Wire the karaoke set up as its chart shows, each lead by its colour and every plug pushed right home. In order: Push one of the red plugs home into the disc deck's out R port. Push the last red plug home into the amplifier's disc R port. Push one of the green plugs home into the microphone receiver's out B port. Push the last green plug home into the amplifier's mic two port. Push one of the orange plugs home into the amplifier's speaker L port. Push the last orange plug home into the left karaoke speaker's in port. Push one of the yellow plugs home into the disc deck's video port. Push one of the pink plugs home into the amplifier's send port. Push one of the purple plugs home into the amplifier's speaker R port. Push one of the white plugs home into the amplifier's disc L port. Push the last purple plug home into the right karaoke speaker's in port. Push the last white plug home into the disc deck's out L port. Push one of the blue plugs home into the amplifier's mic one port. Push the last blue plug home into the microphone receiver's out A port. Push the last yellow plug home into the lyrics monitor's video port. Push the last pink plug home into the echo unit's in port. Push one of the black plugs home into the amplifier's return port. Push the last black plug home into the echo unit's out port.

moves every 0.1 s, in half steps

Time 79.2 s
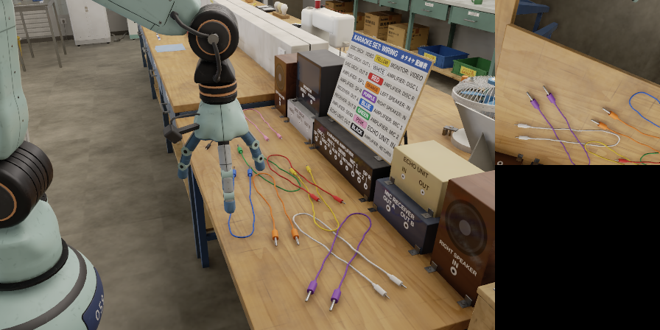C529 R485594412499600500484500599142t500418647i571541647m429541647e406496409

Rt500501500i499499500m501499500
Ri496498501m504498501
Rt500520506i483490505m517490505
Rt500525507i483490505m517490505
Rt500525506i483490504m517490504
Rt500529501i483490502m517490502
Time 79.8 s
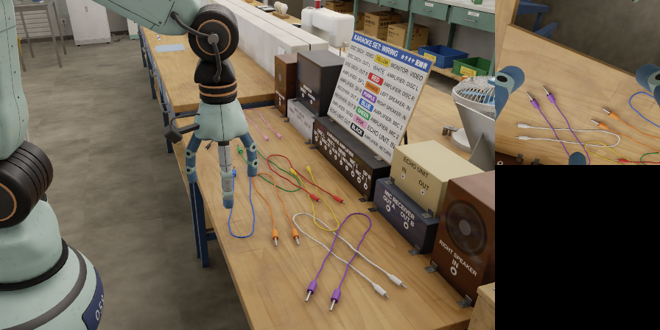C529 R485594412499600500484500599099t500445654i551530652m449530652e406496409

Rt500532497i483490501m517490501
Rt500532494i483490500m517490500
Rt500530490i485492499m515492499
Rt500529486i489494498m511494498
Rt500527483i492496497m508496497
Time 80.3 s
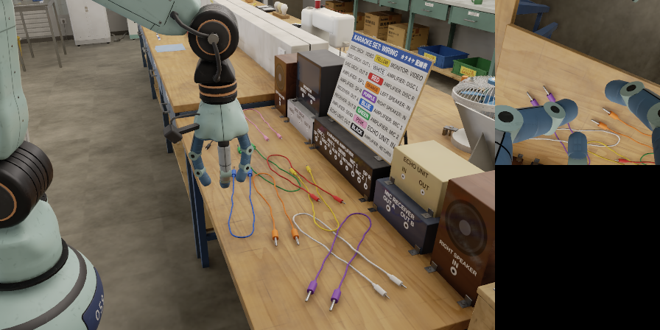C529 R485594412499600500484500599031t500496641i529517651m471517651e406496409

Rt500524480i495497497m505497497
Rt500520480i495497497m505497497
Rt500516482i495497497m505497497
R508510502498508501500t500513479
R522524505495522503500t500508489
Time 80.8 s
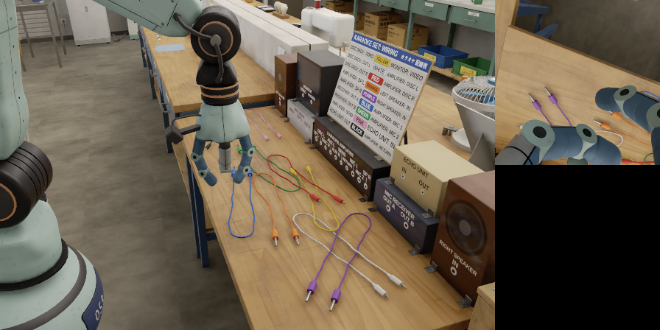C529 R486596412499600499489501599034t500526609i522513647m478513647e407497409

R533538507492540503500t500503493
R540546510489554502500t500500496
R539548508488562500500
R537546509488564496500t500500496
R533542510487564492500t500500496
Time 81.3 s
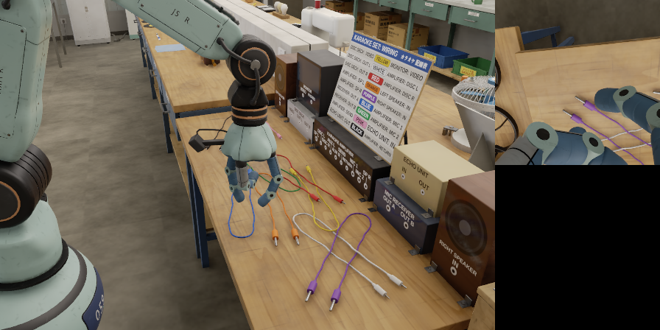C529 R496608414495599490540511591035t500527602i521512647m479512647e423501411

R530540509487564492500t500500496
R532540508488564489500
R532540508488564486500
R529538507490564485500
R527536508489564483500t500501501
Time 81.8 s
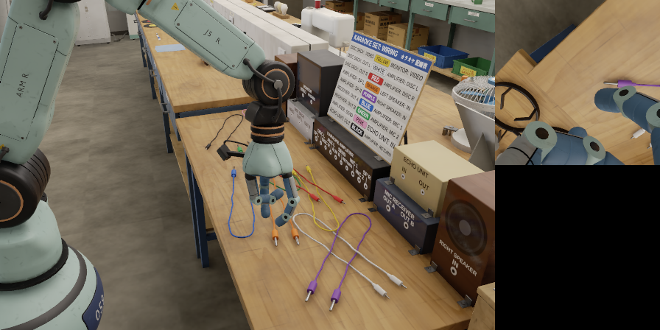C529 R504618416497598481586512550035t500527599i521512647m479512647e435506414

R527536508491562482500
R528536510491564479500t500501502
R527536508493562478500t500500502
R529538507495562477500t500500502
R529538507495562477500
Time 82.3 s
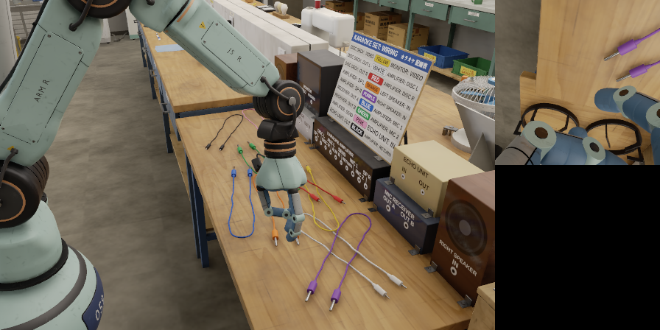C529 R512628418502596473600496493036t500528602i521512647m479512647e445512418

R530538509496562476500
R532538508498562475500
R532538508499560472500
R532542508499560472500
R533542507501560473500
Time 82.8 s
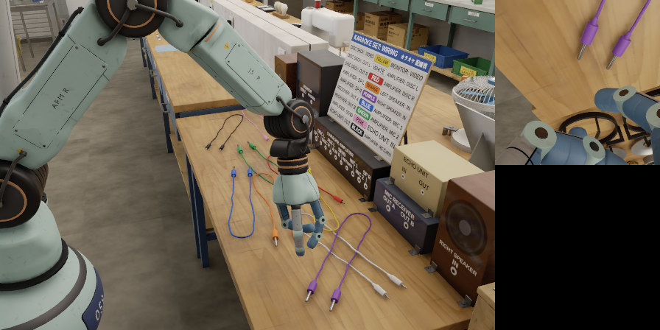C529 R521639420507594468577474441035t500528603i521512647m479512647e454520422

R538546506503560472500
R542550509504558469500
R537546509504550473500
R528536506504538481500
R517520503502522489500
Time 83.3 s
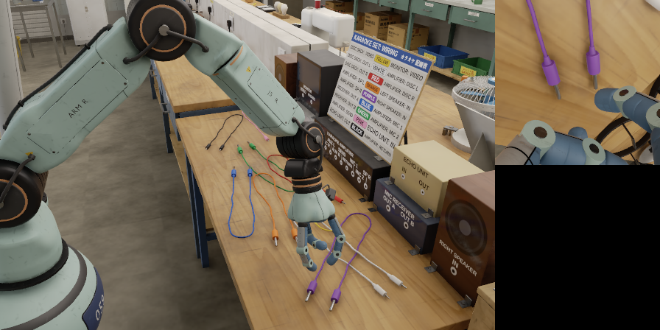C529 R530650422513593466537463414036t500528603i521512647m479512647e463530425

R507508503
hold
R500500500
hold
B500501500
R500500500499500498500 B501504501
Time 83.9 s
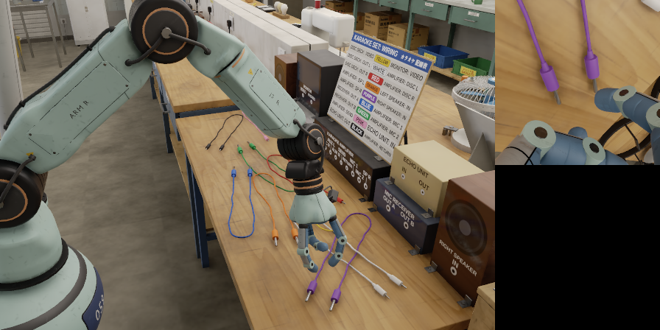C529 R531651422513593465535463414036t500528602i521512647m479512647e464531426

B503509502
B505513503
B506518504
B507521505
B509525506
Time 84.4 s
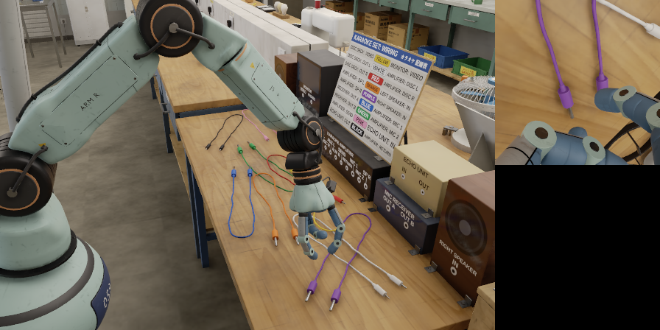C529 R532651433515593465536462415036t500528603i521512647m479512647e465531435

B510528507
B511531508
B511533508
B512536508
B512537508
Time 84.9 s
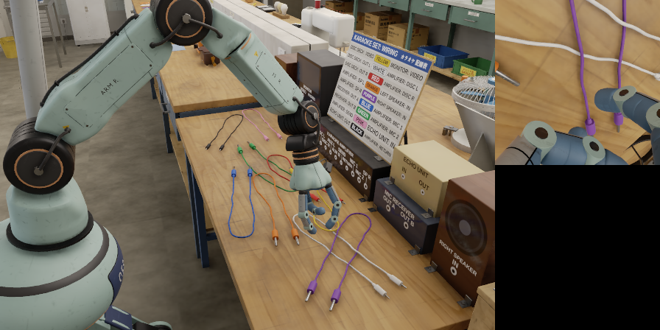C529 R535651456516593466538462416035t500528603i521512647m479512647e467531454

R500500500 B512538509
B513538509
B513538509
B513537509
B512536509
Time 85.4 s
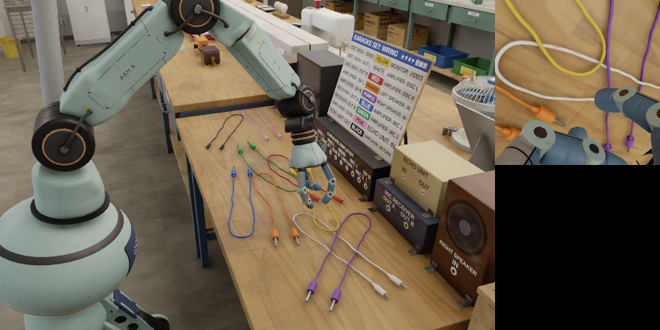C529 R536651482517593466541462417036t500528603i521512647m479512647e469531478

B512535509
B511534508
B510531507
B509527506
B508524506
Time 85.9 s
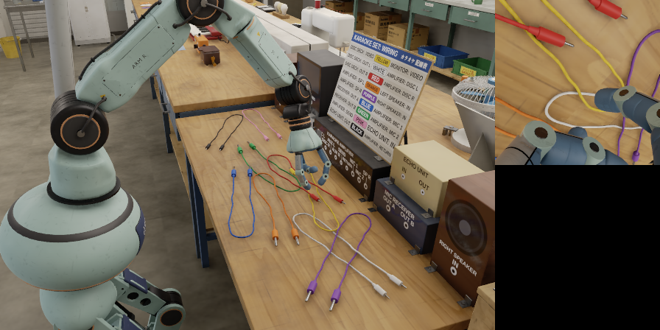C529 R537651503518593467543462418036t500528603i521512647m479512647e470531498

B507520505
B506516504
B505512503
B503508502
hold
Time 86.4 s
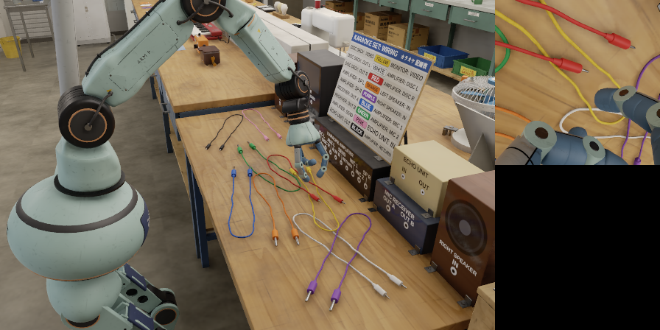C529 R537651512518593467544462419035t500528603i521512647m479512647e470531508

hold
hold
hold
hold
hold
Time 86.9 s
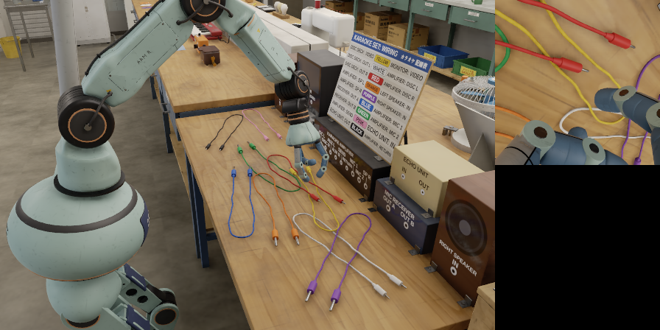C529 R537651512518593467544462419035t500528603i521512647m479512647e470531507

hold
hold
Ri494496500m506496500
hold
hold
hold
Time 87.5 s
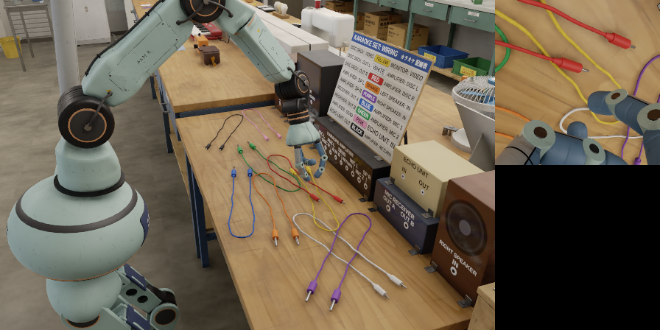C529 R537651512518593467544462419027t500528603i516509647m484509647e470531508

hold
hold
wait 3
R503512501500498500500
R507526503
R509542503500496500500
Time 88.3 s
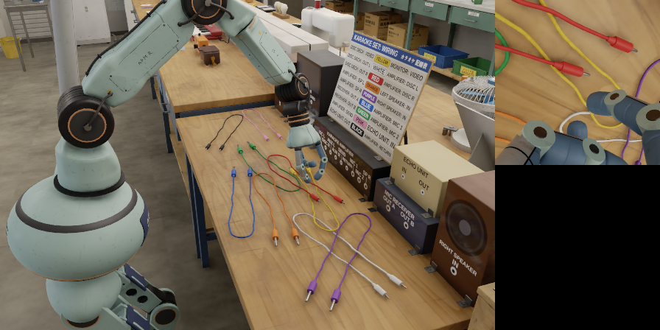C529 R538652512518593467545462419026t500528602i515509647m485509647e472532508

R509552503501494502500
R507556503503494501500
R504552502502494499500
R503540501
R500524500
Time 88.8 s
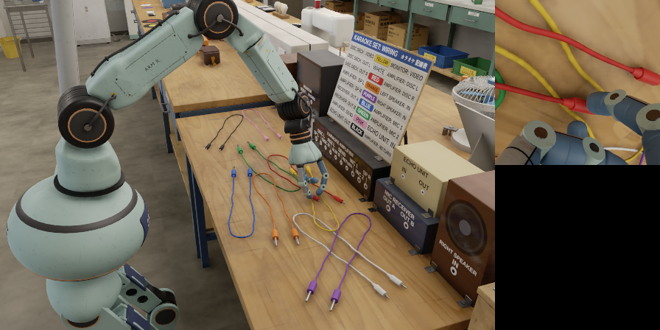C529 R540667513519593469549463421026t500528603i515509647m485509647e477541510

hold
hold
R500502500
hold
hold
hold
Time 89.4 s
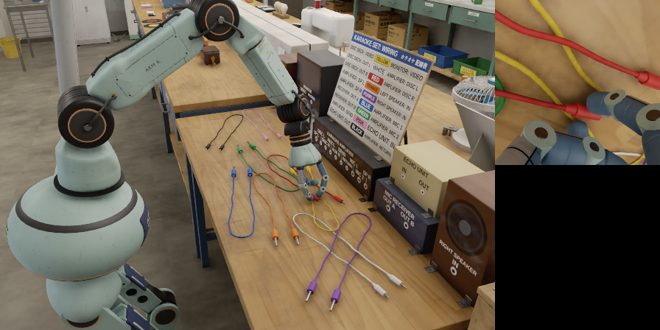C529 R540668513520593469549463421026t500528603i515509647m485509646e477542510

Ri493496500m508495499
Ri491495498m509494498
Ri490494497m509494498
Ri488494495m510493496
Ri488495495m511492496
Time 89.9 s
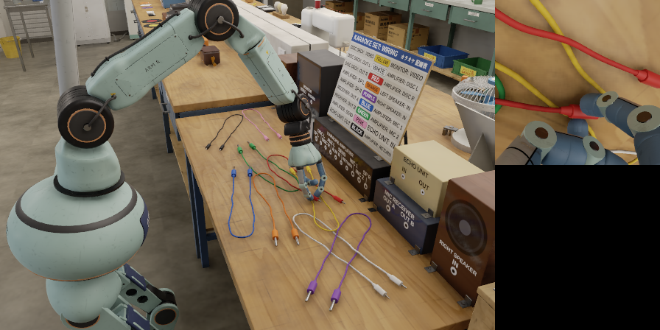C529 R539667513520593468549463421020t500528603i511504647m487507648e477541510

Ri489497496
Ri490499496m512493495
hold
Rt500500498i490500496
hold
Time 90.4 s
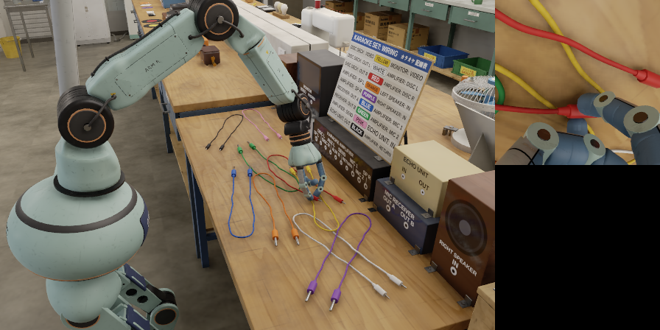C529 R539667513520593468549463421019t500528603i510503647m487507648e477541510

hold
R501496502
R500486500
R500488500
hold
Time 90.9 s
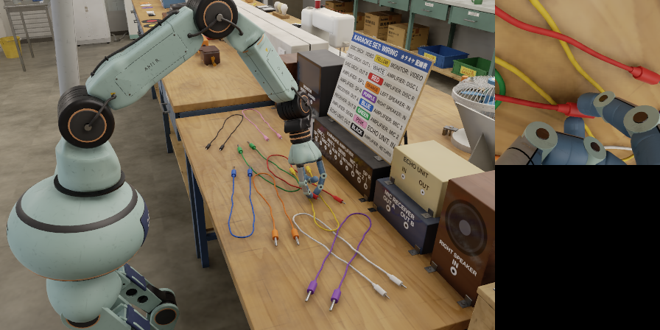C529 R539665513520593469549463421019t500528601i511503647m487504648e476540510

hold
hold
R500498500
Rt500500499i486496492m514496493
hold
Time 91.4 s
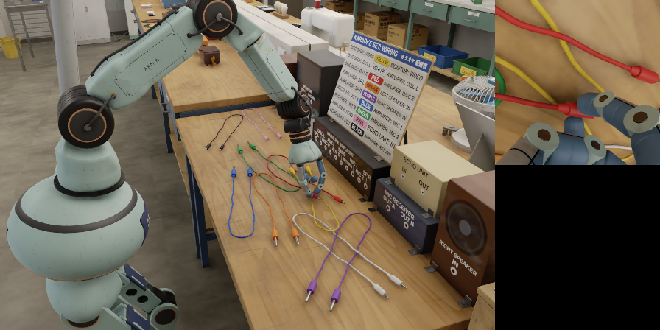C529 R540665513520593469549463421019t500528600i511502647m487504648e476540510

hold
Ri486499494
hold
Rt500500501i487500494m514496493
hold
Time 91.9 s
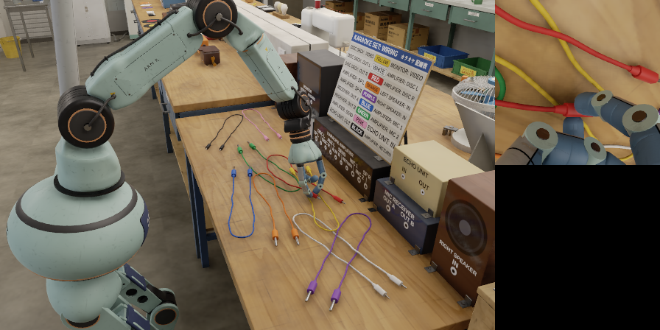C529 R539665513520593469549463421018t500528600i510500646m488503648e476540510

hold
hold
hold
hold
R498476504499492503500
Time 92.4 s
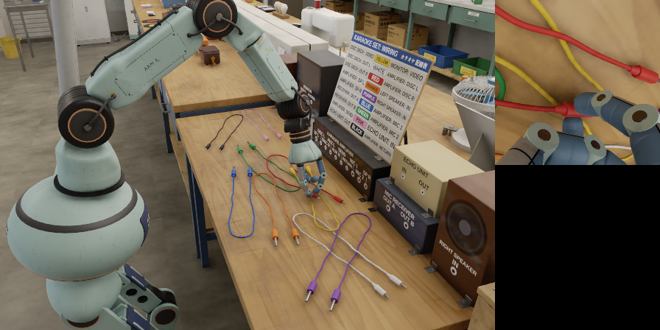C529 R539665513520593469549463421018t500528601i510500646m487502647e476540510

R495452511502482506500
R487444523506462513500
R480450535508446519500
R479460540509436521500
R480472542509434518500
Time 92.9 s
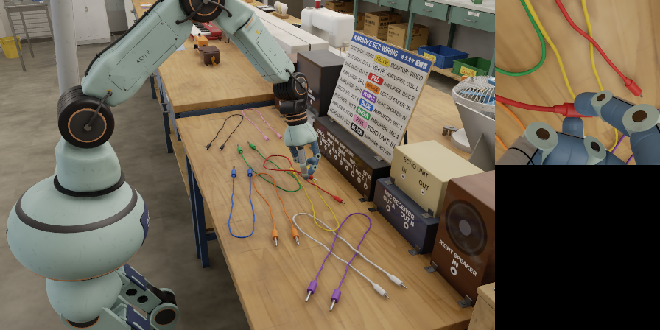C529 R536653520518597481579475445018t500528601i510500646m487502647e469529507

R481480541510434515500
R484484542512434514500
R486490540510434512500
R487494542512432507500
R487496542512432504500
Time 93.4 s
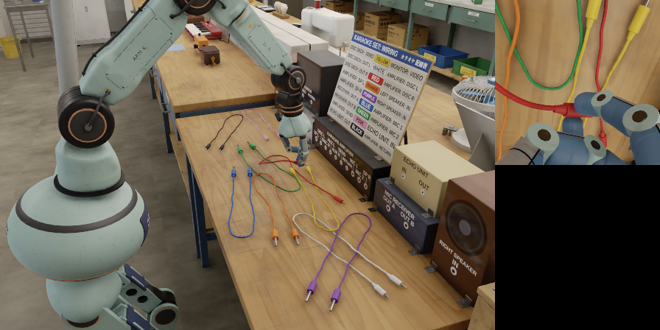C529 R531649531513599498599487494018t500528601i510500646m487502647e466526506

R486496540511432502500
R487500542512430500500
R488502544514432496500
R488502544512432492500
R488500544512432490500
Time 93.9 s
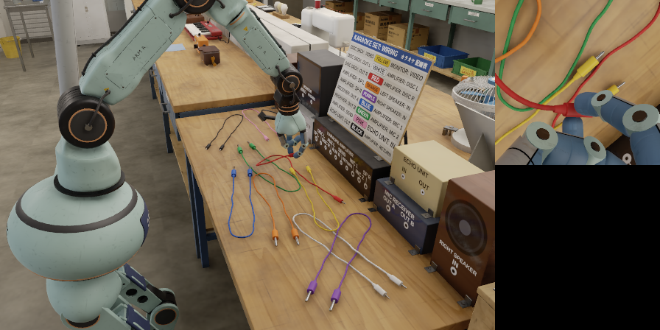C529 R528649543509598516584483552018t500528601i510500646m487502647e466526507

R488500547513434487500
R487502549512434485500
R484502556511434481500
R484502566511436481500
R478500584507454486500
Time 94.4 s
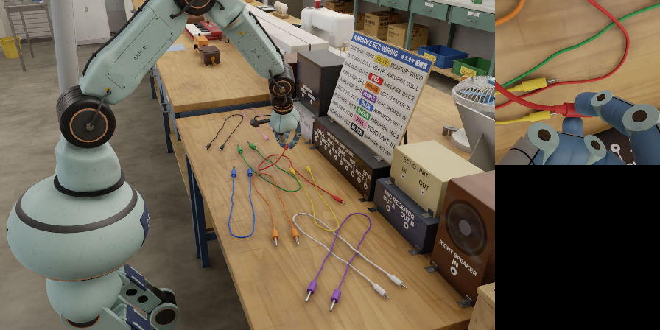C529 R523649559508594533530466589018t500528601i510500646m487502647e466527510

R473500604504474492500
R468500615502490496500
R465500621
R464500624
R467500625503500501500
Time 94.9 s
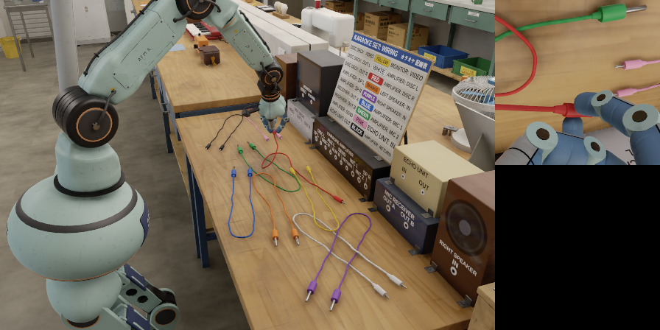C529 R515649590507593535518464591018t500528601i510500646m487502647e462532525

R474500617503502501500
R488500601500510500500
R510498556497532502500
R532496505496556505500
R538494482496566505500
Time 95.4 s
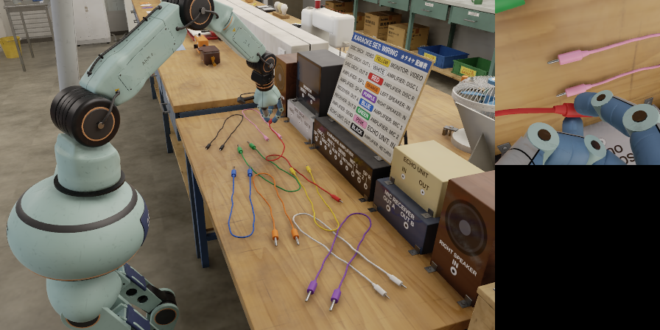C529 R515649609513594531539466586018t500528601i510500646m487502647e460540536

R536498479495568503500
R534500482497568499500
R534500482499570496500
R536500481503570493500
R540502481503566491500
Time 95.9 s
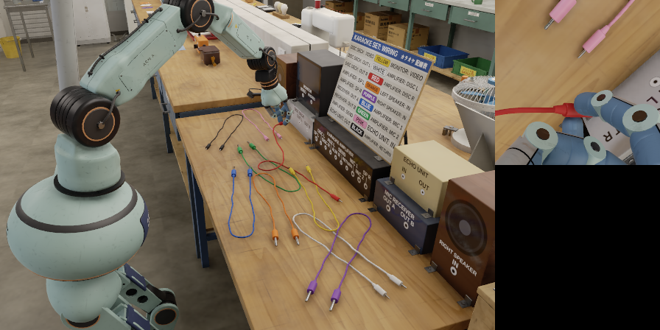C529 R525649604529594516582467546018t500528601i510500646m487502647e460542537

R541504482503546491500
R537504483501524494500
R524502489502510499500
hold
hold
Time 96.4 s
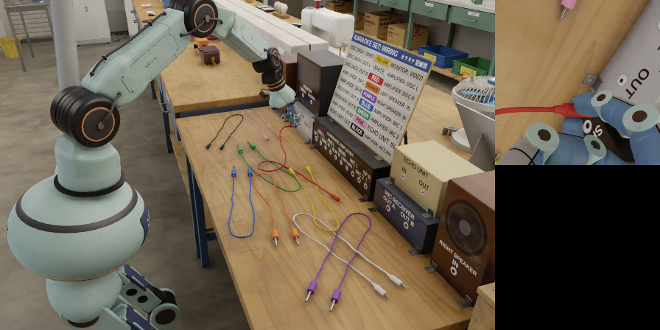C529 R533649600536593510589463525018t500528601i510500646m487502647e462545538

R499500498499500498500
R500500500
hold
R499502503
R505510511500504500500
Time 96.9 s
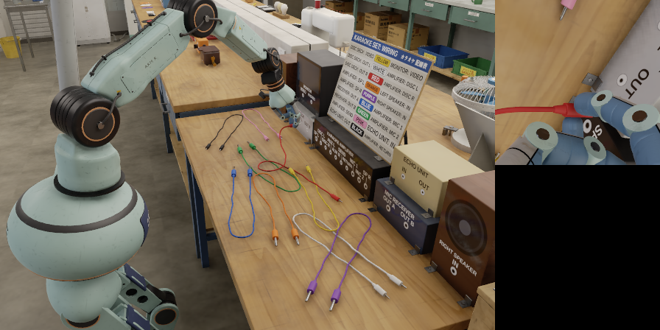C529 R533649600536593510589462525018t500528601i510500646m487502647e462545538

R512522526502510499500
R521534539502518499500
R525538546501520497500
R522532533501516497500
R515522516501510497500
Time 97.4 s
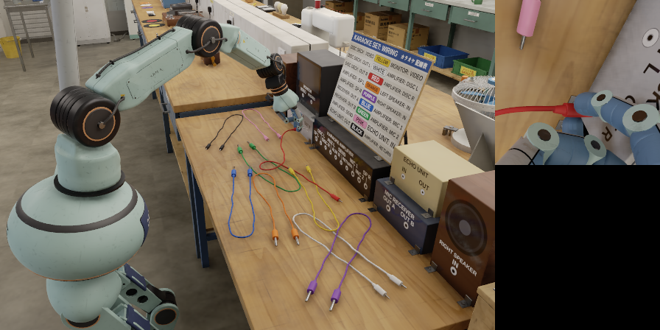C529 R538657609538592505591462513018t500528601i510500646m487502647e464561545

R509510503
hold
hold
hold
R503500501
R506502501
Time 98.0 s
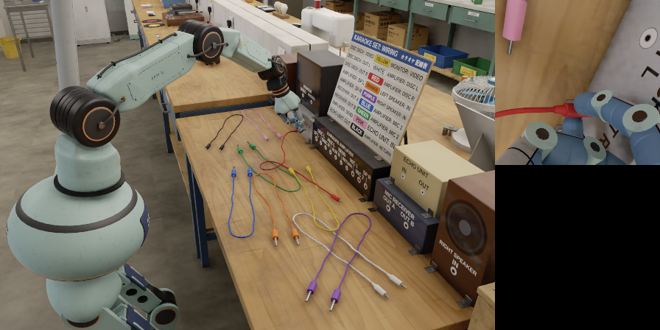C529 R539658610539592504591461511018t500528601i510500646m487502647e464564546

R507504500
R506504498
R506504498
R506504498
R509504499
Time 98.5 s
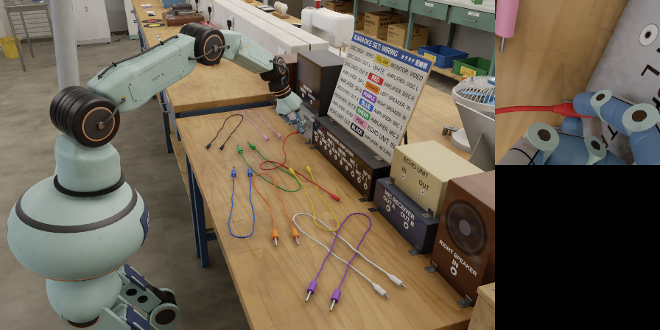C529 R541659609539592504591461511018t500528601i510499645m488502647e465566546

R509500503
R509498503
R511500505
R512500504
R511502502
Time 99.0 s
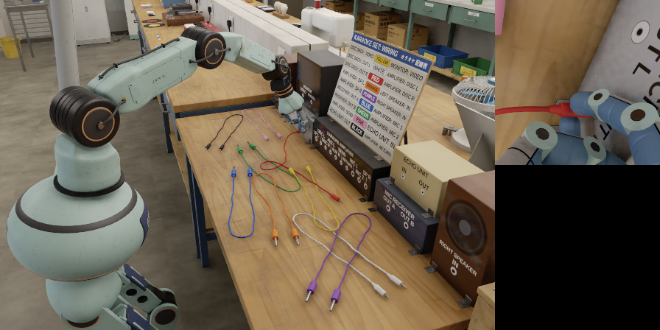C529 R542659610539592504591461511018t500528601i510497644m487500646e466568546

R514500503
R514502503
hold
R502502499
R495502496
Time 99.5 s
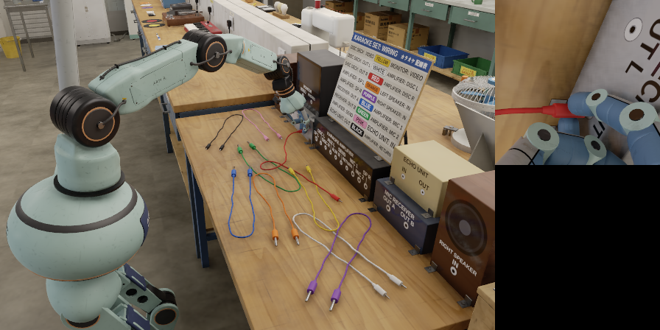C529 R544659610539592505591461511018t500528601i509496644m487499647e466570546

R492502496
R493502497
hold
hold
hold
hold
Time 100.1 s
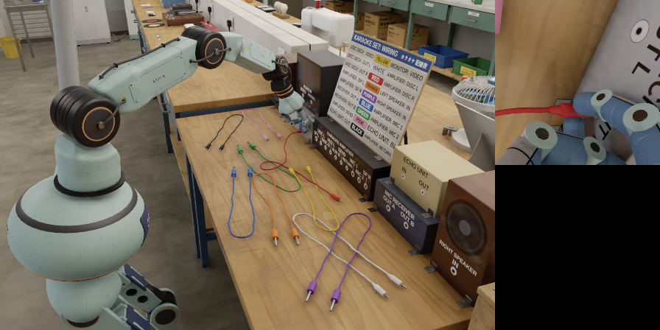C529 R543659610539592505591461511018t500528601i510499645m488503647e466568546

Rt500500501i507504499m493504499
Rt500500499
Ri507504499m493504499
R500498500i507505499m491505501
Ri508508502m495505501
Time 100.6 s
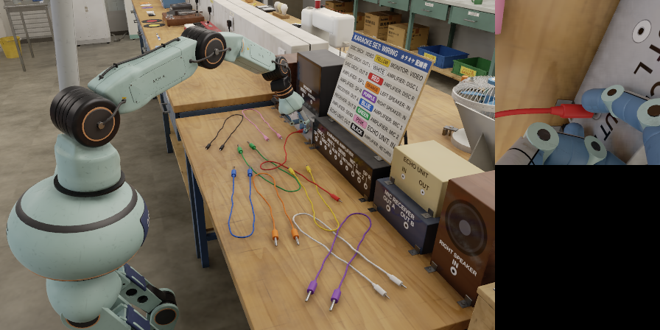C529 R542659610539592504591461511027t500528600i517503644m482507646e466568546

Ri506508503m498504501
Rt500500501i508514505
Ri508518505
Rt500500502i509521504
Rt500500502i509521503
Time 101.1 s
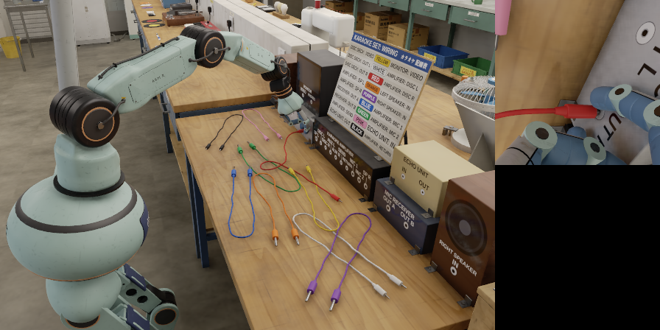C529 R542659610539592505591461512034t500528601i521508646m478512647e465567546

Ri508520502
hold
R507498503i507518501
R499500498502494496500
R488504493503486491500i506516500
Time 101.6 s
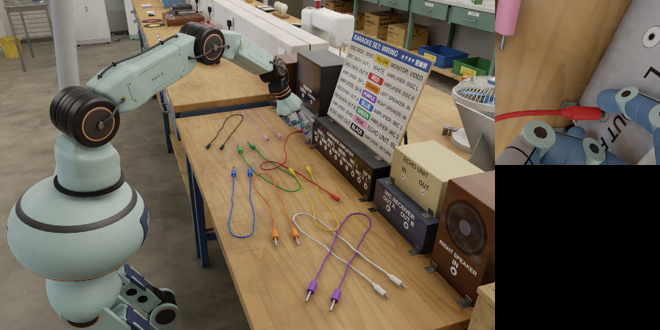C529 R541660609541591507590459516038t500528603i523517647m478512647e465565546

R479506490502482489500i506511500
R473508489503482491500i504500500
R481506493501488494500i498490500
Ri495489500
Rm500500499
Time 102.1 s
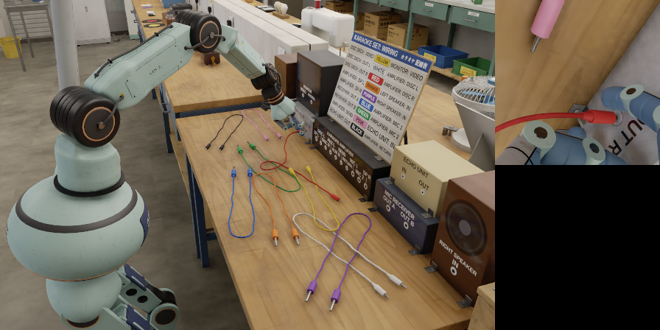C529 R537661607545588513585453524039t500528602i525516647m478512647e463556544

Ri496496499
Ri493495500m508496500
Ri489493497m512494497
Ri489493497m512494496
Ri488493495m513493494
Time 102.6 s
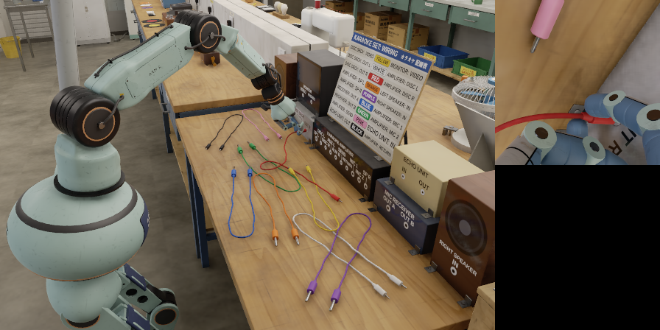C529 R537661607545588512585453524020t500528602i512507645m490506644e463557544

Ri489494496m512494495
Ri489494495m511494495
Ri487495494m512494494
Rt500500498
hold
hold
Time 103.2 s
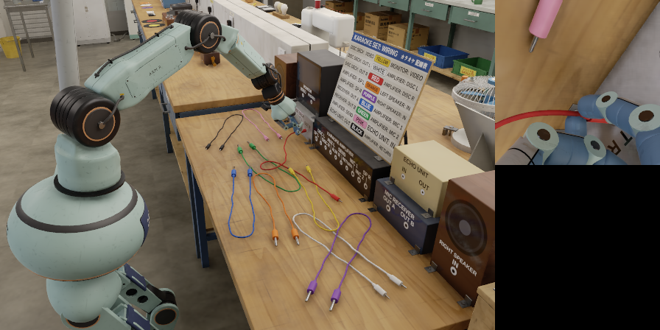C529 R537661608545588512585453524015t500528601i510503644m493502644e463557544

R500498500
R504494502
R508494504
R512496504
R518498505
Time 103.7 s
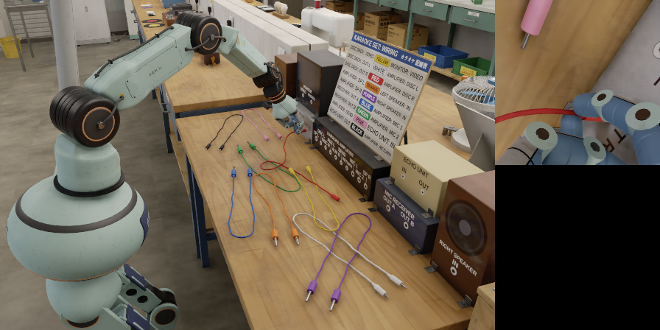C529 R538660608545589512585453524014t500528601i510498643m493497642e464558544

R523498506
R526498507502500499500t500500499i488504496m511503496
R529500507i489507497m510506497
R532500508i489509499m509508499
R532500508i488507497m511506497
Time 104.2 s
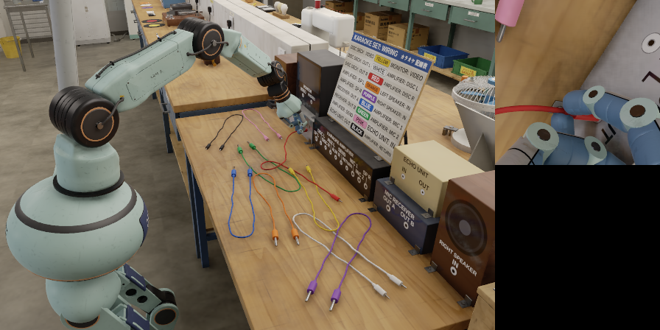C529 R542660610544589512585454525021t500528600i510490640m493489639e465562544

R528500506
Rt500500501
R510502501
R499502498
R488502496
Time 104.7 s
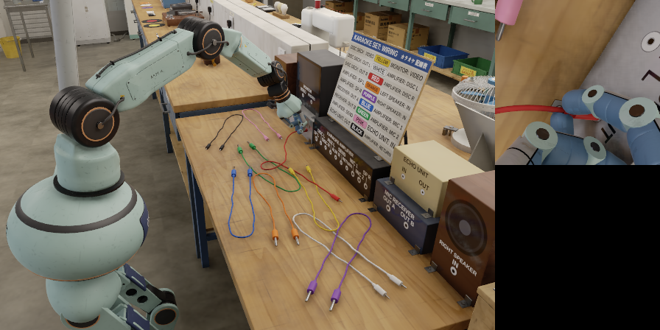C529 R541660609545588513585453524019t500528601i510491641m493491640e465561544

R482500495
R488500496t500500499
Rt500499499i487501494m512500494
Ri487498493m512497493
hold
Ri507504500m491505502
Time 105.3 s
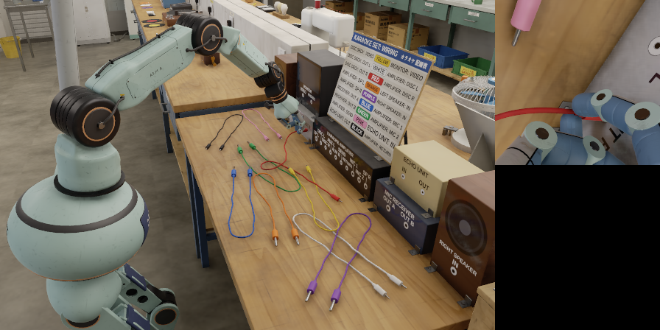C529 R540660609545588513585453524014t500527600i510498643m493498643e464558544

Rt500501501m493504500
Ri507505499m493505499
Rt500501502i507506500m493506500
Ri509509503m490509503
Ri506508504m492509504
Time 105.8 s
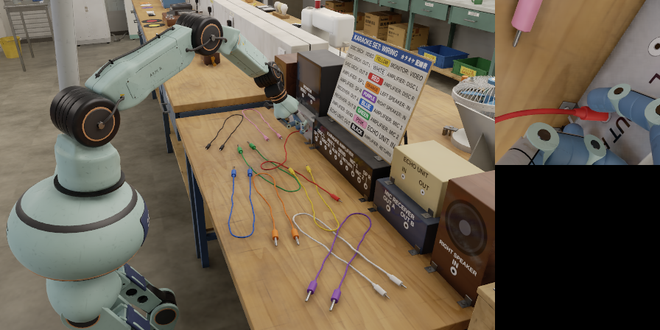C529 R539660609545588513585453524029t500528602i520506643m483506643e464558544

Rt500499498i502506503
Rm499503502
hold
hold
R485478495
R469454489t500500501
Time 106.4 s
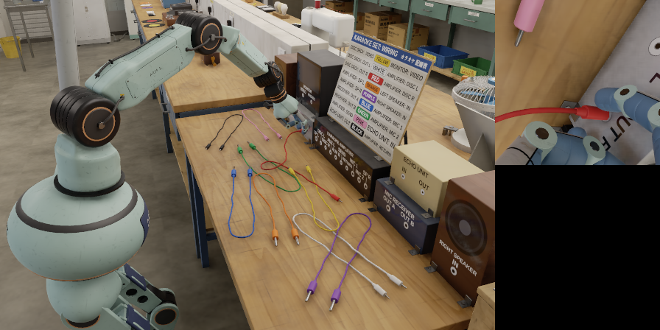C529 R539660608545588513585453524035t500527600i522512646m478512647e463556543

R452444471498504504500t500501501
R444450448496510508500t500501502
R473468419497520509500t500501502
R508488396497530509500
R531500386497536509500
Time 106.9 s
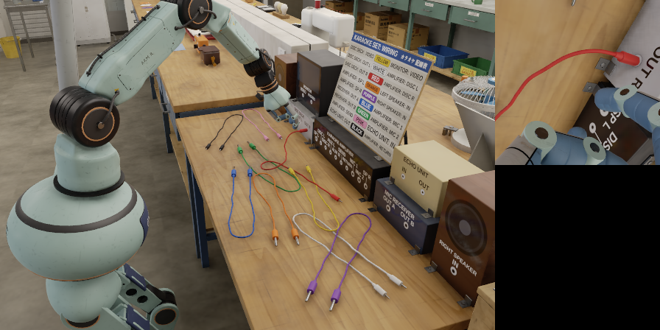C529 R531648591542591506590458513036t500529602i522512646m478512647e459539535

R535504386497540509500
R535504386498542508500
R536502390499544506500
R536502388498546504500
R536502390499544503500
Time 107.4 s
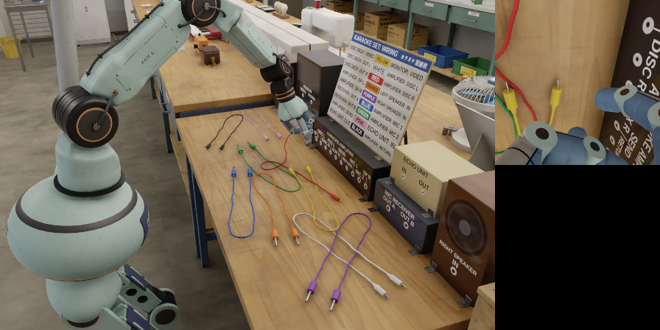C529 R540649561535593489590463477036t500529603i522512646m478512647e466536524

R537502389499544503500
R537504389500544500500
R536504388499544498500
R536502390499544498500
R537502389499542498500
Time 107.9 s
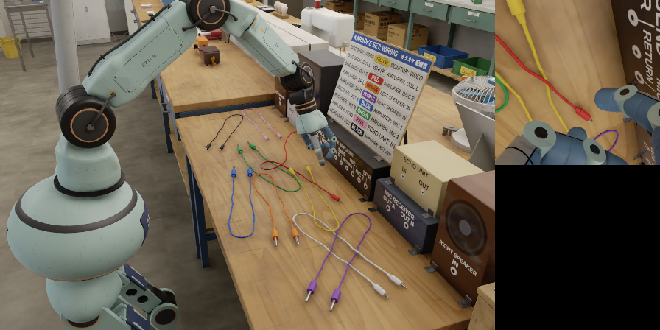C529 R550650530528593477573464442036t500529603i522512646m478512647e472536513

R535504393499538498500
R527506413499528498500
R519506442501516497500
R510504472499508498500
hold
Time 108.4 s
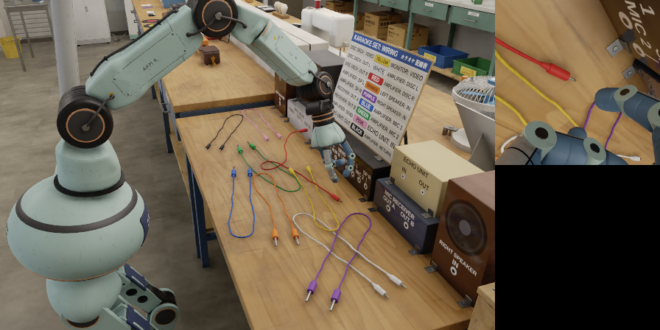C529 R556651510523593471558463427036t500529602i522512646m478512647e477539505

hold
hold
R497512502500502500500
R495528503500506500500
R493542507500510500500
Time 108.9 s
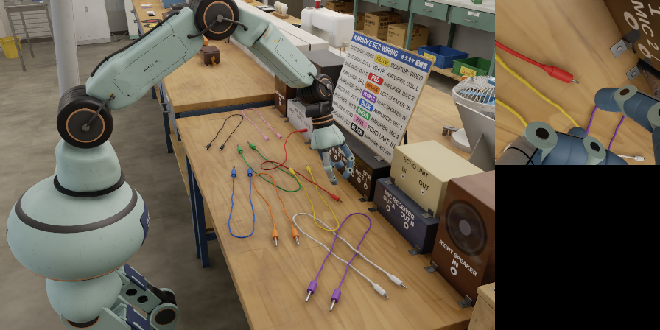C529 R556653511523593470557463427036t500529603i522512646m478512647e478541506

R494550509500514500500
R494556506500512500500
R498554504502508499500
R499540503
R498522501
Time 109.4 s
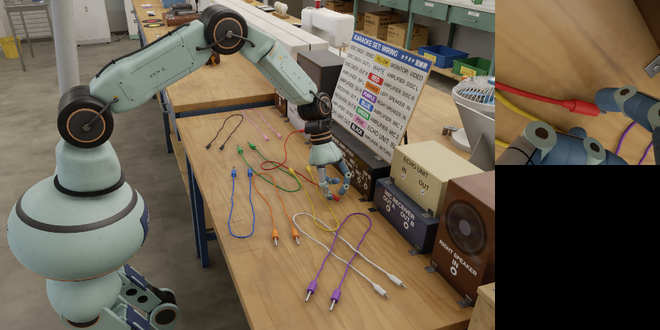C529 R554667512520593469550463422036t500529603i522512646m478512647e482549509

R497510499
R500504500
hold
hold
Ri492496501
Ri493496501m508496500
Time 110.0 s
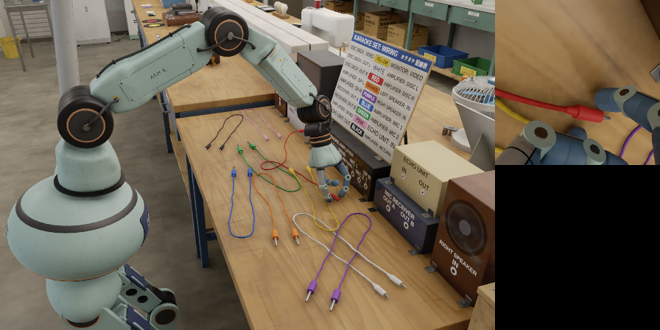C529 R554668512520593469550463422035t500529603i521512647m479512647e483550509

Ri492496501m507496501
Ri493495500m506497501
Ri493495500
Ri492494499
Ri492494498
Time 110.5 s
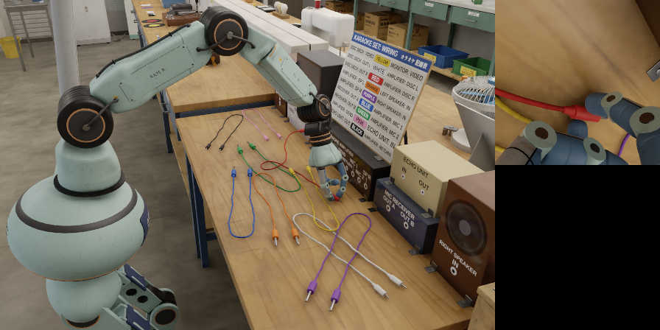C529 R554668512521593469550463422025t500529602i513508649m485509648e482550509

hold
Rm502499500
hold
Ri496495498
hold
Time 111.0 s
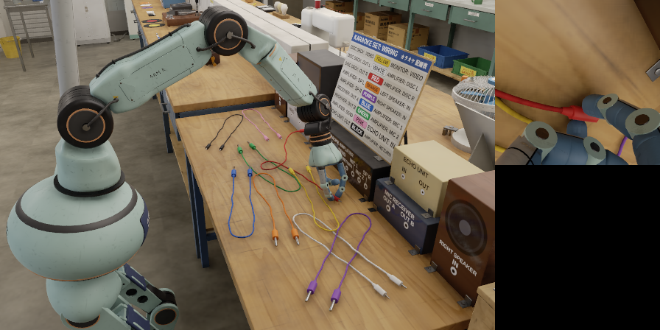C529 R554668512521593469550463421023t500529602i511507649m485508649e482550509

R497504499i496496498
R497496499
R497488499
R499486498i497498499m503500499
Ri497499500
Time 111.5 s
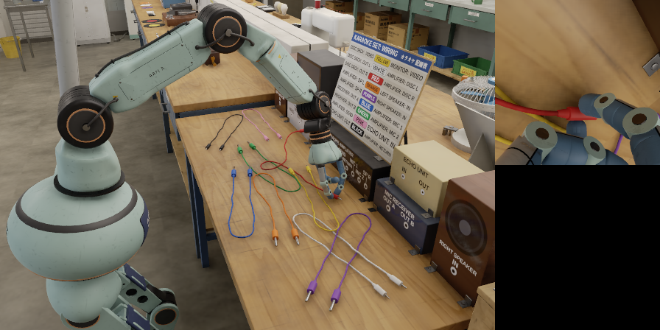C529 R554666512520593469550463422022t500529603i510504648m485508649e482548509

Ri496499500m503499499
hold
Ri489494493m510495498
Ri488494493m516492492
Ri489496494m516493491
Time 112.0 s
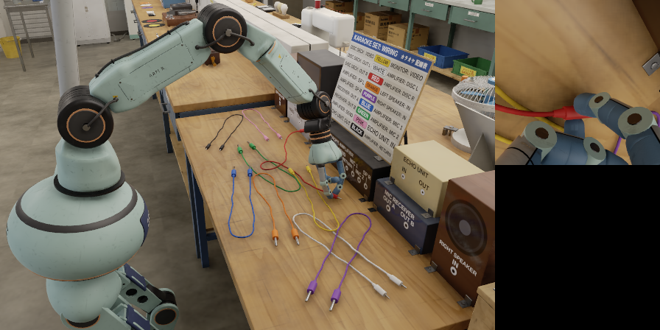C529 R554666512520593469550463422019t500529603i509500648m486504648e482548509

Ri490501496m515496492
Rm512498494
Ri488503496
hold
hold
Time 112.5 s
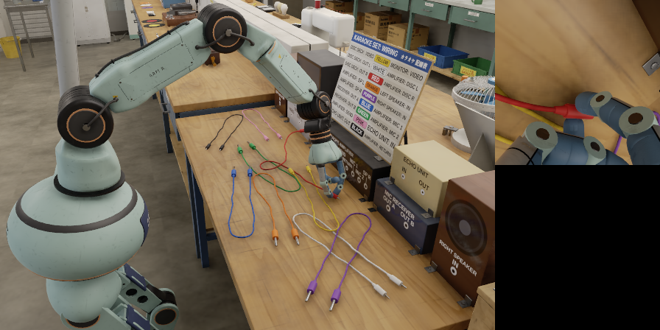C529 R554666512520593469550463422019t500529602i510501648m487504647e482548509

hold
hold
hold
hold
R497478507499494503500
R493458514502484506500
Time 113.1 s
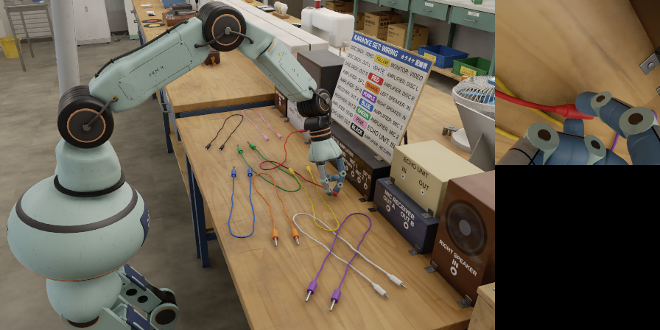C529 R554662513520593470553464423019t500529602i510501648m487504647e481547509

R484454527504464514500
R476464537508446519500
R477472541509438521500
R478480539508436519500
R479486538508436516500
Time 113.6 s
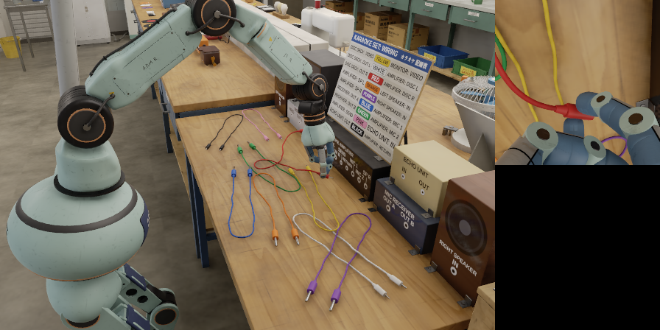C529 R548655523516598485589479459019t500529603i510502648m487504647e476538508

R478488536510436515500
R480488535510434512500
R481490534513432508500
R481490534513434506500
R480490532512434504500
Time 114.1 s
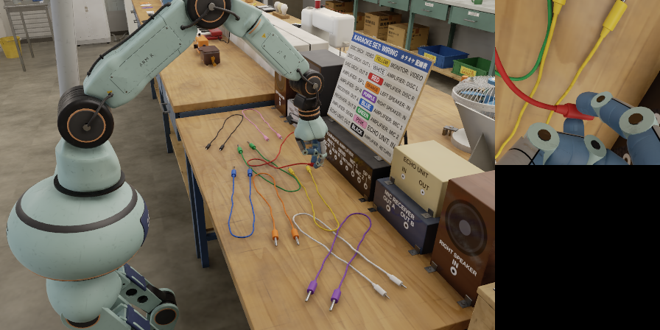C529 R542652533511599504598489516019t500529602i510502648m487504647e473534506

R480490532512434500500
R483490533512434497500
R481490534513434494500
R480492535513434491500
R482492538512434490500
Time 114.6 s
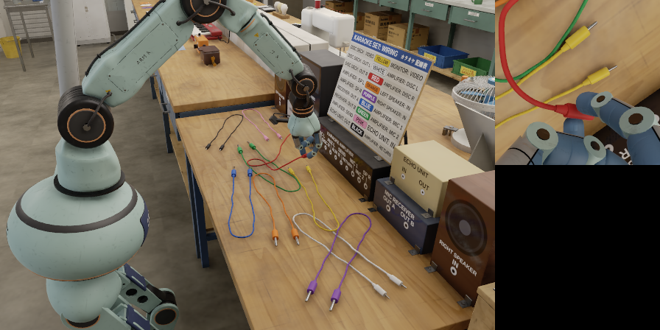C529 R537649543508597522570479568019t500529603i510502648m487504647e471531505

R481492541513436487500
R480490546512436482500
R479490552511438481500
R475490567509452485500
R472490588507466488500
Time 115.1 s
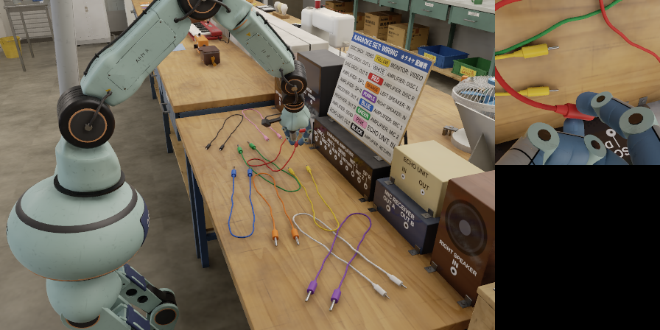C529 R531647557508594534527465590019t500529602i510502648m487504647e469529508

R471488605503482493500
R469488616
R468490619
R470490622
R479492614500504500500
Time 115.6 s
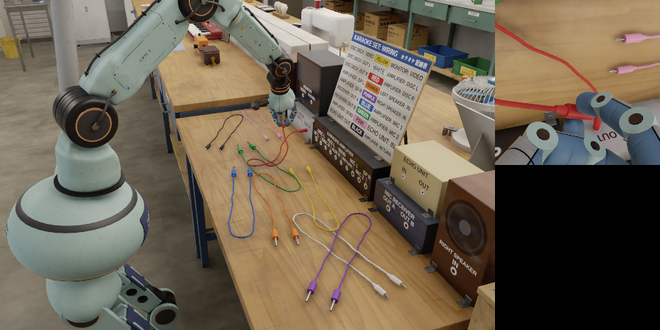C529 R523644587508593536518464591019t500529603i510502648m487504647e464533522

R490498590500512500500
R513506523497532502500
R535512455492554503500
R543514426494564502500
R538514427496566501500
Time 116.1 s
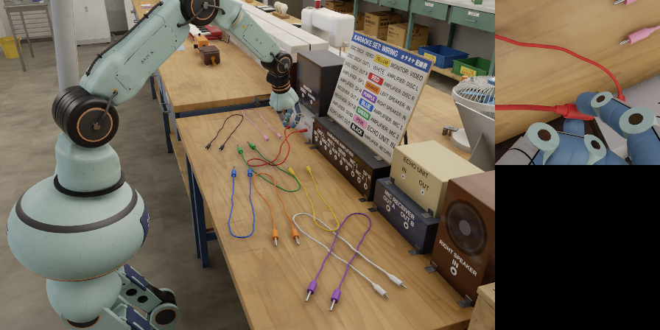C529 R529646587519595525555469577019t500529602i510502648m487504647e464535526

R539514431499568498500
R541512432499568496500
R548510428503566493500
R553510427507564493500
R548508438506546494500
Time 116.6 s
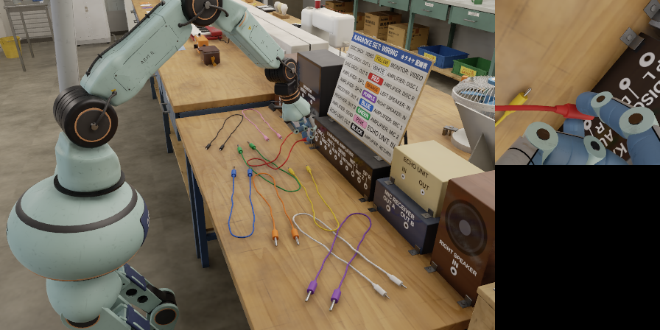C529 R541649570533594513586465537019t500529603i510502648m487504647e467535521

R537504454502528496500
R522500476
hold
hold
hold
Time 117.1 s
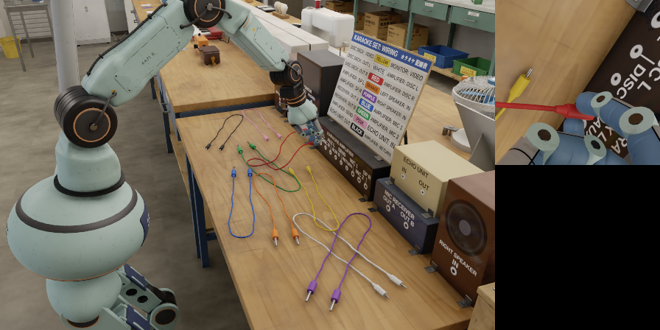C529 R546649564536593510589463526019t500529602i510502648m487504647e468536520

R502512511501502497500
R505524523
R510536537501504497500
R513540542501506494500
R513534530
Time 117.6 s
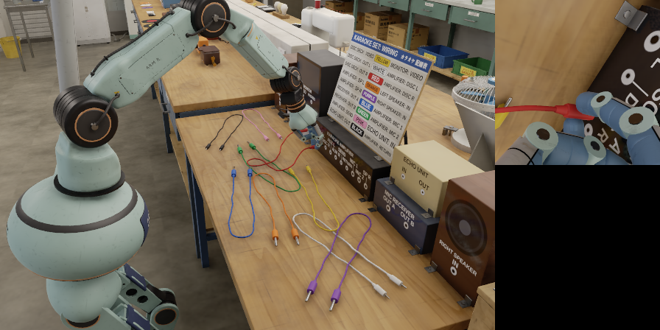C529 R548657571539592509589460522019t500529603i510502648m487504647e471543525

R512522514
R508510504502500499500
hold
hold
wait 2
R502502499
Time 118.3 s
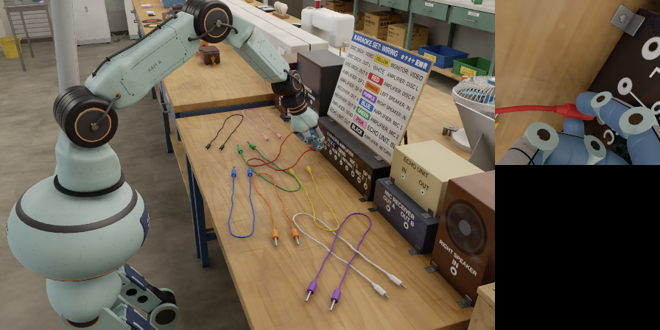C529 R550659572539591509589459522019t500529602i510502648m487504647e472546526

R505504497
R507504496
R506504498
R506504498
R507504500
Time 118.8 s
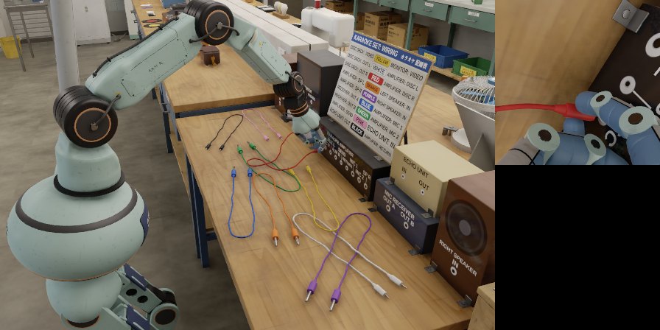C529 R551660572539591509589460522019t500529603i510501648m487504647e473547526

R508502502
R511500502
R512498504
R512498504
R513498506
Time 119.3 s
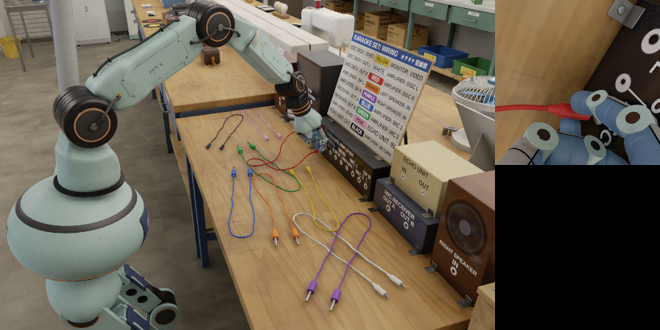C529 R553660572539592509589460522018t500529602i509497647m487501646e473548526

R515500505
R512502504
R509500503
R507498503t500499498
R500500500t500497499
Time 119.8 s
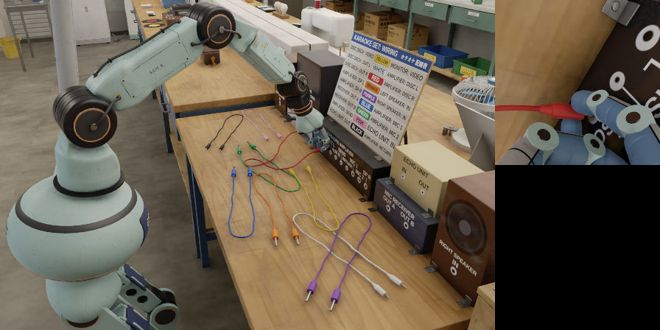C529 R554660573539591509589460522018t500528601i510497647m487501646e474550526

Rt500496501
Rt500499497
Rt500501497
Rt500502498
hold
R504500502
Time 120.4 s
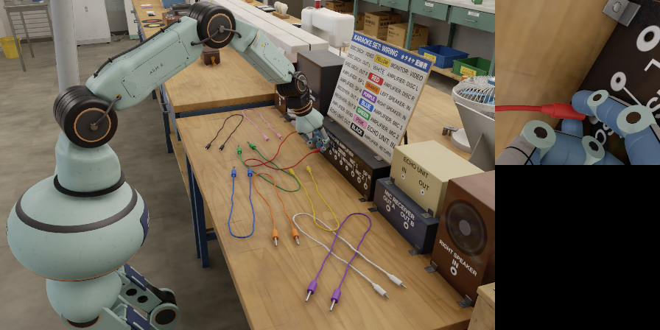C529 R554660573539591509589460522017t500527599i510498647m487502646e474549526

R507500503
R508500502
R509498503
R511498505
R509500503
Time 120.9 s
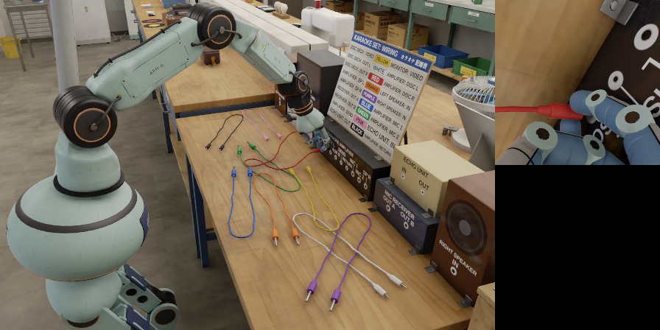C529 R555660573539592509589460522017t500527599i509496647m487500646e474550526

hold
R504500502t500499497
R501500502
Rt500500498
Rt500501502
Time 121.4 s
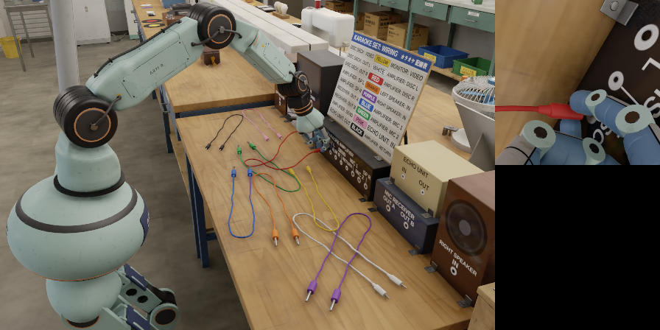C529 R554660573539592509589460522017t500526596i509496647m487501646e474550526

Rt500502504
Rt500501505
Rt500501504i507504500m493504499
Rt500500502
Rt500499497i507504500m493504499
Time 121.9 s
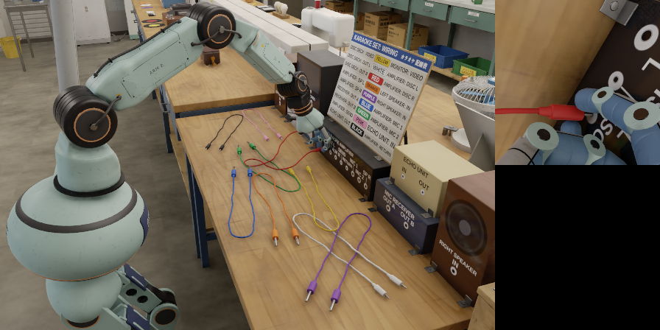C529 R554660573540591509589459522024t500528601i514500646m482504645e474550526

Rt500497499i507504499m492505500
Rt500496500i508505500m493504501
Rt500497500i508504501
Rt500501499i510506503m494505503
Rt500503499i512508503m494505503
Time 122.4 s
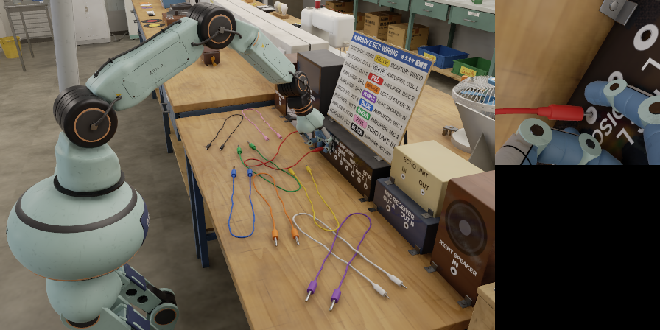C529 R554660573539591509589459522034t500525599i524503647m475507646e474550526

Rt500503500i512510503m495505503
Rt500502502i510511503m498505502
Rt500502503i505511503m502503501
hold
hold
R489500495502500496500
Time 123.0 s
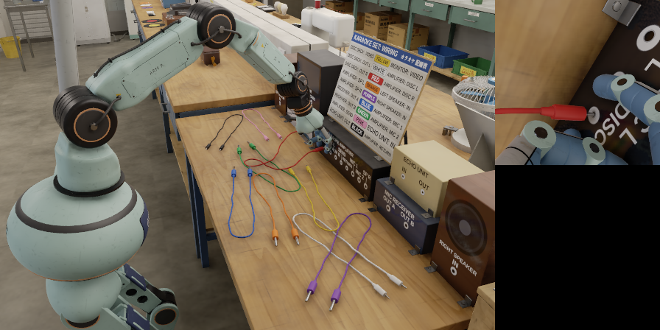C529 R554660573539591509589460522042t500528602i530506649m473509648e474550526

R473502489502498492500
R463506484502496492500i489494496m502496497
R461506485503496493500i490494496m503498498
R475504490502498496500i492498497m503501499
Ri498504499
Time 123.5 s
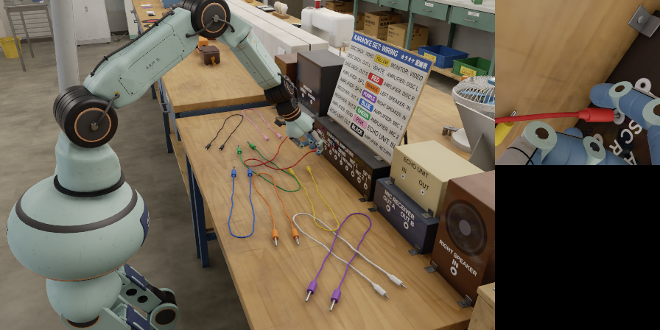C529 R547661569545588513585453523035t500529602i522508647m477509646e471543525

Ri499504500m502503500
hold
R499500498m501501500
R496500498500498500500i500501500
hold
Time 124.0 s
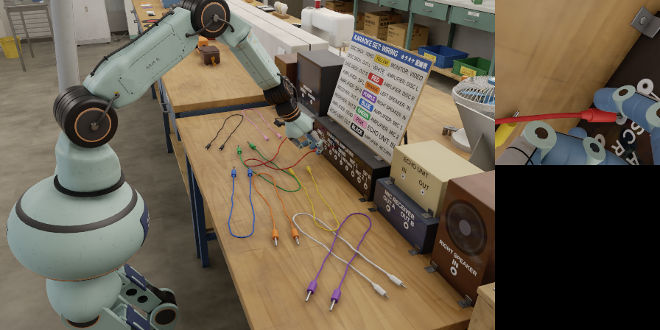C529 R546661569545588513585453524035t500528602i521512646m479512646e471543525

hold
Ri497498500m503498500
Ri490494498m510494498
Ri489493497m511494497
Ri488493496m512494496
Ri488494495m511494495
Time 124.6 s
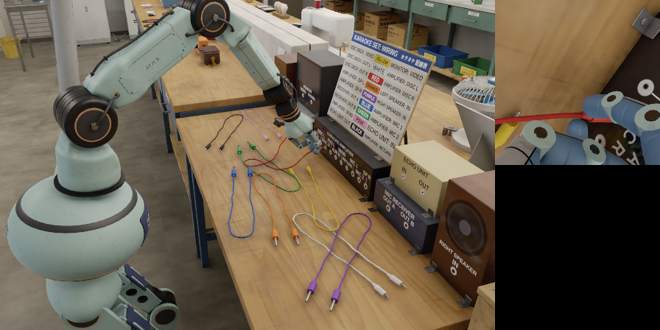C529 R546661569545588513585453524019t500529602i511506644m489506644e471542525

Ri489494495m511494495
Ri489494494m510494495
Ri488496494m511495495
Rm510498495
Rt500499498i489499495m510499496
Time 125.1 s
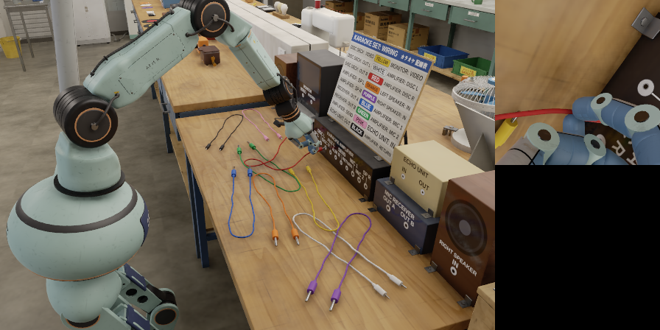C529 R546661569545588513585453524013t500528602i507500643m492501643e471542525

hold
hold
hold
R501498504
R503496508
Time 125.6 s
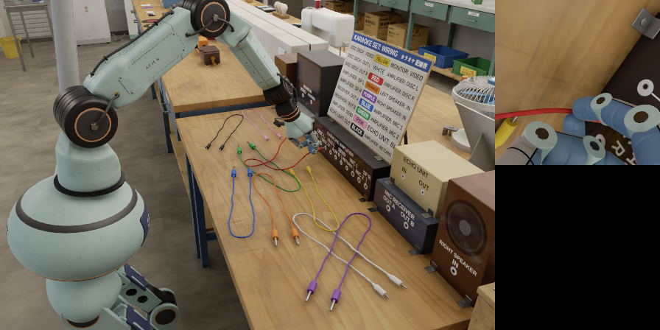C529 R546661569545588513585453524012t500527600i507500643m493501643e470542525

R508496509
R514496510
R520496508
R527498508
R533498510t500500499m510505497
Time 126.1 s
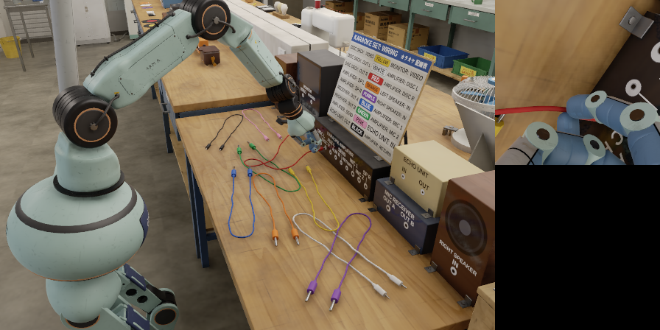C529 R548660571545589513585454524014t500527600i507495642m492496642e471545525

R532500508
R534500509i491508499m509508499
R537500509i489509498m510509498
R533502510
R526502507t500500501
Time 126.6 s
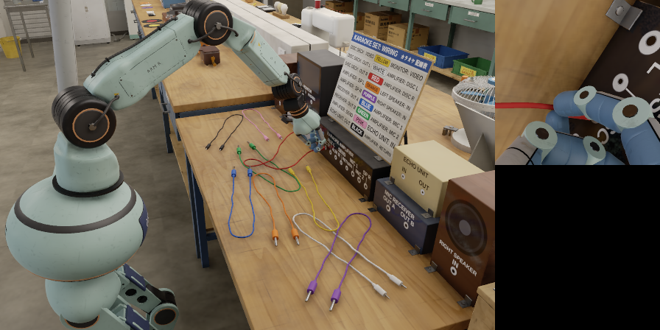C529 R553660572544589512586454525025t500527599i507484637m492486638e473548526

R512504504
R500504500
R491504497
R485502495t500501502
R491502497t500500499i488506497m511506497
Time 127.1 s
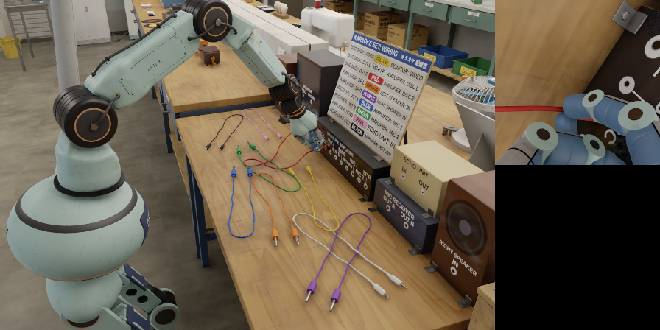C529 R550660572545589513585454524014t500528601i507494641m492496642e472545525

Ri488501494m512501494
hold
hold
R514500503
R525500505
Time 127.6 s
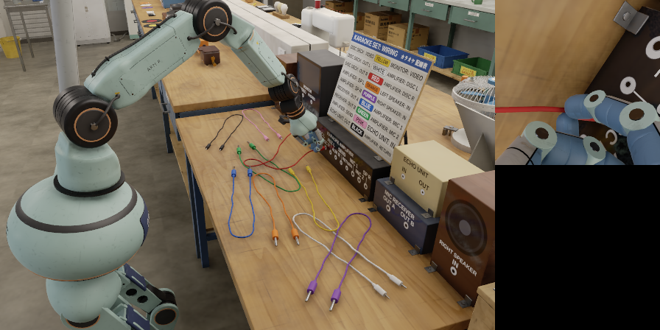C529 R551660572545589513585454524016t500527599i507492640m492494640e472545525

R529500507
R529502507
R527500508t500501503
R527498508t500501502
R524500508t500500499
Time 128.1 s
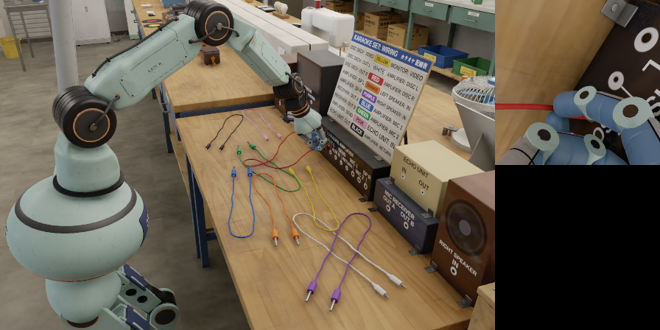C529 R554660573544589512586454524025t500528601i507484637m492486637e473548526

R517504508
R515506509
R516508506
hold
R518510502
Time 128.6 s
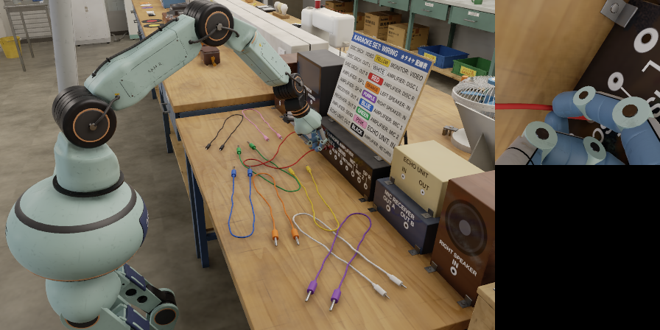C529 R554660573544589512585454524025t500528599i507484636m492486637e473548526

R517508501
R519506500
R519504500
R517500501
R517500503
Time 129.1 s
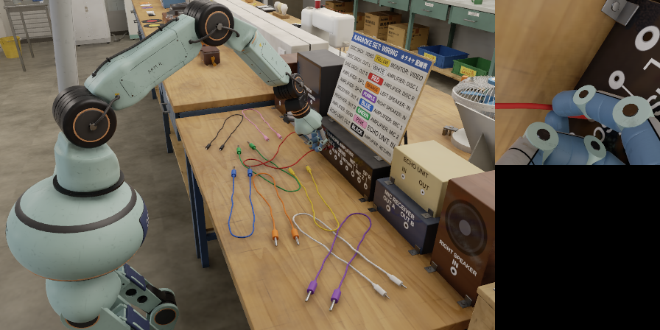C529 R554660573544589513585454524025t500527599i507484636m492486637e473548525

R516500506
R519502507
R522504507
hold
hold
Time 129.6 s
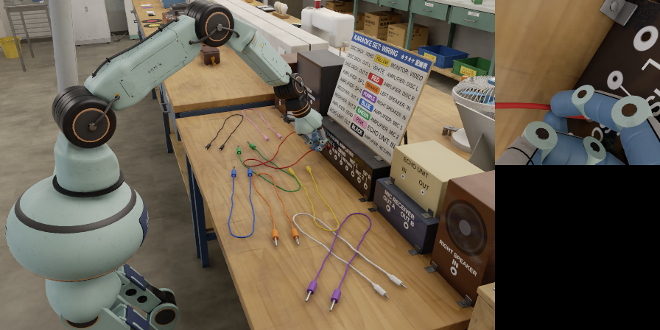C529 R554660573544589512586454524026t500528599i507483636m492485636e474548526

R507504503
R493504497
R482504495
R477504494t500501502
R482504495t500501500i487502494m513502494
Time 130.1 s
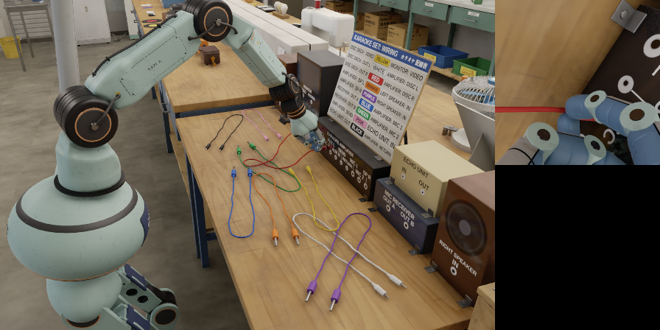C529 R551660572545588513585453524014t500528600i507494641m492496641e472545525

Rt500500499i486497491m514497491
Rt500499499
Rm514495491
Rt500500501i508505502m492505502
Ri507504499m493504499
Rt500501502
Ri507504500m493504500
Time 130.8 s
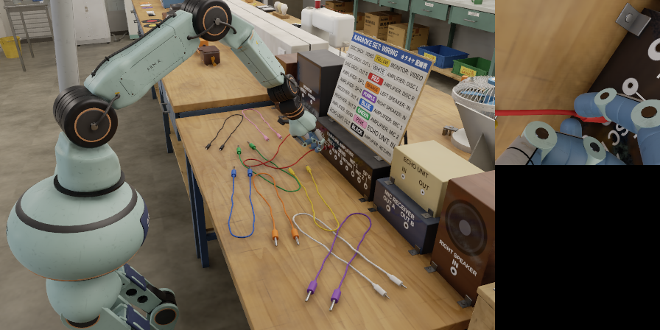C529 R550660571545588513585453524019t500528600i512499641m487501642e472545525

Rt500500502i510509504m489509504
Rt500500501i509510505m492509505
Rt500499498i505508504m496507504
Ri502505502m500504502
hold
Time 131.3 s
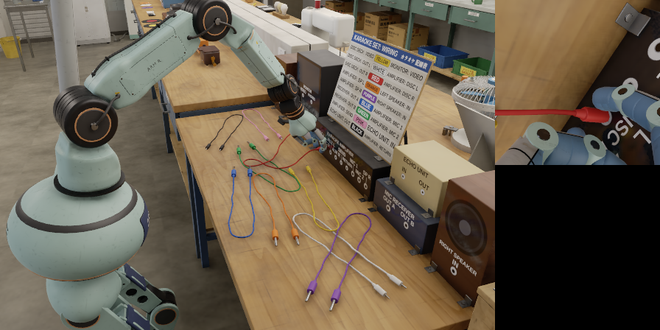C529 R550660571545588513585453524035t500528601i522510646m478511646e472545525

hold
R485478495
R468454492498498501500t500501501
R443446490491484504500
R428454492483466507500t500501502
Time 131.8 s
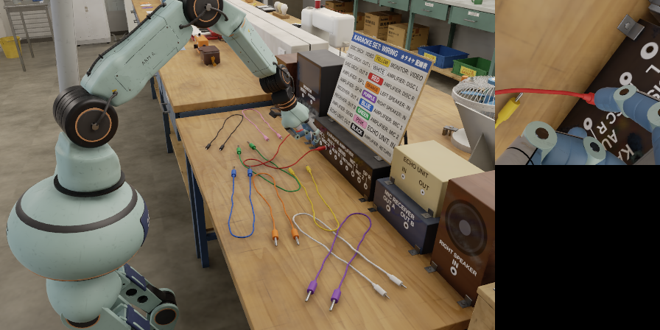C529 R541651570543590513583456533036t500528601i522512646m478512647e467536523

R428472507479454509500
R434488520477446513500
R442498528480440513500
R449500531484440513500
R454502532489440512500
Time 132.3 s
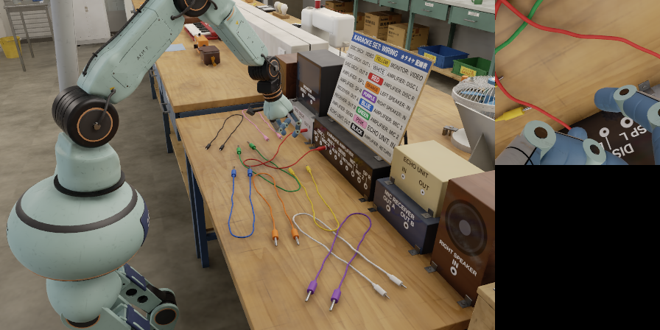C529 R526649575528595514561471573036t500529602i522512646m478512647e461530523

R454502532493438514500
R454502532497436514500
R456502531502436511500
R456504531507438510500
R453504534511438509500
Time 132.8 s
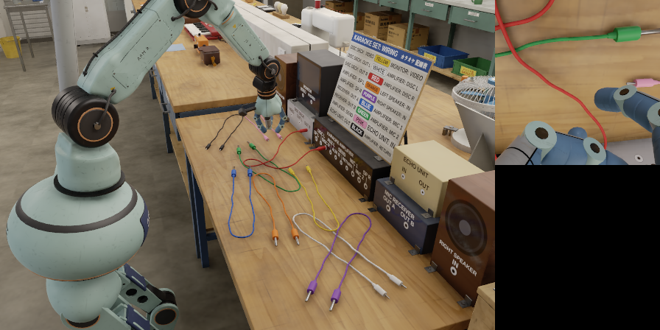C529 R511649585505597525508475596036t500529602i522512646m478512647e461531525

R449506536514438507500
R449506536516442506500
R454508532515454505500
R464506526511470502500
R480504513506486501500
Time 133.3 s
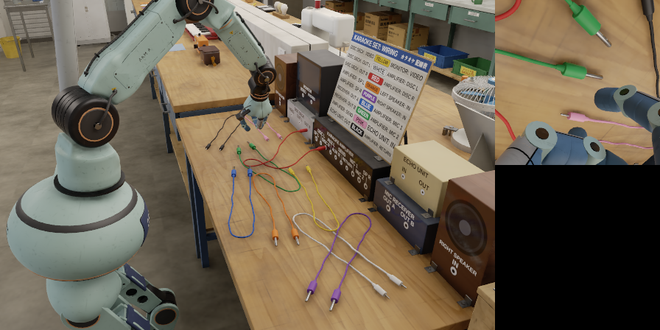C529 R499651593489593535470463588036t500529602i522512646m478512647e461533527

hold
hold
hold
R500514500501496502500
R498528501501494502500
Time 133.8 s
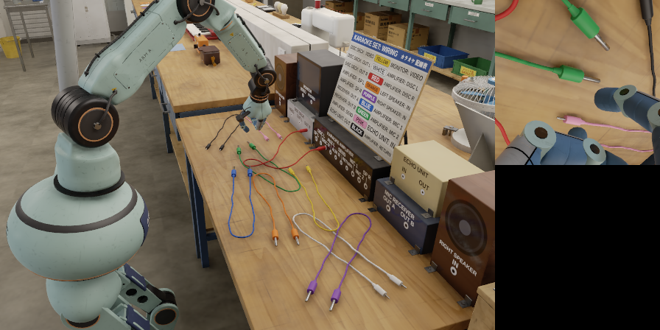C529 R499653593487593536469462587036t500529602i522512646m478512647e462534527

R499542503500490500500
R499550503500488500500
R498556501500488500500
R500554500500492500500
R500540500
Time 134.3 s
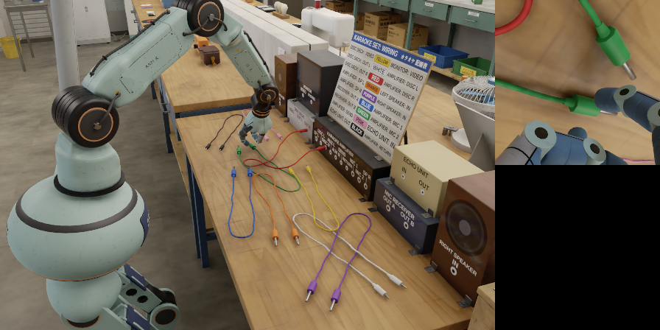C529 R498665594484593534461462584036t500529602i522512646m478512647e466543531

R500522500
R500510500
hold
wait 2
Ri493497501m507496501
hold
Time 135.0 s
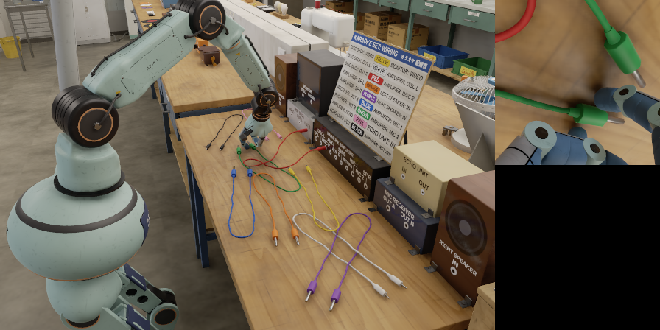C529 R499668594484593534461462584035t500529602i521511647m480512647e467545532

Ri493496501m508496500
Ri491495499m508495499
Ri492495499m508495499
Ri491494498m508494499
Ri490493497m509494497
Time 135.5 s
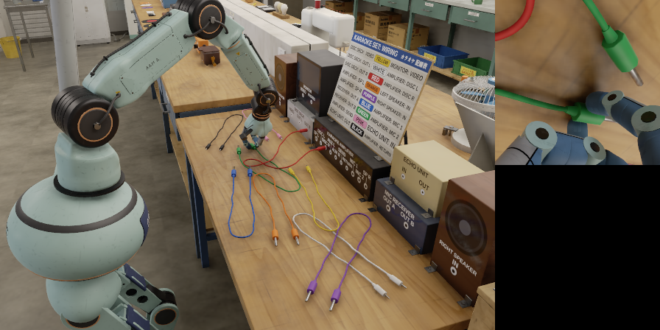C529 R498668594484592535461462584024t500529602i514508649m487507649e467545532

Rm509494497
hold
R500506500500500500500i490495497m509496497
Ri490496496
hold
R502506499
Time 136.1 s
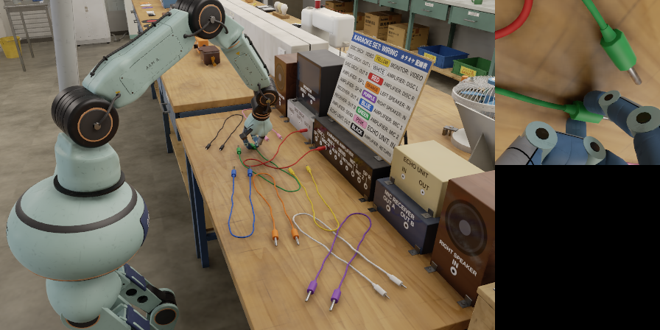C529 R498667594484592535461461584022t500529602i514507649m487506649e467545532

R502496499
R500486500
R500486500m509498496
hold
hold
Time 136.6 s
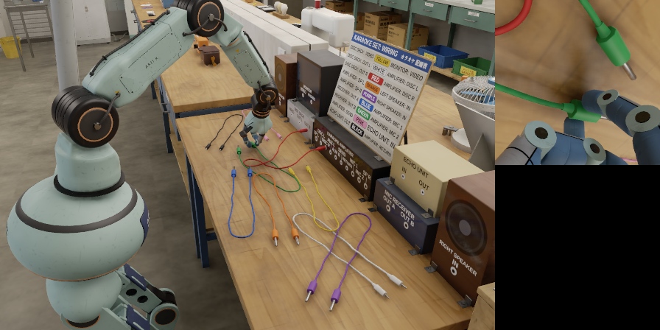C529 R498665594484592535461462584022t500529602i514505649m487504649e466543531

hold
Ri492498496m509498495
Ri486495493m513496493
hold
Ri486497494m512498495
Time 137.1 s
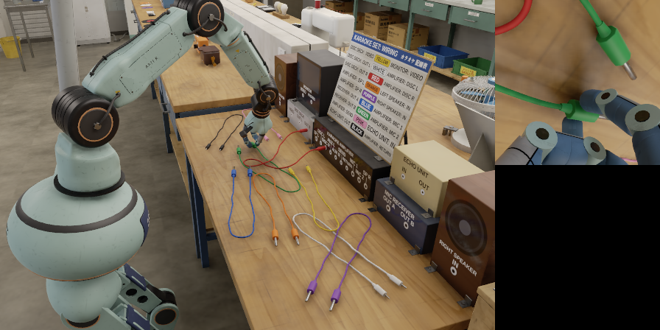C529 R498665594484592535461462584021t500529602i513503648m487502648e466543531

Ri487498494m512499495
hold
Rt500499498
hold
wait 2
R493474493
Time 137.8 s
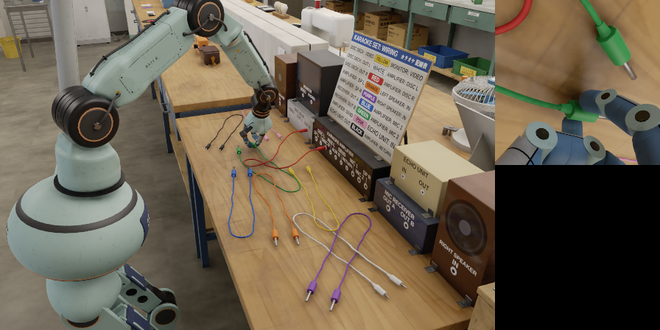C529 R498665594484592535461462584020t500528600i513503648m487502648e466543531

R482450480
R456452452
R434472421
R431484402
R439490392498500501500
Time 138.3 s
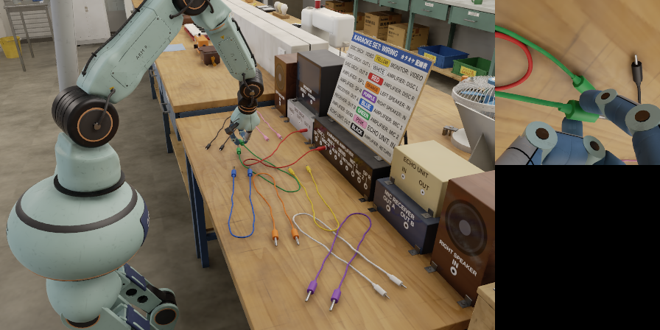C529 R486656579484592535461461584020t500527600i513503648m487502648e459527522

R451494389496506505500
R463496390491516508500
R475496399481534515500
R486494413475550521500
R495494427473558520500
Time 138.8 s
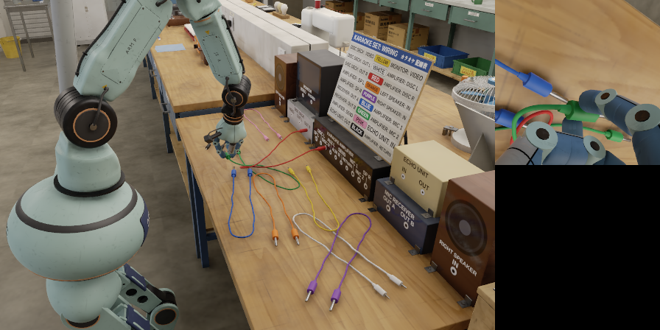C529 R477654551483594529486469594020t500528600i513503648m487502648e455518509

R501494432472560516500
R508492435473562513500
R510492438473562510500
R513492443474562508500
R518490447474562505500
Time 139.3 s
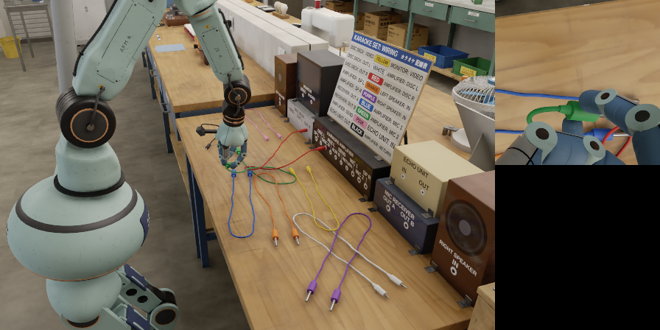C529 R479652535484597516538491592020t500527600i513503648m487502648e453514504

R525490450474562500500
R530492454474562498500
R534492461477564494500
R539492465479564490500
R542492470481564489500
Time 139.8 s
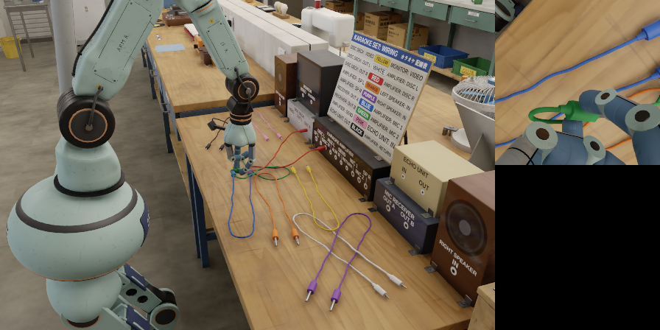C529 R487650522491600502583506556020t500528600i513503648m487502648e452513501

R547494474481564486500
R553496479483564482500
R556496483486564478500
R557496481489564476500
R560496482491562475500
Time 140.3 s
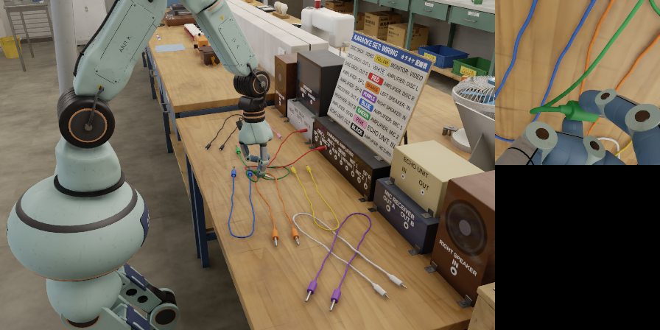C529 R503648515505599487600494494020t500527600i513503648m487502648e455515502

R562496481492562474500
R564496482495562470500
R568496479498560468500
R572496474501558468500
R582498465501546473500
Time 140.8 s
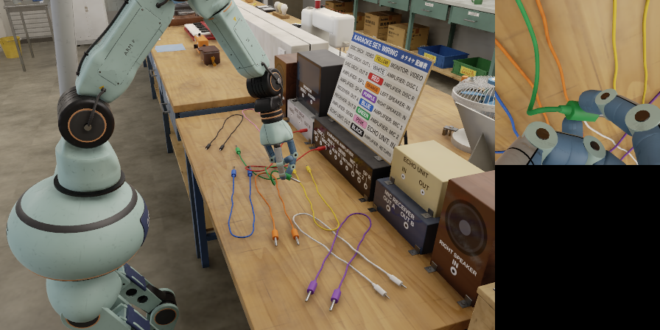C529 R521647509521595476576469443020t500528600i513503648m487502648e460519502

R593498456501532480500
R599498440500518488500
R600500427
R596502420
R591504413
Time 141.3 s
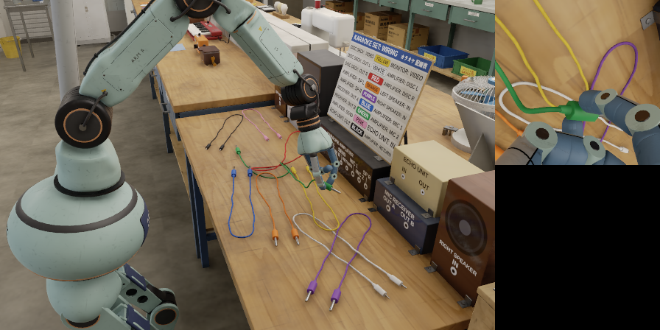C529 R545647494525593473563463432020t500527600i513503648m487502648e471528496

R583504405
R573504397
R560504391
R550504386
R541504392500494500500
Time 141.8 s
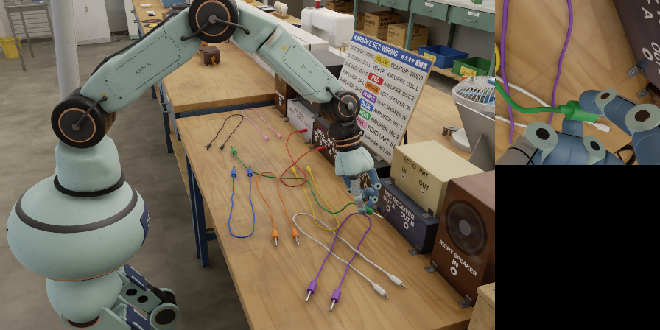C529 R566648464525593473563463432020t500528600i513503648m487502648e481538482

R533502404500484500500
R520500436502464503500
R507498471504444507500
R501500487504436507500
R502500489503434505500
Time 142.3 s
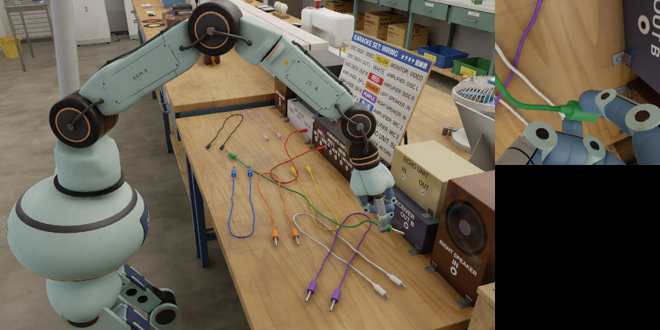C529 R571649450528595486586468459020t500527600i513503648m487502648e482540471

R503500493503432501500
R501500497501432494500
R500498500499432491500
R501500502498436489500
R509502511499456491500
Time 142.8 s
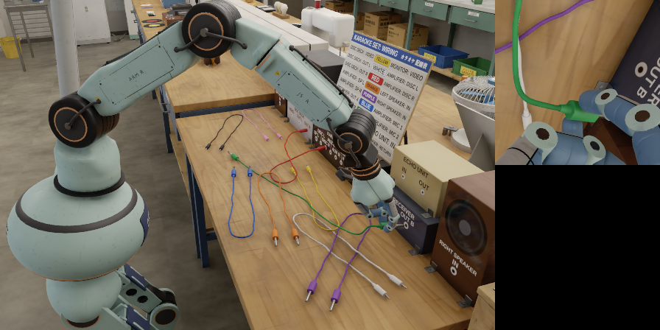C529 R571649450535593506592464515020t500528600i513503648m487502648e481540465

R515506519499476496500
R512504514
R504502507500496500500
hold
hold
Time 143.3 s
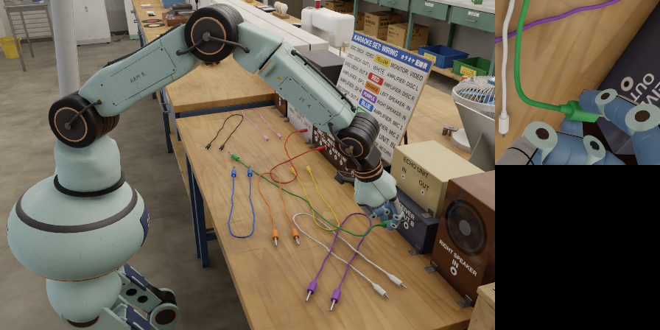C529 R574649453536593510589463526020t500527600i513503648m487502648e482542465

hold
hold
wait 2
R502510511502500499500
R504522521501500497500
R509534532501500494500
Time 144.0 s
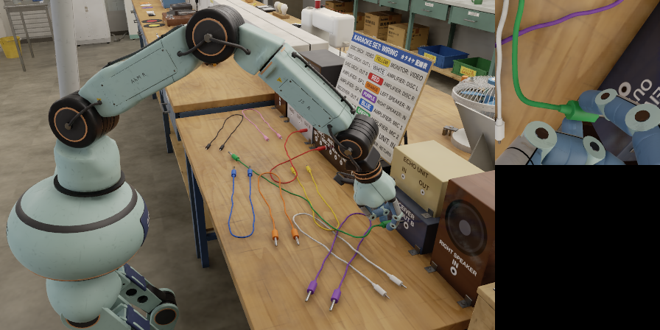C529 R574652455537592511589462526020t500528600i513503648m487502648e483543466

R511540536502498492500
R513534527
R513520513501500497500
R508508504
R503502501
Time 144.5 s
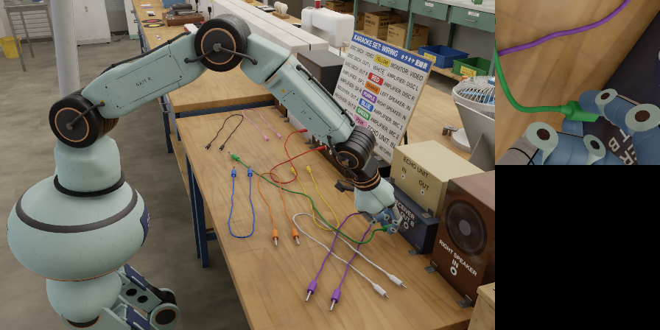C529 R577659461540591512587458526020t500527600i513503648m487502648e485547468

hold
R500500500
hold
R504500499
R508502497
R509504499
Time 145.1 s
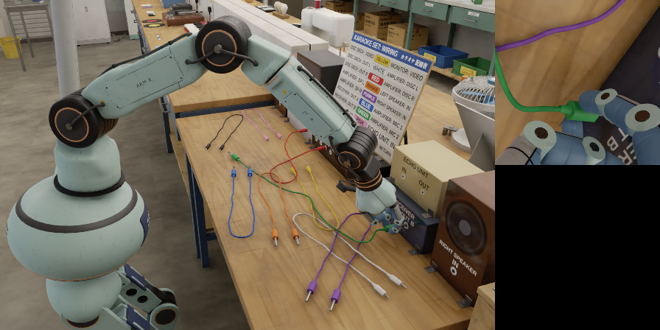C529 R578659461540591512587458526020t500528600i513503648m487502648e486548468

R509506499
R507506500
R509504499
R508502502
R509500503
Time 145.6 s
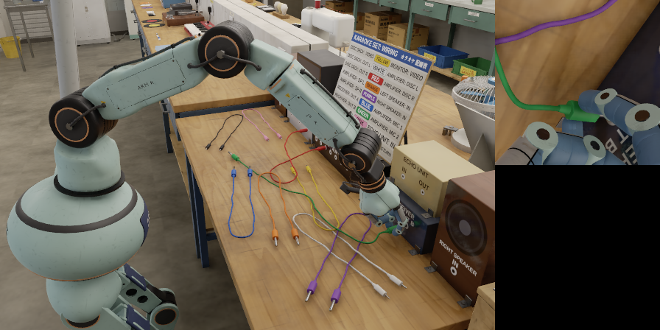C529 R581660461540591512587458526020t500528600i513502648m487502648e487551468

R511498505
R511498505
R512498504
R514500503
R515500505
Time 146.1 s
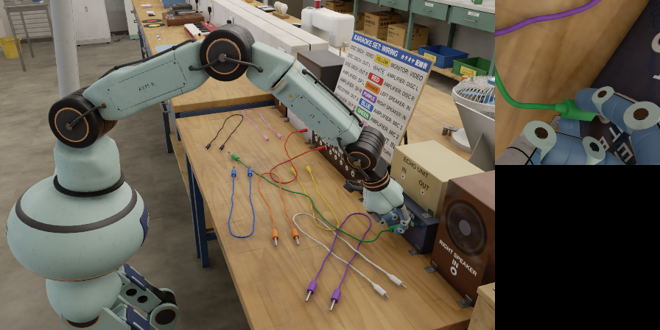C529 R583659462540591512587458526020t500528600i513498646m488498647e488552468

R515500505
R515500505
R512502504
R508500502
R500500500
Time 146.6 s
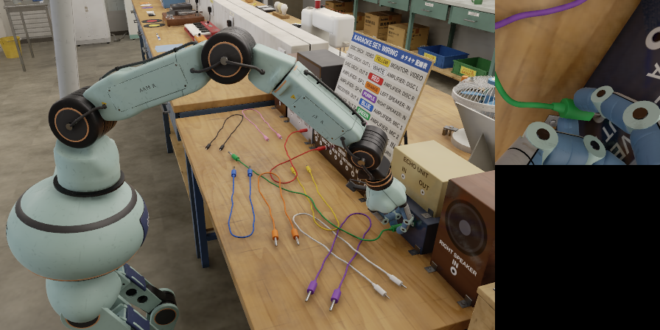C529 R584659462540591512587458526020t500528600i513498646m488498646e488554468

R496500498
R496502498
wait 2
R500500500
Rt500501502i492501497m507501497
Ri507504500m493504500
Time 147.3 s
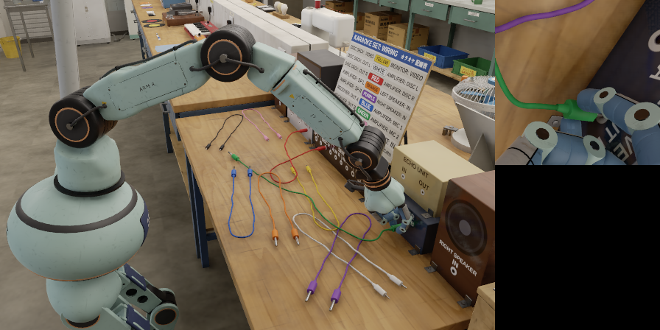C529 R583659462540591512587458526020t500528601i514501647m487501647e488553468

Rt500500499i507504499
Ri507504499m493504499
Ri508505499m493505499
Ri504506501m495507500
Ri501506501m498506501
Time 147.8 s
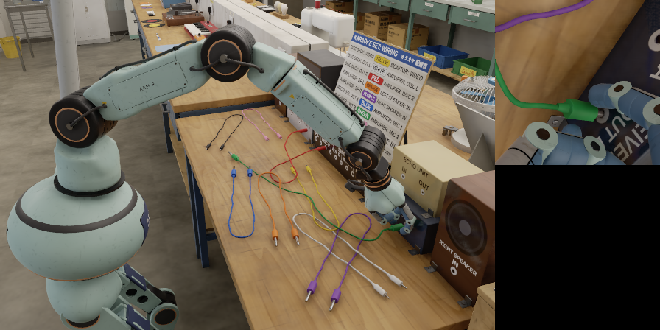C529 R583659462540591512587458526032t500528600i522506646m479506646e488553468

Rt500500501m500504501
Ri499503500m501502500
Rt500500502
Rm500501500
Rm500501500
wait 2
R488504496502500496500
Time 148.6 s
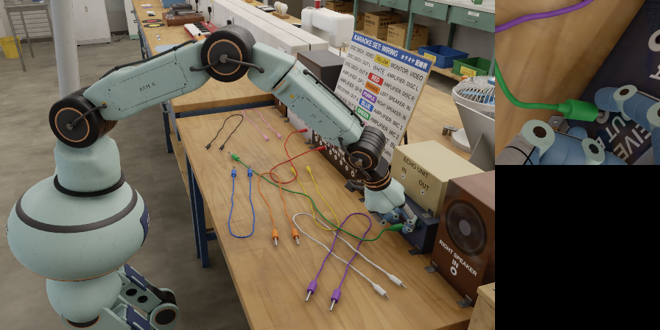C529 R583660462541591512587458526036t500528602i522512647m479512647e488553468

R467508490503500491500
R465506487502500489500
hold
R496502498
hold
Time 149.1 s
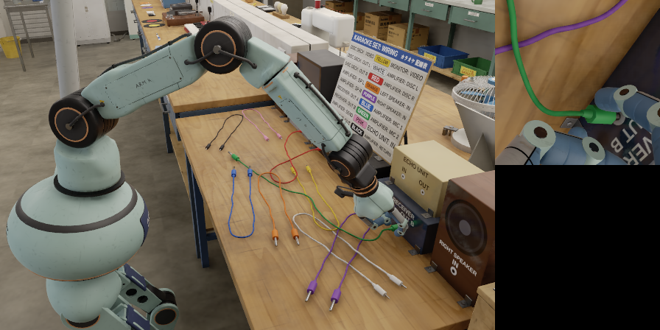C529 R578661460546588514584452525036t500528602i522512647m479512647e486548467

Ri498499500m502499500
Ri491495499m510495499
Ri488494497m512493497
Ri488494496m512493495
Ri488493495m512493494
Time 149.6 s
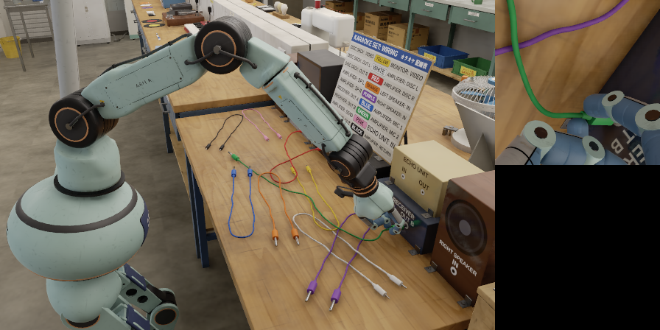C529 R578661460546588514584452525019t500528602i512507645m491505643e486548467

Ri487493494m511493495
Rm511494496
Rm511495495
Rt500500498m512495494
Ri489497494m511496494
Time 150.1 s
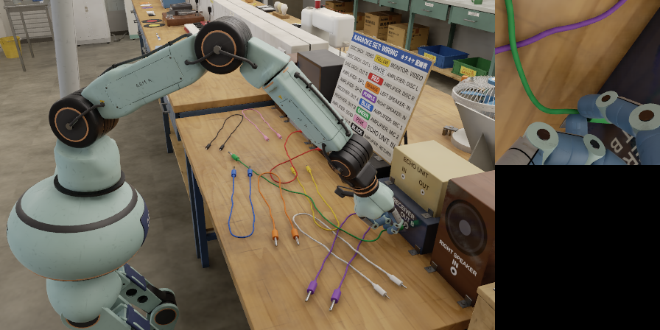C529 R578661460546588514584452525014t500528601i511503644m494502643e486548467

Rm510496494
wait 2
R502500499
R504498499
R508498502
R514500503
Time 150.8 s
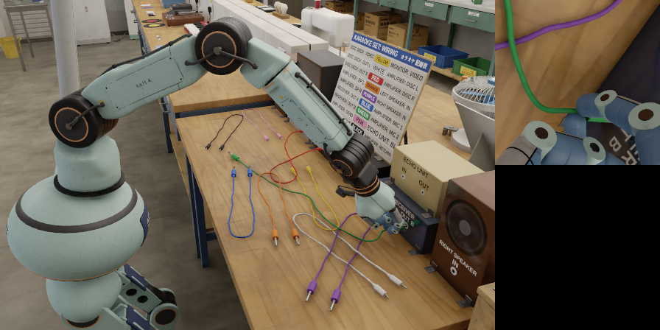C529 R579660460546588514584452525013t500528600i511501644m495500643e486549467

R518500505
R523500506
R526500507500502500500t500500499i489504497m509503497
R529500507i490508499m507506499
R532502508i491511500m506509500
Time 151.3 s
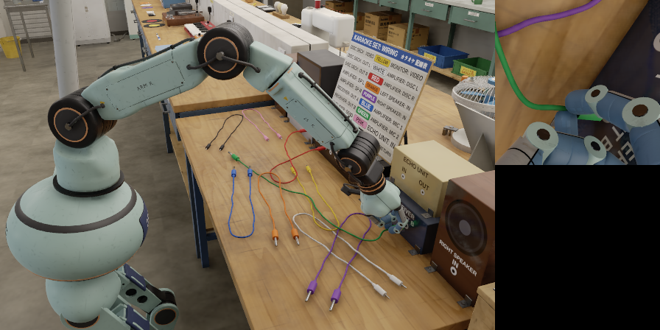C529 R582660461545588514585453525018t500528599i511492640m495492639e487552467

R534502509t500500501i488509498m509507498
R527504508
R518502505
R504502499
R493502497
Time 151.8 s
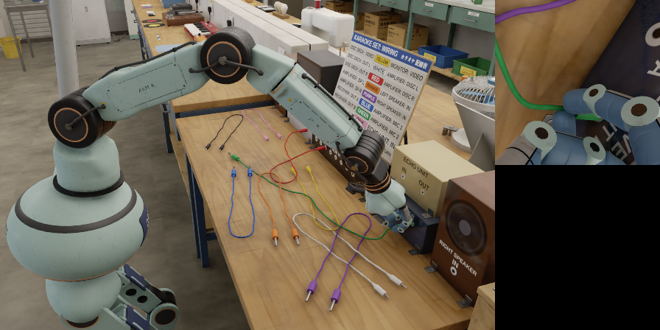C529 R585660462545588513585453524018t500528600i511491640m495491639e488553468

R488504496
R488502496
R493502497
Rt500500499i488501495m510499495
R499502498
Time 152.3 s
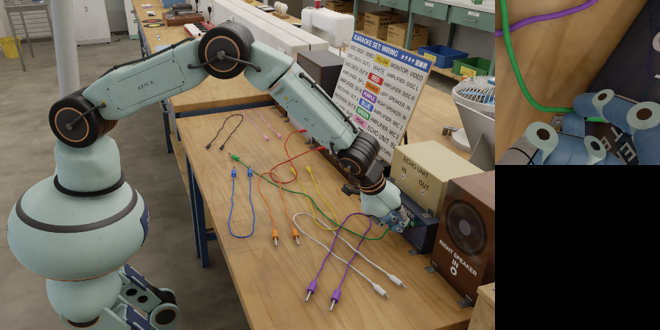C529 R582660461545588513585453524013t500528599i510499643m495499642e487551467

Rt500500501i488499494m510498494
Ri506504499m491505502
Ri507504500m493504500
Rt500500501i507504499m493503499
Rt500500502i507504499m492504500
Rt500500501i508505500m490506502
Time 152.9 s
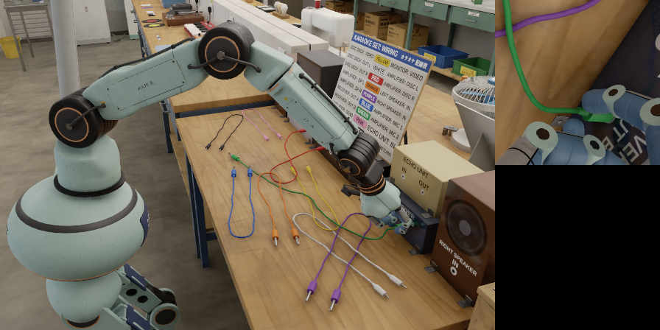C529 R582660461545588513585453524023t500528602i518504642m487503642e487551467

Rt500500498i506506503m490507504
Ri502506504m494506504
Rm498504503
Ri499503502
Ri499501501
Rt500500501i499501501m500501500
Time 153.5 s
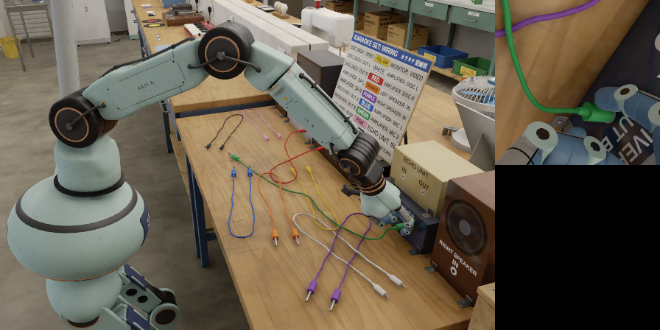C529 R582660461545588513585453524036t500528600i522512647m479512647e487551467

hold
Rt500500502
R497496499
R485476495
R467456493500498500500
R437446499498494504500
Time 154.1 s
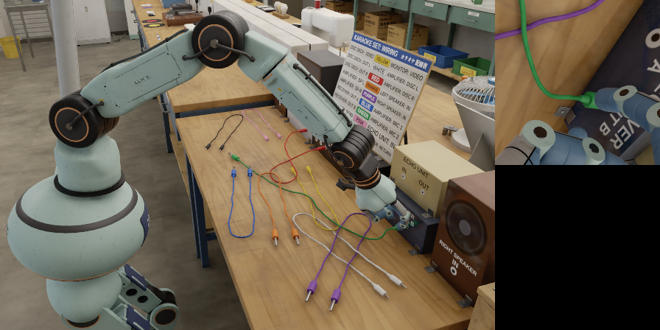C529 R577654460545588514584453525036t500528602i521512647m478512647e484546467

R414450511497490509500
R413470546498480511500
R419490577497470514500
R424500596497462514500
R429500599496458512500
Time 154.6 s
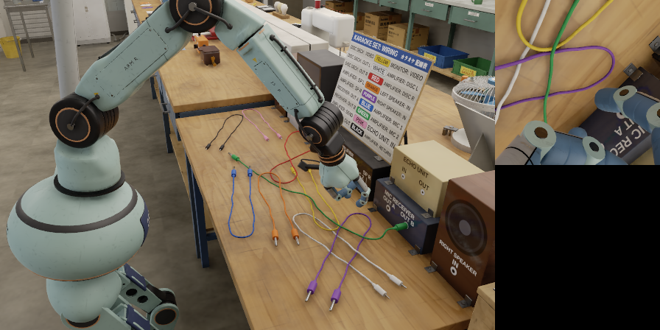C529 R555649477533592520580462547036t500528602i521512647m478512647e474530473

R427502601498456511500
R429502599497454509500
R429502599498452508500
R430502601500450507500
R432502600499448506500
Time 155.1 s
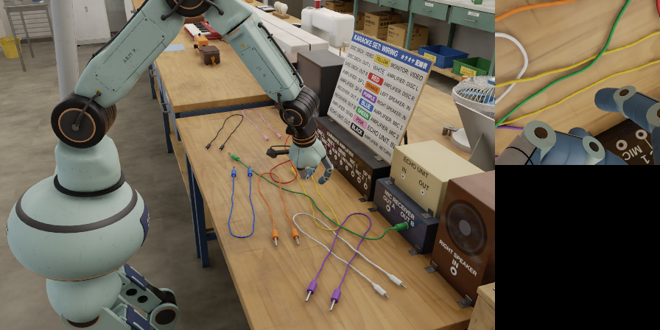C529 R535649504516595528554468578036t500528602i521512647m478512647e469524484

R430500601499444506500
R429502599501444504500
R431502598502446503500
R432502600504446502500
R432502600503444501500
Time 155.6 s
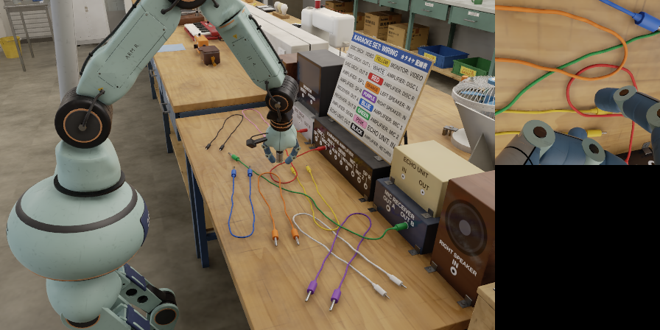C529 R515649531498595532509468594036t500528602i521512647m478512647e465521496

R432502600503444501500
R431502603504444499500
R430502601507446500500
R432502600507448500500
R432502600506450498500
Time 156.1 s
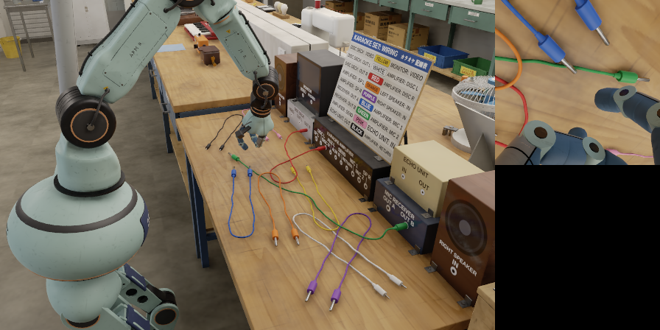C529 R496650558483594531462465586036t500528602i521512647m478512647e461522509

R432502597506454498500
R446504578506464498500
R463504553504476499500
R483502525503488501500
R496502508503496501500
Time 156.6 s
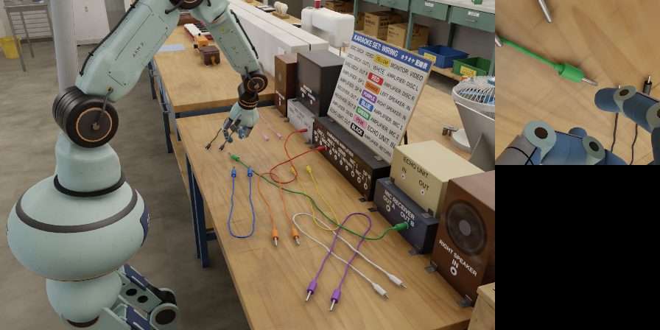C529 R485651573476593529442463572036t500528602i521512647m478512647e458525519

hold
hold
R499512498500502500500
R497526499501504502500
R497542499501506502500
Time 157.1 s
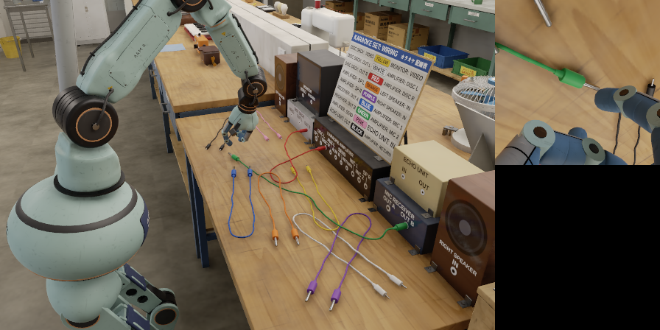C529 R485654573476592530444462573036t500528602i521512647m478512647e460526519

R497552499503506501500
R497556499503506501500
R497552499
R500538500501502502500
R500522500
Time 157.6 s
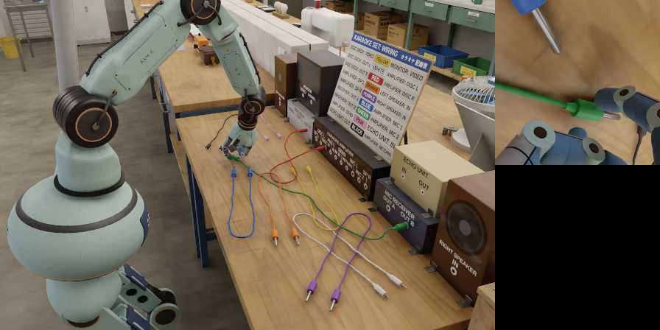C529 R484667573476592532447460575036t500528602i521512647m478512647e465534523

R500510500
hold
hold
hold
Ri492495500m508495500
Ri493496501m507496501
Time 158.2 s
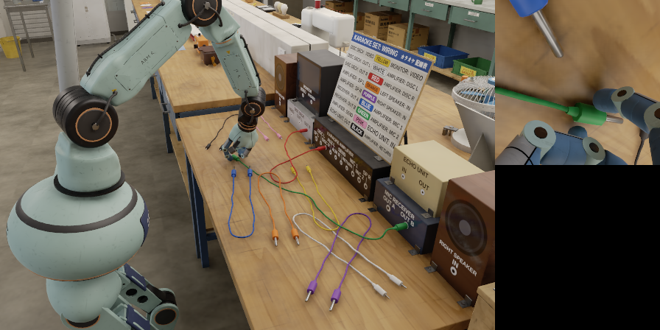C529 R484668573476592532447460575031t500528602i518510647m481511647e466535523

Ri492495500m508496500
Ri490494498m509495498
Ri489494497m510494498
Ri489494496m510494497
Ri488494495m512496496
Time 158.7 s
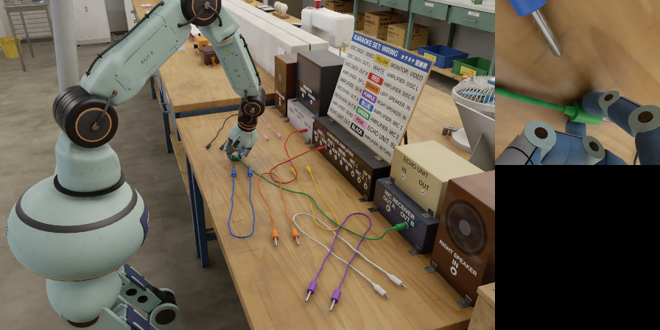C529 R484667573476592532447460574022t500528602i513506648m486506648e466535523

Rm513496495
Ri488496495
hold
hold
hold
R507476496501502497500
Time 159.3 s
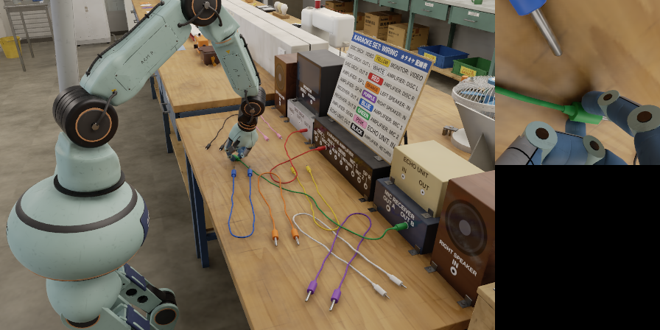C529 R484667573476592532447460575021t500528602i513505648m487505648e466535523

R519450492501506497500
R553438482502516496500
R586446470503526493500
R604458458503532493500
R606472447499534496500
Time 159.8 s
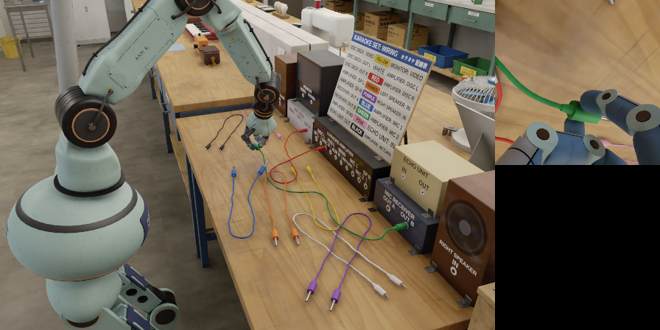C529 R504653565488592538462460583021t500528602i513504648m487504648e465528514

R602480433499536498500
R595482423498540501500
R588484416498540501500
R586486412496540501500
R581488408497542502500
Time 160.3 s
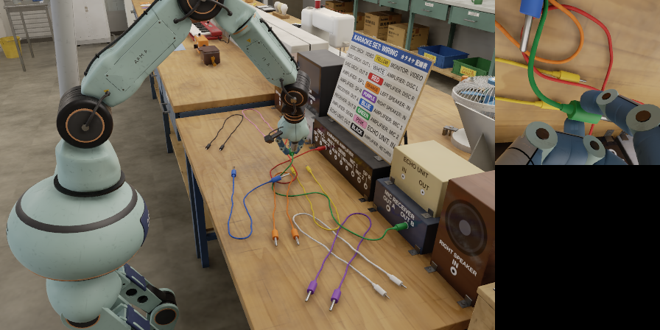C529 R530649543501593538495462592021t500528602i513504648m487504648e470529502

R575490400498542504500
R565494395496542505500
R556496389497544507500
R548500387497544507500
R547500383497544507500
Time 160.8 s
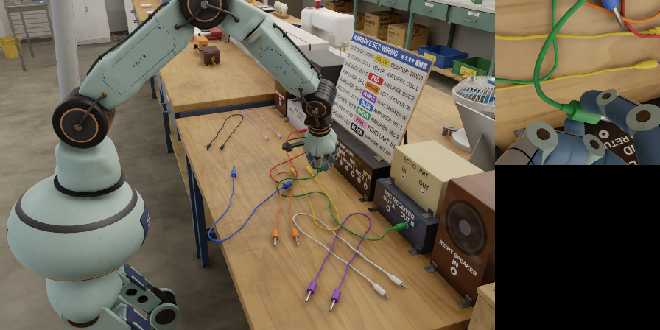C529 R545648517509593534530465588021t500528602i513504648m487504648e475531489

R547500385497544507500
R546502384497542507500
R546502384498542504500
R546500384497542502500
R545502387498540501500
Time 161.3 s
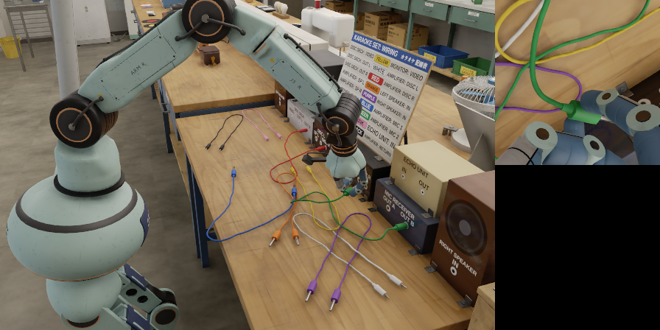C529 R559648482517595527567469567021t500528602i513504648m487504648e479535476

R547502385497538499500
R546502384499538498500
R546500384498536497500
R546500384497534495500
R546502384497532492500
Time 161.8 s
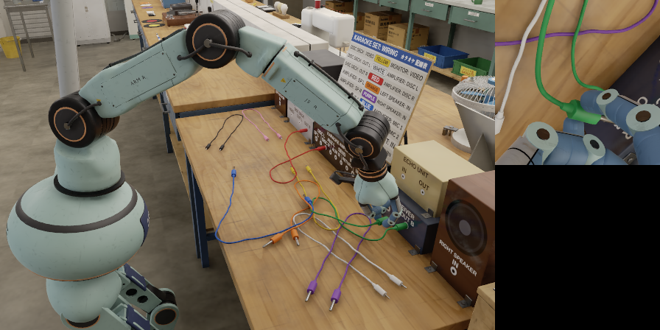C529 R572648451527595518585468542021t500528602i513504648m487503648e483544463

R545502387497530492500
R544502389496528491500
R535502412496522491500
R524500439497514492500
R512500468
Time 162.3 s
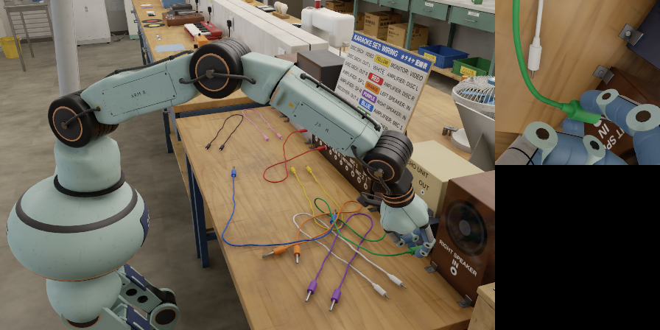C529 R581649427536593510589463525021t500528602i513504648m487503648e485556452

R503500491499502498500
hold
hold
hold
hold
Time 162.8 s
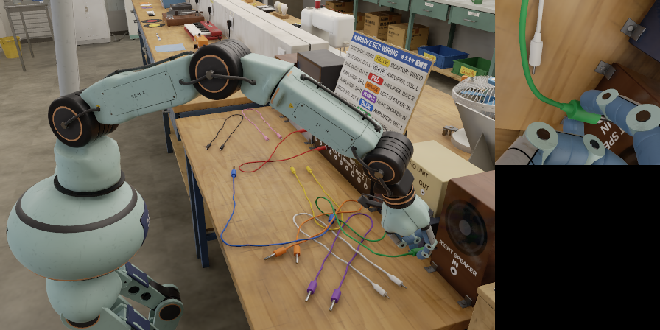C529 R582649427536593510589463525021t500528602i513504648m487503648e485556451

hold
B500502500
B499506500
B498511500
B498516501
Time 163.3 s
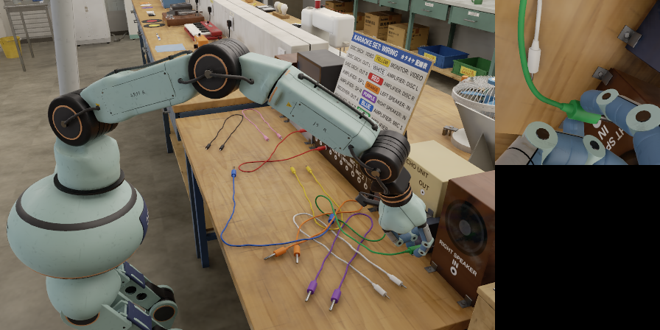C529 R581649429536593510589463525021t500528602i513504648m487503648e484556453

B497521501
B497525501
B496528501
B495531501
B495533501
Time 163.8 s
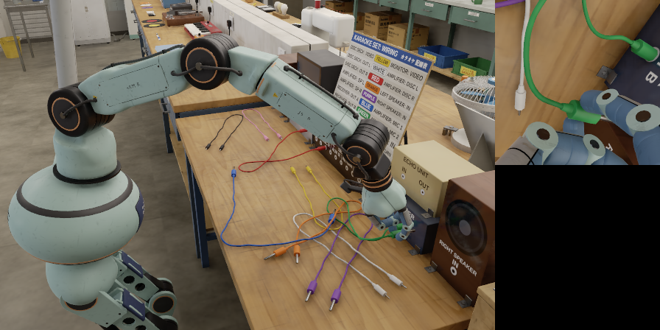C529 R575649444536593510589463525021t500528602i513504648m487503648e479556466

B495535501
B495537501
B495537502
B495537502
B495537501
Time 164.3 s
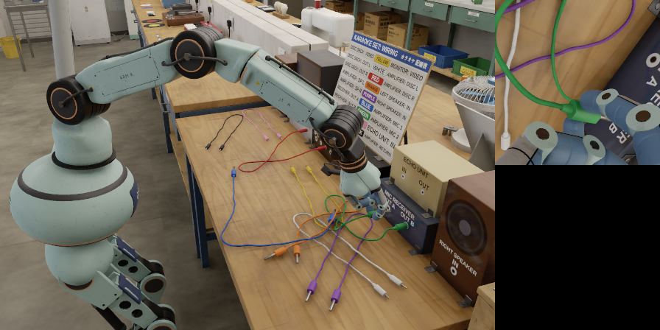C529 R567649463536593510589463526021t500528602i513504648m487503648e471556485

B495536501
B495534501
B495531501
B496528501
B497525501
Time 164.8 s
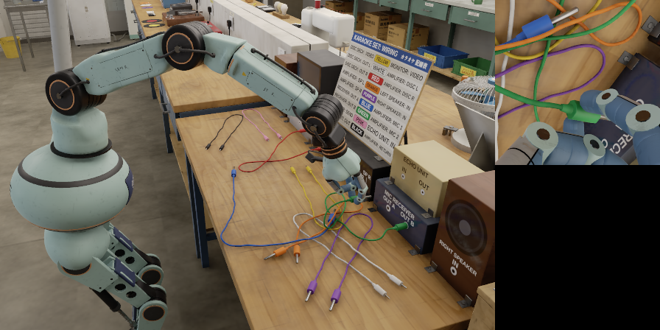C529 R560649480536593510589463526020t500528602i513503648m487503648e464556502

B497521501
B497516501
B498512500
B499507500
hold
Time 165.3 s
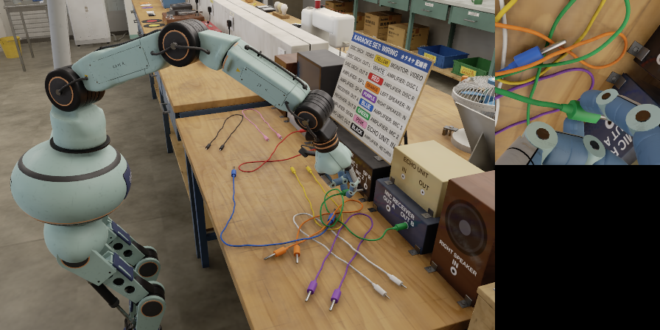C529 R557649487536593510589463526021t500528602i513503648m487503648e460556509

hold
hold
hold
hold
R499498524
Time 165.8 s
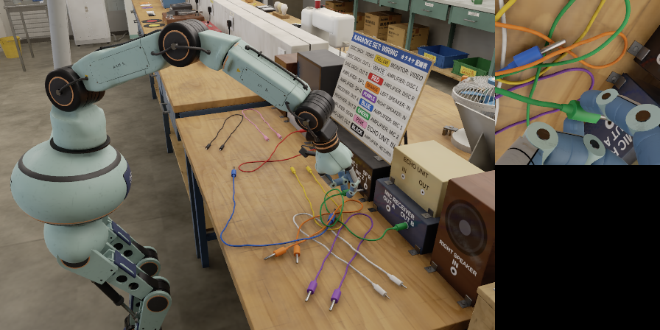C529 R557649487536593510589463526020t500528602i513503648m487503648e460556509

R499498549
R500498577
R502500590
R506502578
R507502555
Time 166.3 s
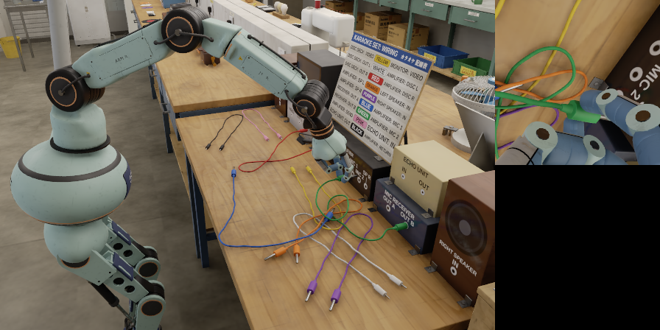C529 R557649506536593510589463526021t500528602i513503648m487503648e460550519

R506502527
hold
R500500500
hold
hold
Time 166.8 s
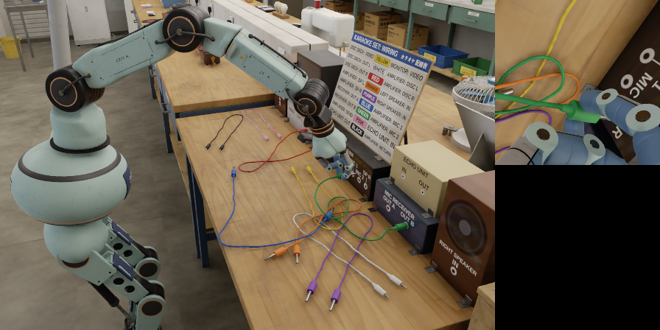C529 R558649508536593510589463526020t500528602i513503648m487503648e461550521

R502510511
R503522522502500499500
R506536534501500497500
R508542538
R510534529
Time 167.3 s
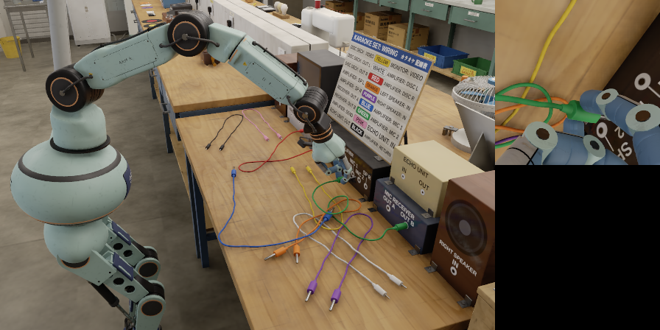C529 R559657515537592511589462526021t500528602i513503648m487503648e463554523

R510522515501498497500
R508510504
hold
hold
hold
hold
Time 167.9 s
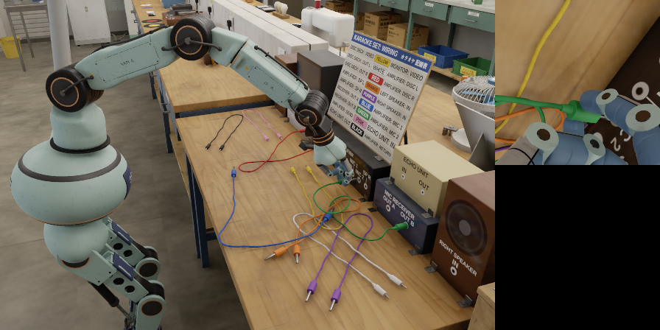C529 R561659517538592511588461527020t500528602i513503648m487503648e464556524

R502502499
R506504498
R509506499
R509506499
R509504499
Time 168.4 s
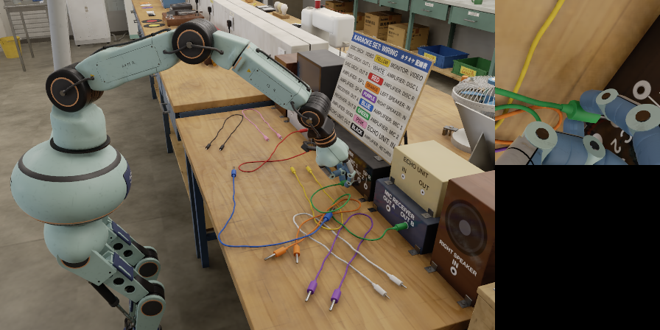C529 R562660516538592511588461527021t500528602i513503648m487503648e465558524

R507504500
R508502502
R509500503
R509498503
R511496505
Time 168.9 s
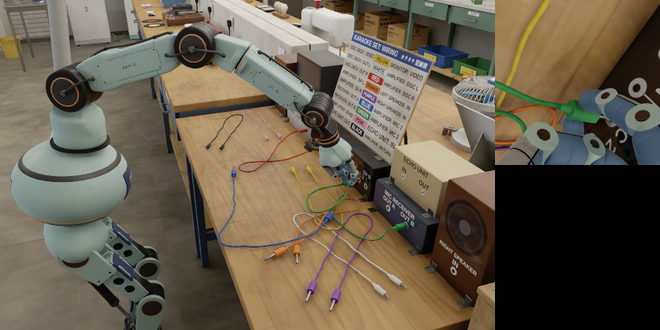C529 R565660517538592511588461527020t500528602i513502648m487503648e465561524

R511498505
R512500504
R514500503
R515500505
R516500506
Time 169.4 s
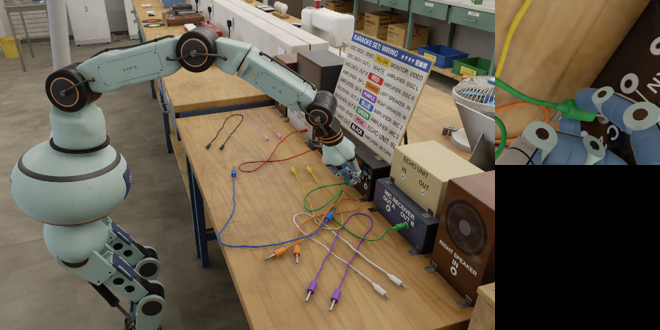C529 R567659518537592511588461527020t500528602i513499647m488500647e466564524

R513502506500500500500
R506502501
R497502499
R493502500
R494502499
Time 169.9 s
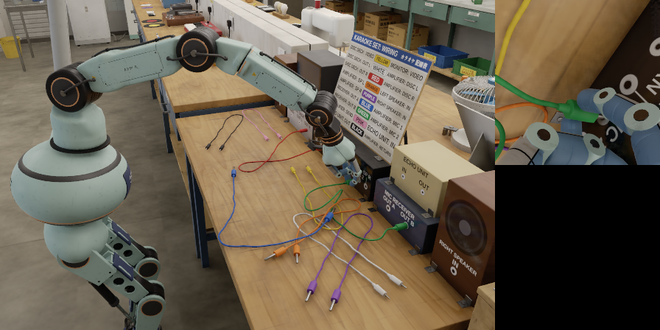C529 R567660518538592511588461527020t500528602i513501647m487501647e466564524

R497500499
hold
hold
Rt500500499i508505500m493504500
Ri507504499
Ri507504499m493504499
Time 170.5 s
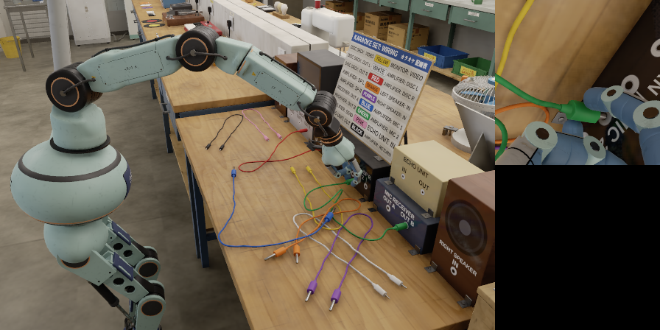C529 R567660518538592511588461527027t500528601i518505647m483505647e466563524

Rt500500501i507505500m493505499
Ri503505501m495506500
Ri501505500m498505500
hold
hold
hold
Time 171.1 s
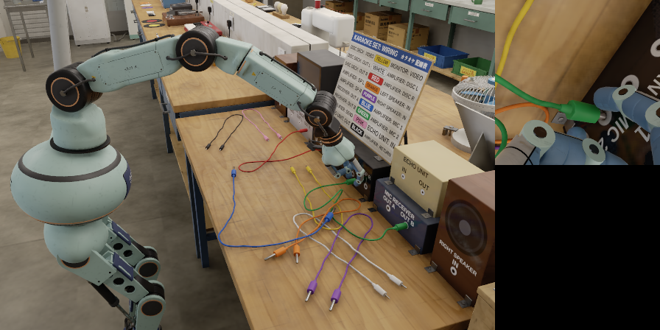C529 R567660518538592511588461527035t500528602i522511647m478511647e466563524

Ri500501500m500501500
hold
hold
R482506495503502491500
R468512488506502484500
R472506487504502488500
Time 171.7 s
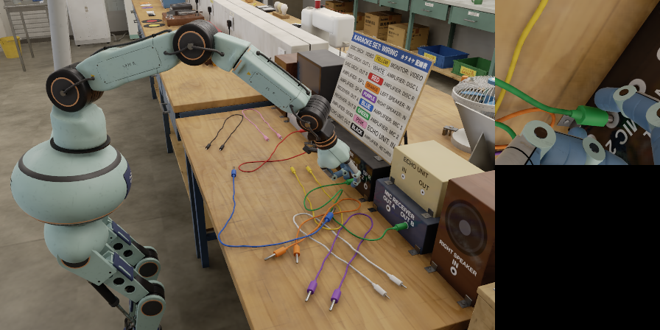C529 R564661517542590512586457525036t500528602i522512647m478512647e464558523

R488502493
hold
hold
Ri492495500m508495500
Ri488493497m512493497
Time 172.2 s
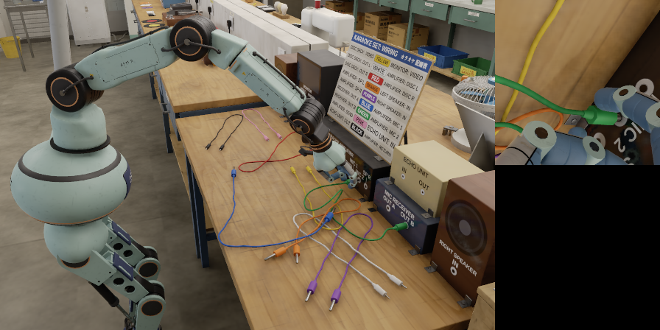C529 R562661516545588513585453524034t500528602i520511647m480512647e464556523

Ri488493496m512493496
Ri486493493m513493494
Ri486493492m512493495
Ri485494491m511494495
Ri485495491m512494494
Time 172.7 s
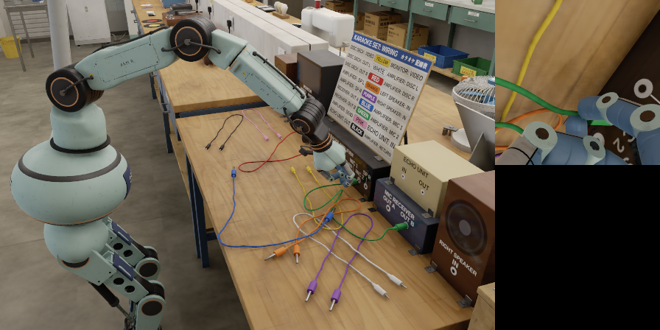C529 R562661516545588513585453525015t500528602i509503643m493503644e464556523

Rt500500499
Rt500500497
Rt500500498i485497491
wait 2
R500500500
R504498502
R508498504
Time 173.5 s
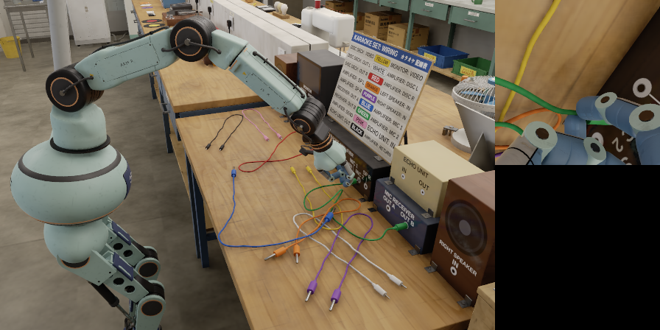C529 R563661516545588513585453524014t500528600i509502643m493502643e464557523

R511498505
R516498506
R522498507
R526498507t500499499
R529500507i487505495m511504497
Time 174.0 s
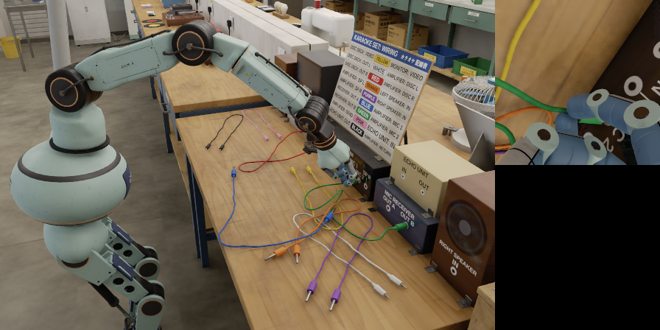C529 R565660517544589513585454525016t500528600i508495640m492494641e465560524

R532500508i487508496m510508498
R532500508t500500501i488509497m510509499
R520500506
Rt500501502i486508496m512507497
R507502500
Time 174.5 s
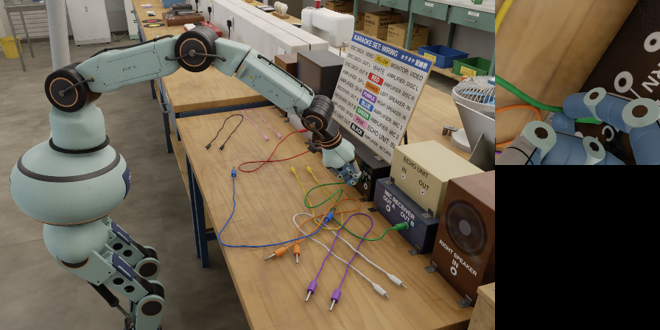C529 R569660518544589513585454525018t500528600i508492638m492491640e466564524

R496502498
R488502496
R485500495
R491500497t500499498i486503493m513502494
Ri486499492m513498493
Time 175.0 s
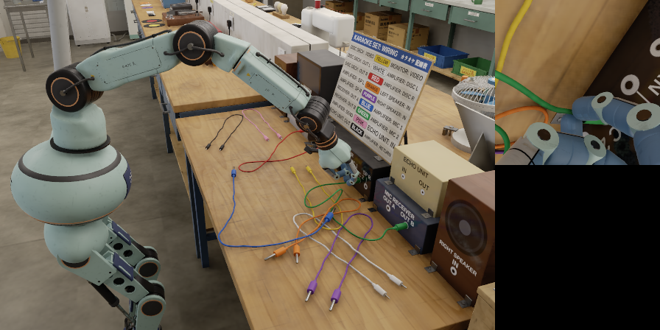C529 R566660518545588513585453525013t500528601i508500642m492499643e465559524

Rt500500499m513496492
hold
Rt500500501i506504501m494504501
Rt500500501i507504499m493504499
Rt500500502i507504499
Rt500501502i507504499m493505499
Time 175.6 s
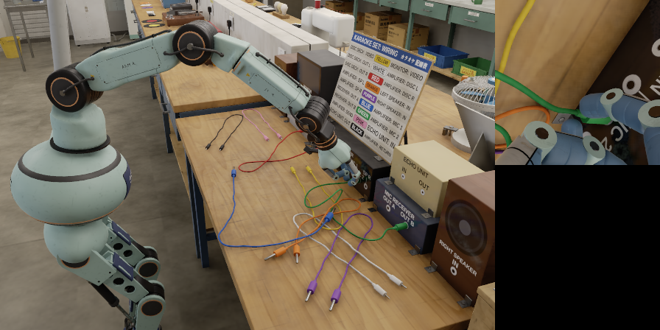C529 R566660517545588513585453524021t500528601i514504641m486503642e465559524

Ri510508504m490509503
Rt500500498i507508505m492508504
Ri504505504m496506504
Ri501503502m499503502
hold
Ri500501501
Rt500500501
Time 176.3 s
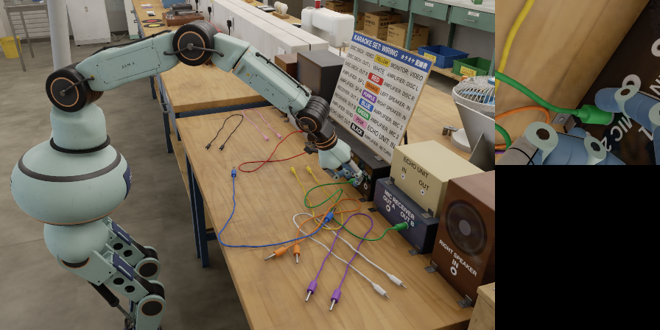C529 R566660517545588513585453524036t500528600i522513646m478512646e465559524

hold
Rt500500502
R497496499t500500502
R488480496
R474460493
R450446490498498504500
R432438487495492511500
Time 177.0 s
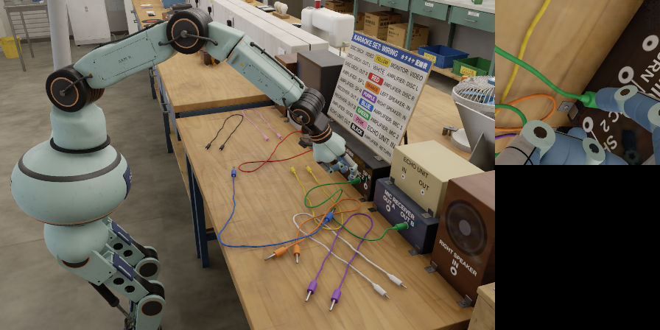C529 R560653516544589513585454525036t500528602i522513646m478512646e461550524

R428430500493488519500
R432426516490484525500
R437422527490484528500
R443424530490484525500
R454438525494488520500
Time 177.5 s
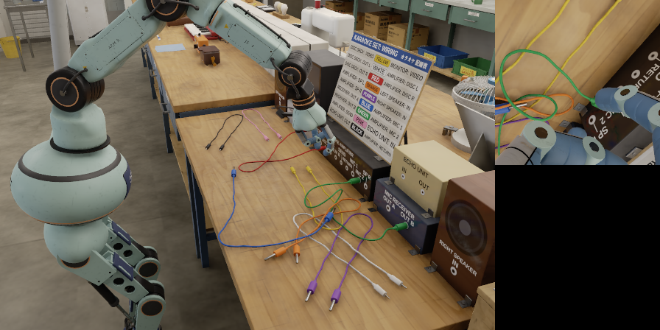C529 R542633520525596510588473540036t500528602i522513646m478512646e450532528

R468456516495492515500
R484480508
R496494505
hold
hold
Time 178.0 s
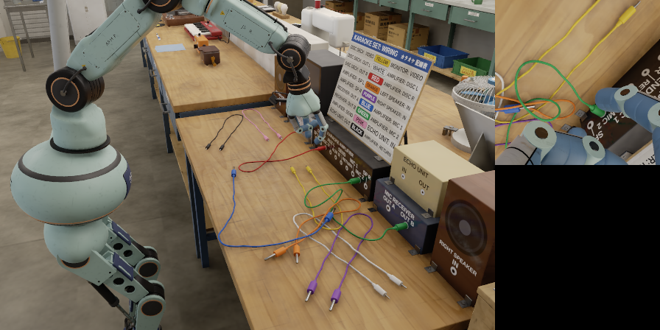C529 R537627522519598509588479543036t500528603i522513646m478512646e448528530

R486500504497514502500
R471500510493532504500
R459498518491548504500
R454498518489560502500
R454500518489564495500
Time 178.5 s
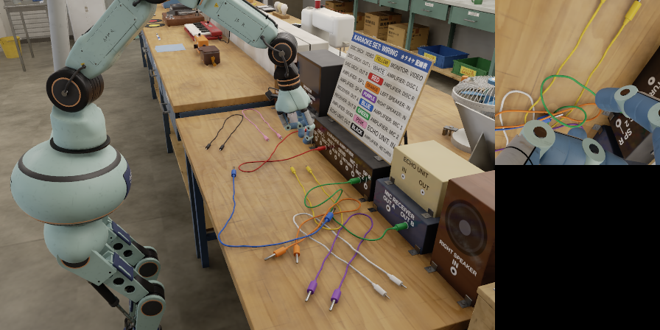C529 R529627525517598497598483513036t500528602i522513646m478512646e443523535

R456500520490566492500
R456500520492566488500
R454500518495566482500
R452502517498564479500
R449502517502560477500
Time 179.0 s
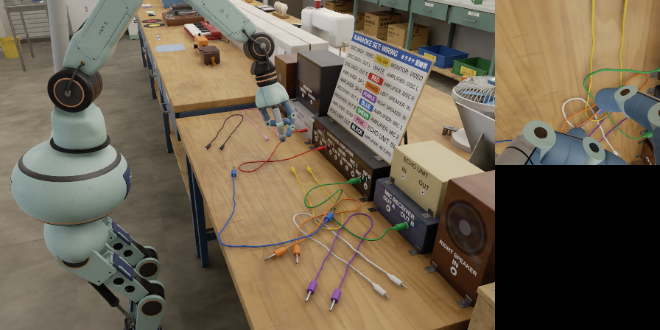C529 R517627529523595478585470457036t500528602i522513646m478512646e433515541

R455502515504548481500
R463500513506534487500
R478500507503518493500
hold
hold
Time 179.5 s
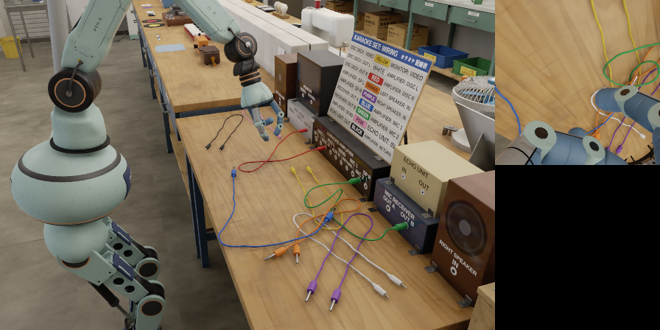C529 R509628531527593474567462436036t500528602i522513646m478512646e428511543

hold
hold
hold
B500499500
B501496500
B501491500
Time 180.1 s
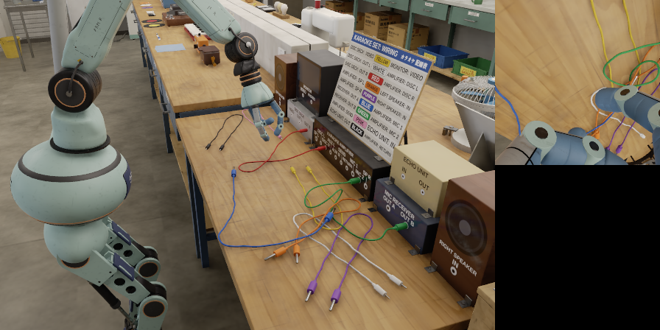C529 R509628531527593474567462436036t500528603i522513646m478512646e428511543

B501487500
B502483500
B503479500
B503475499
B503472499
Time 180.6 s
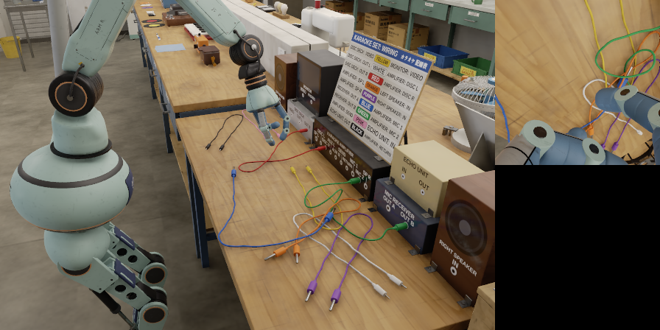C529 R513628522527593474567462436036t500528602i522513646m478512646e432511534

B503470499
B504467500
B504465500
B504463500
B504462499
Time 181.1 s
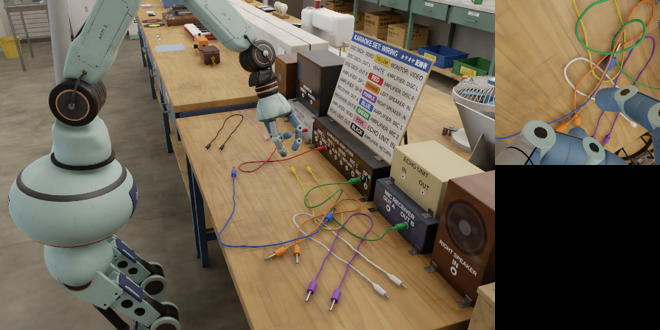C529 R520628504527593474567463436036t500528602i522513646m478512646e439511517

B504462499
B505462499
B505463500
B504464500
B504466499
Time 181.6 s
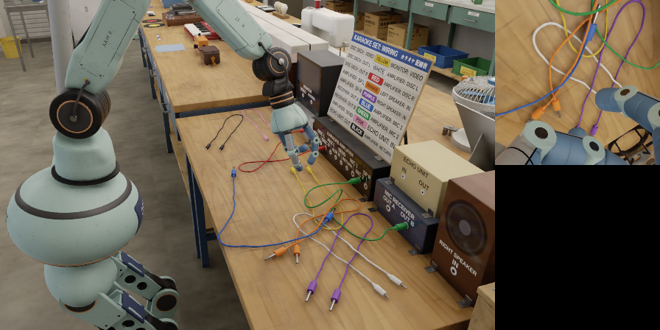C529 R528628485527593474567463436036t500528602i522513646m478512646e447511498

B504468499
B503470500
B503472500
B503476500
B502480499
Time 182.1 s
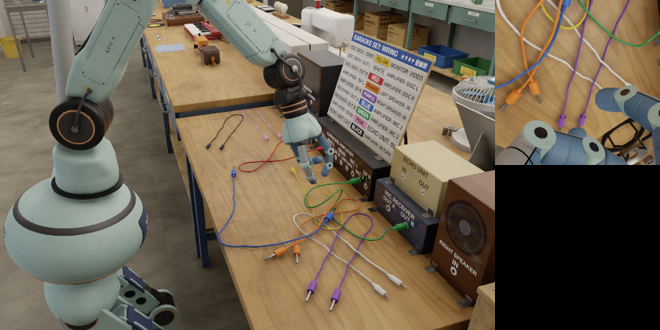C529 R534628470527593474567463435036t500528603i522513646m478512646e453511483

B501484499
B501488500
B501493500
B501497500
hold
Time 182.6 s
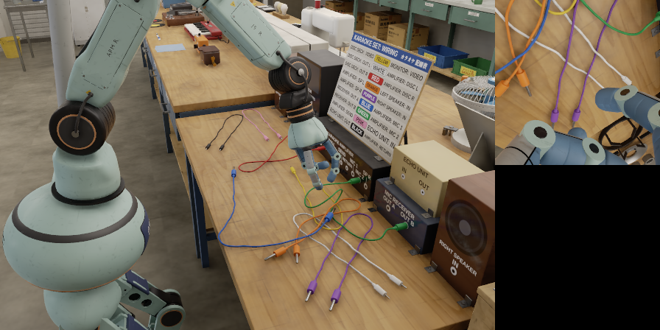C529 R536628465527593474567463435036t500528602i522513646m478512646e455511478

hold
hold
hold
hold
R492508496503514501500
R482516490507528503500
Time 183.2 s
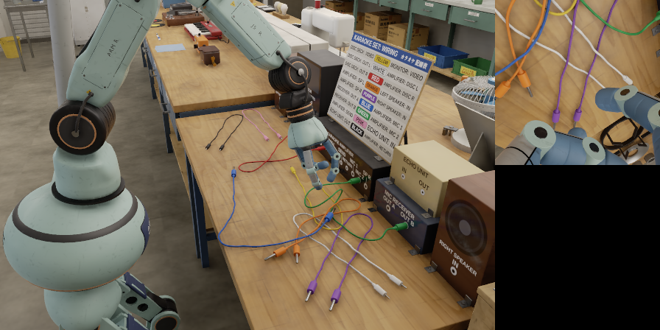C529 R536628465526593473564463433036t500528602i522513646m478512646e456511478

R478524488508544504500
R480526487509556503500
R481526489508562502500
R481524489507564503500
R482524488504564502500
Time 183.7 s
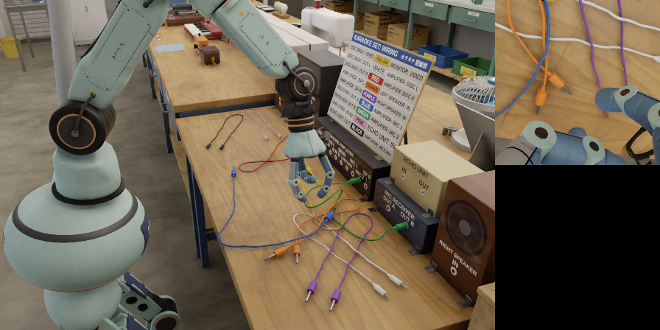C529 R530635461509595472523470407036t500528602i522513646m478512646e461515477

R485522488504562502500
R485522488503562501500
R484522487501564502500
R484522487499564503500
R482524488498562504500
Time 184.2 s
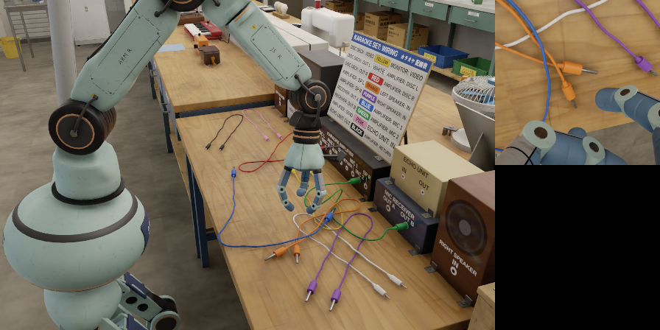C529 R525641458490596473467472410036t500528603i522513646m478512646e468520475

R484524487498562504500
R483524485496562505500
R480528484494564506500
R479528483493560507500
R480526484494544506500
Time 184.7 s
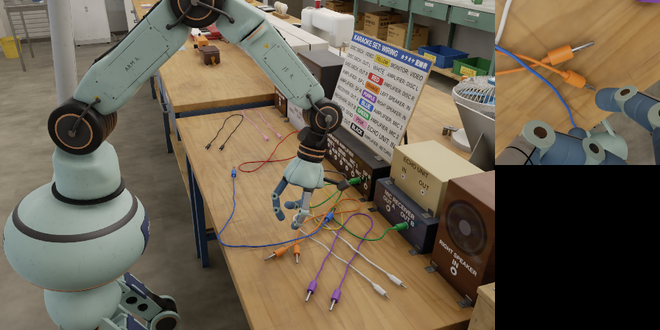C529 R519648454472594480424465444036t500528602i522513646m478512646e475528472

R483522489496528505500
R489514495497514502500
hold
hold
hold
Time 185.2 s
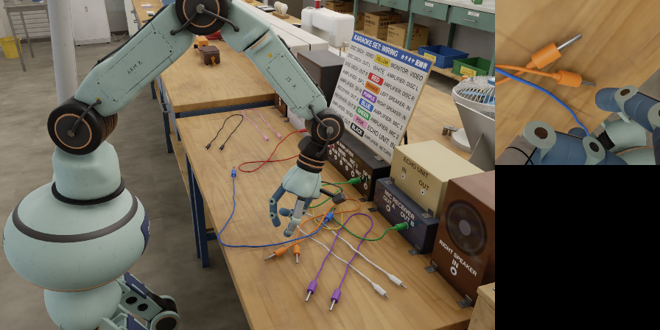C529 R517651453467593482418462456036t500528602i522513646m478512646e477530470

R498512501500496500500
R494526502502494499500
R489542502502492499500
R489550502502488499500
R492556503502488499500
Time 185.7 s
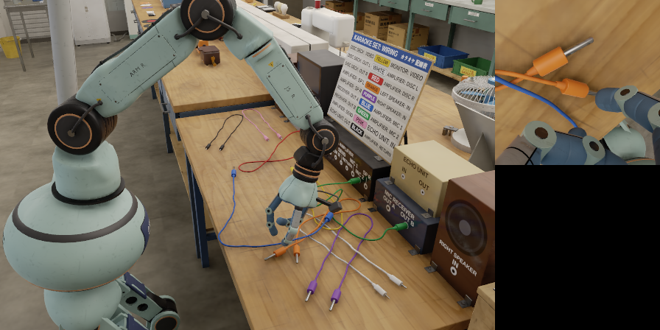C529 R515659453469593481421463450036t500528603i522513646m478512646e480533471

R494554502502492499500
R497540502
R500522500
R502510499
hold
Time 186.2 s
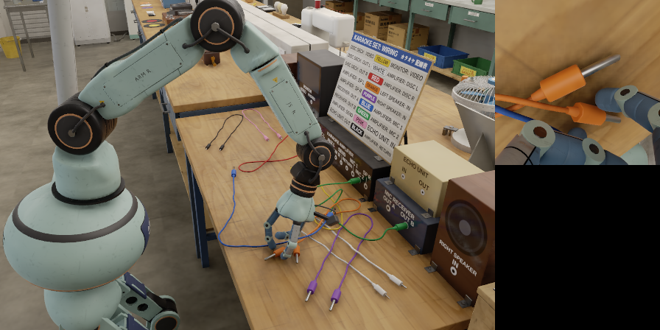C529 R514668454470593480423464447036t500528602i522513646m478512646e483538471

hold
hold
Ri493496501m507496501
hold
Ri493496501m508496501
Ri493495500m508496500
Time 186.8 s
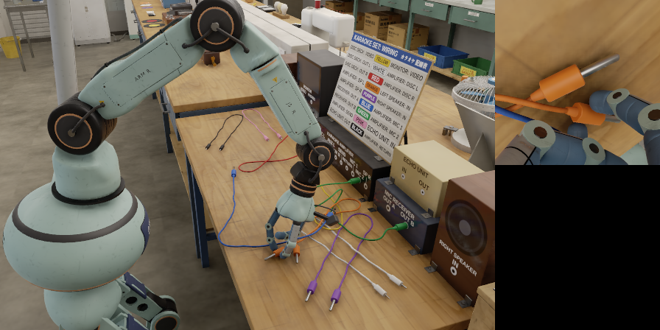C529 R514668453470593480423464447028t500528602i517510648m483510648e483538471

R500502500i493495500m508496500
Ri492495499m509494499
Ri491494498m508494498
hold
hold
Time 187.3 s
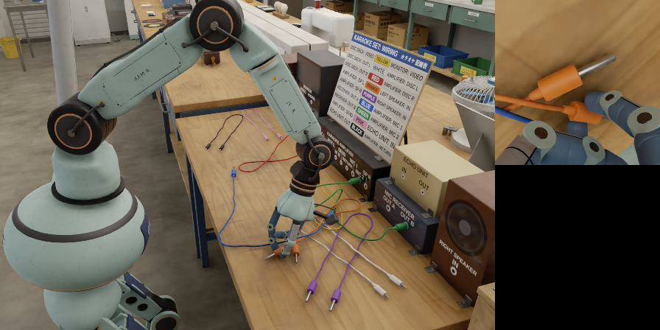C529 R514667453470593480423464448023t500528602i514508650m487508650e483538471

R501494502
R501486502
R500486500i493499497m507499497
Ri493500498
hold
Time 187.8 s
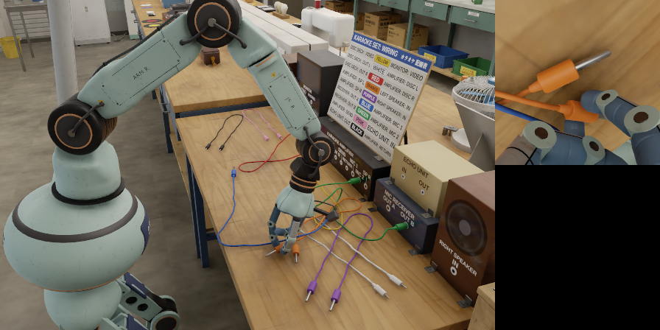C529 R514665454470593480423464447022t500528603i513504649m487505649e482536471

hold
Rm507499498
Ri495500498m505499498
Ri488496494m513495493
hold
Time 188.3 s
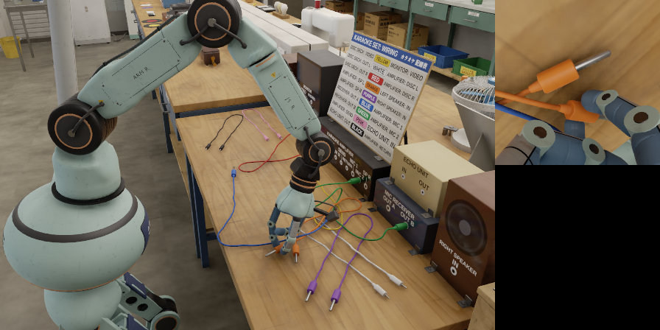C529 R514665454470593480423464447021t500528602i513504649m487504649e482536471

Rm513497494
Ri488499495m512499495
hold
hold
hold
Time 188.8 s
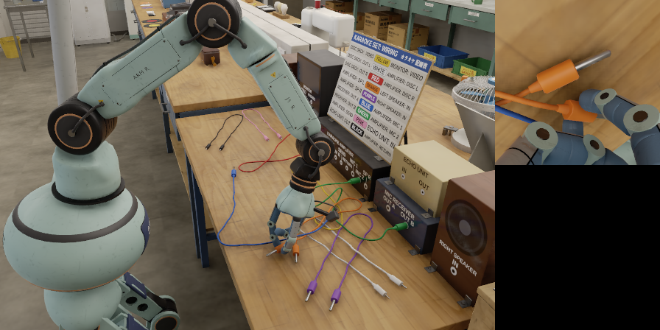C529 R514665454470593480423464447020t500528603i513503649m487503648e482536471

hold
hold
R494474509502496499500
R484448520502490499500
R466436546504474499500
R449440572507460503500
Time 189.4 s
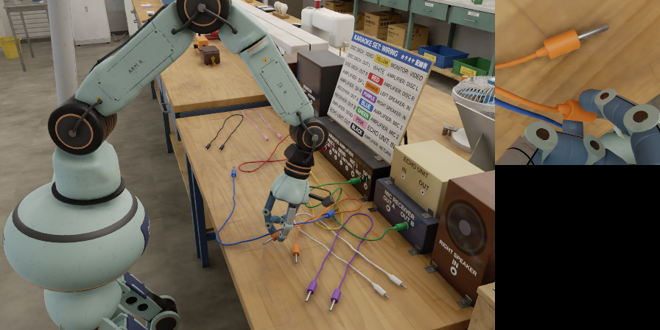C529 R511656458473594479428466440020t500528602i513503649m487503648e475528474

R441448589509450506500
R441460599508444509500
R448474603510438508500
R455484606511436509500
R464492605511436509500
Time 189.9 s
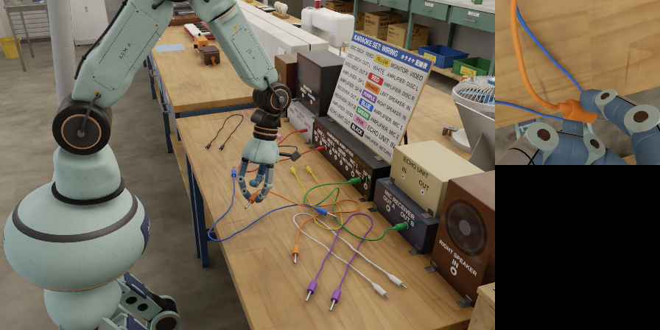C529 R496647484480594474471469409020t500528603i513503649m487503648e461516487

R468498605510436508500
R469500602510436508500
R468500600512436507500
R469500599512436507500
R471500598511438505500
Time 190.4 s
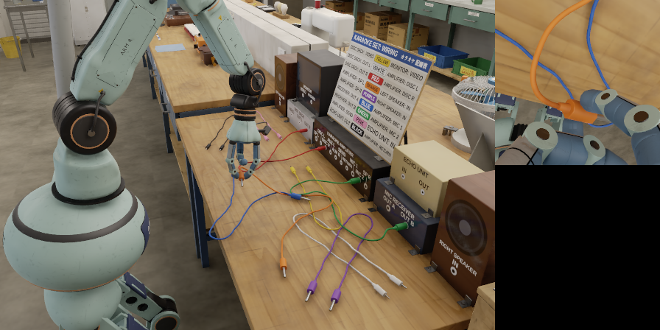C529 R488646511491596473530477408021t500528602i513504649m487503648e454514499

R471500601509436503500
R472500600511436502500
R476502602511436502500
R480502604511438502500
R486502610512438500500
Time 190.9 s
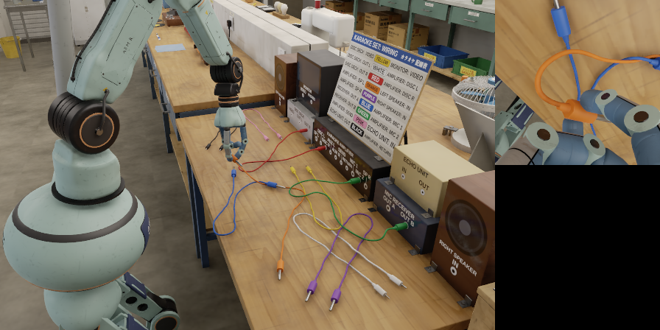C529 R482646539503598479578485440020t500528603i513504649m487503648e448516510

R491502614513438498500
R493502617512438497500
R498502616511440495500
R503504618512442492500
R514504613512446492500
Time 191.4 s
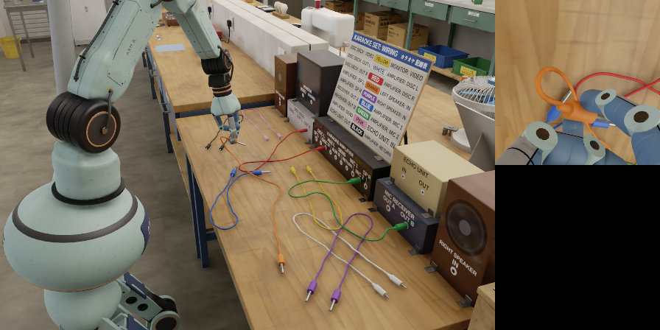C529 R481647571515599494598485490021t500528602i513504649m487503648e444521522

R549502592512456490500
R585502564511468488500
R611502530507478486500
R620502505505484485500
R623500494505486485500
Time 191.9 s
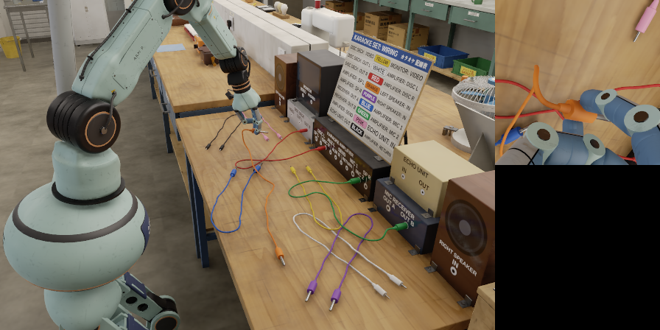C529 R499648586524597505596476517020t500528603i513503649m487503648e452530527

R623500491505488485500
R623502486502490484500
R618504480500492486500
R594504476500496488500
R566504476
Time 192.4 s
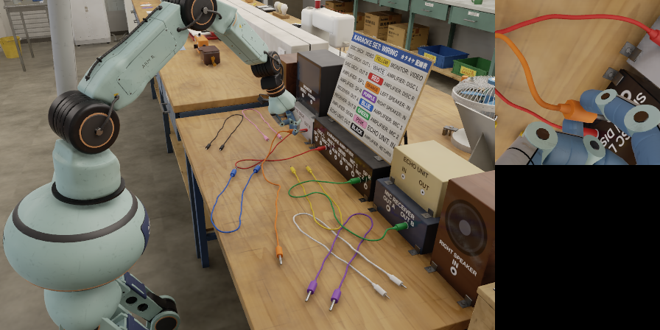C529 R531648583534594510590465526021t500528602i513503649m487503648e463539525

R533504485
hold
R502500499501500497500
hold
hold
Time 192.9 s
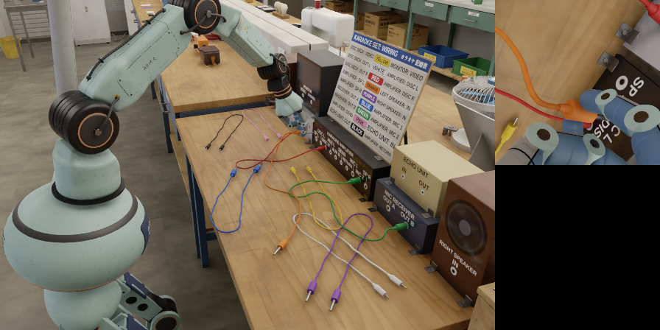C529 R537649581536593510589462526020t500528603i513503649m487503648e465540524

hold
hold
hold
hold
hold
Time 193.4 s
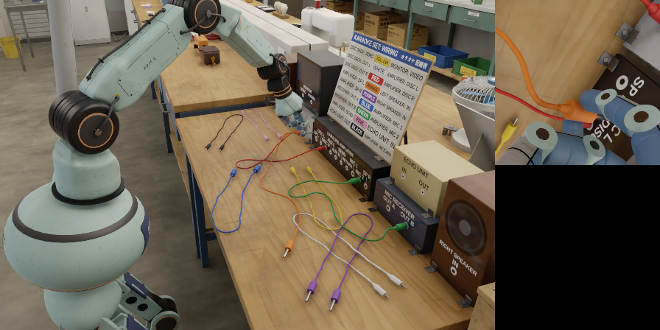C529 R537649581537593510589462526021t500528602i513503649m487503648e465540524

hold
hold
R499510510502498499500
R502524521502496496500
R505536530502492492500
R509542535502488489500
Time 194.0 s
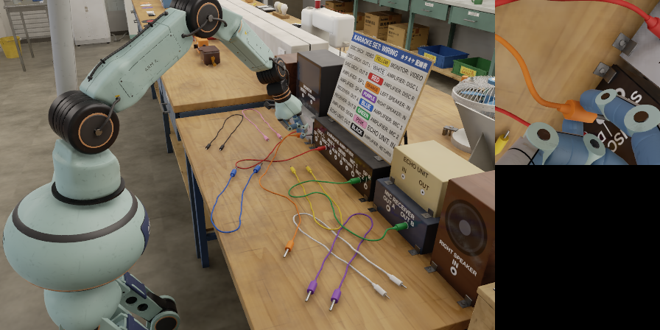C529 R538653585539591512587459529020t500528602i513503649m487503648e466544526

R510534527502490489500
R510522512
R508508504501498497500
R503504501
hold
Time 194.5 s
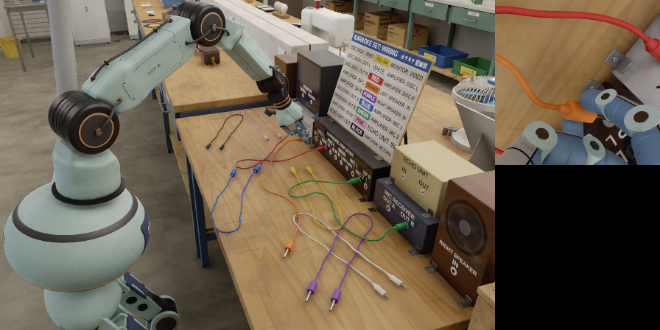C529 R540659589543589515583455532021t500528602i513503649m487503648e467549529

hold
hold
hold
hold
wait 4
R504502499
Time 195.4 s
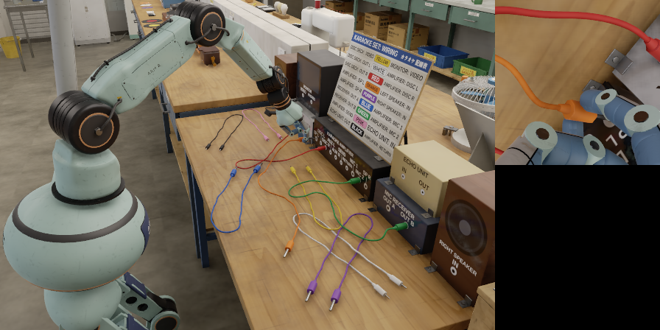C529 R540659589543589515583455532021t500528602i513503649m487503648e467549529

R507504500
R509506499
R509504499
R509504499
R509504499
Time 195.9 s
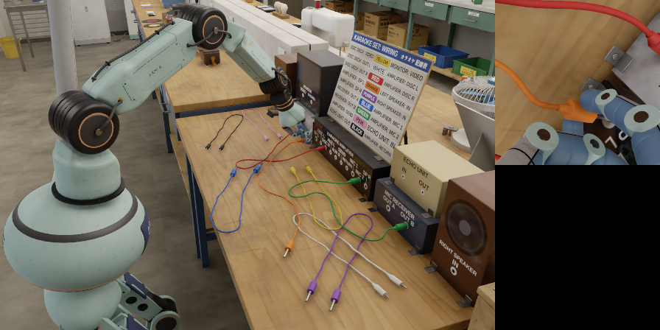C529 R542660589543589515583455532020t500528603i513503649m487503648e468551529

R510502501
R509500503
R509498503
R509498503
R512498504
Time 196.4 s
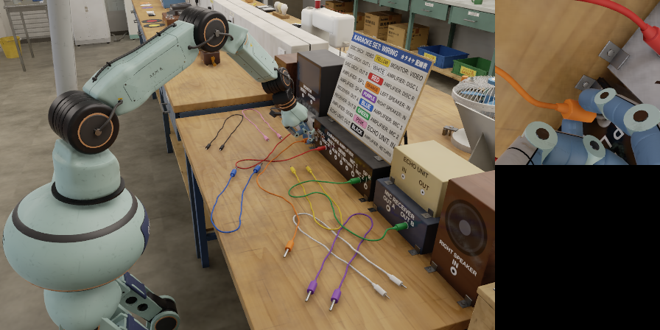C529 R544660589543589515583455533020t500528602i514502648m488501647e469552529

R512498504
R515500505
R515500505
R514502503
R509500503
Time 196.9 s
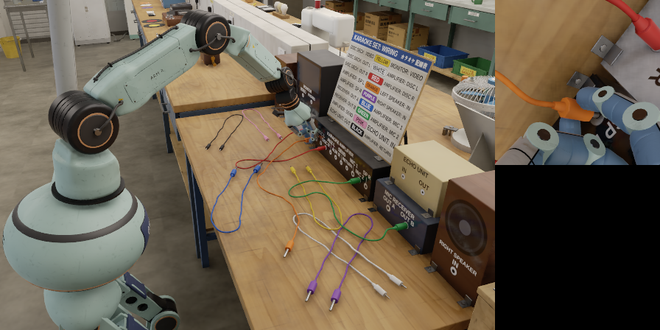C529 R547660590542589515583455532020t500528602i514499648m489499646e470554529

R504500502
R497500499
R494500499
R494500499
hold
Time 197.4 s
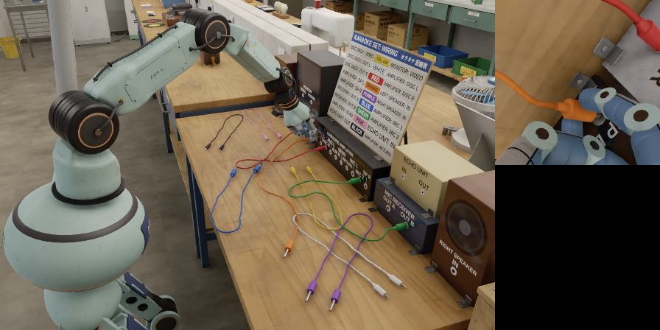C529 R546660590543589515583455532020t500528602i514502649m488502647e470554529

hold
hold
Ri500502499m498502500
Rt500500497i507504499m493504499
hold
Ri507504499m493504499
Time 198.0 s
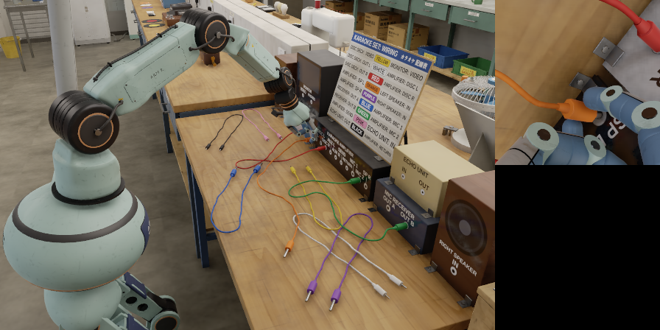C529 R546660590543589515583455532027t500528600i518505648m483504647e470553529

Ri506506500m493506501
Rt500500501i502505500m496506501
Ri500504500m499505500
Rt500500502
hold
Rt500500502
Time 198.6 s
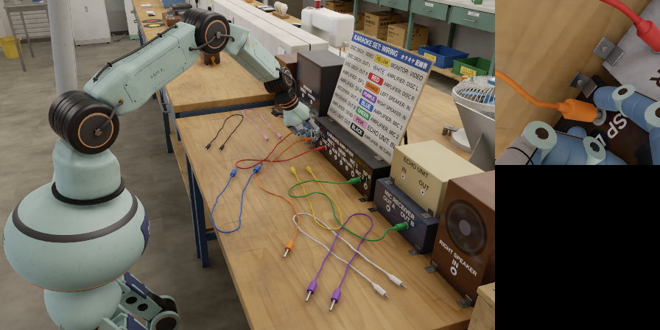C529 R546660590543589515583455532035t500528602i522511647m479512647e469553529

Rt500500501i499501499
hold
R497502499
R480506492502508499500
R463508488506516498500
R471504493504512499500
hold
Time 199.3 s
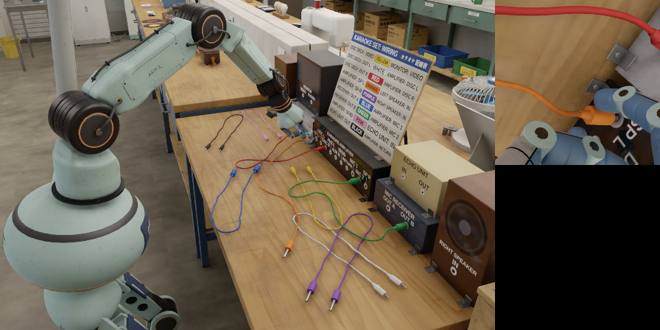C529 R541661588545588514585453525035t500528602i521512646m479512647e467550529

R499502498
hold
Ri493496501m508496501
Ri489494497m512494497
Ri488493496m512493496
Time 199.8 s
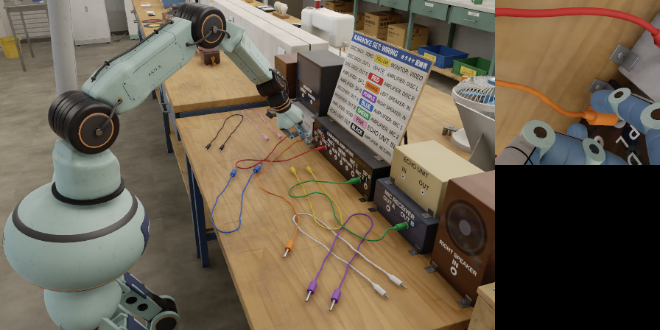C529 R541661588544589514585454525031t500528602i518511647m482510647e467550529

Ri487492494m513492494
Ri487493493m512493495
Ri486494492m511494494
Ri485495491m513494493
Rt500500498m512495493
Rt500500497
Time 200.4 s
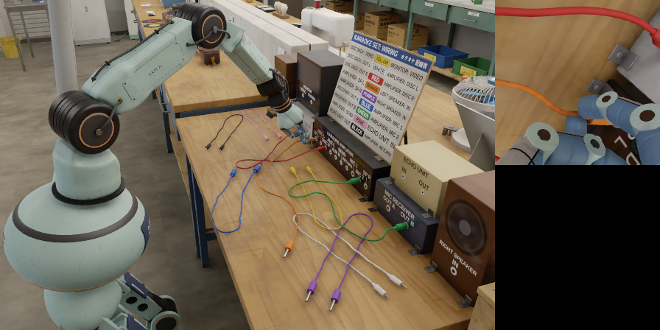C529 R541661588544589514585453525014t500528602i510503644m493502643e467550529

Ri485497492
hold
Rt500500501
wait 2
R501498502
R504496502499502498500
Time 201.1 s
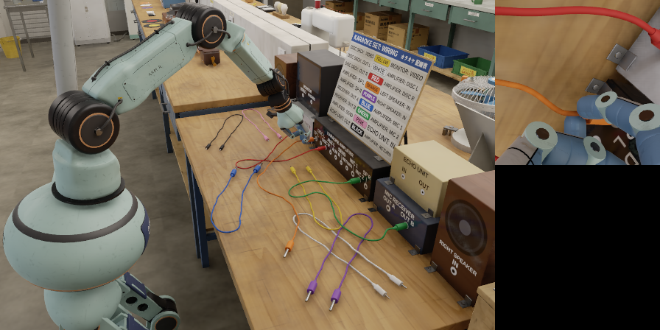C529 R541660588545588514585453525014t500528601i510502643m493501643e467550530

R508496504
R512496507500500500500
R518498505
R522500505
R526498507t500499499
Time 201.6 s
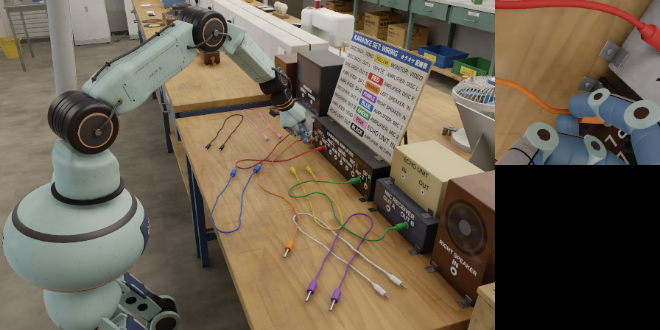C529 R544660589544589513585454525016t500528601i509495641m493494641e468552530

R529498507i486506495m511504496
R533500507t500500501i487508497m511507498
R532502508i486507495m512506496
R523500506
R517498503t500500502i486509496
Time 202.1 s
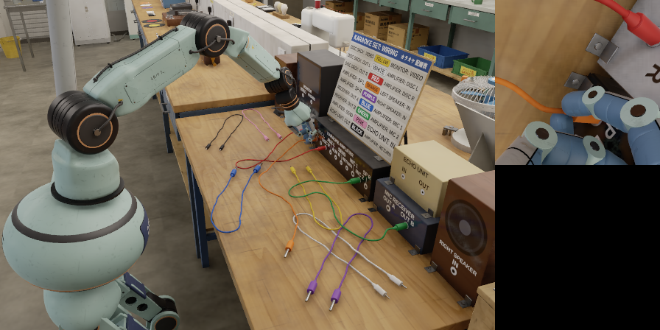C529 R547660591544589513585454525020t500528602i509490639m493489639e470556530

R504498499
R493498497
R488498496
R488498496
R492498496t500500497i486503494m512501494
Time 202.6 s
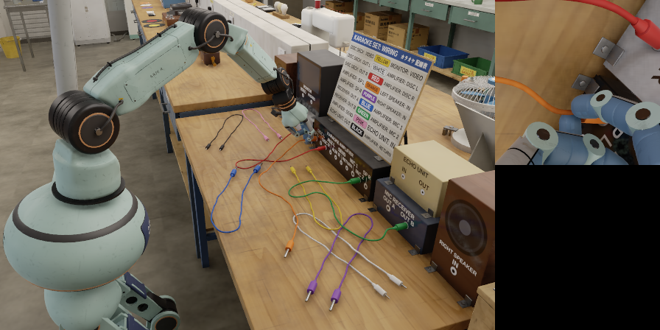C529 R545660590545588513585453525014t500528603i509499642m493498642e469553530

Rt500500498i486500493m513498493
Ri485499492m513497492
Rt500500501
Ri505504500m492505502
Rt500500501i507504499m493504499
Ri507504499m493504499
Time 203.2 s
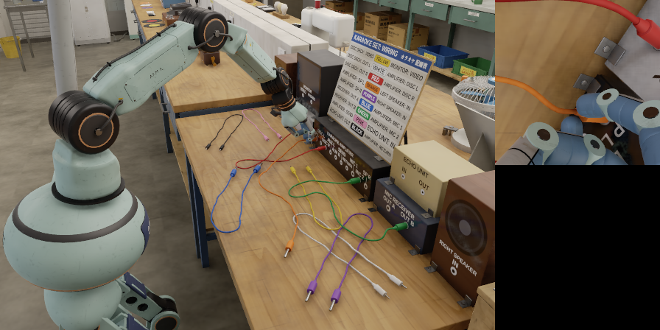C529 R545660589545588513585453525018t500528602i512501642m489501642e469553530

R500500500t500500498i507504499m493504499
Ri510507502m489508503
Ri507508504m492508504
Ri503506504m495507504
Ri500504503
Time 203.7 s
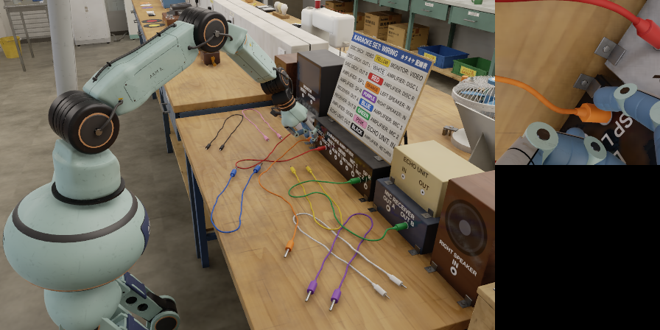C529 R545660589545588513585453525036t500528600i522511645m478511645e469553530

Rt500500501m500502502
Ri499501501m501501501
Rt500500502
Rt500500502
hold
R497496499
R485476495
R468456488
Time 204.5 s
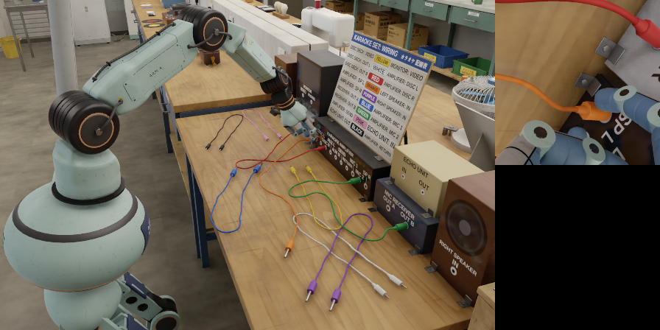C529 R543658589545588513585453525036t500528603i521512646m479512647e468550529

R444446470501508504500
R432452447499518510500
R445470416497530514500
R467488392498540516500
R483500380498550516500
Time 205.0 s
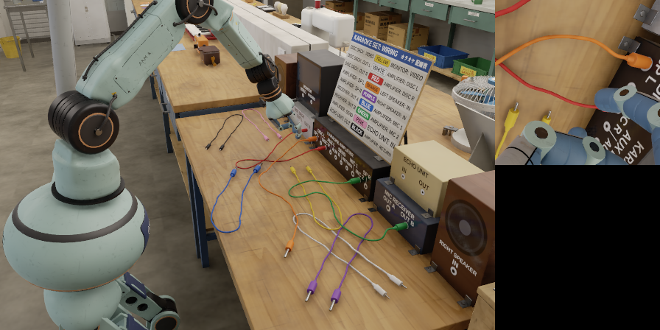C529 R530648571540592505591460507036t500528603i521512646m479512647e461533521

R488502376498556516500
R489504378499560513500
R490504380499564510500
R490504380498566508500
R490502382498566508500
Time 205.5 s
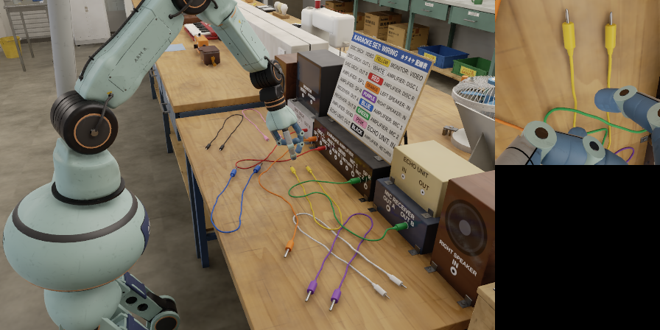C529 R527649538528595486584469456035t500528603i521512646m479512647e462526510

R491502384497566507500
R493502387498566504500
R492504386497568502500
R493502387496566501500
R493502387496566501500
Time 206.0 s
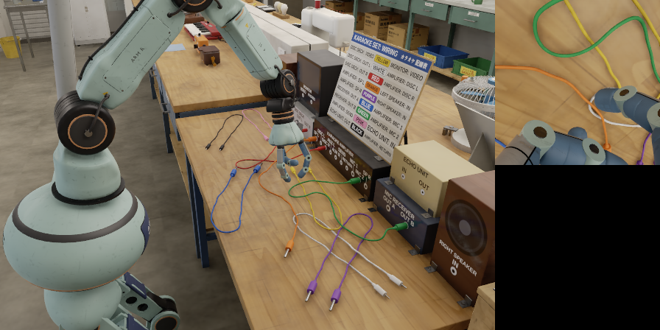C529 R524649507511595473544470415036t500528603i521512646m479512647e466524499

R495502386494566499500
R492504383493566500500
R491504381492564498500
R493504380492562498500
R491504381492558498500
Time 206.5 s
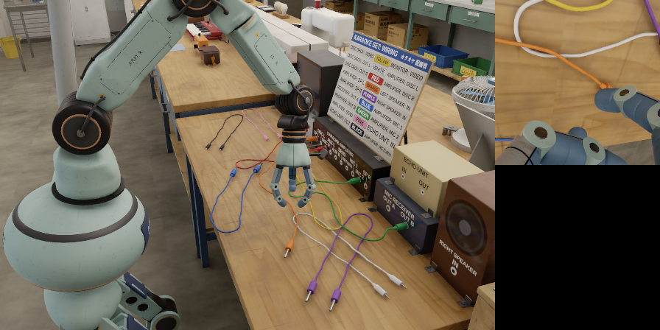C529 R521650475493594466487465407036t500528603i521512646m479512647e471524486

R493504406493542497500
R496504436496526498500
R498504468497512499500
R499502491
hold
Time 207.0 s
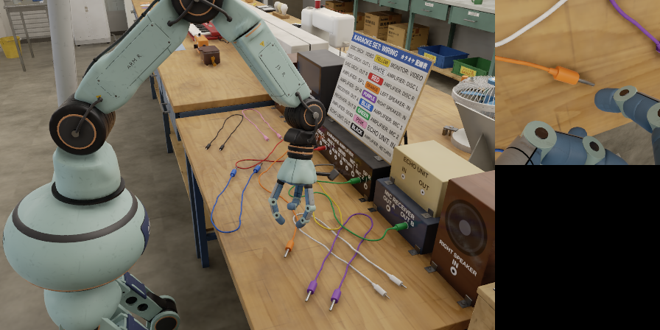C529 R520651460486593466466463414036t500528603i521512646m479512647e473526479

hold
R500512500
R498526501
R498542501498498501500
R498550501497496499500
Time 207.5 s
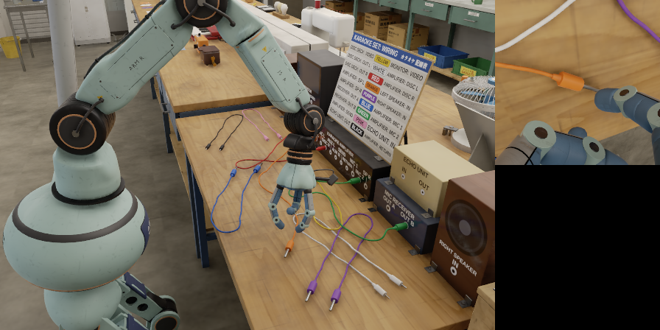C529 R520656460486593465467462414036t500528603i521512646m479512647e476529479

R498556501
R498552501500498500500
R500538500500498500500
R500524500
R500510500
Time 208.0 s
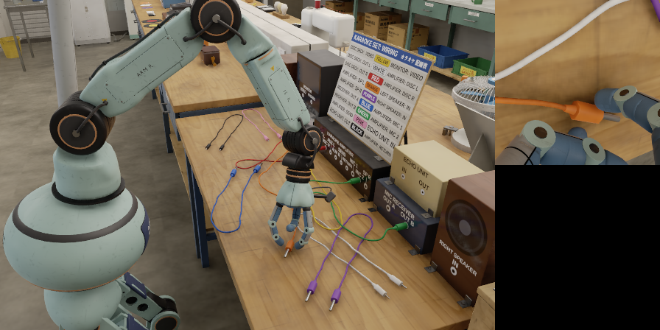C529 R520668460487592464468461413036t500528603i521512646m479512647e481536480

hold
hold
hold
Ri493496501m507496501
hold
Ri492496500m508495500
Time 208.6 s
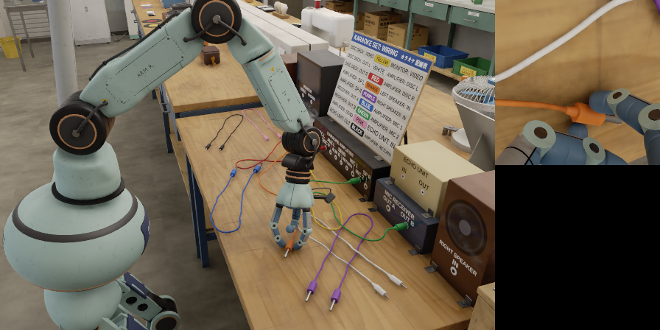C529 R520668460487592464468461413030t500528603i517510647m482510648e481536480

Ri490494498m509495499
Ri490494497m509494498
Ri490494497m510493498
Ri488495496m510493496
hold
Ri488498496
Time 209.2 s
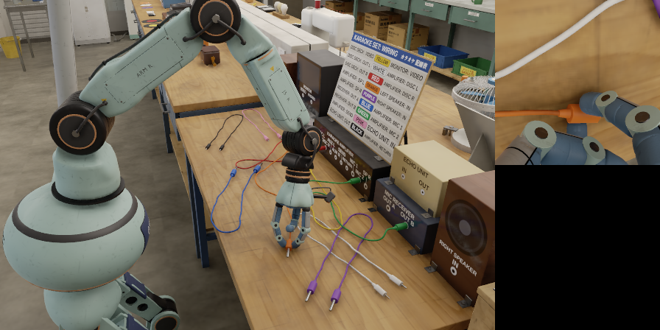C529 R519667460487592463468461413022t500528603i511504648m485508649e481536480

hold
Ri489499496
hold
R501504502
R501494502
R500486500
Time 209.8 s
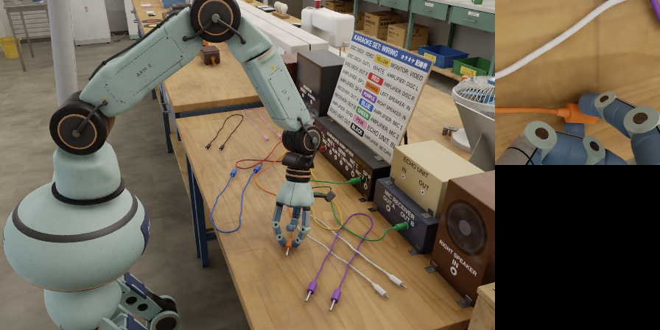C529 R520667460487592464468461413021t500528603i511504648m484506649e481536480

R500486500
hold
hold
hold
Rt500500499i491497494m509499497
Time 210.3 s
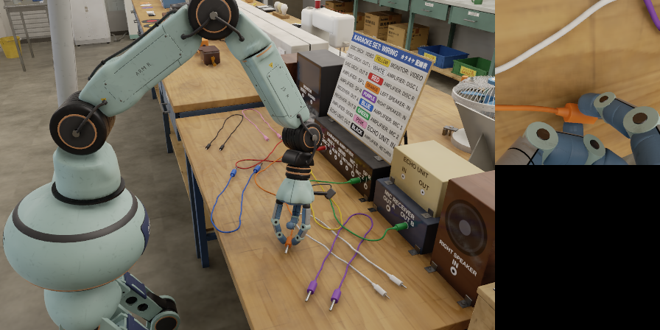C529 R520665460487592464468462413021t500528603i510503648m484505649e480534480

Ri487495492m516495492
Ri487496493
Ri488499495
Ri488501495m515497493
Rt500500501m515497494
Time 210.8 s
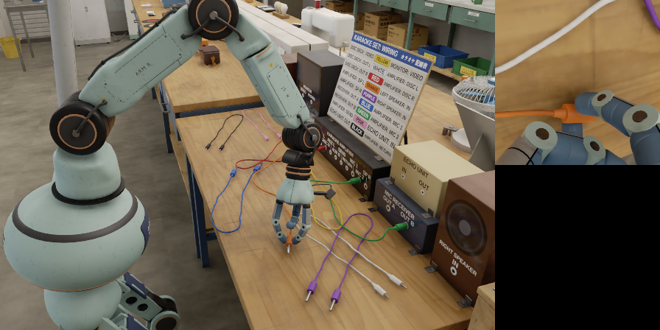C529 R520665460487592464468462413020t500528602i510500646m485503648e480534480

Ri487501495
hold
hold
R499476513502494499500
R500452533502486499500
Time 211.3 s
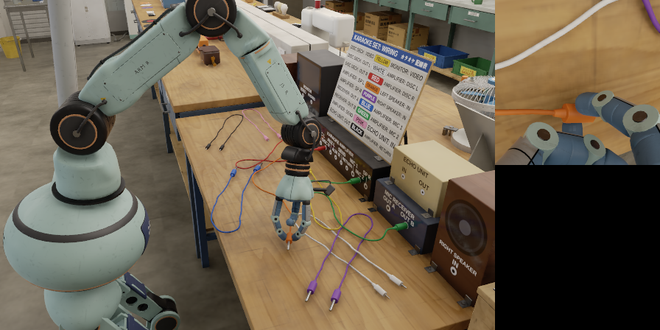C529 R520662462489593464471462412020t500528603i510501646m485503648e479533480

R503448570503470498500
R503458603504454499500
R503468620504444499500
R503474625506440501500
R502478623506438501500
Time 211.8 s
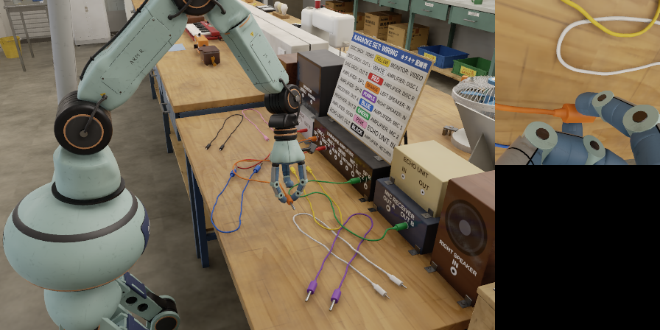C529 R521653488504594466509465407020t500528603i510501646m485503648e469524492

R503478625504436499500
R501478626503436498500
R498480624503436498500
R487486621503434501500
R475492622501432502500
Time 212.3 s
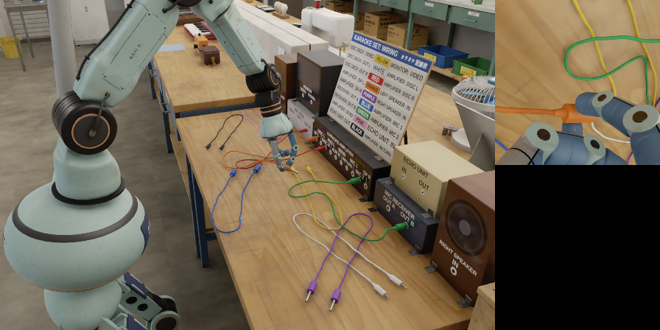C529 R520647521523594476561467428020t500528603i510501646m485503648e460521504

R462498621500432500500
R454502616498434501500
R449504615498434501500
R449504615498436501500
R450506617499438498500
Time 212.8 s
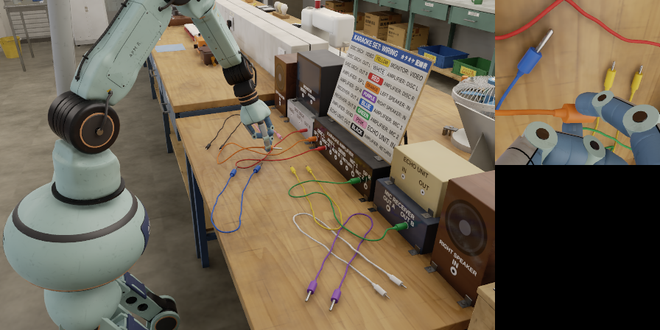C529 R507647557533594493593466483020t500528603i510501646m485504648e453522515

R450506617501442497500
R450506617501446497500
R451504611502452496500
R462504587502464496500
R475502560502476496500
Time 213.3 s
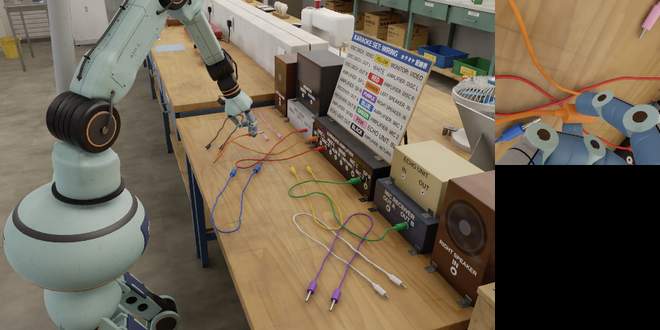C529 R495649585536593508590463523020t500528603i510501646m485504648e447526527

R487502530502488499500
hold
hold
R502500499
hold
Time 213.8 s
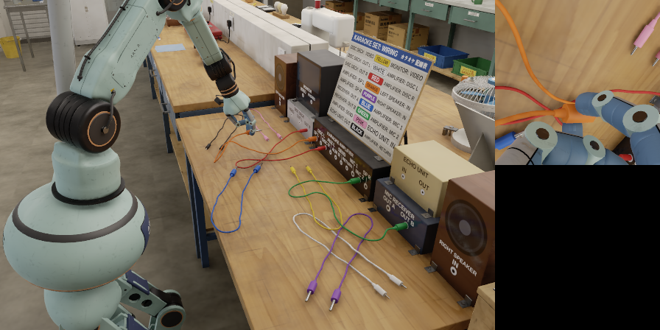C529 R494649587536593510589463525020t500528603i510501646m485504648e446527528

B500502500
B500505500
B500509500
B500513500
B500516500
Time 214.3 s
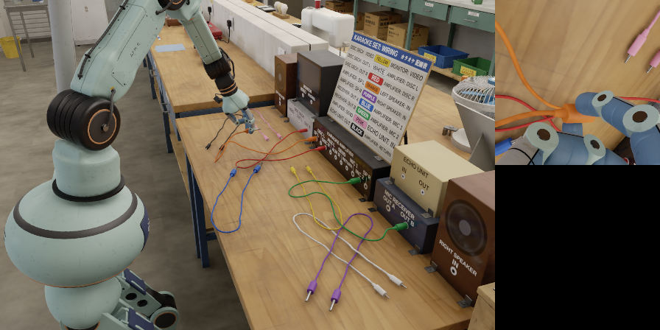C529 R493649591536593510589463525020t500528603i510501646m485504648e445527531

B500520500
B500523500
B499526501
B499528501
B500530500
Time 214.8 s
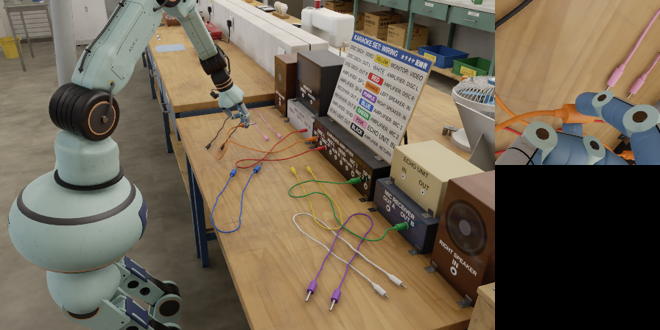C529 R489649605536593510589463525020t500528603i510501646m485504648e441527544

B500532500
B500535500
B499537500
B499538500
B500538501
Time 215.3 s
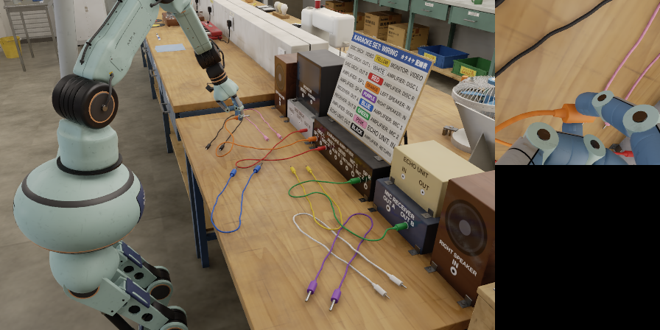C529 R483649623536593510589463525020t500528603i510501646m485504648e436527562

B500538501
B500539500
B499539500
B499539500
B500537501
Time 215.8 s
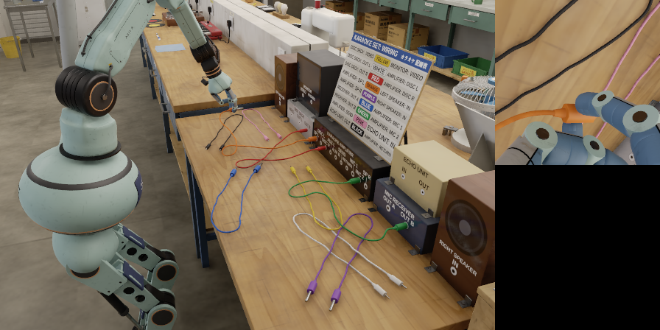C529 R477649644536593510589463526020t500528603i510501646m485504648e430527582

B500536501
B500535500
B500533500
B499530500
B499527500
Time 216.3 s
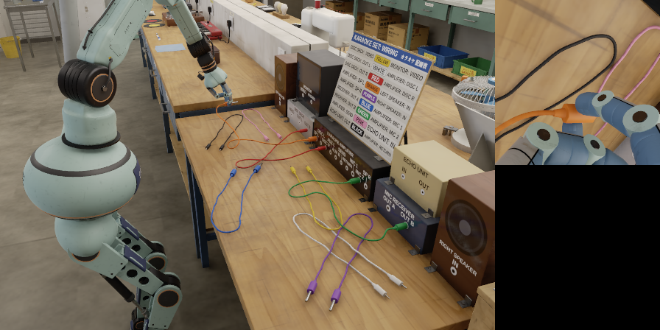C529 R472649661536593510589463526020t500528603i510501646m485504648e424527600

B500525500
B500522501
B500519500
B500516500
B500512500
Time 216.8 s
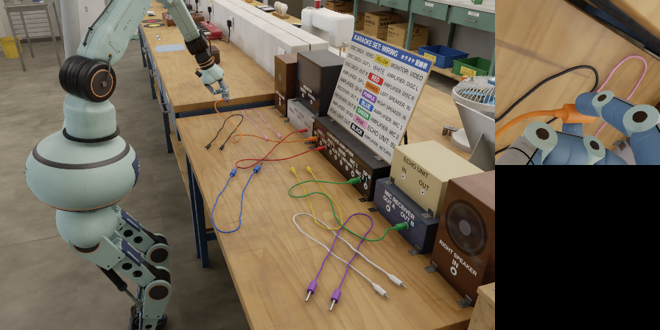C529 R469649670536593510589463526020t500528603i510501646m485504649e421527611

B500509500
B500505500
hold
hold
hold
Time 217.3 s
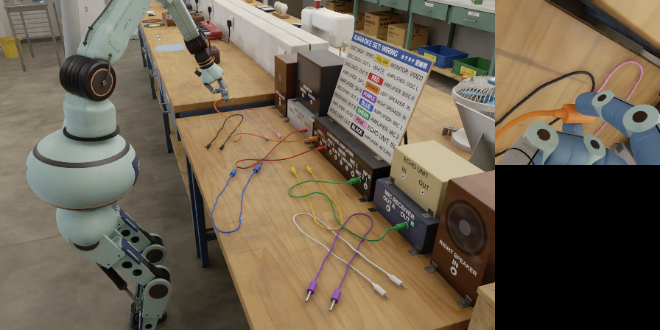C529 R468649672536593510589463526020t500528603i510501646m485504649e420527613

hold
R523500499
R549498499
R574498497
R592496497
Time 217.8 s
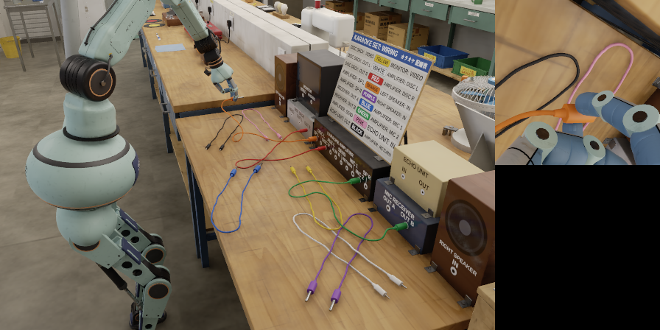C529 R480649672535593510589463526020t500528603i510501646m485504649e424529612

R599496497
R600498496
R601498493501500497500
R597500491
R575502491
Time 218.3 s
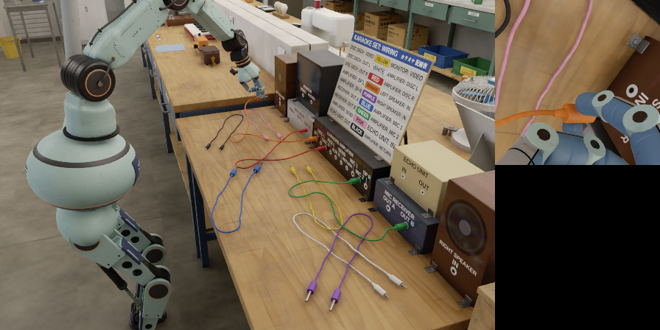C529 R507648671536593510589463526020t500528603i510501646m485504649e436539611

R552504492
R526502495
hold
hold
hold
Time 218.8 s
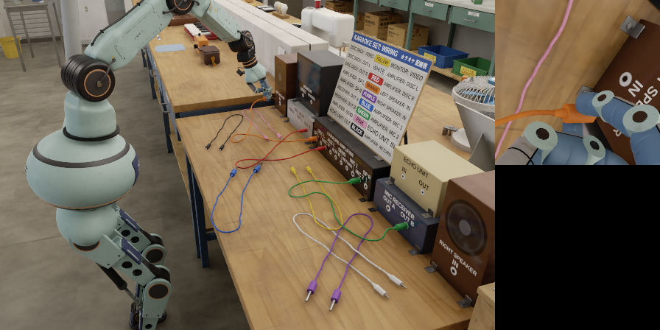C529 R511649670536593510589463526020t500528603i510501646m485504649e439542611

R500510512502504499500
R501522528501510497500
R503536541501518497500
R506540546502522496500
R509534532502518496500
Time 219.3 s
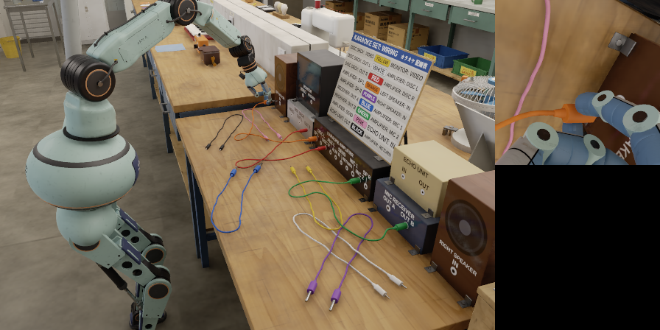C529 R513656678539592506591460513020t500528603i510501646m485504649e440552617

R511522517501510497500
R506510506
hold
hold
R500500500
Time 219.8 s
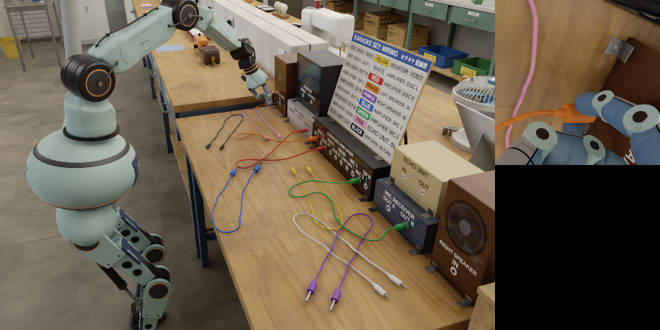C529 R514658679540592505591460511020t500528603i510501646m485504649e440556619

hold
R504504499
R509506499
R509506499
R509506499
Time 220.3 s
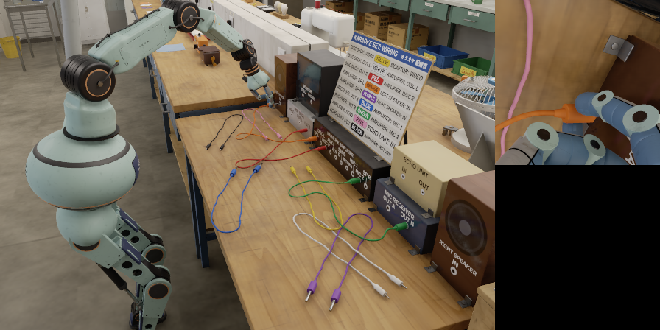C529 R515660679540592505591460511020t500528603i510501646m485504649e441558619

R509506499
R509506499
R507502500
R508500502
R511498505
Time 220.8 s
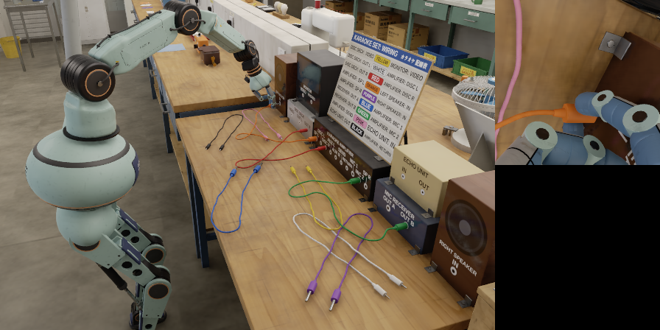C529 R517660679540592505591460511020t500528603i510500646m485504649e442560619

R511498505
R512498504
R514500503
R517500503
R517500503
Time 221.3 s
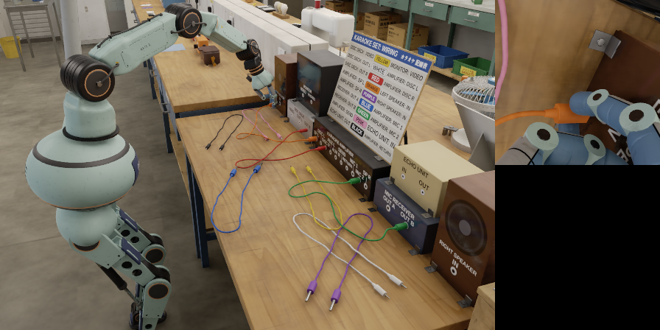C529 R520660680540592505591460511020t500528603i509496645m484501648e443562620

R517502503
R514500503
R500500500500500500500
R493502497
hold
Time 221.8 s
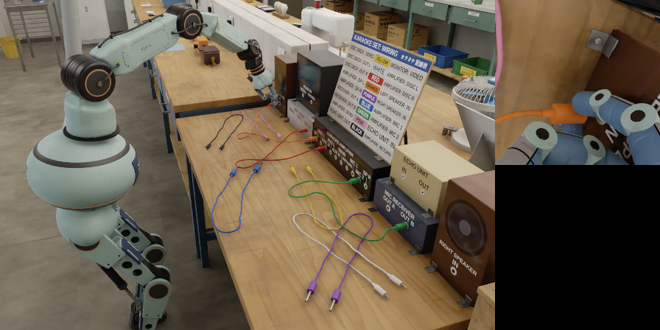C529 R520660681540592505591460511020t500528603i510498646m485503648e443563620

hold
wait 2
Rt500499497i506504499m494504500
Rt500500498i507504500m493504500
Ri507504500m493504499
Ri507504499m493504500
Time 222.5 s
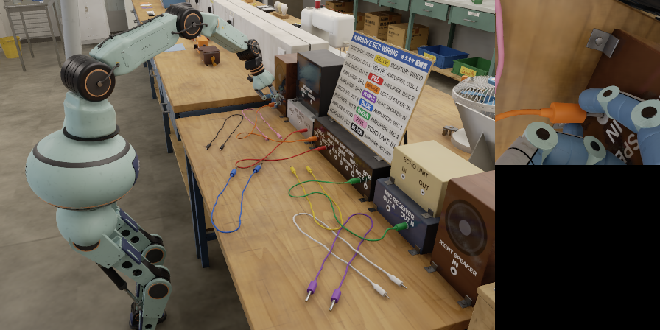C529 R520660680540592505591460511028t500528601i516502645m480507648e443563620

Rt500500501i507508500m498504500
Ri505508501m500503499
Rt500500502i503507502m502503499
Rt500500501i500504501m501502499
hold
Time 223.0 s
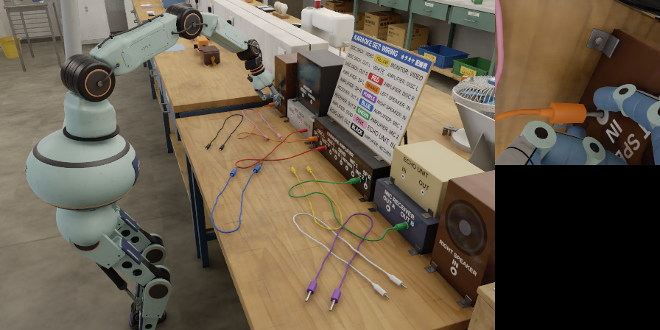C529 R520660680540592505591460511035t500528602i522511646m479511647e443563620

hold
Ri500501501
hold
R499500498501500497500i499501501
R486504493501492494500i499501501
R471506488502482492500
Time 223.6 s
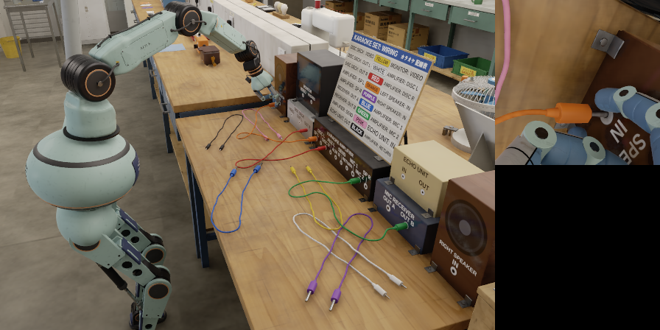C529 R518660680542590507589457514036t500528602i521513648m479512647e443561619

R463506484502478492500i500500499
R463504484502480492500i500499499
R476504489501488494500
hold
hold
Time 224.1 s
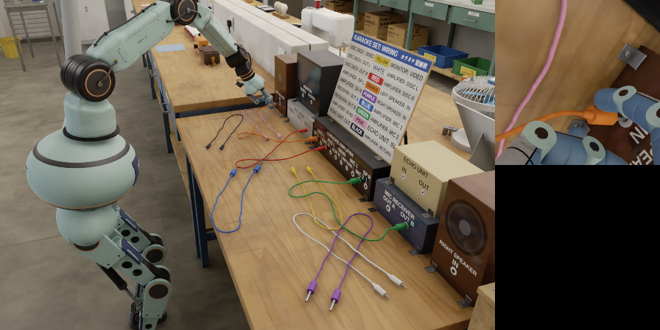C529 R512661677546588513585452524035t500528602i521512647m479512647e440551617

hold
Ri492495500m508496500
Ri488493497m512493497
Ri488493496m512493496
Ri487493494m513493494
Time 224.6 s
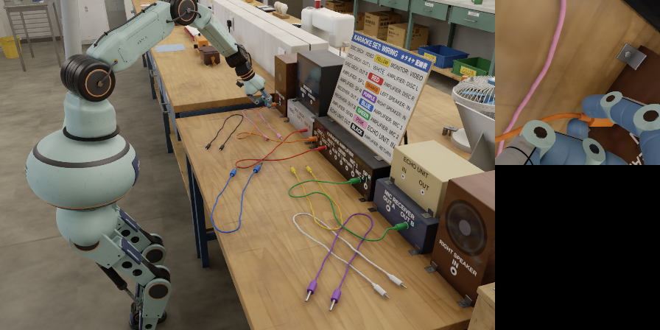C529 R512661677546588513585453524019t500528602i511505644m490506644e440551617

Ri487493493m512493494
Ri487494492m512494494
Ri486496492m513495493
Rm512498494
Ri486499493
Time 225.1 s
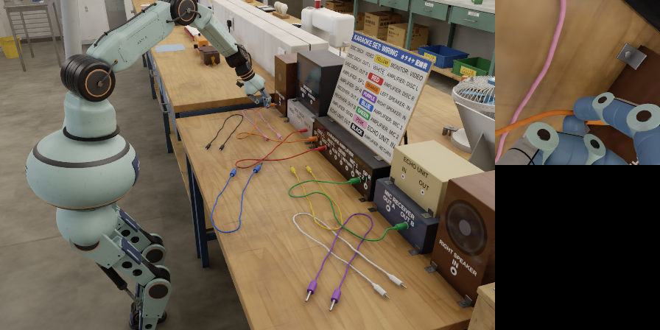C529 R512661677546588513585453524013t500528602i508501642m492501643e440551617

Rt500500498i487499493
Rt500499497
hold
hold
R502496503
R503494505
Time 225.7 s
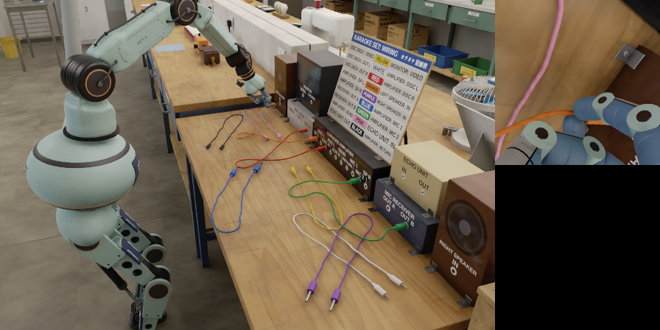C529 R513661677546588513585453524013t500527599i508501642m492501643e440552617

R508496504
R513498506
R519498507
R526498507
R532500508
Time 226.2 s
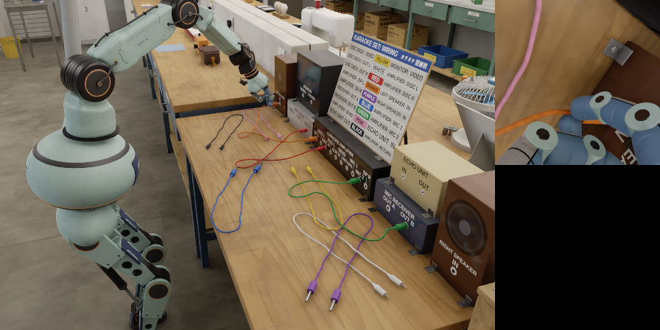C529 R517660679545588513585453524013t500527599i508497641m492497642e441554617

R532500508
R534498509
R536502507i488507497m511507498
R526502507m511508498
Rt500501501i487508496m512508497
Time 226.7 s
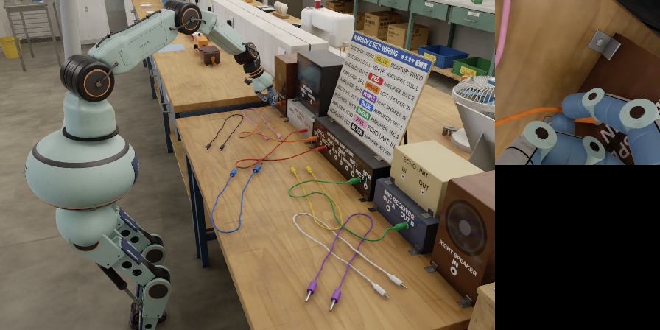C529 R521660680545589513585453524018t500527599i507491639m492491640e443559618

R506502501t500501502
R493502497
R487502494
R487500494
R492500496
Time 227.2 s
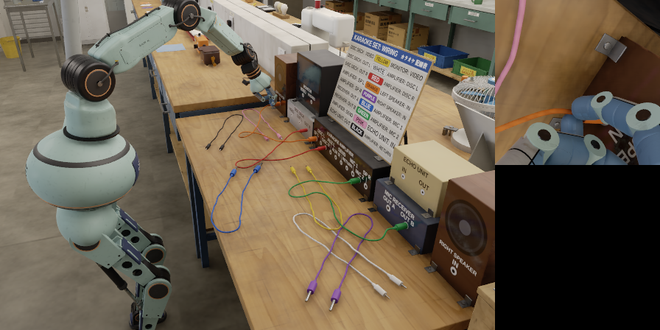C529 R518660679545588513585453524013t500528601i508500642m492500643e442556617

R496500498t500499498i486500493m512500494
hold
Ri486498492m512498493
Ri506504500m493504500
Rt500501501i507504499
Ri507504499m493504499
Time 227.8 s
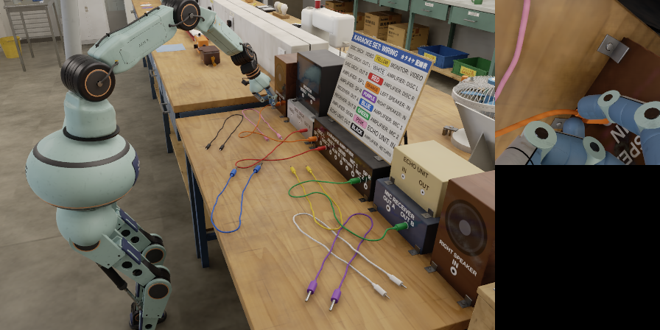C529 R518660679545588513585453524017t500527600i511503641m489503642e442556617

Rt500501502i508505500m492505500
Rt500500502i510508504m490508503
Ri507507504m493507504
Rt500499498i503505504
hold
Rm500501501
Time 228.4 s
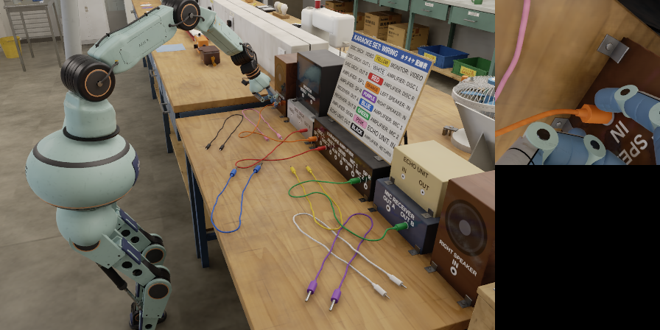C529 R518660679545588513585453524036t500527600i521512646m478512646e442556617

Ri500500501
hold
Rt500501501
hold
R497496499t500501502
R485476495t500500502
R470454487498498501500
R453446464491490504500
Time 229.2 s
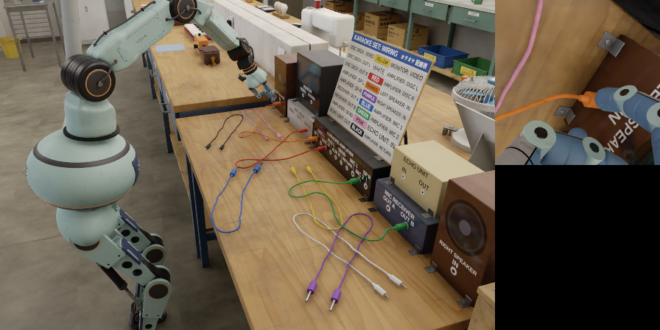C529 R514654677545588513585453526036t500528602i522512647m478513646e440549616

R449452440481482508500
R476470413472478511500
R511490390468476516500
R533500380469474518500
R540500378471470521500
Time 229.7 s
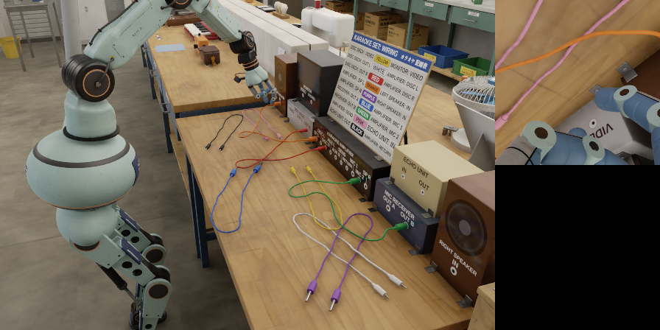C529 R512648654534594500581470551036t500528603i522512647m478513646e440537605

R539500381476466525500
R539500381480464528500
R542502382485462529500
R541502380493458529500
R540502378501456528500
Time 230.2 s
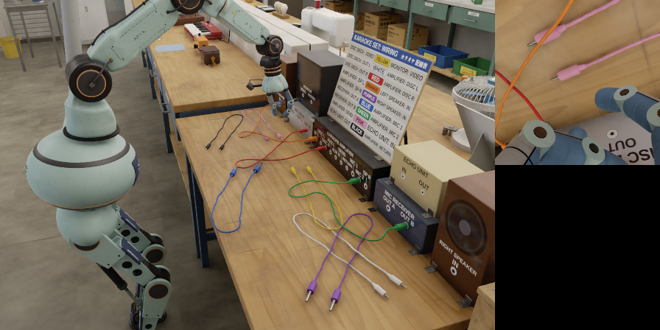C529 R522649622511599494561498579036t500528602i522512647m478513646e450539591

R538502377508456526500
R540504378513456523500
R541504380519456518500
R538504377525456512500
R537504378528458506500
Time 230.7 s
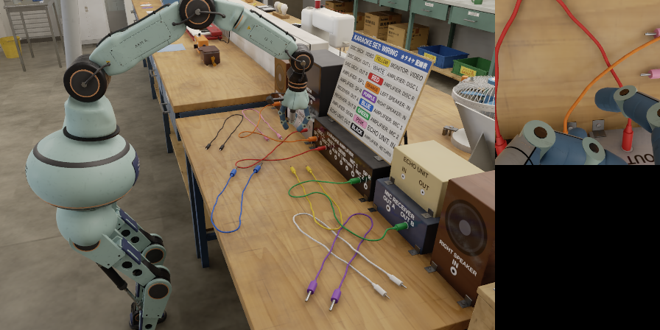C529 R532649589491599510526493596036t500528602i522512647m478513646e461546571

R536504376529460497500
R535504379529464493500
R534504377528466489500
R532506381525472484500
R526508404519480485500
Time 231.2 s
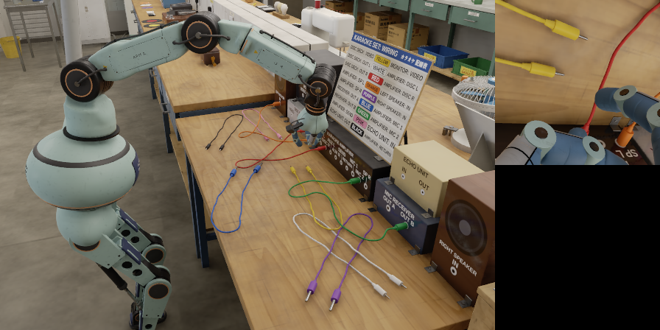C529 R542650554492594534490465593036t500528602i522512647m478513646e467558547

R516508437509488489500
R509504470
R503500491501500497500
hold
hold
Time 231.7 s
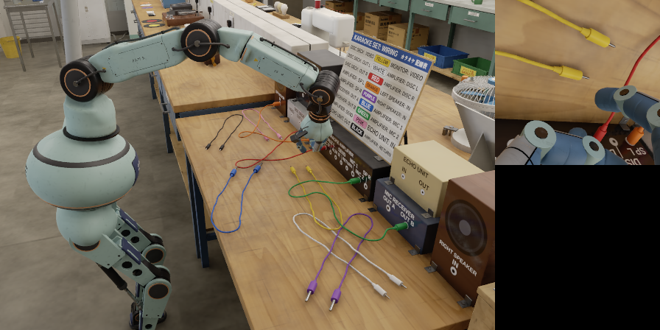C529 R544651548495593537486462592036t500528603i522512647m478513646e467562541

R499514503500498500500
R501528504500496500500
R501542504501492502500
R501550504501490502500
R499556503500492500500
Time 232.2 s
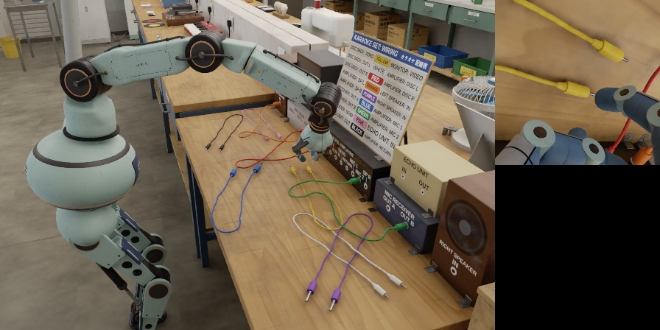C529 R544661549491592537481462590036t500528602i522512647m478513646e469569541

R499552503499494498500
R499540503
R500524500500500500500
R502510499
hold
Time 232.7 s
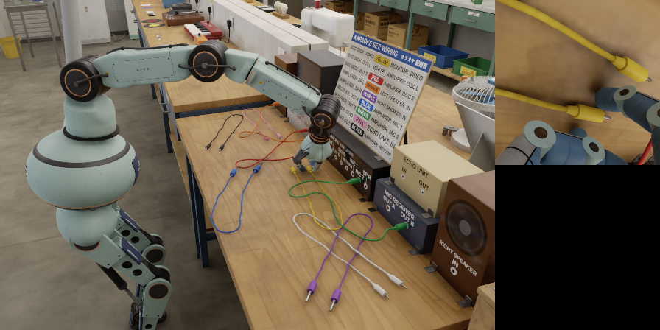C529 R544668550491593537479462590036t500528602i522512647m478513646e471576541

hold
hold
Ri492495500m508495500
Ri493496501m507496501
Ri492496500m507496501
Ri492495500m509495499
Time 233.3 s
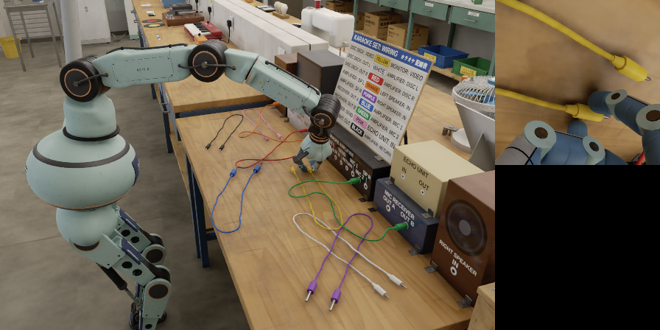C529 R544668550491593537479462590027t500528602i516510648m484509647e471576541

Ri492495499m510494497
Ri492494499m511494497
R500504500i491493497m511494496
Rm512496495
hold
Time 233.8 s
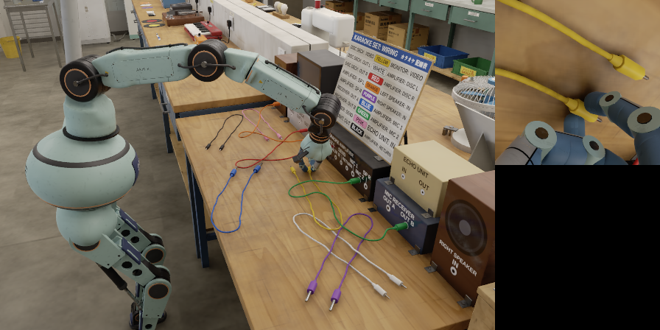C529 R543667550491592537479462590019t500528603i513508649m491502647e471575541

Rm510499496
Rm510500496
Ri491493496
hold
R500496500m510500496
R500488500t500500498
R500488500t500500497m509501497
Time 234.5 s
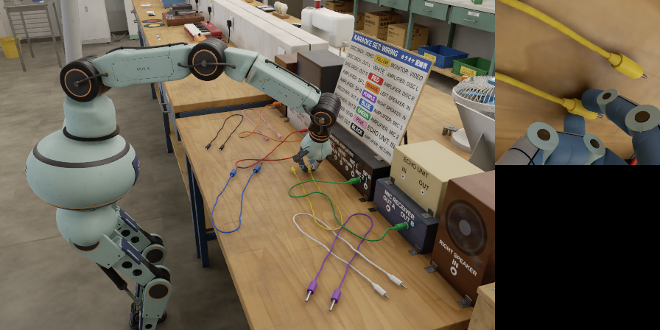C529 R543666550491592537479462590019t500528602i514504649m491502647e470574542

Ri490498496
hold
Rm509500496
Rt500500501i486496495m514494491
Rt500500502i483494492m516494491
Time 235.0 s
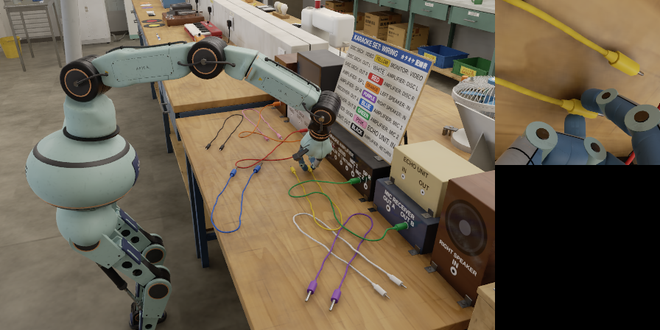C529 R543666550491593537479462590018t500528600i514504649m491502646e470574542

Rt500500502
Rt500500502i484496492m515499493
hold
Rt500500498
hold
hold
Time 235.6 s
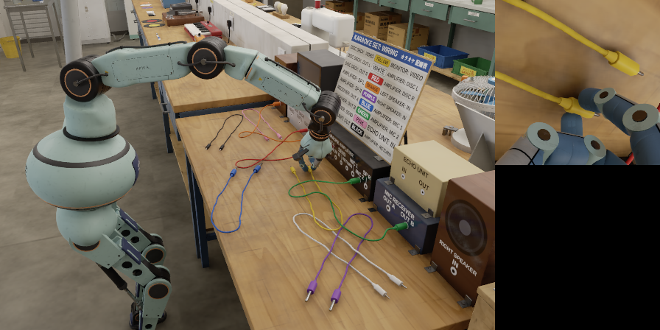C529 R543666550491593537479462590018t500528600i514502649m492499646e470574542

hold
hold
R496472505500502500500
R488444518500504500500
R469428544500510500500
R450430569500516500500
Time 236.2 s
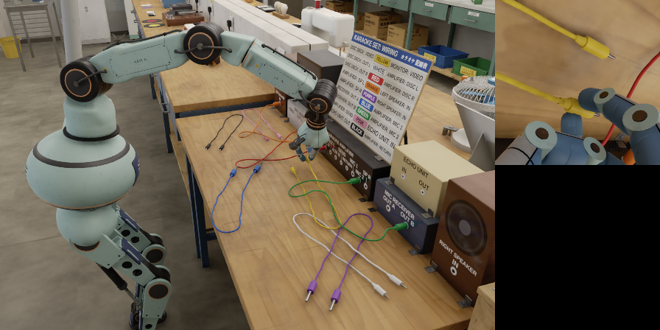C529 R542658552492593537481462591018t500528600i514502649m492499646e467561544

R435438586500522500500
R423454591500524500500
R415474589499526503500
R409488587499526503500
R405498584501524502500
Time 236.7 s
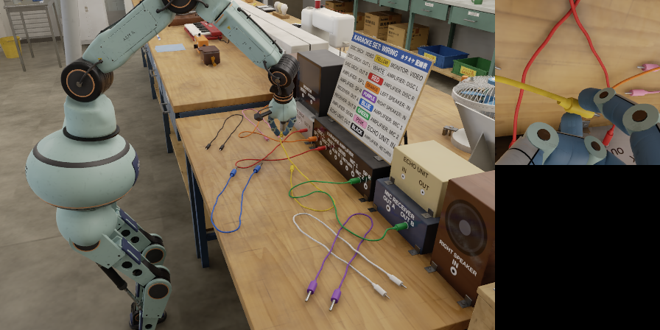C529 R520646578502593537504463593018t500528600i514502649m492499646e452531557

R405502584501522502500
R411504590501518502500
R421504598500512500500
R435506605
R445506613501502502500
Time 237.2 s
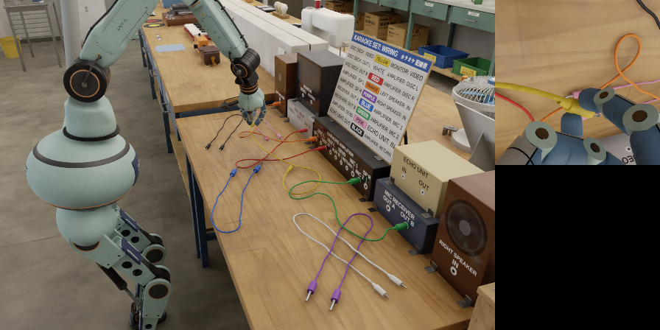C529 R499647600508593537517463591018t500528600i514502649m492499646e440520570

R453504617
R460504617
R460504617
R464504620
R486504617500504500500
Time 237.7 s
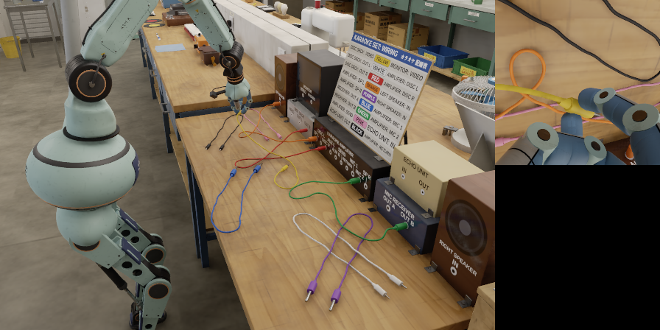C529 R486648635507593536517463591018t500528600i514502649m492499646e436521585

R513504604501512502500
R546500563499532503500
R571496518496554505500
R577496493496564505500
R572496486495568503500
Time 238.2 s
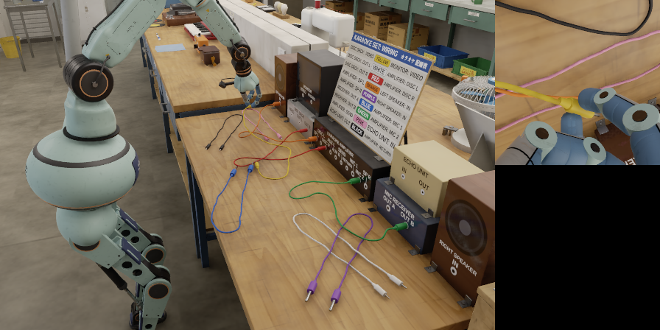C529 R499648648516594529549467581018t500528600i514502649m492499646e439528593

R567498485497568499500
R566500483499568496500
R568502479503570493500
R570502475503566491500
R561504472502546492500
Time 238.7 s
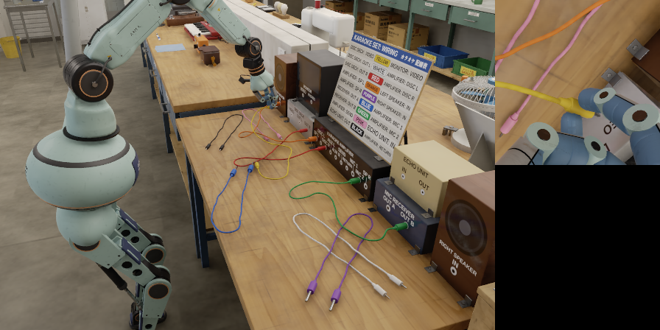C529 R515648644530594515584466542018t500528600i514502649m492499646e443533596

R547504474501526494500
R528502484501512497500
hold
hold
R499500498
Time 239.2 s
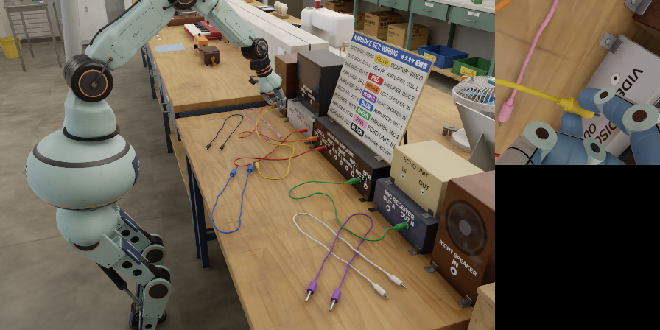C529 R524649639536593510589463526018t500528600i514502649m492499646e445536595

R500502500
R504512509501496497500
R506522520502490496500
R511534528501482494500
R516542532502478492500
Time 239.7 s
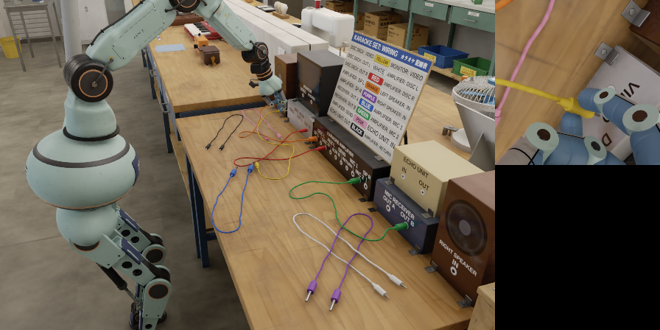C529 R526653643537592513586460532018t500528600i514502649m492499646e447539597

R516536525500482493500
R513522513501488494500
hold
R502502499
hold
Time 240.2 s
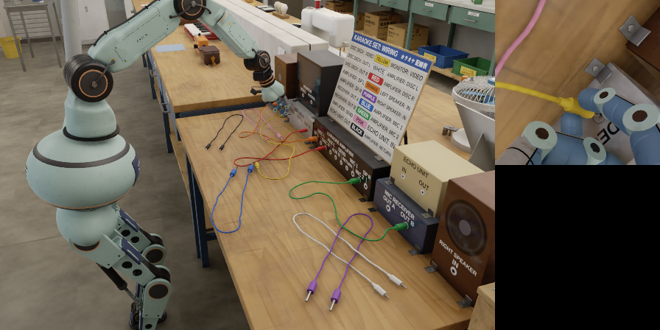C529 R528659647539590518581457540018t500528600i514502649m492499646e450544599

hold
R501500502
R503502501
R504504502
R506504501
R504504499
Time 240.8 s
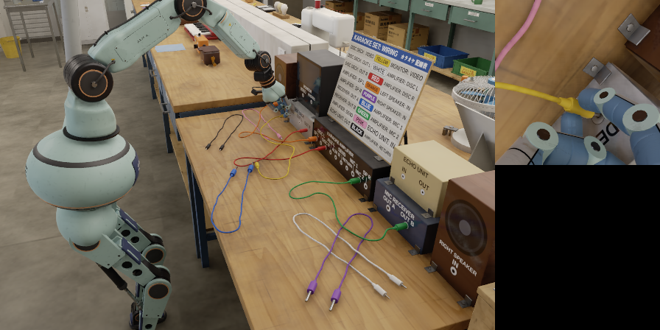C529 R529659647539590518581457540018t500528600i514502649m492499646e450545599

R506506498
R507506500
R508502502
R509498503
R511498502
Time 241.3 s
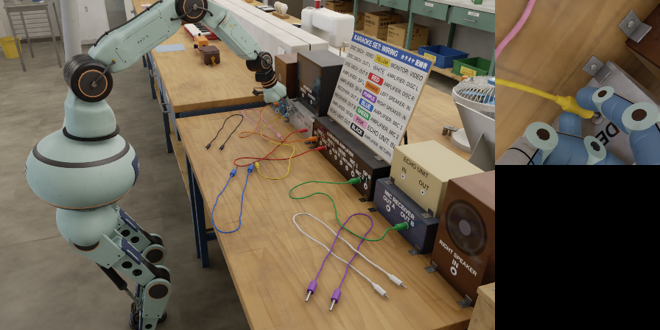C529 R530660647539590518581457540018t500528600i514499648m492497645e451547599

R512500504
R513500506
R515500505
R514500503
R508500502
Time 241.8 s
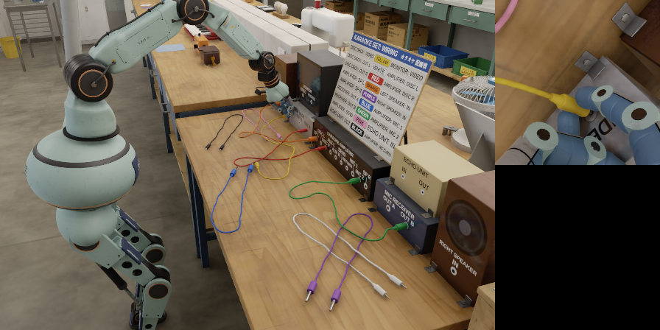C529 R532660648539590518581457540018t500528600i515498648m493495644e452548599

R503500501
R497502499
R493502497
R491502497
hold
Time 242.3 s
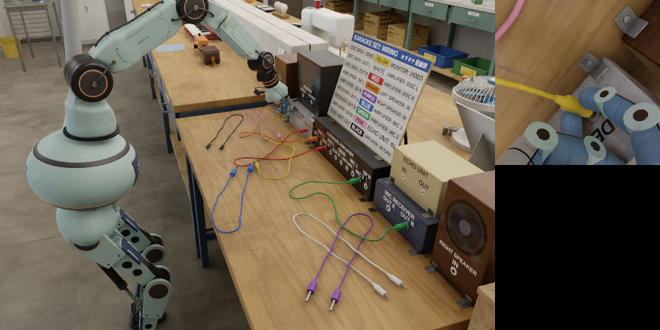C529 R531660647539590518581457540017t500528600i515502649m493499645e451547599

R497500499
hold
hold
Ri508505500m493504500
Ri507504499
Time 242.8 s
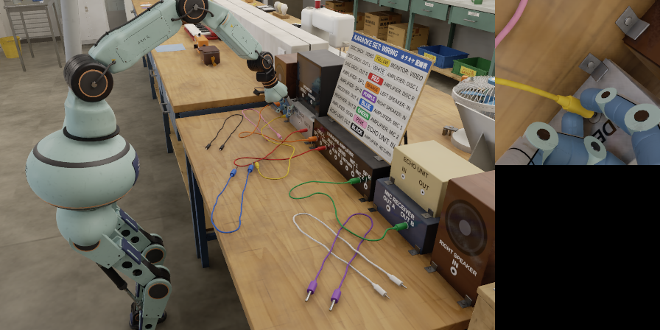C529 R531660647539590518581457540019t500528600i515503649m492500645e451547599

Rt500500501i507504499m493504500
Ri506504500m493505499
Rt500500502i502504500m493507501
Ri500504500m493508502
Ri499503499
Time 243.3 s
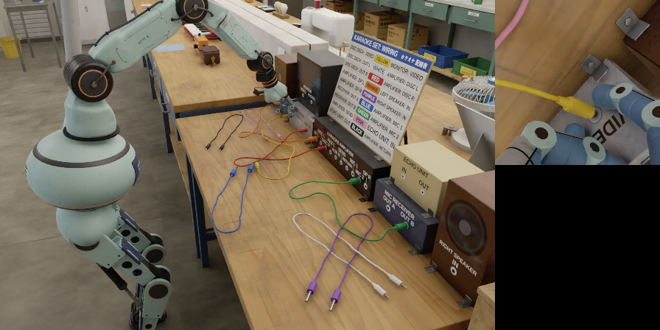C529 R531660647539590518581457540032t500528601i523509648m482507645e451547599

Ri499502499m495506502
Rm494509502
Rm492512502
Rm491514502
Rm491515502
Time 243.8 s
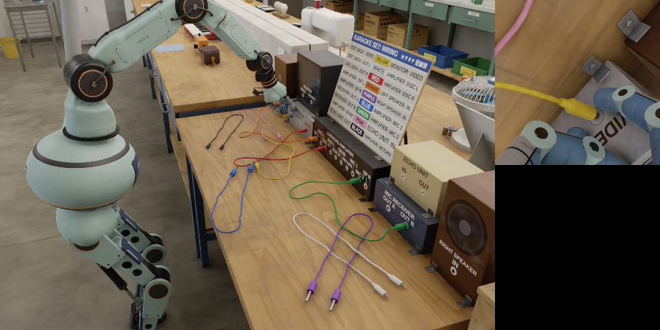C529 R530660647539590517581457540035t500528602i521512647m478511646e451547599

R503500501500500500500m492516502
R494504499502508499500
R485508495502516496500m494514502
R478512495504520495500m496507502
R475512495505520497500m501495501
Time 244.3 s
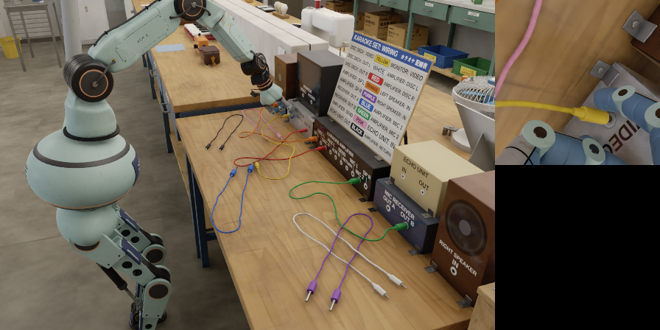C529 R527662646544589514584454528043t500528602i521512647m473524649e449545600

R483506497503514498500m505489499
Rm505490498
Rm504494498
hold
Ri492496499m508495499
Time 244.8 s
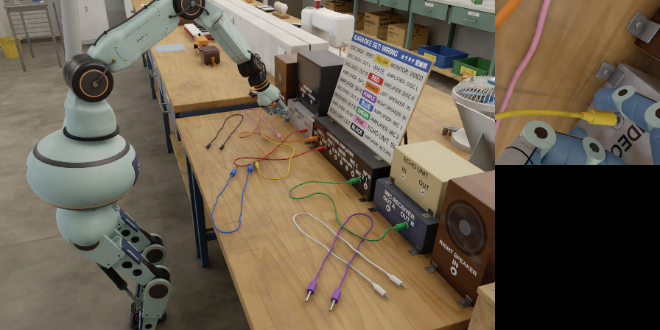C529 R526662646545588513585453524036t500528602i521512647m478513647e448545601

Ri488493496m512493497
Ri487493495m512493496
Ri488493494m512493495
Ri488494494m511493495
Ri488495495m511494495
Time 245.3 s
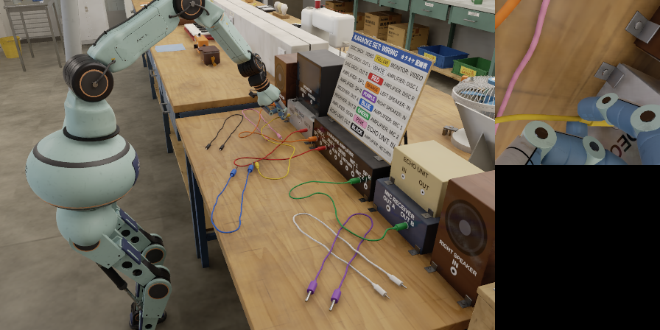C529 R526662646545588513585453524016t500528602i509503643m491504644e448545601

R497502499m512494494
Rm511495495
Rt500500498
Rm511496494
hold
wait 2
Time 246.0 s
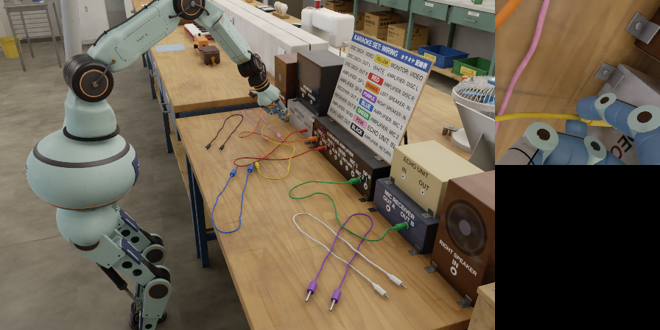C529 R526662646545588513585453524015t500528600i509503644m491504645e448545601

R501494502
R503490505
R506490506
R512494507
R518496505
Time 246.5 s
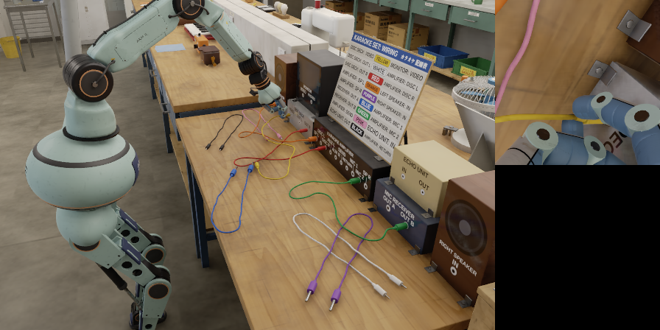C529 R527660647545588513585453524014t500528600i508499643m491500643e448545601

R523498506
R526498507t500500499
R527500508i491506498m510506498
R530500509i492509500m509509500
R533500510t500500501i492511500m508511500
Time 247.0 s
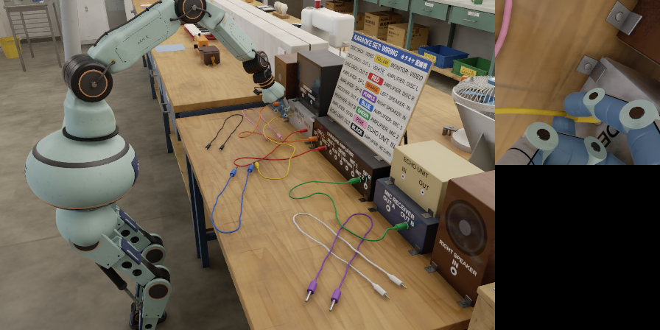C529 R530660648544589513585454524018t500528599i508492641m491492641e450548602

R527498508i489508498m511508498
R522498505t500500502
R508498502
R496500498
R488500496
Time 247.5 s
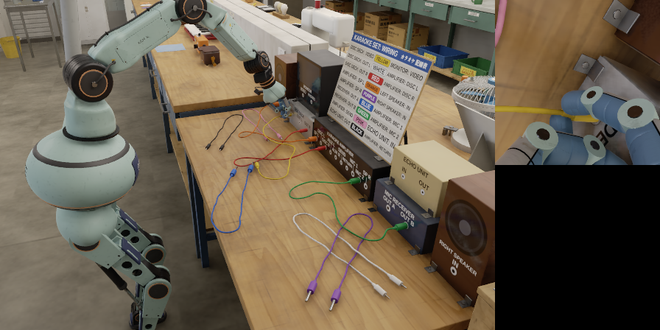C529 R531660648545589513585454524019t500528602i509491641m491491640e450547601

R482498495
R488498496t500500498
Ri487500494m512500494
hold
Ri487498493m512498493
Rt500500501i508504501m493504501
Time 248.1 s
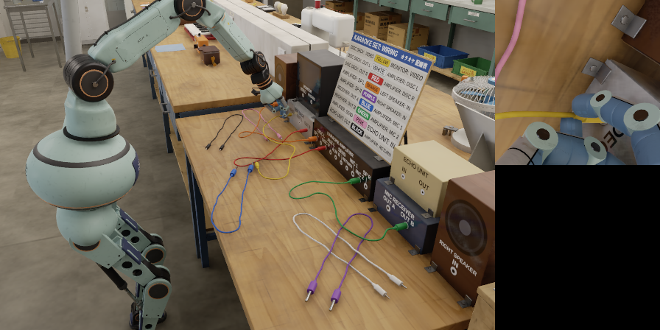C529 R528660647545588513585453524015t500528599i509499644m491499643e449545601

R497498499t500500502i507504500m493504500
Rt500500502i507504499m493504499
Rt500500502i506505499m493505499
Ri509509502m491509502
Rt500500498i506509504m493508504
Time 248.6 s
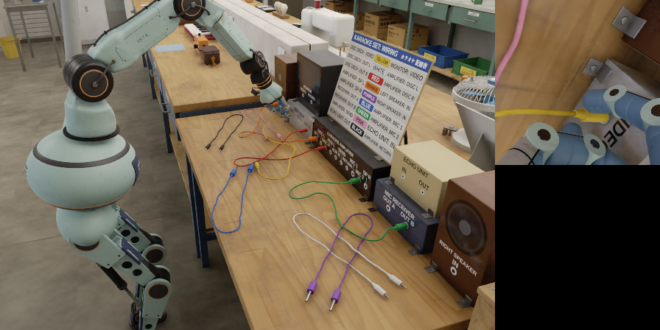C529 R528660647545588513585453524028t500528602i519506643m482506643e449545601

Rm496506503
Ri500503502m500503502
hold
hold
R485476495t500500501
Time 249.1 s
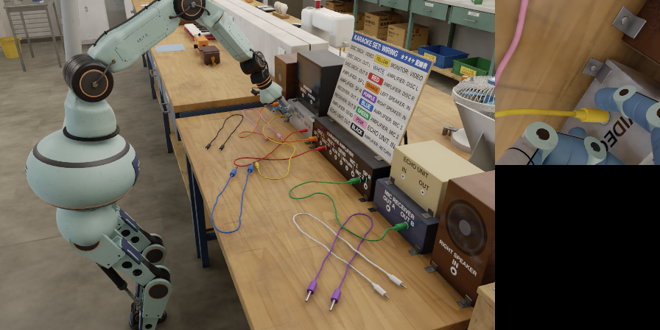C529 R528660647545588513585453524036t500528600i522512647m479512646e449545601

R467454490498502501500
R452448486499520506500t500500502
R447458482500542512500
R463474476502556513500
R484488468502562513500
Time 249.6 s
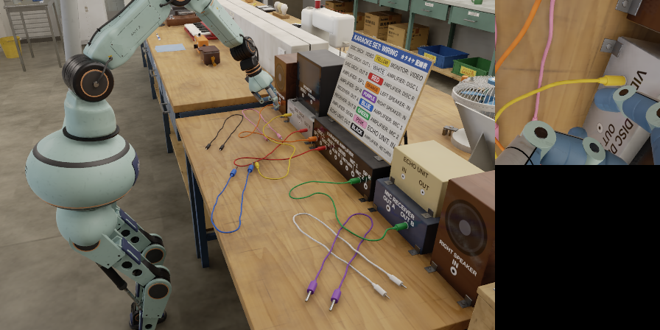C529 R517649642541591500591459495035t500528602i521512647m479512646e441534600

R499498465500566512500
R506500465501566509500
R510502467499566506500
R510502467498566504500
R512502468499566503500
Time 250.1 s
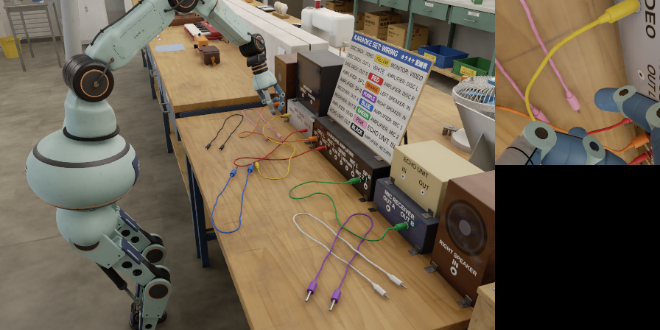C529 R518649633530593481577464447035t500528602i521512647m479512646e444539601

R513504465498566501500
R515504461497566499500
R517506460497564499500
R513508465497548499500
R509508470497530499500
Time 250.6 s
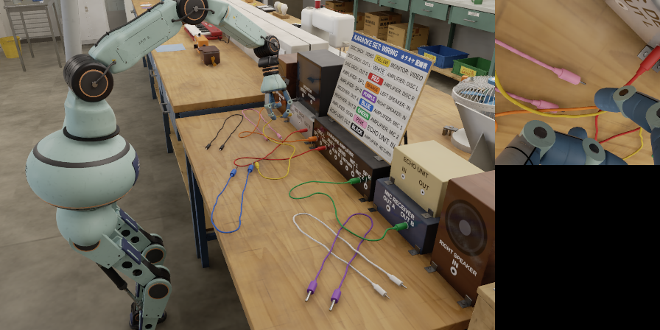C529 R522651622513593466534463413035t500528602i521512647m479512646e451548601

R505504482497516499500
hold
hold
hold
R498512501
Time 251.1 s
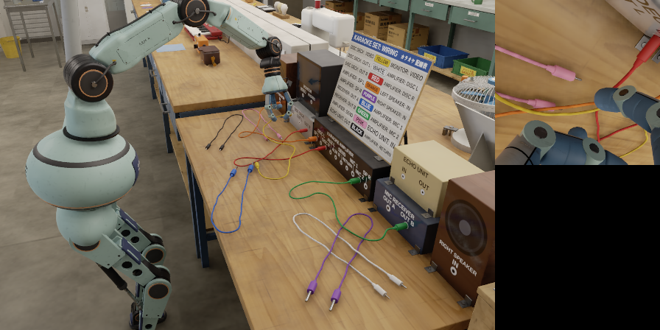C529 R522651620512593464530462412035t500528602i521512647m479512646e452550601

R498526501
R499542503
R499550503500502500500
R498556501
R498554501
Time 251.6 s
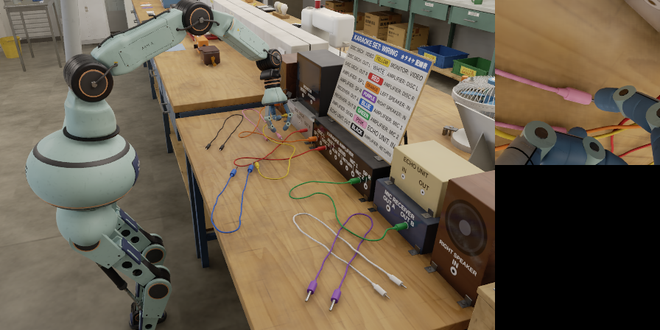C529 R522663621511593464529462412035t500528602i521512647m479512646e454557602

R498540501501500497500
R500522500
R500510500
R500504500
hold
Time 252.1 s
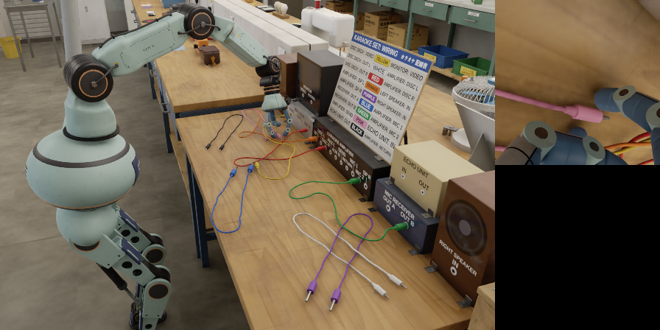C529 R522668621512592464529462412035t500528602i521512647m479512646e455560603

hold
Ri492496501m507496501
hold
Ri491495499m508496500
Ri490494497m509495498
Ri490493496m509494498
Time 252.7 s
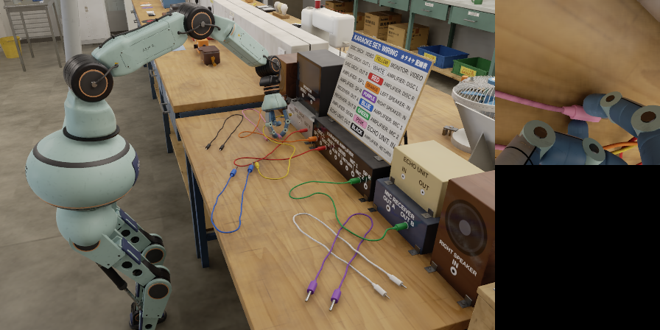C529 R521668621512592464529462412023t500528602i512507647m487508647e455560603

Ri490494496m508494498
Ri489495496m509494497
Ri487497496m510493497
Ri485499494
Ri482500492m510494496
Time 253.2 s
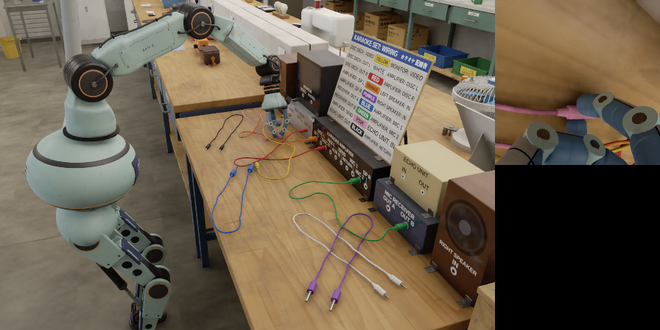C529 R522667621512592464529462412019t500528602i510503647m487507649e455560603

Rt500500498i480501490
Ri479502490
R500504500
R497496499i480502490
R497488499
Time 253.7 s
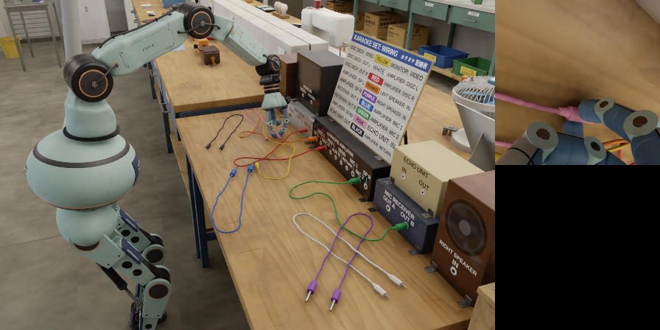C529 R521667621512592464529462412020t500528600i505507646m483504650e455559603

R500488500
Rt500500502i499491497
Ri499486495
Ri497484494
Ri492488492m511498496
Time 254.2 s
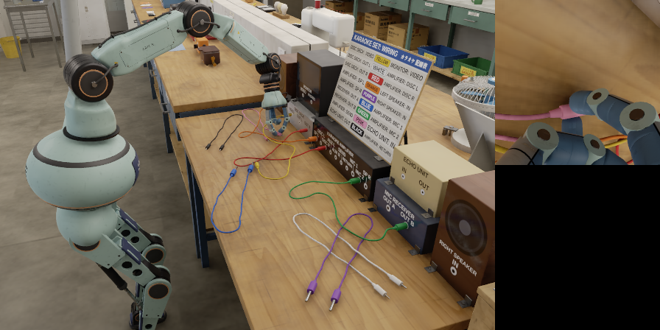C529 R521665621512592464529462412019t500528602i510496645m487502649e454558603

R500498500t500500498i486497492m509497497
Ri484504493m510499495
Ri483504491m516496492
Ri483504490
Ri485505491
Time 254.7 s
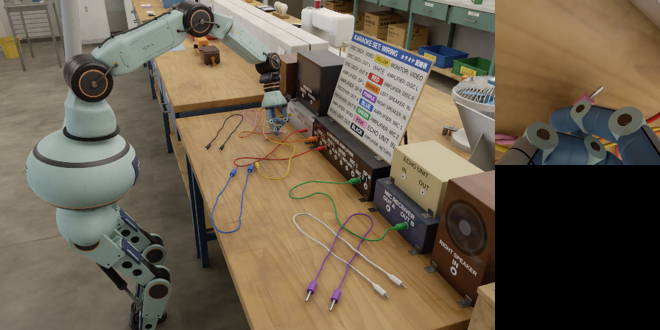C529 R521665621512592464529462412019t500528600i492488631m495508647e454558603

Rt500500501i491507494
Ri497509498
Rt500500502i503505502
Ri505503504
Ri505502505
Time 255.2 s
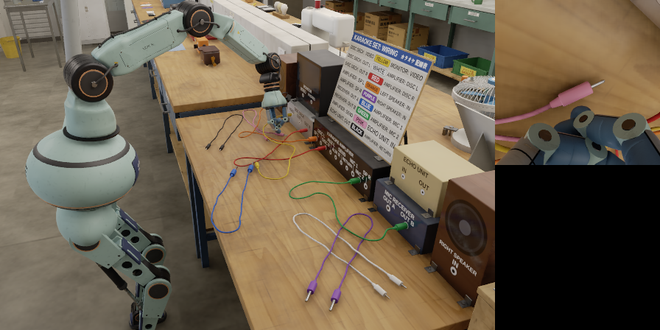C529 R521665621512592464529462412013t500529601i490494628m502503643e454558603

Rt500499499
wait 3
Rt500500501i507506509m492502501
Ri512508511
Rt500500502i513509511m491501501
Ri512509509m490501501
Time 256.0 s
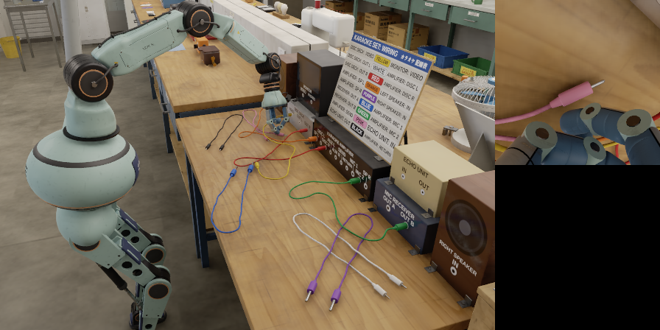C529 R521665621512592464529462412011t500528601i498497637m494507645e454558603

Rt500500502i512509508m490502501
Ri511508505m490504501
Rt500500498i511507504m491505502
Ri511506503m494504501
Ri509505502
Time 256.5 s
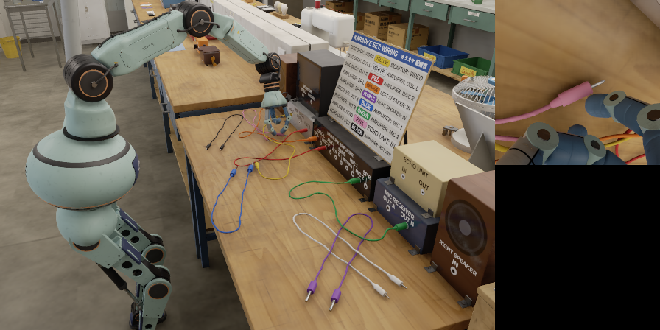C529 R521665621512592464529462412028t500528601i514508645m481511646e454558603

hold
hold
Rt500500501
R500498500
R500480500500494500500t500500502
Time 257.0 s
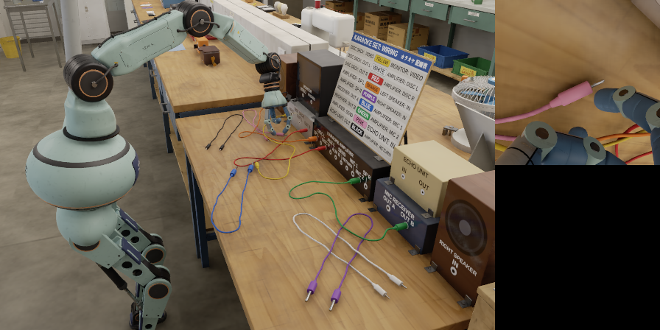C529 R521665621512592464529462412035t500528601i521512647m479513647e454558603

R500462500501484502500
R497458499502464503500
R495464496502446503500
R495468496501436502500
R495472496500436500500
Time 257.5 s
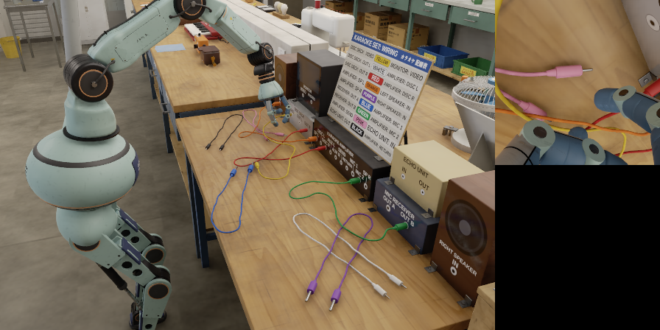C529 R521655620524593473564464432035t500528602i521512647m479513647e450544599

R496472498500436500500
R497472499499436498500
R497482507499452498500
R499494513499470498500
R499500510500486500500
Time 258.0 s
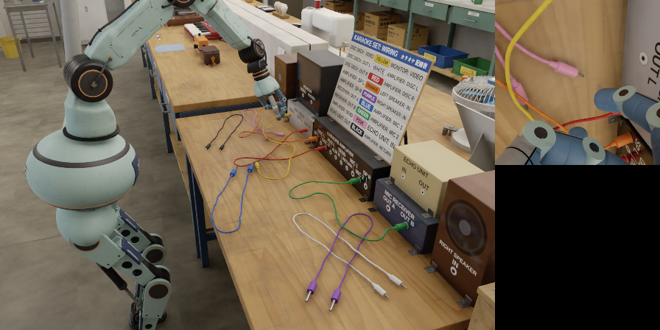C529 R521650622534593485586463465035t500528602i521512647m479513647e445535595

R501500504
R500500500
hold
R500504500
R500514500
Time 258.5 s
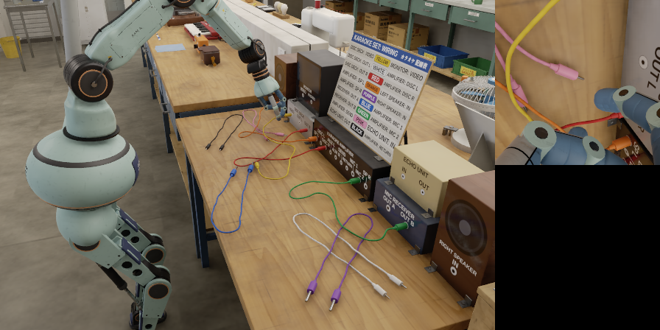C529 R521651622534593486587463466035t500528602i521512647m479513647e445535595

R500526500502502499500
R501540502502504499500
R501552502500506500500
R500558500
R500554500500502500500
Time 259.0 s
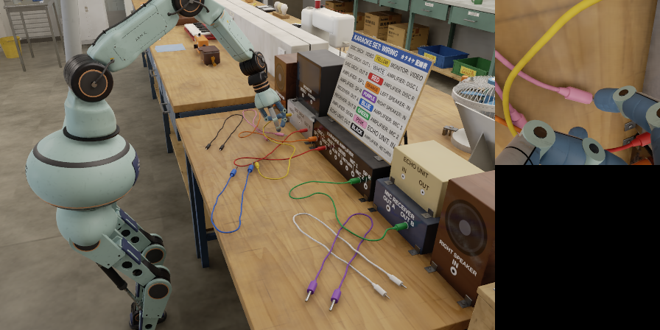C529 R521663622534593485585463463035t500528602i521512647m479513647e449542597

R500540500
R500524500
R500510500
hold
hold
hold
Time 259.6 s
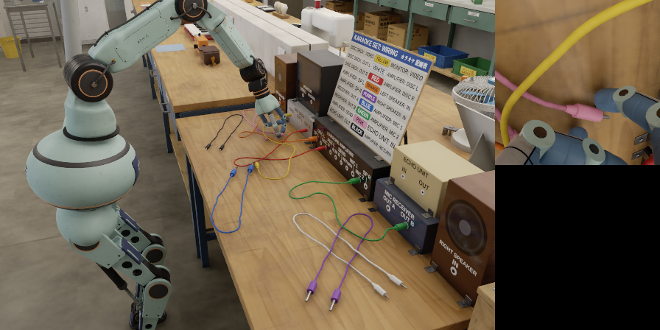C529 R521668623534593485585463463035t500528602i521512647m479513647e451546599

Ri492496500m508495500
Ri493496501m507495501
Ri492495500m508495500
Ri491494498m510494498
Ri489494497m511494497
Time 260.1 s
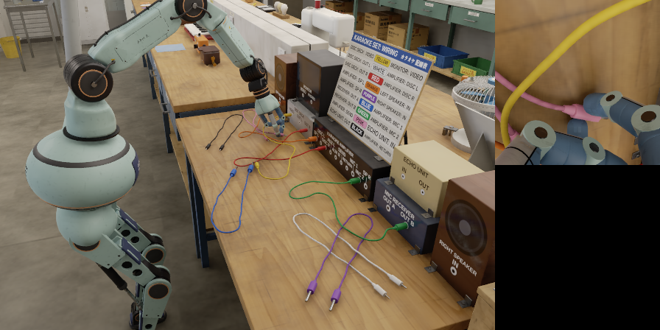C529 R521668623534593485585463463021t500528602i512506647m488507647e451546599

Ri489494496m511494496
Ri487495495m512494495
Ri487496495
Ri487497495
hold
Ri488498495m512496495
hold
R499500498500502500500
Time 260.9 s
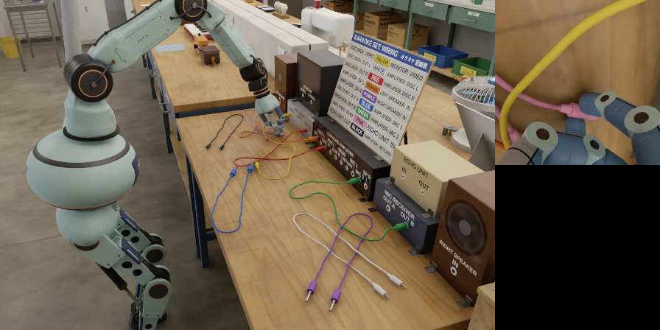C529 R521667623534593485585463463019t500528602i511504648m488505648e450546599

R501478494
R505450485500502500500
R513430458500510500500
R522426428500520500500
R528436408500526500500
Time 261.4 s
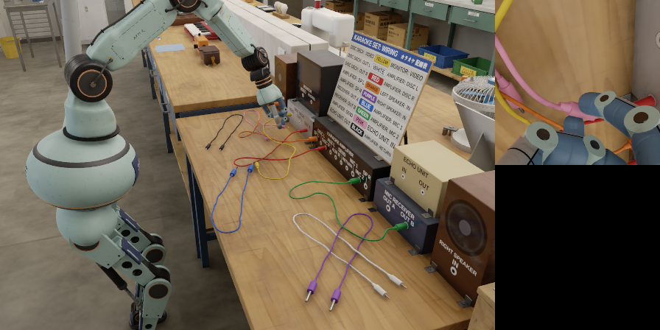C529 R523654614533593483582462456019t500528602i511503648m488503648e448537592

R530450396500528500500
R531462391500530500500
R531472391498530501500
R535482389498528501500
R536494388500522500500
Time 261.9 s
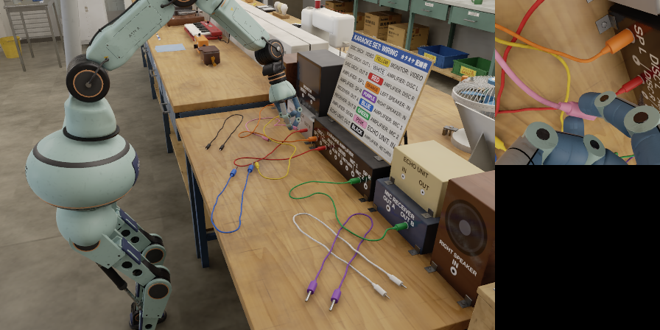C529 R532645584527593475567463436019t500528602i511503648m488503648e450532579

R535502386499512498500
R534504384499506498500
R533506387
R534506384
R534508384
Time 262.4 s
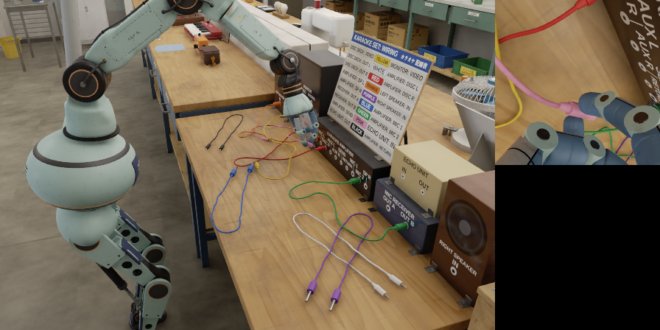C529 R541646553526593473563463432019t500528602i511503648m488503648e455536565

R535506389498498501500
R533506409499490503500
R530506433502478503500
R519504464503460505500
R508502490504444507500
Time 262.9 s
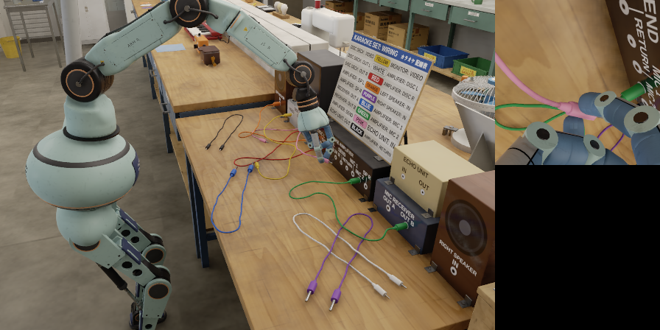C529 R549648532526594479575467443019t500528602i511503648m488503648e460542553

R502498503504438507500
R502500503504436502500
R504502502503434498500
R504502502501434494500
R504502502499436491500
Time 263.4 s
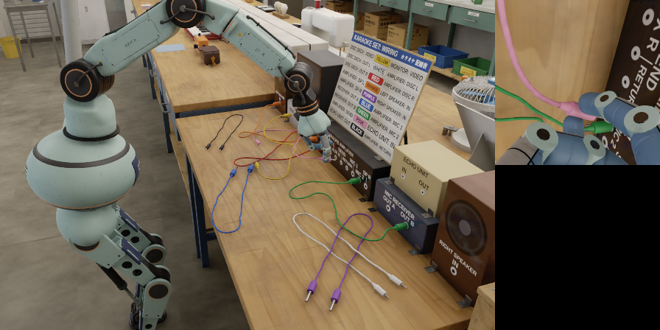C529 R550648534531595498594469489019t500528602i511503648m488503648e459541547

R506502506498440489500
R512504511499458491500
R517506515499476496500
R512504511
hold
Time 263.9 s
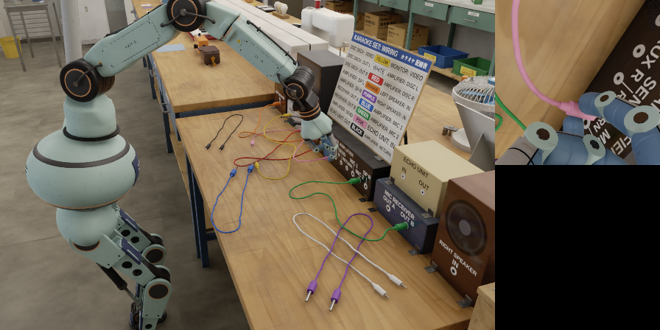C529 R553649537536593510589463525019t500528602i511503648m488503648e460543545

hold
R500500500
hold
hold
hold
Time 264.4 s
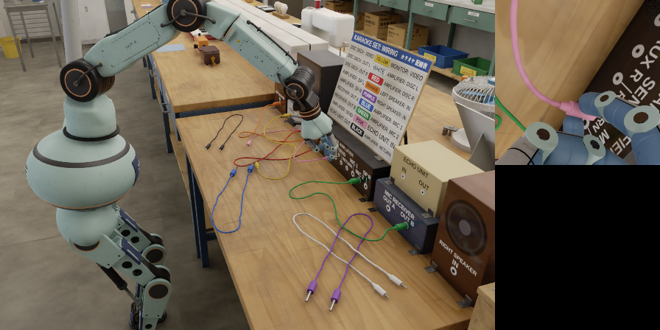C529 R554649537536593510589463525019t500528602i511503648m488503648e460543545

hold
hold
hold
hold
hold
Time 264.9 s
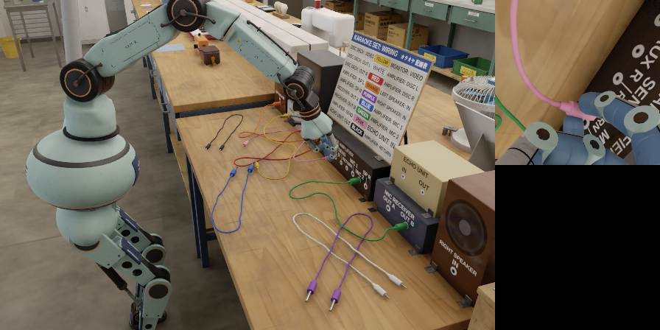C529 R553649537536593510589463525019t500528602i511503648m488503648e460543545

hold
hold
hold
hold
hold
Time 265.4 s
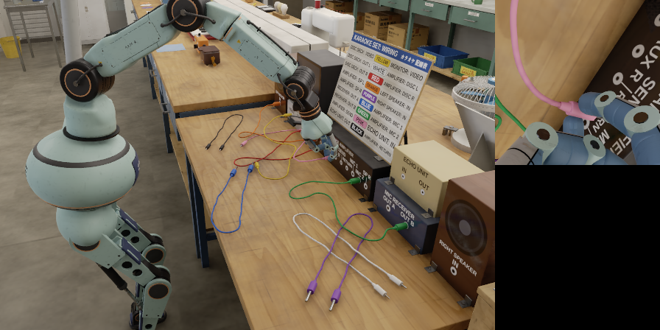C529 R553649537536593510589463525019t500528602i511503648m488503648e460543545

hold
hold
hold
hold
hold
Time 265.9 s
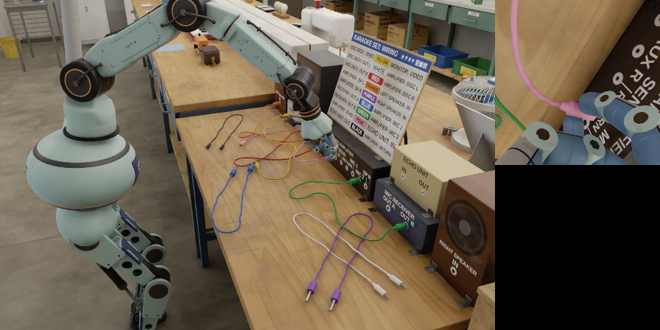C529 R553649537536593510589463525019t500528602i511503648m488503648e460543545

hold
R502510511499496498500
R505522523499494498500
R509534532500492500500
R513540537502490499500
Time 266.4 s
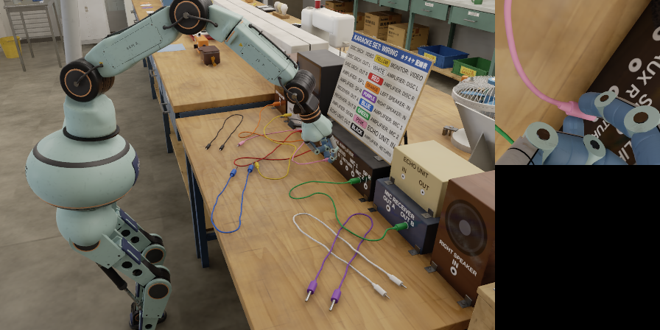C529 R555653541536593512588462529019t500528602i511503648m488503648e461546547

R514534529502492499500
R514520515
hold
R503502501
hold
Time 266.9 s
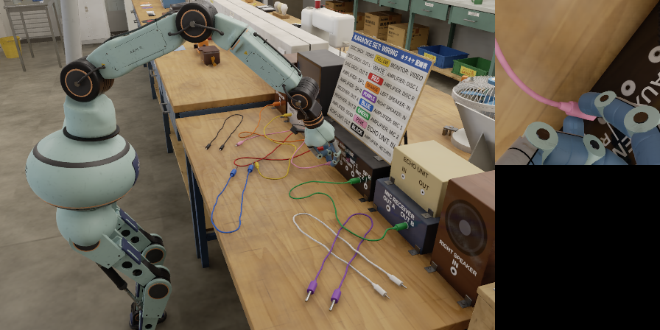C529 R557658545536592513587462532019t500528602i511503648m488503648e464551548

hold
hold
hold
hold
hold
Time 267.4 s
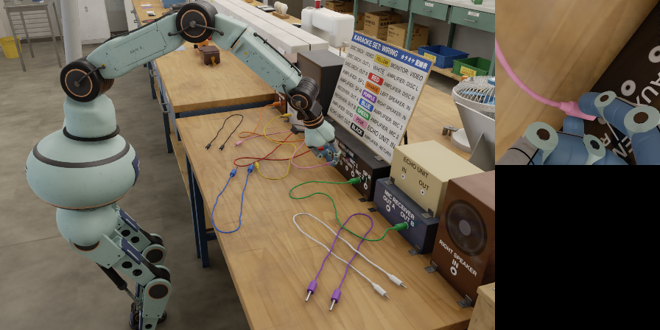C529 R557658545536592514587462532019t500528602i511503648m488503648e464551548

hold
hold
hold
hold
R503504501
R507506500
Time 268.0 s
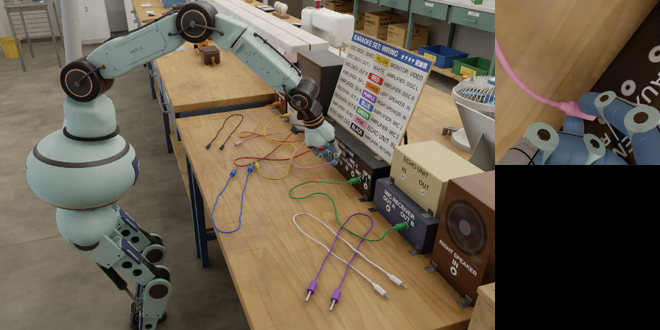C529 R557658545536592514587462532019t500528602i511503648m488503648e464551548

R507506500
R506504498
R506504498
R507504500
R507502503
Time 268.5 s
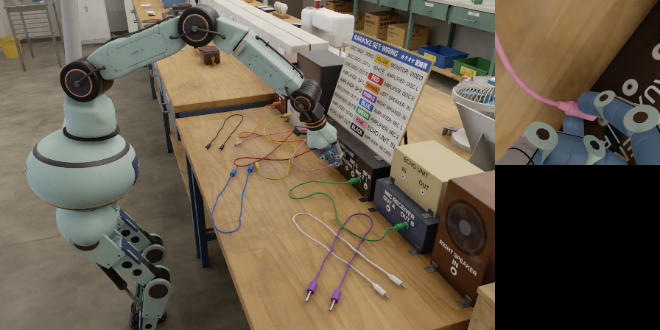C529 R559660545536592514587462532018t500528602i511502647m488502648e465554547

R508498504
R509498503
R511498505
R512500504
R512500504
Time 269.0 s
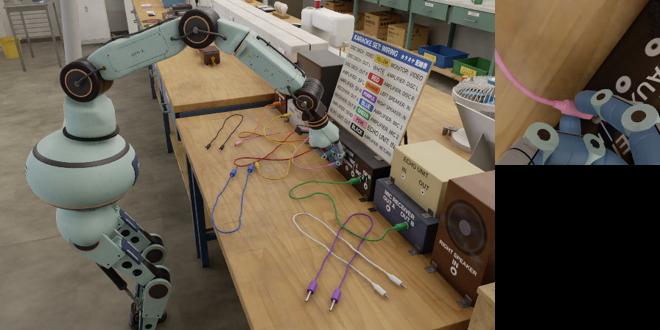C529 R561659546536592514587462532018t500528602i511500647m488499647e466555548

R512502504
hold
R504502502
R498502501
R494502499
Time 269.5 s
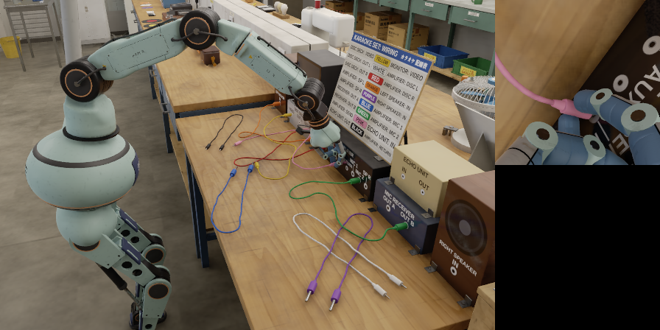C529 R561659546536592513587462532018t500528602i511499647m489498647e466555548

R493500497
hold
hold
hold
hold
Rt500500498i507504500m493504500
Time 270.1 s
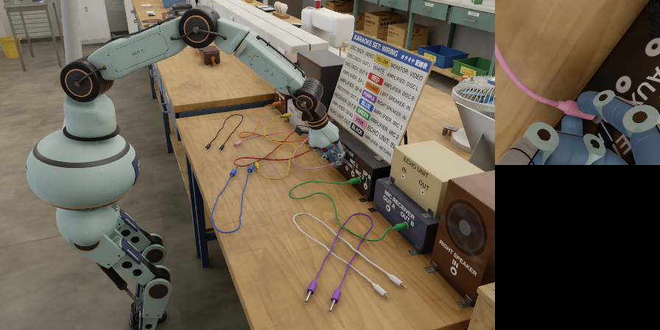C529 R560659545536592514587462532018t500528602i511502648m488501648e465554548

hold
Ri507504499m493504499
Ri507505499m494505499
Rt500500501i506506500m494507500
Ri504505500m497506500
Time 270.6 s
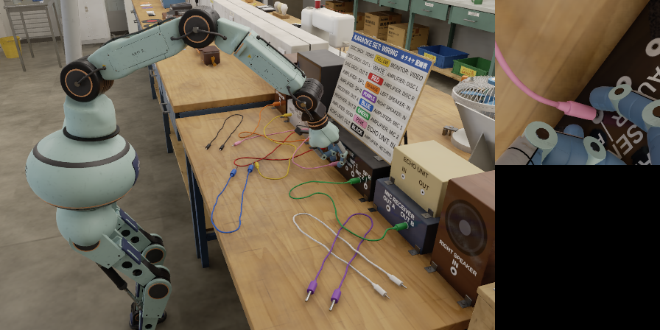C529 R560659545536592513587462532034t500528601i521509647m479509647e465554548

Rt500500501i501504500
Rt500500502m500502500
Rt500500501
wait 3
R482510495503506491500
R465518487505512482500
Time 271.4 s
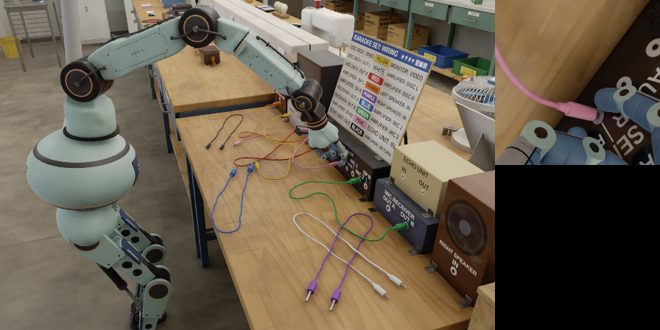C529 R559660545538591514586459530035t500528602i521512646m479512647e465553548

R470512484503510486500
hold
hold
R501500502500500500500
hold
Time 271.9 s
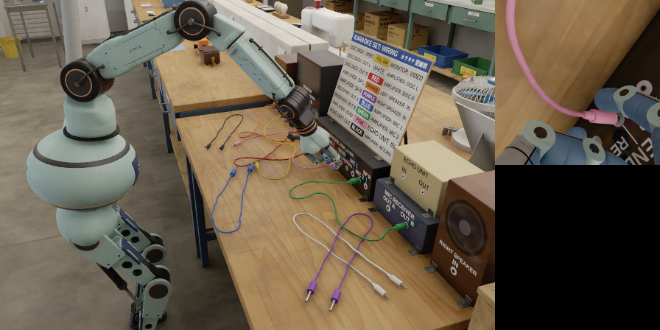C529 R556662543545588513585453525036t500528602i521512646m479512647e463549547

hold
Ri493496501m508496501
Ri489494497m512494497
Ri488493496m513493495
Ri487493494m513492493
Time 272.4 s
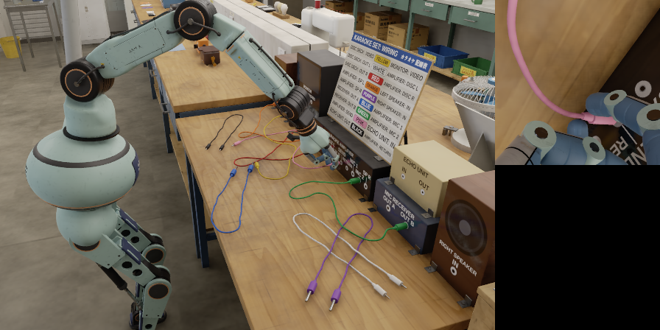C529 R556662543545588513585453525021t500528602i513507645m489507645e463549547

Ri488493495m511493495
Ri488494494m511494495
Ri486495493m512495495
Rt500500499m512496494
Rt500500498
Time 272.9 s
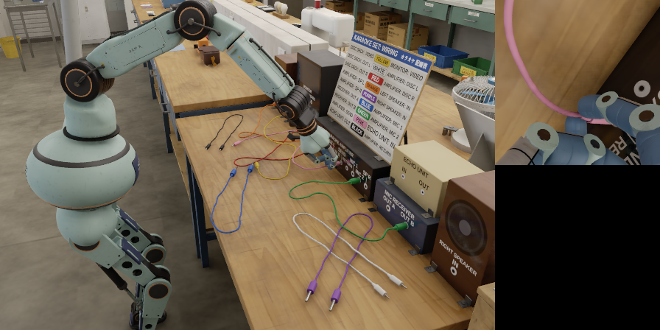C529 R556661544545588513585453525015t500528602i510503644m493503644e463549547

hold
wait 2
R500496500
R502494503
R508492504
R513494506
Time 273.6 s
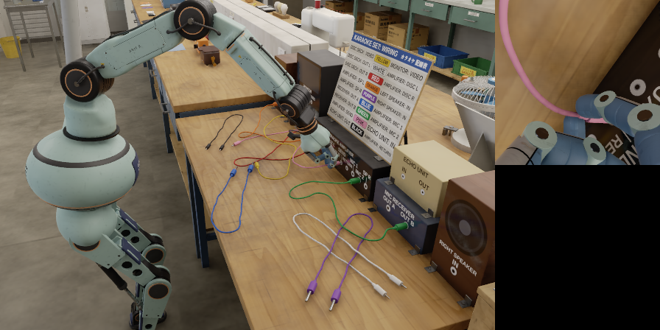C529 R557660544545589513585453525014t500528600i510501644m493500643e463549547

R518496505
R522498507
R524500508t500499499i487503495m511503496
R529500507i488506496
R532498508i488509498m510508498
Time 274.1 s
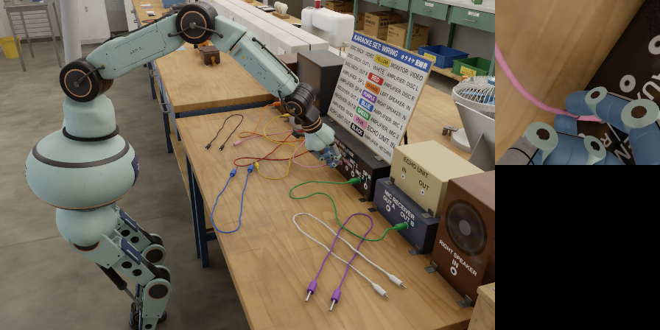C529 R560660545544589513585454526017t500527599i510493641m493493641e464552548

R530500509
R527498508t500501501i486509497m511508498
hold
R509498503
R496500498
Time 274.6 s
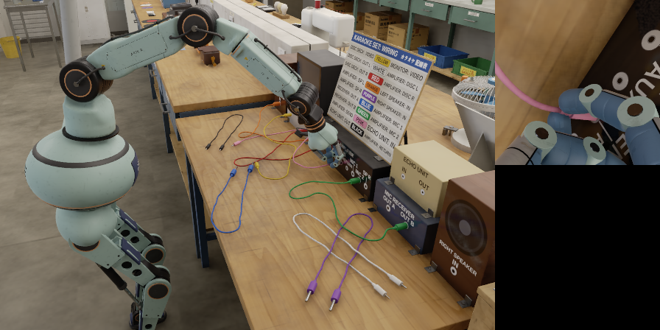C529 R562660546543589513585455525023t500528600i510487639m493488639e465553548

R487500494
R482500495
R489498498t500499499i486505495
R496498498i486500493m512500494
Rm513498493
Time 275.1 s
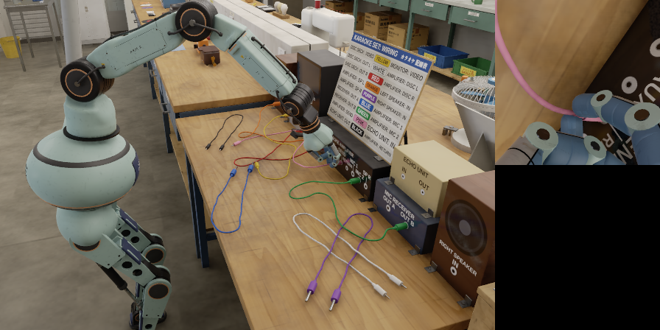C529 R558660545545588513585453525014t500527599i509499643m492499643e464550548

hold
Rt500501501i507504501m493504501
Rt500501502i507504500m493504500
Ri507504499
Rt500500502i506505499m493505499
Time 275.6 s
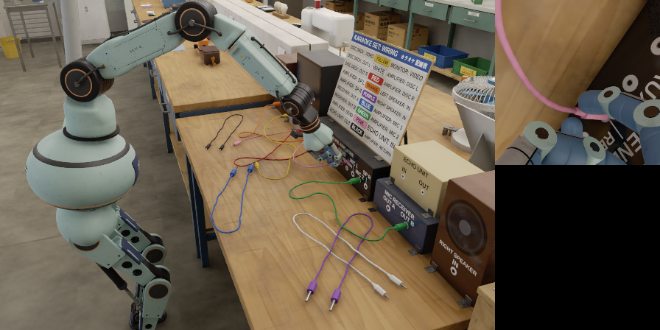C529 R558660545545588513585453525022t500528601i515502643m487502643e463550547

Rt500500501i509509502m491508502
Rt500500498i506508503m492509503
Ri503506503
Ri500503502m498503502
hold
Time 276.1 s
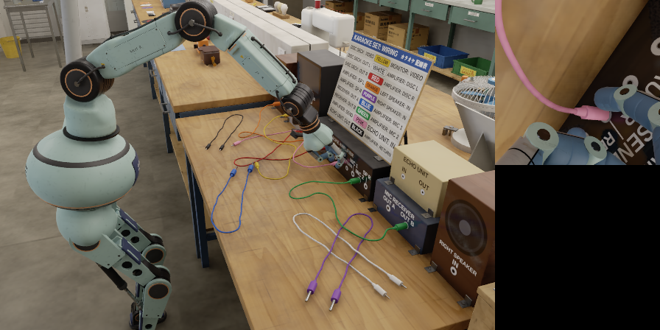C529 R558660545545588513585453525036t500528600i522512646m478512647e464550547

Rt500500501m500501501
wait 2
R483476497t500500502
R465452487501504502500
R442444466507518507500
R426454446514532517500
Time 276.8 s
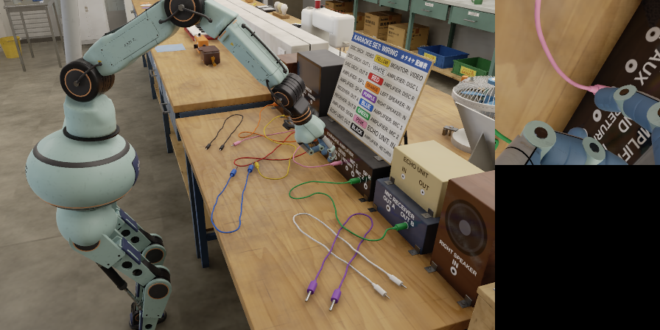C529 R549651540543589512588455516036t500528602i522512646m478512647e458540546

R436470425517546522500
R453488404516558525500
R467500399514562524500
R474502402511564524500
R474500407508564523500
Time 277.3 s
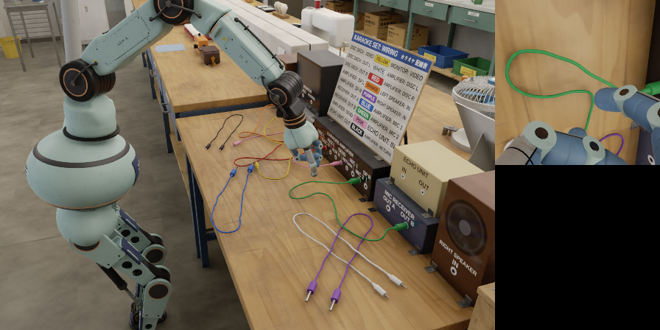C529 R538648515528596505589476462036t500528602i522512646m478512647e454537537

R477500410506564520500
R478502416502566518500
R481502417498566518500
R479502418494566516500
R479502418490566514500
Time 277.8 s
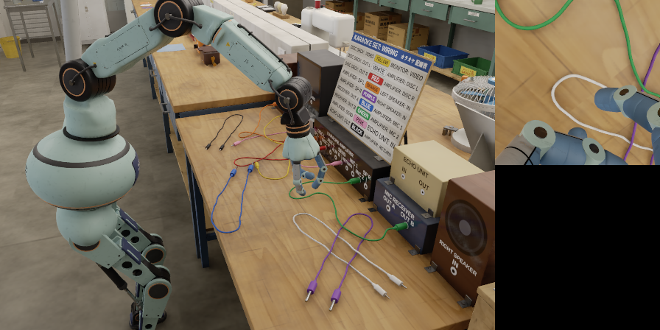C529 R532649494513599494559488420036t500528602i522512646m478512647e456543529

R479502418488566510500
R482502418485566510500
R482502414481566508500
R479504413479566504500
R477504410477564501500
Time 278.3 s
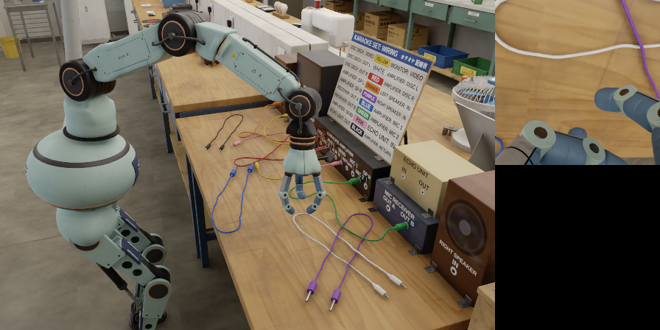C529 R525649468494597476498475403036t500528602i522512646m478512647e458553522

R477504407474560498500
R482504421479548497500
R486504442483534497500
R493502471492516498500
R497500492497504499500
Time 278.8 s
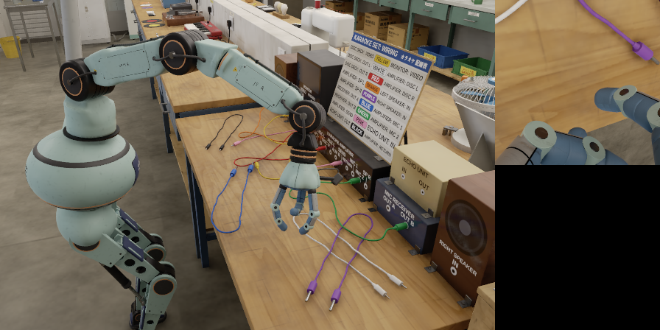C529 R521650452487593466467463413036t500528602i522512646m478512647e459563515

hold
hold
hold
B500496500
B500489500
B501481500
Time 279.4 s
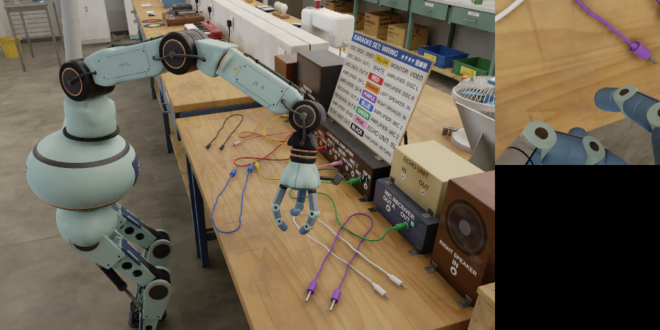C529 R522649451487593465467463413036t500528602i522512646m478512647e459563513

R502504496500500500500 B501475499
B501471499
B501468499
B501468499
B501469499
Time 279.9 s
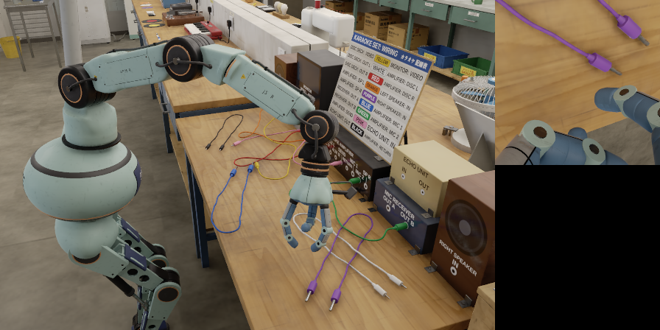C529 R527650435487593465467463413036t500528602i522512646m478512647e464563498

B501474500
B501479500
B501486500
B501494500
hold
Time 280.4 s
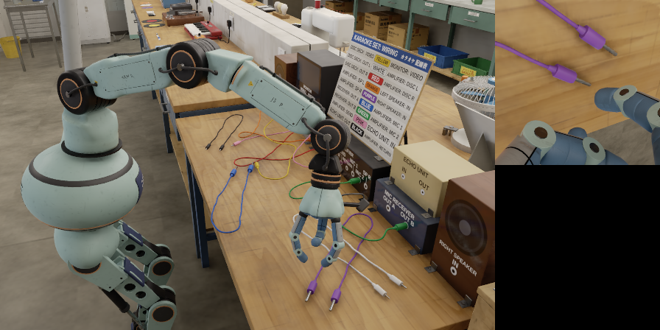C529 R530650425486593465467463413036t500528602i522512646m478512647e468563489

hold
hold
hold
hold
hold
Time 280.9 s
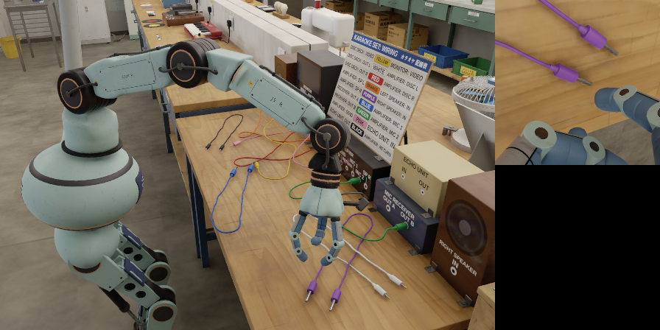C529 R530650426487593465467463413036t500528602i522512646m478512647e468563489

R500514500500502500500
R500528500500504500500
R499544498500506500500
R499552498500506500500
R500558500500506500500
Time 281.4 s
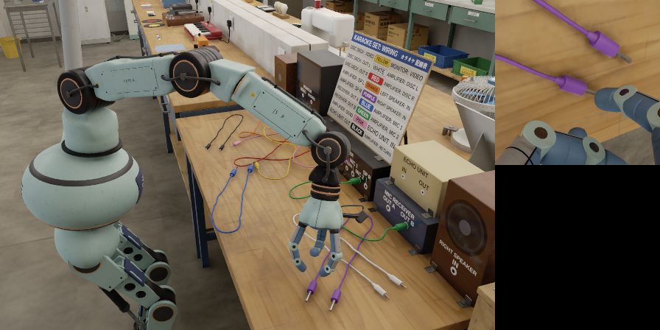C529 R530658425485593466463463415036t500528602i522512646m478512647e469569488

R500556500
R502540499500502500500
R500524500
R500510500
hold
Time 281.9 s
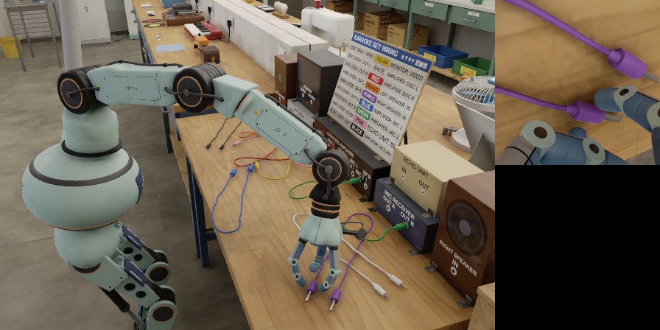C529 R530668425484593466462463416036t500528602i522512646m478512647e470577487

hold
hold
Ri492496500m509495500
Ri493496501m507496501
Ri492496501m508496500
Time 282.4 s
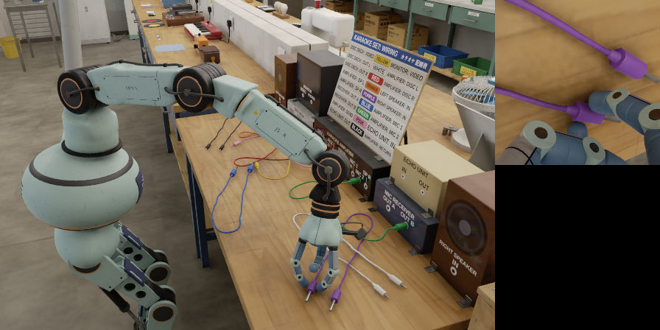C529 R530668425484593466462463416029t500528602i517510647m483510647e470577487

Ri491495499m510495498
Ri489494497m511494497
Ri488494495m511494496
Ri488495495m512495495
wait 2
Ri488498496
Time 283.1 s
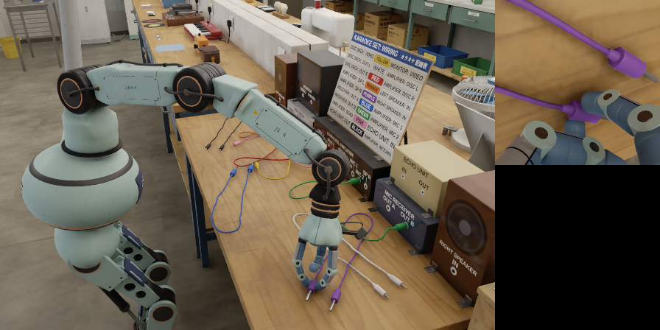C529 R530667425484593466462463416021t500528602i513505648m487505648e470577487

R501488504500498500500
R501464509503496501500
R500450519508482502500
R498452530519458507500
R498464540524442508500
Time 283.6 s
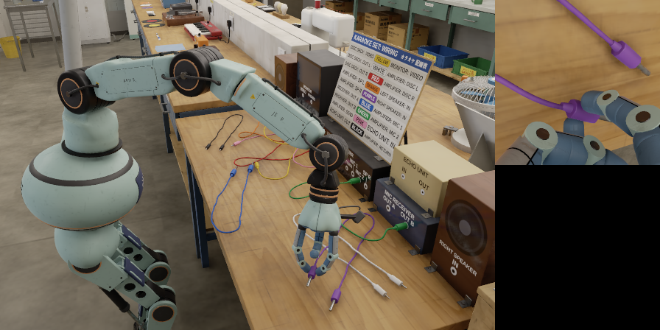C529 R530659430487595470476468408021t500528602i513505648m487504648e468566489

R499474542524436508500
R499482542523436506500
R499486539524436503500
R500490536523436502500
R500492536521436498500
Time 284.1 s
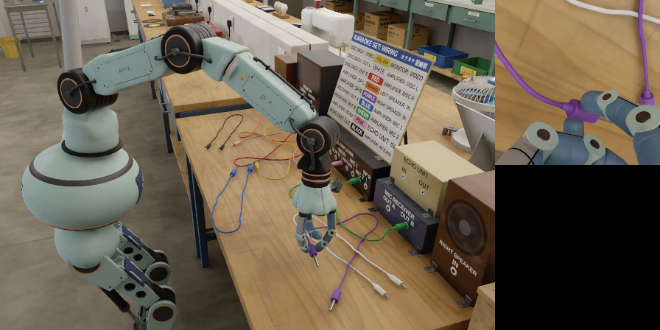C529 R530654441496599486535488407021t500528602i513505648m487504647e465555491

R500492536519434497500
R499492534516434495500
R499492534513434491500
R497492535512432490500
R499494534511434488500
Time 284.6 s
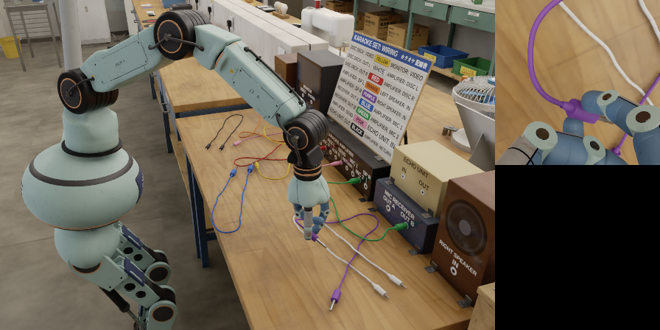C529 R530652450506600500579495439021t500528602i513505649m487503647e462547492

R500494536509434485500
R500494536506434484500
R501494538503432483500
R501494538501434480500
R500494540500434478500
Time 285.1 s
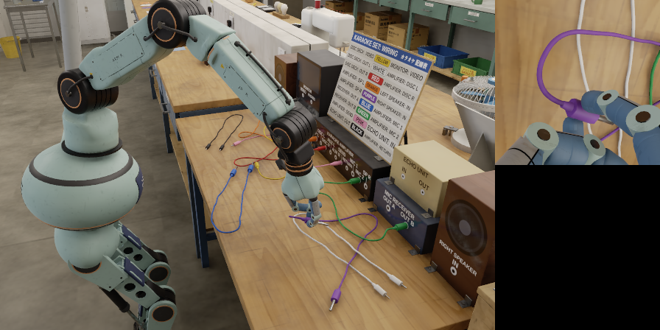C529 R530651462518597514598482501021t500528602i513505649m487503647e459541494

R500492543497434478500
R502492547496436476500
R505492554495438477500
R505490566494444480500
R507488584495460484500
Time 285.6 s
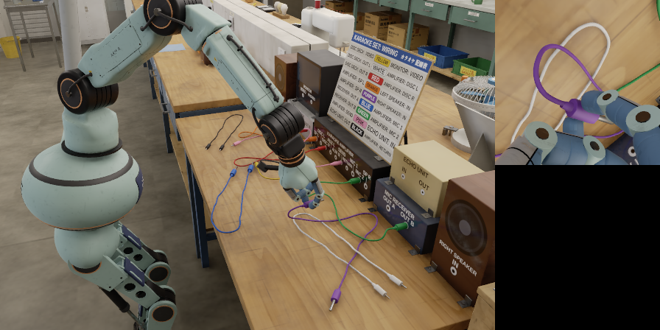C529 R531648476527593523576464555021t500528602i513505649m487503647e457535498

R514490608497480492500
R520494621
R525498625
R531502623
R535504623
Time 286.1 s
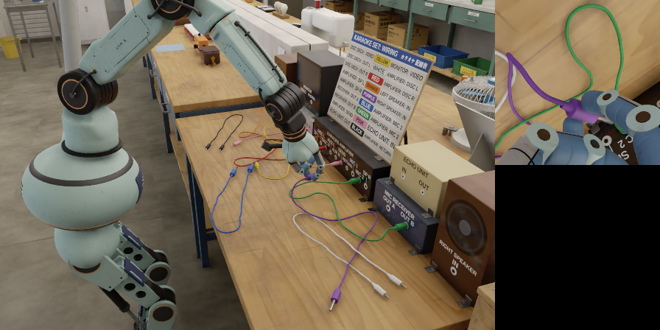C529 R537647508528593524570463562021t500528602i513505649m487503647e458530514

R544504586502510499500
R561504517502526499500
R569504452502544499500
R571502415502558499500
R562502416502552499500
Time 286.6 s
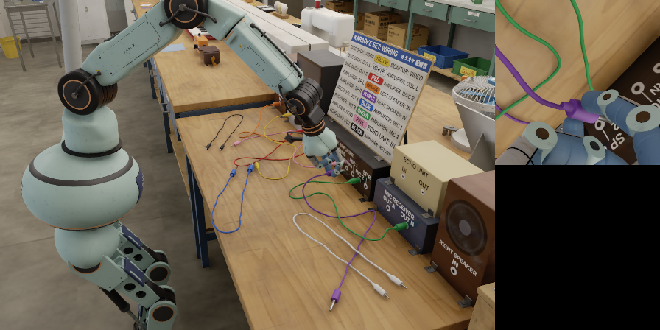C529 R553648509534593515585463538021t500528602i513505649m487503647e464537517

R549504437501530497500
R533504459499512498500
R514500481
R502500496
hold
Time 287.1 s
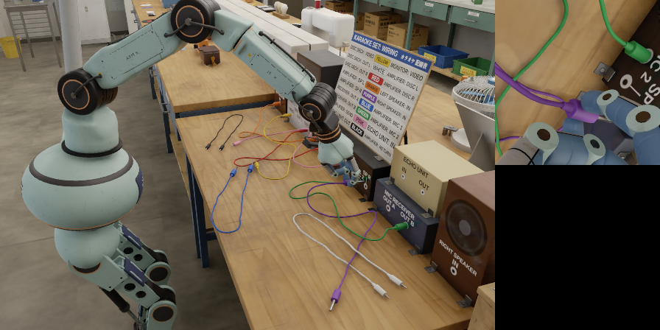C529 R560649499536593511589463526021t500528602i513505649m487503647e468543513

hold
hold
R502510511499498498500
R503522522501494497500
R506534532501488494500
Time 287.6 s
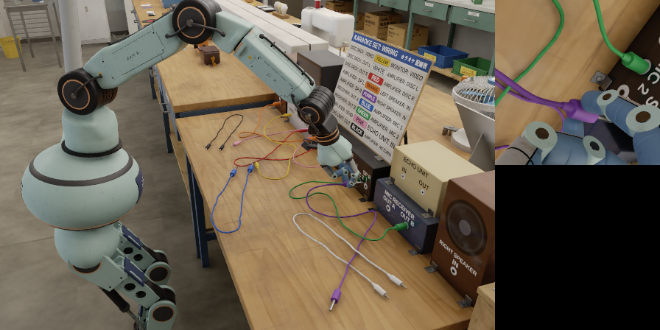C529 R561652503537592512587461529021t500528602i513505649m487503647e468544514

R509538532501484494500
R511534524502488496500
R513520513501494497500
R508510504
hold
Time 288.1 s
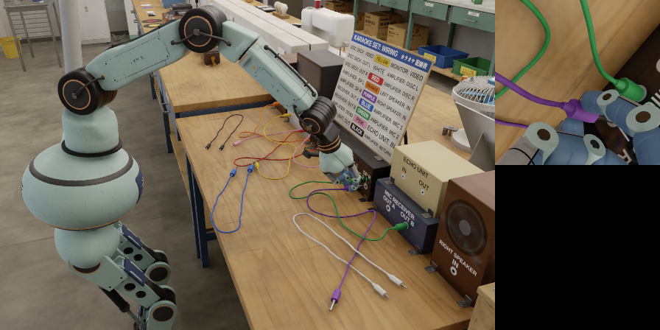C529 R563658507538591515584459535021t500528602i513505649m487503647e471549515

hold
R500498500
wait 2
R500500500500498500500
hold
R503502501
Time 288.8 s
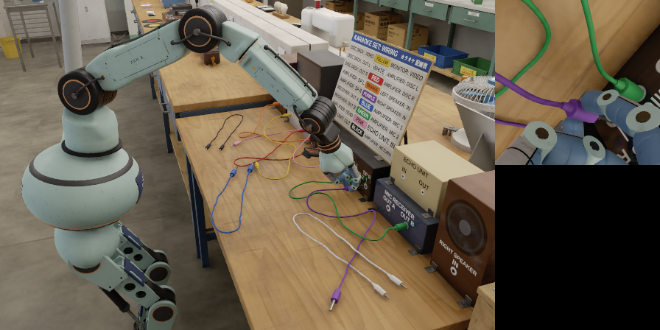C529 R563658507538591516584459536021t500528602i513505649m487503647e471549515

R506504501
R507506500
R509506499
R507506500
R507506500
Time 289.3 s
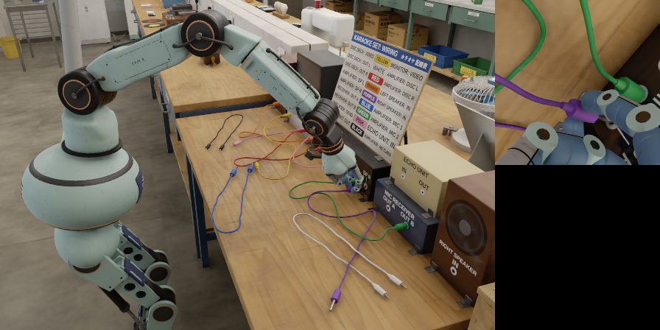C529 R565660507538591516584459536021t500528602i513505649m487503647e472552515

R510504501
R509500503
R509498503
R509498503
R509498503
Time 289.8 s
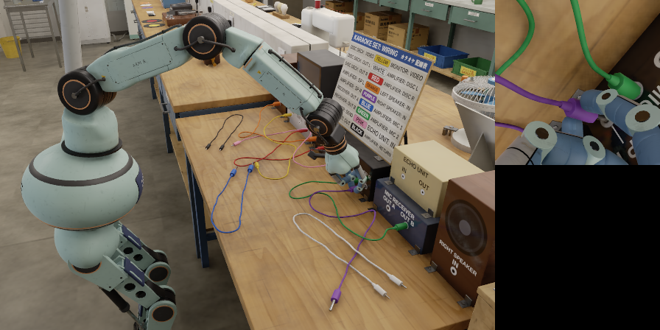C529 R567659508538591516584459536020t500528602i514503648m488502647e473554515

R512500504
R514500503
R515500505
R515500505
R515502505
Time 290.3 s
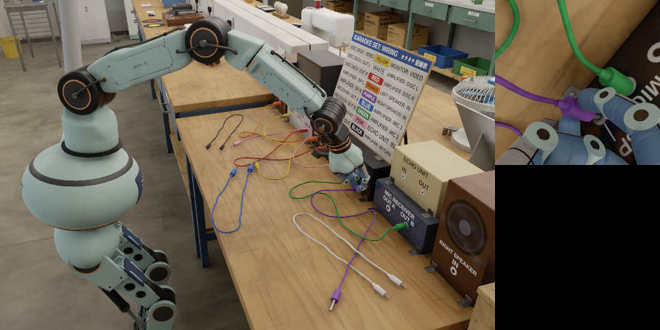C529 R570659509538591515584459536020t500528602i514501648m488499646e474556516

hold
R501500502
R496500501
R493502497
hold
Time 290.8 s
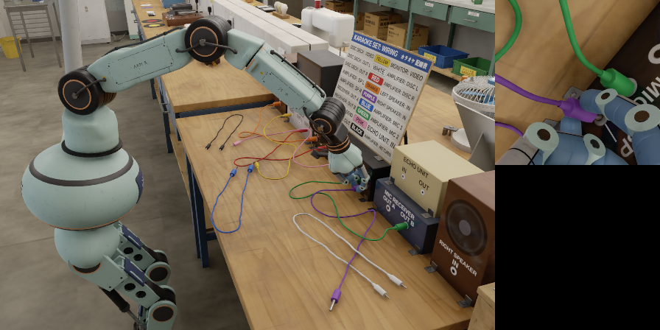C529 R569659509538591515584459536020t500528602i513504649m488501647e474555516

hold
R500500500t500500497i492500497m507501497
Ri507504499m493504499
hold
Ri507504499m493504499
Rt500500501i507505500m492506500
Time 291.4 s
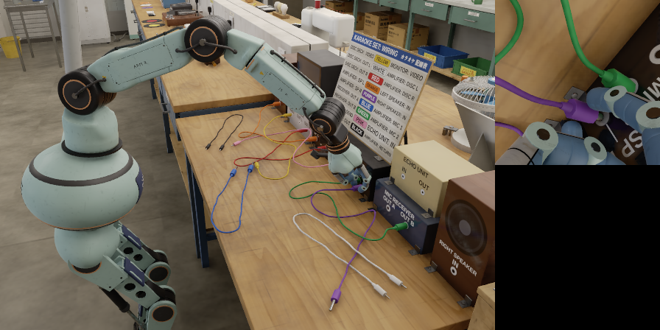C529 R569659509538591515584459536028t500528599i519507647m482505646e474555516

Rt500500502i508506501m494505501
Rt500500502i509507502m497503501
Rt500500502i509507503
Ri508504503
Ri505500503
Ri503495502
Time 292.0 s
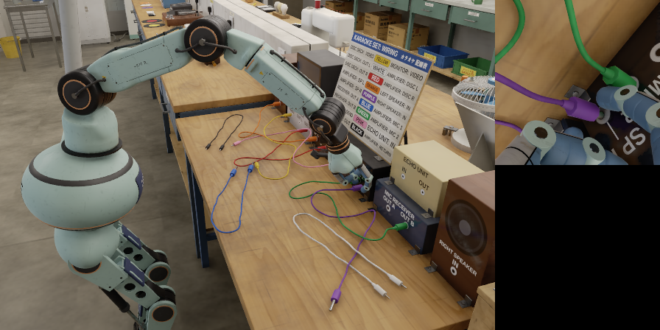C529 R569659508539591516584458536037t500528602i523513649m477509646e474555515

Ri502492502
Ri502490500
R497504502502502499500i502491499
R482508498503512493500i503495498
R467512490505522489500i505501498
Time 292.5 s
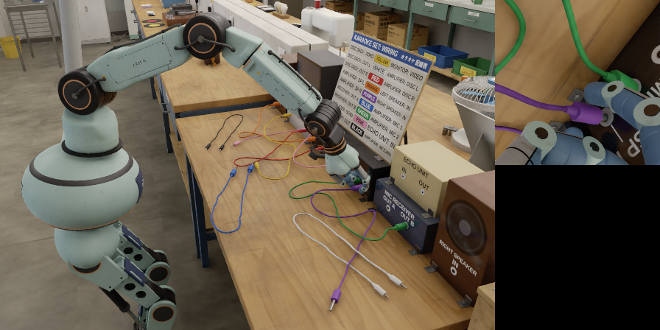C529 R568660508541590515584456532034t500528602i521503648m477509646e473553515

R473508492504518492500i504508499
Ri500508499m501502500
R499502498i498506500
Rm501502500
Ri490497500m508498501
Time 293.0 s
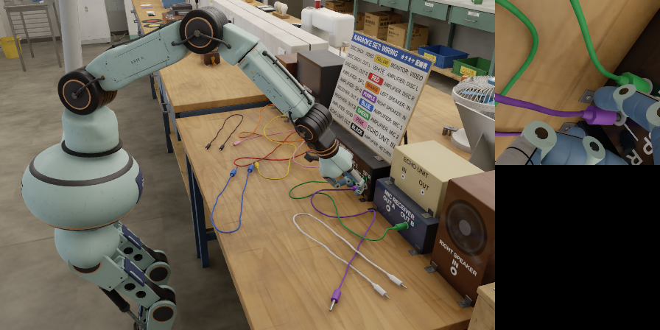C529 R565661507545588514585453524036t500528602i522511647m478511646e471550515

Ri488494497m512495497
Ri487494496m512494496
Ri487493494m513493494
Ri487494493m511494495
Ri485494492m511495495
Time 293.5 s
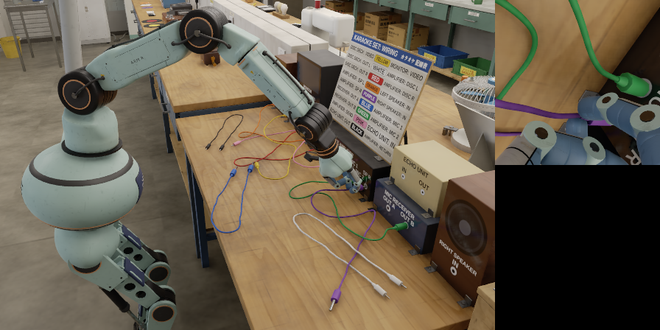C529 R565661507545588514585453524015t500528602i509504643m492504643e471550515

Ri485495491m511495495
Rt500500499i485496491m512495495
Rt500500498
Ri485497491m512496494
hold
hold
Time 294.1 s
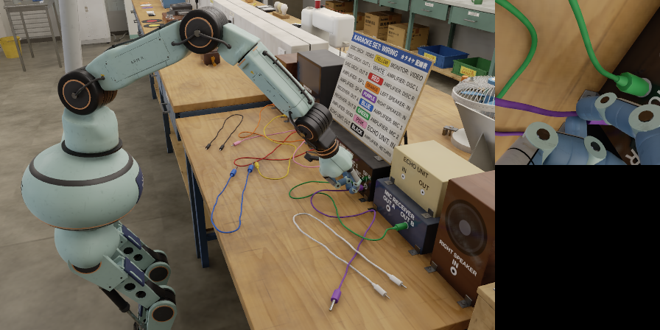C529 R565661507545588514585453524014t500528600i509503643m493503644e471550515

R501500502
R504498502
R508496504
R512498504
R518498505
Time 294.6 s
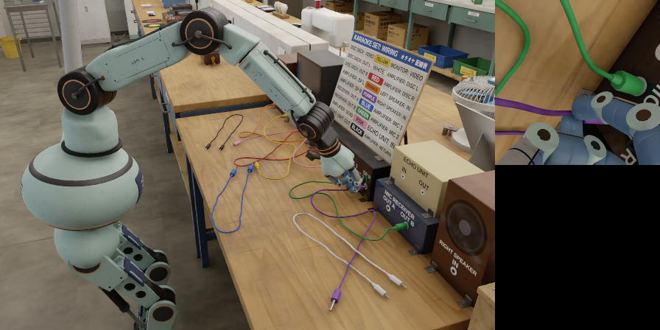C529 R566660508545588514585453524014t500528601i508499641m492498643e472551516

R523498506
R527500508t500499499
R530500509499500498500i486505495m511505497
R532500508i487508496m510508498
R529502507
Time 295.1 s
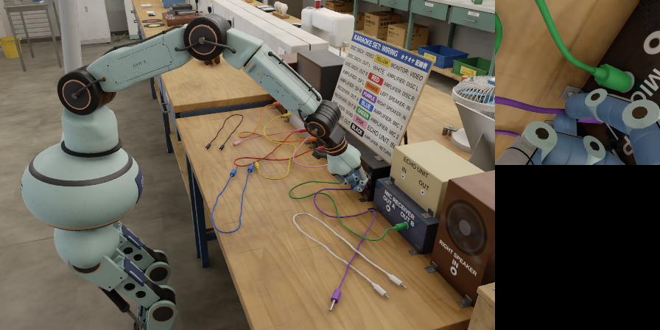C529 R571660509544589514585453525016t500527599i508493639m492493641e474555516

R523500506t500501501i486506495m512506497
R518500505
R507500503
R494502499
R488502496
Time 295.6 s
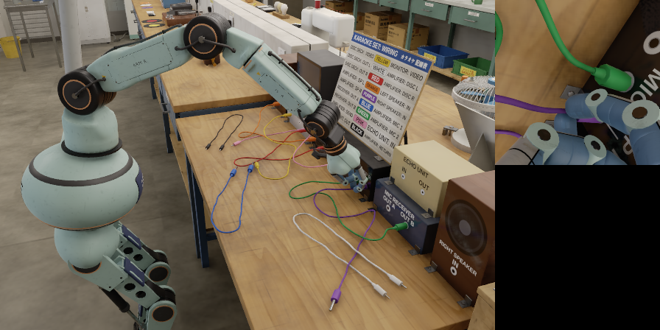C529 R570660509545588513585453525015t500528601i508495640m492495642e473554516

R488502496t500499499
R493500497i485501493m513501495
R497500499i485498491m513498493
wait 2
Rt500501501i506504501m493504501
Ri507504500m493504500
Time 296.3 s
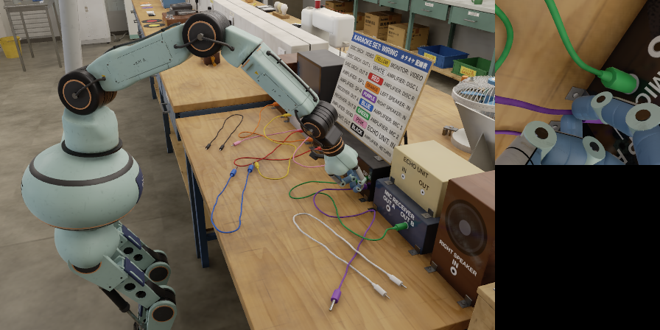C529 R569660509545588513585453525014t500527600i508500642m491499643e473552516

Rt500501502m493504500
Rt500500502i507505499m494505499
Rt500500501i510508503m491508502
Rt500500498i508508504m493509503
Ri504506504
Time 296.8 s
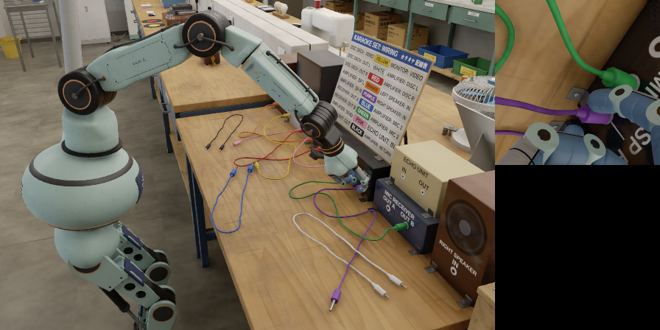C529 R569660508545588513585453525030t500528602i519507643m481507644e473552516

Ri502504503
Ri501504503
Ri501504503
Rt500500501i502502503m500500501
Rt500500502i503500502
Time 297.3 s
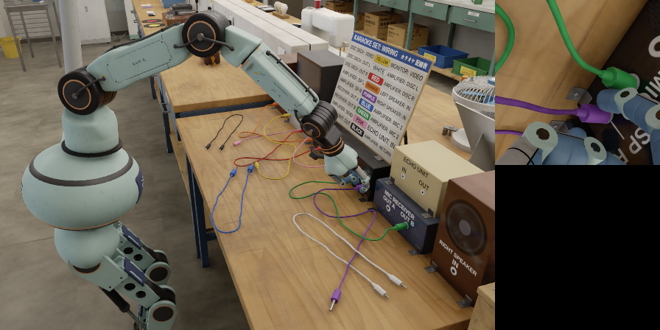C529 R569660508545588514585453524037t500528600i521515648m478512646e473552516

R497496499i503496499
R486480497t500500502i504495497
R474460493501502502500t500500501i507495498
R465454490504516507500i501498498
R463462491509532513500i497502500
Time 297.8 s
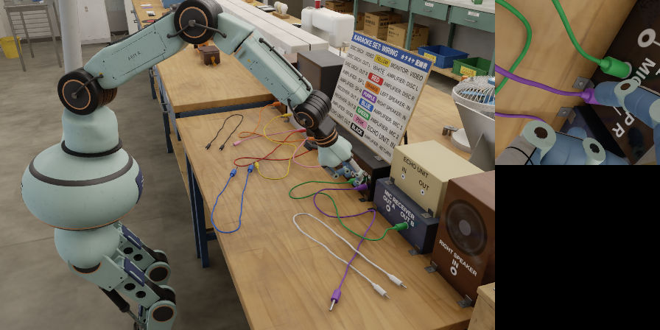C529 R563652507544589512588455516037t500528602i526509646m478512647e469545516

R471474495509546518500
R477484498509552521500i497502501m500501500
R480492499508556519500
R482494498504560517500
R481496500500560514500
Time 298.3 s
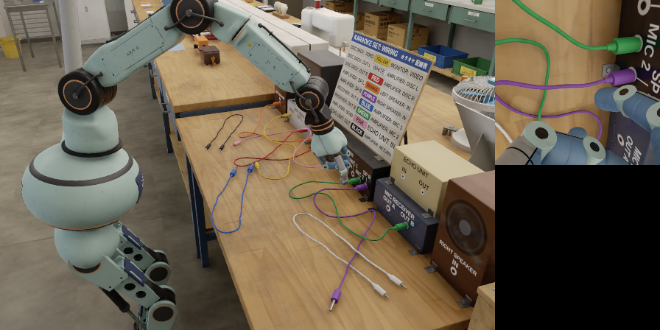C529 R557649506532595500591469473036t500528602i522512647m478513647e466540520

R481498500497560509500
R484500501494560506500
R481502500491560504500
R479504502488560500500
R478506500488558496500
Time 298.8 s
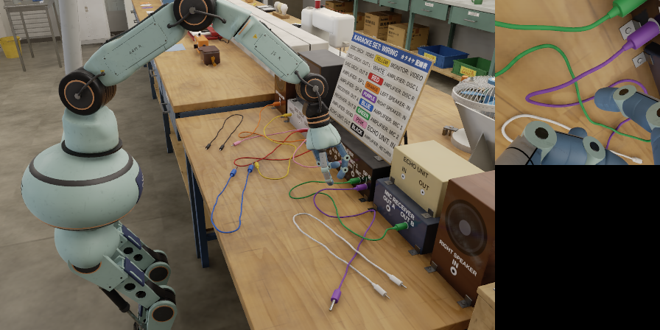C529 R550649505521595476561468427036t500528602i522512647m478513647e467539526

R481506500488546493500
R486504500489532495500
R493502500
hold
R500500500500502500500
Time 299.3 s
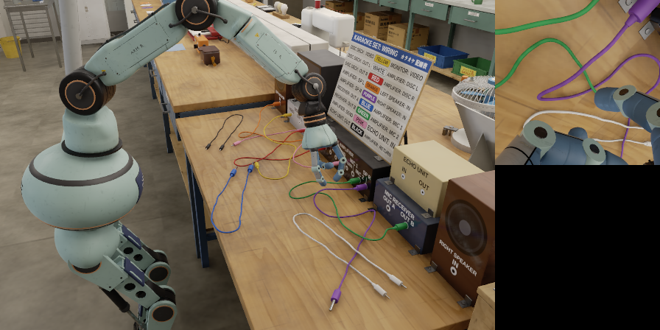C529 R548650504518593467545462419036t500528602i522512647m478513647e467539530

R500500500
hold
hold
B500498500
B500495500
B500491500
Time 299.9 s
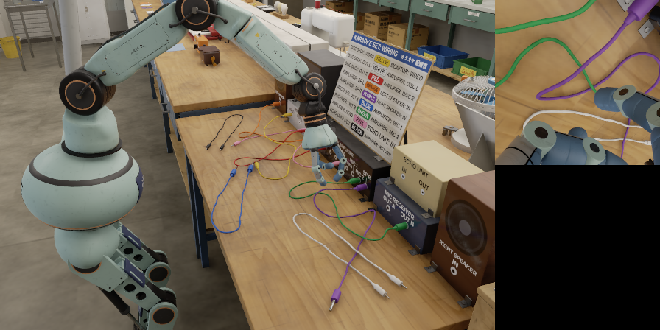C529 R548650504518593467544462419036t500528602i522512647m478513647e467539529

B500486500
B500482500
B500479500
B500476500
B500472500
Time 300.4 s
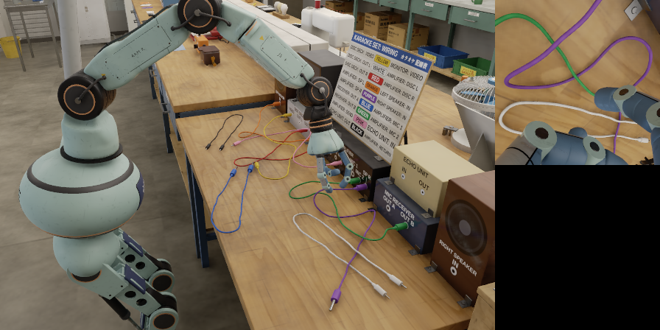C529 R551650494518593467544462419036t500528602i522512647m478513647e470539519

B500470499
B500468499
B500466500
B500464500
B500463500
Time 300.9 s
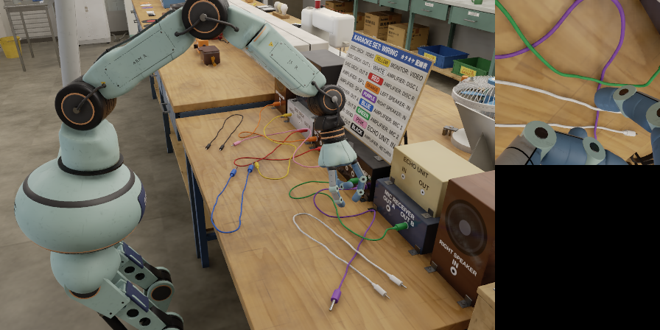C529 R556650477518593467544462419036t500528603i522512647m478513647e475539502

B500462500
B500461500
B500461499
B500462499
B500463500
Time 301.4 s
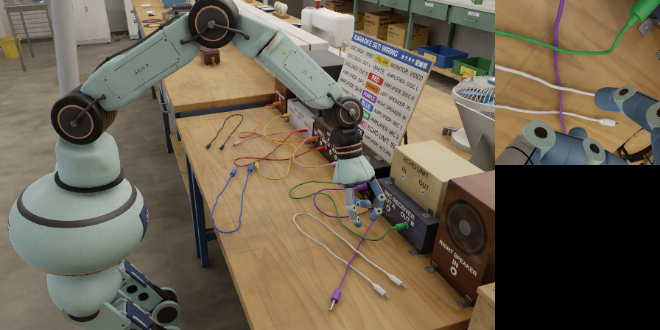C529 R562650456518593467544462419036t500528602i522512647m478513647e481539482

B500464500
B500466500
B500468500
B500470500
B500473499
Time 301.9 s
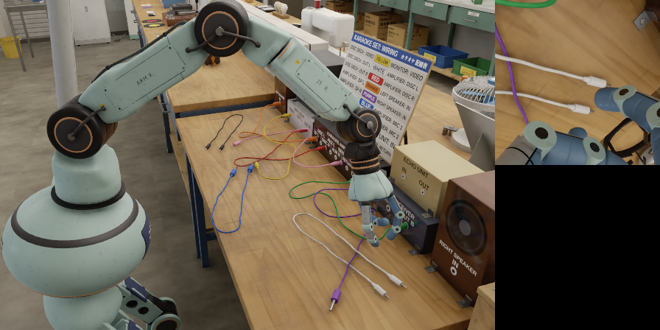C529 R567650439518593467544462419036t500528602i522512647m478513647e486539464

B500477499
B500480500
B500483500
B500486500
B500491500
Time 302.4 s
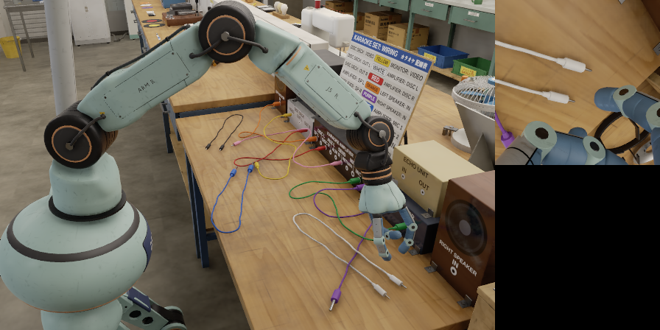C529 R569650429518593467544462419036t500528602i522512647m478513647e489539454

B500495500
hold
hold
hold
hold
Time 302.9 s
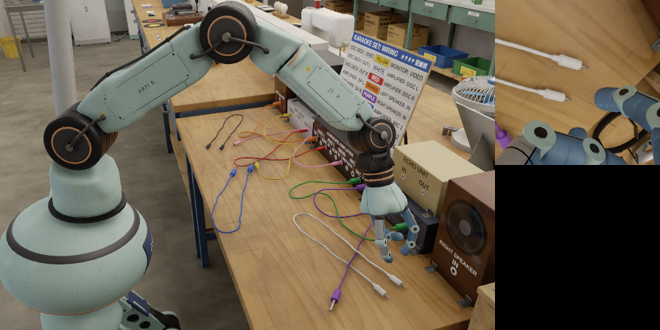C529 R570650427518593467544462419036t500528602i522512647m478513647e489539453

R503514501500498500500
R507528503500496500500
R509544506501492502500
R511552505501490502500
R509558503500492500500
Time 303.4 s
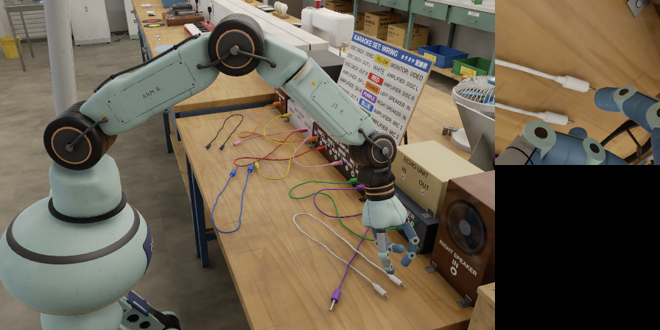C529 R572660428519593468549463421036t500528602i522512647m478513647e492545453

R505556504500494500500
R502542503
R501526502
hold
hold
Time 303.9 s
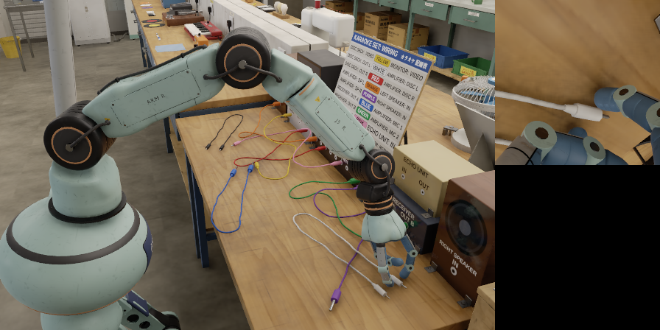C529 R572668429520593469551463422036t500528602i522512647m478513647e496551453

hold
Ri492496501m507496501
hold
Ri491496500m508495500
Ri489494497m510494498
Ri489494496m511494497
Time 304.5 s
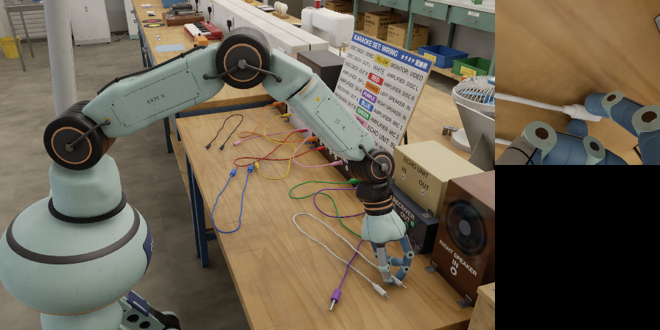C529 R572668429520593469550463422023t500528603i512507647m487507647e495551453

Ri489493496m511494496
R500502500i487494495m512495495
Ri487496495
Rm512497495
Rt500500498
Ri488498495
hold
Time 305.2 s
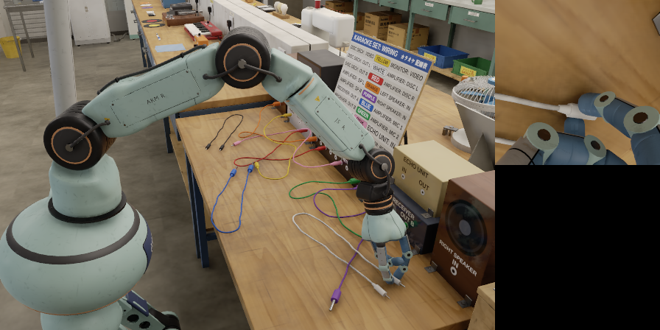C529 R573668429520593469550463422019t500528601i511503648m488504648e495551453

R498498501
R495474503501496502500
R488446508502490503500
R466426525504470509500
R443426545505450518500
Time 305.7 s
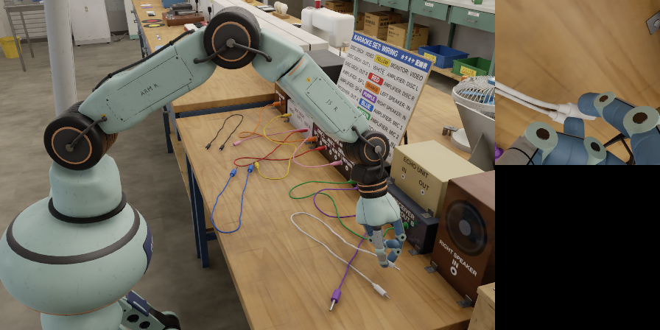C529 R567656433520594474564467431019t500528601i511503648m487504648e491542453

R439442560507438522500
R446466567509436521500
R455482570509434518500
R465490571510432515500
R472494574510430512500
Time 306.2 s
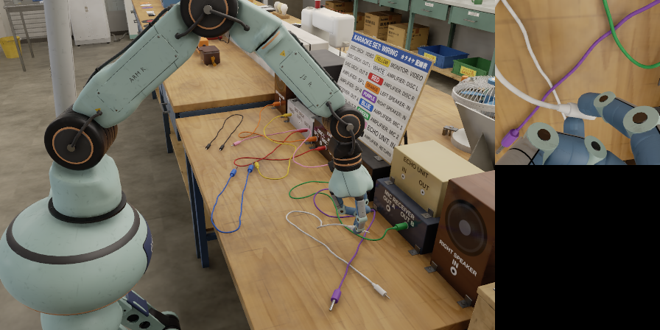C529 R554648451515598492596483480019t500528600i511503648m487504648e481528457

R476498573511430509500
R478500572511432505500
R479500574511432502500
R479500574512430500500
R479502574512430497500
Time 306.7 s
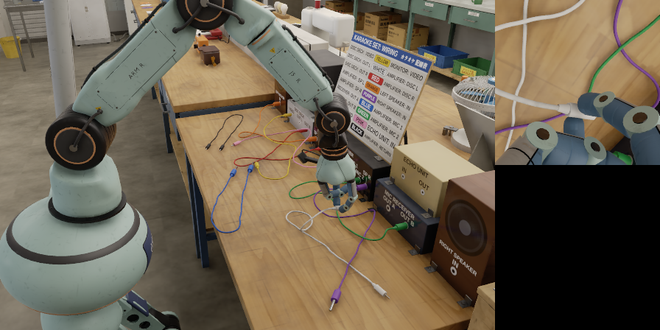C529 R548648472512599510590484540019t500528601i511503648m487504648e478526461

R479502574513432494500
R477500575512432492500
R480500578512432490500
R478502584513432487500
R475504589512434485500
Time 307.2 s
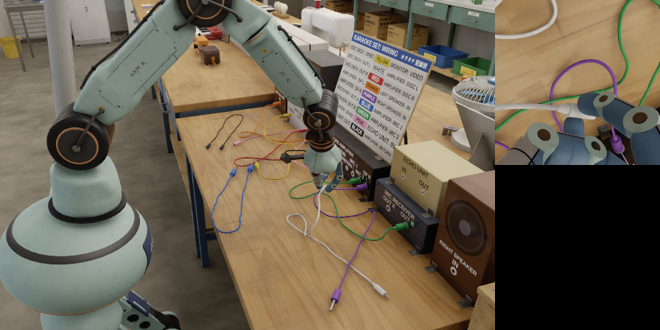C529 R542648494510595528548471583019t500528600i511503648m487504648e477525466

R472502595512438485500
R471500608511452488500
R467500617507470493500
R467500620504486495500
R466500623
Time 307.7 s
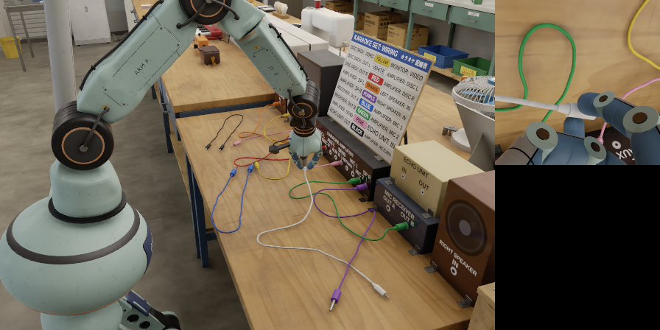C529 R533649524507593537517463591019t500528601i511503648m487504648e475526477

R465498626
R464498624
R464500627
R464500624
R466498623
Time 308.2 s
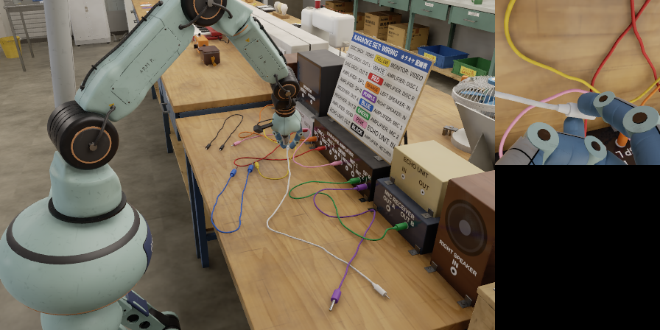C529 R525649555507593536517463591019t500528600i511503648m487504648e471530494

R466498623
R472500621503502501500
R482500610501508502500
R510498563498532504500
R539496512496556505500
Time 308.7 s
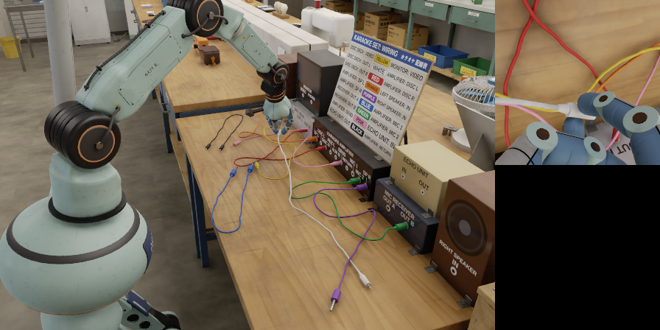C529 R520649583510594534527465589019t500528601i511503648m487504648e467538508

R549494487496566505500
R544496483495568503500
R539498484497570499500
R539500484499570496500
R543502481503570493500
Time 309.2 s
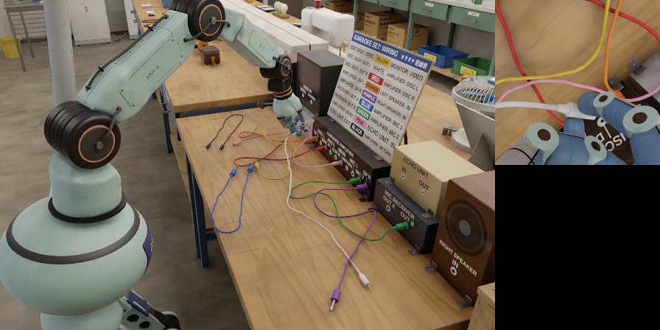C529 R534648578527594518579467551019t500528600i511503648m487504648e468542510

R544502480504566492500
R543504481503546493500
R539504484501524494500
R527502490501510497500
hold
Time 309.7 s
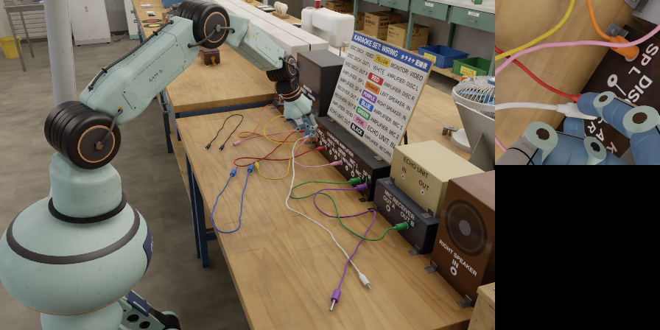C529 R543648573536593511589463526019t500528601i511503648m487504648e470546511

hold
hold
hold
R501510509500502500500
R504522521500504500500
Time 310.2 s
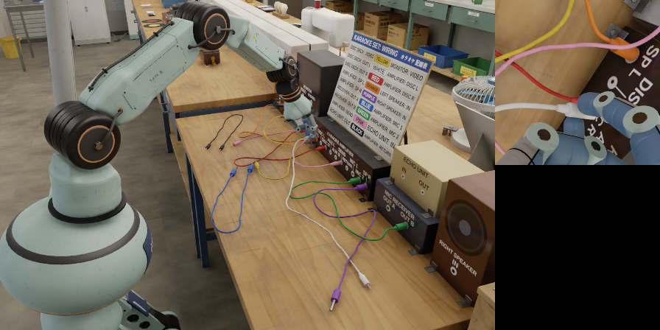C529 R543650575536593510589463525019t500528600i510503648m487504648e471547512

R508536533500506500500
R510542537500508500500
R512536526
R512522514502504499500
R508510504
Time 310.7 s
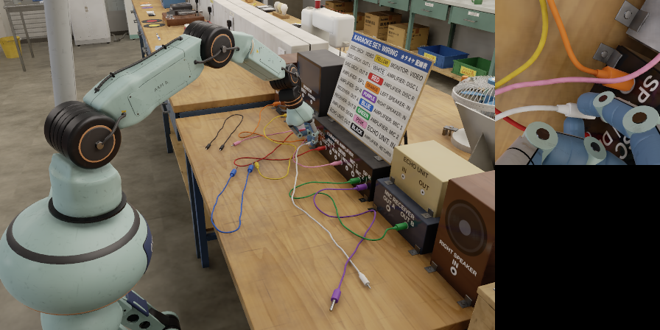C529 R546658581536593508591463520019t500528601i510503647m487504648e473559518

hold
hold
hold
hold
hold
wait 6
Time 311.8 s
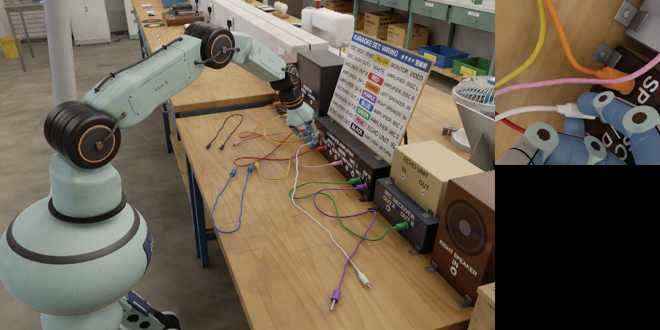C529 R546658581536593509591463520019t500528601i510502647m487504648e473560518

hold
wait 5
R502500499
R503502498
R506504498
R506506498
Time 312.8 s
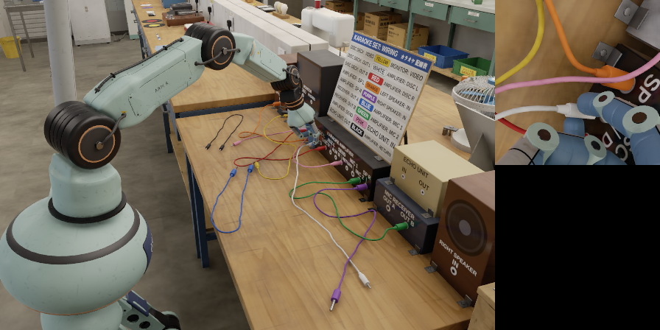C529 R547659581536593509591463520019t500528601i510502647m487504648e473560517

R506506498
R507504500
R507502500
R508500502
R509500503
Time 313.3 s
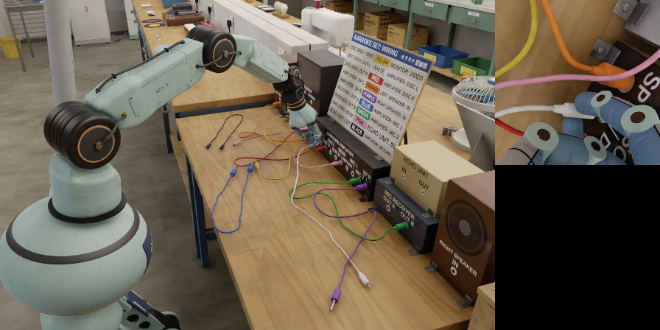C529 R548659581536593509591463520018t500528600i510500647m487503648e474562518

R511500505
R512498504
R514500503
R514500503
R514502503
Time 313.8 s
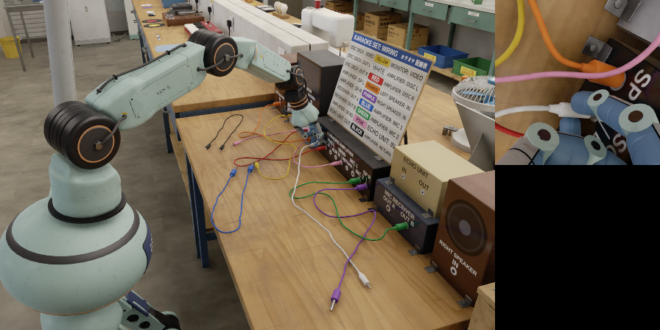C529 R550659582536593509591463520018t500528601i510497646m487500647e474565518

R508502502
R503502501
R496500498t500498497
R492500496t500499498
R492502496t500499500i488502495m512499495
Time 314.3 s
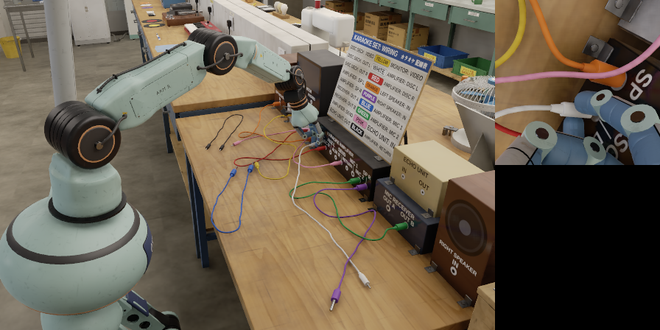C529 R550659581536593509590462520018t500527598i511501647m488504648e474564518

Rt500501502i487500495m512497495
R497500499t500501502i486498494m511495494
Rt500501502
hold
Rt500500501i507504499m493504499
Rt500499499i507504500
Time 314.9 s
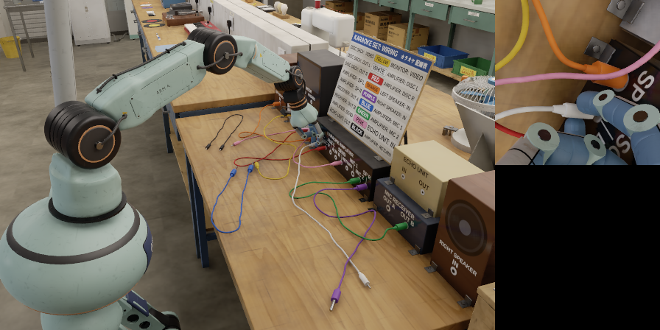C529 R550659581537593509590462520020t500528602i511501647m487505648e474563518

Rt500499498i507504499m493505499
Ri507505500m492505501
Ri507507500m496504500
Ri504506500
Rt500501501m500503500
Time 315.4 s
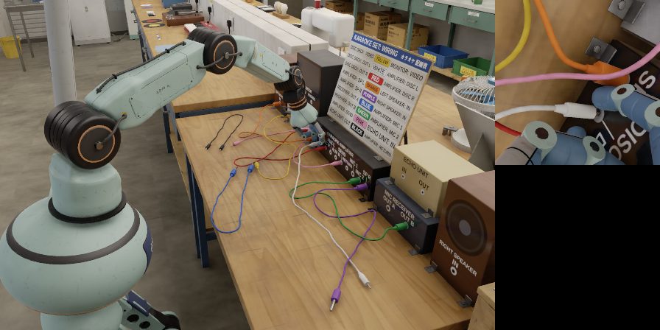C529 R549659581536593509591463520034t500527600i522511646m479511647e474563518

Ri500502500m500501500
Rt500501502
Rt500500502
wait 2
R482506490501494487500
R462514482503488479500
R465510487505488485500
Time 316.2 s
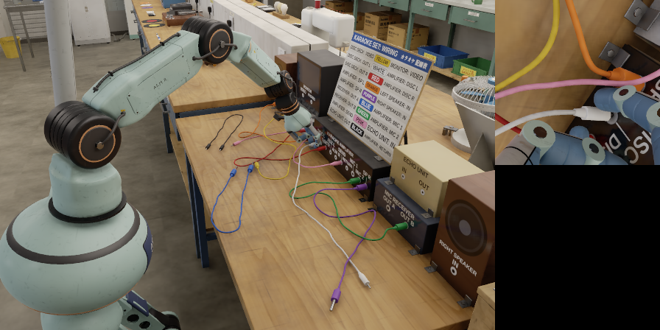C529 R545661579544589512585454524035t500528602i521512646m480513647e472556517

R487504494m496499500
Rm498500500
hold
Rm501501500
Ri492496501m506498500
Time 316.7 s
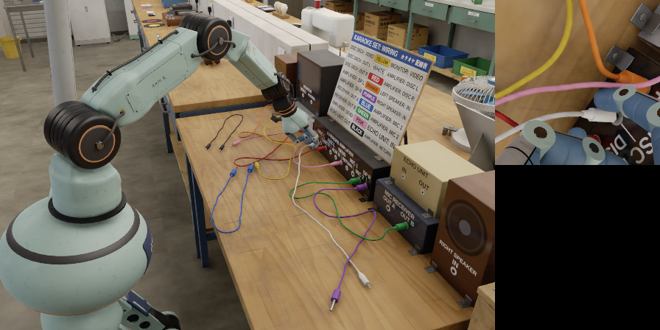C529 R544661579545588513585453525036t500528602i521512646m478512647e471554516

Ri489494497m512494497
Ri488493496m512493497
Ri487493494m512493496
Ri488494495m511493495
Ri488494495m511493495
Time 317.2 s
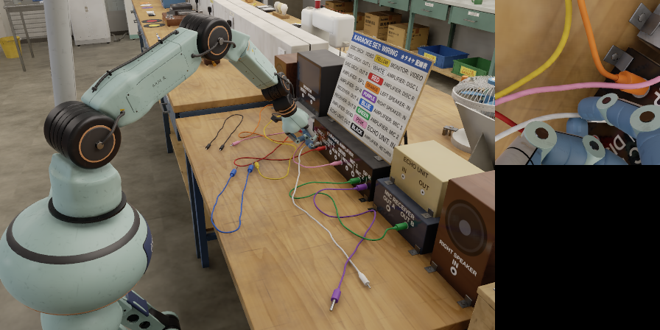C529 R545661579545588513585453525015t500528602i509504644m492504644e471554516

Ri487495494m512494494
Rt500500498
hold
Ri488497493
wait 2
R499498503
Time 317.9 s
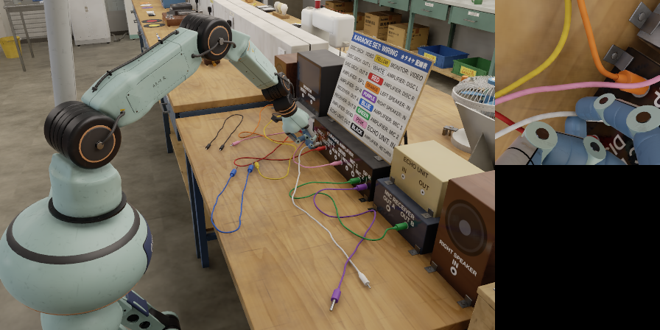C529 R545661579545588513585453525014t500528600i508503644m492503644e471554516

R502496506
R506494506
R512496507
R518498505
R522498507
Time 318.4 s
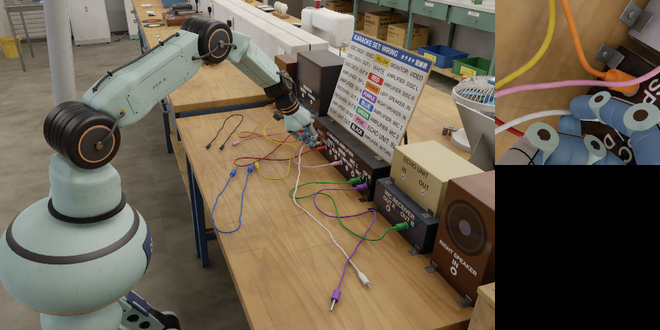C529 R547660580545588513585453525014t500528600i508497642m492496642e472556517

R524500508
R527500508t500500499
R532500508i489507497m511506497
R530502506t500500501i489509498m511508498
R525502505i488509498m512508498
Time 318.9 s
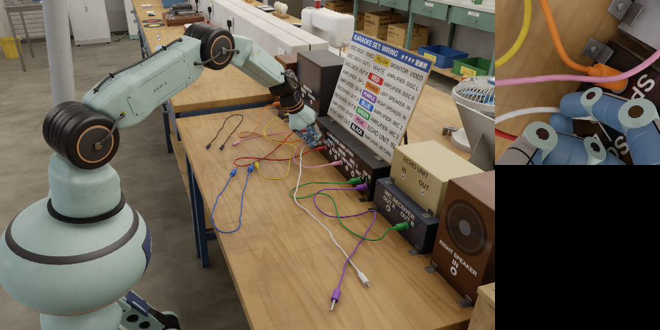C529 R550660582544589513585454525020t500528600i508490639m492489639e473560517

R520502506501500497500t500500502
R508502502t500500502
R496502498
R487502494
R481502493
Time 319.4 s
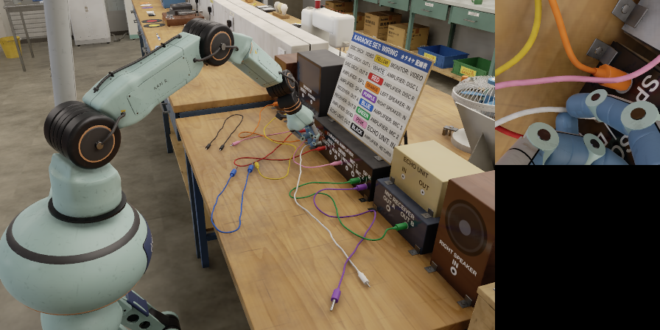C529 R548660581545588513585453525014t500528603i508496642m493496642e472558517

R488502496t500500497i487504495m511503496
Ri486499493m512498494
Rt500500499i486497492m512496493
hold
Ri507504501m492504501
Rt500500502i507504500m493504500
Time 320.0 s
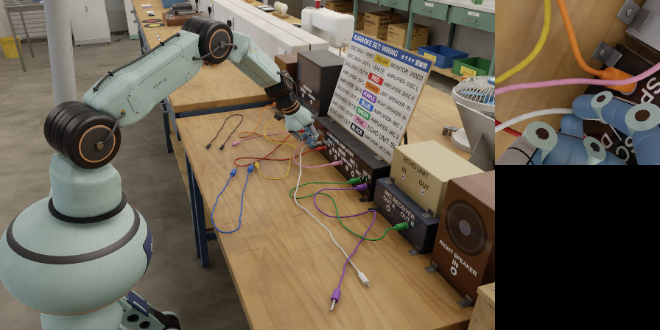C529 R547660580545588513585453525016t500528601i510500643m491500643e472556517

Rm493504500
R500500500t500500501i506505499m494505499
Rt500500498i509508502m491508502
Rt500499497i508508503m492508503
Ri505506503m495506503
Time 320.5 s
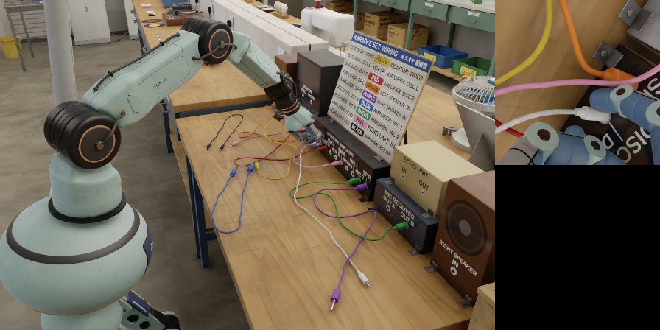C529 R547660580545588513585453525033t500528600i521510645m479509645e472556517

Ri502504503m498504502
Ri502505503m500502501
Rt500501501i502505503
Ri503503503
Rt500501502i502500501
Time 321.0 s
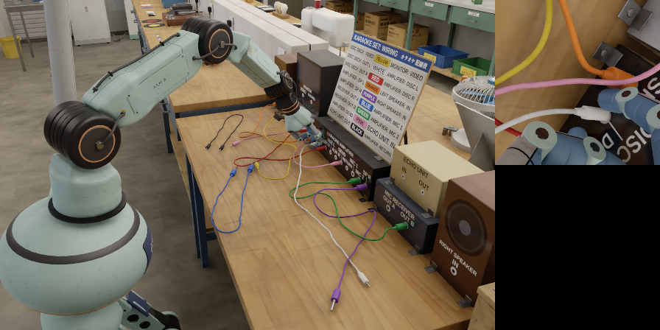C529 R547660580545588513585453525037t500528600i522515648m479512647e472556517

Rt500500502i502496499
R497496499i501493497
R483476497i503493497
R468456488i501495497
R447446468499506506500i499501500
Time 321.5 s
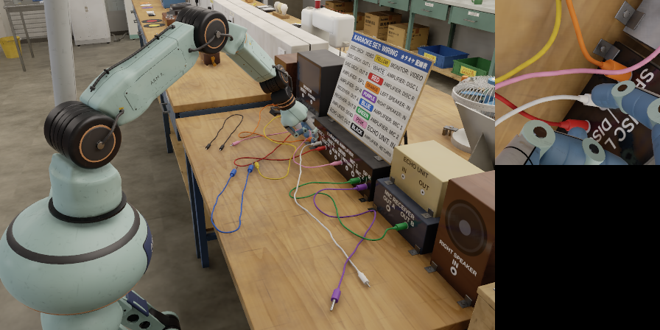C529 R544655579546588513584453525036t500528602i524508645m479512647e469550515

R438452442497512509500i498504501
R456468414493522512500
R483488391494532513500
R499498379494540513500i499501501
R505500377494542513500
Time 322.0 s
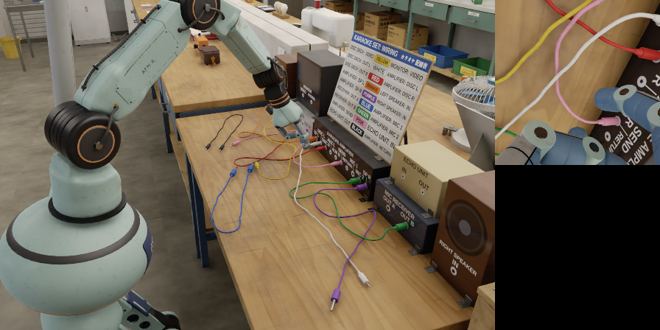C529 R535648552538593499593462502036t500528602i522512647m479512647e466534505

R505502377496546512500
R507502376497548509500
R507502376496550508500
R507502376496552508500
R507502376496554505500
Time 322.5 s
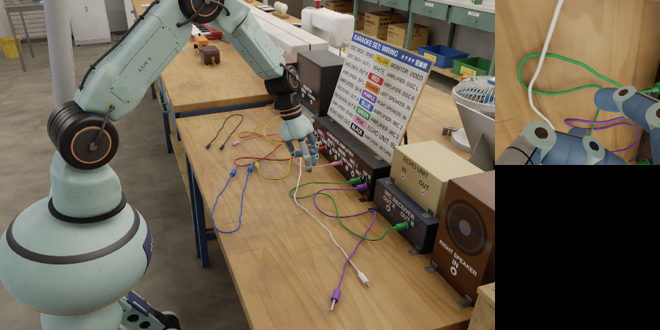C529 R536648518526595482587469461035t500528602i521512647m479512647e469528493

R508502377496556505500
R508502377498556504500
R508502377497558502500
R506502379496558501500
R508502377494558499500
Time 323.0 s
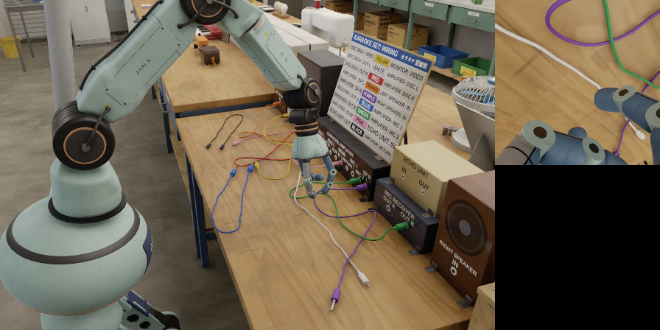C529 R537649484511595470555469423035t500528602i521512647m479512647e474527481

R508500377494558499500
R510502376496558498500
R508502377495556496500
R508502377495554496500
R508502377496552493500
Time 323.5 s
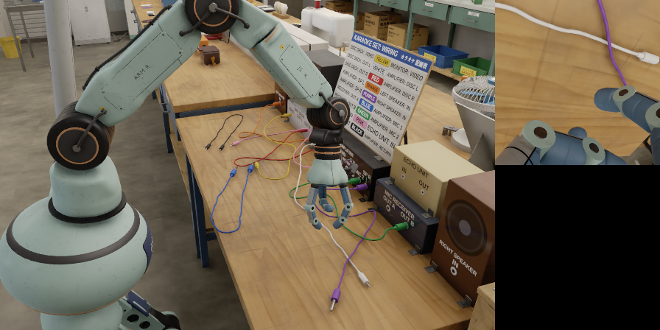C529 R539649451496594465508466406035t500528602i521512647m479512647e480529467

R508502377496552493500
R507500376494550494500
R506502381494546494500
R505504406496534493500
R503504436497522495500
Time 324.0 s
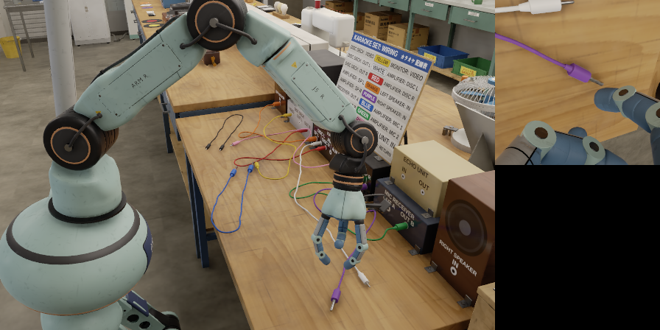C529 R541650421487593466469463412035t500528602i521512647m479512647e485533452

R501502468496510498500
R499502491497504499500
hold
R501500502
R500502500
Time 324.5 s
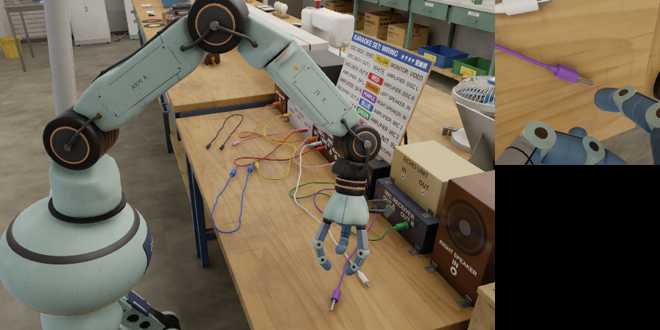C529 R541650419486593465466462414035t500528602i521512647m479512647e485534450

R500514500
R500526500
R500540500500502500500
R500552500500504500500
R500558500
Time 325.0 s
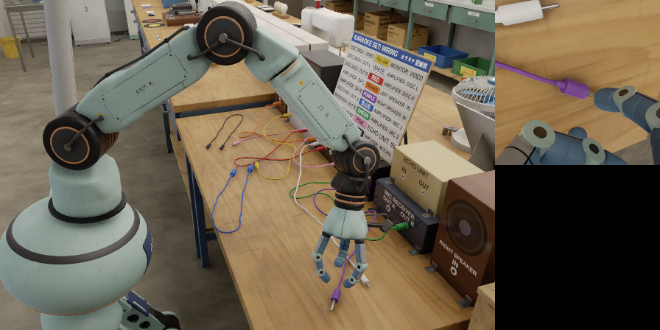C529 R541660419485593465464462415035t500528602i521512647m479512647e489539449

R500554500500502500500
R500540500
R500524500
hold
hold
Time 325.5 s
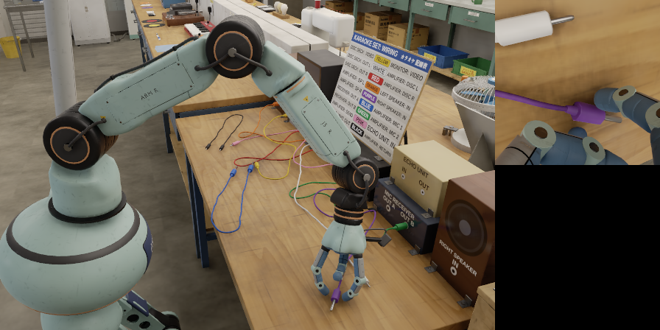C529 R541668419485592465464462415035t500528602i521512647m479512647e492545449

R500500500
hold
Ri492496500m508496501
Rm507496501
Ri492495500m508495500
Ri490494498m510494498
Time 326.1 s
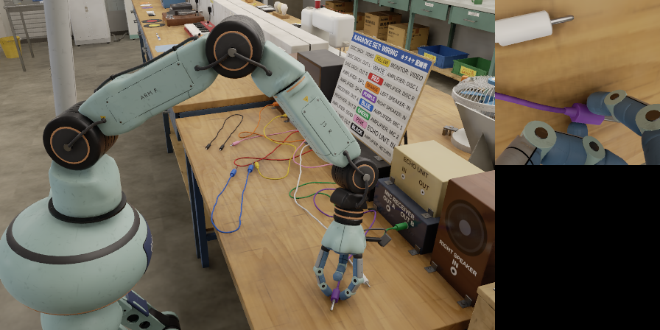C529 R541668419485593465464462415026t500528602i515508647m485509648e492545449

Ri490494497m511494497
Ri489494496m512494496
Ri488495495m513495495
Ri488497495m512496495
Rm512497495
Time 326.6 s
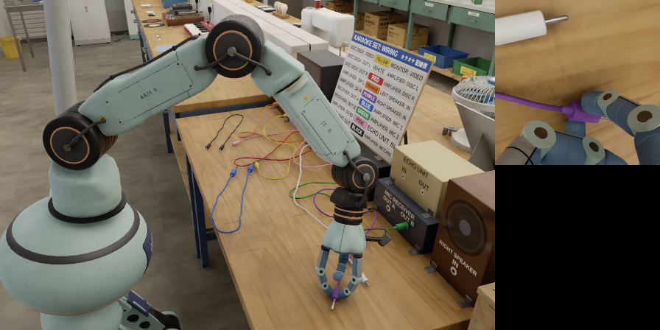C529 R541667419485592465464462415021t500528602i513505648m487505648e492545449

hold
hold
R500476500503496501500
R500448500506490501500
R496432498512470504500
R498430497522450507500
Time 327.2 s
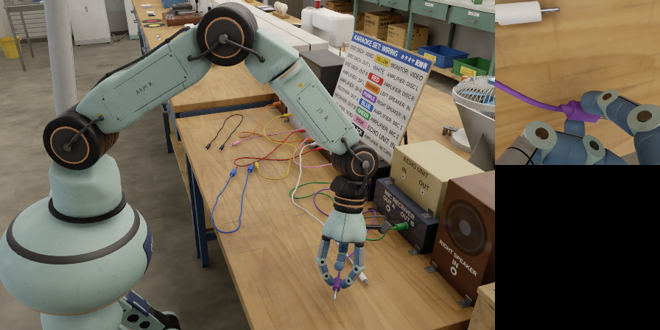C529 R540658419488594468474466410021t500528603i513504648m487504648e488538448

R513440494523440506500
R529456490524438503500
R539474486520436501500
R543486486518436498500
R543492486515436497500
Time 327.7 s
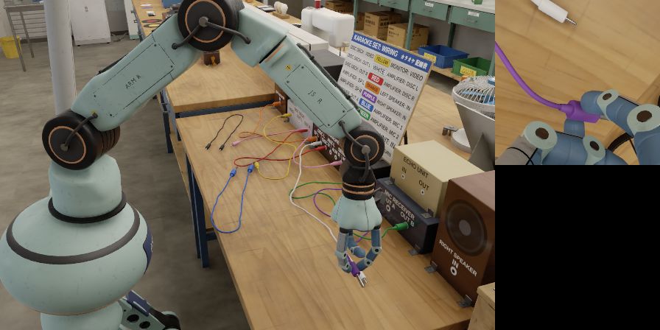C529 R548648417499599484530485406021t500528602i513504648m487504648e483532443

R542494487513434494500
R542496487511434491500
R540496488508434490500
R542496487505434489500
R542498487503434486500
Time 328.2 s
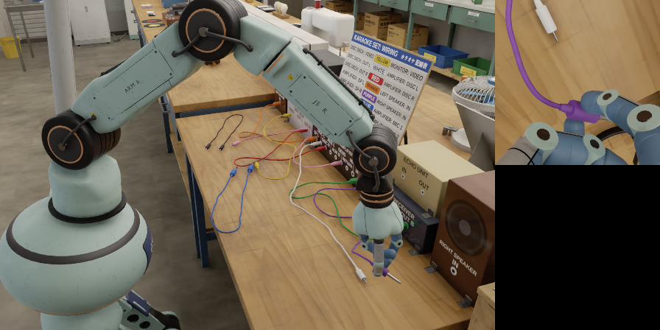C529 R560647414513599497578488439021t500528602i513504648m487504648e484535438

R542500487500436486500
R543500489496436483500
R547500491495436482500
R549502491492436481500
R554504495490438478500
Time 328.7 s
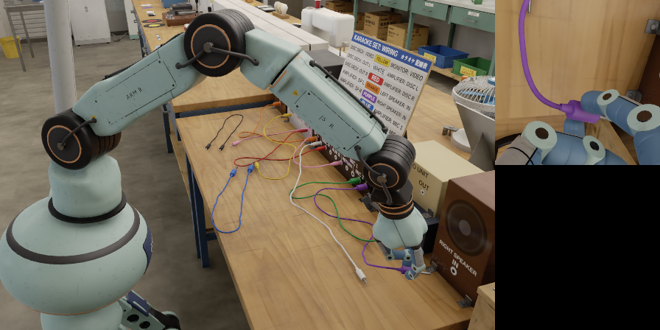C529 R573647411527596506596474493021t500528602i513504648m487504648e487540433

R558506500488440479500
R553508504492458484500
R543510507495478489500
R524506508
R507500503499498498500
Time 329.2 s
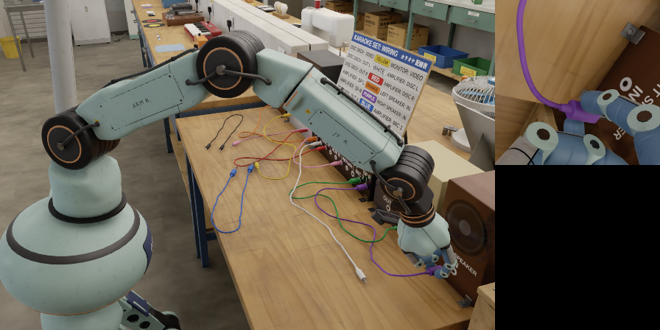C529 R585649413536593511589463526021t500528602i513504648m487504648e491548432

hold
hold
hold
R502512511
R504524521
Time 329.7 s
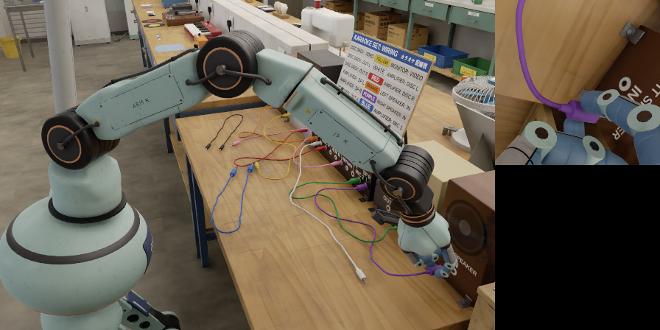C529 R585649413536593510589462526021t500528602i513504648m487504648e491549432

R509536532500498500500
R511540536
R513534527501498497500
R512522514
hold
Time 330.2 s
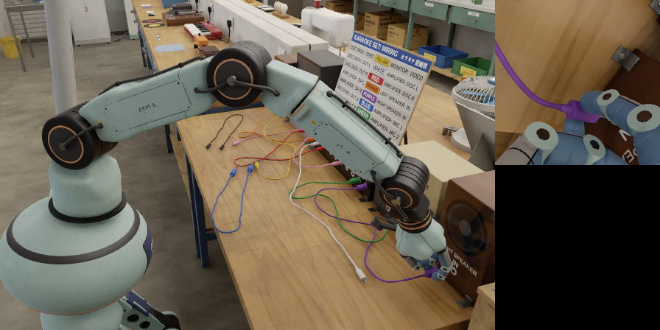C529 R588658420537592511588462527021t500528602i513504648m487504648e494554435

R503502501
hold
R500500500
hold
R504502499
R506504498
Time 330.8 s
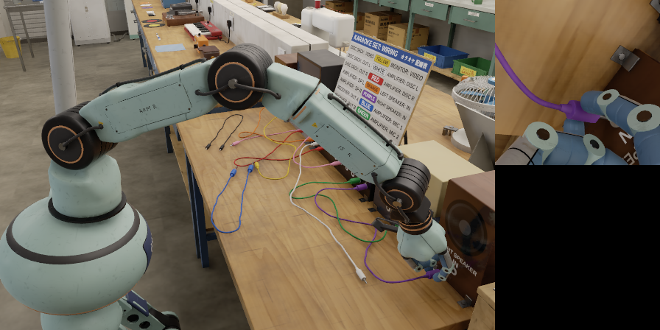C529 R589659420537592511588461527021t500528602i513504648m487504648e495555434

R508506497
R509506499
R509506499
R507506500
R508502502
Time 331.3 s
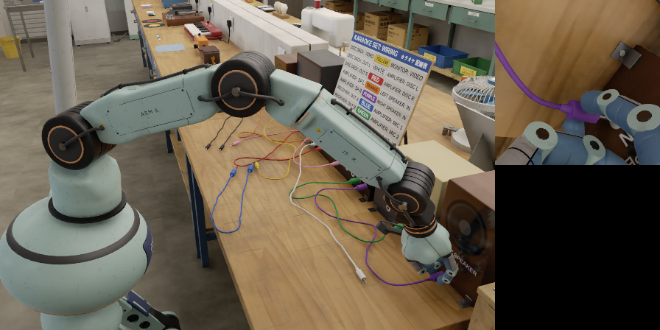C529 R591660420537592511588461527021t500528602i513504648m487504648e496558434

R509498503
R511498505
R511498505
R509498503
R512500504
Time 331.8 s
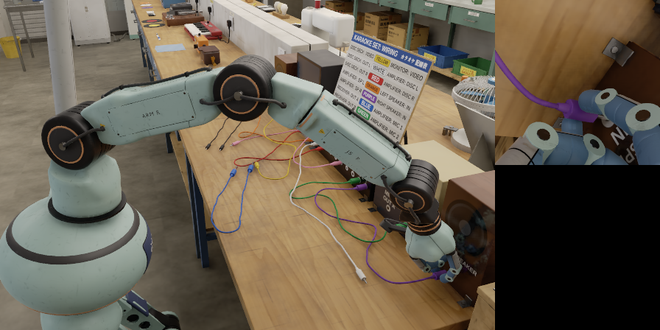C529 R593659421537592511588462527020t500528602i513502647m487502648e497560435

R514500503
R514500503
R515500505
R512502504
R506500501
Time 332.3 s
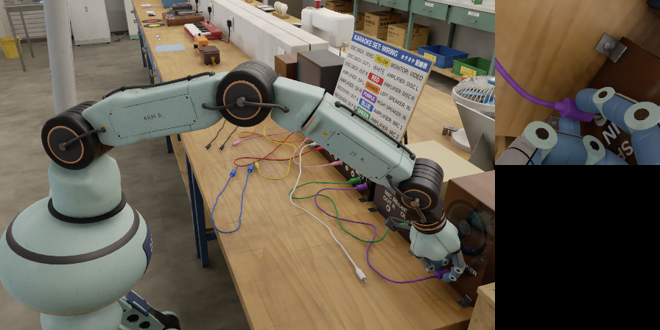C529 R596659422537592511588462527020t500528602i513500647m487499647e498563435

R497500499
R493500497
R493500497
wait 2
Rt500500497i493500497m507500497
Rt500500498i507504499m493504499
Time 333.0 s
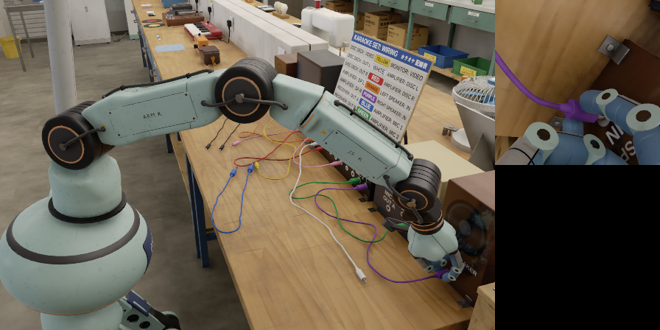C529 R595659421537592511588461527021t500528602i513503648m487503648e497561435

hold
R500500500i507504499m493504499
Rt500500501i507506500m493505500
Rt500500502i503505501m496505501
Rm499504501
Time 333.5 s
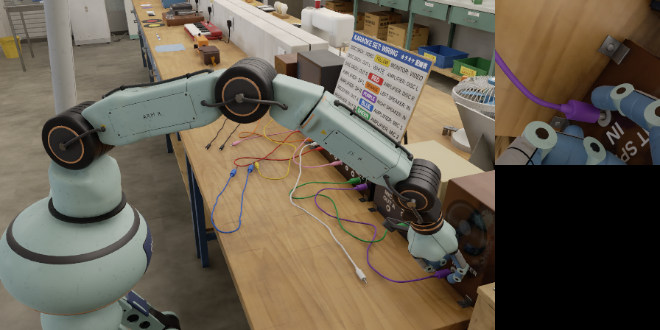C529 R595659421537592511588461527035t500528601i522510647m478509647e497561435

Ri499502500m501503500
hold
hold
hold
hold
R481506493503502491500
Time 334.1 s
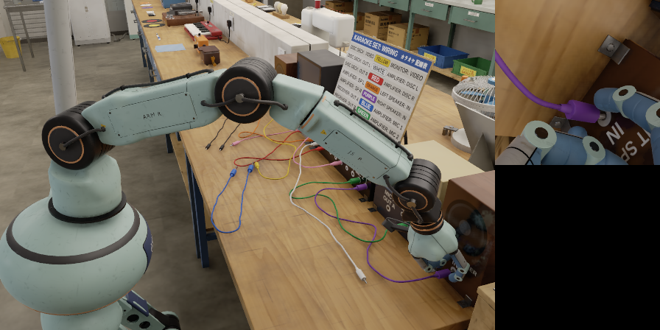C529 R594660421538592511588460527035t500528602i521512647m479512647e497561435

R465512487506502484500
R472506487504502488500
hold
R500502500
hold
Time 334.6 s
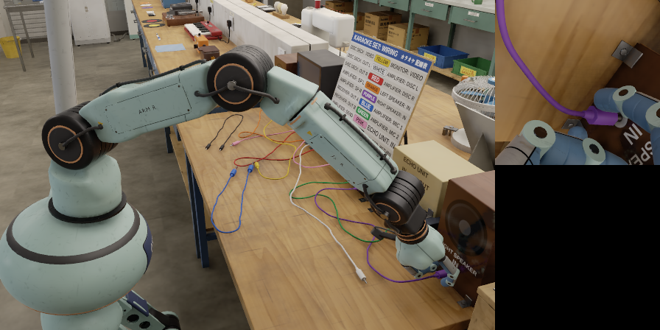C529 R590661419544589513585454525035t500528602i521512647m479512647e494555433

hold
hold
Ri492495500m509495500
Ri488493497m512493496
Ri488493496m513493495
Ri487493494m513493494
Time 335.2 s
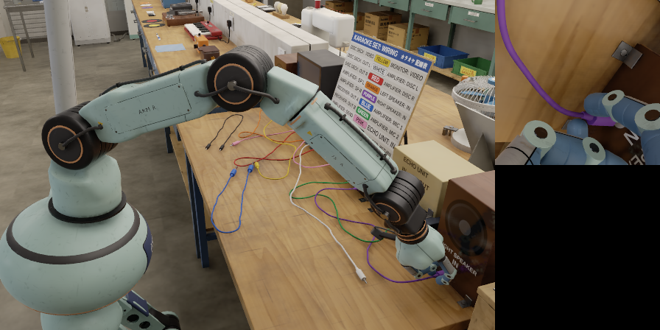C529 R590661419544589513585454525020t500528602i513506645m489506644e495555433

Ri486493492m511494495
Ri485494491m511494495
R499500498i484495490m511494494
Rt500500498i485496491
hold
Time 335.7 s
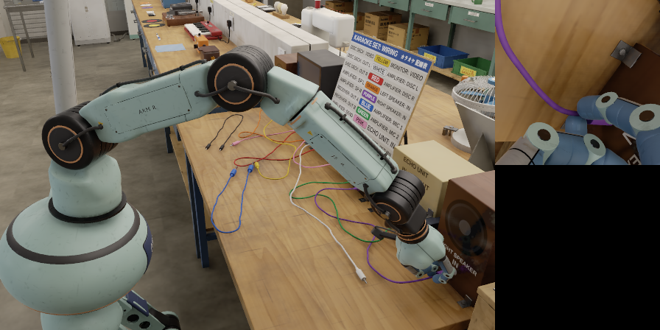C529 R590661419544589513585454525014t500528601i510503644m493503643e495555433

hold
R500498500
R504496502
R508494504
R511496505
R516498506
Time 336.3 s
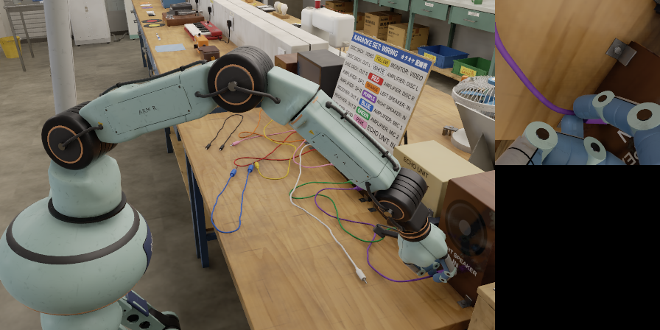C529 R591660420544589513585454525014t500528600i509499642m493498642e495556434

R522498507
R526498507t500500502
R529500507t500500499i487505495m510504497
R530500509i487508497m509507499
R531500511i486508495m511506497
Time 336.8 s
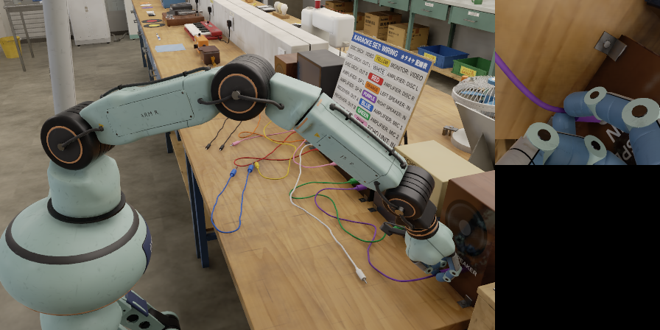C529 R596660421544589513585454525018t500528600i509492640m493492640e497560434

R524500508i486507495
R515498505t500500501
R503500501
R492500498
R485500495
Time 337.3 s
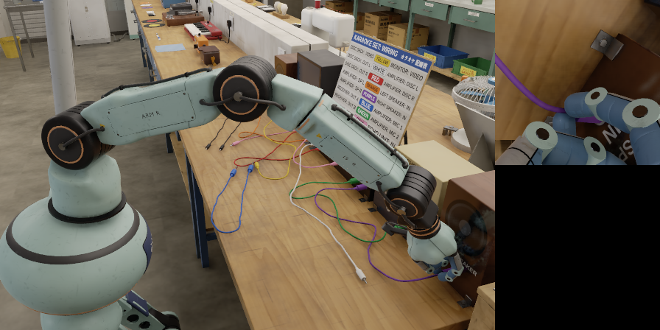C529 R596660422544589513585454525018t500528600i509493639m493492640e496560434

R486498497t500500502
R492498498i486501493m512500494
Rt500500499i486498492m513497493
Rm513496492
Ri486497491
Ri506504501m493504501
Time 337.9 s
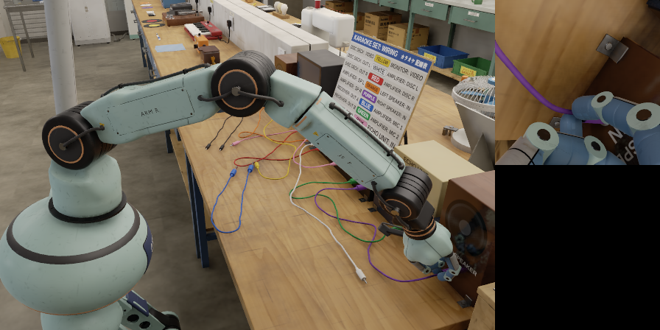C529 R594660421544589513585454525014t500528600i508499642m492498643e496558434

Ri507504499m493504499
Rt500500501
Ri507505499m493505499
R500500500t500500502i510509504m490509504
Ri507508505m492509505
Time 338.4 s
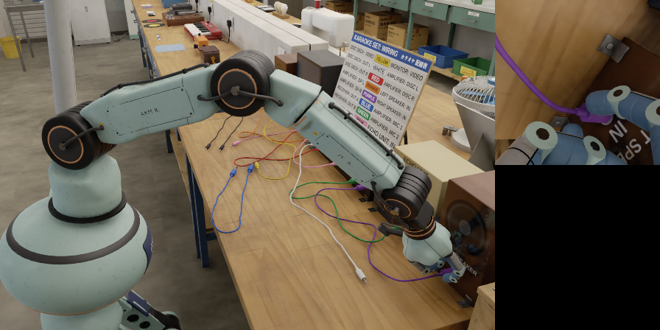C529 R594660421544589513585454525030t500528602i520508643m481507644e496558434

Ri503505504m496507504
Rt500500498i501502503
Rt500499497i500501501
Ri500501501
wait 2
R485476495t500501501
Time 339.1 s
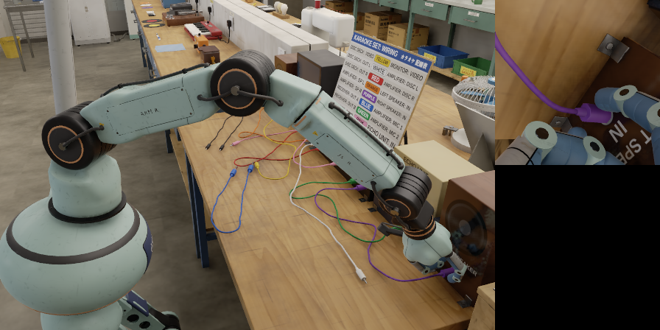C529 R594660421544589513585454525035t500527599i522512647m479512646e496558434

R467454490501504502500t500501502
R453448488505520508500t500501502
R448458491511538517500t500500502
R451472499514552522500
R458486509513558523500t500500501
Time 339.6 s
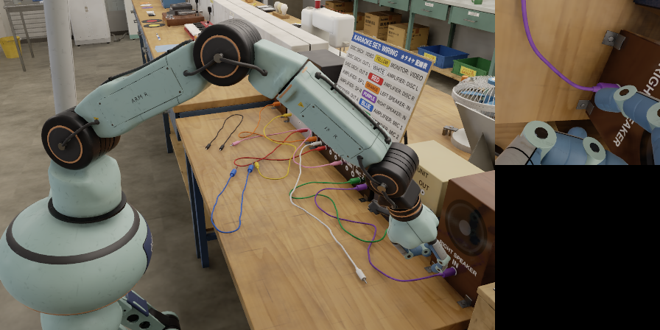C529 R582649419539592509592461500036t500528602i522512647m479512646e489543435

R462494515510562522500
R463498520507564522500
R468498524503564519500
R468500524499564517500
R469500525494566513500
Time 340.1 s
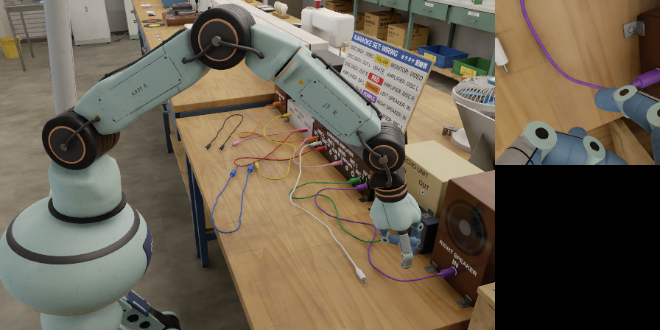C529 R572648423523597495581478446036t500528603i522512647m479512646e488539442

R470502527492566510500
R468504528490566507500
R465506528485566503500
R462506530482564498500
R462506532481560493500
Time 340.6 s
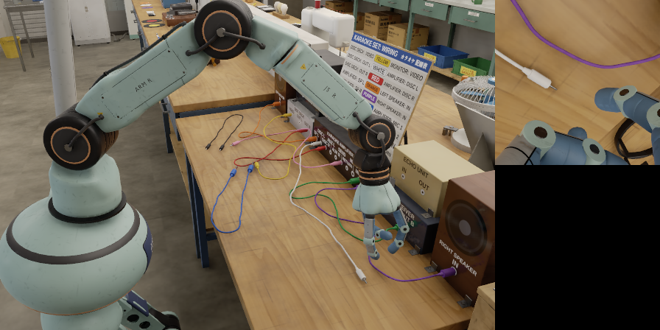C529 R563649430510596474537472411036t500528603i522512647m479512646e487537452

R464506529484546494500
R469508523488530496500
R482506512493514497500
hold
hold
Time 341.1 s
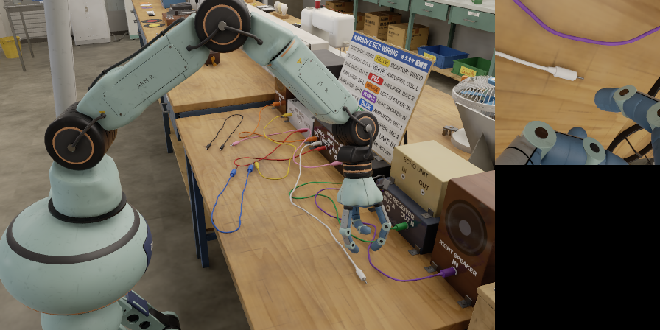C529 R556650434506593463514462408036t500529603i522512647m479512646e486535458

hold
R500514500
R498528501500496500500
R497542499500492500500
R497552499500490500500
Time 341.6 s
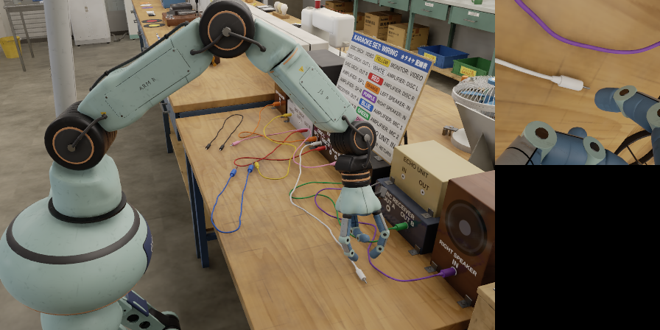C529 R556657434507593463517462409036t500528603i522512647m479512646e488538458

R497558499500492500500
R497556499500494500500
R498540501
R500522500
R500510500
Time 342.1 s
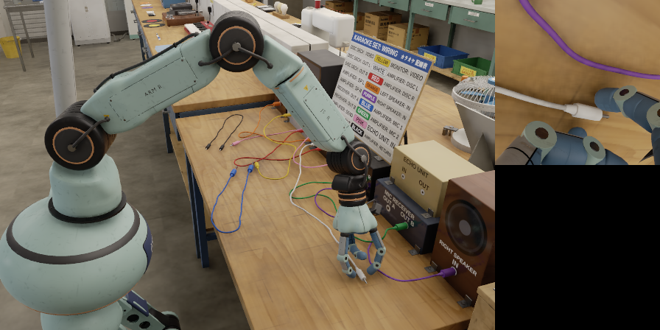C529 R555668434508593463521462410036t500528603i522512647m479512646e492545458

hold
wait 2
Ri493496501m507496501
hold
Ri492495500m508496501
Ri490494498m510495498
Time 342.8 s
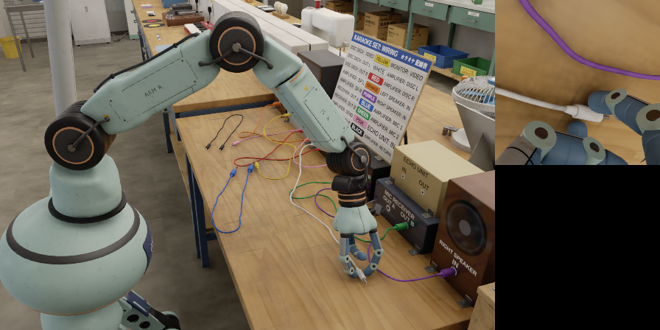C529 R555668434508593463521462410026t500528603i515509648m485509648e492545458

Ri489494497m510494498
Ri489494496m510494497
Ri487494495m512494496
Ri488496495m512494494
Ri488498495
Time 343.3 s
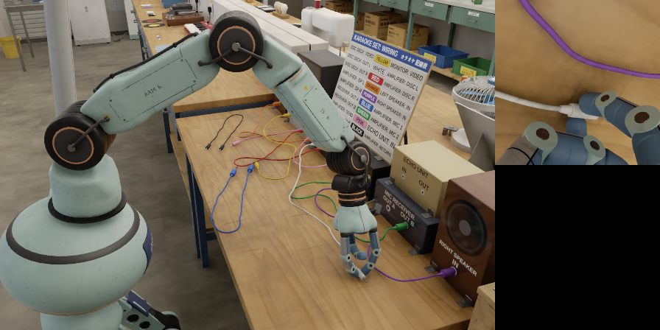C529 R555667434508593463521462410019t500528603i511504648m488505648e492545458

Rt500500499
Rt500500498
hold
R499500503
R497476507501498502500
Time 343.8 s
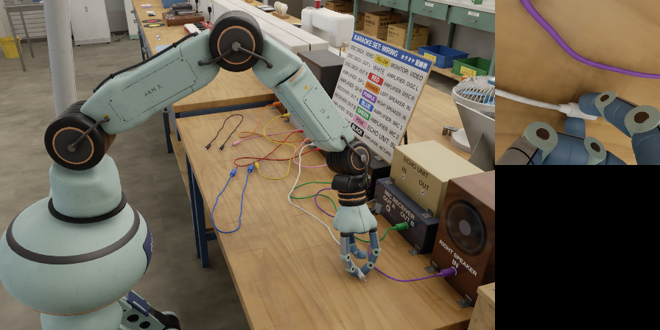C529 R555667435508593463521462410019t500528601i511503647m488504648e492545458

R498452518501494502500
R489442553506476506500
R482448589508456512500
R479460607508444516500
R479476610509438518500
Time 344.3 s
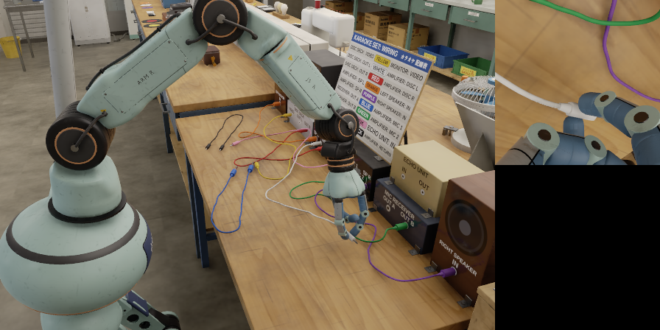C529 R552654454511595472553470421019t500528601i511503647m488503648e484533464

R479482607509436518500
R482484603510436515500
R481486599512436514500
R482486596510436512500
R482486593511436509500
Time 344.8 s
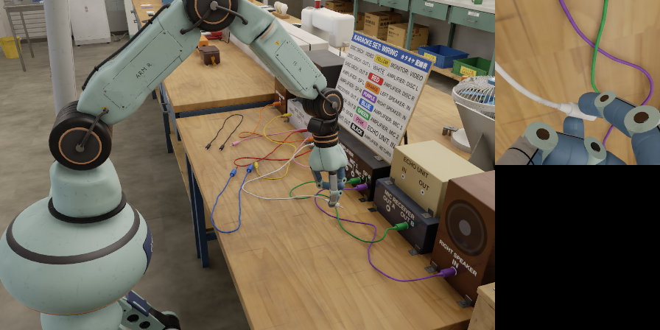C529 R546650482511599487592485464019t500528601i511503647m488503648e479529472

R484486592513436508500
R484486592512434507500
R486486591511434505500
R486488591511434502500
R487492590512436500500
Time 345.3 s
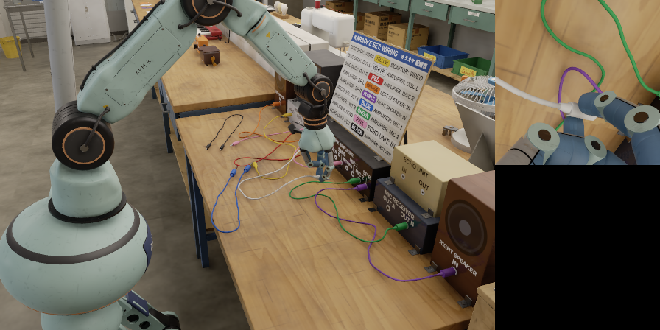C529 R542646507510599503597490523019t500528601i511503647m488503648e475527479

R491494595512434497500
R492496594514436496500
R494500597513436494500
R497502600513436491500
R497504605514436488500
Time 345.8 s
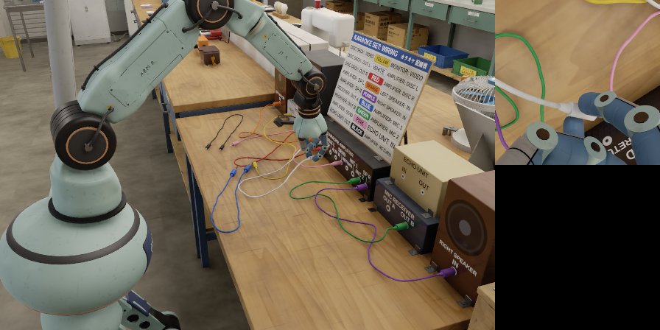C529 R540646531509598519571481568019t500528601i511503647m488503648e475530486

R499506611516436487500
R499506615515438486500
R498506614515444483500
R498504592512458485500
R499502563509472489500
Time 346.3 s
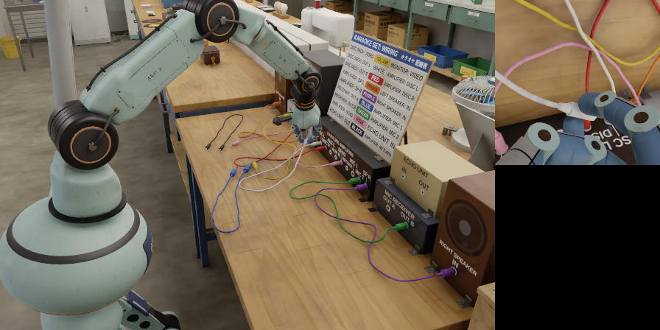C529 R539647562507593535522464591019t500528601i511503647m488503648e477539497

R498502533506486494500
R499500510
hold
hold
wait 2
B500502500
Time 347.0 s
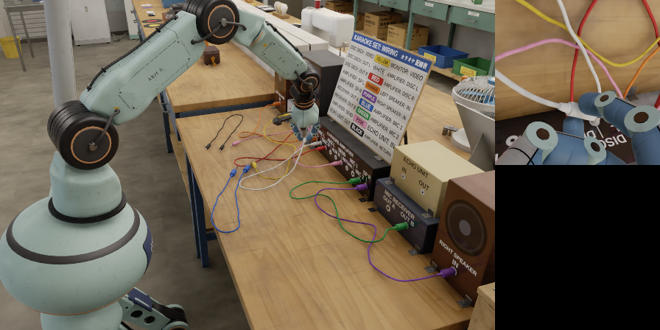C529 R539647565507593537518462591019t500528601i511503647m488503648e477541498

B499506500
B498511500
B498516500
B497520500
B497523501
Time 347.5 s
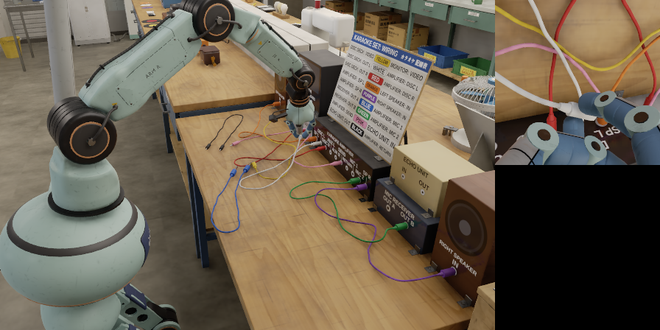C529 R537647571507593537518462591019t500528601i511503647m488503648e474541504

R500500500 B496526501
B496529501
B495532500
B495534500
B495536500
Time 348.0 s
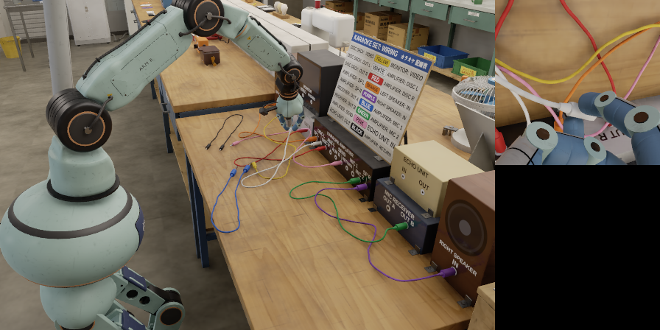C529 R529647588507593537518462591019t500528601i511503647m488503648e467541519

B495537501
B495538501
B494538501
B494538500
B495537500
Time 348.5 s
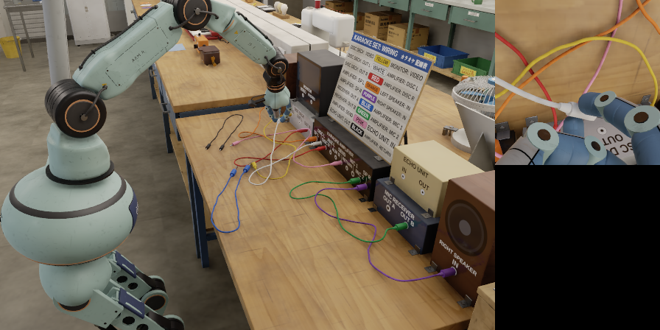C529 R520647607507593537518462591019t500528601i511503647m488503648e459541538

B495535501
B495533501
B496531500
B496529500
B496525501
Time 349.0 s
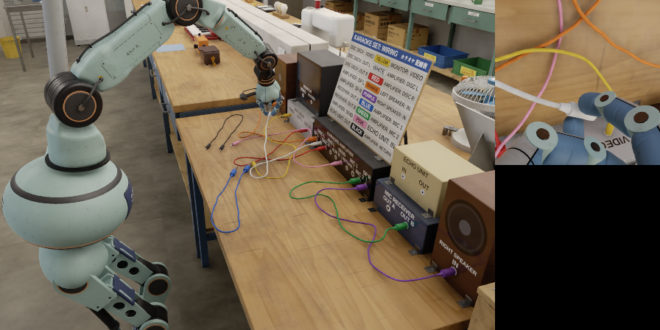C529 R513647623507593537518462591019t500528601i511503647m488503648e451541555

B497521501
B498517500
B498514500
B498509500
B499505500
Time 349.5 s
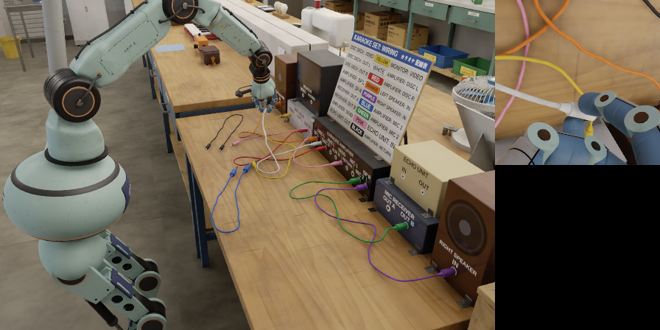C529 R509647630507593537517463591019t500528601i511503647m488503648e447541563

hold
hold
hold
hold
hold
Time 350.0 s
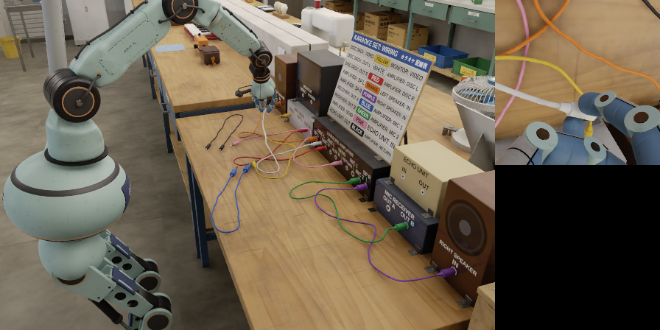C529 R509647630507593537517462591019t500528601i511503647m488503648e447541563

hold
hold
R502500499500502500500
R508500495498514501500
R518500488495528503500
R525500484493544504500
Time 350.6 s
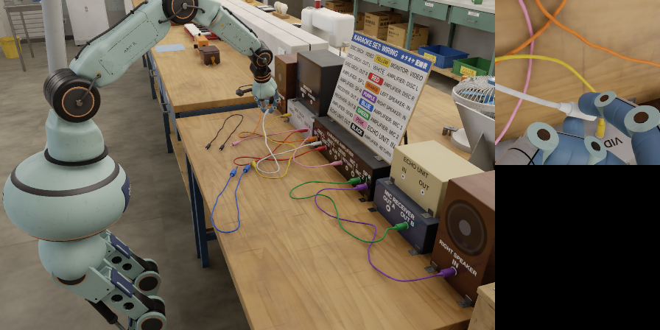C529 R512647628511594533531465588019t500528601i511503647m488503648e447541563

R528500484491558504500
R526500485492562503500
R524502486496564501500
R526502488498564497500
R527502487501562494500
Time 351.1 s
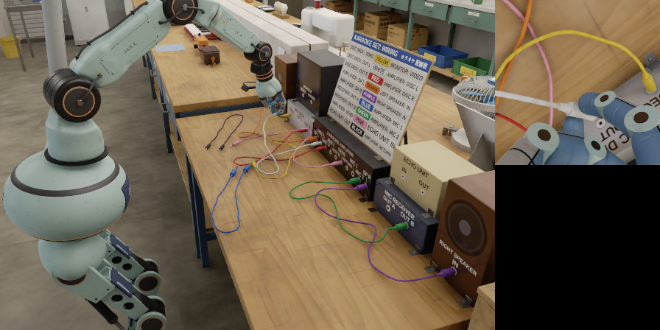C529 R520648624525595518575469558019t500528601i511503647m488503648e447542565

R532502486504562492500
R535502484506560491500
R537504483504542492500
R535506484502520496500
R522504490502508499500
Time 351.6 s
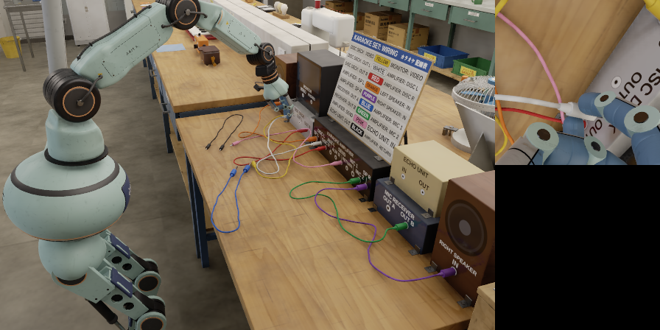C529 R529649619535593510589463526019t500528601i511503647m488503648e448545567

R509500496
hold
hold
R500510512
R504522524500498500500
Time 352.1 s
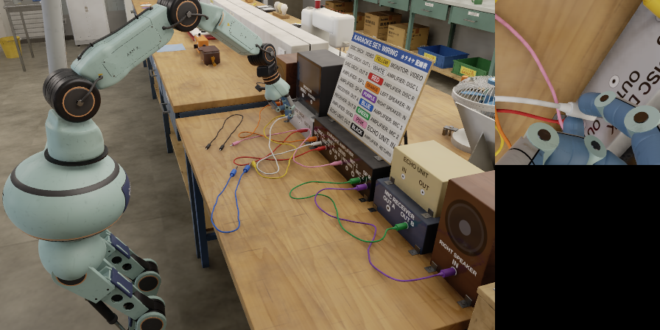C529 R530650621536593510589463526019t500528601i511503647m488503648e449547567

R508536533499496498500
R511542536501496497500
R512536526
R512522514502498499500
hold
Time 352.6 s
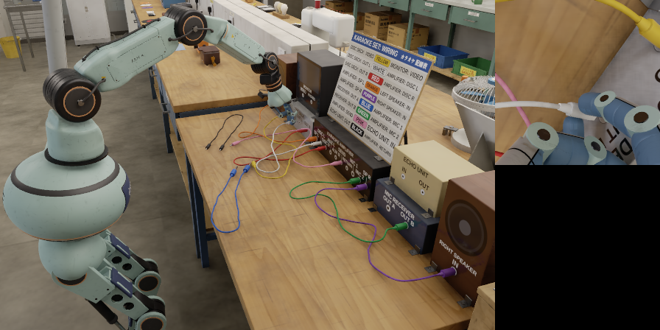C529 R533658627536592512588462528019t500528601i511503647m488503648e451557571

hold
R500500500
hold
hold
hold
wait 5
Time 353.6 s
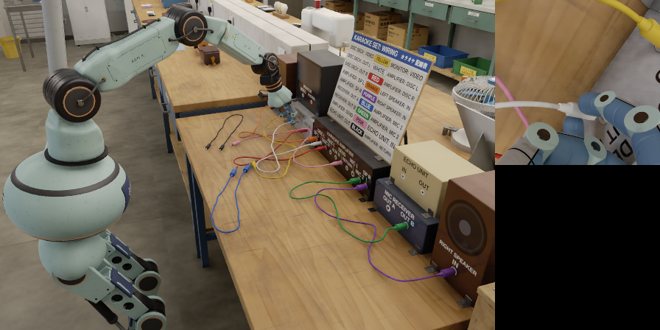C529 R533659627536592512588462528019t500528601i511503647m488503648e452558571

hold
hold
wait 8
R503500498
R506502498
R508504497
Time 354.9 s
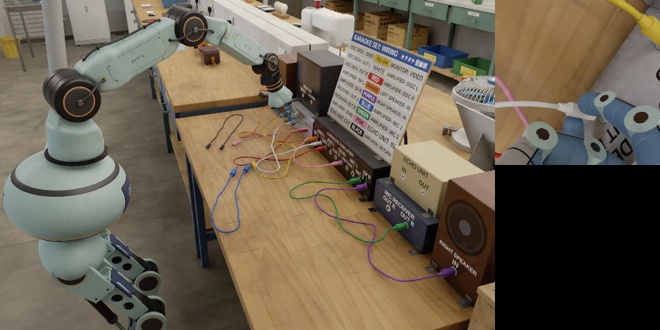C529 R533659627536592512588462528019t500528601i511503647m488503648e452558571

R509506499
R507506500
R506504498
R507502500
R508500502
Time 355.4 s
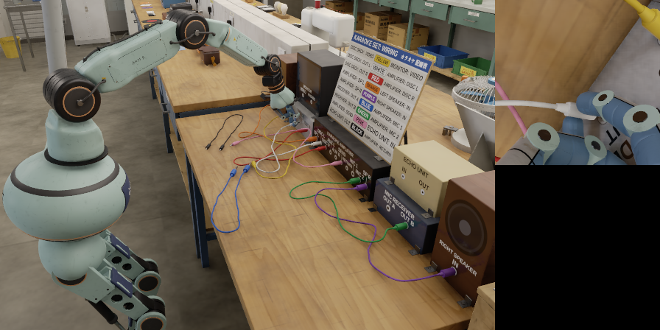C529 R535660627536592512588462528018t500528601i511501647m488502647e453560571

R509498503
R511498505
R512498504
R514500503500500500500
R514502503
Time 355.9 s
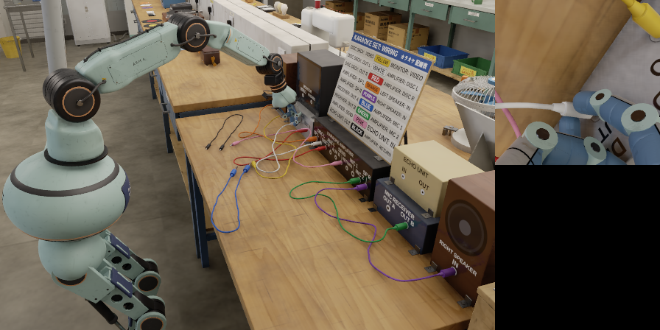C529 R537659628536593512588462528018t500528601i511498646m488499646e453563572

R512502504
R506500501
R500502500
R494502499
R493502497
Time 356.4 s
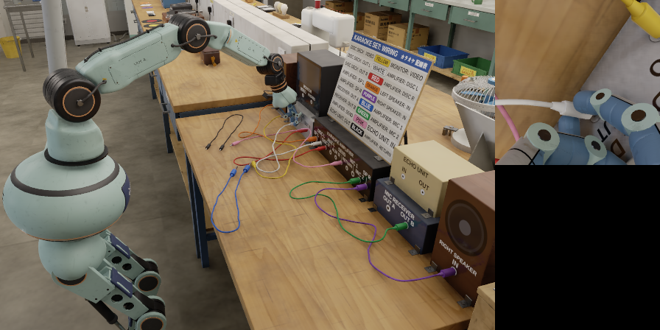C529 R537659628536592512588462528018t500528601i511499646m488499646e453562572

R496500498
hold
hold
Rt500500501i507504500m494504500
Rm493504500
R500500500t500500501i507504499m493504499
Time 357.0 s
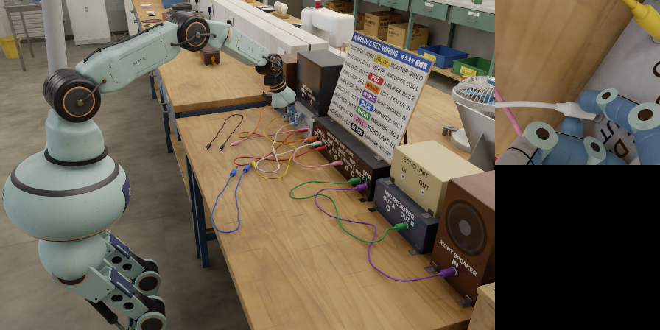C529 R536659627536592512588462528023t500528601i515504647m485503647e453562572

Rt500500501i507505499m493505499
Rt500499498i506506500m494506500
Ri503506501m497506501
hold
hold
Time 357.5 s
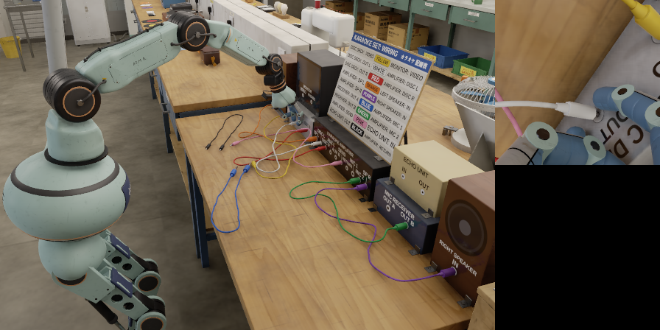C529 R536659627536592512588462528035t500527600i522511647m478511647e453561572

Ri500501500m500501500
Rt500500501m500501500
hold
Rt500501502
R496502498t500501502
R480508492502504489500
R462510486504506481500
R467506493504502488500
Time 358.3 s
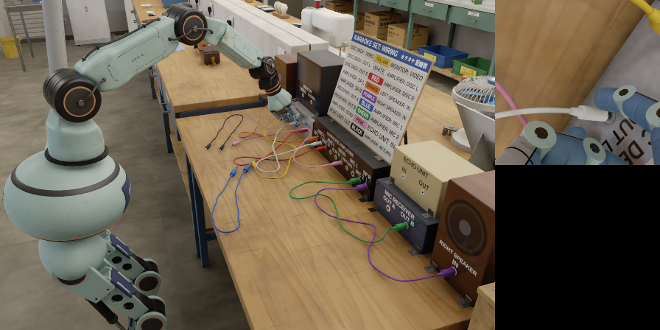C529 R534660626541590512586457526036t500529602i521512647m479512647e451555571

R486502500502500496500
hold
R502502499
hold
hold
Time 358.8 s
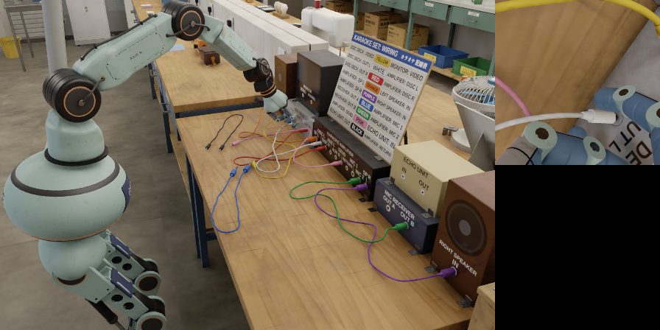C529 R531661625545588513585453525036t500529602i521512647m479512647e450554571

Ri491495500m507496501
Ri488494497m512493497
Ri488493496m513493496
Ri487493494m514492494
Ri488493494m512493494
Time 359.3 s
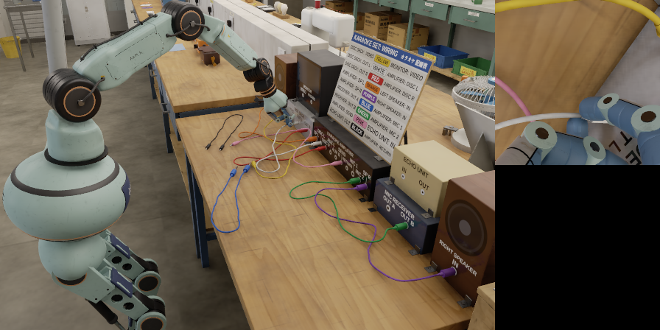C529 R531661625545588513585453525016t500528602i509505644m491504644e450554571

Ri488494494m512493494
Ri487494493m513494492
Ri488496493
Rt500499498
hold
Rt500499498m512496493
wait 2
R498498501
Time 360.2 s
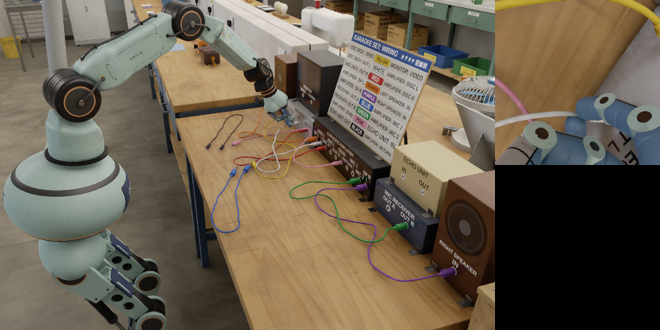C529 R531661625545588513585453525014t500527600i508503644m492503644e450554571

R502496503
R508496504
R512496504
R518498505
R522498507
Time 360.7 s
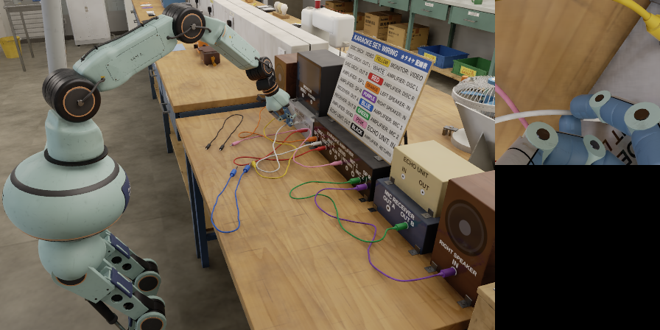C529 R533660627544589513585454525014t500527600i508497641m492496642e450556572

R524498508
R526500507t500500499
R530500509i489506497m512506497
R532498508t500500501i489509498m511509498
R523500506i488508497m512507497
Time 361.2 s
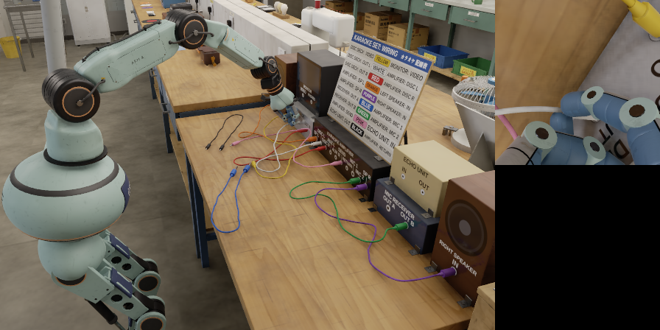C529 R537660628544589512585454525020t500527600i509489638m493489639e452560572

Rt500501502
R508500502
R494500499
R485502495
R482500495
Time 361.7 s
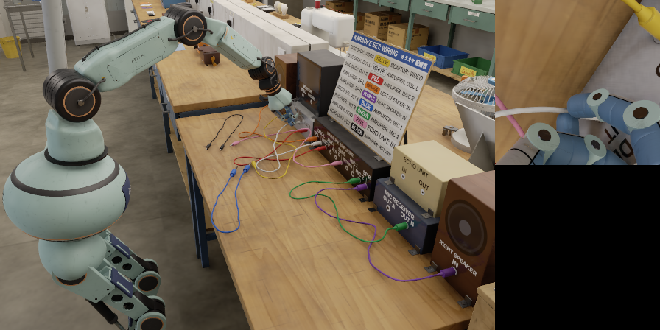C529 R535660627545589513585453525014t500528601i509496641m493496642e451557572

R488500496t500499498
Ri487500493m512499493
R497500499i487497492m512496492
hold
Rt500500501i507504500m491505502
Rt500501502m493504500
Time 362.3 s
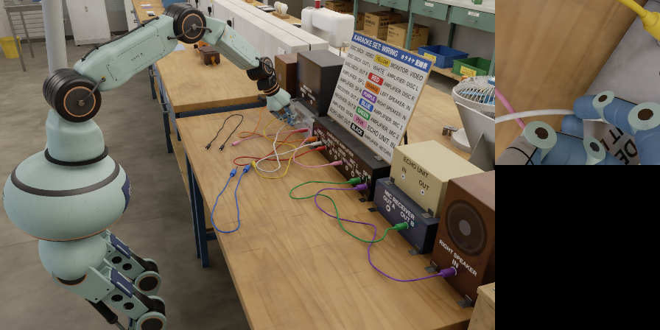C529 R534660627545589513585453525016t500528600i510501642m490501643e451556572

Ri507504499m493504499
Rt500501502i508506500m493506500
Rt500500501i509509503m490509503
Rt500499498i507508504m492508504
Ri503505504m496505503
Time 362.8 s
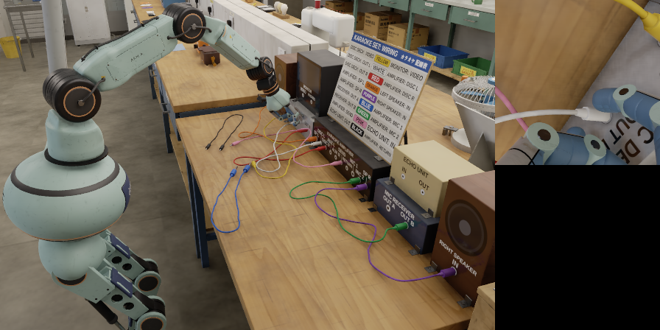C529 R533660627545588513585453525035t500528601i522511644m479511645e451556572

hold
Rm500501501
Ri499500501
Rt500500501
hold
Rt500501502
R497496499t500501502
R485478495
R469456489500498500500
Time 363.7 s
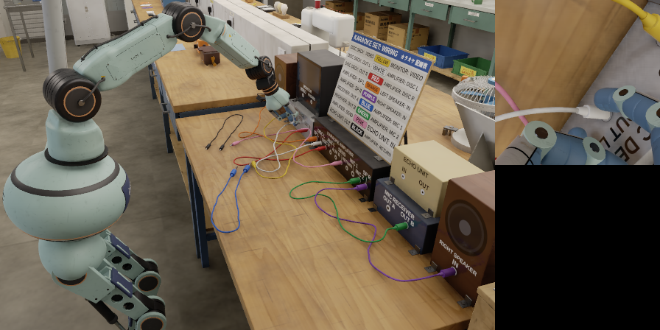C529 R532658626545588513585453525036t500528602i521512647m478512647e450553571

R442446474494486506500
R424450454487474513500
R427468429483462518500
R436486406483454521500
R442498394485450522500
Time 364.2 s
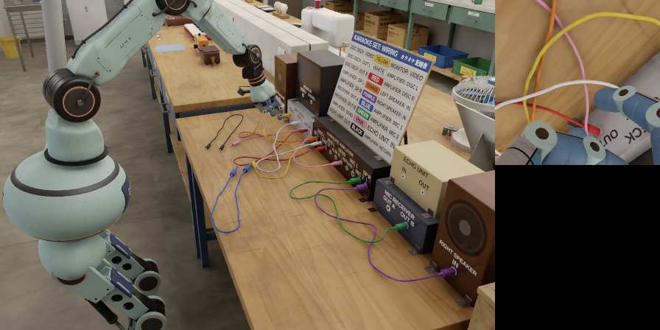C529 R516648614534593514580464547036t500528602i521512647m478512647e443533561

R447502391490446521500
R449504390497446517500
R448504388502446513500
R445504388507448510500
R446506389511452505500
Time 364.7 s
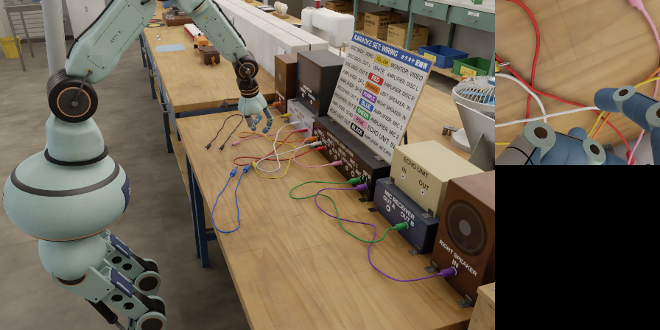C529 R500649582511597523549475584036t500529602i521512647m478512647e441522544

R446506389512458500500
R445504390511464495500
R443504391510472493500
R445506395507480493500
R456508419504490495500
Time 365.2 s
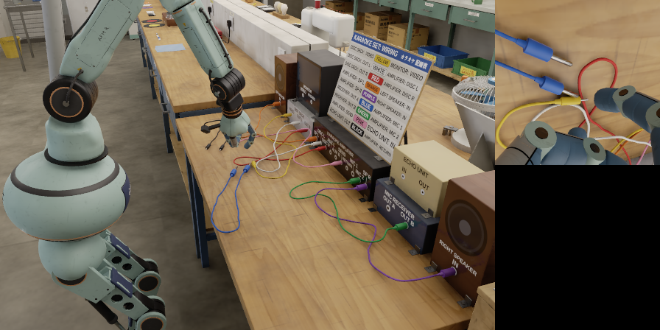C529 R485650554507593536521463591036t500529602i521512647m478512647e438516527

R468508444501494497500
R484506472
R495502492
R500500500500500500500
R500500500
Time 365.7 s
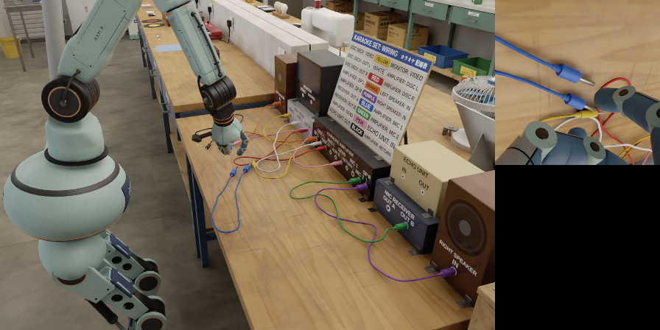C529 R481650546507593537518462591036t500529602i521512647m478512647e437515523

hold
R500502500
R499514503500502500500
R499528503500504500500
R498542501500506500500
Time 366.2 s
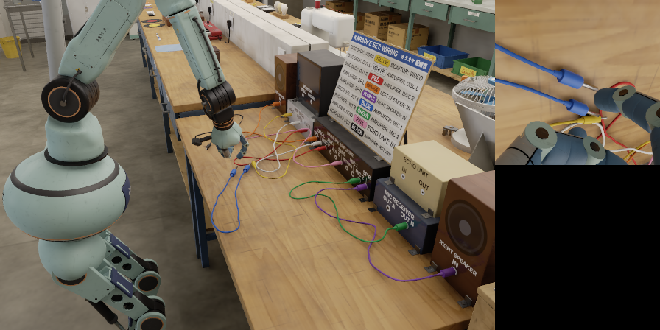C529 R481655546508593537520462590036t500528602i521512647m478512647e439516524

R500550500500508500500
R498554501500506500500
R498552501500504500500
R500538500
R500522500
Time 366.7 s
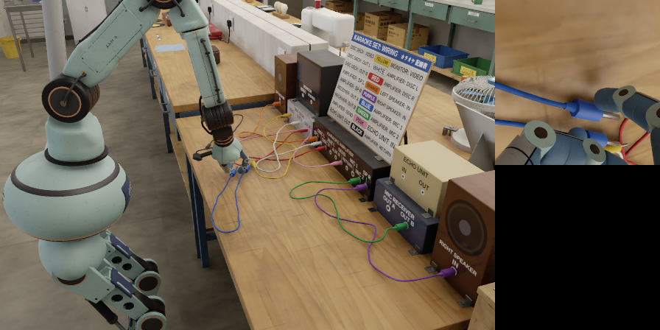C529 R481667547509593537524462589036t500529602i521512647m478512647e449525524

R500510500
R500502500
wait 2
Ri492496500m508495500
Ri493496501m507496501
Ri492495500m508496500
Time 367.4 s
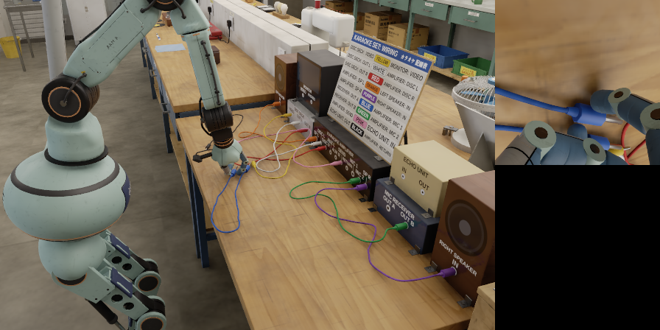C529 R481668547509593537524462589031t500529602i518510647m481510647e450526524

Ri490494498m510495498
Ri489494497m511494497
Ri489494496m511494497
Ri489494496m512495496
Rm513496495
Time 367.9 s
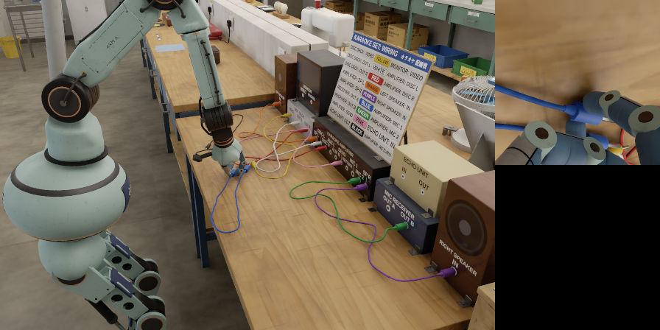C529 R481667547510592537524462589022t500529602i513506648m487506648e449526524

Ri488496495
hold
hold
hold
R503476498499502498500
R510446493499506498500
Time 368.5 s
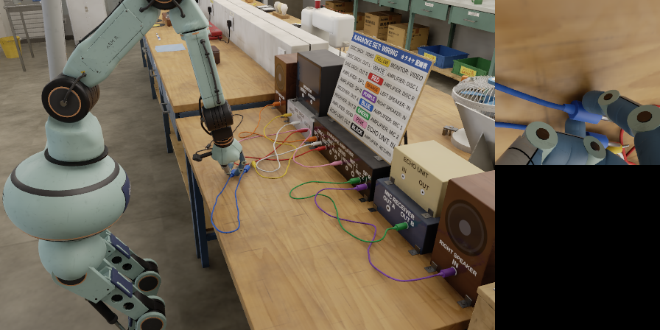C529 R481666547510592537524462589021t500529602i514505648m488504648e448525524

R533424478501518497500
R560422460501532497500
R584442445500542500500
R600466437499548503500
R604484436499550506500
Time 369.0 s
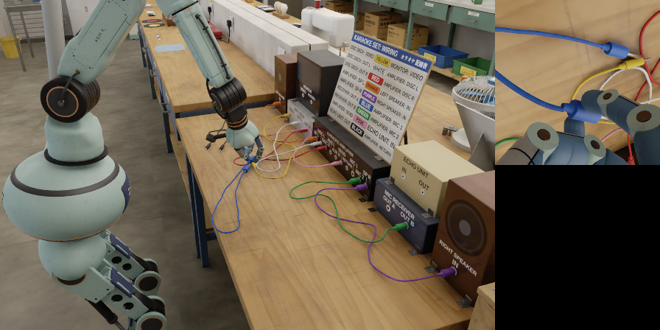C529 R496650537520592533546462580021t500529602i514504648m488504648e440517520

R604492436500552507500
R606496435500554507500
R607498437498554504500
R608500439498552501500
R609500447498548497500
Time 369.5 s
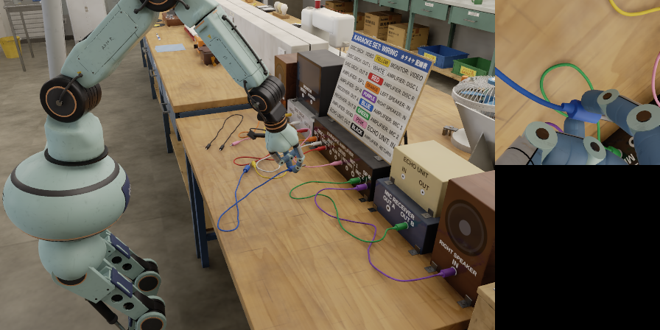C529 R527648517527594519582467546021t500529602i514504648m488504648e450527515

R614498477498540494500
R615498511499530491500
R593502525499518491500
R563504523498508494500
R533502514
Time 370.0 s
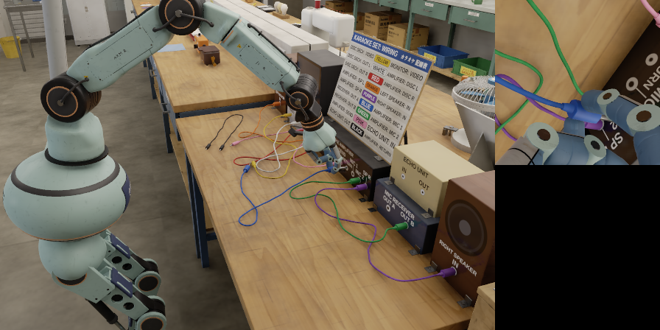C529 R552648516535593511589464526021t500529602i514504648m488504648e460540516

hold
R499500503501500497500
hold
hold
hold
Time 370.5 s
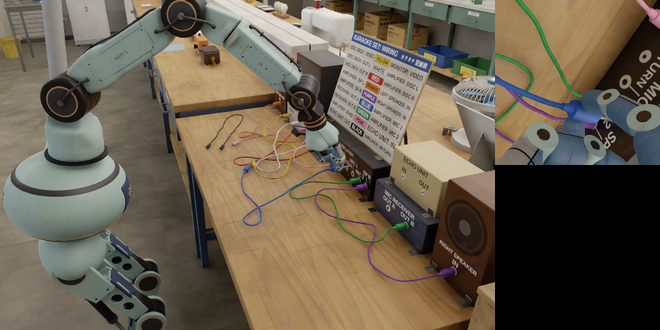C529 R554648518536593510589462526021t500528602i514504648m488504648e461540517

R501512509
R504524521500498500500
R508536531500494500500
R510542534501492497500
R510536527
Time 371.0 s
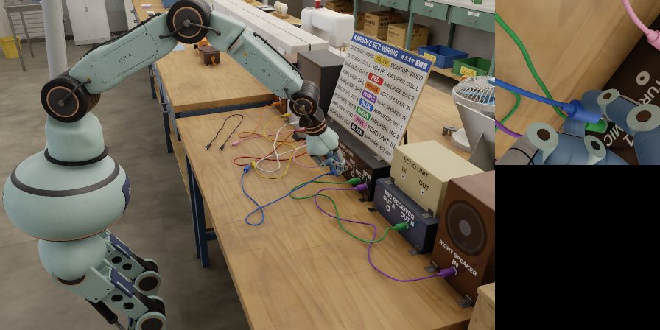C529 R556656523536592512588462529021t500529602i514504648m488504648e463545519

R510522512
R507508503500498500500
R503502501
hold
hold
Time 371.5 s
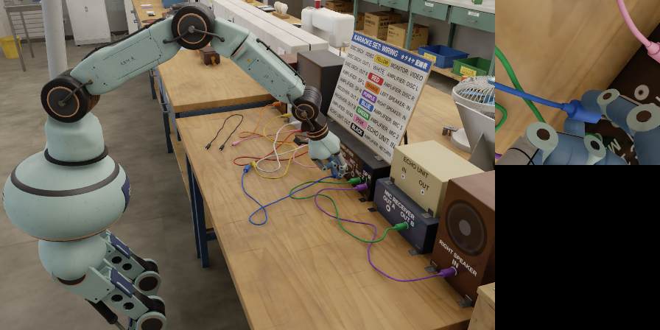C529 R557658525536592512587462530021t500529602i514504648m488504648e465548520

hold
R503502501
R507504500
R509506499
R509506499
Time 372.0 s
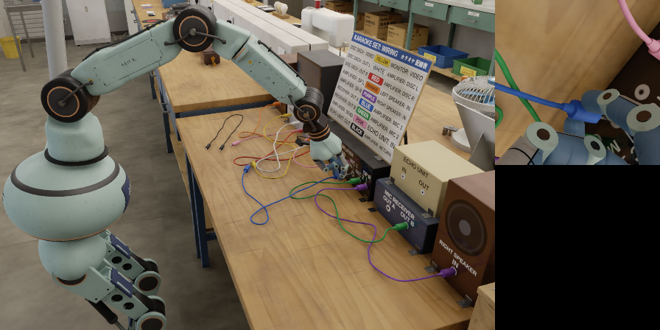C529 R559659525536592512587462530021t500529602i514504648m488504648e466550520

R509506499
R509504499
R508502502
R509498503
R509498503
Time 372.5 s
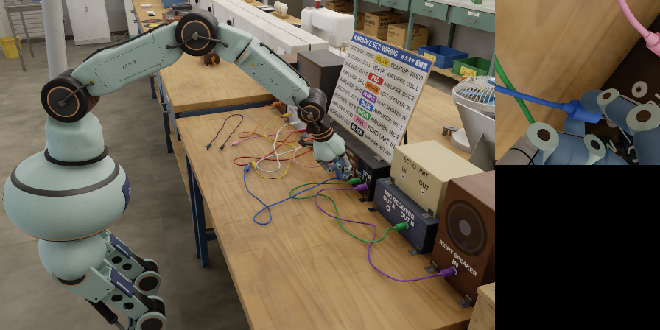C529 R561660525537592512587461530021t500528602i514504648m488504648e467552520

R509498503
R511498505
R513500506
R513500506
R515500505
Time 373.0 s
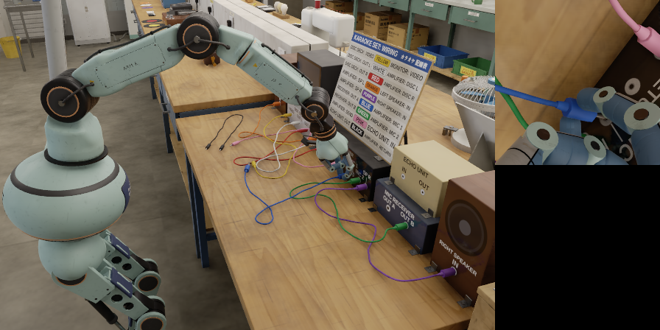C529 R564659526536592512587462530020t500529602i514500647m488500647e468554520

R515500505
R512502504
R506500501
R497500499
R494502499
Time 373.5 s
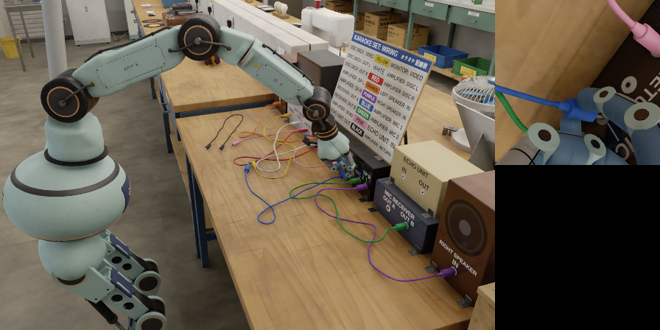C529 R564659527536592512587462530020t500528602i514501648m488500647e468555520

R494502499
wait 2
Rt500499498i492500497m507500497
Rt500499499i507504499m493504499
hold
R500500500t500500501i507504499m493504499
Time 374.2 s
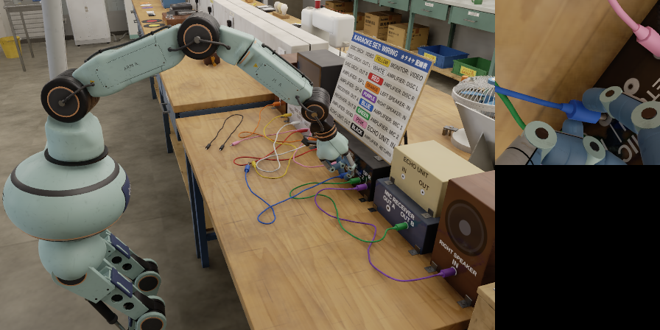C529 R564660526537592512587462530023t500528601i516504647m486503647e468554520

Rt500501501i507506500m492506500
Ri503503501m491508501
Ri501502501m489509503
Ri499500501m487509504
Rm490504503
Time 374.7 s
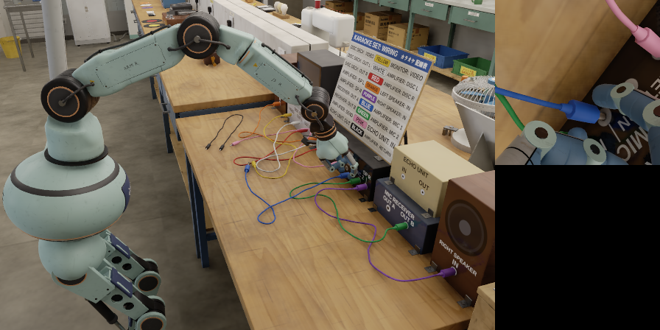C529 R563659527537592512587461530037t500529602i523509648m477513647e468554520

Rm493498503
Rm496492502
Rm498488501
Rm499485500
R496504498502502499500m499486498
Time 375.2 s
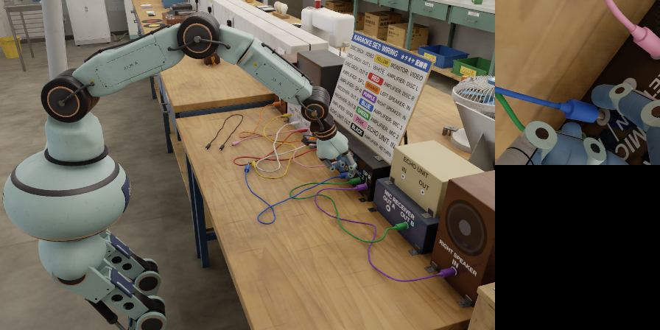C529 R564659527537592512587461530033t500529602i522509648m480503648e468554520

R481508493504506492500m497492498
R468510488506510484500m495501499
R473506489504508488500i500501500m498511500
Ri499502499m501512500
Rm502509500
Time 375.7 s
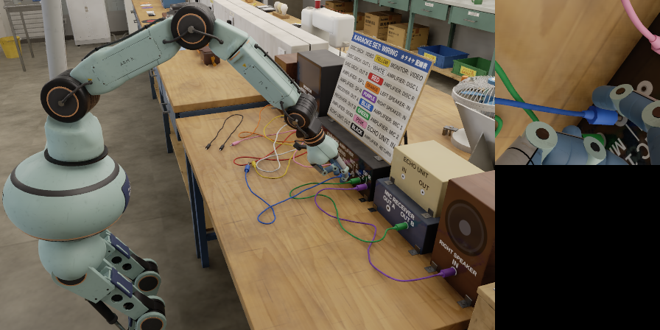C529 R559661525545589513585453524035t500529602i521510648m478508647e465548519

R502500499500500500500i500502499m501505500
R500500500
hold
Ri491496500m509496500
Ri488494496m512494496
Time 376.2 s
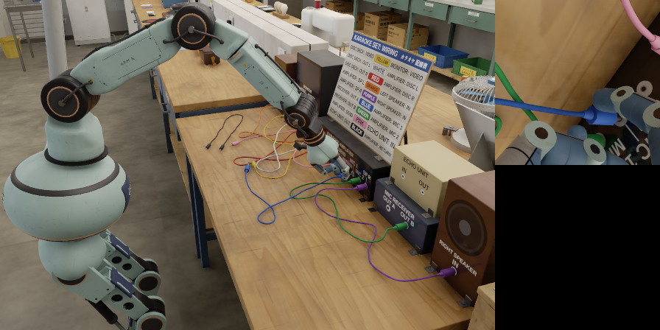C529 R559661525545588513585453524030t500529602i518510647m482510647e465548519

Ri487493496m513493496
Ri487493494m513493494
Ri488493494m511494495
Ri487493493m511494494
Ri487494492m512494493
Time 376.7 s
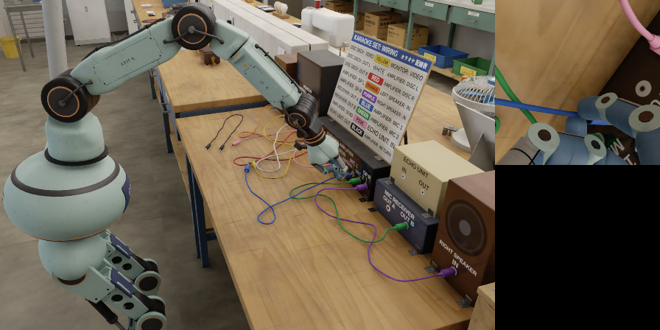C529 R559661525545588513585453524015t500529602i509503644m492503643e465548519

Rt500499499m512495494
Rt500499498i487496493
Rm511496494
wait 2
R500498500
R504496502
R507496503
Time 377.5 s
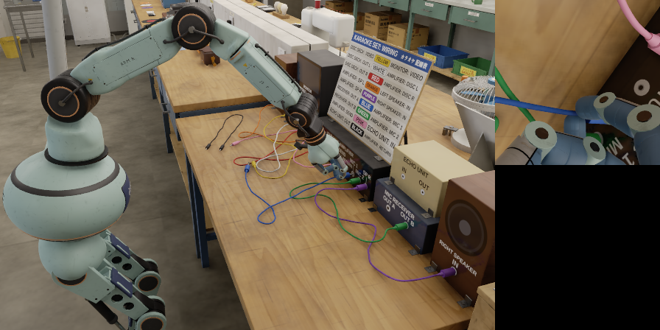C529 R559660525545588513585453524014t500528600i509502644m493502643e465549519

R511498505
R516500506
R522500507
R524500508
R529498507t500500499
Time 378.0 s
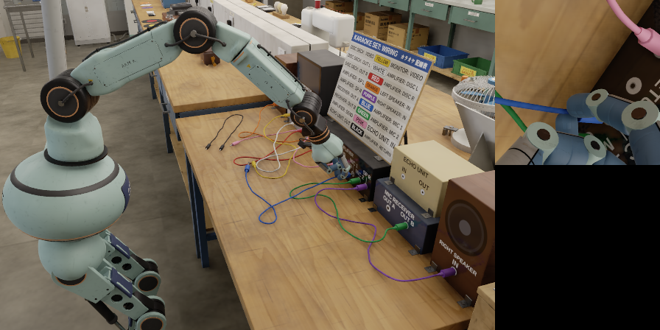C529 R562660526544589513585454524016t500528600i508493641m492493641e466551520

R530500509i488507497m511507498
R532500508t500500501m510509499
R523500506m510508498
R515500505501500497500i487507496m511507497
R504500502t500500501
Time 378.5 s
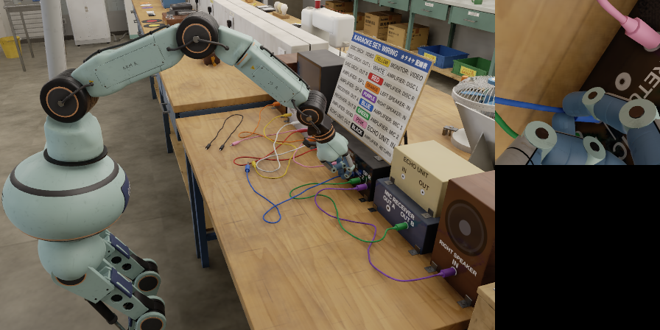C529 R566660527544589513585454525018t500528601i508491640m492491640e467554520

R493500497
R488502496
R485500495
Rt500500498i487502494m511502495
Ri487498492m512498493
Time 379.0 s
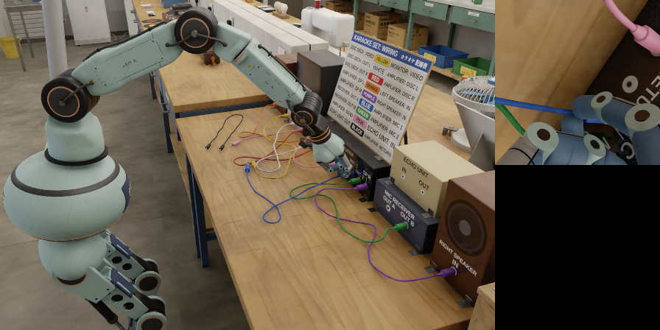C529 R563660527545588513585453525013t500528601i508500643m492500643e466551520

hold
hold
Rt500500501i507504499m493504499
Rt500500502
Ri507504499m493504499
Rt500500502i508506501m491506501
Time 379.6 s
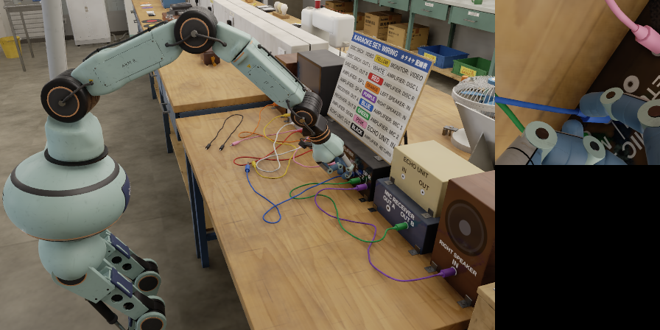C529 R563660526545588513585453525022t500528601i515503641m486503641e466551520

Ri510509504m490509504
Rt500500498i507508504m493508504
Ri503505504m497505504
Ri500502502m498504504
hold
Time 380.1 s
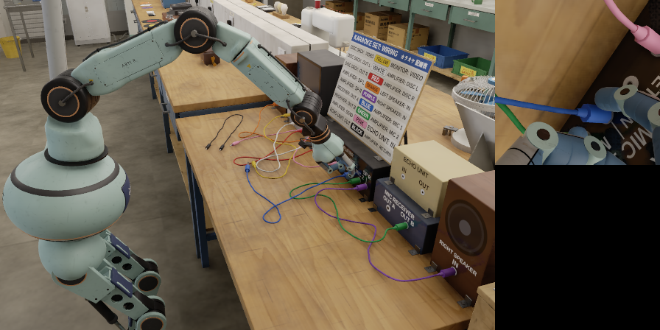C529 R563660526545588513585453525035t500528600i522512646m480512646e466551520

Rm497503503
Rt500500501m495501502
Rm495499501
R497498499t500500502m494497499
R487480494t500500502m493496498
R470458491500498500500m492496498
R441446491498490504500m497498498
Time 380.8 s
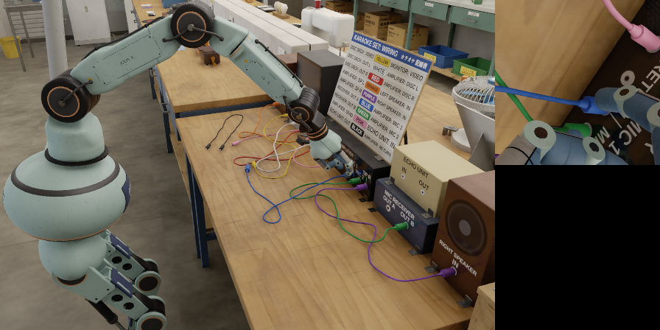C529 R561657526545588513585453525038t500528602i522512646m474510647e463545520

R416450493493480507500m504501500
R404468511491464511500m506503501
R400488530489452512500
R404500544491444511500m503501500
R408502549492440510500
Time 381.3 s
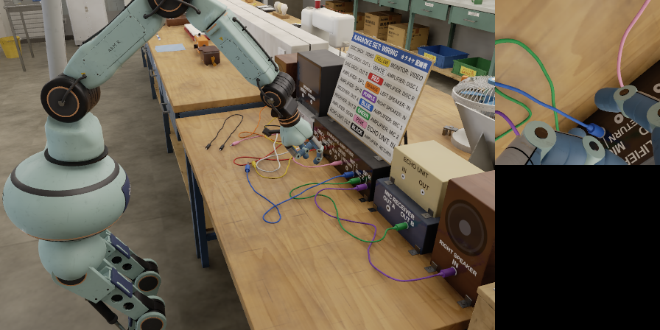C529 R535648530533592520573462557036t500528602i522512646m478512647e452529520

R411504547494438509500m501500500
R414504544497438507500
R412506548501436504500
R410506549502438503500
R407506552503440505500
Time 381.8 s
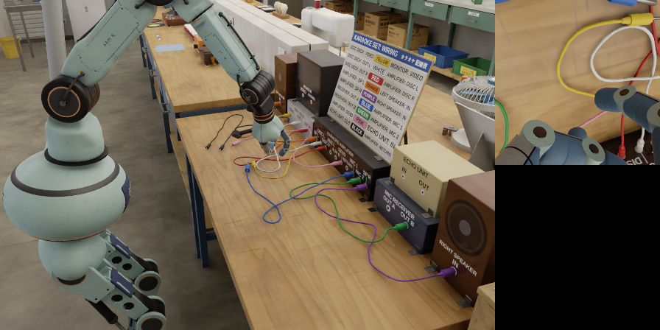C529 R510649543515594531531466588036t500528602i522512646m478512647e446522523

R409506550506444506500
R425506542505458504500
R448506530505474504500
R472504516502486503500
hold
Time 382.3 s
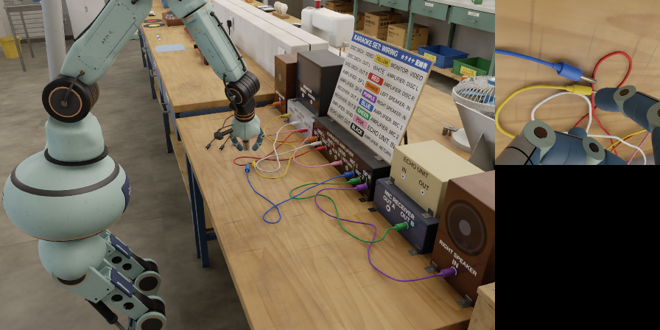C529 R493650553501593537502463593036t500528602i522512646m478512647e443520526

hold
hold
R500514500
R498528501500502500500
R498544501500504500500
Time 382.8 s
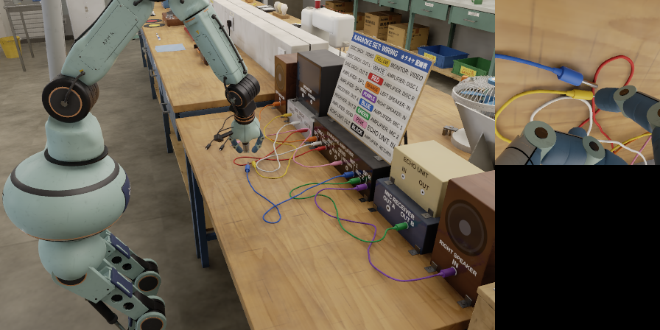C529 R493653553501593537502463593036t500528602i522512646m478512647e445522526

R498552501501504502500
R498556501501504502500
R500554500
R500538500
R500522500
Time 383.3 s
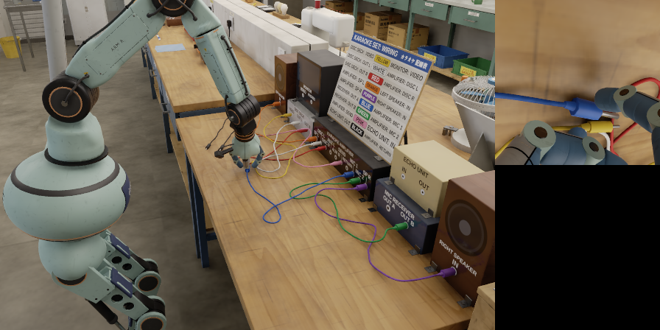C529 R493667553501593538505462592036t500528602i522512646m478512647e453531527

hold
hold
R500500500
hold
Ri492496500m508496501
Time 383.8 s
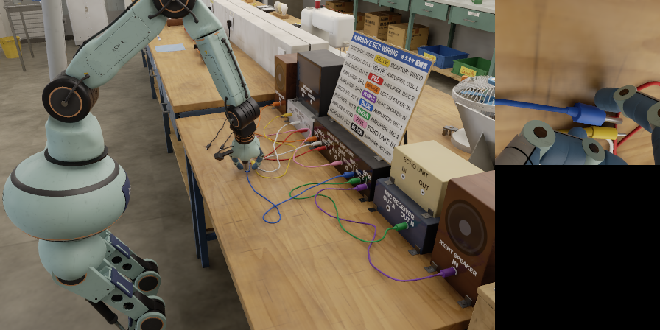C529 R493668553501593538505462592036t500528602i522512646m479512647e454531527

Ri493496501m507496501
Ri492496500m508495500
Ri491495499m510494498
Ri490494497m511494497
Ri489494497m511494496
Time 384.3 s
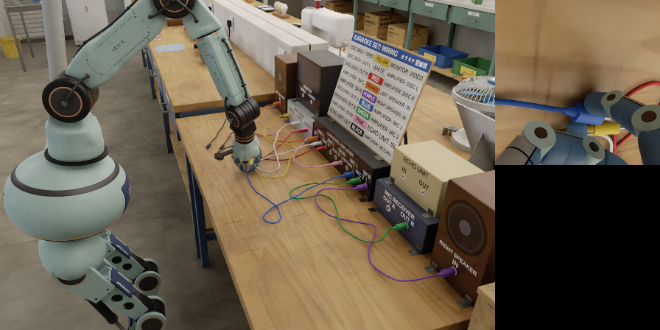C529 R493668553501593538505462592023t500528602i514507648m487507648e454531527

R500502500i488495496m512494495
Rm512495495
Rm512496495
Rm512497495
hold
hold
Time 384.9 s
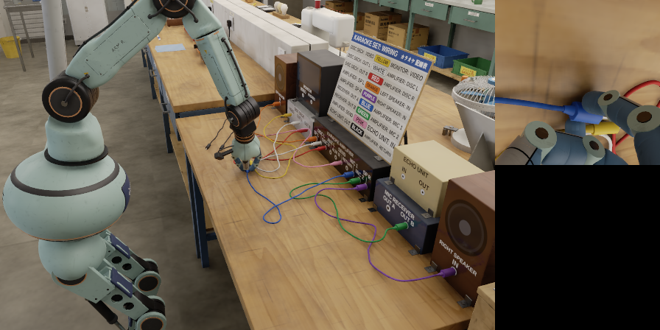C529 R493667553501593538505462592021t500528602i513506648m487505648e454531527

R502476496499502498500
R505446489499508498500
R517424465497528502500
R529424435493548504500
R540442416491560508500
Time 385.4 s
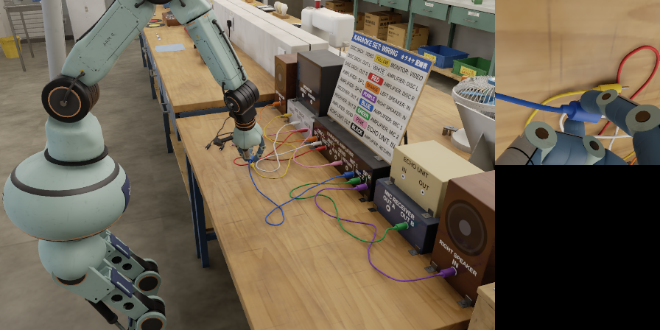C529 R496653545508594534524465591021t500528602i513504648m487504648e445521524

R544466411491566511500
R547484414491566511500
R544492418491566511500
R543496419491568511500
R542498422491566508500
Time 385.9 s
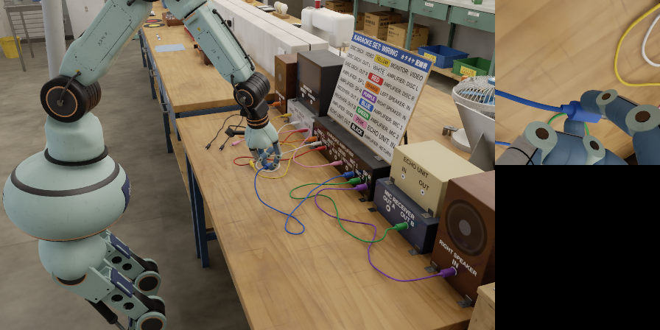C529 R509648522514597519575477562021t500528602i513504648m487504648e444521517

R542500422492566505500
R542500425491568504500
R542500425491568501500
R543500424492568498500
R542500422491568494500
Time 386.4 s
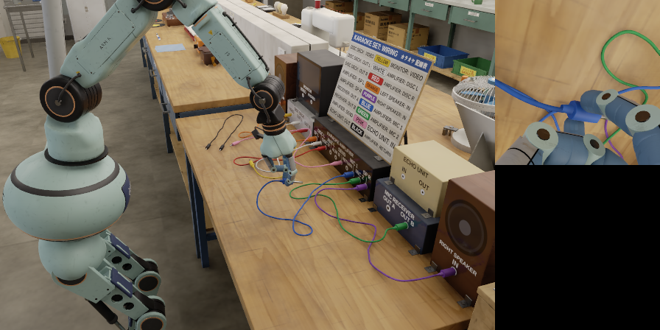C529 R520648501517598502598483507021t500528602i513504648m487504648e449525512

R544502421490568492500
R544502418491566489500
R548502413493566486500
R552500408493566483500
R553500405494564480500
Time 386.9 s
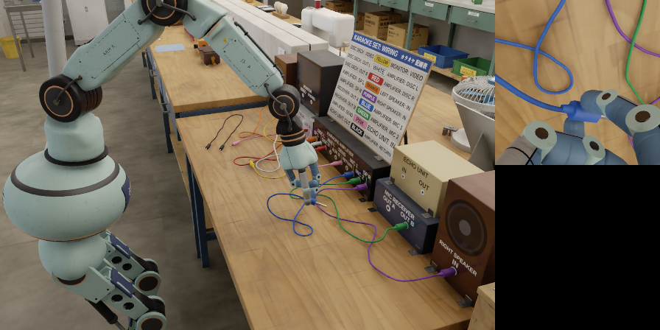C529 R533648477522596482582472451021t500528602i513504648m487504648e454533506

R544502421495548482500
R530502444496530486500
R516500473496516491500
hold
hold
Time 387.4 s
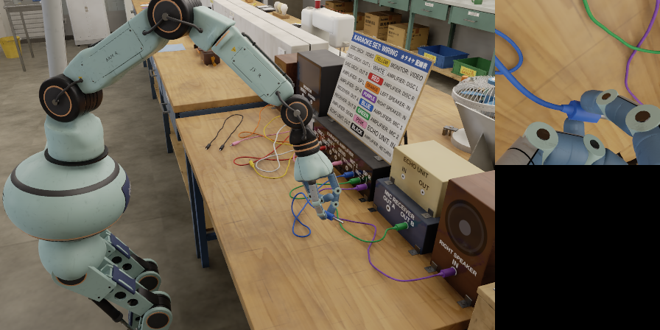C529 R540649464526593473563462432021t500528602i513504648m487504648e457538502

R500500500
B501499500
B507495500
B518488499
B526483499
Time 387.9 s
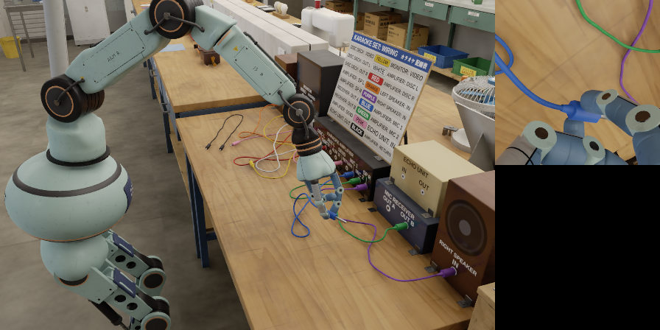C529 R543648463527592473563462432021t500528602i513504648m487504648e461538501

B525483499
B515490500
R493496500500500500500
R489492502
hold
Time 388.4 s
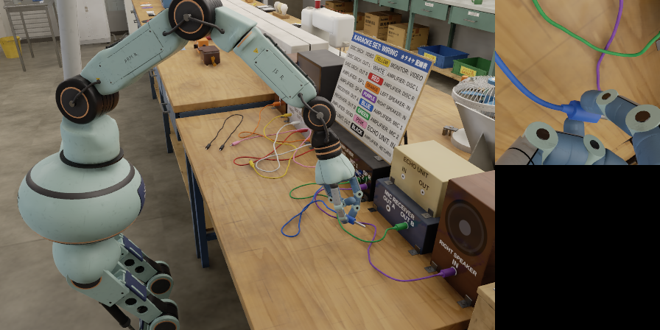C529 R552649460526593473563463432021t500528602i513504648m487504648e469538498

hold
hold
hold
hold
hold
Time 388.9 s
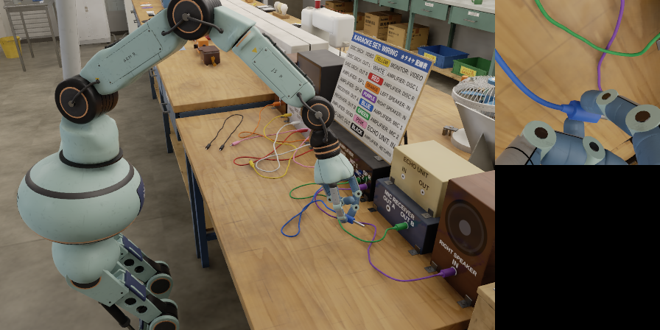C529 R552649460526593473563462432021t500528602i513504648m487504648e469538498

hold
R509500506499486503500
R516498513502470506500
R520498516501454509500
R523496516501444509500
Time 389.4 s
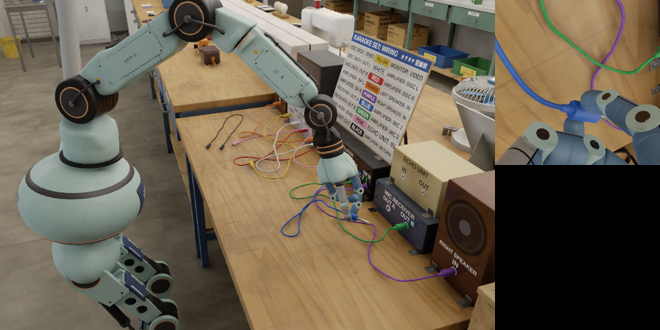C529 R555648462527594479577466446021t500528602i513504648m487504648e470539497

R523498516503440508500
R523498513505438504500
R523500513504436499500
R523500513502436496500
R524502515502436492500
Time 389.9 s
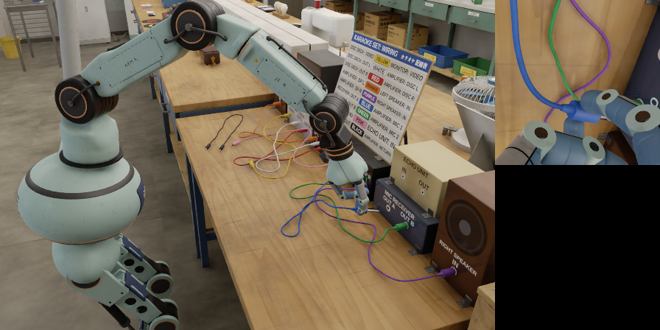C529 R561648467531595498595469496021t500528602i513504648m487504648e471543493

R528502517502440489500
R529504519502460492500
R529504522501480494500
R519502514501492497500
R506500506
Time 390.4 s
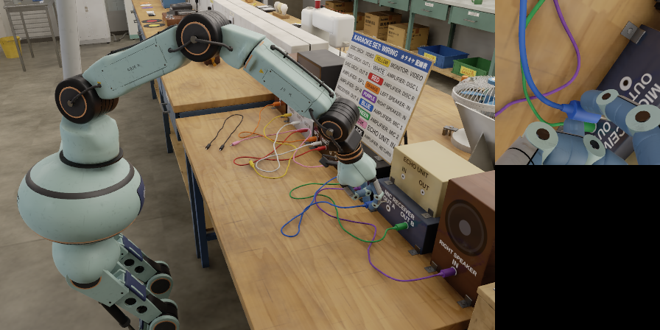C529 R568649472536593510589463525021t500528602i513504648m487504648e474549492

hold
hold
R501510509
R503522519
R506534532499498498500
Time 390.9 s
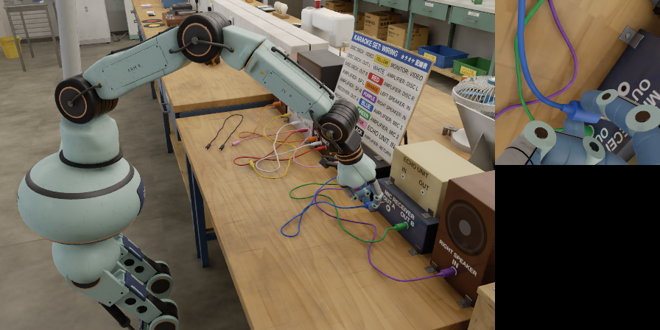C529 R568651474536593511589462526021t500528602i513504648m487504648e474550493

R509542535
R510534527
R512520514502498499500
R507510503
hold
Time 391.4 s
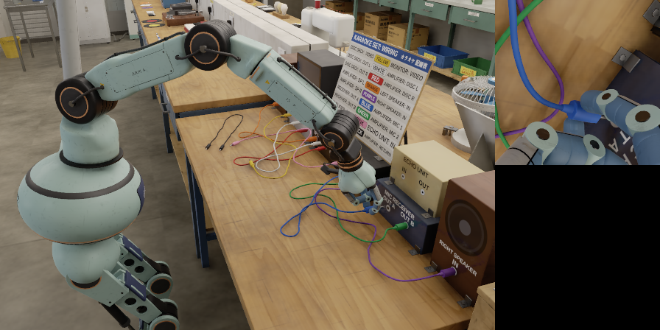C529 R571658480537592511588462527021t500528602i513504648m487504648e477555495

hold
hold
R503500501
R506502501
R507504500
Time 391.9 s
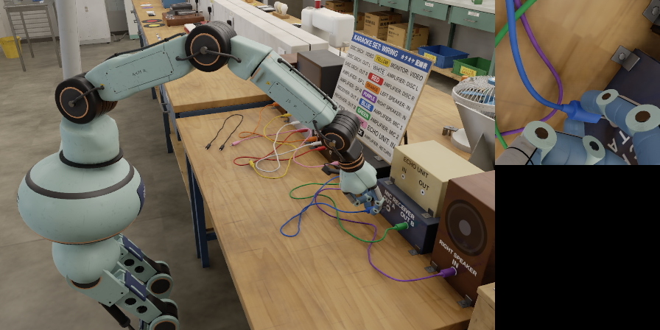C529 R571658480537592511588461527021t500528602i513504648m487504648e477555495

R507506500
R509506499
R509506499
R508504502
R509500503
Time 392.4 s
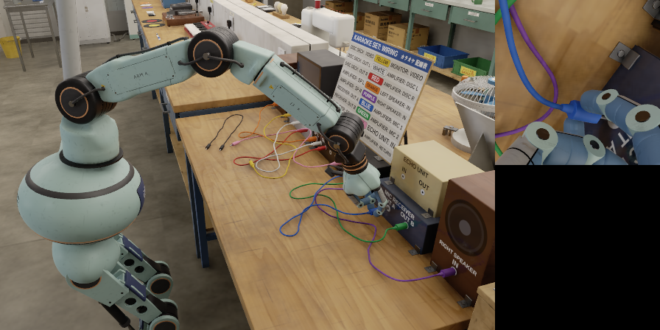C529 R574660480537592512588461527021t500528602i513504648m487504648e478558494

R509498503
R509498503
R509498503
R511498505
R513498506
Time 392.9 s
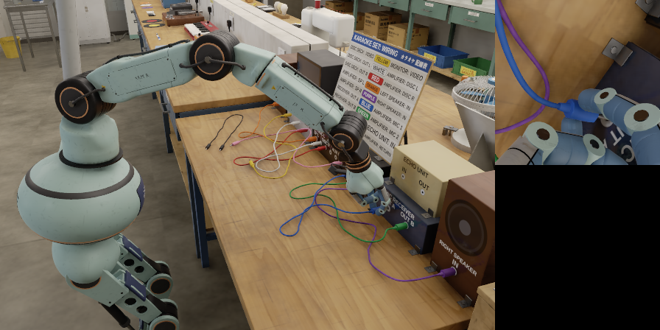C529 R576659481537592511588462527020t500528602i514501648m488501647e479560495

R515500505
R515500505
R512502504
hold
R503500501
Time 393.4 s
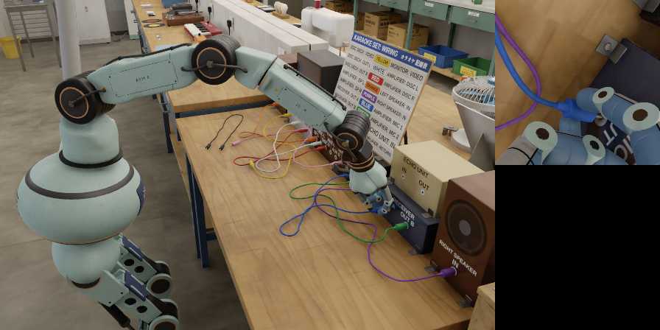C529 R578659482536592511588462527020t500528602i514500648m488500647e480563495

R497500499
R494500499
R494500499
hold
hold
Rt500500497i493500497m507500497
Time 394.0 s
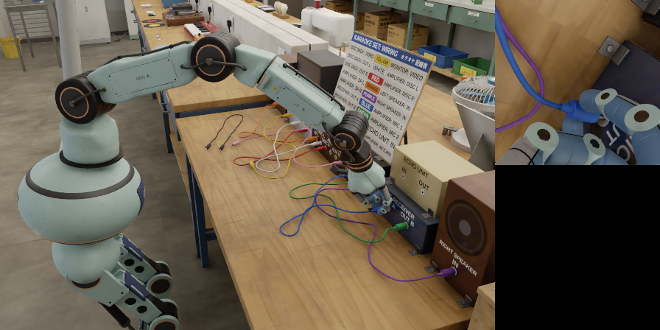C529 R577659481537592511588461527020t500528602i513503648m487502648e480561495

Ri507504499m493504499
hold
Ri507504499m493504499
Rt500500501i507506500m492506500
Rt500500502i503505500m496506501
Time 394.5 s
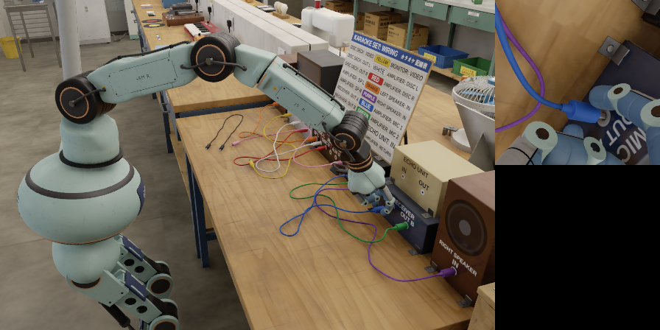C529 R577659481537592511588461527032t500528600i521508647m480507646e480561495

Rt500500502i501504500
Rt500500502i499502500m501502500
Rm501501500
hold
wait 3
R484506494503502491500
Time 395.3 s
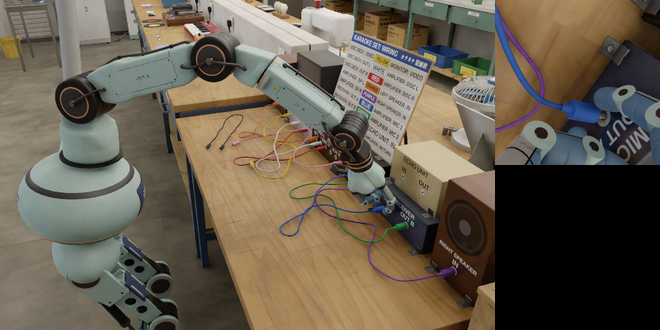C529 R577659481538592512588461527035t500528602i522512647m478512647e480561495

R468512488505504482500
R472508487503504486500
hold
hold
hold
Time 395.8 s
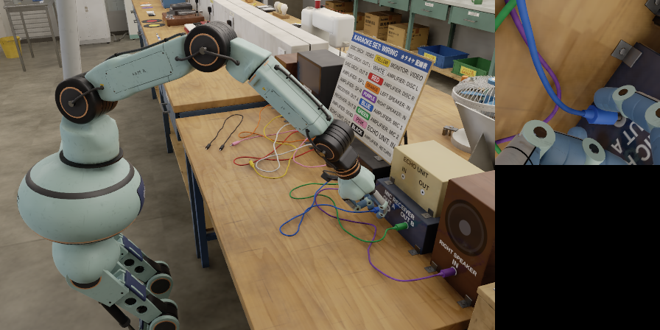C529 R573661479545588513585453524035t500528602i521512647m479512647e477555494

Ri492496500m508496500
Ri488493496m512493496
Ri487493496m513493496
Ri486493493m513493494
Ri486494492m511494495
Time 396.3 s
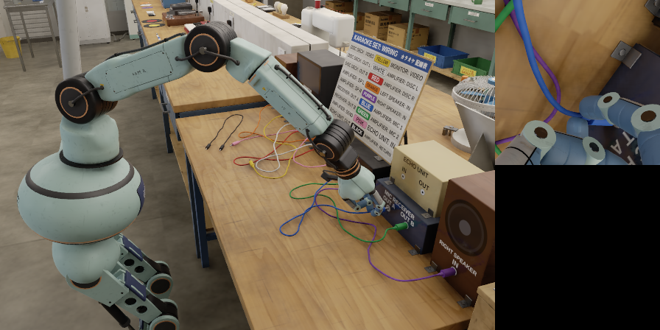C529 R573661480545588513585453524016t500528602i510504644m492505643e477555494

Ri485494491m511494494
Ri484495490m512494493
Rt500500498i485496491
Rt500500497
Rm512495494
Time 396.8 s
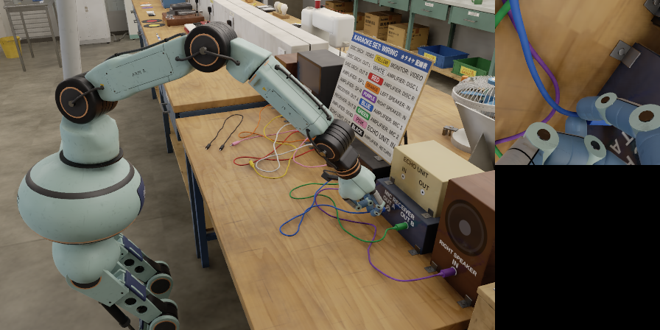C529 R573661480545588513585453524014t500528600i509503643m492503643e477555494

hold
hold
R500498500
R502496503
R508496504
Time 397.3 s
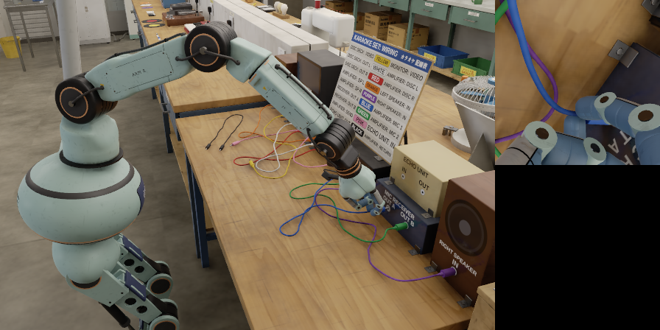C529 R573660480545588513585453524014t500528599i509502643m492501643e477555494

R512496504
R518498505
R522500507
R524500508
R529500507i486505495m511504497
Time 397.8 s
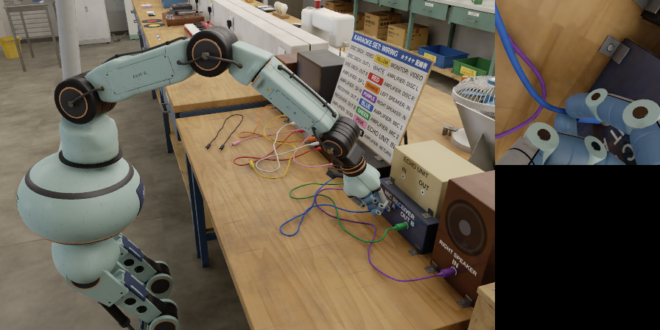C529 R577660481544589513585454524017t500528599i508493639m492492641e478558494

R532500508i487507496m511507498
R530502509t500500501i488509497m510508498
R522500507m511508498
Rt500500502i486508496m512507497
R506500501
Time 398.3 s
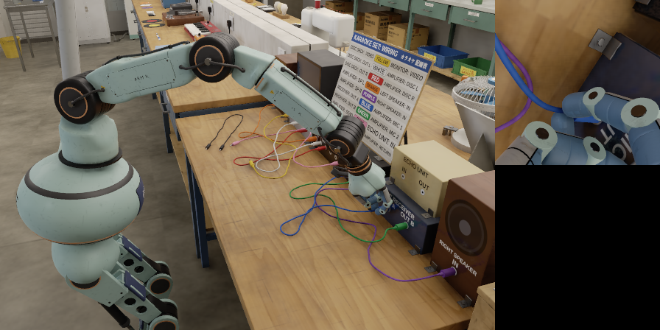C529 R579660482544589513585454524019t500528601i508491638m492490640e479561495

R494500499
R488502496
R486500497
R492500498t500500498i486502494m513502495
Ri486499492m513498493
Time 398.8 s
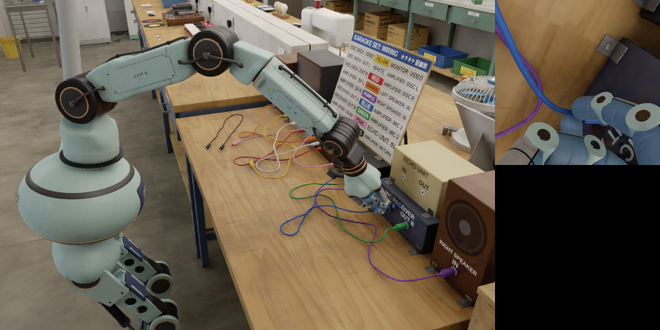C529 R577660481545588513585453524013t500528600i508499642m492499643e478558495

Rm514497492
hold
Rt500500501i506504501m493504501
Ri507504500m493504500
Rt500500502i507504499
Rt500500502i507505499m494505499
Rt500500501i510508503m491508502
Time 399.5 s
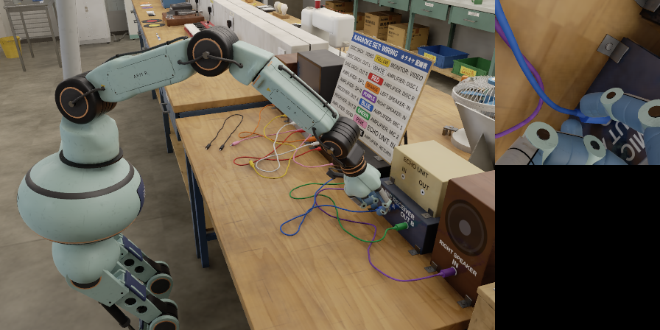C529 R577660481545588513585453524022t500528602i514503641m486502643e478558494

Rt500500498i508508505m492509503
Ri504506504m495506503
Ri501503502m499503502
Ri500501501
Rm501501500
Rt500500501
hold
Rt500500502
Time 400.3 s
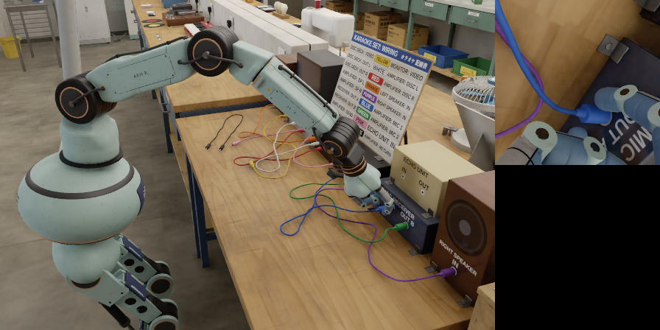C529 R577660481545588513585453524036t500528601i522512646m479512646e478558494

R497496499t500500502
R485476495
R466454491500498500500
R436446497498494504500
R412452512497488509500
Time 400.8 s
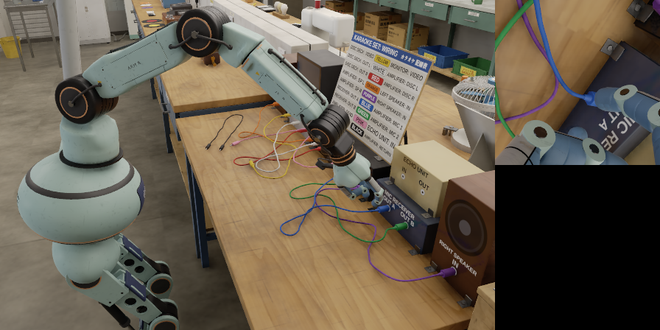C529 R567651480543589513585455527036t500528603i522512646m479512646e473547495

R407470544496476512500
R414490576496464512500
R418500594496458512500
R421502598497454509500
R421502602497450509500
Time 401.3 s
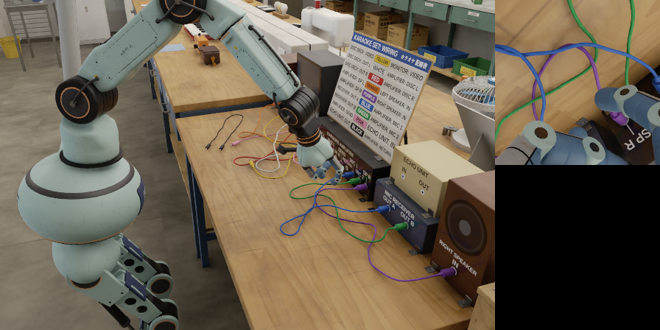C529 R543648502530593522573463557036t500528603i522512646m479512646e464531503

R425504600497448507500
R425504600499444506500
R422504599498442504500
R423504598499444503500
R425504600501444502500
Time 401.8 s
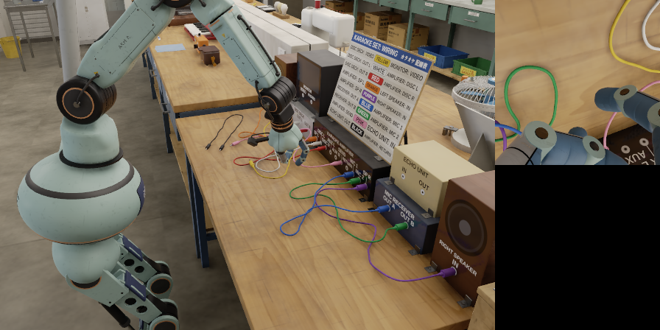C529 R524649526515594530541466585036t500528603i522512646m479512646e459523514

R425502600503444501500
R425504600503446501500
R425504600504446502500
R427504596504450502500
R442504576504464502500
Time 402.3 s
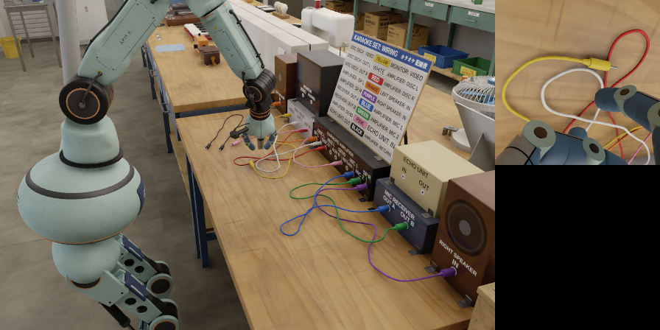C529 R502650555497593536493464593036t500528603i522512646m479512646e454520525

R462506551503478501500
R480504525503488501500
hold
R500500500
hold
Ri493496500m506496500
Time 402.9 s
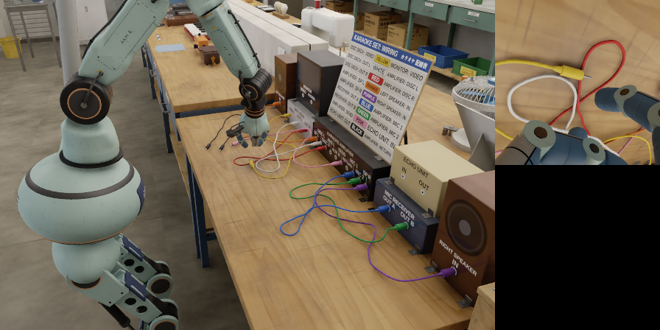C529 R498651559494593537486463592036t500528603i522512646m479512646e454520528

hold
Ri494497500
hold
Rm501500500
hold
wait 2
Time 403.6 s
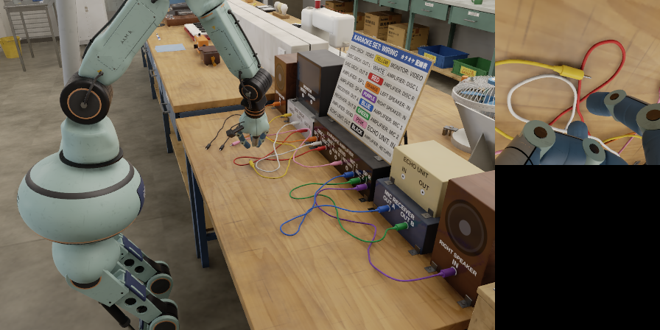C529 R498650559494593537486463592026t500528603i515508646m485509646e454520528

hold
hold
hold
R500512500503498501500
R499528503503494501500
R499542503506490501500
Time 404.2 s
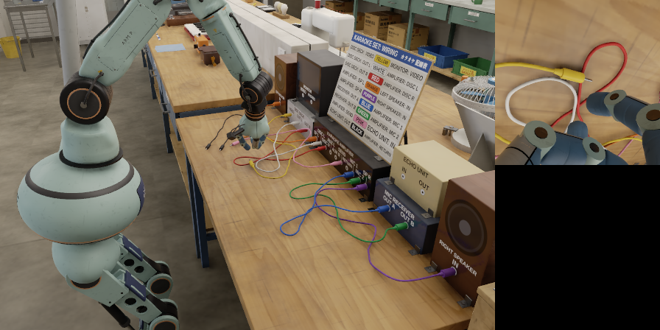C529 R498653560493592538484462591026t500528603i515508646m485509646e456522528

R498552504508486502500
R498556501507488503500
R500554500506492501500
R499540498
R499524498
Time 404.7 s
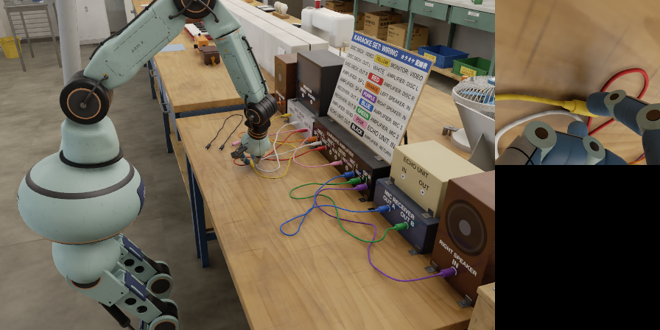C529 R497666560488590542477456587026t500528603i515508646m485509646e466532528

R500510500
hold
hold
hold
Ri492496500m507495500
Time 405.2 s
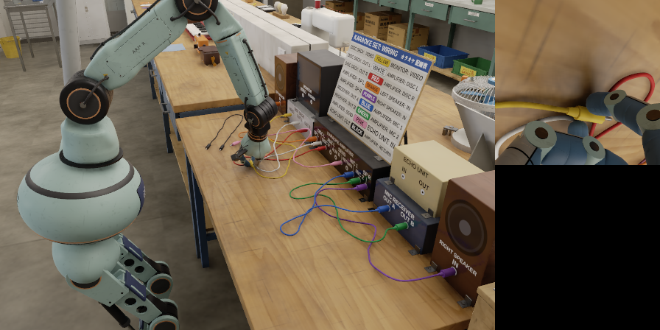C529 R497668560489590542477456587025t500528603i515508646m485509646e466533528

Ri491495499m508495499
Ri490494498m509494498
Ri488494495m511493496
R497502499498498501500i487495494
Ri488497495
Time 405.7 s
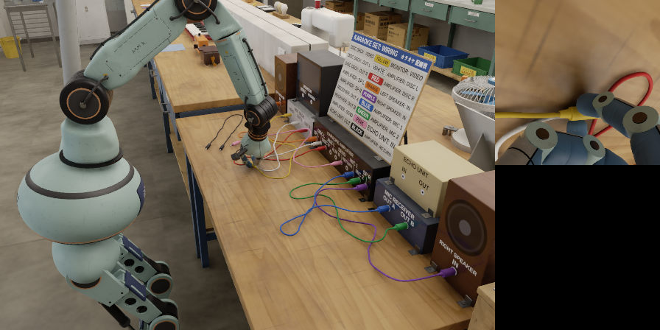C529 R497667560489590542476456587019t500528603i510502647m487507648e466533528

Ri490499496m512493495
Rt500500499i491501496
hold
hold
hold
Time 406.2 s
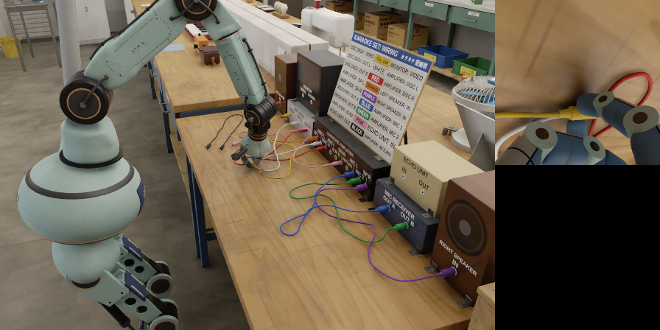C529 R497667560489590542476456587019t500528602i510502647m487507649e466533528

R500494500
R498486501
R498488501
R500496500500500500500
hold
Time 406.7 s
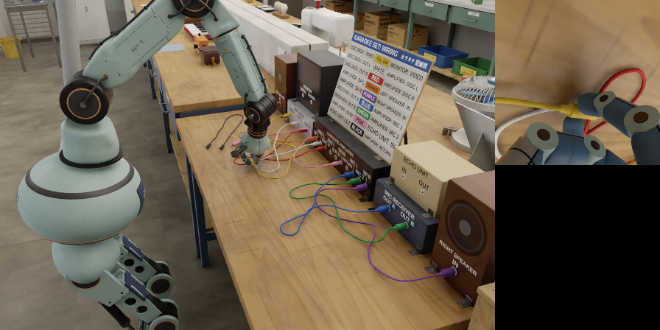C529 R497665560488590542476457587019t500528602i511503647m487503648e465531528

hold
Ri490498494m509499496
Ri485495492m515496492
Rt500500501i485496492
hold
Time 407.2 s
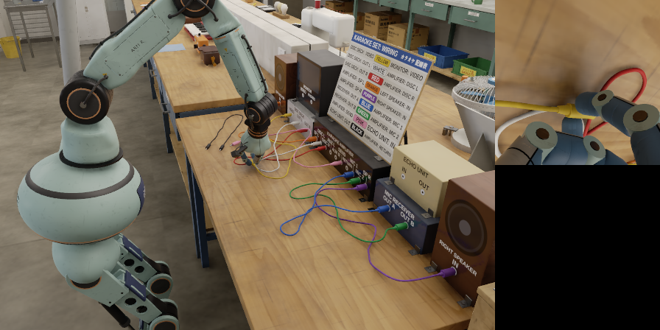C529 R497665560488590542476457587018t500528602i511501646m488502647e465531528

Ri486499493
Rt500500497
hold
hold
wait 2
R499472506500504500500
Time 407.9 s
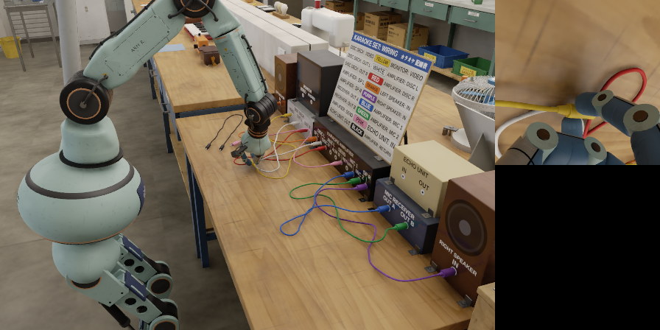C529 R497665560488590542476457587018t500528599i511501646m488501647e465531528

R500440519497506499500
R502420547494512502500
R503416577492518505500
R504424600488522508500
R504438612487526509500
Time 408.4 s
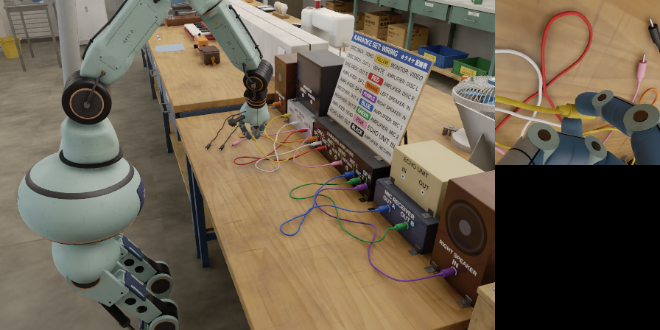C529 R498648573491592538487461591018t500528600i511501646m488501647e452520535

R507452620485532510500
R506460623484536508500
R503464625484542505500
R503462625487548502500
R503464625491554497500
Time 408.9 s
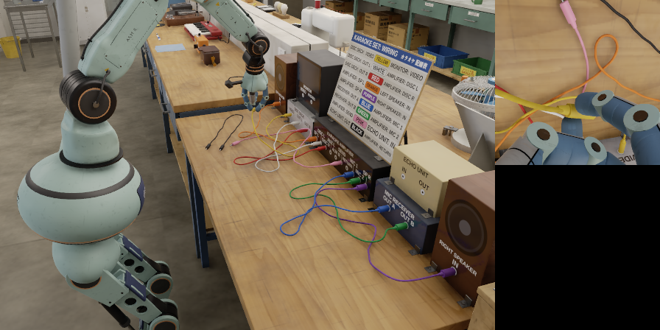C529 R499634608497597524525478594018t500528599i511501646m488501647e446521550

R508466624493558493500
R520468618498560489500
R538470609505564485500
R563478571506566484500
R588486528509568485500
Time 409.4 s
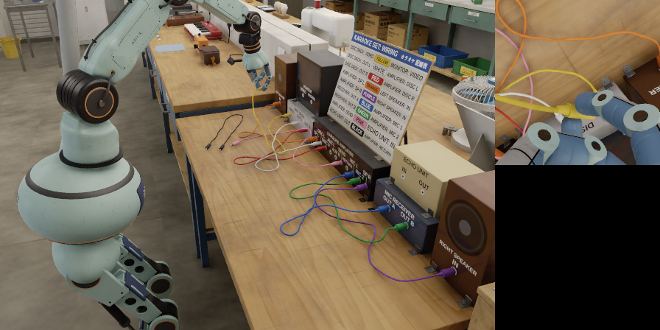C529 R508626637519597517569475567018t500528600i510500646m488501647e445530565

R604494494509568485500
R607500473510564486500
R587504472508546490500
R564506477504526492500
R536504486
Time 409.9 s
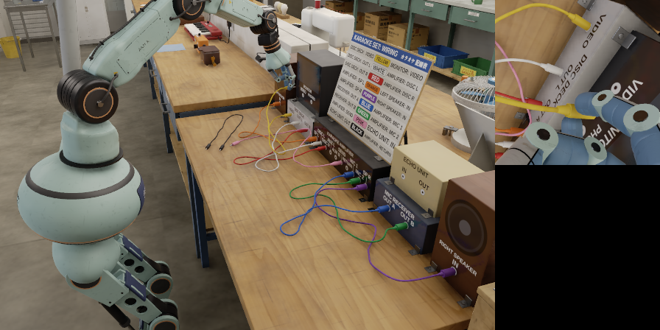C529 R532626633535593511589464527018t500528599i510500646m488501647e452540568

hold
hold
hold
hold
R502512511502504499500
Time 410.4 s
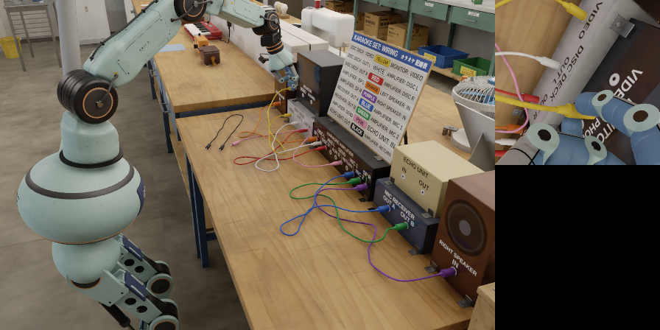C529 R534626632536593510589463526018t500528600i510500646m488501647e453540568

R504524521502506499500
R508538533501510497500
R513542537499512496500
R513536527501510497500
R512524514502506499500
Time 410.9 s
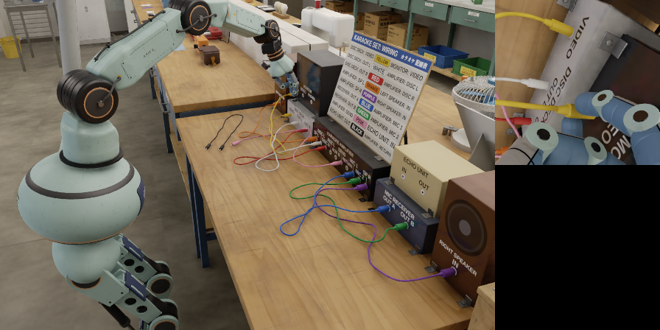C529 R536635640538592508590461519018t500528599i510500646m488501647e455552574

R507510503
R503502501
hold
hold
hold
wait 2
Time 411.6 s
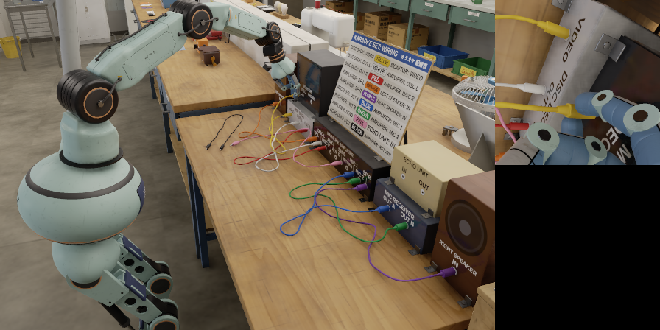C529 R537636640539592508590460517018t500528599i510500646m488501647e455554575

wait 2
R502500499
R503502498
R504504499
R506504498
R506504498
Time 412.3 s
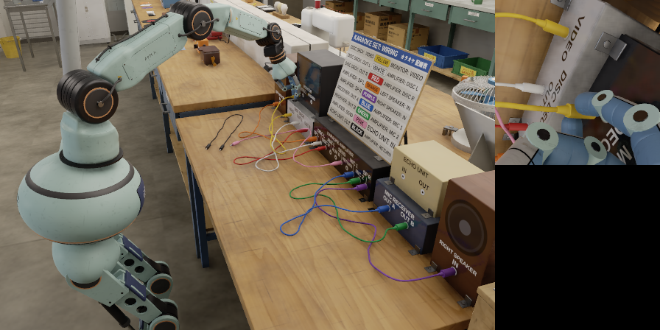C529 R538637640539592508590460517018t500528600i510500646m488501647e456555575

R507504500
R507504500
R508502502
R508500502
R509498503
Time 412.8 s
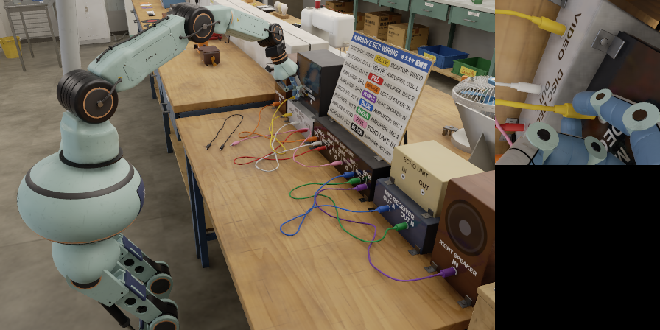C529 R539637640539592508590461517018t500528599i511498645m488500647e457557575

R512498504
R512500504
R514500503
R511502502
R511502502
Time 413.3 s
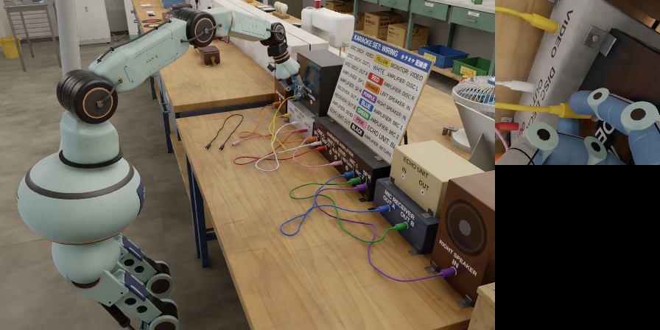C529 R541637641539592508590461517018t500528600i510496644m487498646e458560576

R506502501
R499502498
R495502496
R493502497
hold
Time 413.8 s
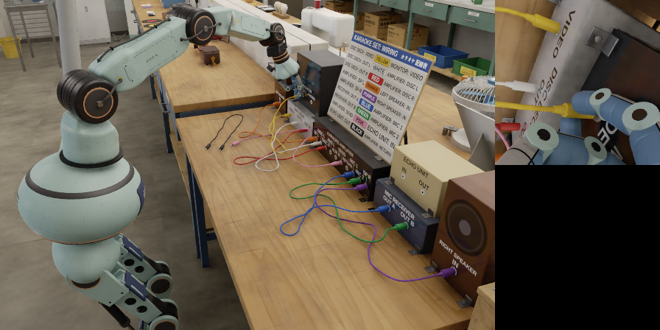C529 R541637640539592508590460517018t500528599i511498645m488500646e457558575

R499500498
hold
hold
Rt500500503i507504500m493504500
hold
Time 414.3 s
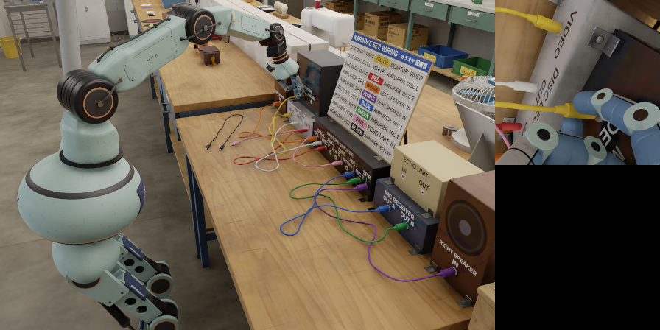C529 R540637640539592508590460517019t500528600i512499645m488502647e457558575

R500500500t500499499i507504499m493504499
Ri506505499m493505499
Ri507508501m494506500
Ri505508502m497506501
Ri502506502
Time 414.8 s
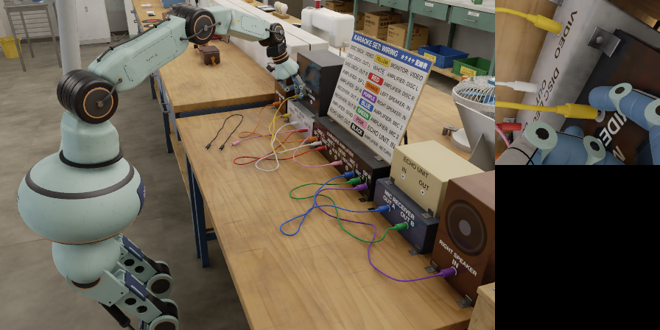C529 R540637640539592508590460517034t500527599i522509645m478509646e457558575

Rt500501501
Rt500501502i499502501
Rm500501500
Rt500500502i499502501
Ri499503500
R497502499501498497500t500500501i499503500
R482506490501490490500i499503500
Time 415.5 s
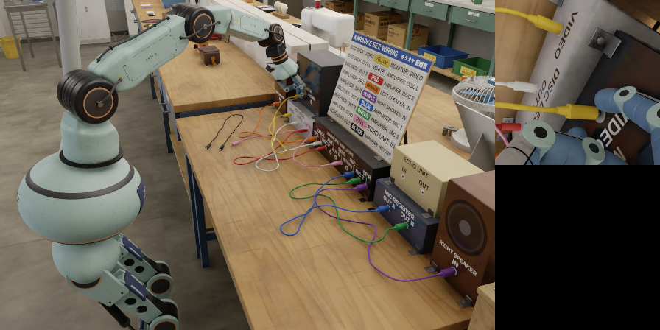C529 R540637640540591509589459519036t500528602i521514647m478512646e457557575

R466512484502484484500
R470508487502488489500i501499500
R485504495502494496500i501498500
hold
hold
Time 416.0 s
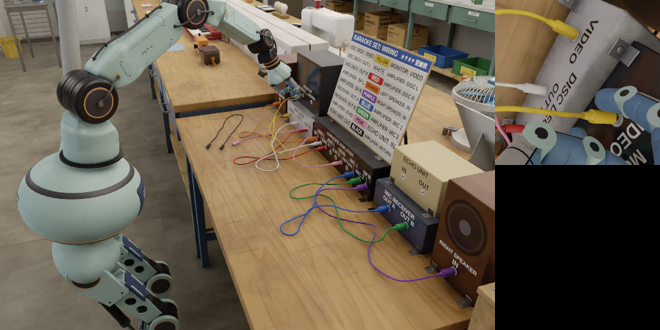C529 R535639638546588513584452525036t500528602i521513647m478512646e453546572

Ri492495500m508496500
Ri489493497m511494497
Ri488493496m512494496
Ri487493494m512493495
Ri488493495m511494496
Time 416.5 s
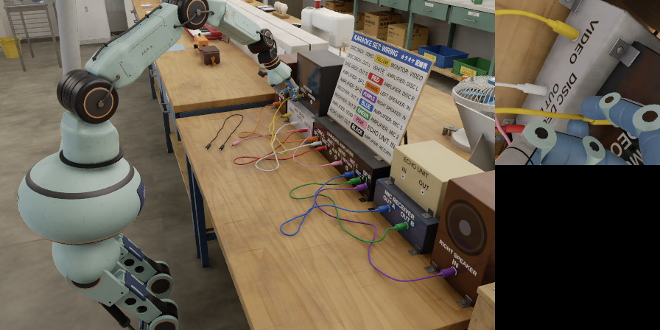C529 R535639638546588513585453525017t500528602i510505644m491505643e453546572

Ri488493494m510494496
Ri487494493m511494495
Rm512495494
Rt500500497m511496494
hold
hold
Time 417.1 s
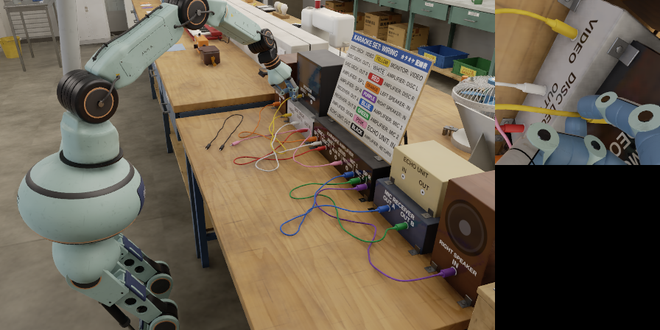C529 R536639638546588513584453525015t500528600i510503644m493503644e453547572

hold
R501496502
R503492505
R506492506
R511496505
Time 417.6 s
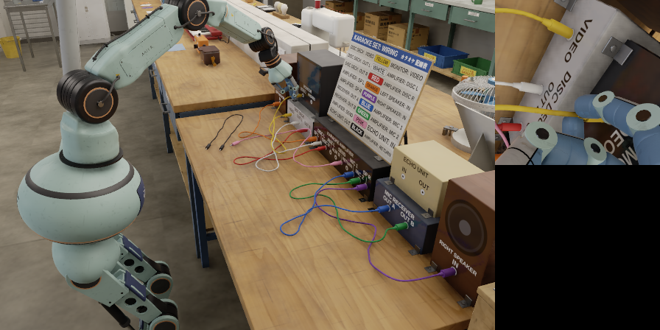C529 R536638639545588513585453525014t500528599i509500644m492499643e453547572

R518498505
R523498506
R526500507
R529500507i488505496m511505497
R532500508t500499500i489508498m510508499
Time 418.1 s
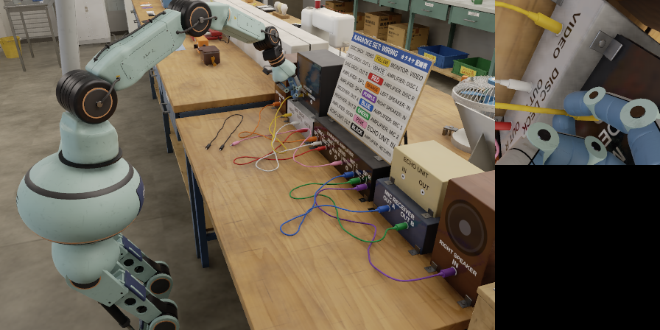C529 R540637640545588513585453525018t500528599i509492640m492492640e455552574

R532502508
R526500507t500500501i488508498m511509498
R521500503i488510498
R510500501
R496500498
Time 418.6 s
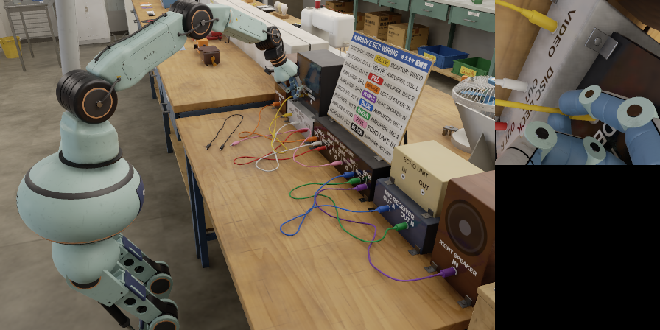C529 R541637641545588513585453525021t500528600i509489639m492489639e456554574

R487500494
R483500492
R488500496t500500499i487504495m511504496
R494498499i487499493m512500494
Ri487497492m512497493
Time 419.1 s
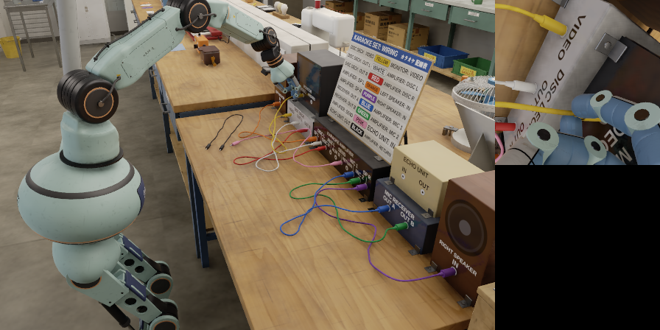C529 R538638640546588513585453525014t500528600i509498643m492498643e454549573

hold
Ri507504501m493504501
Rt500500501i507504499m493504499
Rt500500502m493504500
Rt500500502i507506500m493506500
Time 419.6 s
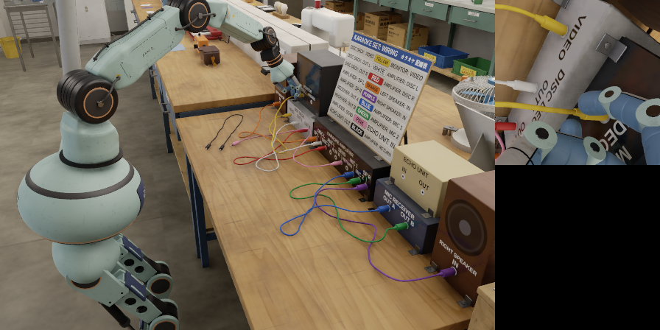C529 R538637640545588513585453525022t500528601i515502642m486502642e454549573

Rt500500502i509509503m490509503
Ri507509504m493509504
Rt500500498i503506503m496506503
Ri500503502
Rm500501501
hold
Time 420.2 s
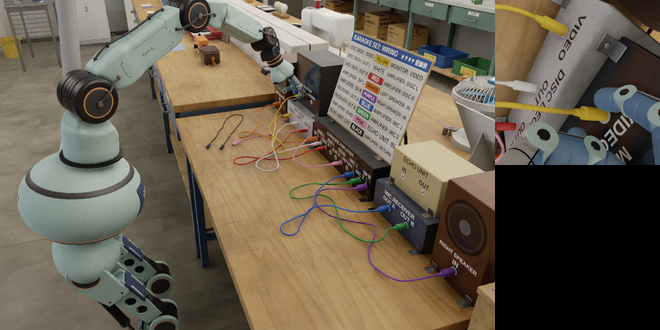C529 R538637640545588513585453525035t500528600i522512646m478511646e454549573

hold
R485476495t500500501
R466454489501504502500
R444448472505520508500t500500502
R434460457508540516500
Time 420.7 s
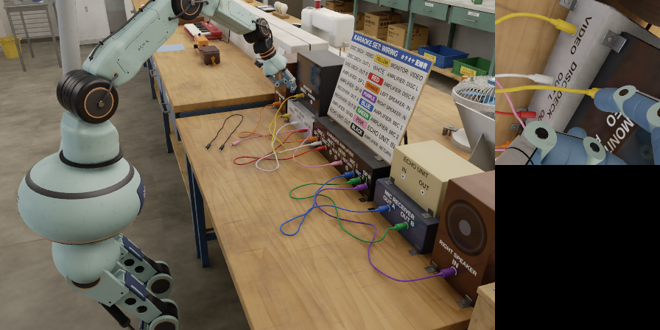C529 R529629636544589511588455515036t500528601i521512646m478512647e450539570

R448484446509554521500
R468508440507562522500
R482520440506566520500
R488522441507568517500
R491522443505568516500
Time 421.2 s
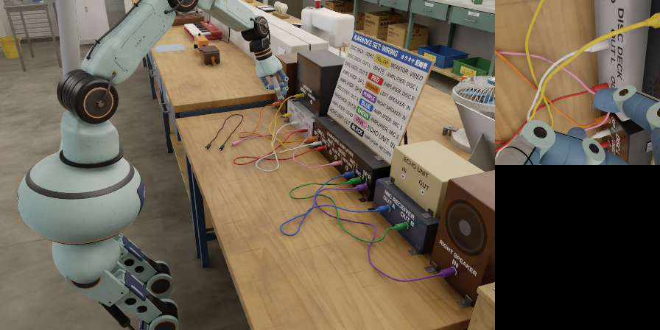C529 R521632619530595496586471458035t500528602i521512646m478512647e448533565

R494522447504566514500
R494522447503566512500
R492520448502568511500
R493520449501568509500
R495520448500566507500
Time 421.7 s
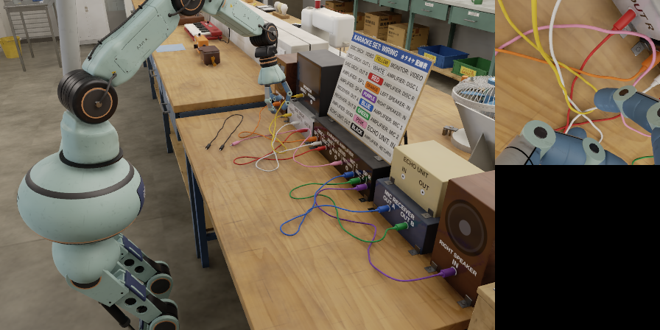C529 R519637605515598485547480414035t500528602i521512646m478512647e452535563

R495520448498568508500
R494522447496568508500
R494522447493566507500
R494522444492566505500
R494522444492566505500
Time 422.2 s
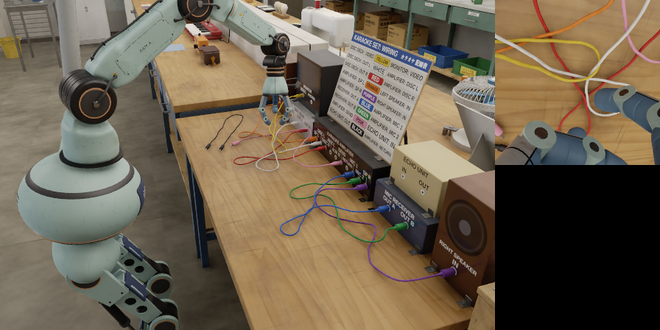C529 R517643590496597476488476404035t500528602i521512646m478512647e458539560

R495524441489566505500
R493526435487566506500
R492526433486564507500
R493522442487550506500
R494516458489534505500
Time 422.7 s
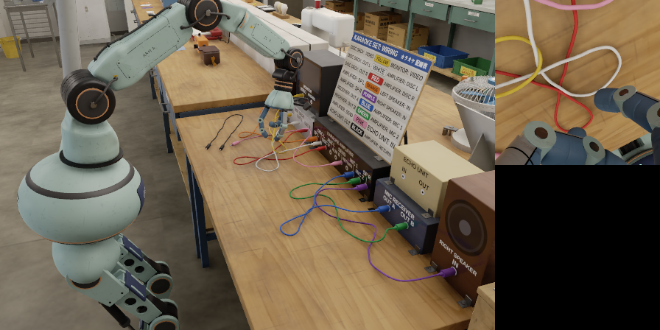C529 R515649575478594473444465425035t500528602i521512646m478512647e465544554

R496510476492518503500
hold
hold
hold
hold
B497503500
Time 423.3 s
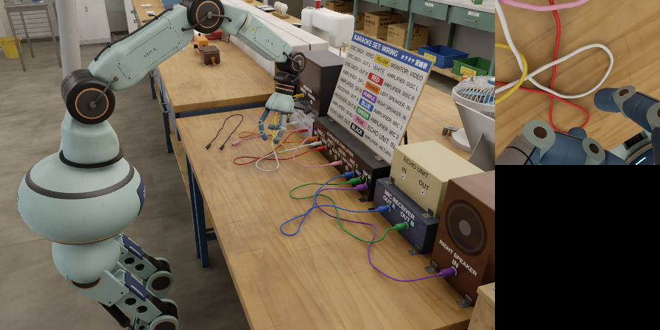C529 R514650572475593472439462430035t500528602i521512646m478512647e466546553

B493509500
B487515500
B482521500
B478526499
B475530499
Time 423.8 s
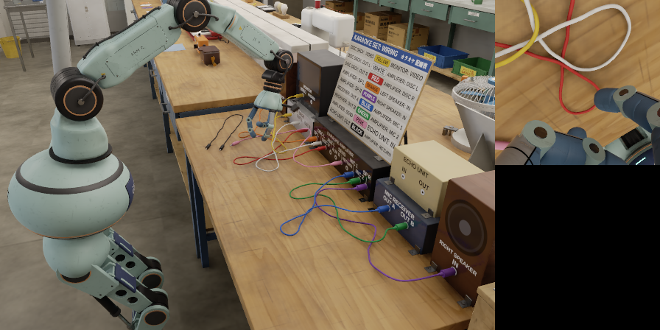C529 R505650578475593472439462430035t500528602i521512646m478512647e456546560

B473533500
B471535500
B471535499
B471534499
B472533500
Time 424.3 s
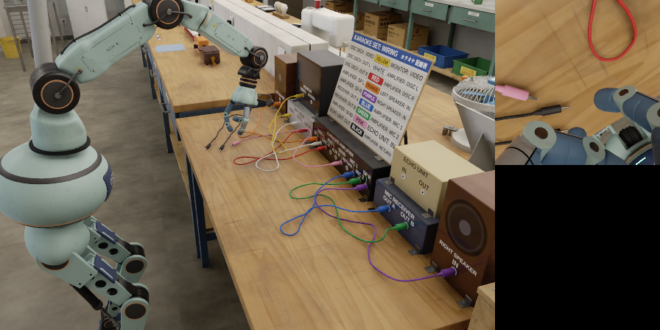C529 R483650593475593472439462431035t500528602i521512646m478512647e436546573

B474531500
B477528500
B480523499
B485517499
B490511500
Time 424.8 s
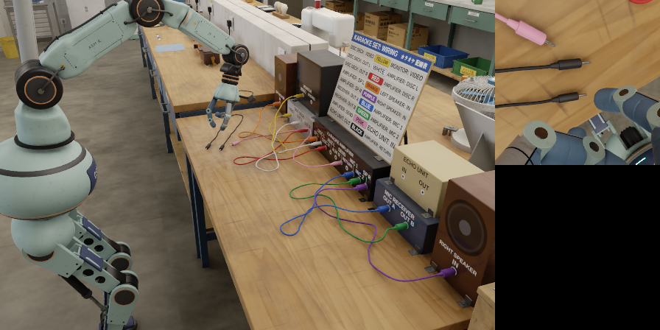C529 R469650602475593471439462431035t500528602i521512646m478512647e421546583

B495506500
hold
hold
hold
hold
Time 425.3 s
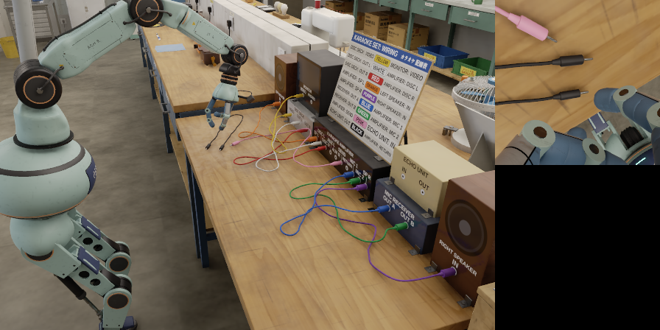C529 R468650602475593472439462431035t500528602i521512646m478512647e420545584

hold
R518500505
R537502512
R557504518
R566504521
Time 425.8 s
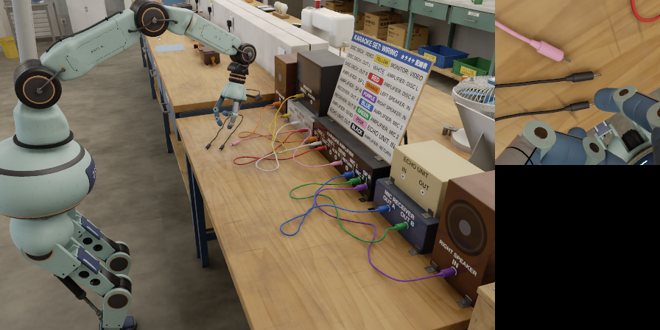C529 R477650605475592472439462431035t500528602i521512646m478512647e423553585

R556504516
R538502511
R520500506
hold
hold
hold
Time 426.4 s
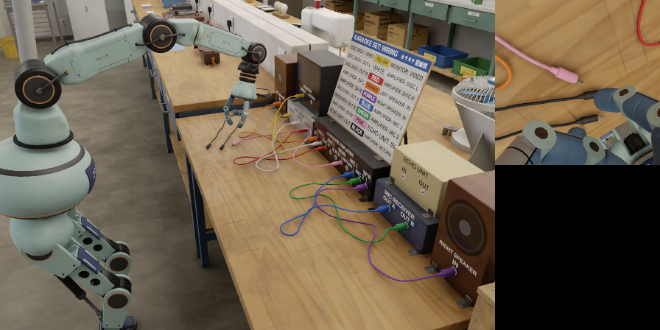C529 R484650608475593472439462431035t500528602i521512646m478512647e427565587

R498514501
R497528499502502499500
R497542499500506500500
R497552499500508500500
R497558499500506500500
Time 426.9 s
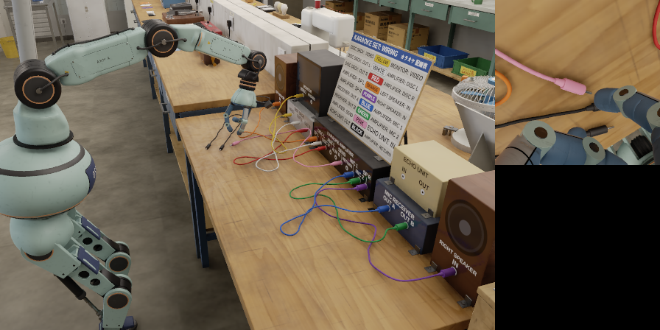C529 R484659608474593473436462433035t500528602i521512646m478512647e428570587

R497554499500504500500
R498540501
R500524500
hold
hold
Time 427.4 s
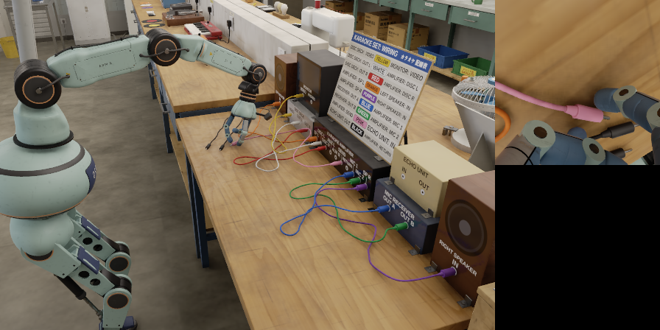C529 R483668607473592473435462434035t500528602i521512646m478512647e429576587

hold
R500500500
Ri493496501m508496500
Rm508496501
Ri492496500m508496500
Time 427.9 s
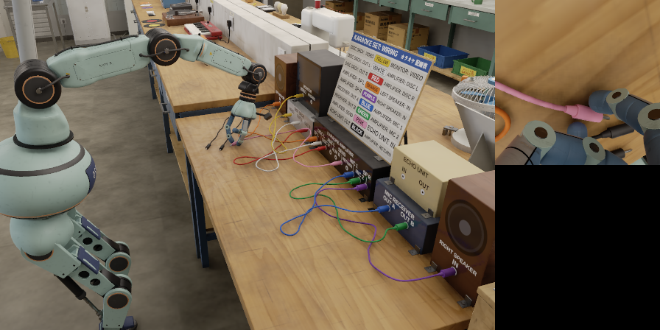C529 R483668607473593473435462434027t500528602i516509647m484509648e429576587

Ri490495498m510495498
Ri490494497m510494497
Ri490494497m510494498
Ri489494496m510494497
Ri488496495m511495496
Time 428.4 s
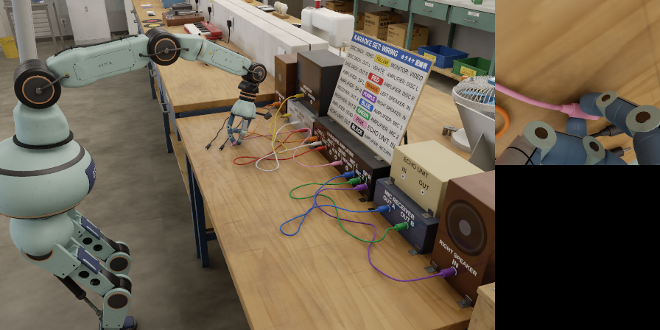C529 R483667607473593473435462434020t500528602i512504648m488506648e429575587

hold
Ri488498495
Rt500500498
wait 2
R499480496503498501500
R497456488508494502500
R493446471522480507500
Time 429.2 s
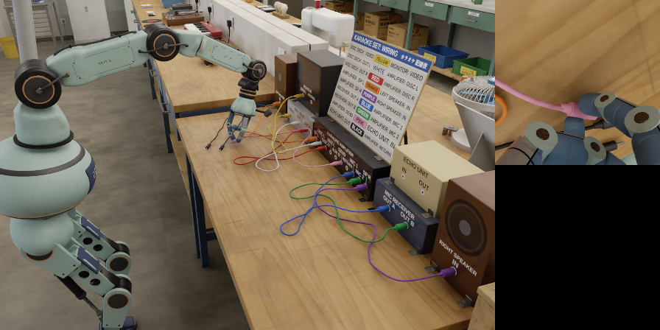C529 R483665607473593474436463433019t500528600i511503647m488504648e429570586

R488454456536464515500
R488466446543458515500
R488476441547458512500
R485482441548456507500
R483486442548456500500
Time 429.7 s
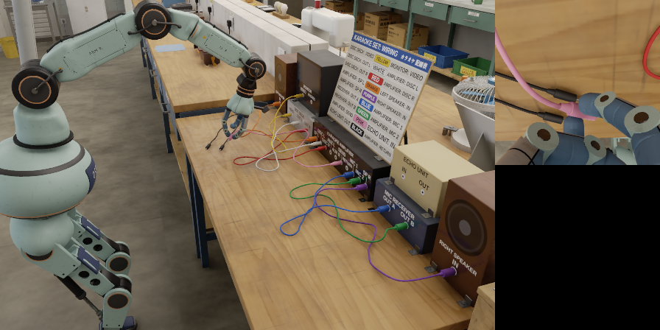C529 R479655593468595501471491405019t500528600i511503647m488503648e428551570

R484490443546458494500
R483492444547458488500
R480492444546458482500
R479490442544458476500
R478492445537460469500
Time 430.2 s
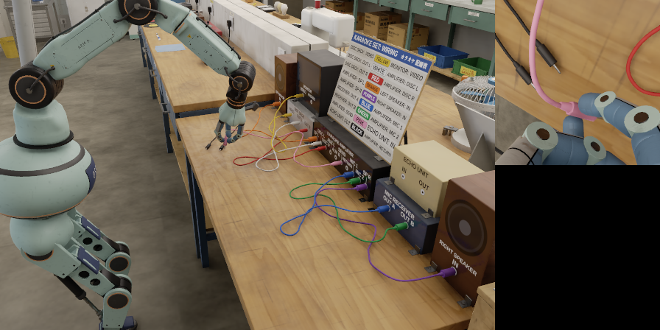C529 R475652579475592531511534407019t500528600i511504647m488503648e424538554

R478494445534460464500
R474494445526460459500
R474496445521460455500
R472496447514460452500
R472496447508460450500
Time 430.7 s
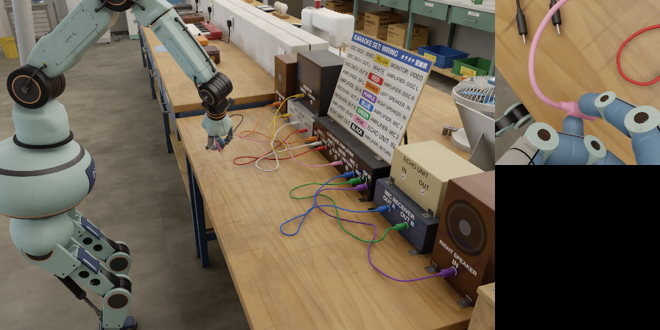C529 R469650565496588547558540429019t500528600i511504647m488503648e416528543

R472496447498460449500
R473498448491458451500
R473498448484458453500
R474496450479458457500
R473496448473456458500
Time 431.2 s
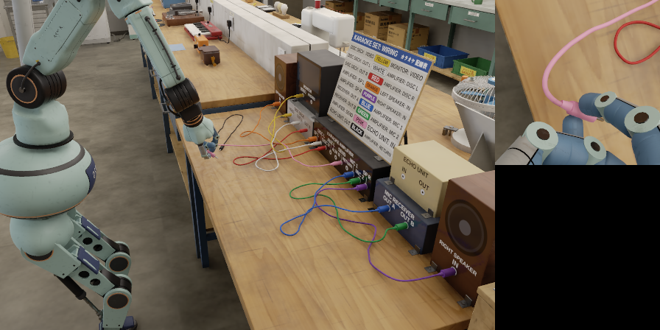C529 R462649551520589542590501456019t500528600i511504647m488502648e407519538

R473496448468456462500
R473496448463458469500
R473496444460456471500
R472494442459456477500
R471494438457458483500
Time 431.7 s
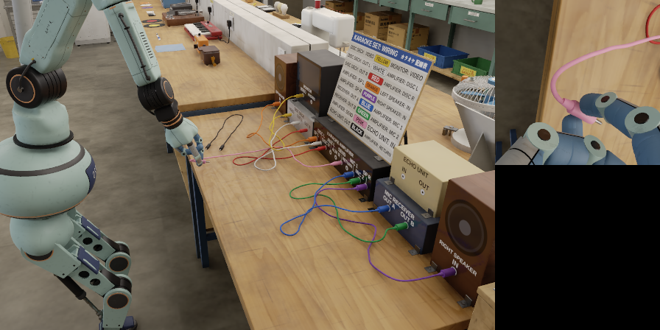C529 R455648535534591523594465500019t500528600i511505648m488502648e399513536

R475496447463466488500
R481498460472476494500
R490498478484488498500
hold
hold
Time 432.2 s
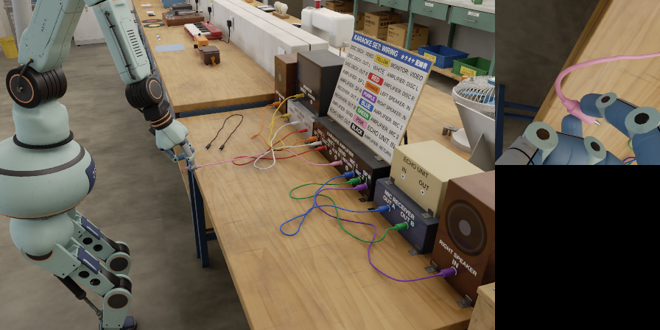C529 R452648525537592510589462525019t500528600i511505648m487501648e396511536

hold
hold
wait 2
B501499500
B503497500
B506492500
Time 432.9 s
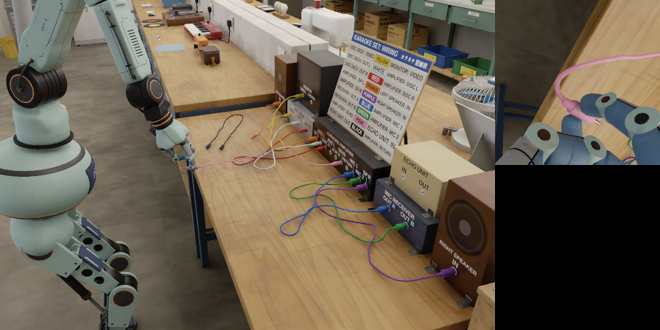C529 R452648525537593510589462525019t500528600i511505648m487501648e396511535

B509486500
R501502497 B513481501
B516476501
B519473501
B522469501
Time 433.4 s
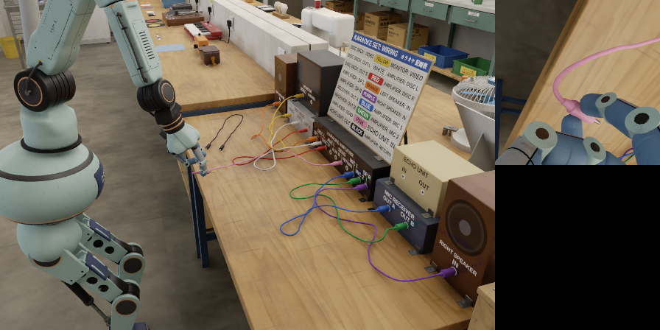C529 R462648517537592510589462525019t500528600i511505648m487501648e407511527

B524467501
B525464501
B525463501
B525464501
B525465501
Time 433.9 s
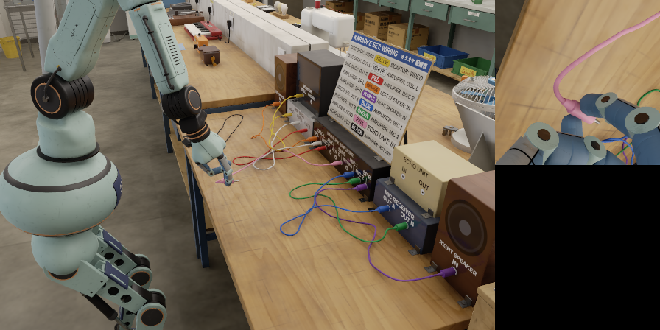C529 R480648503536593511589462525019t500528600i511505648m487501648e425511513

B524466501
B522468501
B520471501
B518475501
B515479500
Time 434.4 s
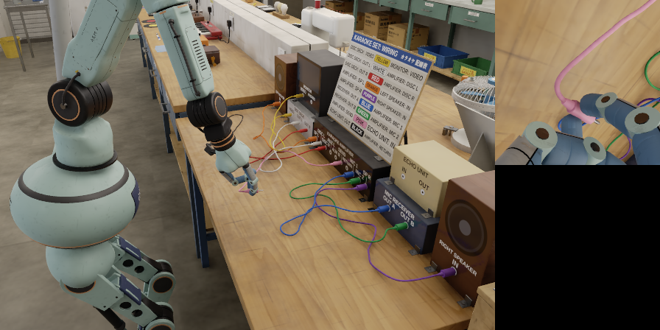C529 R496648490536593511589462526019t500528600i511505648m488501648e441511500

B511484500
B507490500
B503495500
hold
hold
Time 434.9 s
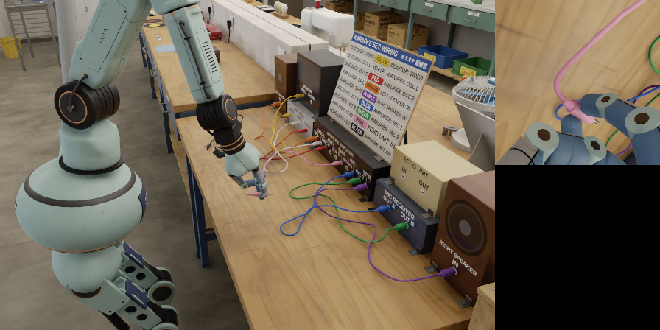C529 R501648487536593511589462525019t500528600i511505648m488501648e445511496

hold
hold
R517492486504512502500
R535482472506526506500
R542478465507536507500
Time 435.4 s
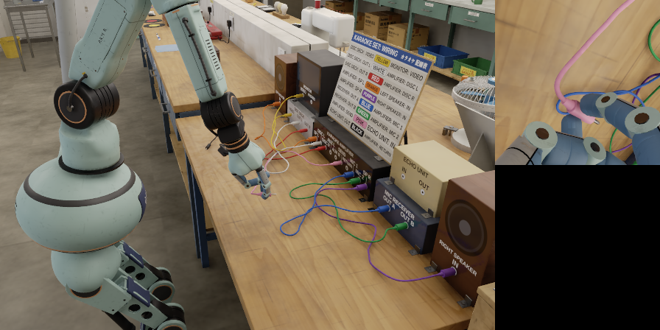C529 R505646484535593510592464516019t500528600i511505648m488501648e445511496

R543480464505542508500
R545480466504548509500
R542480470498548508500
R541482471493548504500
R543482471492550498500
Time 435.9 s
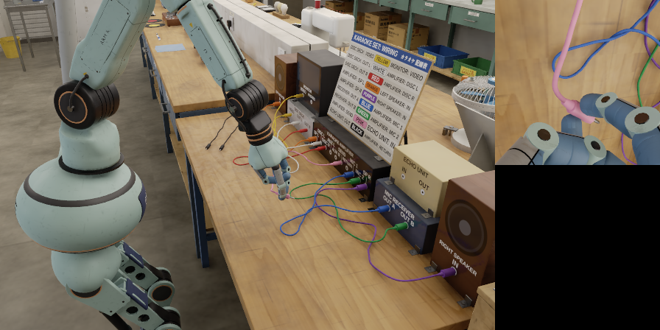C529 R516641475530595496593470477019t500528600i511505648m488501648e448512497

R548482471491550494500
R559480466492544491500
R576472455492532491500
R589468449496520493500
R597468451
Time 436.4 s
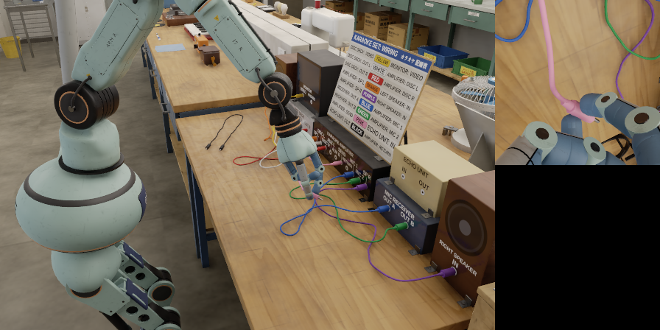C529 R534634464531593480578463449019t500528600i511505648m488501648e454517496

R603470463497496499500
R607470485498482501500
R597476506498468501500
R581482521498452504500
R566488528501440504500
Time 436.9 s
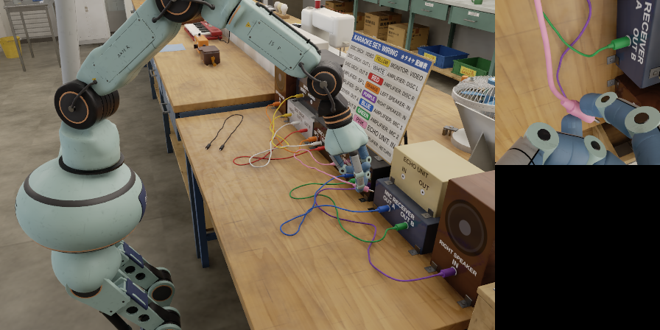C529 R560627462532594486588465468019t500528600i511505648m488501648e465529492

R559492531501436502500
R555494533502438499500
R556496538502438496500
R552500540503446493500
R545504535503466493500
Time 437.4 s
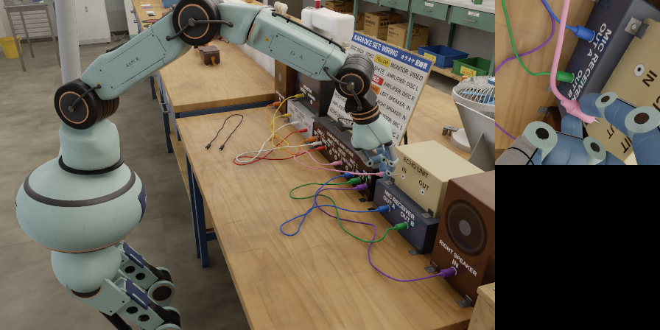C529 R575626472535593507591464520019t500528600i511505648m488501648e474541490

R531504525502484496500
R514502515
hold
hold
hold
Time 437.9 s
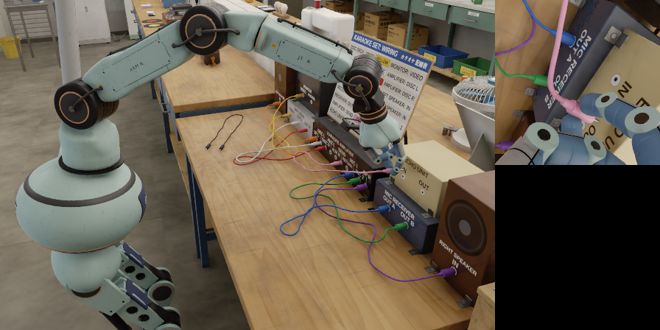C529 R579626476536593510589463526019t500528600i511505648m488501648e476545490

R503510508500492500500
R505522518500482500500
R510534529500472500500
R512540533500464500500
R514534524500472500500
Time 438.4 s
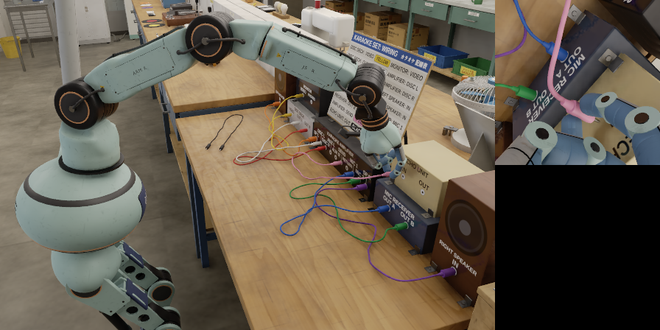C529 R581632480534593516584463539019t500528600i511505648m488501648e479551490

R512522511500484500500
R508510504500492500500
hold
hold
hold
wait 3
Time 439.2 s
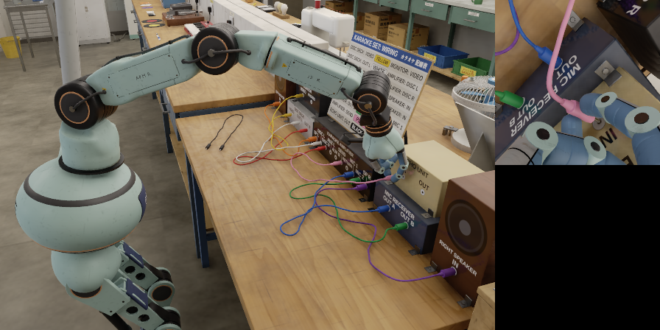C529 R583636483532593519579463549019t500528600i511505648m488501648e481555490

hold
hold
hold
hold
hold
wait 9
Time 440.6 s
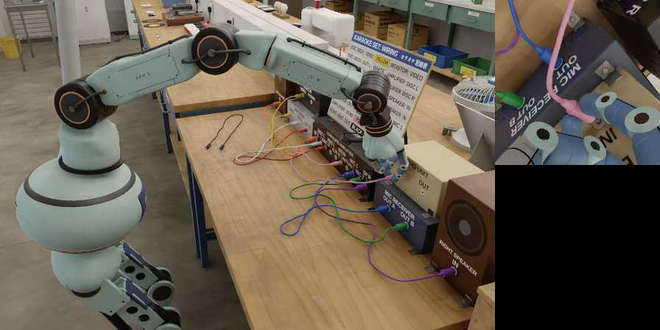C529 R583636483532593519579463549019t500528600i511505648m488501648e481555490

hold
hold
hold
hold
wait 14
R504502499
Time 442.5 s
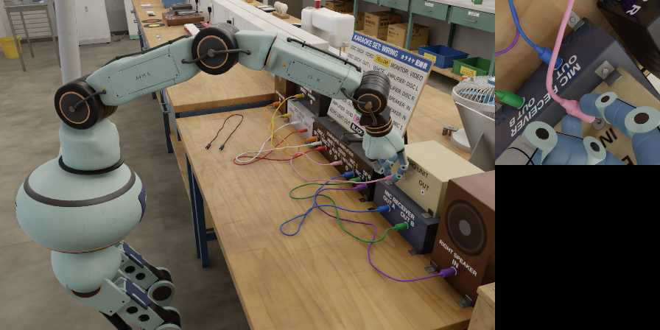C529 R583636483532593519579463549019t500528600i511505648m488501648e481555490

R507504500
R507506500
R506504498
R506504498
R507504500
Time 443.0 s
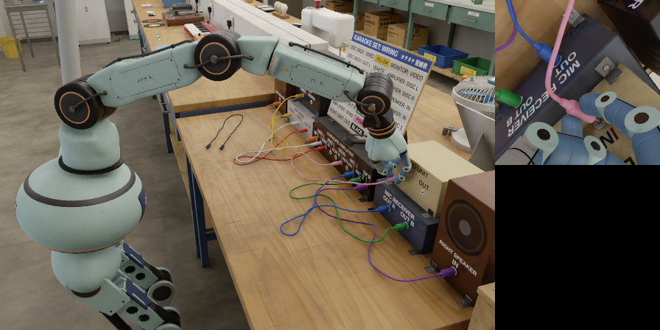C529 R585637483531593519579463549019t500528600i511504648m488501648e482559489

R508502502
R509500503
R511498505
R511498505
R511500505
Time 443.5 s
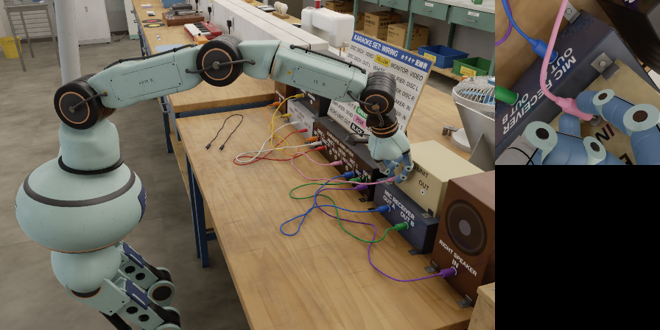C529 R586637483531593519579463549018t500528600i512501647m489498647e483562489

R512502504
R513500506
R511500505
R503502501
R497502499t500499498
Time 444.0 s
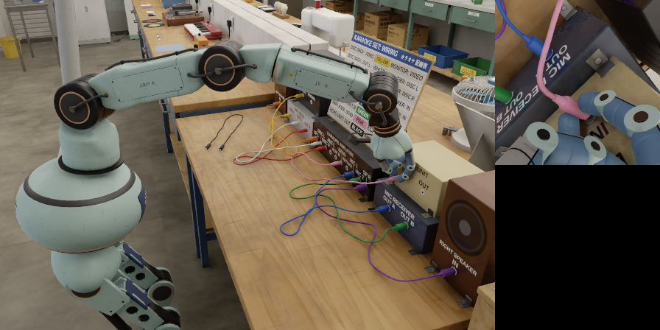C529 R588637484532593519579463549018t500528600i512503648m489498646e484565489

R493502497t500499499
R491500497t500500501
R493500497i488497494m510501496
Rt500501502i489494494m511499495
Rt500501502
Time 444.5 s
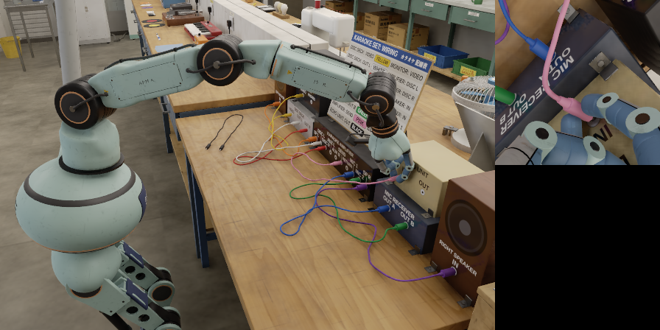C529 R587637484532593519579463549019t500528601i511506648m488501648e483562489

hold
hold
hold
Rt500499498i508504500m493504500
Ri507504499
Ri507504499m493504499
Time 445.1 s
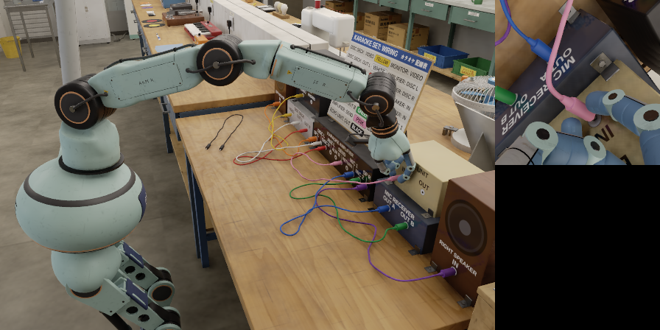C529 R586637483532593519579463549026t500528600i516508647m484503647e483562489

Ri508505500m493505499
Rt500500501i505503500m494507500
Rt500501502i502502500m497507501
Rm496510502
Rm495514502
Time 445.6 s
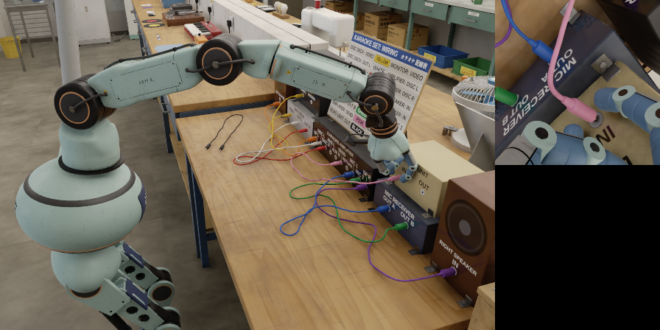C529 R586637483531593519579463549033t500529602i521512647m480508646e483561489

Rm493517502
Rm493519502
Rm492520503
Rm491520503
R505496504501500497500m490519503
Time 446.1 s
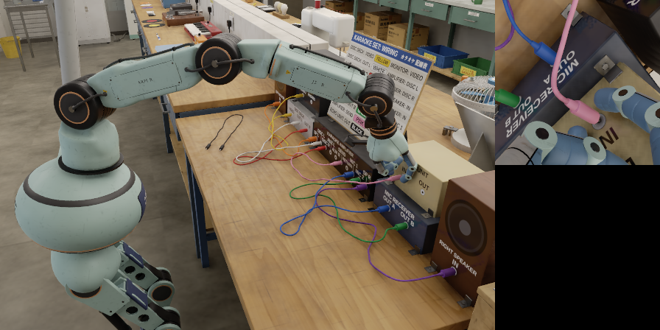C529 R585637483532593519580463548035t500529602i521512647m479512647e483561489

R501500502501508494500m490518502
R494502499502516492500m491516502
R491504497503522491500m491512501
R488506496503524491500m493503500
R485508495504522492500m499490499
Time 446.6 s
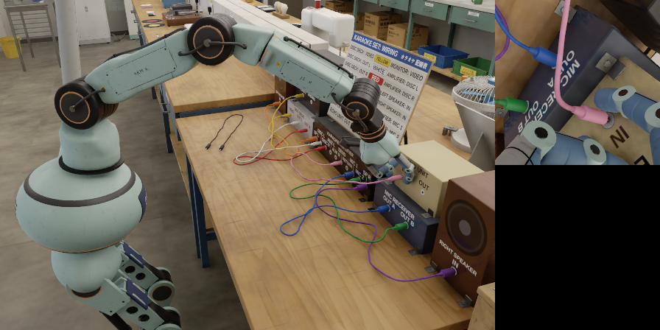C529 R584638482541590516583456534044t500529602i521512647m471524649e479550491

R483506497503520493500
R489504498501514494500
Rm502497499
Rm501499499
hold
Ri492496499m506499499
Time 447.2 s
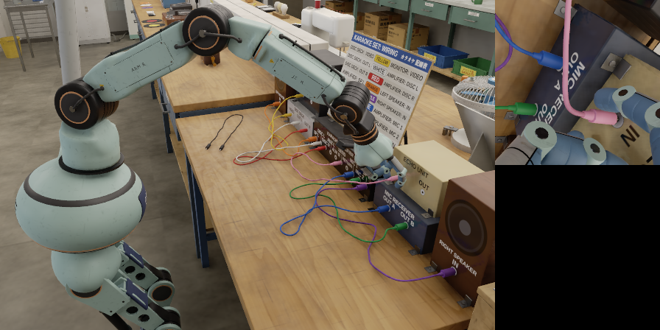C529 R581639482545588513585453525039t500529602i521512647m473513647e477546492

Ri488493496m512496499
Ri488493496m512495498
Ri487493494m512494496
Ri487493493m512493495
Ri487494493m511494496
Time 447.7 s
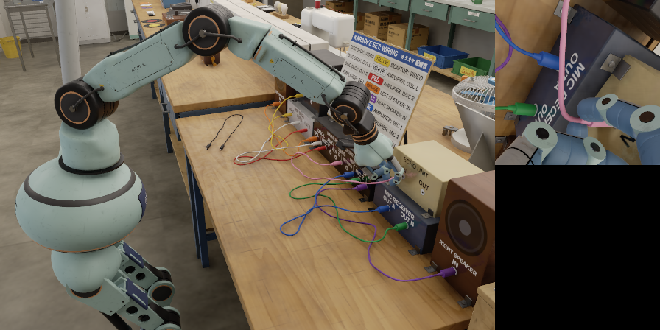C529 R581639482545588513585453525017t500529602i507503642m488506644e477546492

Ri487494492m511494496
Ri486496492m512495495
Rt500499498
Rm512497495
hold
hold
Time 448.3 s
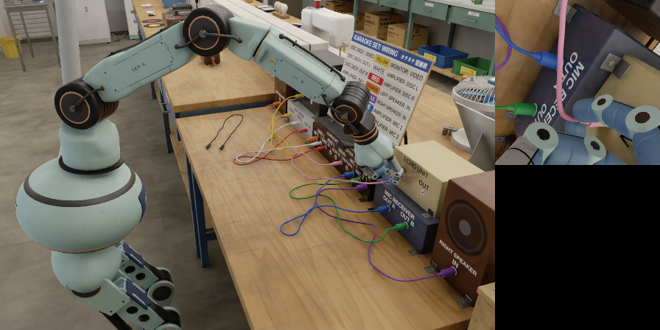C529 R582639482546588513585453525014t500528600i506501642m489504645e477546492

R501494502
R503490505
R509490506
R512494507
R517498508
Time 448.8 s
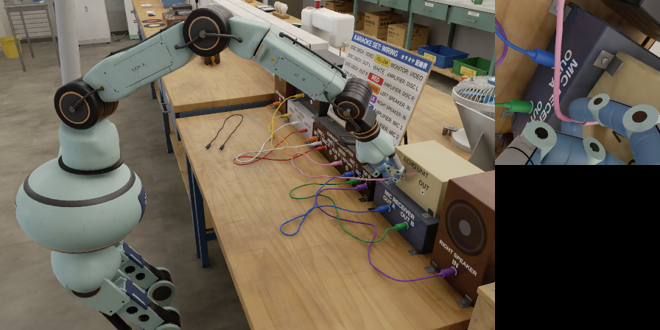C529 R583638483545588513585453525014t500528600i505498641m489500644e477546492

R523498509
R526498507t500500499
R530500509i488506496m512507498
R533500510i487507495m513508497
R534500511i487509497
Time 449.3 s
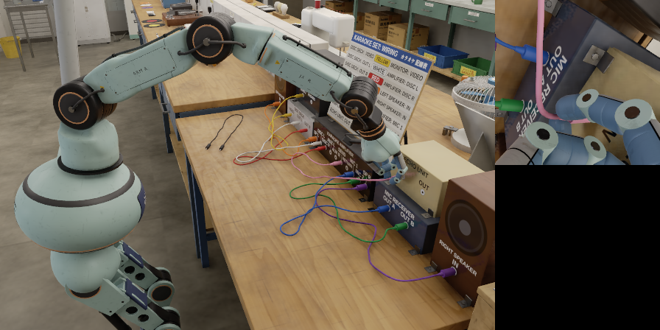C529 R586638484545589513585454524021t500528599i505488637m489490641e479551492

R531500511t500500501
R525500510501500497500
R513500506
R501500502
R490502499
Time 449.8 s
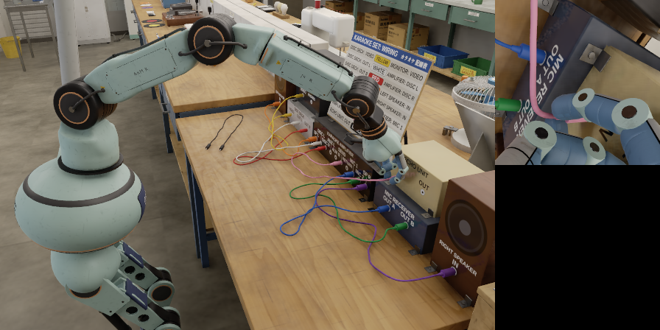C529 R587637484545589513585454524025t500528600i505485635m488487640e479550492

R486502497
R492500498t500500499m514509497
Ri487504494m515505495
Ri487501492m516502493
hold
R506498501t500500501
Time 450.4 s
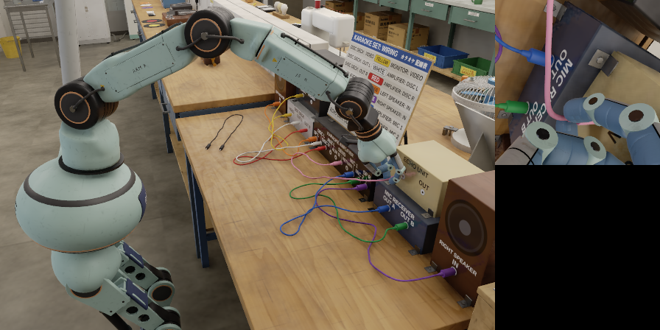C529 R584638483545588513585453524016t500528599i504494639m488496643e478547492

R515498505
R526498507
R530498509
R530498509
R530496509t500501502
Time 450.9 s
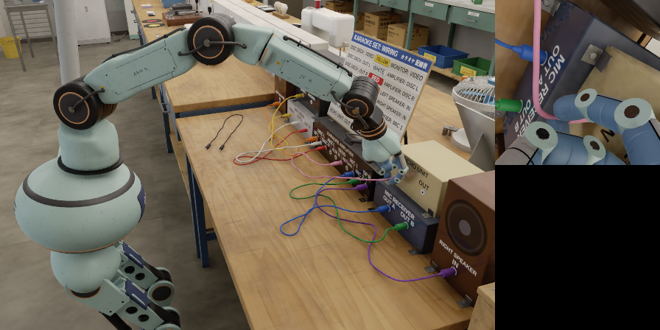C529 R586637484544589513585454524024t500528600i505485635m488488639e480551492

R528496510t500500499
hold
R522498512
R520502513
R521504510t500500501
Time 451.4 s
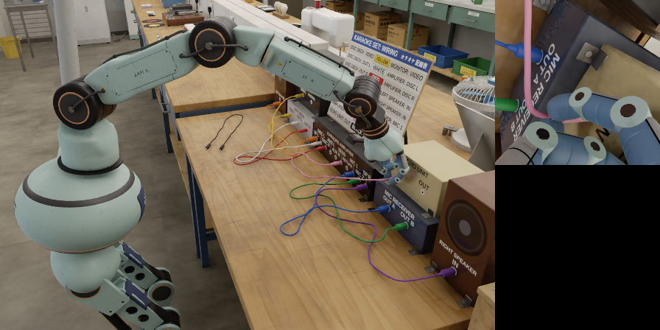C529 R587637484544589513585454524028t500528599i504482633m488484638e480552493

R522504507
R520504506
R519502504
R521500503
R521496503
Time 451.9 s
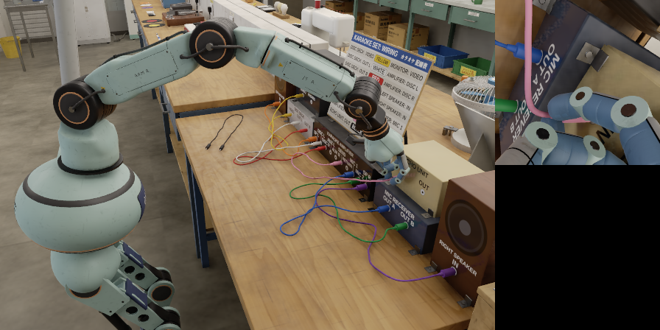C529 R588638484544589513585454524028t500528600i505482633m489484638e481553492

hold
R520494506
R520494508
R523498509
R524500508
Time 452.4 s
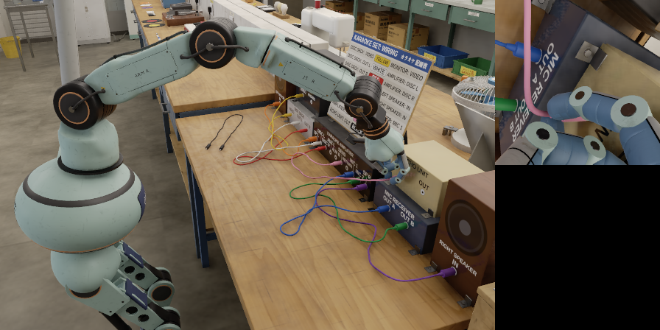C529 R588637484544589513585454524029t500528600i505482633m489483638e481553492

R524500508
R522500507
R511500505
R496500501
R486500497
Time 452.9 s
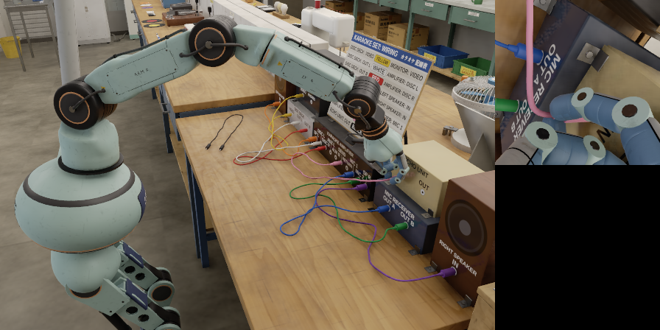C529 R587638484545588513585453524024t500528600i505485635m488487639e480551493

R481500496
R486498497
Rt500500499i486502493m516503493
Ri486499491m517500491
hold
Rt500500501i509505505m496503499
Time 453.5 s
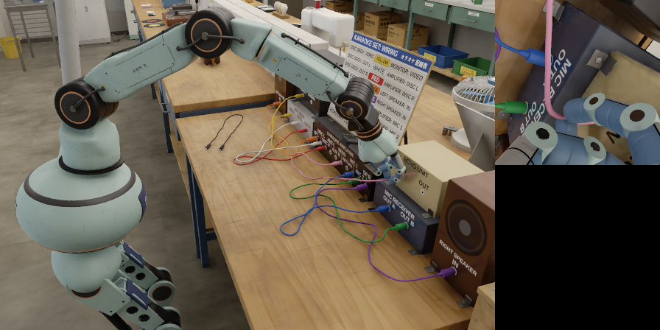C529 R584638484545588513585453524015t500528599i504494639m488496643e478547492

Rt500500502i508505502m493504500
Ri507504500m493504499
Rt500501502i506505500m493504499
Ri506506500m493505499
Rt500500498i509509503m493506502
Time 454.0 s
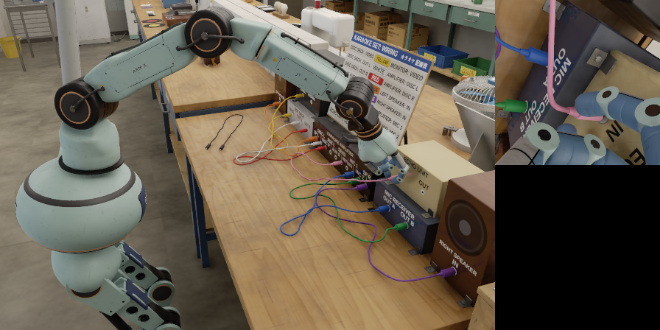C529 R584637483545588513585453524024t500528602i513499640m481500641e478547492

Ri510510505m497508504
Ri506508505m500507504
Ri502505504m502506503
Ri500503502
Rt500500501
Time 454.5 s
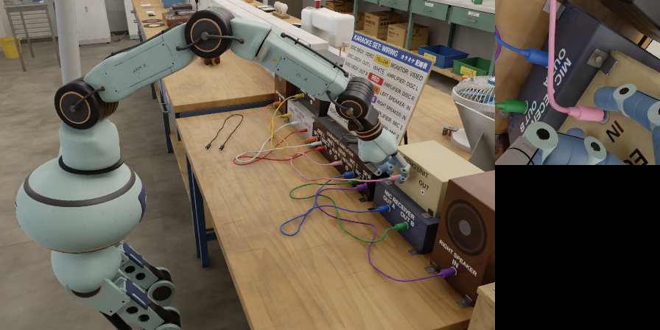C529 R584637483545588513585453524036t500528600i522512646m478512646e478547492

Ri499501500
Rt500500502
R499502498t500500502m501501500
R489504495
R483506492
R487504494
hold
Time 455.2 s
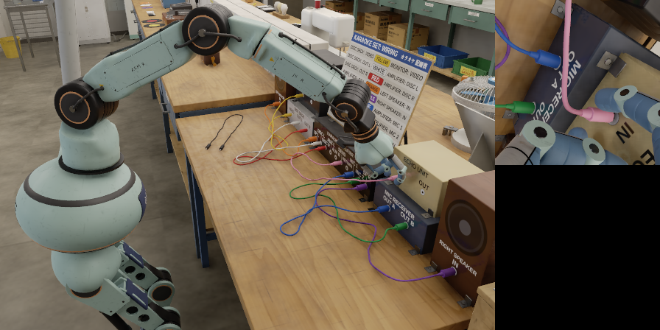C529 R581638482546588513585453524036t500528602i522512646m479513646e477545492

hold
R500500500
Ri492495500m507496501
Ri489494498m511493498
Ri489493497m512493496
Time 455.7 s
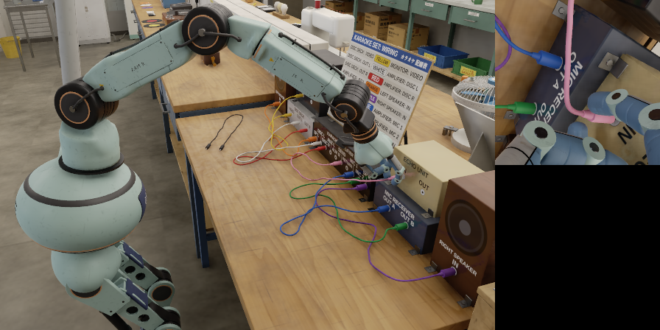C529 R581638482545588513585453524024t500528602i514508646m486508646e477545492

Ri488493495m513492494
Ri488493494m512493494
Ri487494493m511494495
Ri486495492m512494494
Rt500500499
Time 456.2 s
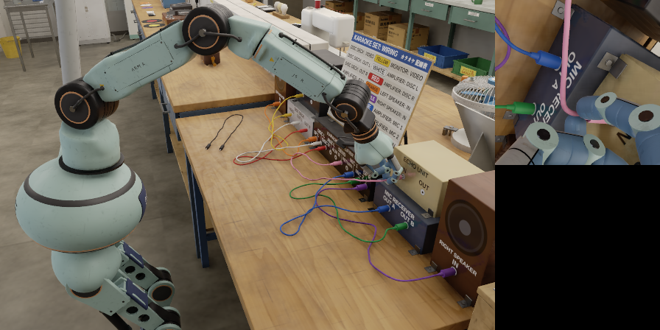C529 R582638482545588513585453524014t500528602i509503643m492502643e477545492

Rt500500498i487497493m511496494
Rm511497494
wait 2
R501498502
R504494502
R509494503
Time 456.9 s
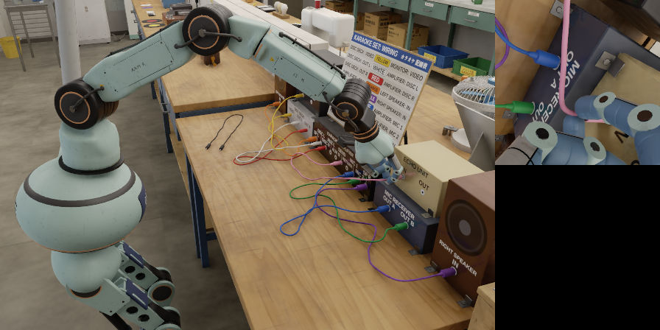C529 R582638482545588513585453524014t500528601i509501643m492501643e477545492

R512496504
R518500505
R523500506
R526500507t500499499
R527500508i488506496m510506497
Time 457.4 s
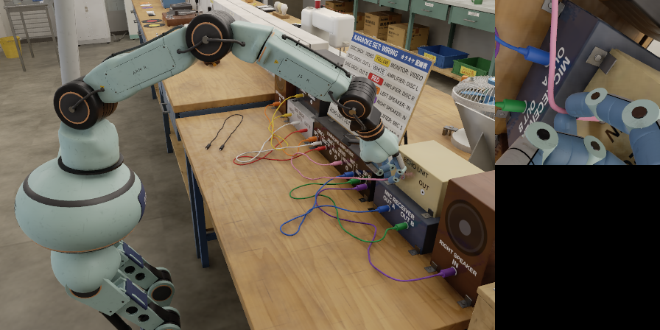C529 R585638483545588513585453524017t500528600i509493640m492493640e479549492

R530500509i489508498m509508499
R529500507t500500501i489509498m509509499
R526500507i487509497m511509498
Rt500501502m511510499
R509502503
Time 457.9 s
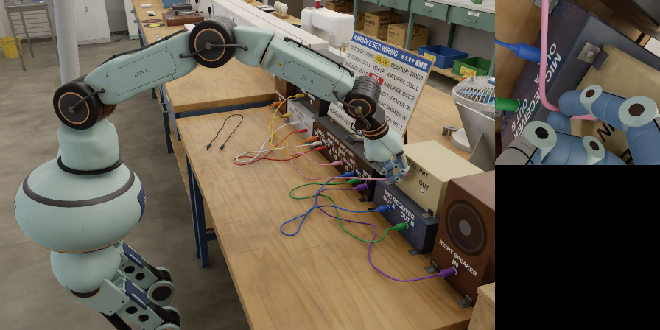C529 R587637484544589513585454524022t500528601i509488638m493488638e480552492

R497502499
R486502497
R482500495
R488500496t500499498i487505495
Ri487500493m512500494
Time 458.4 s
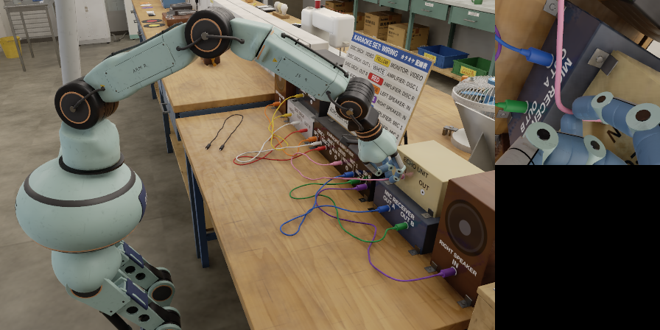C529 R584638483545588513585453524013t500528601i508500642m492499643e478547492

Ri487497493m513497493
Ri487497492
Rt500501501
Rt500501502
Rt500501502i507504499m493504499
hold
Rt500500498i507504499m493504499
Rt500499498i509506501m492506501
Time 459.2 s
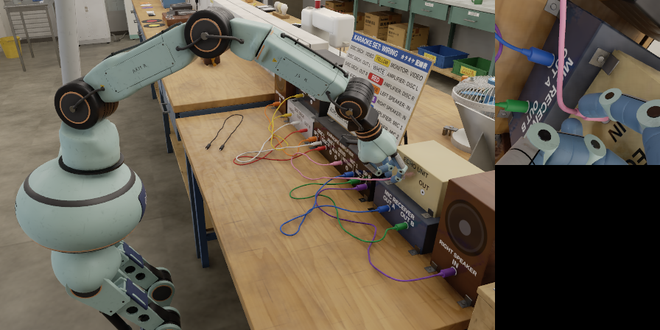C529 R584638483545588513585453524021t500528601i514503641m487502642e478547492

Ri510508504m490509504
Ri506507505m493508504
Ri502505504m496506503
Rt500500501m499503502
Rt500501501
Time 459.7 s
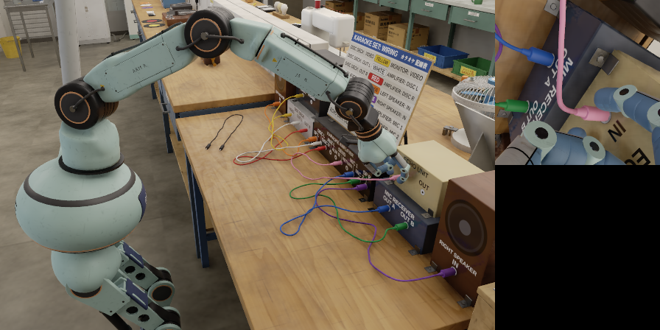C529 R584638483545588513585453524036t500528602i521512646m478512647e478547492

Rt500501502
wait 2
R485476495
R464454493501502502500
R434446498507514510500
R413456514513530520500
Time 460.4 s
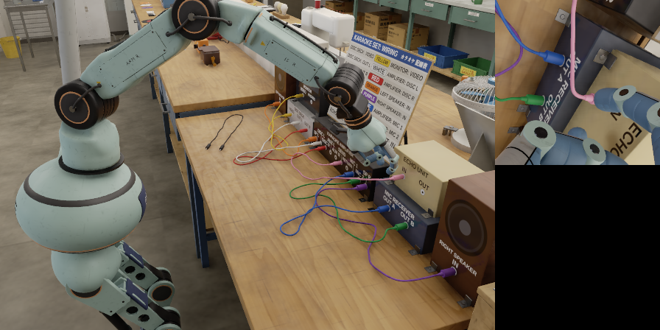C529 R576630482544589513587454520036t500529602i521512646m478512647e472537493

R412482548519540528500
R420508582522546533500
R428520595519550536500
R431522598515554538500
R435520598511558536500
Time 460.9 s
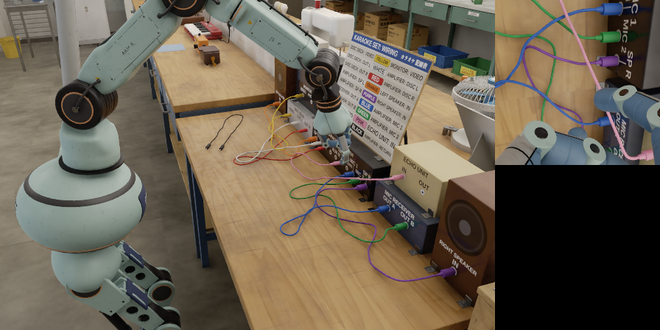C529 R552631504520597513593485468036t500529602i521512646m478512647e465527502

R437522594506560534500
R439522593501560531500
R441520592495560529500
R439520593492560527500
R439522593487562523500
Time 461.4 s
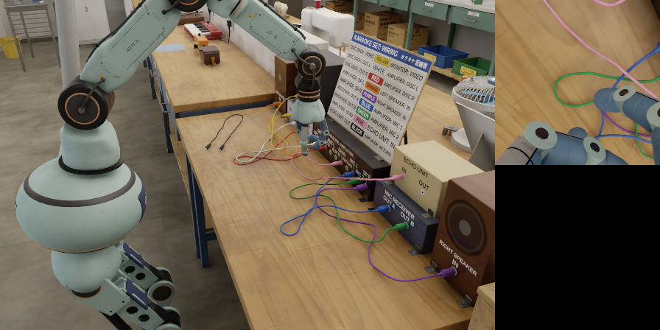C529 R535637529499600504563503422036t500529602i521512646m478512647e464526516

R437522597480562518500
R433524599477560515500
R433526602472558509500
R433526602471556503500
R429526604470552498500
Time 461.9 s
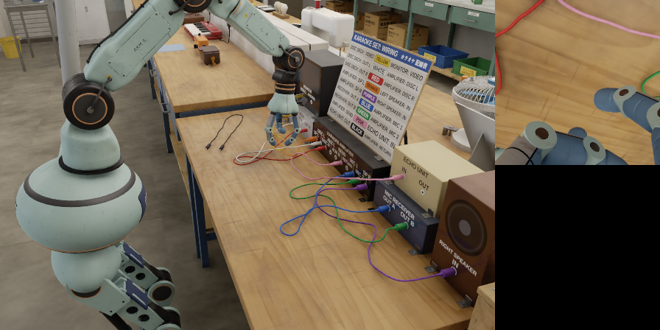C529 R516643555488598482514484402036t500528602i521512646m478512647e462529534

R427526603471546493500
R426526602472538487500
R430524597476530485500
R444518578484520487500
R461514554491512489500
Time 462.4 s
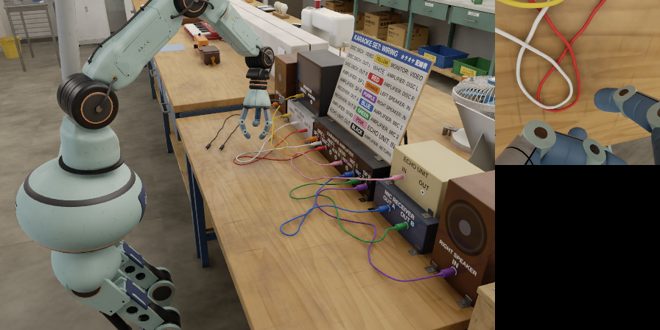C529 R499649579492593464484464408036t500529602i521512646m478512647e456535553

R480508528
hold
hold
R501500497500500500500
hold
B499501500
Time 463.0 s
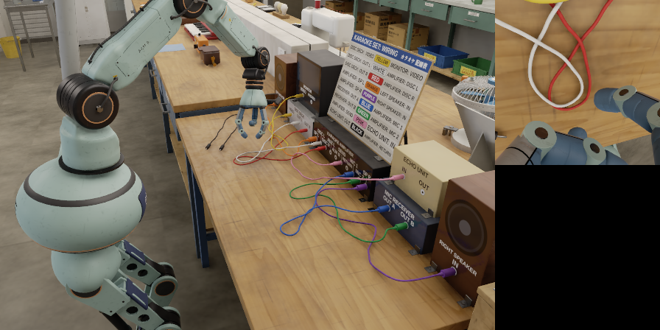C529 R497650580493593463482463409036t500529602i521512646m478512647e454536556

B497504500
B492511500
B486519499
B481526499
B477530499
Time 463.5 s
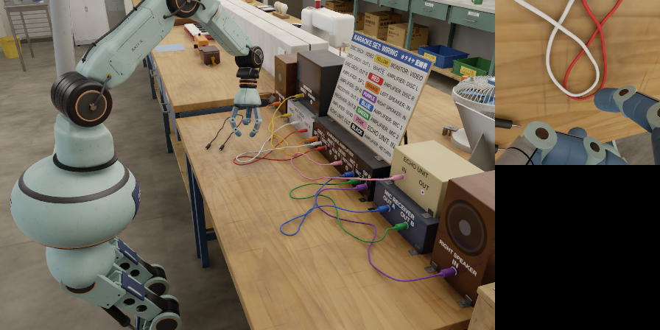C529 R492650584493593464482463409036t500529602i521512646m478512647e447536561

B475532499
R500498500 B475532498
B478530498
B481525499
B485519500
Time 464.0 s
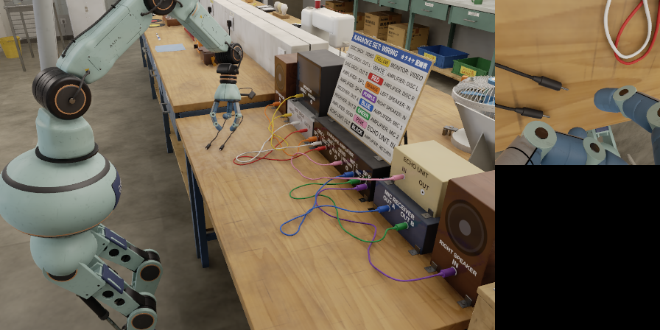C529 R475649597493593463482463409036t500529602i521512646m478512647e431536573

B491512500
hold
hold
hold
hold
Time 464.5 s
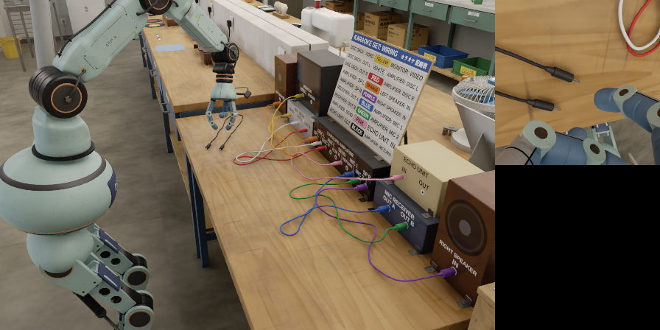C529 R471649600493593463482463409036t500529602i521512646m478512647e428536575

hold
hold
hold
R500502500
R498514501
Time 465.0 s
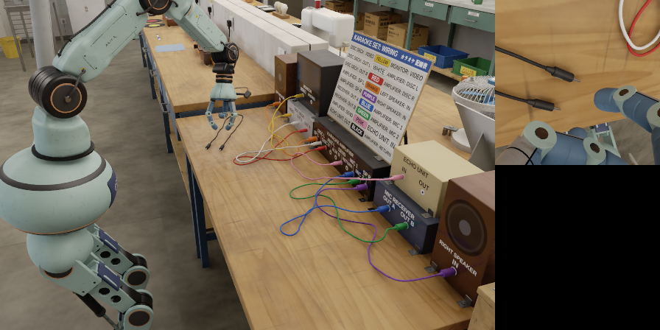C529 R471650600493593464482463409036t500529602i521512646m478512647e428536575

R498528501500502500500
R497544502498504501500
R496554501497504499500
R497560502499504498500
R498556501500504500500
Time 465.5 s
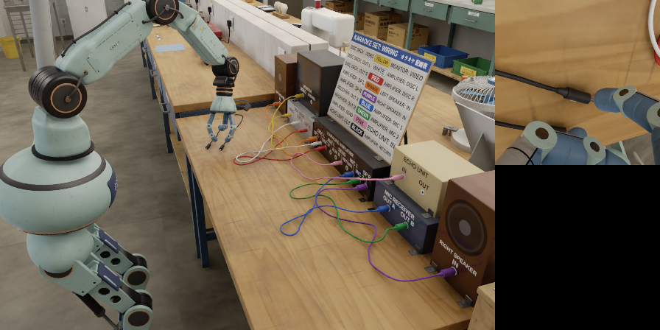C529 R470663600491592462479461410036t500529602i521512646m478512647e431544579

R500542500
R500526500
R500510500
hold
hold
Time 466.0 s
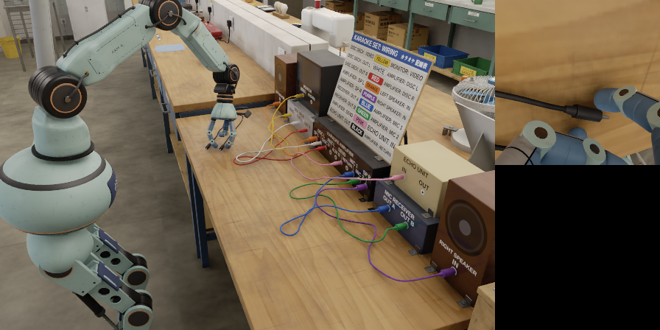C529 R470668600491592462478461410036t500529602i521512646m478512647e433548580

R500500500i493496501m508495500
Rm507496501
Ri492496500m508496500
Ri490495498m509495498
Ri490494497m509495498
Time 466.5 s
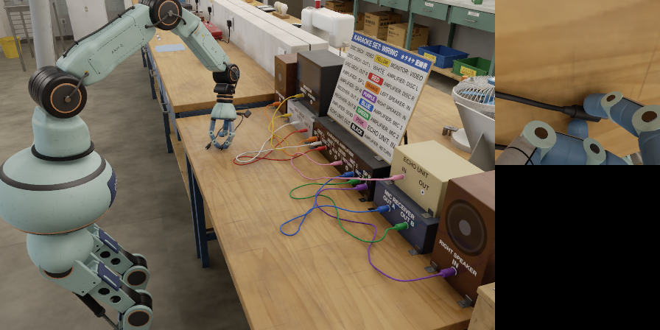C529 R470668600491592463478461410022t500529602i512507647m487508647e433548580

Ri490494497m509494498
Ri489494496m509494498
Ri488496495m510494496
Ri488497495m510495496
hold
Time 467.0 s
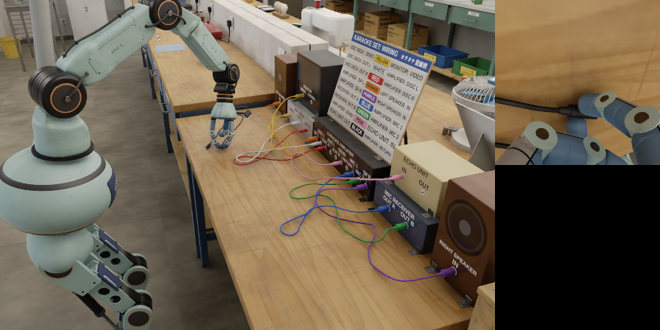C529 R470667600491592462478461410020t500529602i511503647m488506649e433548580

hold
R500494500
R500486500t500499498i489499496
R500486500
hold
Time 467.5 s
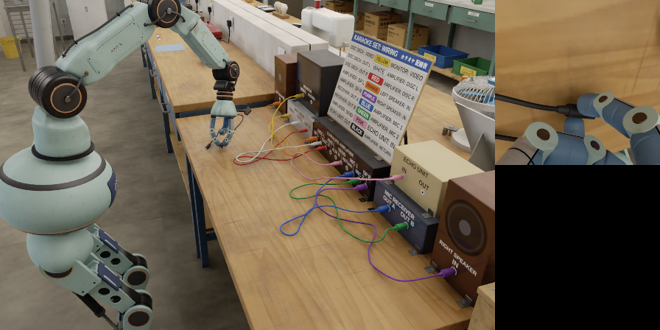C529 R470665600491592463478462410019t500528601i510503647m487504649e432546580

hold
hold
Ri487496493m513496493
Rt500501501i487496492m514495493
Rt500501502m514496493
Ri487499494
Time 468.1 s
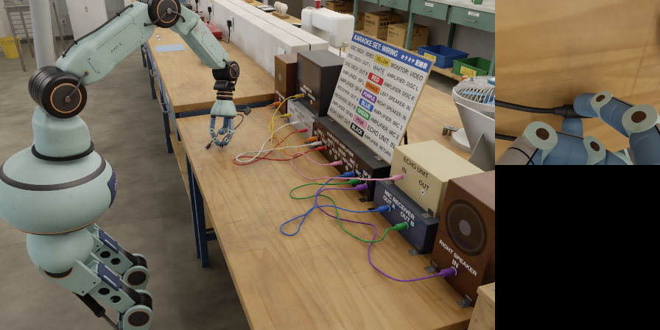C529 R470665600491592463478462410018t500528602i509500646m487502648e432546580

Ri488501495m514498494
Rt500499498
hold
hold
hold
R510474493502494499500
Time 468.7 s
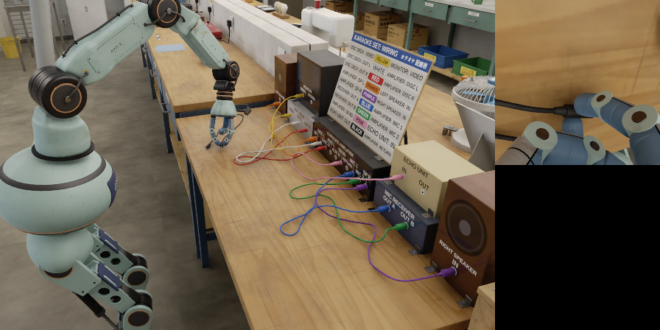C529 R470665600491592463478461410018t500527600i510500646m487503648e432546580

R522450483503486498500
R551446461508468497500
R579456441508452497500
R590464433506440498500
R587472436503434498500
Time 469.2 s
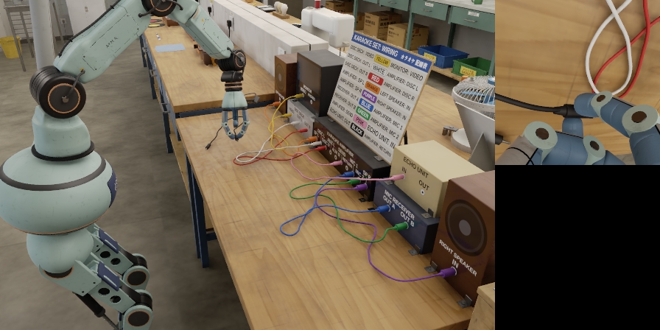C529 R486653589504595468510467406017t500527600i510500646m487503648e432536569

R583478433499432498500
R583480429495434496500
R583486419492438496500
R582488410491448497500
R578492401493466497500
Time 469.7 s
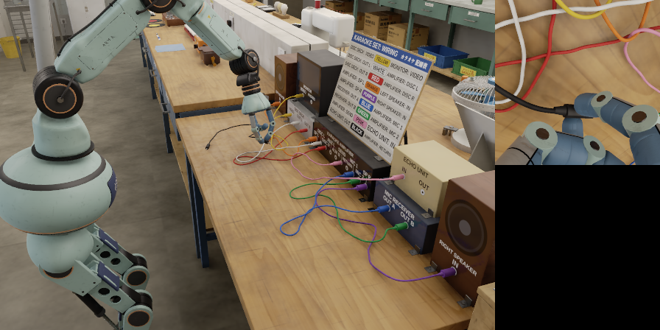C529 R509649568523593472559464428018t500527600i510500646m487503648e436532557

R572496395496484498500
R569500394
R569498394
R568498396
R569498397499498498500
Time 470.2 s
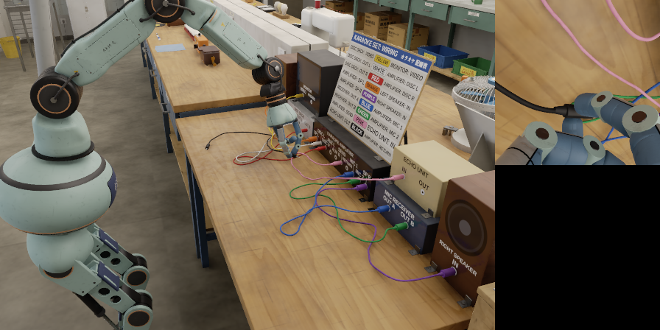C529 R528648540525593473563463432017t500527600i510500646m487503648e445537543

R573500407500494500500
R574498423501488502500
R557498453501466504500
R538496482504444507500
R526496500504434507500
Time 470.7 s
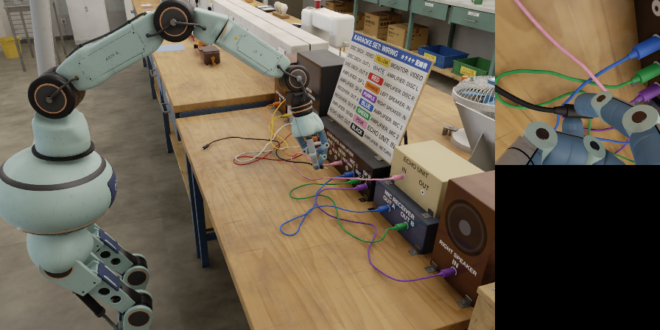C529 R545648524527594482580467449018t500527600i510500646m487503648e452546532

R522498505504434502500
R522500505503432501500
R520500506502432496500
R523502506500432493500
R524502508498436489500
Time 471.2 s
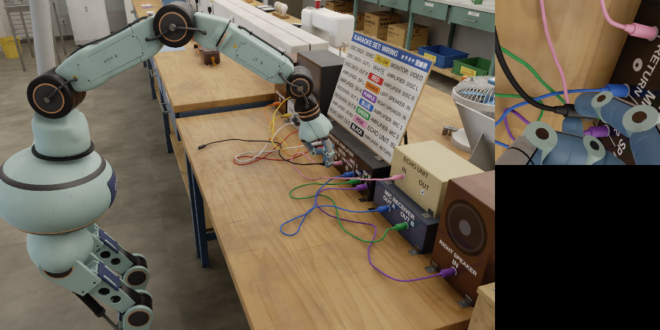C529 R551648526533594503594467505017t500527600i510501646m487503648e453549527

R528506510499454491500
R531504511500476493500
R520502508501490497500
hold
hold
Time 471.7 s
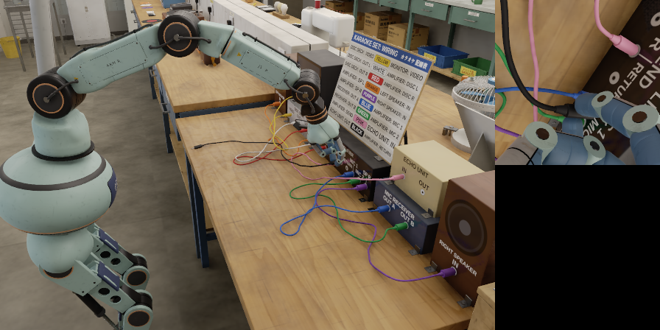C529 R557648528536593510589463526018t500527600i510501646m487503648e455554525

hold
hold
hold
hold
hold
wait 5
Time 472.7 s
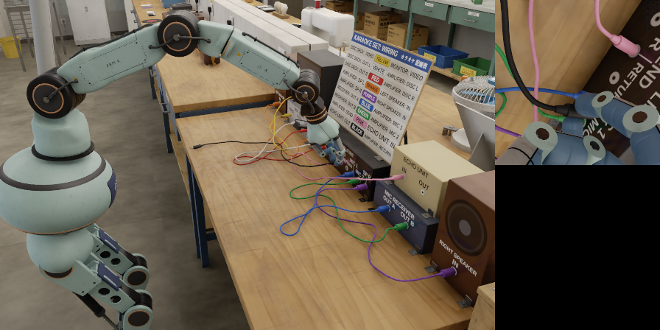C529 R557648528536593510589463526018t500527600i510501646m487503648e455554525

hold
hold
hold
hold
hold
hold
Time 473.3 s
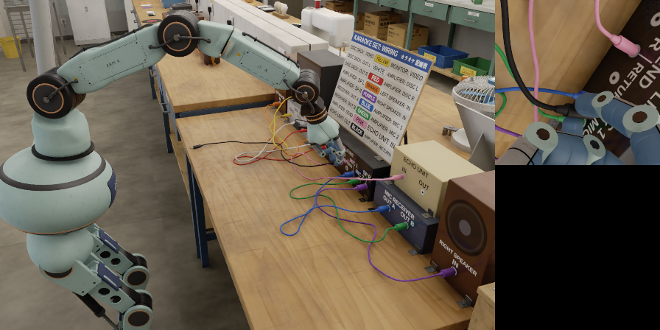C529 R557648528536593510589463526018t500527600i510501646m487503648e455554525

hold
hold
hold
hold
hold
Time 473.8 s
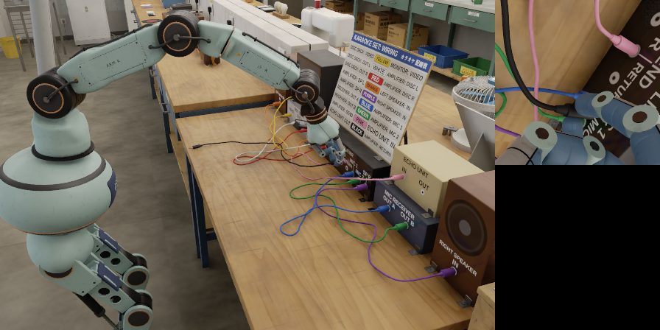C529 R557648528536593510589463526018t500527600i510501646m487503648e455554525

R502512511500502500500
R505524523501504497500
R510536537501508497500
R512542540501510497500
R513534530501508497500
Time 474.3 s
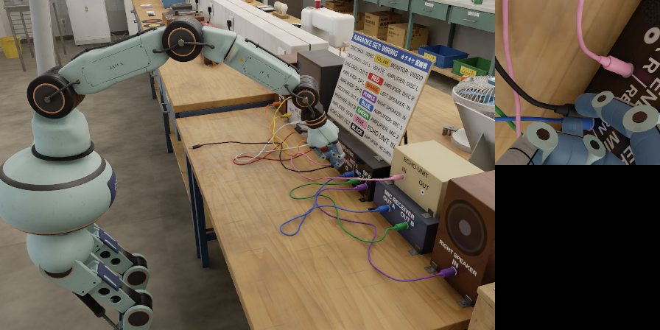C529 R558655535538592509590461521018t500527600i510501646m487503648e457559529

R510522512
R507510503
hold
hold
hold
R503500501
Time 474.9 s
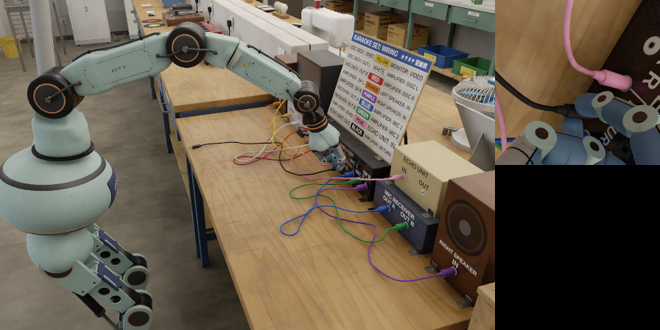C529 R560658537539592508590461520018t500527600i510501646m487503648e458562530

R504502499
R506504498
R506504498
R506506498
R506504498
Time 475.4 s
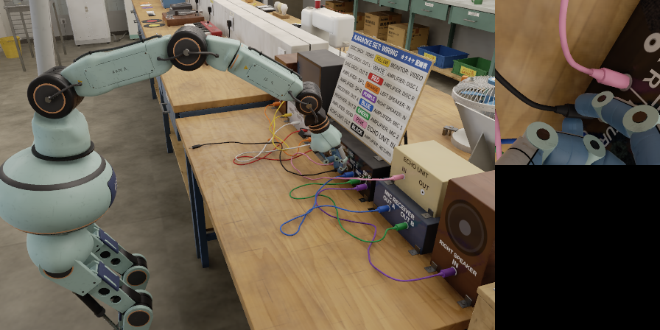C529 R561659536538592508590461520018t500527600i510501646m487502648e459564530

R507502500
R507500503
R508500504
R511498505
R512500504
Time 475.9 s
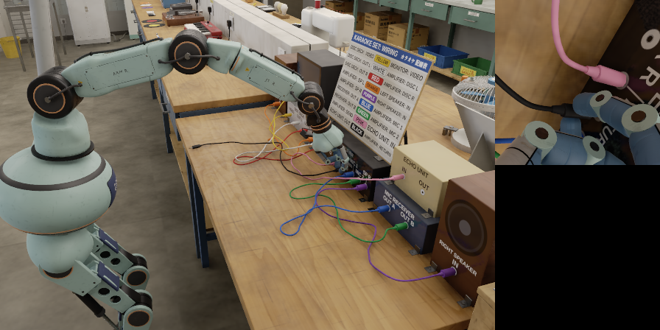C529 R563659537538592508590461520017t500527600i509499645m487500647e459567530

R512500504
R511502505
R513500506
hold
R503502501
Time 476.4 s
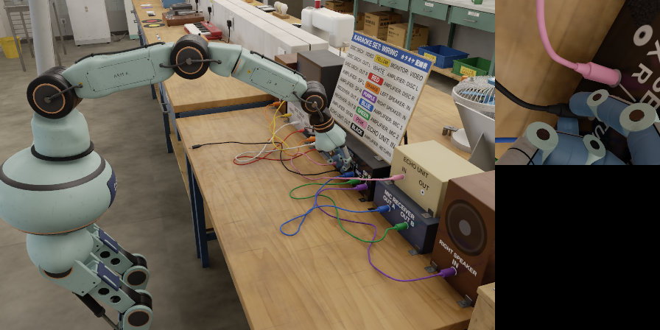C529 R565659537538592508590461520018t500527600i509496644m487498647e460570530

R497500499
R493502500
R493502500
hold
hold
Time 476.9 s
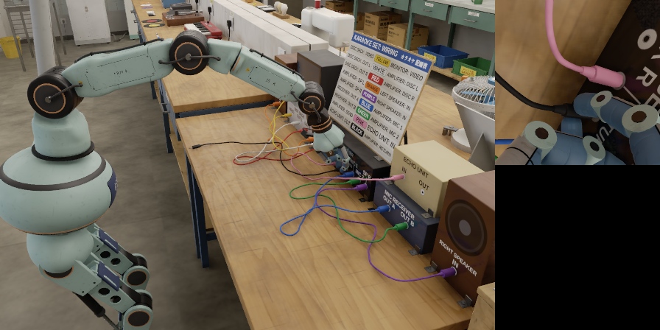C529 R563659537539592508590461520017t500527600i509500646m487502648e459567530

hold
Rt500501503i506504500m495504500
Rt500501502i507504500m493504500
Rt500500498i507504499m493504499
Ri507505499m493505499
R499500498t500499498i508507500m495506499
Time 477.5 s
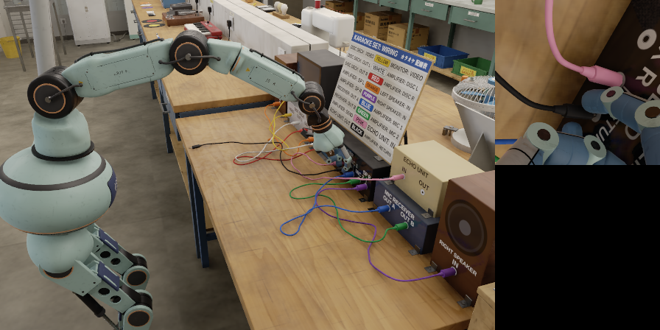C529 R563659537539592508590461520028t500528600i517504645m480506647e459567530

Ri506507502m498505500
Rt500500501i503505502m499505501
Rm499506501
Rt500501501m500502500
Rt500501502m500499500
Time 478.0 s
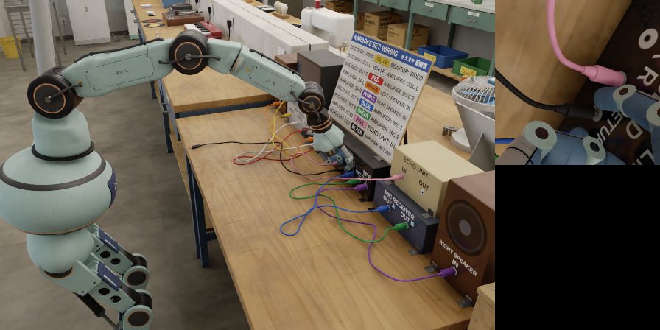C529 R563659537539592508590461520036t500528601i522511646m478513647e459567530

hold
hold
R481506493503492491500t500500501m500499500
R463512484505486482500
R470508484
R487504492501498497500m498498500
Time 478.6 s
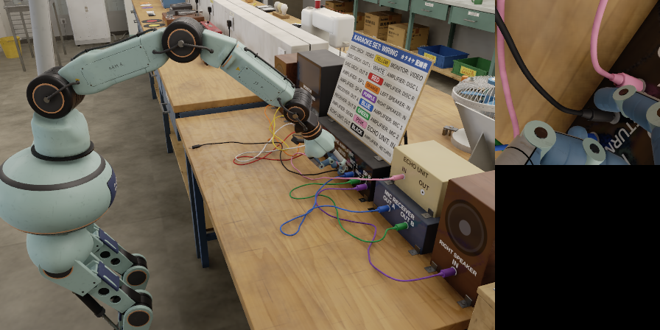C529 R558661535545588513585453524035t500529603i522512646m479511647e457558528

Rm498499500
Rm499500500
R500500500i492496501m509497500
Ri488494497m512495497
Ri488494496m513494496
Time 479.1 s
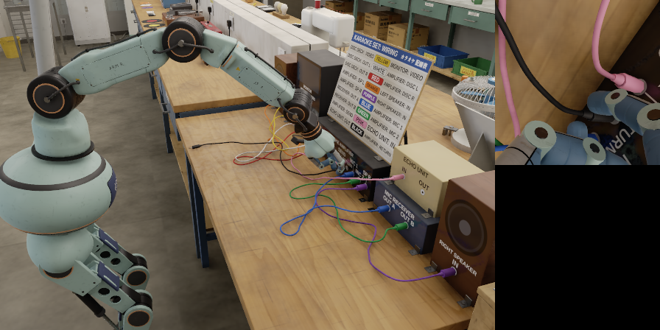C529 R558661535545588513585453524027t500529603i516509647m484509647e457558527

Ri487493494m513493494
Ri488494495m512493495
Ri489494495m511494495
Ri487494493m512494493
Ri487495493m512495493
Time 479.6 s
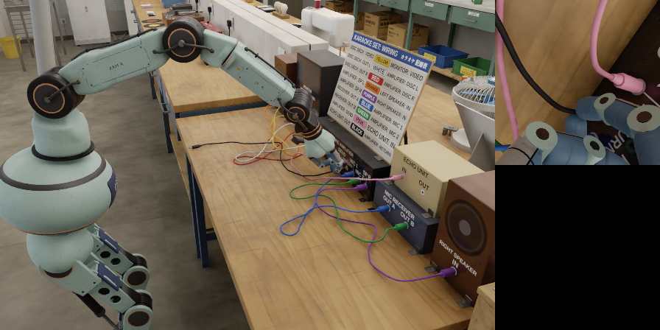C529 R558661535545588513585453524013t500528603i508502644m493502643e457558528

Ri487496493
Rt500499497i488497493
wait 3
R500500500
R504498502
R509498503
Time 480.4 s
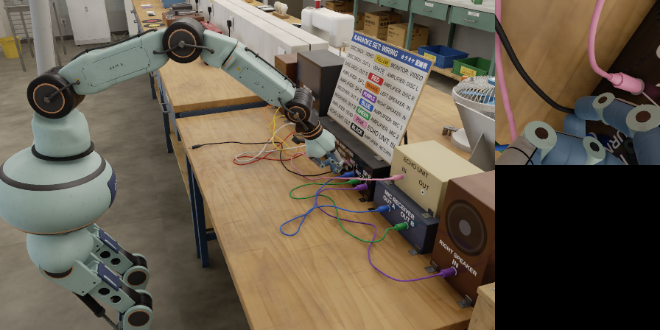C529 R559660535545588513585453524012t500528600i508501643m493500643e457558528

R512498504
R518498505
R522498505
R526498507
R527498508t500500499i489506497m511505497
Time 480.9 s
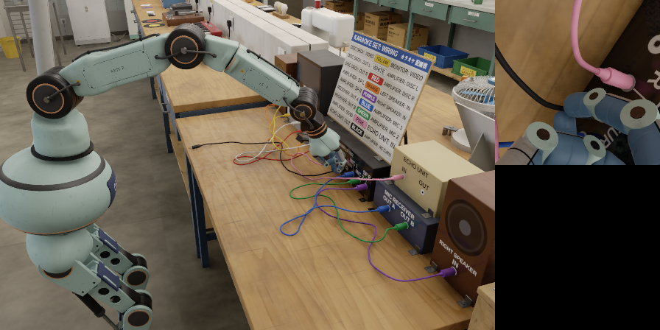C529 R562660536544589513585454524018t500527600i508491640m493491640e458562528

R530500509i489510498m510508498
R532500508i488509497m512508497
R526502507t500500501
hold
R508504502
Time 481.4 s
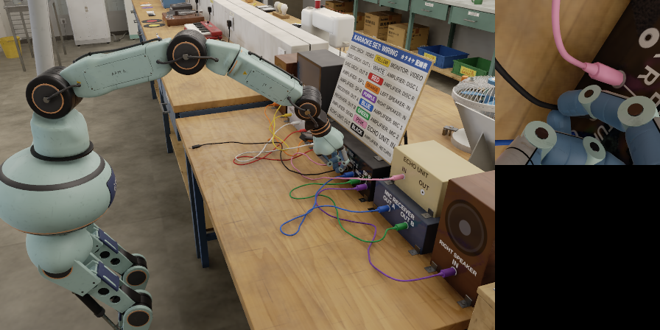C529 R564660537544589513585454524022t500528600i509487637m494487637e459566528

R496504498
R485504495
R482502495
R488502496t500500499
Ri487500493m513499493
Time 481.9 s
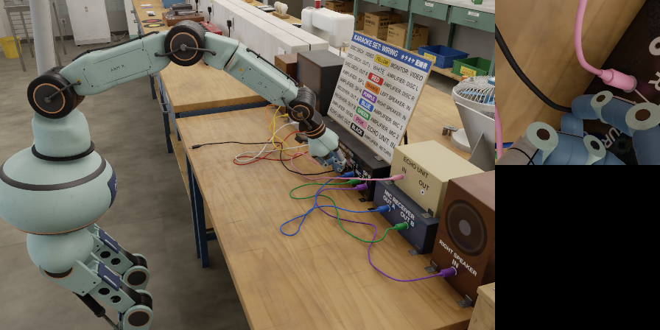C529 R561660536545588513585453524012t500527599i509499642m494499642e458560528

hold
Rm513497492
Rt500500501i507504501m491505503
Ri507504499m493504499
Rt500501502m493504500
Ri507505500m493505500
Rt500501502i510509503m490509503
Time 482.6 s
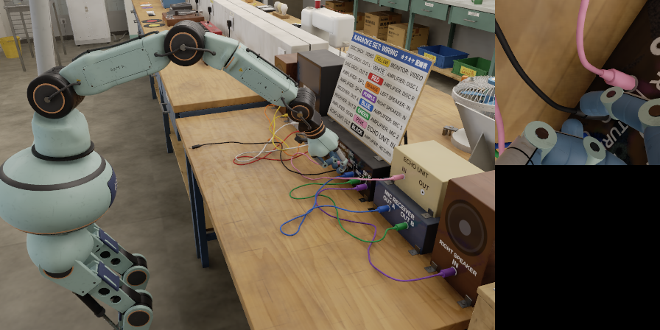C529 R561660536545588513585453524023t500528601i516503641m486503642e458560528

Rt500500501i507508504m491509504
Rt500499498i503506504m495506503
Rm495505504
Rm494505504
Rm493505504
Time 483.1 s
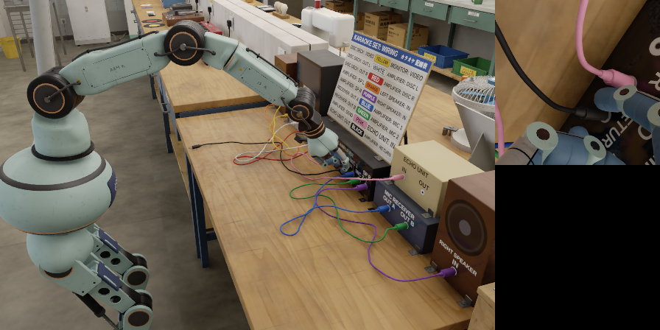C529 R561660536545588513585453524035t500528600i522512646m480513647e457560528

Rm492503503
Rt500500501m491500501
Rm491497500
R498498497t500501502m492495498
R484478494t500501502m492493498
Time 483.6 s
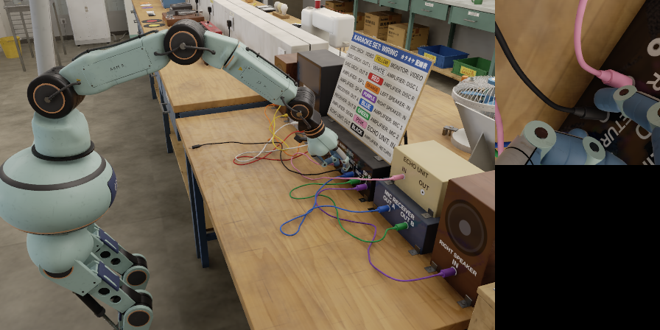C529 R560659536545588513585453525037t500528601i522512646m476512646e457560528

R466456491500498500500m494493498
R436444494496490505500m499497500
R408448506493480512500m505503501
R398468534489468517500m506505501
R399486564488456518500m505504501
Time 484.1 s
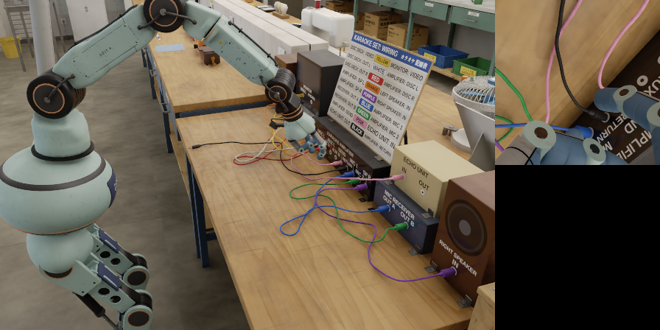C529 R539648539536592515582461542037t500529602i521512646m476511646e448540529

R402498581488448518500
R405500584488442518500
R405502584489438517500
R406502583491434515500
R411502583493432514500
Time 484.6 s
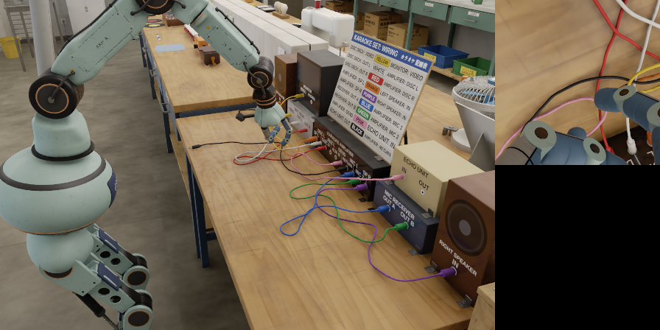C529 R513648561514597519550476584036t500529602i521512646m478512647e440530538

R414500580493432514500
R416502577494432513500
R418502576498432511500
R421502576499432510500
R422502575499432510500
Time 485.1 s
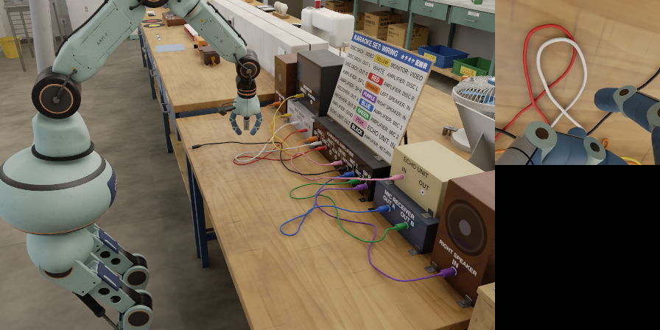C529 R490648582492598518492482598036t500529602i521512646m478512647e435527548

R423502572499432510500
R423502572502432511500
R424504574504432509500
R426502573504432509500
R425502571504434509500
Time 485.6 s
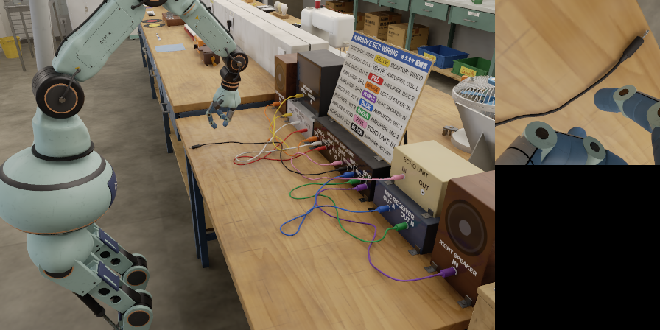C529 R469649601476597509436477574036t500528602i521512646m478512647e431528560

R423502572505434508500
R421502573507434510500
R421502576507432510500
R417502578508434509500
R416504579508434509500
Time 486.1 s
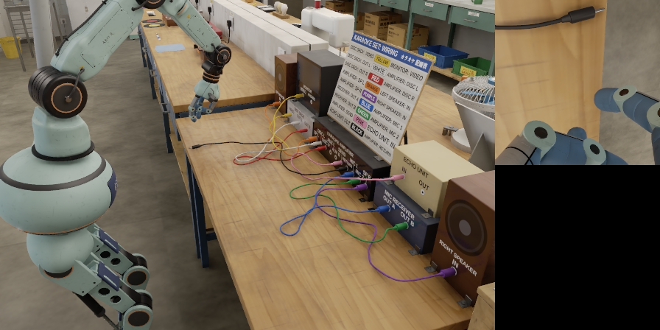C529 R447649621466594496408468522036t500529602i521512646m478512647e425532574

R411502580510434508500
R409502584510434508500
R406502583510436508500
R408502582510442508500
R427502564508456504500
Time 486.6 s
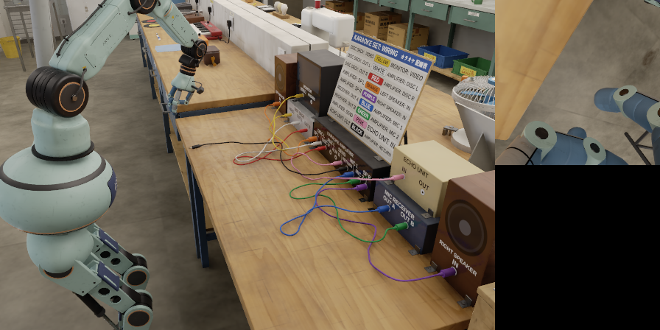C529 R422650642466593483414462465036t500529602i521512646m478512647e414537590

R449502546507470503500
R474500522504486502500
hold
hold
hold
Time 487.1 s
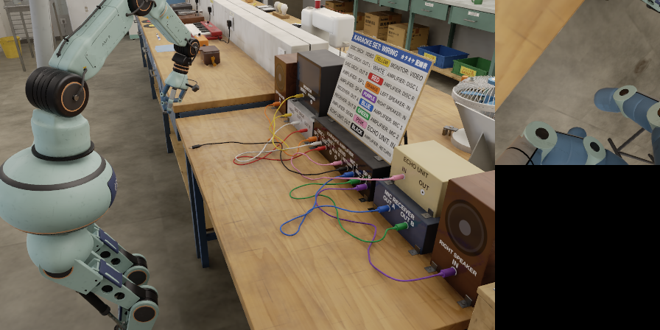C529 R417650646467593482418463456036t500529602i521512646m478512647e410539594

hold
B501497500
B503492500
B505487500
B506482500
B508477500
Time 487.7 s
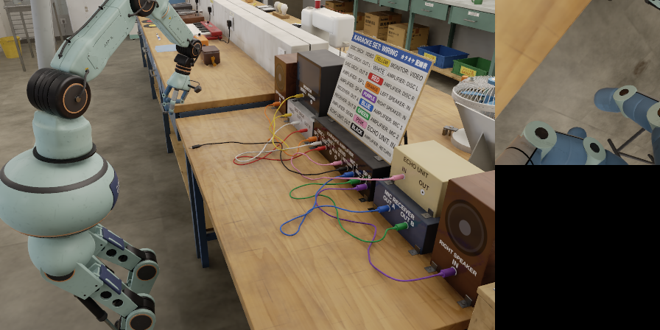C529 R420650643467593482418463456036t500529602i521512646m478512647e413539590

B510472500
B511469501
B512467501
B512465500
B512464500
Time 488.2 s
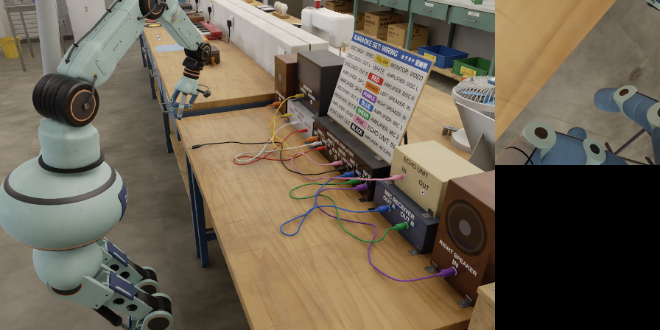C529 R430650629467593482418463456036t500529602i521512646m478512647e424539575

B513464500
B513464500
B512465500
B511467501
B510471501
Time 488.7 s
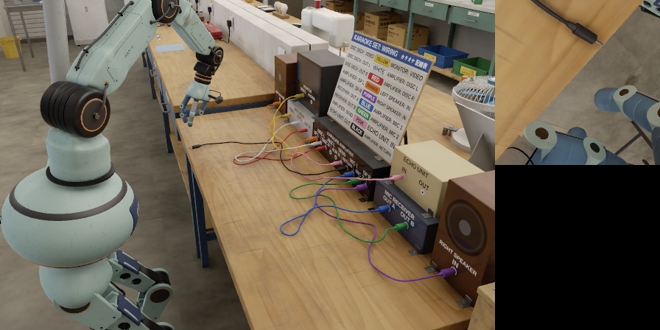C529 R442650612467593482419462456036t500529602i521512646m478512647e435539559

B509475500
B508479500
B506483500
B504488500
B502494500
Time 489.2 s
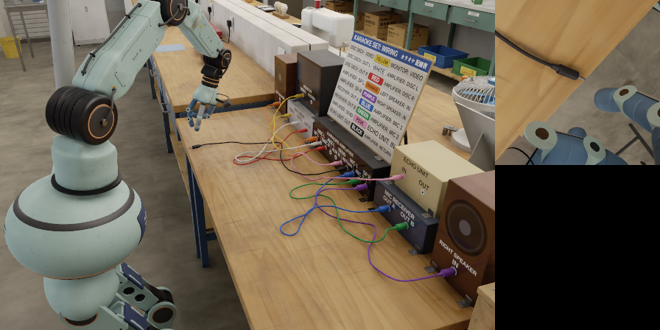C529 R449650602467593482419462456036t500528602i521512646m478512647e442539549

hold
hold
hold
hold
hold
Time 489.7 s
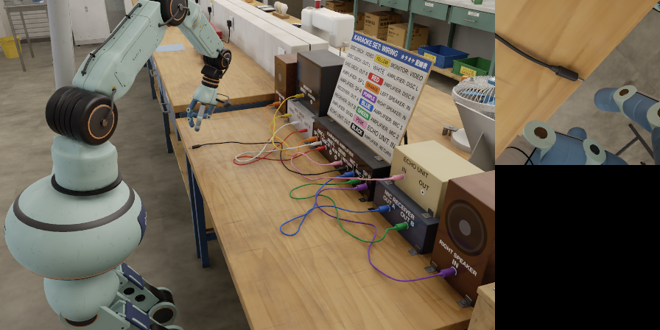C529 R449650602467593482419463456036t500529602i521512646m478512647e442539549

hold
hold
R500514500
R497528499500502500500
R497544499499504503500
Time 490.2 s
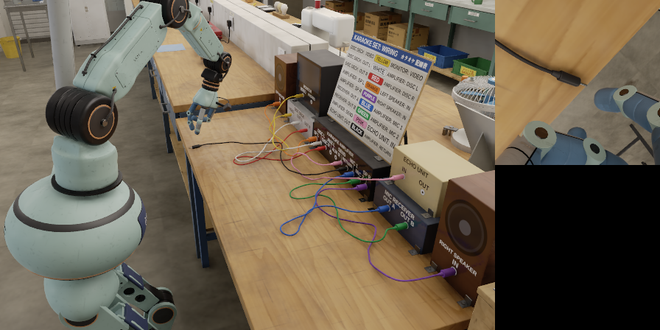C529 R449654602467593482418462457036t500529602i521512646m478512647e442541550

R497554499499506503500
R498558501
R498554501500502500500
R499542498
R500526500
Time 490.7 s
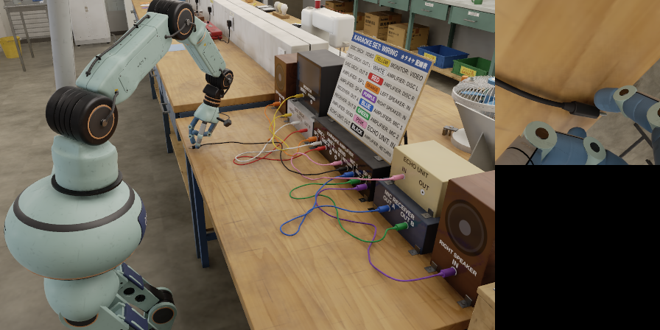C529 R448667601465592482418461459036t500529602i521512646m478512647e445550554

hold
hold
hold
R500500500
Ri493496501m508496500
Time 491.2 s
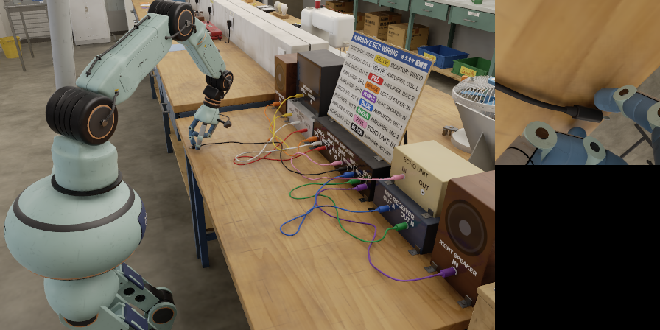C529 R448668602465592483418461459036t500529602i521512646m478512647e445550554

Rm507496501
Ri492496500m508496500
Ri491495499m509495499
Ri492496499m509495498
Ri492496499m509495498
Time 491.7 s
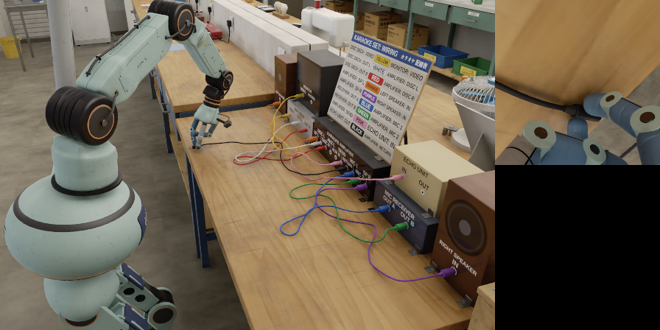C529 R448668602465592483418461459022t500529602i513507648m488507648e445550554

Ri491495498m510494497
Ri491495497m510495497
Ri491495497
Rm510496496
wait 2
Rt500500499
R500504500m510497496
R500496500i490496496
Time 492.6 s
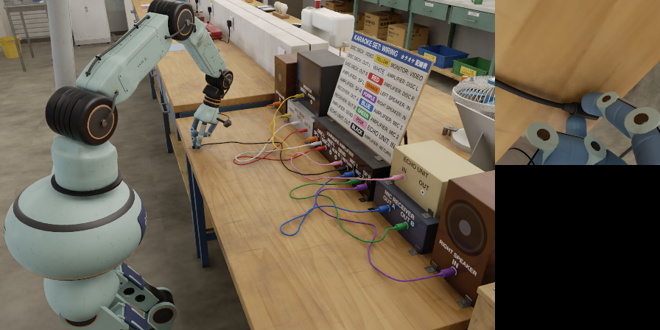C529 R448667601465592482418461459020t500529602i512506649m488505649e445550554

R500486500
R500486500
hold
hold
hold
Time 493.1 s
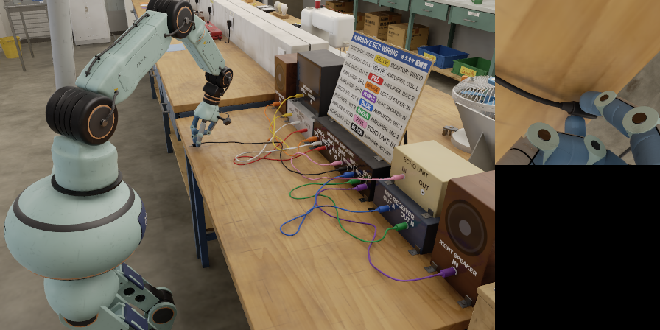C529 R448665601465592483418461459019t500528601i512504649m489504649e445548553

Rt500499498i492498495m508498495
Ri488496494m513495493
Rm513496493
Ri489498495m512498494
Rt500500501m512499495
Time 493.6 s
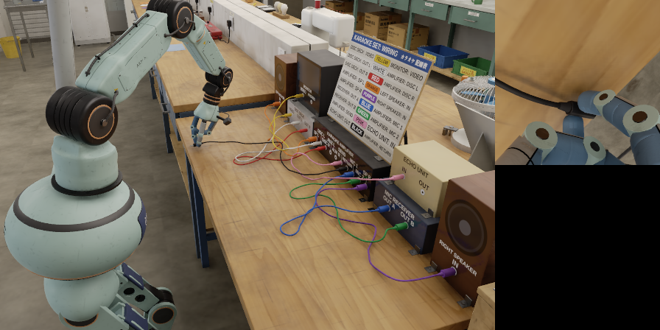C529 R448665601465592483418461459018t500528599i512502648m489502647e445548553

hold
Ri488499495
hold
hold
R507472496500504500500
R516442487500510500500
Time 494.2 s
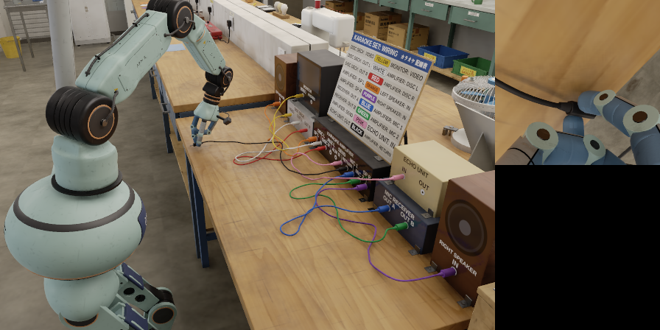C529 R449663601465592483417461460018t500527601i512502648m489502648e445547553

R532418469499522496500
R552410451500532493500
R565408438500540493500
R569416433499546491500
R571430427497550492500
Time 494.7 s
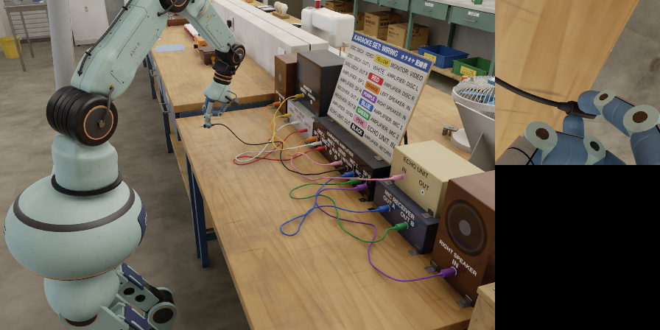C529 R461642590467594493407466483018t500528600i512502648m489502648e446527535

R572444417494554494500
R574462406491558497500
R574478401489560498500
R574488398487562499500
R573492397487564499500
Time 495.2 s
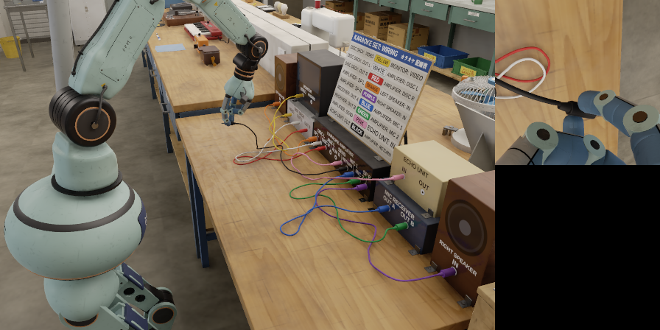C529 R483631564470595504413471541018t500527601i512502648m489502648e449517516

R573492397489566498500
R571492396489568498500
R570492399489566498500
R570494399491566497500
R570494399492566496500
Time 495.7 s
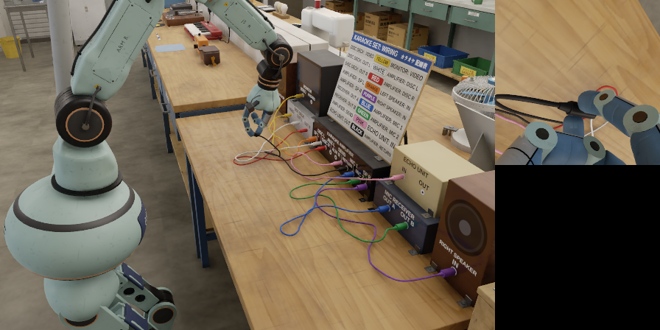C529 R502629537477597513454478586018t500528600i512502648m489502648e453514502

R570492399492566496500
R570490399492568496500
R569492397492568496500
R569494397494564494500
R566496397496564493500
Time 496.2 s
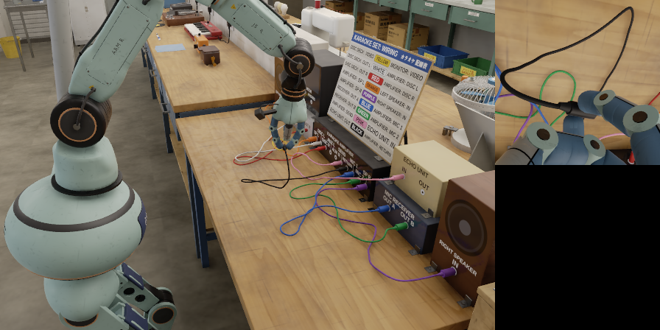C529 R520627512489598517508484598018t500527601i512502648m489502648e457515490

R565496395497564495500
R566498392497564495500
R564500391496562493500
R560500391497558492500
R560500391499556491500
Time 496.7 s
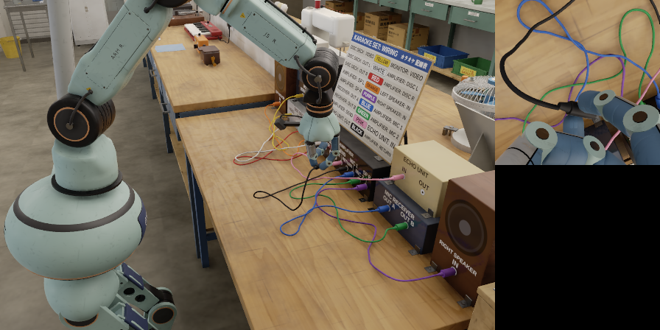C529 R539626480505599516565484574018t500528600i512502648m489502648e462519479

R561502393499554491500
R564502393501552490500
R568502396500548488500
R580500414500540486500
R594498443501532483500
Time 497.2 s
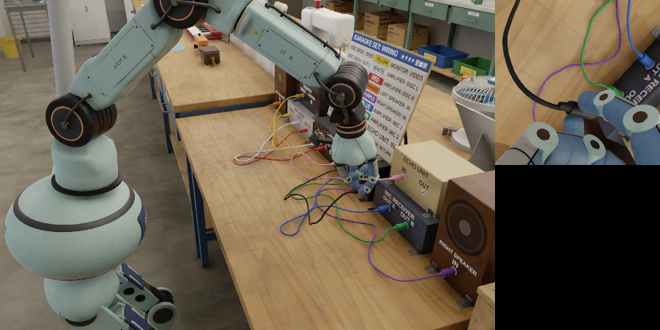C529 R558626452521597511590477538018t500527601i512502648m489502648e470528467

R608500489501522480500
R611502530504514481500
R588504543502506484500
R559504535501502490500
R530502521
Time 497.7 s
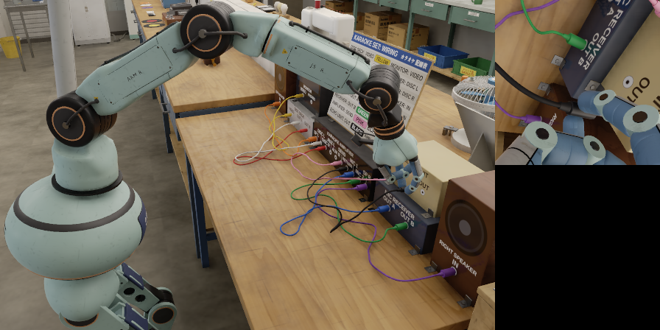C529 R583627455534593510590464525018t500528600i512502648m489502648e480542467

hold
hold
hold
R505510511501498497500
R510522522502498496500
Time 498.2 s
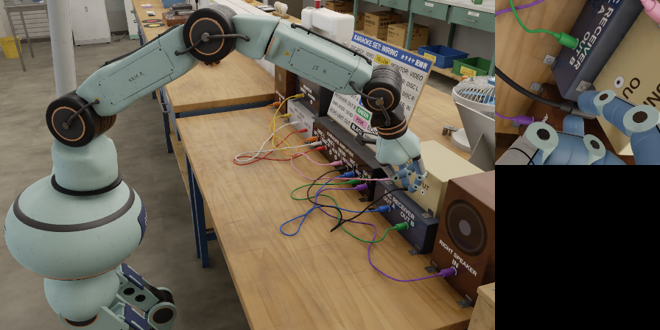C529 R584627457536593510589463526018t500527601i512502648m489502648e481543468

R514534532501496494500
R516540535501494494500
R518534527501496494500
R515522512501498497500
R508510504
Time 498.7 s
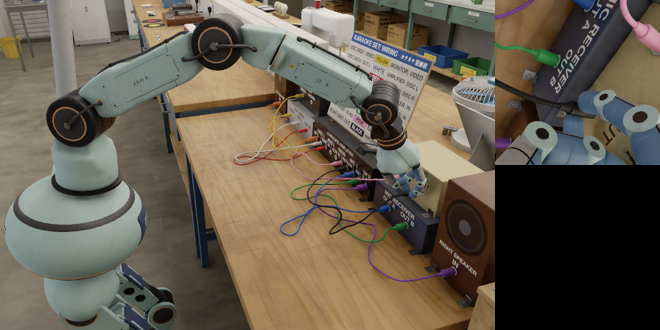C529 R588636464539591512587459528018t500528600i512502648m489502648e484548470

R503502501
hold
R500500500
hold
hold
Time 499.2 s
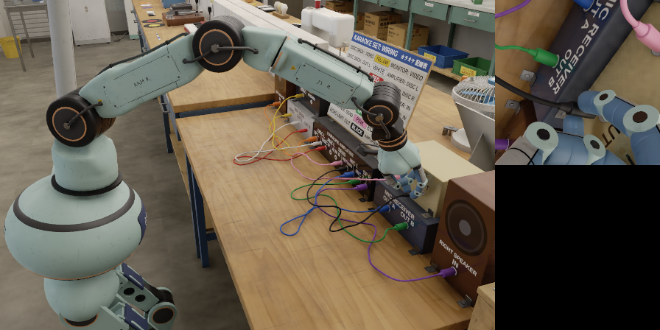C529 R589636464539591512587459528018t500527601i512502648m489502648e484548470

hold
hold
hold
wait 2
R502500499
R504502499
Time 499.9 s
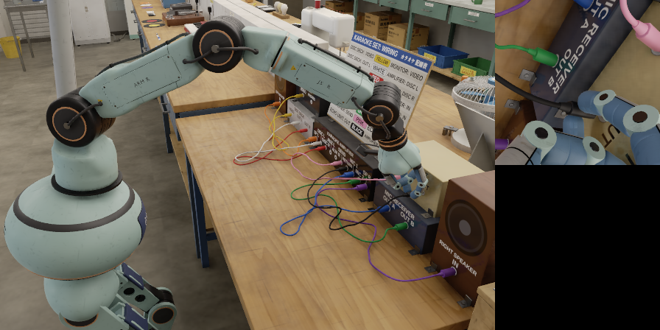C529 R589636464539591512587459529018t500528600i512502648m489502648e484549470

R506504498
R507504500
R507502500
R507504500
R507502500
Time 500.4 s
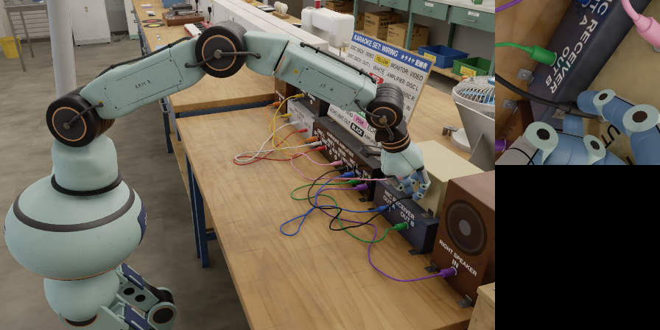C529 R591637464539591513587459529018t500528600i512501648m489502647e485551470

R508500502
R511498505
R511500505
R512500504
R513500506
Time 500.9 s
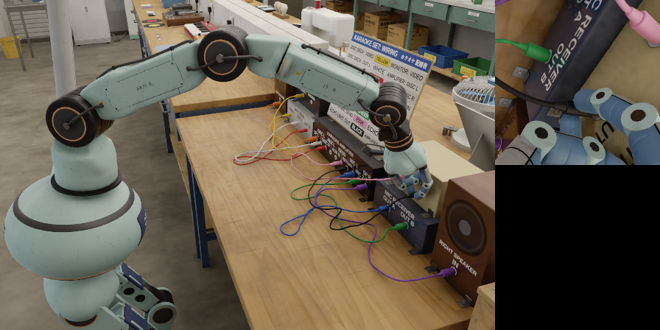C529 R592637464539591513587460528018t500528600i512498647m489499647e486553470

R513502506
R512502504
R507502503
R497502499
R493500497
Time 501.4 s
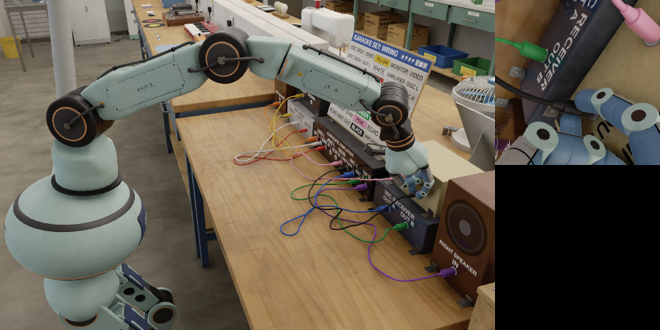C529 R593637465539591512587459529018t500528600i512500647m489500647e487554470

R492500498
R494500499
hold
hold
hold
Rt500501502i503503500m497503500
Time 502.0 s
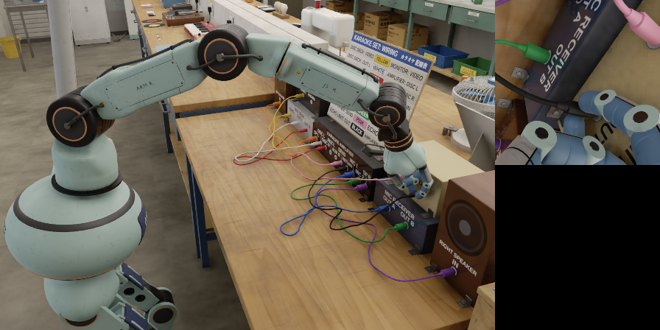C529 R592637465539591512587459528018t500528600i512503648m489503648e486553470

Ri507504499m493504499
R499500498t500500499
Ri507504499m493504499
R500500500i506506500m492506500
Ri503505500m495505500
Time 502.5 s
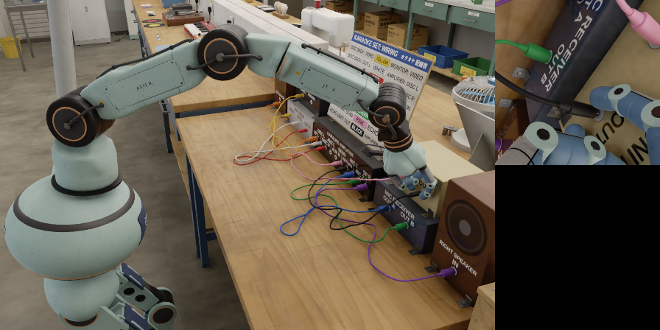C529 R592637464539591512587459528031t500528600i521508647m481508646e486553470

hold
Rt500500501
Rm500501500
Rt500500501
Rt500500501
Rt500500501
R497502499501500497500
R481506496502504492500i500501500
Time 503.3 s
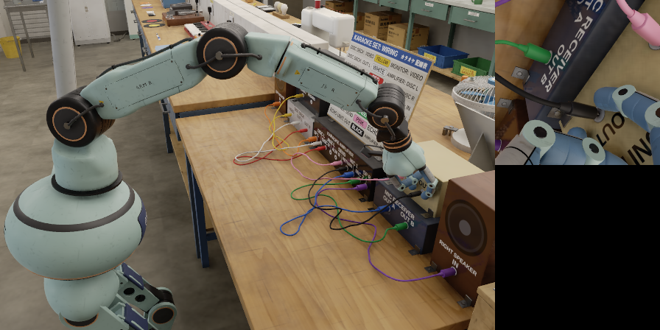C529 R591637464540591513586458528035t500528602i522512647m478512646e486552470

R465510490504506488500
R470508491503504491500
hold
hold
hold
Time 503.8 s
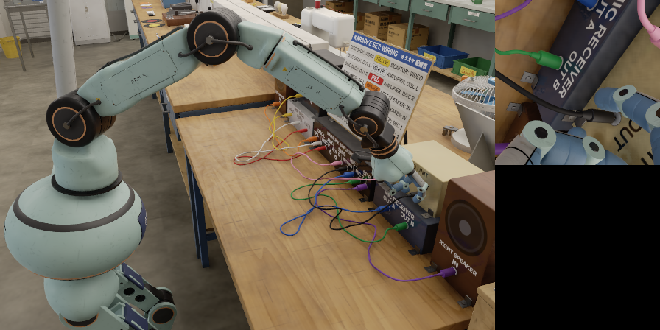C529 R587639463545588513584453525036t500528602i522512647m478512646e482544470

Ri492495499m508496500
Ri488493496m511494497
Ri488493496m512494497
Ri488493495m512493495
Ri489494495m511494495
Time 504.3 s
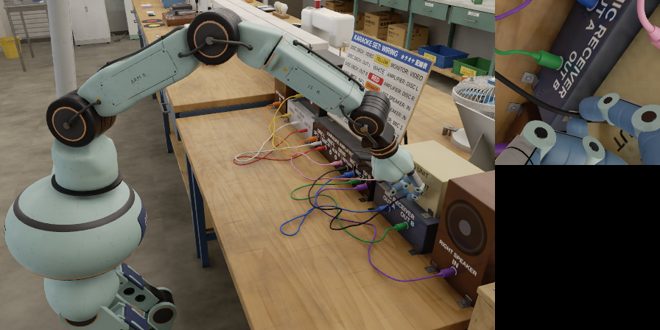C529 R587638463545588513584453525016t500528602i509505644m491505644e482544470

Ri489494495m511494495
Ri488494494m512494494
Ri488496494
Rt500500498
Rm511496494
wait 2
R500498500
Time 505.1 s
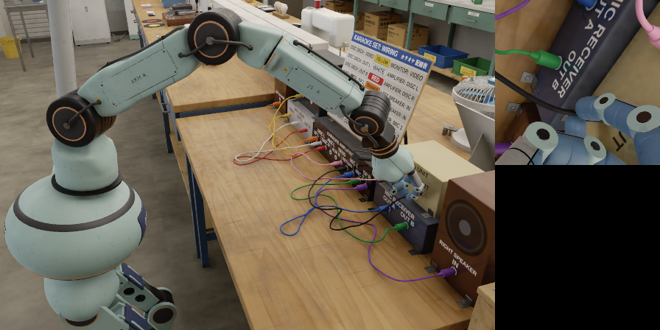C529 R587638463545588513584453525014t500528600i508503644m492503644e482545470

R503496501
R508496502
R512498504
R518498505
R520500506
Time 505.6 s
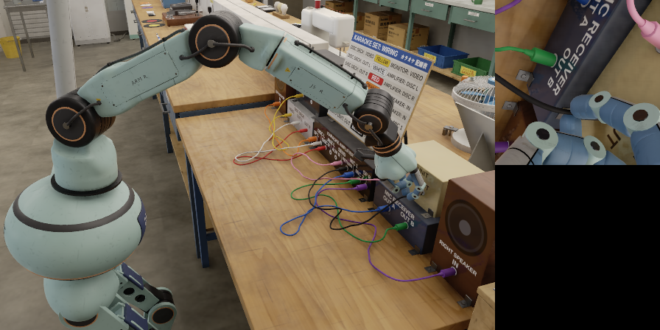C529 R589638463545588513585453525014t500528600i508498643m492498643e483546470

R524500508
R527500508t500500499i489505497m510505497
R530502509i490509498m509508498
R533502510i489508498m511507498
R527502508t500500501
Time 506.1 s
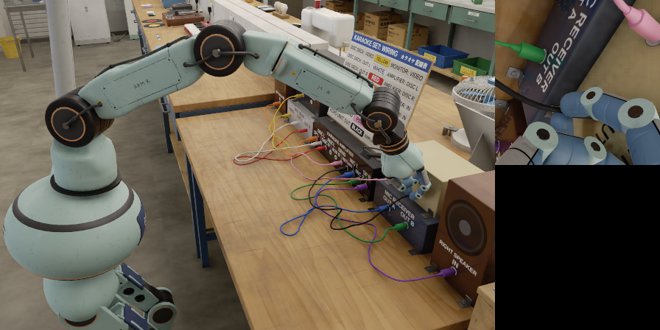C529 R593637465544589513585454525021t500528599i508489639m492489639e485551470

hold
R508504504
R494504499
R486504497
R482504495
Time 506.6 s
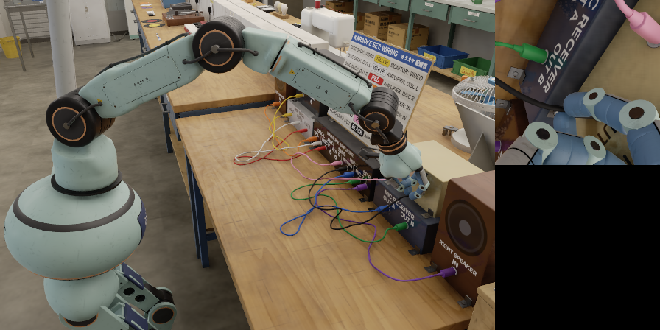C529 R591637464545588513585453525016t500528600i508494641m492494642e484548470

R488502496t500500499
Ri488500494m511499494
Ri488497493m511497493
hold
Rt500500501i507504501m492505501
Ri507504500m493504500
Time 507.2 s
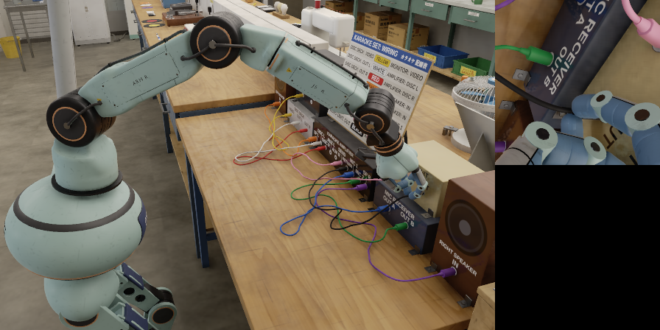C529 R590638464545588513585453525016t500528600i510500643m490500643e483546470

Rt500500502i507505500m493504500
R500500500i506505499m493505500
Rt500500502i509509502m491508502
Ri507508503m493508503
Rt500500498i504506503m496506503
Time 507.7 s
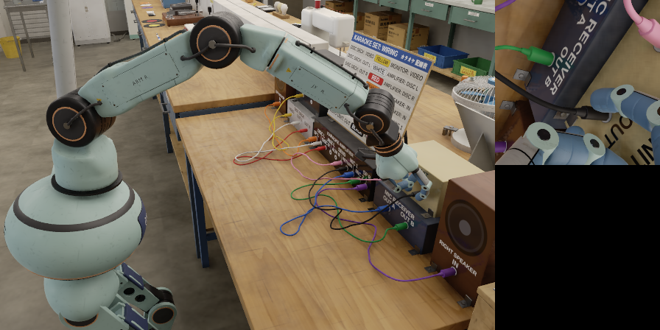C529 R589638464545588513585453525032t500528602i520509644m480509644e483546470

Ri501503502
hold
Ri500501501
hold
Rt500500501
hold
R497496499t500500502
R483476497
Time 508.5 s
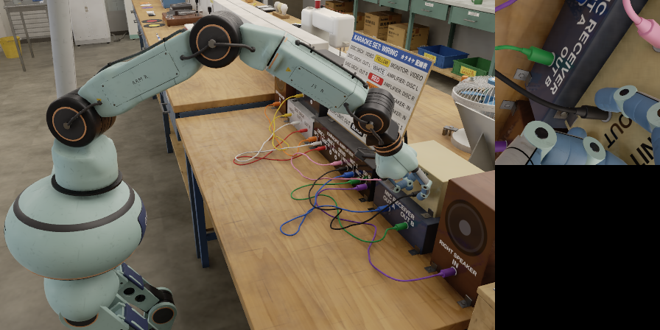C529 R589637464545588513585453525036t500528601i522512647m479512646e483546470

R465454490
R434438479499502503500
R408436472499502506500
R395436471498500508500
R392438471498500511500
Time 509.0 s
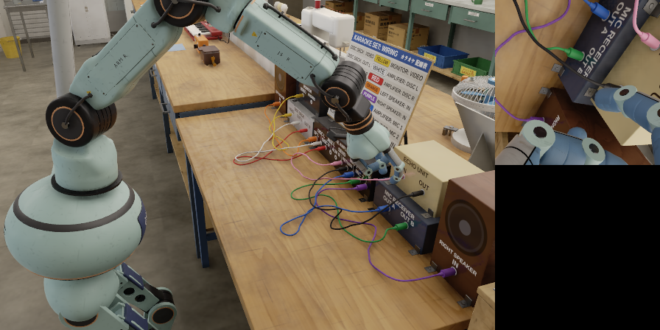C529 R570622458543589512586455525036t500528602i522512647m479512646e469526470

R391438469498500511500
R396442470498500511500
R417454476498500511500
R441468484
R470484491
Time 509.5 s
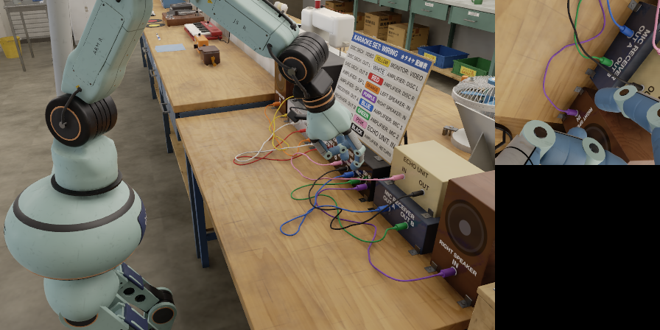C529 R545608451537592510589461525036t500528602i522512647m479512646e450511471

hold
hold
hold
hold
hold
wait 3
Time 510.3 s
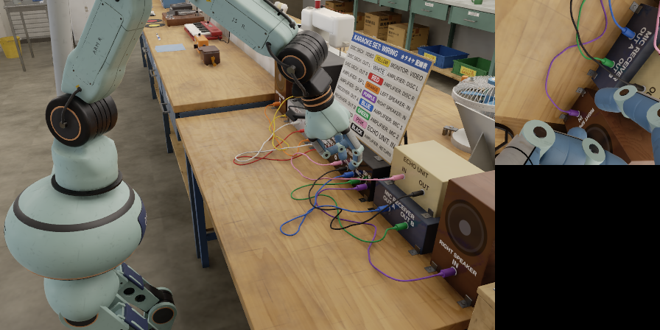C529 R545608451536593510589462525036t500528602i522512647m479512646e450510471

hold
hold
hold
hold
hold
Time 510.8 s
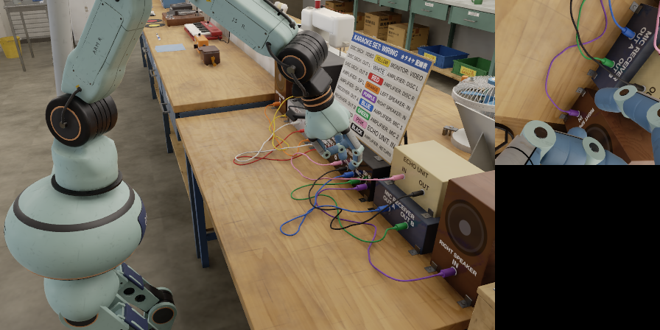C529 R545608451536593510589462525036t500528602i522512647m479512646e450510471

hold
hold
hold
hold
hold
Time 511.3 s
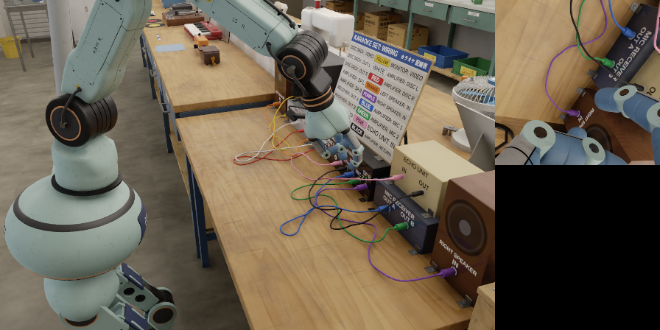C529 R545608451536593510589462525036t500528602i522512647m479512646e450510471

done
